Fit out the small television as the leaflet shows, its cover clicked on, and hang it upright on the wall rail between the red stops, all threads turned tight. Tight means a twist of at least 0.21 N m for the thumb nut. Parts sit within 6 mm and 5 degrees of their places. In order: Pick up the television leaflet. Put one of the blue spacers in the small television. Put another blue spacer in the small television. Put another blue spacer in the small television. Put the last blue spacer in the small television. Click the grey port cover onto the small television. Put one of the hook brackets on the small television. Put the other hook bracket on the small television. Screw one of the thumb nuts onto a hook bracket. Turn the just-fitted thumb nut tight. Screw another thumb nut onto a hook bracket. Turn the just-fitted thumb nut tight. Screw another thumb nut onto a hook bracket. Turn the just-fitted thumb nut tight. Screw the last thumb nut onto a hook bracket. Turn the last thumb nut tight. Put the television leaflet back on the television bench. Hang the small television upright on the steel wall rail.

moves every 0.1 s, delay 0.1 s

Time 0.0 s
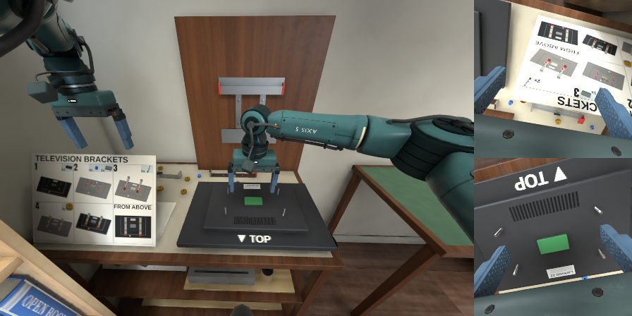C532 R509587343500600501400500502110e575533308 L414550340499600500400499502110e460487282 E502532

hold
R500497500 L500497500
R500491500e500491500 L500491500e500491500
R500482500e500482500 L500482500e500482500
R500476500e500477500 L500476500e500477500
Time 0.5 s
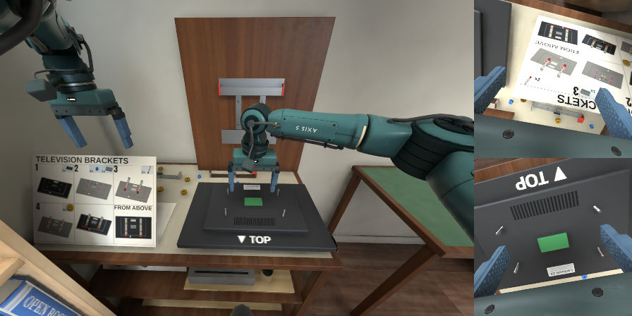C532 R509586343500600501400500502110e575533307 L414549340499600500400499502110e460487281 E502532

R500474500e500476500 L500474500e500477500
R500474500e500476500 L500474500e500477499
R500477500e500477500 L500477500e500478500
R500481500e500479500 L500481500e500479500
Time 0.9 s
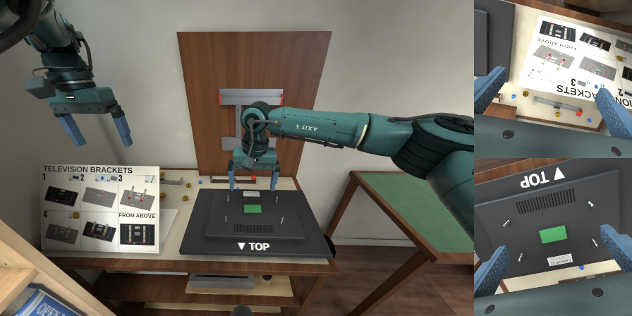C532 R509585343500600501400500502110e575533307 L414548340499600500400499502110e460488281 E502532

R500487500e500483501 L500487500e500481501
hold
hold
hold
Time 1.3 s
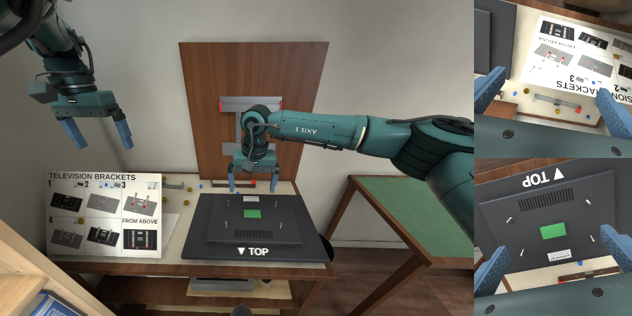C532 R509587343500600501400500502110e575533308 L414550340499600500400499502110e460487282 E502532

hold
hold
R500499500 B500500498
B502498486
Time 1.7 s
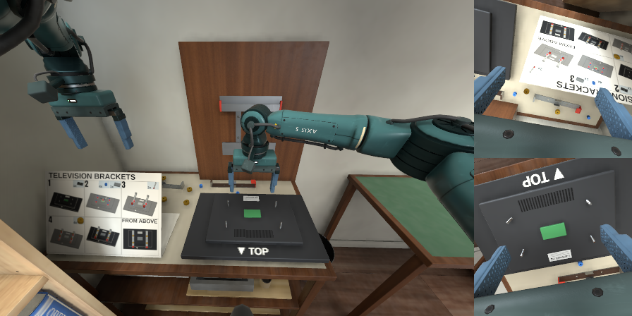C532 R509587343500600501400500502110e575533308 L414550340499600500400499502110e460487282 E502532

B504496468
B505495452
B505495448
B505495456
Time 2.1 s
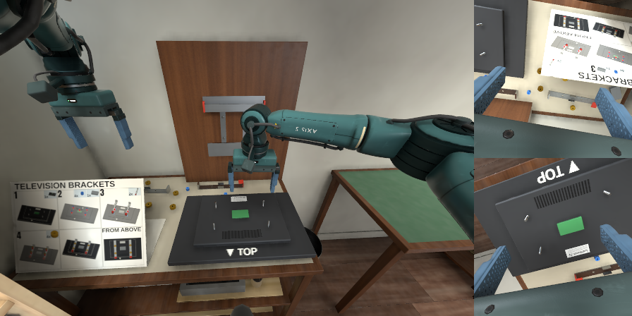C532 R509587343500600501400500502110e573533309 L414550340499600500400499502110e458487280 E502532

B504497471
B501499487
B500502489
B500505479
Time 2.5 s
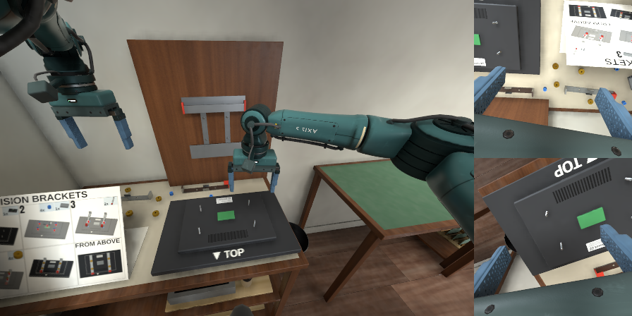C532 R508587343500600501400500502110e575533307 L414550340499600500400499502110e459487281 E501532

B502508465
B502510453
B503513442
B503515433
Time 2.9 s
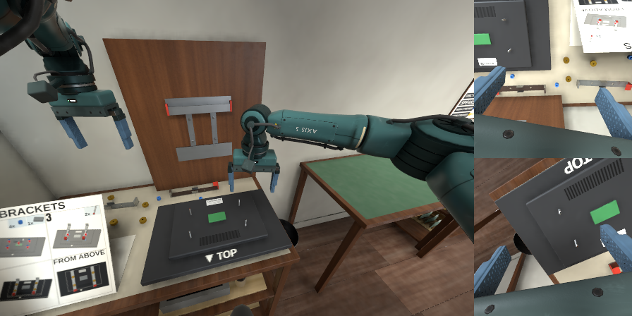C532 R509587343500600501400500502110e574533309 L414550340499600500400499502110e459487280 E502532

B504516427
B504516423
B504517420
B504517420
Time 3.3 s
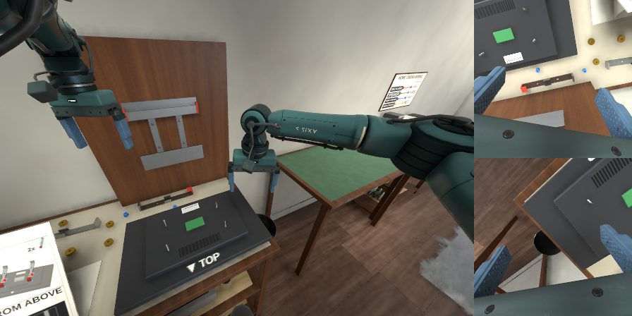C532 R509587343500600501400500502110e575533307 L414550340499600500400499502110e460487281 E502532

B504517422
B504516427
B504514433
B503512441
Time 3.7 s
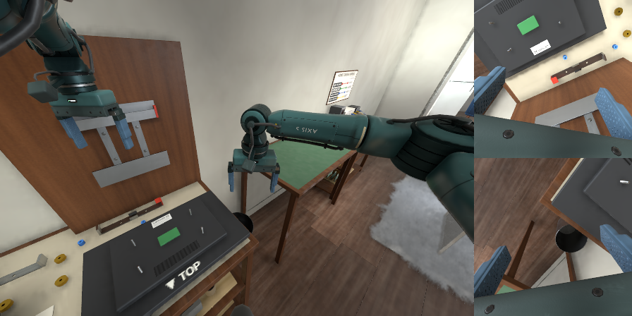C532 R509587343500600501400500502110e574533309 L414550340499600500400499502110e459487280 E502532

B502510452
B501508463
B501506475
B501503488
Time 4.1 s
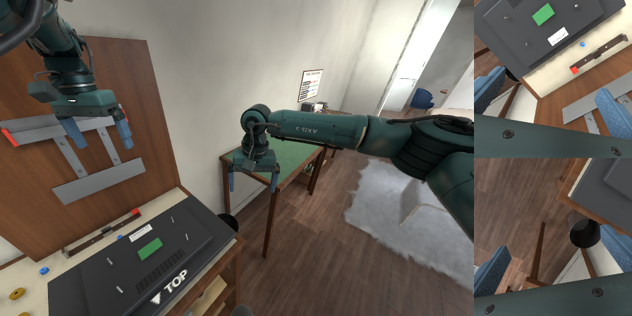C532 R509587343500600501400500502110e575533308 L414550340499600500400499502110e459487281 E502532

hold
hold
hold
hold
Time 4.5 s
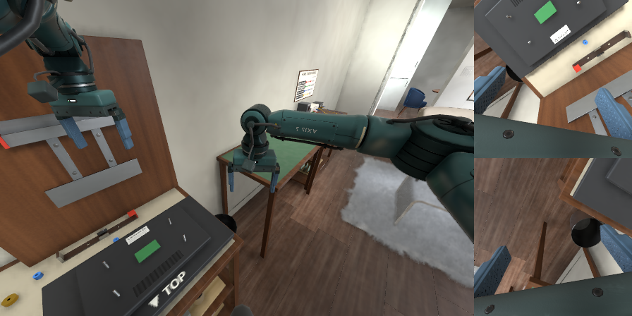C532 R509587343500600501400500502110e575533308 L414550340499600500400499502110e460487281 E502532

hold
E505500
E526502
E558505
E590507
E610509
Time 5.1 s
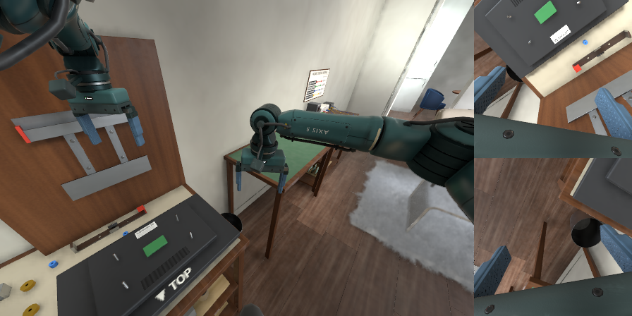C532 R518587341500600501401500511110e581533301 L423550347499600500401499510110e464487284 E506532

E610509
E590507
E556504
hold
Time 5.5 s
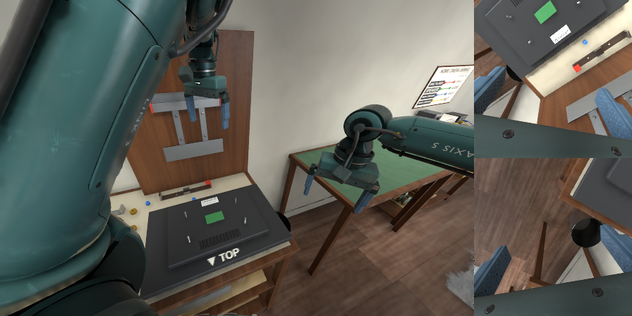C534 R564586322501600501415500552110e603532258 L481549368499600500415499552110e491486294 E532534

hold
hold
hold
hold
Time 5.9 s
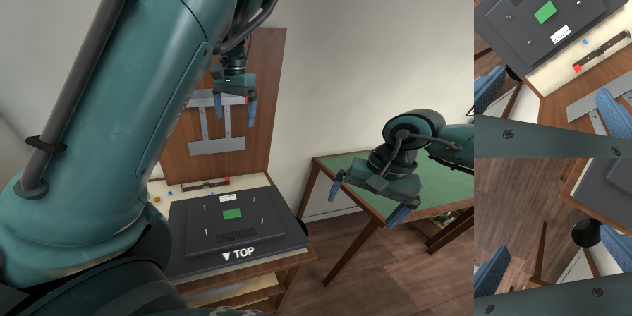C535 R572586315501600501420500560110e606532248 L494549369499600500420499560110e497486294 E537534

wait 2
L499500500
L497501501
L494503502499500500500
L491505502498499501500
L487506503498499501500e502505507
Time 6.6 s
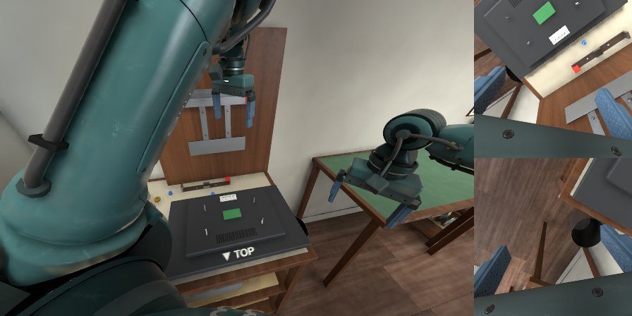C535 R572586315501600501420500560110e606532248 L492550369499600499420500560110e496486295 E537534

L484507503498499501500e503506508
L481509503498499501500e502506510
L478510503497498502500e501506512
L474511503497498502500e501508514
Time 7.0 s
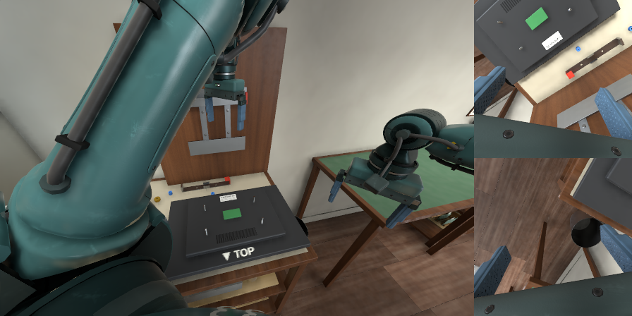C535 R572586315501600501420500560110e606532248 L486552370498600497419500559110e497488298 E537534

L472512503496498502500e501509515
L469513502496498503500e501511517
L465513501496498503500e500512518
L462513499496498503500e500513518
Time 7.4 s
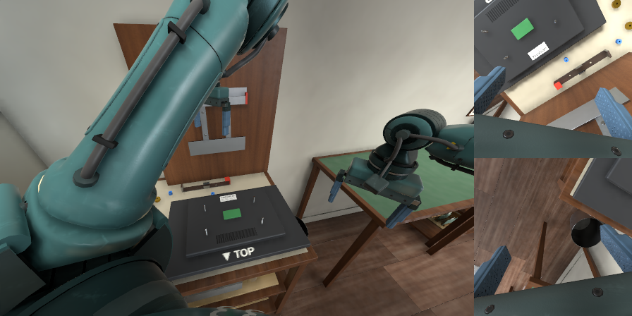C535 R572586315501600501420500560110e606532248 L473558371494599490417501556110e497491304 E537534

L459512498496497503500e500515520
L458511497495497504500e500517521
L455511495495497505500e499519522
L453509492495497505500e499521521
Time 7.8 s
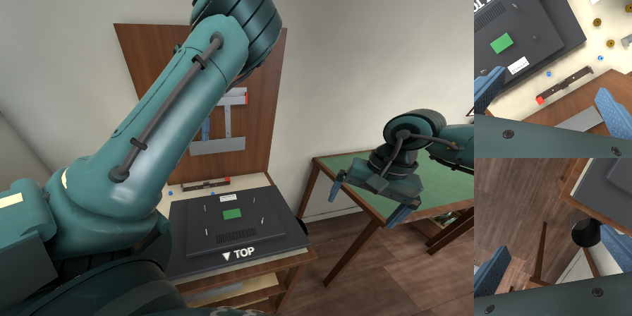C535 R572586315501600501420500560110e606532248 L456563370490598483415501553110e497497313 E537534

L452506490496497506500e499523521
L452504488496498506500e499524521
L451501485496498507500e497526522
L450497483496498508500e496528522
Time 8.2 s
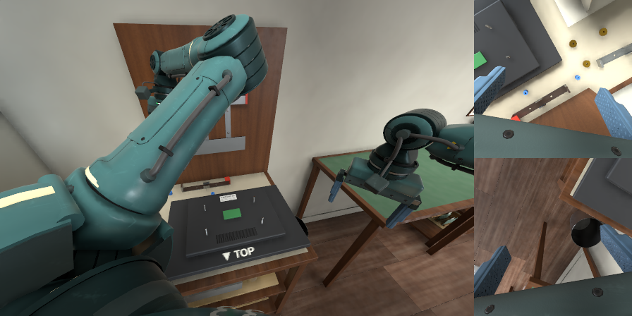C535 R572586315501600501420500560110e606532248 L436565365484596477413497550110e496507322 E537534

L452493482496498509500e495529520
L454488480496499510500e494532520
L456483478495500511500e493534519
L460478478495501512500e492536518
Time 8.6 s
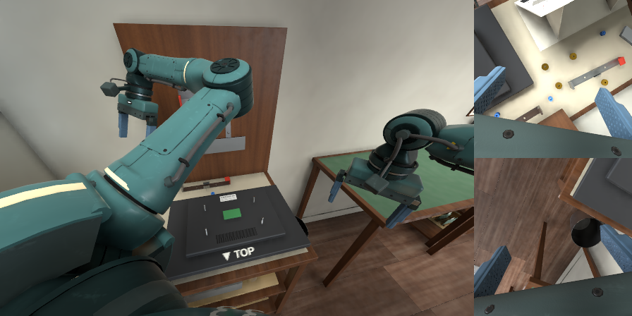C535 R572586315501600501420500560110e606532248 L419562358474592472413490548110e494519330 E537534

L463474478495502513500e490538517
L469470479495503514500e489539515
L475465480494504515500e488540513
L482461482493505516500e486539511
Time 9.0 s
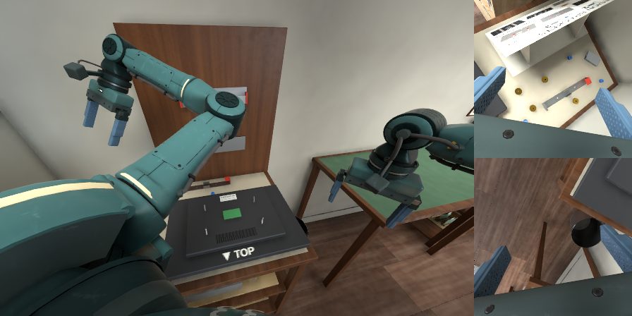C535 R572586315501600501420500560110e606532248 L404551349457584467417478551110e490533337 E537534

Re500500500 L489458484492506517500e484541509
L497458487491507518500e482543507
L505457492489509519500e480541505
L514458496487510520500e479542502
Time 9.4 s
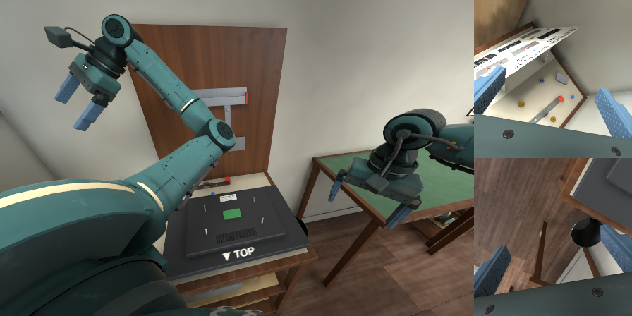C535 R572586315501600501420500560110e606532248 L399532342433564463431464563110e483550341 E537534

L522459500485511521500e477541500
L530463504483512522500e476541497
L538468508479512523500e473539495
L545469511475509525500e470535494
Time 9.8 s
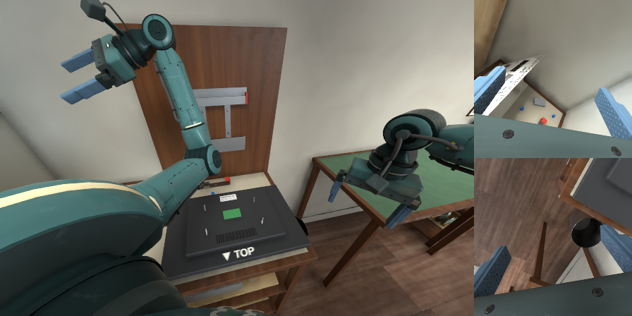C535 R572586315501600501420500560110e606532248 L410515343411531466455463581110e474567341 E537534

L551465512469503529500e466528495
L560459513463493534500e461520496
L571457515461481540500e456512497
L581462516467472547500e448505497
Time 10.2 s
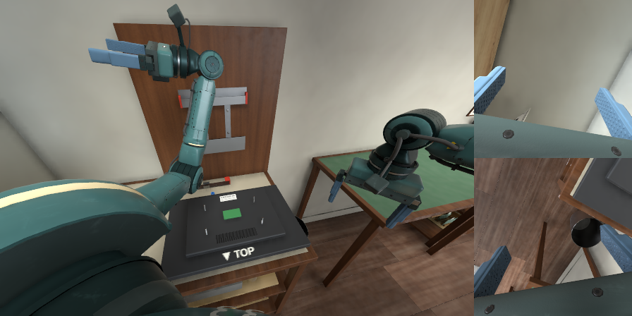C535 R572586315501600501420500560110e606532248 L433500348411474464465489593110e460579339 E537534

L579473514480470551500e441497496
L567485509493477551500e440489495
L557495506499485551500e440483492
L550505508499490549500e444478490
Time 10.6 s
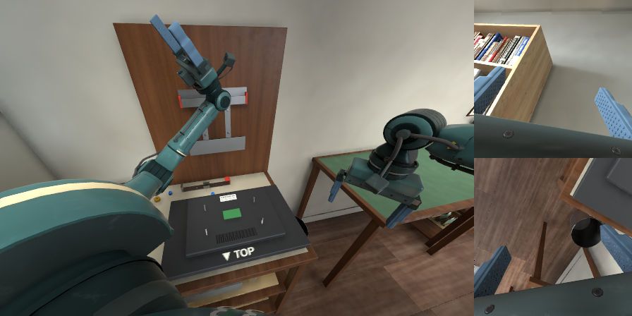C535 R572586315501600501420500560110e606532248 L464491353468418452443476579110e438578338 E537534

L548515513497490549500e445473487
L543526518495490548500e450470485
L537537523493489547500e453466482
L529546527491488545500e457462480
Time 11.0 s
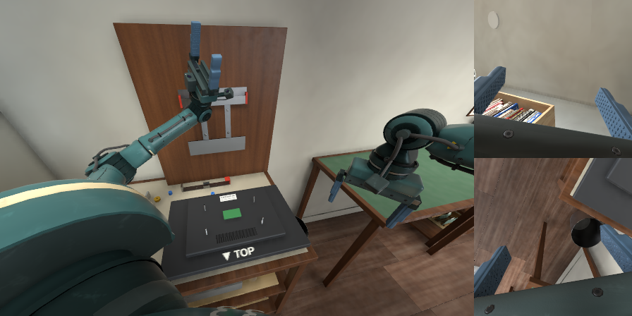C535 R572586315501600501420500560110e606532248 L483501359534416457460446574110e416569332 E537534

L519553530489487543500
L507559533488485542500
L495562534487484541500
L483561533487483538500
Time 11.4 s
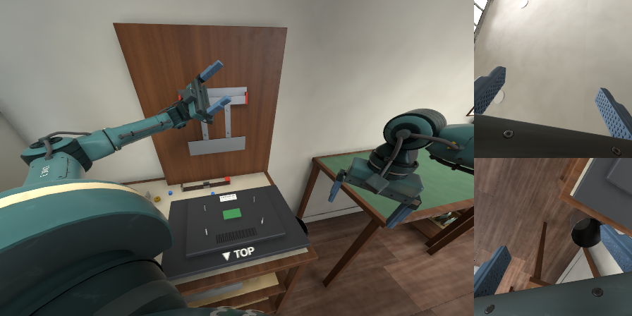C535 R572586315501600501420500560110e606532248 L490521370579443477480440577110e400553324 E537534

L471560531487482536500
L460558529488480535500e485455473
L449553526489479533500e489458473
L441546522489479531500e493461474
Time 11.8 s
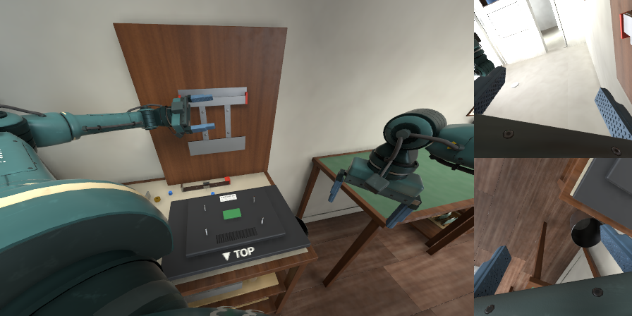C535 R572586315501600501420500560110e606532248 L475549385599497511489448585110e392535313 E537534

L434540518490479529500
L427533514491478528500
L424524509493478527500
L421518504494478526500e508462477
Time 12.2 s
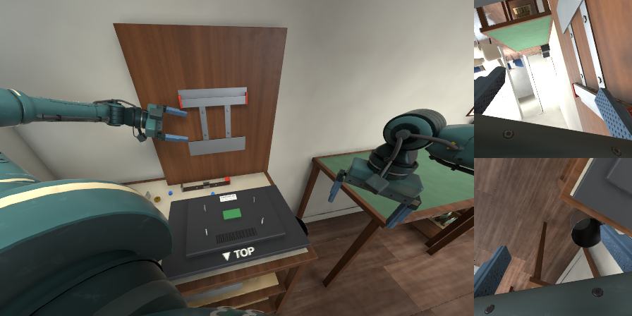C535 R572586315501600501420500560110e606532248 L447565392584539538482454587110e391518303 E537534

L415517497493478527500e511465478
L407523484491480529500e514467482
L406532469487486530500e517472491
L413538457483491527500
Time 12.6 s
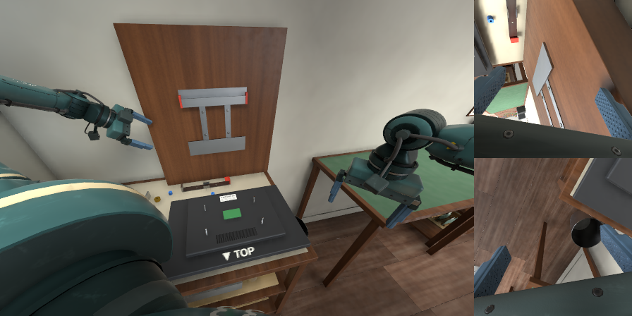C535 R572586315501600501420500560110e606532248 L410574388548571552475455586110e395503294 E537534

L423539449481496524500
L431533445480498521500
L437524443479499519500
L442516441479500518500
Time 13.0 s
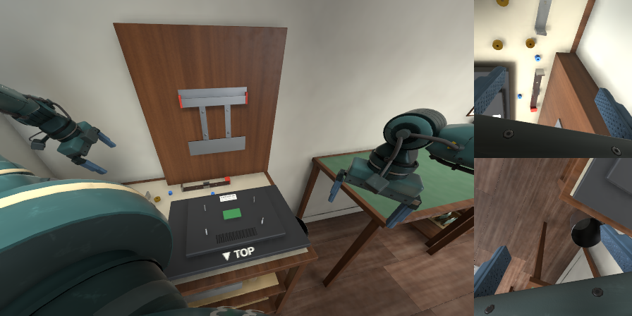C535 R572586315501600501420500560110e606532248 L381586369521591535481469593110e401496294 E537534

L448508443481500515500
L453501445482499513500
L457496447483499513500
L463492452484499511500
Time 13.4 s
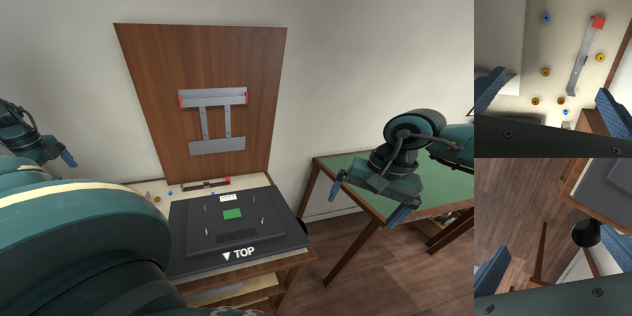C535 R572586315501600501420500560110e606532248 L356589343496600506484494599110e405494297 E537534

L469489457485499510500
L473487461486499509500
L477486465488499507500
L481486470490499506500
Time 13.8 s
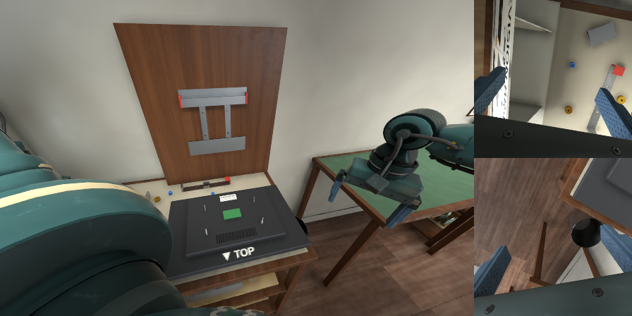C535 R572586315501600501420500560110e606532248 L343584325482597486482511598110e408492300 E537534

L485487476492499505500
L489489481494499504500
L492492486495499503500
L495495491
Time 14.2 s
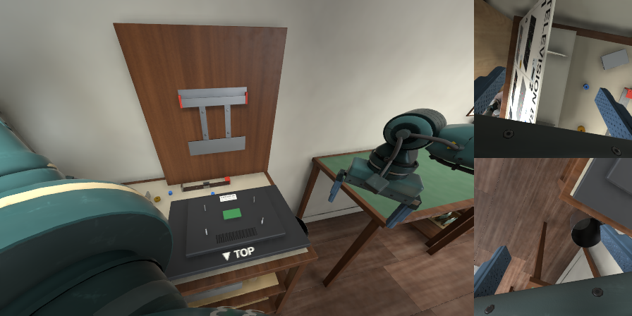C535 R572586315501600501420500560110e606532248 L338579316477594476480519596110e410491301 E537534

L497497496498500501500
hold
L500500500
hold
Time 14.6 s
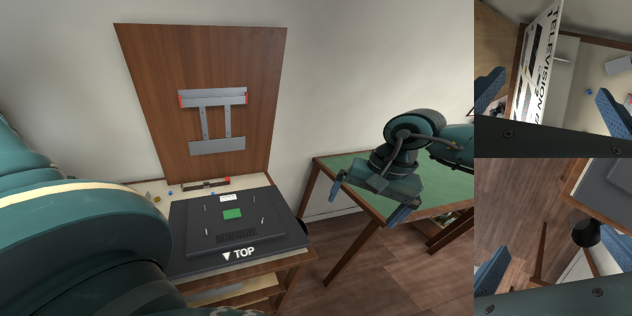C535 R572586315501600501420500560110e606532248 L336577314475593473480522595110e411491301 E537534

hold
L506505500497498496460
L513510501494496491460
L521515502490493485460
L526519502488492481460
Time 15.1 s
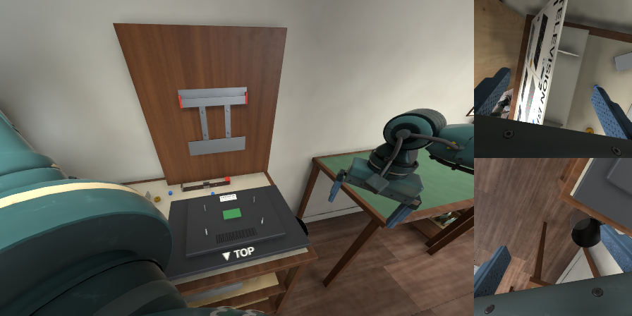C535 R572586315501600501420500560110e606532248 L340580314484593467478529593095e409493303 E537534

L526521500488492481460
L521521497490493485460
L514522493494496491460
L508522490498498496461
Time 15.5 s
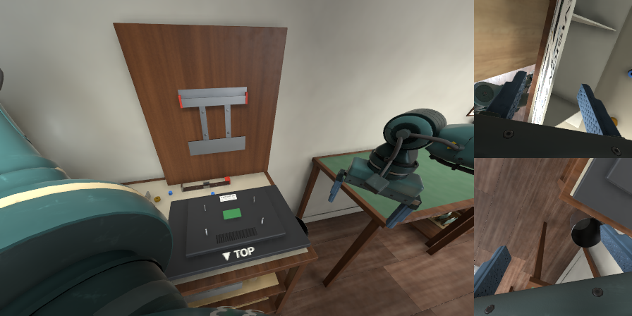C535 R572586315501600501420500560110e606532248 L349588313511587452478549584059e403504309 E537534

L504518490
L502513493500500500460
L501506497500501500464
L500502499
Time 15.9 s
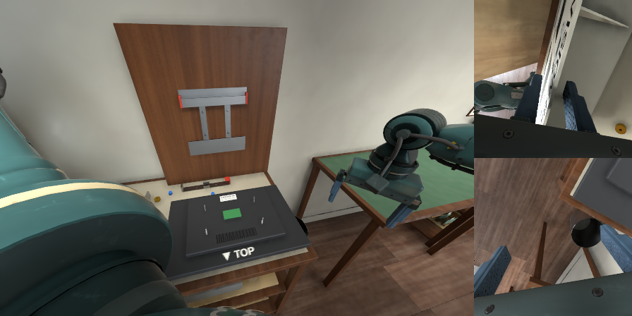C535 R572586315501600501420500560110e606532248 L351595310513587452478550584023e401507309 E537534

hold
hold
hold
hold
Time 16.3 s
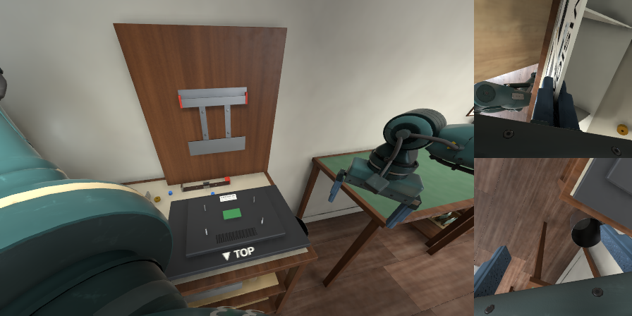C535 R572586315501600501420500560110e606532248 L351595310512586451479551584003e401507309 E537534

hold
L500500500
L500496500
L501491500
L502481502
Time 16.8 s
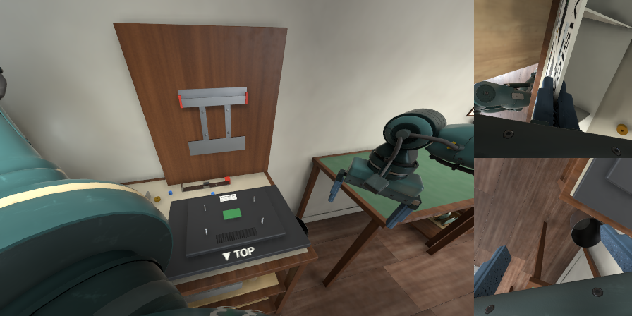C535 R572586315501600501420500560110e606532248 L351595310512587452479550584003e402507309 E537534

L505472505501500500500
L508462512502500501500
L513456517503500501500
L519452523504502501500
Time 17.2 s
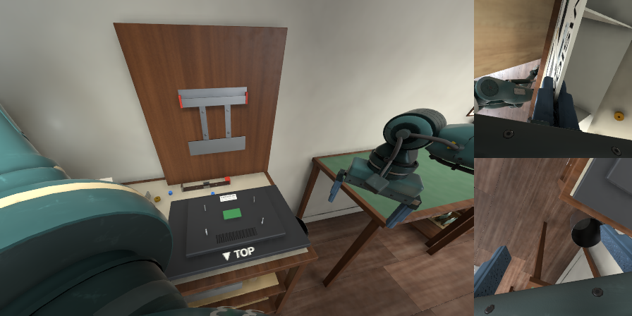C535 R572586315501600501420500560110e606532248 L353585312512588453478548585003e405500307 E537534

L526453527505503501500
L535459529506505501500
R500500500500500500480 L541467529505507500500
R497498500499502500500 L537479522504507499500e513481482
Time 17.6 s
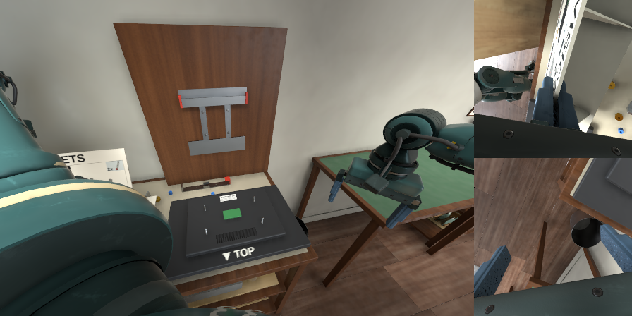C535 R572586315501600501420500560109e606532248 L365565325507592460482540590003e416489305 E537534

R494496500499504501500 L529488516502506499500e483491462
R491494499498505501500 L523492512502505499500e471498458
R491493499498505501500 L522492512503505499500e476503468
R489492501498507501480 L527492513503506499500e485503478
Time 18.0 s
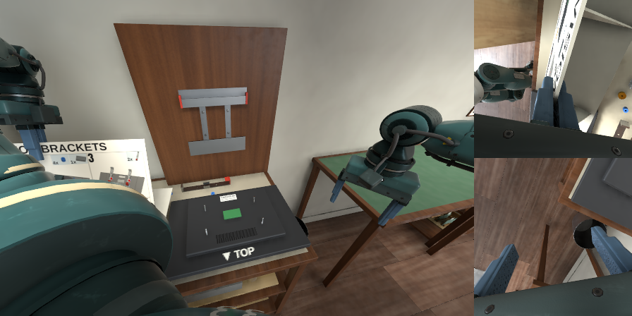C535 R570584315500600499423501564090e605531249 L376560331503593462489538592003e415484294 E537534

R476483501495516503500 L541490520504509499500e489503484
R459471500491525505469 L554488526504512499500e488505490
R447463500489532507500 L562486528504514499500e484511496
R443461501489534508467 L563487526504515498500e480518504
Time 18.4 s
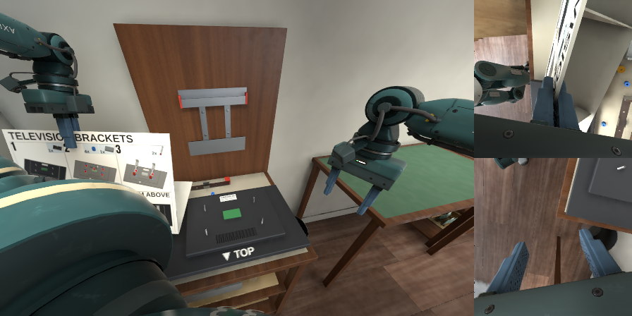C535 R557575315493599490444504583059e599528254 L395555341496595468504532595003e410485286 E537534

R442460501489535510500 L564487519504516498500e479522511
R441459502490536511500 L566486512503517498500e486518516
R441459503492537512500 L567486502501518498500e501505516
R441459504494538513500 L569487495500520498500e512496516
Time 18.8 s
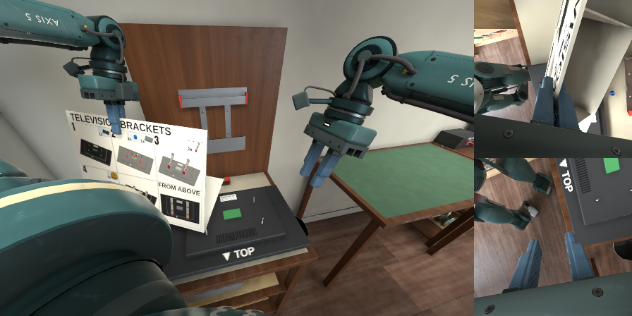C535 R533558316472595485490513599030e588521261 L422550348490596475526527593003e403492290 E537534

R441458505496538514500 L570488489499521498500e513497519
R443459506498537514500 L568488487499520498500e518495520
R445461507499536513500 L560490488499518498500e519496521
R450463507500534512500 L552492490499515499500e519497521
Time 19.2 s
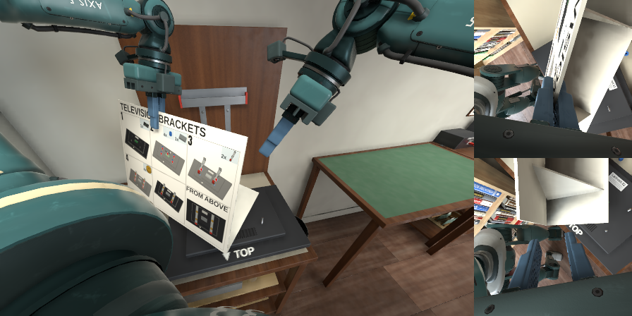C535 R508541318450587501539521590030e582513261 L450544344484596479552526581003e409490297 E537534

R461471506501526510500 L539494493499511499500
R472480503502517508500 L527497495499506499500
R485490501501509505500 L515499498
L507499499500498500500
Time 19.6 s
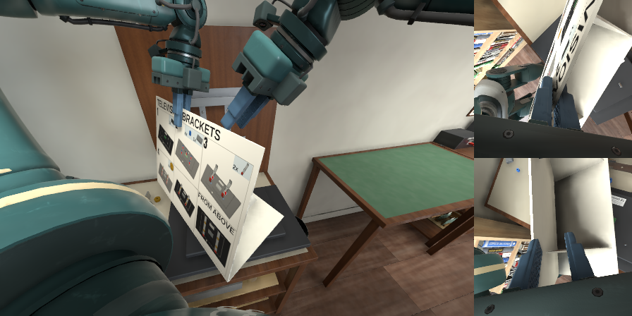C535 R494531320444580520563526573030e577505258 L463542342481596482566527570005e416488303 E537534

R497500501
hold
R501501502501500500494
R499504506501499499500
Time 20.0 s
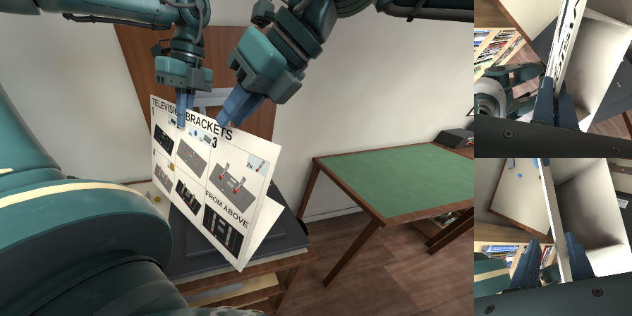C535 R493530320443580521564527572030e577504257 L464542342481596482564527572003e418487303 E537534

R496508510501497499500
R491515512501497499500
R488519511
R488517508501499500500
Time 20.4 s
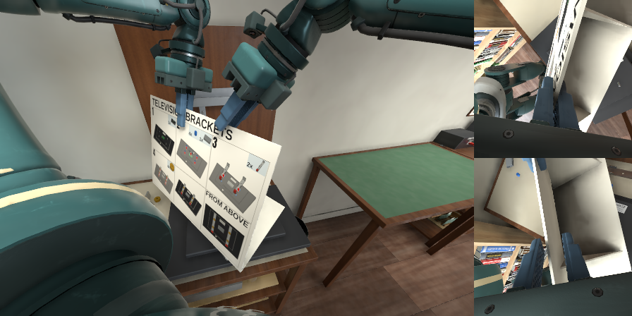C535 R490535324443580520562525574024e574506260 L464542342481596481564527572003e418487303 E537534

R491513505
R495507502
hold
hold
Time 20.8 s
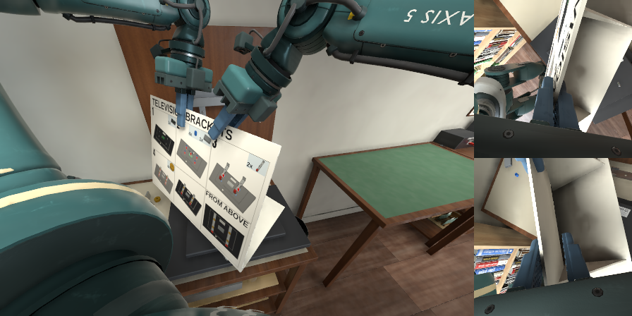C535 R487539326443580520561525575024e572509263 L464542342481596481564527572003e418487303 E537534

R501500499500500500476
hold
hold
L499499499
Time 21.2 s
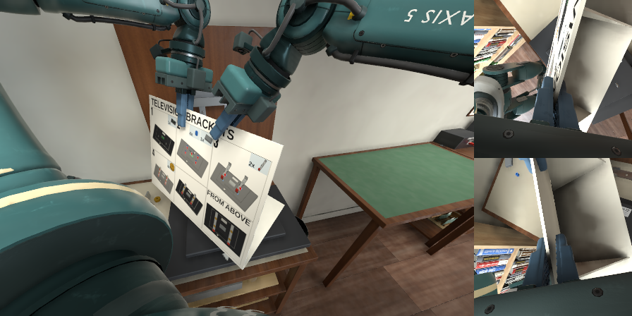C535 R487539325443580520561525575005e572509263 L465542342481596482562526574003e418487303 E537534

R502500502
hold
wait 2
L500499500500500500500
hold
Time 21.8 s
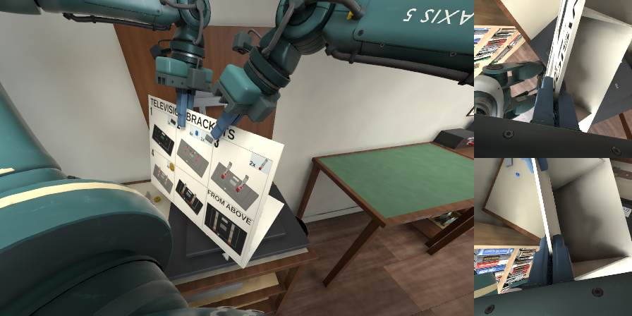C535 R487539325443580520561525575003e571509263 L464542342481596481562526574003e418487303 E537534

hold
hold
L500499500500500500500
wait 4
L499500499500500500519
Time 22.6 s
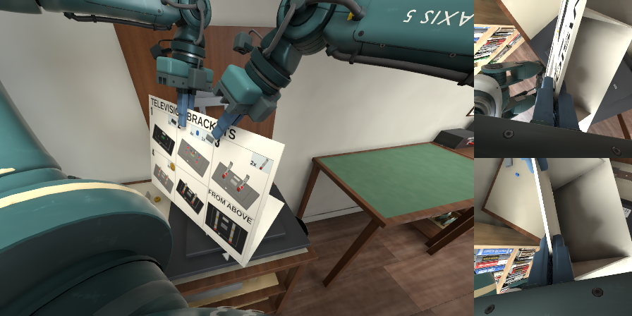C535 R487539326443580520561525575003e572509263 L465542342481596482561526575003e418487303 E537534

hold
L500500500
hold
hold
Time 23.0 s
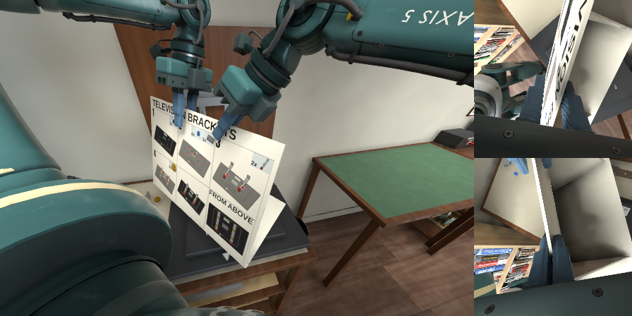C535 R487540326444580520562525575003e571509263 L465542342481597482561526575022e418487303 E537534

hold
L500497499500501500500
L500492499499503499500e498503503
L502485501499504499500e498505506
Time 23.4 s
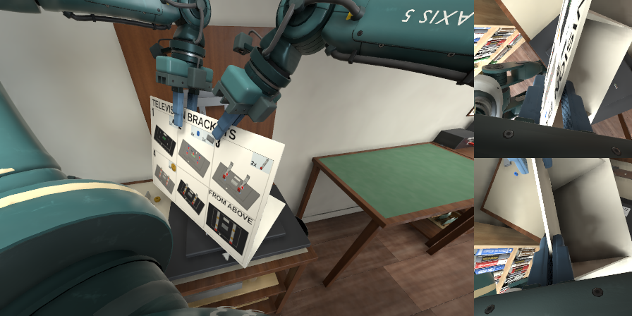C535 R487540326444580520561525575003e571509263 L465541342481596482562526574022e418487303 E537534

L503479503e502503507
R505500498 L504478504
R514501493501501501500 L504482503
R528504487 L503489501
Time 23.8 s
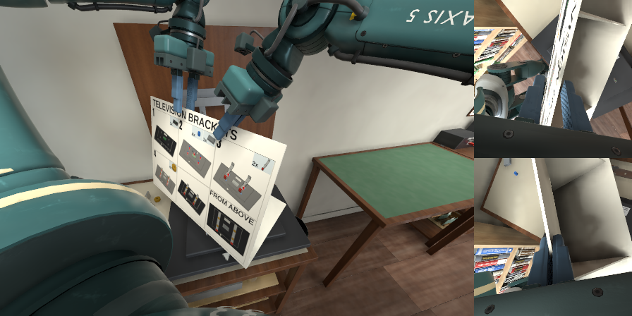C535 R489540325444580520562525575003e572509263 L466533344481597481564526572022e419488305 E537534

R542506480500502500500 L502495500
R554509475499503500500
R559509472500503501500 L500500500
R562510470500503501500
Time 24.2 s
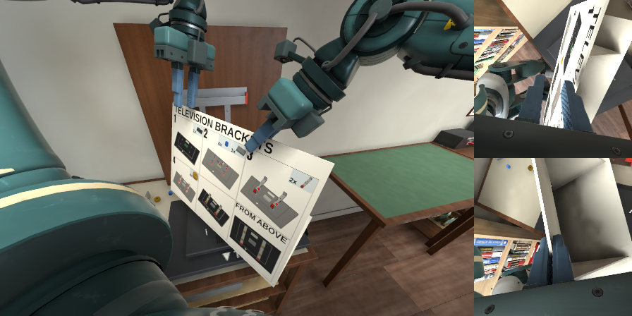C535 R507543317444580522564525573003e588509254 L466531344481596481564526572022e421487305 E537534

R562510470500503500500e547512453
R562510470500503500500e542513450
R562510470500503500500
R562511470500503500500
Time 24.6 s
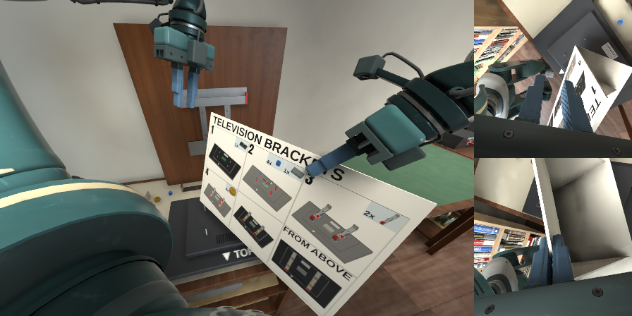C535 R532547304445580525567525570003e607515236 L466531344481596481564526572022e420487305 E537534

R562511470500503501500
R562510470500503501500
R562509470500503501500e516521446
R561509471500503500500e510517448
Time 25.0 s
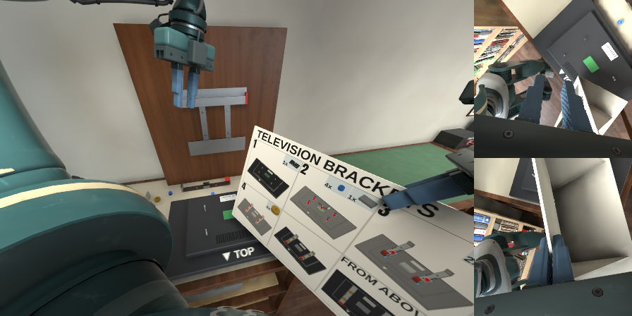C535 R558552292446580527570525566003e619524214 L466531344481596481564526572022e420487305 E537534

R562510470500504500500
R563510470500504500500
R563510470500503501500
R562510471500503501500
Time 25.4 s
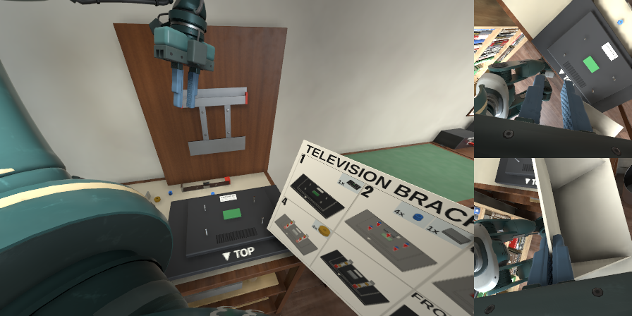C535 R580556281447580529573525563003e622532194 L466531344481596481564526572022e420487305 E537534

R562510471500503500500
R562510470501504500500e495508473
R561510470501504501500
R560509471501503501500
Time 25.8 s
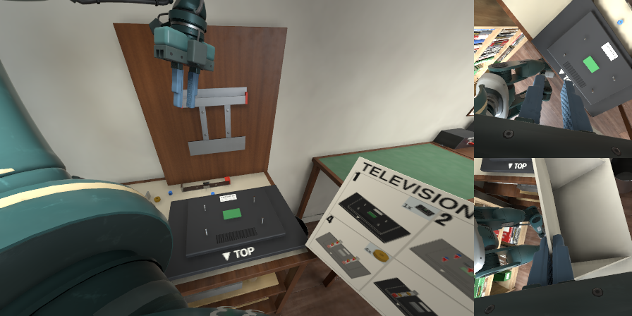C535 R609561267449580531576526559003e621537181 L466531344481596481564526572022e420487305 E537534

R558509473500503500500
R549508477
R535505484501502500500
R521502491
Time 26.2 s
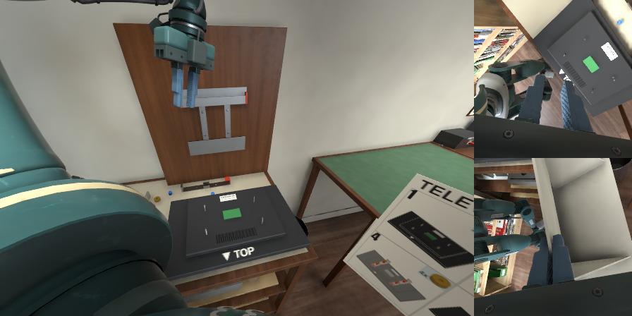C535 R629564258450580533578526556003e620539177 L466531344481596481564526572022e420487305 E537534

R509500496
hold
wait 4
R500498501
hold
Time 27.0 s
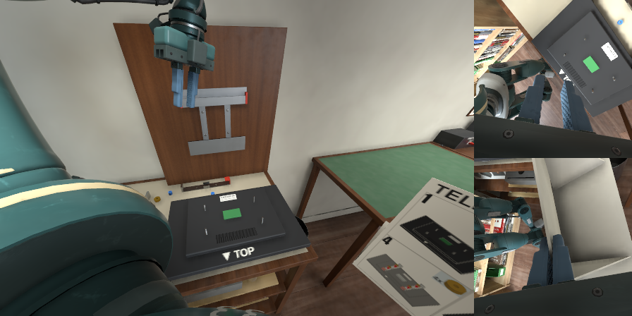C535 R635565255450580533579526556003e620540177 L466531344481596481564526572022e420487305 E537534

hold
hold
R499500500 L500501500
R499504500e500503500 L500506500e500506501
R500511500e500510500 L500513500e500513501
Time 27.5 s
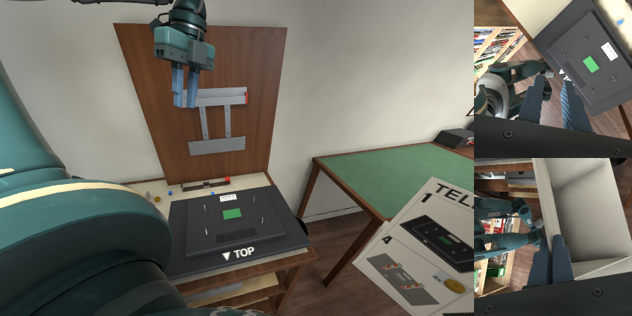C535 R635565255450580533579526556003e620540178 L466531344481596482564526572022e420486305 E537534

R500518500e500518500 L500519500e500519500
R500523500e500522500 L500524500e499522500
R500527500e500524499 L500527500e499523501
R500524500e500522500 L499524500e499522500
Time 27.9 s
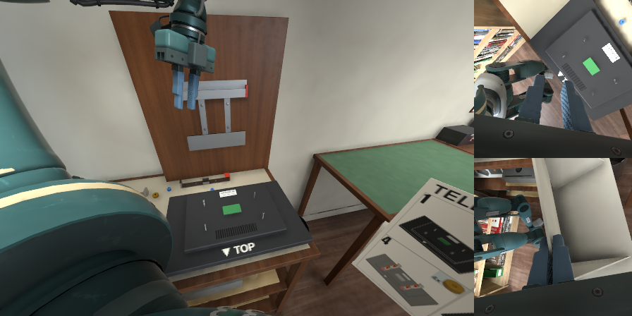C535 R635566255450580533579526556003e620539177 L466532344481596481564526572022e420487305 E537534

R500521500e500522500 L499521500e500522500
R500521500e500523500 L500523500e500523500
R499522500e500523500 L500523500e500522500
R500520500e500521500 L500521500e500521500
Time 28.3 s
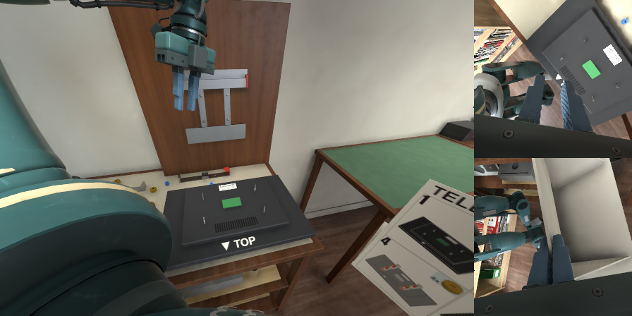C535 R635567255450580533579526556003e620538177 L466533344481596482564526572022e420486305 E537534

R500518499e500520500 L500519499e500521500
R500520500e500521500 L500521500e500522500
R499521500e500523500 L499522500e500522500
R500521500e500522500 L499521500e500522500
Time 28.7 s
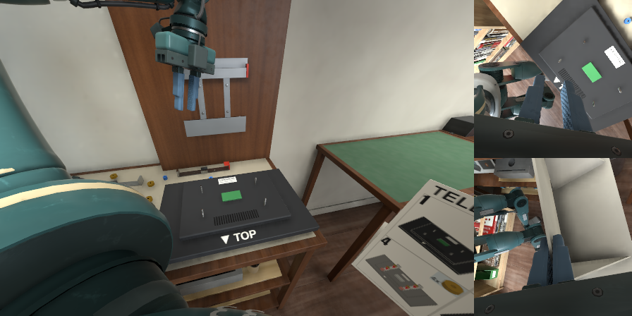C535 R635567255450580533579526556003e620538177 L466533344481596482564526572022e420486306 E537534

R500520500e500521500 L500521500e500521500
R500519500e500521500 L500521500e500521500
R499518500e500521500 L500519500e501520500
R500514500e500519501 L500514500e502519499
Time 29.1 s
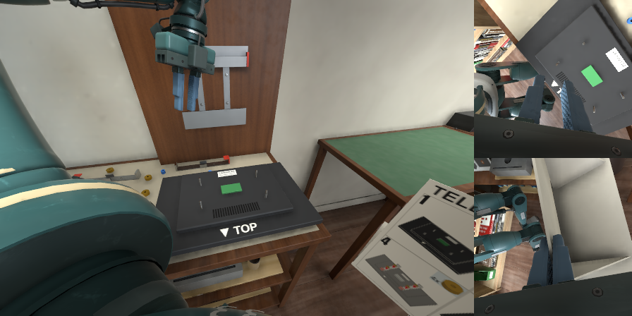C535 R635567255450580533579526556003e620538177 L466533344481596481564526572022e420486305 E537534

R500507500e500512501 L500508500e502513499
hold
hold
hold
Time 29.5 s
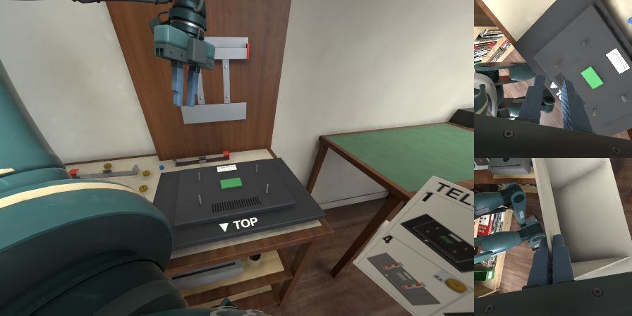C535 R635564255450580533579526556003e620539178 L466531344481596481564526572022e420487305 E537534

hold
hold
L499509505500498499512
L499520512500496497500
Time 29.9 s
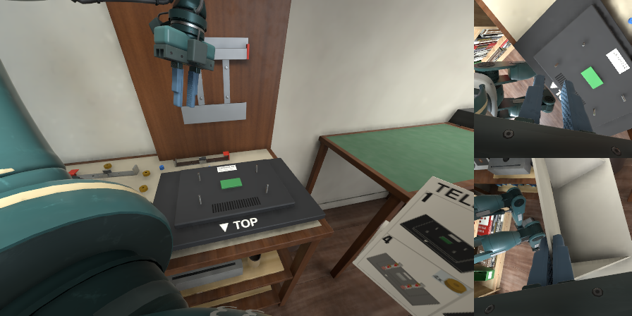C535 R635565255450580533579526556003e620539178 L466531344481597482564526572022e420487305 E537534

L499536522500493494500
L499548530501491493500
L498556534502489492500
L498559537503488491500
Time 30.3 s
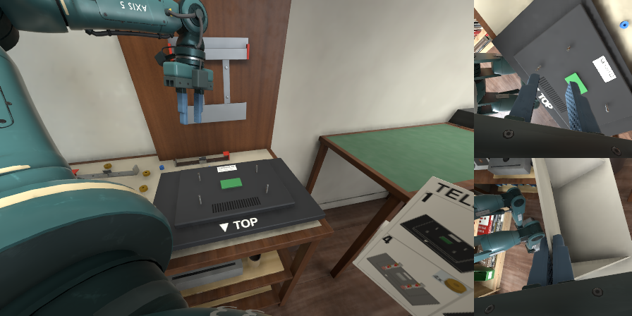C535 R635565255450580533579526556003e620539178 L466547354491598481558521579034e418492310 E537534

L498560538503488491500
L498560539503488491500
R500500500 L498560539503489491500e494532523
L498559539504489491500
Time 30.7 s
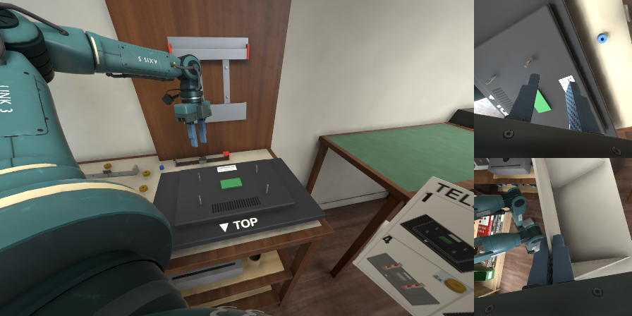C535 R635565255450580533579526556003e620539178 L465572369507598483545512588034e415503320 E537534

L498558538504489491500
L498553535504490492500
L498541527504492494500
L499526518503495496500
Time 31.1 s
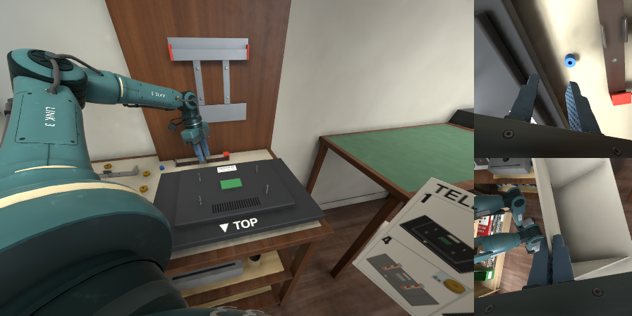C535 R635565255450580533579526556003e620539177 L464596383520597489533504594034e415516329 E537534

L500512510
L500504504501499499500
hold
hold
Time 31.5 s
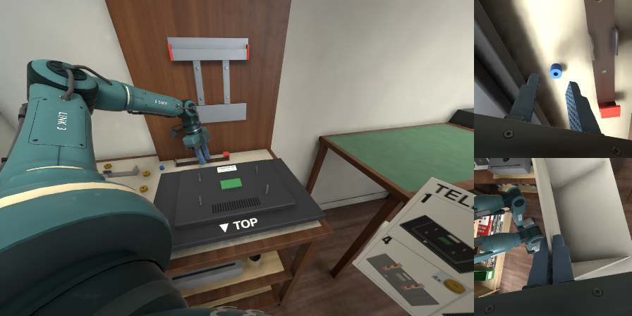C535 R635565255450580533579526556003e620539177 L464601387523597492530501595034e417519331 E537534

L502504500
L505508500
L507514500
L508517501
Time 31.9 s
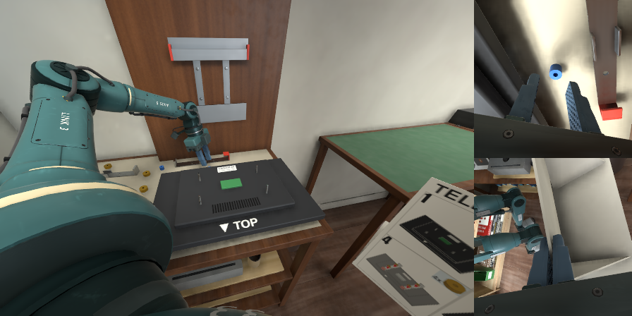C535 R635565255450580533579526556003e620539177 L465603387523597492530501595034e417520332 E537534

L506518501
L503516501
L501513500
L500509500501500500479
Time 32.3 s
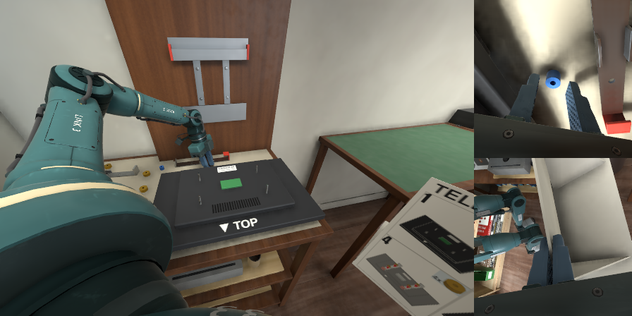C535 R635565255450580533579526556003e620539177 L467610387523597492530501596034e420522334 E537534

L500504500
hold
hold
hold
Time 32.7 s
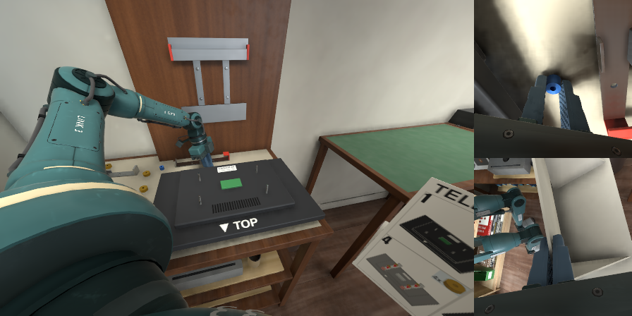C535 R635565255450580533579526556003e620539177 L467612387523597493530500595017e421522335 E537534

hold
L500500500500500500494
hold
L500499500
L500495500
L500488500
L500478499
L500470497e492492492
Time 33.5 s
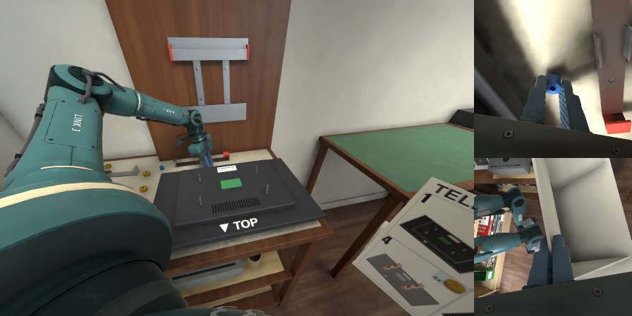C535 R635565255450580533579526556003e620539177 L467608387523597493530500595017e420522334 E537534

L500464491500502500500
L501462481500504500500
L503460467499506500500
L504462455499507500500
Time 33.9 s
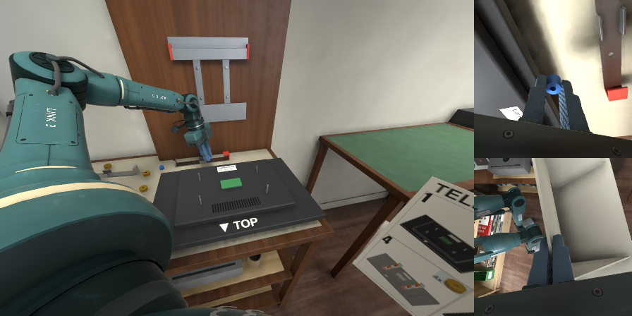C535 R635565255450580533579526556003e620539177 L468593382523597493533499594017e415516329 E537534

L504470446499508500500
L505480440499509500500
L506490435499509501500
L506497432499509501500
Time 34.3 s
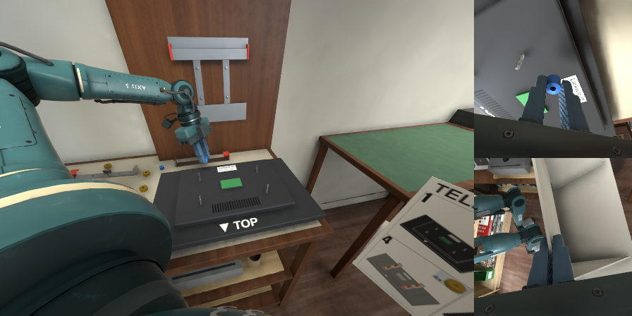C535 R635565255450580533579526556003e620539178 L470582363522597490542499591017e404512317 E537534

L506501433499509500500
L506501439499509500500
L504501454499506500500
L503501468499504500500
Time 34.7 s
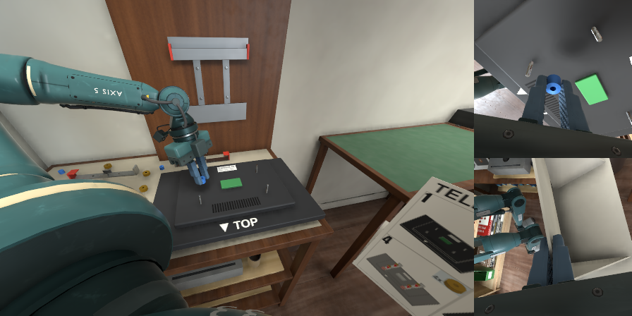C535 R635565255450580533579526556003e620539178 L473581333520597488555500584017e398510307 E537534

L501500483
hold
hold
hold
L498503500
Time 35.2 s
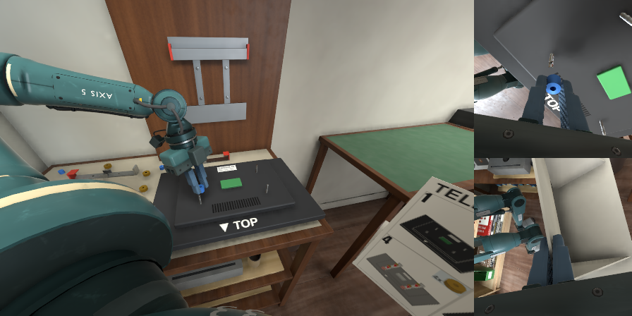C535 R635565255450580533579526556003e620539177 L473581327520597486556500583017e397508304 E537534

L497505499
L496505498
L496505499
L497505499
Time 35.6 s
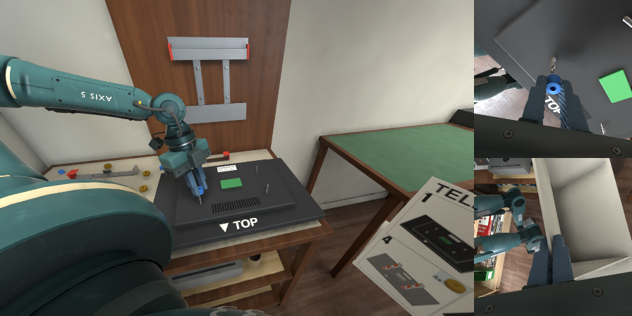C535 R635565255450580533579526556003e620539177 L472583327520597486557500582017e396508303 E537534

L499506500
L499507500
L500507500500499500500
L500507500500493500500
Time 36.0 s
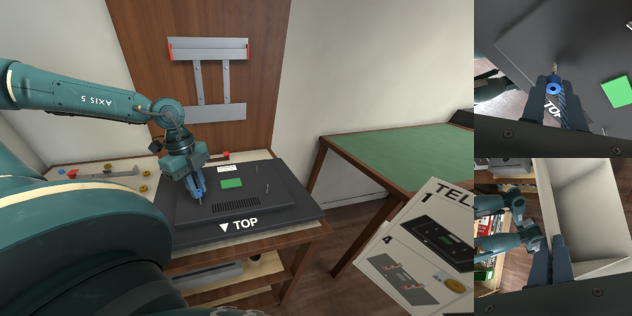C535 R635565255450580533579526556003e620539177 L472585327520597486557500582017e396509303 E537534

L500507500500485500500
L500510501500481500500
L500514501501482500500
L500515500500489500500
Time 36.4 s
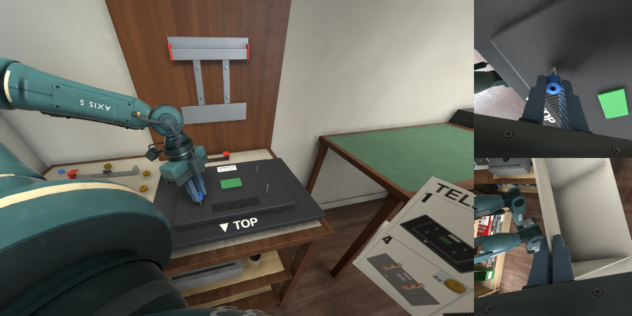C535 R635565255450580533579526556003e620539178 L472589327522597490541500591017e397506302 E537534

L500513500
L500509500
hold
hold
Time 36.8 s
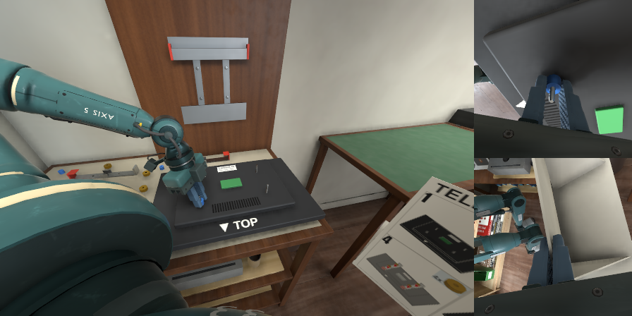C535 R635565255450580533579526556003e620539177 L472594327523597492532500595017e398505304 E537534

hold
L500500500
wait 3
L500500500500500500510
L500500500500500500509
hold
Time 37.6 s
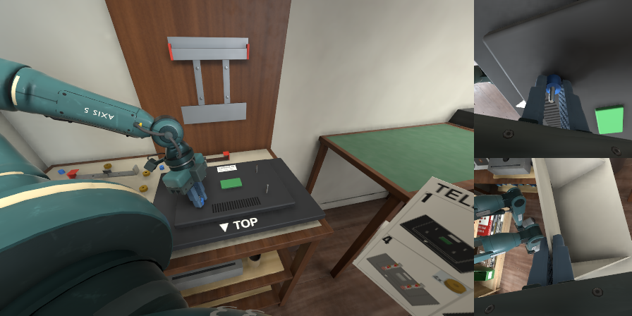C535 R635565255450580533579526556003e620539178 L472594327523597492532500595017e399505304 E537534

hold
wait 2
L500498500500500500508
L500494500
L499487501
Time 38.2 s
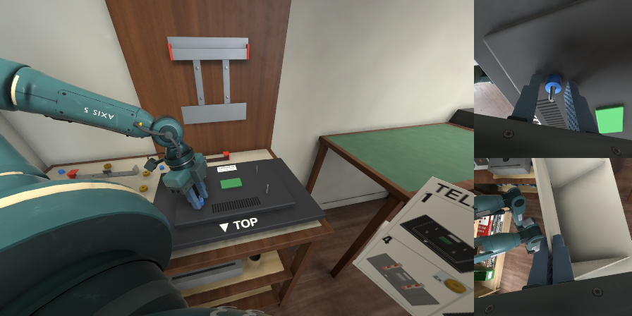C535 R635565255450580533579526556003e620539177 L472593327523597492532500595030e398505304 E537534

L498477501500499500500
L494473505500496500500
L486476515500490499500
L475485526500482498500
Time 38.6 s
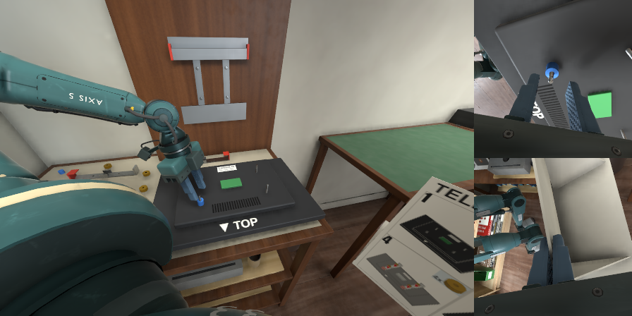C535 R635565255450580533579526556003e620539178 L471585328523597493530500595034e397503298 E537534

L463494538500475497500
L455502545500470497500
L451507549500467497500
L451511549501467497500
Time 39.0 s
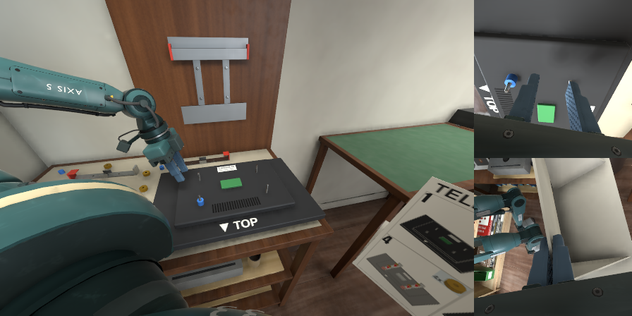C535 R635565255450580533579526556003e620539178 L457582342528596501497500600034e395502290 E537534

L451515550501466497500e499504506
L451518550502466497500e499507512
L451521550502466498500e501508517
L453523547502467498500e503509521
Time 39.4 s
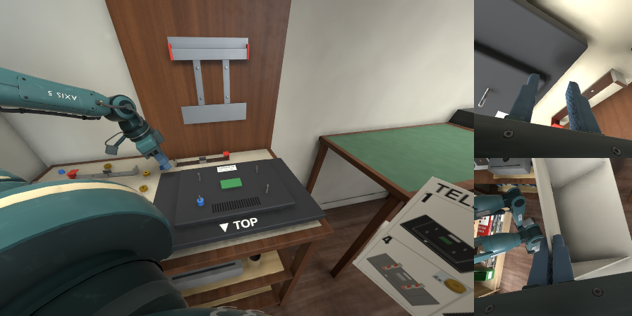C535 R635565255450580533579526556003e620539177 L437587363528595516451500587034e394503291 E537534

L455525545503468498500e503511523
L460523539503471499500e503512522
L471517529502478499500e503510518
L483511518501487499500
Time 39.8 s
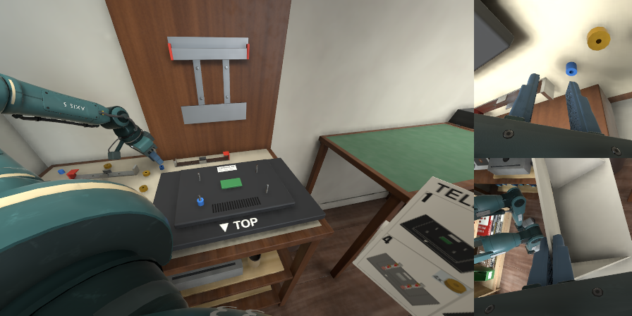C535 R635565255450580533579526556003e620539177 L418597381521593530418500557034e395508300 E537534

L492505509501494500500
hold
hold
hold
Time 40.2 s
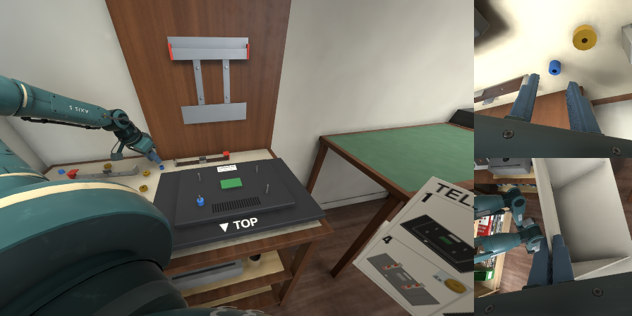C535 R635565255450580533579526556003e620539177 L413600385517593533412500547034e395510303 E537534

hold
L501504502
L502509505
L503515508
L503518510
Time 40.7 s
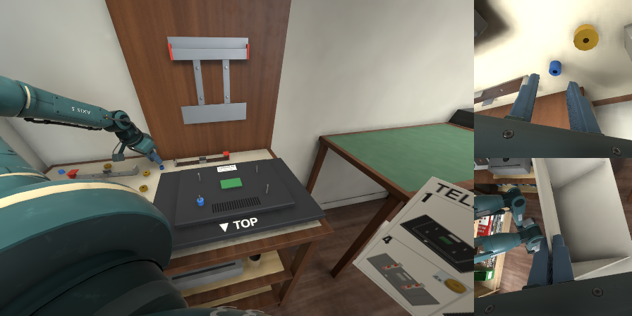C535 R635565255450580533579526556003e620539178 L414601386517593533412500547034e395511305 E537534

L502519508
L502518504
L501514502
L500509500500499500479
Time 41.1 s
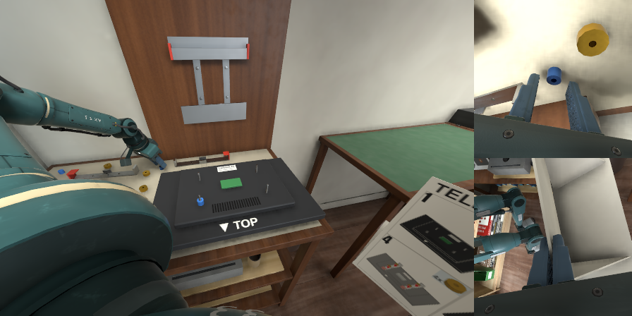C535 R635565255450580533579526556003e620539177 L415609389517593533412500547034e396516309 E537534

L500505500
L500502500500500500500
hold
hold
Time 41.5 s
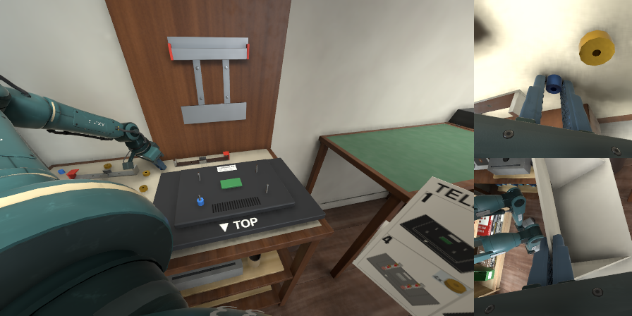C535 R635565255450580533579526556003e620539177 L415611389517593533411500546017e396517310 E537534

hold
L499500500500500500495
hold
L500499499
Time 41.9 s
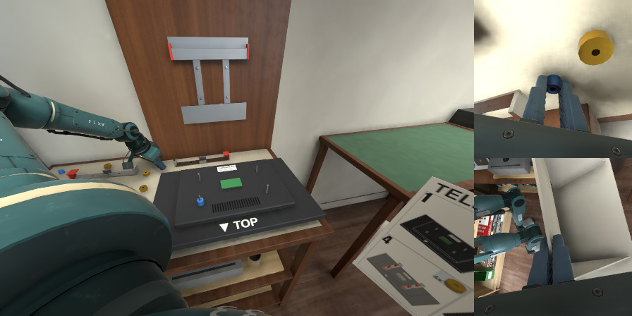C535 R635565255450580533579526556003e620539177 L415611390517593533411500546016e396517310 E537534

L500494499
L501487499
L507478496500503500500
L516469490500506500500
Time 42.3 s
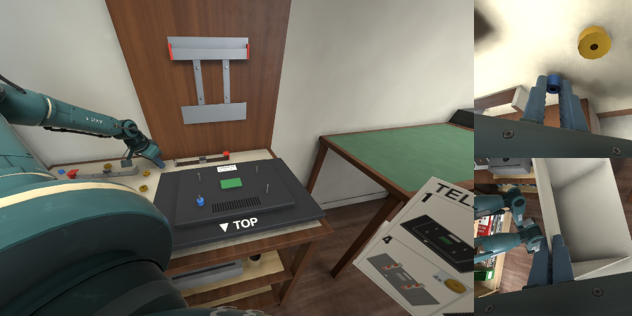C535 R635565255450580533579526556003e620539178 L415609389517593533411500546016e396516309 E537534

L528465481500510500500e501478481
L540465473500514500500e501477479
L548468468500517500500e503478479
L552471464499518500500e505480481
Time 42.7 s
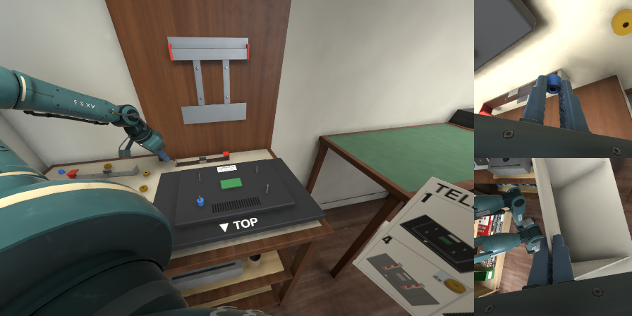C535 R635565255450580533579526556003e620539178 L428594380522593530420499560016e397507302 E537534

L556475462499518500500e505484484
L557479461499519499500e505487489
L556485461499518499500e505490495
L553490464500517499500
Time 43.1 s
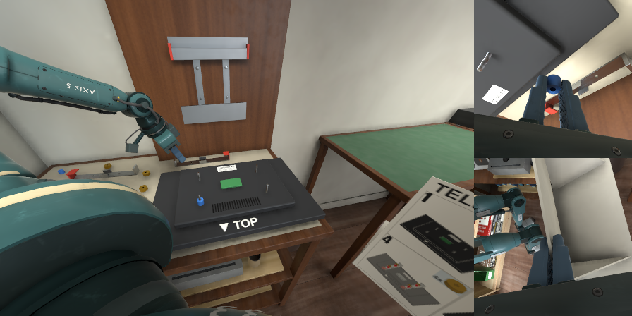C535 R635565255450580533579526556003e620539178 L451583365529593523439500579016e399499296 E537534

L541494472500514500500
L527497481500509500500
L514499490
L505500497500502499500
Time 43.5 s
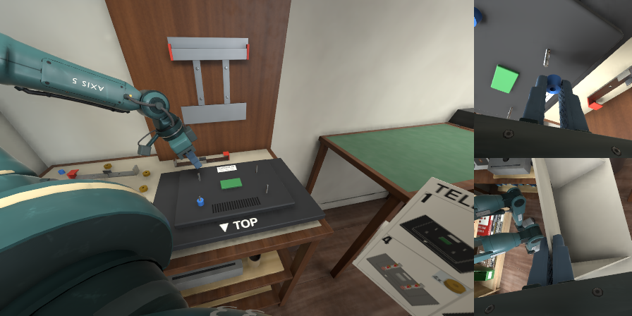C535 R635565255450580533579526556003e620539177 L466581354532593518453499588016e402496296 E537534

hold
hold
L500502498
L499504496
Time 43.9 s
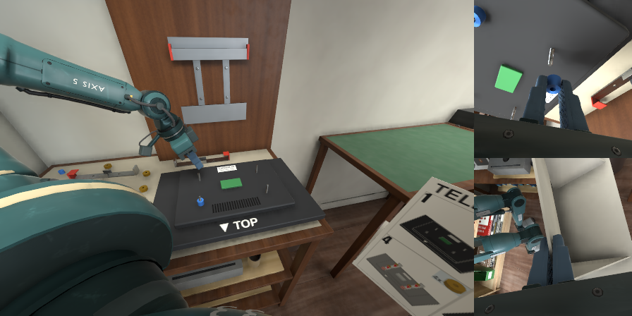C535 R635565255450580533579526556003e620539177 L467581354533593518454500589016e402496296 E537534

L498505494
L498505495
L499506497
L500506499
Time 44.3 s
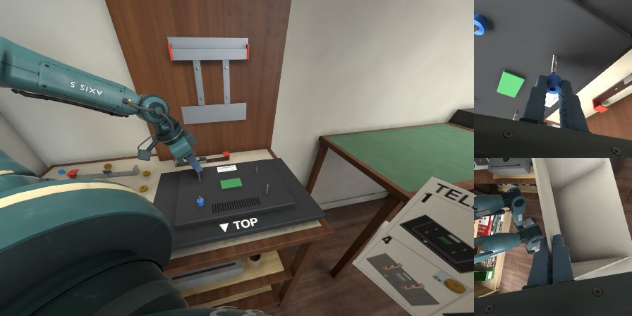C535 R635565255450580533579526556003e620539177 L466583352533593518454500589016e402496295 E537534

L500507499
L500507500
L500507500500503500500
L500507500500506500500
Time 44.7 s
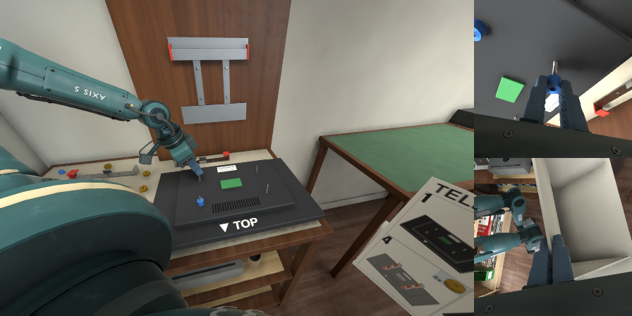C535 R635565255450580533579526556003e620539177 L466586352533593518454500589016e403496297 E537534

L500510500500508500500
L500514500500508500500
L500515500
L500514500
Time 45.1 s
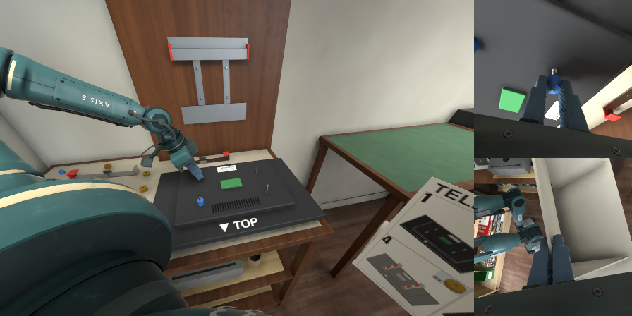C535 R635565255450580533579526556003e620539177 L466590352534593514463500593016e401500300 E537534

L500508500e499504504
hold
hold
hold
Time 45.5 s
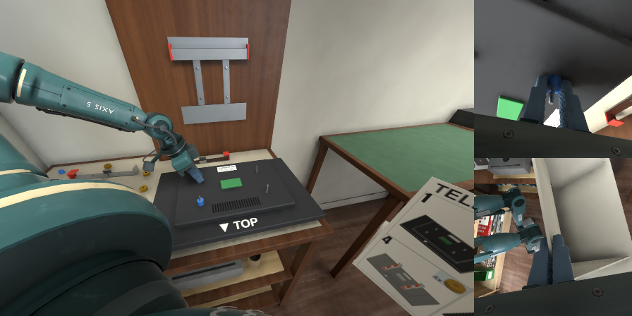C535 R635565255450580533579526556003e620539177 L466594352535593514464500593016e401501302 E537534

L500500500500500500510
hold
hold
hold
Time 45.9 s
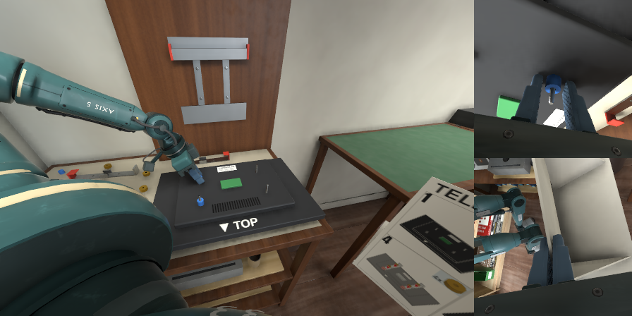C535 R635565255450580533579526556003e620539177 L466594352535593514464500593026e401501302 E537534

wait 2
L500499500500500500508
L500494500
L499488500
L498479500
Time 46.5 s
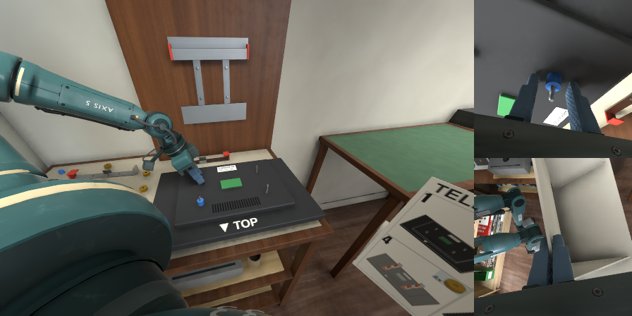C535 R635565255450580533579526556003e620539177 L466592352535593514464500593034e400501302 E537534

L495474501500499500500
L484477504499496501500
L470485508498493502500
L454496512498489504500
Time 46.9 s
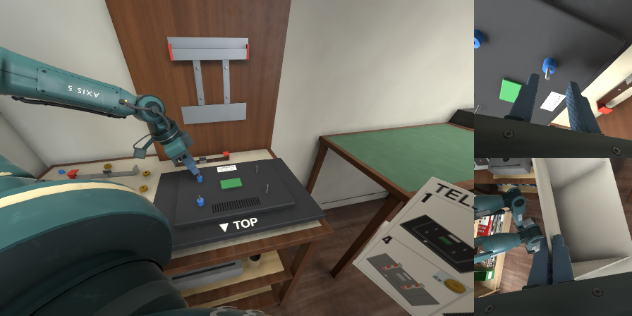C535 R635565255450580533579526556003e620539178 L462583353533593514460500592034e399499295 E537534

L441505515497486505500
L434510515497484505500
L431512513497483505500e495502491
L430512509496483505500e496502492
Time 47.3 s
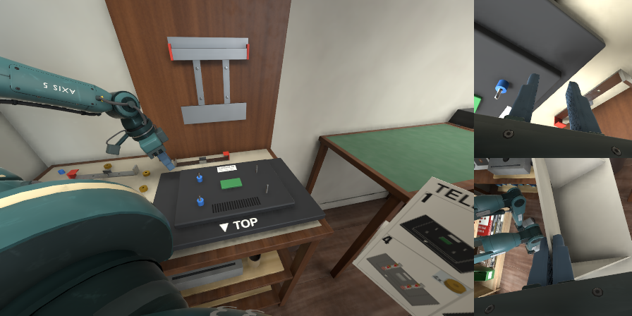C535 R635565255450580533579526556003e620539177 L438585359524596516442501582034e397498289 E537534

L431512505496483505500e497502495
L431513501496483505500e497503496
L431513498496483505500e496504499
L431513495495483505500e496506501
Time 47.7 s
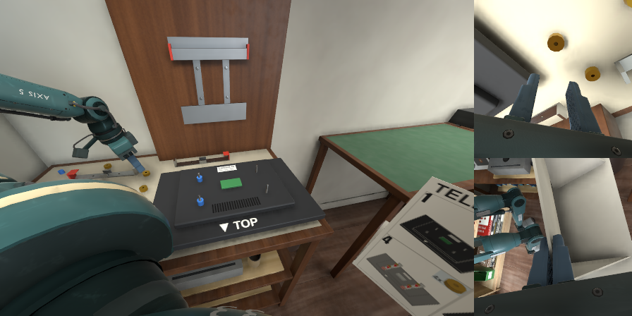C535 R635565255450580533579526556003e620539177 L409590360514598515424501565034e395500286 E537534

L432512492495483504500
L433512486495483504500
L434511480495483503500
L435510475494483503500
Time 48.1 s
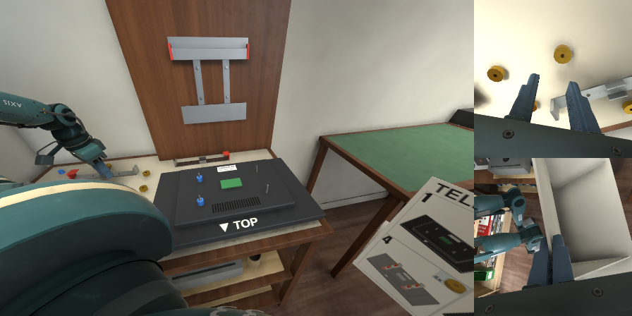C535 R635565255450580533579526556003e620539177 L381595355506599510411501545034e393503286 E537534

L438509473494483503500e492511499
L440509473494484502500
L446509475495485502500
L458507481496489502500
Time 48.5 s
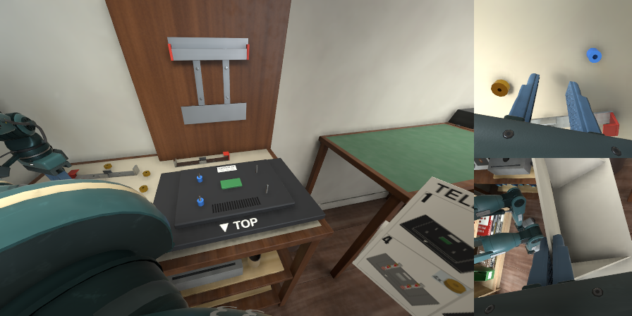C535 R635565255450580533579526556003e620539178 L358599346502600504403501525034e389508286 E537534

L472504487498493502500
L486501494499496501500
hold
hold
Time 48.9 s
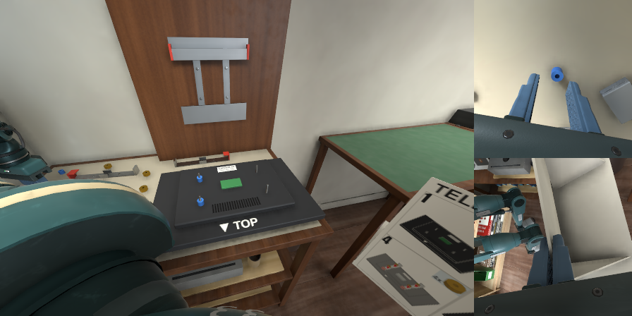C535 R635565255450580533579526556003e620539178 L345600340500600500401500513034e388512287 E537534

hold
L499504501
L498509501
L497516502
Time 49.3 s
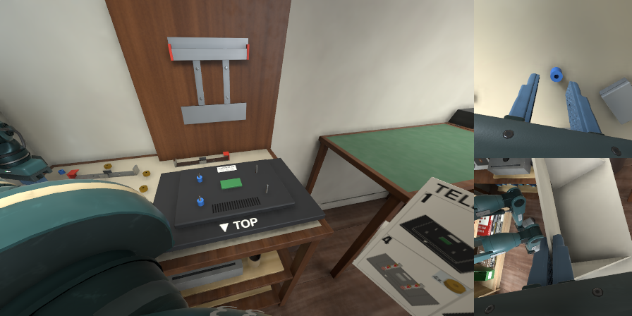C535 R635565255450580533579526556003e620539177 L345601340500600500401500513034e388512288 E537534

L496519503
L497520503
L498517502
L500513501
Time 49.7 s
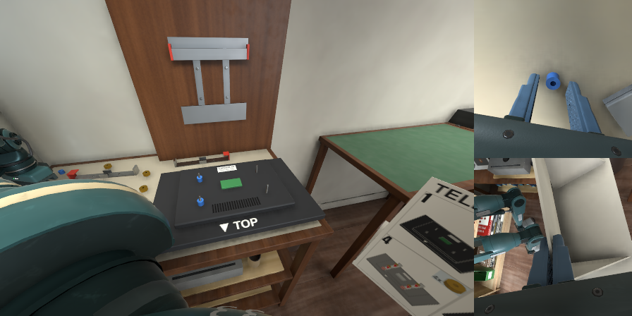C535 R635565255450580533579526556003e620539177 L344609341500600500401500513034e386517291 E537534

L500509500500500500479
hold
hold
L500500500
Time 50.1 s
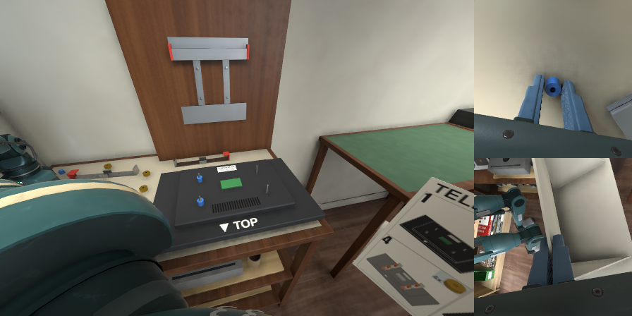C535 R635565255450580533579526556003e620539177 L344612341500600500401500513018e386519292 E537534

hold
hold
L500500500500500500494
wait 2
L500495500
L501489500500501500500
L508481500500504500500e502488490
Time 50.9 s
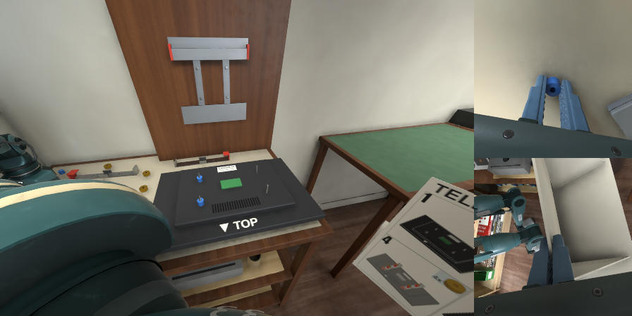C535 R635565255450580533579526556003e620539177 L344611341500600500401500513017e386518292 E537534

L519478501500509500500
L536480502500516500500
L552486503500522500500
L563490504500527500500
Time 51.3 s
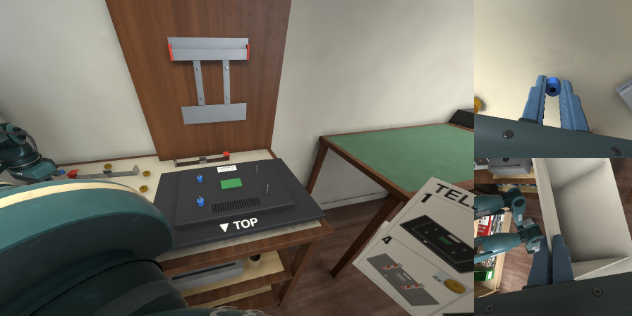C535 R635565255450580533579526556003e620539177 L349604341499600500402499522017e388511287 E537534

L567492504499529500500e512479490
L570492504499530499500
L569493504500530499500
L570493504500531499500
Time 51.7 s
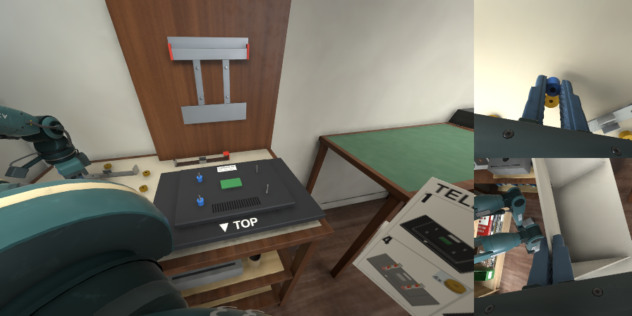C535 R635565255450580533579526556003e620539177 L379599343499600500421499562017e394501283 E537534

L569492503500530500500e507492504
L568490502500529500500
L568488501500530499500
L568485498499530499500e501502508
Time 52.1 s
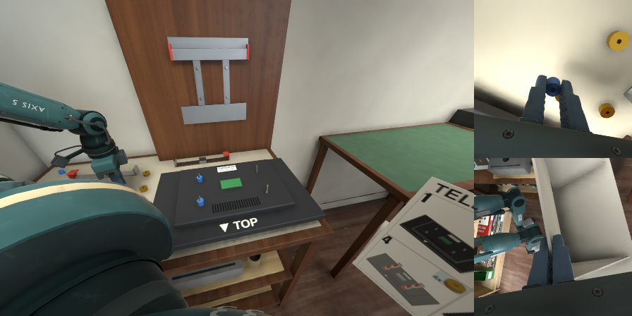C535 R635565255450580533579526556003e620539177 L404596344499600500451499587017e397496284 E537534

L567483496499530499500e494511510
L567481495500530499500e495513516
L566481495500530499500
L567482495499530500500
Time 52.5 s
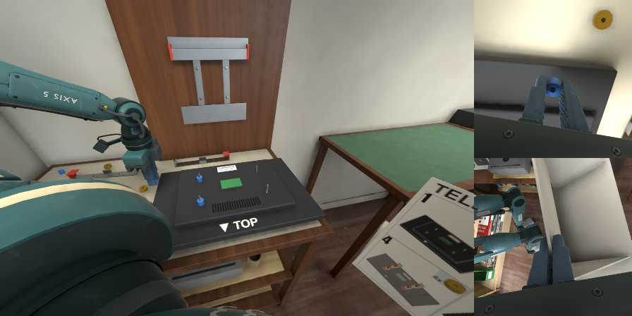C535 R635565255450580533579526556003e620539178 L436588343499600500498500600017e397498289 E537534

L568482495499530499500
L569484494499530499500
L568488494500530499500
L569494493500530499500
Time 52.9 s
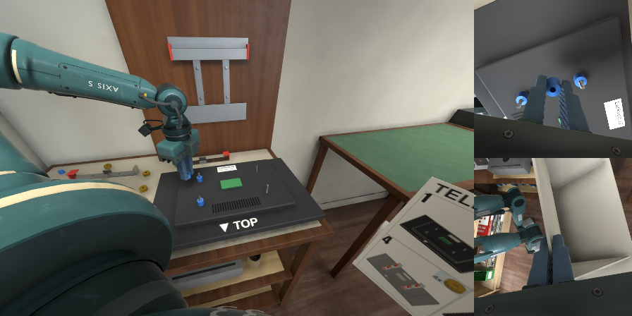C535 R635565255450580533579526556003e620539177 L464581341499600500541500591017e403501305 E537534

L571499492499530498500
L570504491499530498500e559492534
L571505490499530499500e557507537
L568505490499528499500e552520537
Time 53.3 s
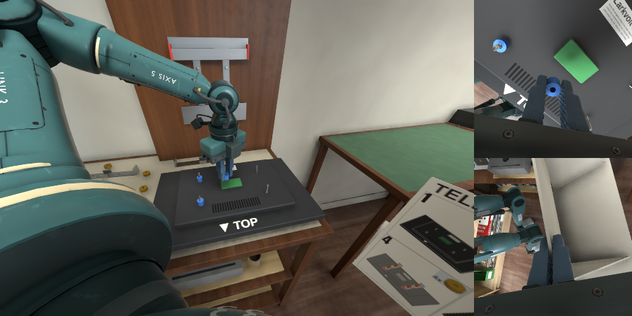C535 R635565255450580533579526556003e620539177 L492580338499600500576501565017e425497321 E537534

L562505491499525498500e549522531
L548504494500518498500e539517521
L532502496500512499500e527513513
L517501499500506499500
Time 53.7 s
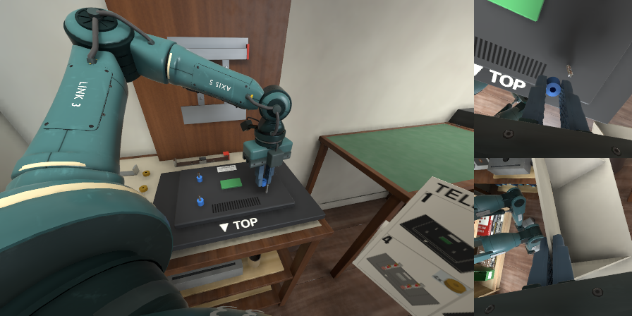C535 R635565255450580533579526556003e620539177 L517582334499600500594501535017e446504333 E537534

hold
hold
hold
hold
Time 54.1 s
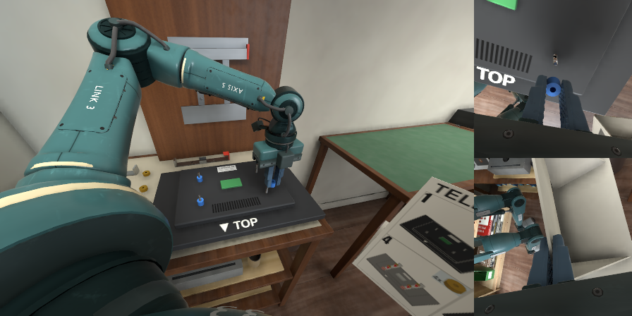C535 R635565255450580533579526556003e620539177 L521582334500600500595500530017e449505335 E537534

hold
hold
L499500501
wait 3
L498502504
L497503508
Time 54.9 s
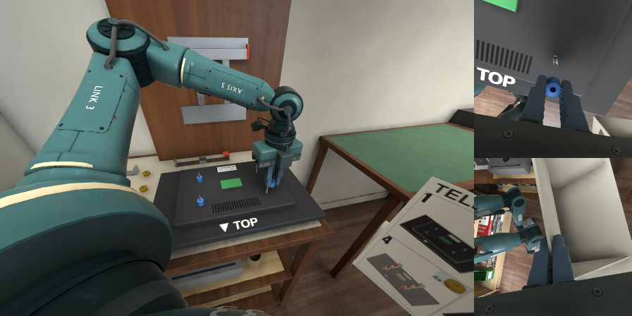C535 R635565255450580533579526556003e620539177 L521582334500600500595500530017e449505335 E537534

L496504510
L497505510
L498505506
L499506502
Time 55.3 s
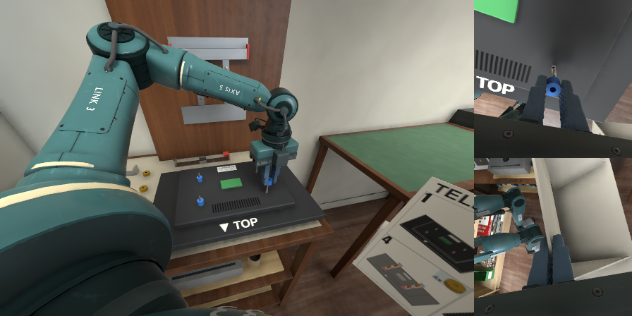C535 R635565255450580533579526556003e620539177 L519583338500600500595500530017e448507336 E537534

L500506500
L500507500500499500500
L500507500500492500500
L500507500500485500500e501502501
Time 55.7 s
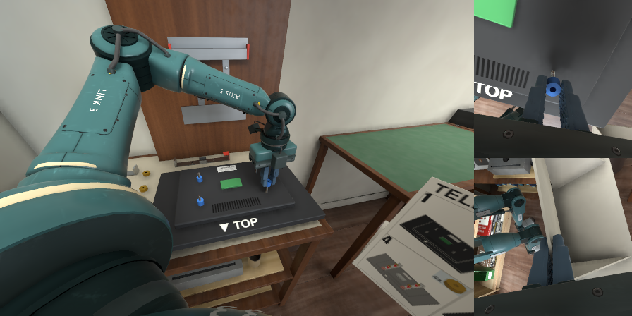C535 R635565255450580533579526556003e620539177 L519586338500600500595500530017e448508336 E537534

L500509500500481500500
L500514500500482500500
L500516500500489500500
L500514500
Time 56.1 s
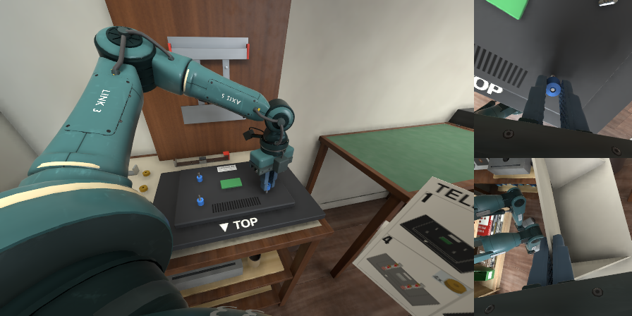C535 R635565255450580533579526556003e620539177 L519590338500600500585500552017e450508336 E537534

L499508500
hold
hold
L500500500
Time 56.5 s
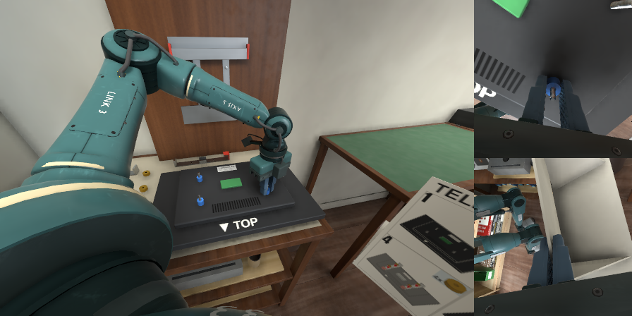C535 R635565255450580533579526556003e620539178 L519594338500600500584500555017e450509337 E537534

L500500500500500500510
L500500500500500500509
hold
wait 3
L500499500500500500514
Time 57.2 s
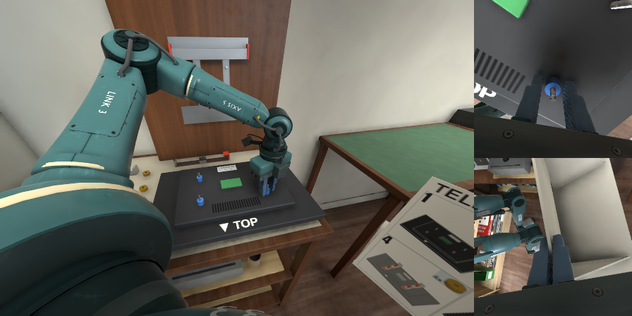C535 R635565255450580533579526556003e620539178 L519594338500600500584500555026e451509337 E537534

L500495500
L500489500
L499480500
L497474502500499500500
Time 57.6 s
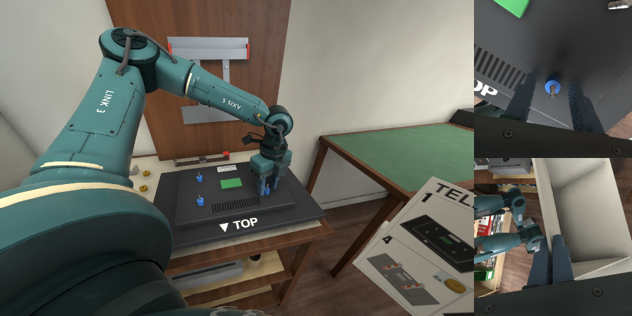C535 R635565255450580533579526556003e620539177 L519592338500600500584500555040e450508336 E537534

L488474507500497500500e481496496
L476479513500495500500
L462486522500492500500
L452492529500490500500
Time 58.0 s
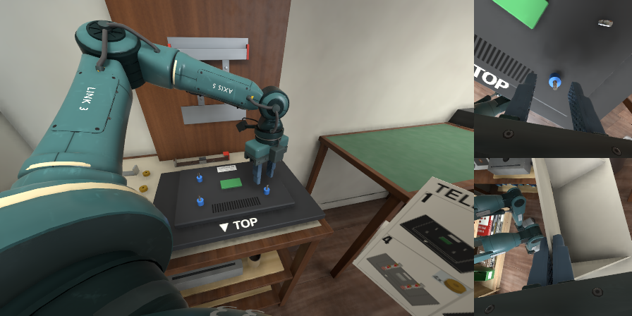C535 R635565255450580533579526556003e620539177 L514582341500600500581500558040e442506334 E537534

L446497533500489500500e450519493
L443498534500489500500e452525492
L442499534500488501500e454526489
L442498533500488501500e460526488
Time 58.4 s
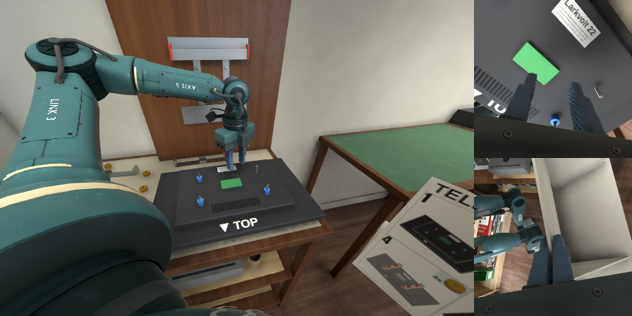C535 R635565255450580533579526556003e620539177 L493580354501600500572499570040e422513331 E537534

L444499532500488501500e466526488
L449499530500490501500e474524490
L462499523500492501500
L474499515501494501500
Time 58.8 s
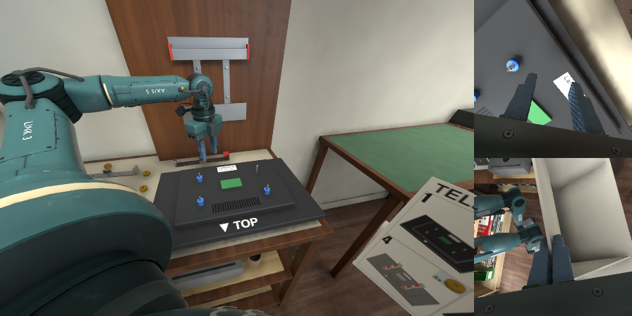C535 R635565255450580533579526556003e620539177 L471579367501600499559500580040e407524326 E537534

L487500507
L496500503
hold
hold
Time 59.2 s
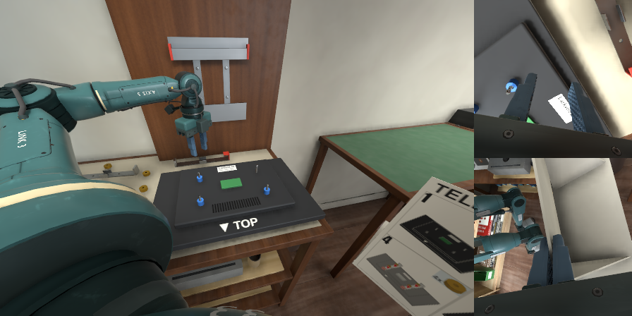C535 R635565255450580533579526556003e620539177 L464579371500600500555500583040e404527325 E537534

hold
Le501492498
Le504481496
Le506473494
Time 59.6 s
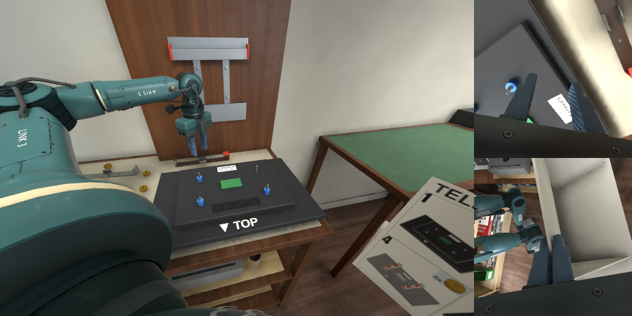C535 R635565255450580533579526556003e620539177 L464579371500600500555500583040e405526325 E537534

L500499500e508470493
Le511468492
Le514466491
Le517466491
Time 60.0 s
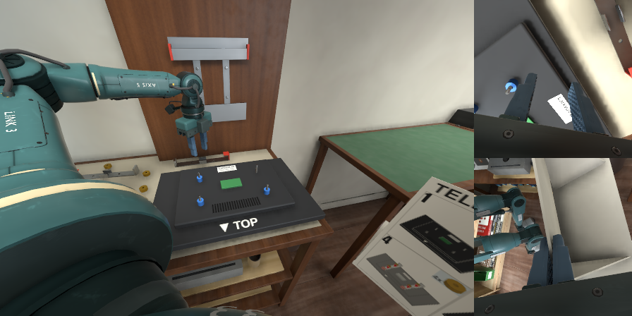C535 R635565255450580533579526556003e620539177 L464579371500600500555500583040e408514322 E537534

L501499500e521466491
Le523468491
Le525470491
L500500500e528472491
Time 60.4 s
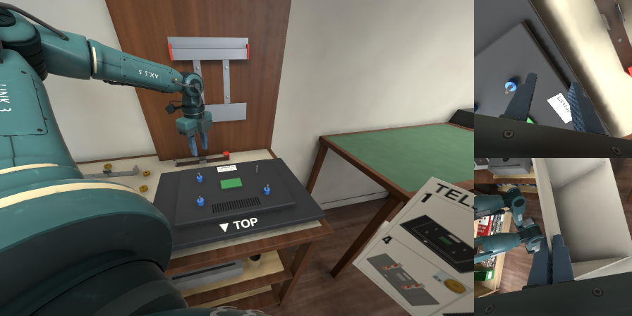C535 R635565255450580533579526556003e620539177 L464579371500600500555500584040e416500318 E537534

Le525478493
hold
hold
hold
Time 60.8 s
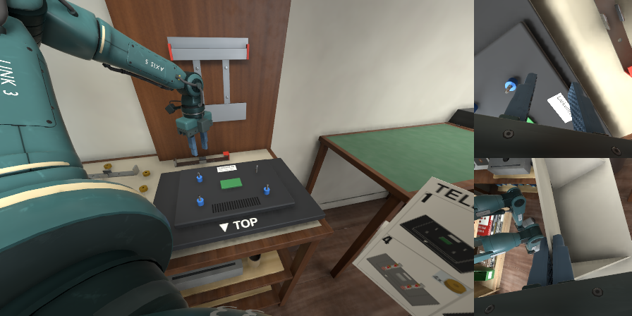C535 R635565255450580533579526556003e620539178 L464579371500600500555500584040e425491315 E537534

hold
hold
L490501501501501501494e492504499
L477503502502501503500e480509497
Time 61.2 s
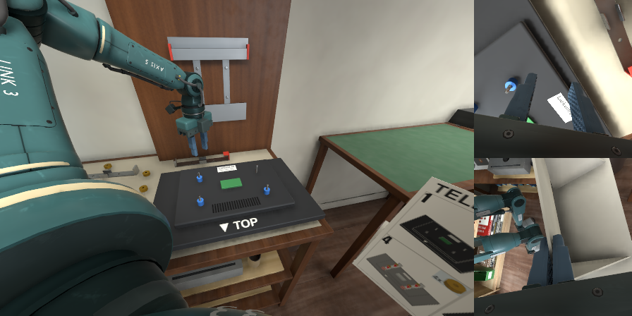C535 R635565255450580533579526556003e620539177 L463579371500600500555500584040e425491315 E537534

L458506503503500505500e467516492
L444508504504500506500e467513487
L435509504505501507500
L431509504506501509500
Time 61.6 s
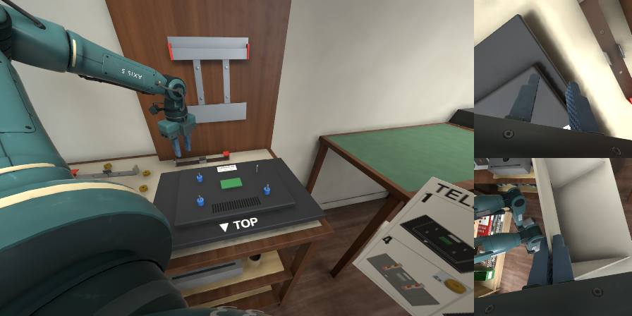C535 R635565255450580533579526556003e620539177 L445581372493600505556500583034e414496312 E537534

L429510504506501509500
L429509505506501509500
L429509505506501509500
L427509505506501509500
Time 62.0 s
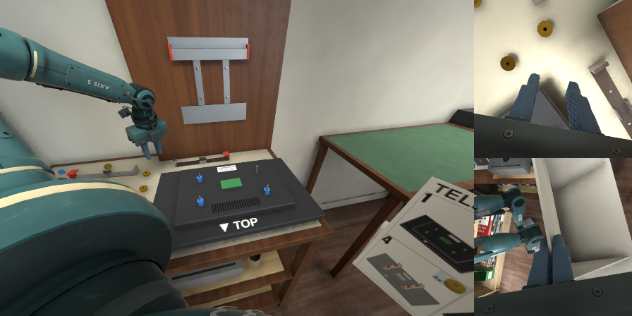C535 R635565255450580533579526556003e620539177 L420585374484598512557499582034e406497304 E537534

L428508504506501509500
L428508504506501509500
L428508505506500509500
L428508505506500509500
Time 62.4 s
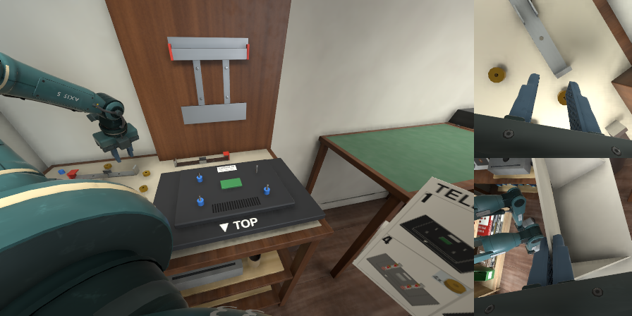C535 R635565255450580533579526556003e620539177 L391589375472594521559500581034e401499299 E537534

L428508505506501509500
L428508504506501509500e492513503
L429507504507501509500
L428507504507501509500
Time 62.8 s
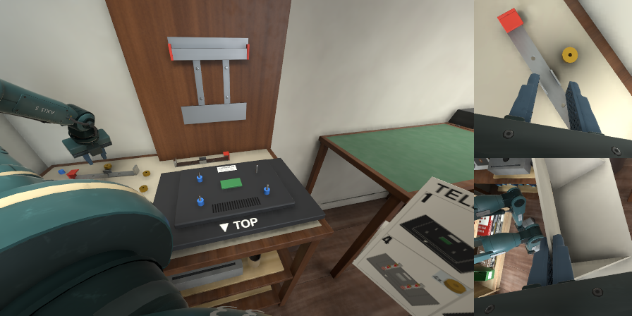C535 R635565255450580533579526556003e620539177 L358594377461587529560500580034e397505299 E537534

L428507505507501508500
L429507504506501508500
L431506504506500508500
L437506503506500508500
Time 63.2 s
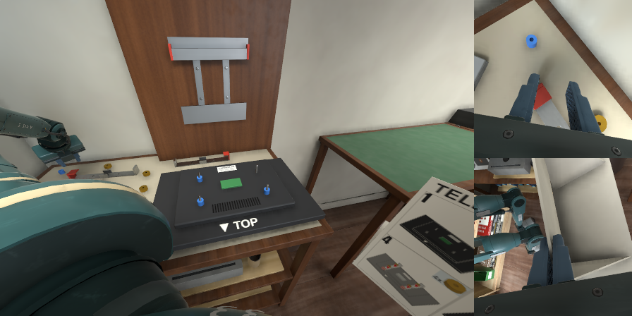C535 R635565255450580533579526556003e620539177 L332597379453581536561500579034e390517301 E537534

L451505502505500507500
L466502501504500505500
L482500501
hold
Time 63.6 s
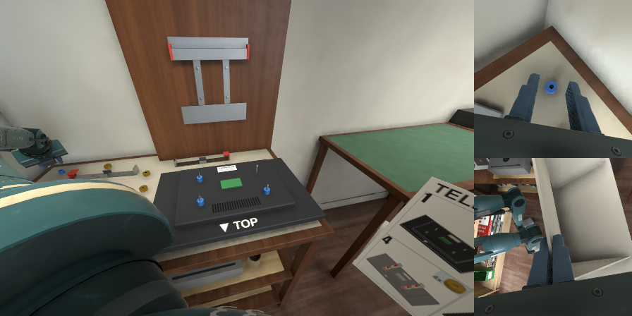C535 R635565255450580533579526556003e620539177 L312599380447574542562500579034e387532304 E537534

hold
hold
hold
hold
L500503501
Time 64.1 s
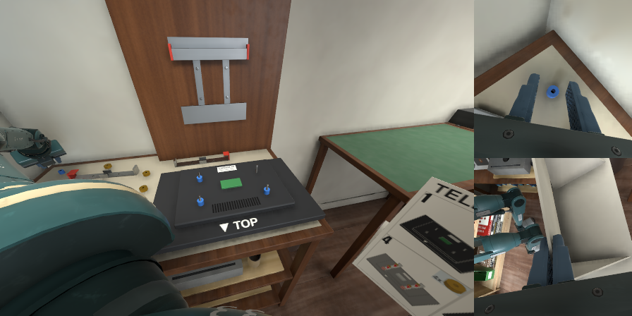C535 R635565255450580533579526556003e620539177 L310599380446573542561500579034e387533304 E537534

L500508502
L501515504
L500519505
L500519504
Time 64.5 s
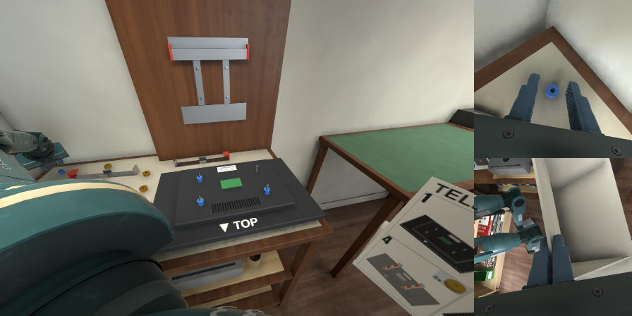C535 R635565255450580533579526556003e620539177 L311603382446573542561500579034e387535306 E537534

L500517502
L500513500
L500509500500500500479
hold
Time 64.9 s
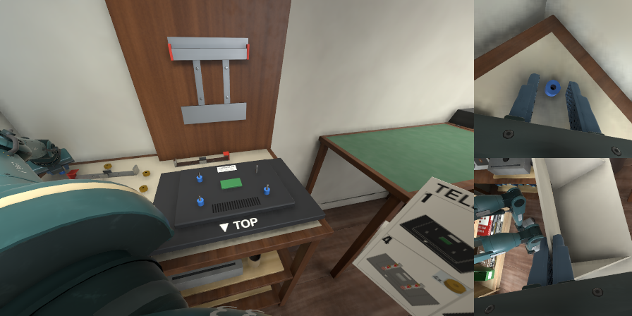C535 R635565255450580533579526556003e620539177 L311609382446573542562500579034e388540309 E537534

hold
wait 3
L500501500500500500494
hold
L500500500
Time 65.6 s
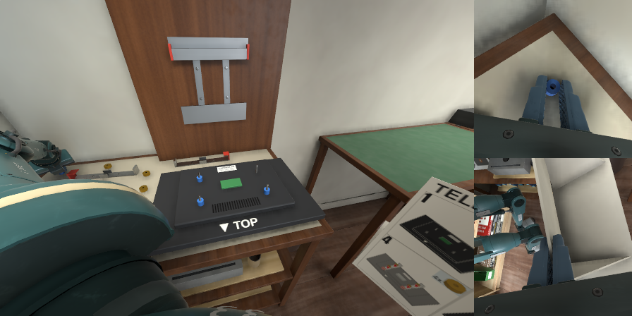C535 R635565255450580533579526556003e620539177 L311610382446573542561500579017e388541309 E537534

L500495500
L501489499
L508481500500501500500
L518476501500502500500
L534474504500504500500e502457486
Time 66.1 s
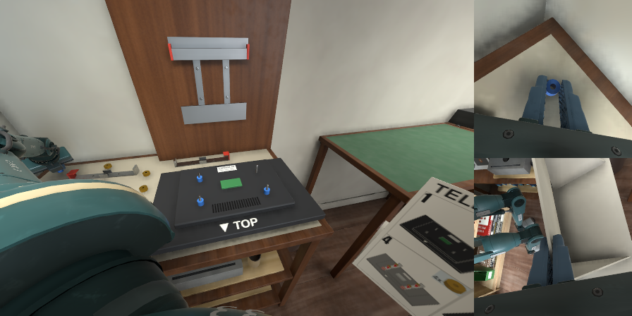C535 R635565255450580533579526556003e620539177 L311607382446573542561500579017e388537307 E537534

L550477506500506500500e508451488
L562480507500508500500e516449495
L568483507500509500500e523451499
L570484506500509500500
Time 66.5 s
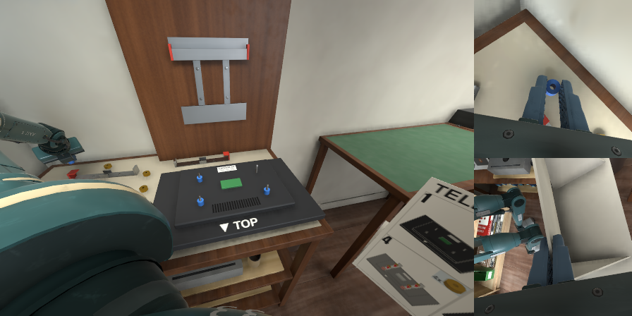C535 R635565255450580533579526556003e620539177 L327597384449573545566500575017e391517303 E537534

L570484506500509499500
L569484505500509499500
L568485504500509499500
L568486503500509499500
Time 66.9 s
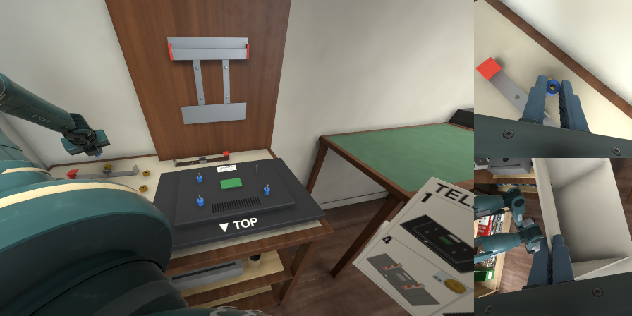C535 R635565255450580533579526556003e620539177 L359589386456573552576500564017e401501303 E537534

L568486502500509499500
L568488499500509500500
L568490496500509500500e499496491
L569491495500509499500e494502493
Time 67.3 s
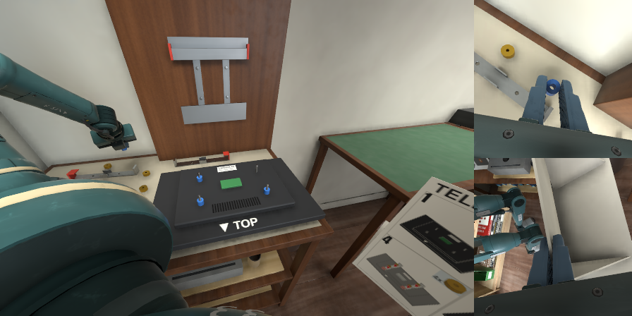C535 R635565255450580533579526556003e620539178 L388583387463573557584500554017e405494298 E537534

L567492495500509499500e488510497
L568492495500509499500e492511505
L570491495500509500500e500507512
L569491494499509500500e509503518
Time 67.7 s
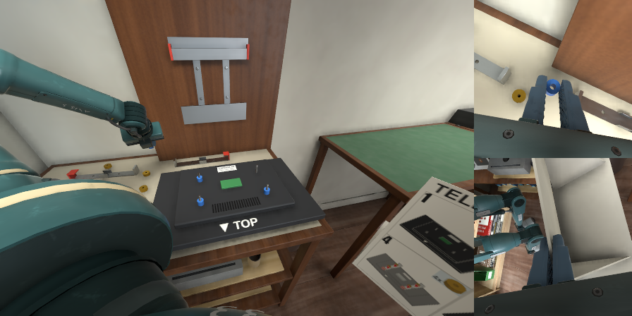C535 R635565255450580533579526556003e620539178 L413580385470573562590500544017e402497297 E537534

L570492493499509500500e513502523
L569494492500509499500e516501525
L569495490500509499500e522499527
L567499484500509499500e527496525
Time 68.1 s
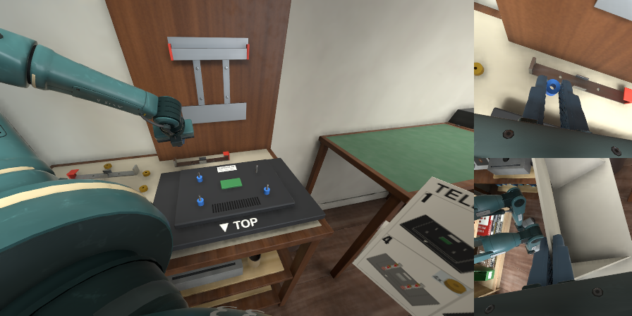C535 R635565255450580533579526556003e620539177 L442576383478573565595501532017e407497306 E537534

L566502478500509499500e531495525
L564505473500510499500e530502526
L563506470499510499500e531508529
L564507469499510500500e537511531
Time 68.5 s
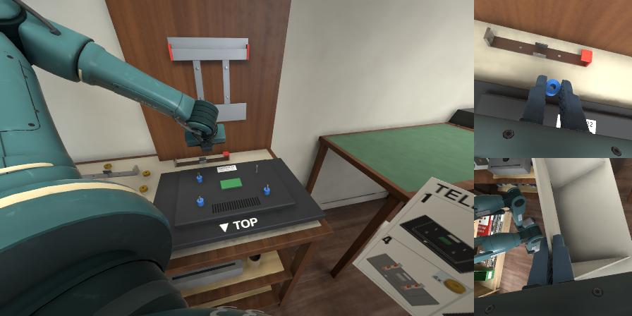C535 R635565255450580533579526556003e620539177 L473576374487573567598500518017e419496317 E537534

L563507470500509500500e541514532
L561507470500508499500e544519531
L556506472500507499500e543522528
L544505479500505499500e536518520
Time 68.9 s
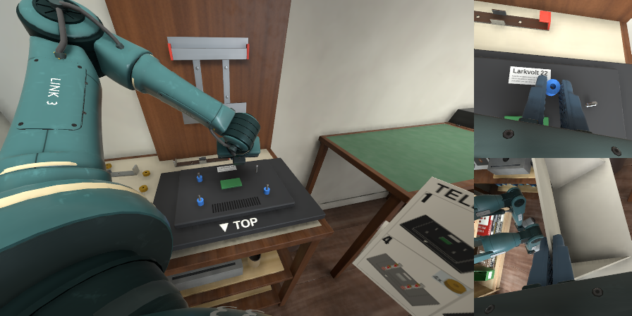C535 R635565255450580533579526556003e620539177 L499578361495573568600501506017e436502330 E537534

L529504486500503499500e526510511
L514502494
L505500498
L501500500
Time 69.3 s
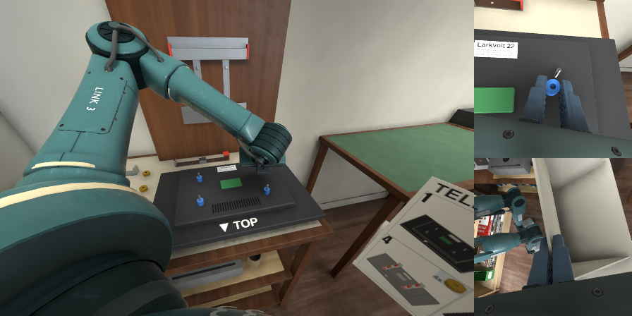C535 R635565255450580533579526556003e620539177 L512580355499573568600500501017e448506335 E537534

hold
hold
L500501504
L501501509
L502502515
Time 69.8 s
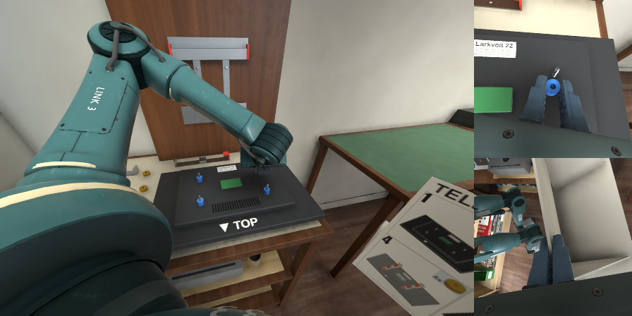C535 R635565255450580533579526556003e620539177 L512580355499573568600500501017e448506335 E537534

L503503519
L503503517
L502502511501501499500
L501503506
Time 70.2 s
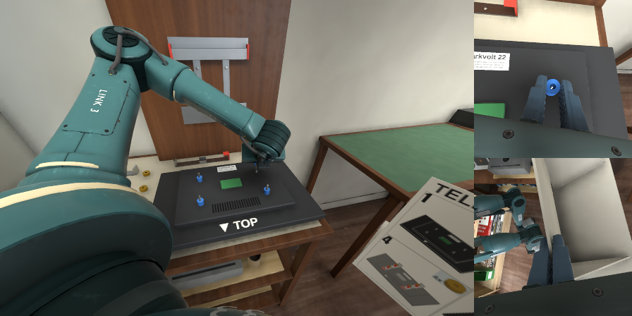C535 R635565255450580533579526556003e620539177 L514581362499573568600500501017e448508336 E537534

L500505502
L500507500
L500507500
L500506500500503500500
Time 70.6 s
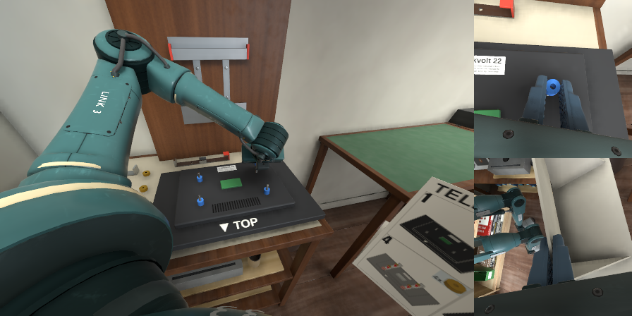C535 R635565255450580533579526556003e620539177 L514583363500572569600499500017e448509337 E537534

L500507500500506500500
L500510500500508500500
L500514500500508500500
L500515500
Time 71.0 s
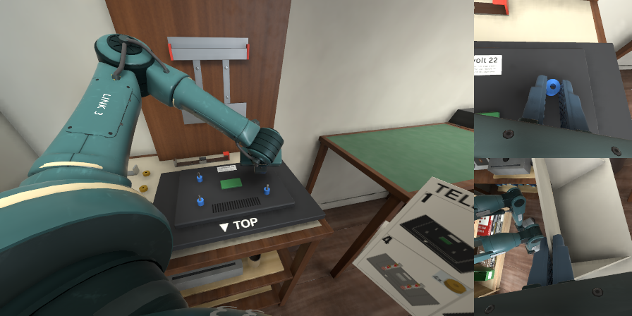C535 R635565255450580533579526556003e620539177 L514586363505572569600499493017e446511338 E537534

L500514499500502500500
L500509500
hold
hold
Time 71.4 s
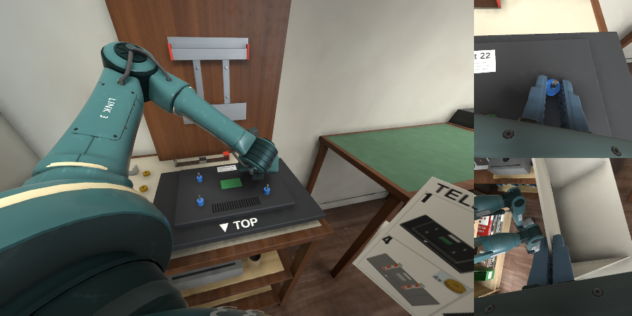C535 R635565255450580533579526556003e620539177 L514592363508572569599499488017e447513339 E537534

hold
L499500500500500500510
hold
hold
hold
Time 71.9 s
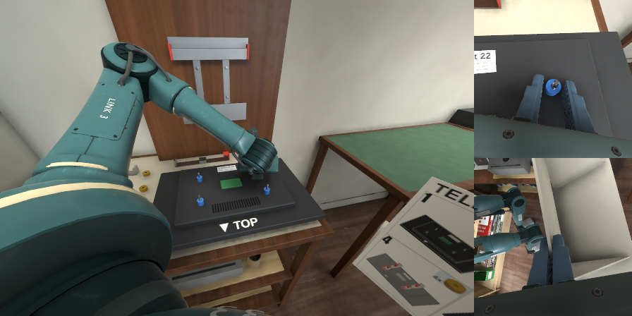C535 R635565255450580533579526556003e620539177 L514592363508572568599499488027e446513339 E537534

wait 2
L500497500500500500536
L500492500
L500483500
L499475500500499500500
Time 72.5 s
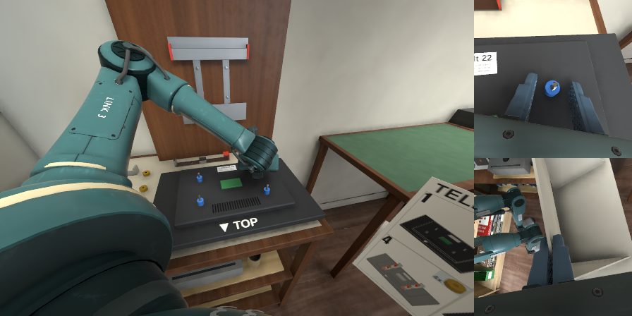C535 R635565255450580533579526556003e620539177 L514591363508572568599499488039e446513338 E537534

L490473500499495500500
L477477500497489499500
L461485500495479498500e473502495
L445493500492469497500e469505494
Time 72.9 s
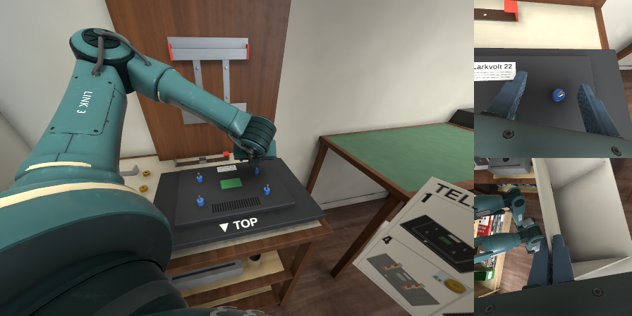C535 R635565255450580533579526556003e620539178 L509581363504574568600499496063e440509335 E537534

L435499499490461496500e466508493
L431501498489457496500e464514493
L431502498490456496500
L432502497490455495500
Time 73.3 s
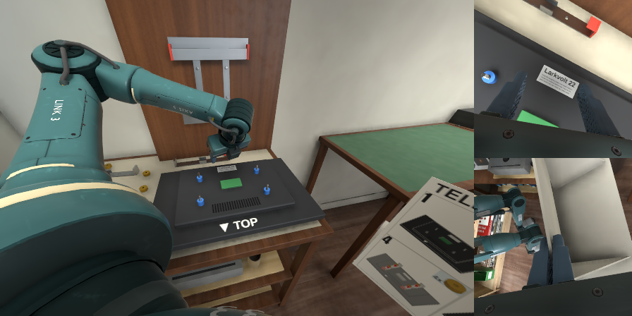C535 R635565255450580533579526556003e620539177 L481579363474583549585496552063e425513333 E537534

L432502496491454493500
L434501497493455492500e455534481
L446502498496463493500e465530482
L468502498498477496500e480518488
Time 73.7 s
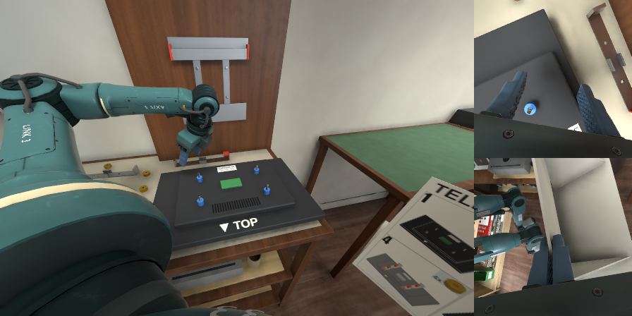C535 R635565255450580533579526556003e620539177 L454579361462591517537498593063e407525326 E537534

L485501499499488499500e490509494
L490501500500492499500e495507497
L490501500500493499500e494510497
L490501500500494499500
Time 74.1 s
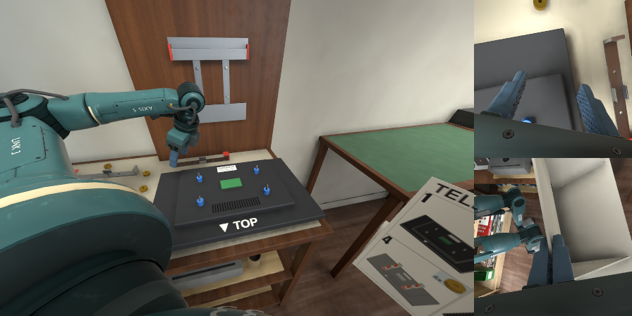C535 R635565255450580533579526556003e620539177 L448580361463592510521498598063e401531323 E537534

L490501500499494499500
L490501500499493499500
L490501500500493499500
L490501500500493498500e495512496
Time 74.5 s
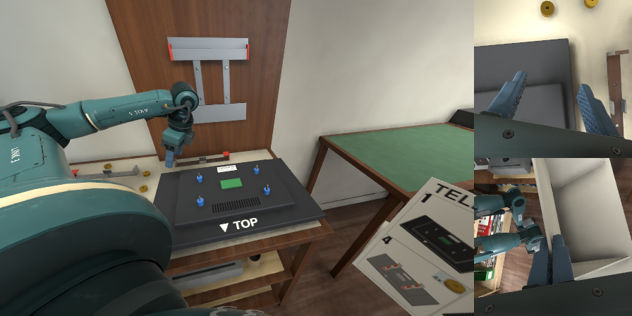C535 R635565255450580533579526556003e620539177 L443580361464593505510499599063e398536321 E537534

L491501499500494498500e496509496
L492501500500494499500e496504496
L492501500500494499500e496497495
L488501500500491498500e494483490
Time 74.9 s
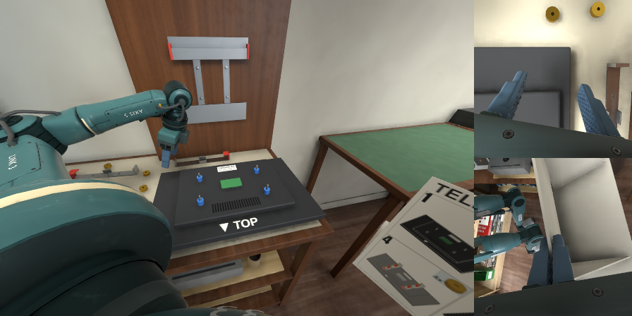C535 R635565255450580533579526556003e620539178 L440581361466594502501498600063e396540320 E537534

L481503500500486496500e491462480
L473505500501480495500e492453474
L469506500501478495500e493460473
L466507501502475494500
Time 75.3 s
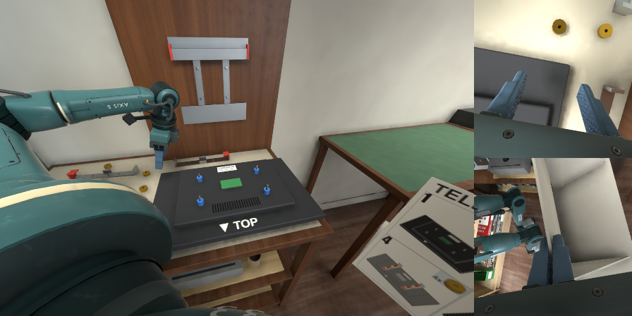C535 R635565255450580533579526556003e620539177 L433582361471596496483499599063e393528313 E537534

L457511503504467492500
L446513503506460491500
L442513503507457492500
L441513501508456493500
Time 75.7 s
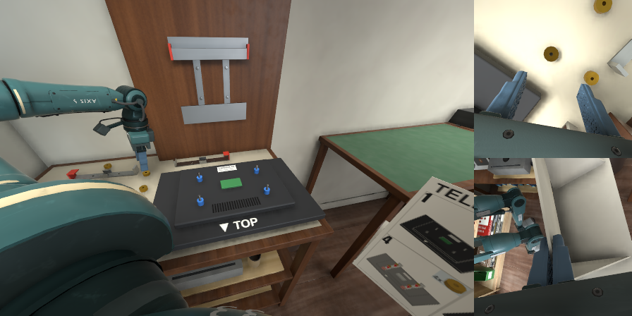C535 R635565255450580533579526556003e620539177 L412587362487599491434498575063e390518301 E537534

L441511498509456494500
L442509495510458496500e498487477
L446508493510461498500e513469489
L448507492509463500500e527457503
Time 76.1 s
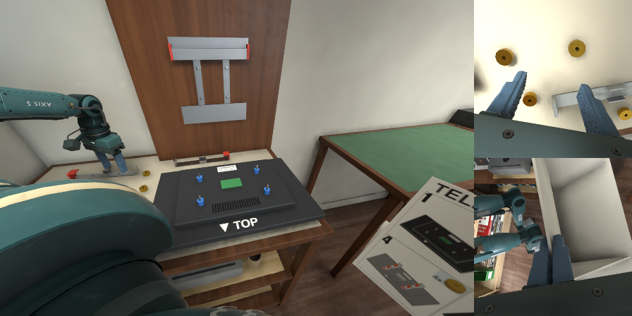C535 R635565255450580533579526556003e620539178 L388592361499600500402499522063e388513291 E537534

L447505492510463502500e532461514
L442506491511460503500e529474520
L437506490511459503500e520489522
L436506489510462503500e509502521
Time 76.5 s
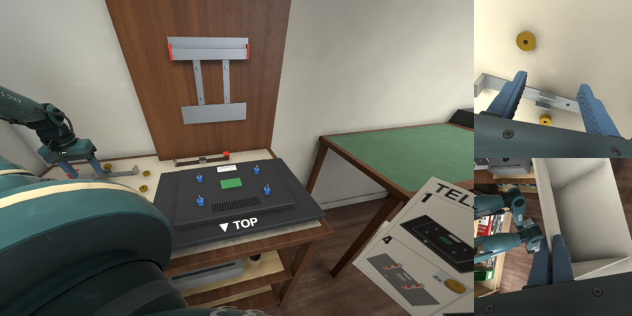C535 R635565255450580533579526556003e620539178 L364595356492599512406497465063e399498295 E537534

L436507488508471502500e498514519
L436508487505481501500e491524518
L437509487503490500500e486534517
L441508487e480541510
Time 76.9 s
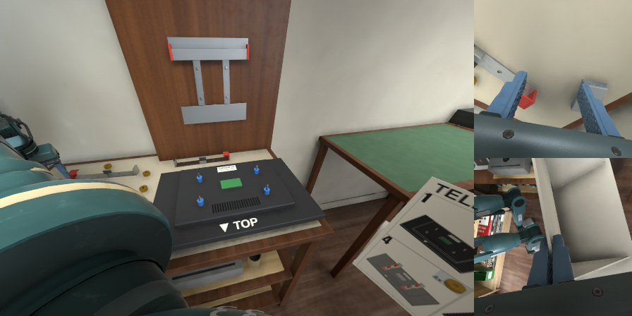C535 R635565255450580533579526556003e620539177 L340597351484597517425499434063e399504303 E537534

L453507489
L468505493
L483504497
L494502499500500501500
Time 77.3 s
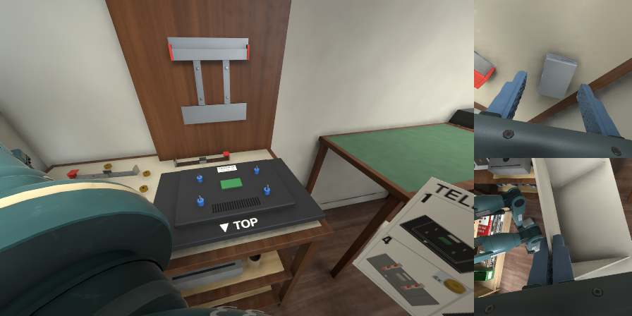C535 R635565255450580533579526556003e620539177 L319599347484597517427500432063e392519305 E537534

hold
hold
hold
hold
hold
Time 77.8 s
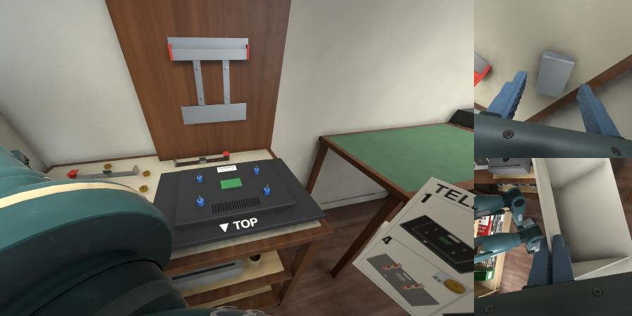C535 R635565255450580533579526556003e620539177 L319600347483597517427500432063e391521305 E537534

hold
L500501499
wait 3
L497503503
L493508506
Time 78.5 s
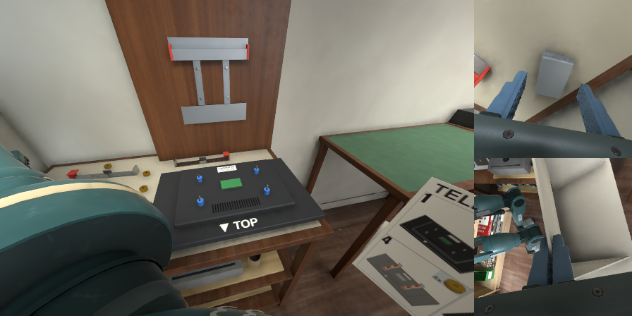C535 R635565255450580533579526556003e620539177 L319600346483597517427500432063e391521305 E537534

L489514508
L488517510
L491519509500501500500
L495519506
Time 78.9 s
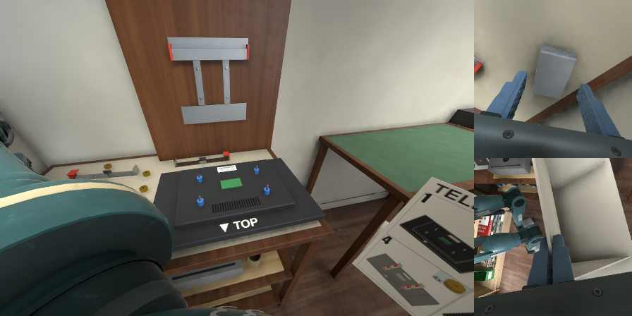C535 R635565255450580533579526556003e620539177 L315605349484597517427500432063e389532307 E537534

L497514503
L499510501500500500478
L499505500
hold
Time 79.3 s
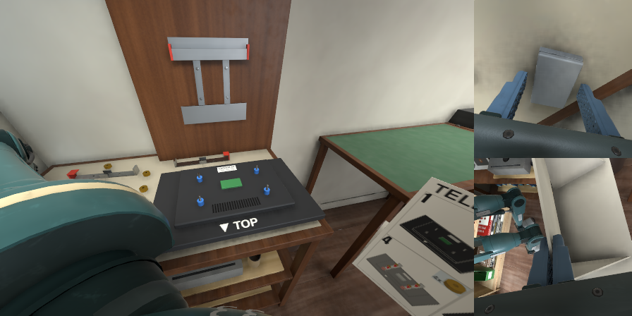C535 R635565255450580533579526556003e620539177 L314611351484597517426500432058e388541309 E537534

hold
L500500500501500500492
hold
L500500500500500500500
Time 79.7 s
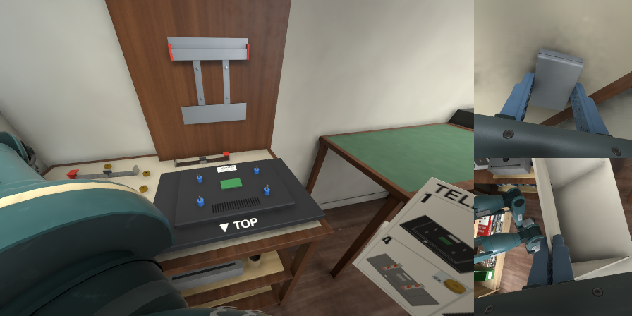C535 R635565255450580533579526556003e620539177 L314611351484597518426500432045e388542309 E537534

hold
hold
L500495499
L500490499
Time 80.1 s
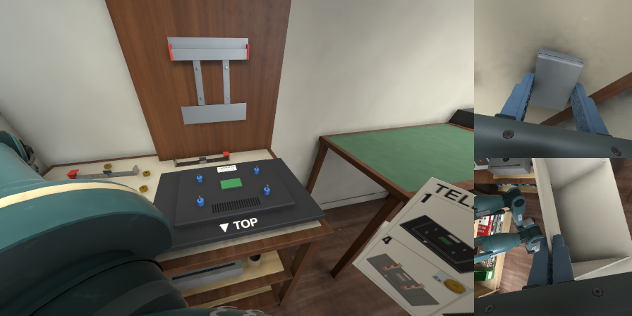C535 R635565255450580533579526556003e620539177 L314611351484597518426500432045e388542309 E537534

L503486499
L509485501500501500500
L512484502500503500500
L520485502500506500500
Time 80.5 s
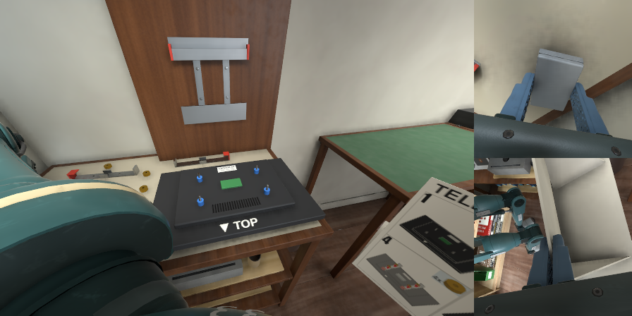C535 R635565255450580533579526556003e620539177 L315606351484597518426500433045e389534308 E537534

L533487503500509499500
L545487504500513500500
L557487505500517500500
L565489504500521499500
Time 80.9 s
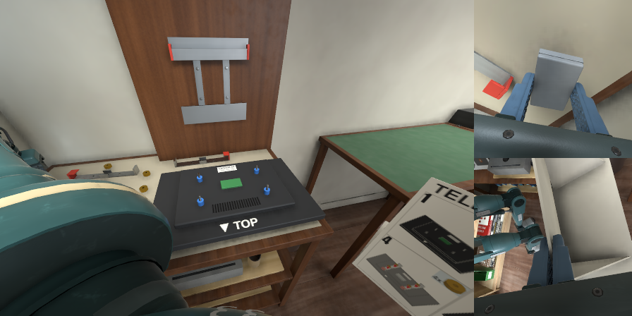C535 R635565255450580533579526556003e620539177 L325601352485597519420500440045e394515306 E537534

L568490504499522499500
L570490503499523499500
L569490503500522499500
L569490503500522499500
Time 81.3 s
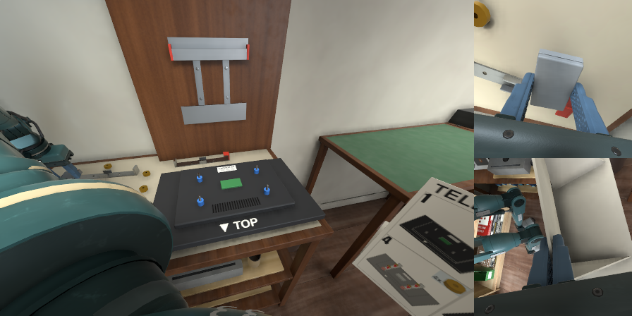C535 R635565255450580533579526556003e620539177 L355596354492597522405499470045e404497301 E537534

L568490502499522499500e520477486
L567490502499522499500
L564490502500521499500e513485485
L561491501500520499500e496493476
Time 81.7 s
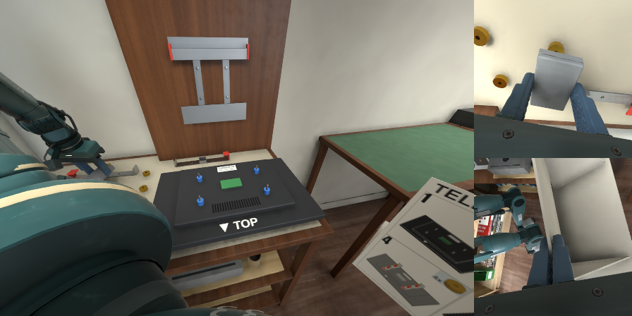C535 R635565255450580533579526556003e620539177 L384591356500597524400499502045e413486296 E537534

L562490500500519499500e481502469
L563487498500520499500e480506473
L565486496500521500500e487505482
L566486495499522500500e494502492
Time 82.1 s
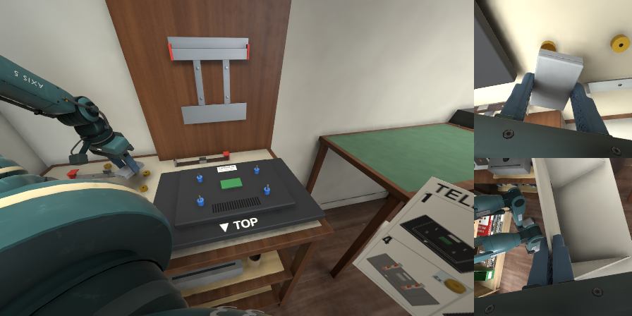C535 R635565255450580533579526556003e620539178 L411586356507597523405500531045e410485285 E537534

L567487494499522499500e500500501
L568487494500523499500e505498507
L567487493500522499500e508497511
L567488492499522499500e502504517
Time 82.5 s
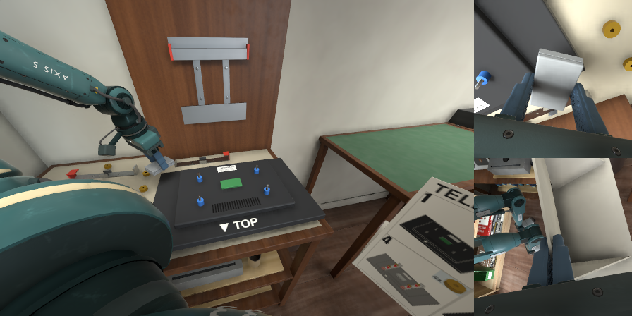C535 R635565255450580533579526556003e620539177 L438580354514597520420499560045e410485285 E537534

L566492487499522499500e500507520
L563497482500522499500e506504522
L560504473500522499500e514499522
L558509467499522499500
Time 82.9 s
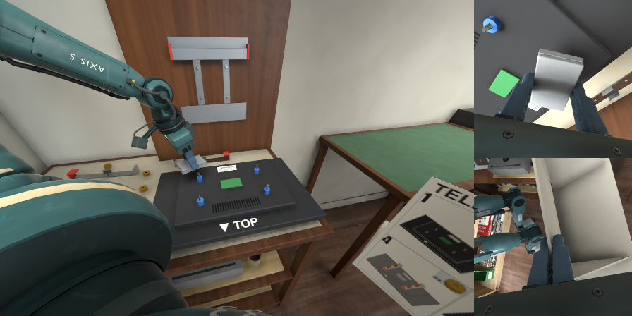C535 R635565255450580533579526556003e620539177 L462577350518597515439499579045e413485292 E537534

L556512464499522499500
L551512466499520499500
L541511472499515499500e522500521
L528507480499510498500e514503517
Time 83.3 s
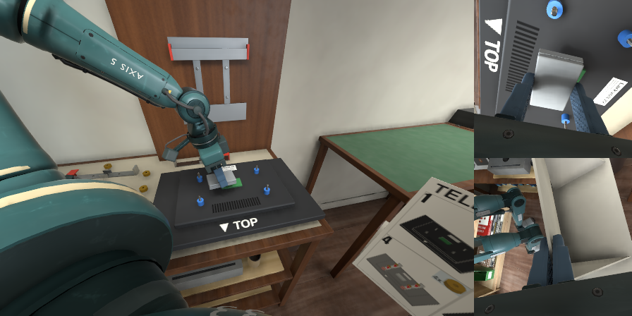C535 R635565255450580533579526556003e620539177 L488581335521597508470499595045e424483301 E537534

L515504489499505498500e506503510
L505501496499502499500e503501504
Le500501501
L500500501
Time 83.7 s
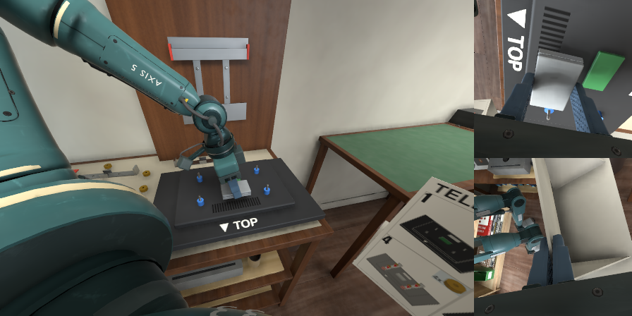C535 R635565255450580533579526556003e620539177 L496583329523597505479500598045e428483305 E537534

hold
L499502503
L498503507
L497505513
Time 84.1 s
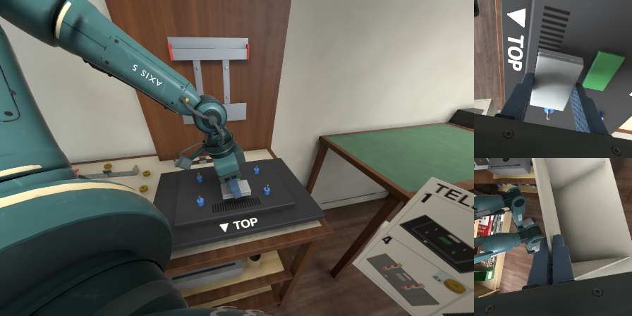C535 R635565255450580533579526556003e620539177 L496583330523597505479500598045e428483306 E537534

L496507519
L496509523
L495510525
L495510525500500499500
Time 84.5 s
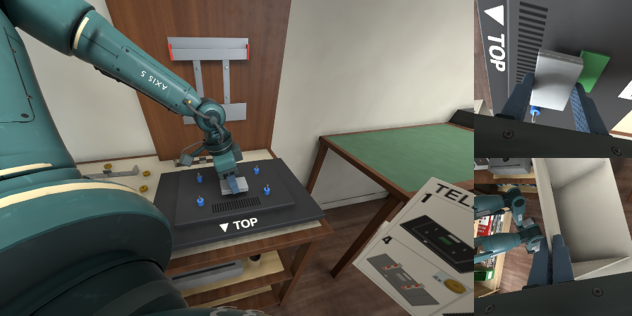C535 R635565255450580533579526556003e620539177 L494585336523597504479501598045e428486310 E537534

L495509524
L496507518
L498505512
L499504506
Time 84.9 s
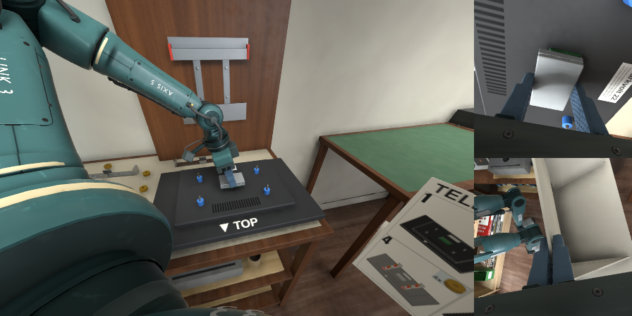C535 R635565255450580533579526556003e620539177 L492590346524597504480501598045e427491315 E537534

L500505503
L500506500
L500506500
L500509500
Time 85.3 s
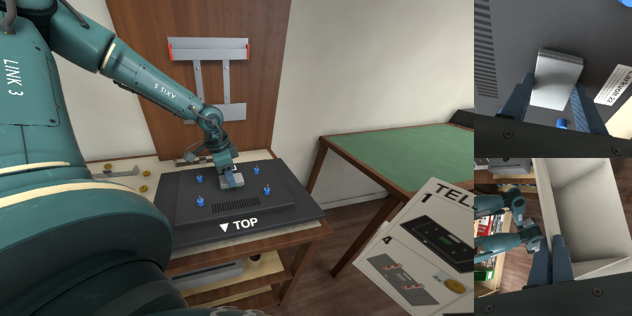C535 R635565255450580533579526556003e620539177 L492592348524597504479501598045e428492317 E537534

L500514500e504506508
L501518500
L501520500
hold
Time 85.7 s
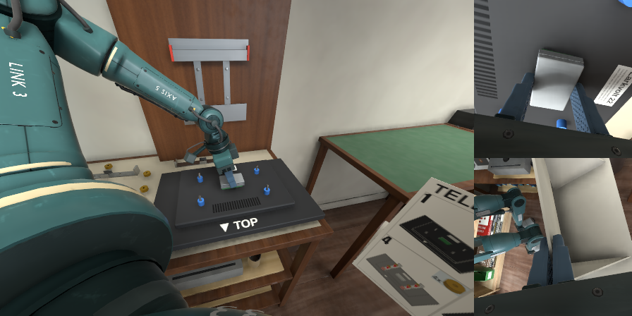C534 R635565256450580534579525556003e620539178 L493592349525597505479501598046e427493319 E537534

hold
L500515499
L499510499
L499507499
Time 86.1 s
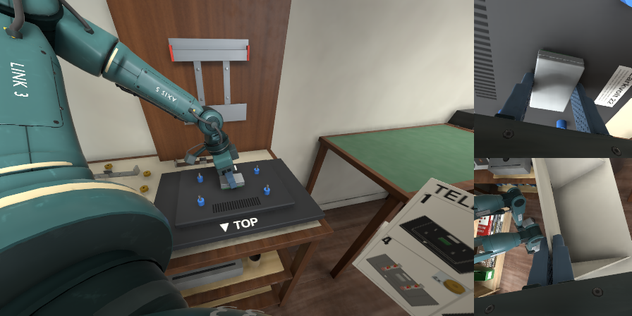C534 R635565256450580534579526556003e620539178 L493593349525597505479500598045e427493319 E537534

L499504499
hold
L499503499
hold
hold
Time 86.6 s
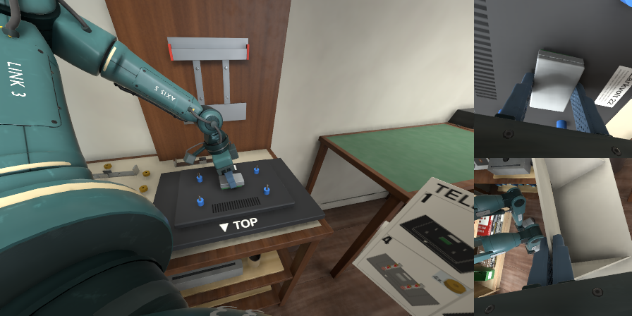C535 R635565255450580533579526556003e620539178 L492593348525597505479501598045e427493318 E537534

L499500499
L499498499499500501500
L500497499
hold
hold
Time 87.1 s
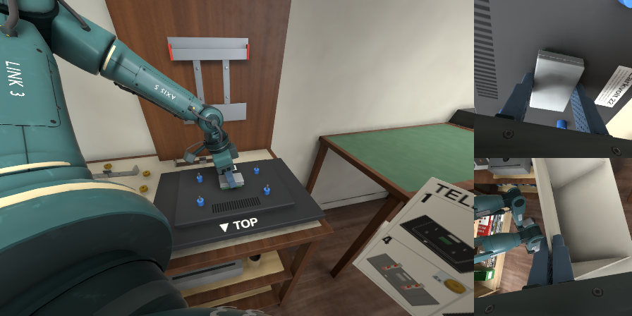C535 R635565255450580533579526556003e620539177 L492592348524597504479501598045e427492318 E537534

hold
L498496503
L495490506
L488481514501500500500
L482474521502500500500
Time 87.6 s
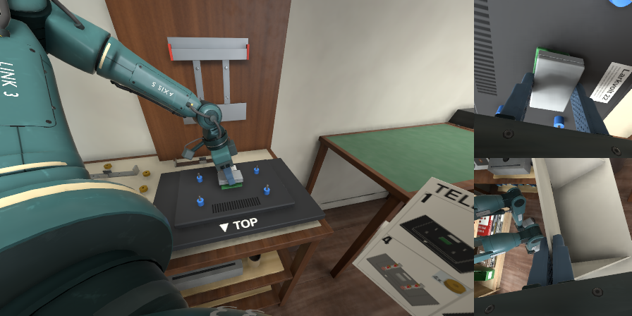C535 R635565255450580533579526556003e620539177 L491589350524597504479501598045e425493317 E537534

L478470527503500500500
L477472529503500500500
L482477524503500500500
L487485516
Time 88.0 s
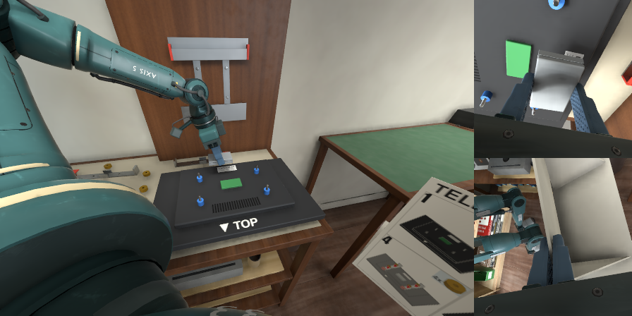C535 R635565255450580533579526556003e620539177 L483579359525597507480498598045e417494312 E537534

L494493508
hold
L500500500
hold
hold
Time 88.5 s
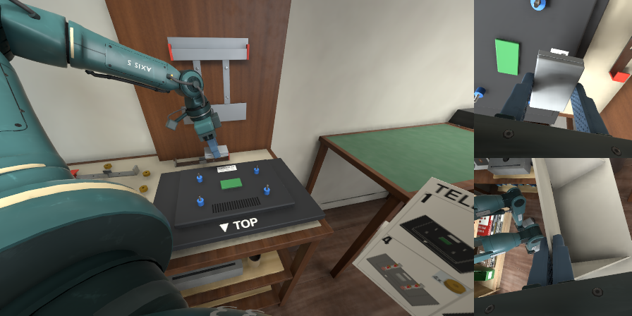C535 R635565255450580533579526556003e620539177 L480575364524597509479497598045e415495311 E537534

L502502498
L504505495
L507510490
L510514486
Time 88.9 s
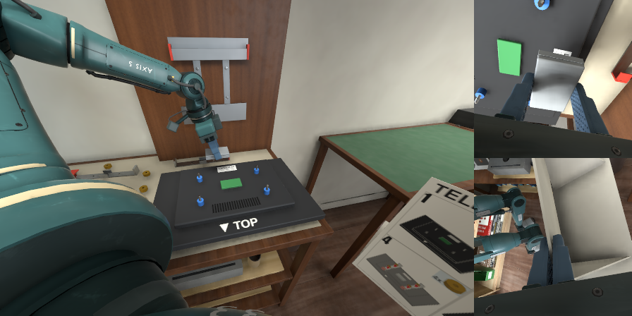C535 R635565255450580533579526556003e620539177 L481576363524597509479496598045e415495311 E537534

L513516484500500499500e506499503
L514518482e508498504
L513518482e511496504
L513518482e514494504
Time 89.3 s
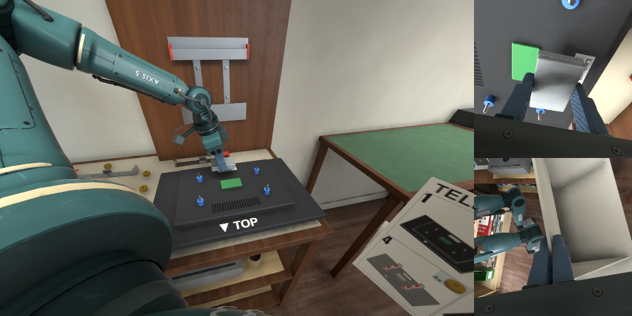C535 R635565255450580533579526556003e620539177 L486583355525596509479497598045e418493313 E537534

L513517483e515495505
L512515484
L509511488
L505508493
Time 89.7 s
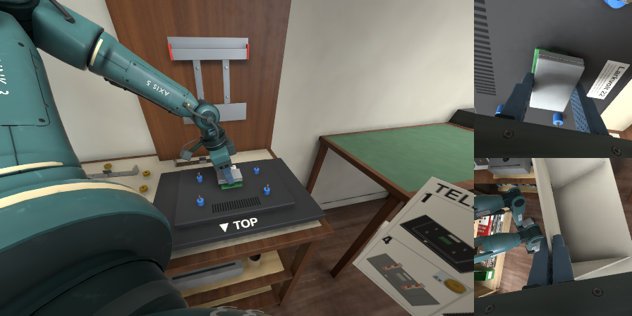C535 R635565255450580533579526556003e620539177 L491589349525596509479497598045e425491315 E537534

L503506497
L501506499
L500506500
L499507500
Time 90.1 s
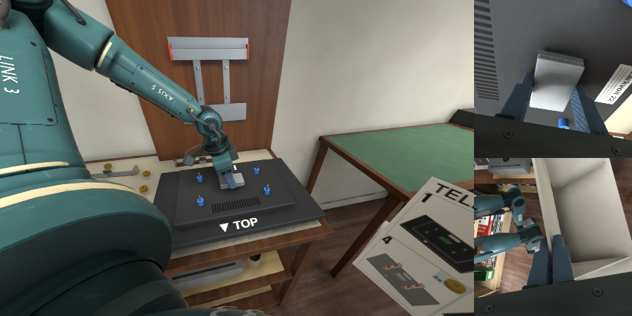C535 R635565255450580533579526556003e620539177 L492592347525596509479497598045e428490316 E537534

L500509500
L501511500
L501513500
L502515500
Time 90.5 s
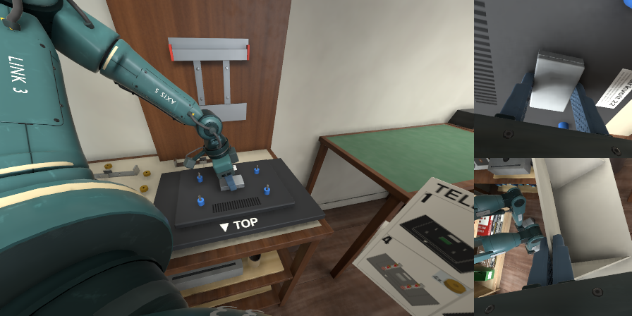C534 R635565256450580534579526556003e620539178 L492594348525596509479496598045e430490317 E537534

L502515501
L502514501
L501510500
L501506500
L501503500
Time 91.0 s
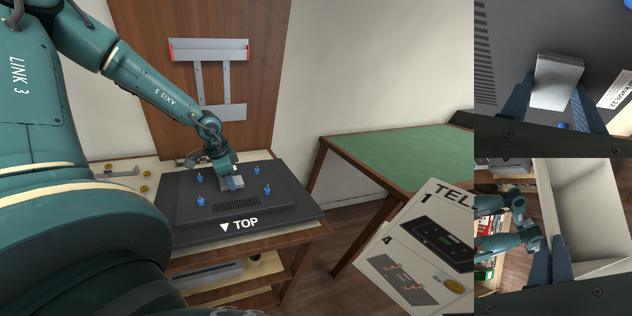C534 R635565256450580534579526556003e620539178 L492594348525596509479496598045e430490317 E537534

L501501500
L501500500
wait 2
L501500500499500500510
L501500500499500500509
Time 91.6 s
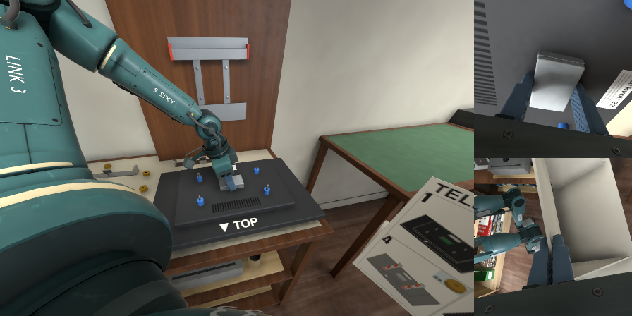C535 R635565255450580533579526556003e620539178 L492594347525596509479496598045e430490316 E537534

hold
L500501500500500500500
hold
hold
L499497500
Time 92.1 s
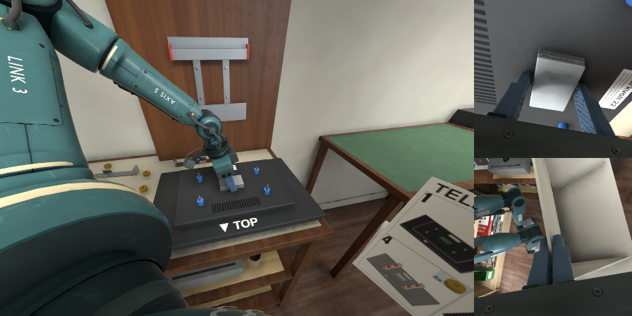C535 R635565255450580533579526556003e620539178 L492594347526596509479497598054e430490317 E537534

L499491500
L497485503
L493479509501500501500
L484480521501499504500
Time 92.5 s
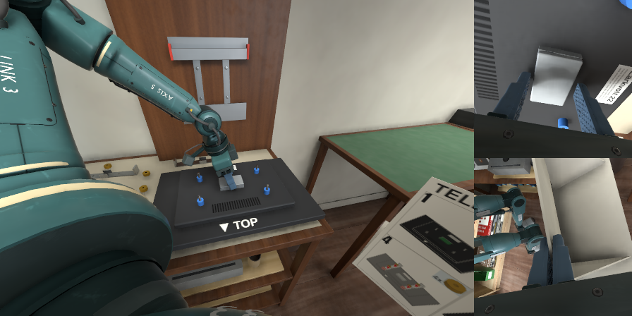C535 R635565255450580533579526556003e620539177 L492592347525596509479497598054e427490315 E537534

L474487536502499506500e487508501
L466496548502500508492
L460502555503500509500
L459510556504499510500
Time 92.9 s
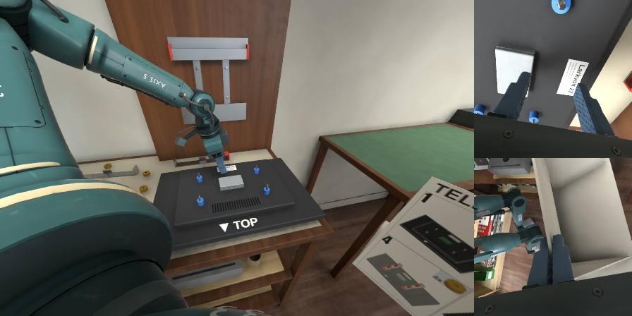C535 R635565255450580533579526556003e620539178 L482585361518598511479493598053e422493315 E537534

L459518556504499510500
L460525555504499509500
L462527552504499509500
L468524543504499508500
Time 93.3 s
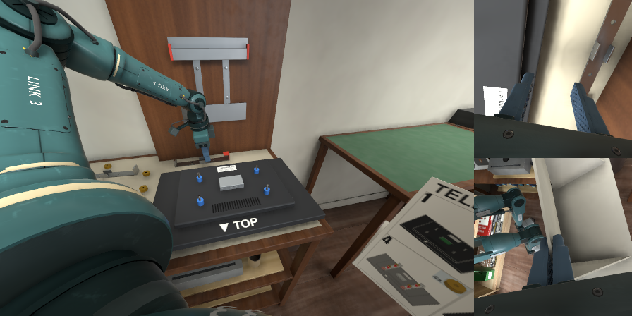C535 R635565255450580533579526556003e620539177 L465591384505599515480486597046e424500323 E537534

L478518531503499506500
L488511518
L495505508501500502500
hold
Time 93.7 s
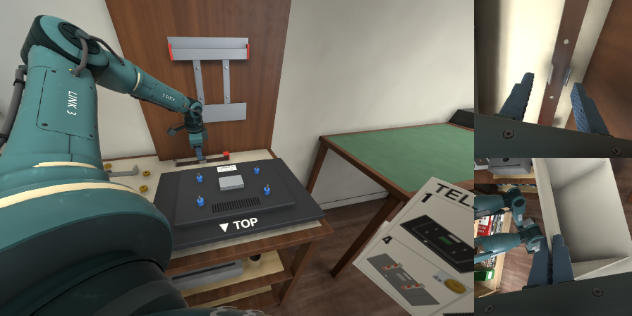C535 R635565255450580533579526556003e620539177 L455599398497598519480481596046e428507330 E537534

hold
hold
L501504503e498505502
L502508505
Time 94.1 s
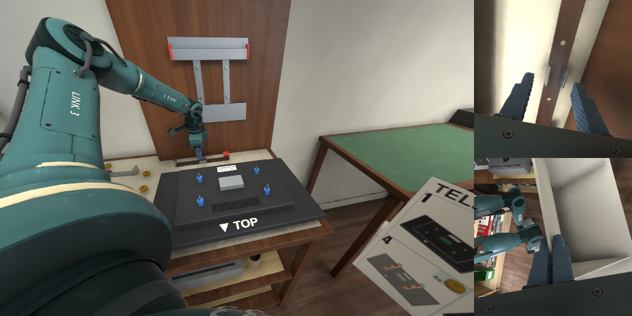C535 R635565255450580533579526556003e620539177 L455600398496598519480481596046e428507330 E537534

L503514507500499499500
L505517508
L504519507
L501517507
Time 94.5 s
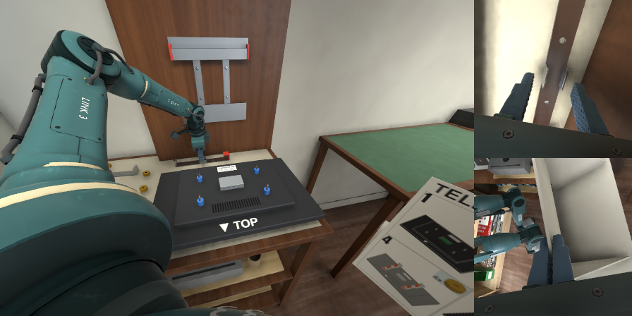C535 R635565255450580533579526556003e620539178 L456605401496598519479481596046e430511334 E537534

L500513504
L500509501501499500478
hold
L500501500500500500500
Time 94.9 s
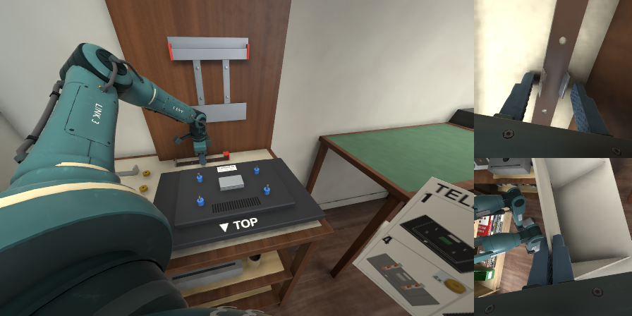C535 R635565255450580533579526556003e620539177 L457610403496598519479480596044e432514336 E537534

hold
hold
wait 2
L500500500500500500490
L500499500
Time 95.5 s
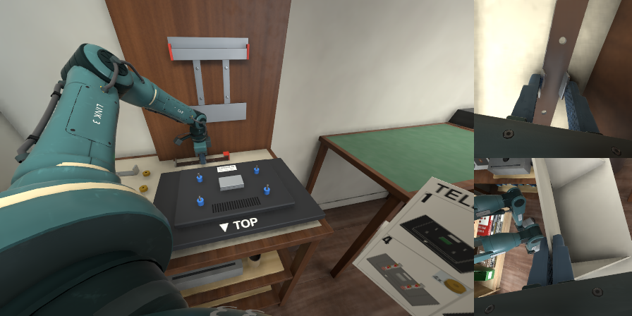C535 R635565255450580533579526556003e620539177 L457611403496598519479480596031e432514336 E537534

L499495500
L500489499
L503479495500503500490
L507469488500507500490
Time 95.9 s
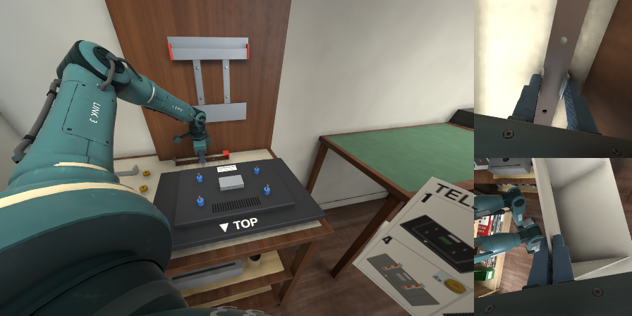C535 R635565255450580533579526556003e620539177 L456609402496598519479481596030e432513335 E537534

L513462476499515500500
L518460465497523501500
L517458457496529501500
L513457454496533501500
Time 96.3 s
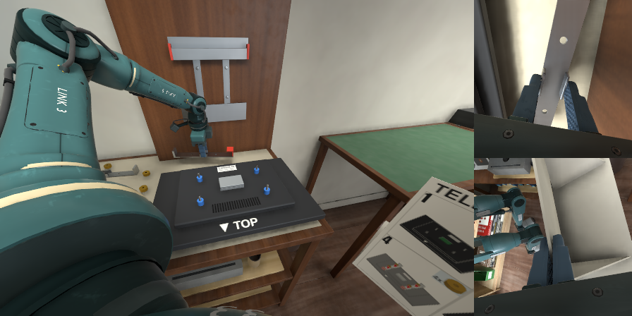C535 R635565255450580533579526556003e620539177 L463593391500599517504483598030e426505328 E537534

L508458455495535501500
L508462460495535502500
L521472466495536502500
L537484472496535503500
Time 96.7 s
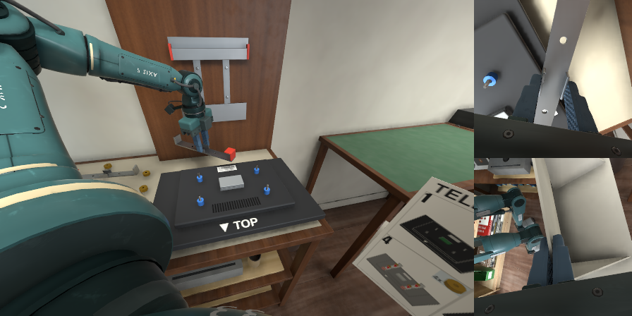C535 R635565255450580533579526556003e620539177 L467576374505599509551489585030e415500317 E537534

L552495477497535503500
L561500480497535503500e539497522
L562503482497534503500e540505527
L558503483498531503500e537513527
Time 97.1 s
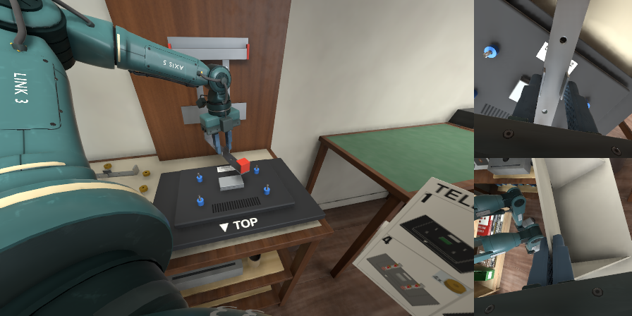C535 R635565255450580533579526556003e620539177 L489574364503600502587497550030e425498322 E537534

L543502487499523502500e527515521
L529501491499515501500e518512515
L515500496499507500500e509507508
hold
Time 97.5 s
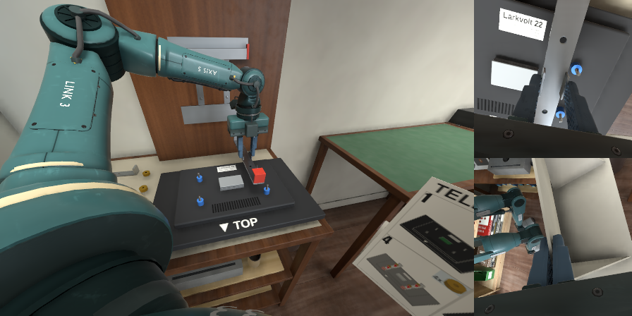C535 R635565255450580533579526556003e620539177 L504575360499600500597500523030e437502331 E537534

hold
hold
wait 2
L503501497
L506503494501500499500
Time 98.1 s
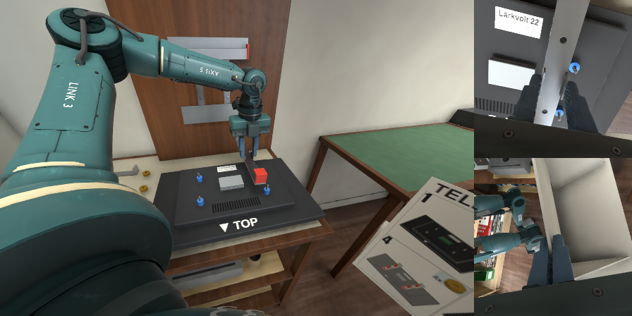C535 R635565255450580533579526556003e620539177 L505575360500600500598500521030e438503331 E537534

L512506489501501498500e504503503
L516508486501500498500e505508506
L518510484500500498500
L519510484500500497500
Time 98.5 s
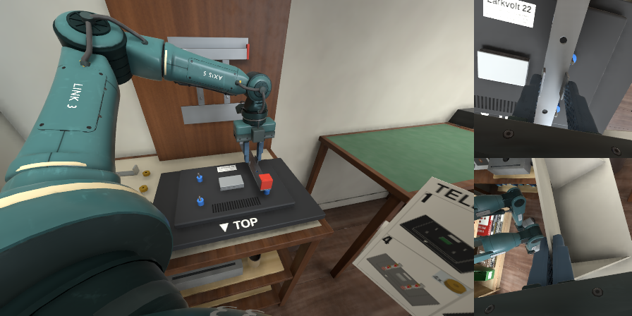C535 R635565255450580533579526556003e620539177 L510578356502600501598498521030e440504333 E537534

L515507487
L509505491
L504504496500500499500
L501505499
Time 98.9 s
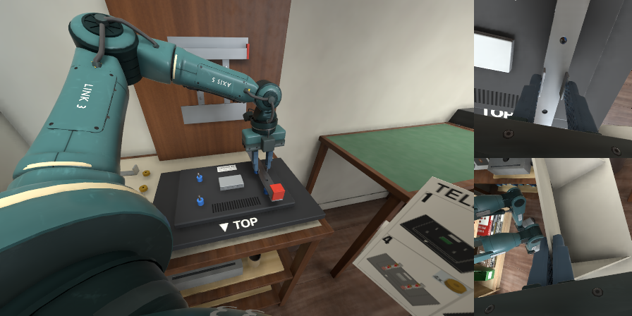C535 R635565255450580533579526556003e620539178 L516581351504600501598496521030e444504334 E537534

L500505500
L500506500
L500507500
L500508500
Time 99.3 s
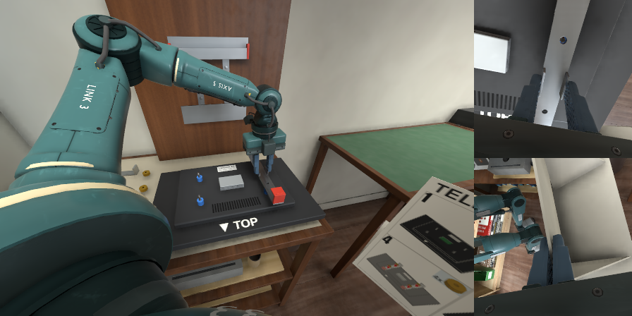C535 R635565255450580533579526556003e620539177 L517584350505600501598495521030e444505334 E537534

L500508500
L500508500
hold
hold
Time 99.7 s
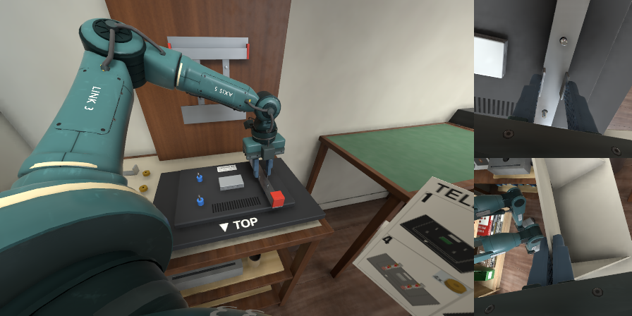C535 R635565255450580533579526556003e620539177 L517588350505600501598495521030e445506335 E537534

hold
hold
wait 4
L500500500501500500510
L500500500501500500508
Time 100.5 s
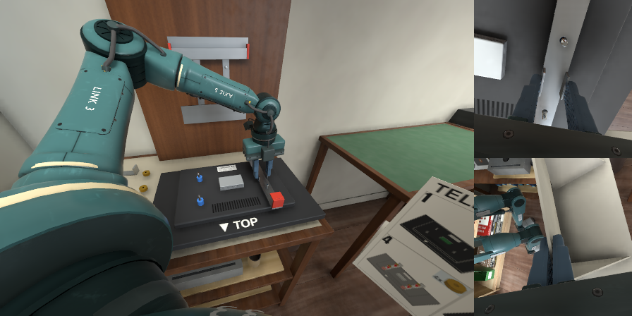C535 R635565255450580533579526556003e620539177 L517588350505600501598495521031e446506335 E537534

L499500499
hold
hold
L500500500
L500497500499500500508
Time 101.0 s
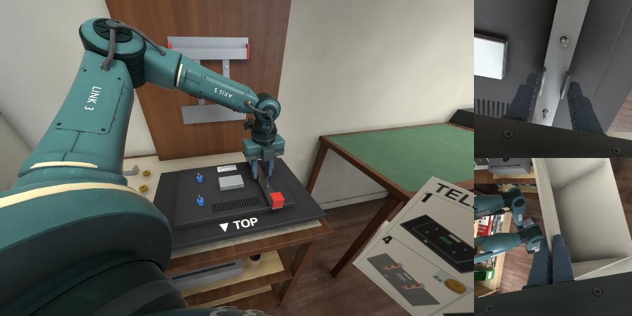C535 R635565255450580533579526556003e620539178 L516588350505600502598495521038e445506335 E537534

L500492500
L497486500500501500500e493499499
L492480501500502500500
L480478504499506500500
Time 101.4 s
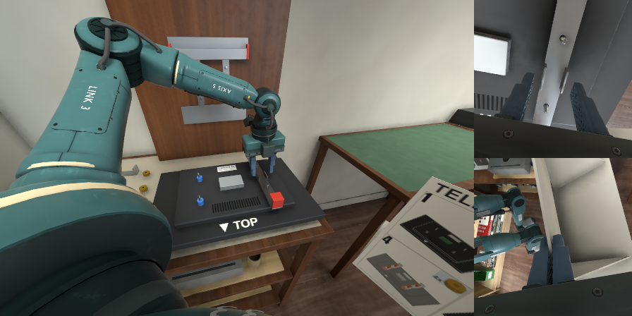C535 R635565255450580533579526556003e620539178 L516584350505600501598495520046e444506334 E537534

L466482507498511500500
L451488509496515501500
L441493510496518501500
L435495511495521501500e446530490
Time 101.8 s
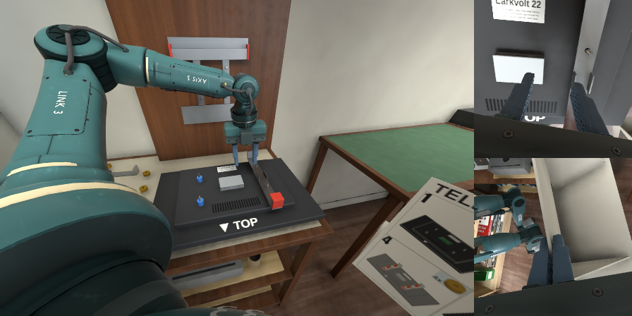C535 R635565255450580533579526556003e620539177 L503578353505600497600495507046e431508332 E537534

L433496511495522502500e449535488
L432497513495521502500
L433500513496521503500
L432503513496521503500
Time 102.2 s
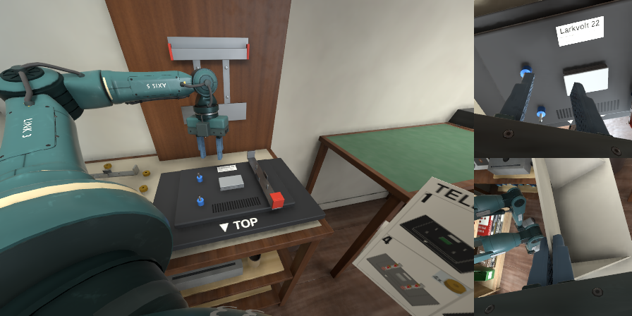C535 R635565255450580533579526556003e620539177 L473576358501599489596496474046e409521327 E537534

L434506514496521504500
L445506512496517504500
L467504507498510503500
L483502504499505502500
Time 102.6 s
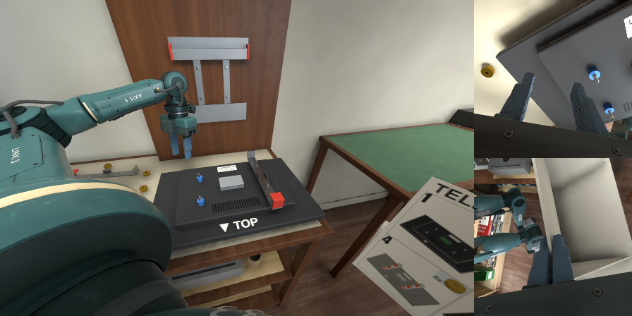C535 R635565255450580533579526556003e620539177 L449578363495599484586496450046e399536322 E537534

L489501503500503502500
L490501502500503501500
L490501502500503501500
L490501502500503501500
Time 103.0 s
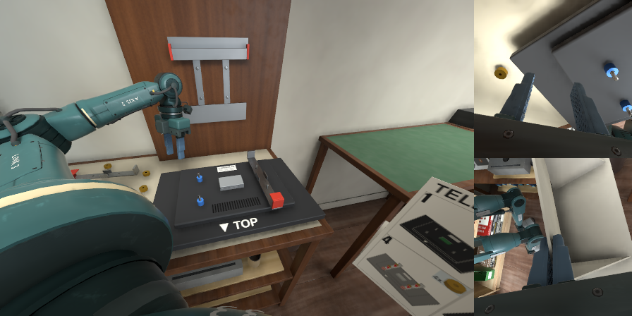C535 R635565255450580533579526556003e620539177 L445578364492598484584498446046e397540321 E537534

L490501503499503501500
L490501503499503500500
L490501503500503501500
L491501502500503501500
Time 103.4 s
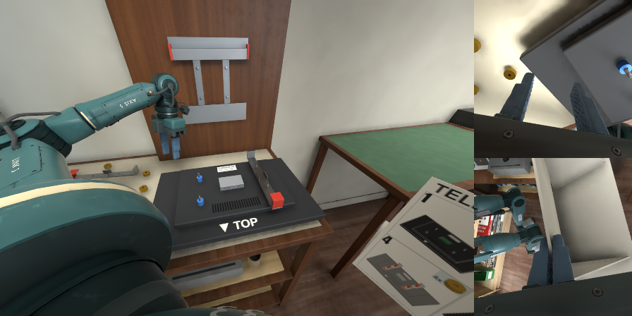C535 R635565255450580533579526556003e620539177 L441579365491598483581498442046e396542320 E537534

L492500502500504501500
L492500503500504501500e500501500
L488501503499504500500
L471505506498508501500
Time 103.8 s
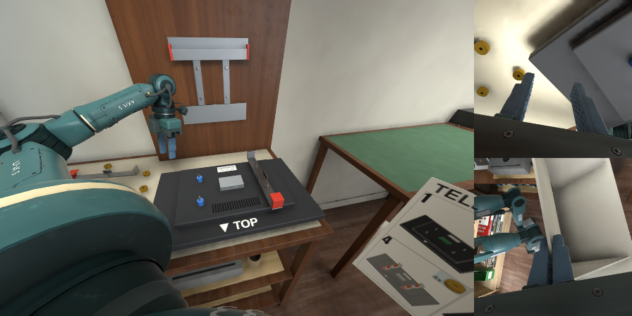C535 R635565255450580533579526556003e620539177 L437579366489598484578499438046e396544320 E537534

Re499495499 L452508510498514503500e489500488
Re500505502 L437514513498519504500e488506485
Re500509503 L425516516498523505500e488513485
Re500509503 L418517517498526506500e489518485
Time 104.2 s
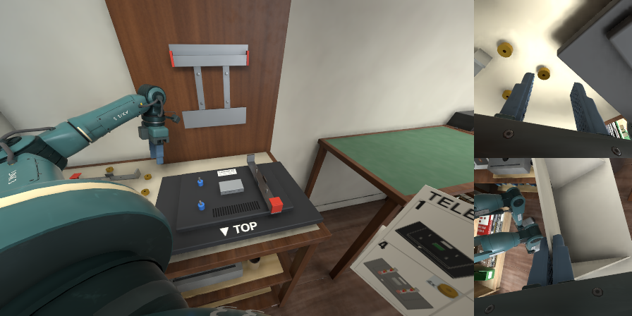C535 R635570255450580533579526556003e620541177 L422587369484597483567498426046e393548316 E537534

L419519516498526507500
L429520514498523506500
L438520513499521506500
L439522512500520506500
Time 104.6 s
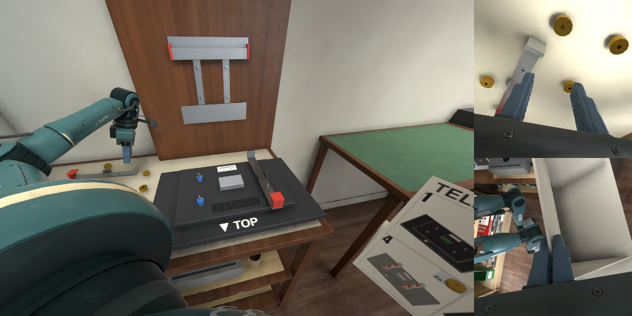C535 R635565255450580533579526556003e620539178 L390590376471595488538500407046e389550311 E537534

L443521512500518505500
L454517510500513504500
L469511507500508502500
L483506504500504501500
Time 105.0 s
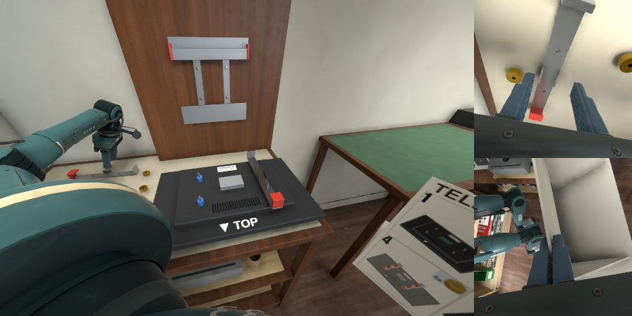C535 R635565255450580533579526556003e620539177 L370597380464593494518500402046e388551308 E537534

L494503502501502501500
L499501501
hold
hold
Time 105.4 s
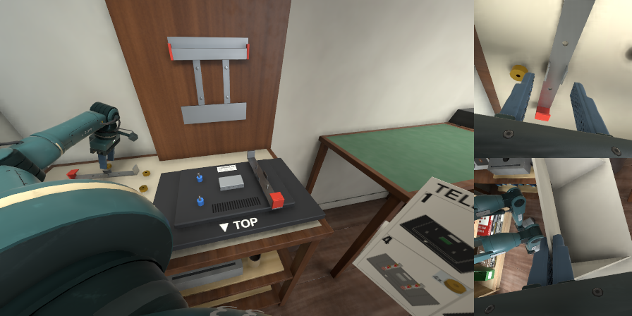C535 R635565255450580533579526556003e620539178 L366599381463593496514501401046e388551308 E537534

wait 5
L501502500
hold
hold
hold
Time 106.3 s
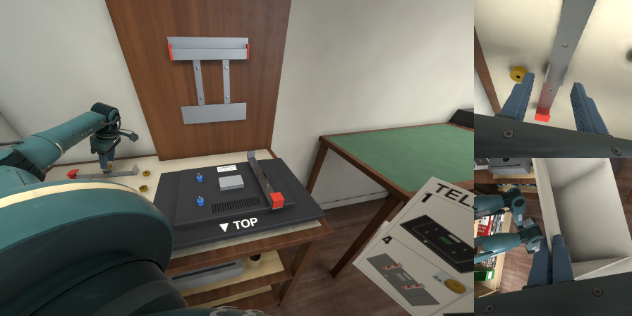C535 R635565255450580533579526556003e620539177 L366599381463593496514501401046e388552308 E537534

L496504498
L492508497
L487512495e498507496
L485515495e499512496
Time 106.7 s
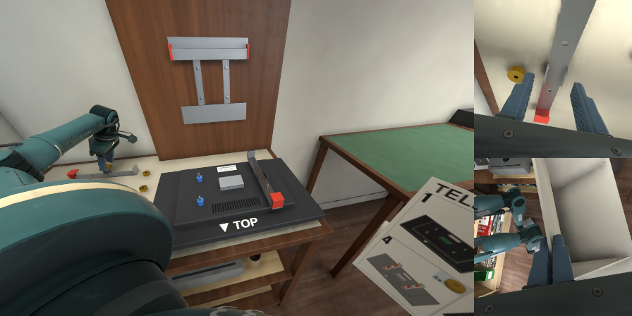C535 R635565255450580533579526556003e620539178 L365601380463593496514501401046e387552307 E537534

L488517496e500513498
L494517498500501500500e500509498
L497515498e500507500
L499510499e500505499
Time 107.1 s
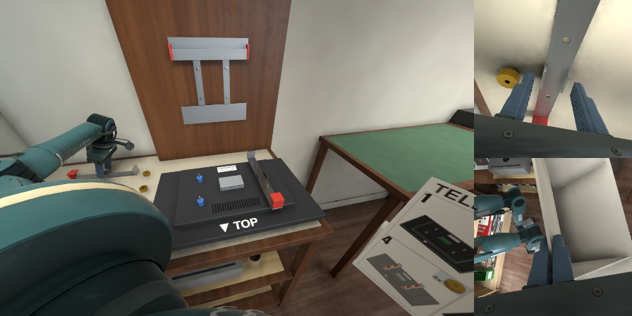C535 R635565255450580533579526556003e620539177 L360608378463593496513501401046e387556306 E537534

L500505500e500501501
Le500501501
hold
L500500500500500499478
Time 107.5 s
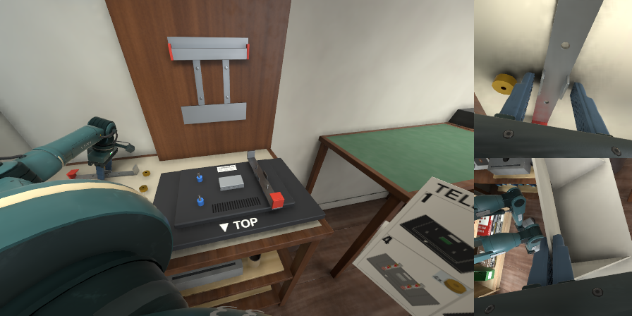C535 R635565255450580533579526556003e620539177 L360611378463593496513501401046e387558306 E537534

hold
L500499500500500500500
hold
hold
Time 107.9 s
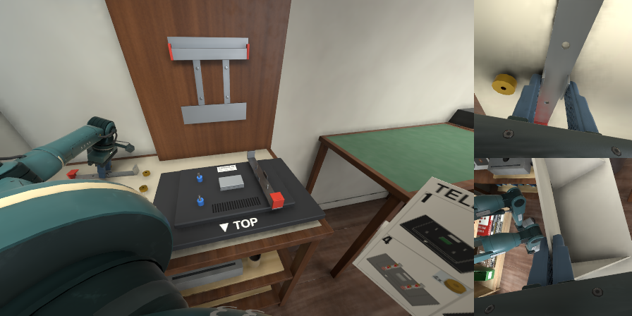C535 R635565255450580533579526556003e620539177 L360610378463593496513500401030e387558306 E537534

hold
L500500500500500500492
hold
L500499500
L500494500
L500487500
L501475498500501500500e500504498
L504464496500503500500e500507497
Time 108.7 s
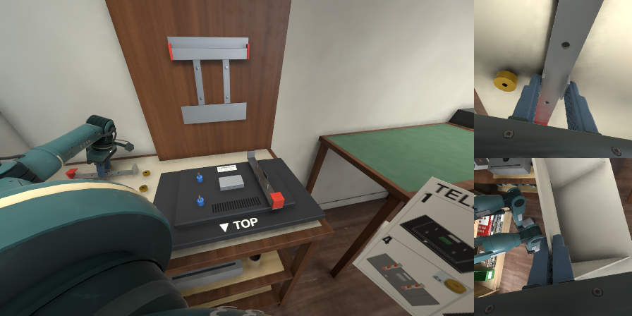C535 R635565255450580533579526556003e620539177 L360608378463593495513500401030e387558306 E537534

L508457491500506500500e497504493
L511455487500509501500e495502490
L510463486500509501500e496504491
L509473489499507500500
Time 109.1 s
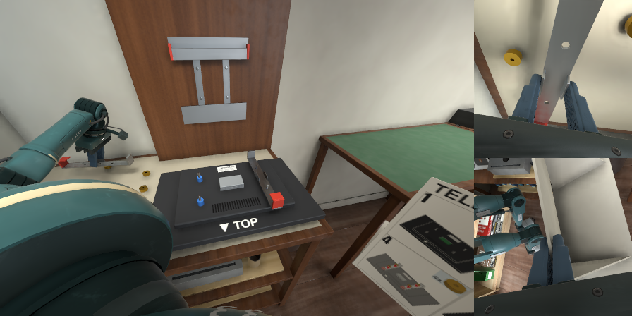C535 R635565255450580533579526556003e620539177 L363592375463593499505501400030e386560303 E537534

L505486494
hold
L500499500500500500500
hold
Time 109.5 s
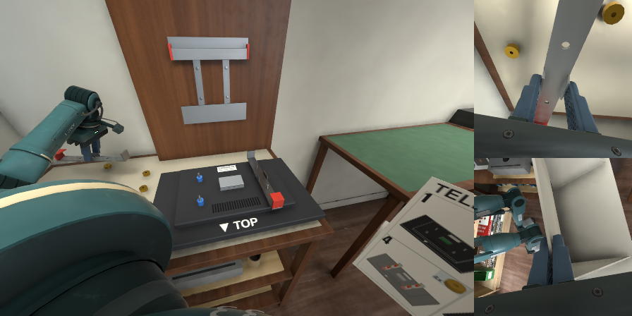C535 R635565255450580533579526556003e620539177 L365585372463593501499500400030e386561302 E537534

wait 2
L500498500
hold
L500498500
hold
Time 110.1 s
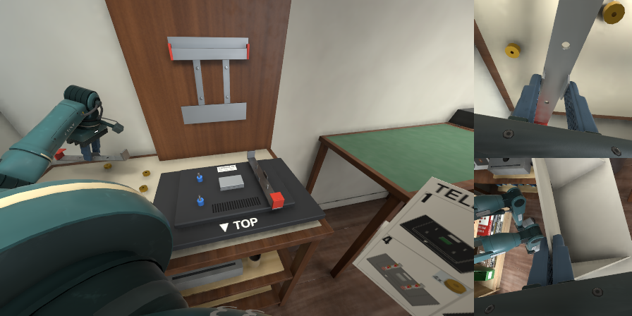C535 R635565255450580533579526556003e620539177 L365584372463593501498500400030e386560302 E537534

hold
L501499501
L504499503
L510499506
L517498510
L524498514
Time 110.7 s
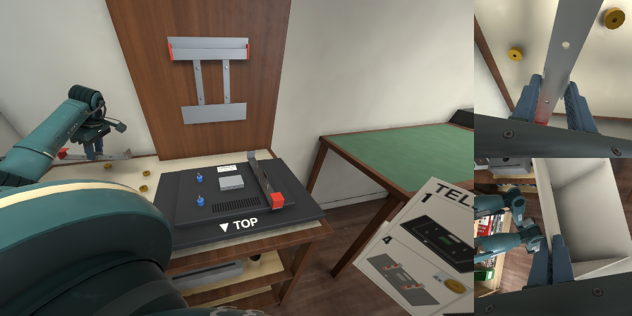C535 R635565255450580533579526556003e620539177 L368584374463593501499500400030e386560303 E537534

L530498516
L537498518
L544496520500499500500
L549495519500498500500
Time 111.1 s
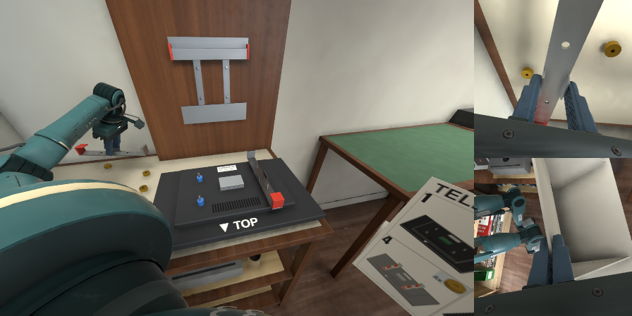C535 R635565255450580533579526556003e620539177 L381584381463593501499500400030e389555309 E537534

L555495517500497500500
L560495514500496500500
L562493510500495499500
L563493504501494499500e524467522
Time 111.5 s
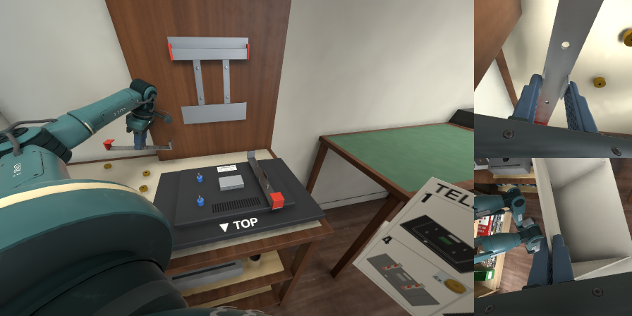C535 R635565255450580533579526556003e620539177 L401583387462593499503500400030e396546319 E537534

L564493498500492500500e525461518
L564491492500488500500e530455517
L563493484500485499500e531456513
L559495476500481499500e531457508
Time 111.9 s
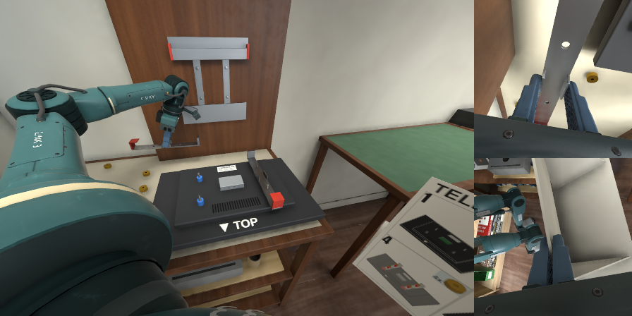C535 R635565255450580533579526556003e620539177 L428580387463593494515500401030e406530328 E537534

L553496468500476499500e529459503
L544496463500472500500e522465497
L532497461500470500500e511476494
L523498461500469499500e501485492
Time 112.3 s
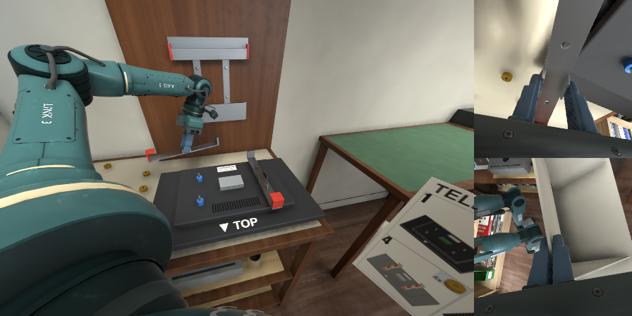C535 R635565255450580533579526556003e620539177 L451579373467593481552501414030e418514329 E537534

L515499463500469499500e492492490
L509499464499468499500e486495487
L505498466499468499500e483495485
L503497470499469499500e482494483
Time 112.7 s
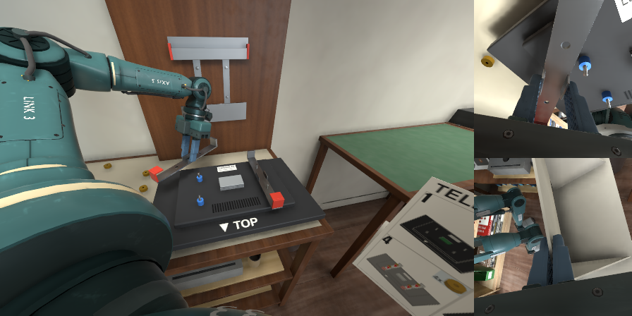C535 R635565255450580533579526556003e620539177 L457578357480593469585500447030e416509325 E537534

L501497475500472500500e484493482
L500497478500475500500e486493482
L499497481500478500500e488492482
L499497484499480500500e490492483
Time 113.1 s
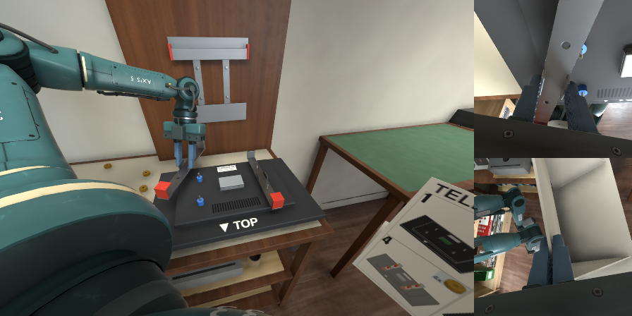C535 R635565255450580533579526556003e620539177 L457578347494593464599500484030e409507318 E537534

L498497486499482500500e492493484
L498497489500484500500e493493485
L499497490500486500500e494493487
L499497492500489500500e496494489
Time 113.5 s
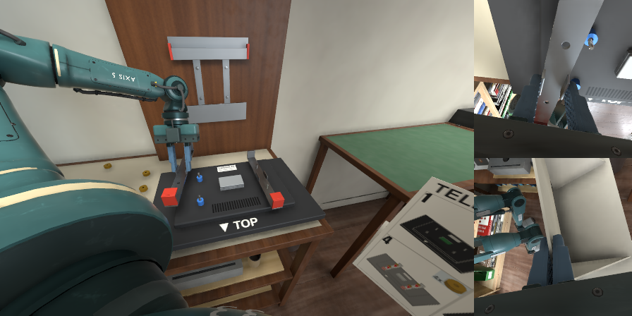C535 R635565255450580533579526556003e620539177 L457577341504593463600500510030e405504311 E537534

L499498494500492500500
L500498497500494500500
L500499498
hold
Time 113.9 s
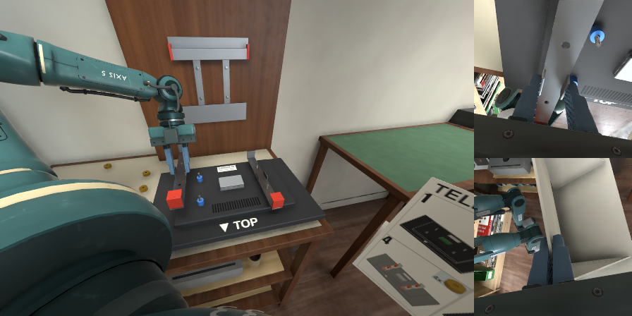C535 R635565255450580533579526556003e620539177 L457577339508593464598500520030e403502307 E537534

hold
hold
L503501500
L507503500
L513506499
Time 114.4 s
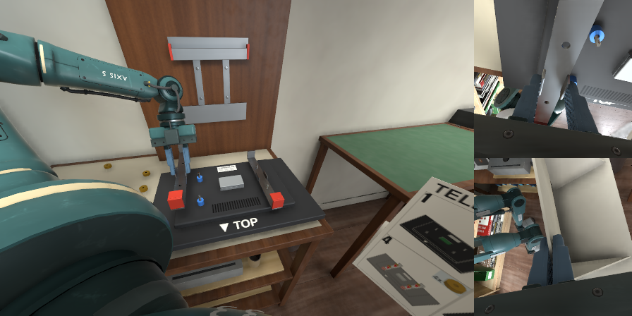C535 R635565255450580533579526556003e620539177 L457577339508593464598500521030e404502307 E537534

L517509499
L520510499
L520510499501500499500
L515507499
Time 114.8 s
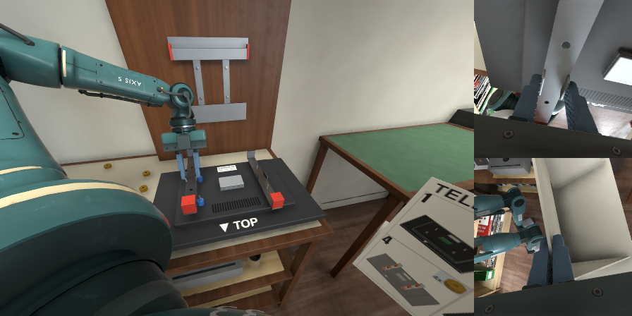C535 R635565255450580533579526556003e620539177 L465581339507593464598500521030e407502312 E537534

L510505499
L505504499
L501505500
L500505500
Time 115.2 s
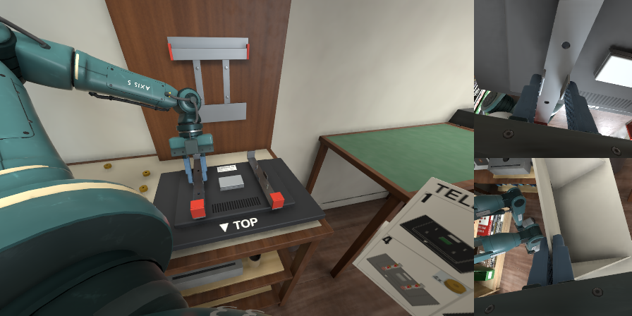C535 R635565255450580533579526556003e620539177 L468584338508593465598499521030e409503315 E537534

L500506500
L500507500
L499508500
L499509500
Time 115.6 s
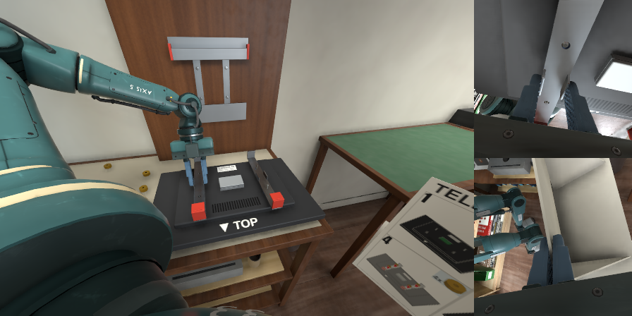C535 R635565255450580533579526556003e620539177 L468587338508593465598499521030e410504316 E537534

L500508500
L500505500
hold
hold
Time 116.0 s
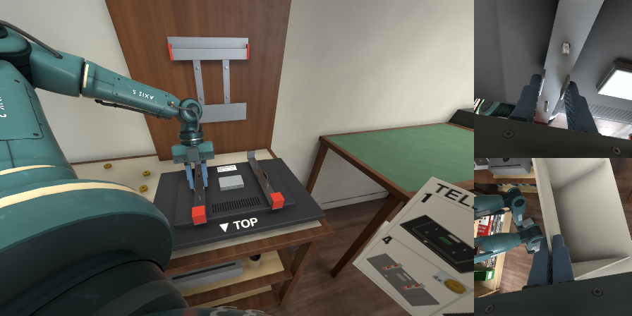C535 R635565255450580533579526556003e620539177 L468589338508593464598499521030e410505317 E537534

L500499500500500500500
hold
hold
hold
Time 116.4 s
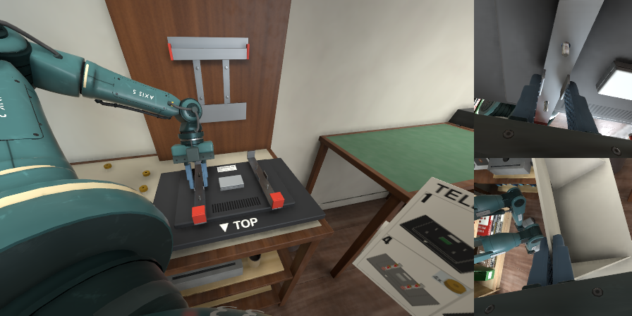C535 R635565255450580533579526556003e620539177 L468589338508593464598499521030e410505317 E537534

L500500500500500500510
L500500500500500500508
hold
hold
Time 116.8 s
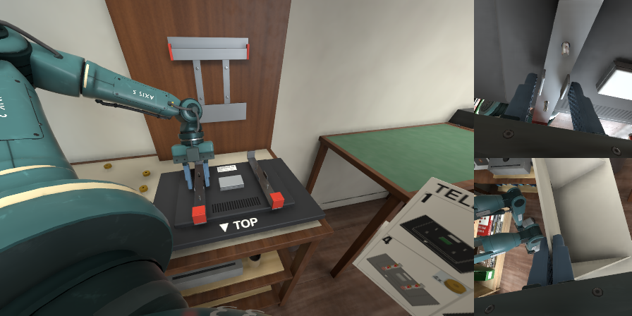C535 R635565255450580533579526556003e620539177 L468589338508593464598499521038e410505317 E537534

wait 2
L500498500500500500506
L500493500
L497487500501499500500
L490481502502497501500
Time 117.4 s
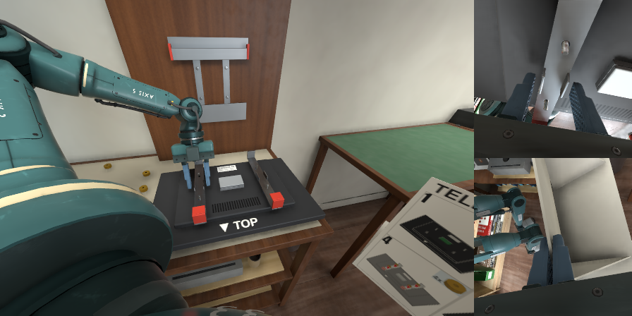C535 R635565255450580533579526556003e620539177 L468588338508593464598499521044e410505317 E537534

L479482506504493501500
L462489512506487502500
L448499517508483503500
L438509520509480505500e487489466
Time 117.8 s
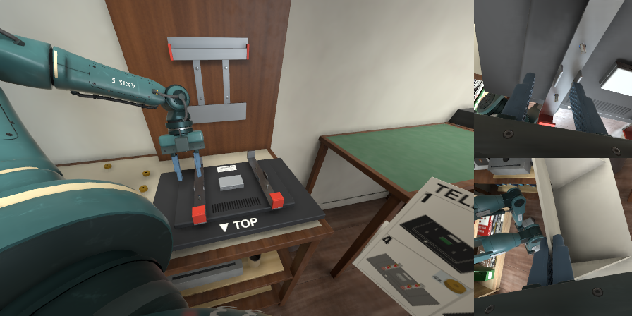C535 R635565255450580533579526556003e620539177 L460582341510595470595499531044e404502308 E537534

L435517520510479506500
L434523520510478507500
L436527520509478508500
L438530519509479509500
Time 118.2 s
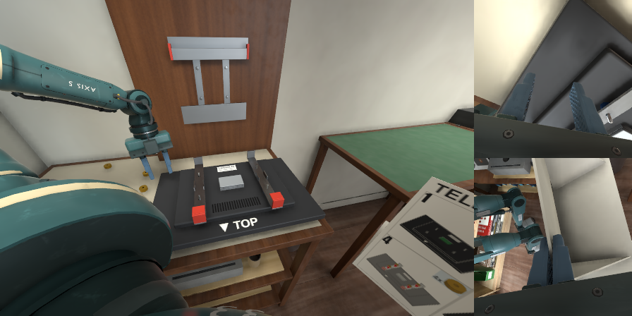C535 R635565255450580533579526556003e620539178 L434588349510599487582499558044e399499296 E537534

L446529516508482508500
L460522512506487506500
L475514508503491504500
L489506504
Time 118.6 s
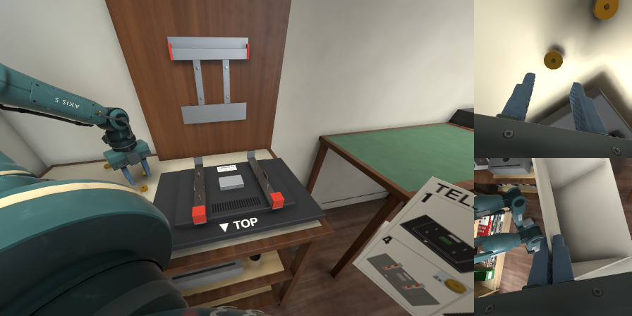C535 R635565255450580533579526556003e620539177 L412599355502600499564500577044e399500296 E537534

hold
L500500500501500501500
hold
hold
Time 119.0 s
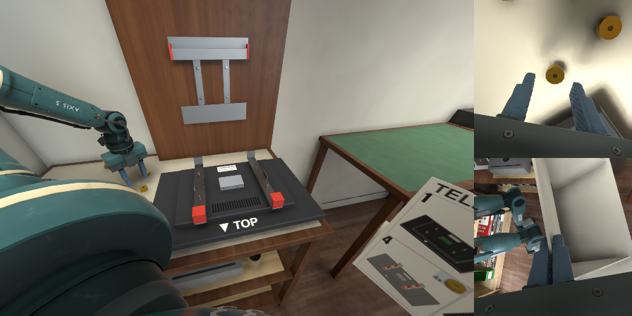C535 R635565255450580533579526556003e620539178 L409601356501600500561500579044e399500297 E537534

L501507500500493500500
L502514500500486500500
L503521500500484500500
L503523501500487500500
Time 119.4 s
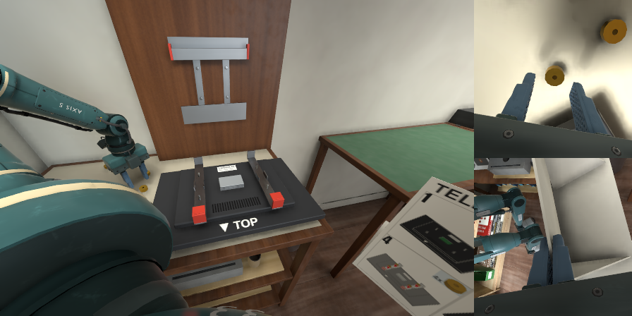C535 R635565255450580533579526556003e620539178 L410603356500600500553500585044e400500299 E537534

L502519500500492500500
L500514500500497500478
hold
hold
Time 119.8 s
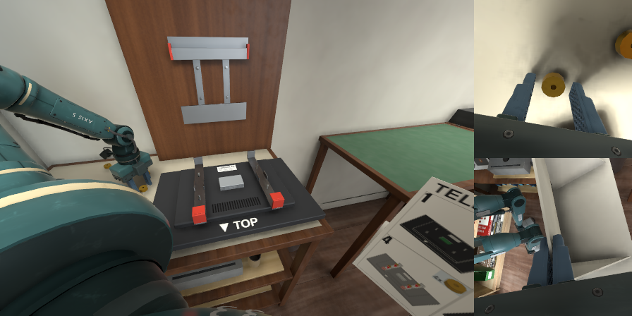C535 R635565255450580533579526556003e620539177 L410611356500600500542500591038e401502304 E537534

hold
L500500500
hold
L500500500500500500493
L500500500500500500504
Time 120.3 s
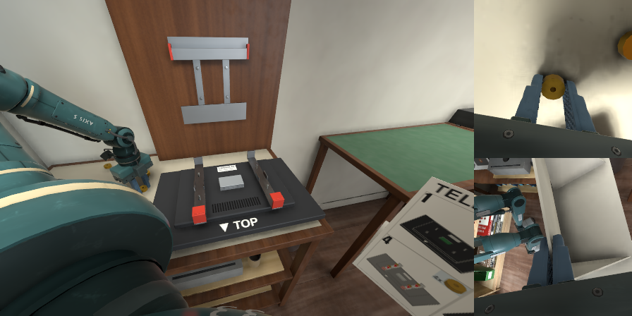C535 R635565255450580533579526556003e620539177 L410612356500600500542500591026e401503304 E537534

L500499500
L500494500
L501488500
L506479496500502500500
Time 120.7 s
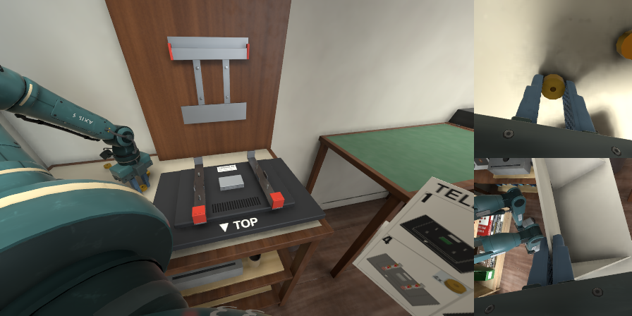C535 R635565255450580533579526556003e620539177 L410610356500600500542500591025e401502304 E537534

L513472491500504500500
L524468483500508500500
L536467475499511500500e502482472
L545469469499513500500e489495468
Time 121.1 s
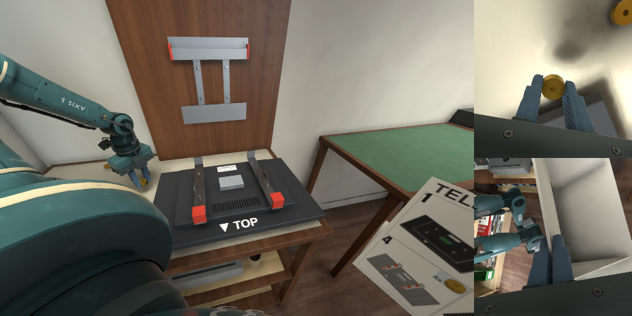C535 R635565255450580533579526556003e620539177 L418599351499600500549500587025e404495297 E537534

L549470467499515499500e478510470
L552474468499515499500e477518482
L555478470500516500500e480523498
L558483471500516500500e490518514
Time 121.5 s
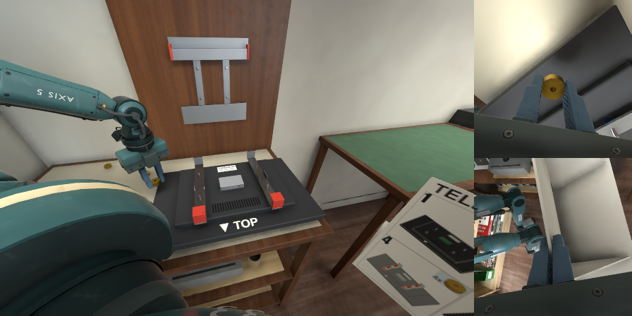C535 R635565255450580533579526556003e620539178 L439587338500600500566500575025e397497286 E537534

L560485472499515499500e502510527
L557490472499514499500e511504534
L553494474499514499500e517501537
L541499479499511499500
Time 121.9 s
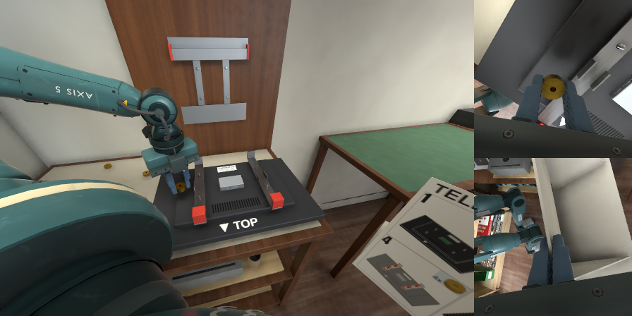C535 R635565255450580533579526556003e620539177 L459581328499600501580500561025e397501295 E537534

L527502486499506499500
L514503492499503498500
hold
hold
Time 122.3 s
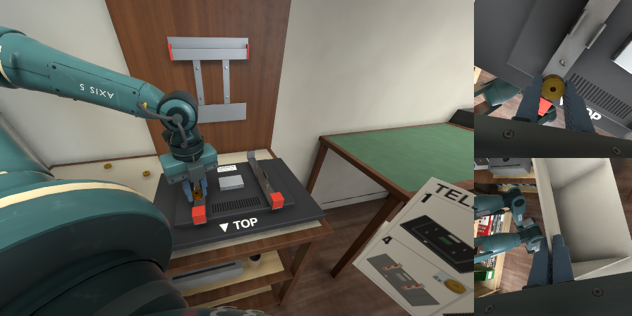C535 R635565255450580533579526556003e620539177 L471582322500600500586500551025e404500304 E537534

L500500500500500500500
hold
L500501503
L499502507501500500500
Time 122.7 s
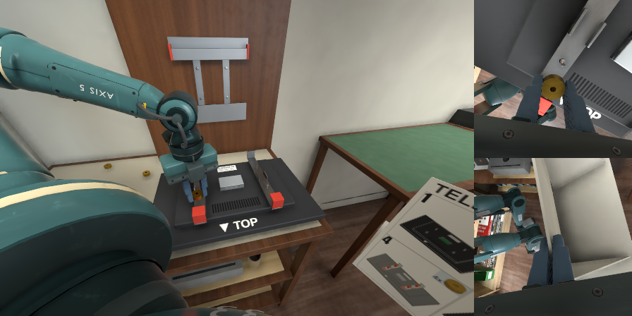C535 R635565255450580533579526556003e620539177 L472582322500600500586500551025e403500304 E537534

L499504510501500501500
L499504510
L499504509
L499503508501500500500
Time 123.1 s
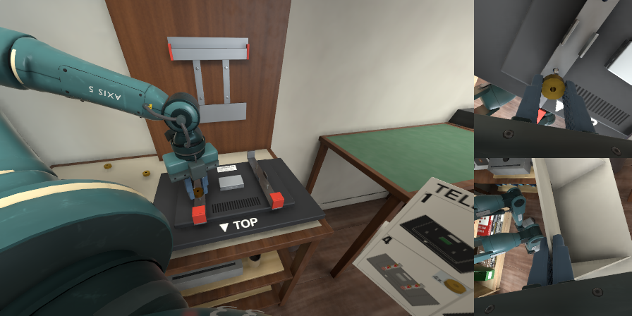C535 R635565255450580533579526556003e620539177 L471583325499600500586501551025e405500306 E537534

L499504505
L500505501
L500506499
L500506500500499500500
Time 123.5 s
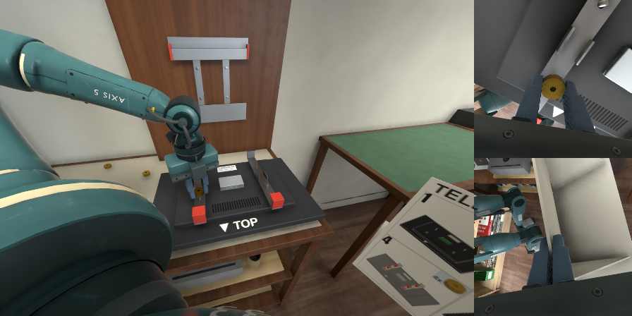C535 R635565255450580533579526556003e620539177 L471585327499600501586500551025e405500307 E537534

L500505500500492500500
L500504500500485500500
L500503500500481500500
L500503500500480499500
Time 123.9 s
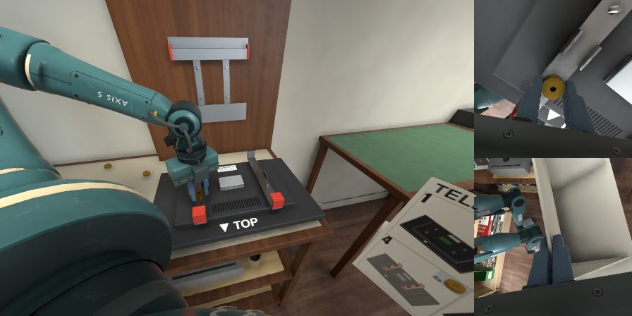C535 R635565255450580533579526556003e620539177 L471587327499600501578500562025e407499308 E537534

L500503501500481499500
L500503501500483500500
L500502500500489500500
hold
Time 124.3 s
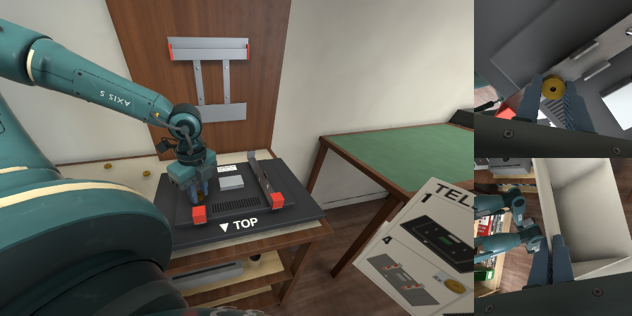C535 R635565255450580533579526556003e620539178 L471588327499600501559500581025e409497307 E537534

L501501501500499500500
hold
hold
L501501500500524500500
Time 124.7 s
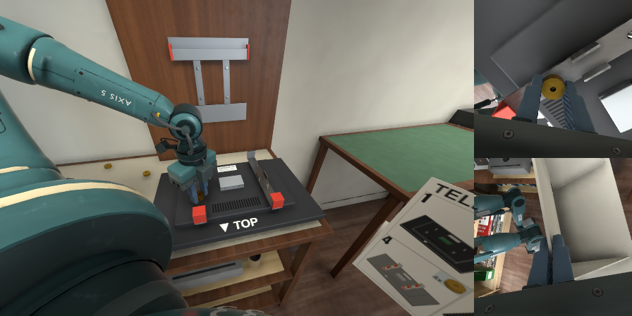C535 R635565255450580533579526556003e620539178 L471588327498600501557500582025e410496308 E537534

L500501500500547500500
L500501500499558500500
L500501500499560501500
L500501500499560501500
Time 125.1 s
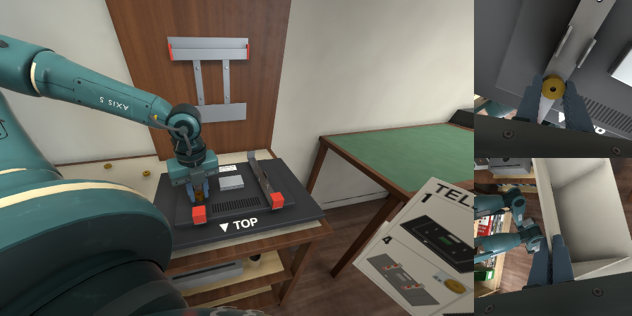C535 R635565255450580533579526556003e620539178 L471588327499600501595501533025e405502310 E537534

L500501500499559501500
L500501500499560501500
L500501500500560501500
L500501500500560501500
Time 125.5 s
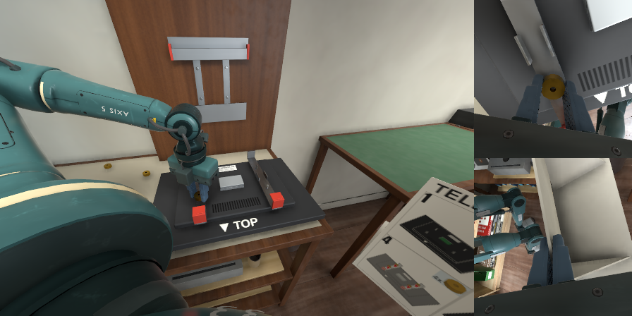C535 R635565255450580533579526556003e620539177 L471589327499600501587501451025e401511313 E537534

L500501500499560501500
L500501501499560501500
L500501501499560501500
L500501501499559501500
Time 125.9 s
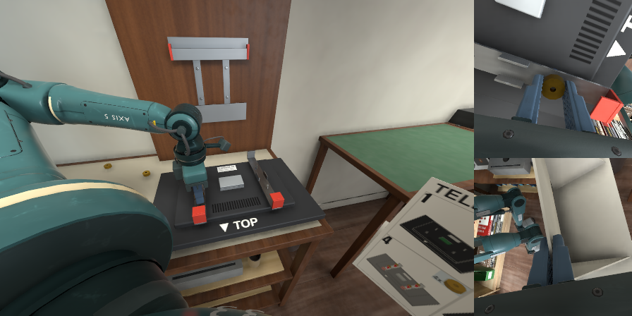C535 R635565255450580533579526556003e620539178 L471589327499600501531501405025e399520315 E537534

L500501500499559501500
L500501500499559501500
L500501500499560501500
L500501500499561501500
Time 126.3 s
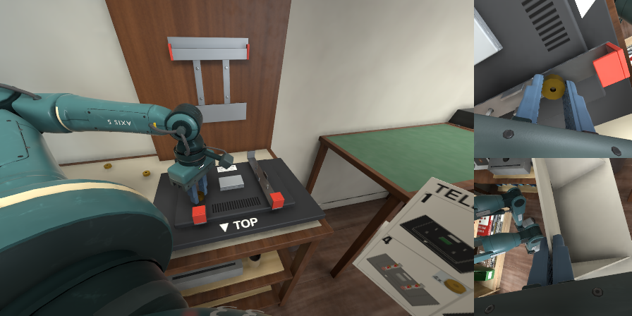C535 R635565255450580533579526556003e620539178 L471589327499600501442500419025e398526317 E537534

R500499500 L500501500499560501500
L500501500499560501500
L500501500499560501500
L500501500499559501500
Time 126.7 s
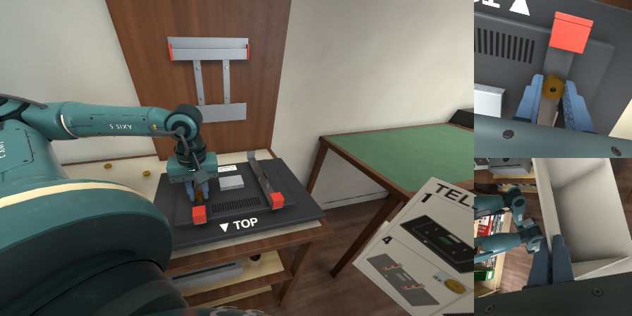C535 R635565255450580533579526556003e620539178 L471589327499600502400499490025e397531319 E537534

L500501500499559501500
L500501500499560502500
L500501500499558502500
L500501500499544501500
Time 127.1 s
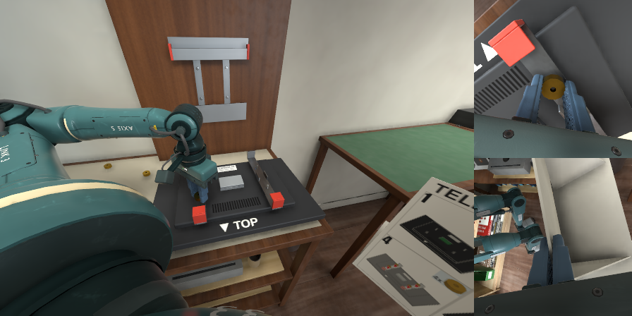C535 R635565255450580533579526556003e620539177 L471589327499600501426498567025e397534319 E537534

L500501500500526500500
L500501500500512500500
L500501500500505500500
hold
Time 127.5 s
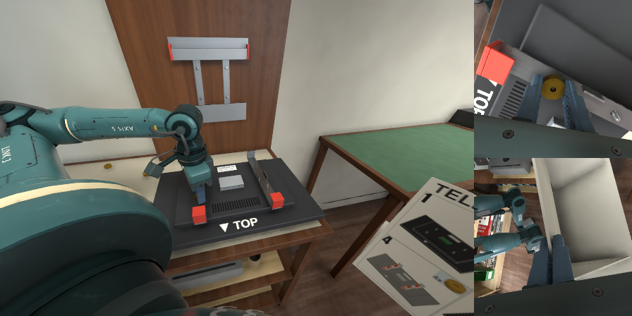C535 R635565255450580533579526556003e620539177 L471589327499600501452499588025e397534319 E537534

hold
L500501500500501500510
L500501500500501500509
hold
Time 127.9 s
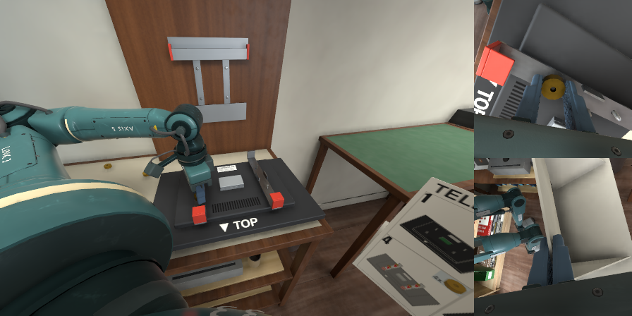C535 R635565255450580533579526556003e620539177 L471589327499600501453499588031e397535319 E537534

hold
L499499500500487500500
L499499500500465500500
L499499500501449500500
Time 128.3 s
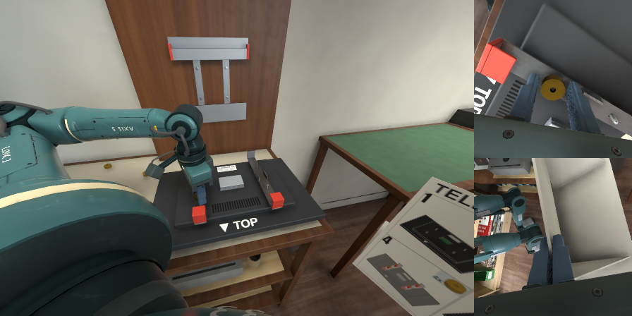C535 R635565255450580533579526556003e620539177 L471589327499600501448499585034e397535319 E537534

L499499500501444499500
L500500500501442499500
L500500500501442499500
L500500500501443500500
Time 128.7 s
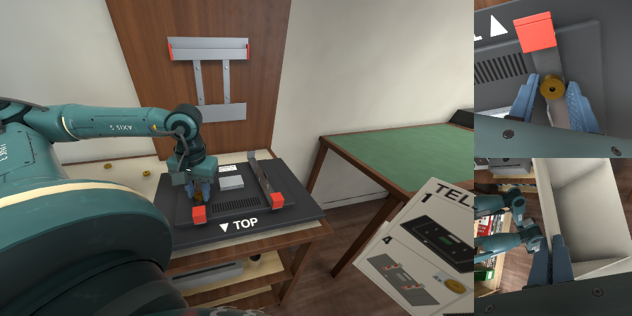C535 R635565255450580533579526556003e620539177 L471589327499600501401498515034e397533319 E537534

L500500500501442499500
L500500500500443499500
L500500500501443499500
L500500500501442499500
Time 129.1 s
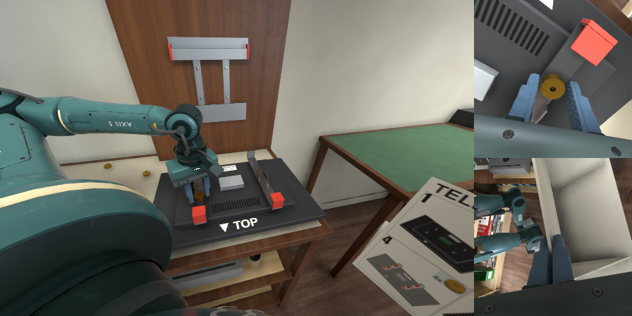C535 R635565255450580533579526556003e620539177 L471589327498600501422499437034e397528318 E537534

L500500499501443499500
L500499500501443499500
L500500500501443499500
L500500500501442499500
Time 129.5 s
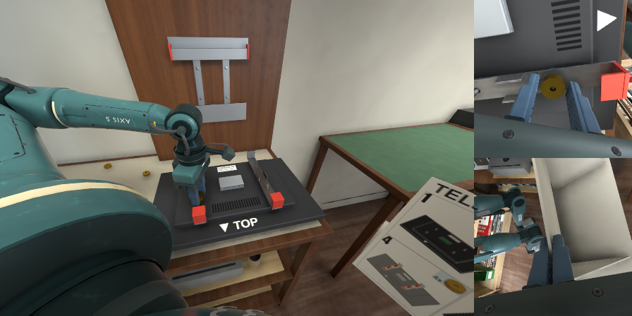C535 R635565255450580533579526556003e620539177 L471589327498600501494501400034e398523316 E537534

L500500500501443499500
L500500500501443499500
L500500500501443499500
L500500500501443499500
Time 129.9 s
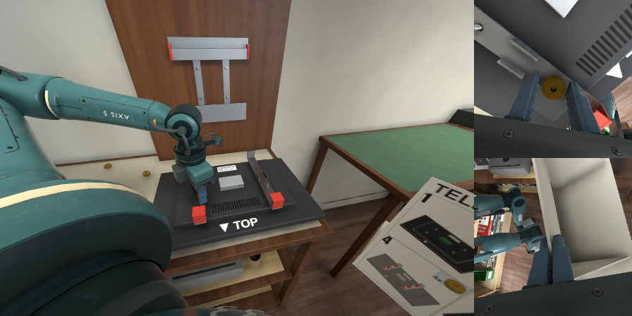C535 R635565255450580533579526556003e620539177 L471589327498600501561502421034e399516314 E537534

L500500500500442499500
L500500500500443499500
L500500500501443499500
L500500500501443499500
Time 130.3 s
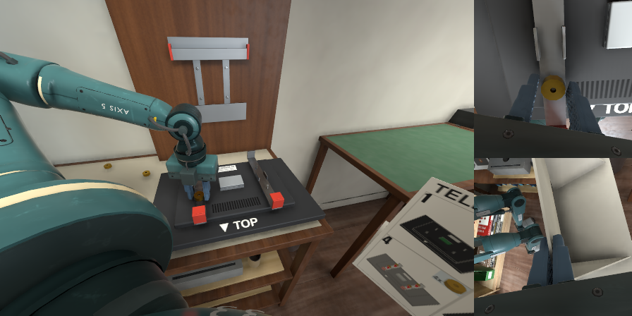C535 R635565255450580533579526556003e620539177 L471589327499600501600501492034e402509312 E537534

L500500500501443499500
L500500500501443499500
L500500500501442499500
L501499500500451499500
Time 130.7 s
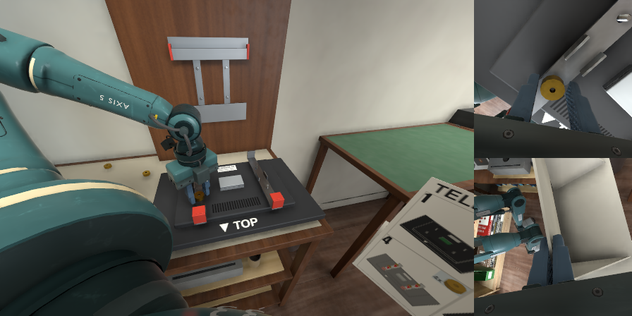C535 R635565255450580533579526556003e620539177 L471589327499600501574500567034e407500309 E537534

L500500500500467500500
L500500500500482500488
hold
hold
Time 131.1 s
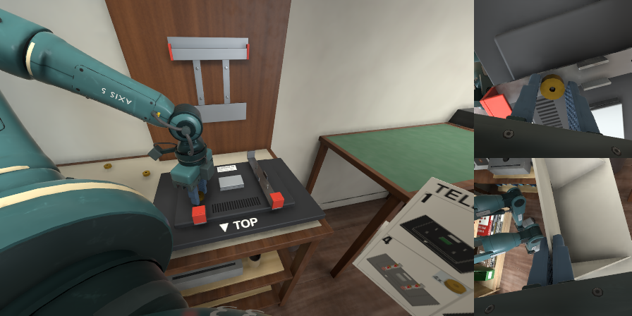C535 R635565255450580533579526556003e620539177 L471589327498600501530500595032e411494306 E537534

hold
L500500501500513500500
L500500501500536500496
L500500501499553500500
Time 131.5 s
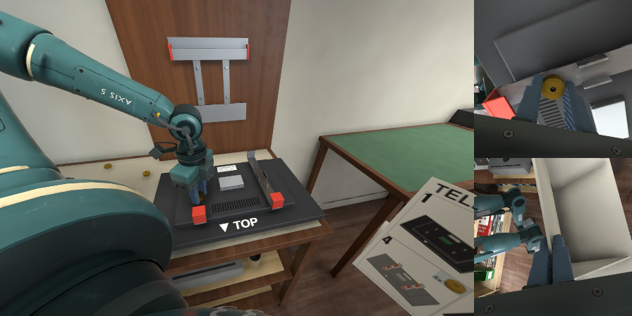C535 R635565255450580533579526556003e620539178 L471589327498600501541500591026e411494307 E537534

L500500501499559501500
L500500501500560501500
L500500501500560501500
L500500501499561501500
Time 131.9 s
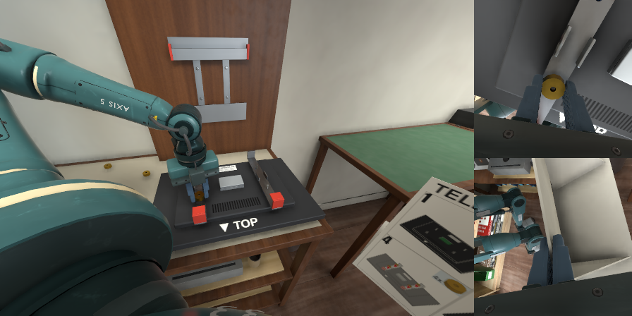C535 R635565255450580533579526556003e620539178 L471589327499600501591501541026e405504310 E537534

L500500501499561501500
L500500501500560501500
L500500501500561501500
L500500501500561501500
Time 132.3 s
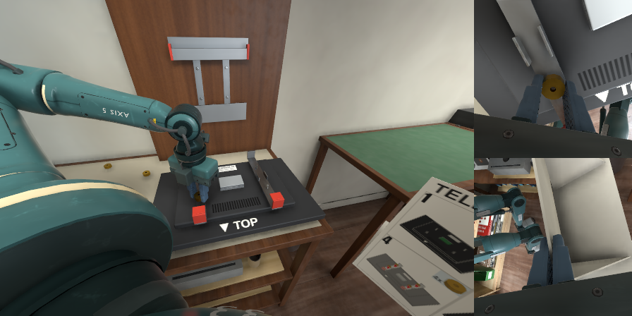C535 R635565255450580533579526556003e620539177 L471589327499600501586501448026e401513313 E537534

L500500501499560501500
L500500501499561501500
L500500500500560501500
L500500500500560501500
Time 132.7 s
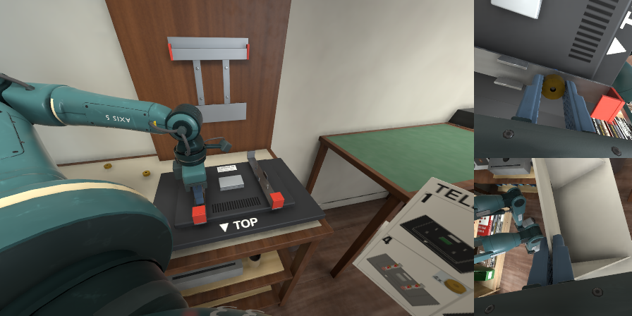C535 R635565255450580533579526556003e620539178 L471589327498600501516501401026e398521316 E537534

L500500500499560501500
L500500500499561501500
L500500500499560501500
L499500500499560501500
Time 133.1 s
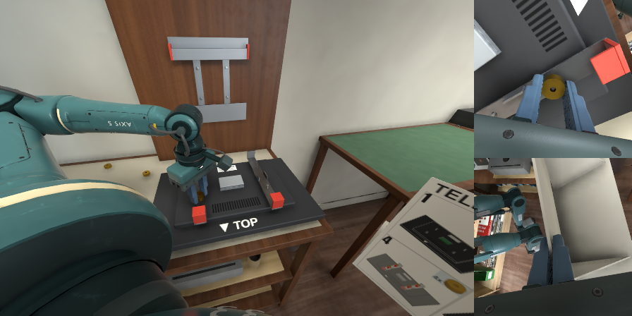C535 R635565255450580533579526556003e620539177 L471589327499600501436500424026e397527318 E537534

L499500500499560501500
L499500500499559501500
L499500500499559501500
L499500500499560502500
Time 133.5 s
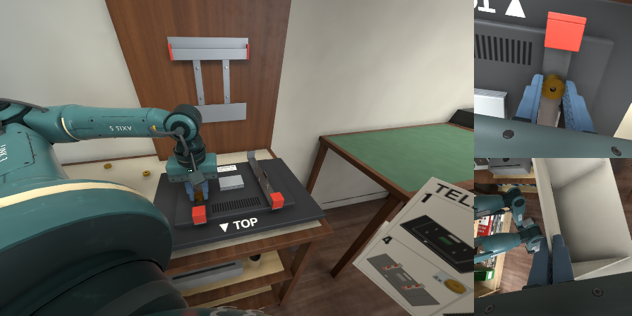C535 R635565255450580533579526556003e620539177 L471589327500600502400500498026e397533319 E537534

L499500500499560502500
L499500500499560502500
L499501500499560501500
L499501500500551501500
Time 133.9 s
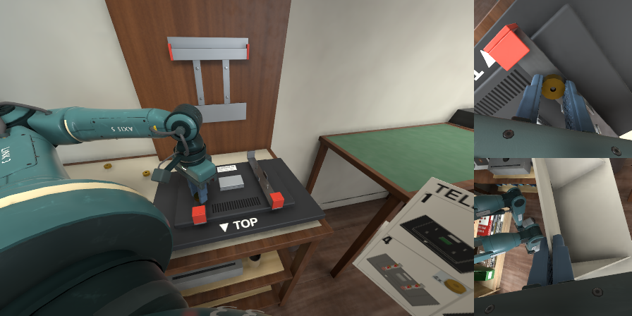C535 R635565255450580533579526556003e620539177 L471589327499600501426499567026e397535319 E537534

L499500500500535501500
L499500500500518501500
L499500500500507501500
hold
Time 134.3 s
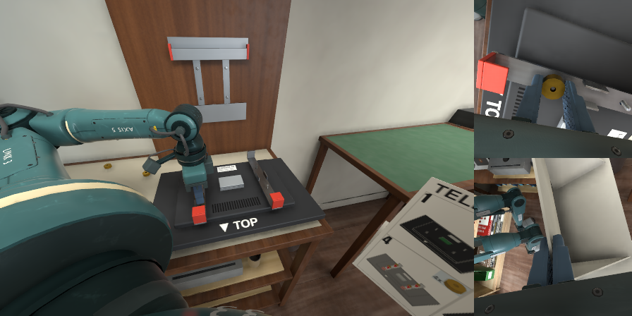C535 R635565255450580533579526556003e620539177 L471589327499600501471499596026e397536319 E537534

hold
L499500500500500501510
L499500500500500500509
hold
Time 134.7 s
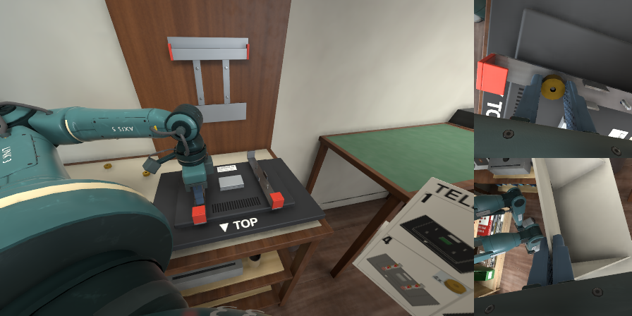C535 R635565255450580533579526556003e620539177 L471589327499600501472499596027e397535320 E537534

hold
L499500500500496501500
L499500500501477500500
L500499500501456500500
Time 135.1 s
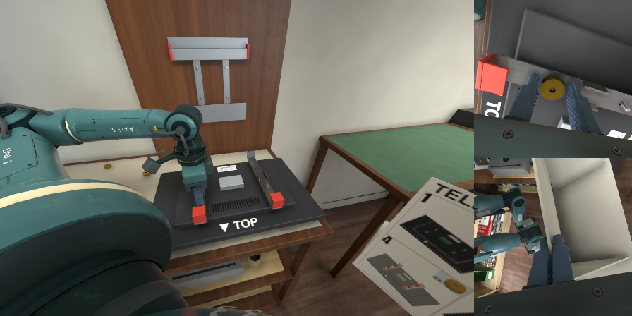C535 R635565255450580533579526556003e620539177 L471589327498600501467499594035e397536319 E537534

L500499499501445499500
L500500500500442499500
L500500500500442499500e500500500
L500500500501442499500
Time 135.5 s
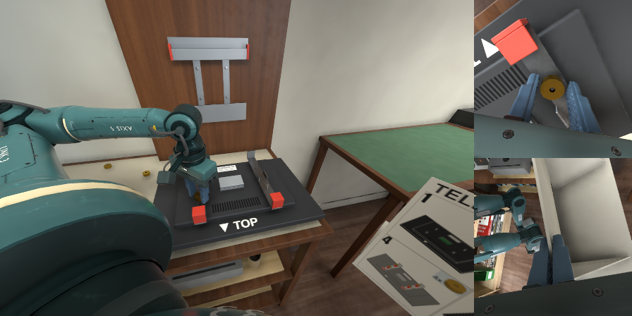C535 R635565255450580533579526556003e620539177 L471589327499600501410499544035e397534319 E537534

L500500500501443499500
L500500500501443499500
L500500500500443499500
L500500500500443499500
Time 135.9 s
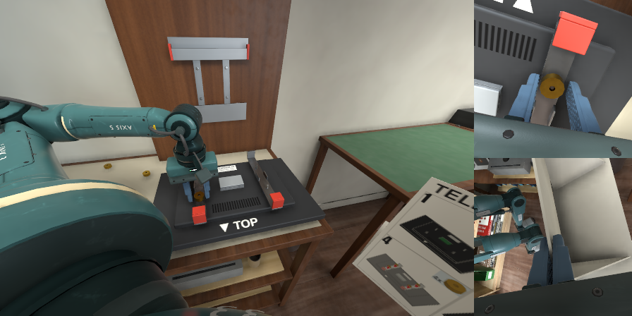C535 R635565255450580533579526556003e620539177 L471589327499600501407499463035e397532319 E537534

L500500500501443499500
L500500500501443500500e501481496
L500500500501443499500
L500499500501442499500
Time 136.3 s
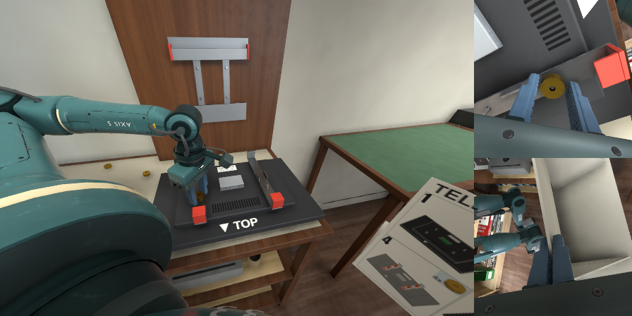C535 R635565255450580533579526556003e620539177 L471589327499600501454500411035e397527317 E537534

L500500500500443499500
L500500500500443499500
L501500500501443499500
L500500500501442499500
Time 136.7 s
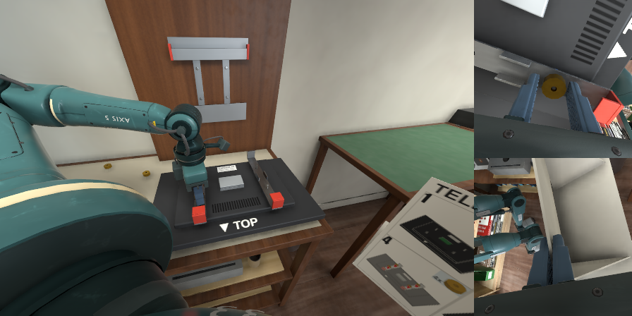C535 R635565255450580533579526556003e620539177 L471589327499600501534501406035e398521316 E537534

L500500500501442499500
L500500500501443499500
L500500500501444500500
L500500500500443499500
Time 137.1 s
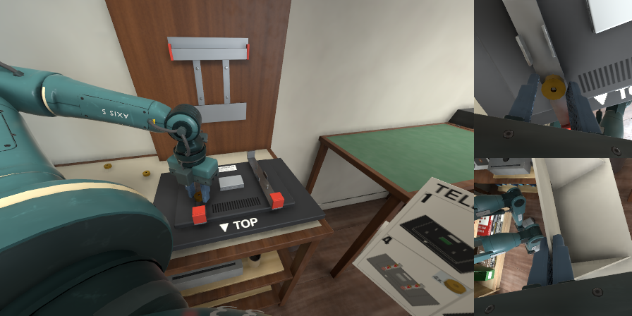C535 R635565255450580533579526556003e620539177 L471589327499600501596501472035e400514314 E537534

L500500500500443499500
L500499500501443499500
L500500500501443499500
L500500500501445499500e514476491
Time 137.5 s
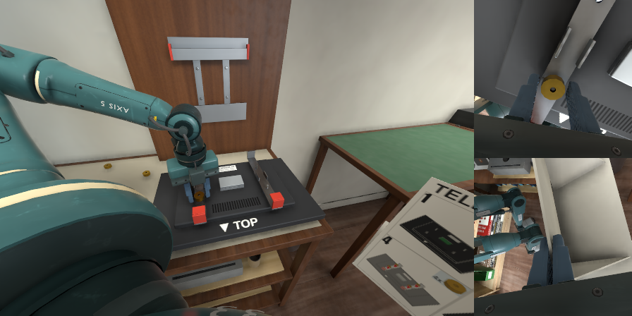C535 R635565255450580533579526556003e620539177 L471589327499600501586501551035e403506311 E537534

L500500500500459499500
L500499500500474500488
L500500500500488500500
hold
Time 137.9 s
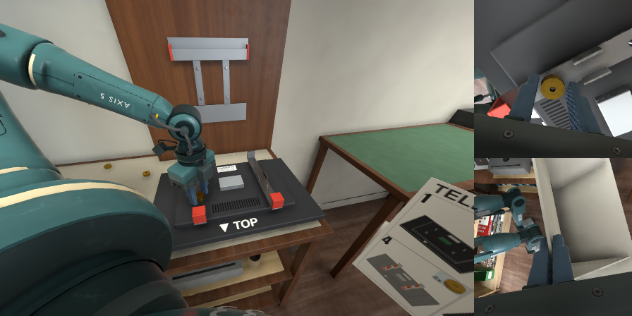C535 R635565255450580533579526556003e620539177 L471589327498600501548500587030e408498308 E537534

hold
L500500500500504500500
L500500500500523500496
L500500500500544500500
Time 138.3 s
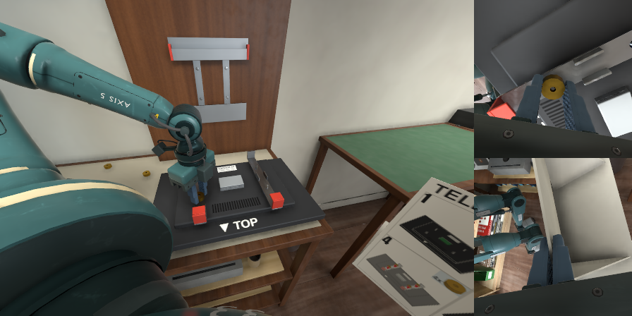C535 R635565255450580533579526556003e620539177 L471589327498600501552500586026e408498308 E537534

L500500500499556501500
L500500500499558501500
L500500500499557501500
L500500500499557501500
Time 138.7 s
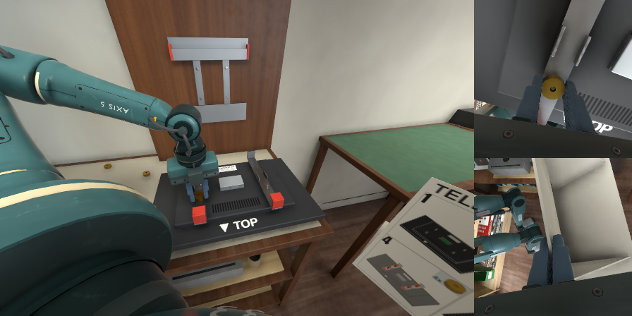C535 R635565255450580533579526556003e620539177 L471589327499600501594501533026e403506311 E537534

L499500500499557501500
L499500500499558501500
L499500500499557501500
L499501500500557502500
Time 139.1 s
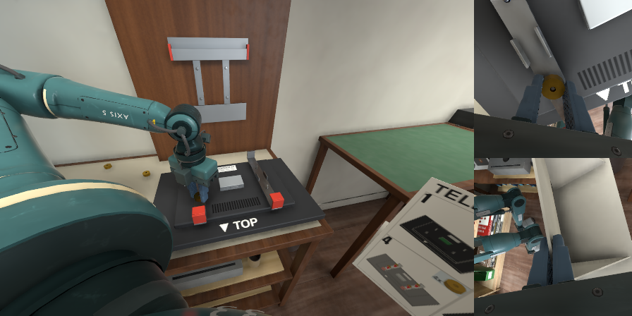C535 R635565255450580533579526556003e620539177 L471589327499600501583501445026e399515314 E537534

L499501500500558501500
L499501500499558501500
L499501500499557501500
L499501500499557501500
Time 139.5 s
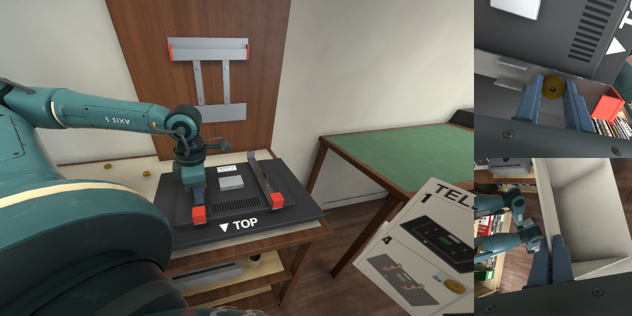C535 R635565255450580533579526556003e620539177 L471589327499600501516501401026e398523316 E537534

L499501500500557501500
L499501500500558501500
L499501500499558502500
L499501500499558502500
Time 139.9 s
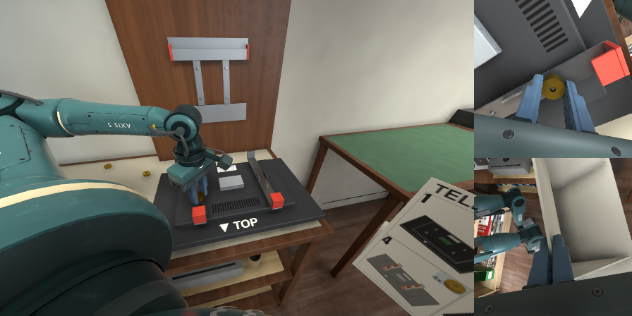C535 R635565255450580533579526556003e620539177 L471589327499600501438501421026e397529318 E537534

L499501500499557501500
L499501500499557501500
L499501500499558501500
L499501500499558501500
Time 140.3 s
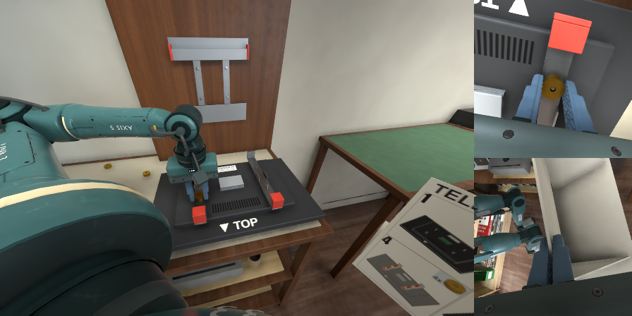C535 R635565255450580533579526556003e620539177 L471589327499600501400499492026e397532319 E537534

L499501500499557501500
L499501500499558501500
L499501500499557501500
L499501500500555501500
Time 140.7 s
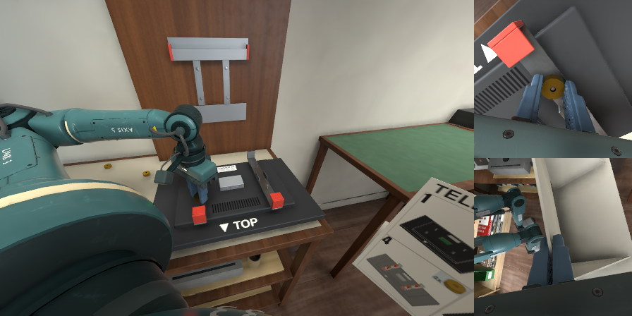C535 R635565255450580533579526556003e620539177 L471589327499600501420499560026e396536319 E537534

L499501500500541501500
L499501500500525501500
L499501500500511501500
hold
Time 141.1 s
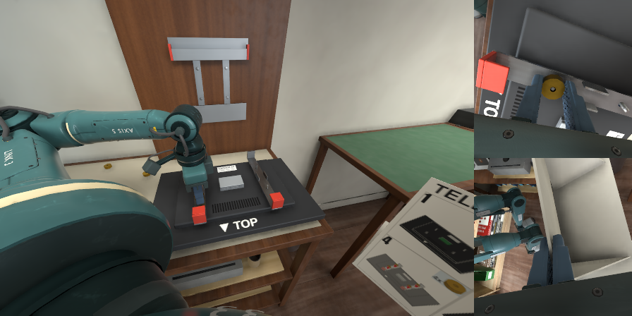C535 R635565255450580533579526556003e620539177 L471589327499600501470499595026e396537320 E537534

hold
L499501500500500501510
L499501500500500501509
hold
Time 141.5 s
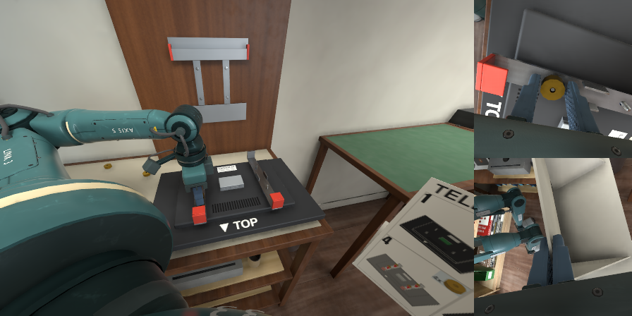C535 R635565255450580533579526556003e620539177 L471589327499600501471499596035e397536320 E537534

hold
L500499500500496500500
L500500500500477499500
L500500500501456499500
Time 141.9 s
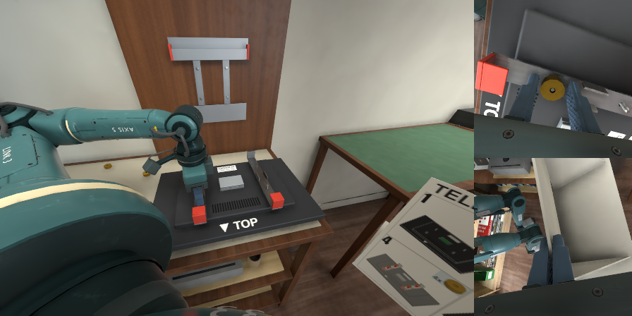C535 R635565255450580533579526556003e620539177 L471589327498600501469499595034e397535319 E537534

L500500500501445499500
L500500500501443500500
L500500500501442499500e501496499
L500500500501443499500
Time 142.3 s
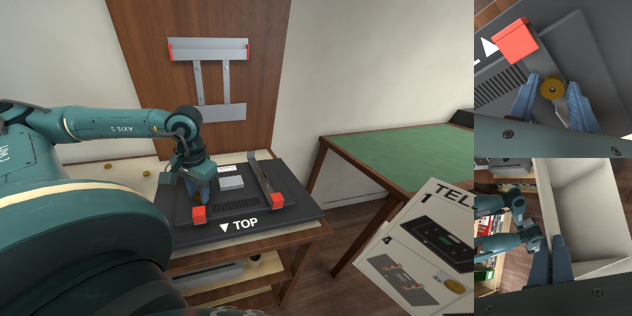C535 R635565255450580533579526556003e620539177 L471589327498600501410498543035e397534319 E537534

L500500500500443499500
L500500500500443499500
L500500500501443499500
L500500500501443499500
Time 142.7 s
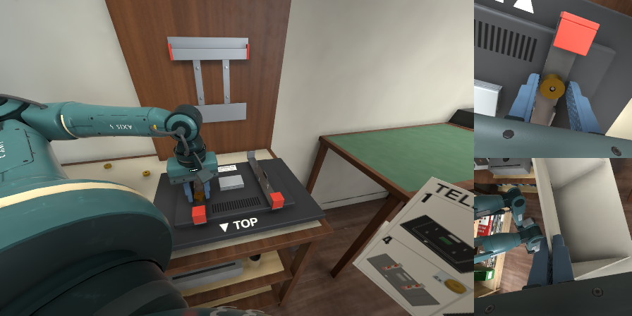C535 R635565255450580533579526556003e620539177 L471589327499600501407499462035e397531318 E537534

L500500500501443499500
L500500500501442499500
L500499500501443499500
L500499500500443499500
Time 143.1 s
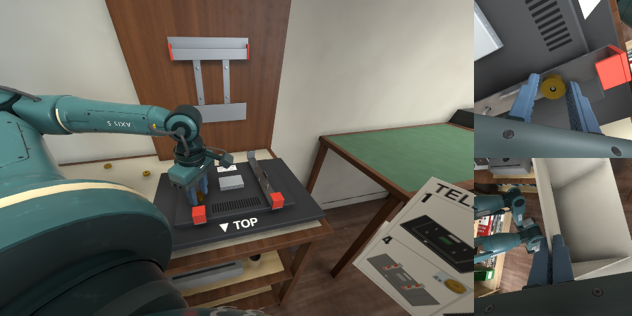C535 R635565255450580533579526556003e620539177 L471589327499600501455501411035e397527317 E537534

L500500500500443499500
L500500500501443499500
L500500500501442500500
L500500500501443499500
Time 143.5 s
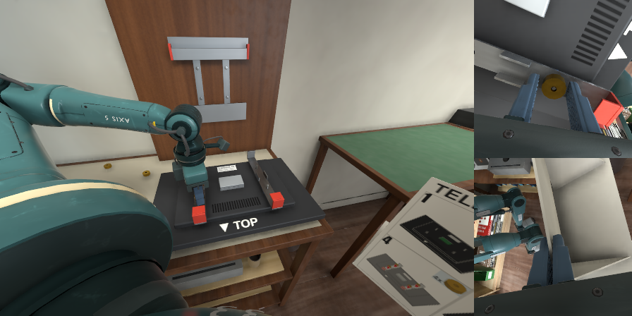C535 R635565255450580533579526556003e620539177 L471589327499600501545502411035e398521316 E537534

L500500500501443499500
L500500500501443499500
L500500500500443499500
L500500500500443499500
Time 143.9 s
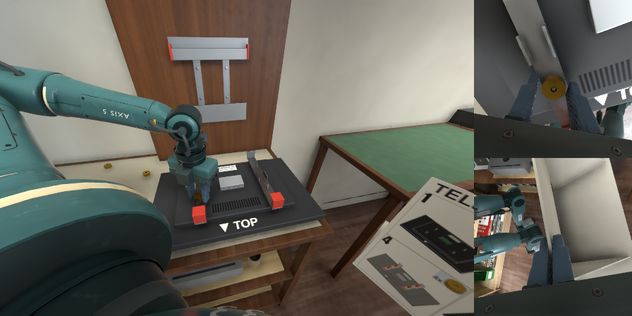C535 R635565255450580533579526556003e620539177 L471589327498600501593502463035e400514314 E537534

L500500500501443499500
L500500500501443499500
L501500499501443499500
L500500500501446499500
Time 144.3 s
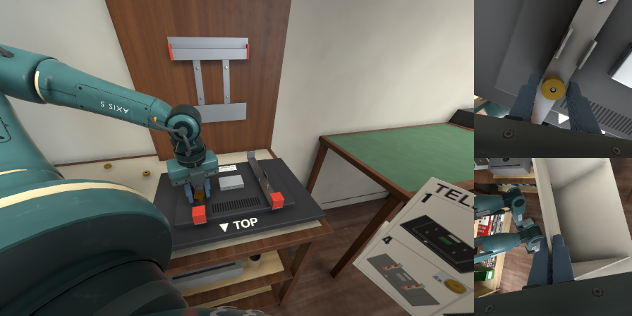C535 R635565255450580533579526556003e620539177 L471589327499600501585500552035e403506311 E537534

L500500500500459500500
L500500500500475500488
L500500500500488500500
hold
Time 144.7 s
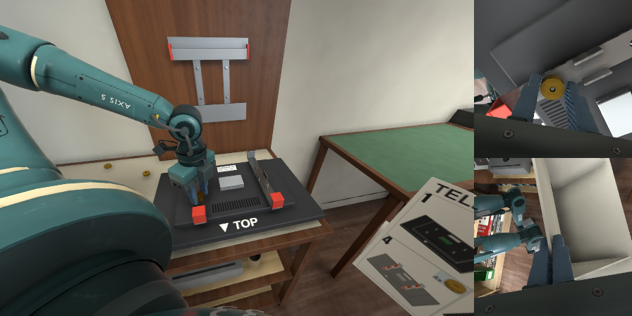C535 R635565255450580533579526556003e620539177 L471589327498600501548500588027e408499309 E537534

hold
L500500500500504500500
L500500500500523500496
L500500500499544500500
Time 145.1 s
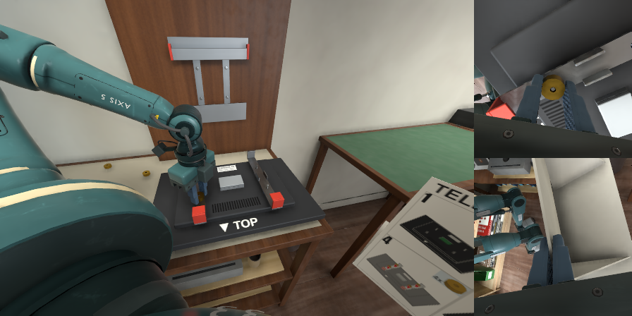C535 R635565255450580533579526556003e620539177 L471589327498600501548500587026e408499309 E537534

L500500500499556501500
L500500500499557501500
L500500500499557501500
L499500500499558501500
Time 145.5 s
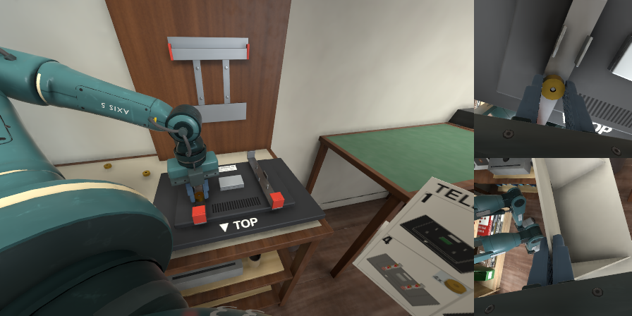C535 R635565255450580533579526556003e620539177 L471589327499600501597501525026e403507311 E537534

L499500500499558501500
L499500500499558501500
L499500500499558501500
L499500500499557501500
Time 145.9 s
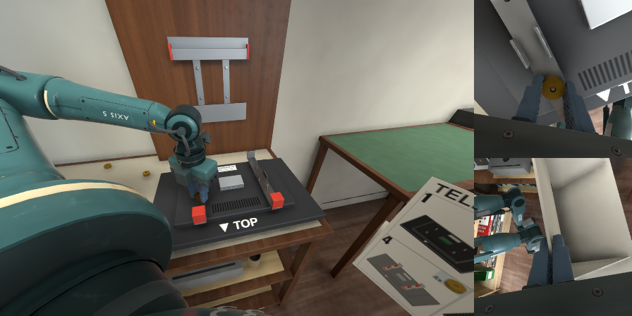C535 R635565255450580533579526556003e620539177 L471589327499600501589501454026e399516314 E537534

L499500500500557501500
L499500500500558501500
L499500500500558502500
L499500500500558502500
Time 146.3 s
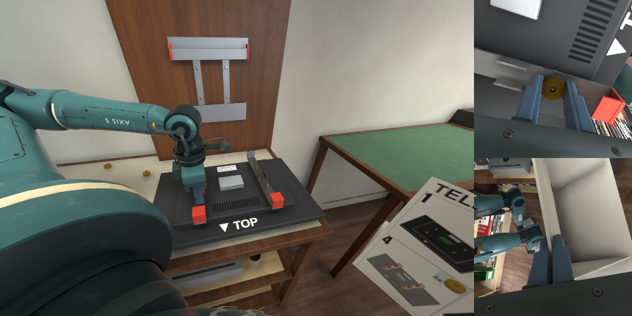C535 R635565255450580533579526556003e620539177 L471589327500600501527501404026e397523316 E537534

L499500500499557501500
L499500500499558501500
L499500500499557501500
L499500500499557501500
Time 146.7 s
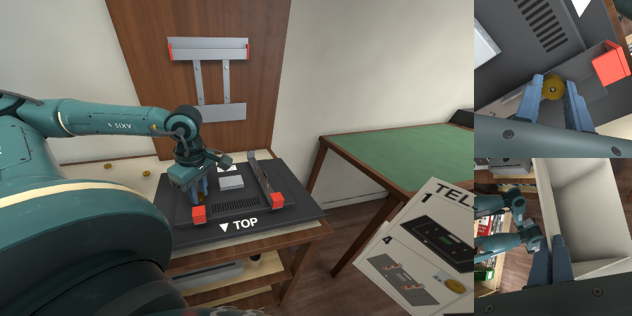C535 R635565255450580533579526556003e620539177 L471589327499600501446501416026e397529318 E537534

L499500500499558501500
L499500500499557502500
L499500500499558502500
L499500500499557501500
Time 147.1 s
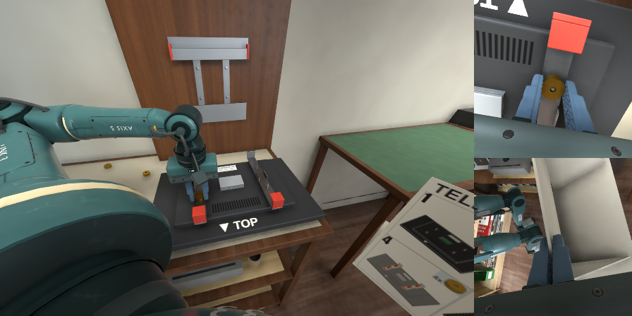C535 R635565255450580533579526556003e620539177 L471589327499600501402499482026e397533319 E537534

L499500500499557501500
L499501500500557501500
L499501500500558501500
L499501500500555501500
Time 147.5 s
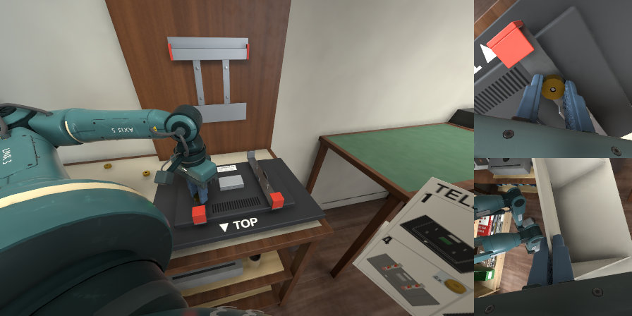C535 R635565255450580533579526556003e620539178 L471589327499600501427499568026e397536319 E537534

L499501500500541501500
L499500500500525501500
L499500500500512501500
hold
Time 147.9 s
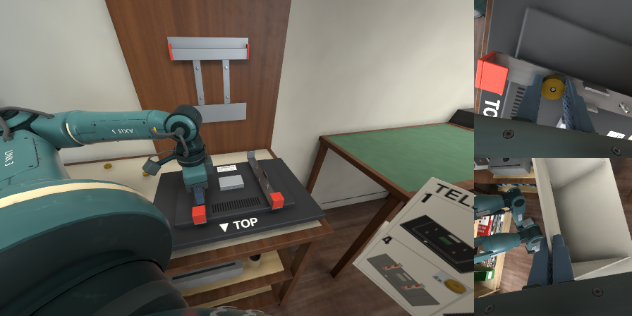C535 R635565255450580533579526556003e620539177 L471589327499600501470499595026e396537319 E537534

hold
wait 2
L499500500500500501510
L499500500500500501509
hold
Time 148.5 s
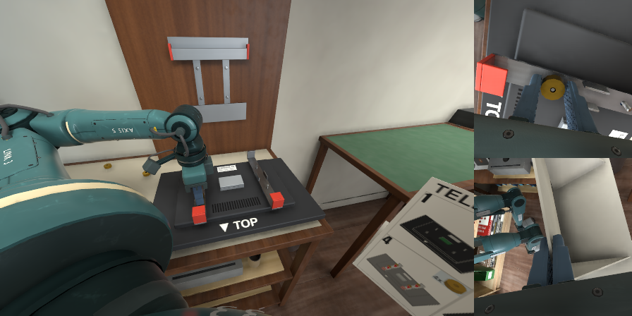C535 R635565255450580533579526556003e620539177 L471589327499600501471499596029e397536320 E537534

hold
L500500500500487500500
L500500500500465499500
L500500500501449499500
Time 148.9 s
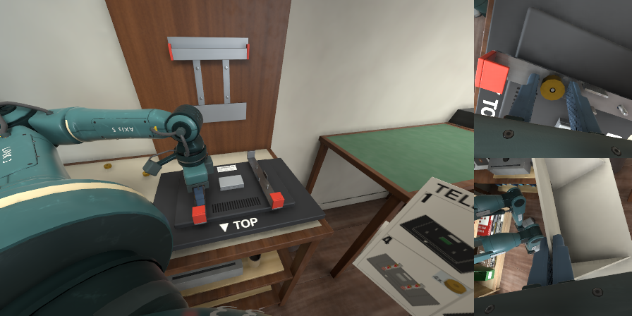C535 R635565255450580533579526556003e620539177 L471589327498600501459499591035e397535320 E537534

L500500500501443499500
L500500500501442500500e499497500
L500500500501442499500
L499500500501442499500
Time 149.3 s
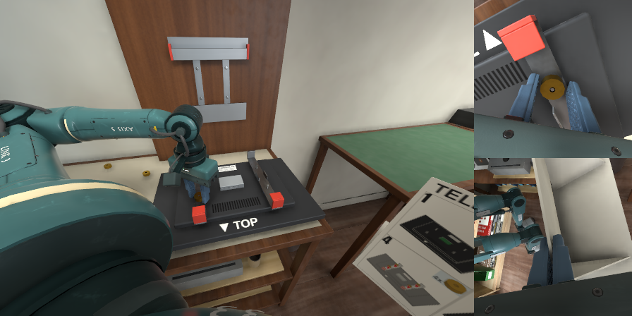C535 R635565255450580533579526556003e620539178 L471589327499600501410498543035e397534319 E537534

L500500500501442499500
L500500500500443499500
L500500500500442499500
L500500500501442499500
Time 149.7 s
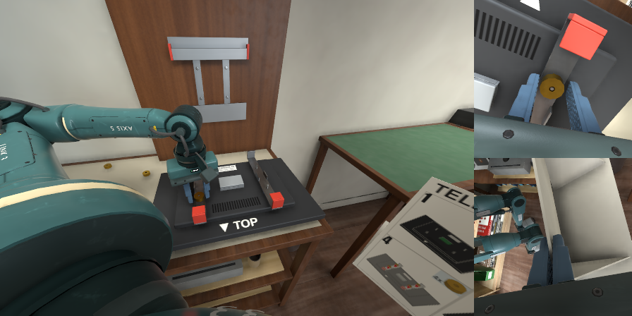C535 R635565255450580533579526556003e620539177 L471589327499600501412499452035e397533319 E537534

L500500500501442500500e501483497
L500500500501442499500
L500500500501442499500
L500500500501443499500
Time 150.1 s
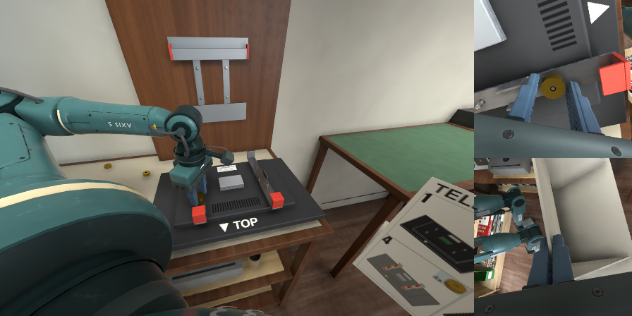C535 R635565255450580533579526556003e620539178 L471589327499600501476501403035e397528318 E537534

L500500500500442499500
L501500500501442499500
L500500500501442499500
L500500499501442499500
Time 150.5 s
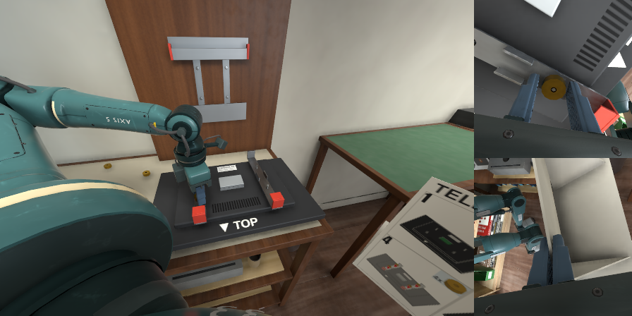C535 R635565255450580533579526556003e620539177 L471589327498600501556502417035e398522316 E537534

L500499500501443499500
L500500500501442499500
L500500500500442499500e507479494
L500500500500450499500
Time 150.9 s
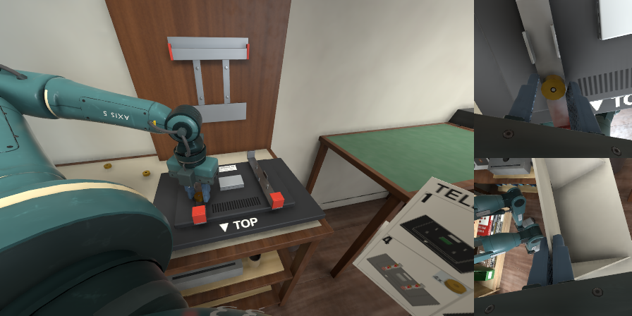C535 R635565255450580533579526556003e620539177 L471589327499600501599502486035e400515314 E537534

L500500500500466500500
L500500500500482500483
hold
hold
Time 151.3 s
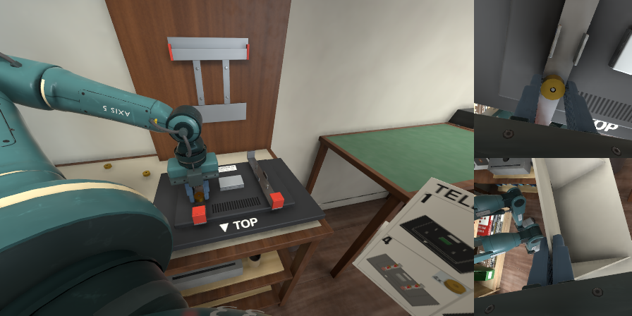C535 R635565255450580533579526556003e620539177 L471589327499600501596501528028e402509313 E537534

hold
L500500500500513500500
L500500500500536500500
L499500500500553501490
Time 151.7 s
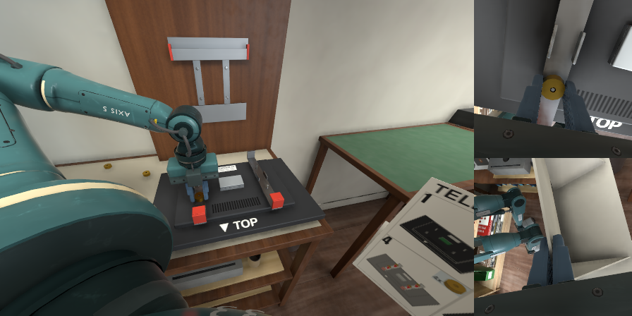C535 R635565255450580533579526556003e620539177 L471589327499600501597501522025e402510313 E537534

L499500500499558501500
L499500500499559501500
L499500500499560502500
L499500500500560502500
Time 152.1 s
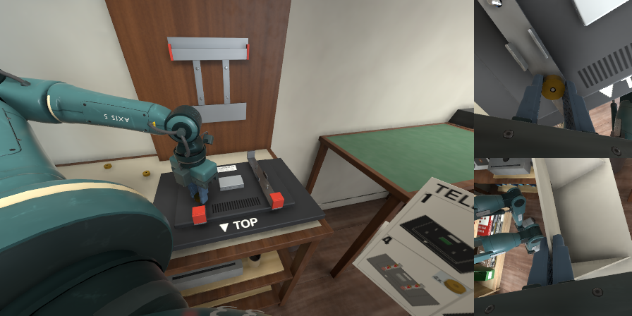C535 R635565255450580533579526556003e620539177 L471589327499600501584501446025e399518315 E537534

L499500500500559502500
L499500500499559501500
L499500500499560502500
L499500500500559501500
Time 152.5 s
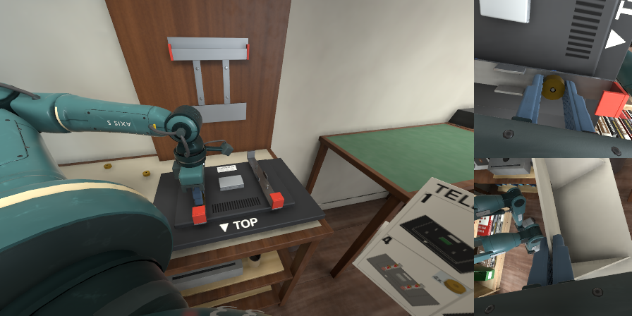C535 R635565255450580533579526556003e620539177 L471589327499600501503501400025e397525317 E537534

L499500500499559501500
L499500500499560501500
L499500500499560501500
L499500500499551501500
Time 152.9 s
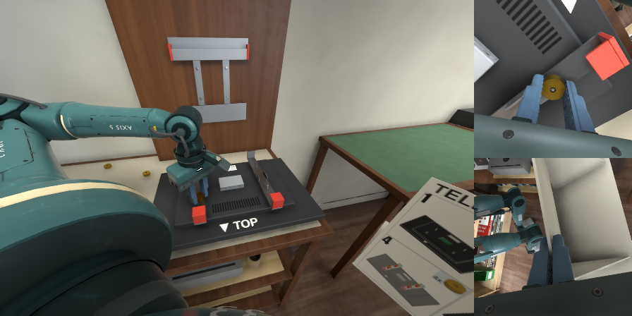C535 R635565255450580533579526556003e620539177 L471590327499600501434500425025e397531318 E537534

L499500500499533501500
L499500500500518501500
L499500500500507501500
hold
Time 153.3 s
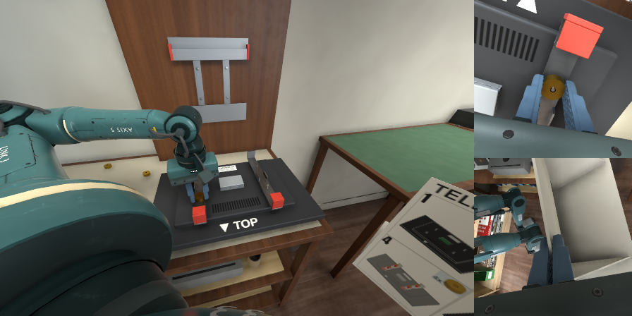C535 R635565255450580533579526556003e620539177 L471590327500600501405500468025e396534319 E537534

hold
L499500500500512501500
L499500500500522502500
L499500500500524502500
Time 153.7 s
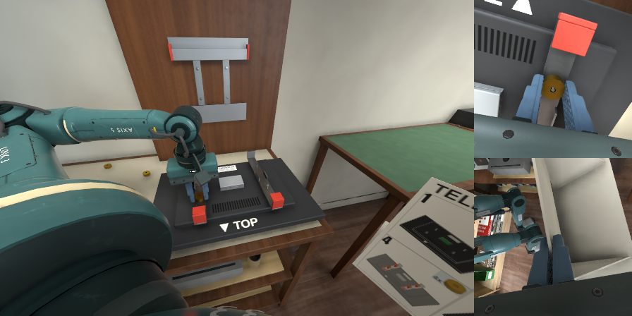C535 R635565255450580533579526556003e620539177 L471590327500600501402500480025e396534319 E537534

L499500500499519501500
L499500500499511501500
hold
hold
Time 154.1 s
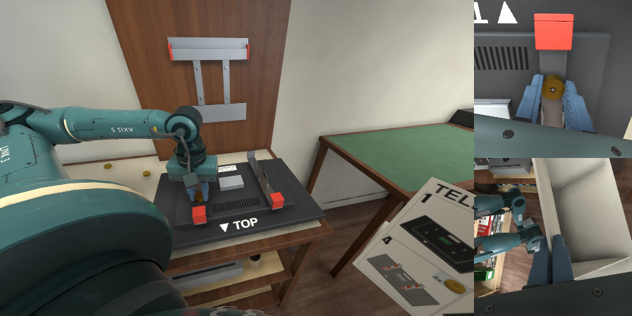C535 R635565255450580533579526556003e620539177 L471590327499600501400499502025e397534319 E537534

L499500500500505501500
L499500500500510501500
L499500500500513501500
L499500500500514501500
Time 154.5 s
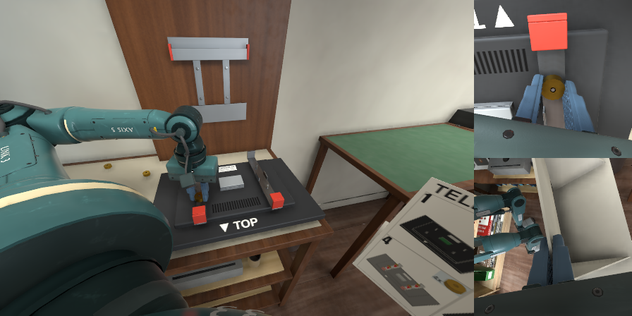C535 R635565255450580533579526556003e620539177 L471590327499600501401499511025e397534319 E537534

L499500500500511501500
hold
hold
L499500500500501501511
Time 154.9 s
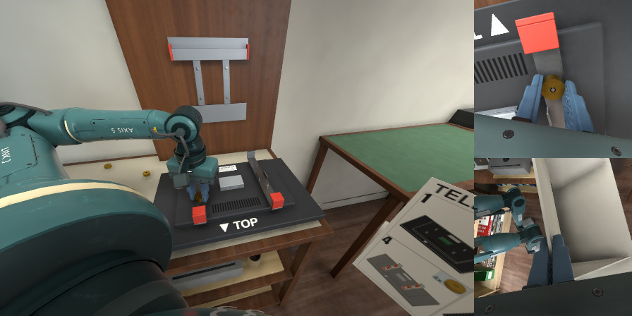C535 R635565255450580533579526556003e620539177 L471590327499600501402499522025e397535319 E537534

hold
hold
L499500500
hold
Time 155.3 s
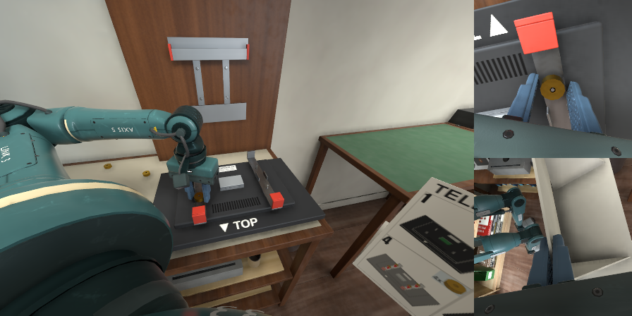C535 R635565255450580533579526556003e620539177 L471590327499600501403499523036e397534319 E537534

hold
L500499500500500500508
L500494500
L500488501500499500500
L500478507500497500500
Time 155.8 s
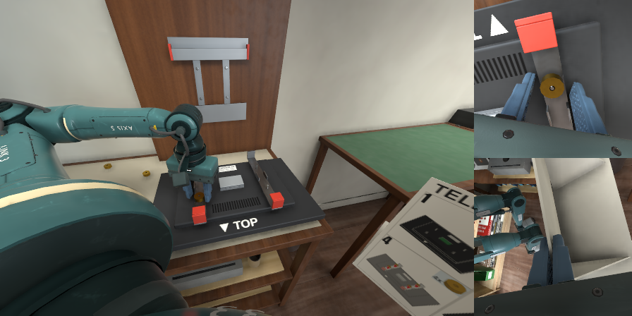C535 R635565255450580533579526556003e620539177 L471588327498600501403498523044e397533319 E537534

L501472516500494500500
L502469532500487499500
L501471545500480499500
L492478550500475500500
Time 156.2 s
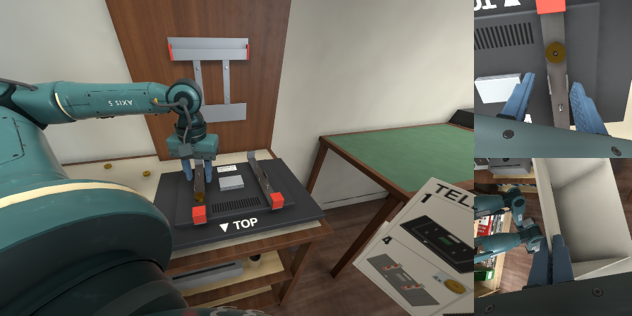C535 R635565255450580533579526556003e620539178 L471577337499600501400499509044e398525318 E537534

L482486548500473500500
L472496537500475500500
L466503525501479500500
L465506517501482500500e483537495
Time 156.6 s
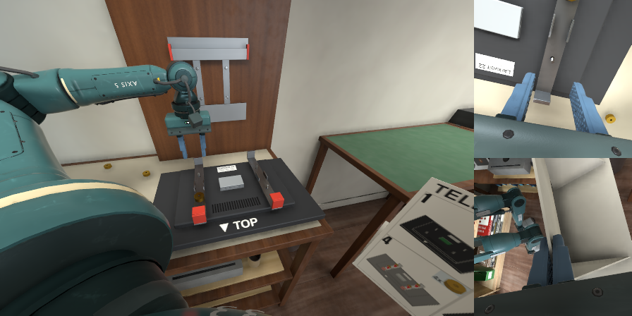C535 R635565255450580533579526556003e620539177 L465572353499600500403499476044e399521317 E537534

L466507515500483500500e486520490
L466508515500483500500e488495482
L464508515501483501500e492475478
L462508515501483501500
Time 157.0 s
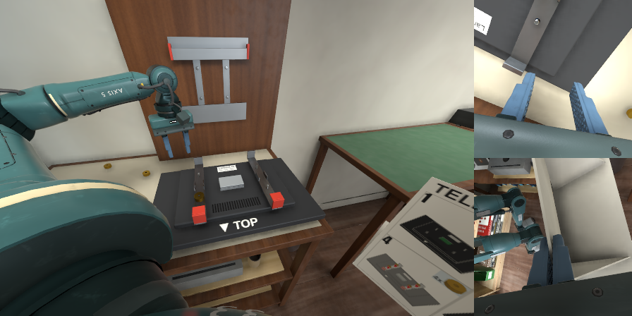C535 R635565255450580533579526556003e620539177 L449575361499600500413499450044e393529313 E537534

L455513518500479500500
L446521522500474500500
L443529524500471500500
L444535524501470500500
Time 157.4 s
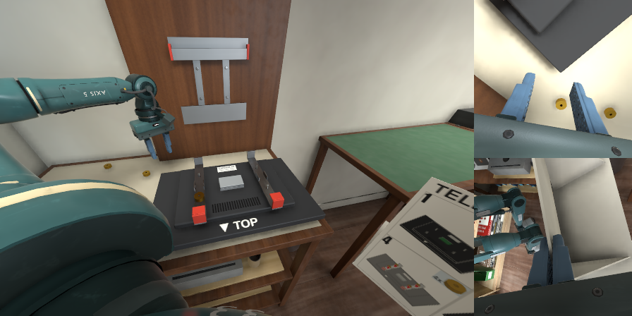C535 R635565255450580533579526556003e620539177 L429582369499600500434499425044e391522305 E537534

L447538523501473500500
L452536521501478500500
L463529516500486500500
L474521511500493501500
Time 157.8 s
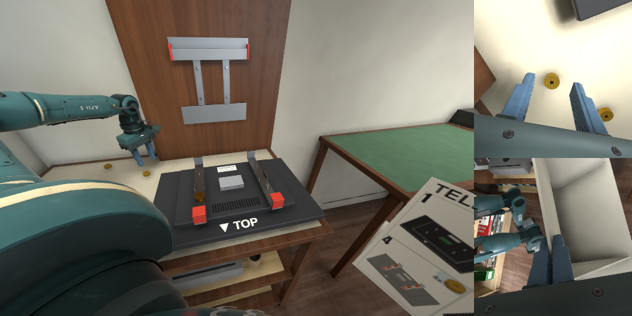C535 R635565255450580533579526556003e620539177 L407596378500600500466500406044e390524306 E537534

L488511506
hold
hold
L501500500500500500500
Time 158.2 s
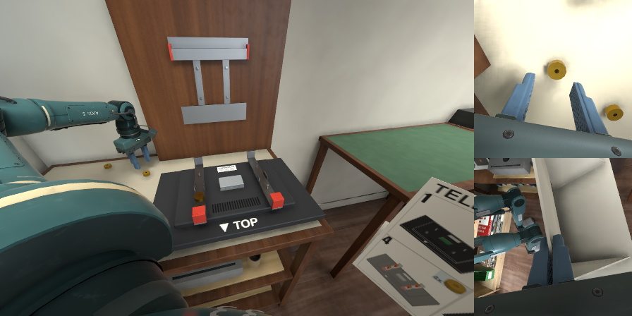C535 R635565255450580533579526556003e620539177 L403600380499600500469500405044e391527308 E537534

L500501500
L500504499500501500500
L501509498500503500500
L501514498500505500500
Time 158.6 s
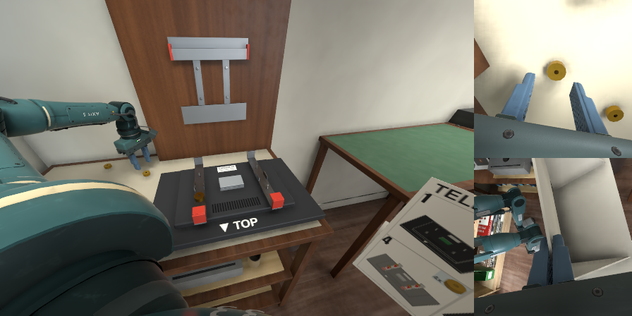C535 R635565255450580533579526556003e620539177 L403601380499600500468499405044e391527308 E537534

L501519497500506500500
L500520497500505500500
L500518498500503500500
L500513500
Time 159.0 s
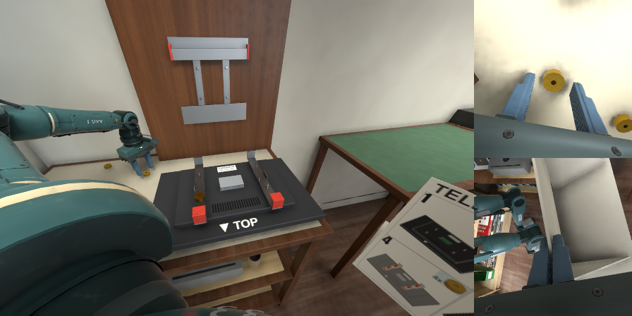C535 R635565255450580533579526556003e620539177 L403609379499600500461500408044e391528309 E537534

L500509500500500500478
L500505500
hold
hold
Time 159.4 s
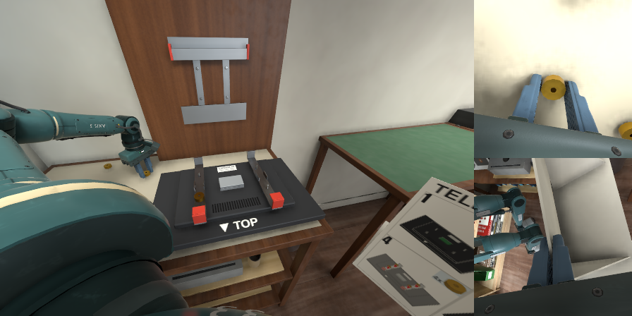C535 R635565255450580533579526556003e620539177 L403612379499600500461499408030e391530310 E537534

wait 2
L500499500500500500492
L500495500
L500488499
L505477495
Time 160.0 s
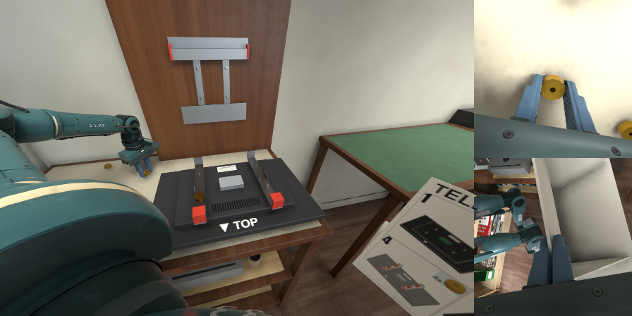C535 R635565255450580533579526556003e620539177 L403611379499600500461499408027e391529310 E537534

L510468490500498499500
L520460481500491500500
L529457473500483500500
L538459467500476500500
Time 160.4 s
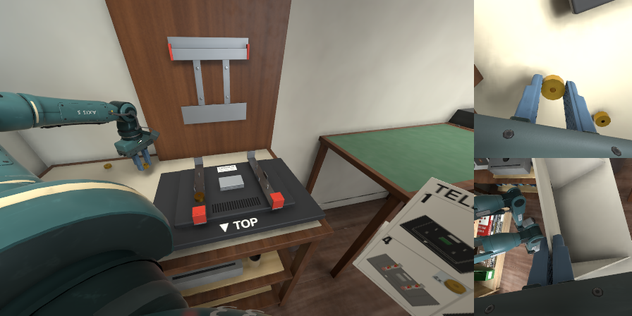C535 R635565255450580533579526556003e620539177 L409597373499600500468500405027e390522305 E537534

L544463465500470499500
L550471467499467499500
L557477468499466499500
L560483469499466499500
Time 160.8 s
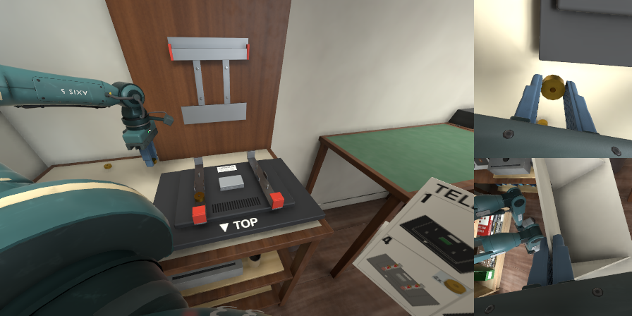C535 R635565255450580533579526556003e620539178 L428583360499600500511500401027e392510296 E537534

L563485469500466499500
L563487470500466499500
L565489471500466499500
L566493476500466499500
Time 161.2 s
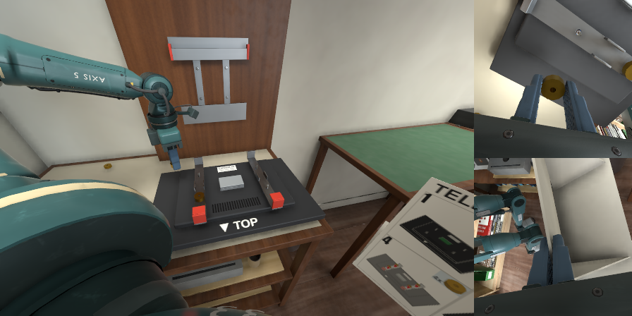C535 R635565255450580533579526556003e620539177 L453576347498600500556501417027e399501298 E537534

L568498481500466498500e540483530
L569504486500466498500e541495539
L570507489500466498500e546501542
L571509491499466498500e553502540
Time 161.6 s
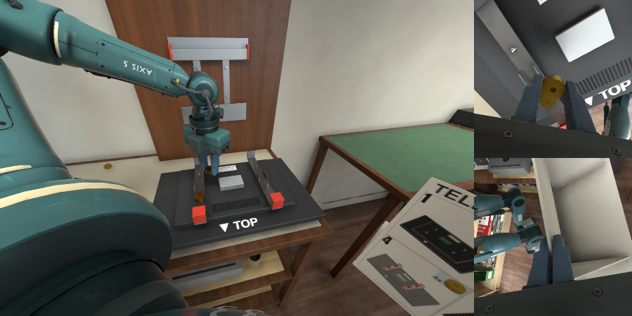C535 R635565255450580533579526556003e620539177 L477576340498600501585502448027e415493310 E537534

L572509491499466498500e557505537
L569509491500469498500e556510533
L564509492500473498500e553515528
L550507493500480498500e540516520
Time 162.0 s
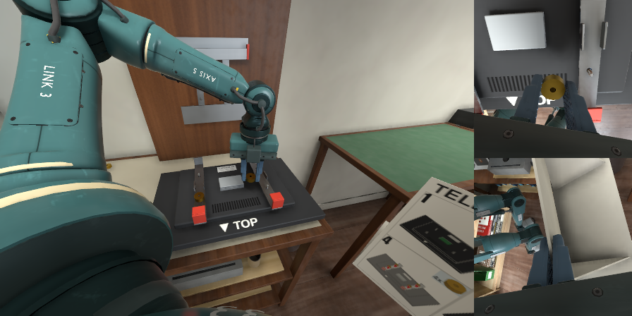C535 R635565255450580533579526556003e620539177 L509580336498600500600502497027e439495325 E537534

L535505496500488498500e527514514
L519502499e514509508
L507500500500498499500
hold
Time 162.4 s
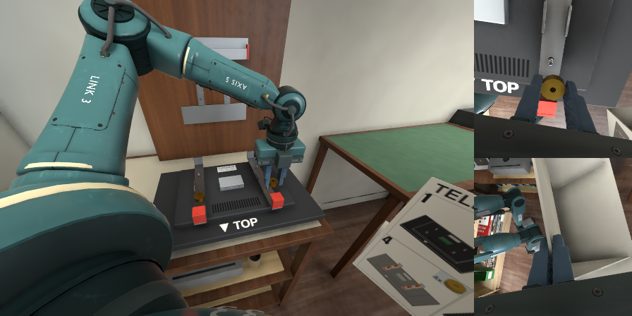C535 R635565255450580533579526556003e620539177 L522582334499600500599501512027e452500331 E537534

hold
L500500501
hold
L499501501
L498501503e497506504
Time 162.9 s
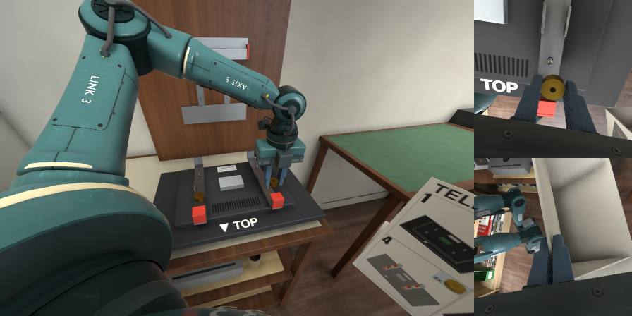C535 R635565255450580533579526556003e620539177 L522582334500600500599500512027e452500331 E537534

L497503506e494509506
L495504508e493511507
L495505509e494509506
L496504507
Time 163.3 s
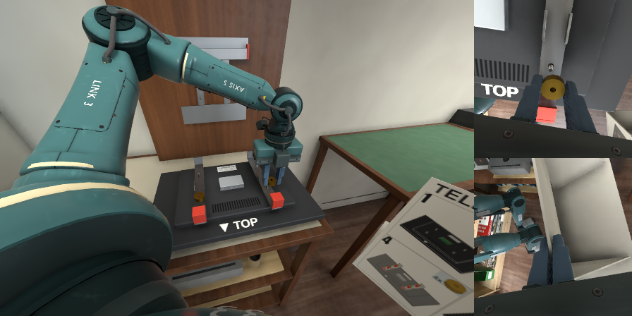C535 R635565255450580533579526556003e620539177 L520583336500600500599500512027e450503333 E537534

L497504505
L498504502
L499505501
L500507500
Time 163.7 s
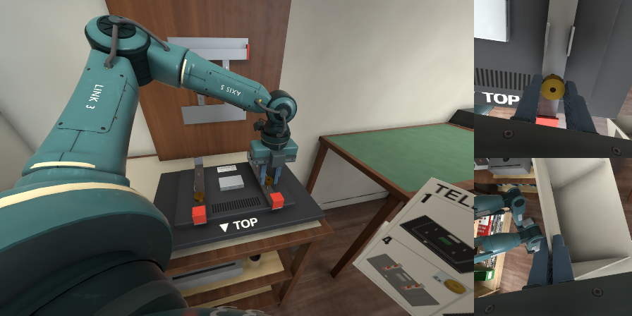C535 R635565255450580533579526556003e620539177 L519585339500600500599500512027e449505334 E537534

L500507500500496500500
L500505500500489500500e501502501
L500502500500483500500e499506503
L500501500500481500500
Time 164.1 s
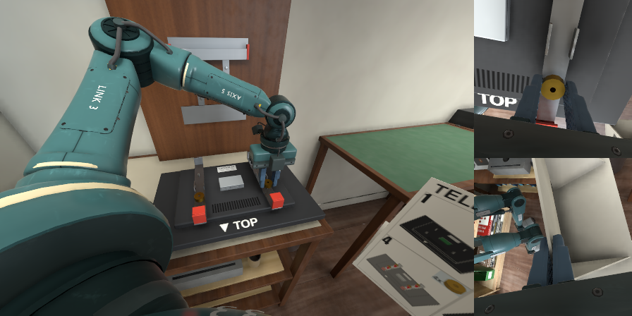C535 R635565255450580533579526556003e620539177 L519587339500600500598500519027e449505335 E537534

L500502501500481500500e500503502
L500504500500481500500
L500504500500485500500
L500502500500492500500
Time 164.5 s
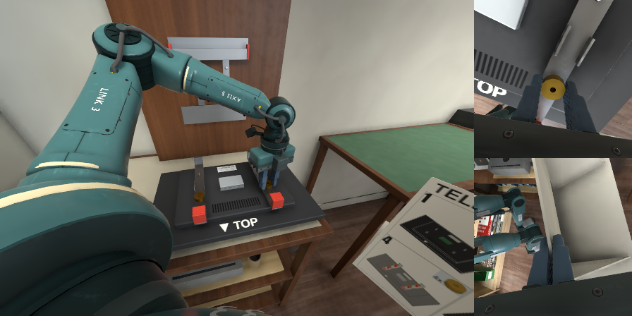C535 R635565255450580533579526556003e620539178 L519588339499600500591501542027e449507336 E537534

hold
hold
L500501501500523500500
L500501501500548499500
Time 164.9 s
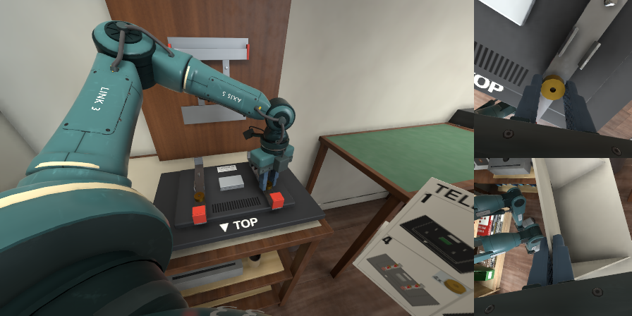C535 R635565255450580533579526556003e620539178 L519589339499600500586501551027e450506336 E537534

L500501501500560499500e494514507
L500501501500562500500
L500501501500562500500e496514507
L500501501500563499500
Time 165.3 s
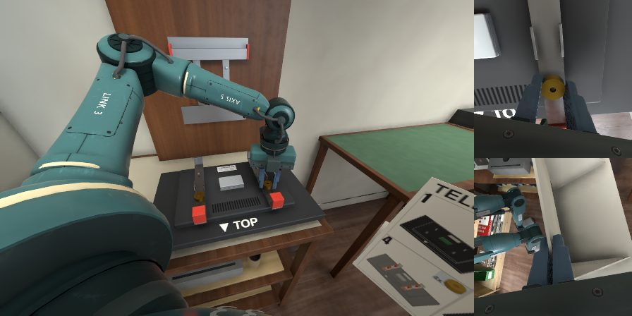C535 R635565255450580533579526556003e620539177 L519588339499600500597501477027e448510338 E537534

L500501501500563499500
L500501501500562500500e497512505
L499501501500562500500
L499501501500561499500e499501500
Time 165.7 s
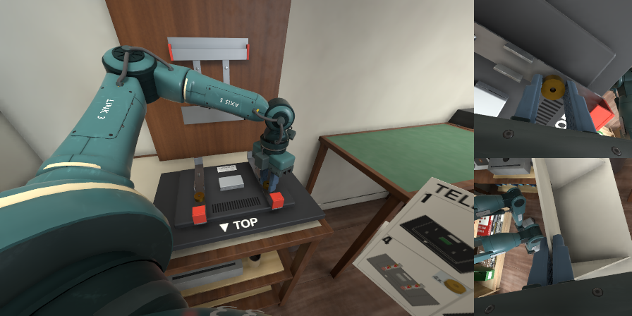C535 R635565255450580533579526556003e620539178 L519589339499600500543500410027e447515340 E537534

L499501501500562499500
L499501501500562500500
L500501501500562500500e501500500
L499501501500561500500
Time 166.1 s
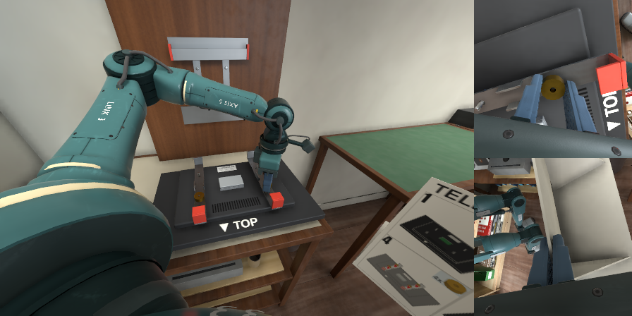C535 R635565255450580533579526556003e620539178 L519589338500600500457500410027e447516340 E537534

L499501501500561500500
L499501501500562500500e500499500
L500502501500562500500
L500502501501562500500
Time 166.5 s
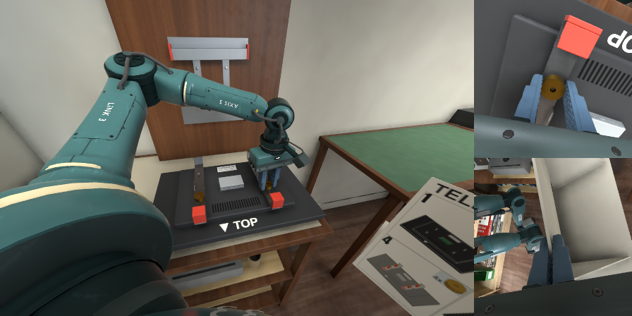C535 R635565255450580533579526556003e620539178 L519589338500600500406499465027e447516340 E537534

L500502501500562499500e500500499
L500502501500562500500
L500502501500562500500
L500502501500559499500
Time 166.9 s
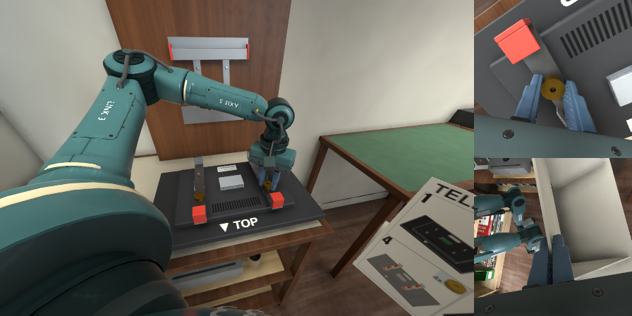C534 R635565255450580533579526556003e620539178 L519588339499600500420500560027e447516340 E537534

L500501501500543500500
L500501501500526500500e498506503
L500501501500512500500
hold
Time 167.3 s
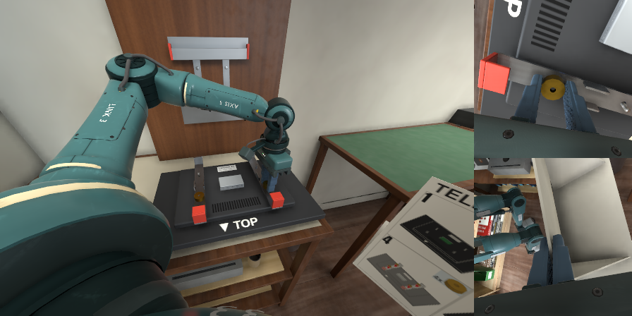C535 R635565255450580533579526556003e620539178 L519589338499600500471500596027e446518341 E537534

hold
hold
L500500500500500500500
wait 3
L500500500500500500510
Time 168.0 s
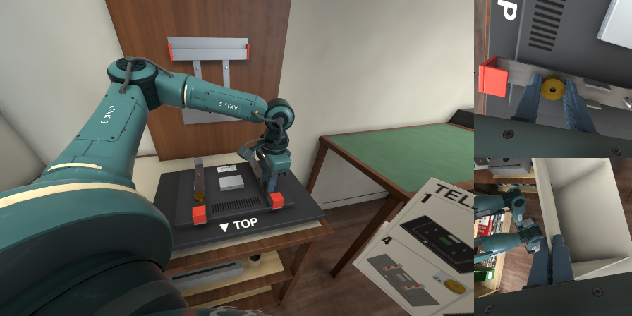C535 R635565255450580533579526556003e620539177 L519589338499600500476500597027e446519341 E537534

L500500500500500500507
hold
hold
L500500500500498500500
L500500500500481500500
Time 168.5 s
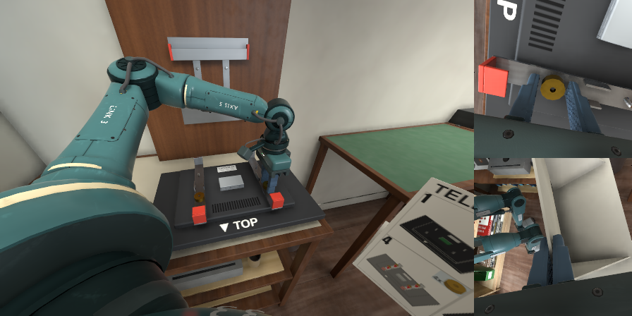C535 R635565255450580533579526556003e620539177 L519589338499600500476500597034e446519341 E537534

L499500501500459500500
L499500501500446500500e500493497
L500500500500443500500
L500500499500442500500e501493497
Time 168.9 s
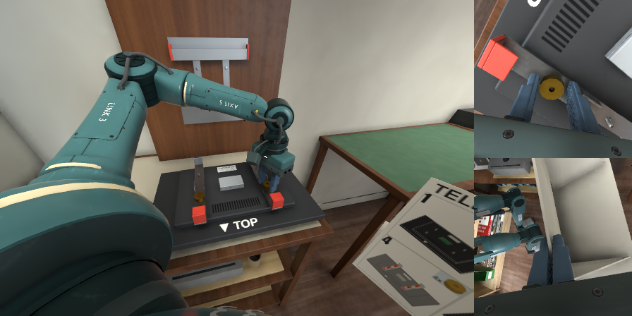C535 R635565255450580533579526556003e620539177 L519589339499600500434500575034e447516340 E537534

L500500500500442500500
L500500500500442500500
L500500500500442500500e503491496
L500499500500443500500
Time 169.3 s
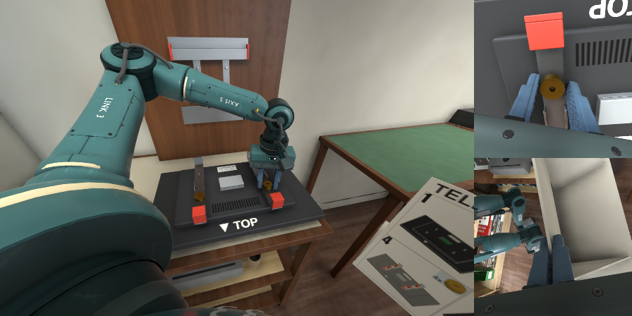C535 R635565255450580533579526556003e620539177 L519589339499600500400499501034e448512339 E537534

L500500500500443500500
L500500500500442500500e504489495
L500500500500442500500
L500500500500443500500e501496498
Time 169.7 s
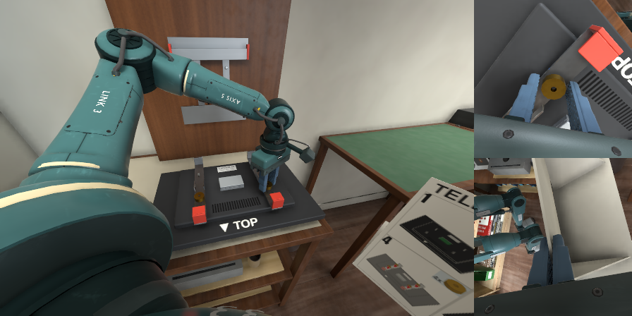C535 R635565255450580533579526556003e620539177 L519589339499600500425500434034e449508337 E537534

L500500500500443500500e500499499
L499500500500442500500e499503501
L500499500500442500500e500500500
L500500499500442500500e501500500
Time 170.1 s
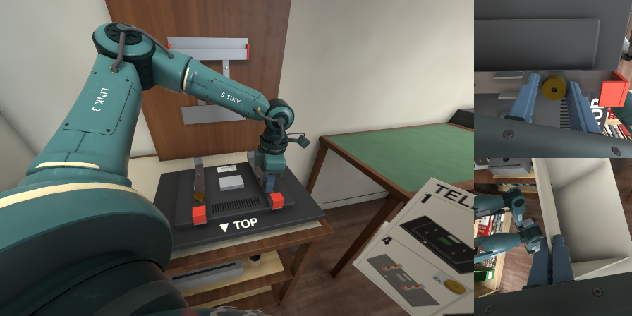C535 R635565255450580533579526556003e620539177 L519589339500600500508500400034e449507336 E537534

L500500500500442500500e501500500
L500500500500443500500e501497498
L500500500500443500500e500500500
L500500500500443500500e501500500
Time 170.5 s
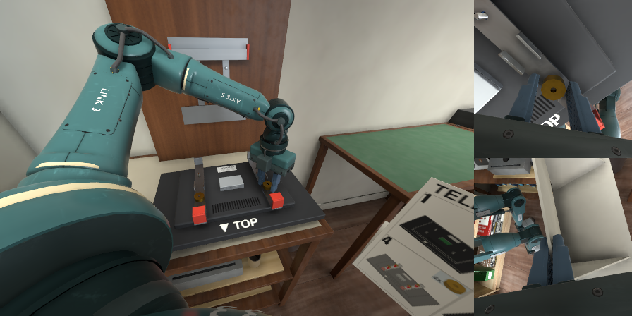C535 R635565255450580533579526556003e620539177 L519589339500600500579500439034e449507336 E537534

L499500500500442500500e499503502
L500500500500442500500
L500500500500443500500e500501500
L500500500500456500500
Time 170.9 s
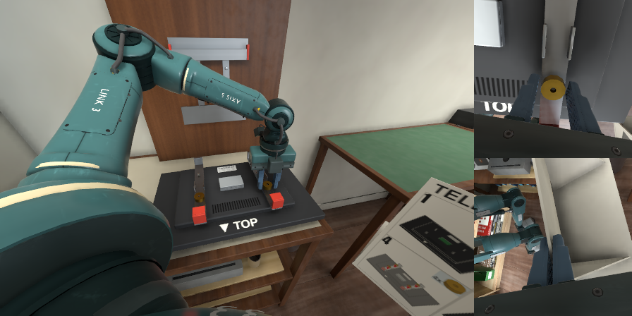C535 R635565255450580533579526556003e620539177 L519589339500600500598500518034e449507336 E537534

L499500500499472500489e499502501
L500500500500487500500
L500500500500495500500
L500501500500499500496
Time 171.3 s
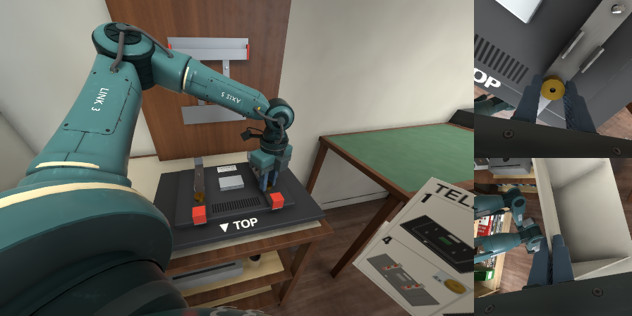C535 R635565255450580533579526556003e620539177 L519589339500600500580500560026e449507336 E537534

L500501500500502500500
L500501500500520500500
L500501500500542500500e497510505
L500501500500555500500
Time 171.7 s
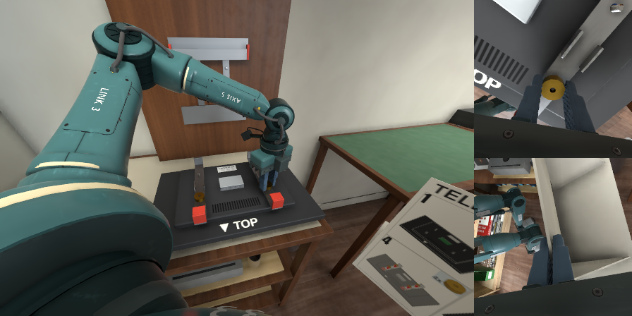C535 R635565255450580533579526556003e620539177 L519589339500600500582500558026e449507336 E537534

L500501500500559500500e496513507
L500501500500559500500
L499501500500559500500e496511505
L499501500500559500500
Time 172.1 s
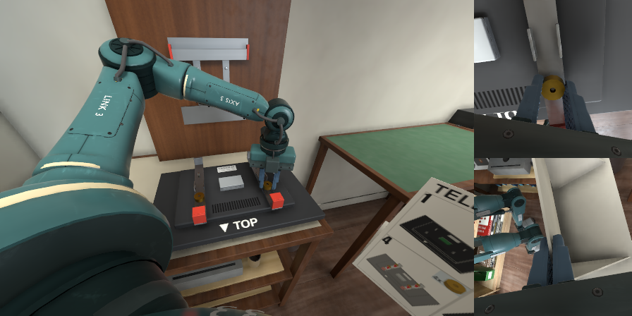C535 R635565255450580533579526556003e620539177 L519589339500600500597500474026e448512338 E537534

L499501500500559500500e497512505
L499501500500559500500
L499501500500558500500
L499501500500558500500e499500500
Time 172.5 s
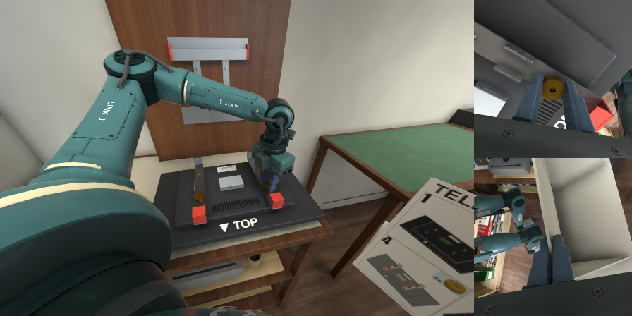C535 R635565255450580533579526556003e620539177 L519589338500600500544500410026e447516340 E537534

L499501500500559500500
L499501501500560500500e500497499
L498501501500559500500
L498501501500559500500
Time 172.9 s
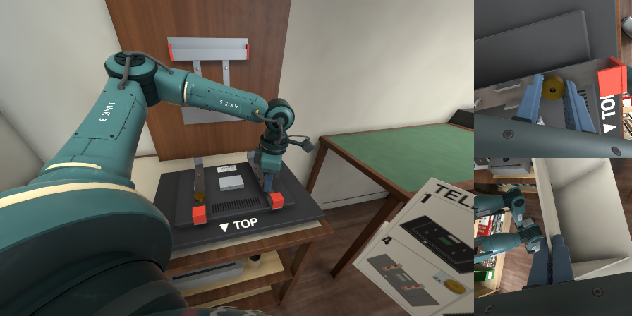C535 R635565255450580533579526556003e620539178 L519589338500600500473500404026e447516340 E537534

L499501501500558500500e500501500
L499501501500559500500
L499501501500559500500
L499501501500558500500e500499500
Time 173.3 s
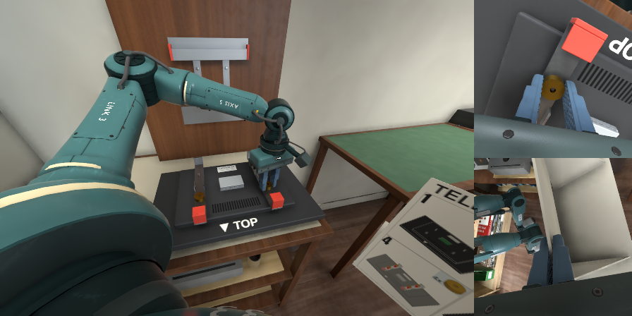C535 R635565255450580533579526556003e620539178 L519589338500600500406499467026e447516340 E537534

L499501502500558500500
L499501502500558500500
L500501501500559499500e499501500
L500501501500559499500e500496498
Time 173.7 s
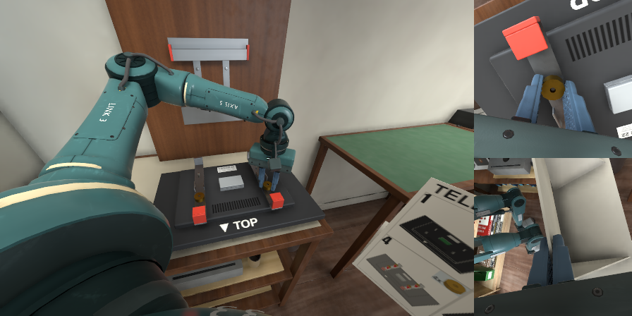C534 R635565255450580534579526556003e620539178 L519589338499600500408499539026e447517341 E537534

L500501501501557500500
L500501501501545500500
L500501501500529500500
L500501501500514500500
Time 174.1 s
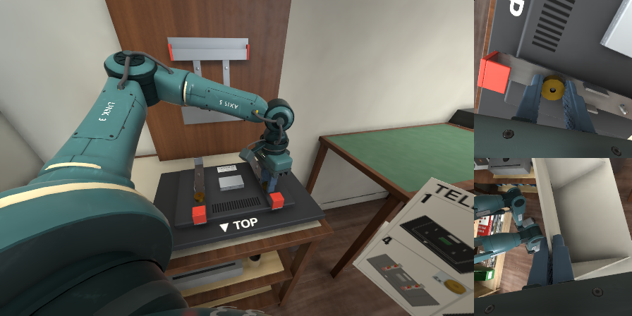C535 R635565255450580533579526556003e620539177 L519589338499600500471500596026e447516340 E537534

hold
hold
L500501501500500500510
L500501501500500500509
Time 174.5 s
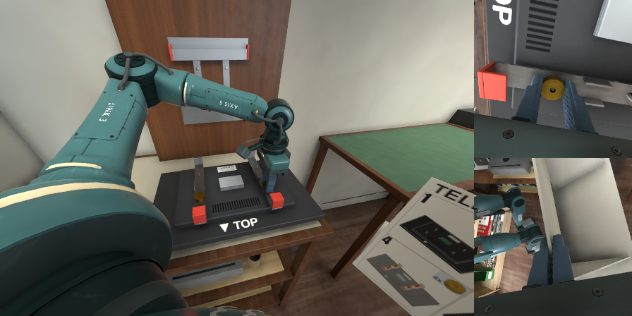C535 R635565255450580533579526556003e620539178 L519589338499600500484500599026e447517340 E537534

hold
L500500500500499499500
L500499500500498499500
L500499500500481500500
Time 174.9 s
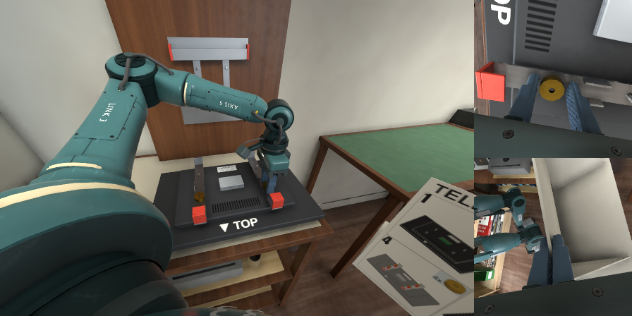C535 R635565255450580533579526556003e620539177 L519589339499600500484500599035e446517340 E537534

L501499500500459500500e502494498
L501499499500446500500
L500500499500443500500
L500500500500443500500e503492496
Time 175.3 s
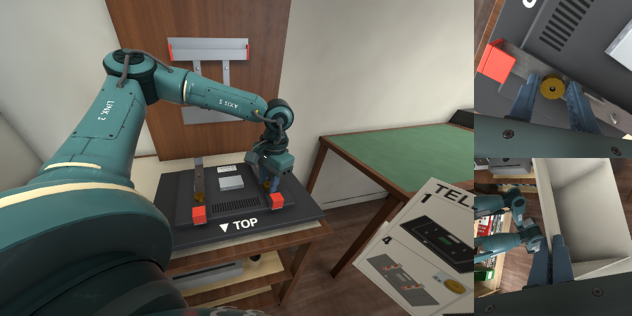C535 R635565255450580533579526556003e620539177 L519589339500600500439500579035e447515340 E537534

L500500500500442500500
L500499500500442500500
L500499500500443500500e503490495
L500500500500443500500
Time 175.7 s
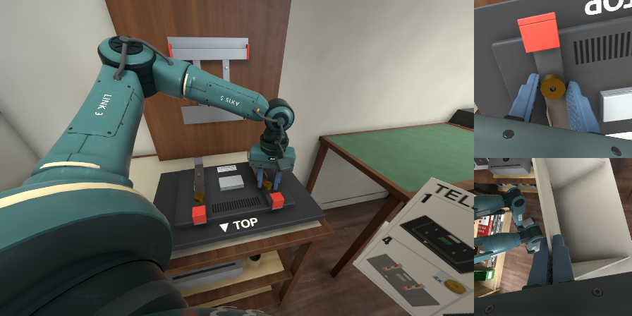C535 R635565255450580533579526556003e620539177 L519589338500600500400500509035e448510337 E537534

L500500500500443500500
L500500500500443500500e502496498
L500500500500443500500e499500500
L499501500500443500500e498503502
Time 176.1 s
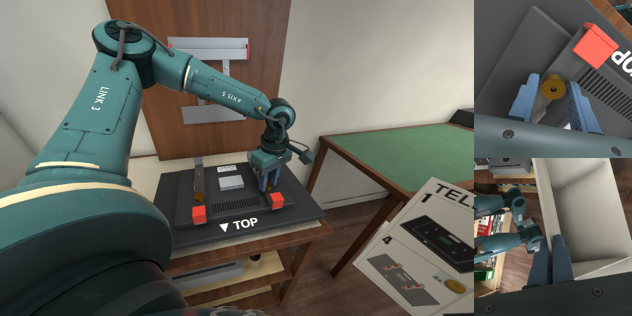C535 R635565255450580533579526556003e620539178 L519589339499600500426500433035e450506336 E537534

L500499500500442500500e499500500
L500500500500443500500e500499500
L500500500500442500500e500500500
L500500500500443500500
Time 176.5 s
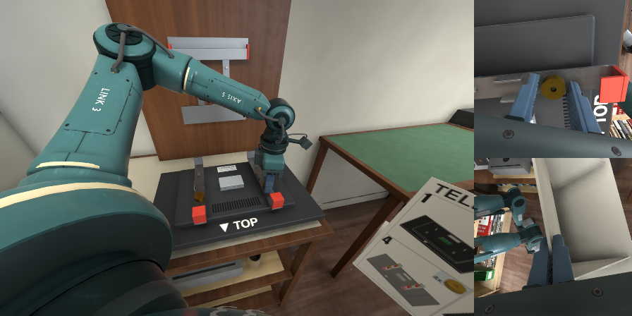C535 R635565255450580533579526556003e620539177 L519589339499600500499500400035e450507336 E537534

L500500500500443500500e499500500
L500499500500443500500e499500500
L500500500500442500500e498504502
L500500500500442500500
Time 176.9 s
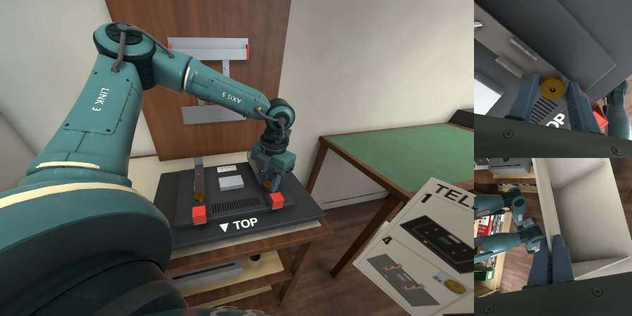C535 R635565255450580533579526556003e620539177 L519589339499600500573500431035e450507336 E537534

L500501500500443500500e500501501
L500500500500443500500e500500500
L499500500500442500500e499503502
L500499500500442500500e500500500
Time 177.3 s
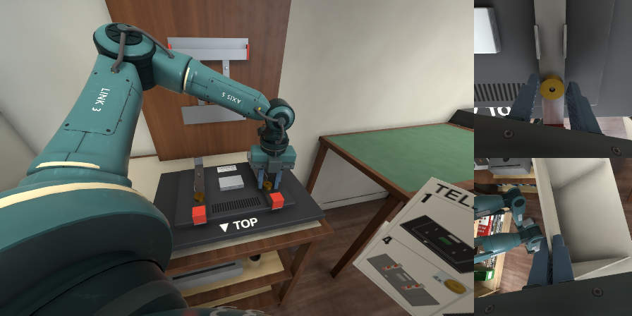C535 R635565255450580533579526556003e620539177 L519589339500600500600500507035e450507336 E537534

L500500499500444500500
L500500500500456500500e504493496
L500500500500472500488e501499499
L500500500500486500500
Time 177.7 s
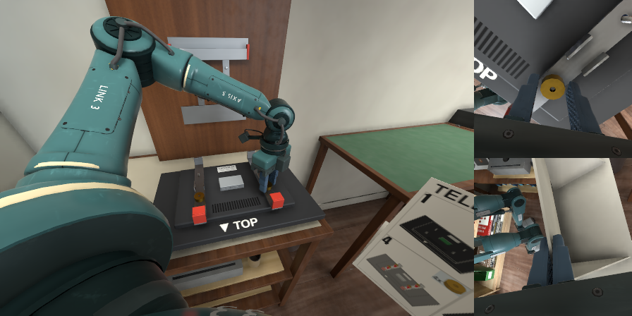C535 R635565255450580533579526556003e620539177 L519589338500600500567500574035e450505335 E537534

hold
hold
L500499500500502500500
L500499500500519500496
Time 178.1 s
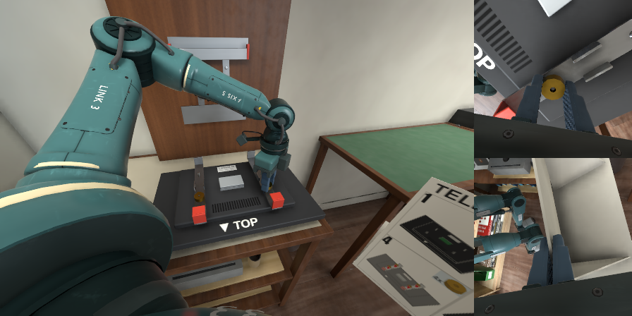C535 R635565255450580533579526556003e620539177 L519589338500600500558500582026e450505335 E537534

L500499500500541500500e496511506
L500499500500554500500
L500499500500556500500
L500500500500557500500e496513507
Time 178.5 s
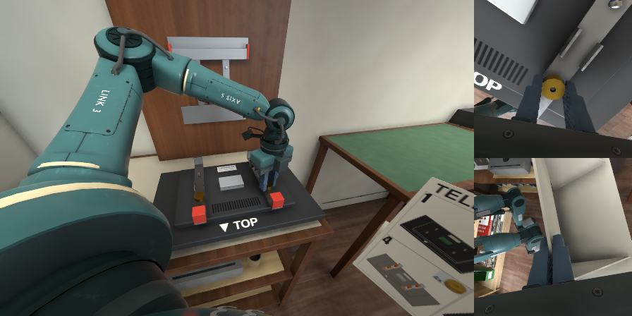C535 R635565255450580533579526556003e620539177 L519589338500600500584500554026e449508337 E537534

L500500500500558500500
L500500500500557500500
L500500500500557500500e497509504
L500500500500557500500
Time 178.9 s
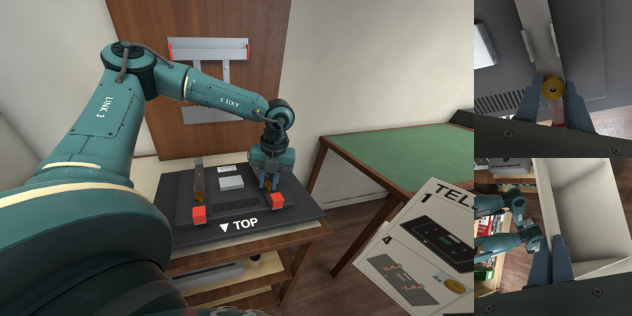C535 R635565255450580533579526556003e620539177 L519589338499600500594501466025e448513339 E537534

L500500500500558500500e497510504
L500500500500557500500e499503501
L500500500500558500500
L500500500500557500500
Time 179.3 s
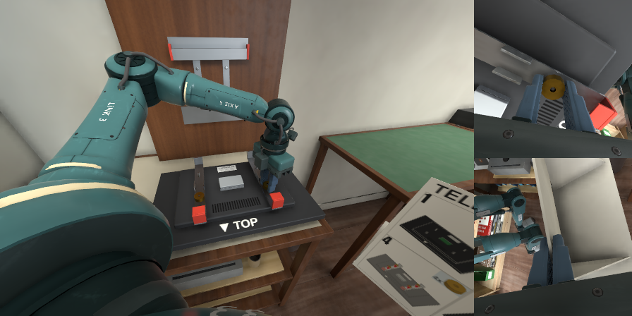C535 R635565255450580533579526556003e620539177 L519589338499600500538500408025e447516340 E537534

L500500500500557500500e501497499
L500500500500558500500
L500500500500558500500
L500500500500558500500
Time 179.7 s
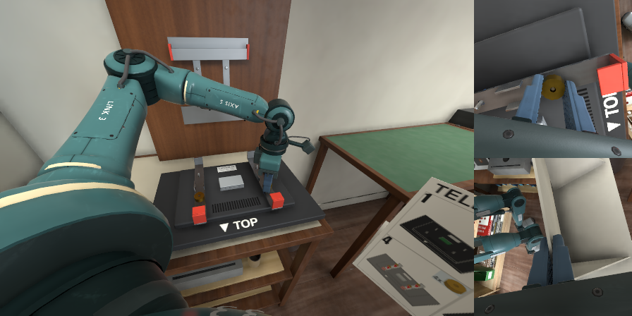C535 R635565255450580533579526556003e620539178 L519589338499600500459500409025e447516340 E537534

L500500500500557500500e500498499
L500500500500557500500
L500500500500557500500
L500500500500557500500e500499500
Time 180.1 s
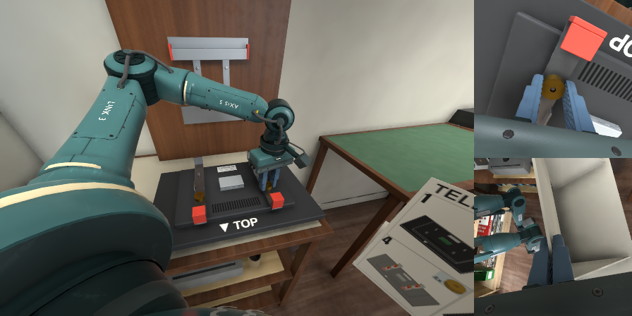C535 R635565255450580533579526556003e620539177 L519589338499600500405500469025e447516340 E537534

L500500500500557500500
L500500500500557500500
L500500500500557500500e500498499
L500500500500558500500
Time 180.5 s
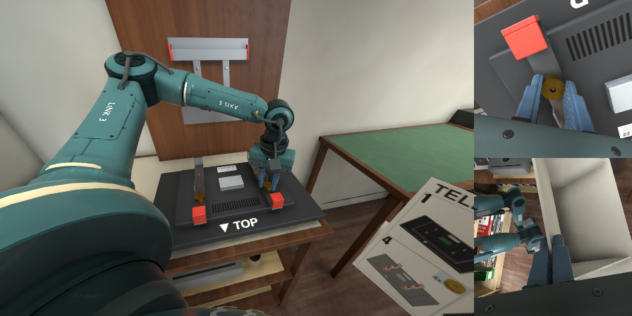C535 R635565255450580533579526556003e620539177 L519589338500600500413500549025e447517340 E537534

L500500500500557500500
L500500500500545500500
L500500500500528500500
L500500500500514500500
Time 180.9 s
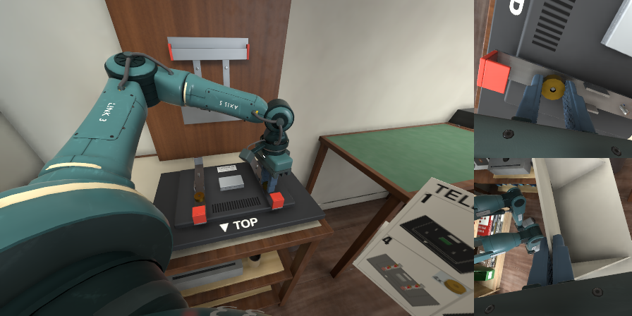C535 R635565255450580533579526556003e620539177 L519589338500600500471500596025e447517340 E537534

hold
hold
L500500500500500500510
L500500500500500500509
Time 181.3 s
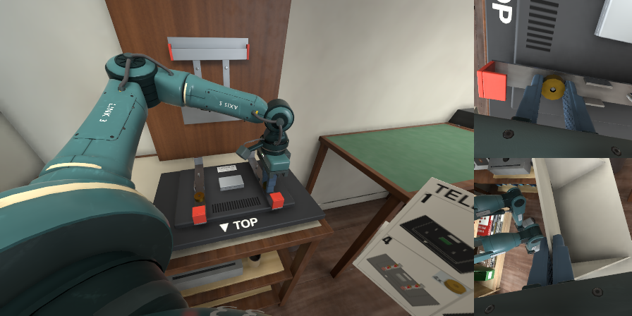C535 R635565255450580533579526556003e620539177 L519589338500600500483500599025e447517341 E537534

hold
hold
L499500500500498500500
L499499500500481500500e500500500
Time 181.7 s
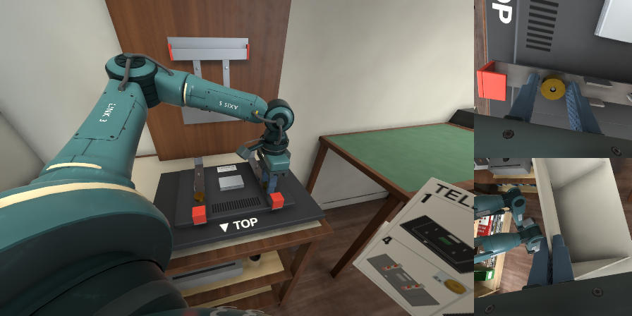C535 R635565255450580533579526556003e620539177 L519589338500600500483500599034e447517341 E537534

L499498500500459500500
L500499500500447500500
L500500500500443500500e502493497
L500500500500443500500
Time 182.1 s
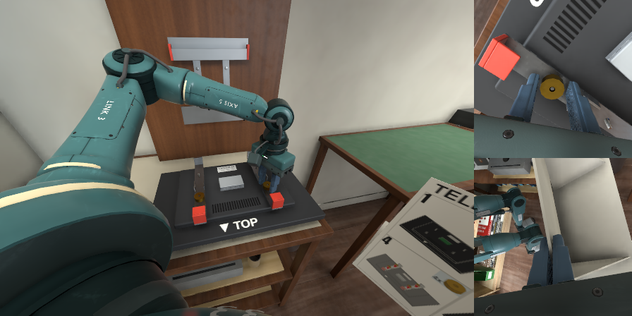C535 R635565255450580533579526556003e620539177 L519589338500600500439500579034e447515340 E537534

L500500500500443500500
L500499500500442500500
L500499500500442500500e503490495
L500500500500443500500
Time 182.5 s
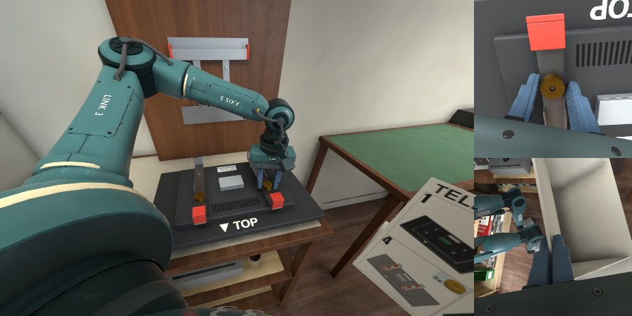C535 R635565255450580533579526556003e620539177 L519589339499600500400499509034e448511338 E537534

L500500500500442500500
L500500500500443500500e503490495
L500500500500443500500e500499500
L500500500500442499500
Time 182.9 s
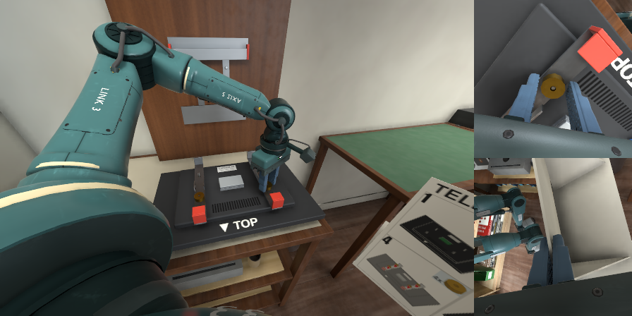C535 R635565255450580533579526556003e620539178 L519589339499600500433499426034e450507336 E537534

L500500500500442500500e499501500
L500499499500443500500e500500500
L500501500500442500500e499504502
L500500500500442500500e500500500
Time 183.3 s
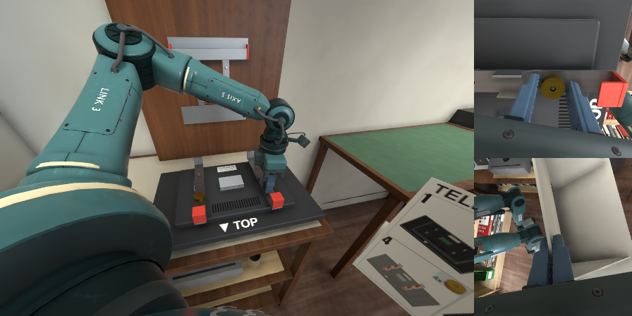C535 R635565255450580533579526556003e620539177 L519589338499600500499500400034e449507336 E537534

L500500500500442500500e500500500
L500499500500442500500e500499500
L500500500500443500500e501497499
L500500500500443500500e500500500
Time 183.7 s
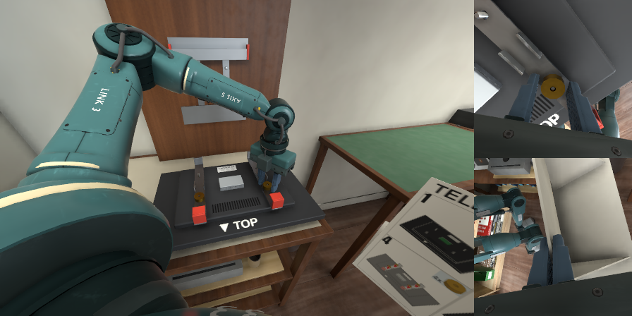C535 R635565255450580533579526556003e620539177 L519589338500600500580500440034e449507336 E537534

L500500500500443500500e500499499
L499501500500443500500e499503501
L500500500500443500500e501499499
L500500500500442500500e500501501
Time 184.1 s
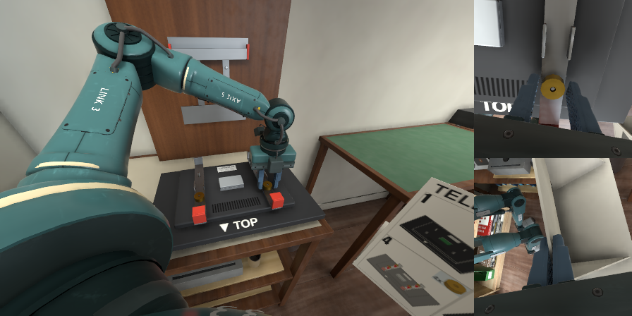C535 R635565255450580533579526556003e620539177 L519589338500600500598500518034e449507336 E537534

L500499500500443500500e501499500
L499500500499456500500
L500500500500472500488
L500500500500486500500
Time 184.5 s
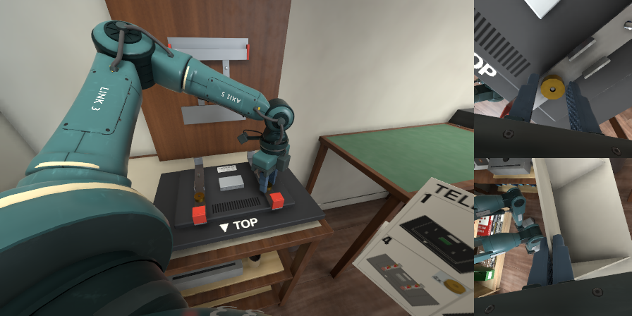C535 R635565255450580533579526556003e620539177 L519589339500600500563500577034e450506335 E537534

hold
hold
hold
hold
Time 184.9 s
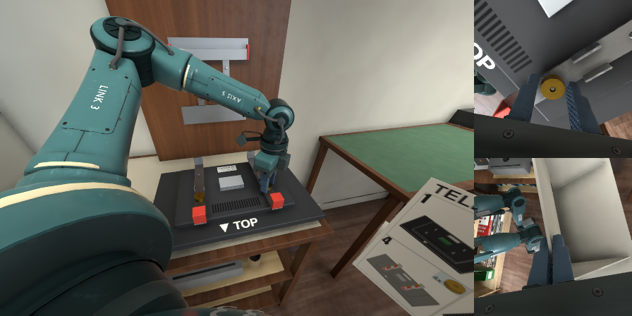C535 R635565255450580533579526556003e620539177 L519589339500600500557500582034e450505335 E537534

hold
hold
L500500500500502500500
L500500500500519500496
L500500500500540500500e496511506
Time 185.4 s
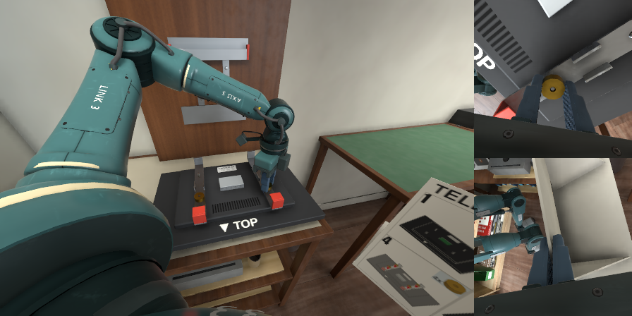C535 R635565255450580533579526556003e620539177 L519589339500600500557500582026e450505335 E537534

L500500500500553500500
L500500500500557500500
L500500500500558500500e496512506
L500500500500558500500
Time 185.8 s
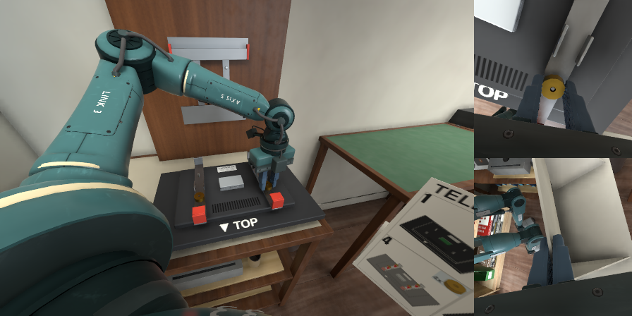C535 R635565255450580533579526556003e620539177 L519589338500600500593500537025e449509337 E537534

L499500500500558500500
L499500500500557500500e496511505
L499500500500558500500
L499500500500557500500
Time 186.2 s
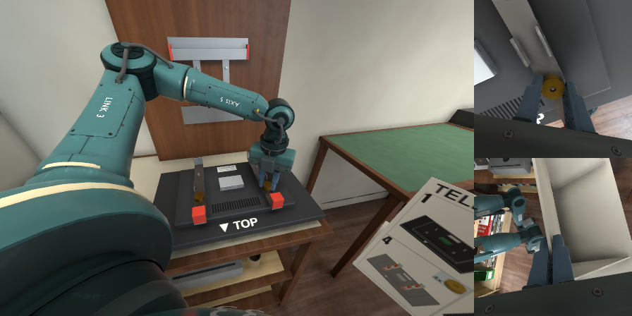C535 R635565255450580533579526556003e620539177 L519589339499600500590501456025e447514339 E537534

L499500500500557500500
L499500500500557500500e499501500
L499500500500558500500
L499500500500558500500
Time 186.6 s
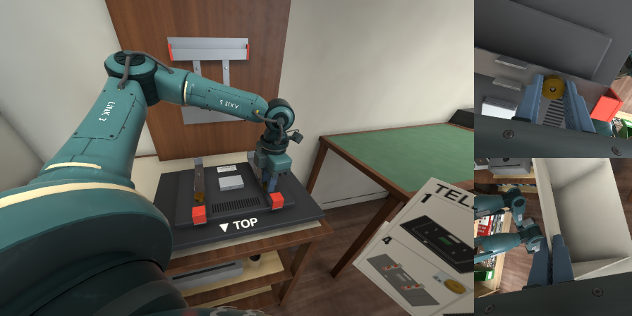C535 R635565255450580533579526556003e620539177 L519589338499600500529500404025e447516340 E537534

L499500500500557500500e499498500
L499500500500557500500
L499500500500558500500
L499500501500557500500e499499499
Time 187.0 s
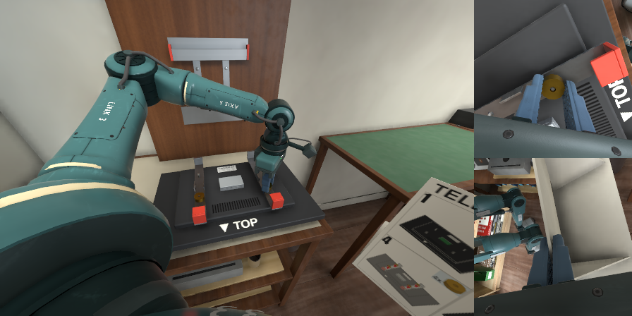C535 R635565255450580533579526556003e620539177 L519589338499600500449500414025e447516340 E537534

L499500501500557500500
L499500501500558500500
L499500501500558500500e500498499
L499500501500557500500
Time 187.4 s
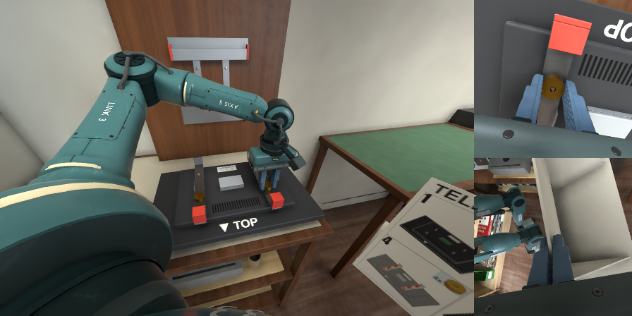C535 R635565255450580533579526556003e620539177 L519589338500600500401500490025e446516340 E537534

L499500501500557500500
L499500501500558500500e500499500
L500500501500557500500
L500500501500557500500
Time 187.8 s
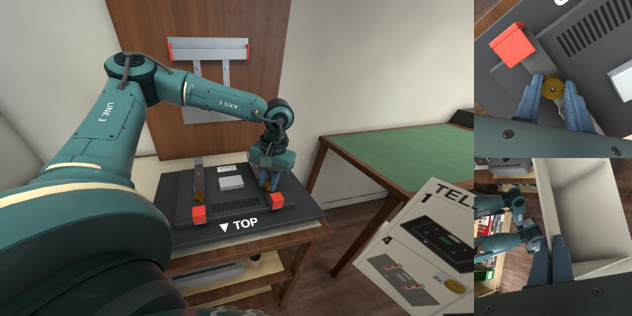C535 R635565255450580533579526556003e620539177 L519589338500600500425500566025e447516340 E537534

L500500501500545500500
L500500501500529500500
L500500501500514500500
hold
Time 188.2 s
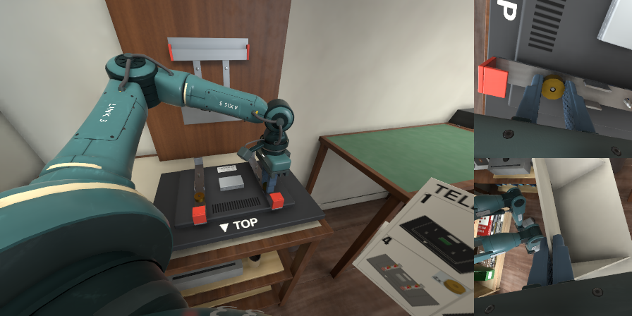C535 R635565255450580533579526556003e620539177 L519589338499600500479500598025e446517341 E537534

hold
L500500500500500500510
L500500500500500500509
L500500500
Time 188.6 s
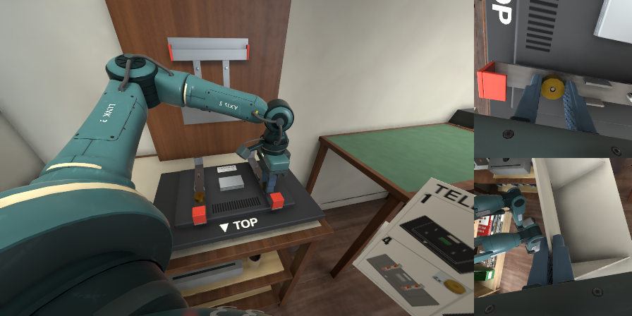C535 R635565255450580533579526556003e620539177 L519589338499600500484500599032e446517341 E537534

hold
L500500500500498500500
L500500500500481500500
L500500500500459500500e500496498
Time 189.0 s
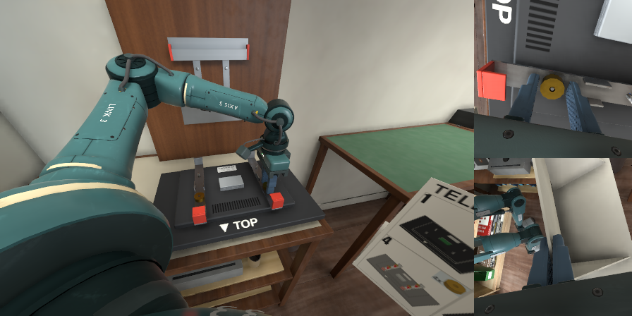C535 R635565255450580533579526556003e620539177 L519589338499600500480500598034e446517341 E537534

L500500500500446500500
L500500500500443500500
L500500500500442500500e502490496
L500500499500443500500
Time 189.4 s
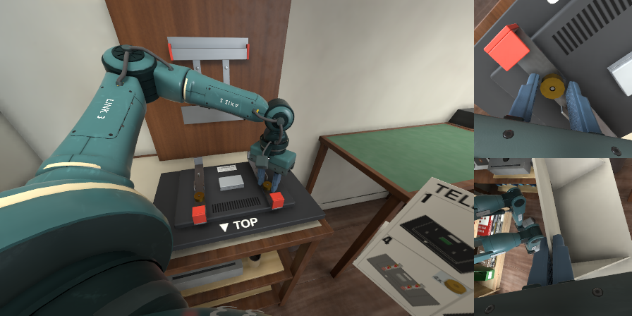C535 R635565255450580533579526556003e620539177 L519589339499600500418499557034e447514339 E537534

L500500500500443500500e502491496
L500500500500443500500
L500500500500442500500
L500499500500442500500e503490495
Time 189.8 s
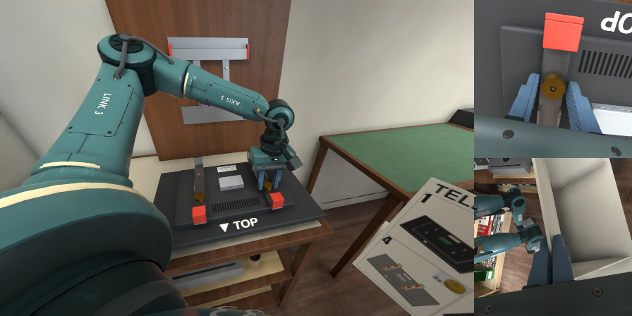C535 R635565255450580533579526556003e620539177 L519589338500600500402500479034e448510337 E537534

L500499500500442500500
L499500500500443500500e500498499
L500500500500444500500
L500501500500443500500e499502501
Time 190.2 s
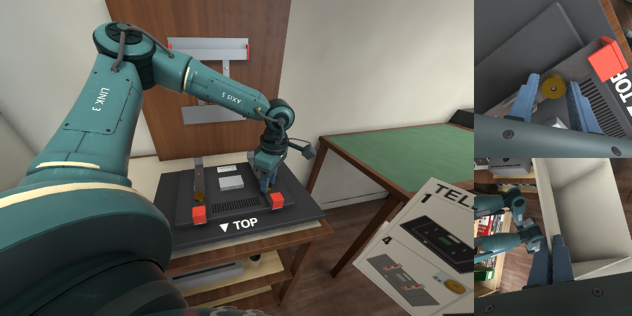C535 R635565255450580533579526556003e620539177 L519589339499600500441500419034e450507336 E537534

L500500500500443500500e500501500
L499500499500442500500e498504502
L500499500500442500500e500500500
L500500500500442500500e501499500
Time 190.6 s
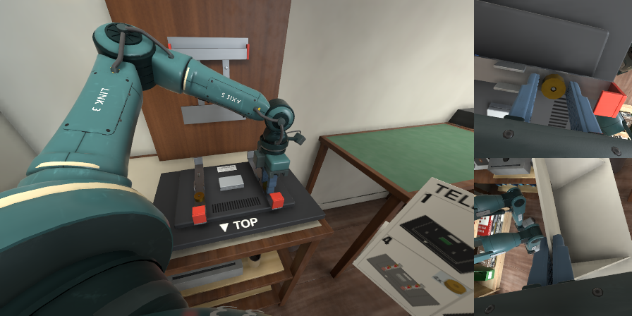C535 R635565255450580533579526556003e620539177 L519589338500600500529500404034e449507336 E537534

L500500500500442500500e501499500
L500500500500442500500e500500500
L500500500500443500500e499502501
L500500500500442500500
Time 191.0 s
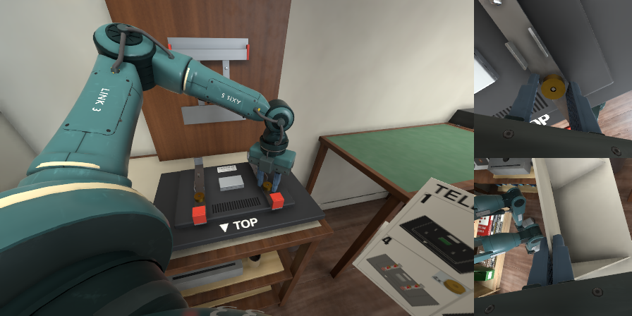C535 R635565255450580533579526556003e620539177 L519589339500600500590500457034e449507336 E537534

L500500500500443500500e500500500
L500500500500443500500e500501500
L499500500500442500500e499504502
L500499500500443500500e501499500
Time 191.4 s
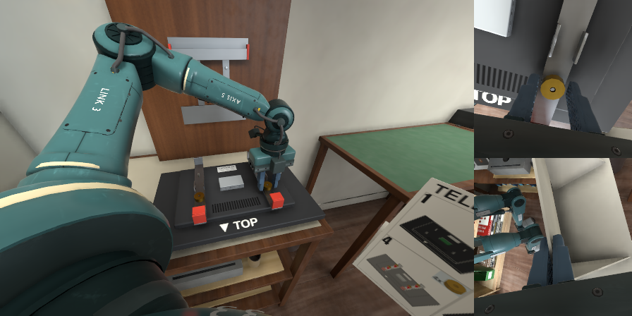C535 R635565255450580533579526556003e620539177 L519589339500600500593500537034e449507336 E537534

L500500500500455500500
L500500500500472500483
L500500499500487500500
hold
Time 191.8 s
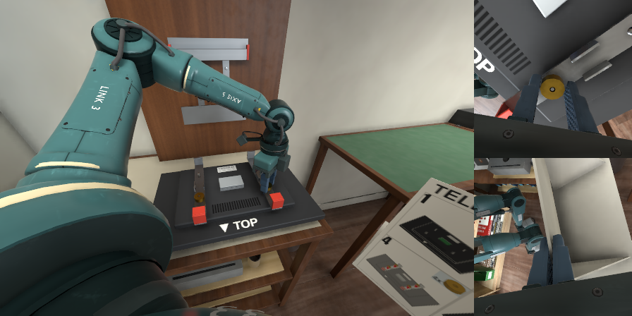C535 R635565255450580533579526556003e620539177 L519589339500600500559500581026e450506335 E537534

L500500500
L500500500500501500500
L500500500500519500500
L500500500500543500490e496512506
L500500500500557500500
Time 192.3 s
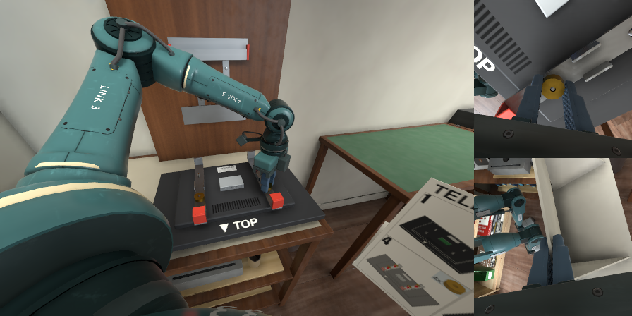C535 R635565255450580533579526556003e620539177 L519589338500600500565500576025e450506335 E537534

L500500500500560500500
L500500500500559500500e496512506
L500500500500560500500
L499500500500559500500e497513506
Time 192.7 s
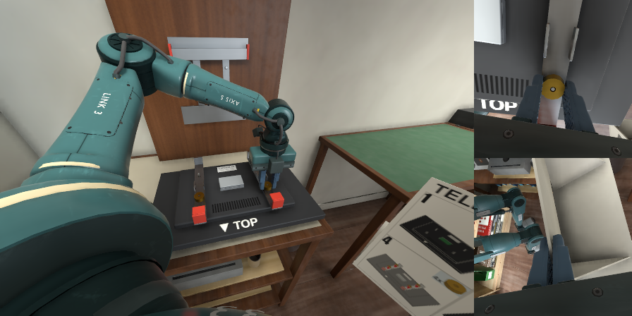C535 R635565255450580533579526556003e620539177 L519589338500600500600500502025e448511338 E537534

L499500500500561500500
L499500500500561500500
L499500500500560500500
L499500500500560500500
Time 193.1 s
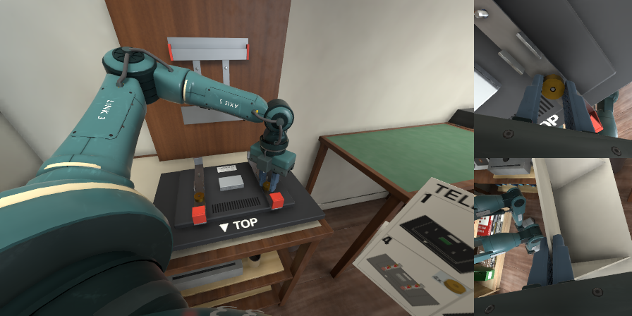C535 R635565255450580533579526556003e620539177 L519589338500600500567500426025e447515340 E537534

L499500500500560500500
L499500500500561500500
L499500500500560500500e500497499
L499500500500561500500
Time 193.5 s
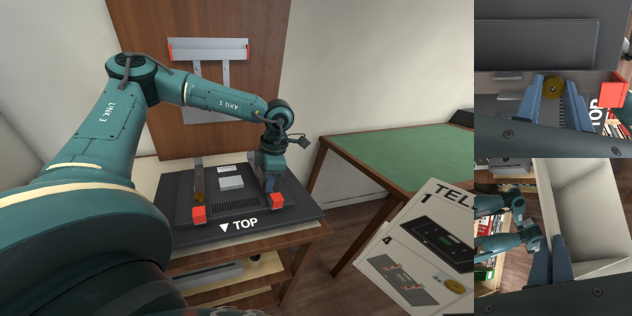C535 R635565255450580533579526556003e620539177 L519589338499600500487500401025e447517340 E537534

L499500500500560500500
L499500501500560499500e499498499
L499501501500559499500
L499500501500546500500
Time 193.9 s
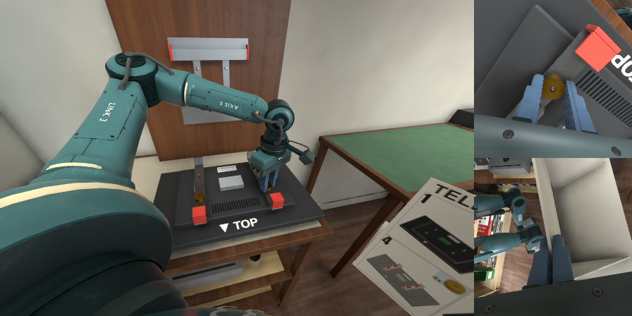C535 R635565255450580533579526556003e620539177 L519589338499600500416499446025e447516340 E537534

L499500501500529500500
L499500501500514500500
hold
hold
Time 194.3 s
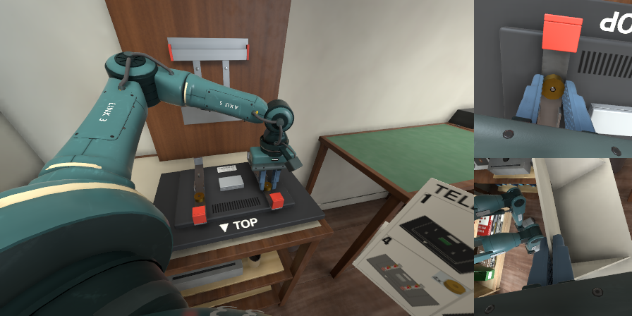C535 R635565255450580533579526556003e620539177 L519590338499600500400499491025e447517340 E537534

L499500501500511500500
L499500501500522500500
L499500501500524500500e500495498
L499500501500518500500
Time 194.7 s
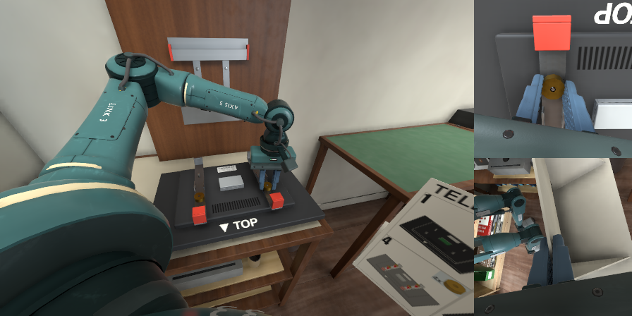C535 R635565255450580533579526556003e620539177 L519590338499600500400499503025e447517341 E537534

L499500501500511500500
hold
hold
L499500501500505500500
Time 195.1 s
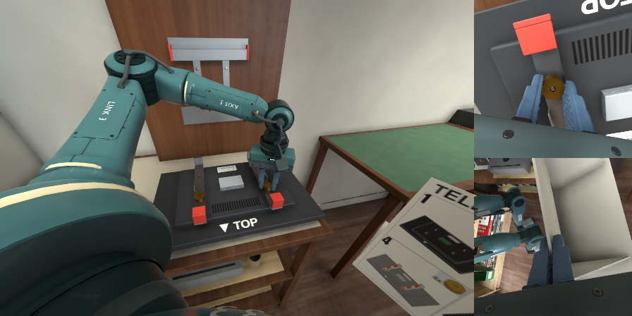C535 R635565255450580533579526556003e620539177 L519590338499600500403499524025e447516340 E537534

L499500501500509500500
L499500501500508500500
hold
hold
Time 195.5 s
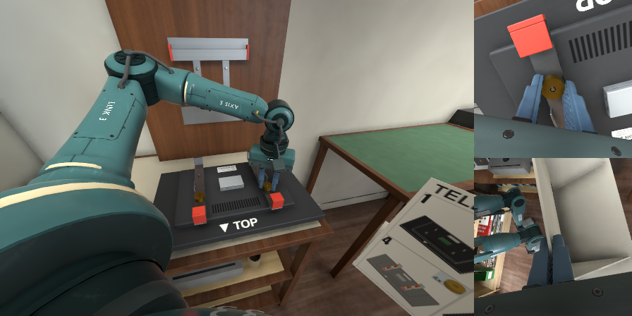C535 R635565255450580533579526556003e620539177 L519590338499600500405499532025e447516340 E537534

L500500500500500500500
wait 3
L500500500500500500511
hold
hold
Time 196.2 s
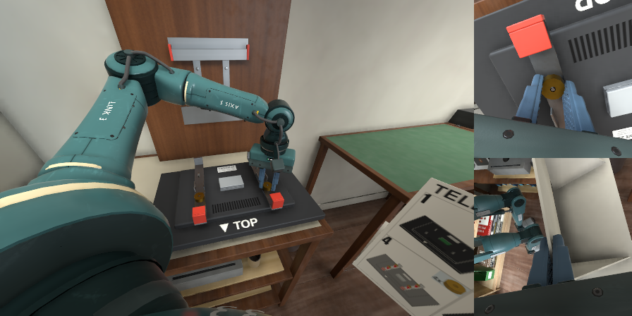C535 R635565255450580533579526556003e620539177 L519590338499600500406499533028e447516340 E537534

hold
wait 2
L499500500500500500504
L499495500
L499490501
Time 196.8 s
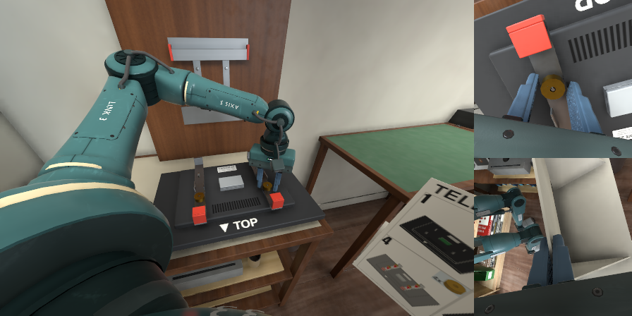C535 R635565255450580533579526556003e620539177 L519589338499600500406499533040e447516340 E537534

L495483504
L487478508500498499500
L473480516500495499500
L458488524500491500500
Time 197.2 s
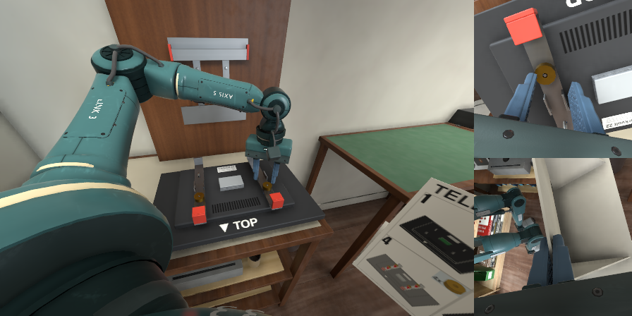C535 R635565255450580533579526556003e620539177 L515582341500600500405500531040e443514339 E537534

L447495532500489500500e450517492
L442498535500488500500e449522489
L439499536500487500500e451525486
L438499536501487501500e456528485
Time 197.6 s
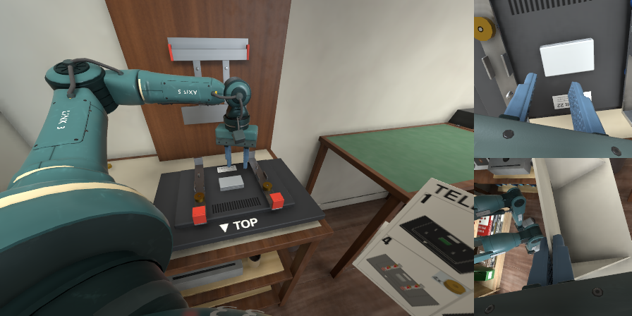C535 R635565255450580533579526556003e620539177 L494580354501600500401501516040e424519335 E537534

L440499536501488501500
L444499534500488501500
L455500527500491500500
L469500518500494501500
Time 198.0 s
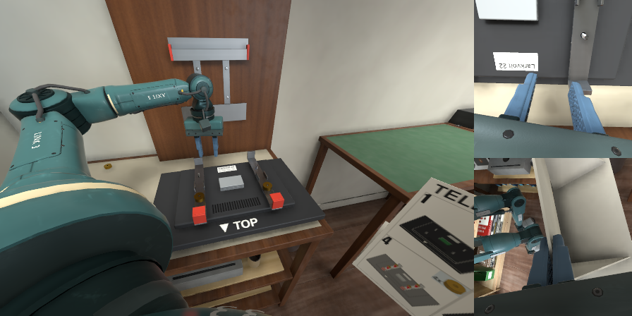C535 R635565255450580533579526556003e620539177 L470579368501600500400501498040e408530328 E537534

L483500510501496501500
L494500504
hold
hold
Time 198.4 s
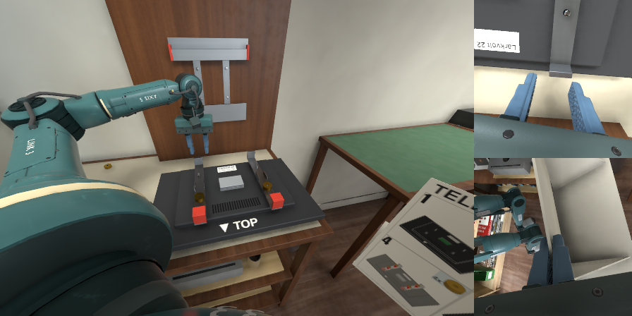C535 R635565255450580533579526556003e620539177 L464580371500600500400501494040e404534326 E537534

hold
Le501493499
L500499500e501485497
Le502483497
Le503479496
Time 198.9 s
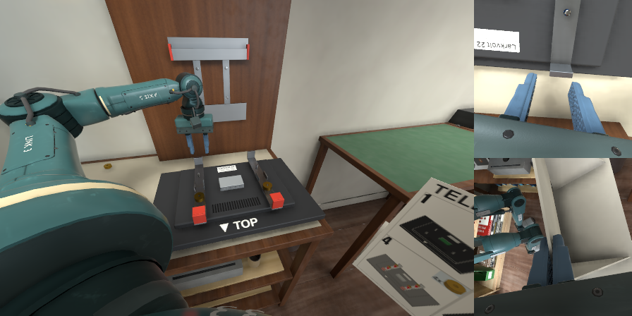C535 R635565255450580533579526556003e620539177 L464579371500600500400500494040e404531326 E537534

Le504477495
Le505474494
L501500500e508472494
Le511468493
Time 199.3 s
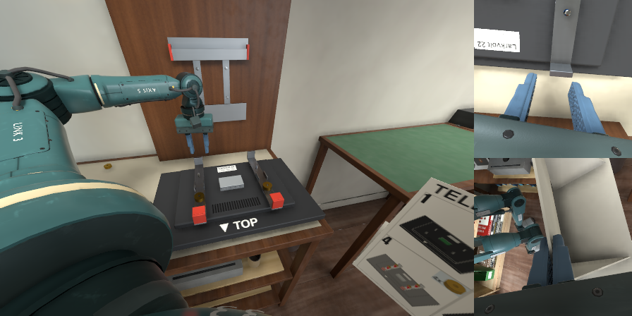C535 R635565255450580533579526556003e620539177 L464579371500600500400500494040e405521324 E537534

Le514467492
Le517466491
Le520466491
L500499500500501500500e523468491
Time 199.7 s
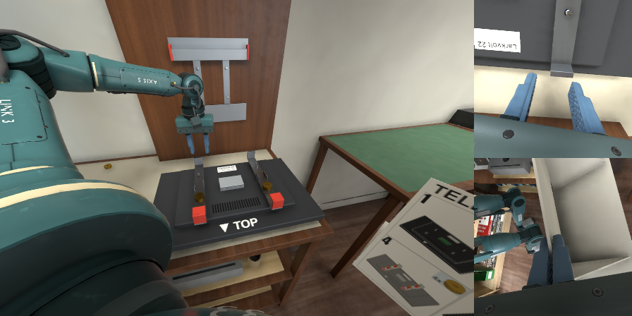C535 R635565255450580533579526556003e620539177 L464579371500600500400500494040e411508320 E537534

L501500500e526469491
L501500500e528471492
Le528474492
hold
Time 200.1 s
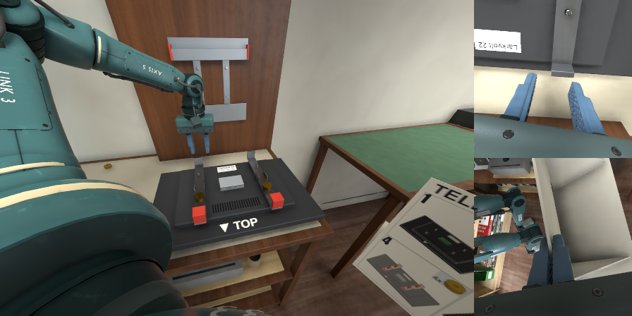C535 R635565255450580533579526556003e620539177 L464579371500600500400500494040e422495317 E537534

Le508494498
hold
hold
L498500500500499500504
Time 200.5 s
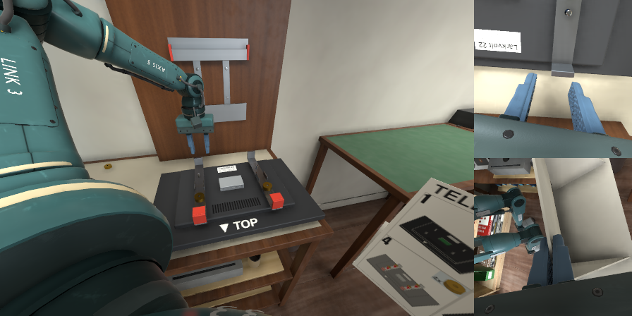C535 R635565255450580533579526556003e620539177 L464580371500600500400500494040e427491315 E537534

L491498499500495500500e490503496
L480495497500490500500e478506491
L463493493500482500500e463510484
L449494491500475500500e456513477
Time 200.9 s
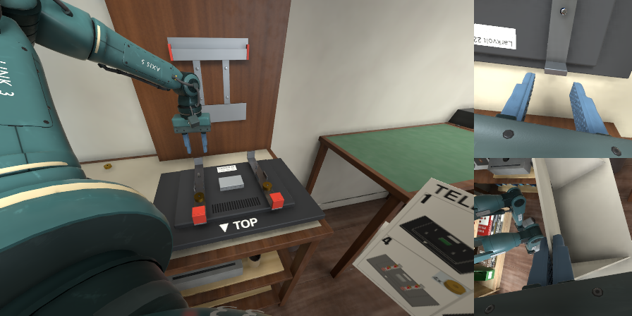C535 R635565255450580533579526556003e620539177 L460578371500600500401500487044e422492314 E537534

L441501489500469500500e463509473
L438508489500467500500e476502473
L437514489500467501500e485497475
L436518489500466501500e489498480
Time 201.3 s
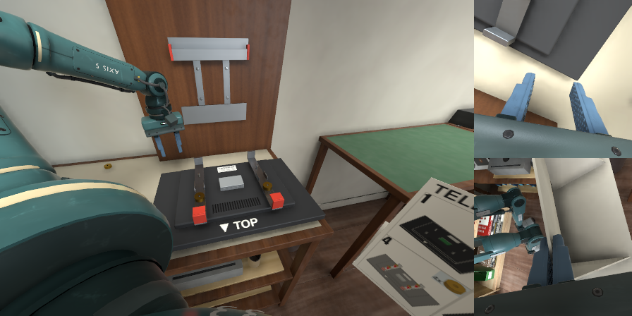C535 R635565255450580533579526556003e620539177 L438579366501600500414501449044e407495303 E537534

L435521489500466500500e492499485
L435522490500466500500
L437524491500466500500
L439526492500467500500
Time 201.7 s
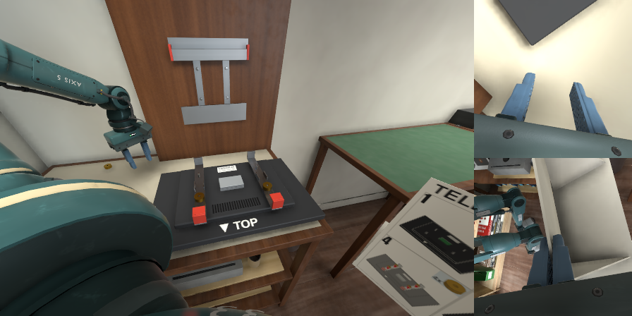C535 R635565255450580533579526556003e620539177 L411587362501600501448501414044e403495296 E537534

L441526492500468501500
L446524493500471501500
L459518495500479501500
L473513497500487500500
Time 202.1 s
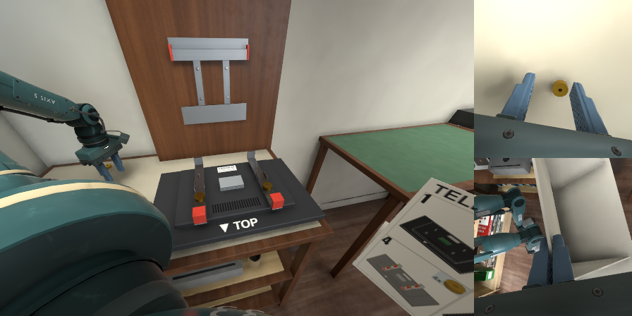C535 R635565255450580533579526556003e620539177 L387598358500600501492501400044e399500297 E537534

L487506498500494500500
hold
hold
L500500500
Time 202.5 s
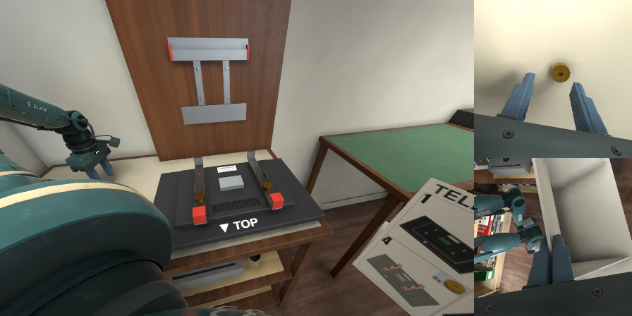C535 R635565255450580533579526556003e620539177 L380601357501600500504500400044e397503298 E537534

hold
L500504499500499500500
L501508497500497500500
L501514494500496500500
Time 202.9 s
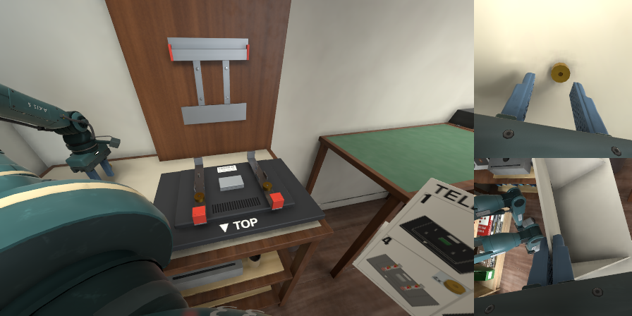C535 R635565255450580533579526556003e620539177 L380602357500600500505500400044e397503298 E537534

L501518494500496500500
L501519495500497500500
L500518497499498500500
L500513499
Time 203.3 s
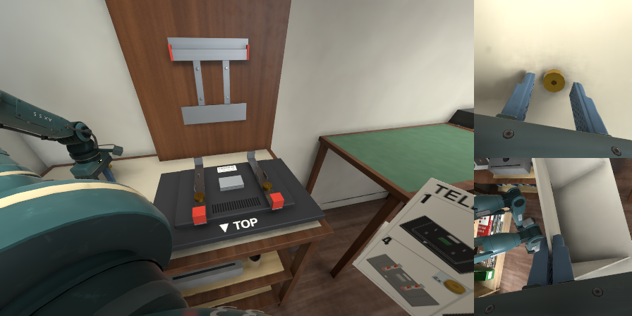C535 R635565255450580533579526556003e620539177 L380609355500600500510500400044e396505299 E537534

L500509500500500500478
hold
hold
hold
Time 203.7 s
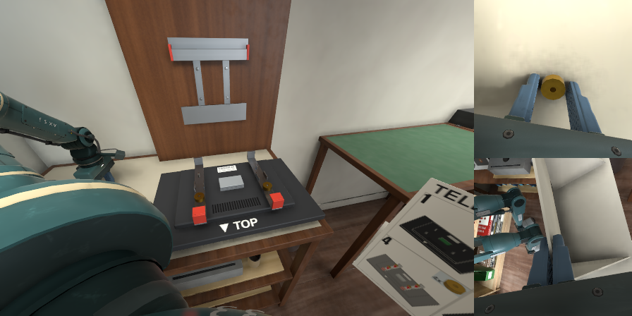C535 R635565255450580533579526556003e620539177 L381612355500600500510500401030e396507301 E537534

L499500500
L499500500500500500493
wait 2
L500499500
L500494500
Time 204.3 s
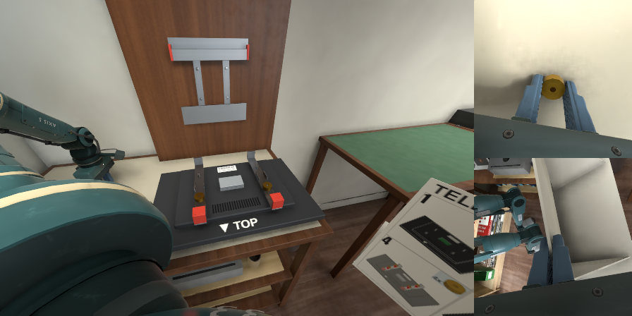C535 R635565255450580533579526556003e620539177 L380612355500600500510500401026e396507301 E537534

L502488500500499500500
L509480500500497500500
L519475501500494500500e514479496
L536473502500489500500
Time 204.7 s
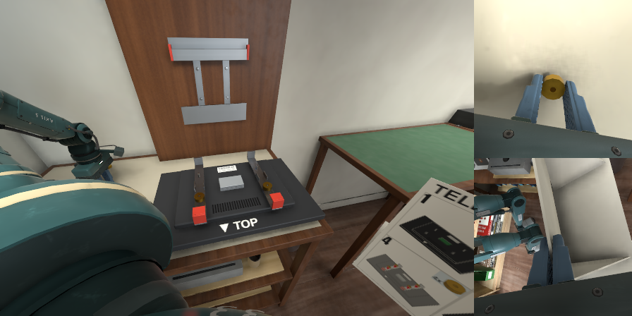C535 R635565255450580533579526556003e620539177 L382608355500600500512500401026e397504299 E537534

L552476502500484500500
L563479502500480500500
L566480503500479499500e528477503
L569481503500478499500e517486499
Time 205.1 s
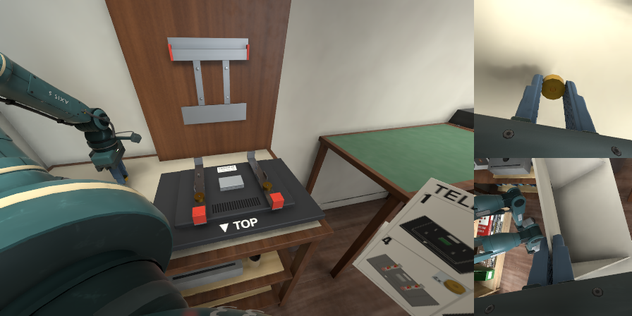C535 R635565255450580533579526556003e620539177 L401597356499600500533501406026e408492300 E537534

L568482502500478499500e508493498
L569482502500477499500e504498502
L568482503500477499500e502502507
L568484504500478499500e502507514
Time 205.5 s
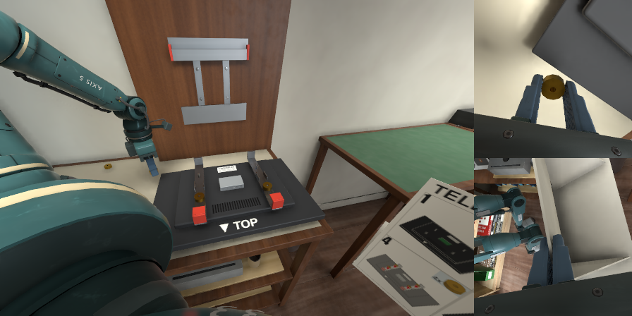C535 R635565255450580533579526556003e620539177 L429590357499600500561501421026e414488300 E537534

L568485504500478499500e504510520
L568486504500478499500e508512526
L569487503500477498500e514513531
L569491502500477498500e521513533
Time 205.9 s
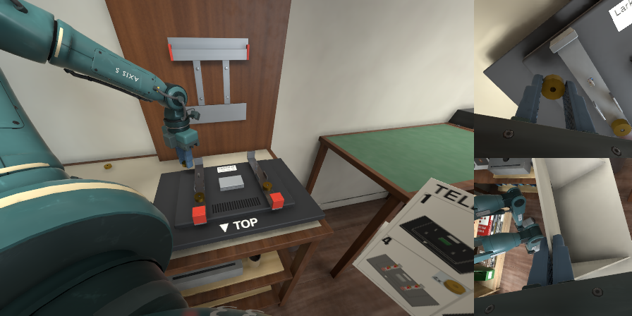C535 R635565255450580533579526556003e620539177 L458583358499600500582501443026e417491308 E537534

L570495502500477499500e529514535
L571499501500477499500e537515536
L571502500500477499500e542515533
L568502500500478498500e543517530
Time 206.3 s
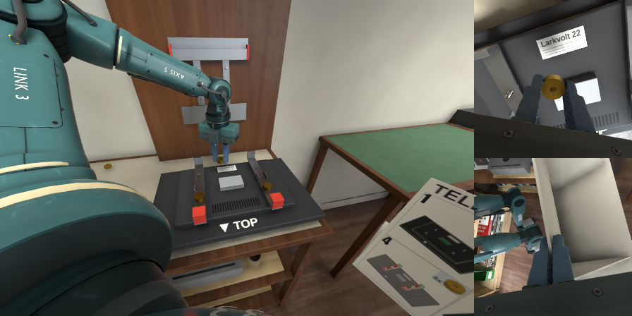C535 R635565255450580533579526556003e620539177 L483581359499600500595501469026e429496322 E537534

L563502500500481498500e542519526
L548502500500486499500e532517519
L532502500500490499500e523513512
L516501501500495499500e511507506
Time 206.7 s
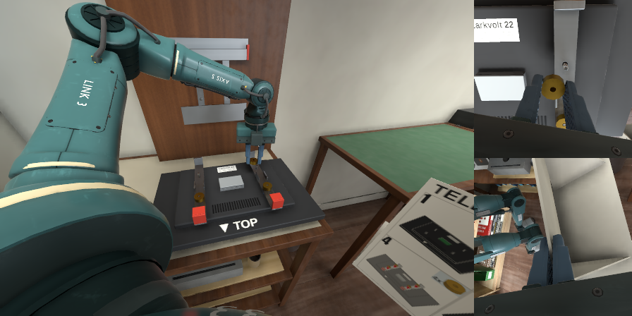C535 R635565255450580533579526556003e620539177 L512582359499600500600501499026e446503333 E537534

hold
hold
hold
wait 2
L499499501
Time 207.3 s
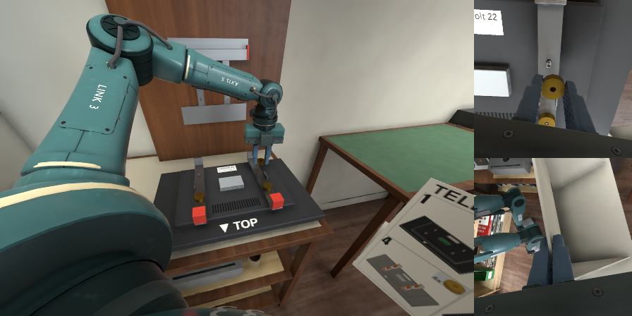C535 R635566255450580533579526556003e620539177 L516582359500600500600500503026e449505334 E537534

hold
hold
hold
L498502503
L495504506e496508504
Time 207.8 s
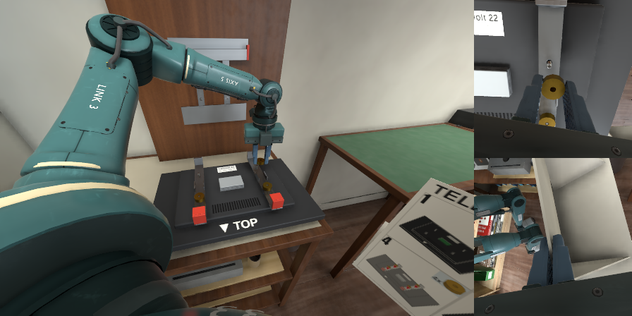C535 R635566255450580533579526556003e620539177 L516582360500600500600500503026e449505334 E537534

L494506508e494512506
L495506507e494511506
L497505505
L499505502
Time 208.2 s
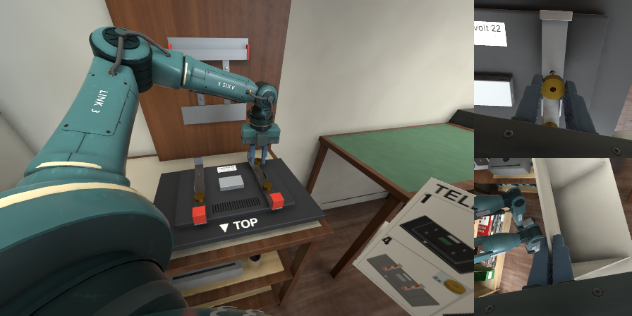C535 R635565255450580533579526556003e620539177 L514584362500600500600500503026e447508336 E537534

L500506500
L500507499500498500500
L500505500500492500500
L500503500500485500500
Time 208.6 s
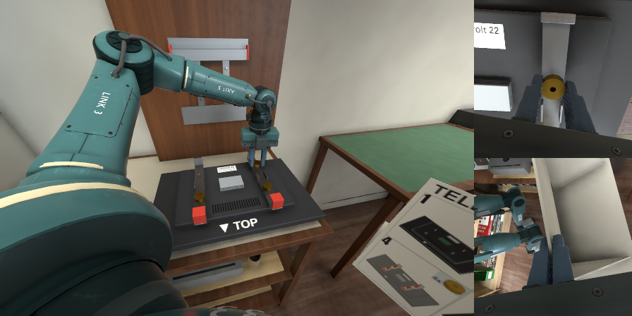C535 R635566255450580533579526556003e620539177 L514587363500600500600500504026e447509337 E537534

L500502500500481500500
L500502500500481500500
L500503500500481500500
L500504500500482500500
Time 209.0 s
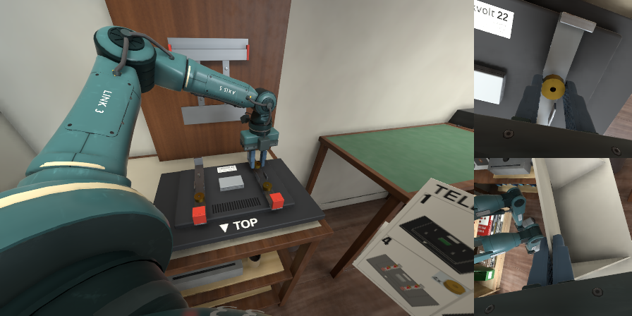C535 R635566255450580533579526556003e620539177 L514588363500600500595500531026e448508336 E537534

L500503500500489500500
L500501500500496500500
hold
hold
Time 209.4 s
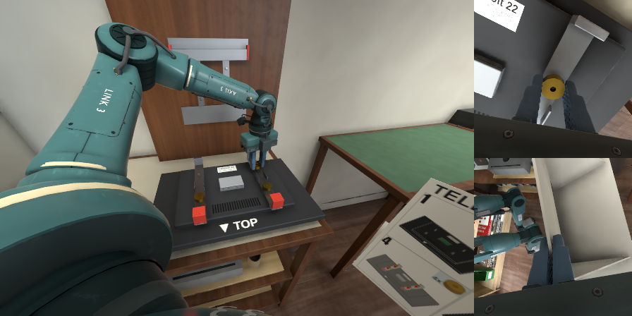C535 R635565255450580533579526556003e620539177 L514589363500600500590500544025e449507336 E537534

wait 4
L500501500500522500500e495508504
L500501500500545500500
L500501500500555500500
L499501500500557500500
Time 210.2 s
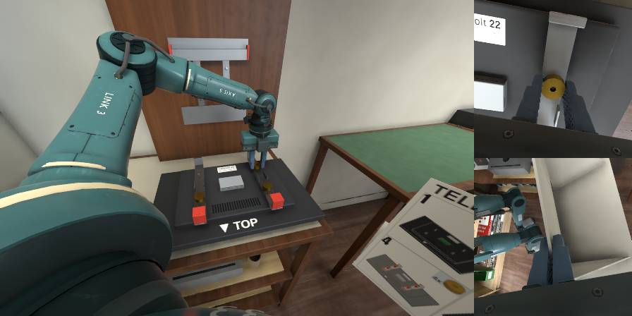C535 R635565255450580533579526556003e620539177 L514589363500600500600500505025e448510337 E537534

L499501500500556500500e494512505
L499501500500556500500
L499501500500556500500
L499501500501557500500
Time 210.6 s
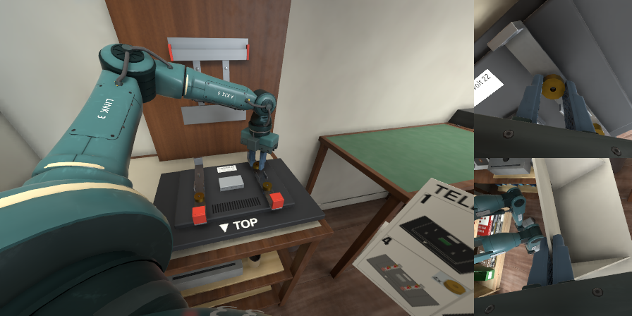C535 R635565255450580533579526556003e620539177 L514589363500600500573500431025e446514339 E537534

L499501500501557500500e495511504
L499501500500556500500
L499501500500556500500
L499501500500556500500
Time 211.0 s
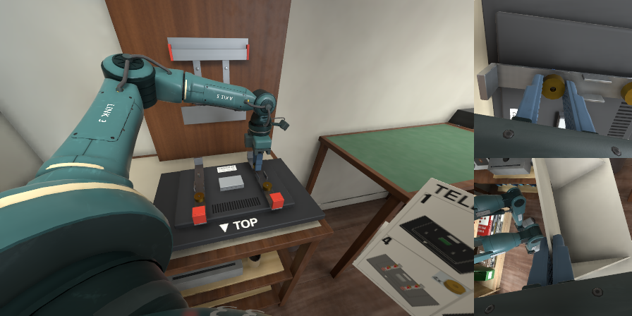C535 R635565255450580533579526556003e620539177 L514589363500600500500500400025e444517340 E537534

L499501500500556500500e499500500
L499501500500556500500
L499501500501556500500
L499501500500556499500e500499499
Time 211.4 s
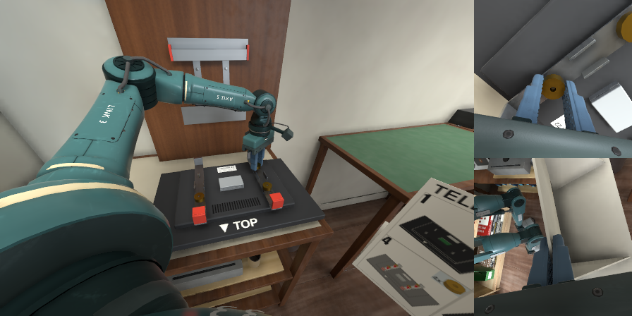C535 R635565255450580533579526556003e620539177 L514589363500600500427500431025e444518341 E537534

L499501500500556500500
L499501500501556500500
L499501500500556500500e500499500
L499501500500556500500
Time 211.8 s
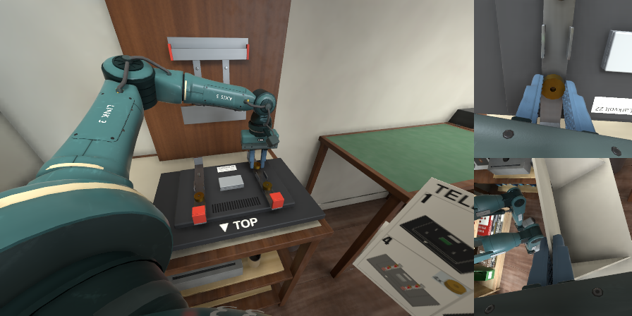C535 R635565255450580533579526556003e620539177 L514589363500600500400500495025e444518341 E537534

L499501500500556500500
L499501500500554500500
L499501500500541500500
L499501500500525500500
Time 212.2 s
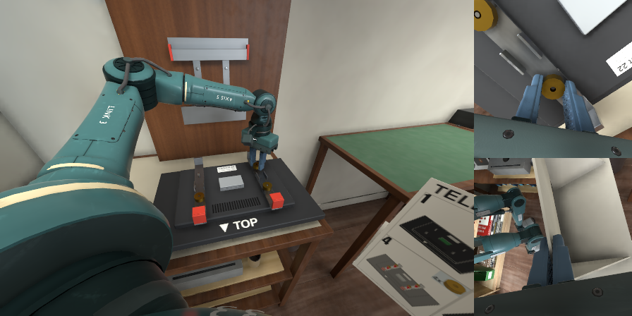C535 R635565255450580533579526556003e620539177 L514589363500600500432500573025e444519341 E537534

L499501500500512500500
hold
hold
L499501500500499500510
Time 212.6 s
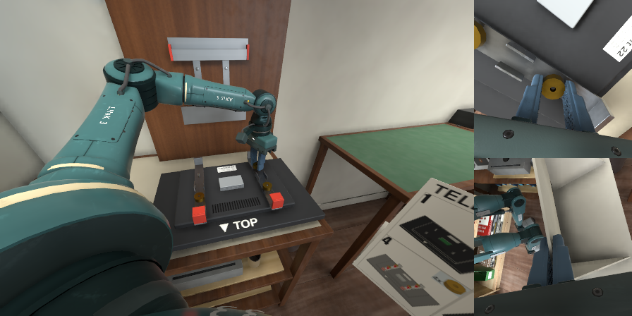C535 R635565255450580533579526556003e620539177 L514589363500600500445500583025e444519341 E537534

L499501500500499500509
hold
hold
L501500500500496500500
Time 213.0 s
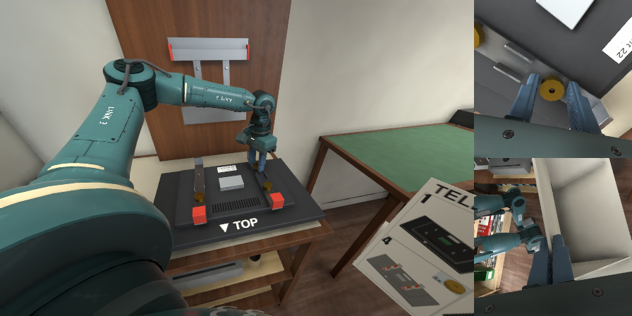C535 R635565255450580533579526556003e620539177 L514589363500600500444500583034e444519341 E537534

L501500500500477500500e500500500
L500500500500456500500
L500500500500445500500
L500499500500443500500
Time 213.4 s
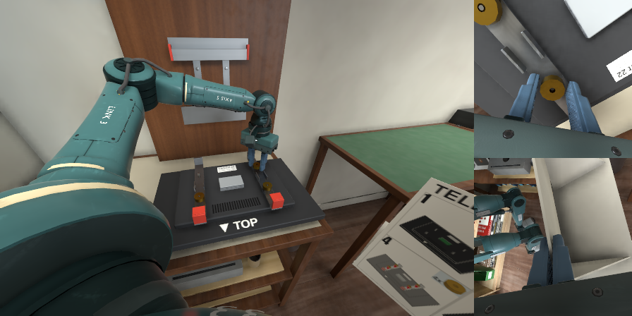C535 R635565255450580533579526556003e620539177 L514589363500600500415500553034e444519341 E537534

L500499500500443500500e502493497
L500500500500442500500
L500500500500442500500
L500499500500443500500e503492497
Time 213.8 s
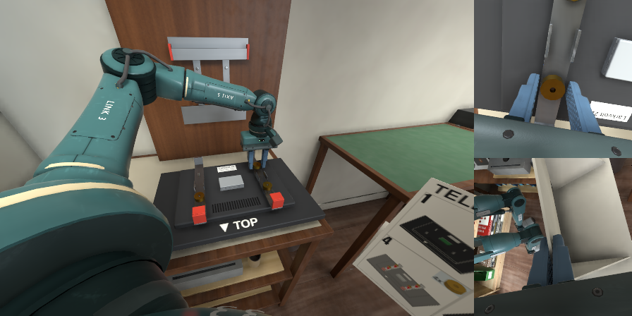C535 R635565255450580533579526556003e620539177 L514589363500600500401500483034e445515340 E537534

L500499500500442500500
L500500500500443500500
L500500500500443500500
L500500500500443499500e504491496
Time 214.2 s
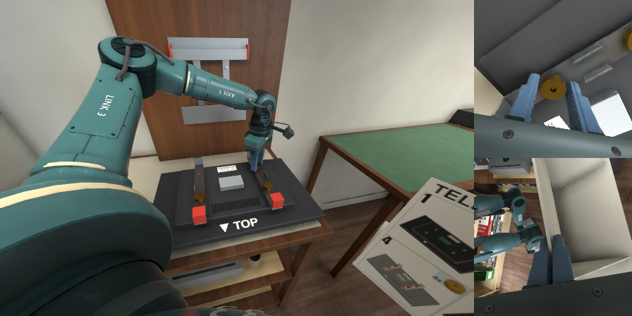C535 R635565255450580533579526556003e620539177 L514589363499600500454500411034e447511338 E537534

L500500500500443499500e501497499
L500500499500443500500e500499500
L500501500499442500500
L500500500499442500500e501500500
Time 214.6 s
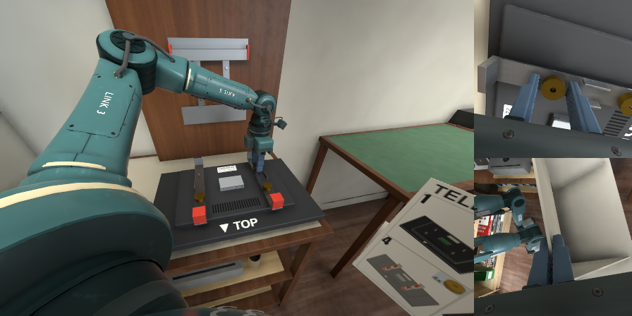C535 R635565255450580533579526556003e620539177 L514589363500600500524500403034e448509337 E537534

L500499500500443500500e499501500
L499500500500442500500e498502501
L500500500500442500500e500500500
L500500500499443500500e500502501
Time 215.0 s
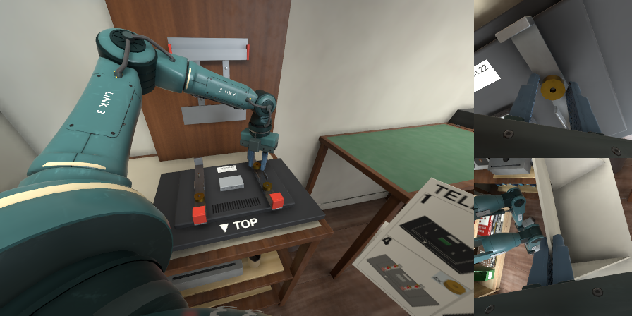C535 R635565255450580533579526556003e620539177 L514589363500600500593500462034e448509337 E537534

L500500500499443500500
L499500500500443500500e500500500
L500500500500442500500
L500500500499443500500e499503501
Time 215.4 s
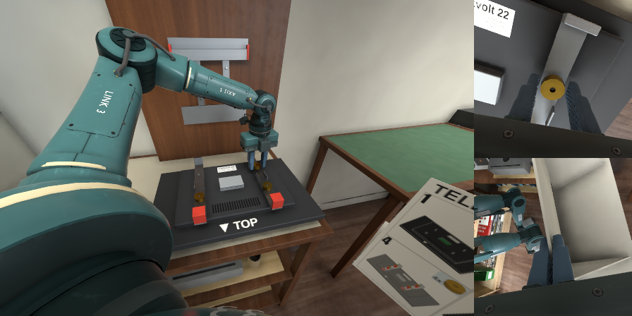C535 R635565255450580533579526556003e620539177 L514589363500600500591500542034e448508337 E537534

L500499500500443500500e501500500
L500500500500445500500
L500500500500458500500
L500500500499474500488
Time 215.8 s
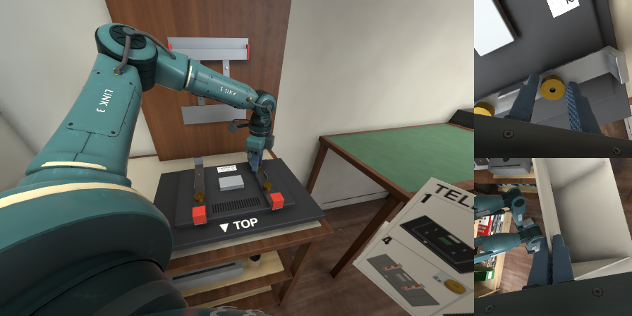C535 R635565255450580533579526556003e620539177 L514589363500600500534500594034e449507336 E537534

L500500500499489500500
L500500500500497500500
hold
L500500500500504500500
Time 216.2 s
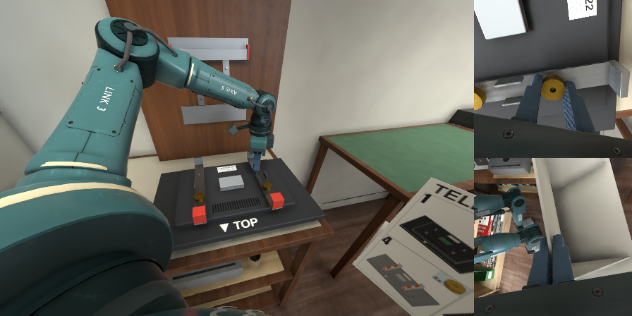C535 R635565255450580533579526556003e620539177 L514589363500600500519500598026e450506335 E537534

L500500500500523500496e495507504
L500500500501545500500
L500500500501556500500
L500500500501559500500e493512506
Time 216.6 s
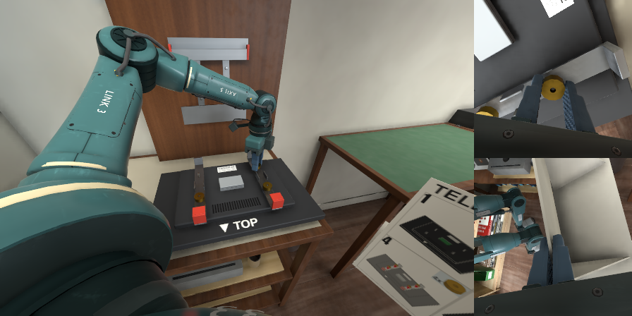C535 R635565255450580533579526556003e620539177 L514589363500600500549500587026e449508336 E537534

L500500500500558500500
L500500500500558499500
L500500500500557499500e494510504
L500500500500558500500
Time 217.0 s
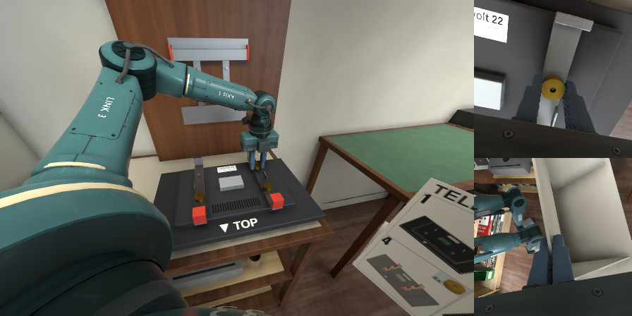C535 R635565255450580533579526556003e620539177 L514589363500600500598500522026e446513339 E537534

L500500500500559500500
L500500500500559499500e496511504
L500500500500558499500
L500500500500558499500
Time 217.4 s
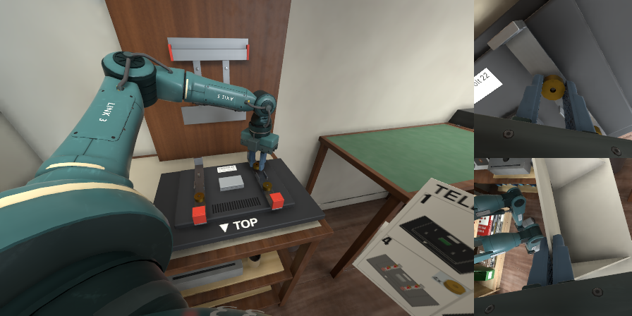C535 R635565255450580533579526556003e620539177 L514589363500600500581500442025e445516340 E537534

L500500500501558500500
L500500500501558500500
L500500500500559499500
L500500500500558499500e500495498
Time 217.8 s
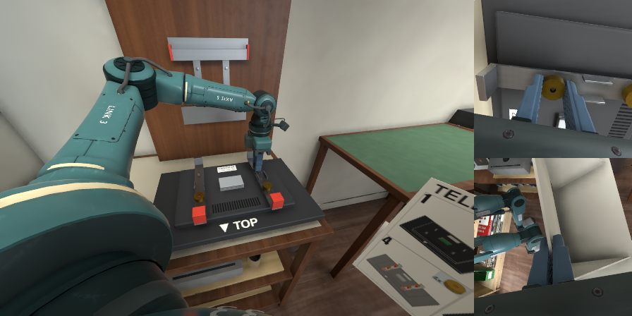C535 R635565255450580533579526556003e620539177 L514589363500600500500500400026e444518341 E537534

L500500500500558500500
L500500500501559500500
L500500500501559500500e499501500
L500500500500558500500
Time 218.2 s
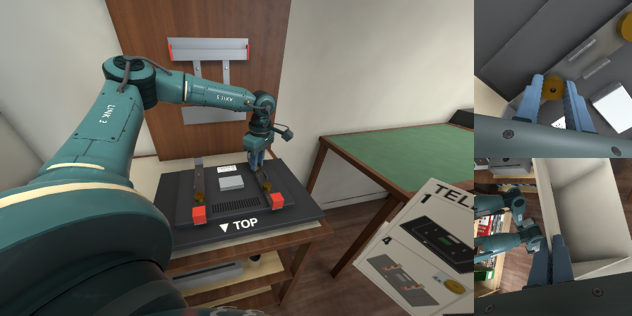C535 R635565255450580533579526556003e620539177 L514589363500600500426500433026e444518341 E537534

L500500500500559500500
L500500500500559500500e500499500
L500500500500559500500
L500500500501558499500
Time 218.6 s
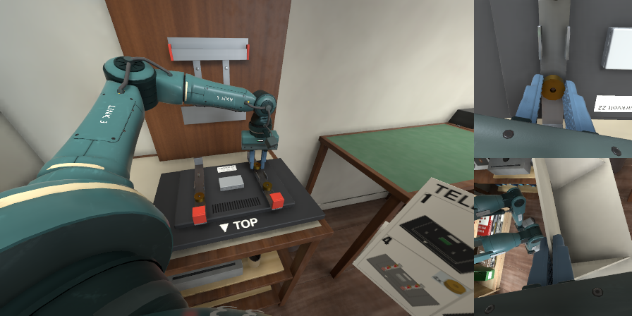C535 R635565255450580533579526556003e620539177 L514590363500600500401500511025e444518341 E537534

L500500500500558499500
L500500500500555500500
L500500500500542500500
L499500500500526500500
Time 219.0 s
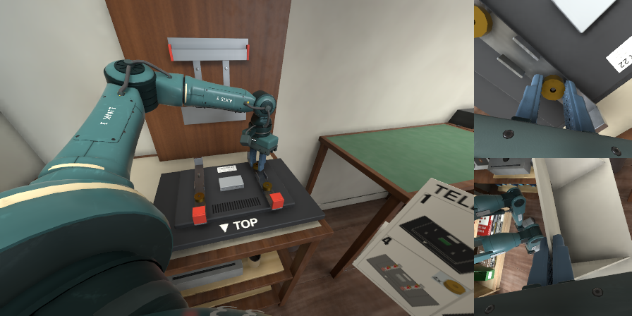C535 R635565255450580533579526556003e620539177 L514590363500600500438500579025e444520341 E537534

L499500500500512500500
hold
hold
L500500500500500500510
L500500500500500500509
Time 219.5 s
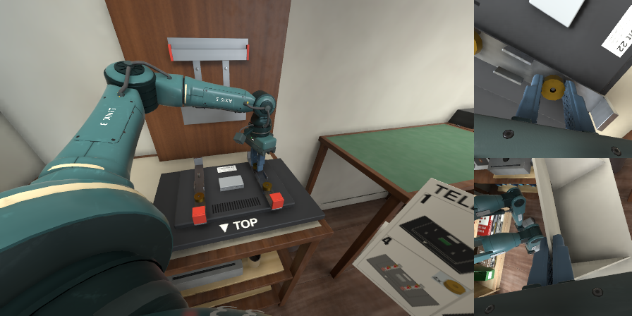C535 R635565255450580533579526556003e620539177 L514590363500600500452500588025e443520341 E537534

hold
hold
L500500500500496500500
L500499500500477500500
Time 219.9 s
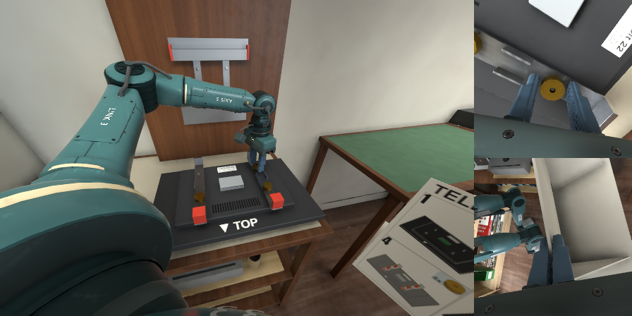C535 R635565255450580533579526556003e620539177 L514590363500600500452500588034e444520341 E537534

L500498500500456500500
L500498500500445500500e501494498
L500499500500443500500
L500500500500443500500
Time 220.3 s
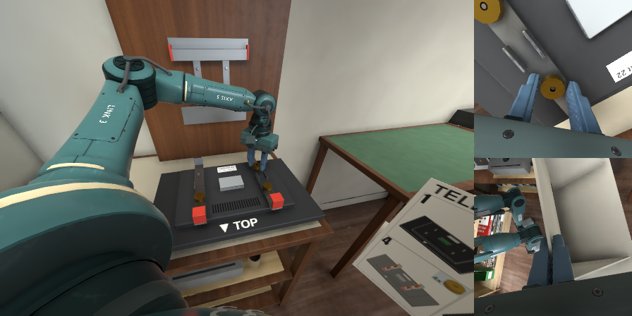C535 R635565255450580533579526556003e620539177 L514589363500600500414500552034e444518341 E537534

L500500500500442500500e502493497
L500500499500442500500
L500500500499443500500
L500499500500443500500
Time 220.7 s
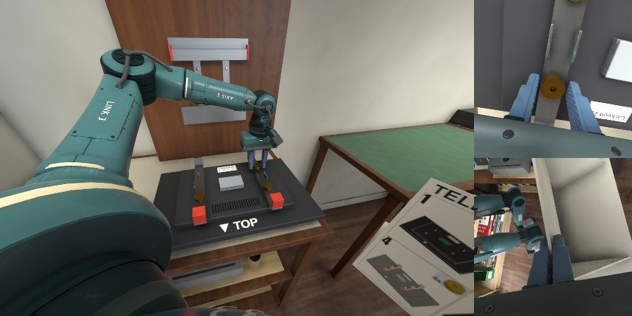C535 R635565255450580533579526556003e620539177 L514589363500600500402500482034e445515339 E537534

L500499500500443500500e503492496
L500500500500442500500
L500500500500442499500
L500500500500442500500
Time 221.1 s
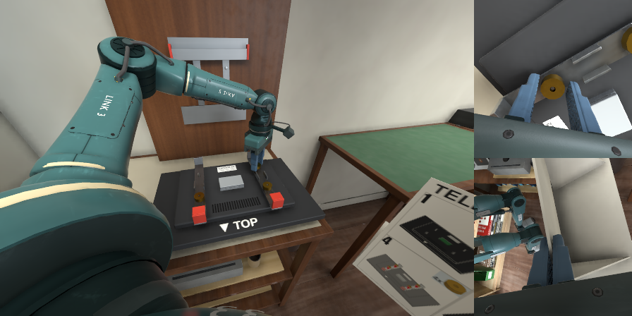C535 R635565255450580533579526556003e620539177 L514589363500600500455500411034e447511338 E537534

L500500500500443500500e501497499
L500500500500443500500
L499500500499443500500e497503502
L500499500500443500500
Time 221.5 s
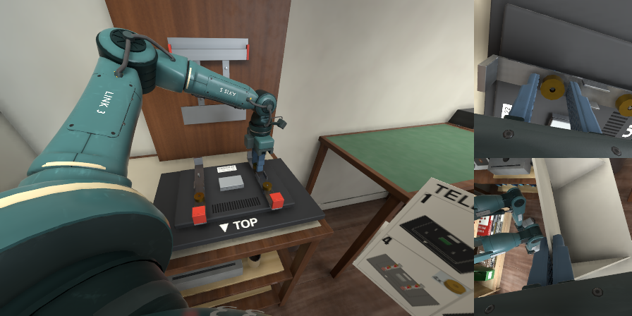C535 R635565255450580533579526556003e620539177 L514589363500600500536500407034e449508336 E537534

L499500500500442500500e498503501
L500500500500442500500
L500501500499443500500e499502501
L500500500500442500500e500500500
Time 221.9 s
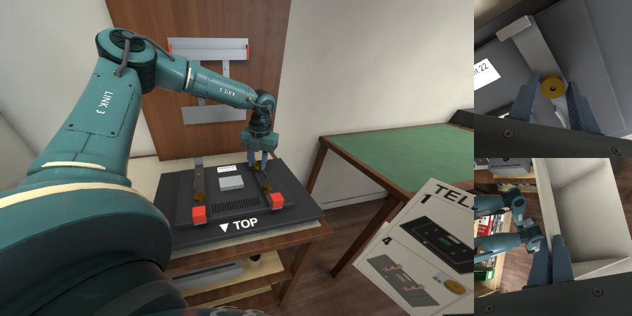C535 R635565255450580533579526556003e620539177 L514589363500600500593500463034e448508336 E537534

L499500500500442500500e498502501
L500500500500442500500e500500500
L500500500499442500500e500501501
L500500500499442500500e500500500
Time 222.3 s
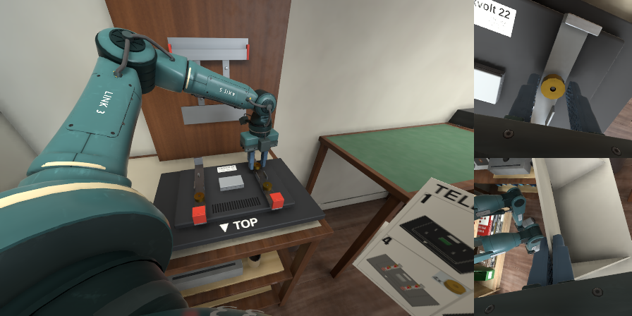C535 R635565255450580533579526556003e620539177 L514589363500600500594500533034e448509337 E537534

L500500500500445500500
L500500500500459500500
L500499500500475500488
L500500500500489500500
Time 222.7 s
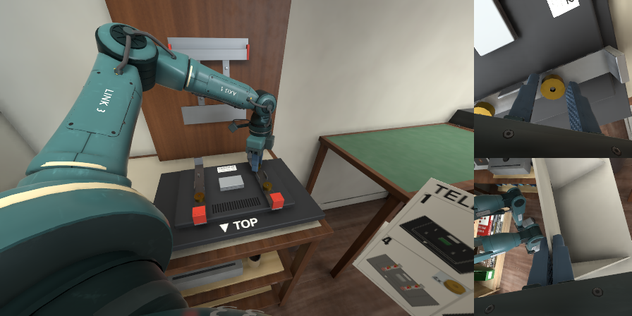C535 R635565255450580533579526556003e620539177 L514589363500600500537500593034e449507336 E537534

L500500500500496500500
hold
L500500500500504500500e497504502
L500500500500524500496e495508504
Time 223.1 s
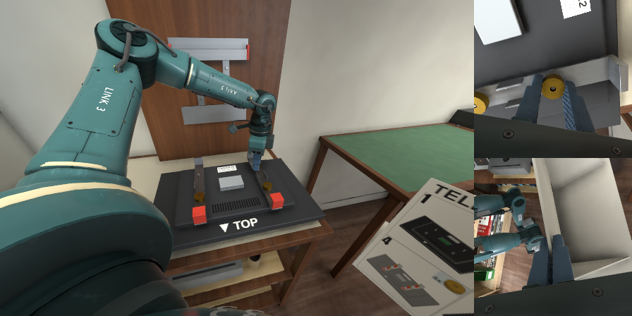C535 R635565255450580533579526556003e620539177 L514589363500600500527500596026e450506335 E537534

L500500500500544500500
L500500500500555500500
L500500500500557500500e494512506
L500500500500558500500
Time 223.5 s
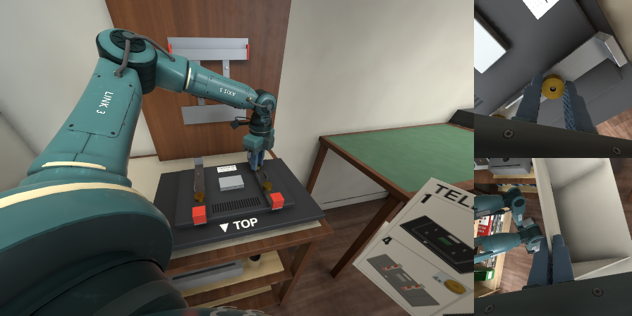C535 R635565255450580533579526556003e620539177 L514589363500600500571500570026e448509337 E537534

L500500500500557500500
L500500500501557500500
L500500500501558499500e494511504
L500500500500558499500
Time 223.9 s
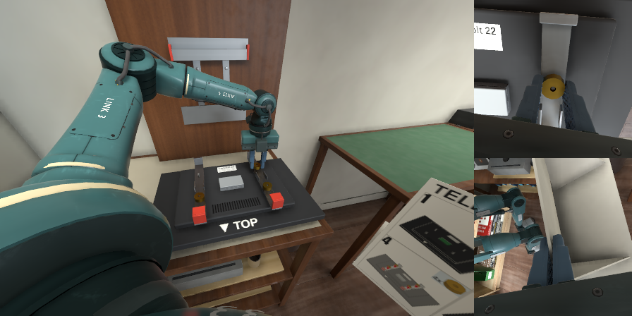C535 R635565255450580533579526556003e620539177 L514589363500600500600500495026e446513339 E537534

L500500500500557500500
L500500500500557500500e496509503
L500500500500558500500
L500500500500557500500e499500500
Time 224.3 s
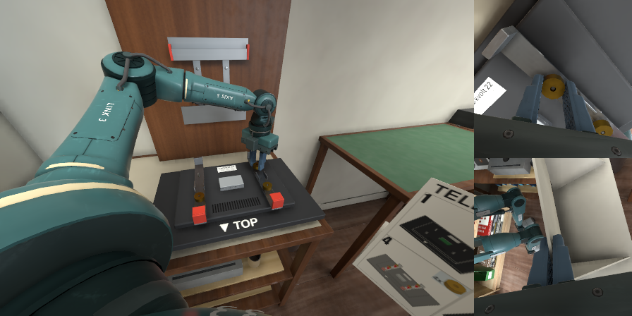C535 R635565255450580533579526556003e620539177 L514589363500600500563500422025e444517340 E537534

L500501500500558499500
L500501500500558499500
L500501500501558500500e500499500
L500501500501557500500
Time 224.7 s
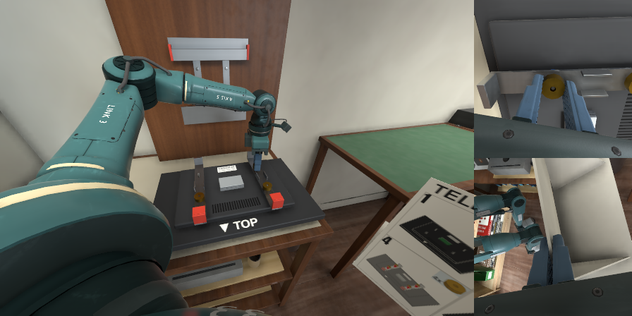C535 R635565255450580533579526556003e620539177 L514589363500600500485500401026e444518341 E537534

L500501500500557500500
L500501500500557500500e499501500
L500501500500558500500
L500501500500558500500
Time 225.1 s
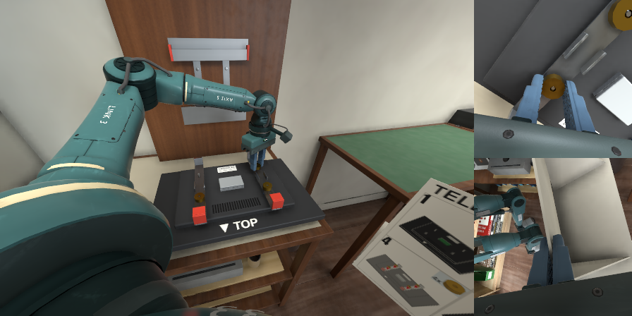C535 R635566255450580533579526556003e620539177 L514589363500600500417500444025e444518341 E537534

L500501500500558500500e500498499
L500501500500558500500
L499501500500557499500
L499501500500558499500
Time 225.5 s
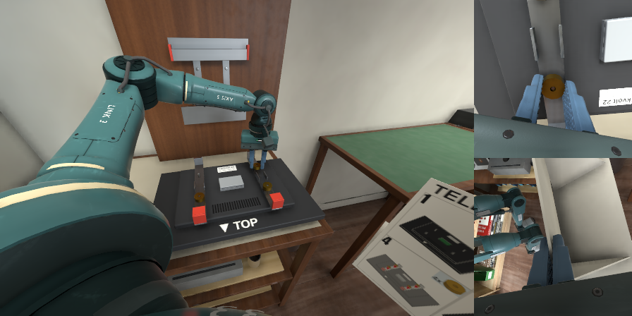C535 R635565255450580533579526556003e620539177 L514589363500600500401500512025e444518341 E537534

L499501500500555500500
L499501500500542500500
L499501500500525500500
L499501500501512500500
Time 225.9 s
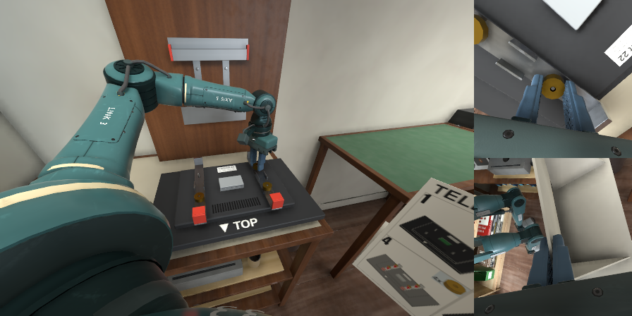C535 R635565255450580533579526556003e620539177 L514589363500600500443500582026e443520341 E537534

hold
hold
L499501500500499500510
L499501500500499500509
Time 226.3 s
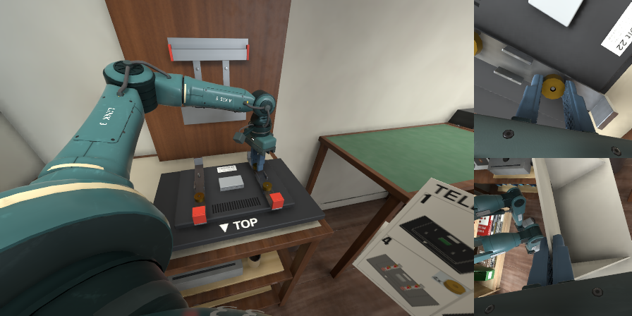C535 R635565255450580533579526556003e620539177 L514589363500600500453500588026e443520341 E537534

L500500500
hold
L500499500500496500500
L500499500500477500500
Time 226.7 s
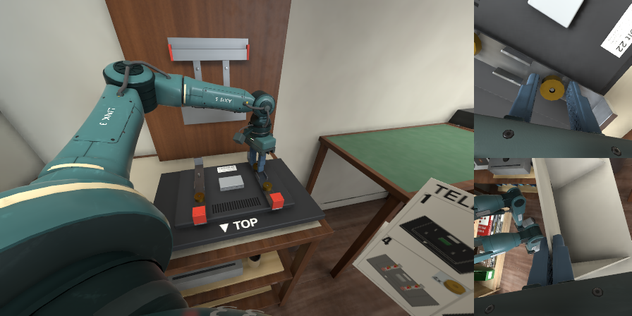C535 R635565255450580533579526556003e620539177 L514590363500600500452500588035e443520341 E537534

L500500500500457500500e502496499
L501500500500445500500
L500500500499443500500
L500499500499442500500e503493497
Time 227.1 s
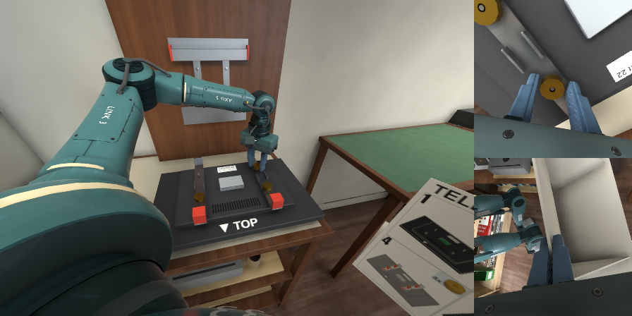C535 R635565255450580533579526556003e620539177 L514590363500600500421500561035e444518341 E537534

L500500500500443500500
L500500500500443500500
L500500500500443500500e503492497
L500500500499443500500
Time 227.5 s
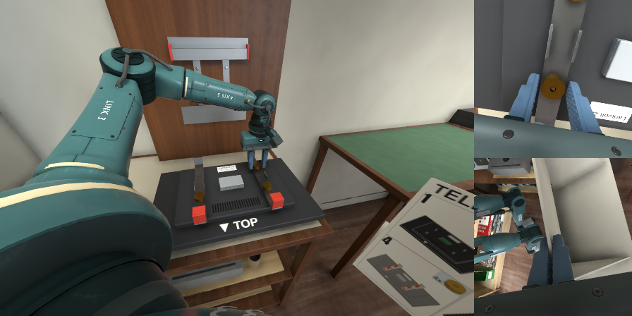C535 R635565255450580533579526556003e620539177 L514589363500600500404500472035e445514339 E537534

L500500500499443500500
L500499500500443500500
L500499500500442500500e504491496
L500500499500443500500
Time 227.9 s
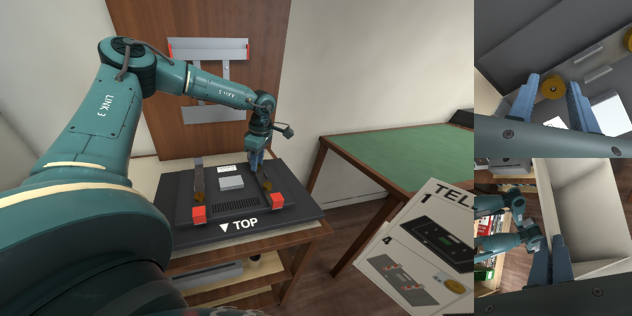C535 R635565255450580533579526556003e620539177 L514589363500600500455500411035e447510338 E537534

L500501500500443500500e501497499
L500500500500442500500e501498499
L500500500500442500500e498503501
L500500500500443500500
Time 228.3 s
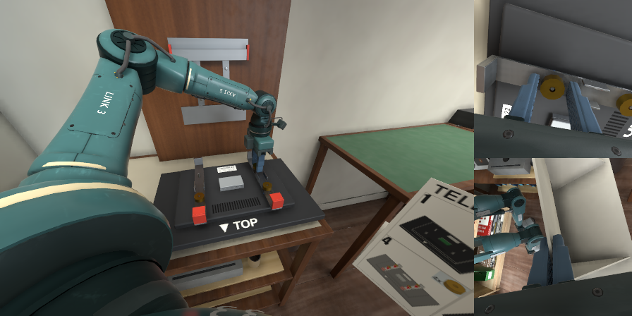C535 R635565255450580533579526556003e620539177 L514589363500600500535500406035e448509337 E537534

L500500500499443500500e500500500
L500500500500443500500e500500500
L500500500500443500500e499501501
L499500500500443500500e500499500
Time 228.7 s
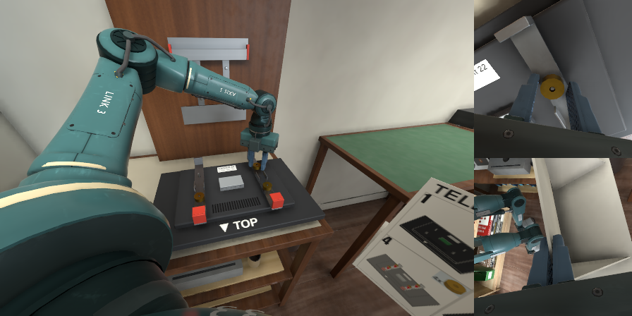C535 R635565255450580533579526556003e620539177 L514589363500600500588500453035e448509337 E537534

L499500500499443500500e499501500
L500500500499442500500e500501500
L500500500500442500500e500501501
L500500500500443500500e500500500
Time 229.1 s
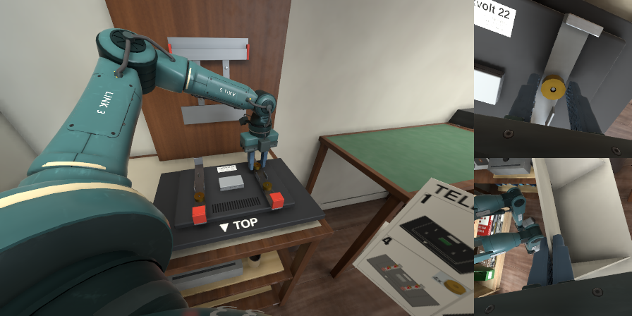C535 R635565255450580533579526556003e620539177 L514589363500600500590500543035e448509337 E537534

L500500500500445500500
L500500500500459500500
L500499500500475500488
L500500500499489500500
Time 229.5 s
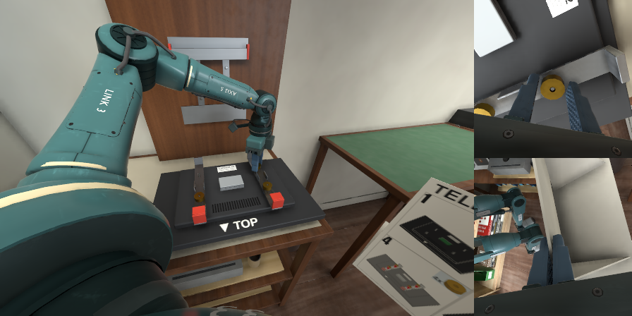C535 R635565255450580533579526556003e620539177 L514589363500600500543500590035e449507336 E537534

L500500500500496500500
hold
L500500500500504500500
L500500500500523500496e495507504
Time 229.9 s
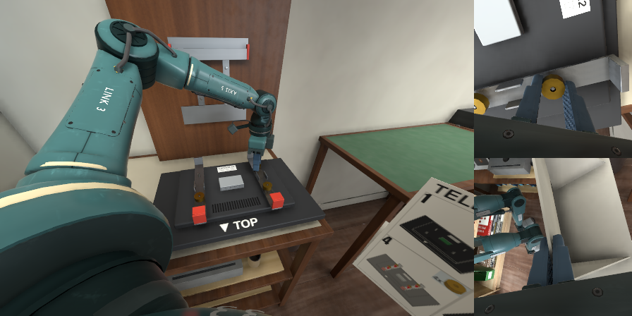C535 R635565255450580533579526556003e620539177 L514589363500600500528500596026e450506335 E537534

L500500500500544500500
L500500500500556500500
L500500500500558500500e493512506
L500500500500557500500
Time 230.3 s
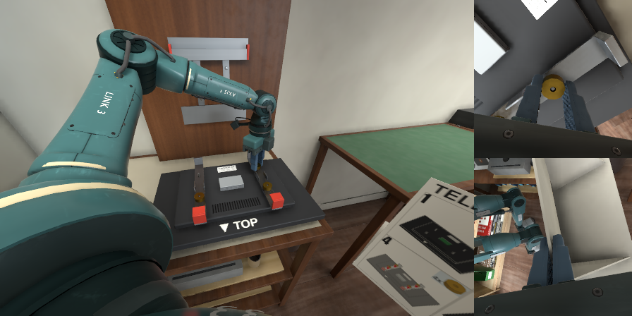C535 R635565255450580533579526556003e620539177 L514589363500600500572500569026e448509337 E537534

L500500500500557500500
L500500500500557500500e495510504
L500500500500558500500
L500500500501558499500
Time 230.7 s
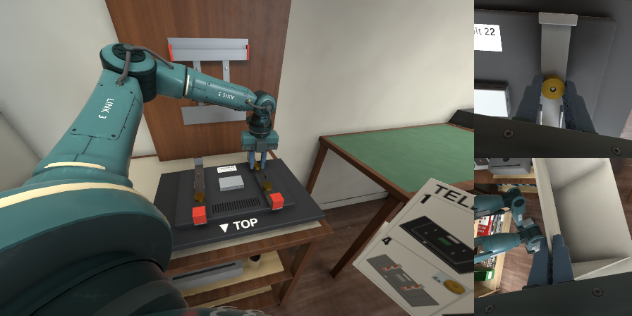C535 R635566255450580533579526556003e620539177 L514590363500600500600500494025e446514339 E537534

L500500500501558499500e495509503
L500500500500557500500
L500500500500557500500
L500500500500557500500e499501500
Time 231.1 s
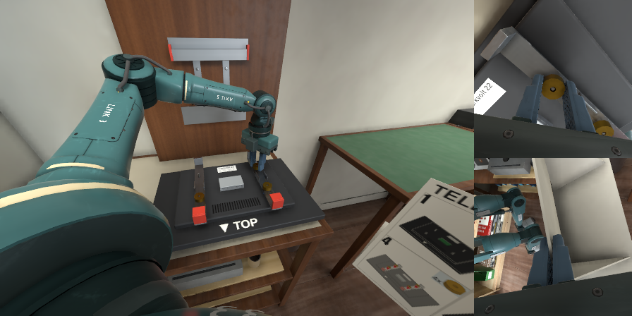C535 R635565255450580533579526556003e620539177 L514590363500600500563500422026e444518340 E537534

L500500500500557500500
L500500500500558500500
L500500500500558499500e499498499
L500500500500558499500
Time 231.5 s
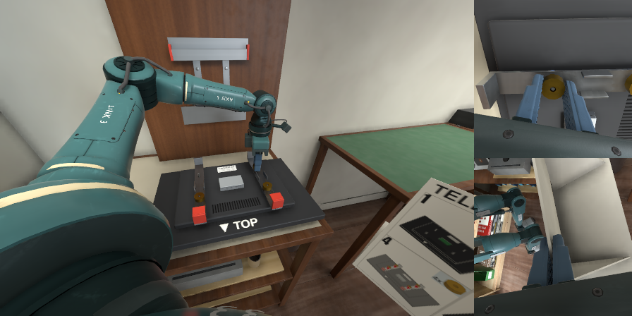C535 R635565255450580533579526556003e620539177 L514589363500600500496500400025e444518341 E537534

L500500500501557500500
L500500500501557500500e500499500
L500500500501558500500
L500500500500558500500
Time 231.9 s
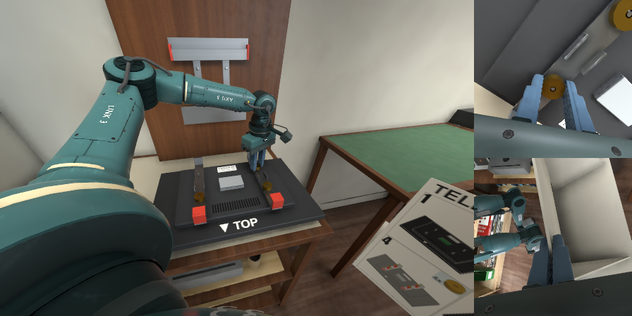C535 R635565255450580533579526556003e620539177 L514590363500600500418500443026e444518341 E537534

L500500500500557500500e499501500
L500500500500558499500
L499500500500558499500
L499501500500558500500
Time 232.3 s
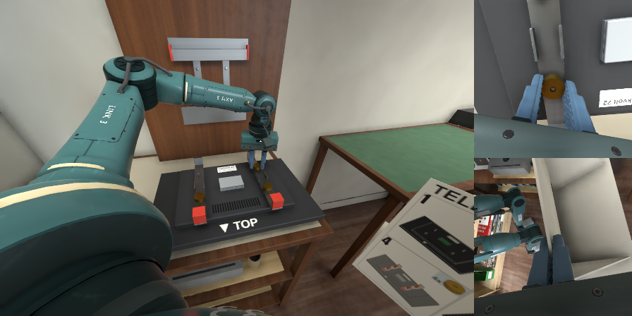C535 R635566255450580533579526556003e620539177 L514590363500600500403500523026e444519341 E537534

L499501500500555500500
L499501500500541500500
L499501500500525500500
L499500500500512500500
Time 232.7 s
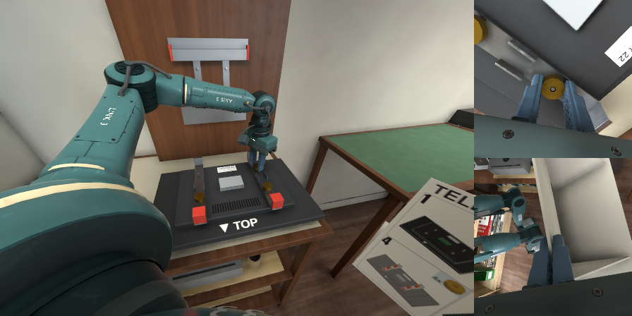C535 R635565255450580533579526556003e620539177 L514590363500600500443500582025e443520341 E537534

hold
hold
L499500500500499500510
L499500500500499500509
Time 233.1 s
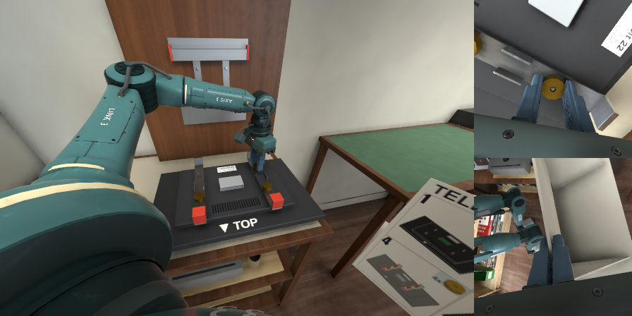C535 R635566255450580533579526556003e620539177 L514590363500600500453500588025e443520341 E537534

L500500500
hold
L501500500500496500500
L500500500500477500500
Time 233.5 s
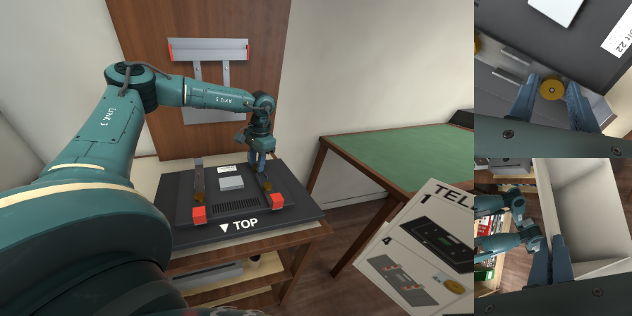C535 R635565255450580533579526556003e620539177 L514590363500600500452500588034e443520341 E537534

L500500500500457500500
L500500500500446500500e501494498
L500500500500443500500
L500500500500442500500
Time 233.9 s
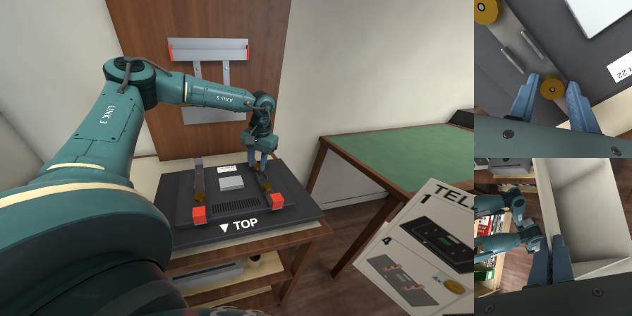C535 R635565255450580533579526556003e620539177 L514590363500600500415500553034e444518341 E537534

L500499500500442500500e502493497
L500500499500442500500
L500500500500443500500
L500500500500442500500
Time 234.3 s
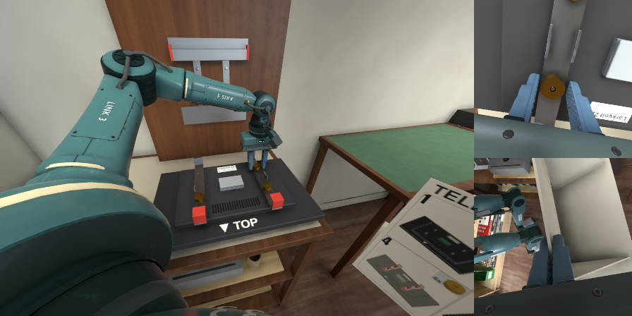C535 R635565255450580533579526556003e620539177 L514590363500600500404500473034e445515340 E537534

L500499500500442499500e503492497
L500500500499443500500
L500500500499444500500
L500500500500444500500
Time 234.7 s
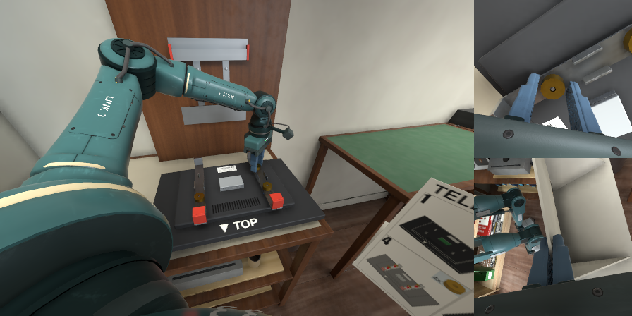C535 R635565255450580533579526556003e620539177 L514590363500600500456500410034e447511338 E537534

L500500500500442500500e501497498
L500500500500442500500e500500500
L500500500500443500500e499501500
L500499500500443500500e500499499
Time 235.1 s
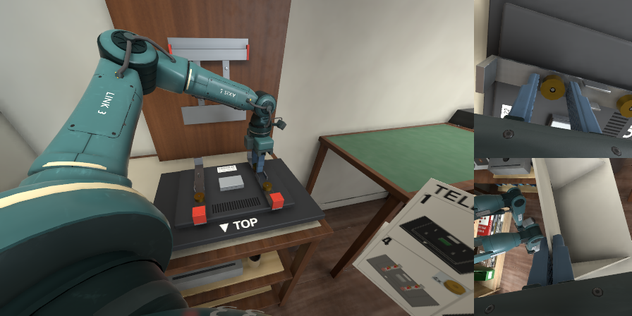C535 R635565255450580533579526556003e620539177 L514590363500600500536500407034e448509337 E537534

L500500500500443500500e499501500
L500500500500443500500e500500500
L499500500499442500500e499501501
L499500500499442500500e500500500
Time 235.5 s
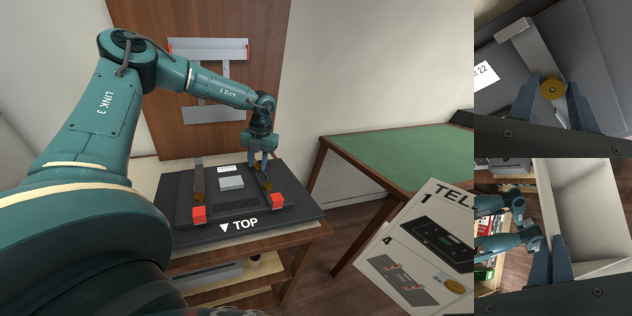C535 R635565255450580533579526556003e620539177 L514590363500600500592500462034e448509337 E537534

L500500500500443500500e500500500
L500500500500442500500e500500500
L500500500500442500500e501498499
L500501500499443500500e500500500
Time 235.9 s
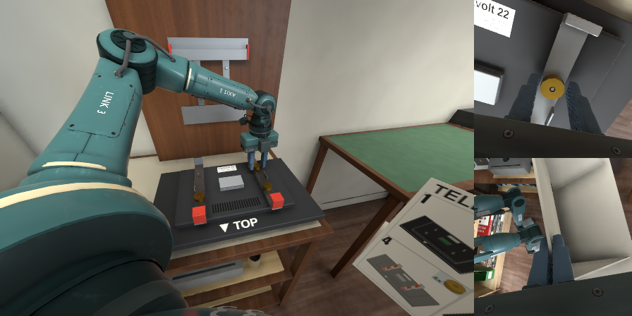C535 R635565255450580533579526556003e620539177 L514589363500600500590500543034e448509337 E537534

L500500499499445500500
L500500500500459500500
L500499500500475500483e502496498
L500500500500489500500
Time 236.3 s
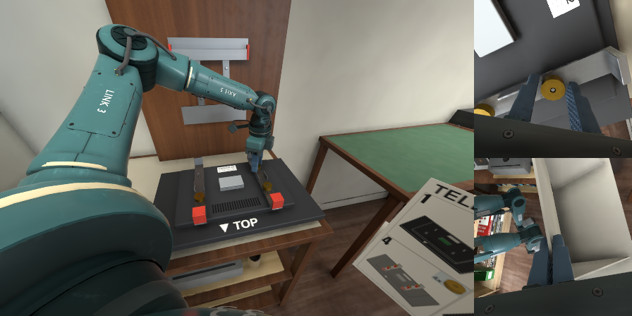C535 R635565255450580533579526556003e620539177 L514590363500600500538500593034e449507336 E537534

L500500500500496500500
L500500500
L500500500500504500500
L500500500500523500500
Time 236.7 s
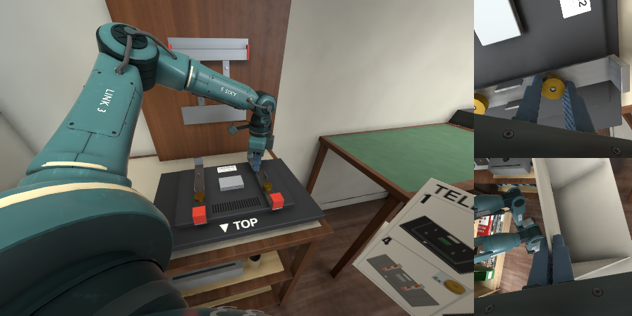C535 R635565255450580533579526556003e620539177 L514590363500600500528500596025e449507336 E537534

L500500500500544500490
L500500500501554500500e493512506
L500500500501556500500
L500500500501557500500
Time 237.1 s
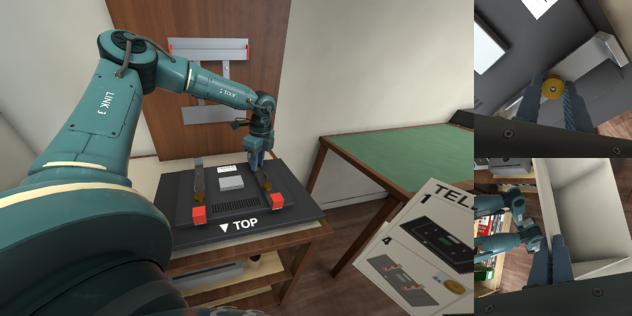C535 R635565255450580533579526556003e620539177 L514590363500600500572500570025e448510337 E537534

L500500500501557500500
L500500500501557500500e494511504
L500500500500556499500
L500500500500557499500
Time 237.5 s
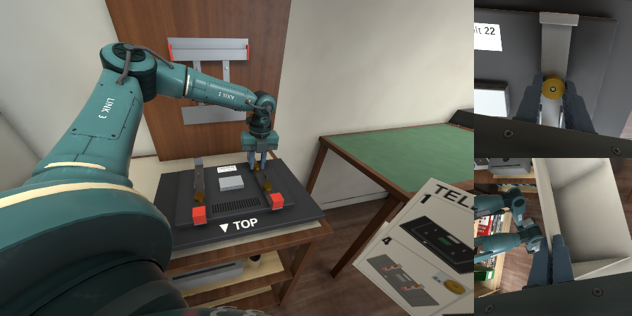C535 R635565255450580533579526556003e620539177 L514590363500600500600500495025e446514339 E537534

L500500500501558499500
L500501500500557499500e495509503
L500501500500557499500
L500501500500557499500e499501500
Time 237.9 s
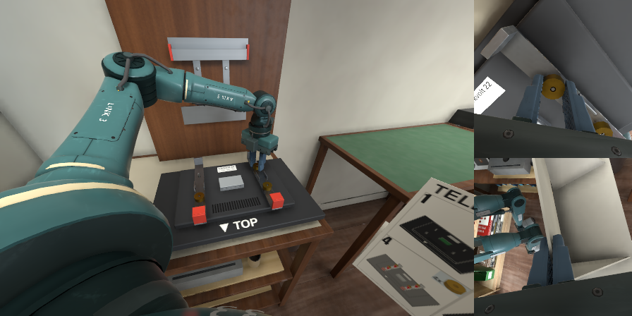C535 R635565255450580533579526556003e620539177 L514590363500600500565500424025e445517340 E537534

L500501500500557499500
L500501500500557500500
L500501500500557500500e499500500
L500501500500557499500
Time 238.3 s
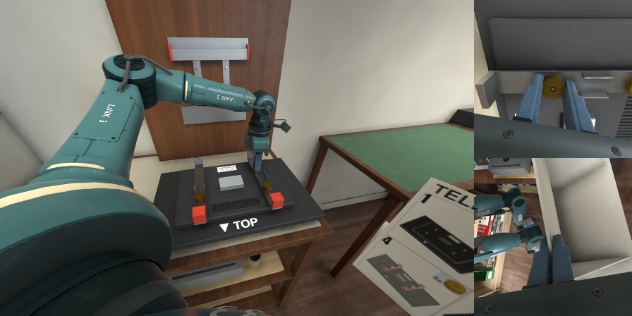C535 R635565255450580533579526556003e620539177 L514589363500600500498500400025e444518341 E537534

L500501500500557499500
L500501500500557499500e499500500
L500501500501554499500
L500501500501541499500
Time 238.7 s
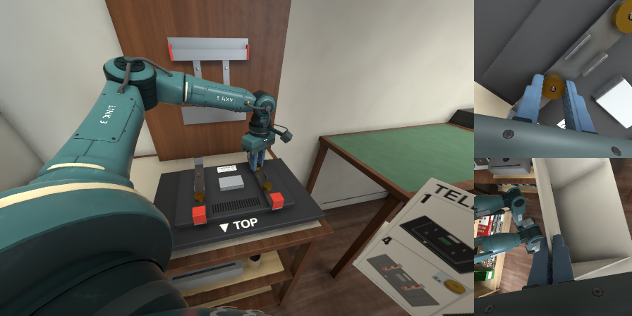C535 R635565255450580533579526556003e620539177 L514590363500600500426499433025e444518341 E537534

L500501500500526500500
L500501500500512500500
hold
hold
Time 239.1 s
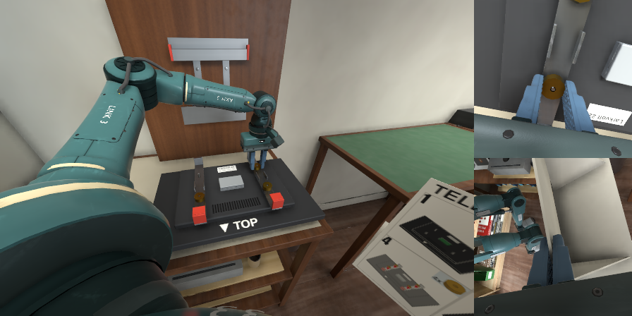C535 R635565255450580533579526556003e620539177 L514590363500600500402500478025e444518341 E537534

L500501500500505500500
L500501500500509500500
hold
L500501500500504500500
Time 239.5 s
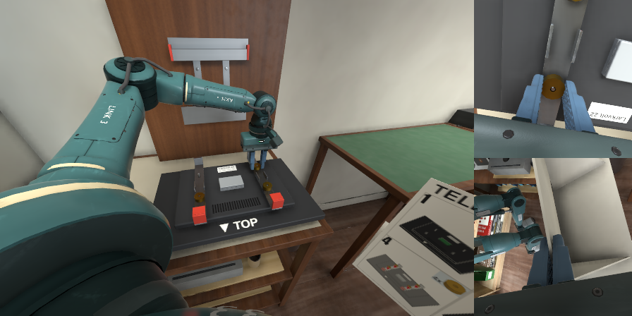C535 R635565255450580533579526556003e620539177 L514590363500600500401500484025e444519341 E537534

hold
hold
L500501500500501500511
hold
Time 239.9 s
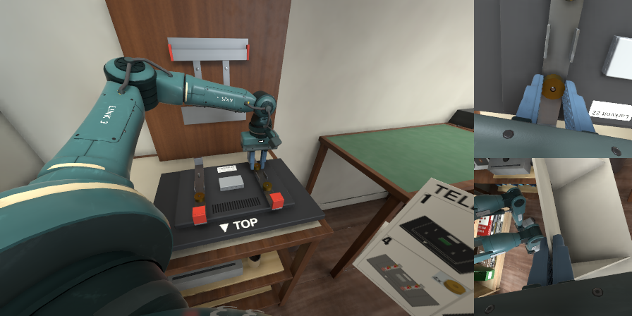C535 R635565255450580533579526556003e620539177 L514590363500600500401500487025e444519341 E537534

hold
hold
hold
hold
L499498500500500499508
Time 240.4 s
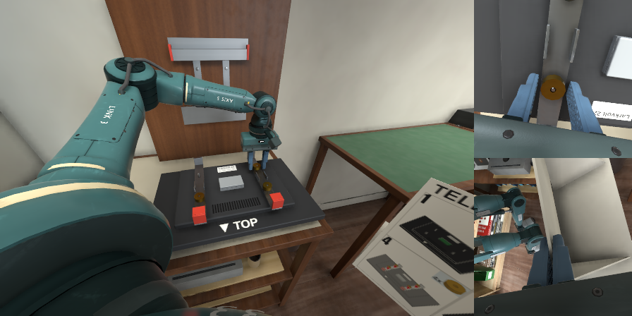C535 R635565255450580533579526556003e620539177 L514590363499600500401500487036e444519341 E537534

L499494500
L499488500500499500500
L495480501
L487474503500497500500
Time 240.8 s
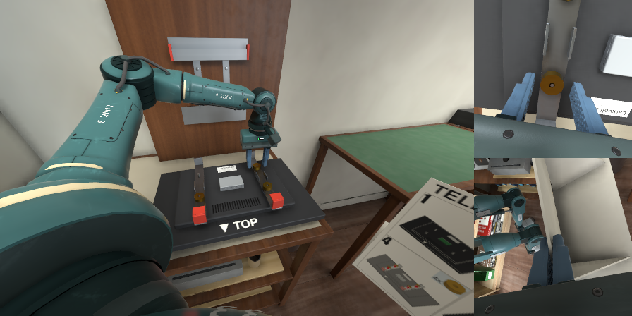C535 R635565255450580533579526556003e620539177 L514588363500600500401500487044e443518340 E537534

L471472507499491499500
L457475511498484499500
L446476513497476499500
L441477514496471499500e453512486
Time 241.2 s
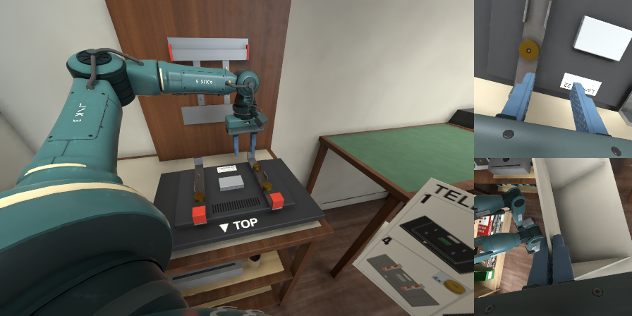C535 R635565255450580533579526556003e620539177 L503577366501600499403501475044e433516337 E537534

L438478515496469498500
L437479516496468498500
L438478516497468498500
L438478516497468498500
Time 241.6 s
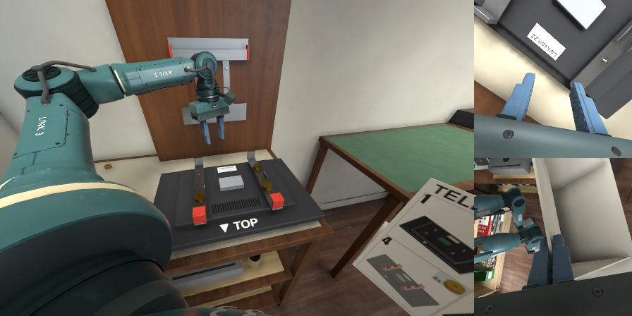C535 R635565255450580533579526556003e620539177 L475567372507600495427501432044e414521331 E537534

L438479516497468498500
L437480515497467498500
L436483511498468497500
L438487508499469497500
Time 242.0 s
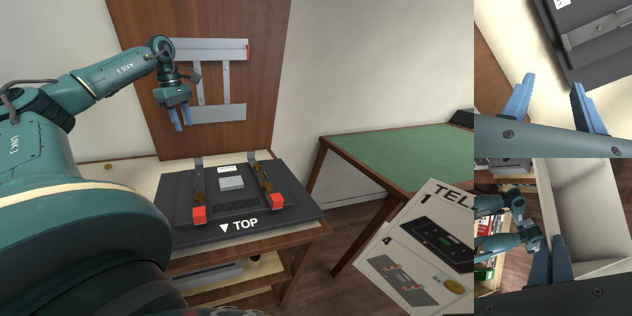C535 R635566255450580533579526556003e620539177 L449558378513599495465500406044e403529324 E537534

L453492504499477498500
L471496502499486500500
L481497501500491500500
L482498501500492500500e496503496
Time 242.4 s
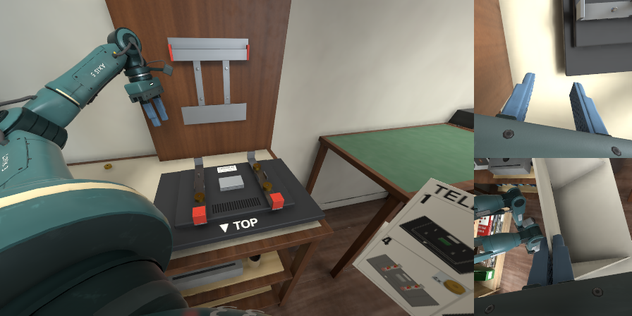C535 R635566255450580533579526556003e620539177 L432555380518598499493500400044e397537320 E537534

L482499500500492500500e494497493
L483498500500491499500e494497493
L482498500500491499500e494500492
L480498500500491499500e494499493
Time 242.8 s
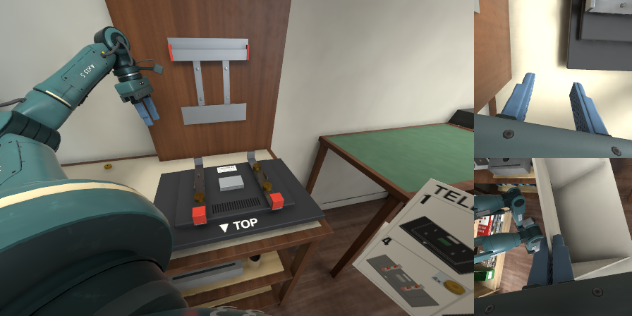C535 R635566255450580533579526556003e620539177 L426554380519598501505500400044e395538318 E537534

L478499500500490499500e492496488
L475498500501488499500e490488485
L473498499501487499500e489483480
L472498499500487499500e491480480
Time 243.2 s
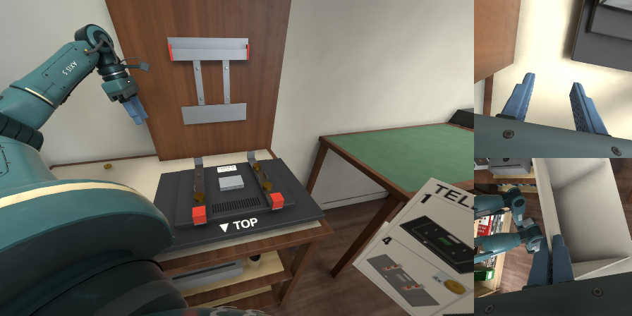C535 R635565255450580533579526556003e620539177 L418554380520598504518500402044e392536314 E537534

L469498500500486498500e493479480
L455496501501479498500e494473477
L441495501502472497500e495477478
L434496501502468497500
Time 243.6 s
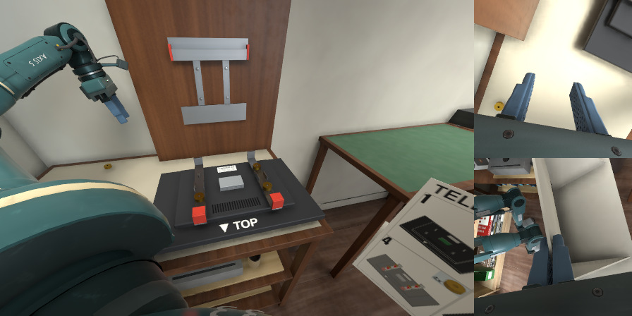C535 R635565255450580533579526556003e620539177 L400552380521597511545500411044e389527305 E537534

L437503503502468497500
L446517506503468497500
L454532510503468498500
L462547513503468499500
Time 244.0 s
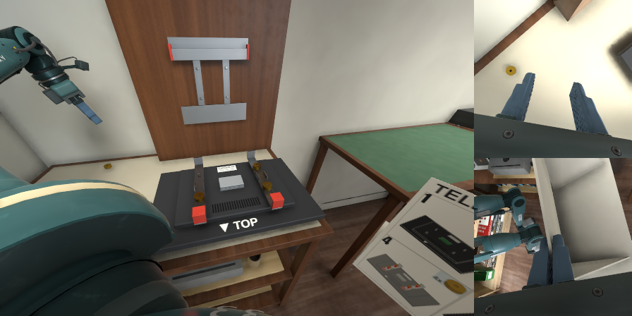C535 R635565255450580533579526556003e620539177 L376556382518595524580500440044e387524300 E537534

L468557516503468499500
L472560516504468499500
L473560516504469500500
L473558515504470500500
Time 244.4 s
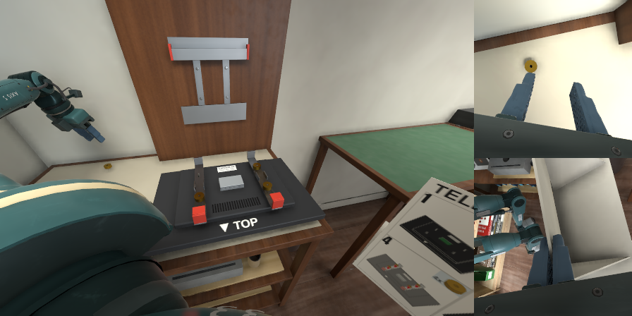C535 R635565255450580533579526556003e620539177 L363576387508594533597500477044e385530298 E537534

L476552514504473500500
L482540511503479500500
L490526507502486500500
L496513504
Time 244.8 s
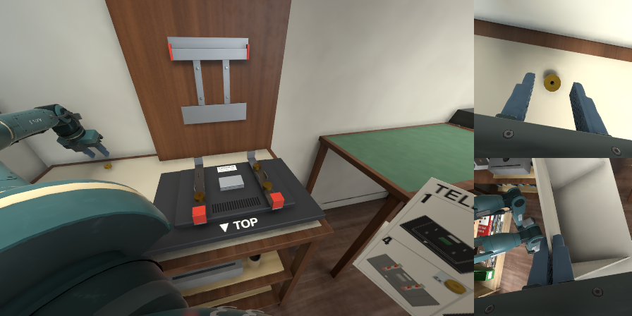C535 R635565255450580533579526556003e620539177 L353598392494592538599500517044e386535303 E537534

hold
hold
L501501500
hold
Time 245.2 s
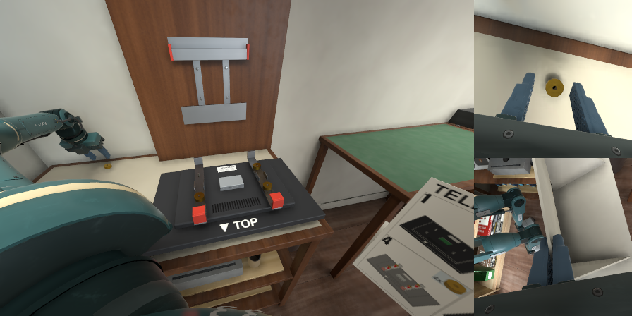C535 R635565255450580533579526556003e620539177 L352600393492592539598500521044e386536304 E537534

L500501500500499500500
L502504499500497500500
L503509499500495500500
L504514498499492500500
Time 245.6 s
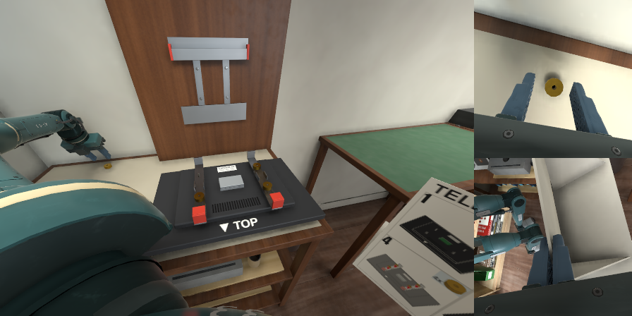C535 R635565255450580533579526556003e620539177 L352601393491592538597500523044e386536304 E537534

L505518498499491500500
L504519498500493500500
L501516499
L500512500500499500500
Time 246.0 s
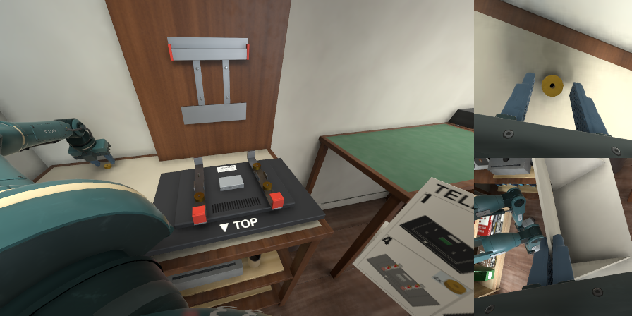C535 R635565255450580533579526556003e620539177 L354608392487592537594500533044e386536304 E537534

L500508500500500500478
L500504500
L500501500500500500500
hold
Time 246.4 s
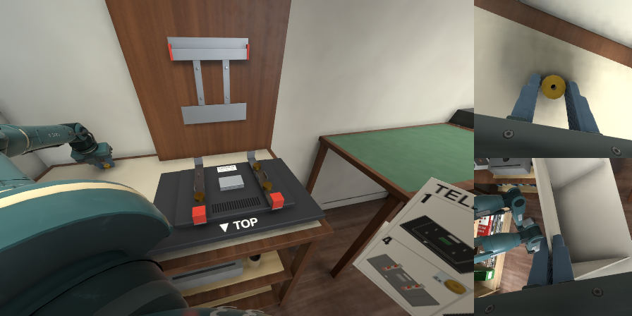C535 R635565255450580533579526556003e620539177 L354611392487592537594500533028e387537305 E537534

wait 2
L500500500500500500492
hold
L500499500
L500494500
L501488499
L508480497
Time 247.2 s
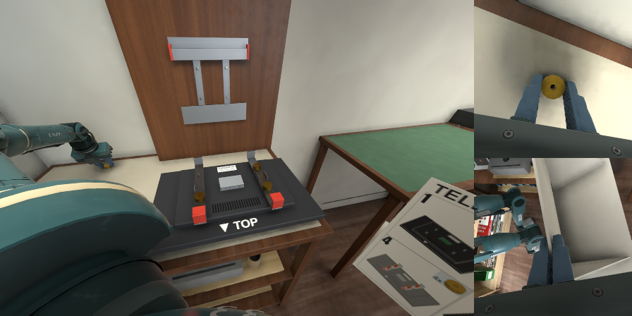C535 R635565255450580533579526556003e620539177 L354611392487592537594500534027e387536305 E537534

L518476494500501500500
L534478489500503500500e494479478
L548482484500504500500e495476476
L559485482500505499500e497476476
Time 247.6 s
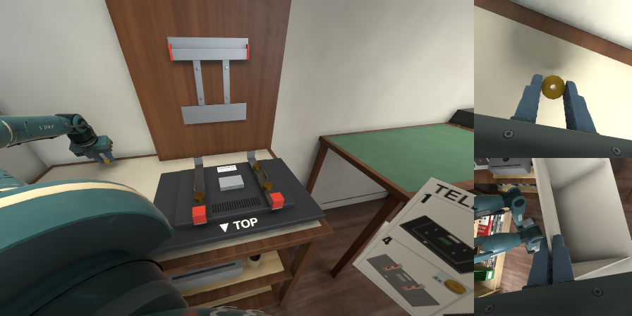C535 R635565255450580533579526556003e620539177 L359603390487592537594500533027e385530299 E537534

L563487480500505499500e500477480
L564488479499505499500e502479484
L565488478499505500500e503481487
L564488477500505500500
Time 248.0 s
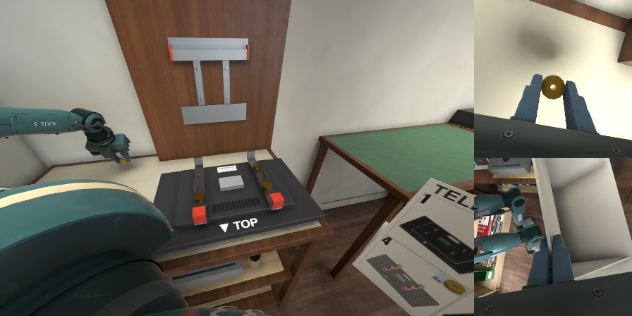C535 R635565255450580533579526556003e620539177 L387596381490592538597500526027e385520290 E537534

L564489475500505499500
L563489473499505499500
L562489472499506499500
L562489471500506499500e502498501
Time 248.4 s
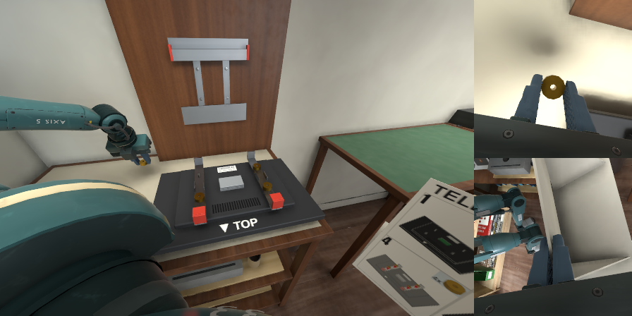C535 R635566255450580533579526556003e620539177 L413591371492592538598500519027e387513287 E537534

L561489471500505500500
L562488471499505500500
L561488472499505499500
L559488473499505499500
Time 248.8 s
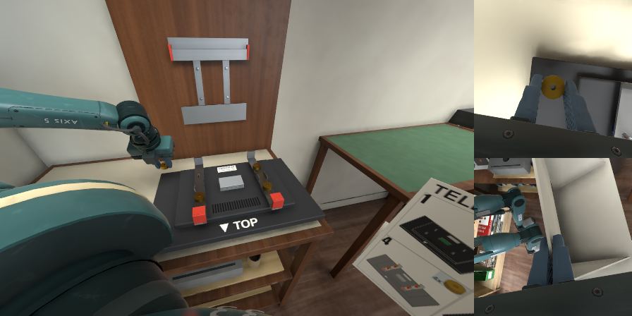C535 R635565255450580533579526556003e620539177 L439586359495592539599501511027e388513290 E537534

L553489476500504499500
L541492482500503499500
L527495488
L513498495499501500500e503515517
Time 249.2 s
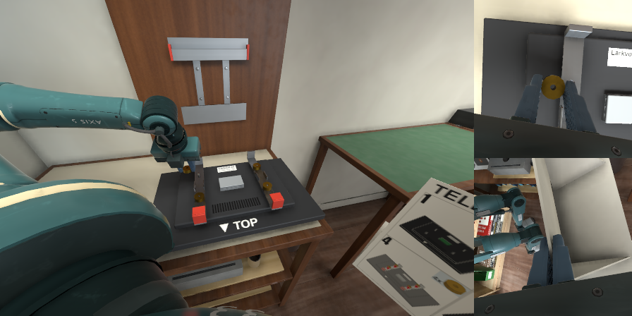C535 R635565255450580533579526556003e620539177 L458582350498592539600500506027e390520304 E537534

Le501509508
hold
hold
L501501502
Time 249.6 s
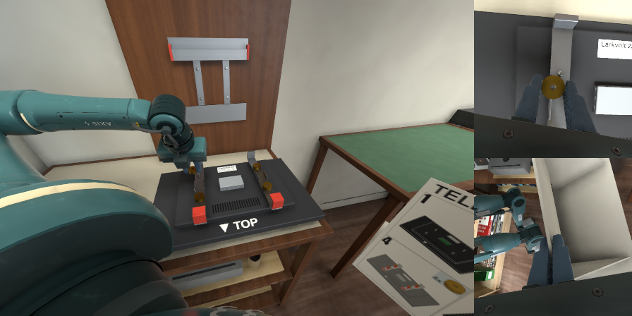C535 R635565255450580533579526556003e620539177 L463581348498592539600500504027e392524308 E537534

L503503505
L504504507501500499500
L504505508
L504505507
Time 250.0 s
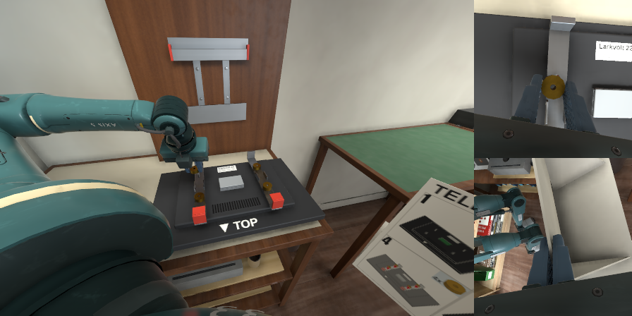C535 R635565255450580533579526556003e620539177 L464582349499592539600500504027e392526310 E537534

L504504506
L502504504501500500500
L501505501
L500506500
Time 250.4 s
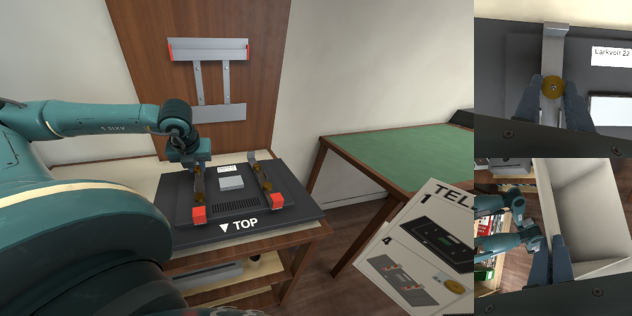C535 R635565255450580533579526556003e620539177 L466584352499592540600499504027e393530313 E537534

L500506500
L500505500500497500500
L500503500500493500500
L500503500500492500500
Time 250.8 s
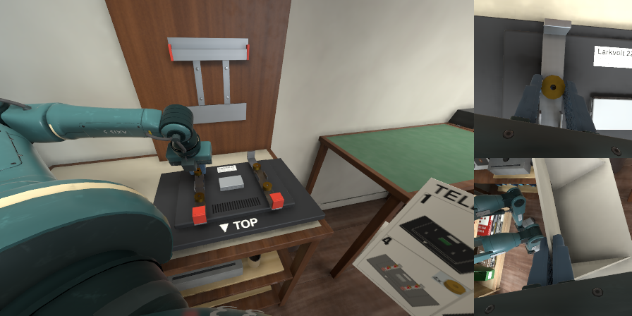C535 R635565255450580533579526556003e620539177 L466586352498592540600499506027e393531314 E537534

L499503500500492500500
L499503500500492500500e505534512
L499504500500492500500
L500503500500495500500
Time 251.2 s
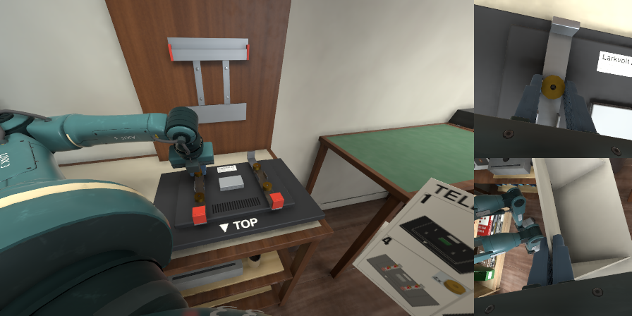C535 R635565255450580533579526556003e620539177 L466587352494591540599499516027e395541318 E537534

hold
hold
L500502499500500500510
L500502499500500500507
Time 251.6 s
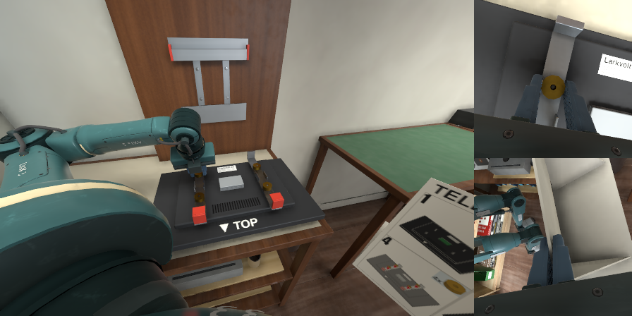C535 R635565255450580533579526556003e620539177 L466588352492591540598499522027e396547320 E537534

L500501500
hold
L499500500498501500500
L500500500492507499500e495476493
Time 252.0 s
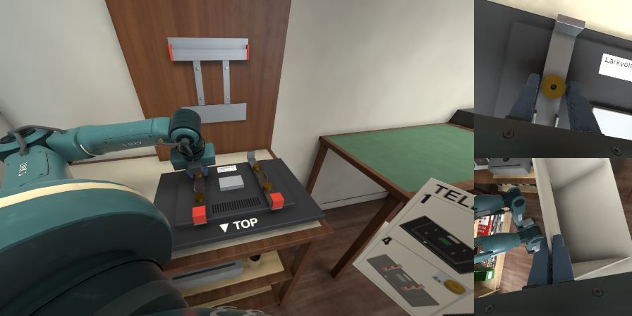C535 R635565255450580533579526556003e620539177 L466588352492591540598499522034e396547320 E537534

L500499500486514499500
L501499499482517498500
L501501499481518498500
L500502499481518500500
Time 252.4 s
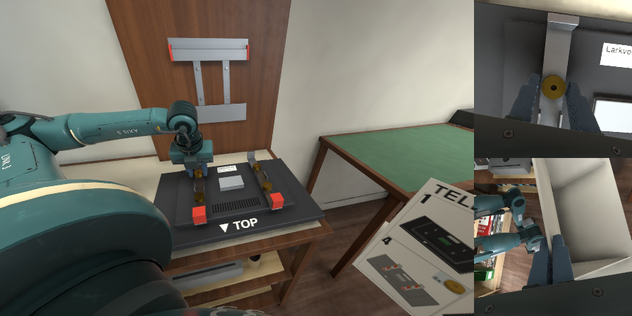C535 R635565255450580533579526556003e620539177 L466588352497596527600501509034e395539318 E537534

L499502498482517501489e514553516
L500502499488511501500
hold
L500500500500501501495
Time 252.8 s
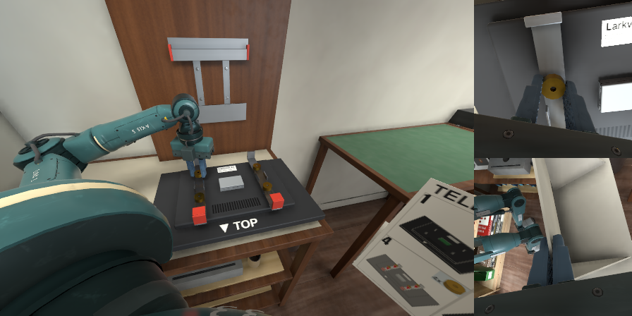C535 R635566255450580533579526556003e620539177 L466589351501600500599499484026e399554322 E537534

L499500500500504500500
L499500500500523500500
L500500500501544500500e498494499
L500500500501556500500
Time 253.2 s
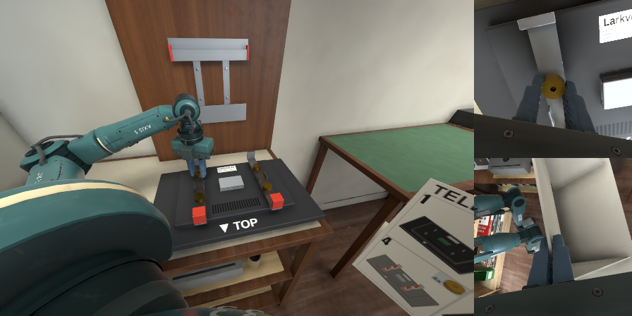C535 R635566255450580533579526556003e620539177 L466589351500600500595500470025e399555323 E537534

L500500500500558500500
L500500499500559500500
L500500499500560500500
L500500499500559500500
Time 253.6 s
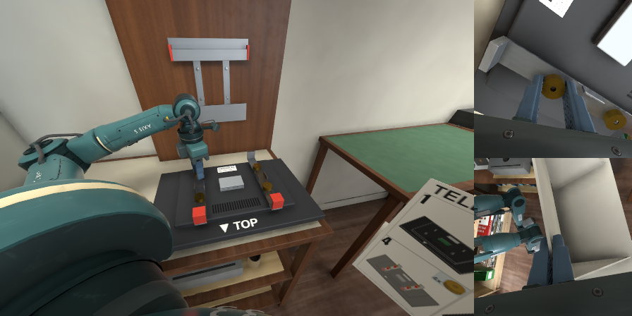C535 R635566255450580533579526556003e620539177 L466589351500600500553500415025e399554323 E537534

L500500499500560500500
L500501499500559500500
L500501499500559500500
L500501499500559500500
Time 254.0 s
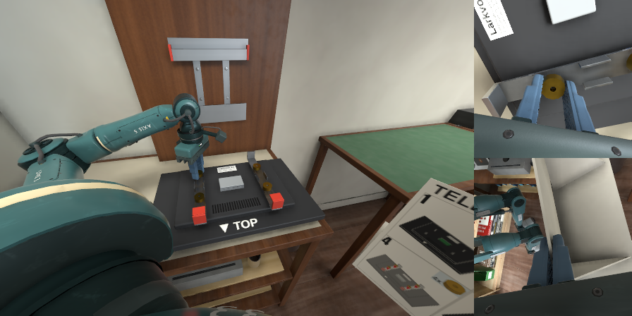C535 R635566255450580533579526556003e620539177 L466589352500600500470500405025e399554323 E537534

L500501498500559500500
L500501498500559500500
L500501498500560500500
L500501498500560500500
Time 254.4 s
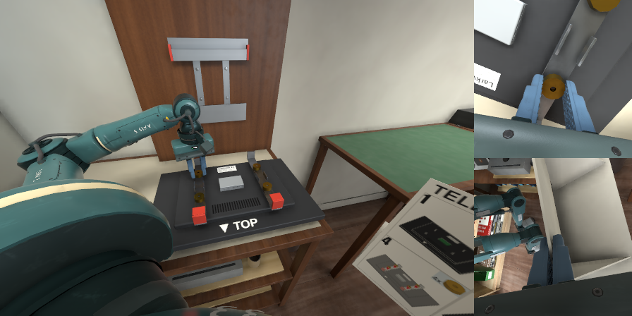C535 R635566255450580533579526556003e620539177 L466589352500600500405500468025e399554323 E537534

L500501498500559500500
L499501498499559500500
L499501498499557500500
L499501498500542500500
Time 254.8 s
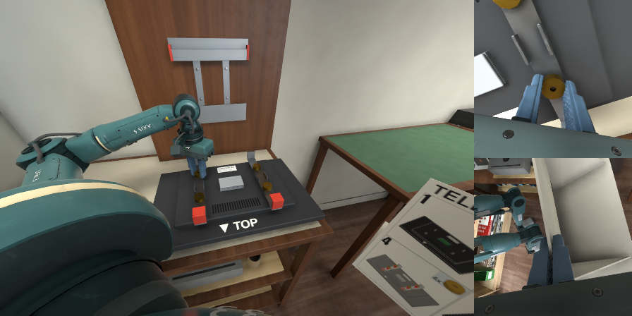C535 R635566255450580533579526556003e620539177 L466589352500600500414500551025e399553323 E537534

L499501498500526500500
L499501498499512501500
hold
hold
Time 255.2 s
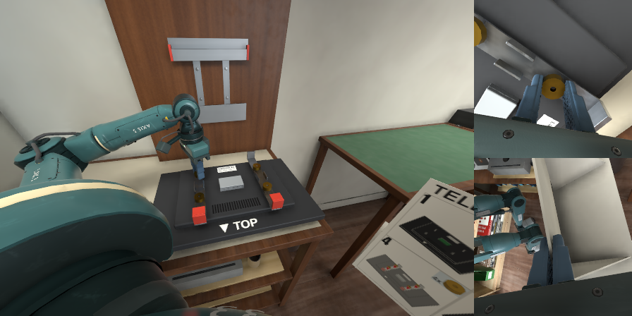C535 R635566255450580533579526556003e620539177 L466589352501600500443500582025e399553322 E537534

hold
L500500500500500500500
hold
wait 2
L500500500500500500510
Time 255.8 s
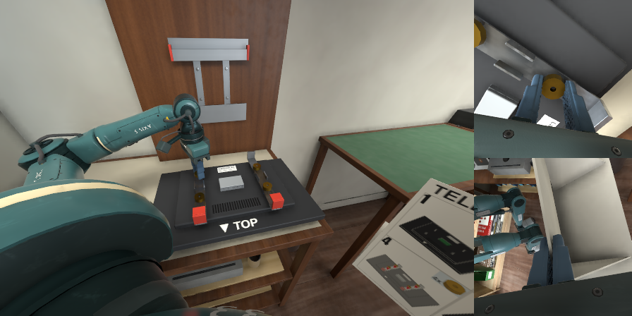C535 R635566255450580533579526556003e620539177 L466589352500600500444500583025e399554323 E537534

L500500500500500500509
hold
hold
L499500499500491500500
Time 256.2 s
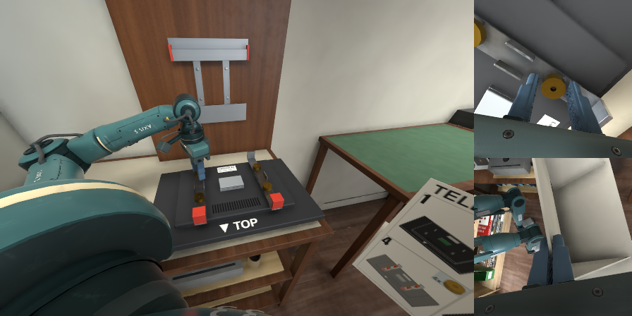C535 R635566255450580533579526556003e620539177 L466589352500600500444500583035e399554323 E537534

L499499499499470500500
L498499499499452500500
L499500499500444500500
L500500499500442500500
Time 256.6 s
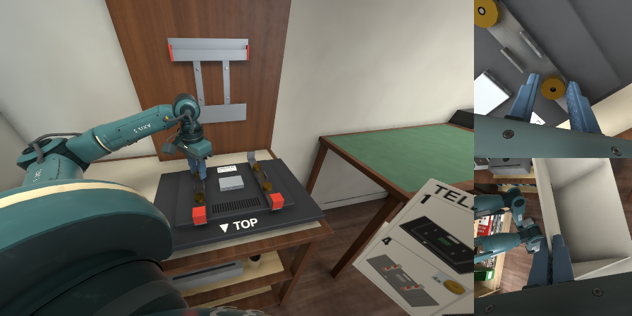C535 R635566255450580533579526556003e620539177 L466589351500600500417500556034e399553323 E537534

L500500500500442500500
L500500500499442500500
L500500500499442500500
L500500500500442500500
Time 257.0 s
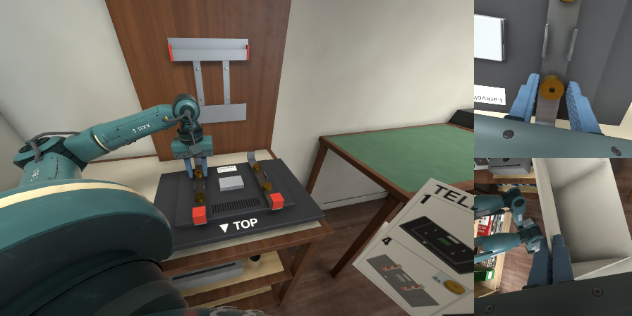C535 R635566255450580533579526556003e620539177 L466589351500600500403500478034e399553322 E537534

L500500500500442500500
L500500500500443500500
L499500500500442500500
L499500500500443500500
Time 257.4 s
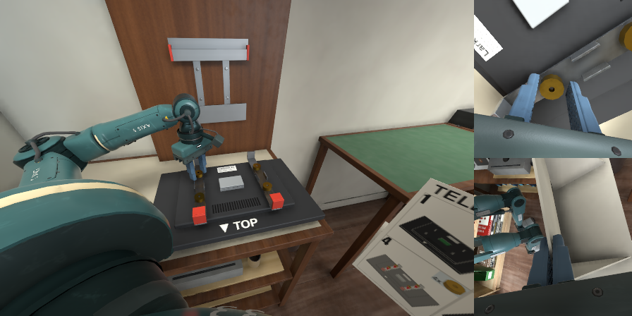C535 R635566255450580533579526556003e620539177 L466589351500600500451500413034e399552322 E537534

L500500500500443500500
L501500500500443500500
L500500500499443500500
L500500500500442500500
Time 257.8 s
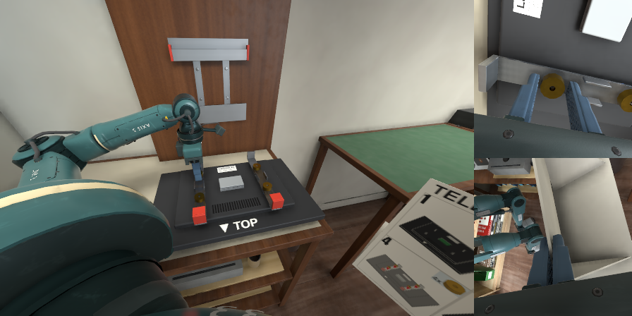C535 R635566255450580533579526556003e620539177 L466589351500600500530500405034e399552322 E537534

L500500500500442500500
L500500500500442500500
L499500500500442500500
L500500500500443500500
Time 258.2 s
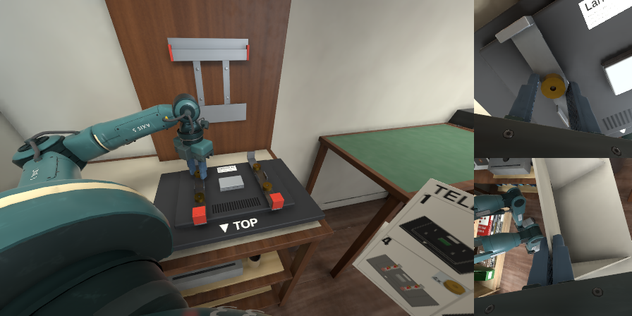C535 R635566255450580533579526556003e620539177 L466589351500600500591500459034e399552322 E537534

L500500500500442500500
L500500500500442500500
L500500500500443500500
L500500499499443500500
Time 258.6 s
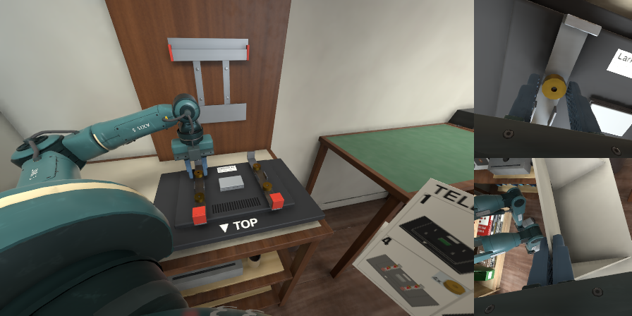C535 R635566255450580533579526556003e620539177 L466589351500600500596500529034e398551322 E537534

L500500500499443500500
L500500500500449500500
L500500500500463500500
L499500500500479500488
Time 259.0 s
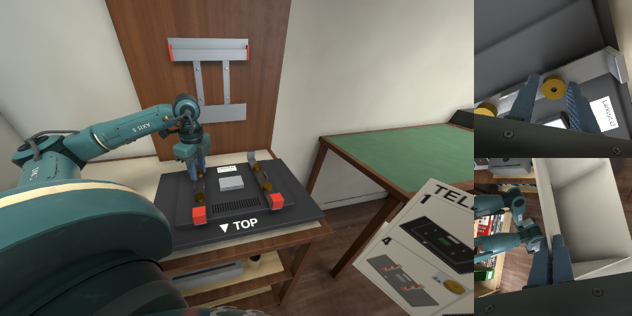C535 R635566255450580533579526556003e620539177 L466589351500600500537500593034e399552322 E537534

L500500500500491500500
L500500500
hold
L500500499500509500500
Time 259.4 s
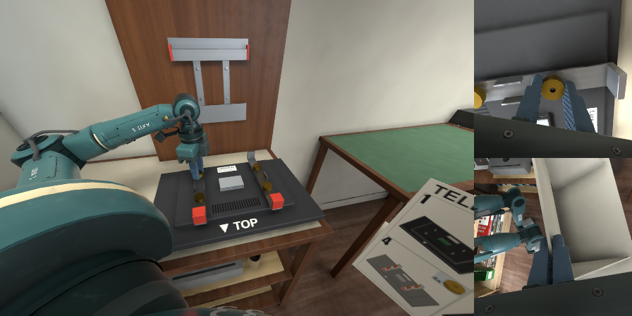C535 R635566255450580533579526556003e620539177 L466589352500600500518500598026e398551322 E537534

L500500499500530500496
L500500498500549500500
L500500498500558500500
L500500498500559500500
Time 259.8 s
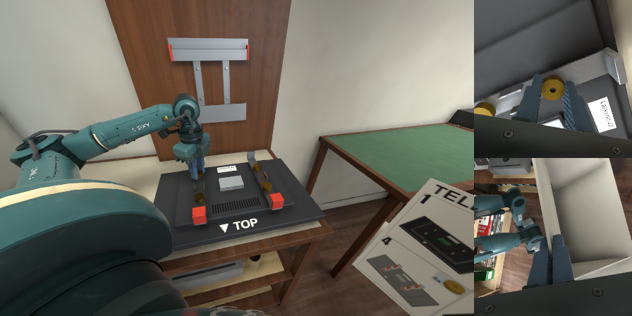C535 R635566255450580533579526556003e620539177 L466589352500600500543500590026e398551322 E537534

L500500498500558500500
L500500498500559500500
L499500498500559500500
L499500498500559500500
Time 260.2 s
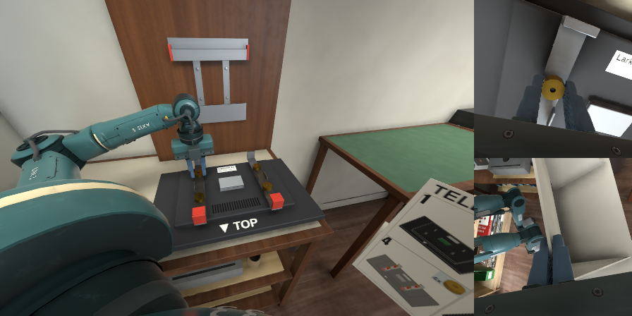C535 R635566255450580533579526556003e620539177 L466589352500600500598500520025e398552322 E537534

L499500498500560500500
L499500498500560501500
L499500498500559501500
L499500498500558501500e500503500
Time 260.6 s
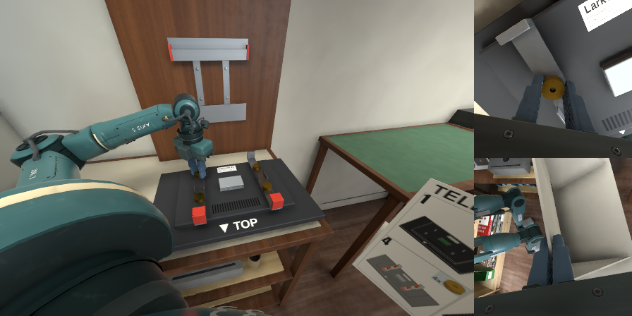C535 R635566255450580533579526556003e620539177 L466589352501600500580500441026e398552322 E537534

L498500498500559501500
L498500498500560500500
L498500498500559500500
L498500499500559501500
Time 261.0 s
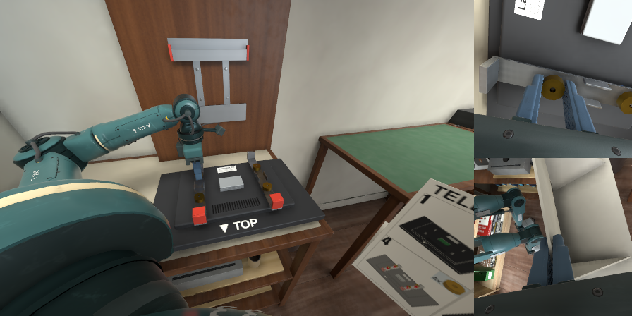C535 R635566255450580533579526556003e620539177 L466589352501600500511500401026e398552322 E537534

L498500499500559501500
L498500499500559501500
L498500499500559501500
L498500499501558500500
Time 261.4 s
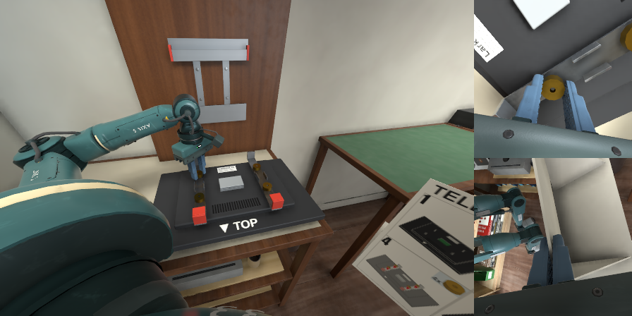C535 R635566255450580533579526556003e620539177 L466589351501600500442500418025e399553322 E537534

L498500499501559500500
L499500499500558501500
L499500500500558501500
L499500500500558500500
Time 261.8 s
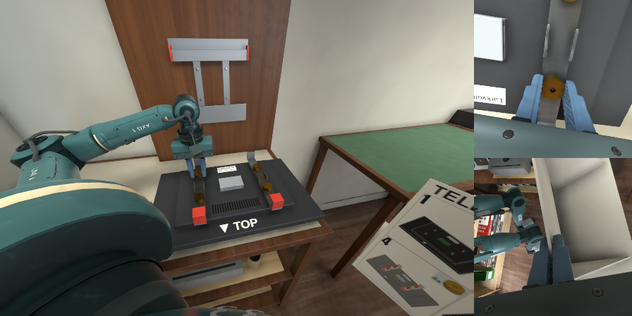C535 R635566255450580533579526556003e620539177 L466589351500600500400500497026e399552322 E537534

L499500499500558500500
L499500499500552500500
L499500499500537500500
L500500499500521500500
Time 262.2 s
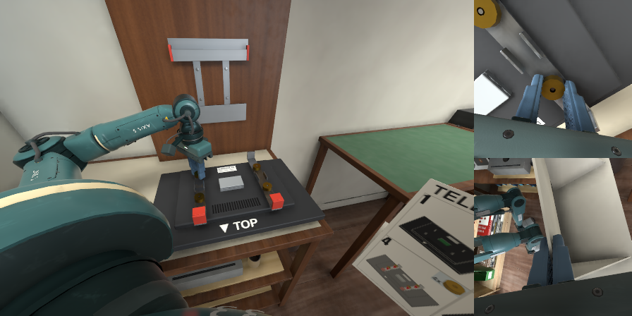C535 R635566255450580533579526556003e620539177 L466589351500600500429500570025e399552322 E537534

L500500499500509500500
hold
hold
L500500499500500500510
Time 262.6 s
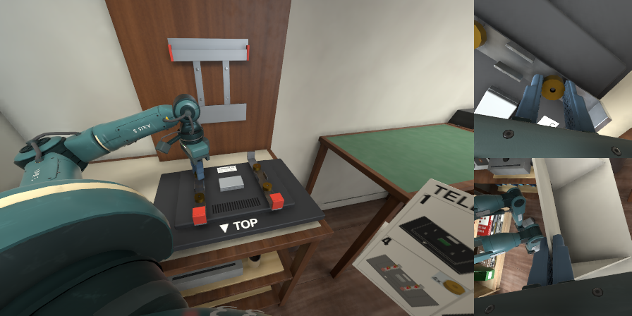C535 R635566255450580533579526556003e620539177 L466589351500600500444500583025e399553322 E537534

L500500499500500500509
hold
hold
L500500500500491500500
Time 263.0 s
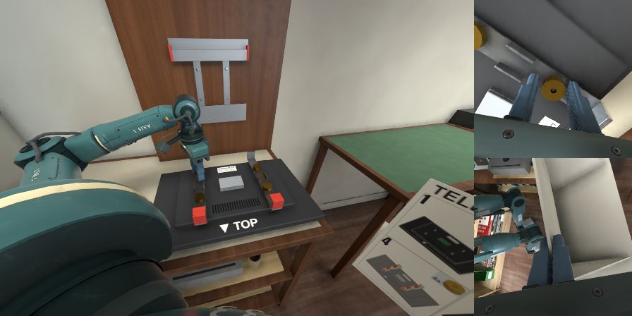C535 R635566255450580533579526556003e620539177 L466589351500600500444500583034e399553322 E537534

L500500501500470500500
L500499501500451500500
L500500500500444500500e502503501
L500500500500443500500
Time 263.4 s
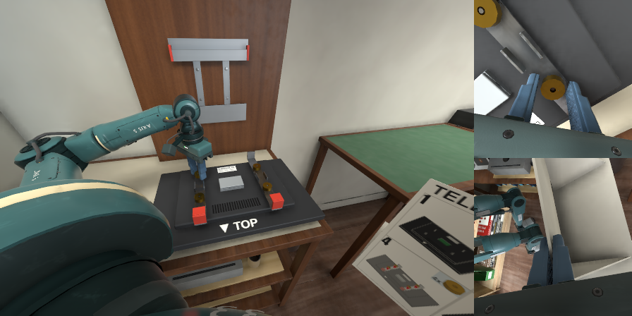C535 R635566255450580533579526556003e620539177 L466589351500600500417500556034e399553323 E537534

L500500500500443500500
L500499500500443500500
L500500500500442500500
L500500500500443500500
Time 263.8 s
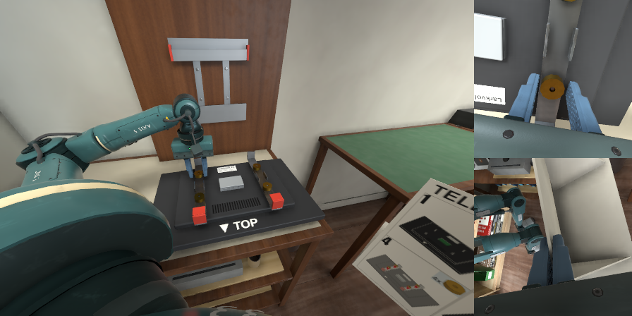C535 R635566255450580533579526556003e620539177 L466589351500600500403500477034e399553323 E537534

L500500500500442500500
L500500500500442500500
L500500500500442500500
L500500500500443500500
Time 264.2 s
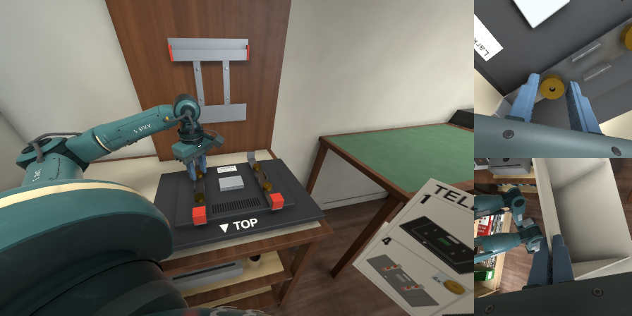C535 R635566255450580533579526556003e620539177 L466589351500600500451500413034e399553323 E537534

L500500500500442500500
L500500500500443500500
L500500500500442500500
L500500500500443500500
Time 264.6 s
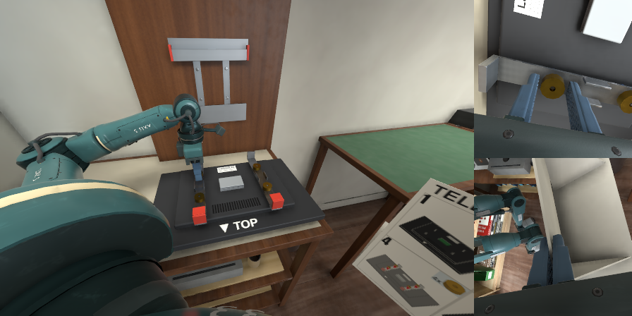C535 R635566255450580533579526556003e620539177 L466589351500600500522500402034e399553323 E537534

L500500500500443500500
L500500500500443500500
L500500500500443500500
L499500500500443500500
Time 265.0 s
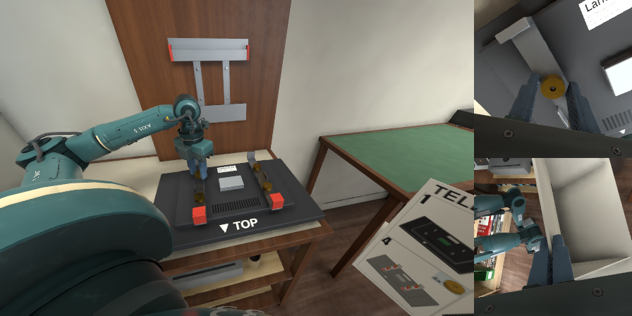C535 R635566255450580533579526556003e620539177 L466589351500600500591500459034e399553323 E537534

L499500500500443500500
L500500500500443500500
L500500500500442500500
L500500500500442500500
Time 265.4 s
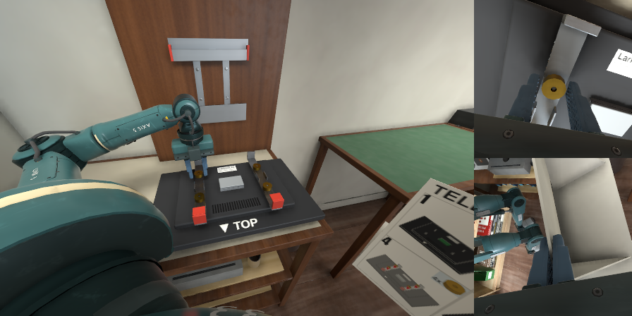C535 R635566255450580533579526556003e620539177 L466589352500600500592500539034e399552322 E537534

L500500499500443500500
L500500500500449500500
L500500500499463500500
L500500500499479500488
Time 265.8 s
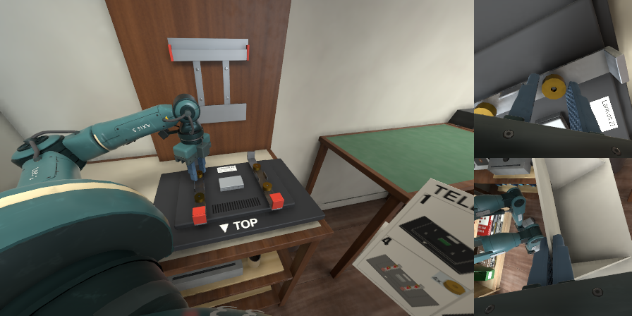C535 R635566255450580533579526556003e620539177 L466589351500600500537500593034e399552322 E537534

L500500500500492500500
hold
L499500499500500500500
L499500499500509500500
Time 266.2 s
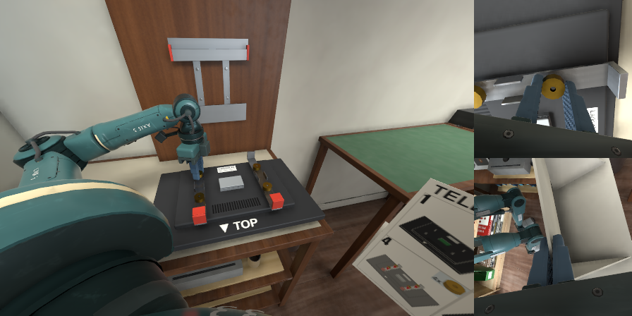C535 R635566255450580533579526556003e620539177 L466589352500600500518500598026e399552322 E537534

L499500499500530500496
L499500499500548500500
L499500500500557500500
L499500500500558500500
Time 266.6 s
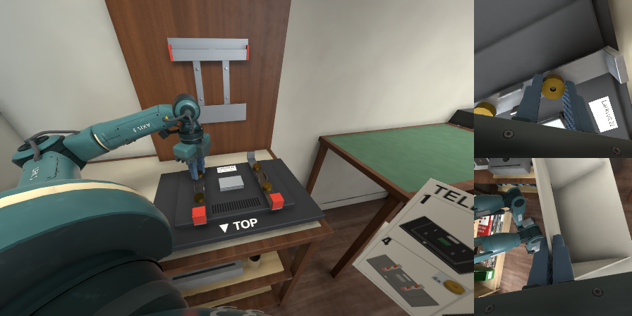C535 R635566255450580533579526556003e620539177 L466589351500600500553500585026e399552322 E537534

L499500500501558500500
L499500500501558500500
L499500500500558500500e500503500
L499500500500559500500
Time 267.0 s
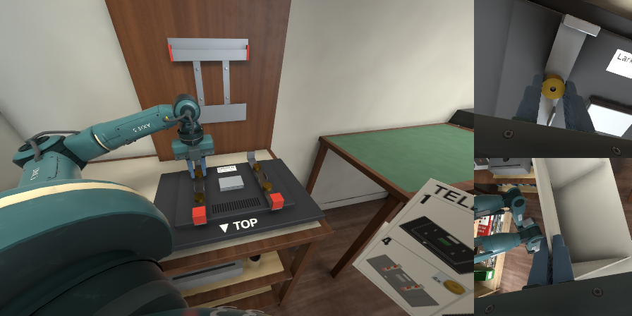C535 R635566255450580533579526556003e620539177 L466589352500600500598500519026e399552322 E537534

L499500500500559500500
L500500500500558500500
L500500500500558500500
L500500499500557500500
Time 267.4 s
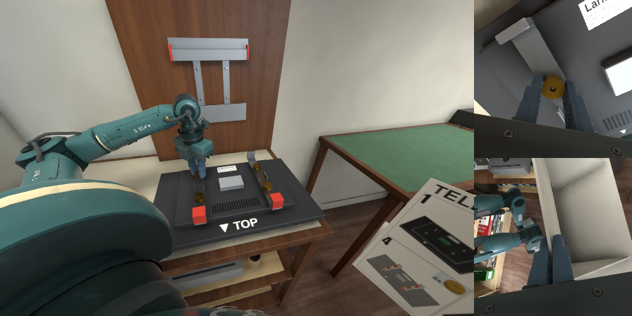C535 R635565255450580533579526556003e620539177 L466589352500600500580500440025e399553323 E537534

L499500499500557500500
L499500499500558500500
L500500499500558500500
L500500499500558499500
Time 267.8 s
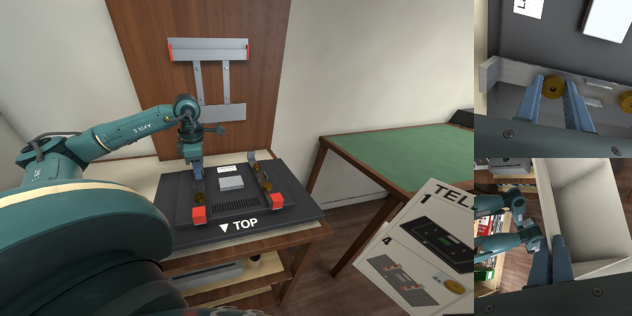C535 R635565255450580533579526556003e620539177 L466589351500600500521500402025e399553323 E537534

L500500499500558499500
L500500499500558500500
L500500499500558500500
L500500499500558500500
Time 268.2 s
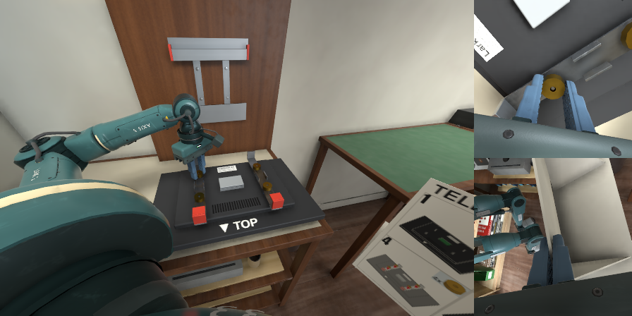C535 R635565255450580533579526556003e620539177 L466589352500600500434500425026e399553323 E537534

L500500499500558500500
L500500499500558500500
L500500499500558500500
L499500499500558500500
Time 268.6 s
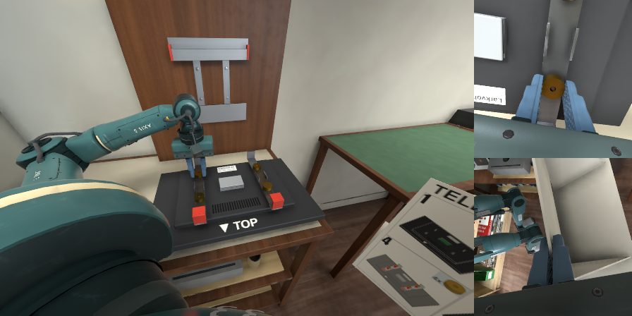C535 R635565255450580533579526556003e620539177 L466589352500600500400500498025e399553323 E537534

L499500499500558500500
L499500499500551500500
L500500499500536500500
L499500499500520500500
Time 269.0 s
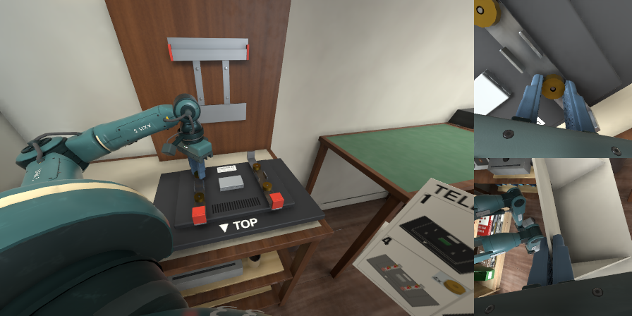C535 R635565255450580533579526556003e620539177 L466589352500600500424500564025e399553323 E537534

L499500499500509500500
hold
hold
L500500500500500500500
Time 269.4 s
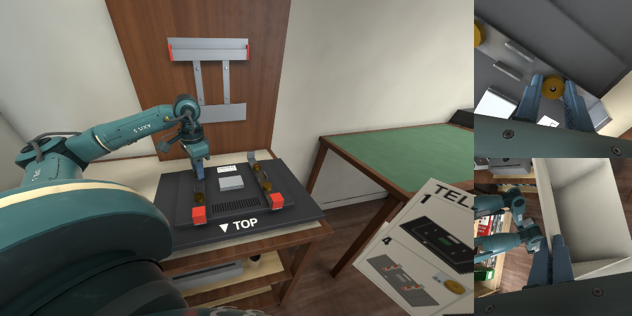C535 R635565255450580533579526556003e620539177 L466589352500600500444500583025e399553323 E537534

hold
hold
hold
L499500500500500500510
L499500500500500500509
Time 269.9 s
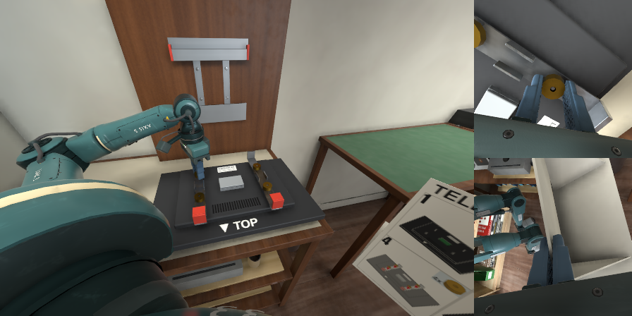C535 R635565255450580533579526556003e620539177 L466589352500600500444500583025e399553323 E537534

hold
hold
L500500500500499500500
L500500500500485500500
L500500499500463500500
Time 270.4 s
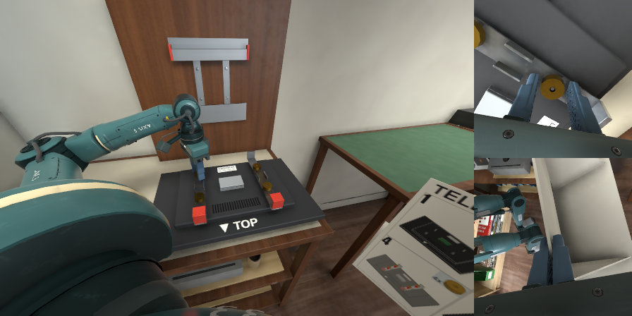C535 R635565255450580533579526556003e620539177 L466589352500600500444500583034e399553323 E537534

L500500499500448500500
L500500500500443500500
L500500500500442500500
L500500500500442500500
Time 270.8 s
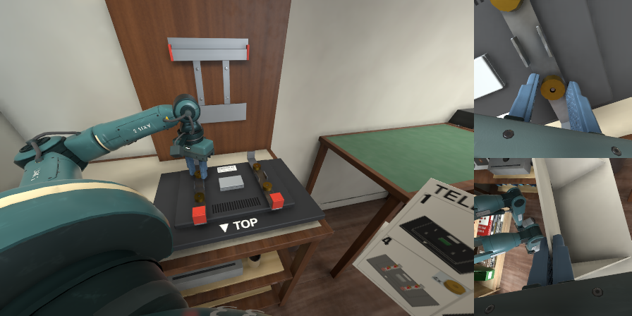C535 R635565255450580533579526556003e620539177 L466589351500600500405500532034e399553323 E537534

L500500500500443500500
L500500500500443500500
L500500500500443500500
L500500500500442500500
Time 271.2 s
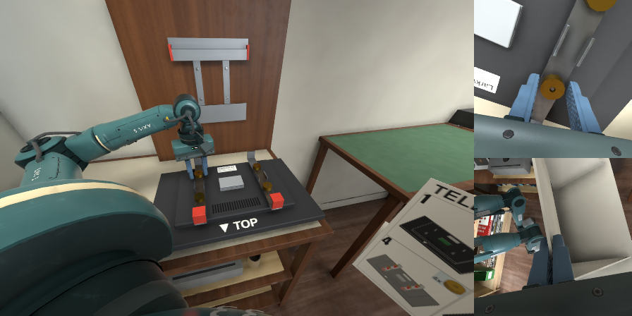C535 R635565255450580533579526556003e620539177 L466589351500600500412500452034e399553323 E537534

L500500500500442499500
L500500500500443499500
L499500500500443500500
L500500500500442500500
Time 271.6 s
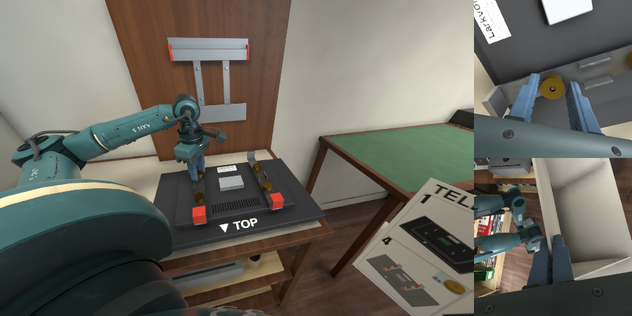C535 R635565255450580533579526556003e620539177 L466589351500600500476500403034e398552322 E537534

L500500500500443500500
L500500500500443500500
L500500500499443500500
L500500500499443500500
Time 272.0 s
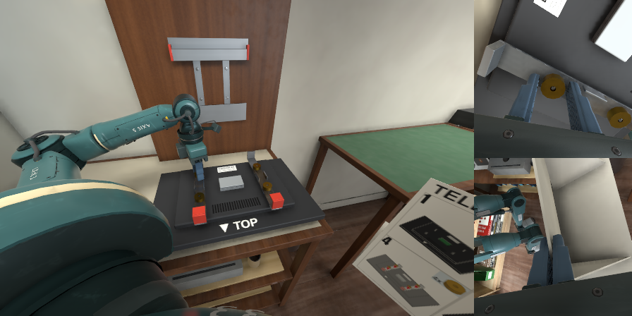C535 R635565255450580533579526556003e620539177 L466589352500600500555500417034e399552322 E537534

L500500500500443500500
L500500500500443500500
L500500500500442500500
L500500500500442500500
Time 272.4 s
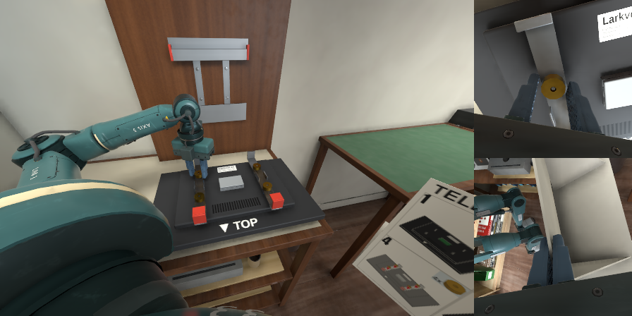C535 R635565255450580533579526556003e620539177 L466589351500600500599500484034e399552322 E537534

L500500500500442500500
L500500500500443500500
L499500500500443500500
L499500500499443500500
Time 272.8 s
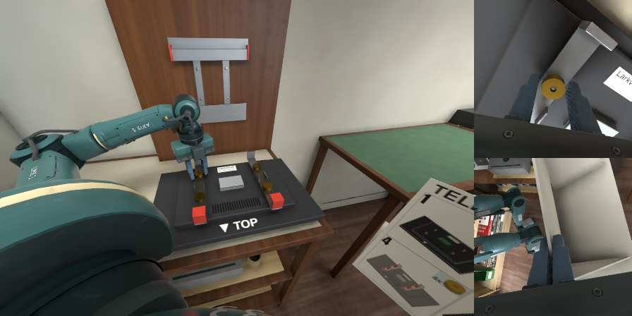C535 R635565255450580533579526556003e620539177 L466589352500600500578500562034e398551322 E537534

L500500499499453500500
L500500500500468500488
L500500500500484500500
L500500500500494500500
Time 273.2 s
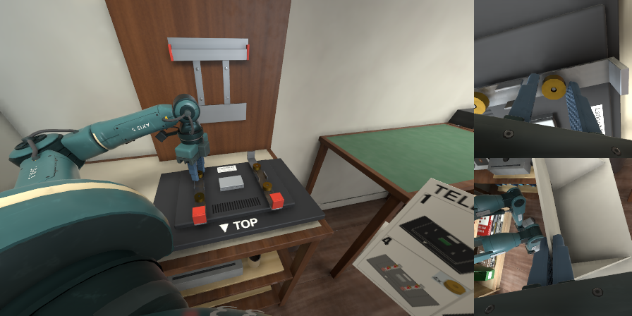C535 R635565255450580533579526556003e620539177 L466589351500600500523500597034e398551322 E537534

hold
hold
L500500499500515500496
L500500499500537500500
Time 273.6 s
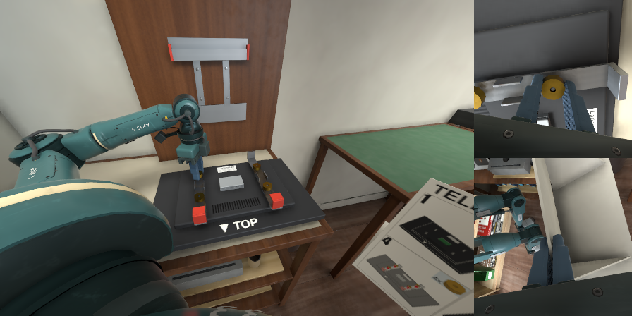C535 R635565255450580533579526556003e620539177 L466589352500600500518500598026e398551322 E537534

L500500499500552500500
L500500499500558500500
L500500499500558500500
L500500499500559500500
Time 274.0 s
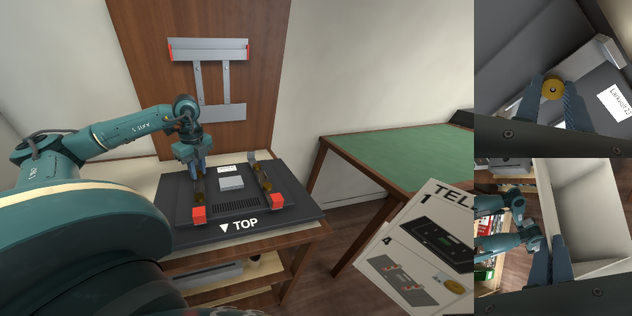C535 R635565255450580533579526556003e620539177 L466589352500600500573500569025e398551322 E537534

L500500499501558500500
L500500499501558500500
L499500499500558500500
L499500499500559500500
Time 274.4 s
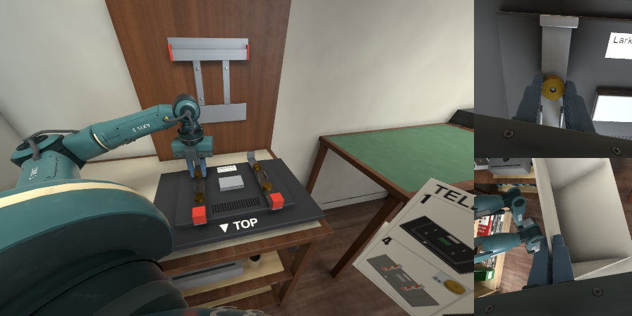C535 R635565255450580533579526556003e620539177 L466589352500600500600500493026e398551322 E537534

L499500499500559500500
L499500499500558500500
L499500499500558500500
L499500499500558500500
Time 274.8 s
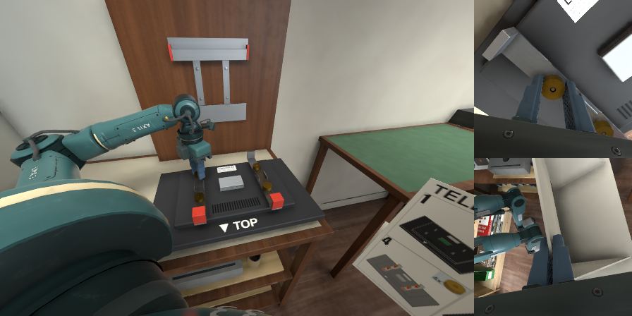C535 R635565255450580533579526556003e620539177 L466589352500600500562500422025e398551322 E537534

L499500499500558500500
L499500499500559500500
L499500499501558500500
L499500499501558500500
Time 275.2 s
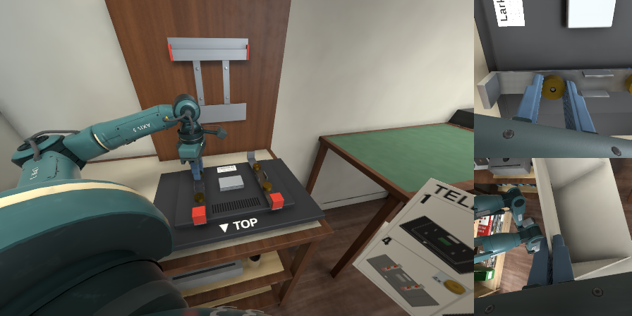C535 R635565255450580533579526556003e620539177 L466589351500600500495500400025e399552322 E537534

L499500500500559500500
L499500500500558500500
L499500500500559500500
L499500500500558500500
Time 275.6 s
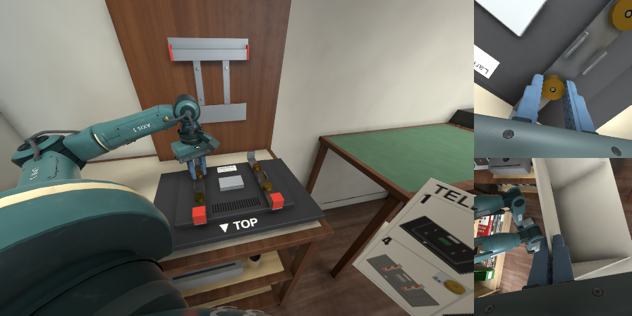C535 R635565255450580533579526556003e620539177 L466590352500600500423500436026e399552322 E537534

L499500500501558500500
L499500500501557500500
L499500500500558500500
L499500500500557500500
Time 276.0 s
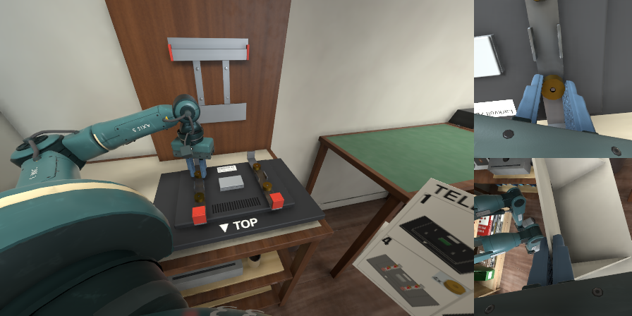C535 R635565255450580533579526556003e620539177 L466590351500600500401500515026e398551322 E537534

L500500500500548500500
L500500500500532500500
L500500500500516500500
L500500500500506500500
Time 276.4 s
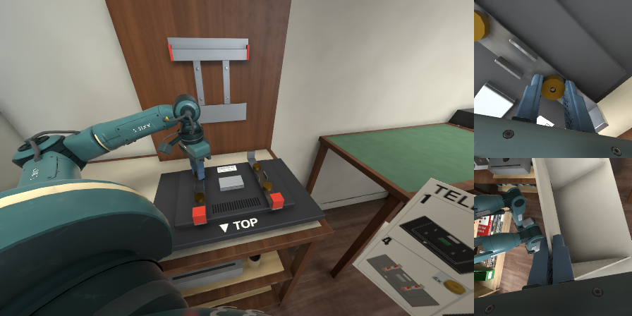C535 R635565255450580533579526556003e620539177 L466590352500600500439500579025e399552322 E537534

hold
hold
L500500500500500500510
L500500500500500500509
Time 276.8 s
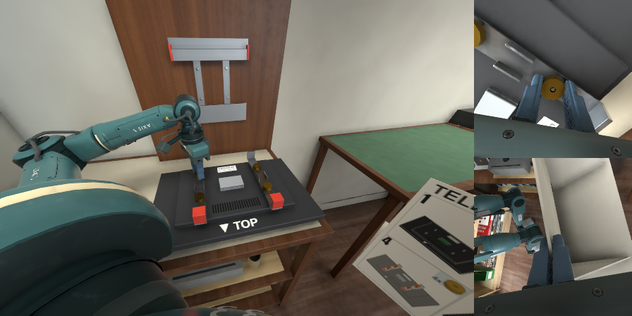C535 R635565255450580533579526556003e620539177 L466590352500600500443500582025e399552322 E537534

hold
hold
L499500500500495500500
L499500500500475500500
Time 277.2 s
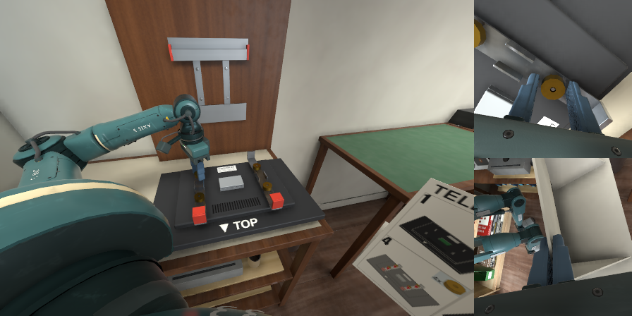C535 R635565255450580533579526556003e620539177 L466590352500600500443500582034e399552322 E537534

L500500499500455500500
L500500499500444500500
L500500500500443500500
L500500500500443500500
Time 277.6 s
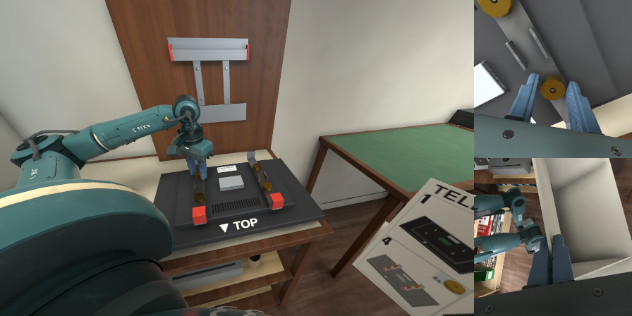C535 R635565255450580533579526556003e620539177 L466590351500600500409500541034e398551322 E537534

L500500500500443500500
L500500500500442500500
L500500500500442500500
L500500500500442500500
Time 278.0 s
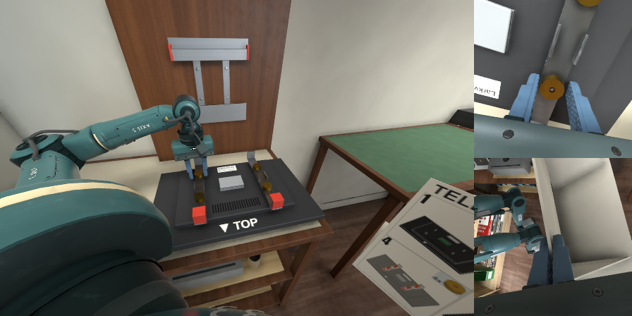C535 R635565255450580533579526556003e620539177 L466590351500600500404500471034e398551322 E537534

L500500500500442500500
L500500500500443500500
L500500500500442499500
L500500500500443499500
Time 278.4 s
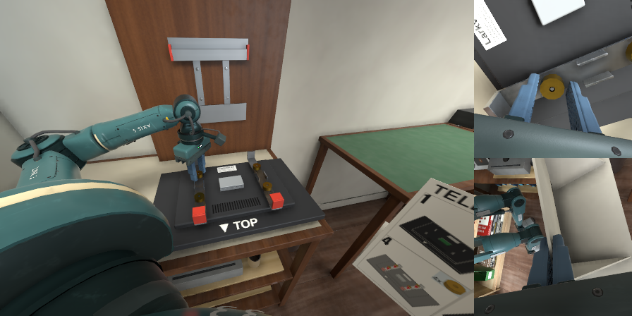C535 R635565255450580533579526556003e620539177 L466590351500600500467500406034e399552322 E537534

L500500500499443500500
L500500500499443500500
L500500500500443500500
L500500500500442500500
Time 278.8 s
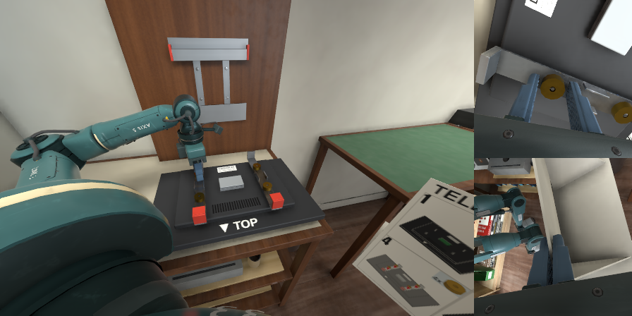C535 R635565255450580533579526556003e620539177 L466590351500600499547499412034e398551322 E537534

L500500500500442500500
L499500500500443500500
L499500500500442501500
L500500500499443500500
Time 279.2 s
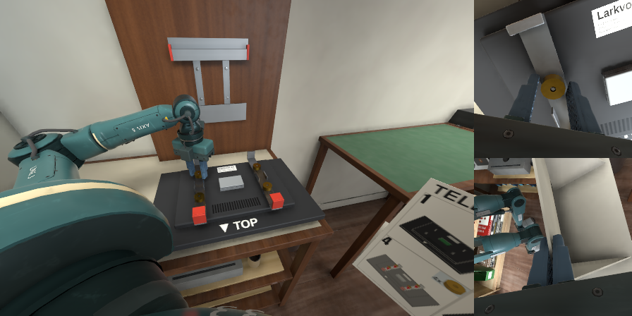C535 R635565255450580533579526556003e620539177 L466590351501600500594500465034e398550322 E537534

L500500500499442500500
L500500500500442500500
L500500500500443500500
L500500500500443500500
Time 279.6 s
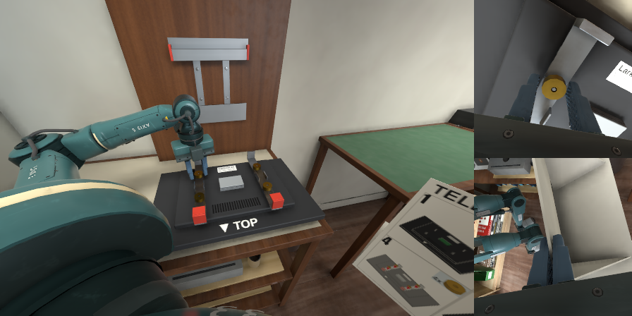C535 R635565255450580533579526556003e620539177 L466590351500600500584500554034e398551322 E537534

L500500500499447500500
L500500500500460500500
L500500500500476500483
L499500500500490500500
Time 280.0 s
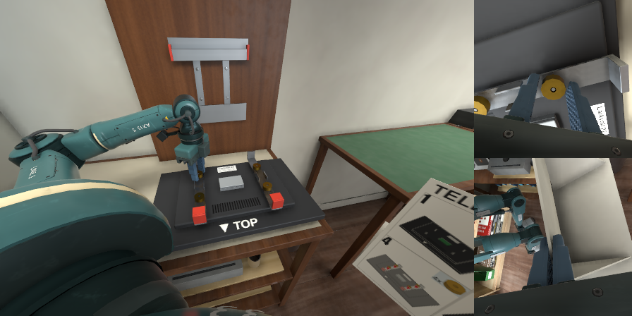C535 R635565255450580533579526556003e620539177 L466590351500600500532500595034e398551322 E537534

L500500500
hold
L499500499500505500500
L499500499500525500500
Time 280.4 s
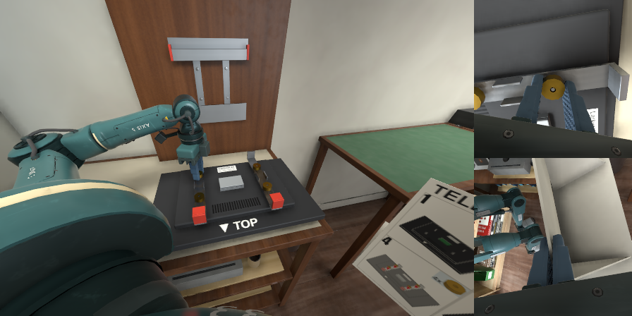C535 R635565255450580533579526556003e620539177 L466590352500600500518500598025e398551322 E537534

L499500499500546501490
L500500499500557501500
L500500499500559500500
L499500499500559500500
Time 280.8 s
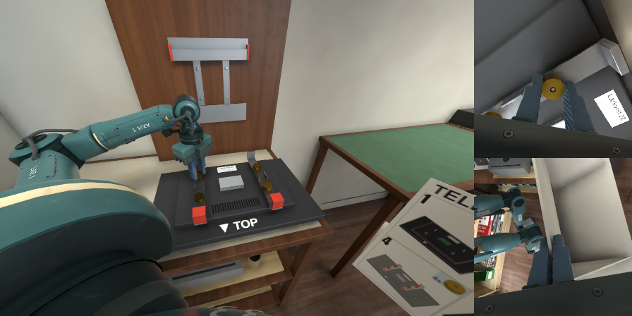C535 R635565255450580533579526556003e620539177 L466590351500600500566500575025e398551322 E537534

L499500499500559500500
L499500499500558500500
L500500499501559500500
L500500499501560500500
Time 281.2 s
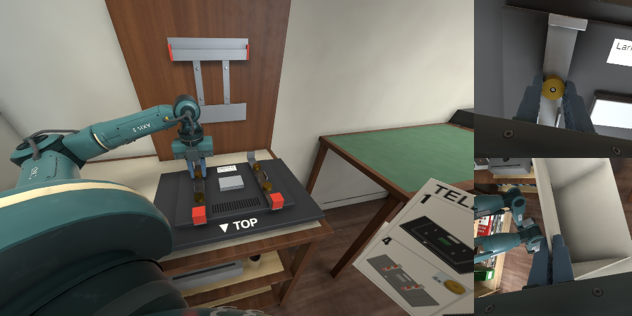C535 R635565255450580533579526556003e620539177 L466590351500600500600500503025e398551322 E537534

L499500499500560500500
L499500499500559500500
L499500499500559500500
L499500499500559500500
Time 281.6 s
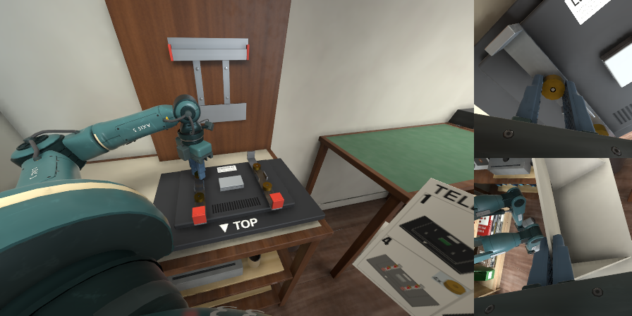C535 R635565255450580533579526556003e620539177 L466590352500600500576500435025e398551322 E537534

L499500499500559500500
L499500499500559500500
L499500499500559500500
L499500499500559500500
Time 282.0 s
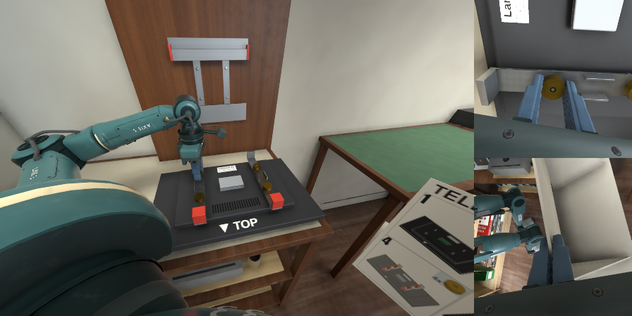C535 R635565255450580533579526556003e620539177 L466590351500600500502500400025e399551322 E537534

L499500499500560500500
L499500499500560499500
L499500499500559499500
L499500499500558500500
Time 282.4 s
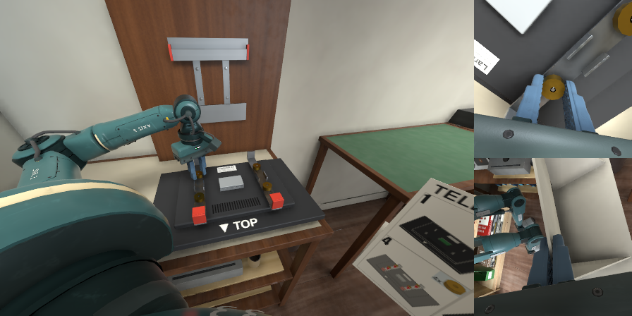C535 R635565255450580533579526556003e620539177 L466590351500600500420500440025e398551322 E537534

L499500499500555500500
L499500500500542500500
L499500499500526500500
L499500499500512500500
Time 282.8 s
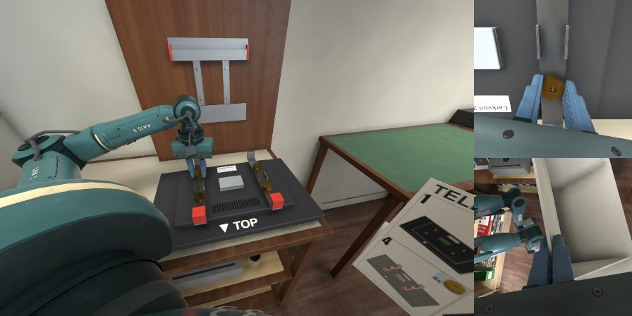C535 R635565255450580533579526556003e620539177 L466590351500600500400500503025e399552322 E537534

hold
hold
L499500499500512500500
L499500499500523500500
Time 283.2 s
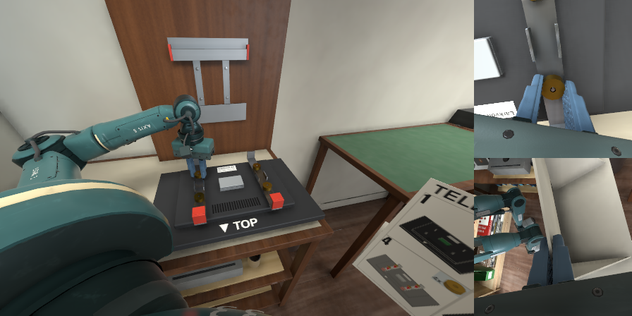C535 R635565255450580533579526556003e620539177 L466590351500600500402500518025e399552322 E537534

L499500499500525500500
L499500499500519500500
L499500499500511500500
hold
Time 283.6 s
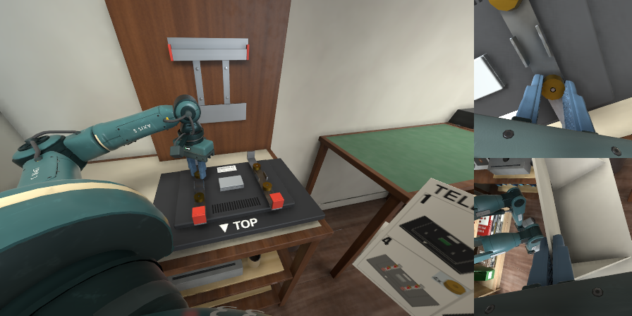C535 R635565255450580533579526556003e620539177 L466590351500600500411500545025e399552322 E537534

hold
L499500499500508500500
L499500499500513500500
L499500499500510500500
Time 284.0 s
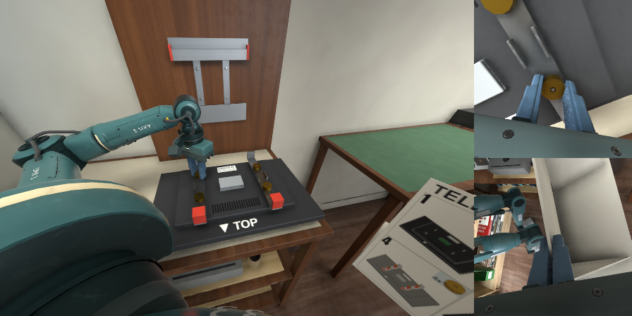C535 R635565255450580533579526556003e620539177 L466590351500600500414500550025e399552322 E537534

L499500499500505500500
hold
hold
L500500500500500500500
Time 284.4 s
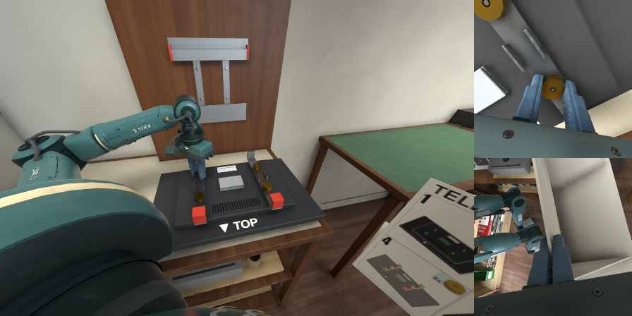C535 R635565255450580533579526556003e620539177 L466590352500600500418500557025e399552322 E537534

hold
hold
hold
L499500500500500500511
hold
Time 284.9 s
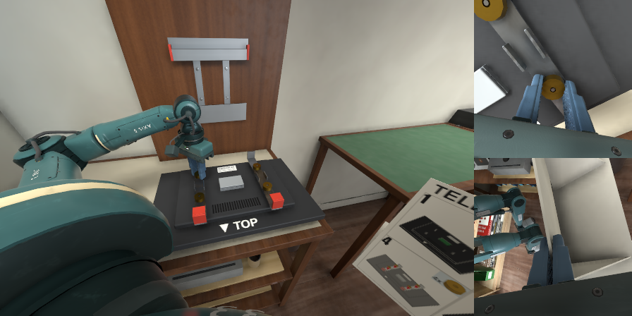C535 R635565255450580533579526556003e620539177 L466590352500600500418500557025e399552323 E537534

L500500500
hold
hold
hold
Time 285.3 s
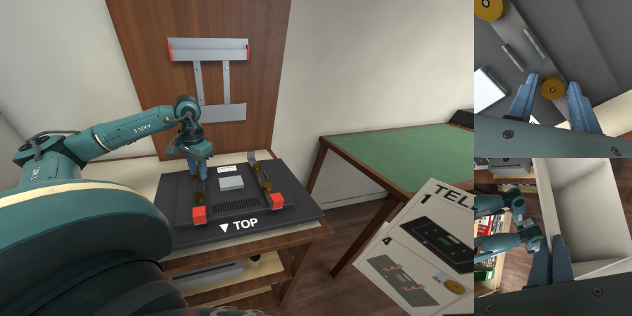C535 R635565255450580533579526556003e620539177 L466590352500600500418500557036e399552322 E537534

R500498500 L500499500
R500495500e500496500 L500496500e500495500
R500490500e500491500 L500491500e499490500
R500485500e500486500 L500486500e499485499
R500481500e500481500 L500482500e500481500
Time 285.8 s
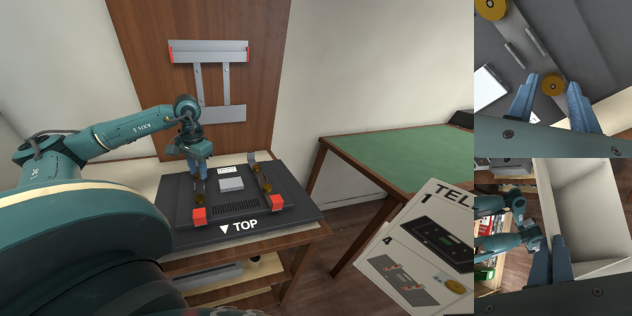C535 R635565255450580533579526556003e620539177 L466589352500600500418500557036e399552323 E537534

R499476500e500479500 L500477500e500480500
R499473500e500479501 L499474500e501482501
R500477500e500481501 L500477500e501484501
R500481500e500483500 L500482500e500484500
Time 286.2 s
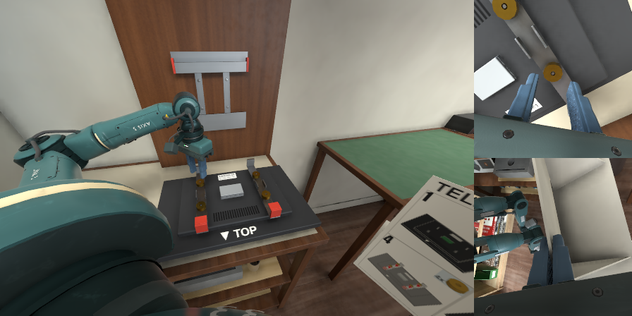C535 R635563255450580533579526556003e620539178 L466588352500600500418500557036e399553323 E537534

R500481500e500482500 L500482500e500483500
R500482500e500482500 L500483500e499481499
R500481500e500481500 L500482500e500481500
R500480500e500481500 L500481500e500481500
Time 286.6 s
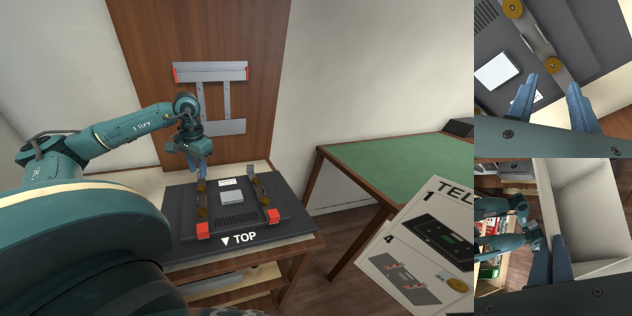C535 R635564255450580533579526556003e620539178 L466588352500600500418500557036e399553323 E537534

R499480500e500482500 L500482500e500481499
R499478500e500480500 L499479500e500480500
R500479500e500480500 L500480500e500480500
R500479500e500481500 L500480500e500481500
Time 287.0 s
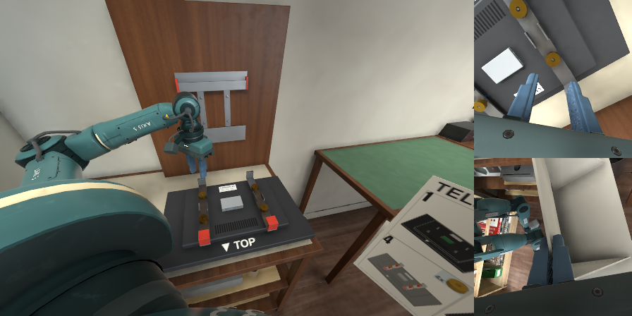C535 R635563255450580533579526556003e620539178 L466587352500600500418500557036e399553323 E537534

R500481500e500481500 L500482500e500481500
R500483500e500482499 L500483500e499481499
R500479500e500480500 L500480500e500480500
R500478500e500479500 L500479500e500479500
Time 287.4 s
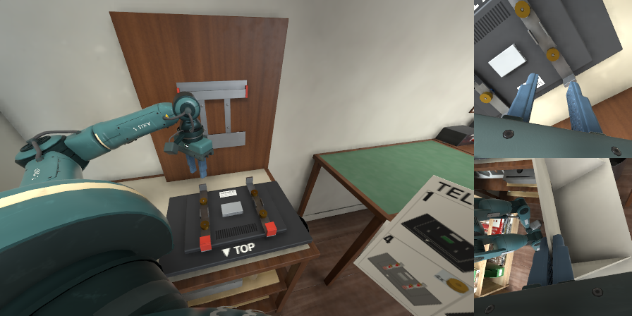C535 R635564255450580533579526556003e620540178 L466588352500600500418500557036e399553323 E537534

R500478500e500480500 L499479500e500480500
R499481500e500481499 L499482500e499480499
R499478500e500479500 L500480500e500479500
R500479500e500480500 L500480500e500479500
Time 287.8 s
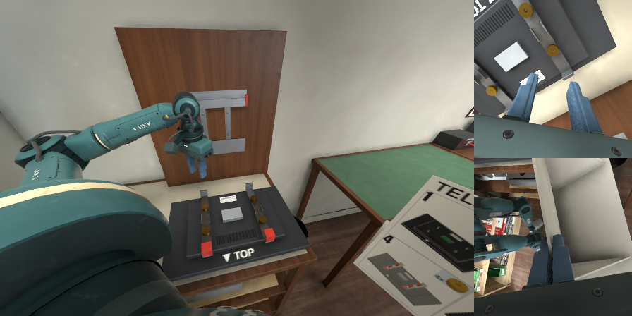C535 R635564255450580533579526556003e620540178 L466588352500600500418500557036e399553323 E537534

R500480500e500481500 L500480500e500481500
R500481500e500481500 L500481500e500481500
R500480500e500481500 L500482500e500481500
R500482500e500482500 L500484500e499481499
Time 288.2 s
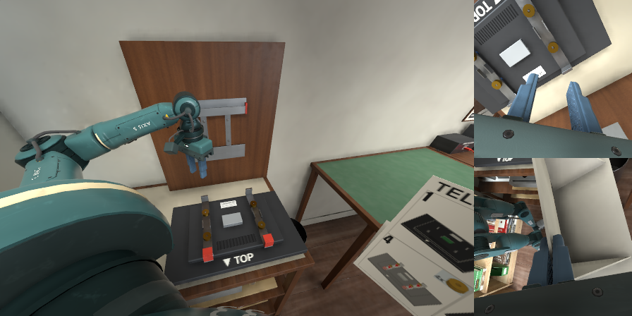C535 R635564255450580533579526556003e620538178 L466588352500600500418500557036e399552323 E537534

R500486500e500483498 L500487500e498479498
R500492500e500489498 L500492500e498486499
Le500494500
hold
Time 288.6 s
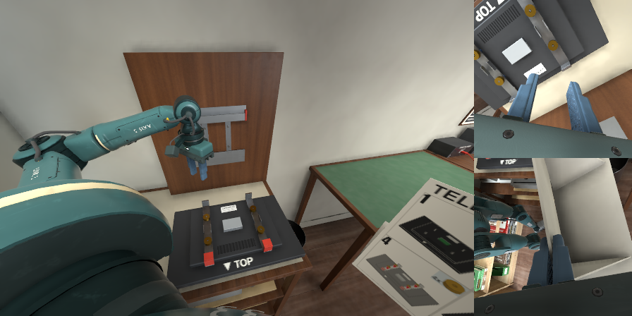C535 R635566256450580534579525556003e620539177 L466590352500600500418500557036e399552323 E537534

hold
hold
hold
L498497500500493499494
L497494502501485499500
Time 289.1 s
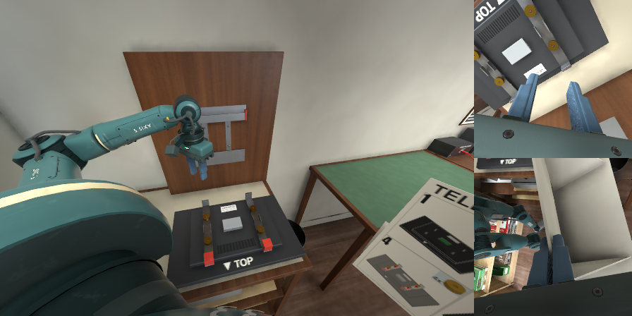C535 R635565255450580533579526556003e620539178 L466590352500600500418500557036e399552323 E537534

L494490503501474498500
L492486505501464497500
L491484506501457496500
R498499500 L491483506502454496500
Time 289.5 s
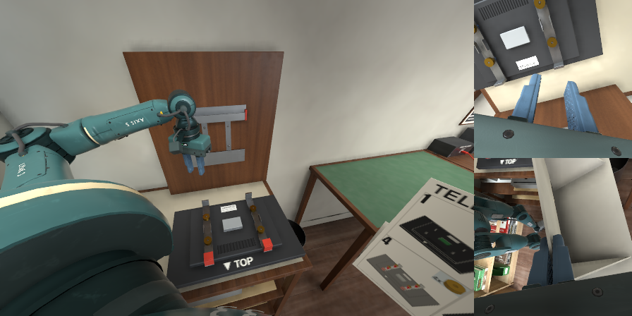C535 R635565255450580533579526556003e620539177 L464586353502600501403502525030e396545320 E537534

R491498503500500501500 L490483506502453496500
R482497507 L490483506502453496500
R467496514499498500500 L489483507503453497500
R453495519499497500500 L489483507503453497500e497480489
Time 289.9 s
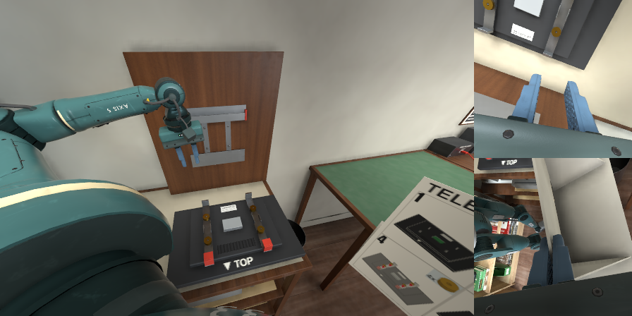C535 R631565257450580533579526555003e620539177 L460579356505600507409507459030e392534314 E537534

R443495523498496501500 L488483507504452498500
R441494524498496501500 L488484506504453499500
R440495525498496501500 L491484503504453500500
R439494525499496500500e504490523 L495485500504453500500
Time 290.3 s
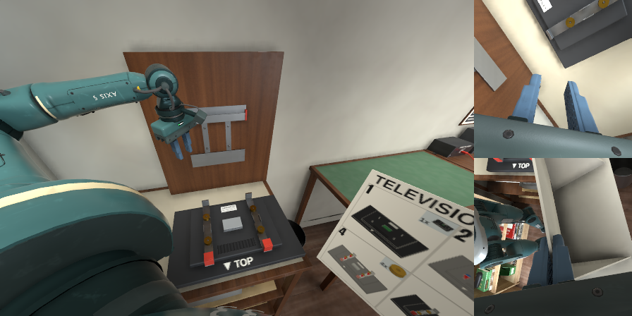C535 R610564266449581528577528558003e621538180 L455572358500599515455513412030e392527310 E537534

R439494525498496500500e504487527 L500486495504453501500
R438494525498496500500e503485533 L505487490503452502500
R439495525498496501500e501484539 L508488487502453503500
R439495526498496501500 L509488486502452504500
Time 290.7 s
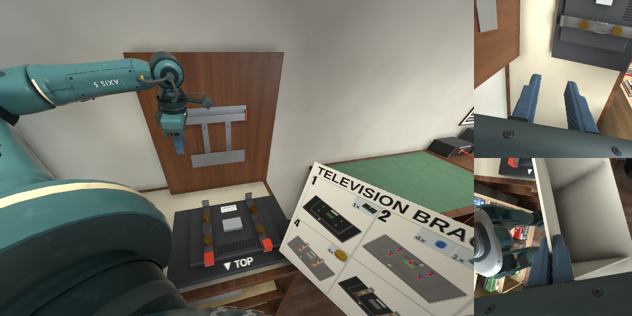C535 R585562276449583523574529561003e622534191 L454567357487598516520518404030e396518311 E537534

R439494526498497501500 L509488485502452504500
R439494526499497500500 L509488485502453503500
R439494525499496500500 L509488485501453503500
R438494525498496501500e481481555 L510488484501453503500
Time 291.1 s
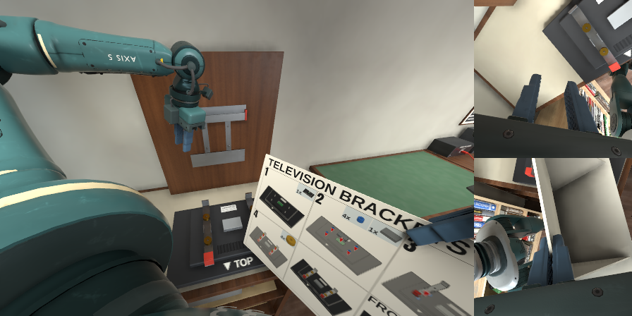C535 R562560285448583518571531563003e620527210 L457562351475596507570523433030e407501311 E537534

R439494526498496501500e476480554 L511488483499453503500
R438494526498497500500 L511488483498452503500
R439495526499497500500 L511488484497453503500e512492501
R439494526499497501500 L511488484497453503500e505498502
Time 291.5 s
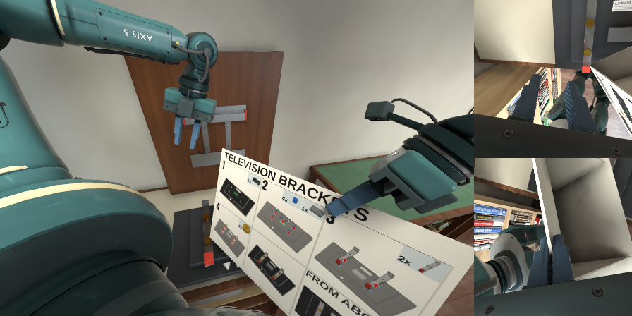C535 R537559295448584512568533566003e611519233 L462557344471595488596528492030e417491309 E537534

R439494526498496501500 L512489484497454503500e499502502
R440494526498497501500 L511490486497459503500e499500498
R442495525499497500500 L509492489498468502500e496502498
R448494522499497500500 L506494493498478502500e494505501
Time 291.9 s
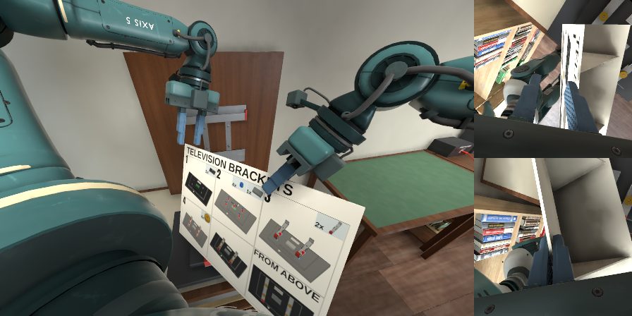C535 R511557305448585506564535568003e593514253 L467552338482593468579533551030e418491309 E537534

R460494517 L503497496499489501500e495505503
R474496513500499501500
R487498507
L501499499500500500500
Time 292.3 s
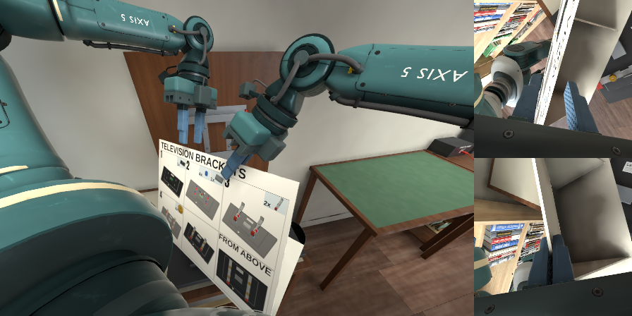C535 R491555314448586503562536570003e577513263 L469550335489592462562536570030e417492309 E537534

hold
R501499500500500501500 L500500500
L500501500500500500494
L500507497
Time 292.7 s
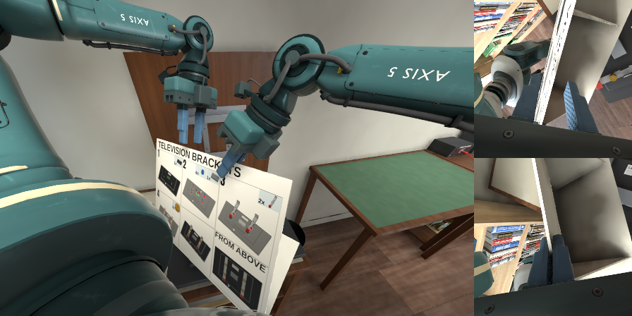C535 R490555314448585503562536570003e575514264 L469550335489592462562536570030e417492309 E537534

L499513494500501500500
L498520491
L497524490
R500499500500500501500 L497522491
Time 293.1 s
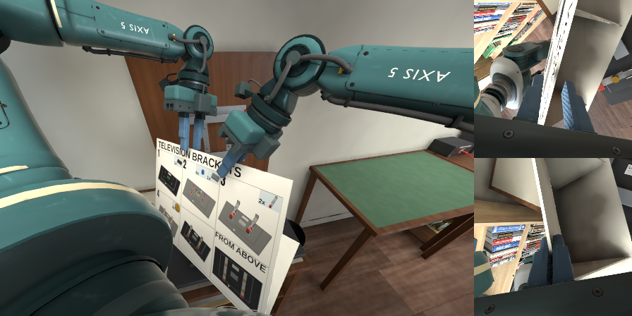C535 R490555314448585503562536570003e576514264 L469554334489592462562536570024e415493310 E537534

L498515494500500499500
L500508497
hold
hold
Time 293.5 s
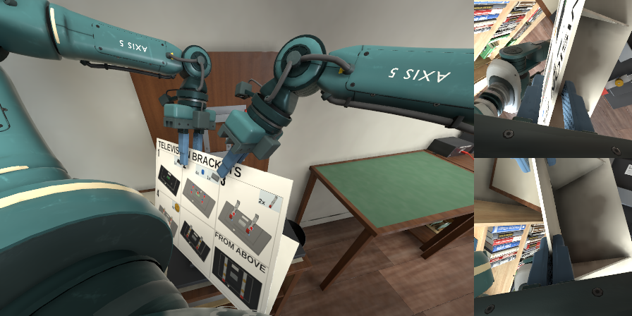C535 R490555314448585502562536570003e576514264 L468562330490592463563535569024e413495310 E537534

L500500500500500500476
hold
hold
hold
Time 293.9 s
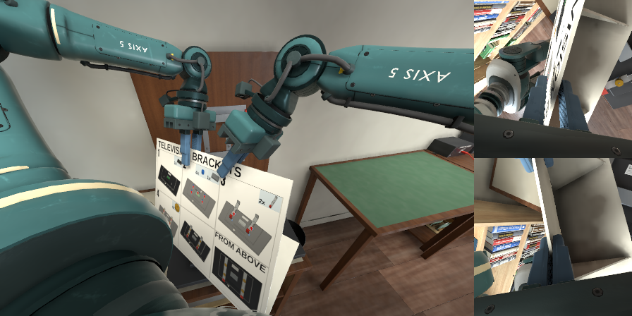C535 R490555314448585502562536570003e576514264 L468562330490592463563535570012e413495310 E537534

hold
hold
hold
R500499500499500502500
hold
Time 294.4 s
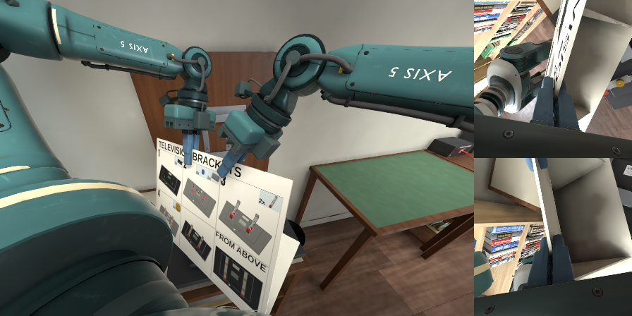C535 R490555314448585503562535570003e576514264 L468562330489592462562536569003e413495310 E537534

hold
R499499500500500501519
hold
hold
hold
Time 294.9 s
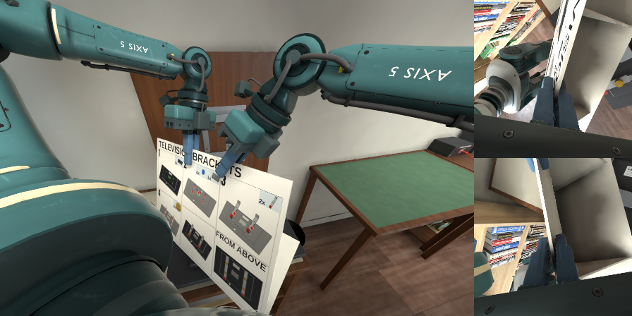C535 R490555314448585503562535570014e576514264 L468562331489592463563535570003e413495310 E537534

hold
hold
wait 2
R502497499
R506492499
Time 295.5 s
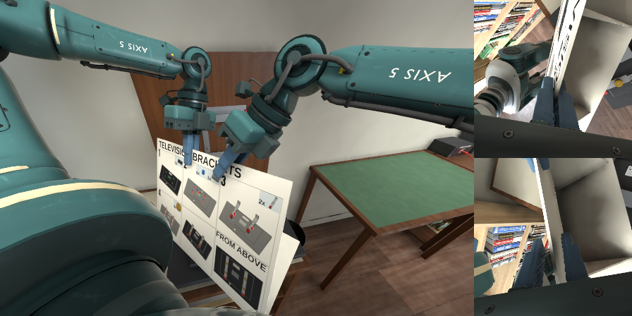C535 R490555314447585503562536570022e576514264 L468562330489592463563535570003e413495310 E537534

R513484498
R521477496
R533477490 L495500501499499500500
R543483482500501500500 L487501505499497500500
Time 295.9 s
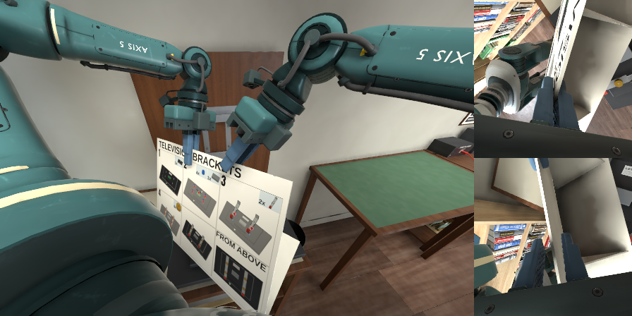C535 R495549314447585503562536570022e579512261 L468562330489592463563535570003e413495310 E537534

R552490476500502500500 L474504511500493500500
R557495471 L459507517500489500500
R559499469499502499500e544505457 L448510521499487500500
R560500468499502499500e541506452 L441511524499486500500
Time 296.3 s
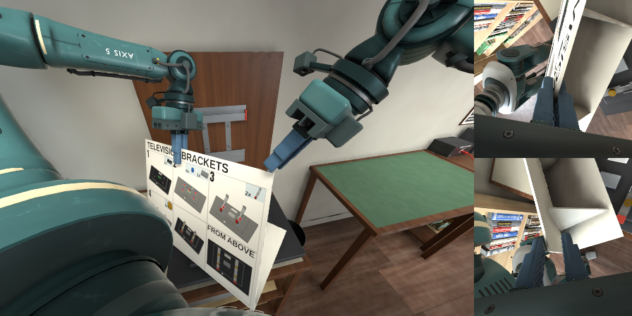C535 R515544304447585504563536569022e596512249 L457564335493592462556535575003e405500307 E537534

R560499468499502500500 L439512525500485501500
R561499468500502500500 L439511525500485501500
R562499468 L437512523500485501500
R560500469499502499500 L438512519500485501500
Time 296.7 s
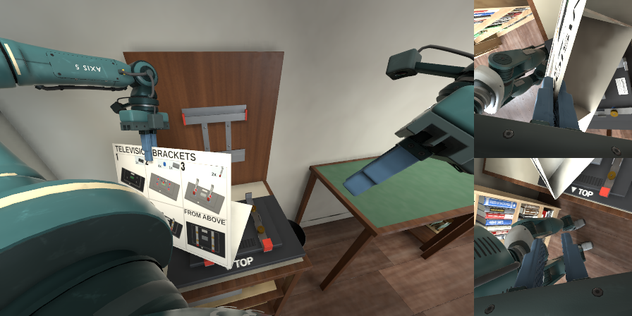C535 R541543291447585506566536566022e612516228 L433569345501592461538535585003e397506301 E537534

R561500468e517514451 L438515510499485501500
R561500468499502500500e513514452 L440517497498486502500
R560499469499502500500e509514456 L441518484498487503500
R557499470e506513462 L441518474498488503500
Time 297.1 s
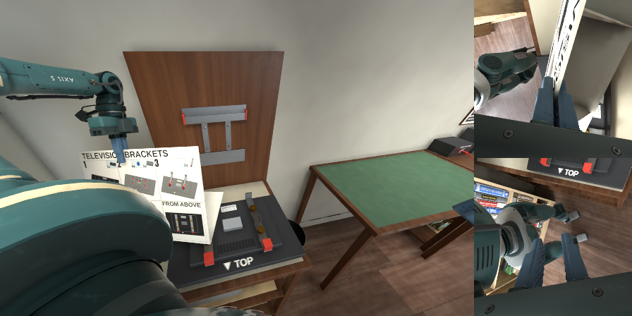C535 R566543278447585508568536564022e620523208 L408576349509592461519537591003e393508297 E537534

R548499475500501499500 L442520470497489503500
R535500482500501499500 L441521469497488503500
R520501490 L442522469496488504500
R509500496499500500500 L443521469496489504500
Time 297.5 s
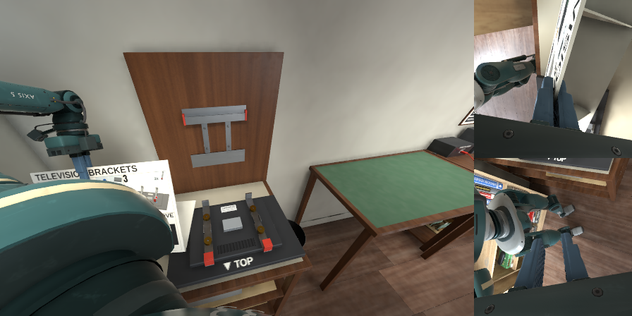C535 R584543269448585509569536563022e621528195 L387584339512591460504540592003e390508290 E537534

R503500499 L445522468496490504500
L449523468496492503500
L455524470495495504500
L463525474494498504500
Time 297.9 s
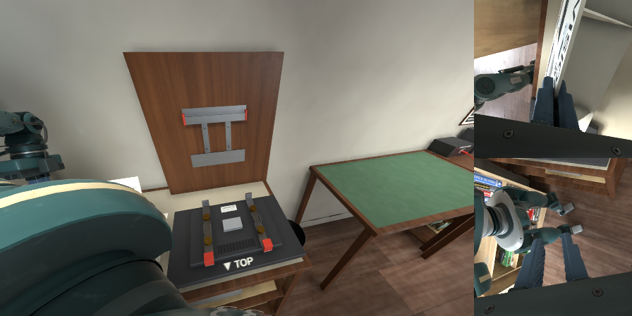C535 R587543267448585509569536562022e622528194 L361595324514589457486545588003e388512289 E537534

L474525481495500503500
L486524488497500502500e495517506
L493521494
L498516498
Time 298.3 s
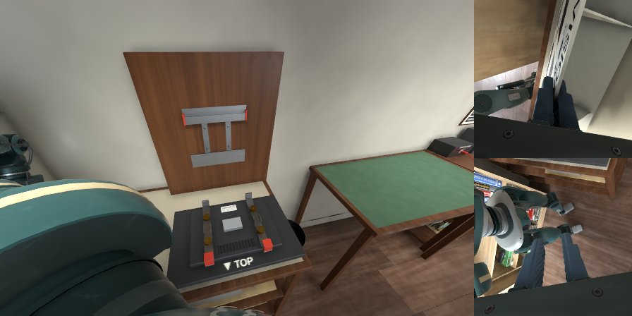C535 R587543267448585508569536562022e622528194 L350606315511587452482549585003e386519292 E537534

L500511500
L501508501
L500504500
hold
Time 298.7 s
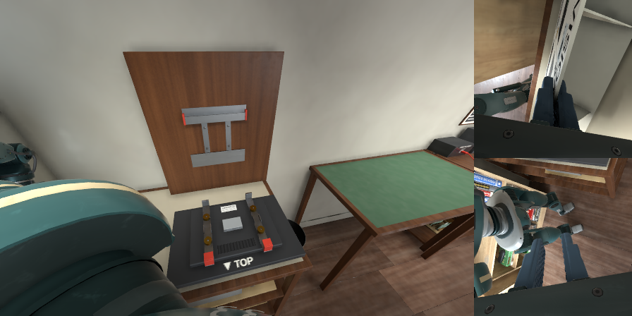C535 R587543267448585508569536562022e622528194 L349611315510587452482549585003e385522294 E537534

hold
L500499500
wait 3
R500501500
L500498500
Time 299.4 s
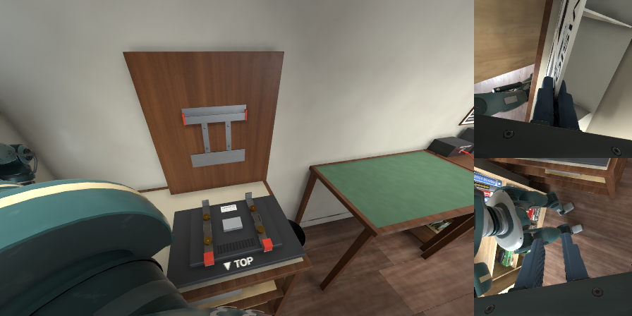C535 R587543267448585508569536562022e621528194 L349612315511587452482550585003e385523294 E537534

hold
hold
hold
L500502500
L500503500499500500519
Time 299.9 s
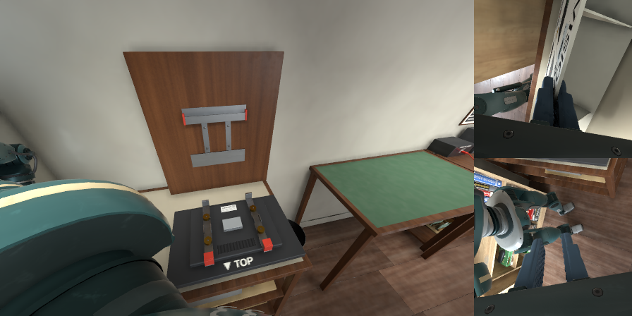C535 R587543267448585508569536562022e622528194 L349611315511587452482549585003e385523294 E537534

L500503500
hold
hold
hold
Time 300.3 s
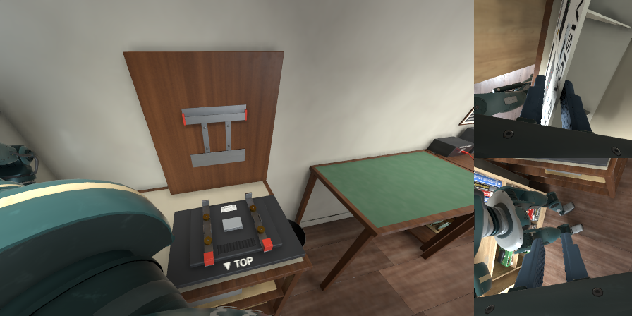C535 R587543267448585508569536562022e621528194 L349612315511586451482550585022e385523294 E537534

hold
L500499501
L499493504
L498485508
L497473512
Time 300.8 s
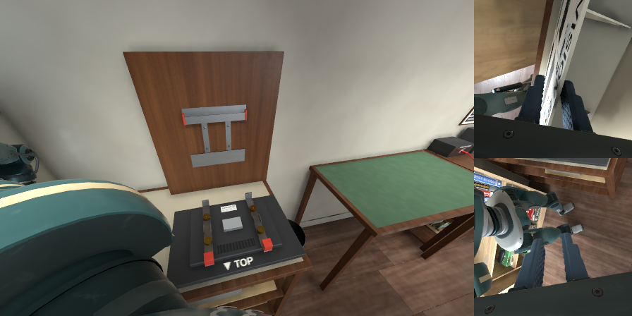C535 R587543267448585508569536562022e621528194 L349611315511586451482550585022e385523295 E537534

L497465513
L498466509
L499473505
L500485502
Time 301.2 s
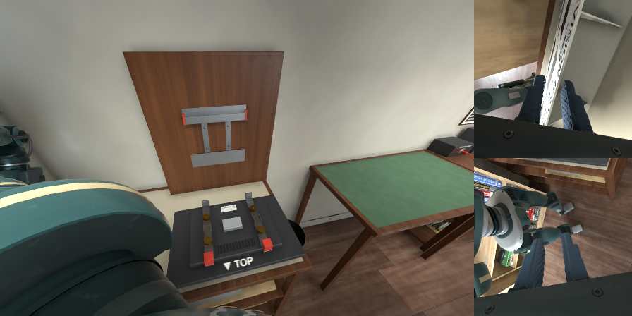C535 R587543267448585508569536562022e621528194 L348599320510587451482550585022e387520295 E537534

hold
hold
hold
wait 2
L500501500
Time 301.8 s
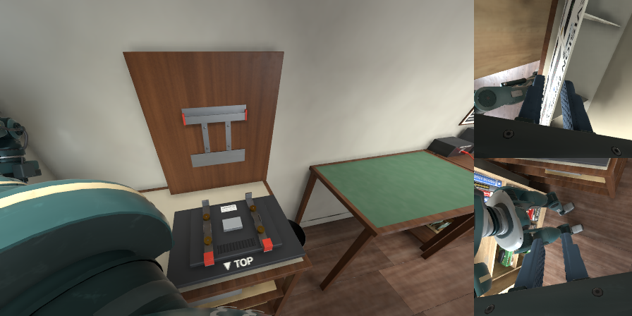C535 R587543267448585508569536562022e621528194 L348595320511586451482550585022e387518295 E537534

hold
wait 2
B501499501
B503496503
B507491507
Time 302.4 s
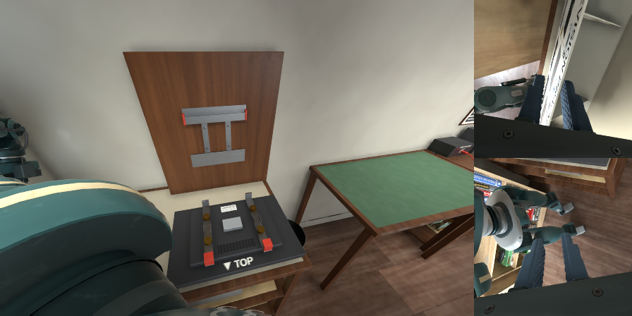C535 R587543267448585508569536562022e622528194 L348595320511586451482550585022e387518295 E537534

B511486510
B515482514
B518478517
B521475520
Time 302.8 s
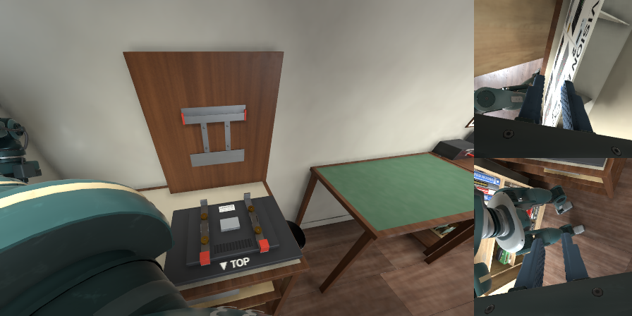C535 R587543267448585508569536562022e622528194 L348595321511586451482550585022e387518295 E537534

B524471523
B527468526
B528466527
B530465528
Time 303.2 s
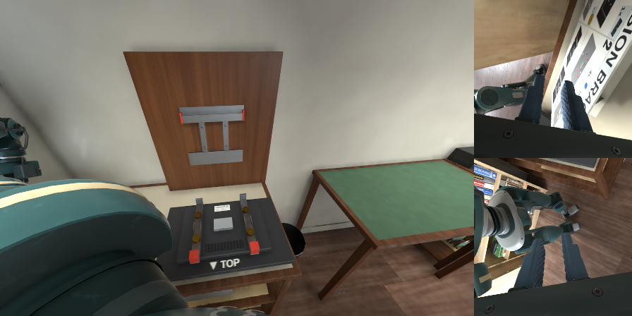C535 R587543267448585508569536562022e624528196 L348595320511586451482550585022e389518294 E537534

B531463529
B532462531
B532462531
B532462530
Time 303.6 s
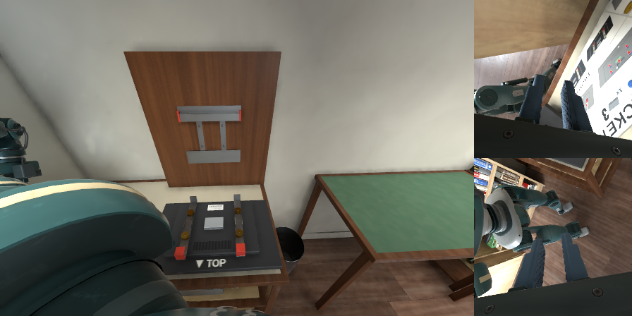C535 R587543267448585508569536562022e625528196 L348595320511586451482550585022e389518293 E537534

B532462530
B530464529
B529466527
B526468525
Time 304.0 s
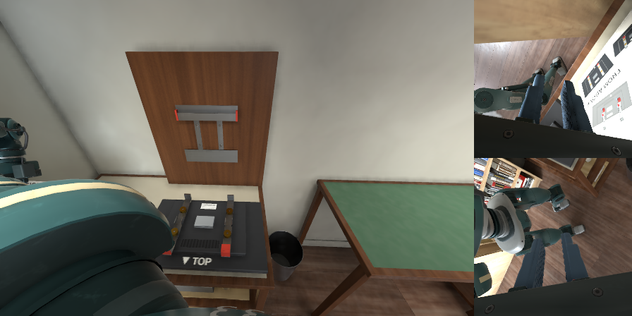C535 R587543267448585508569536562022e624528196 L348595320511586451482550585022e389518294 E537534

B524471523
B521475520
B518478517
B514483514
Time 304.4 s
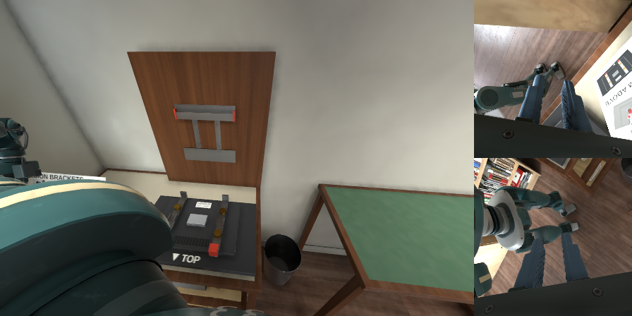C535 R587543267448585508569536562022e621528195 L348595321511587451482550585022e387518295 E537534

B511487511
B507492507
B503495503
hold
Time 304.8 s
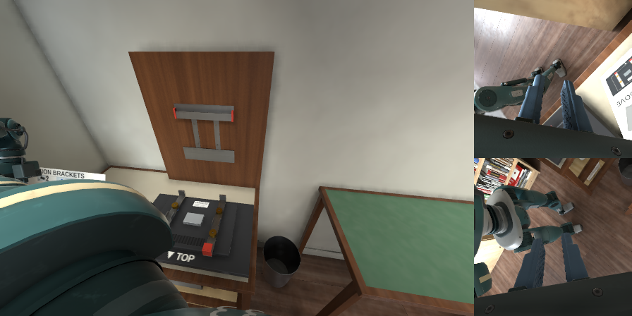C535 R587543267448585508569536562022e621528194 L348595320511587451482550585022e387518295 E537534

hold
hold
hold
hold
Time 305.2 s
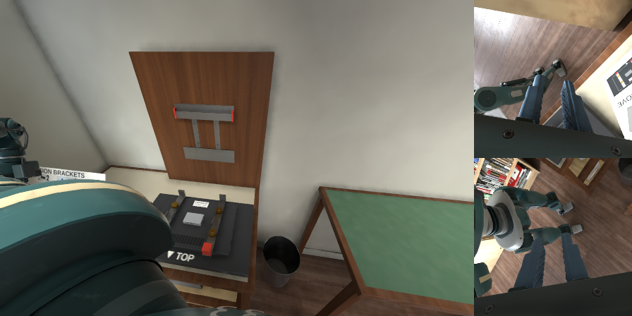C535 R587543267448585508569536562022e622528194 L348595320511586451482550585022e387518295 E537534

hold
hold
hold
L506506496496505498518
L513513491490511495500
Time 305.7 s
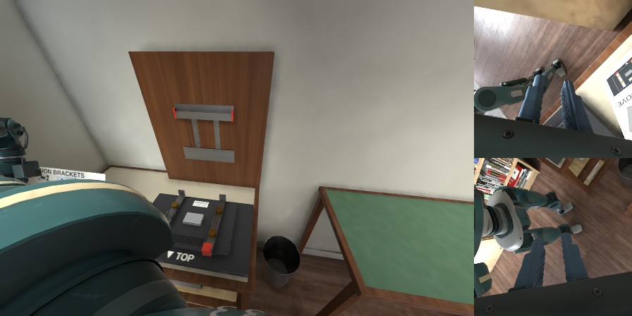C535 R587543267448585508569536562022e621528194 L348595320511586451482551584022e387518295 E537534

L523523485483520490500
L531530478477528486500
L535532472474532483500
L535531468472533481500
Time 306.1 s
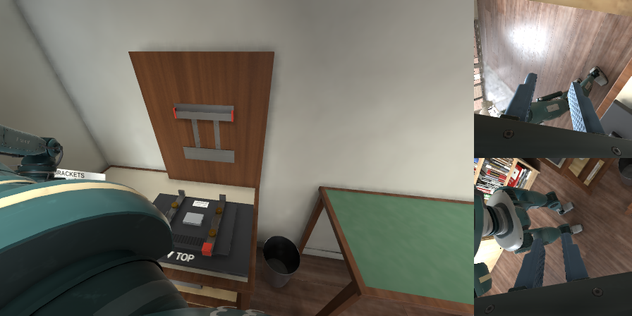C535 R587543267448585508569536562022e621528194 L358605313503569427518571568040e388522300 E537534

L532528465471533479500
L530525462471533477500
L527521460471531476500
L525519459472529474500
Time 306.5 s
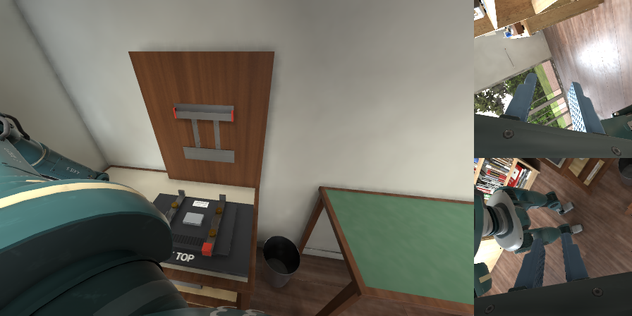C535 R587543267448585508569536562022e621528194 L370615300483540410559578523040e390531309 E537534

L523516458472527472500
L522515457472526471500
L521514455472525469500
L521513453473523467500
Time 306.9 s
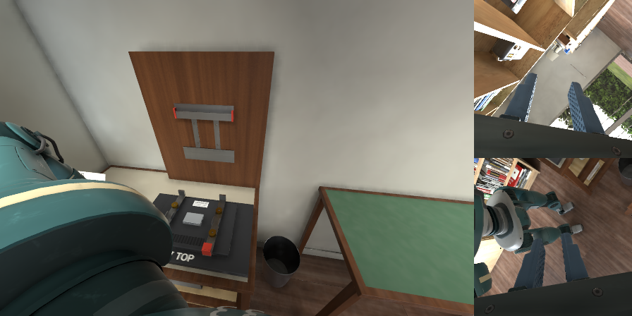C535 R587543267448585508569536562022e621528194 L381623280453512413583539460040e392542314 E537534

L521512450474520465500
L522512445474517463500
L523512441476512461500
L524513437479507459500
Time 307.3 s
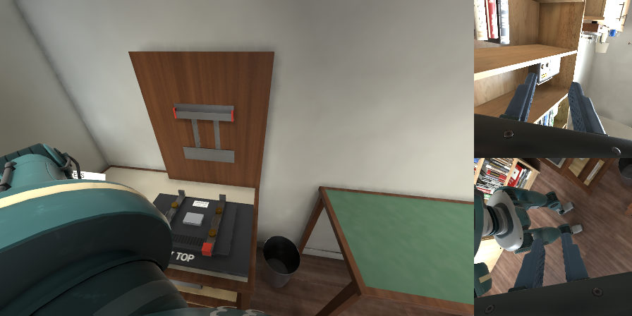C535 R587543267448585508569536562022e621528194 L389627261436510424575484435040e394554317 E537534

L524515432483500457500
L524519430488494458500e501517496
L524526435495486458500e499510495
L523533446502480459500
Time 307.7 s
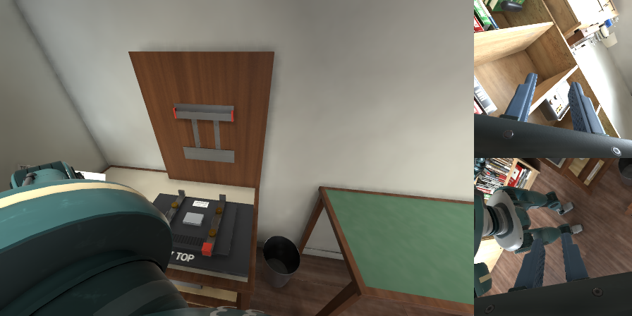C535 R587543267448585508569536562022e621528194 L400634229449530419541426446040e395564315 E537534

L520541467512478461500
L518545488518479464500
L514535504518485473500
L509524511514491483500
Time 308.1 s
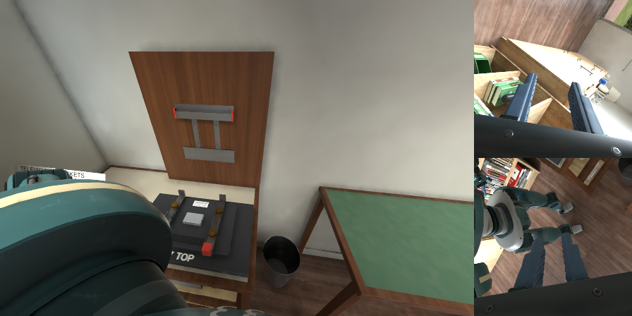C535 R587543267448585508569536562022e621528194 L409650217497558419514420442040e393565312 E537534

L508517513511494489500
L507516513511495489500
L508515512510496489500
L507514512510496489500
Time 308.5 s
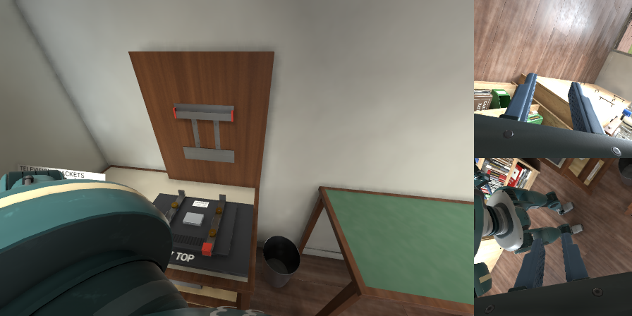C535 R587543267448585508569536562022e621528194 L413657222515569430505428431040e392564311 E537534

L509513512510497490500
L509511513510498491500
L511510515511498491500
L511510516511498491500
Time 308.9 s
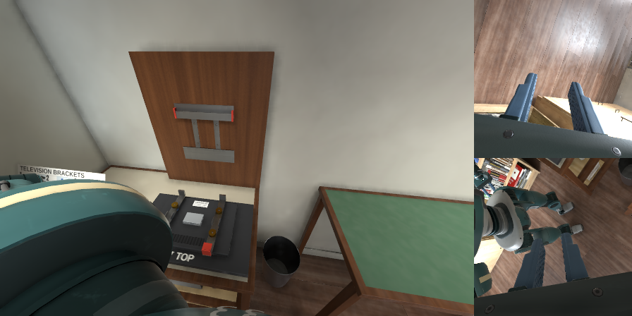C535 R587543267448585508569536562022e621528194 L417662227529575440499438421040e388562305 E537534

L511509515511498491500
L512509516511499490500e497501493
L511509515510499491500e499504496
L521511526517498486500e499506495
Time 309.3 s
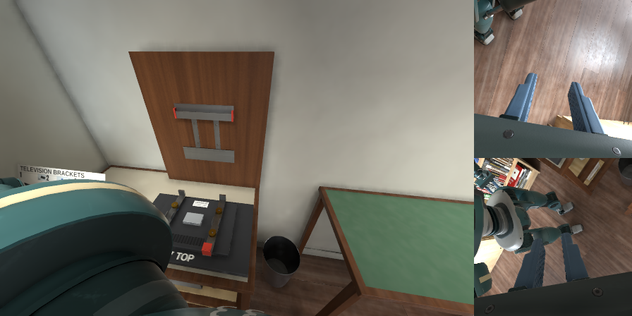C535 R587543267448585508569536562022e621528194 L422666233540579453493452413040e385561300 E537534

L536513542529498478500e499512491
L544511556539498475500e500516490
L544505561543497478500e499518484
L541498564546495482500e499519481
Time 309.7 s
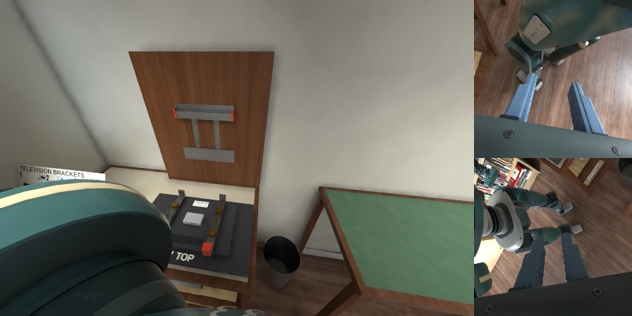C535 R587543267448585508569536562022e621528194 L437670251565576489488496401040e385565297 E537534

L535491563546493486500e500520480
L527485562547491491500
L517480560547489496500
L507475558546485501500
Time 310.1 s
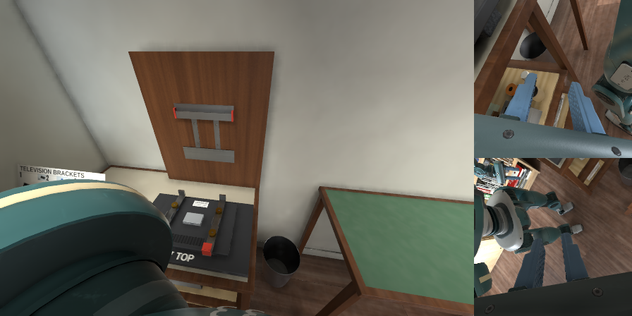C535 R587543267448585508569536562022e621528194 L449667275575556535501553415040e385573288 E537534

L497471555545482505500
L487469547542480509500
L479469540539479512500
L479474529530481512500
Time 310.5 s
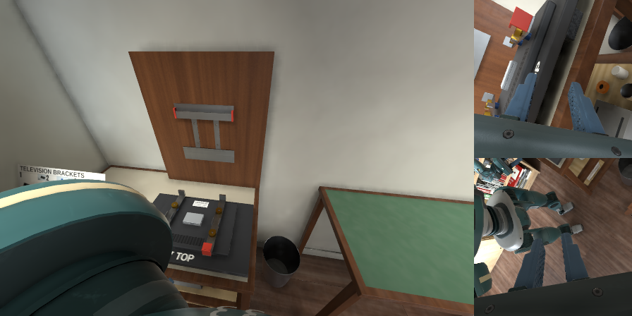C535 R587543267448585508569536562022e621528194 L447655300554518582509596473040e385579277 E537534

L484481519520485509500
L490489510512491505500
L495495504
hold
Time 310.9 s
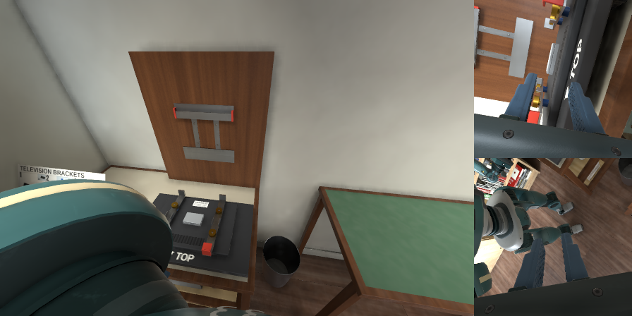C535 R587543267448585508569536562022e621528194 L441648307537500593500600500040e386582270 E537534

hold
L501501500500500500500
L502506501
L503512502
L504520503
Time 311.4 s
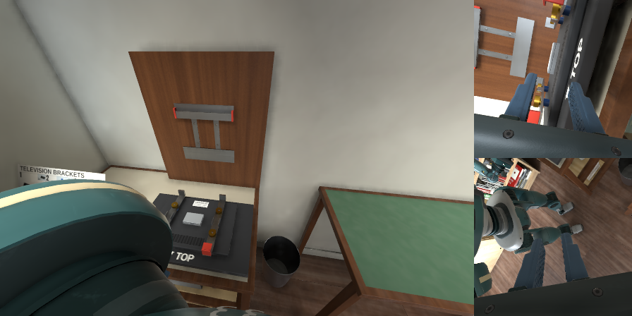C535 R587543267448585508569536562022e621528194 L441648307537500593500600500040e386583270 E537534

L506525505500499500500
L507521510
L507514514
L508507518
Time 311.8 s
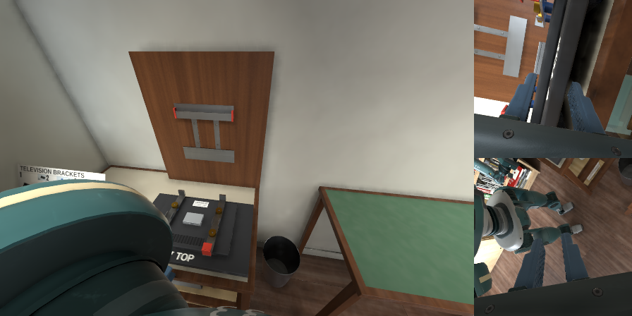C535 R587543267448585508569536562022e621528194 L443656309536499593500600501040e391590267 E537534

L508503520
L508500521
L507500520
L506500516
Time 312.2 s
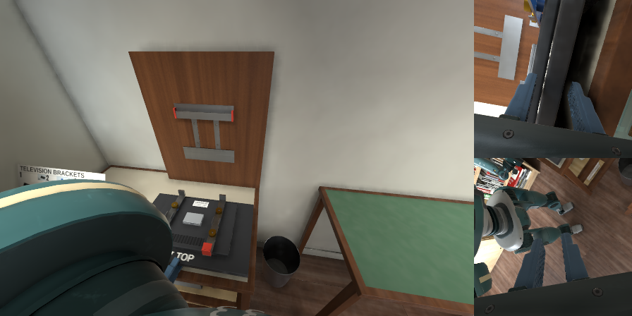C535 R587543267448585508569536562022e621528194 L447659317536500593500600500040e392592270 E537534

L504500511
L502500505
hold
hold
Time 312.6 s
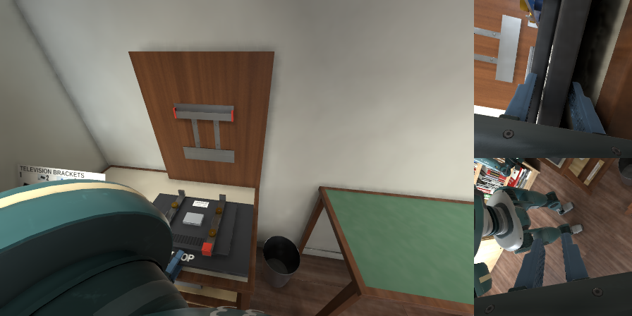C535 R587543267448585508569536562022e621528194 L449659322536500593500600500040e393593272 E537534

L500500500500500500460
hold
hold
hold
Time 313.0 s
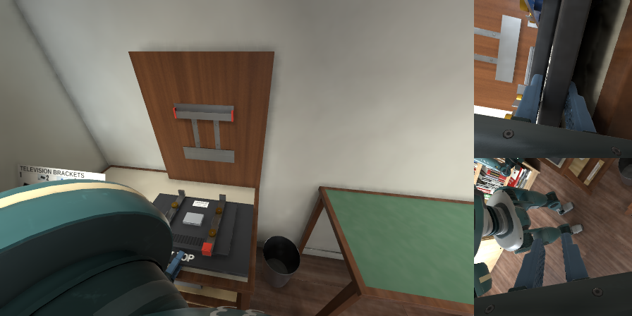C535 R587543267448585508569536562022e621528194 L449659322536500593500600500023e393593272 E537534

L500499500500500500500
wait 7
L500498500
hold
hold
L500493501498500501500
L500487502495500501500
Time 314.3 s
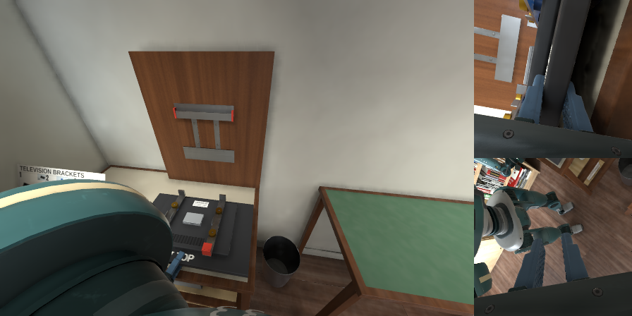C535 R587543267448585508569536562022e622528194 L449659322536500593500600500022e393593272 E537534

L501478504491500502500
L501472507489500502500
L502465512486500502500
L503462518484500502500e488448552
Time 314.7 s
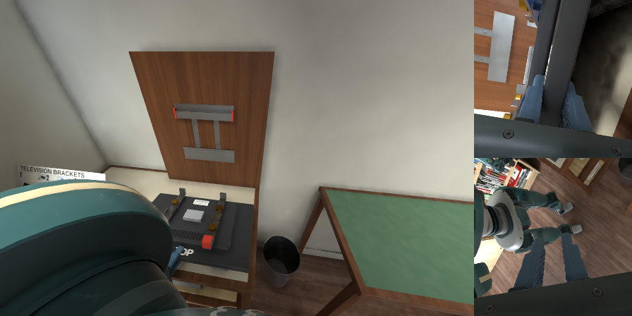C535 R587543267448585508569536562022e622528194 L449652323536512593498599488022e387583277 E537534

L506464524483500502500e501445572
L507468526483501502500e518441585
L508469525483502502500
L508470524484502502500e548429576
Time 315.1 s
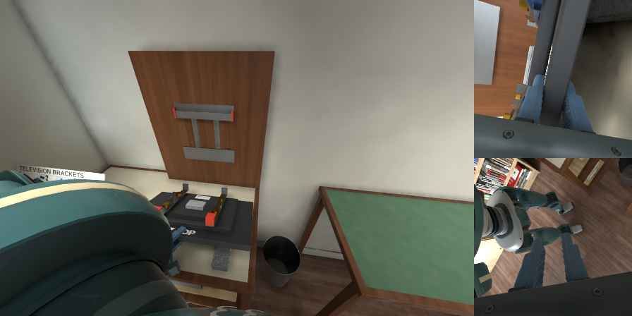C535 R587543267448585508569536562022e622528194 L450638333533540585494591460022e387561303 E537534

L508470523484502501500e551425555
L506466524484502501500e551416533
L505463526484502502500e554409515
L505464528484501502500
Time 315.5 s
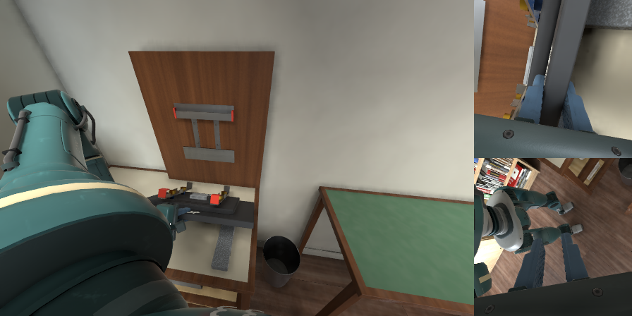C535 R587543267448585508569536562022e622528194 L452628343533559574491580440022e407530328 E537534

L506467529484501502500
L507468531484501502500e535439474
L507470532484501502500
L507472534484500502500
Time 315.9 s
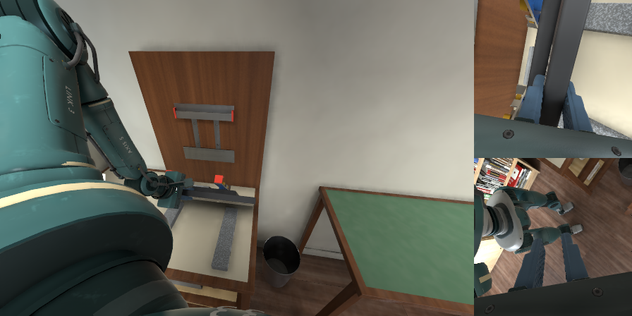C535 R587543267448585508569536562022e622528194 L454616356530578555488560421022e427499323 E537534

L506474536484500503500
L505472537485501503500
L505473537485501502500
L506475538487500502500e493525518
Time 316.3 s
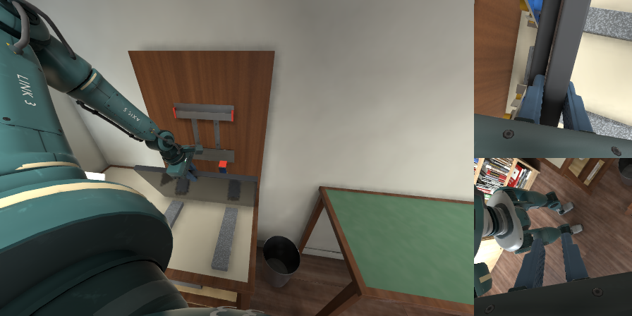C535 R587543267448585508569536562022e622528194 L456608370527591531486535407022e420496316 E537534

L506477540491499501500e506521523
L507478538495499501500e511517522
L506474532497499500500e511512517
L506471528499499500500e514508515
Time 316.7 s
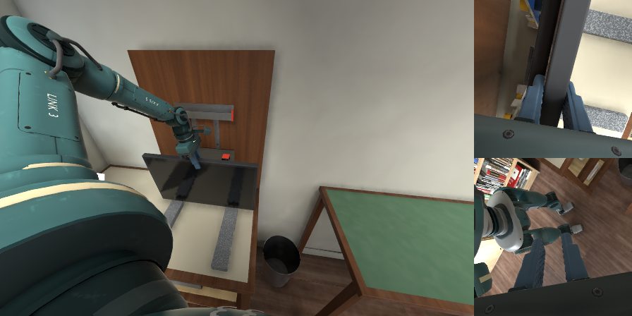C535 R587543267448585508569536562022e622528193 L458604385522598503484506401022e419507324 E537534

L506472522500500499500e513505512
L506476516500500499500e511504510
L504479511500500499500e508503507
L502482507501499499500e506501505
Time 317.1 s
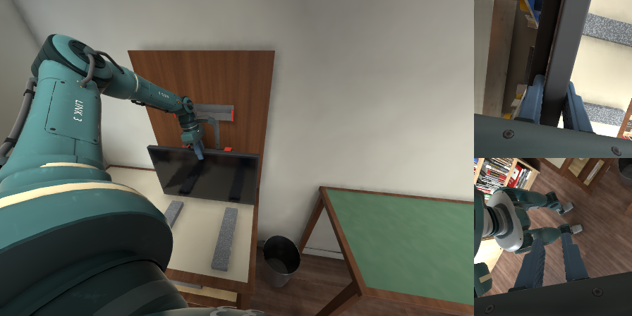C535 R587543267448585508569536562022e622528193 L460600393521598495484499401022e426511331 E537534

L501484504
hold
hold
hold
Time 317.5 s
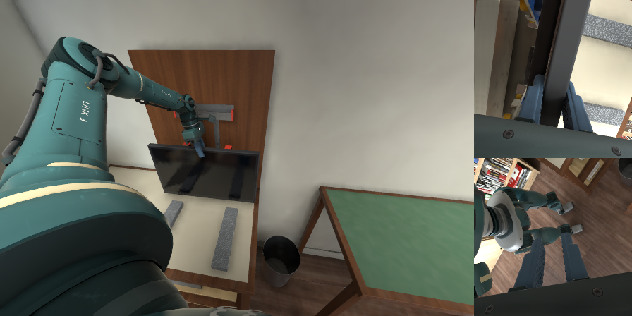C535 R587542267448585508569536562022e622528193 L460599395521598495485498401022e428512332 E537534

hold
hold
L501484499504500499500
L502482499
L502481499
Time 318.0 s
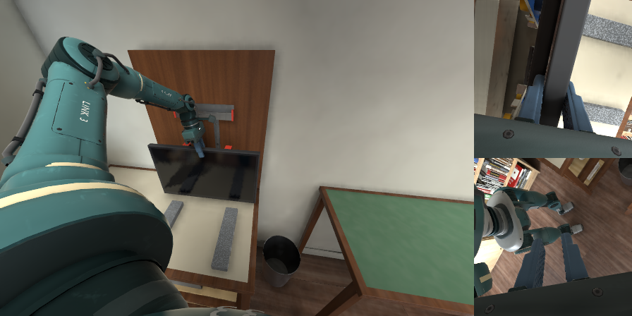C535 R587542267448585508569536562022e622528193 L460599395521598495485498401022e428512332 E537534

hold
L501485499503500498500
hold
hold
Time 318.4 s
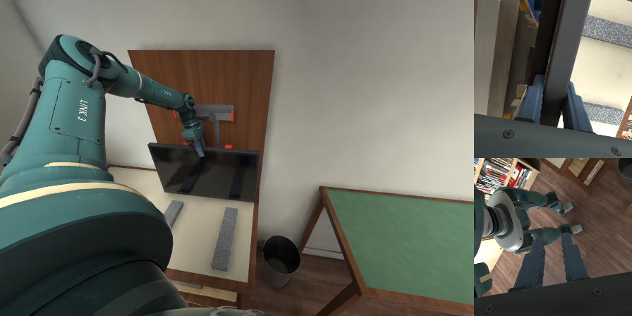C535 R587543267448585508569536562022e622528193 L460598395521598496485499401022e428511332 E537534

L501483499
L501480499
L501476500
L501471500
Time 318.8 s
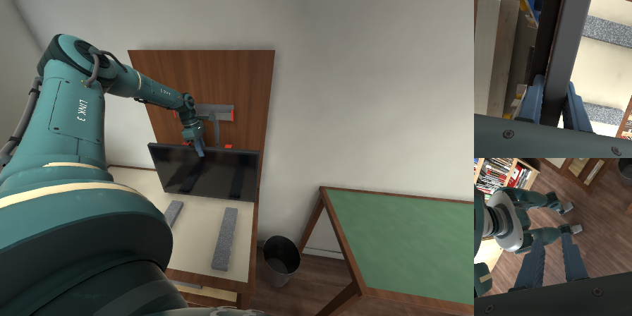C535 R587543267448585508569536562022e622528193 L460598395521598496485499401022e427511331 E537534

L500465500
L500460500
L498455501505500498500
L497452501
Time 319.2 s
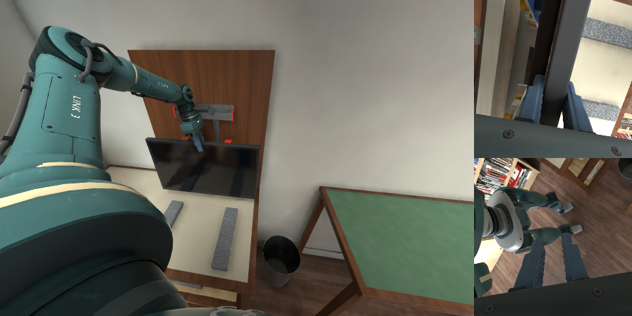C535 R587543267448585508569536562022e622528193 L460590395521598495485498401022e427508330 E537534

L497449502
L498448501
L499447501
L499447501
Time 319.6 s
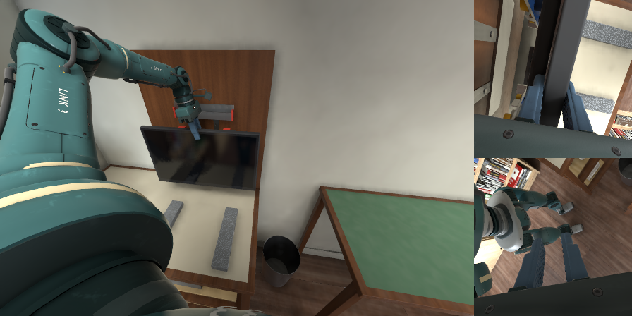C535 R587543267448585508569536562022e622528193 L458576396521598496485499401022e427504327 E537534

L500448501505500498500
L501450501
L501453500
L501458499
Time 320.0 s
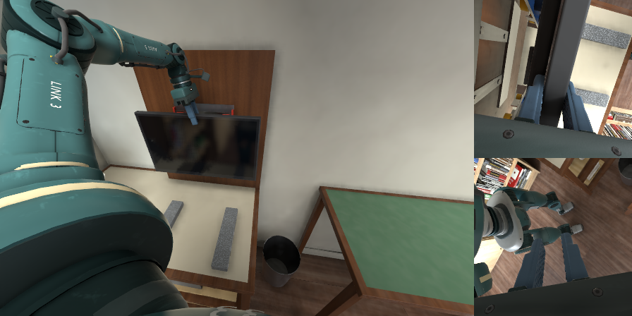C535 R587543267448585508569536562022e622528193 L458561397521598496485500401022e428501325 E537534

L501465499
L500471499
L500477499
hold
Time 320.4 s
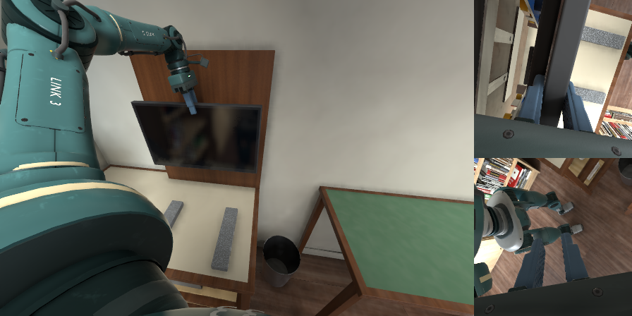C535 R587543267448585508569536562022e622528193 L458553397522598497485500401022e430499325 E537534

hold
hold
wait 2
L500483496
hold
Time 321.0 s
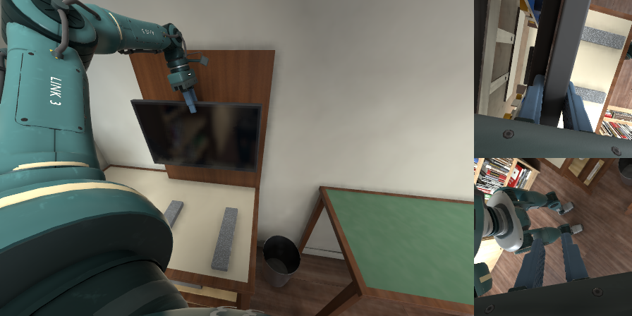C535 R587543267448585508569536562022e622528193 L458552397522598497485500401022e430499324 E537534

hold
hold
hold
L500484503
L499485508
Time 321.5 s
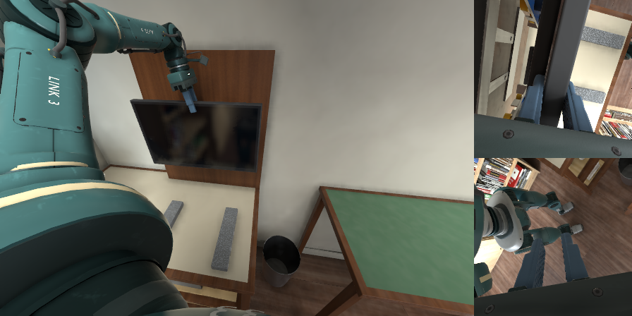C535 R587543267448585508569536562022e622528193 L458551397522598497485500401022e430499324 E537534

L498486514504501499500
L498489517
L498492512
L499497504
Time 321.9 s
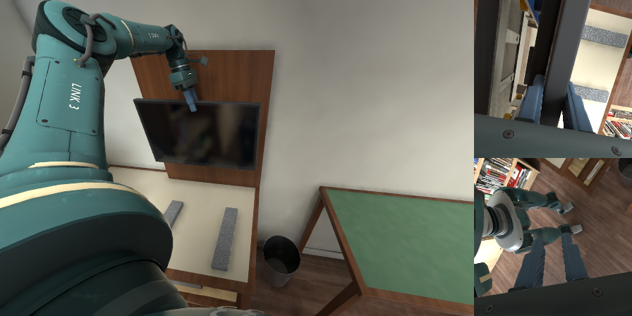C535 R587543267448585508569536562022e622528193 L457552402522598496483500401022e435503329 E537534

L499499499504500499500
L499500497
L499499497
L500498497
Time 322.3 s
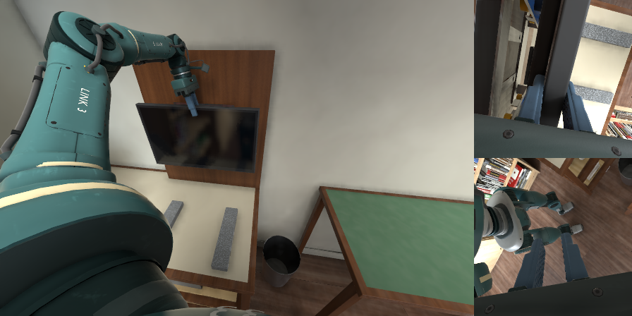C535 R587543267448585508569536562022e622528193 L457558404521598497484500401022e434505330 E537534

L500495497
L500492497
hold
hold
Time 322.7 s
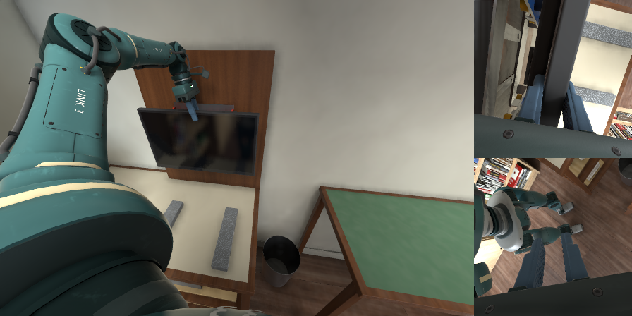C535 R587543267448585508569536562022e622528194 L457562404521598497485500401022e433505330 E537534

L500492497
L500494498e500497500
L500496498e500498500
L500497498e497498500
Le496499500
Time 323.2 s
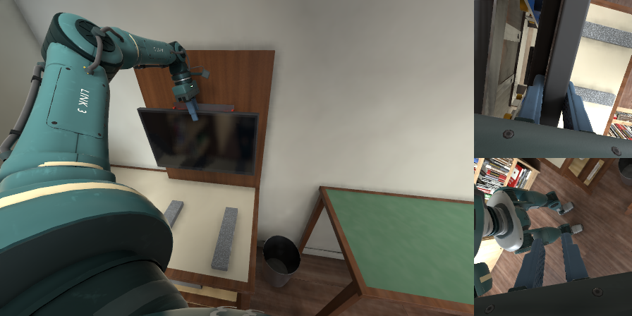C535 R587542267448585508569536562022e622528194 L457561404521598497485500401022e434505331 E537534

hold
hold
hold
L500488498502500499500
hold
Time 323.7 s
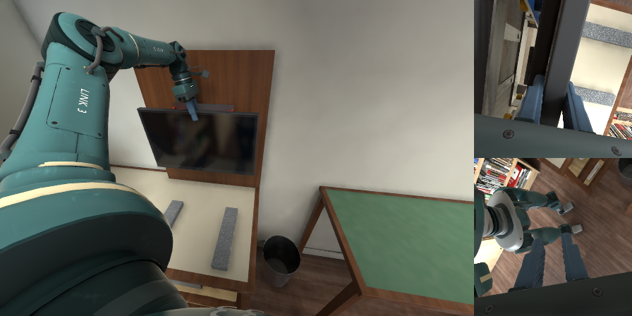C535 R587542267448585508569536562022e622528194 L457561404521598497485500401022e434505331 E537534

hold
hold
L500487497
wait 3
L500487497503500499524
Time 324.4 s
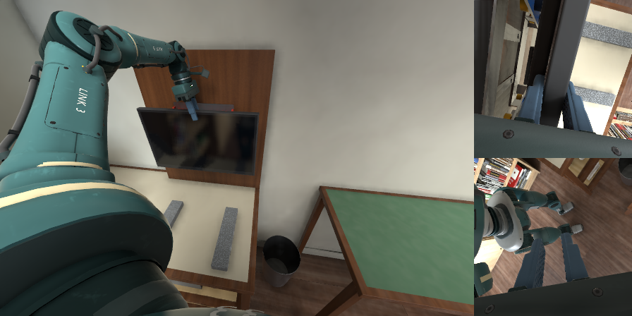C535 R587542267448585508569536562022e622528193 L457561404521598497485500401022e434505330 E537534

L501497497500500500500
L499503496499500501500
hold
hold
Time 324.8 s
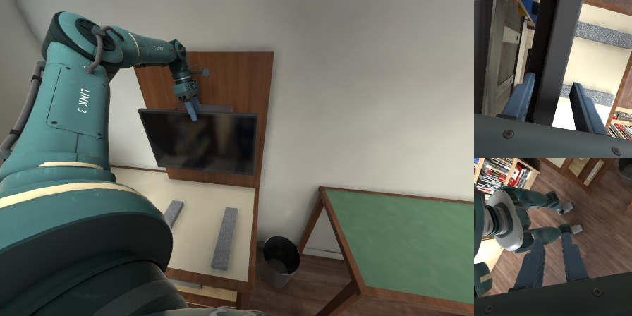C534 R587542267448585509569536563022e621528195 L457559404522598498485501401044e434505332 E537534

hold
hold
L500495500
L500487501500500500500
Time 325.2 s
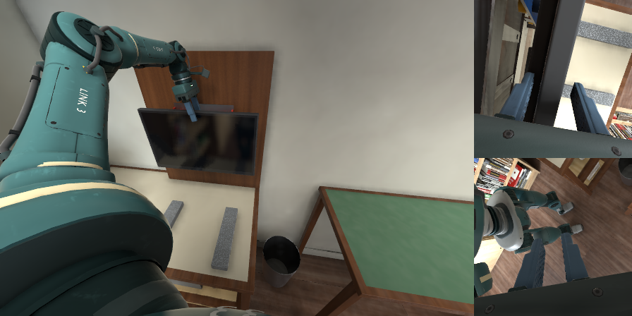C534 R587542267448585508569536562022e621528195 L457560404521598497485501401046e434505332 E537534

L500475500
L500465499
L499463490
L497469478
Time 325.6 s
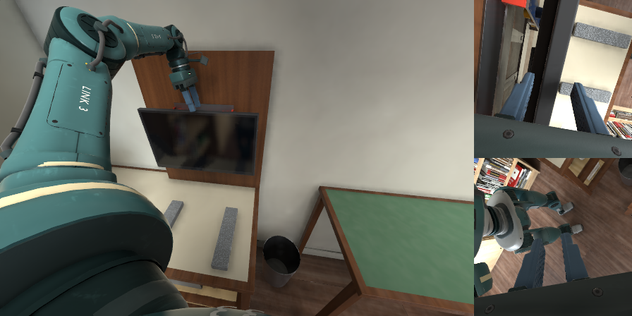C535 R587542267448585508569536562022e621528195 L457549404522598498485501401046e436504331 E537534

L493477462e464479468
L490486449e447487461
L490492445e446493458
L492495451
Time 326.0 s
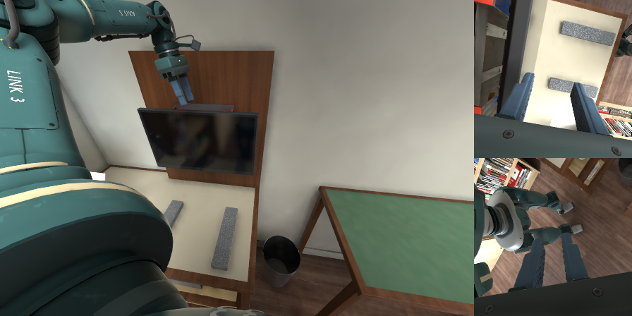C535 R587542267448585508569536562022e621528195 L454541387522598498485501401046e423496319 E537534

L495497464
L498499481
L499501494
hold
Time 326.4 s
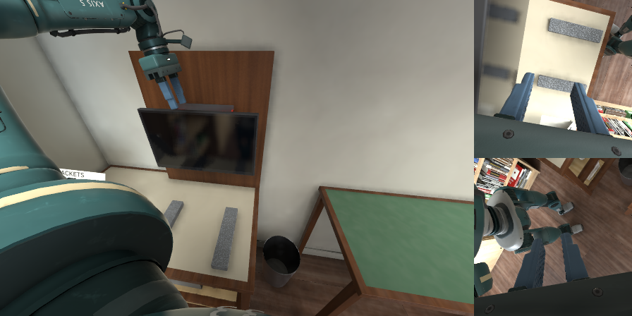C534 R587542267448585508569536562022e621528195 L453540375522598498484502401046e410495308 E537534

hold
hold
hold
L500501501
L499502502
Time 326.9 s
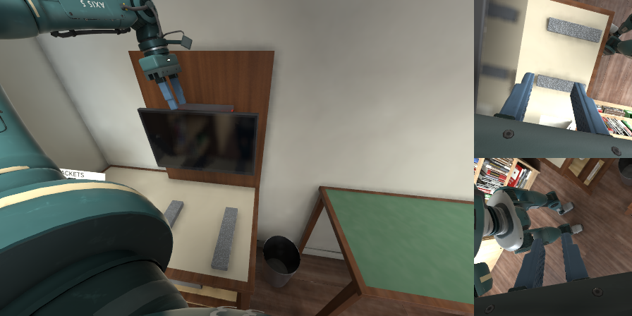C535 R587542267448585508569536562022e621528195 L452540374522598497484501401046e411495308 E537534

L499503502
L499503501
hold
L500500500
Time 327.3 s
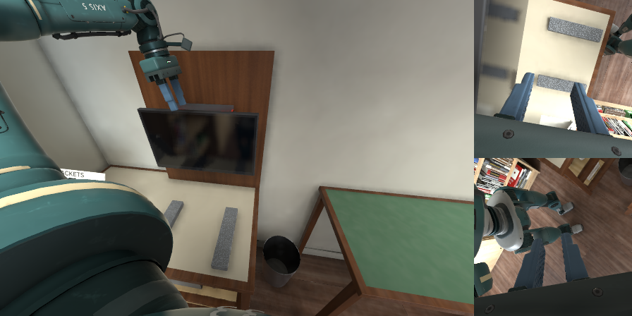C535 R587542267448585508569536562022e621528195 L452541375522598497484501401046e410496308 E537534

hold
hold
hold
hold
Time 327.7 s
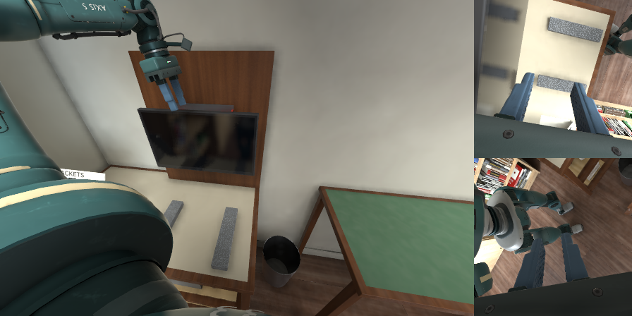C535 R587542267448585508569536562022e621528195 L452541375522598497484501401046e410496308 E537534

hold
hold
hold
hold
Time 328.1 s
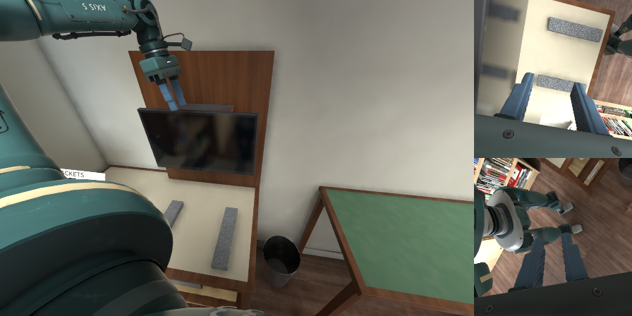C535 R587542267448585508569536562022e621528195 L452541375522598497484501401046e410496308 E537534

done
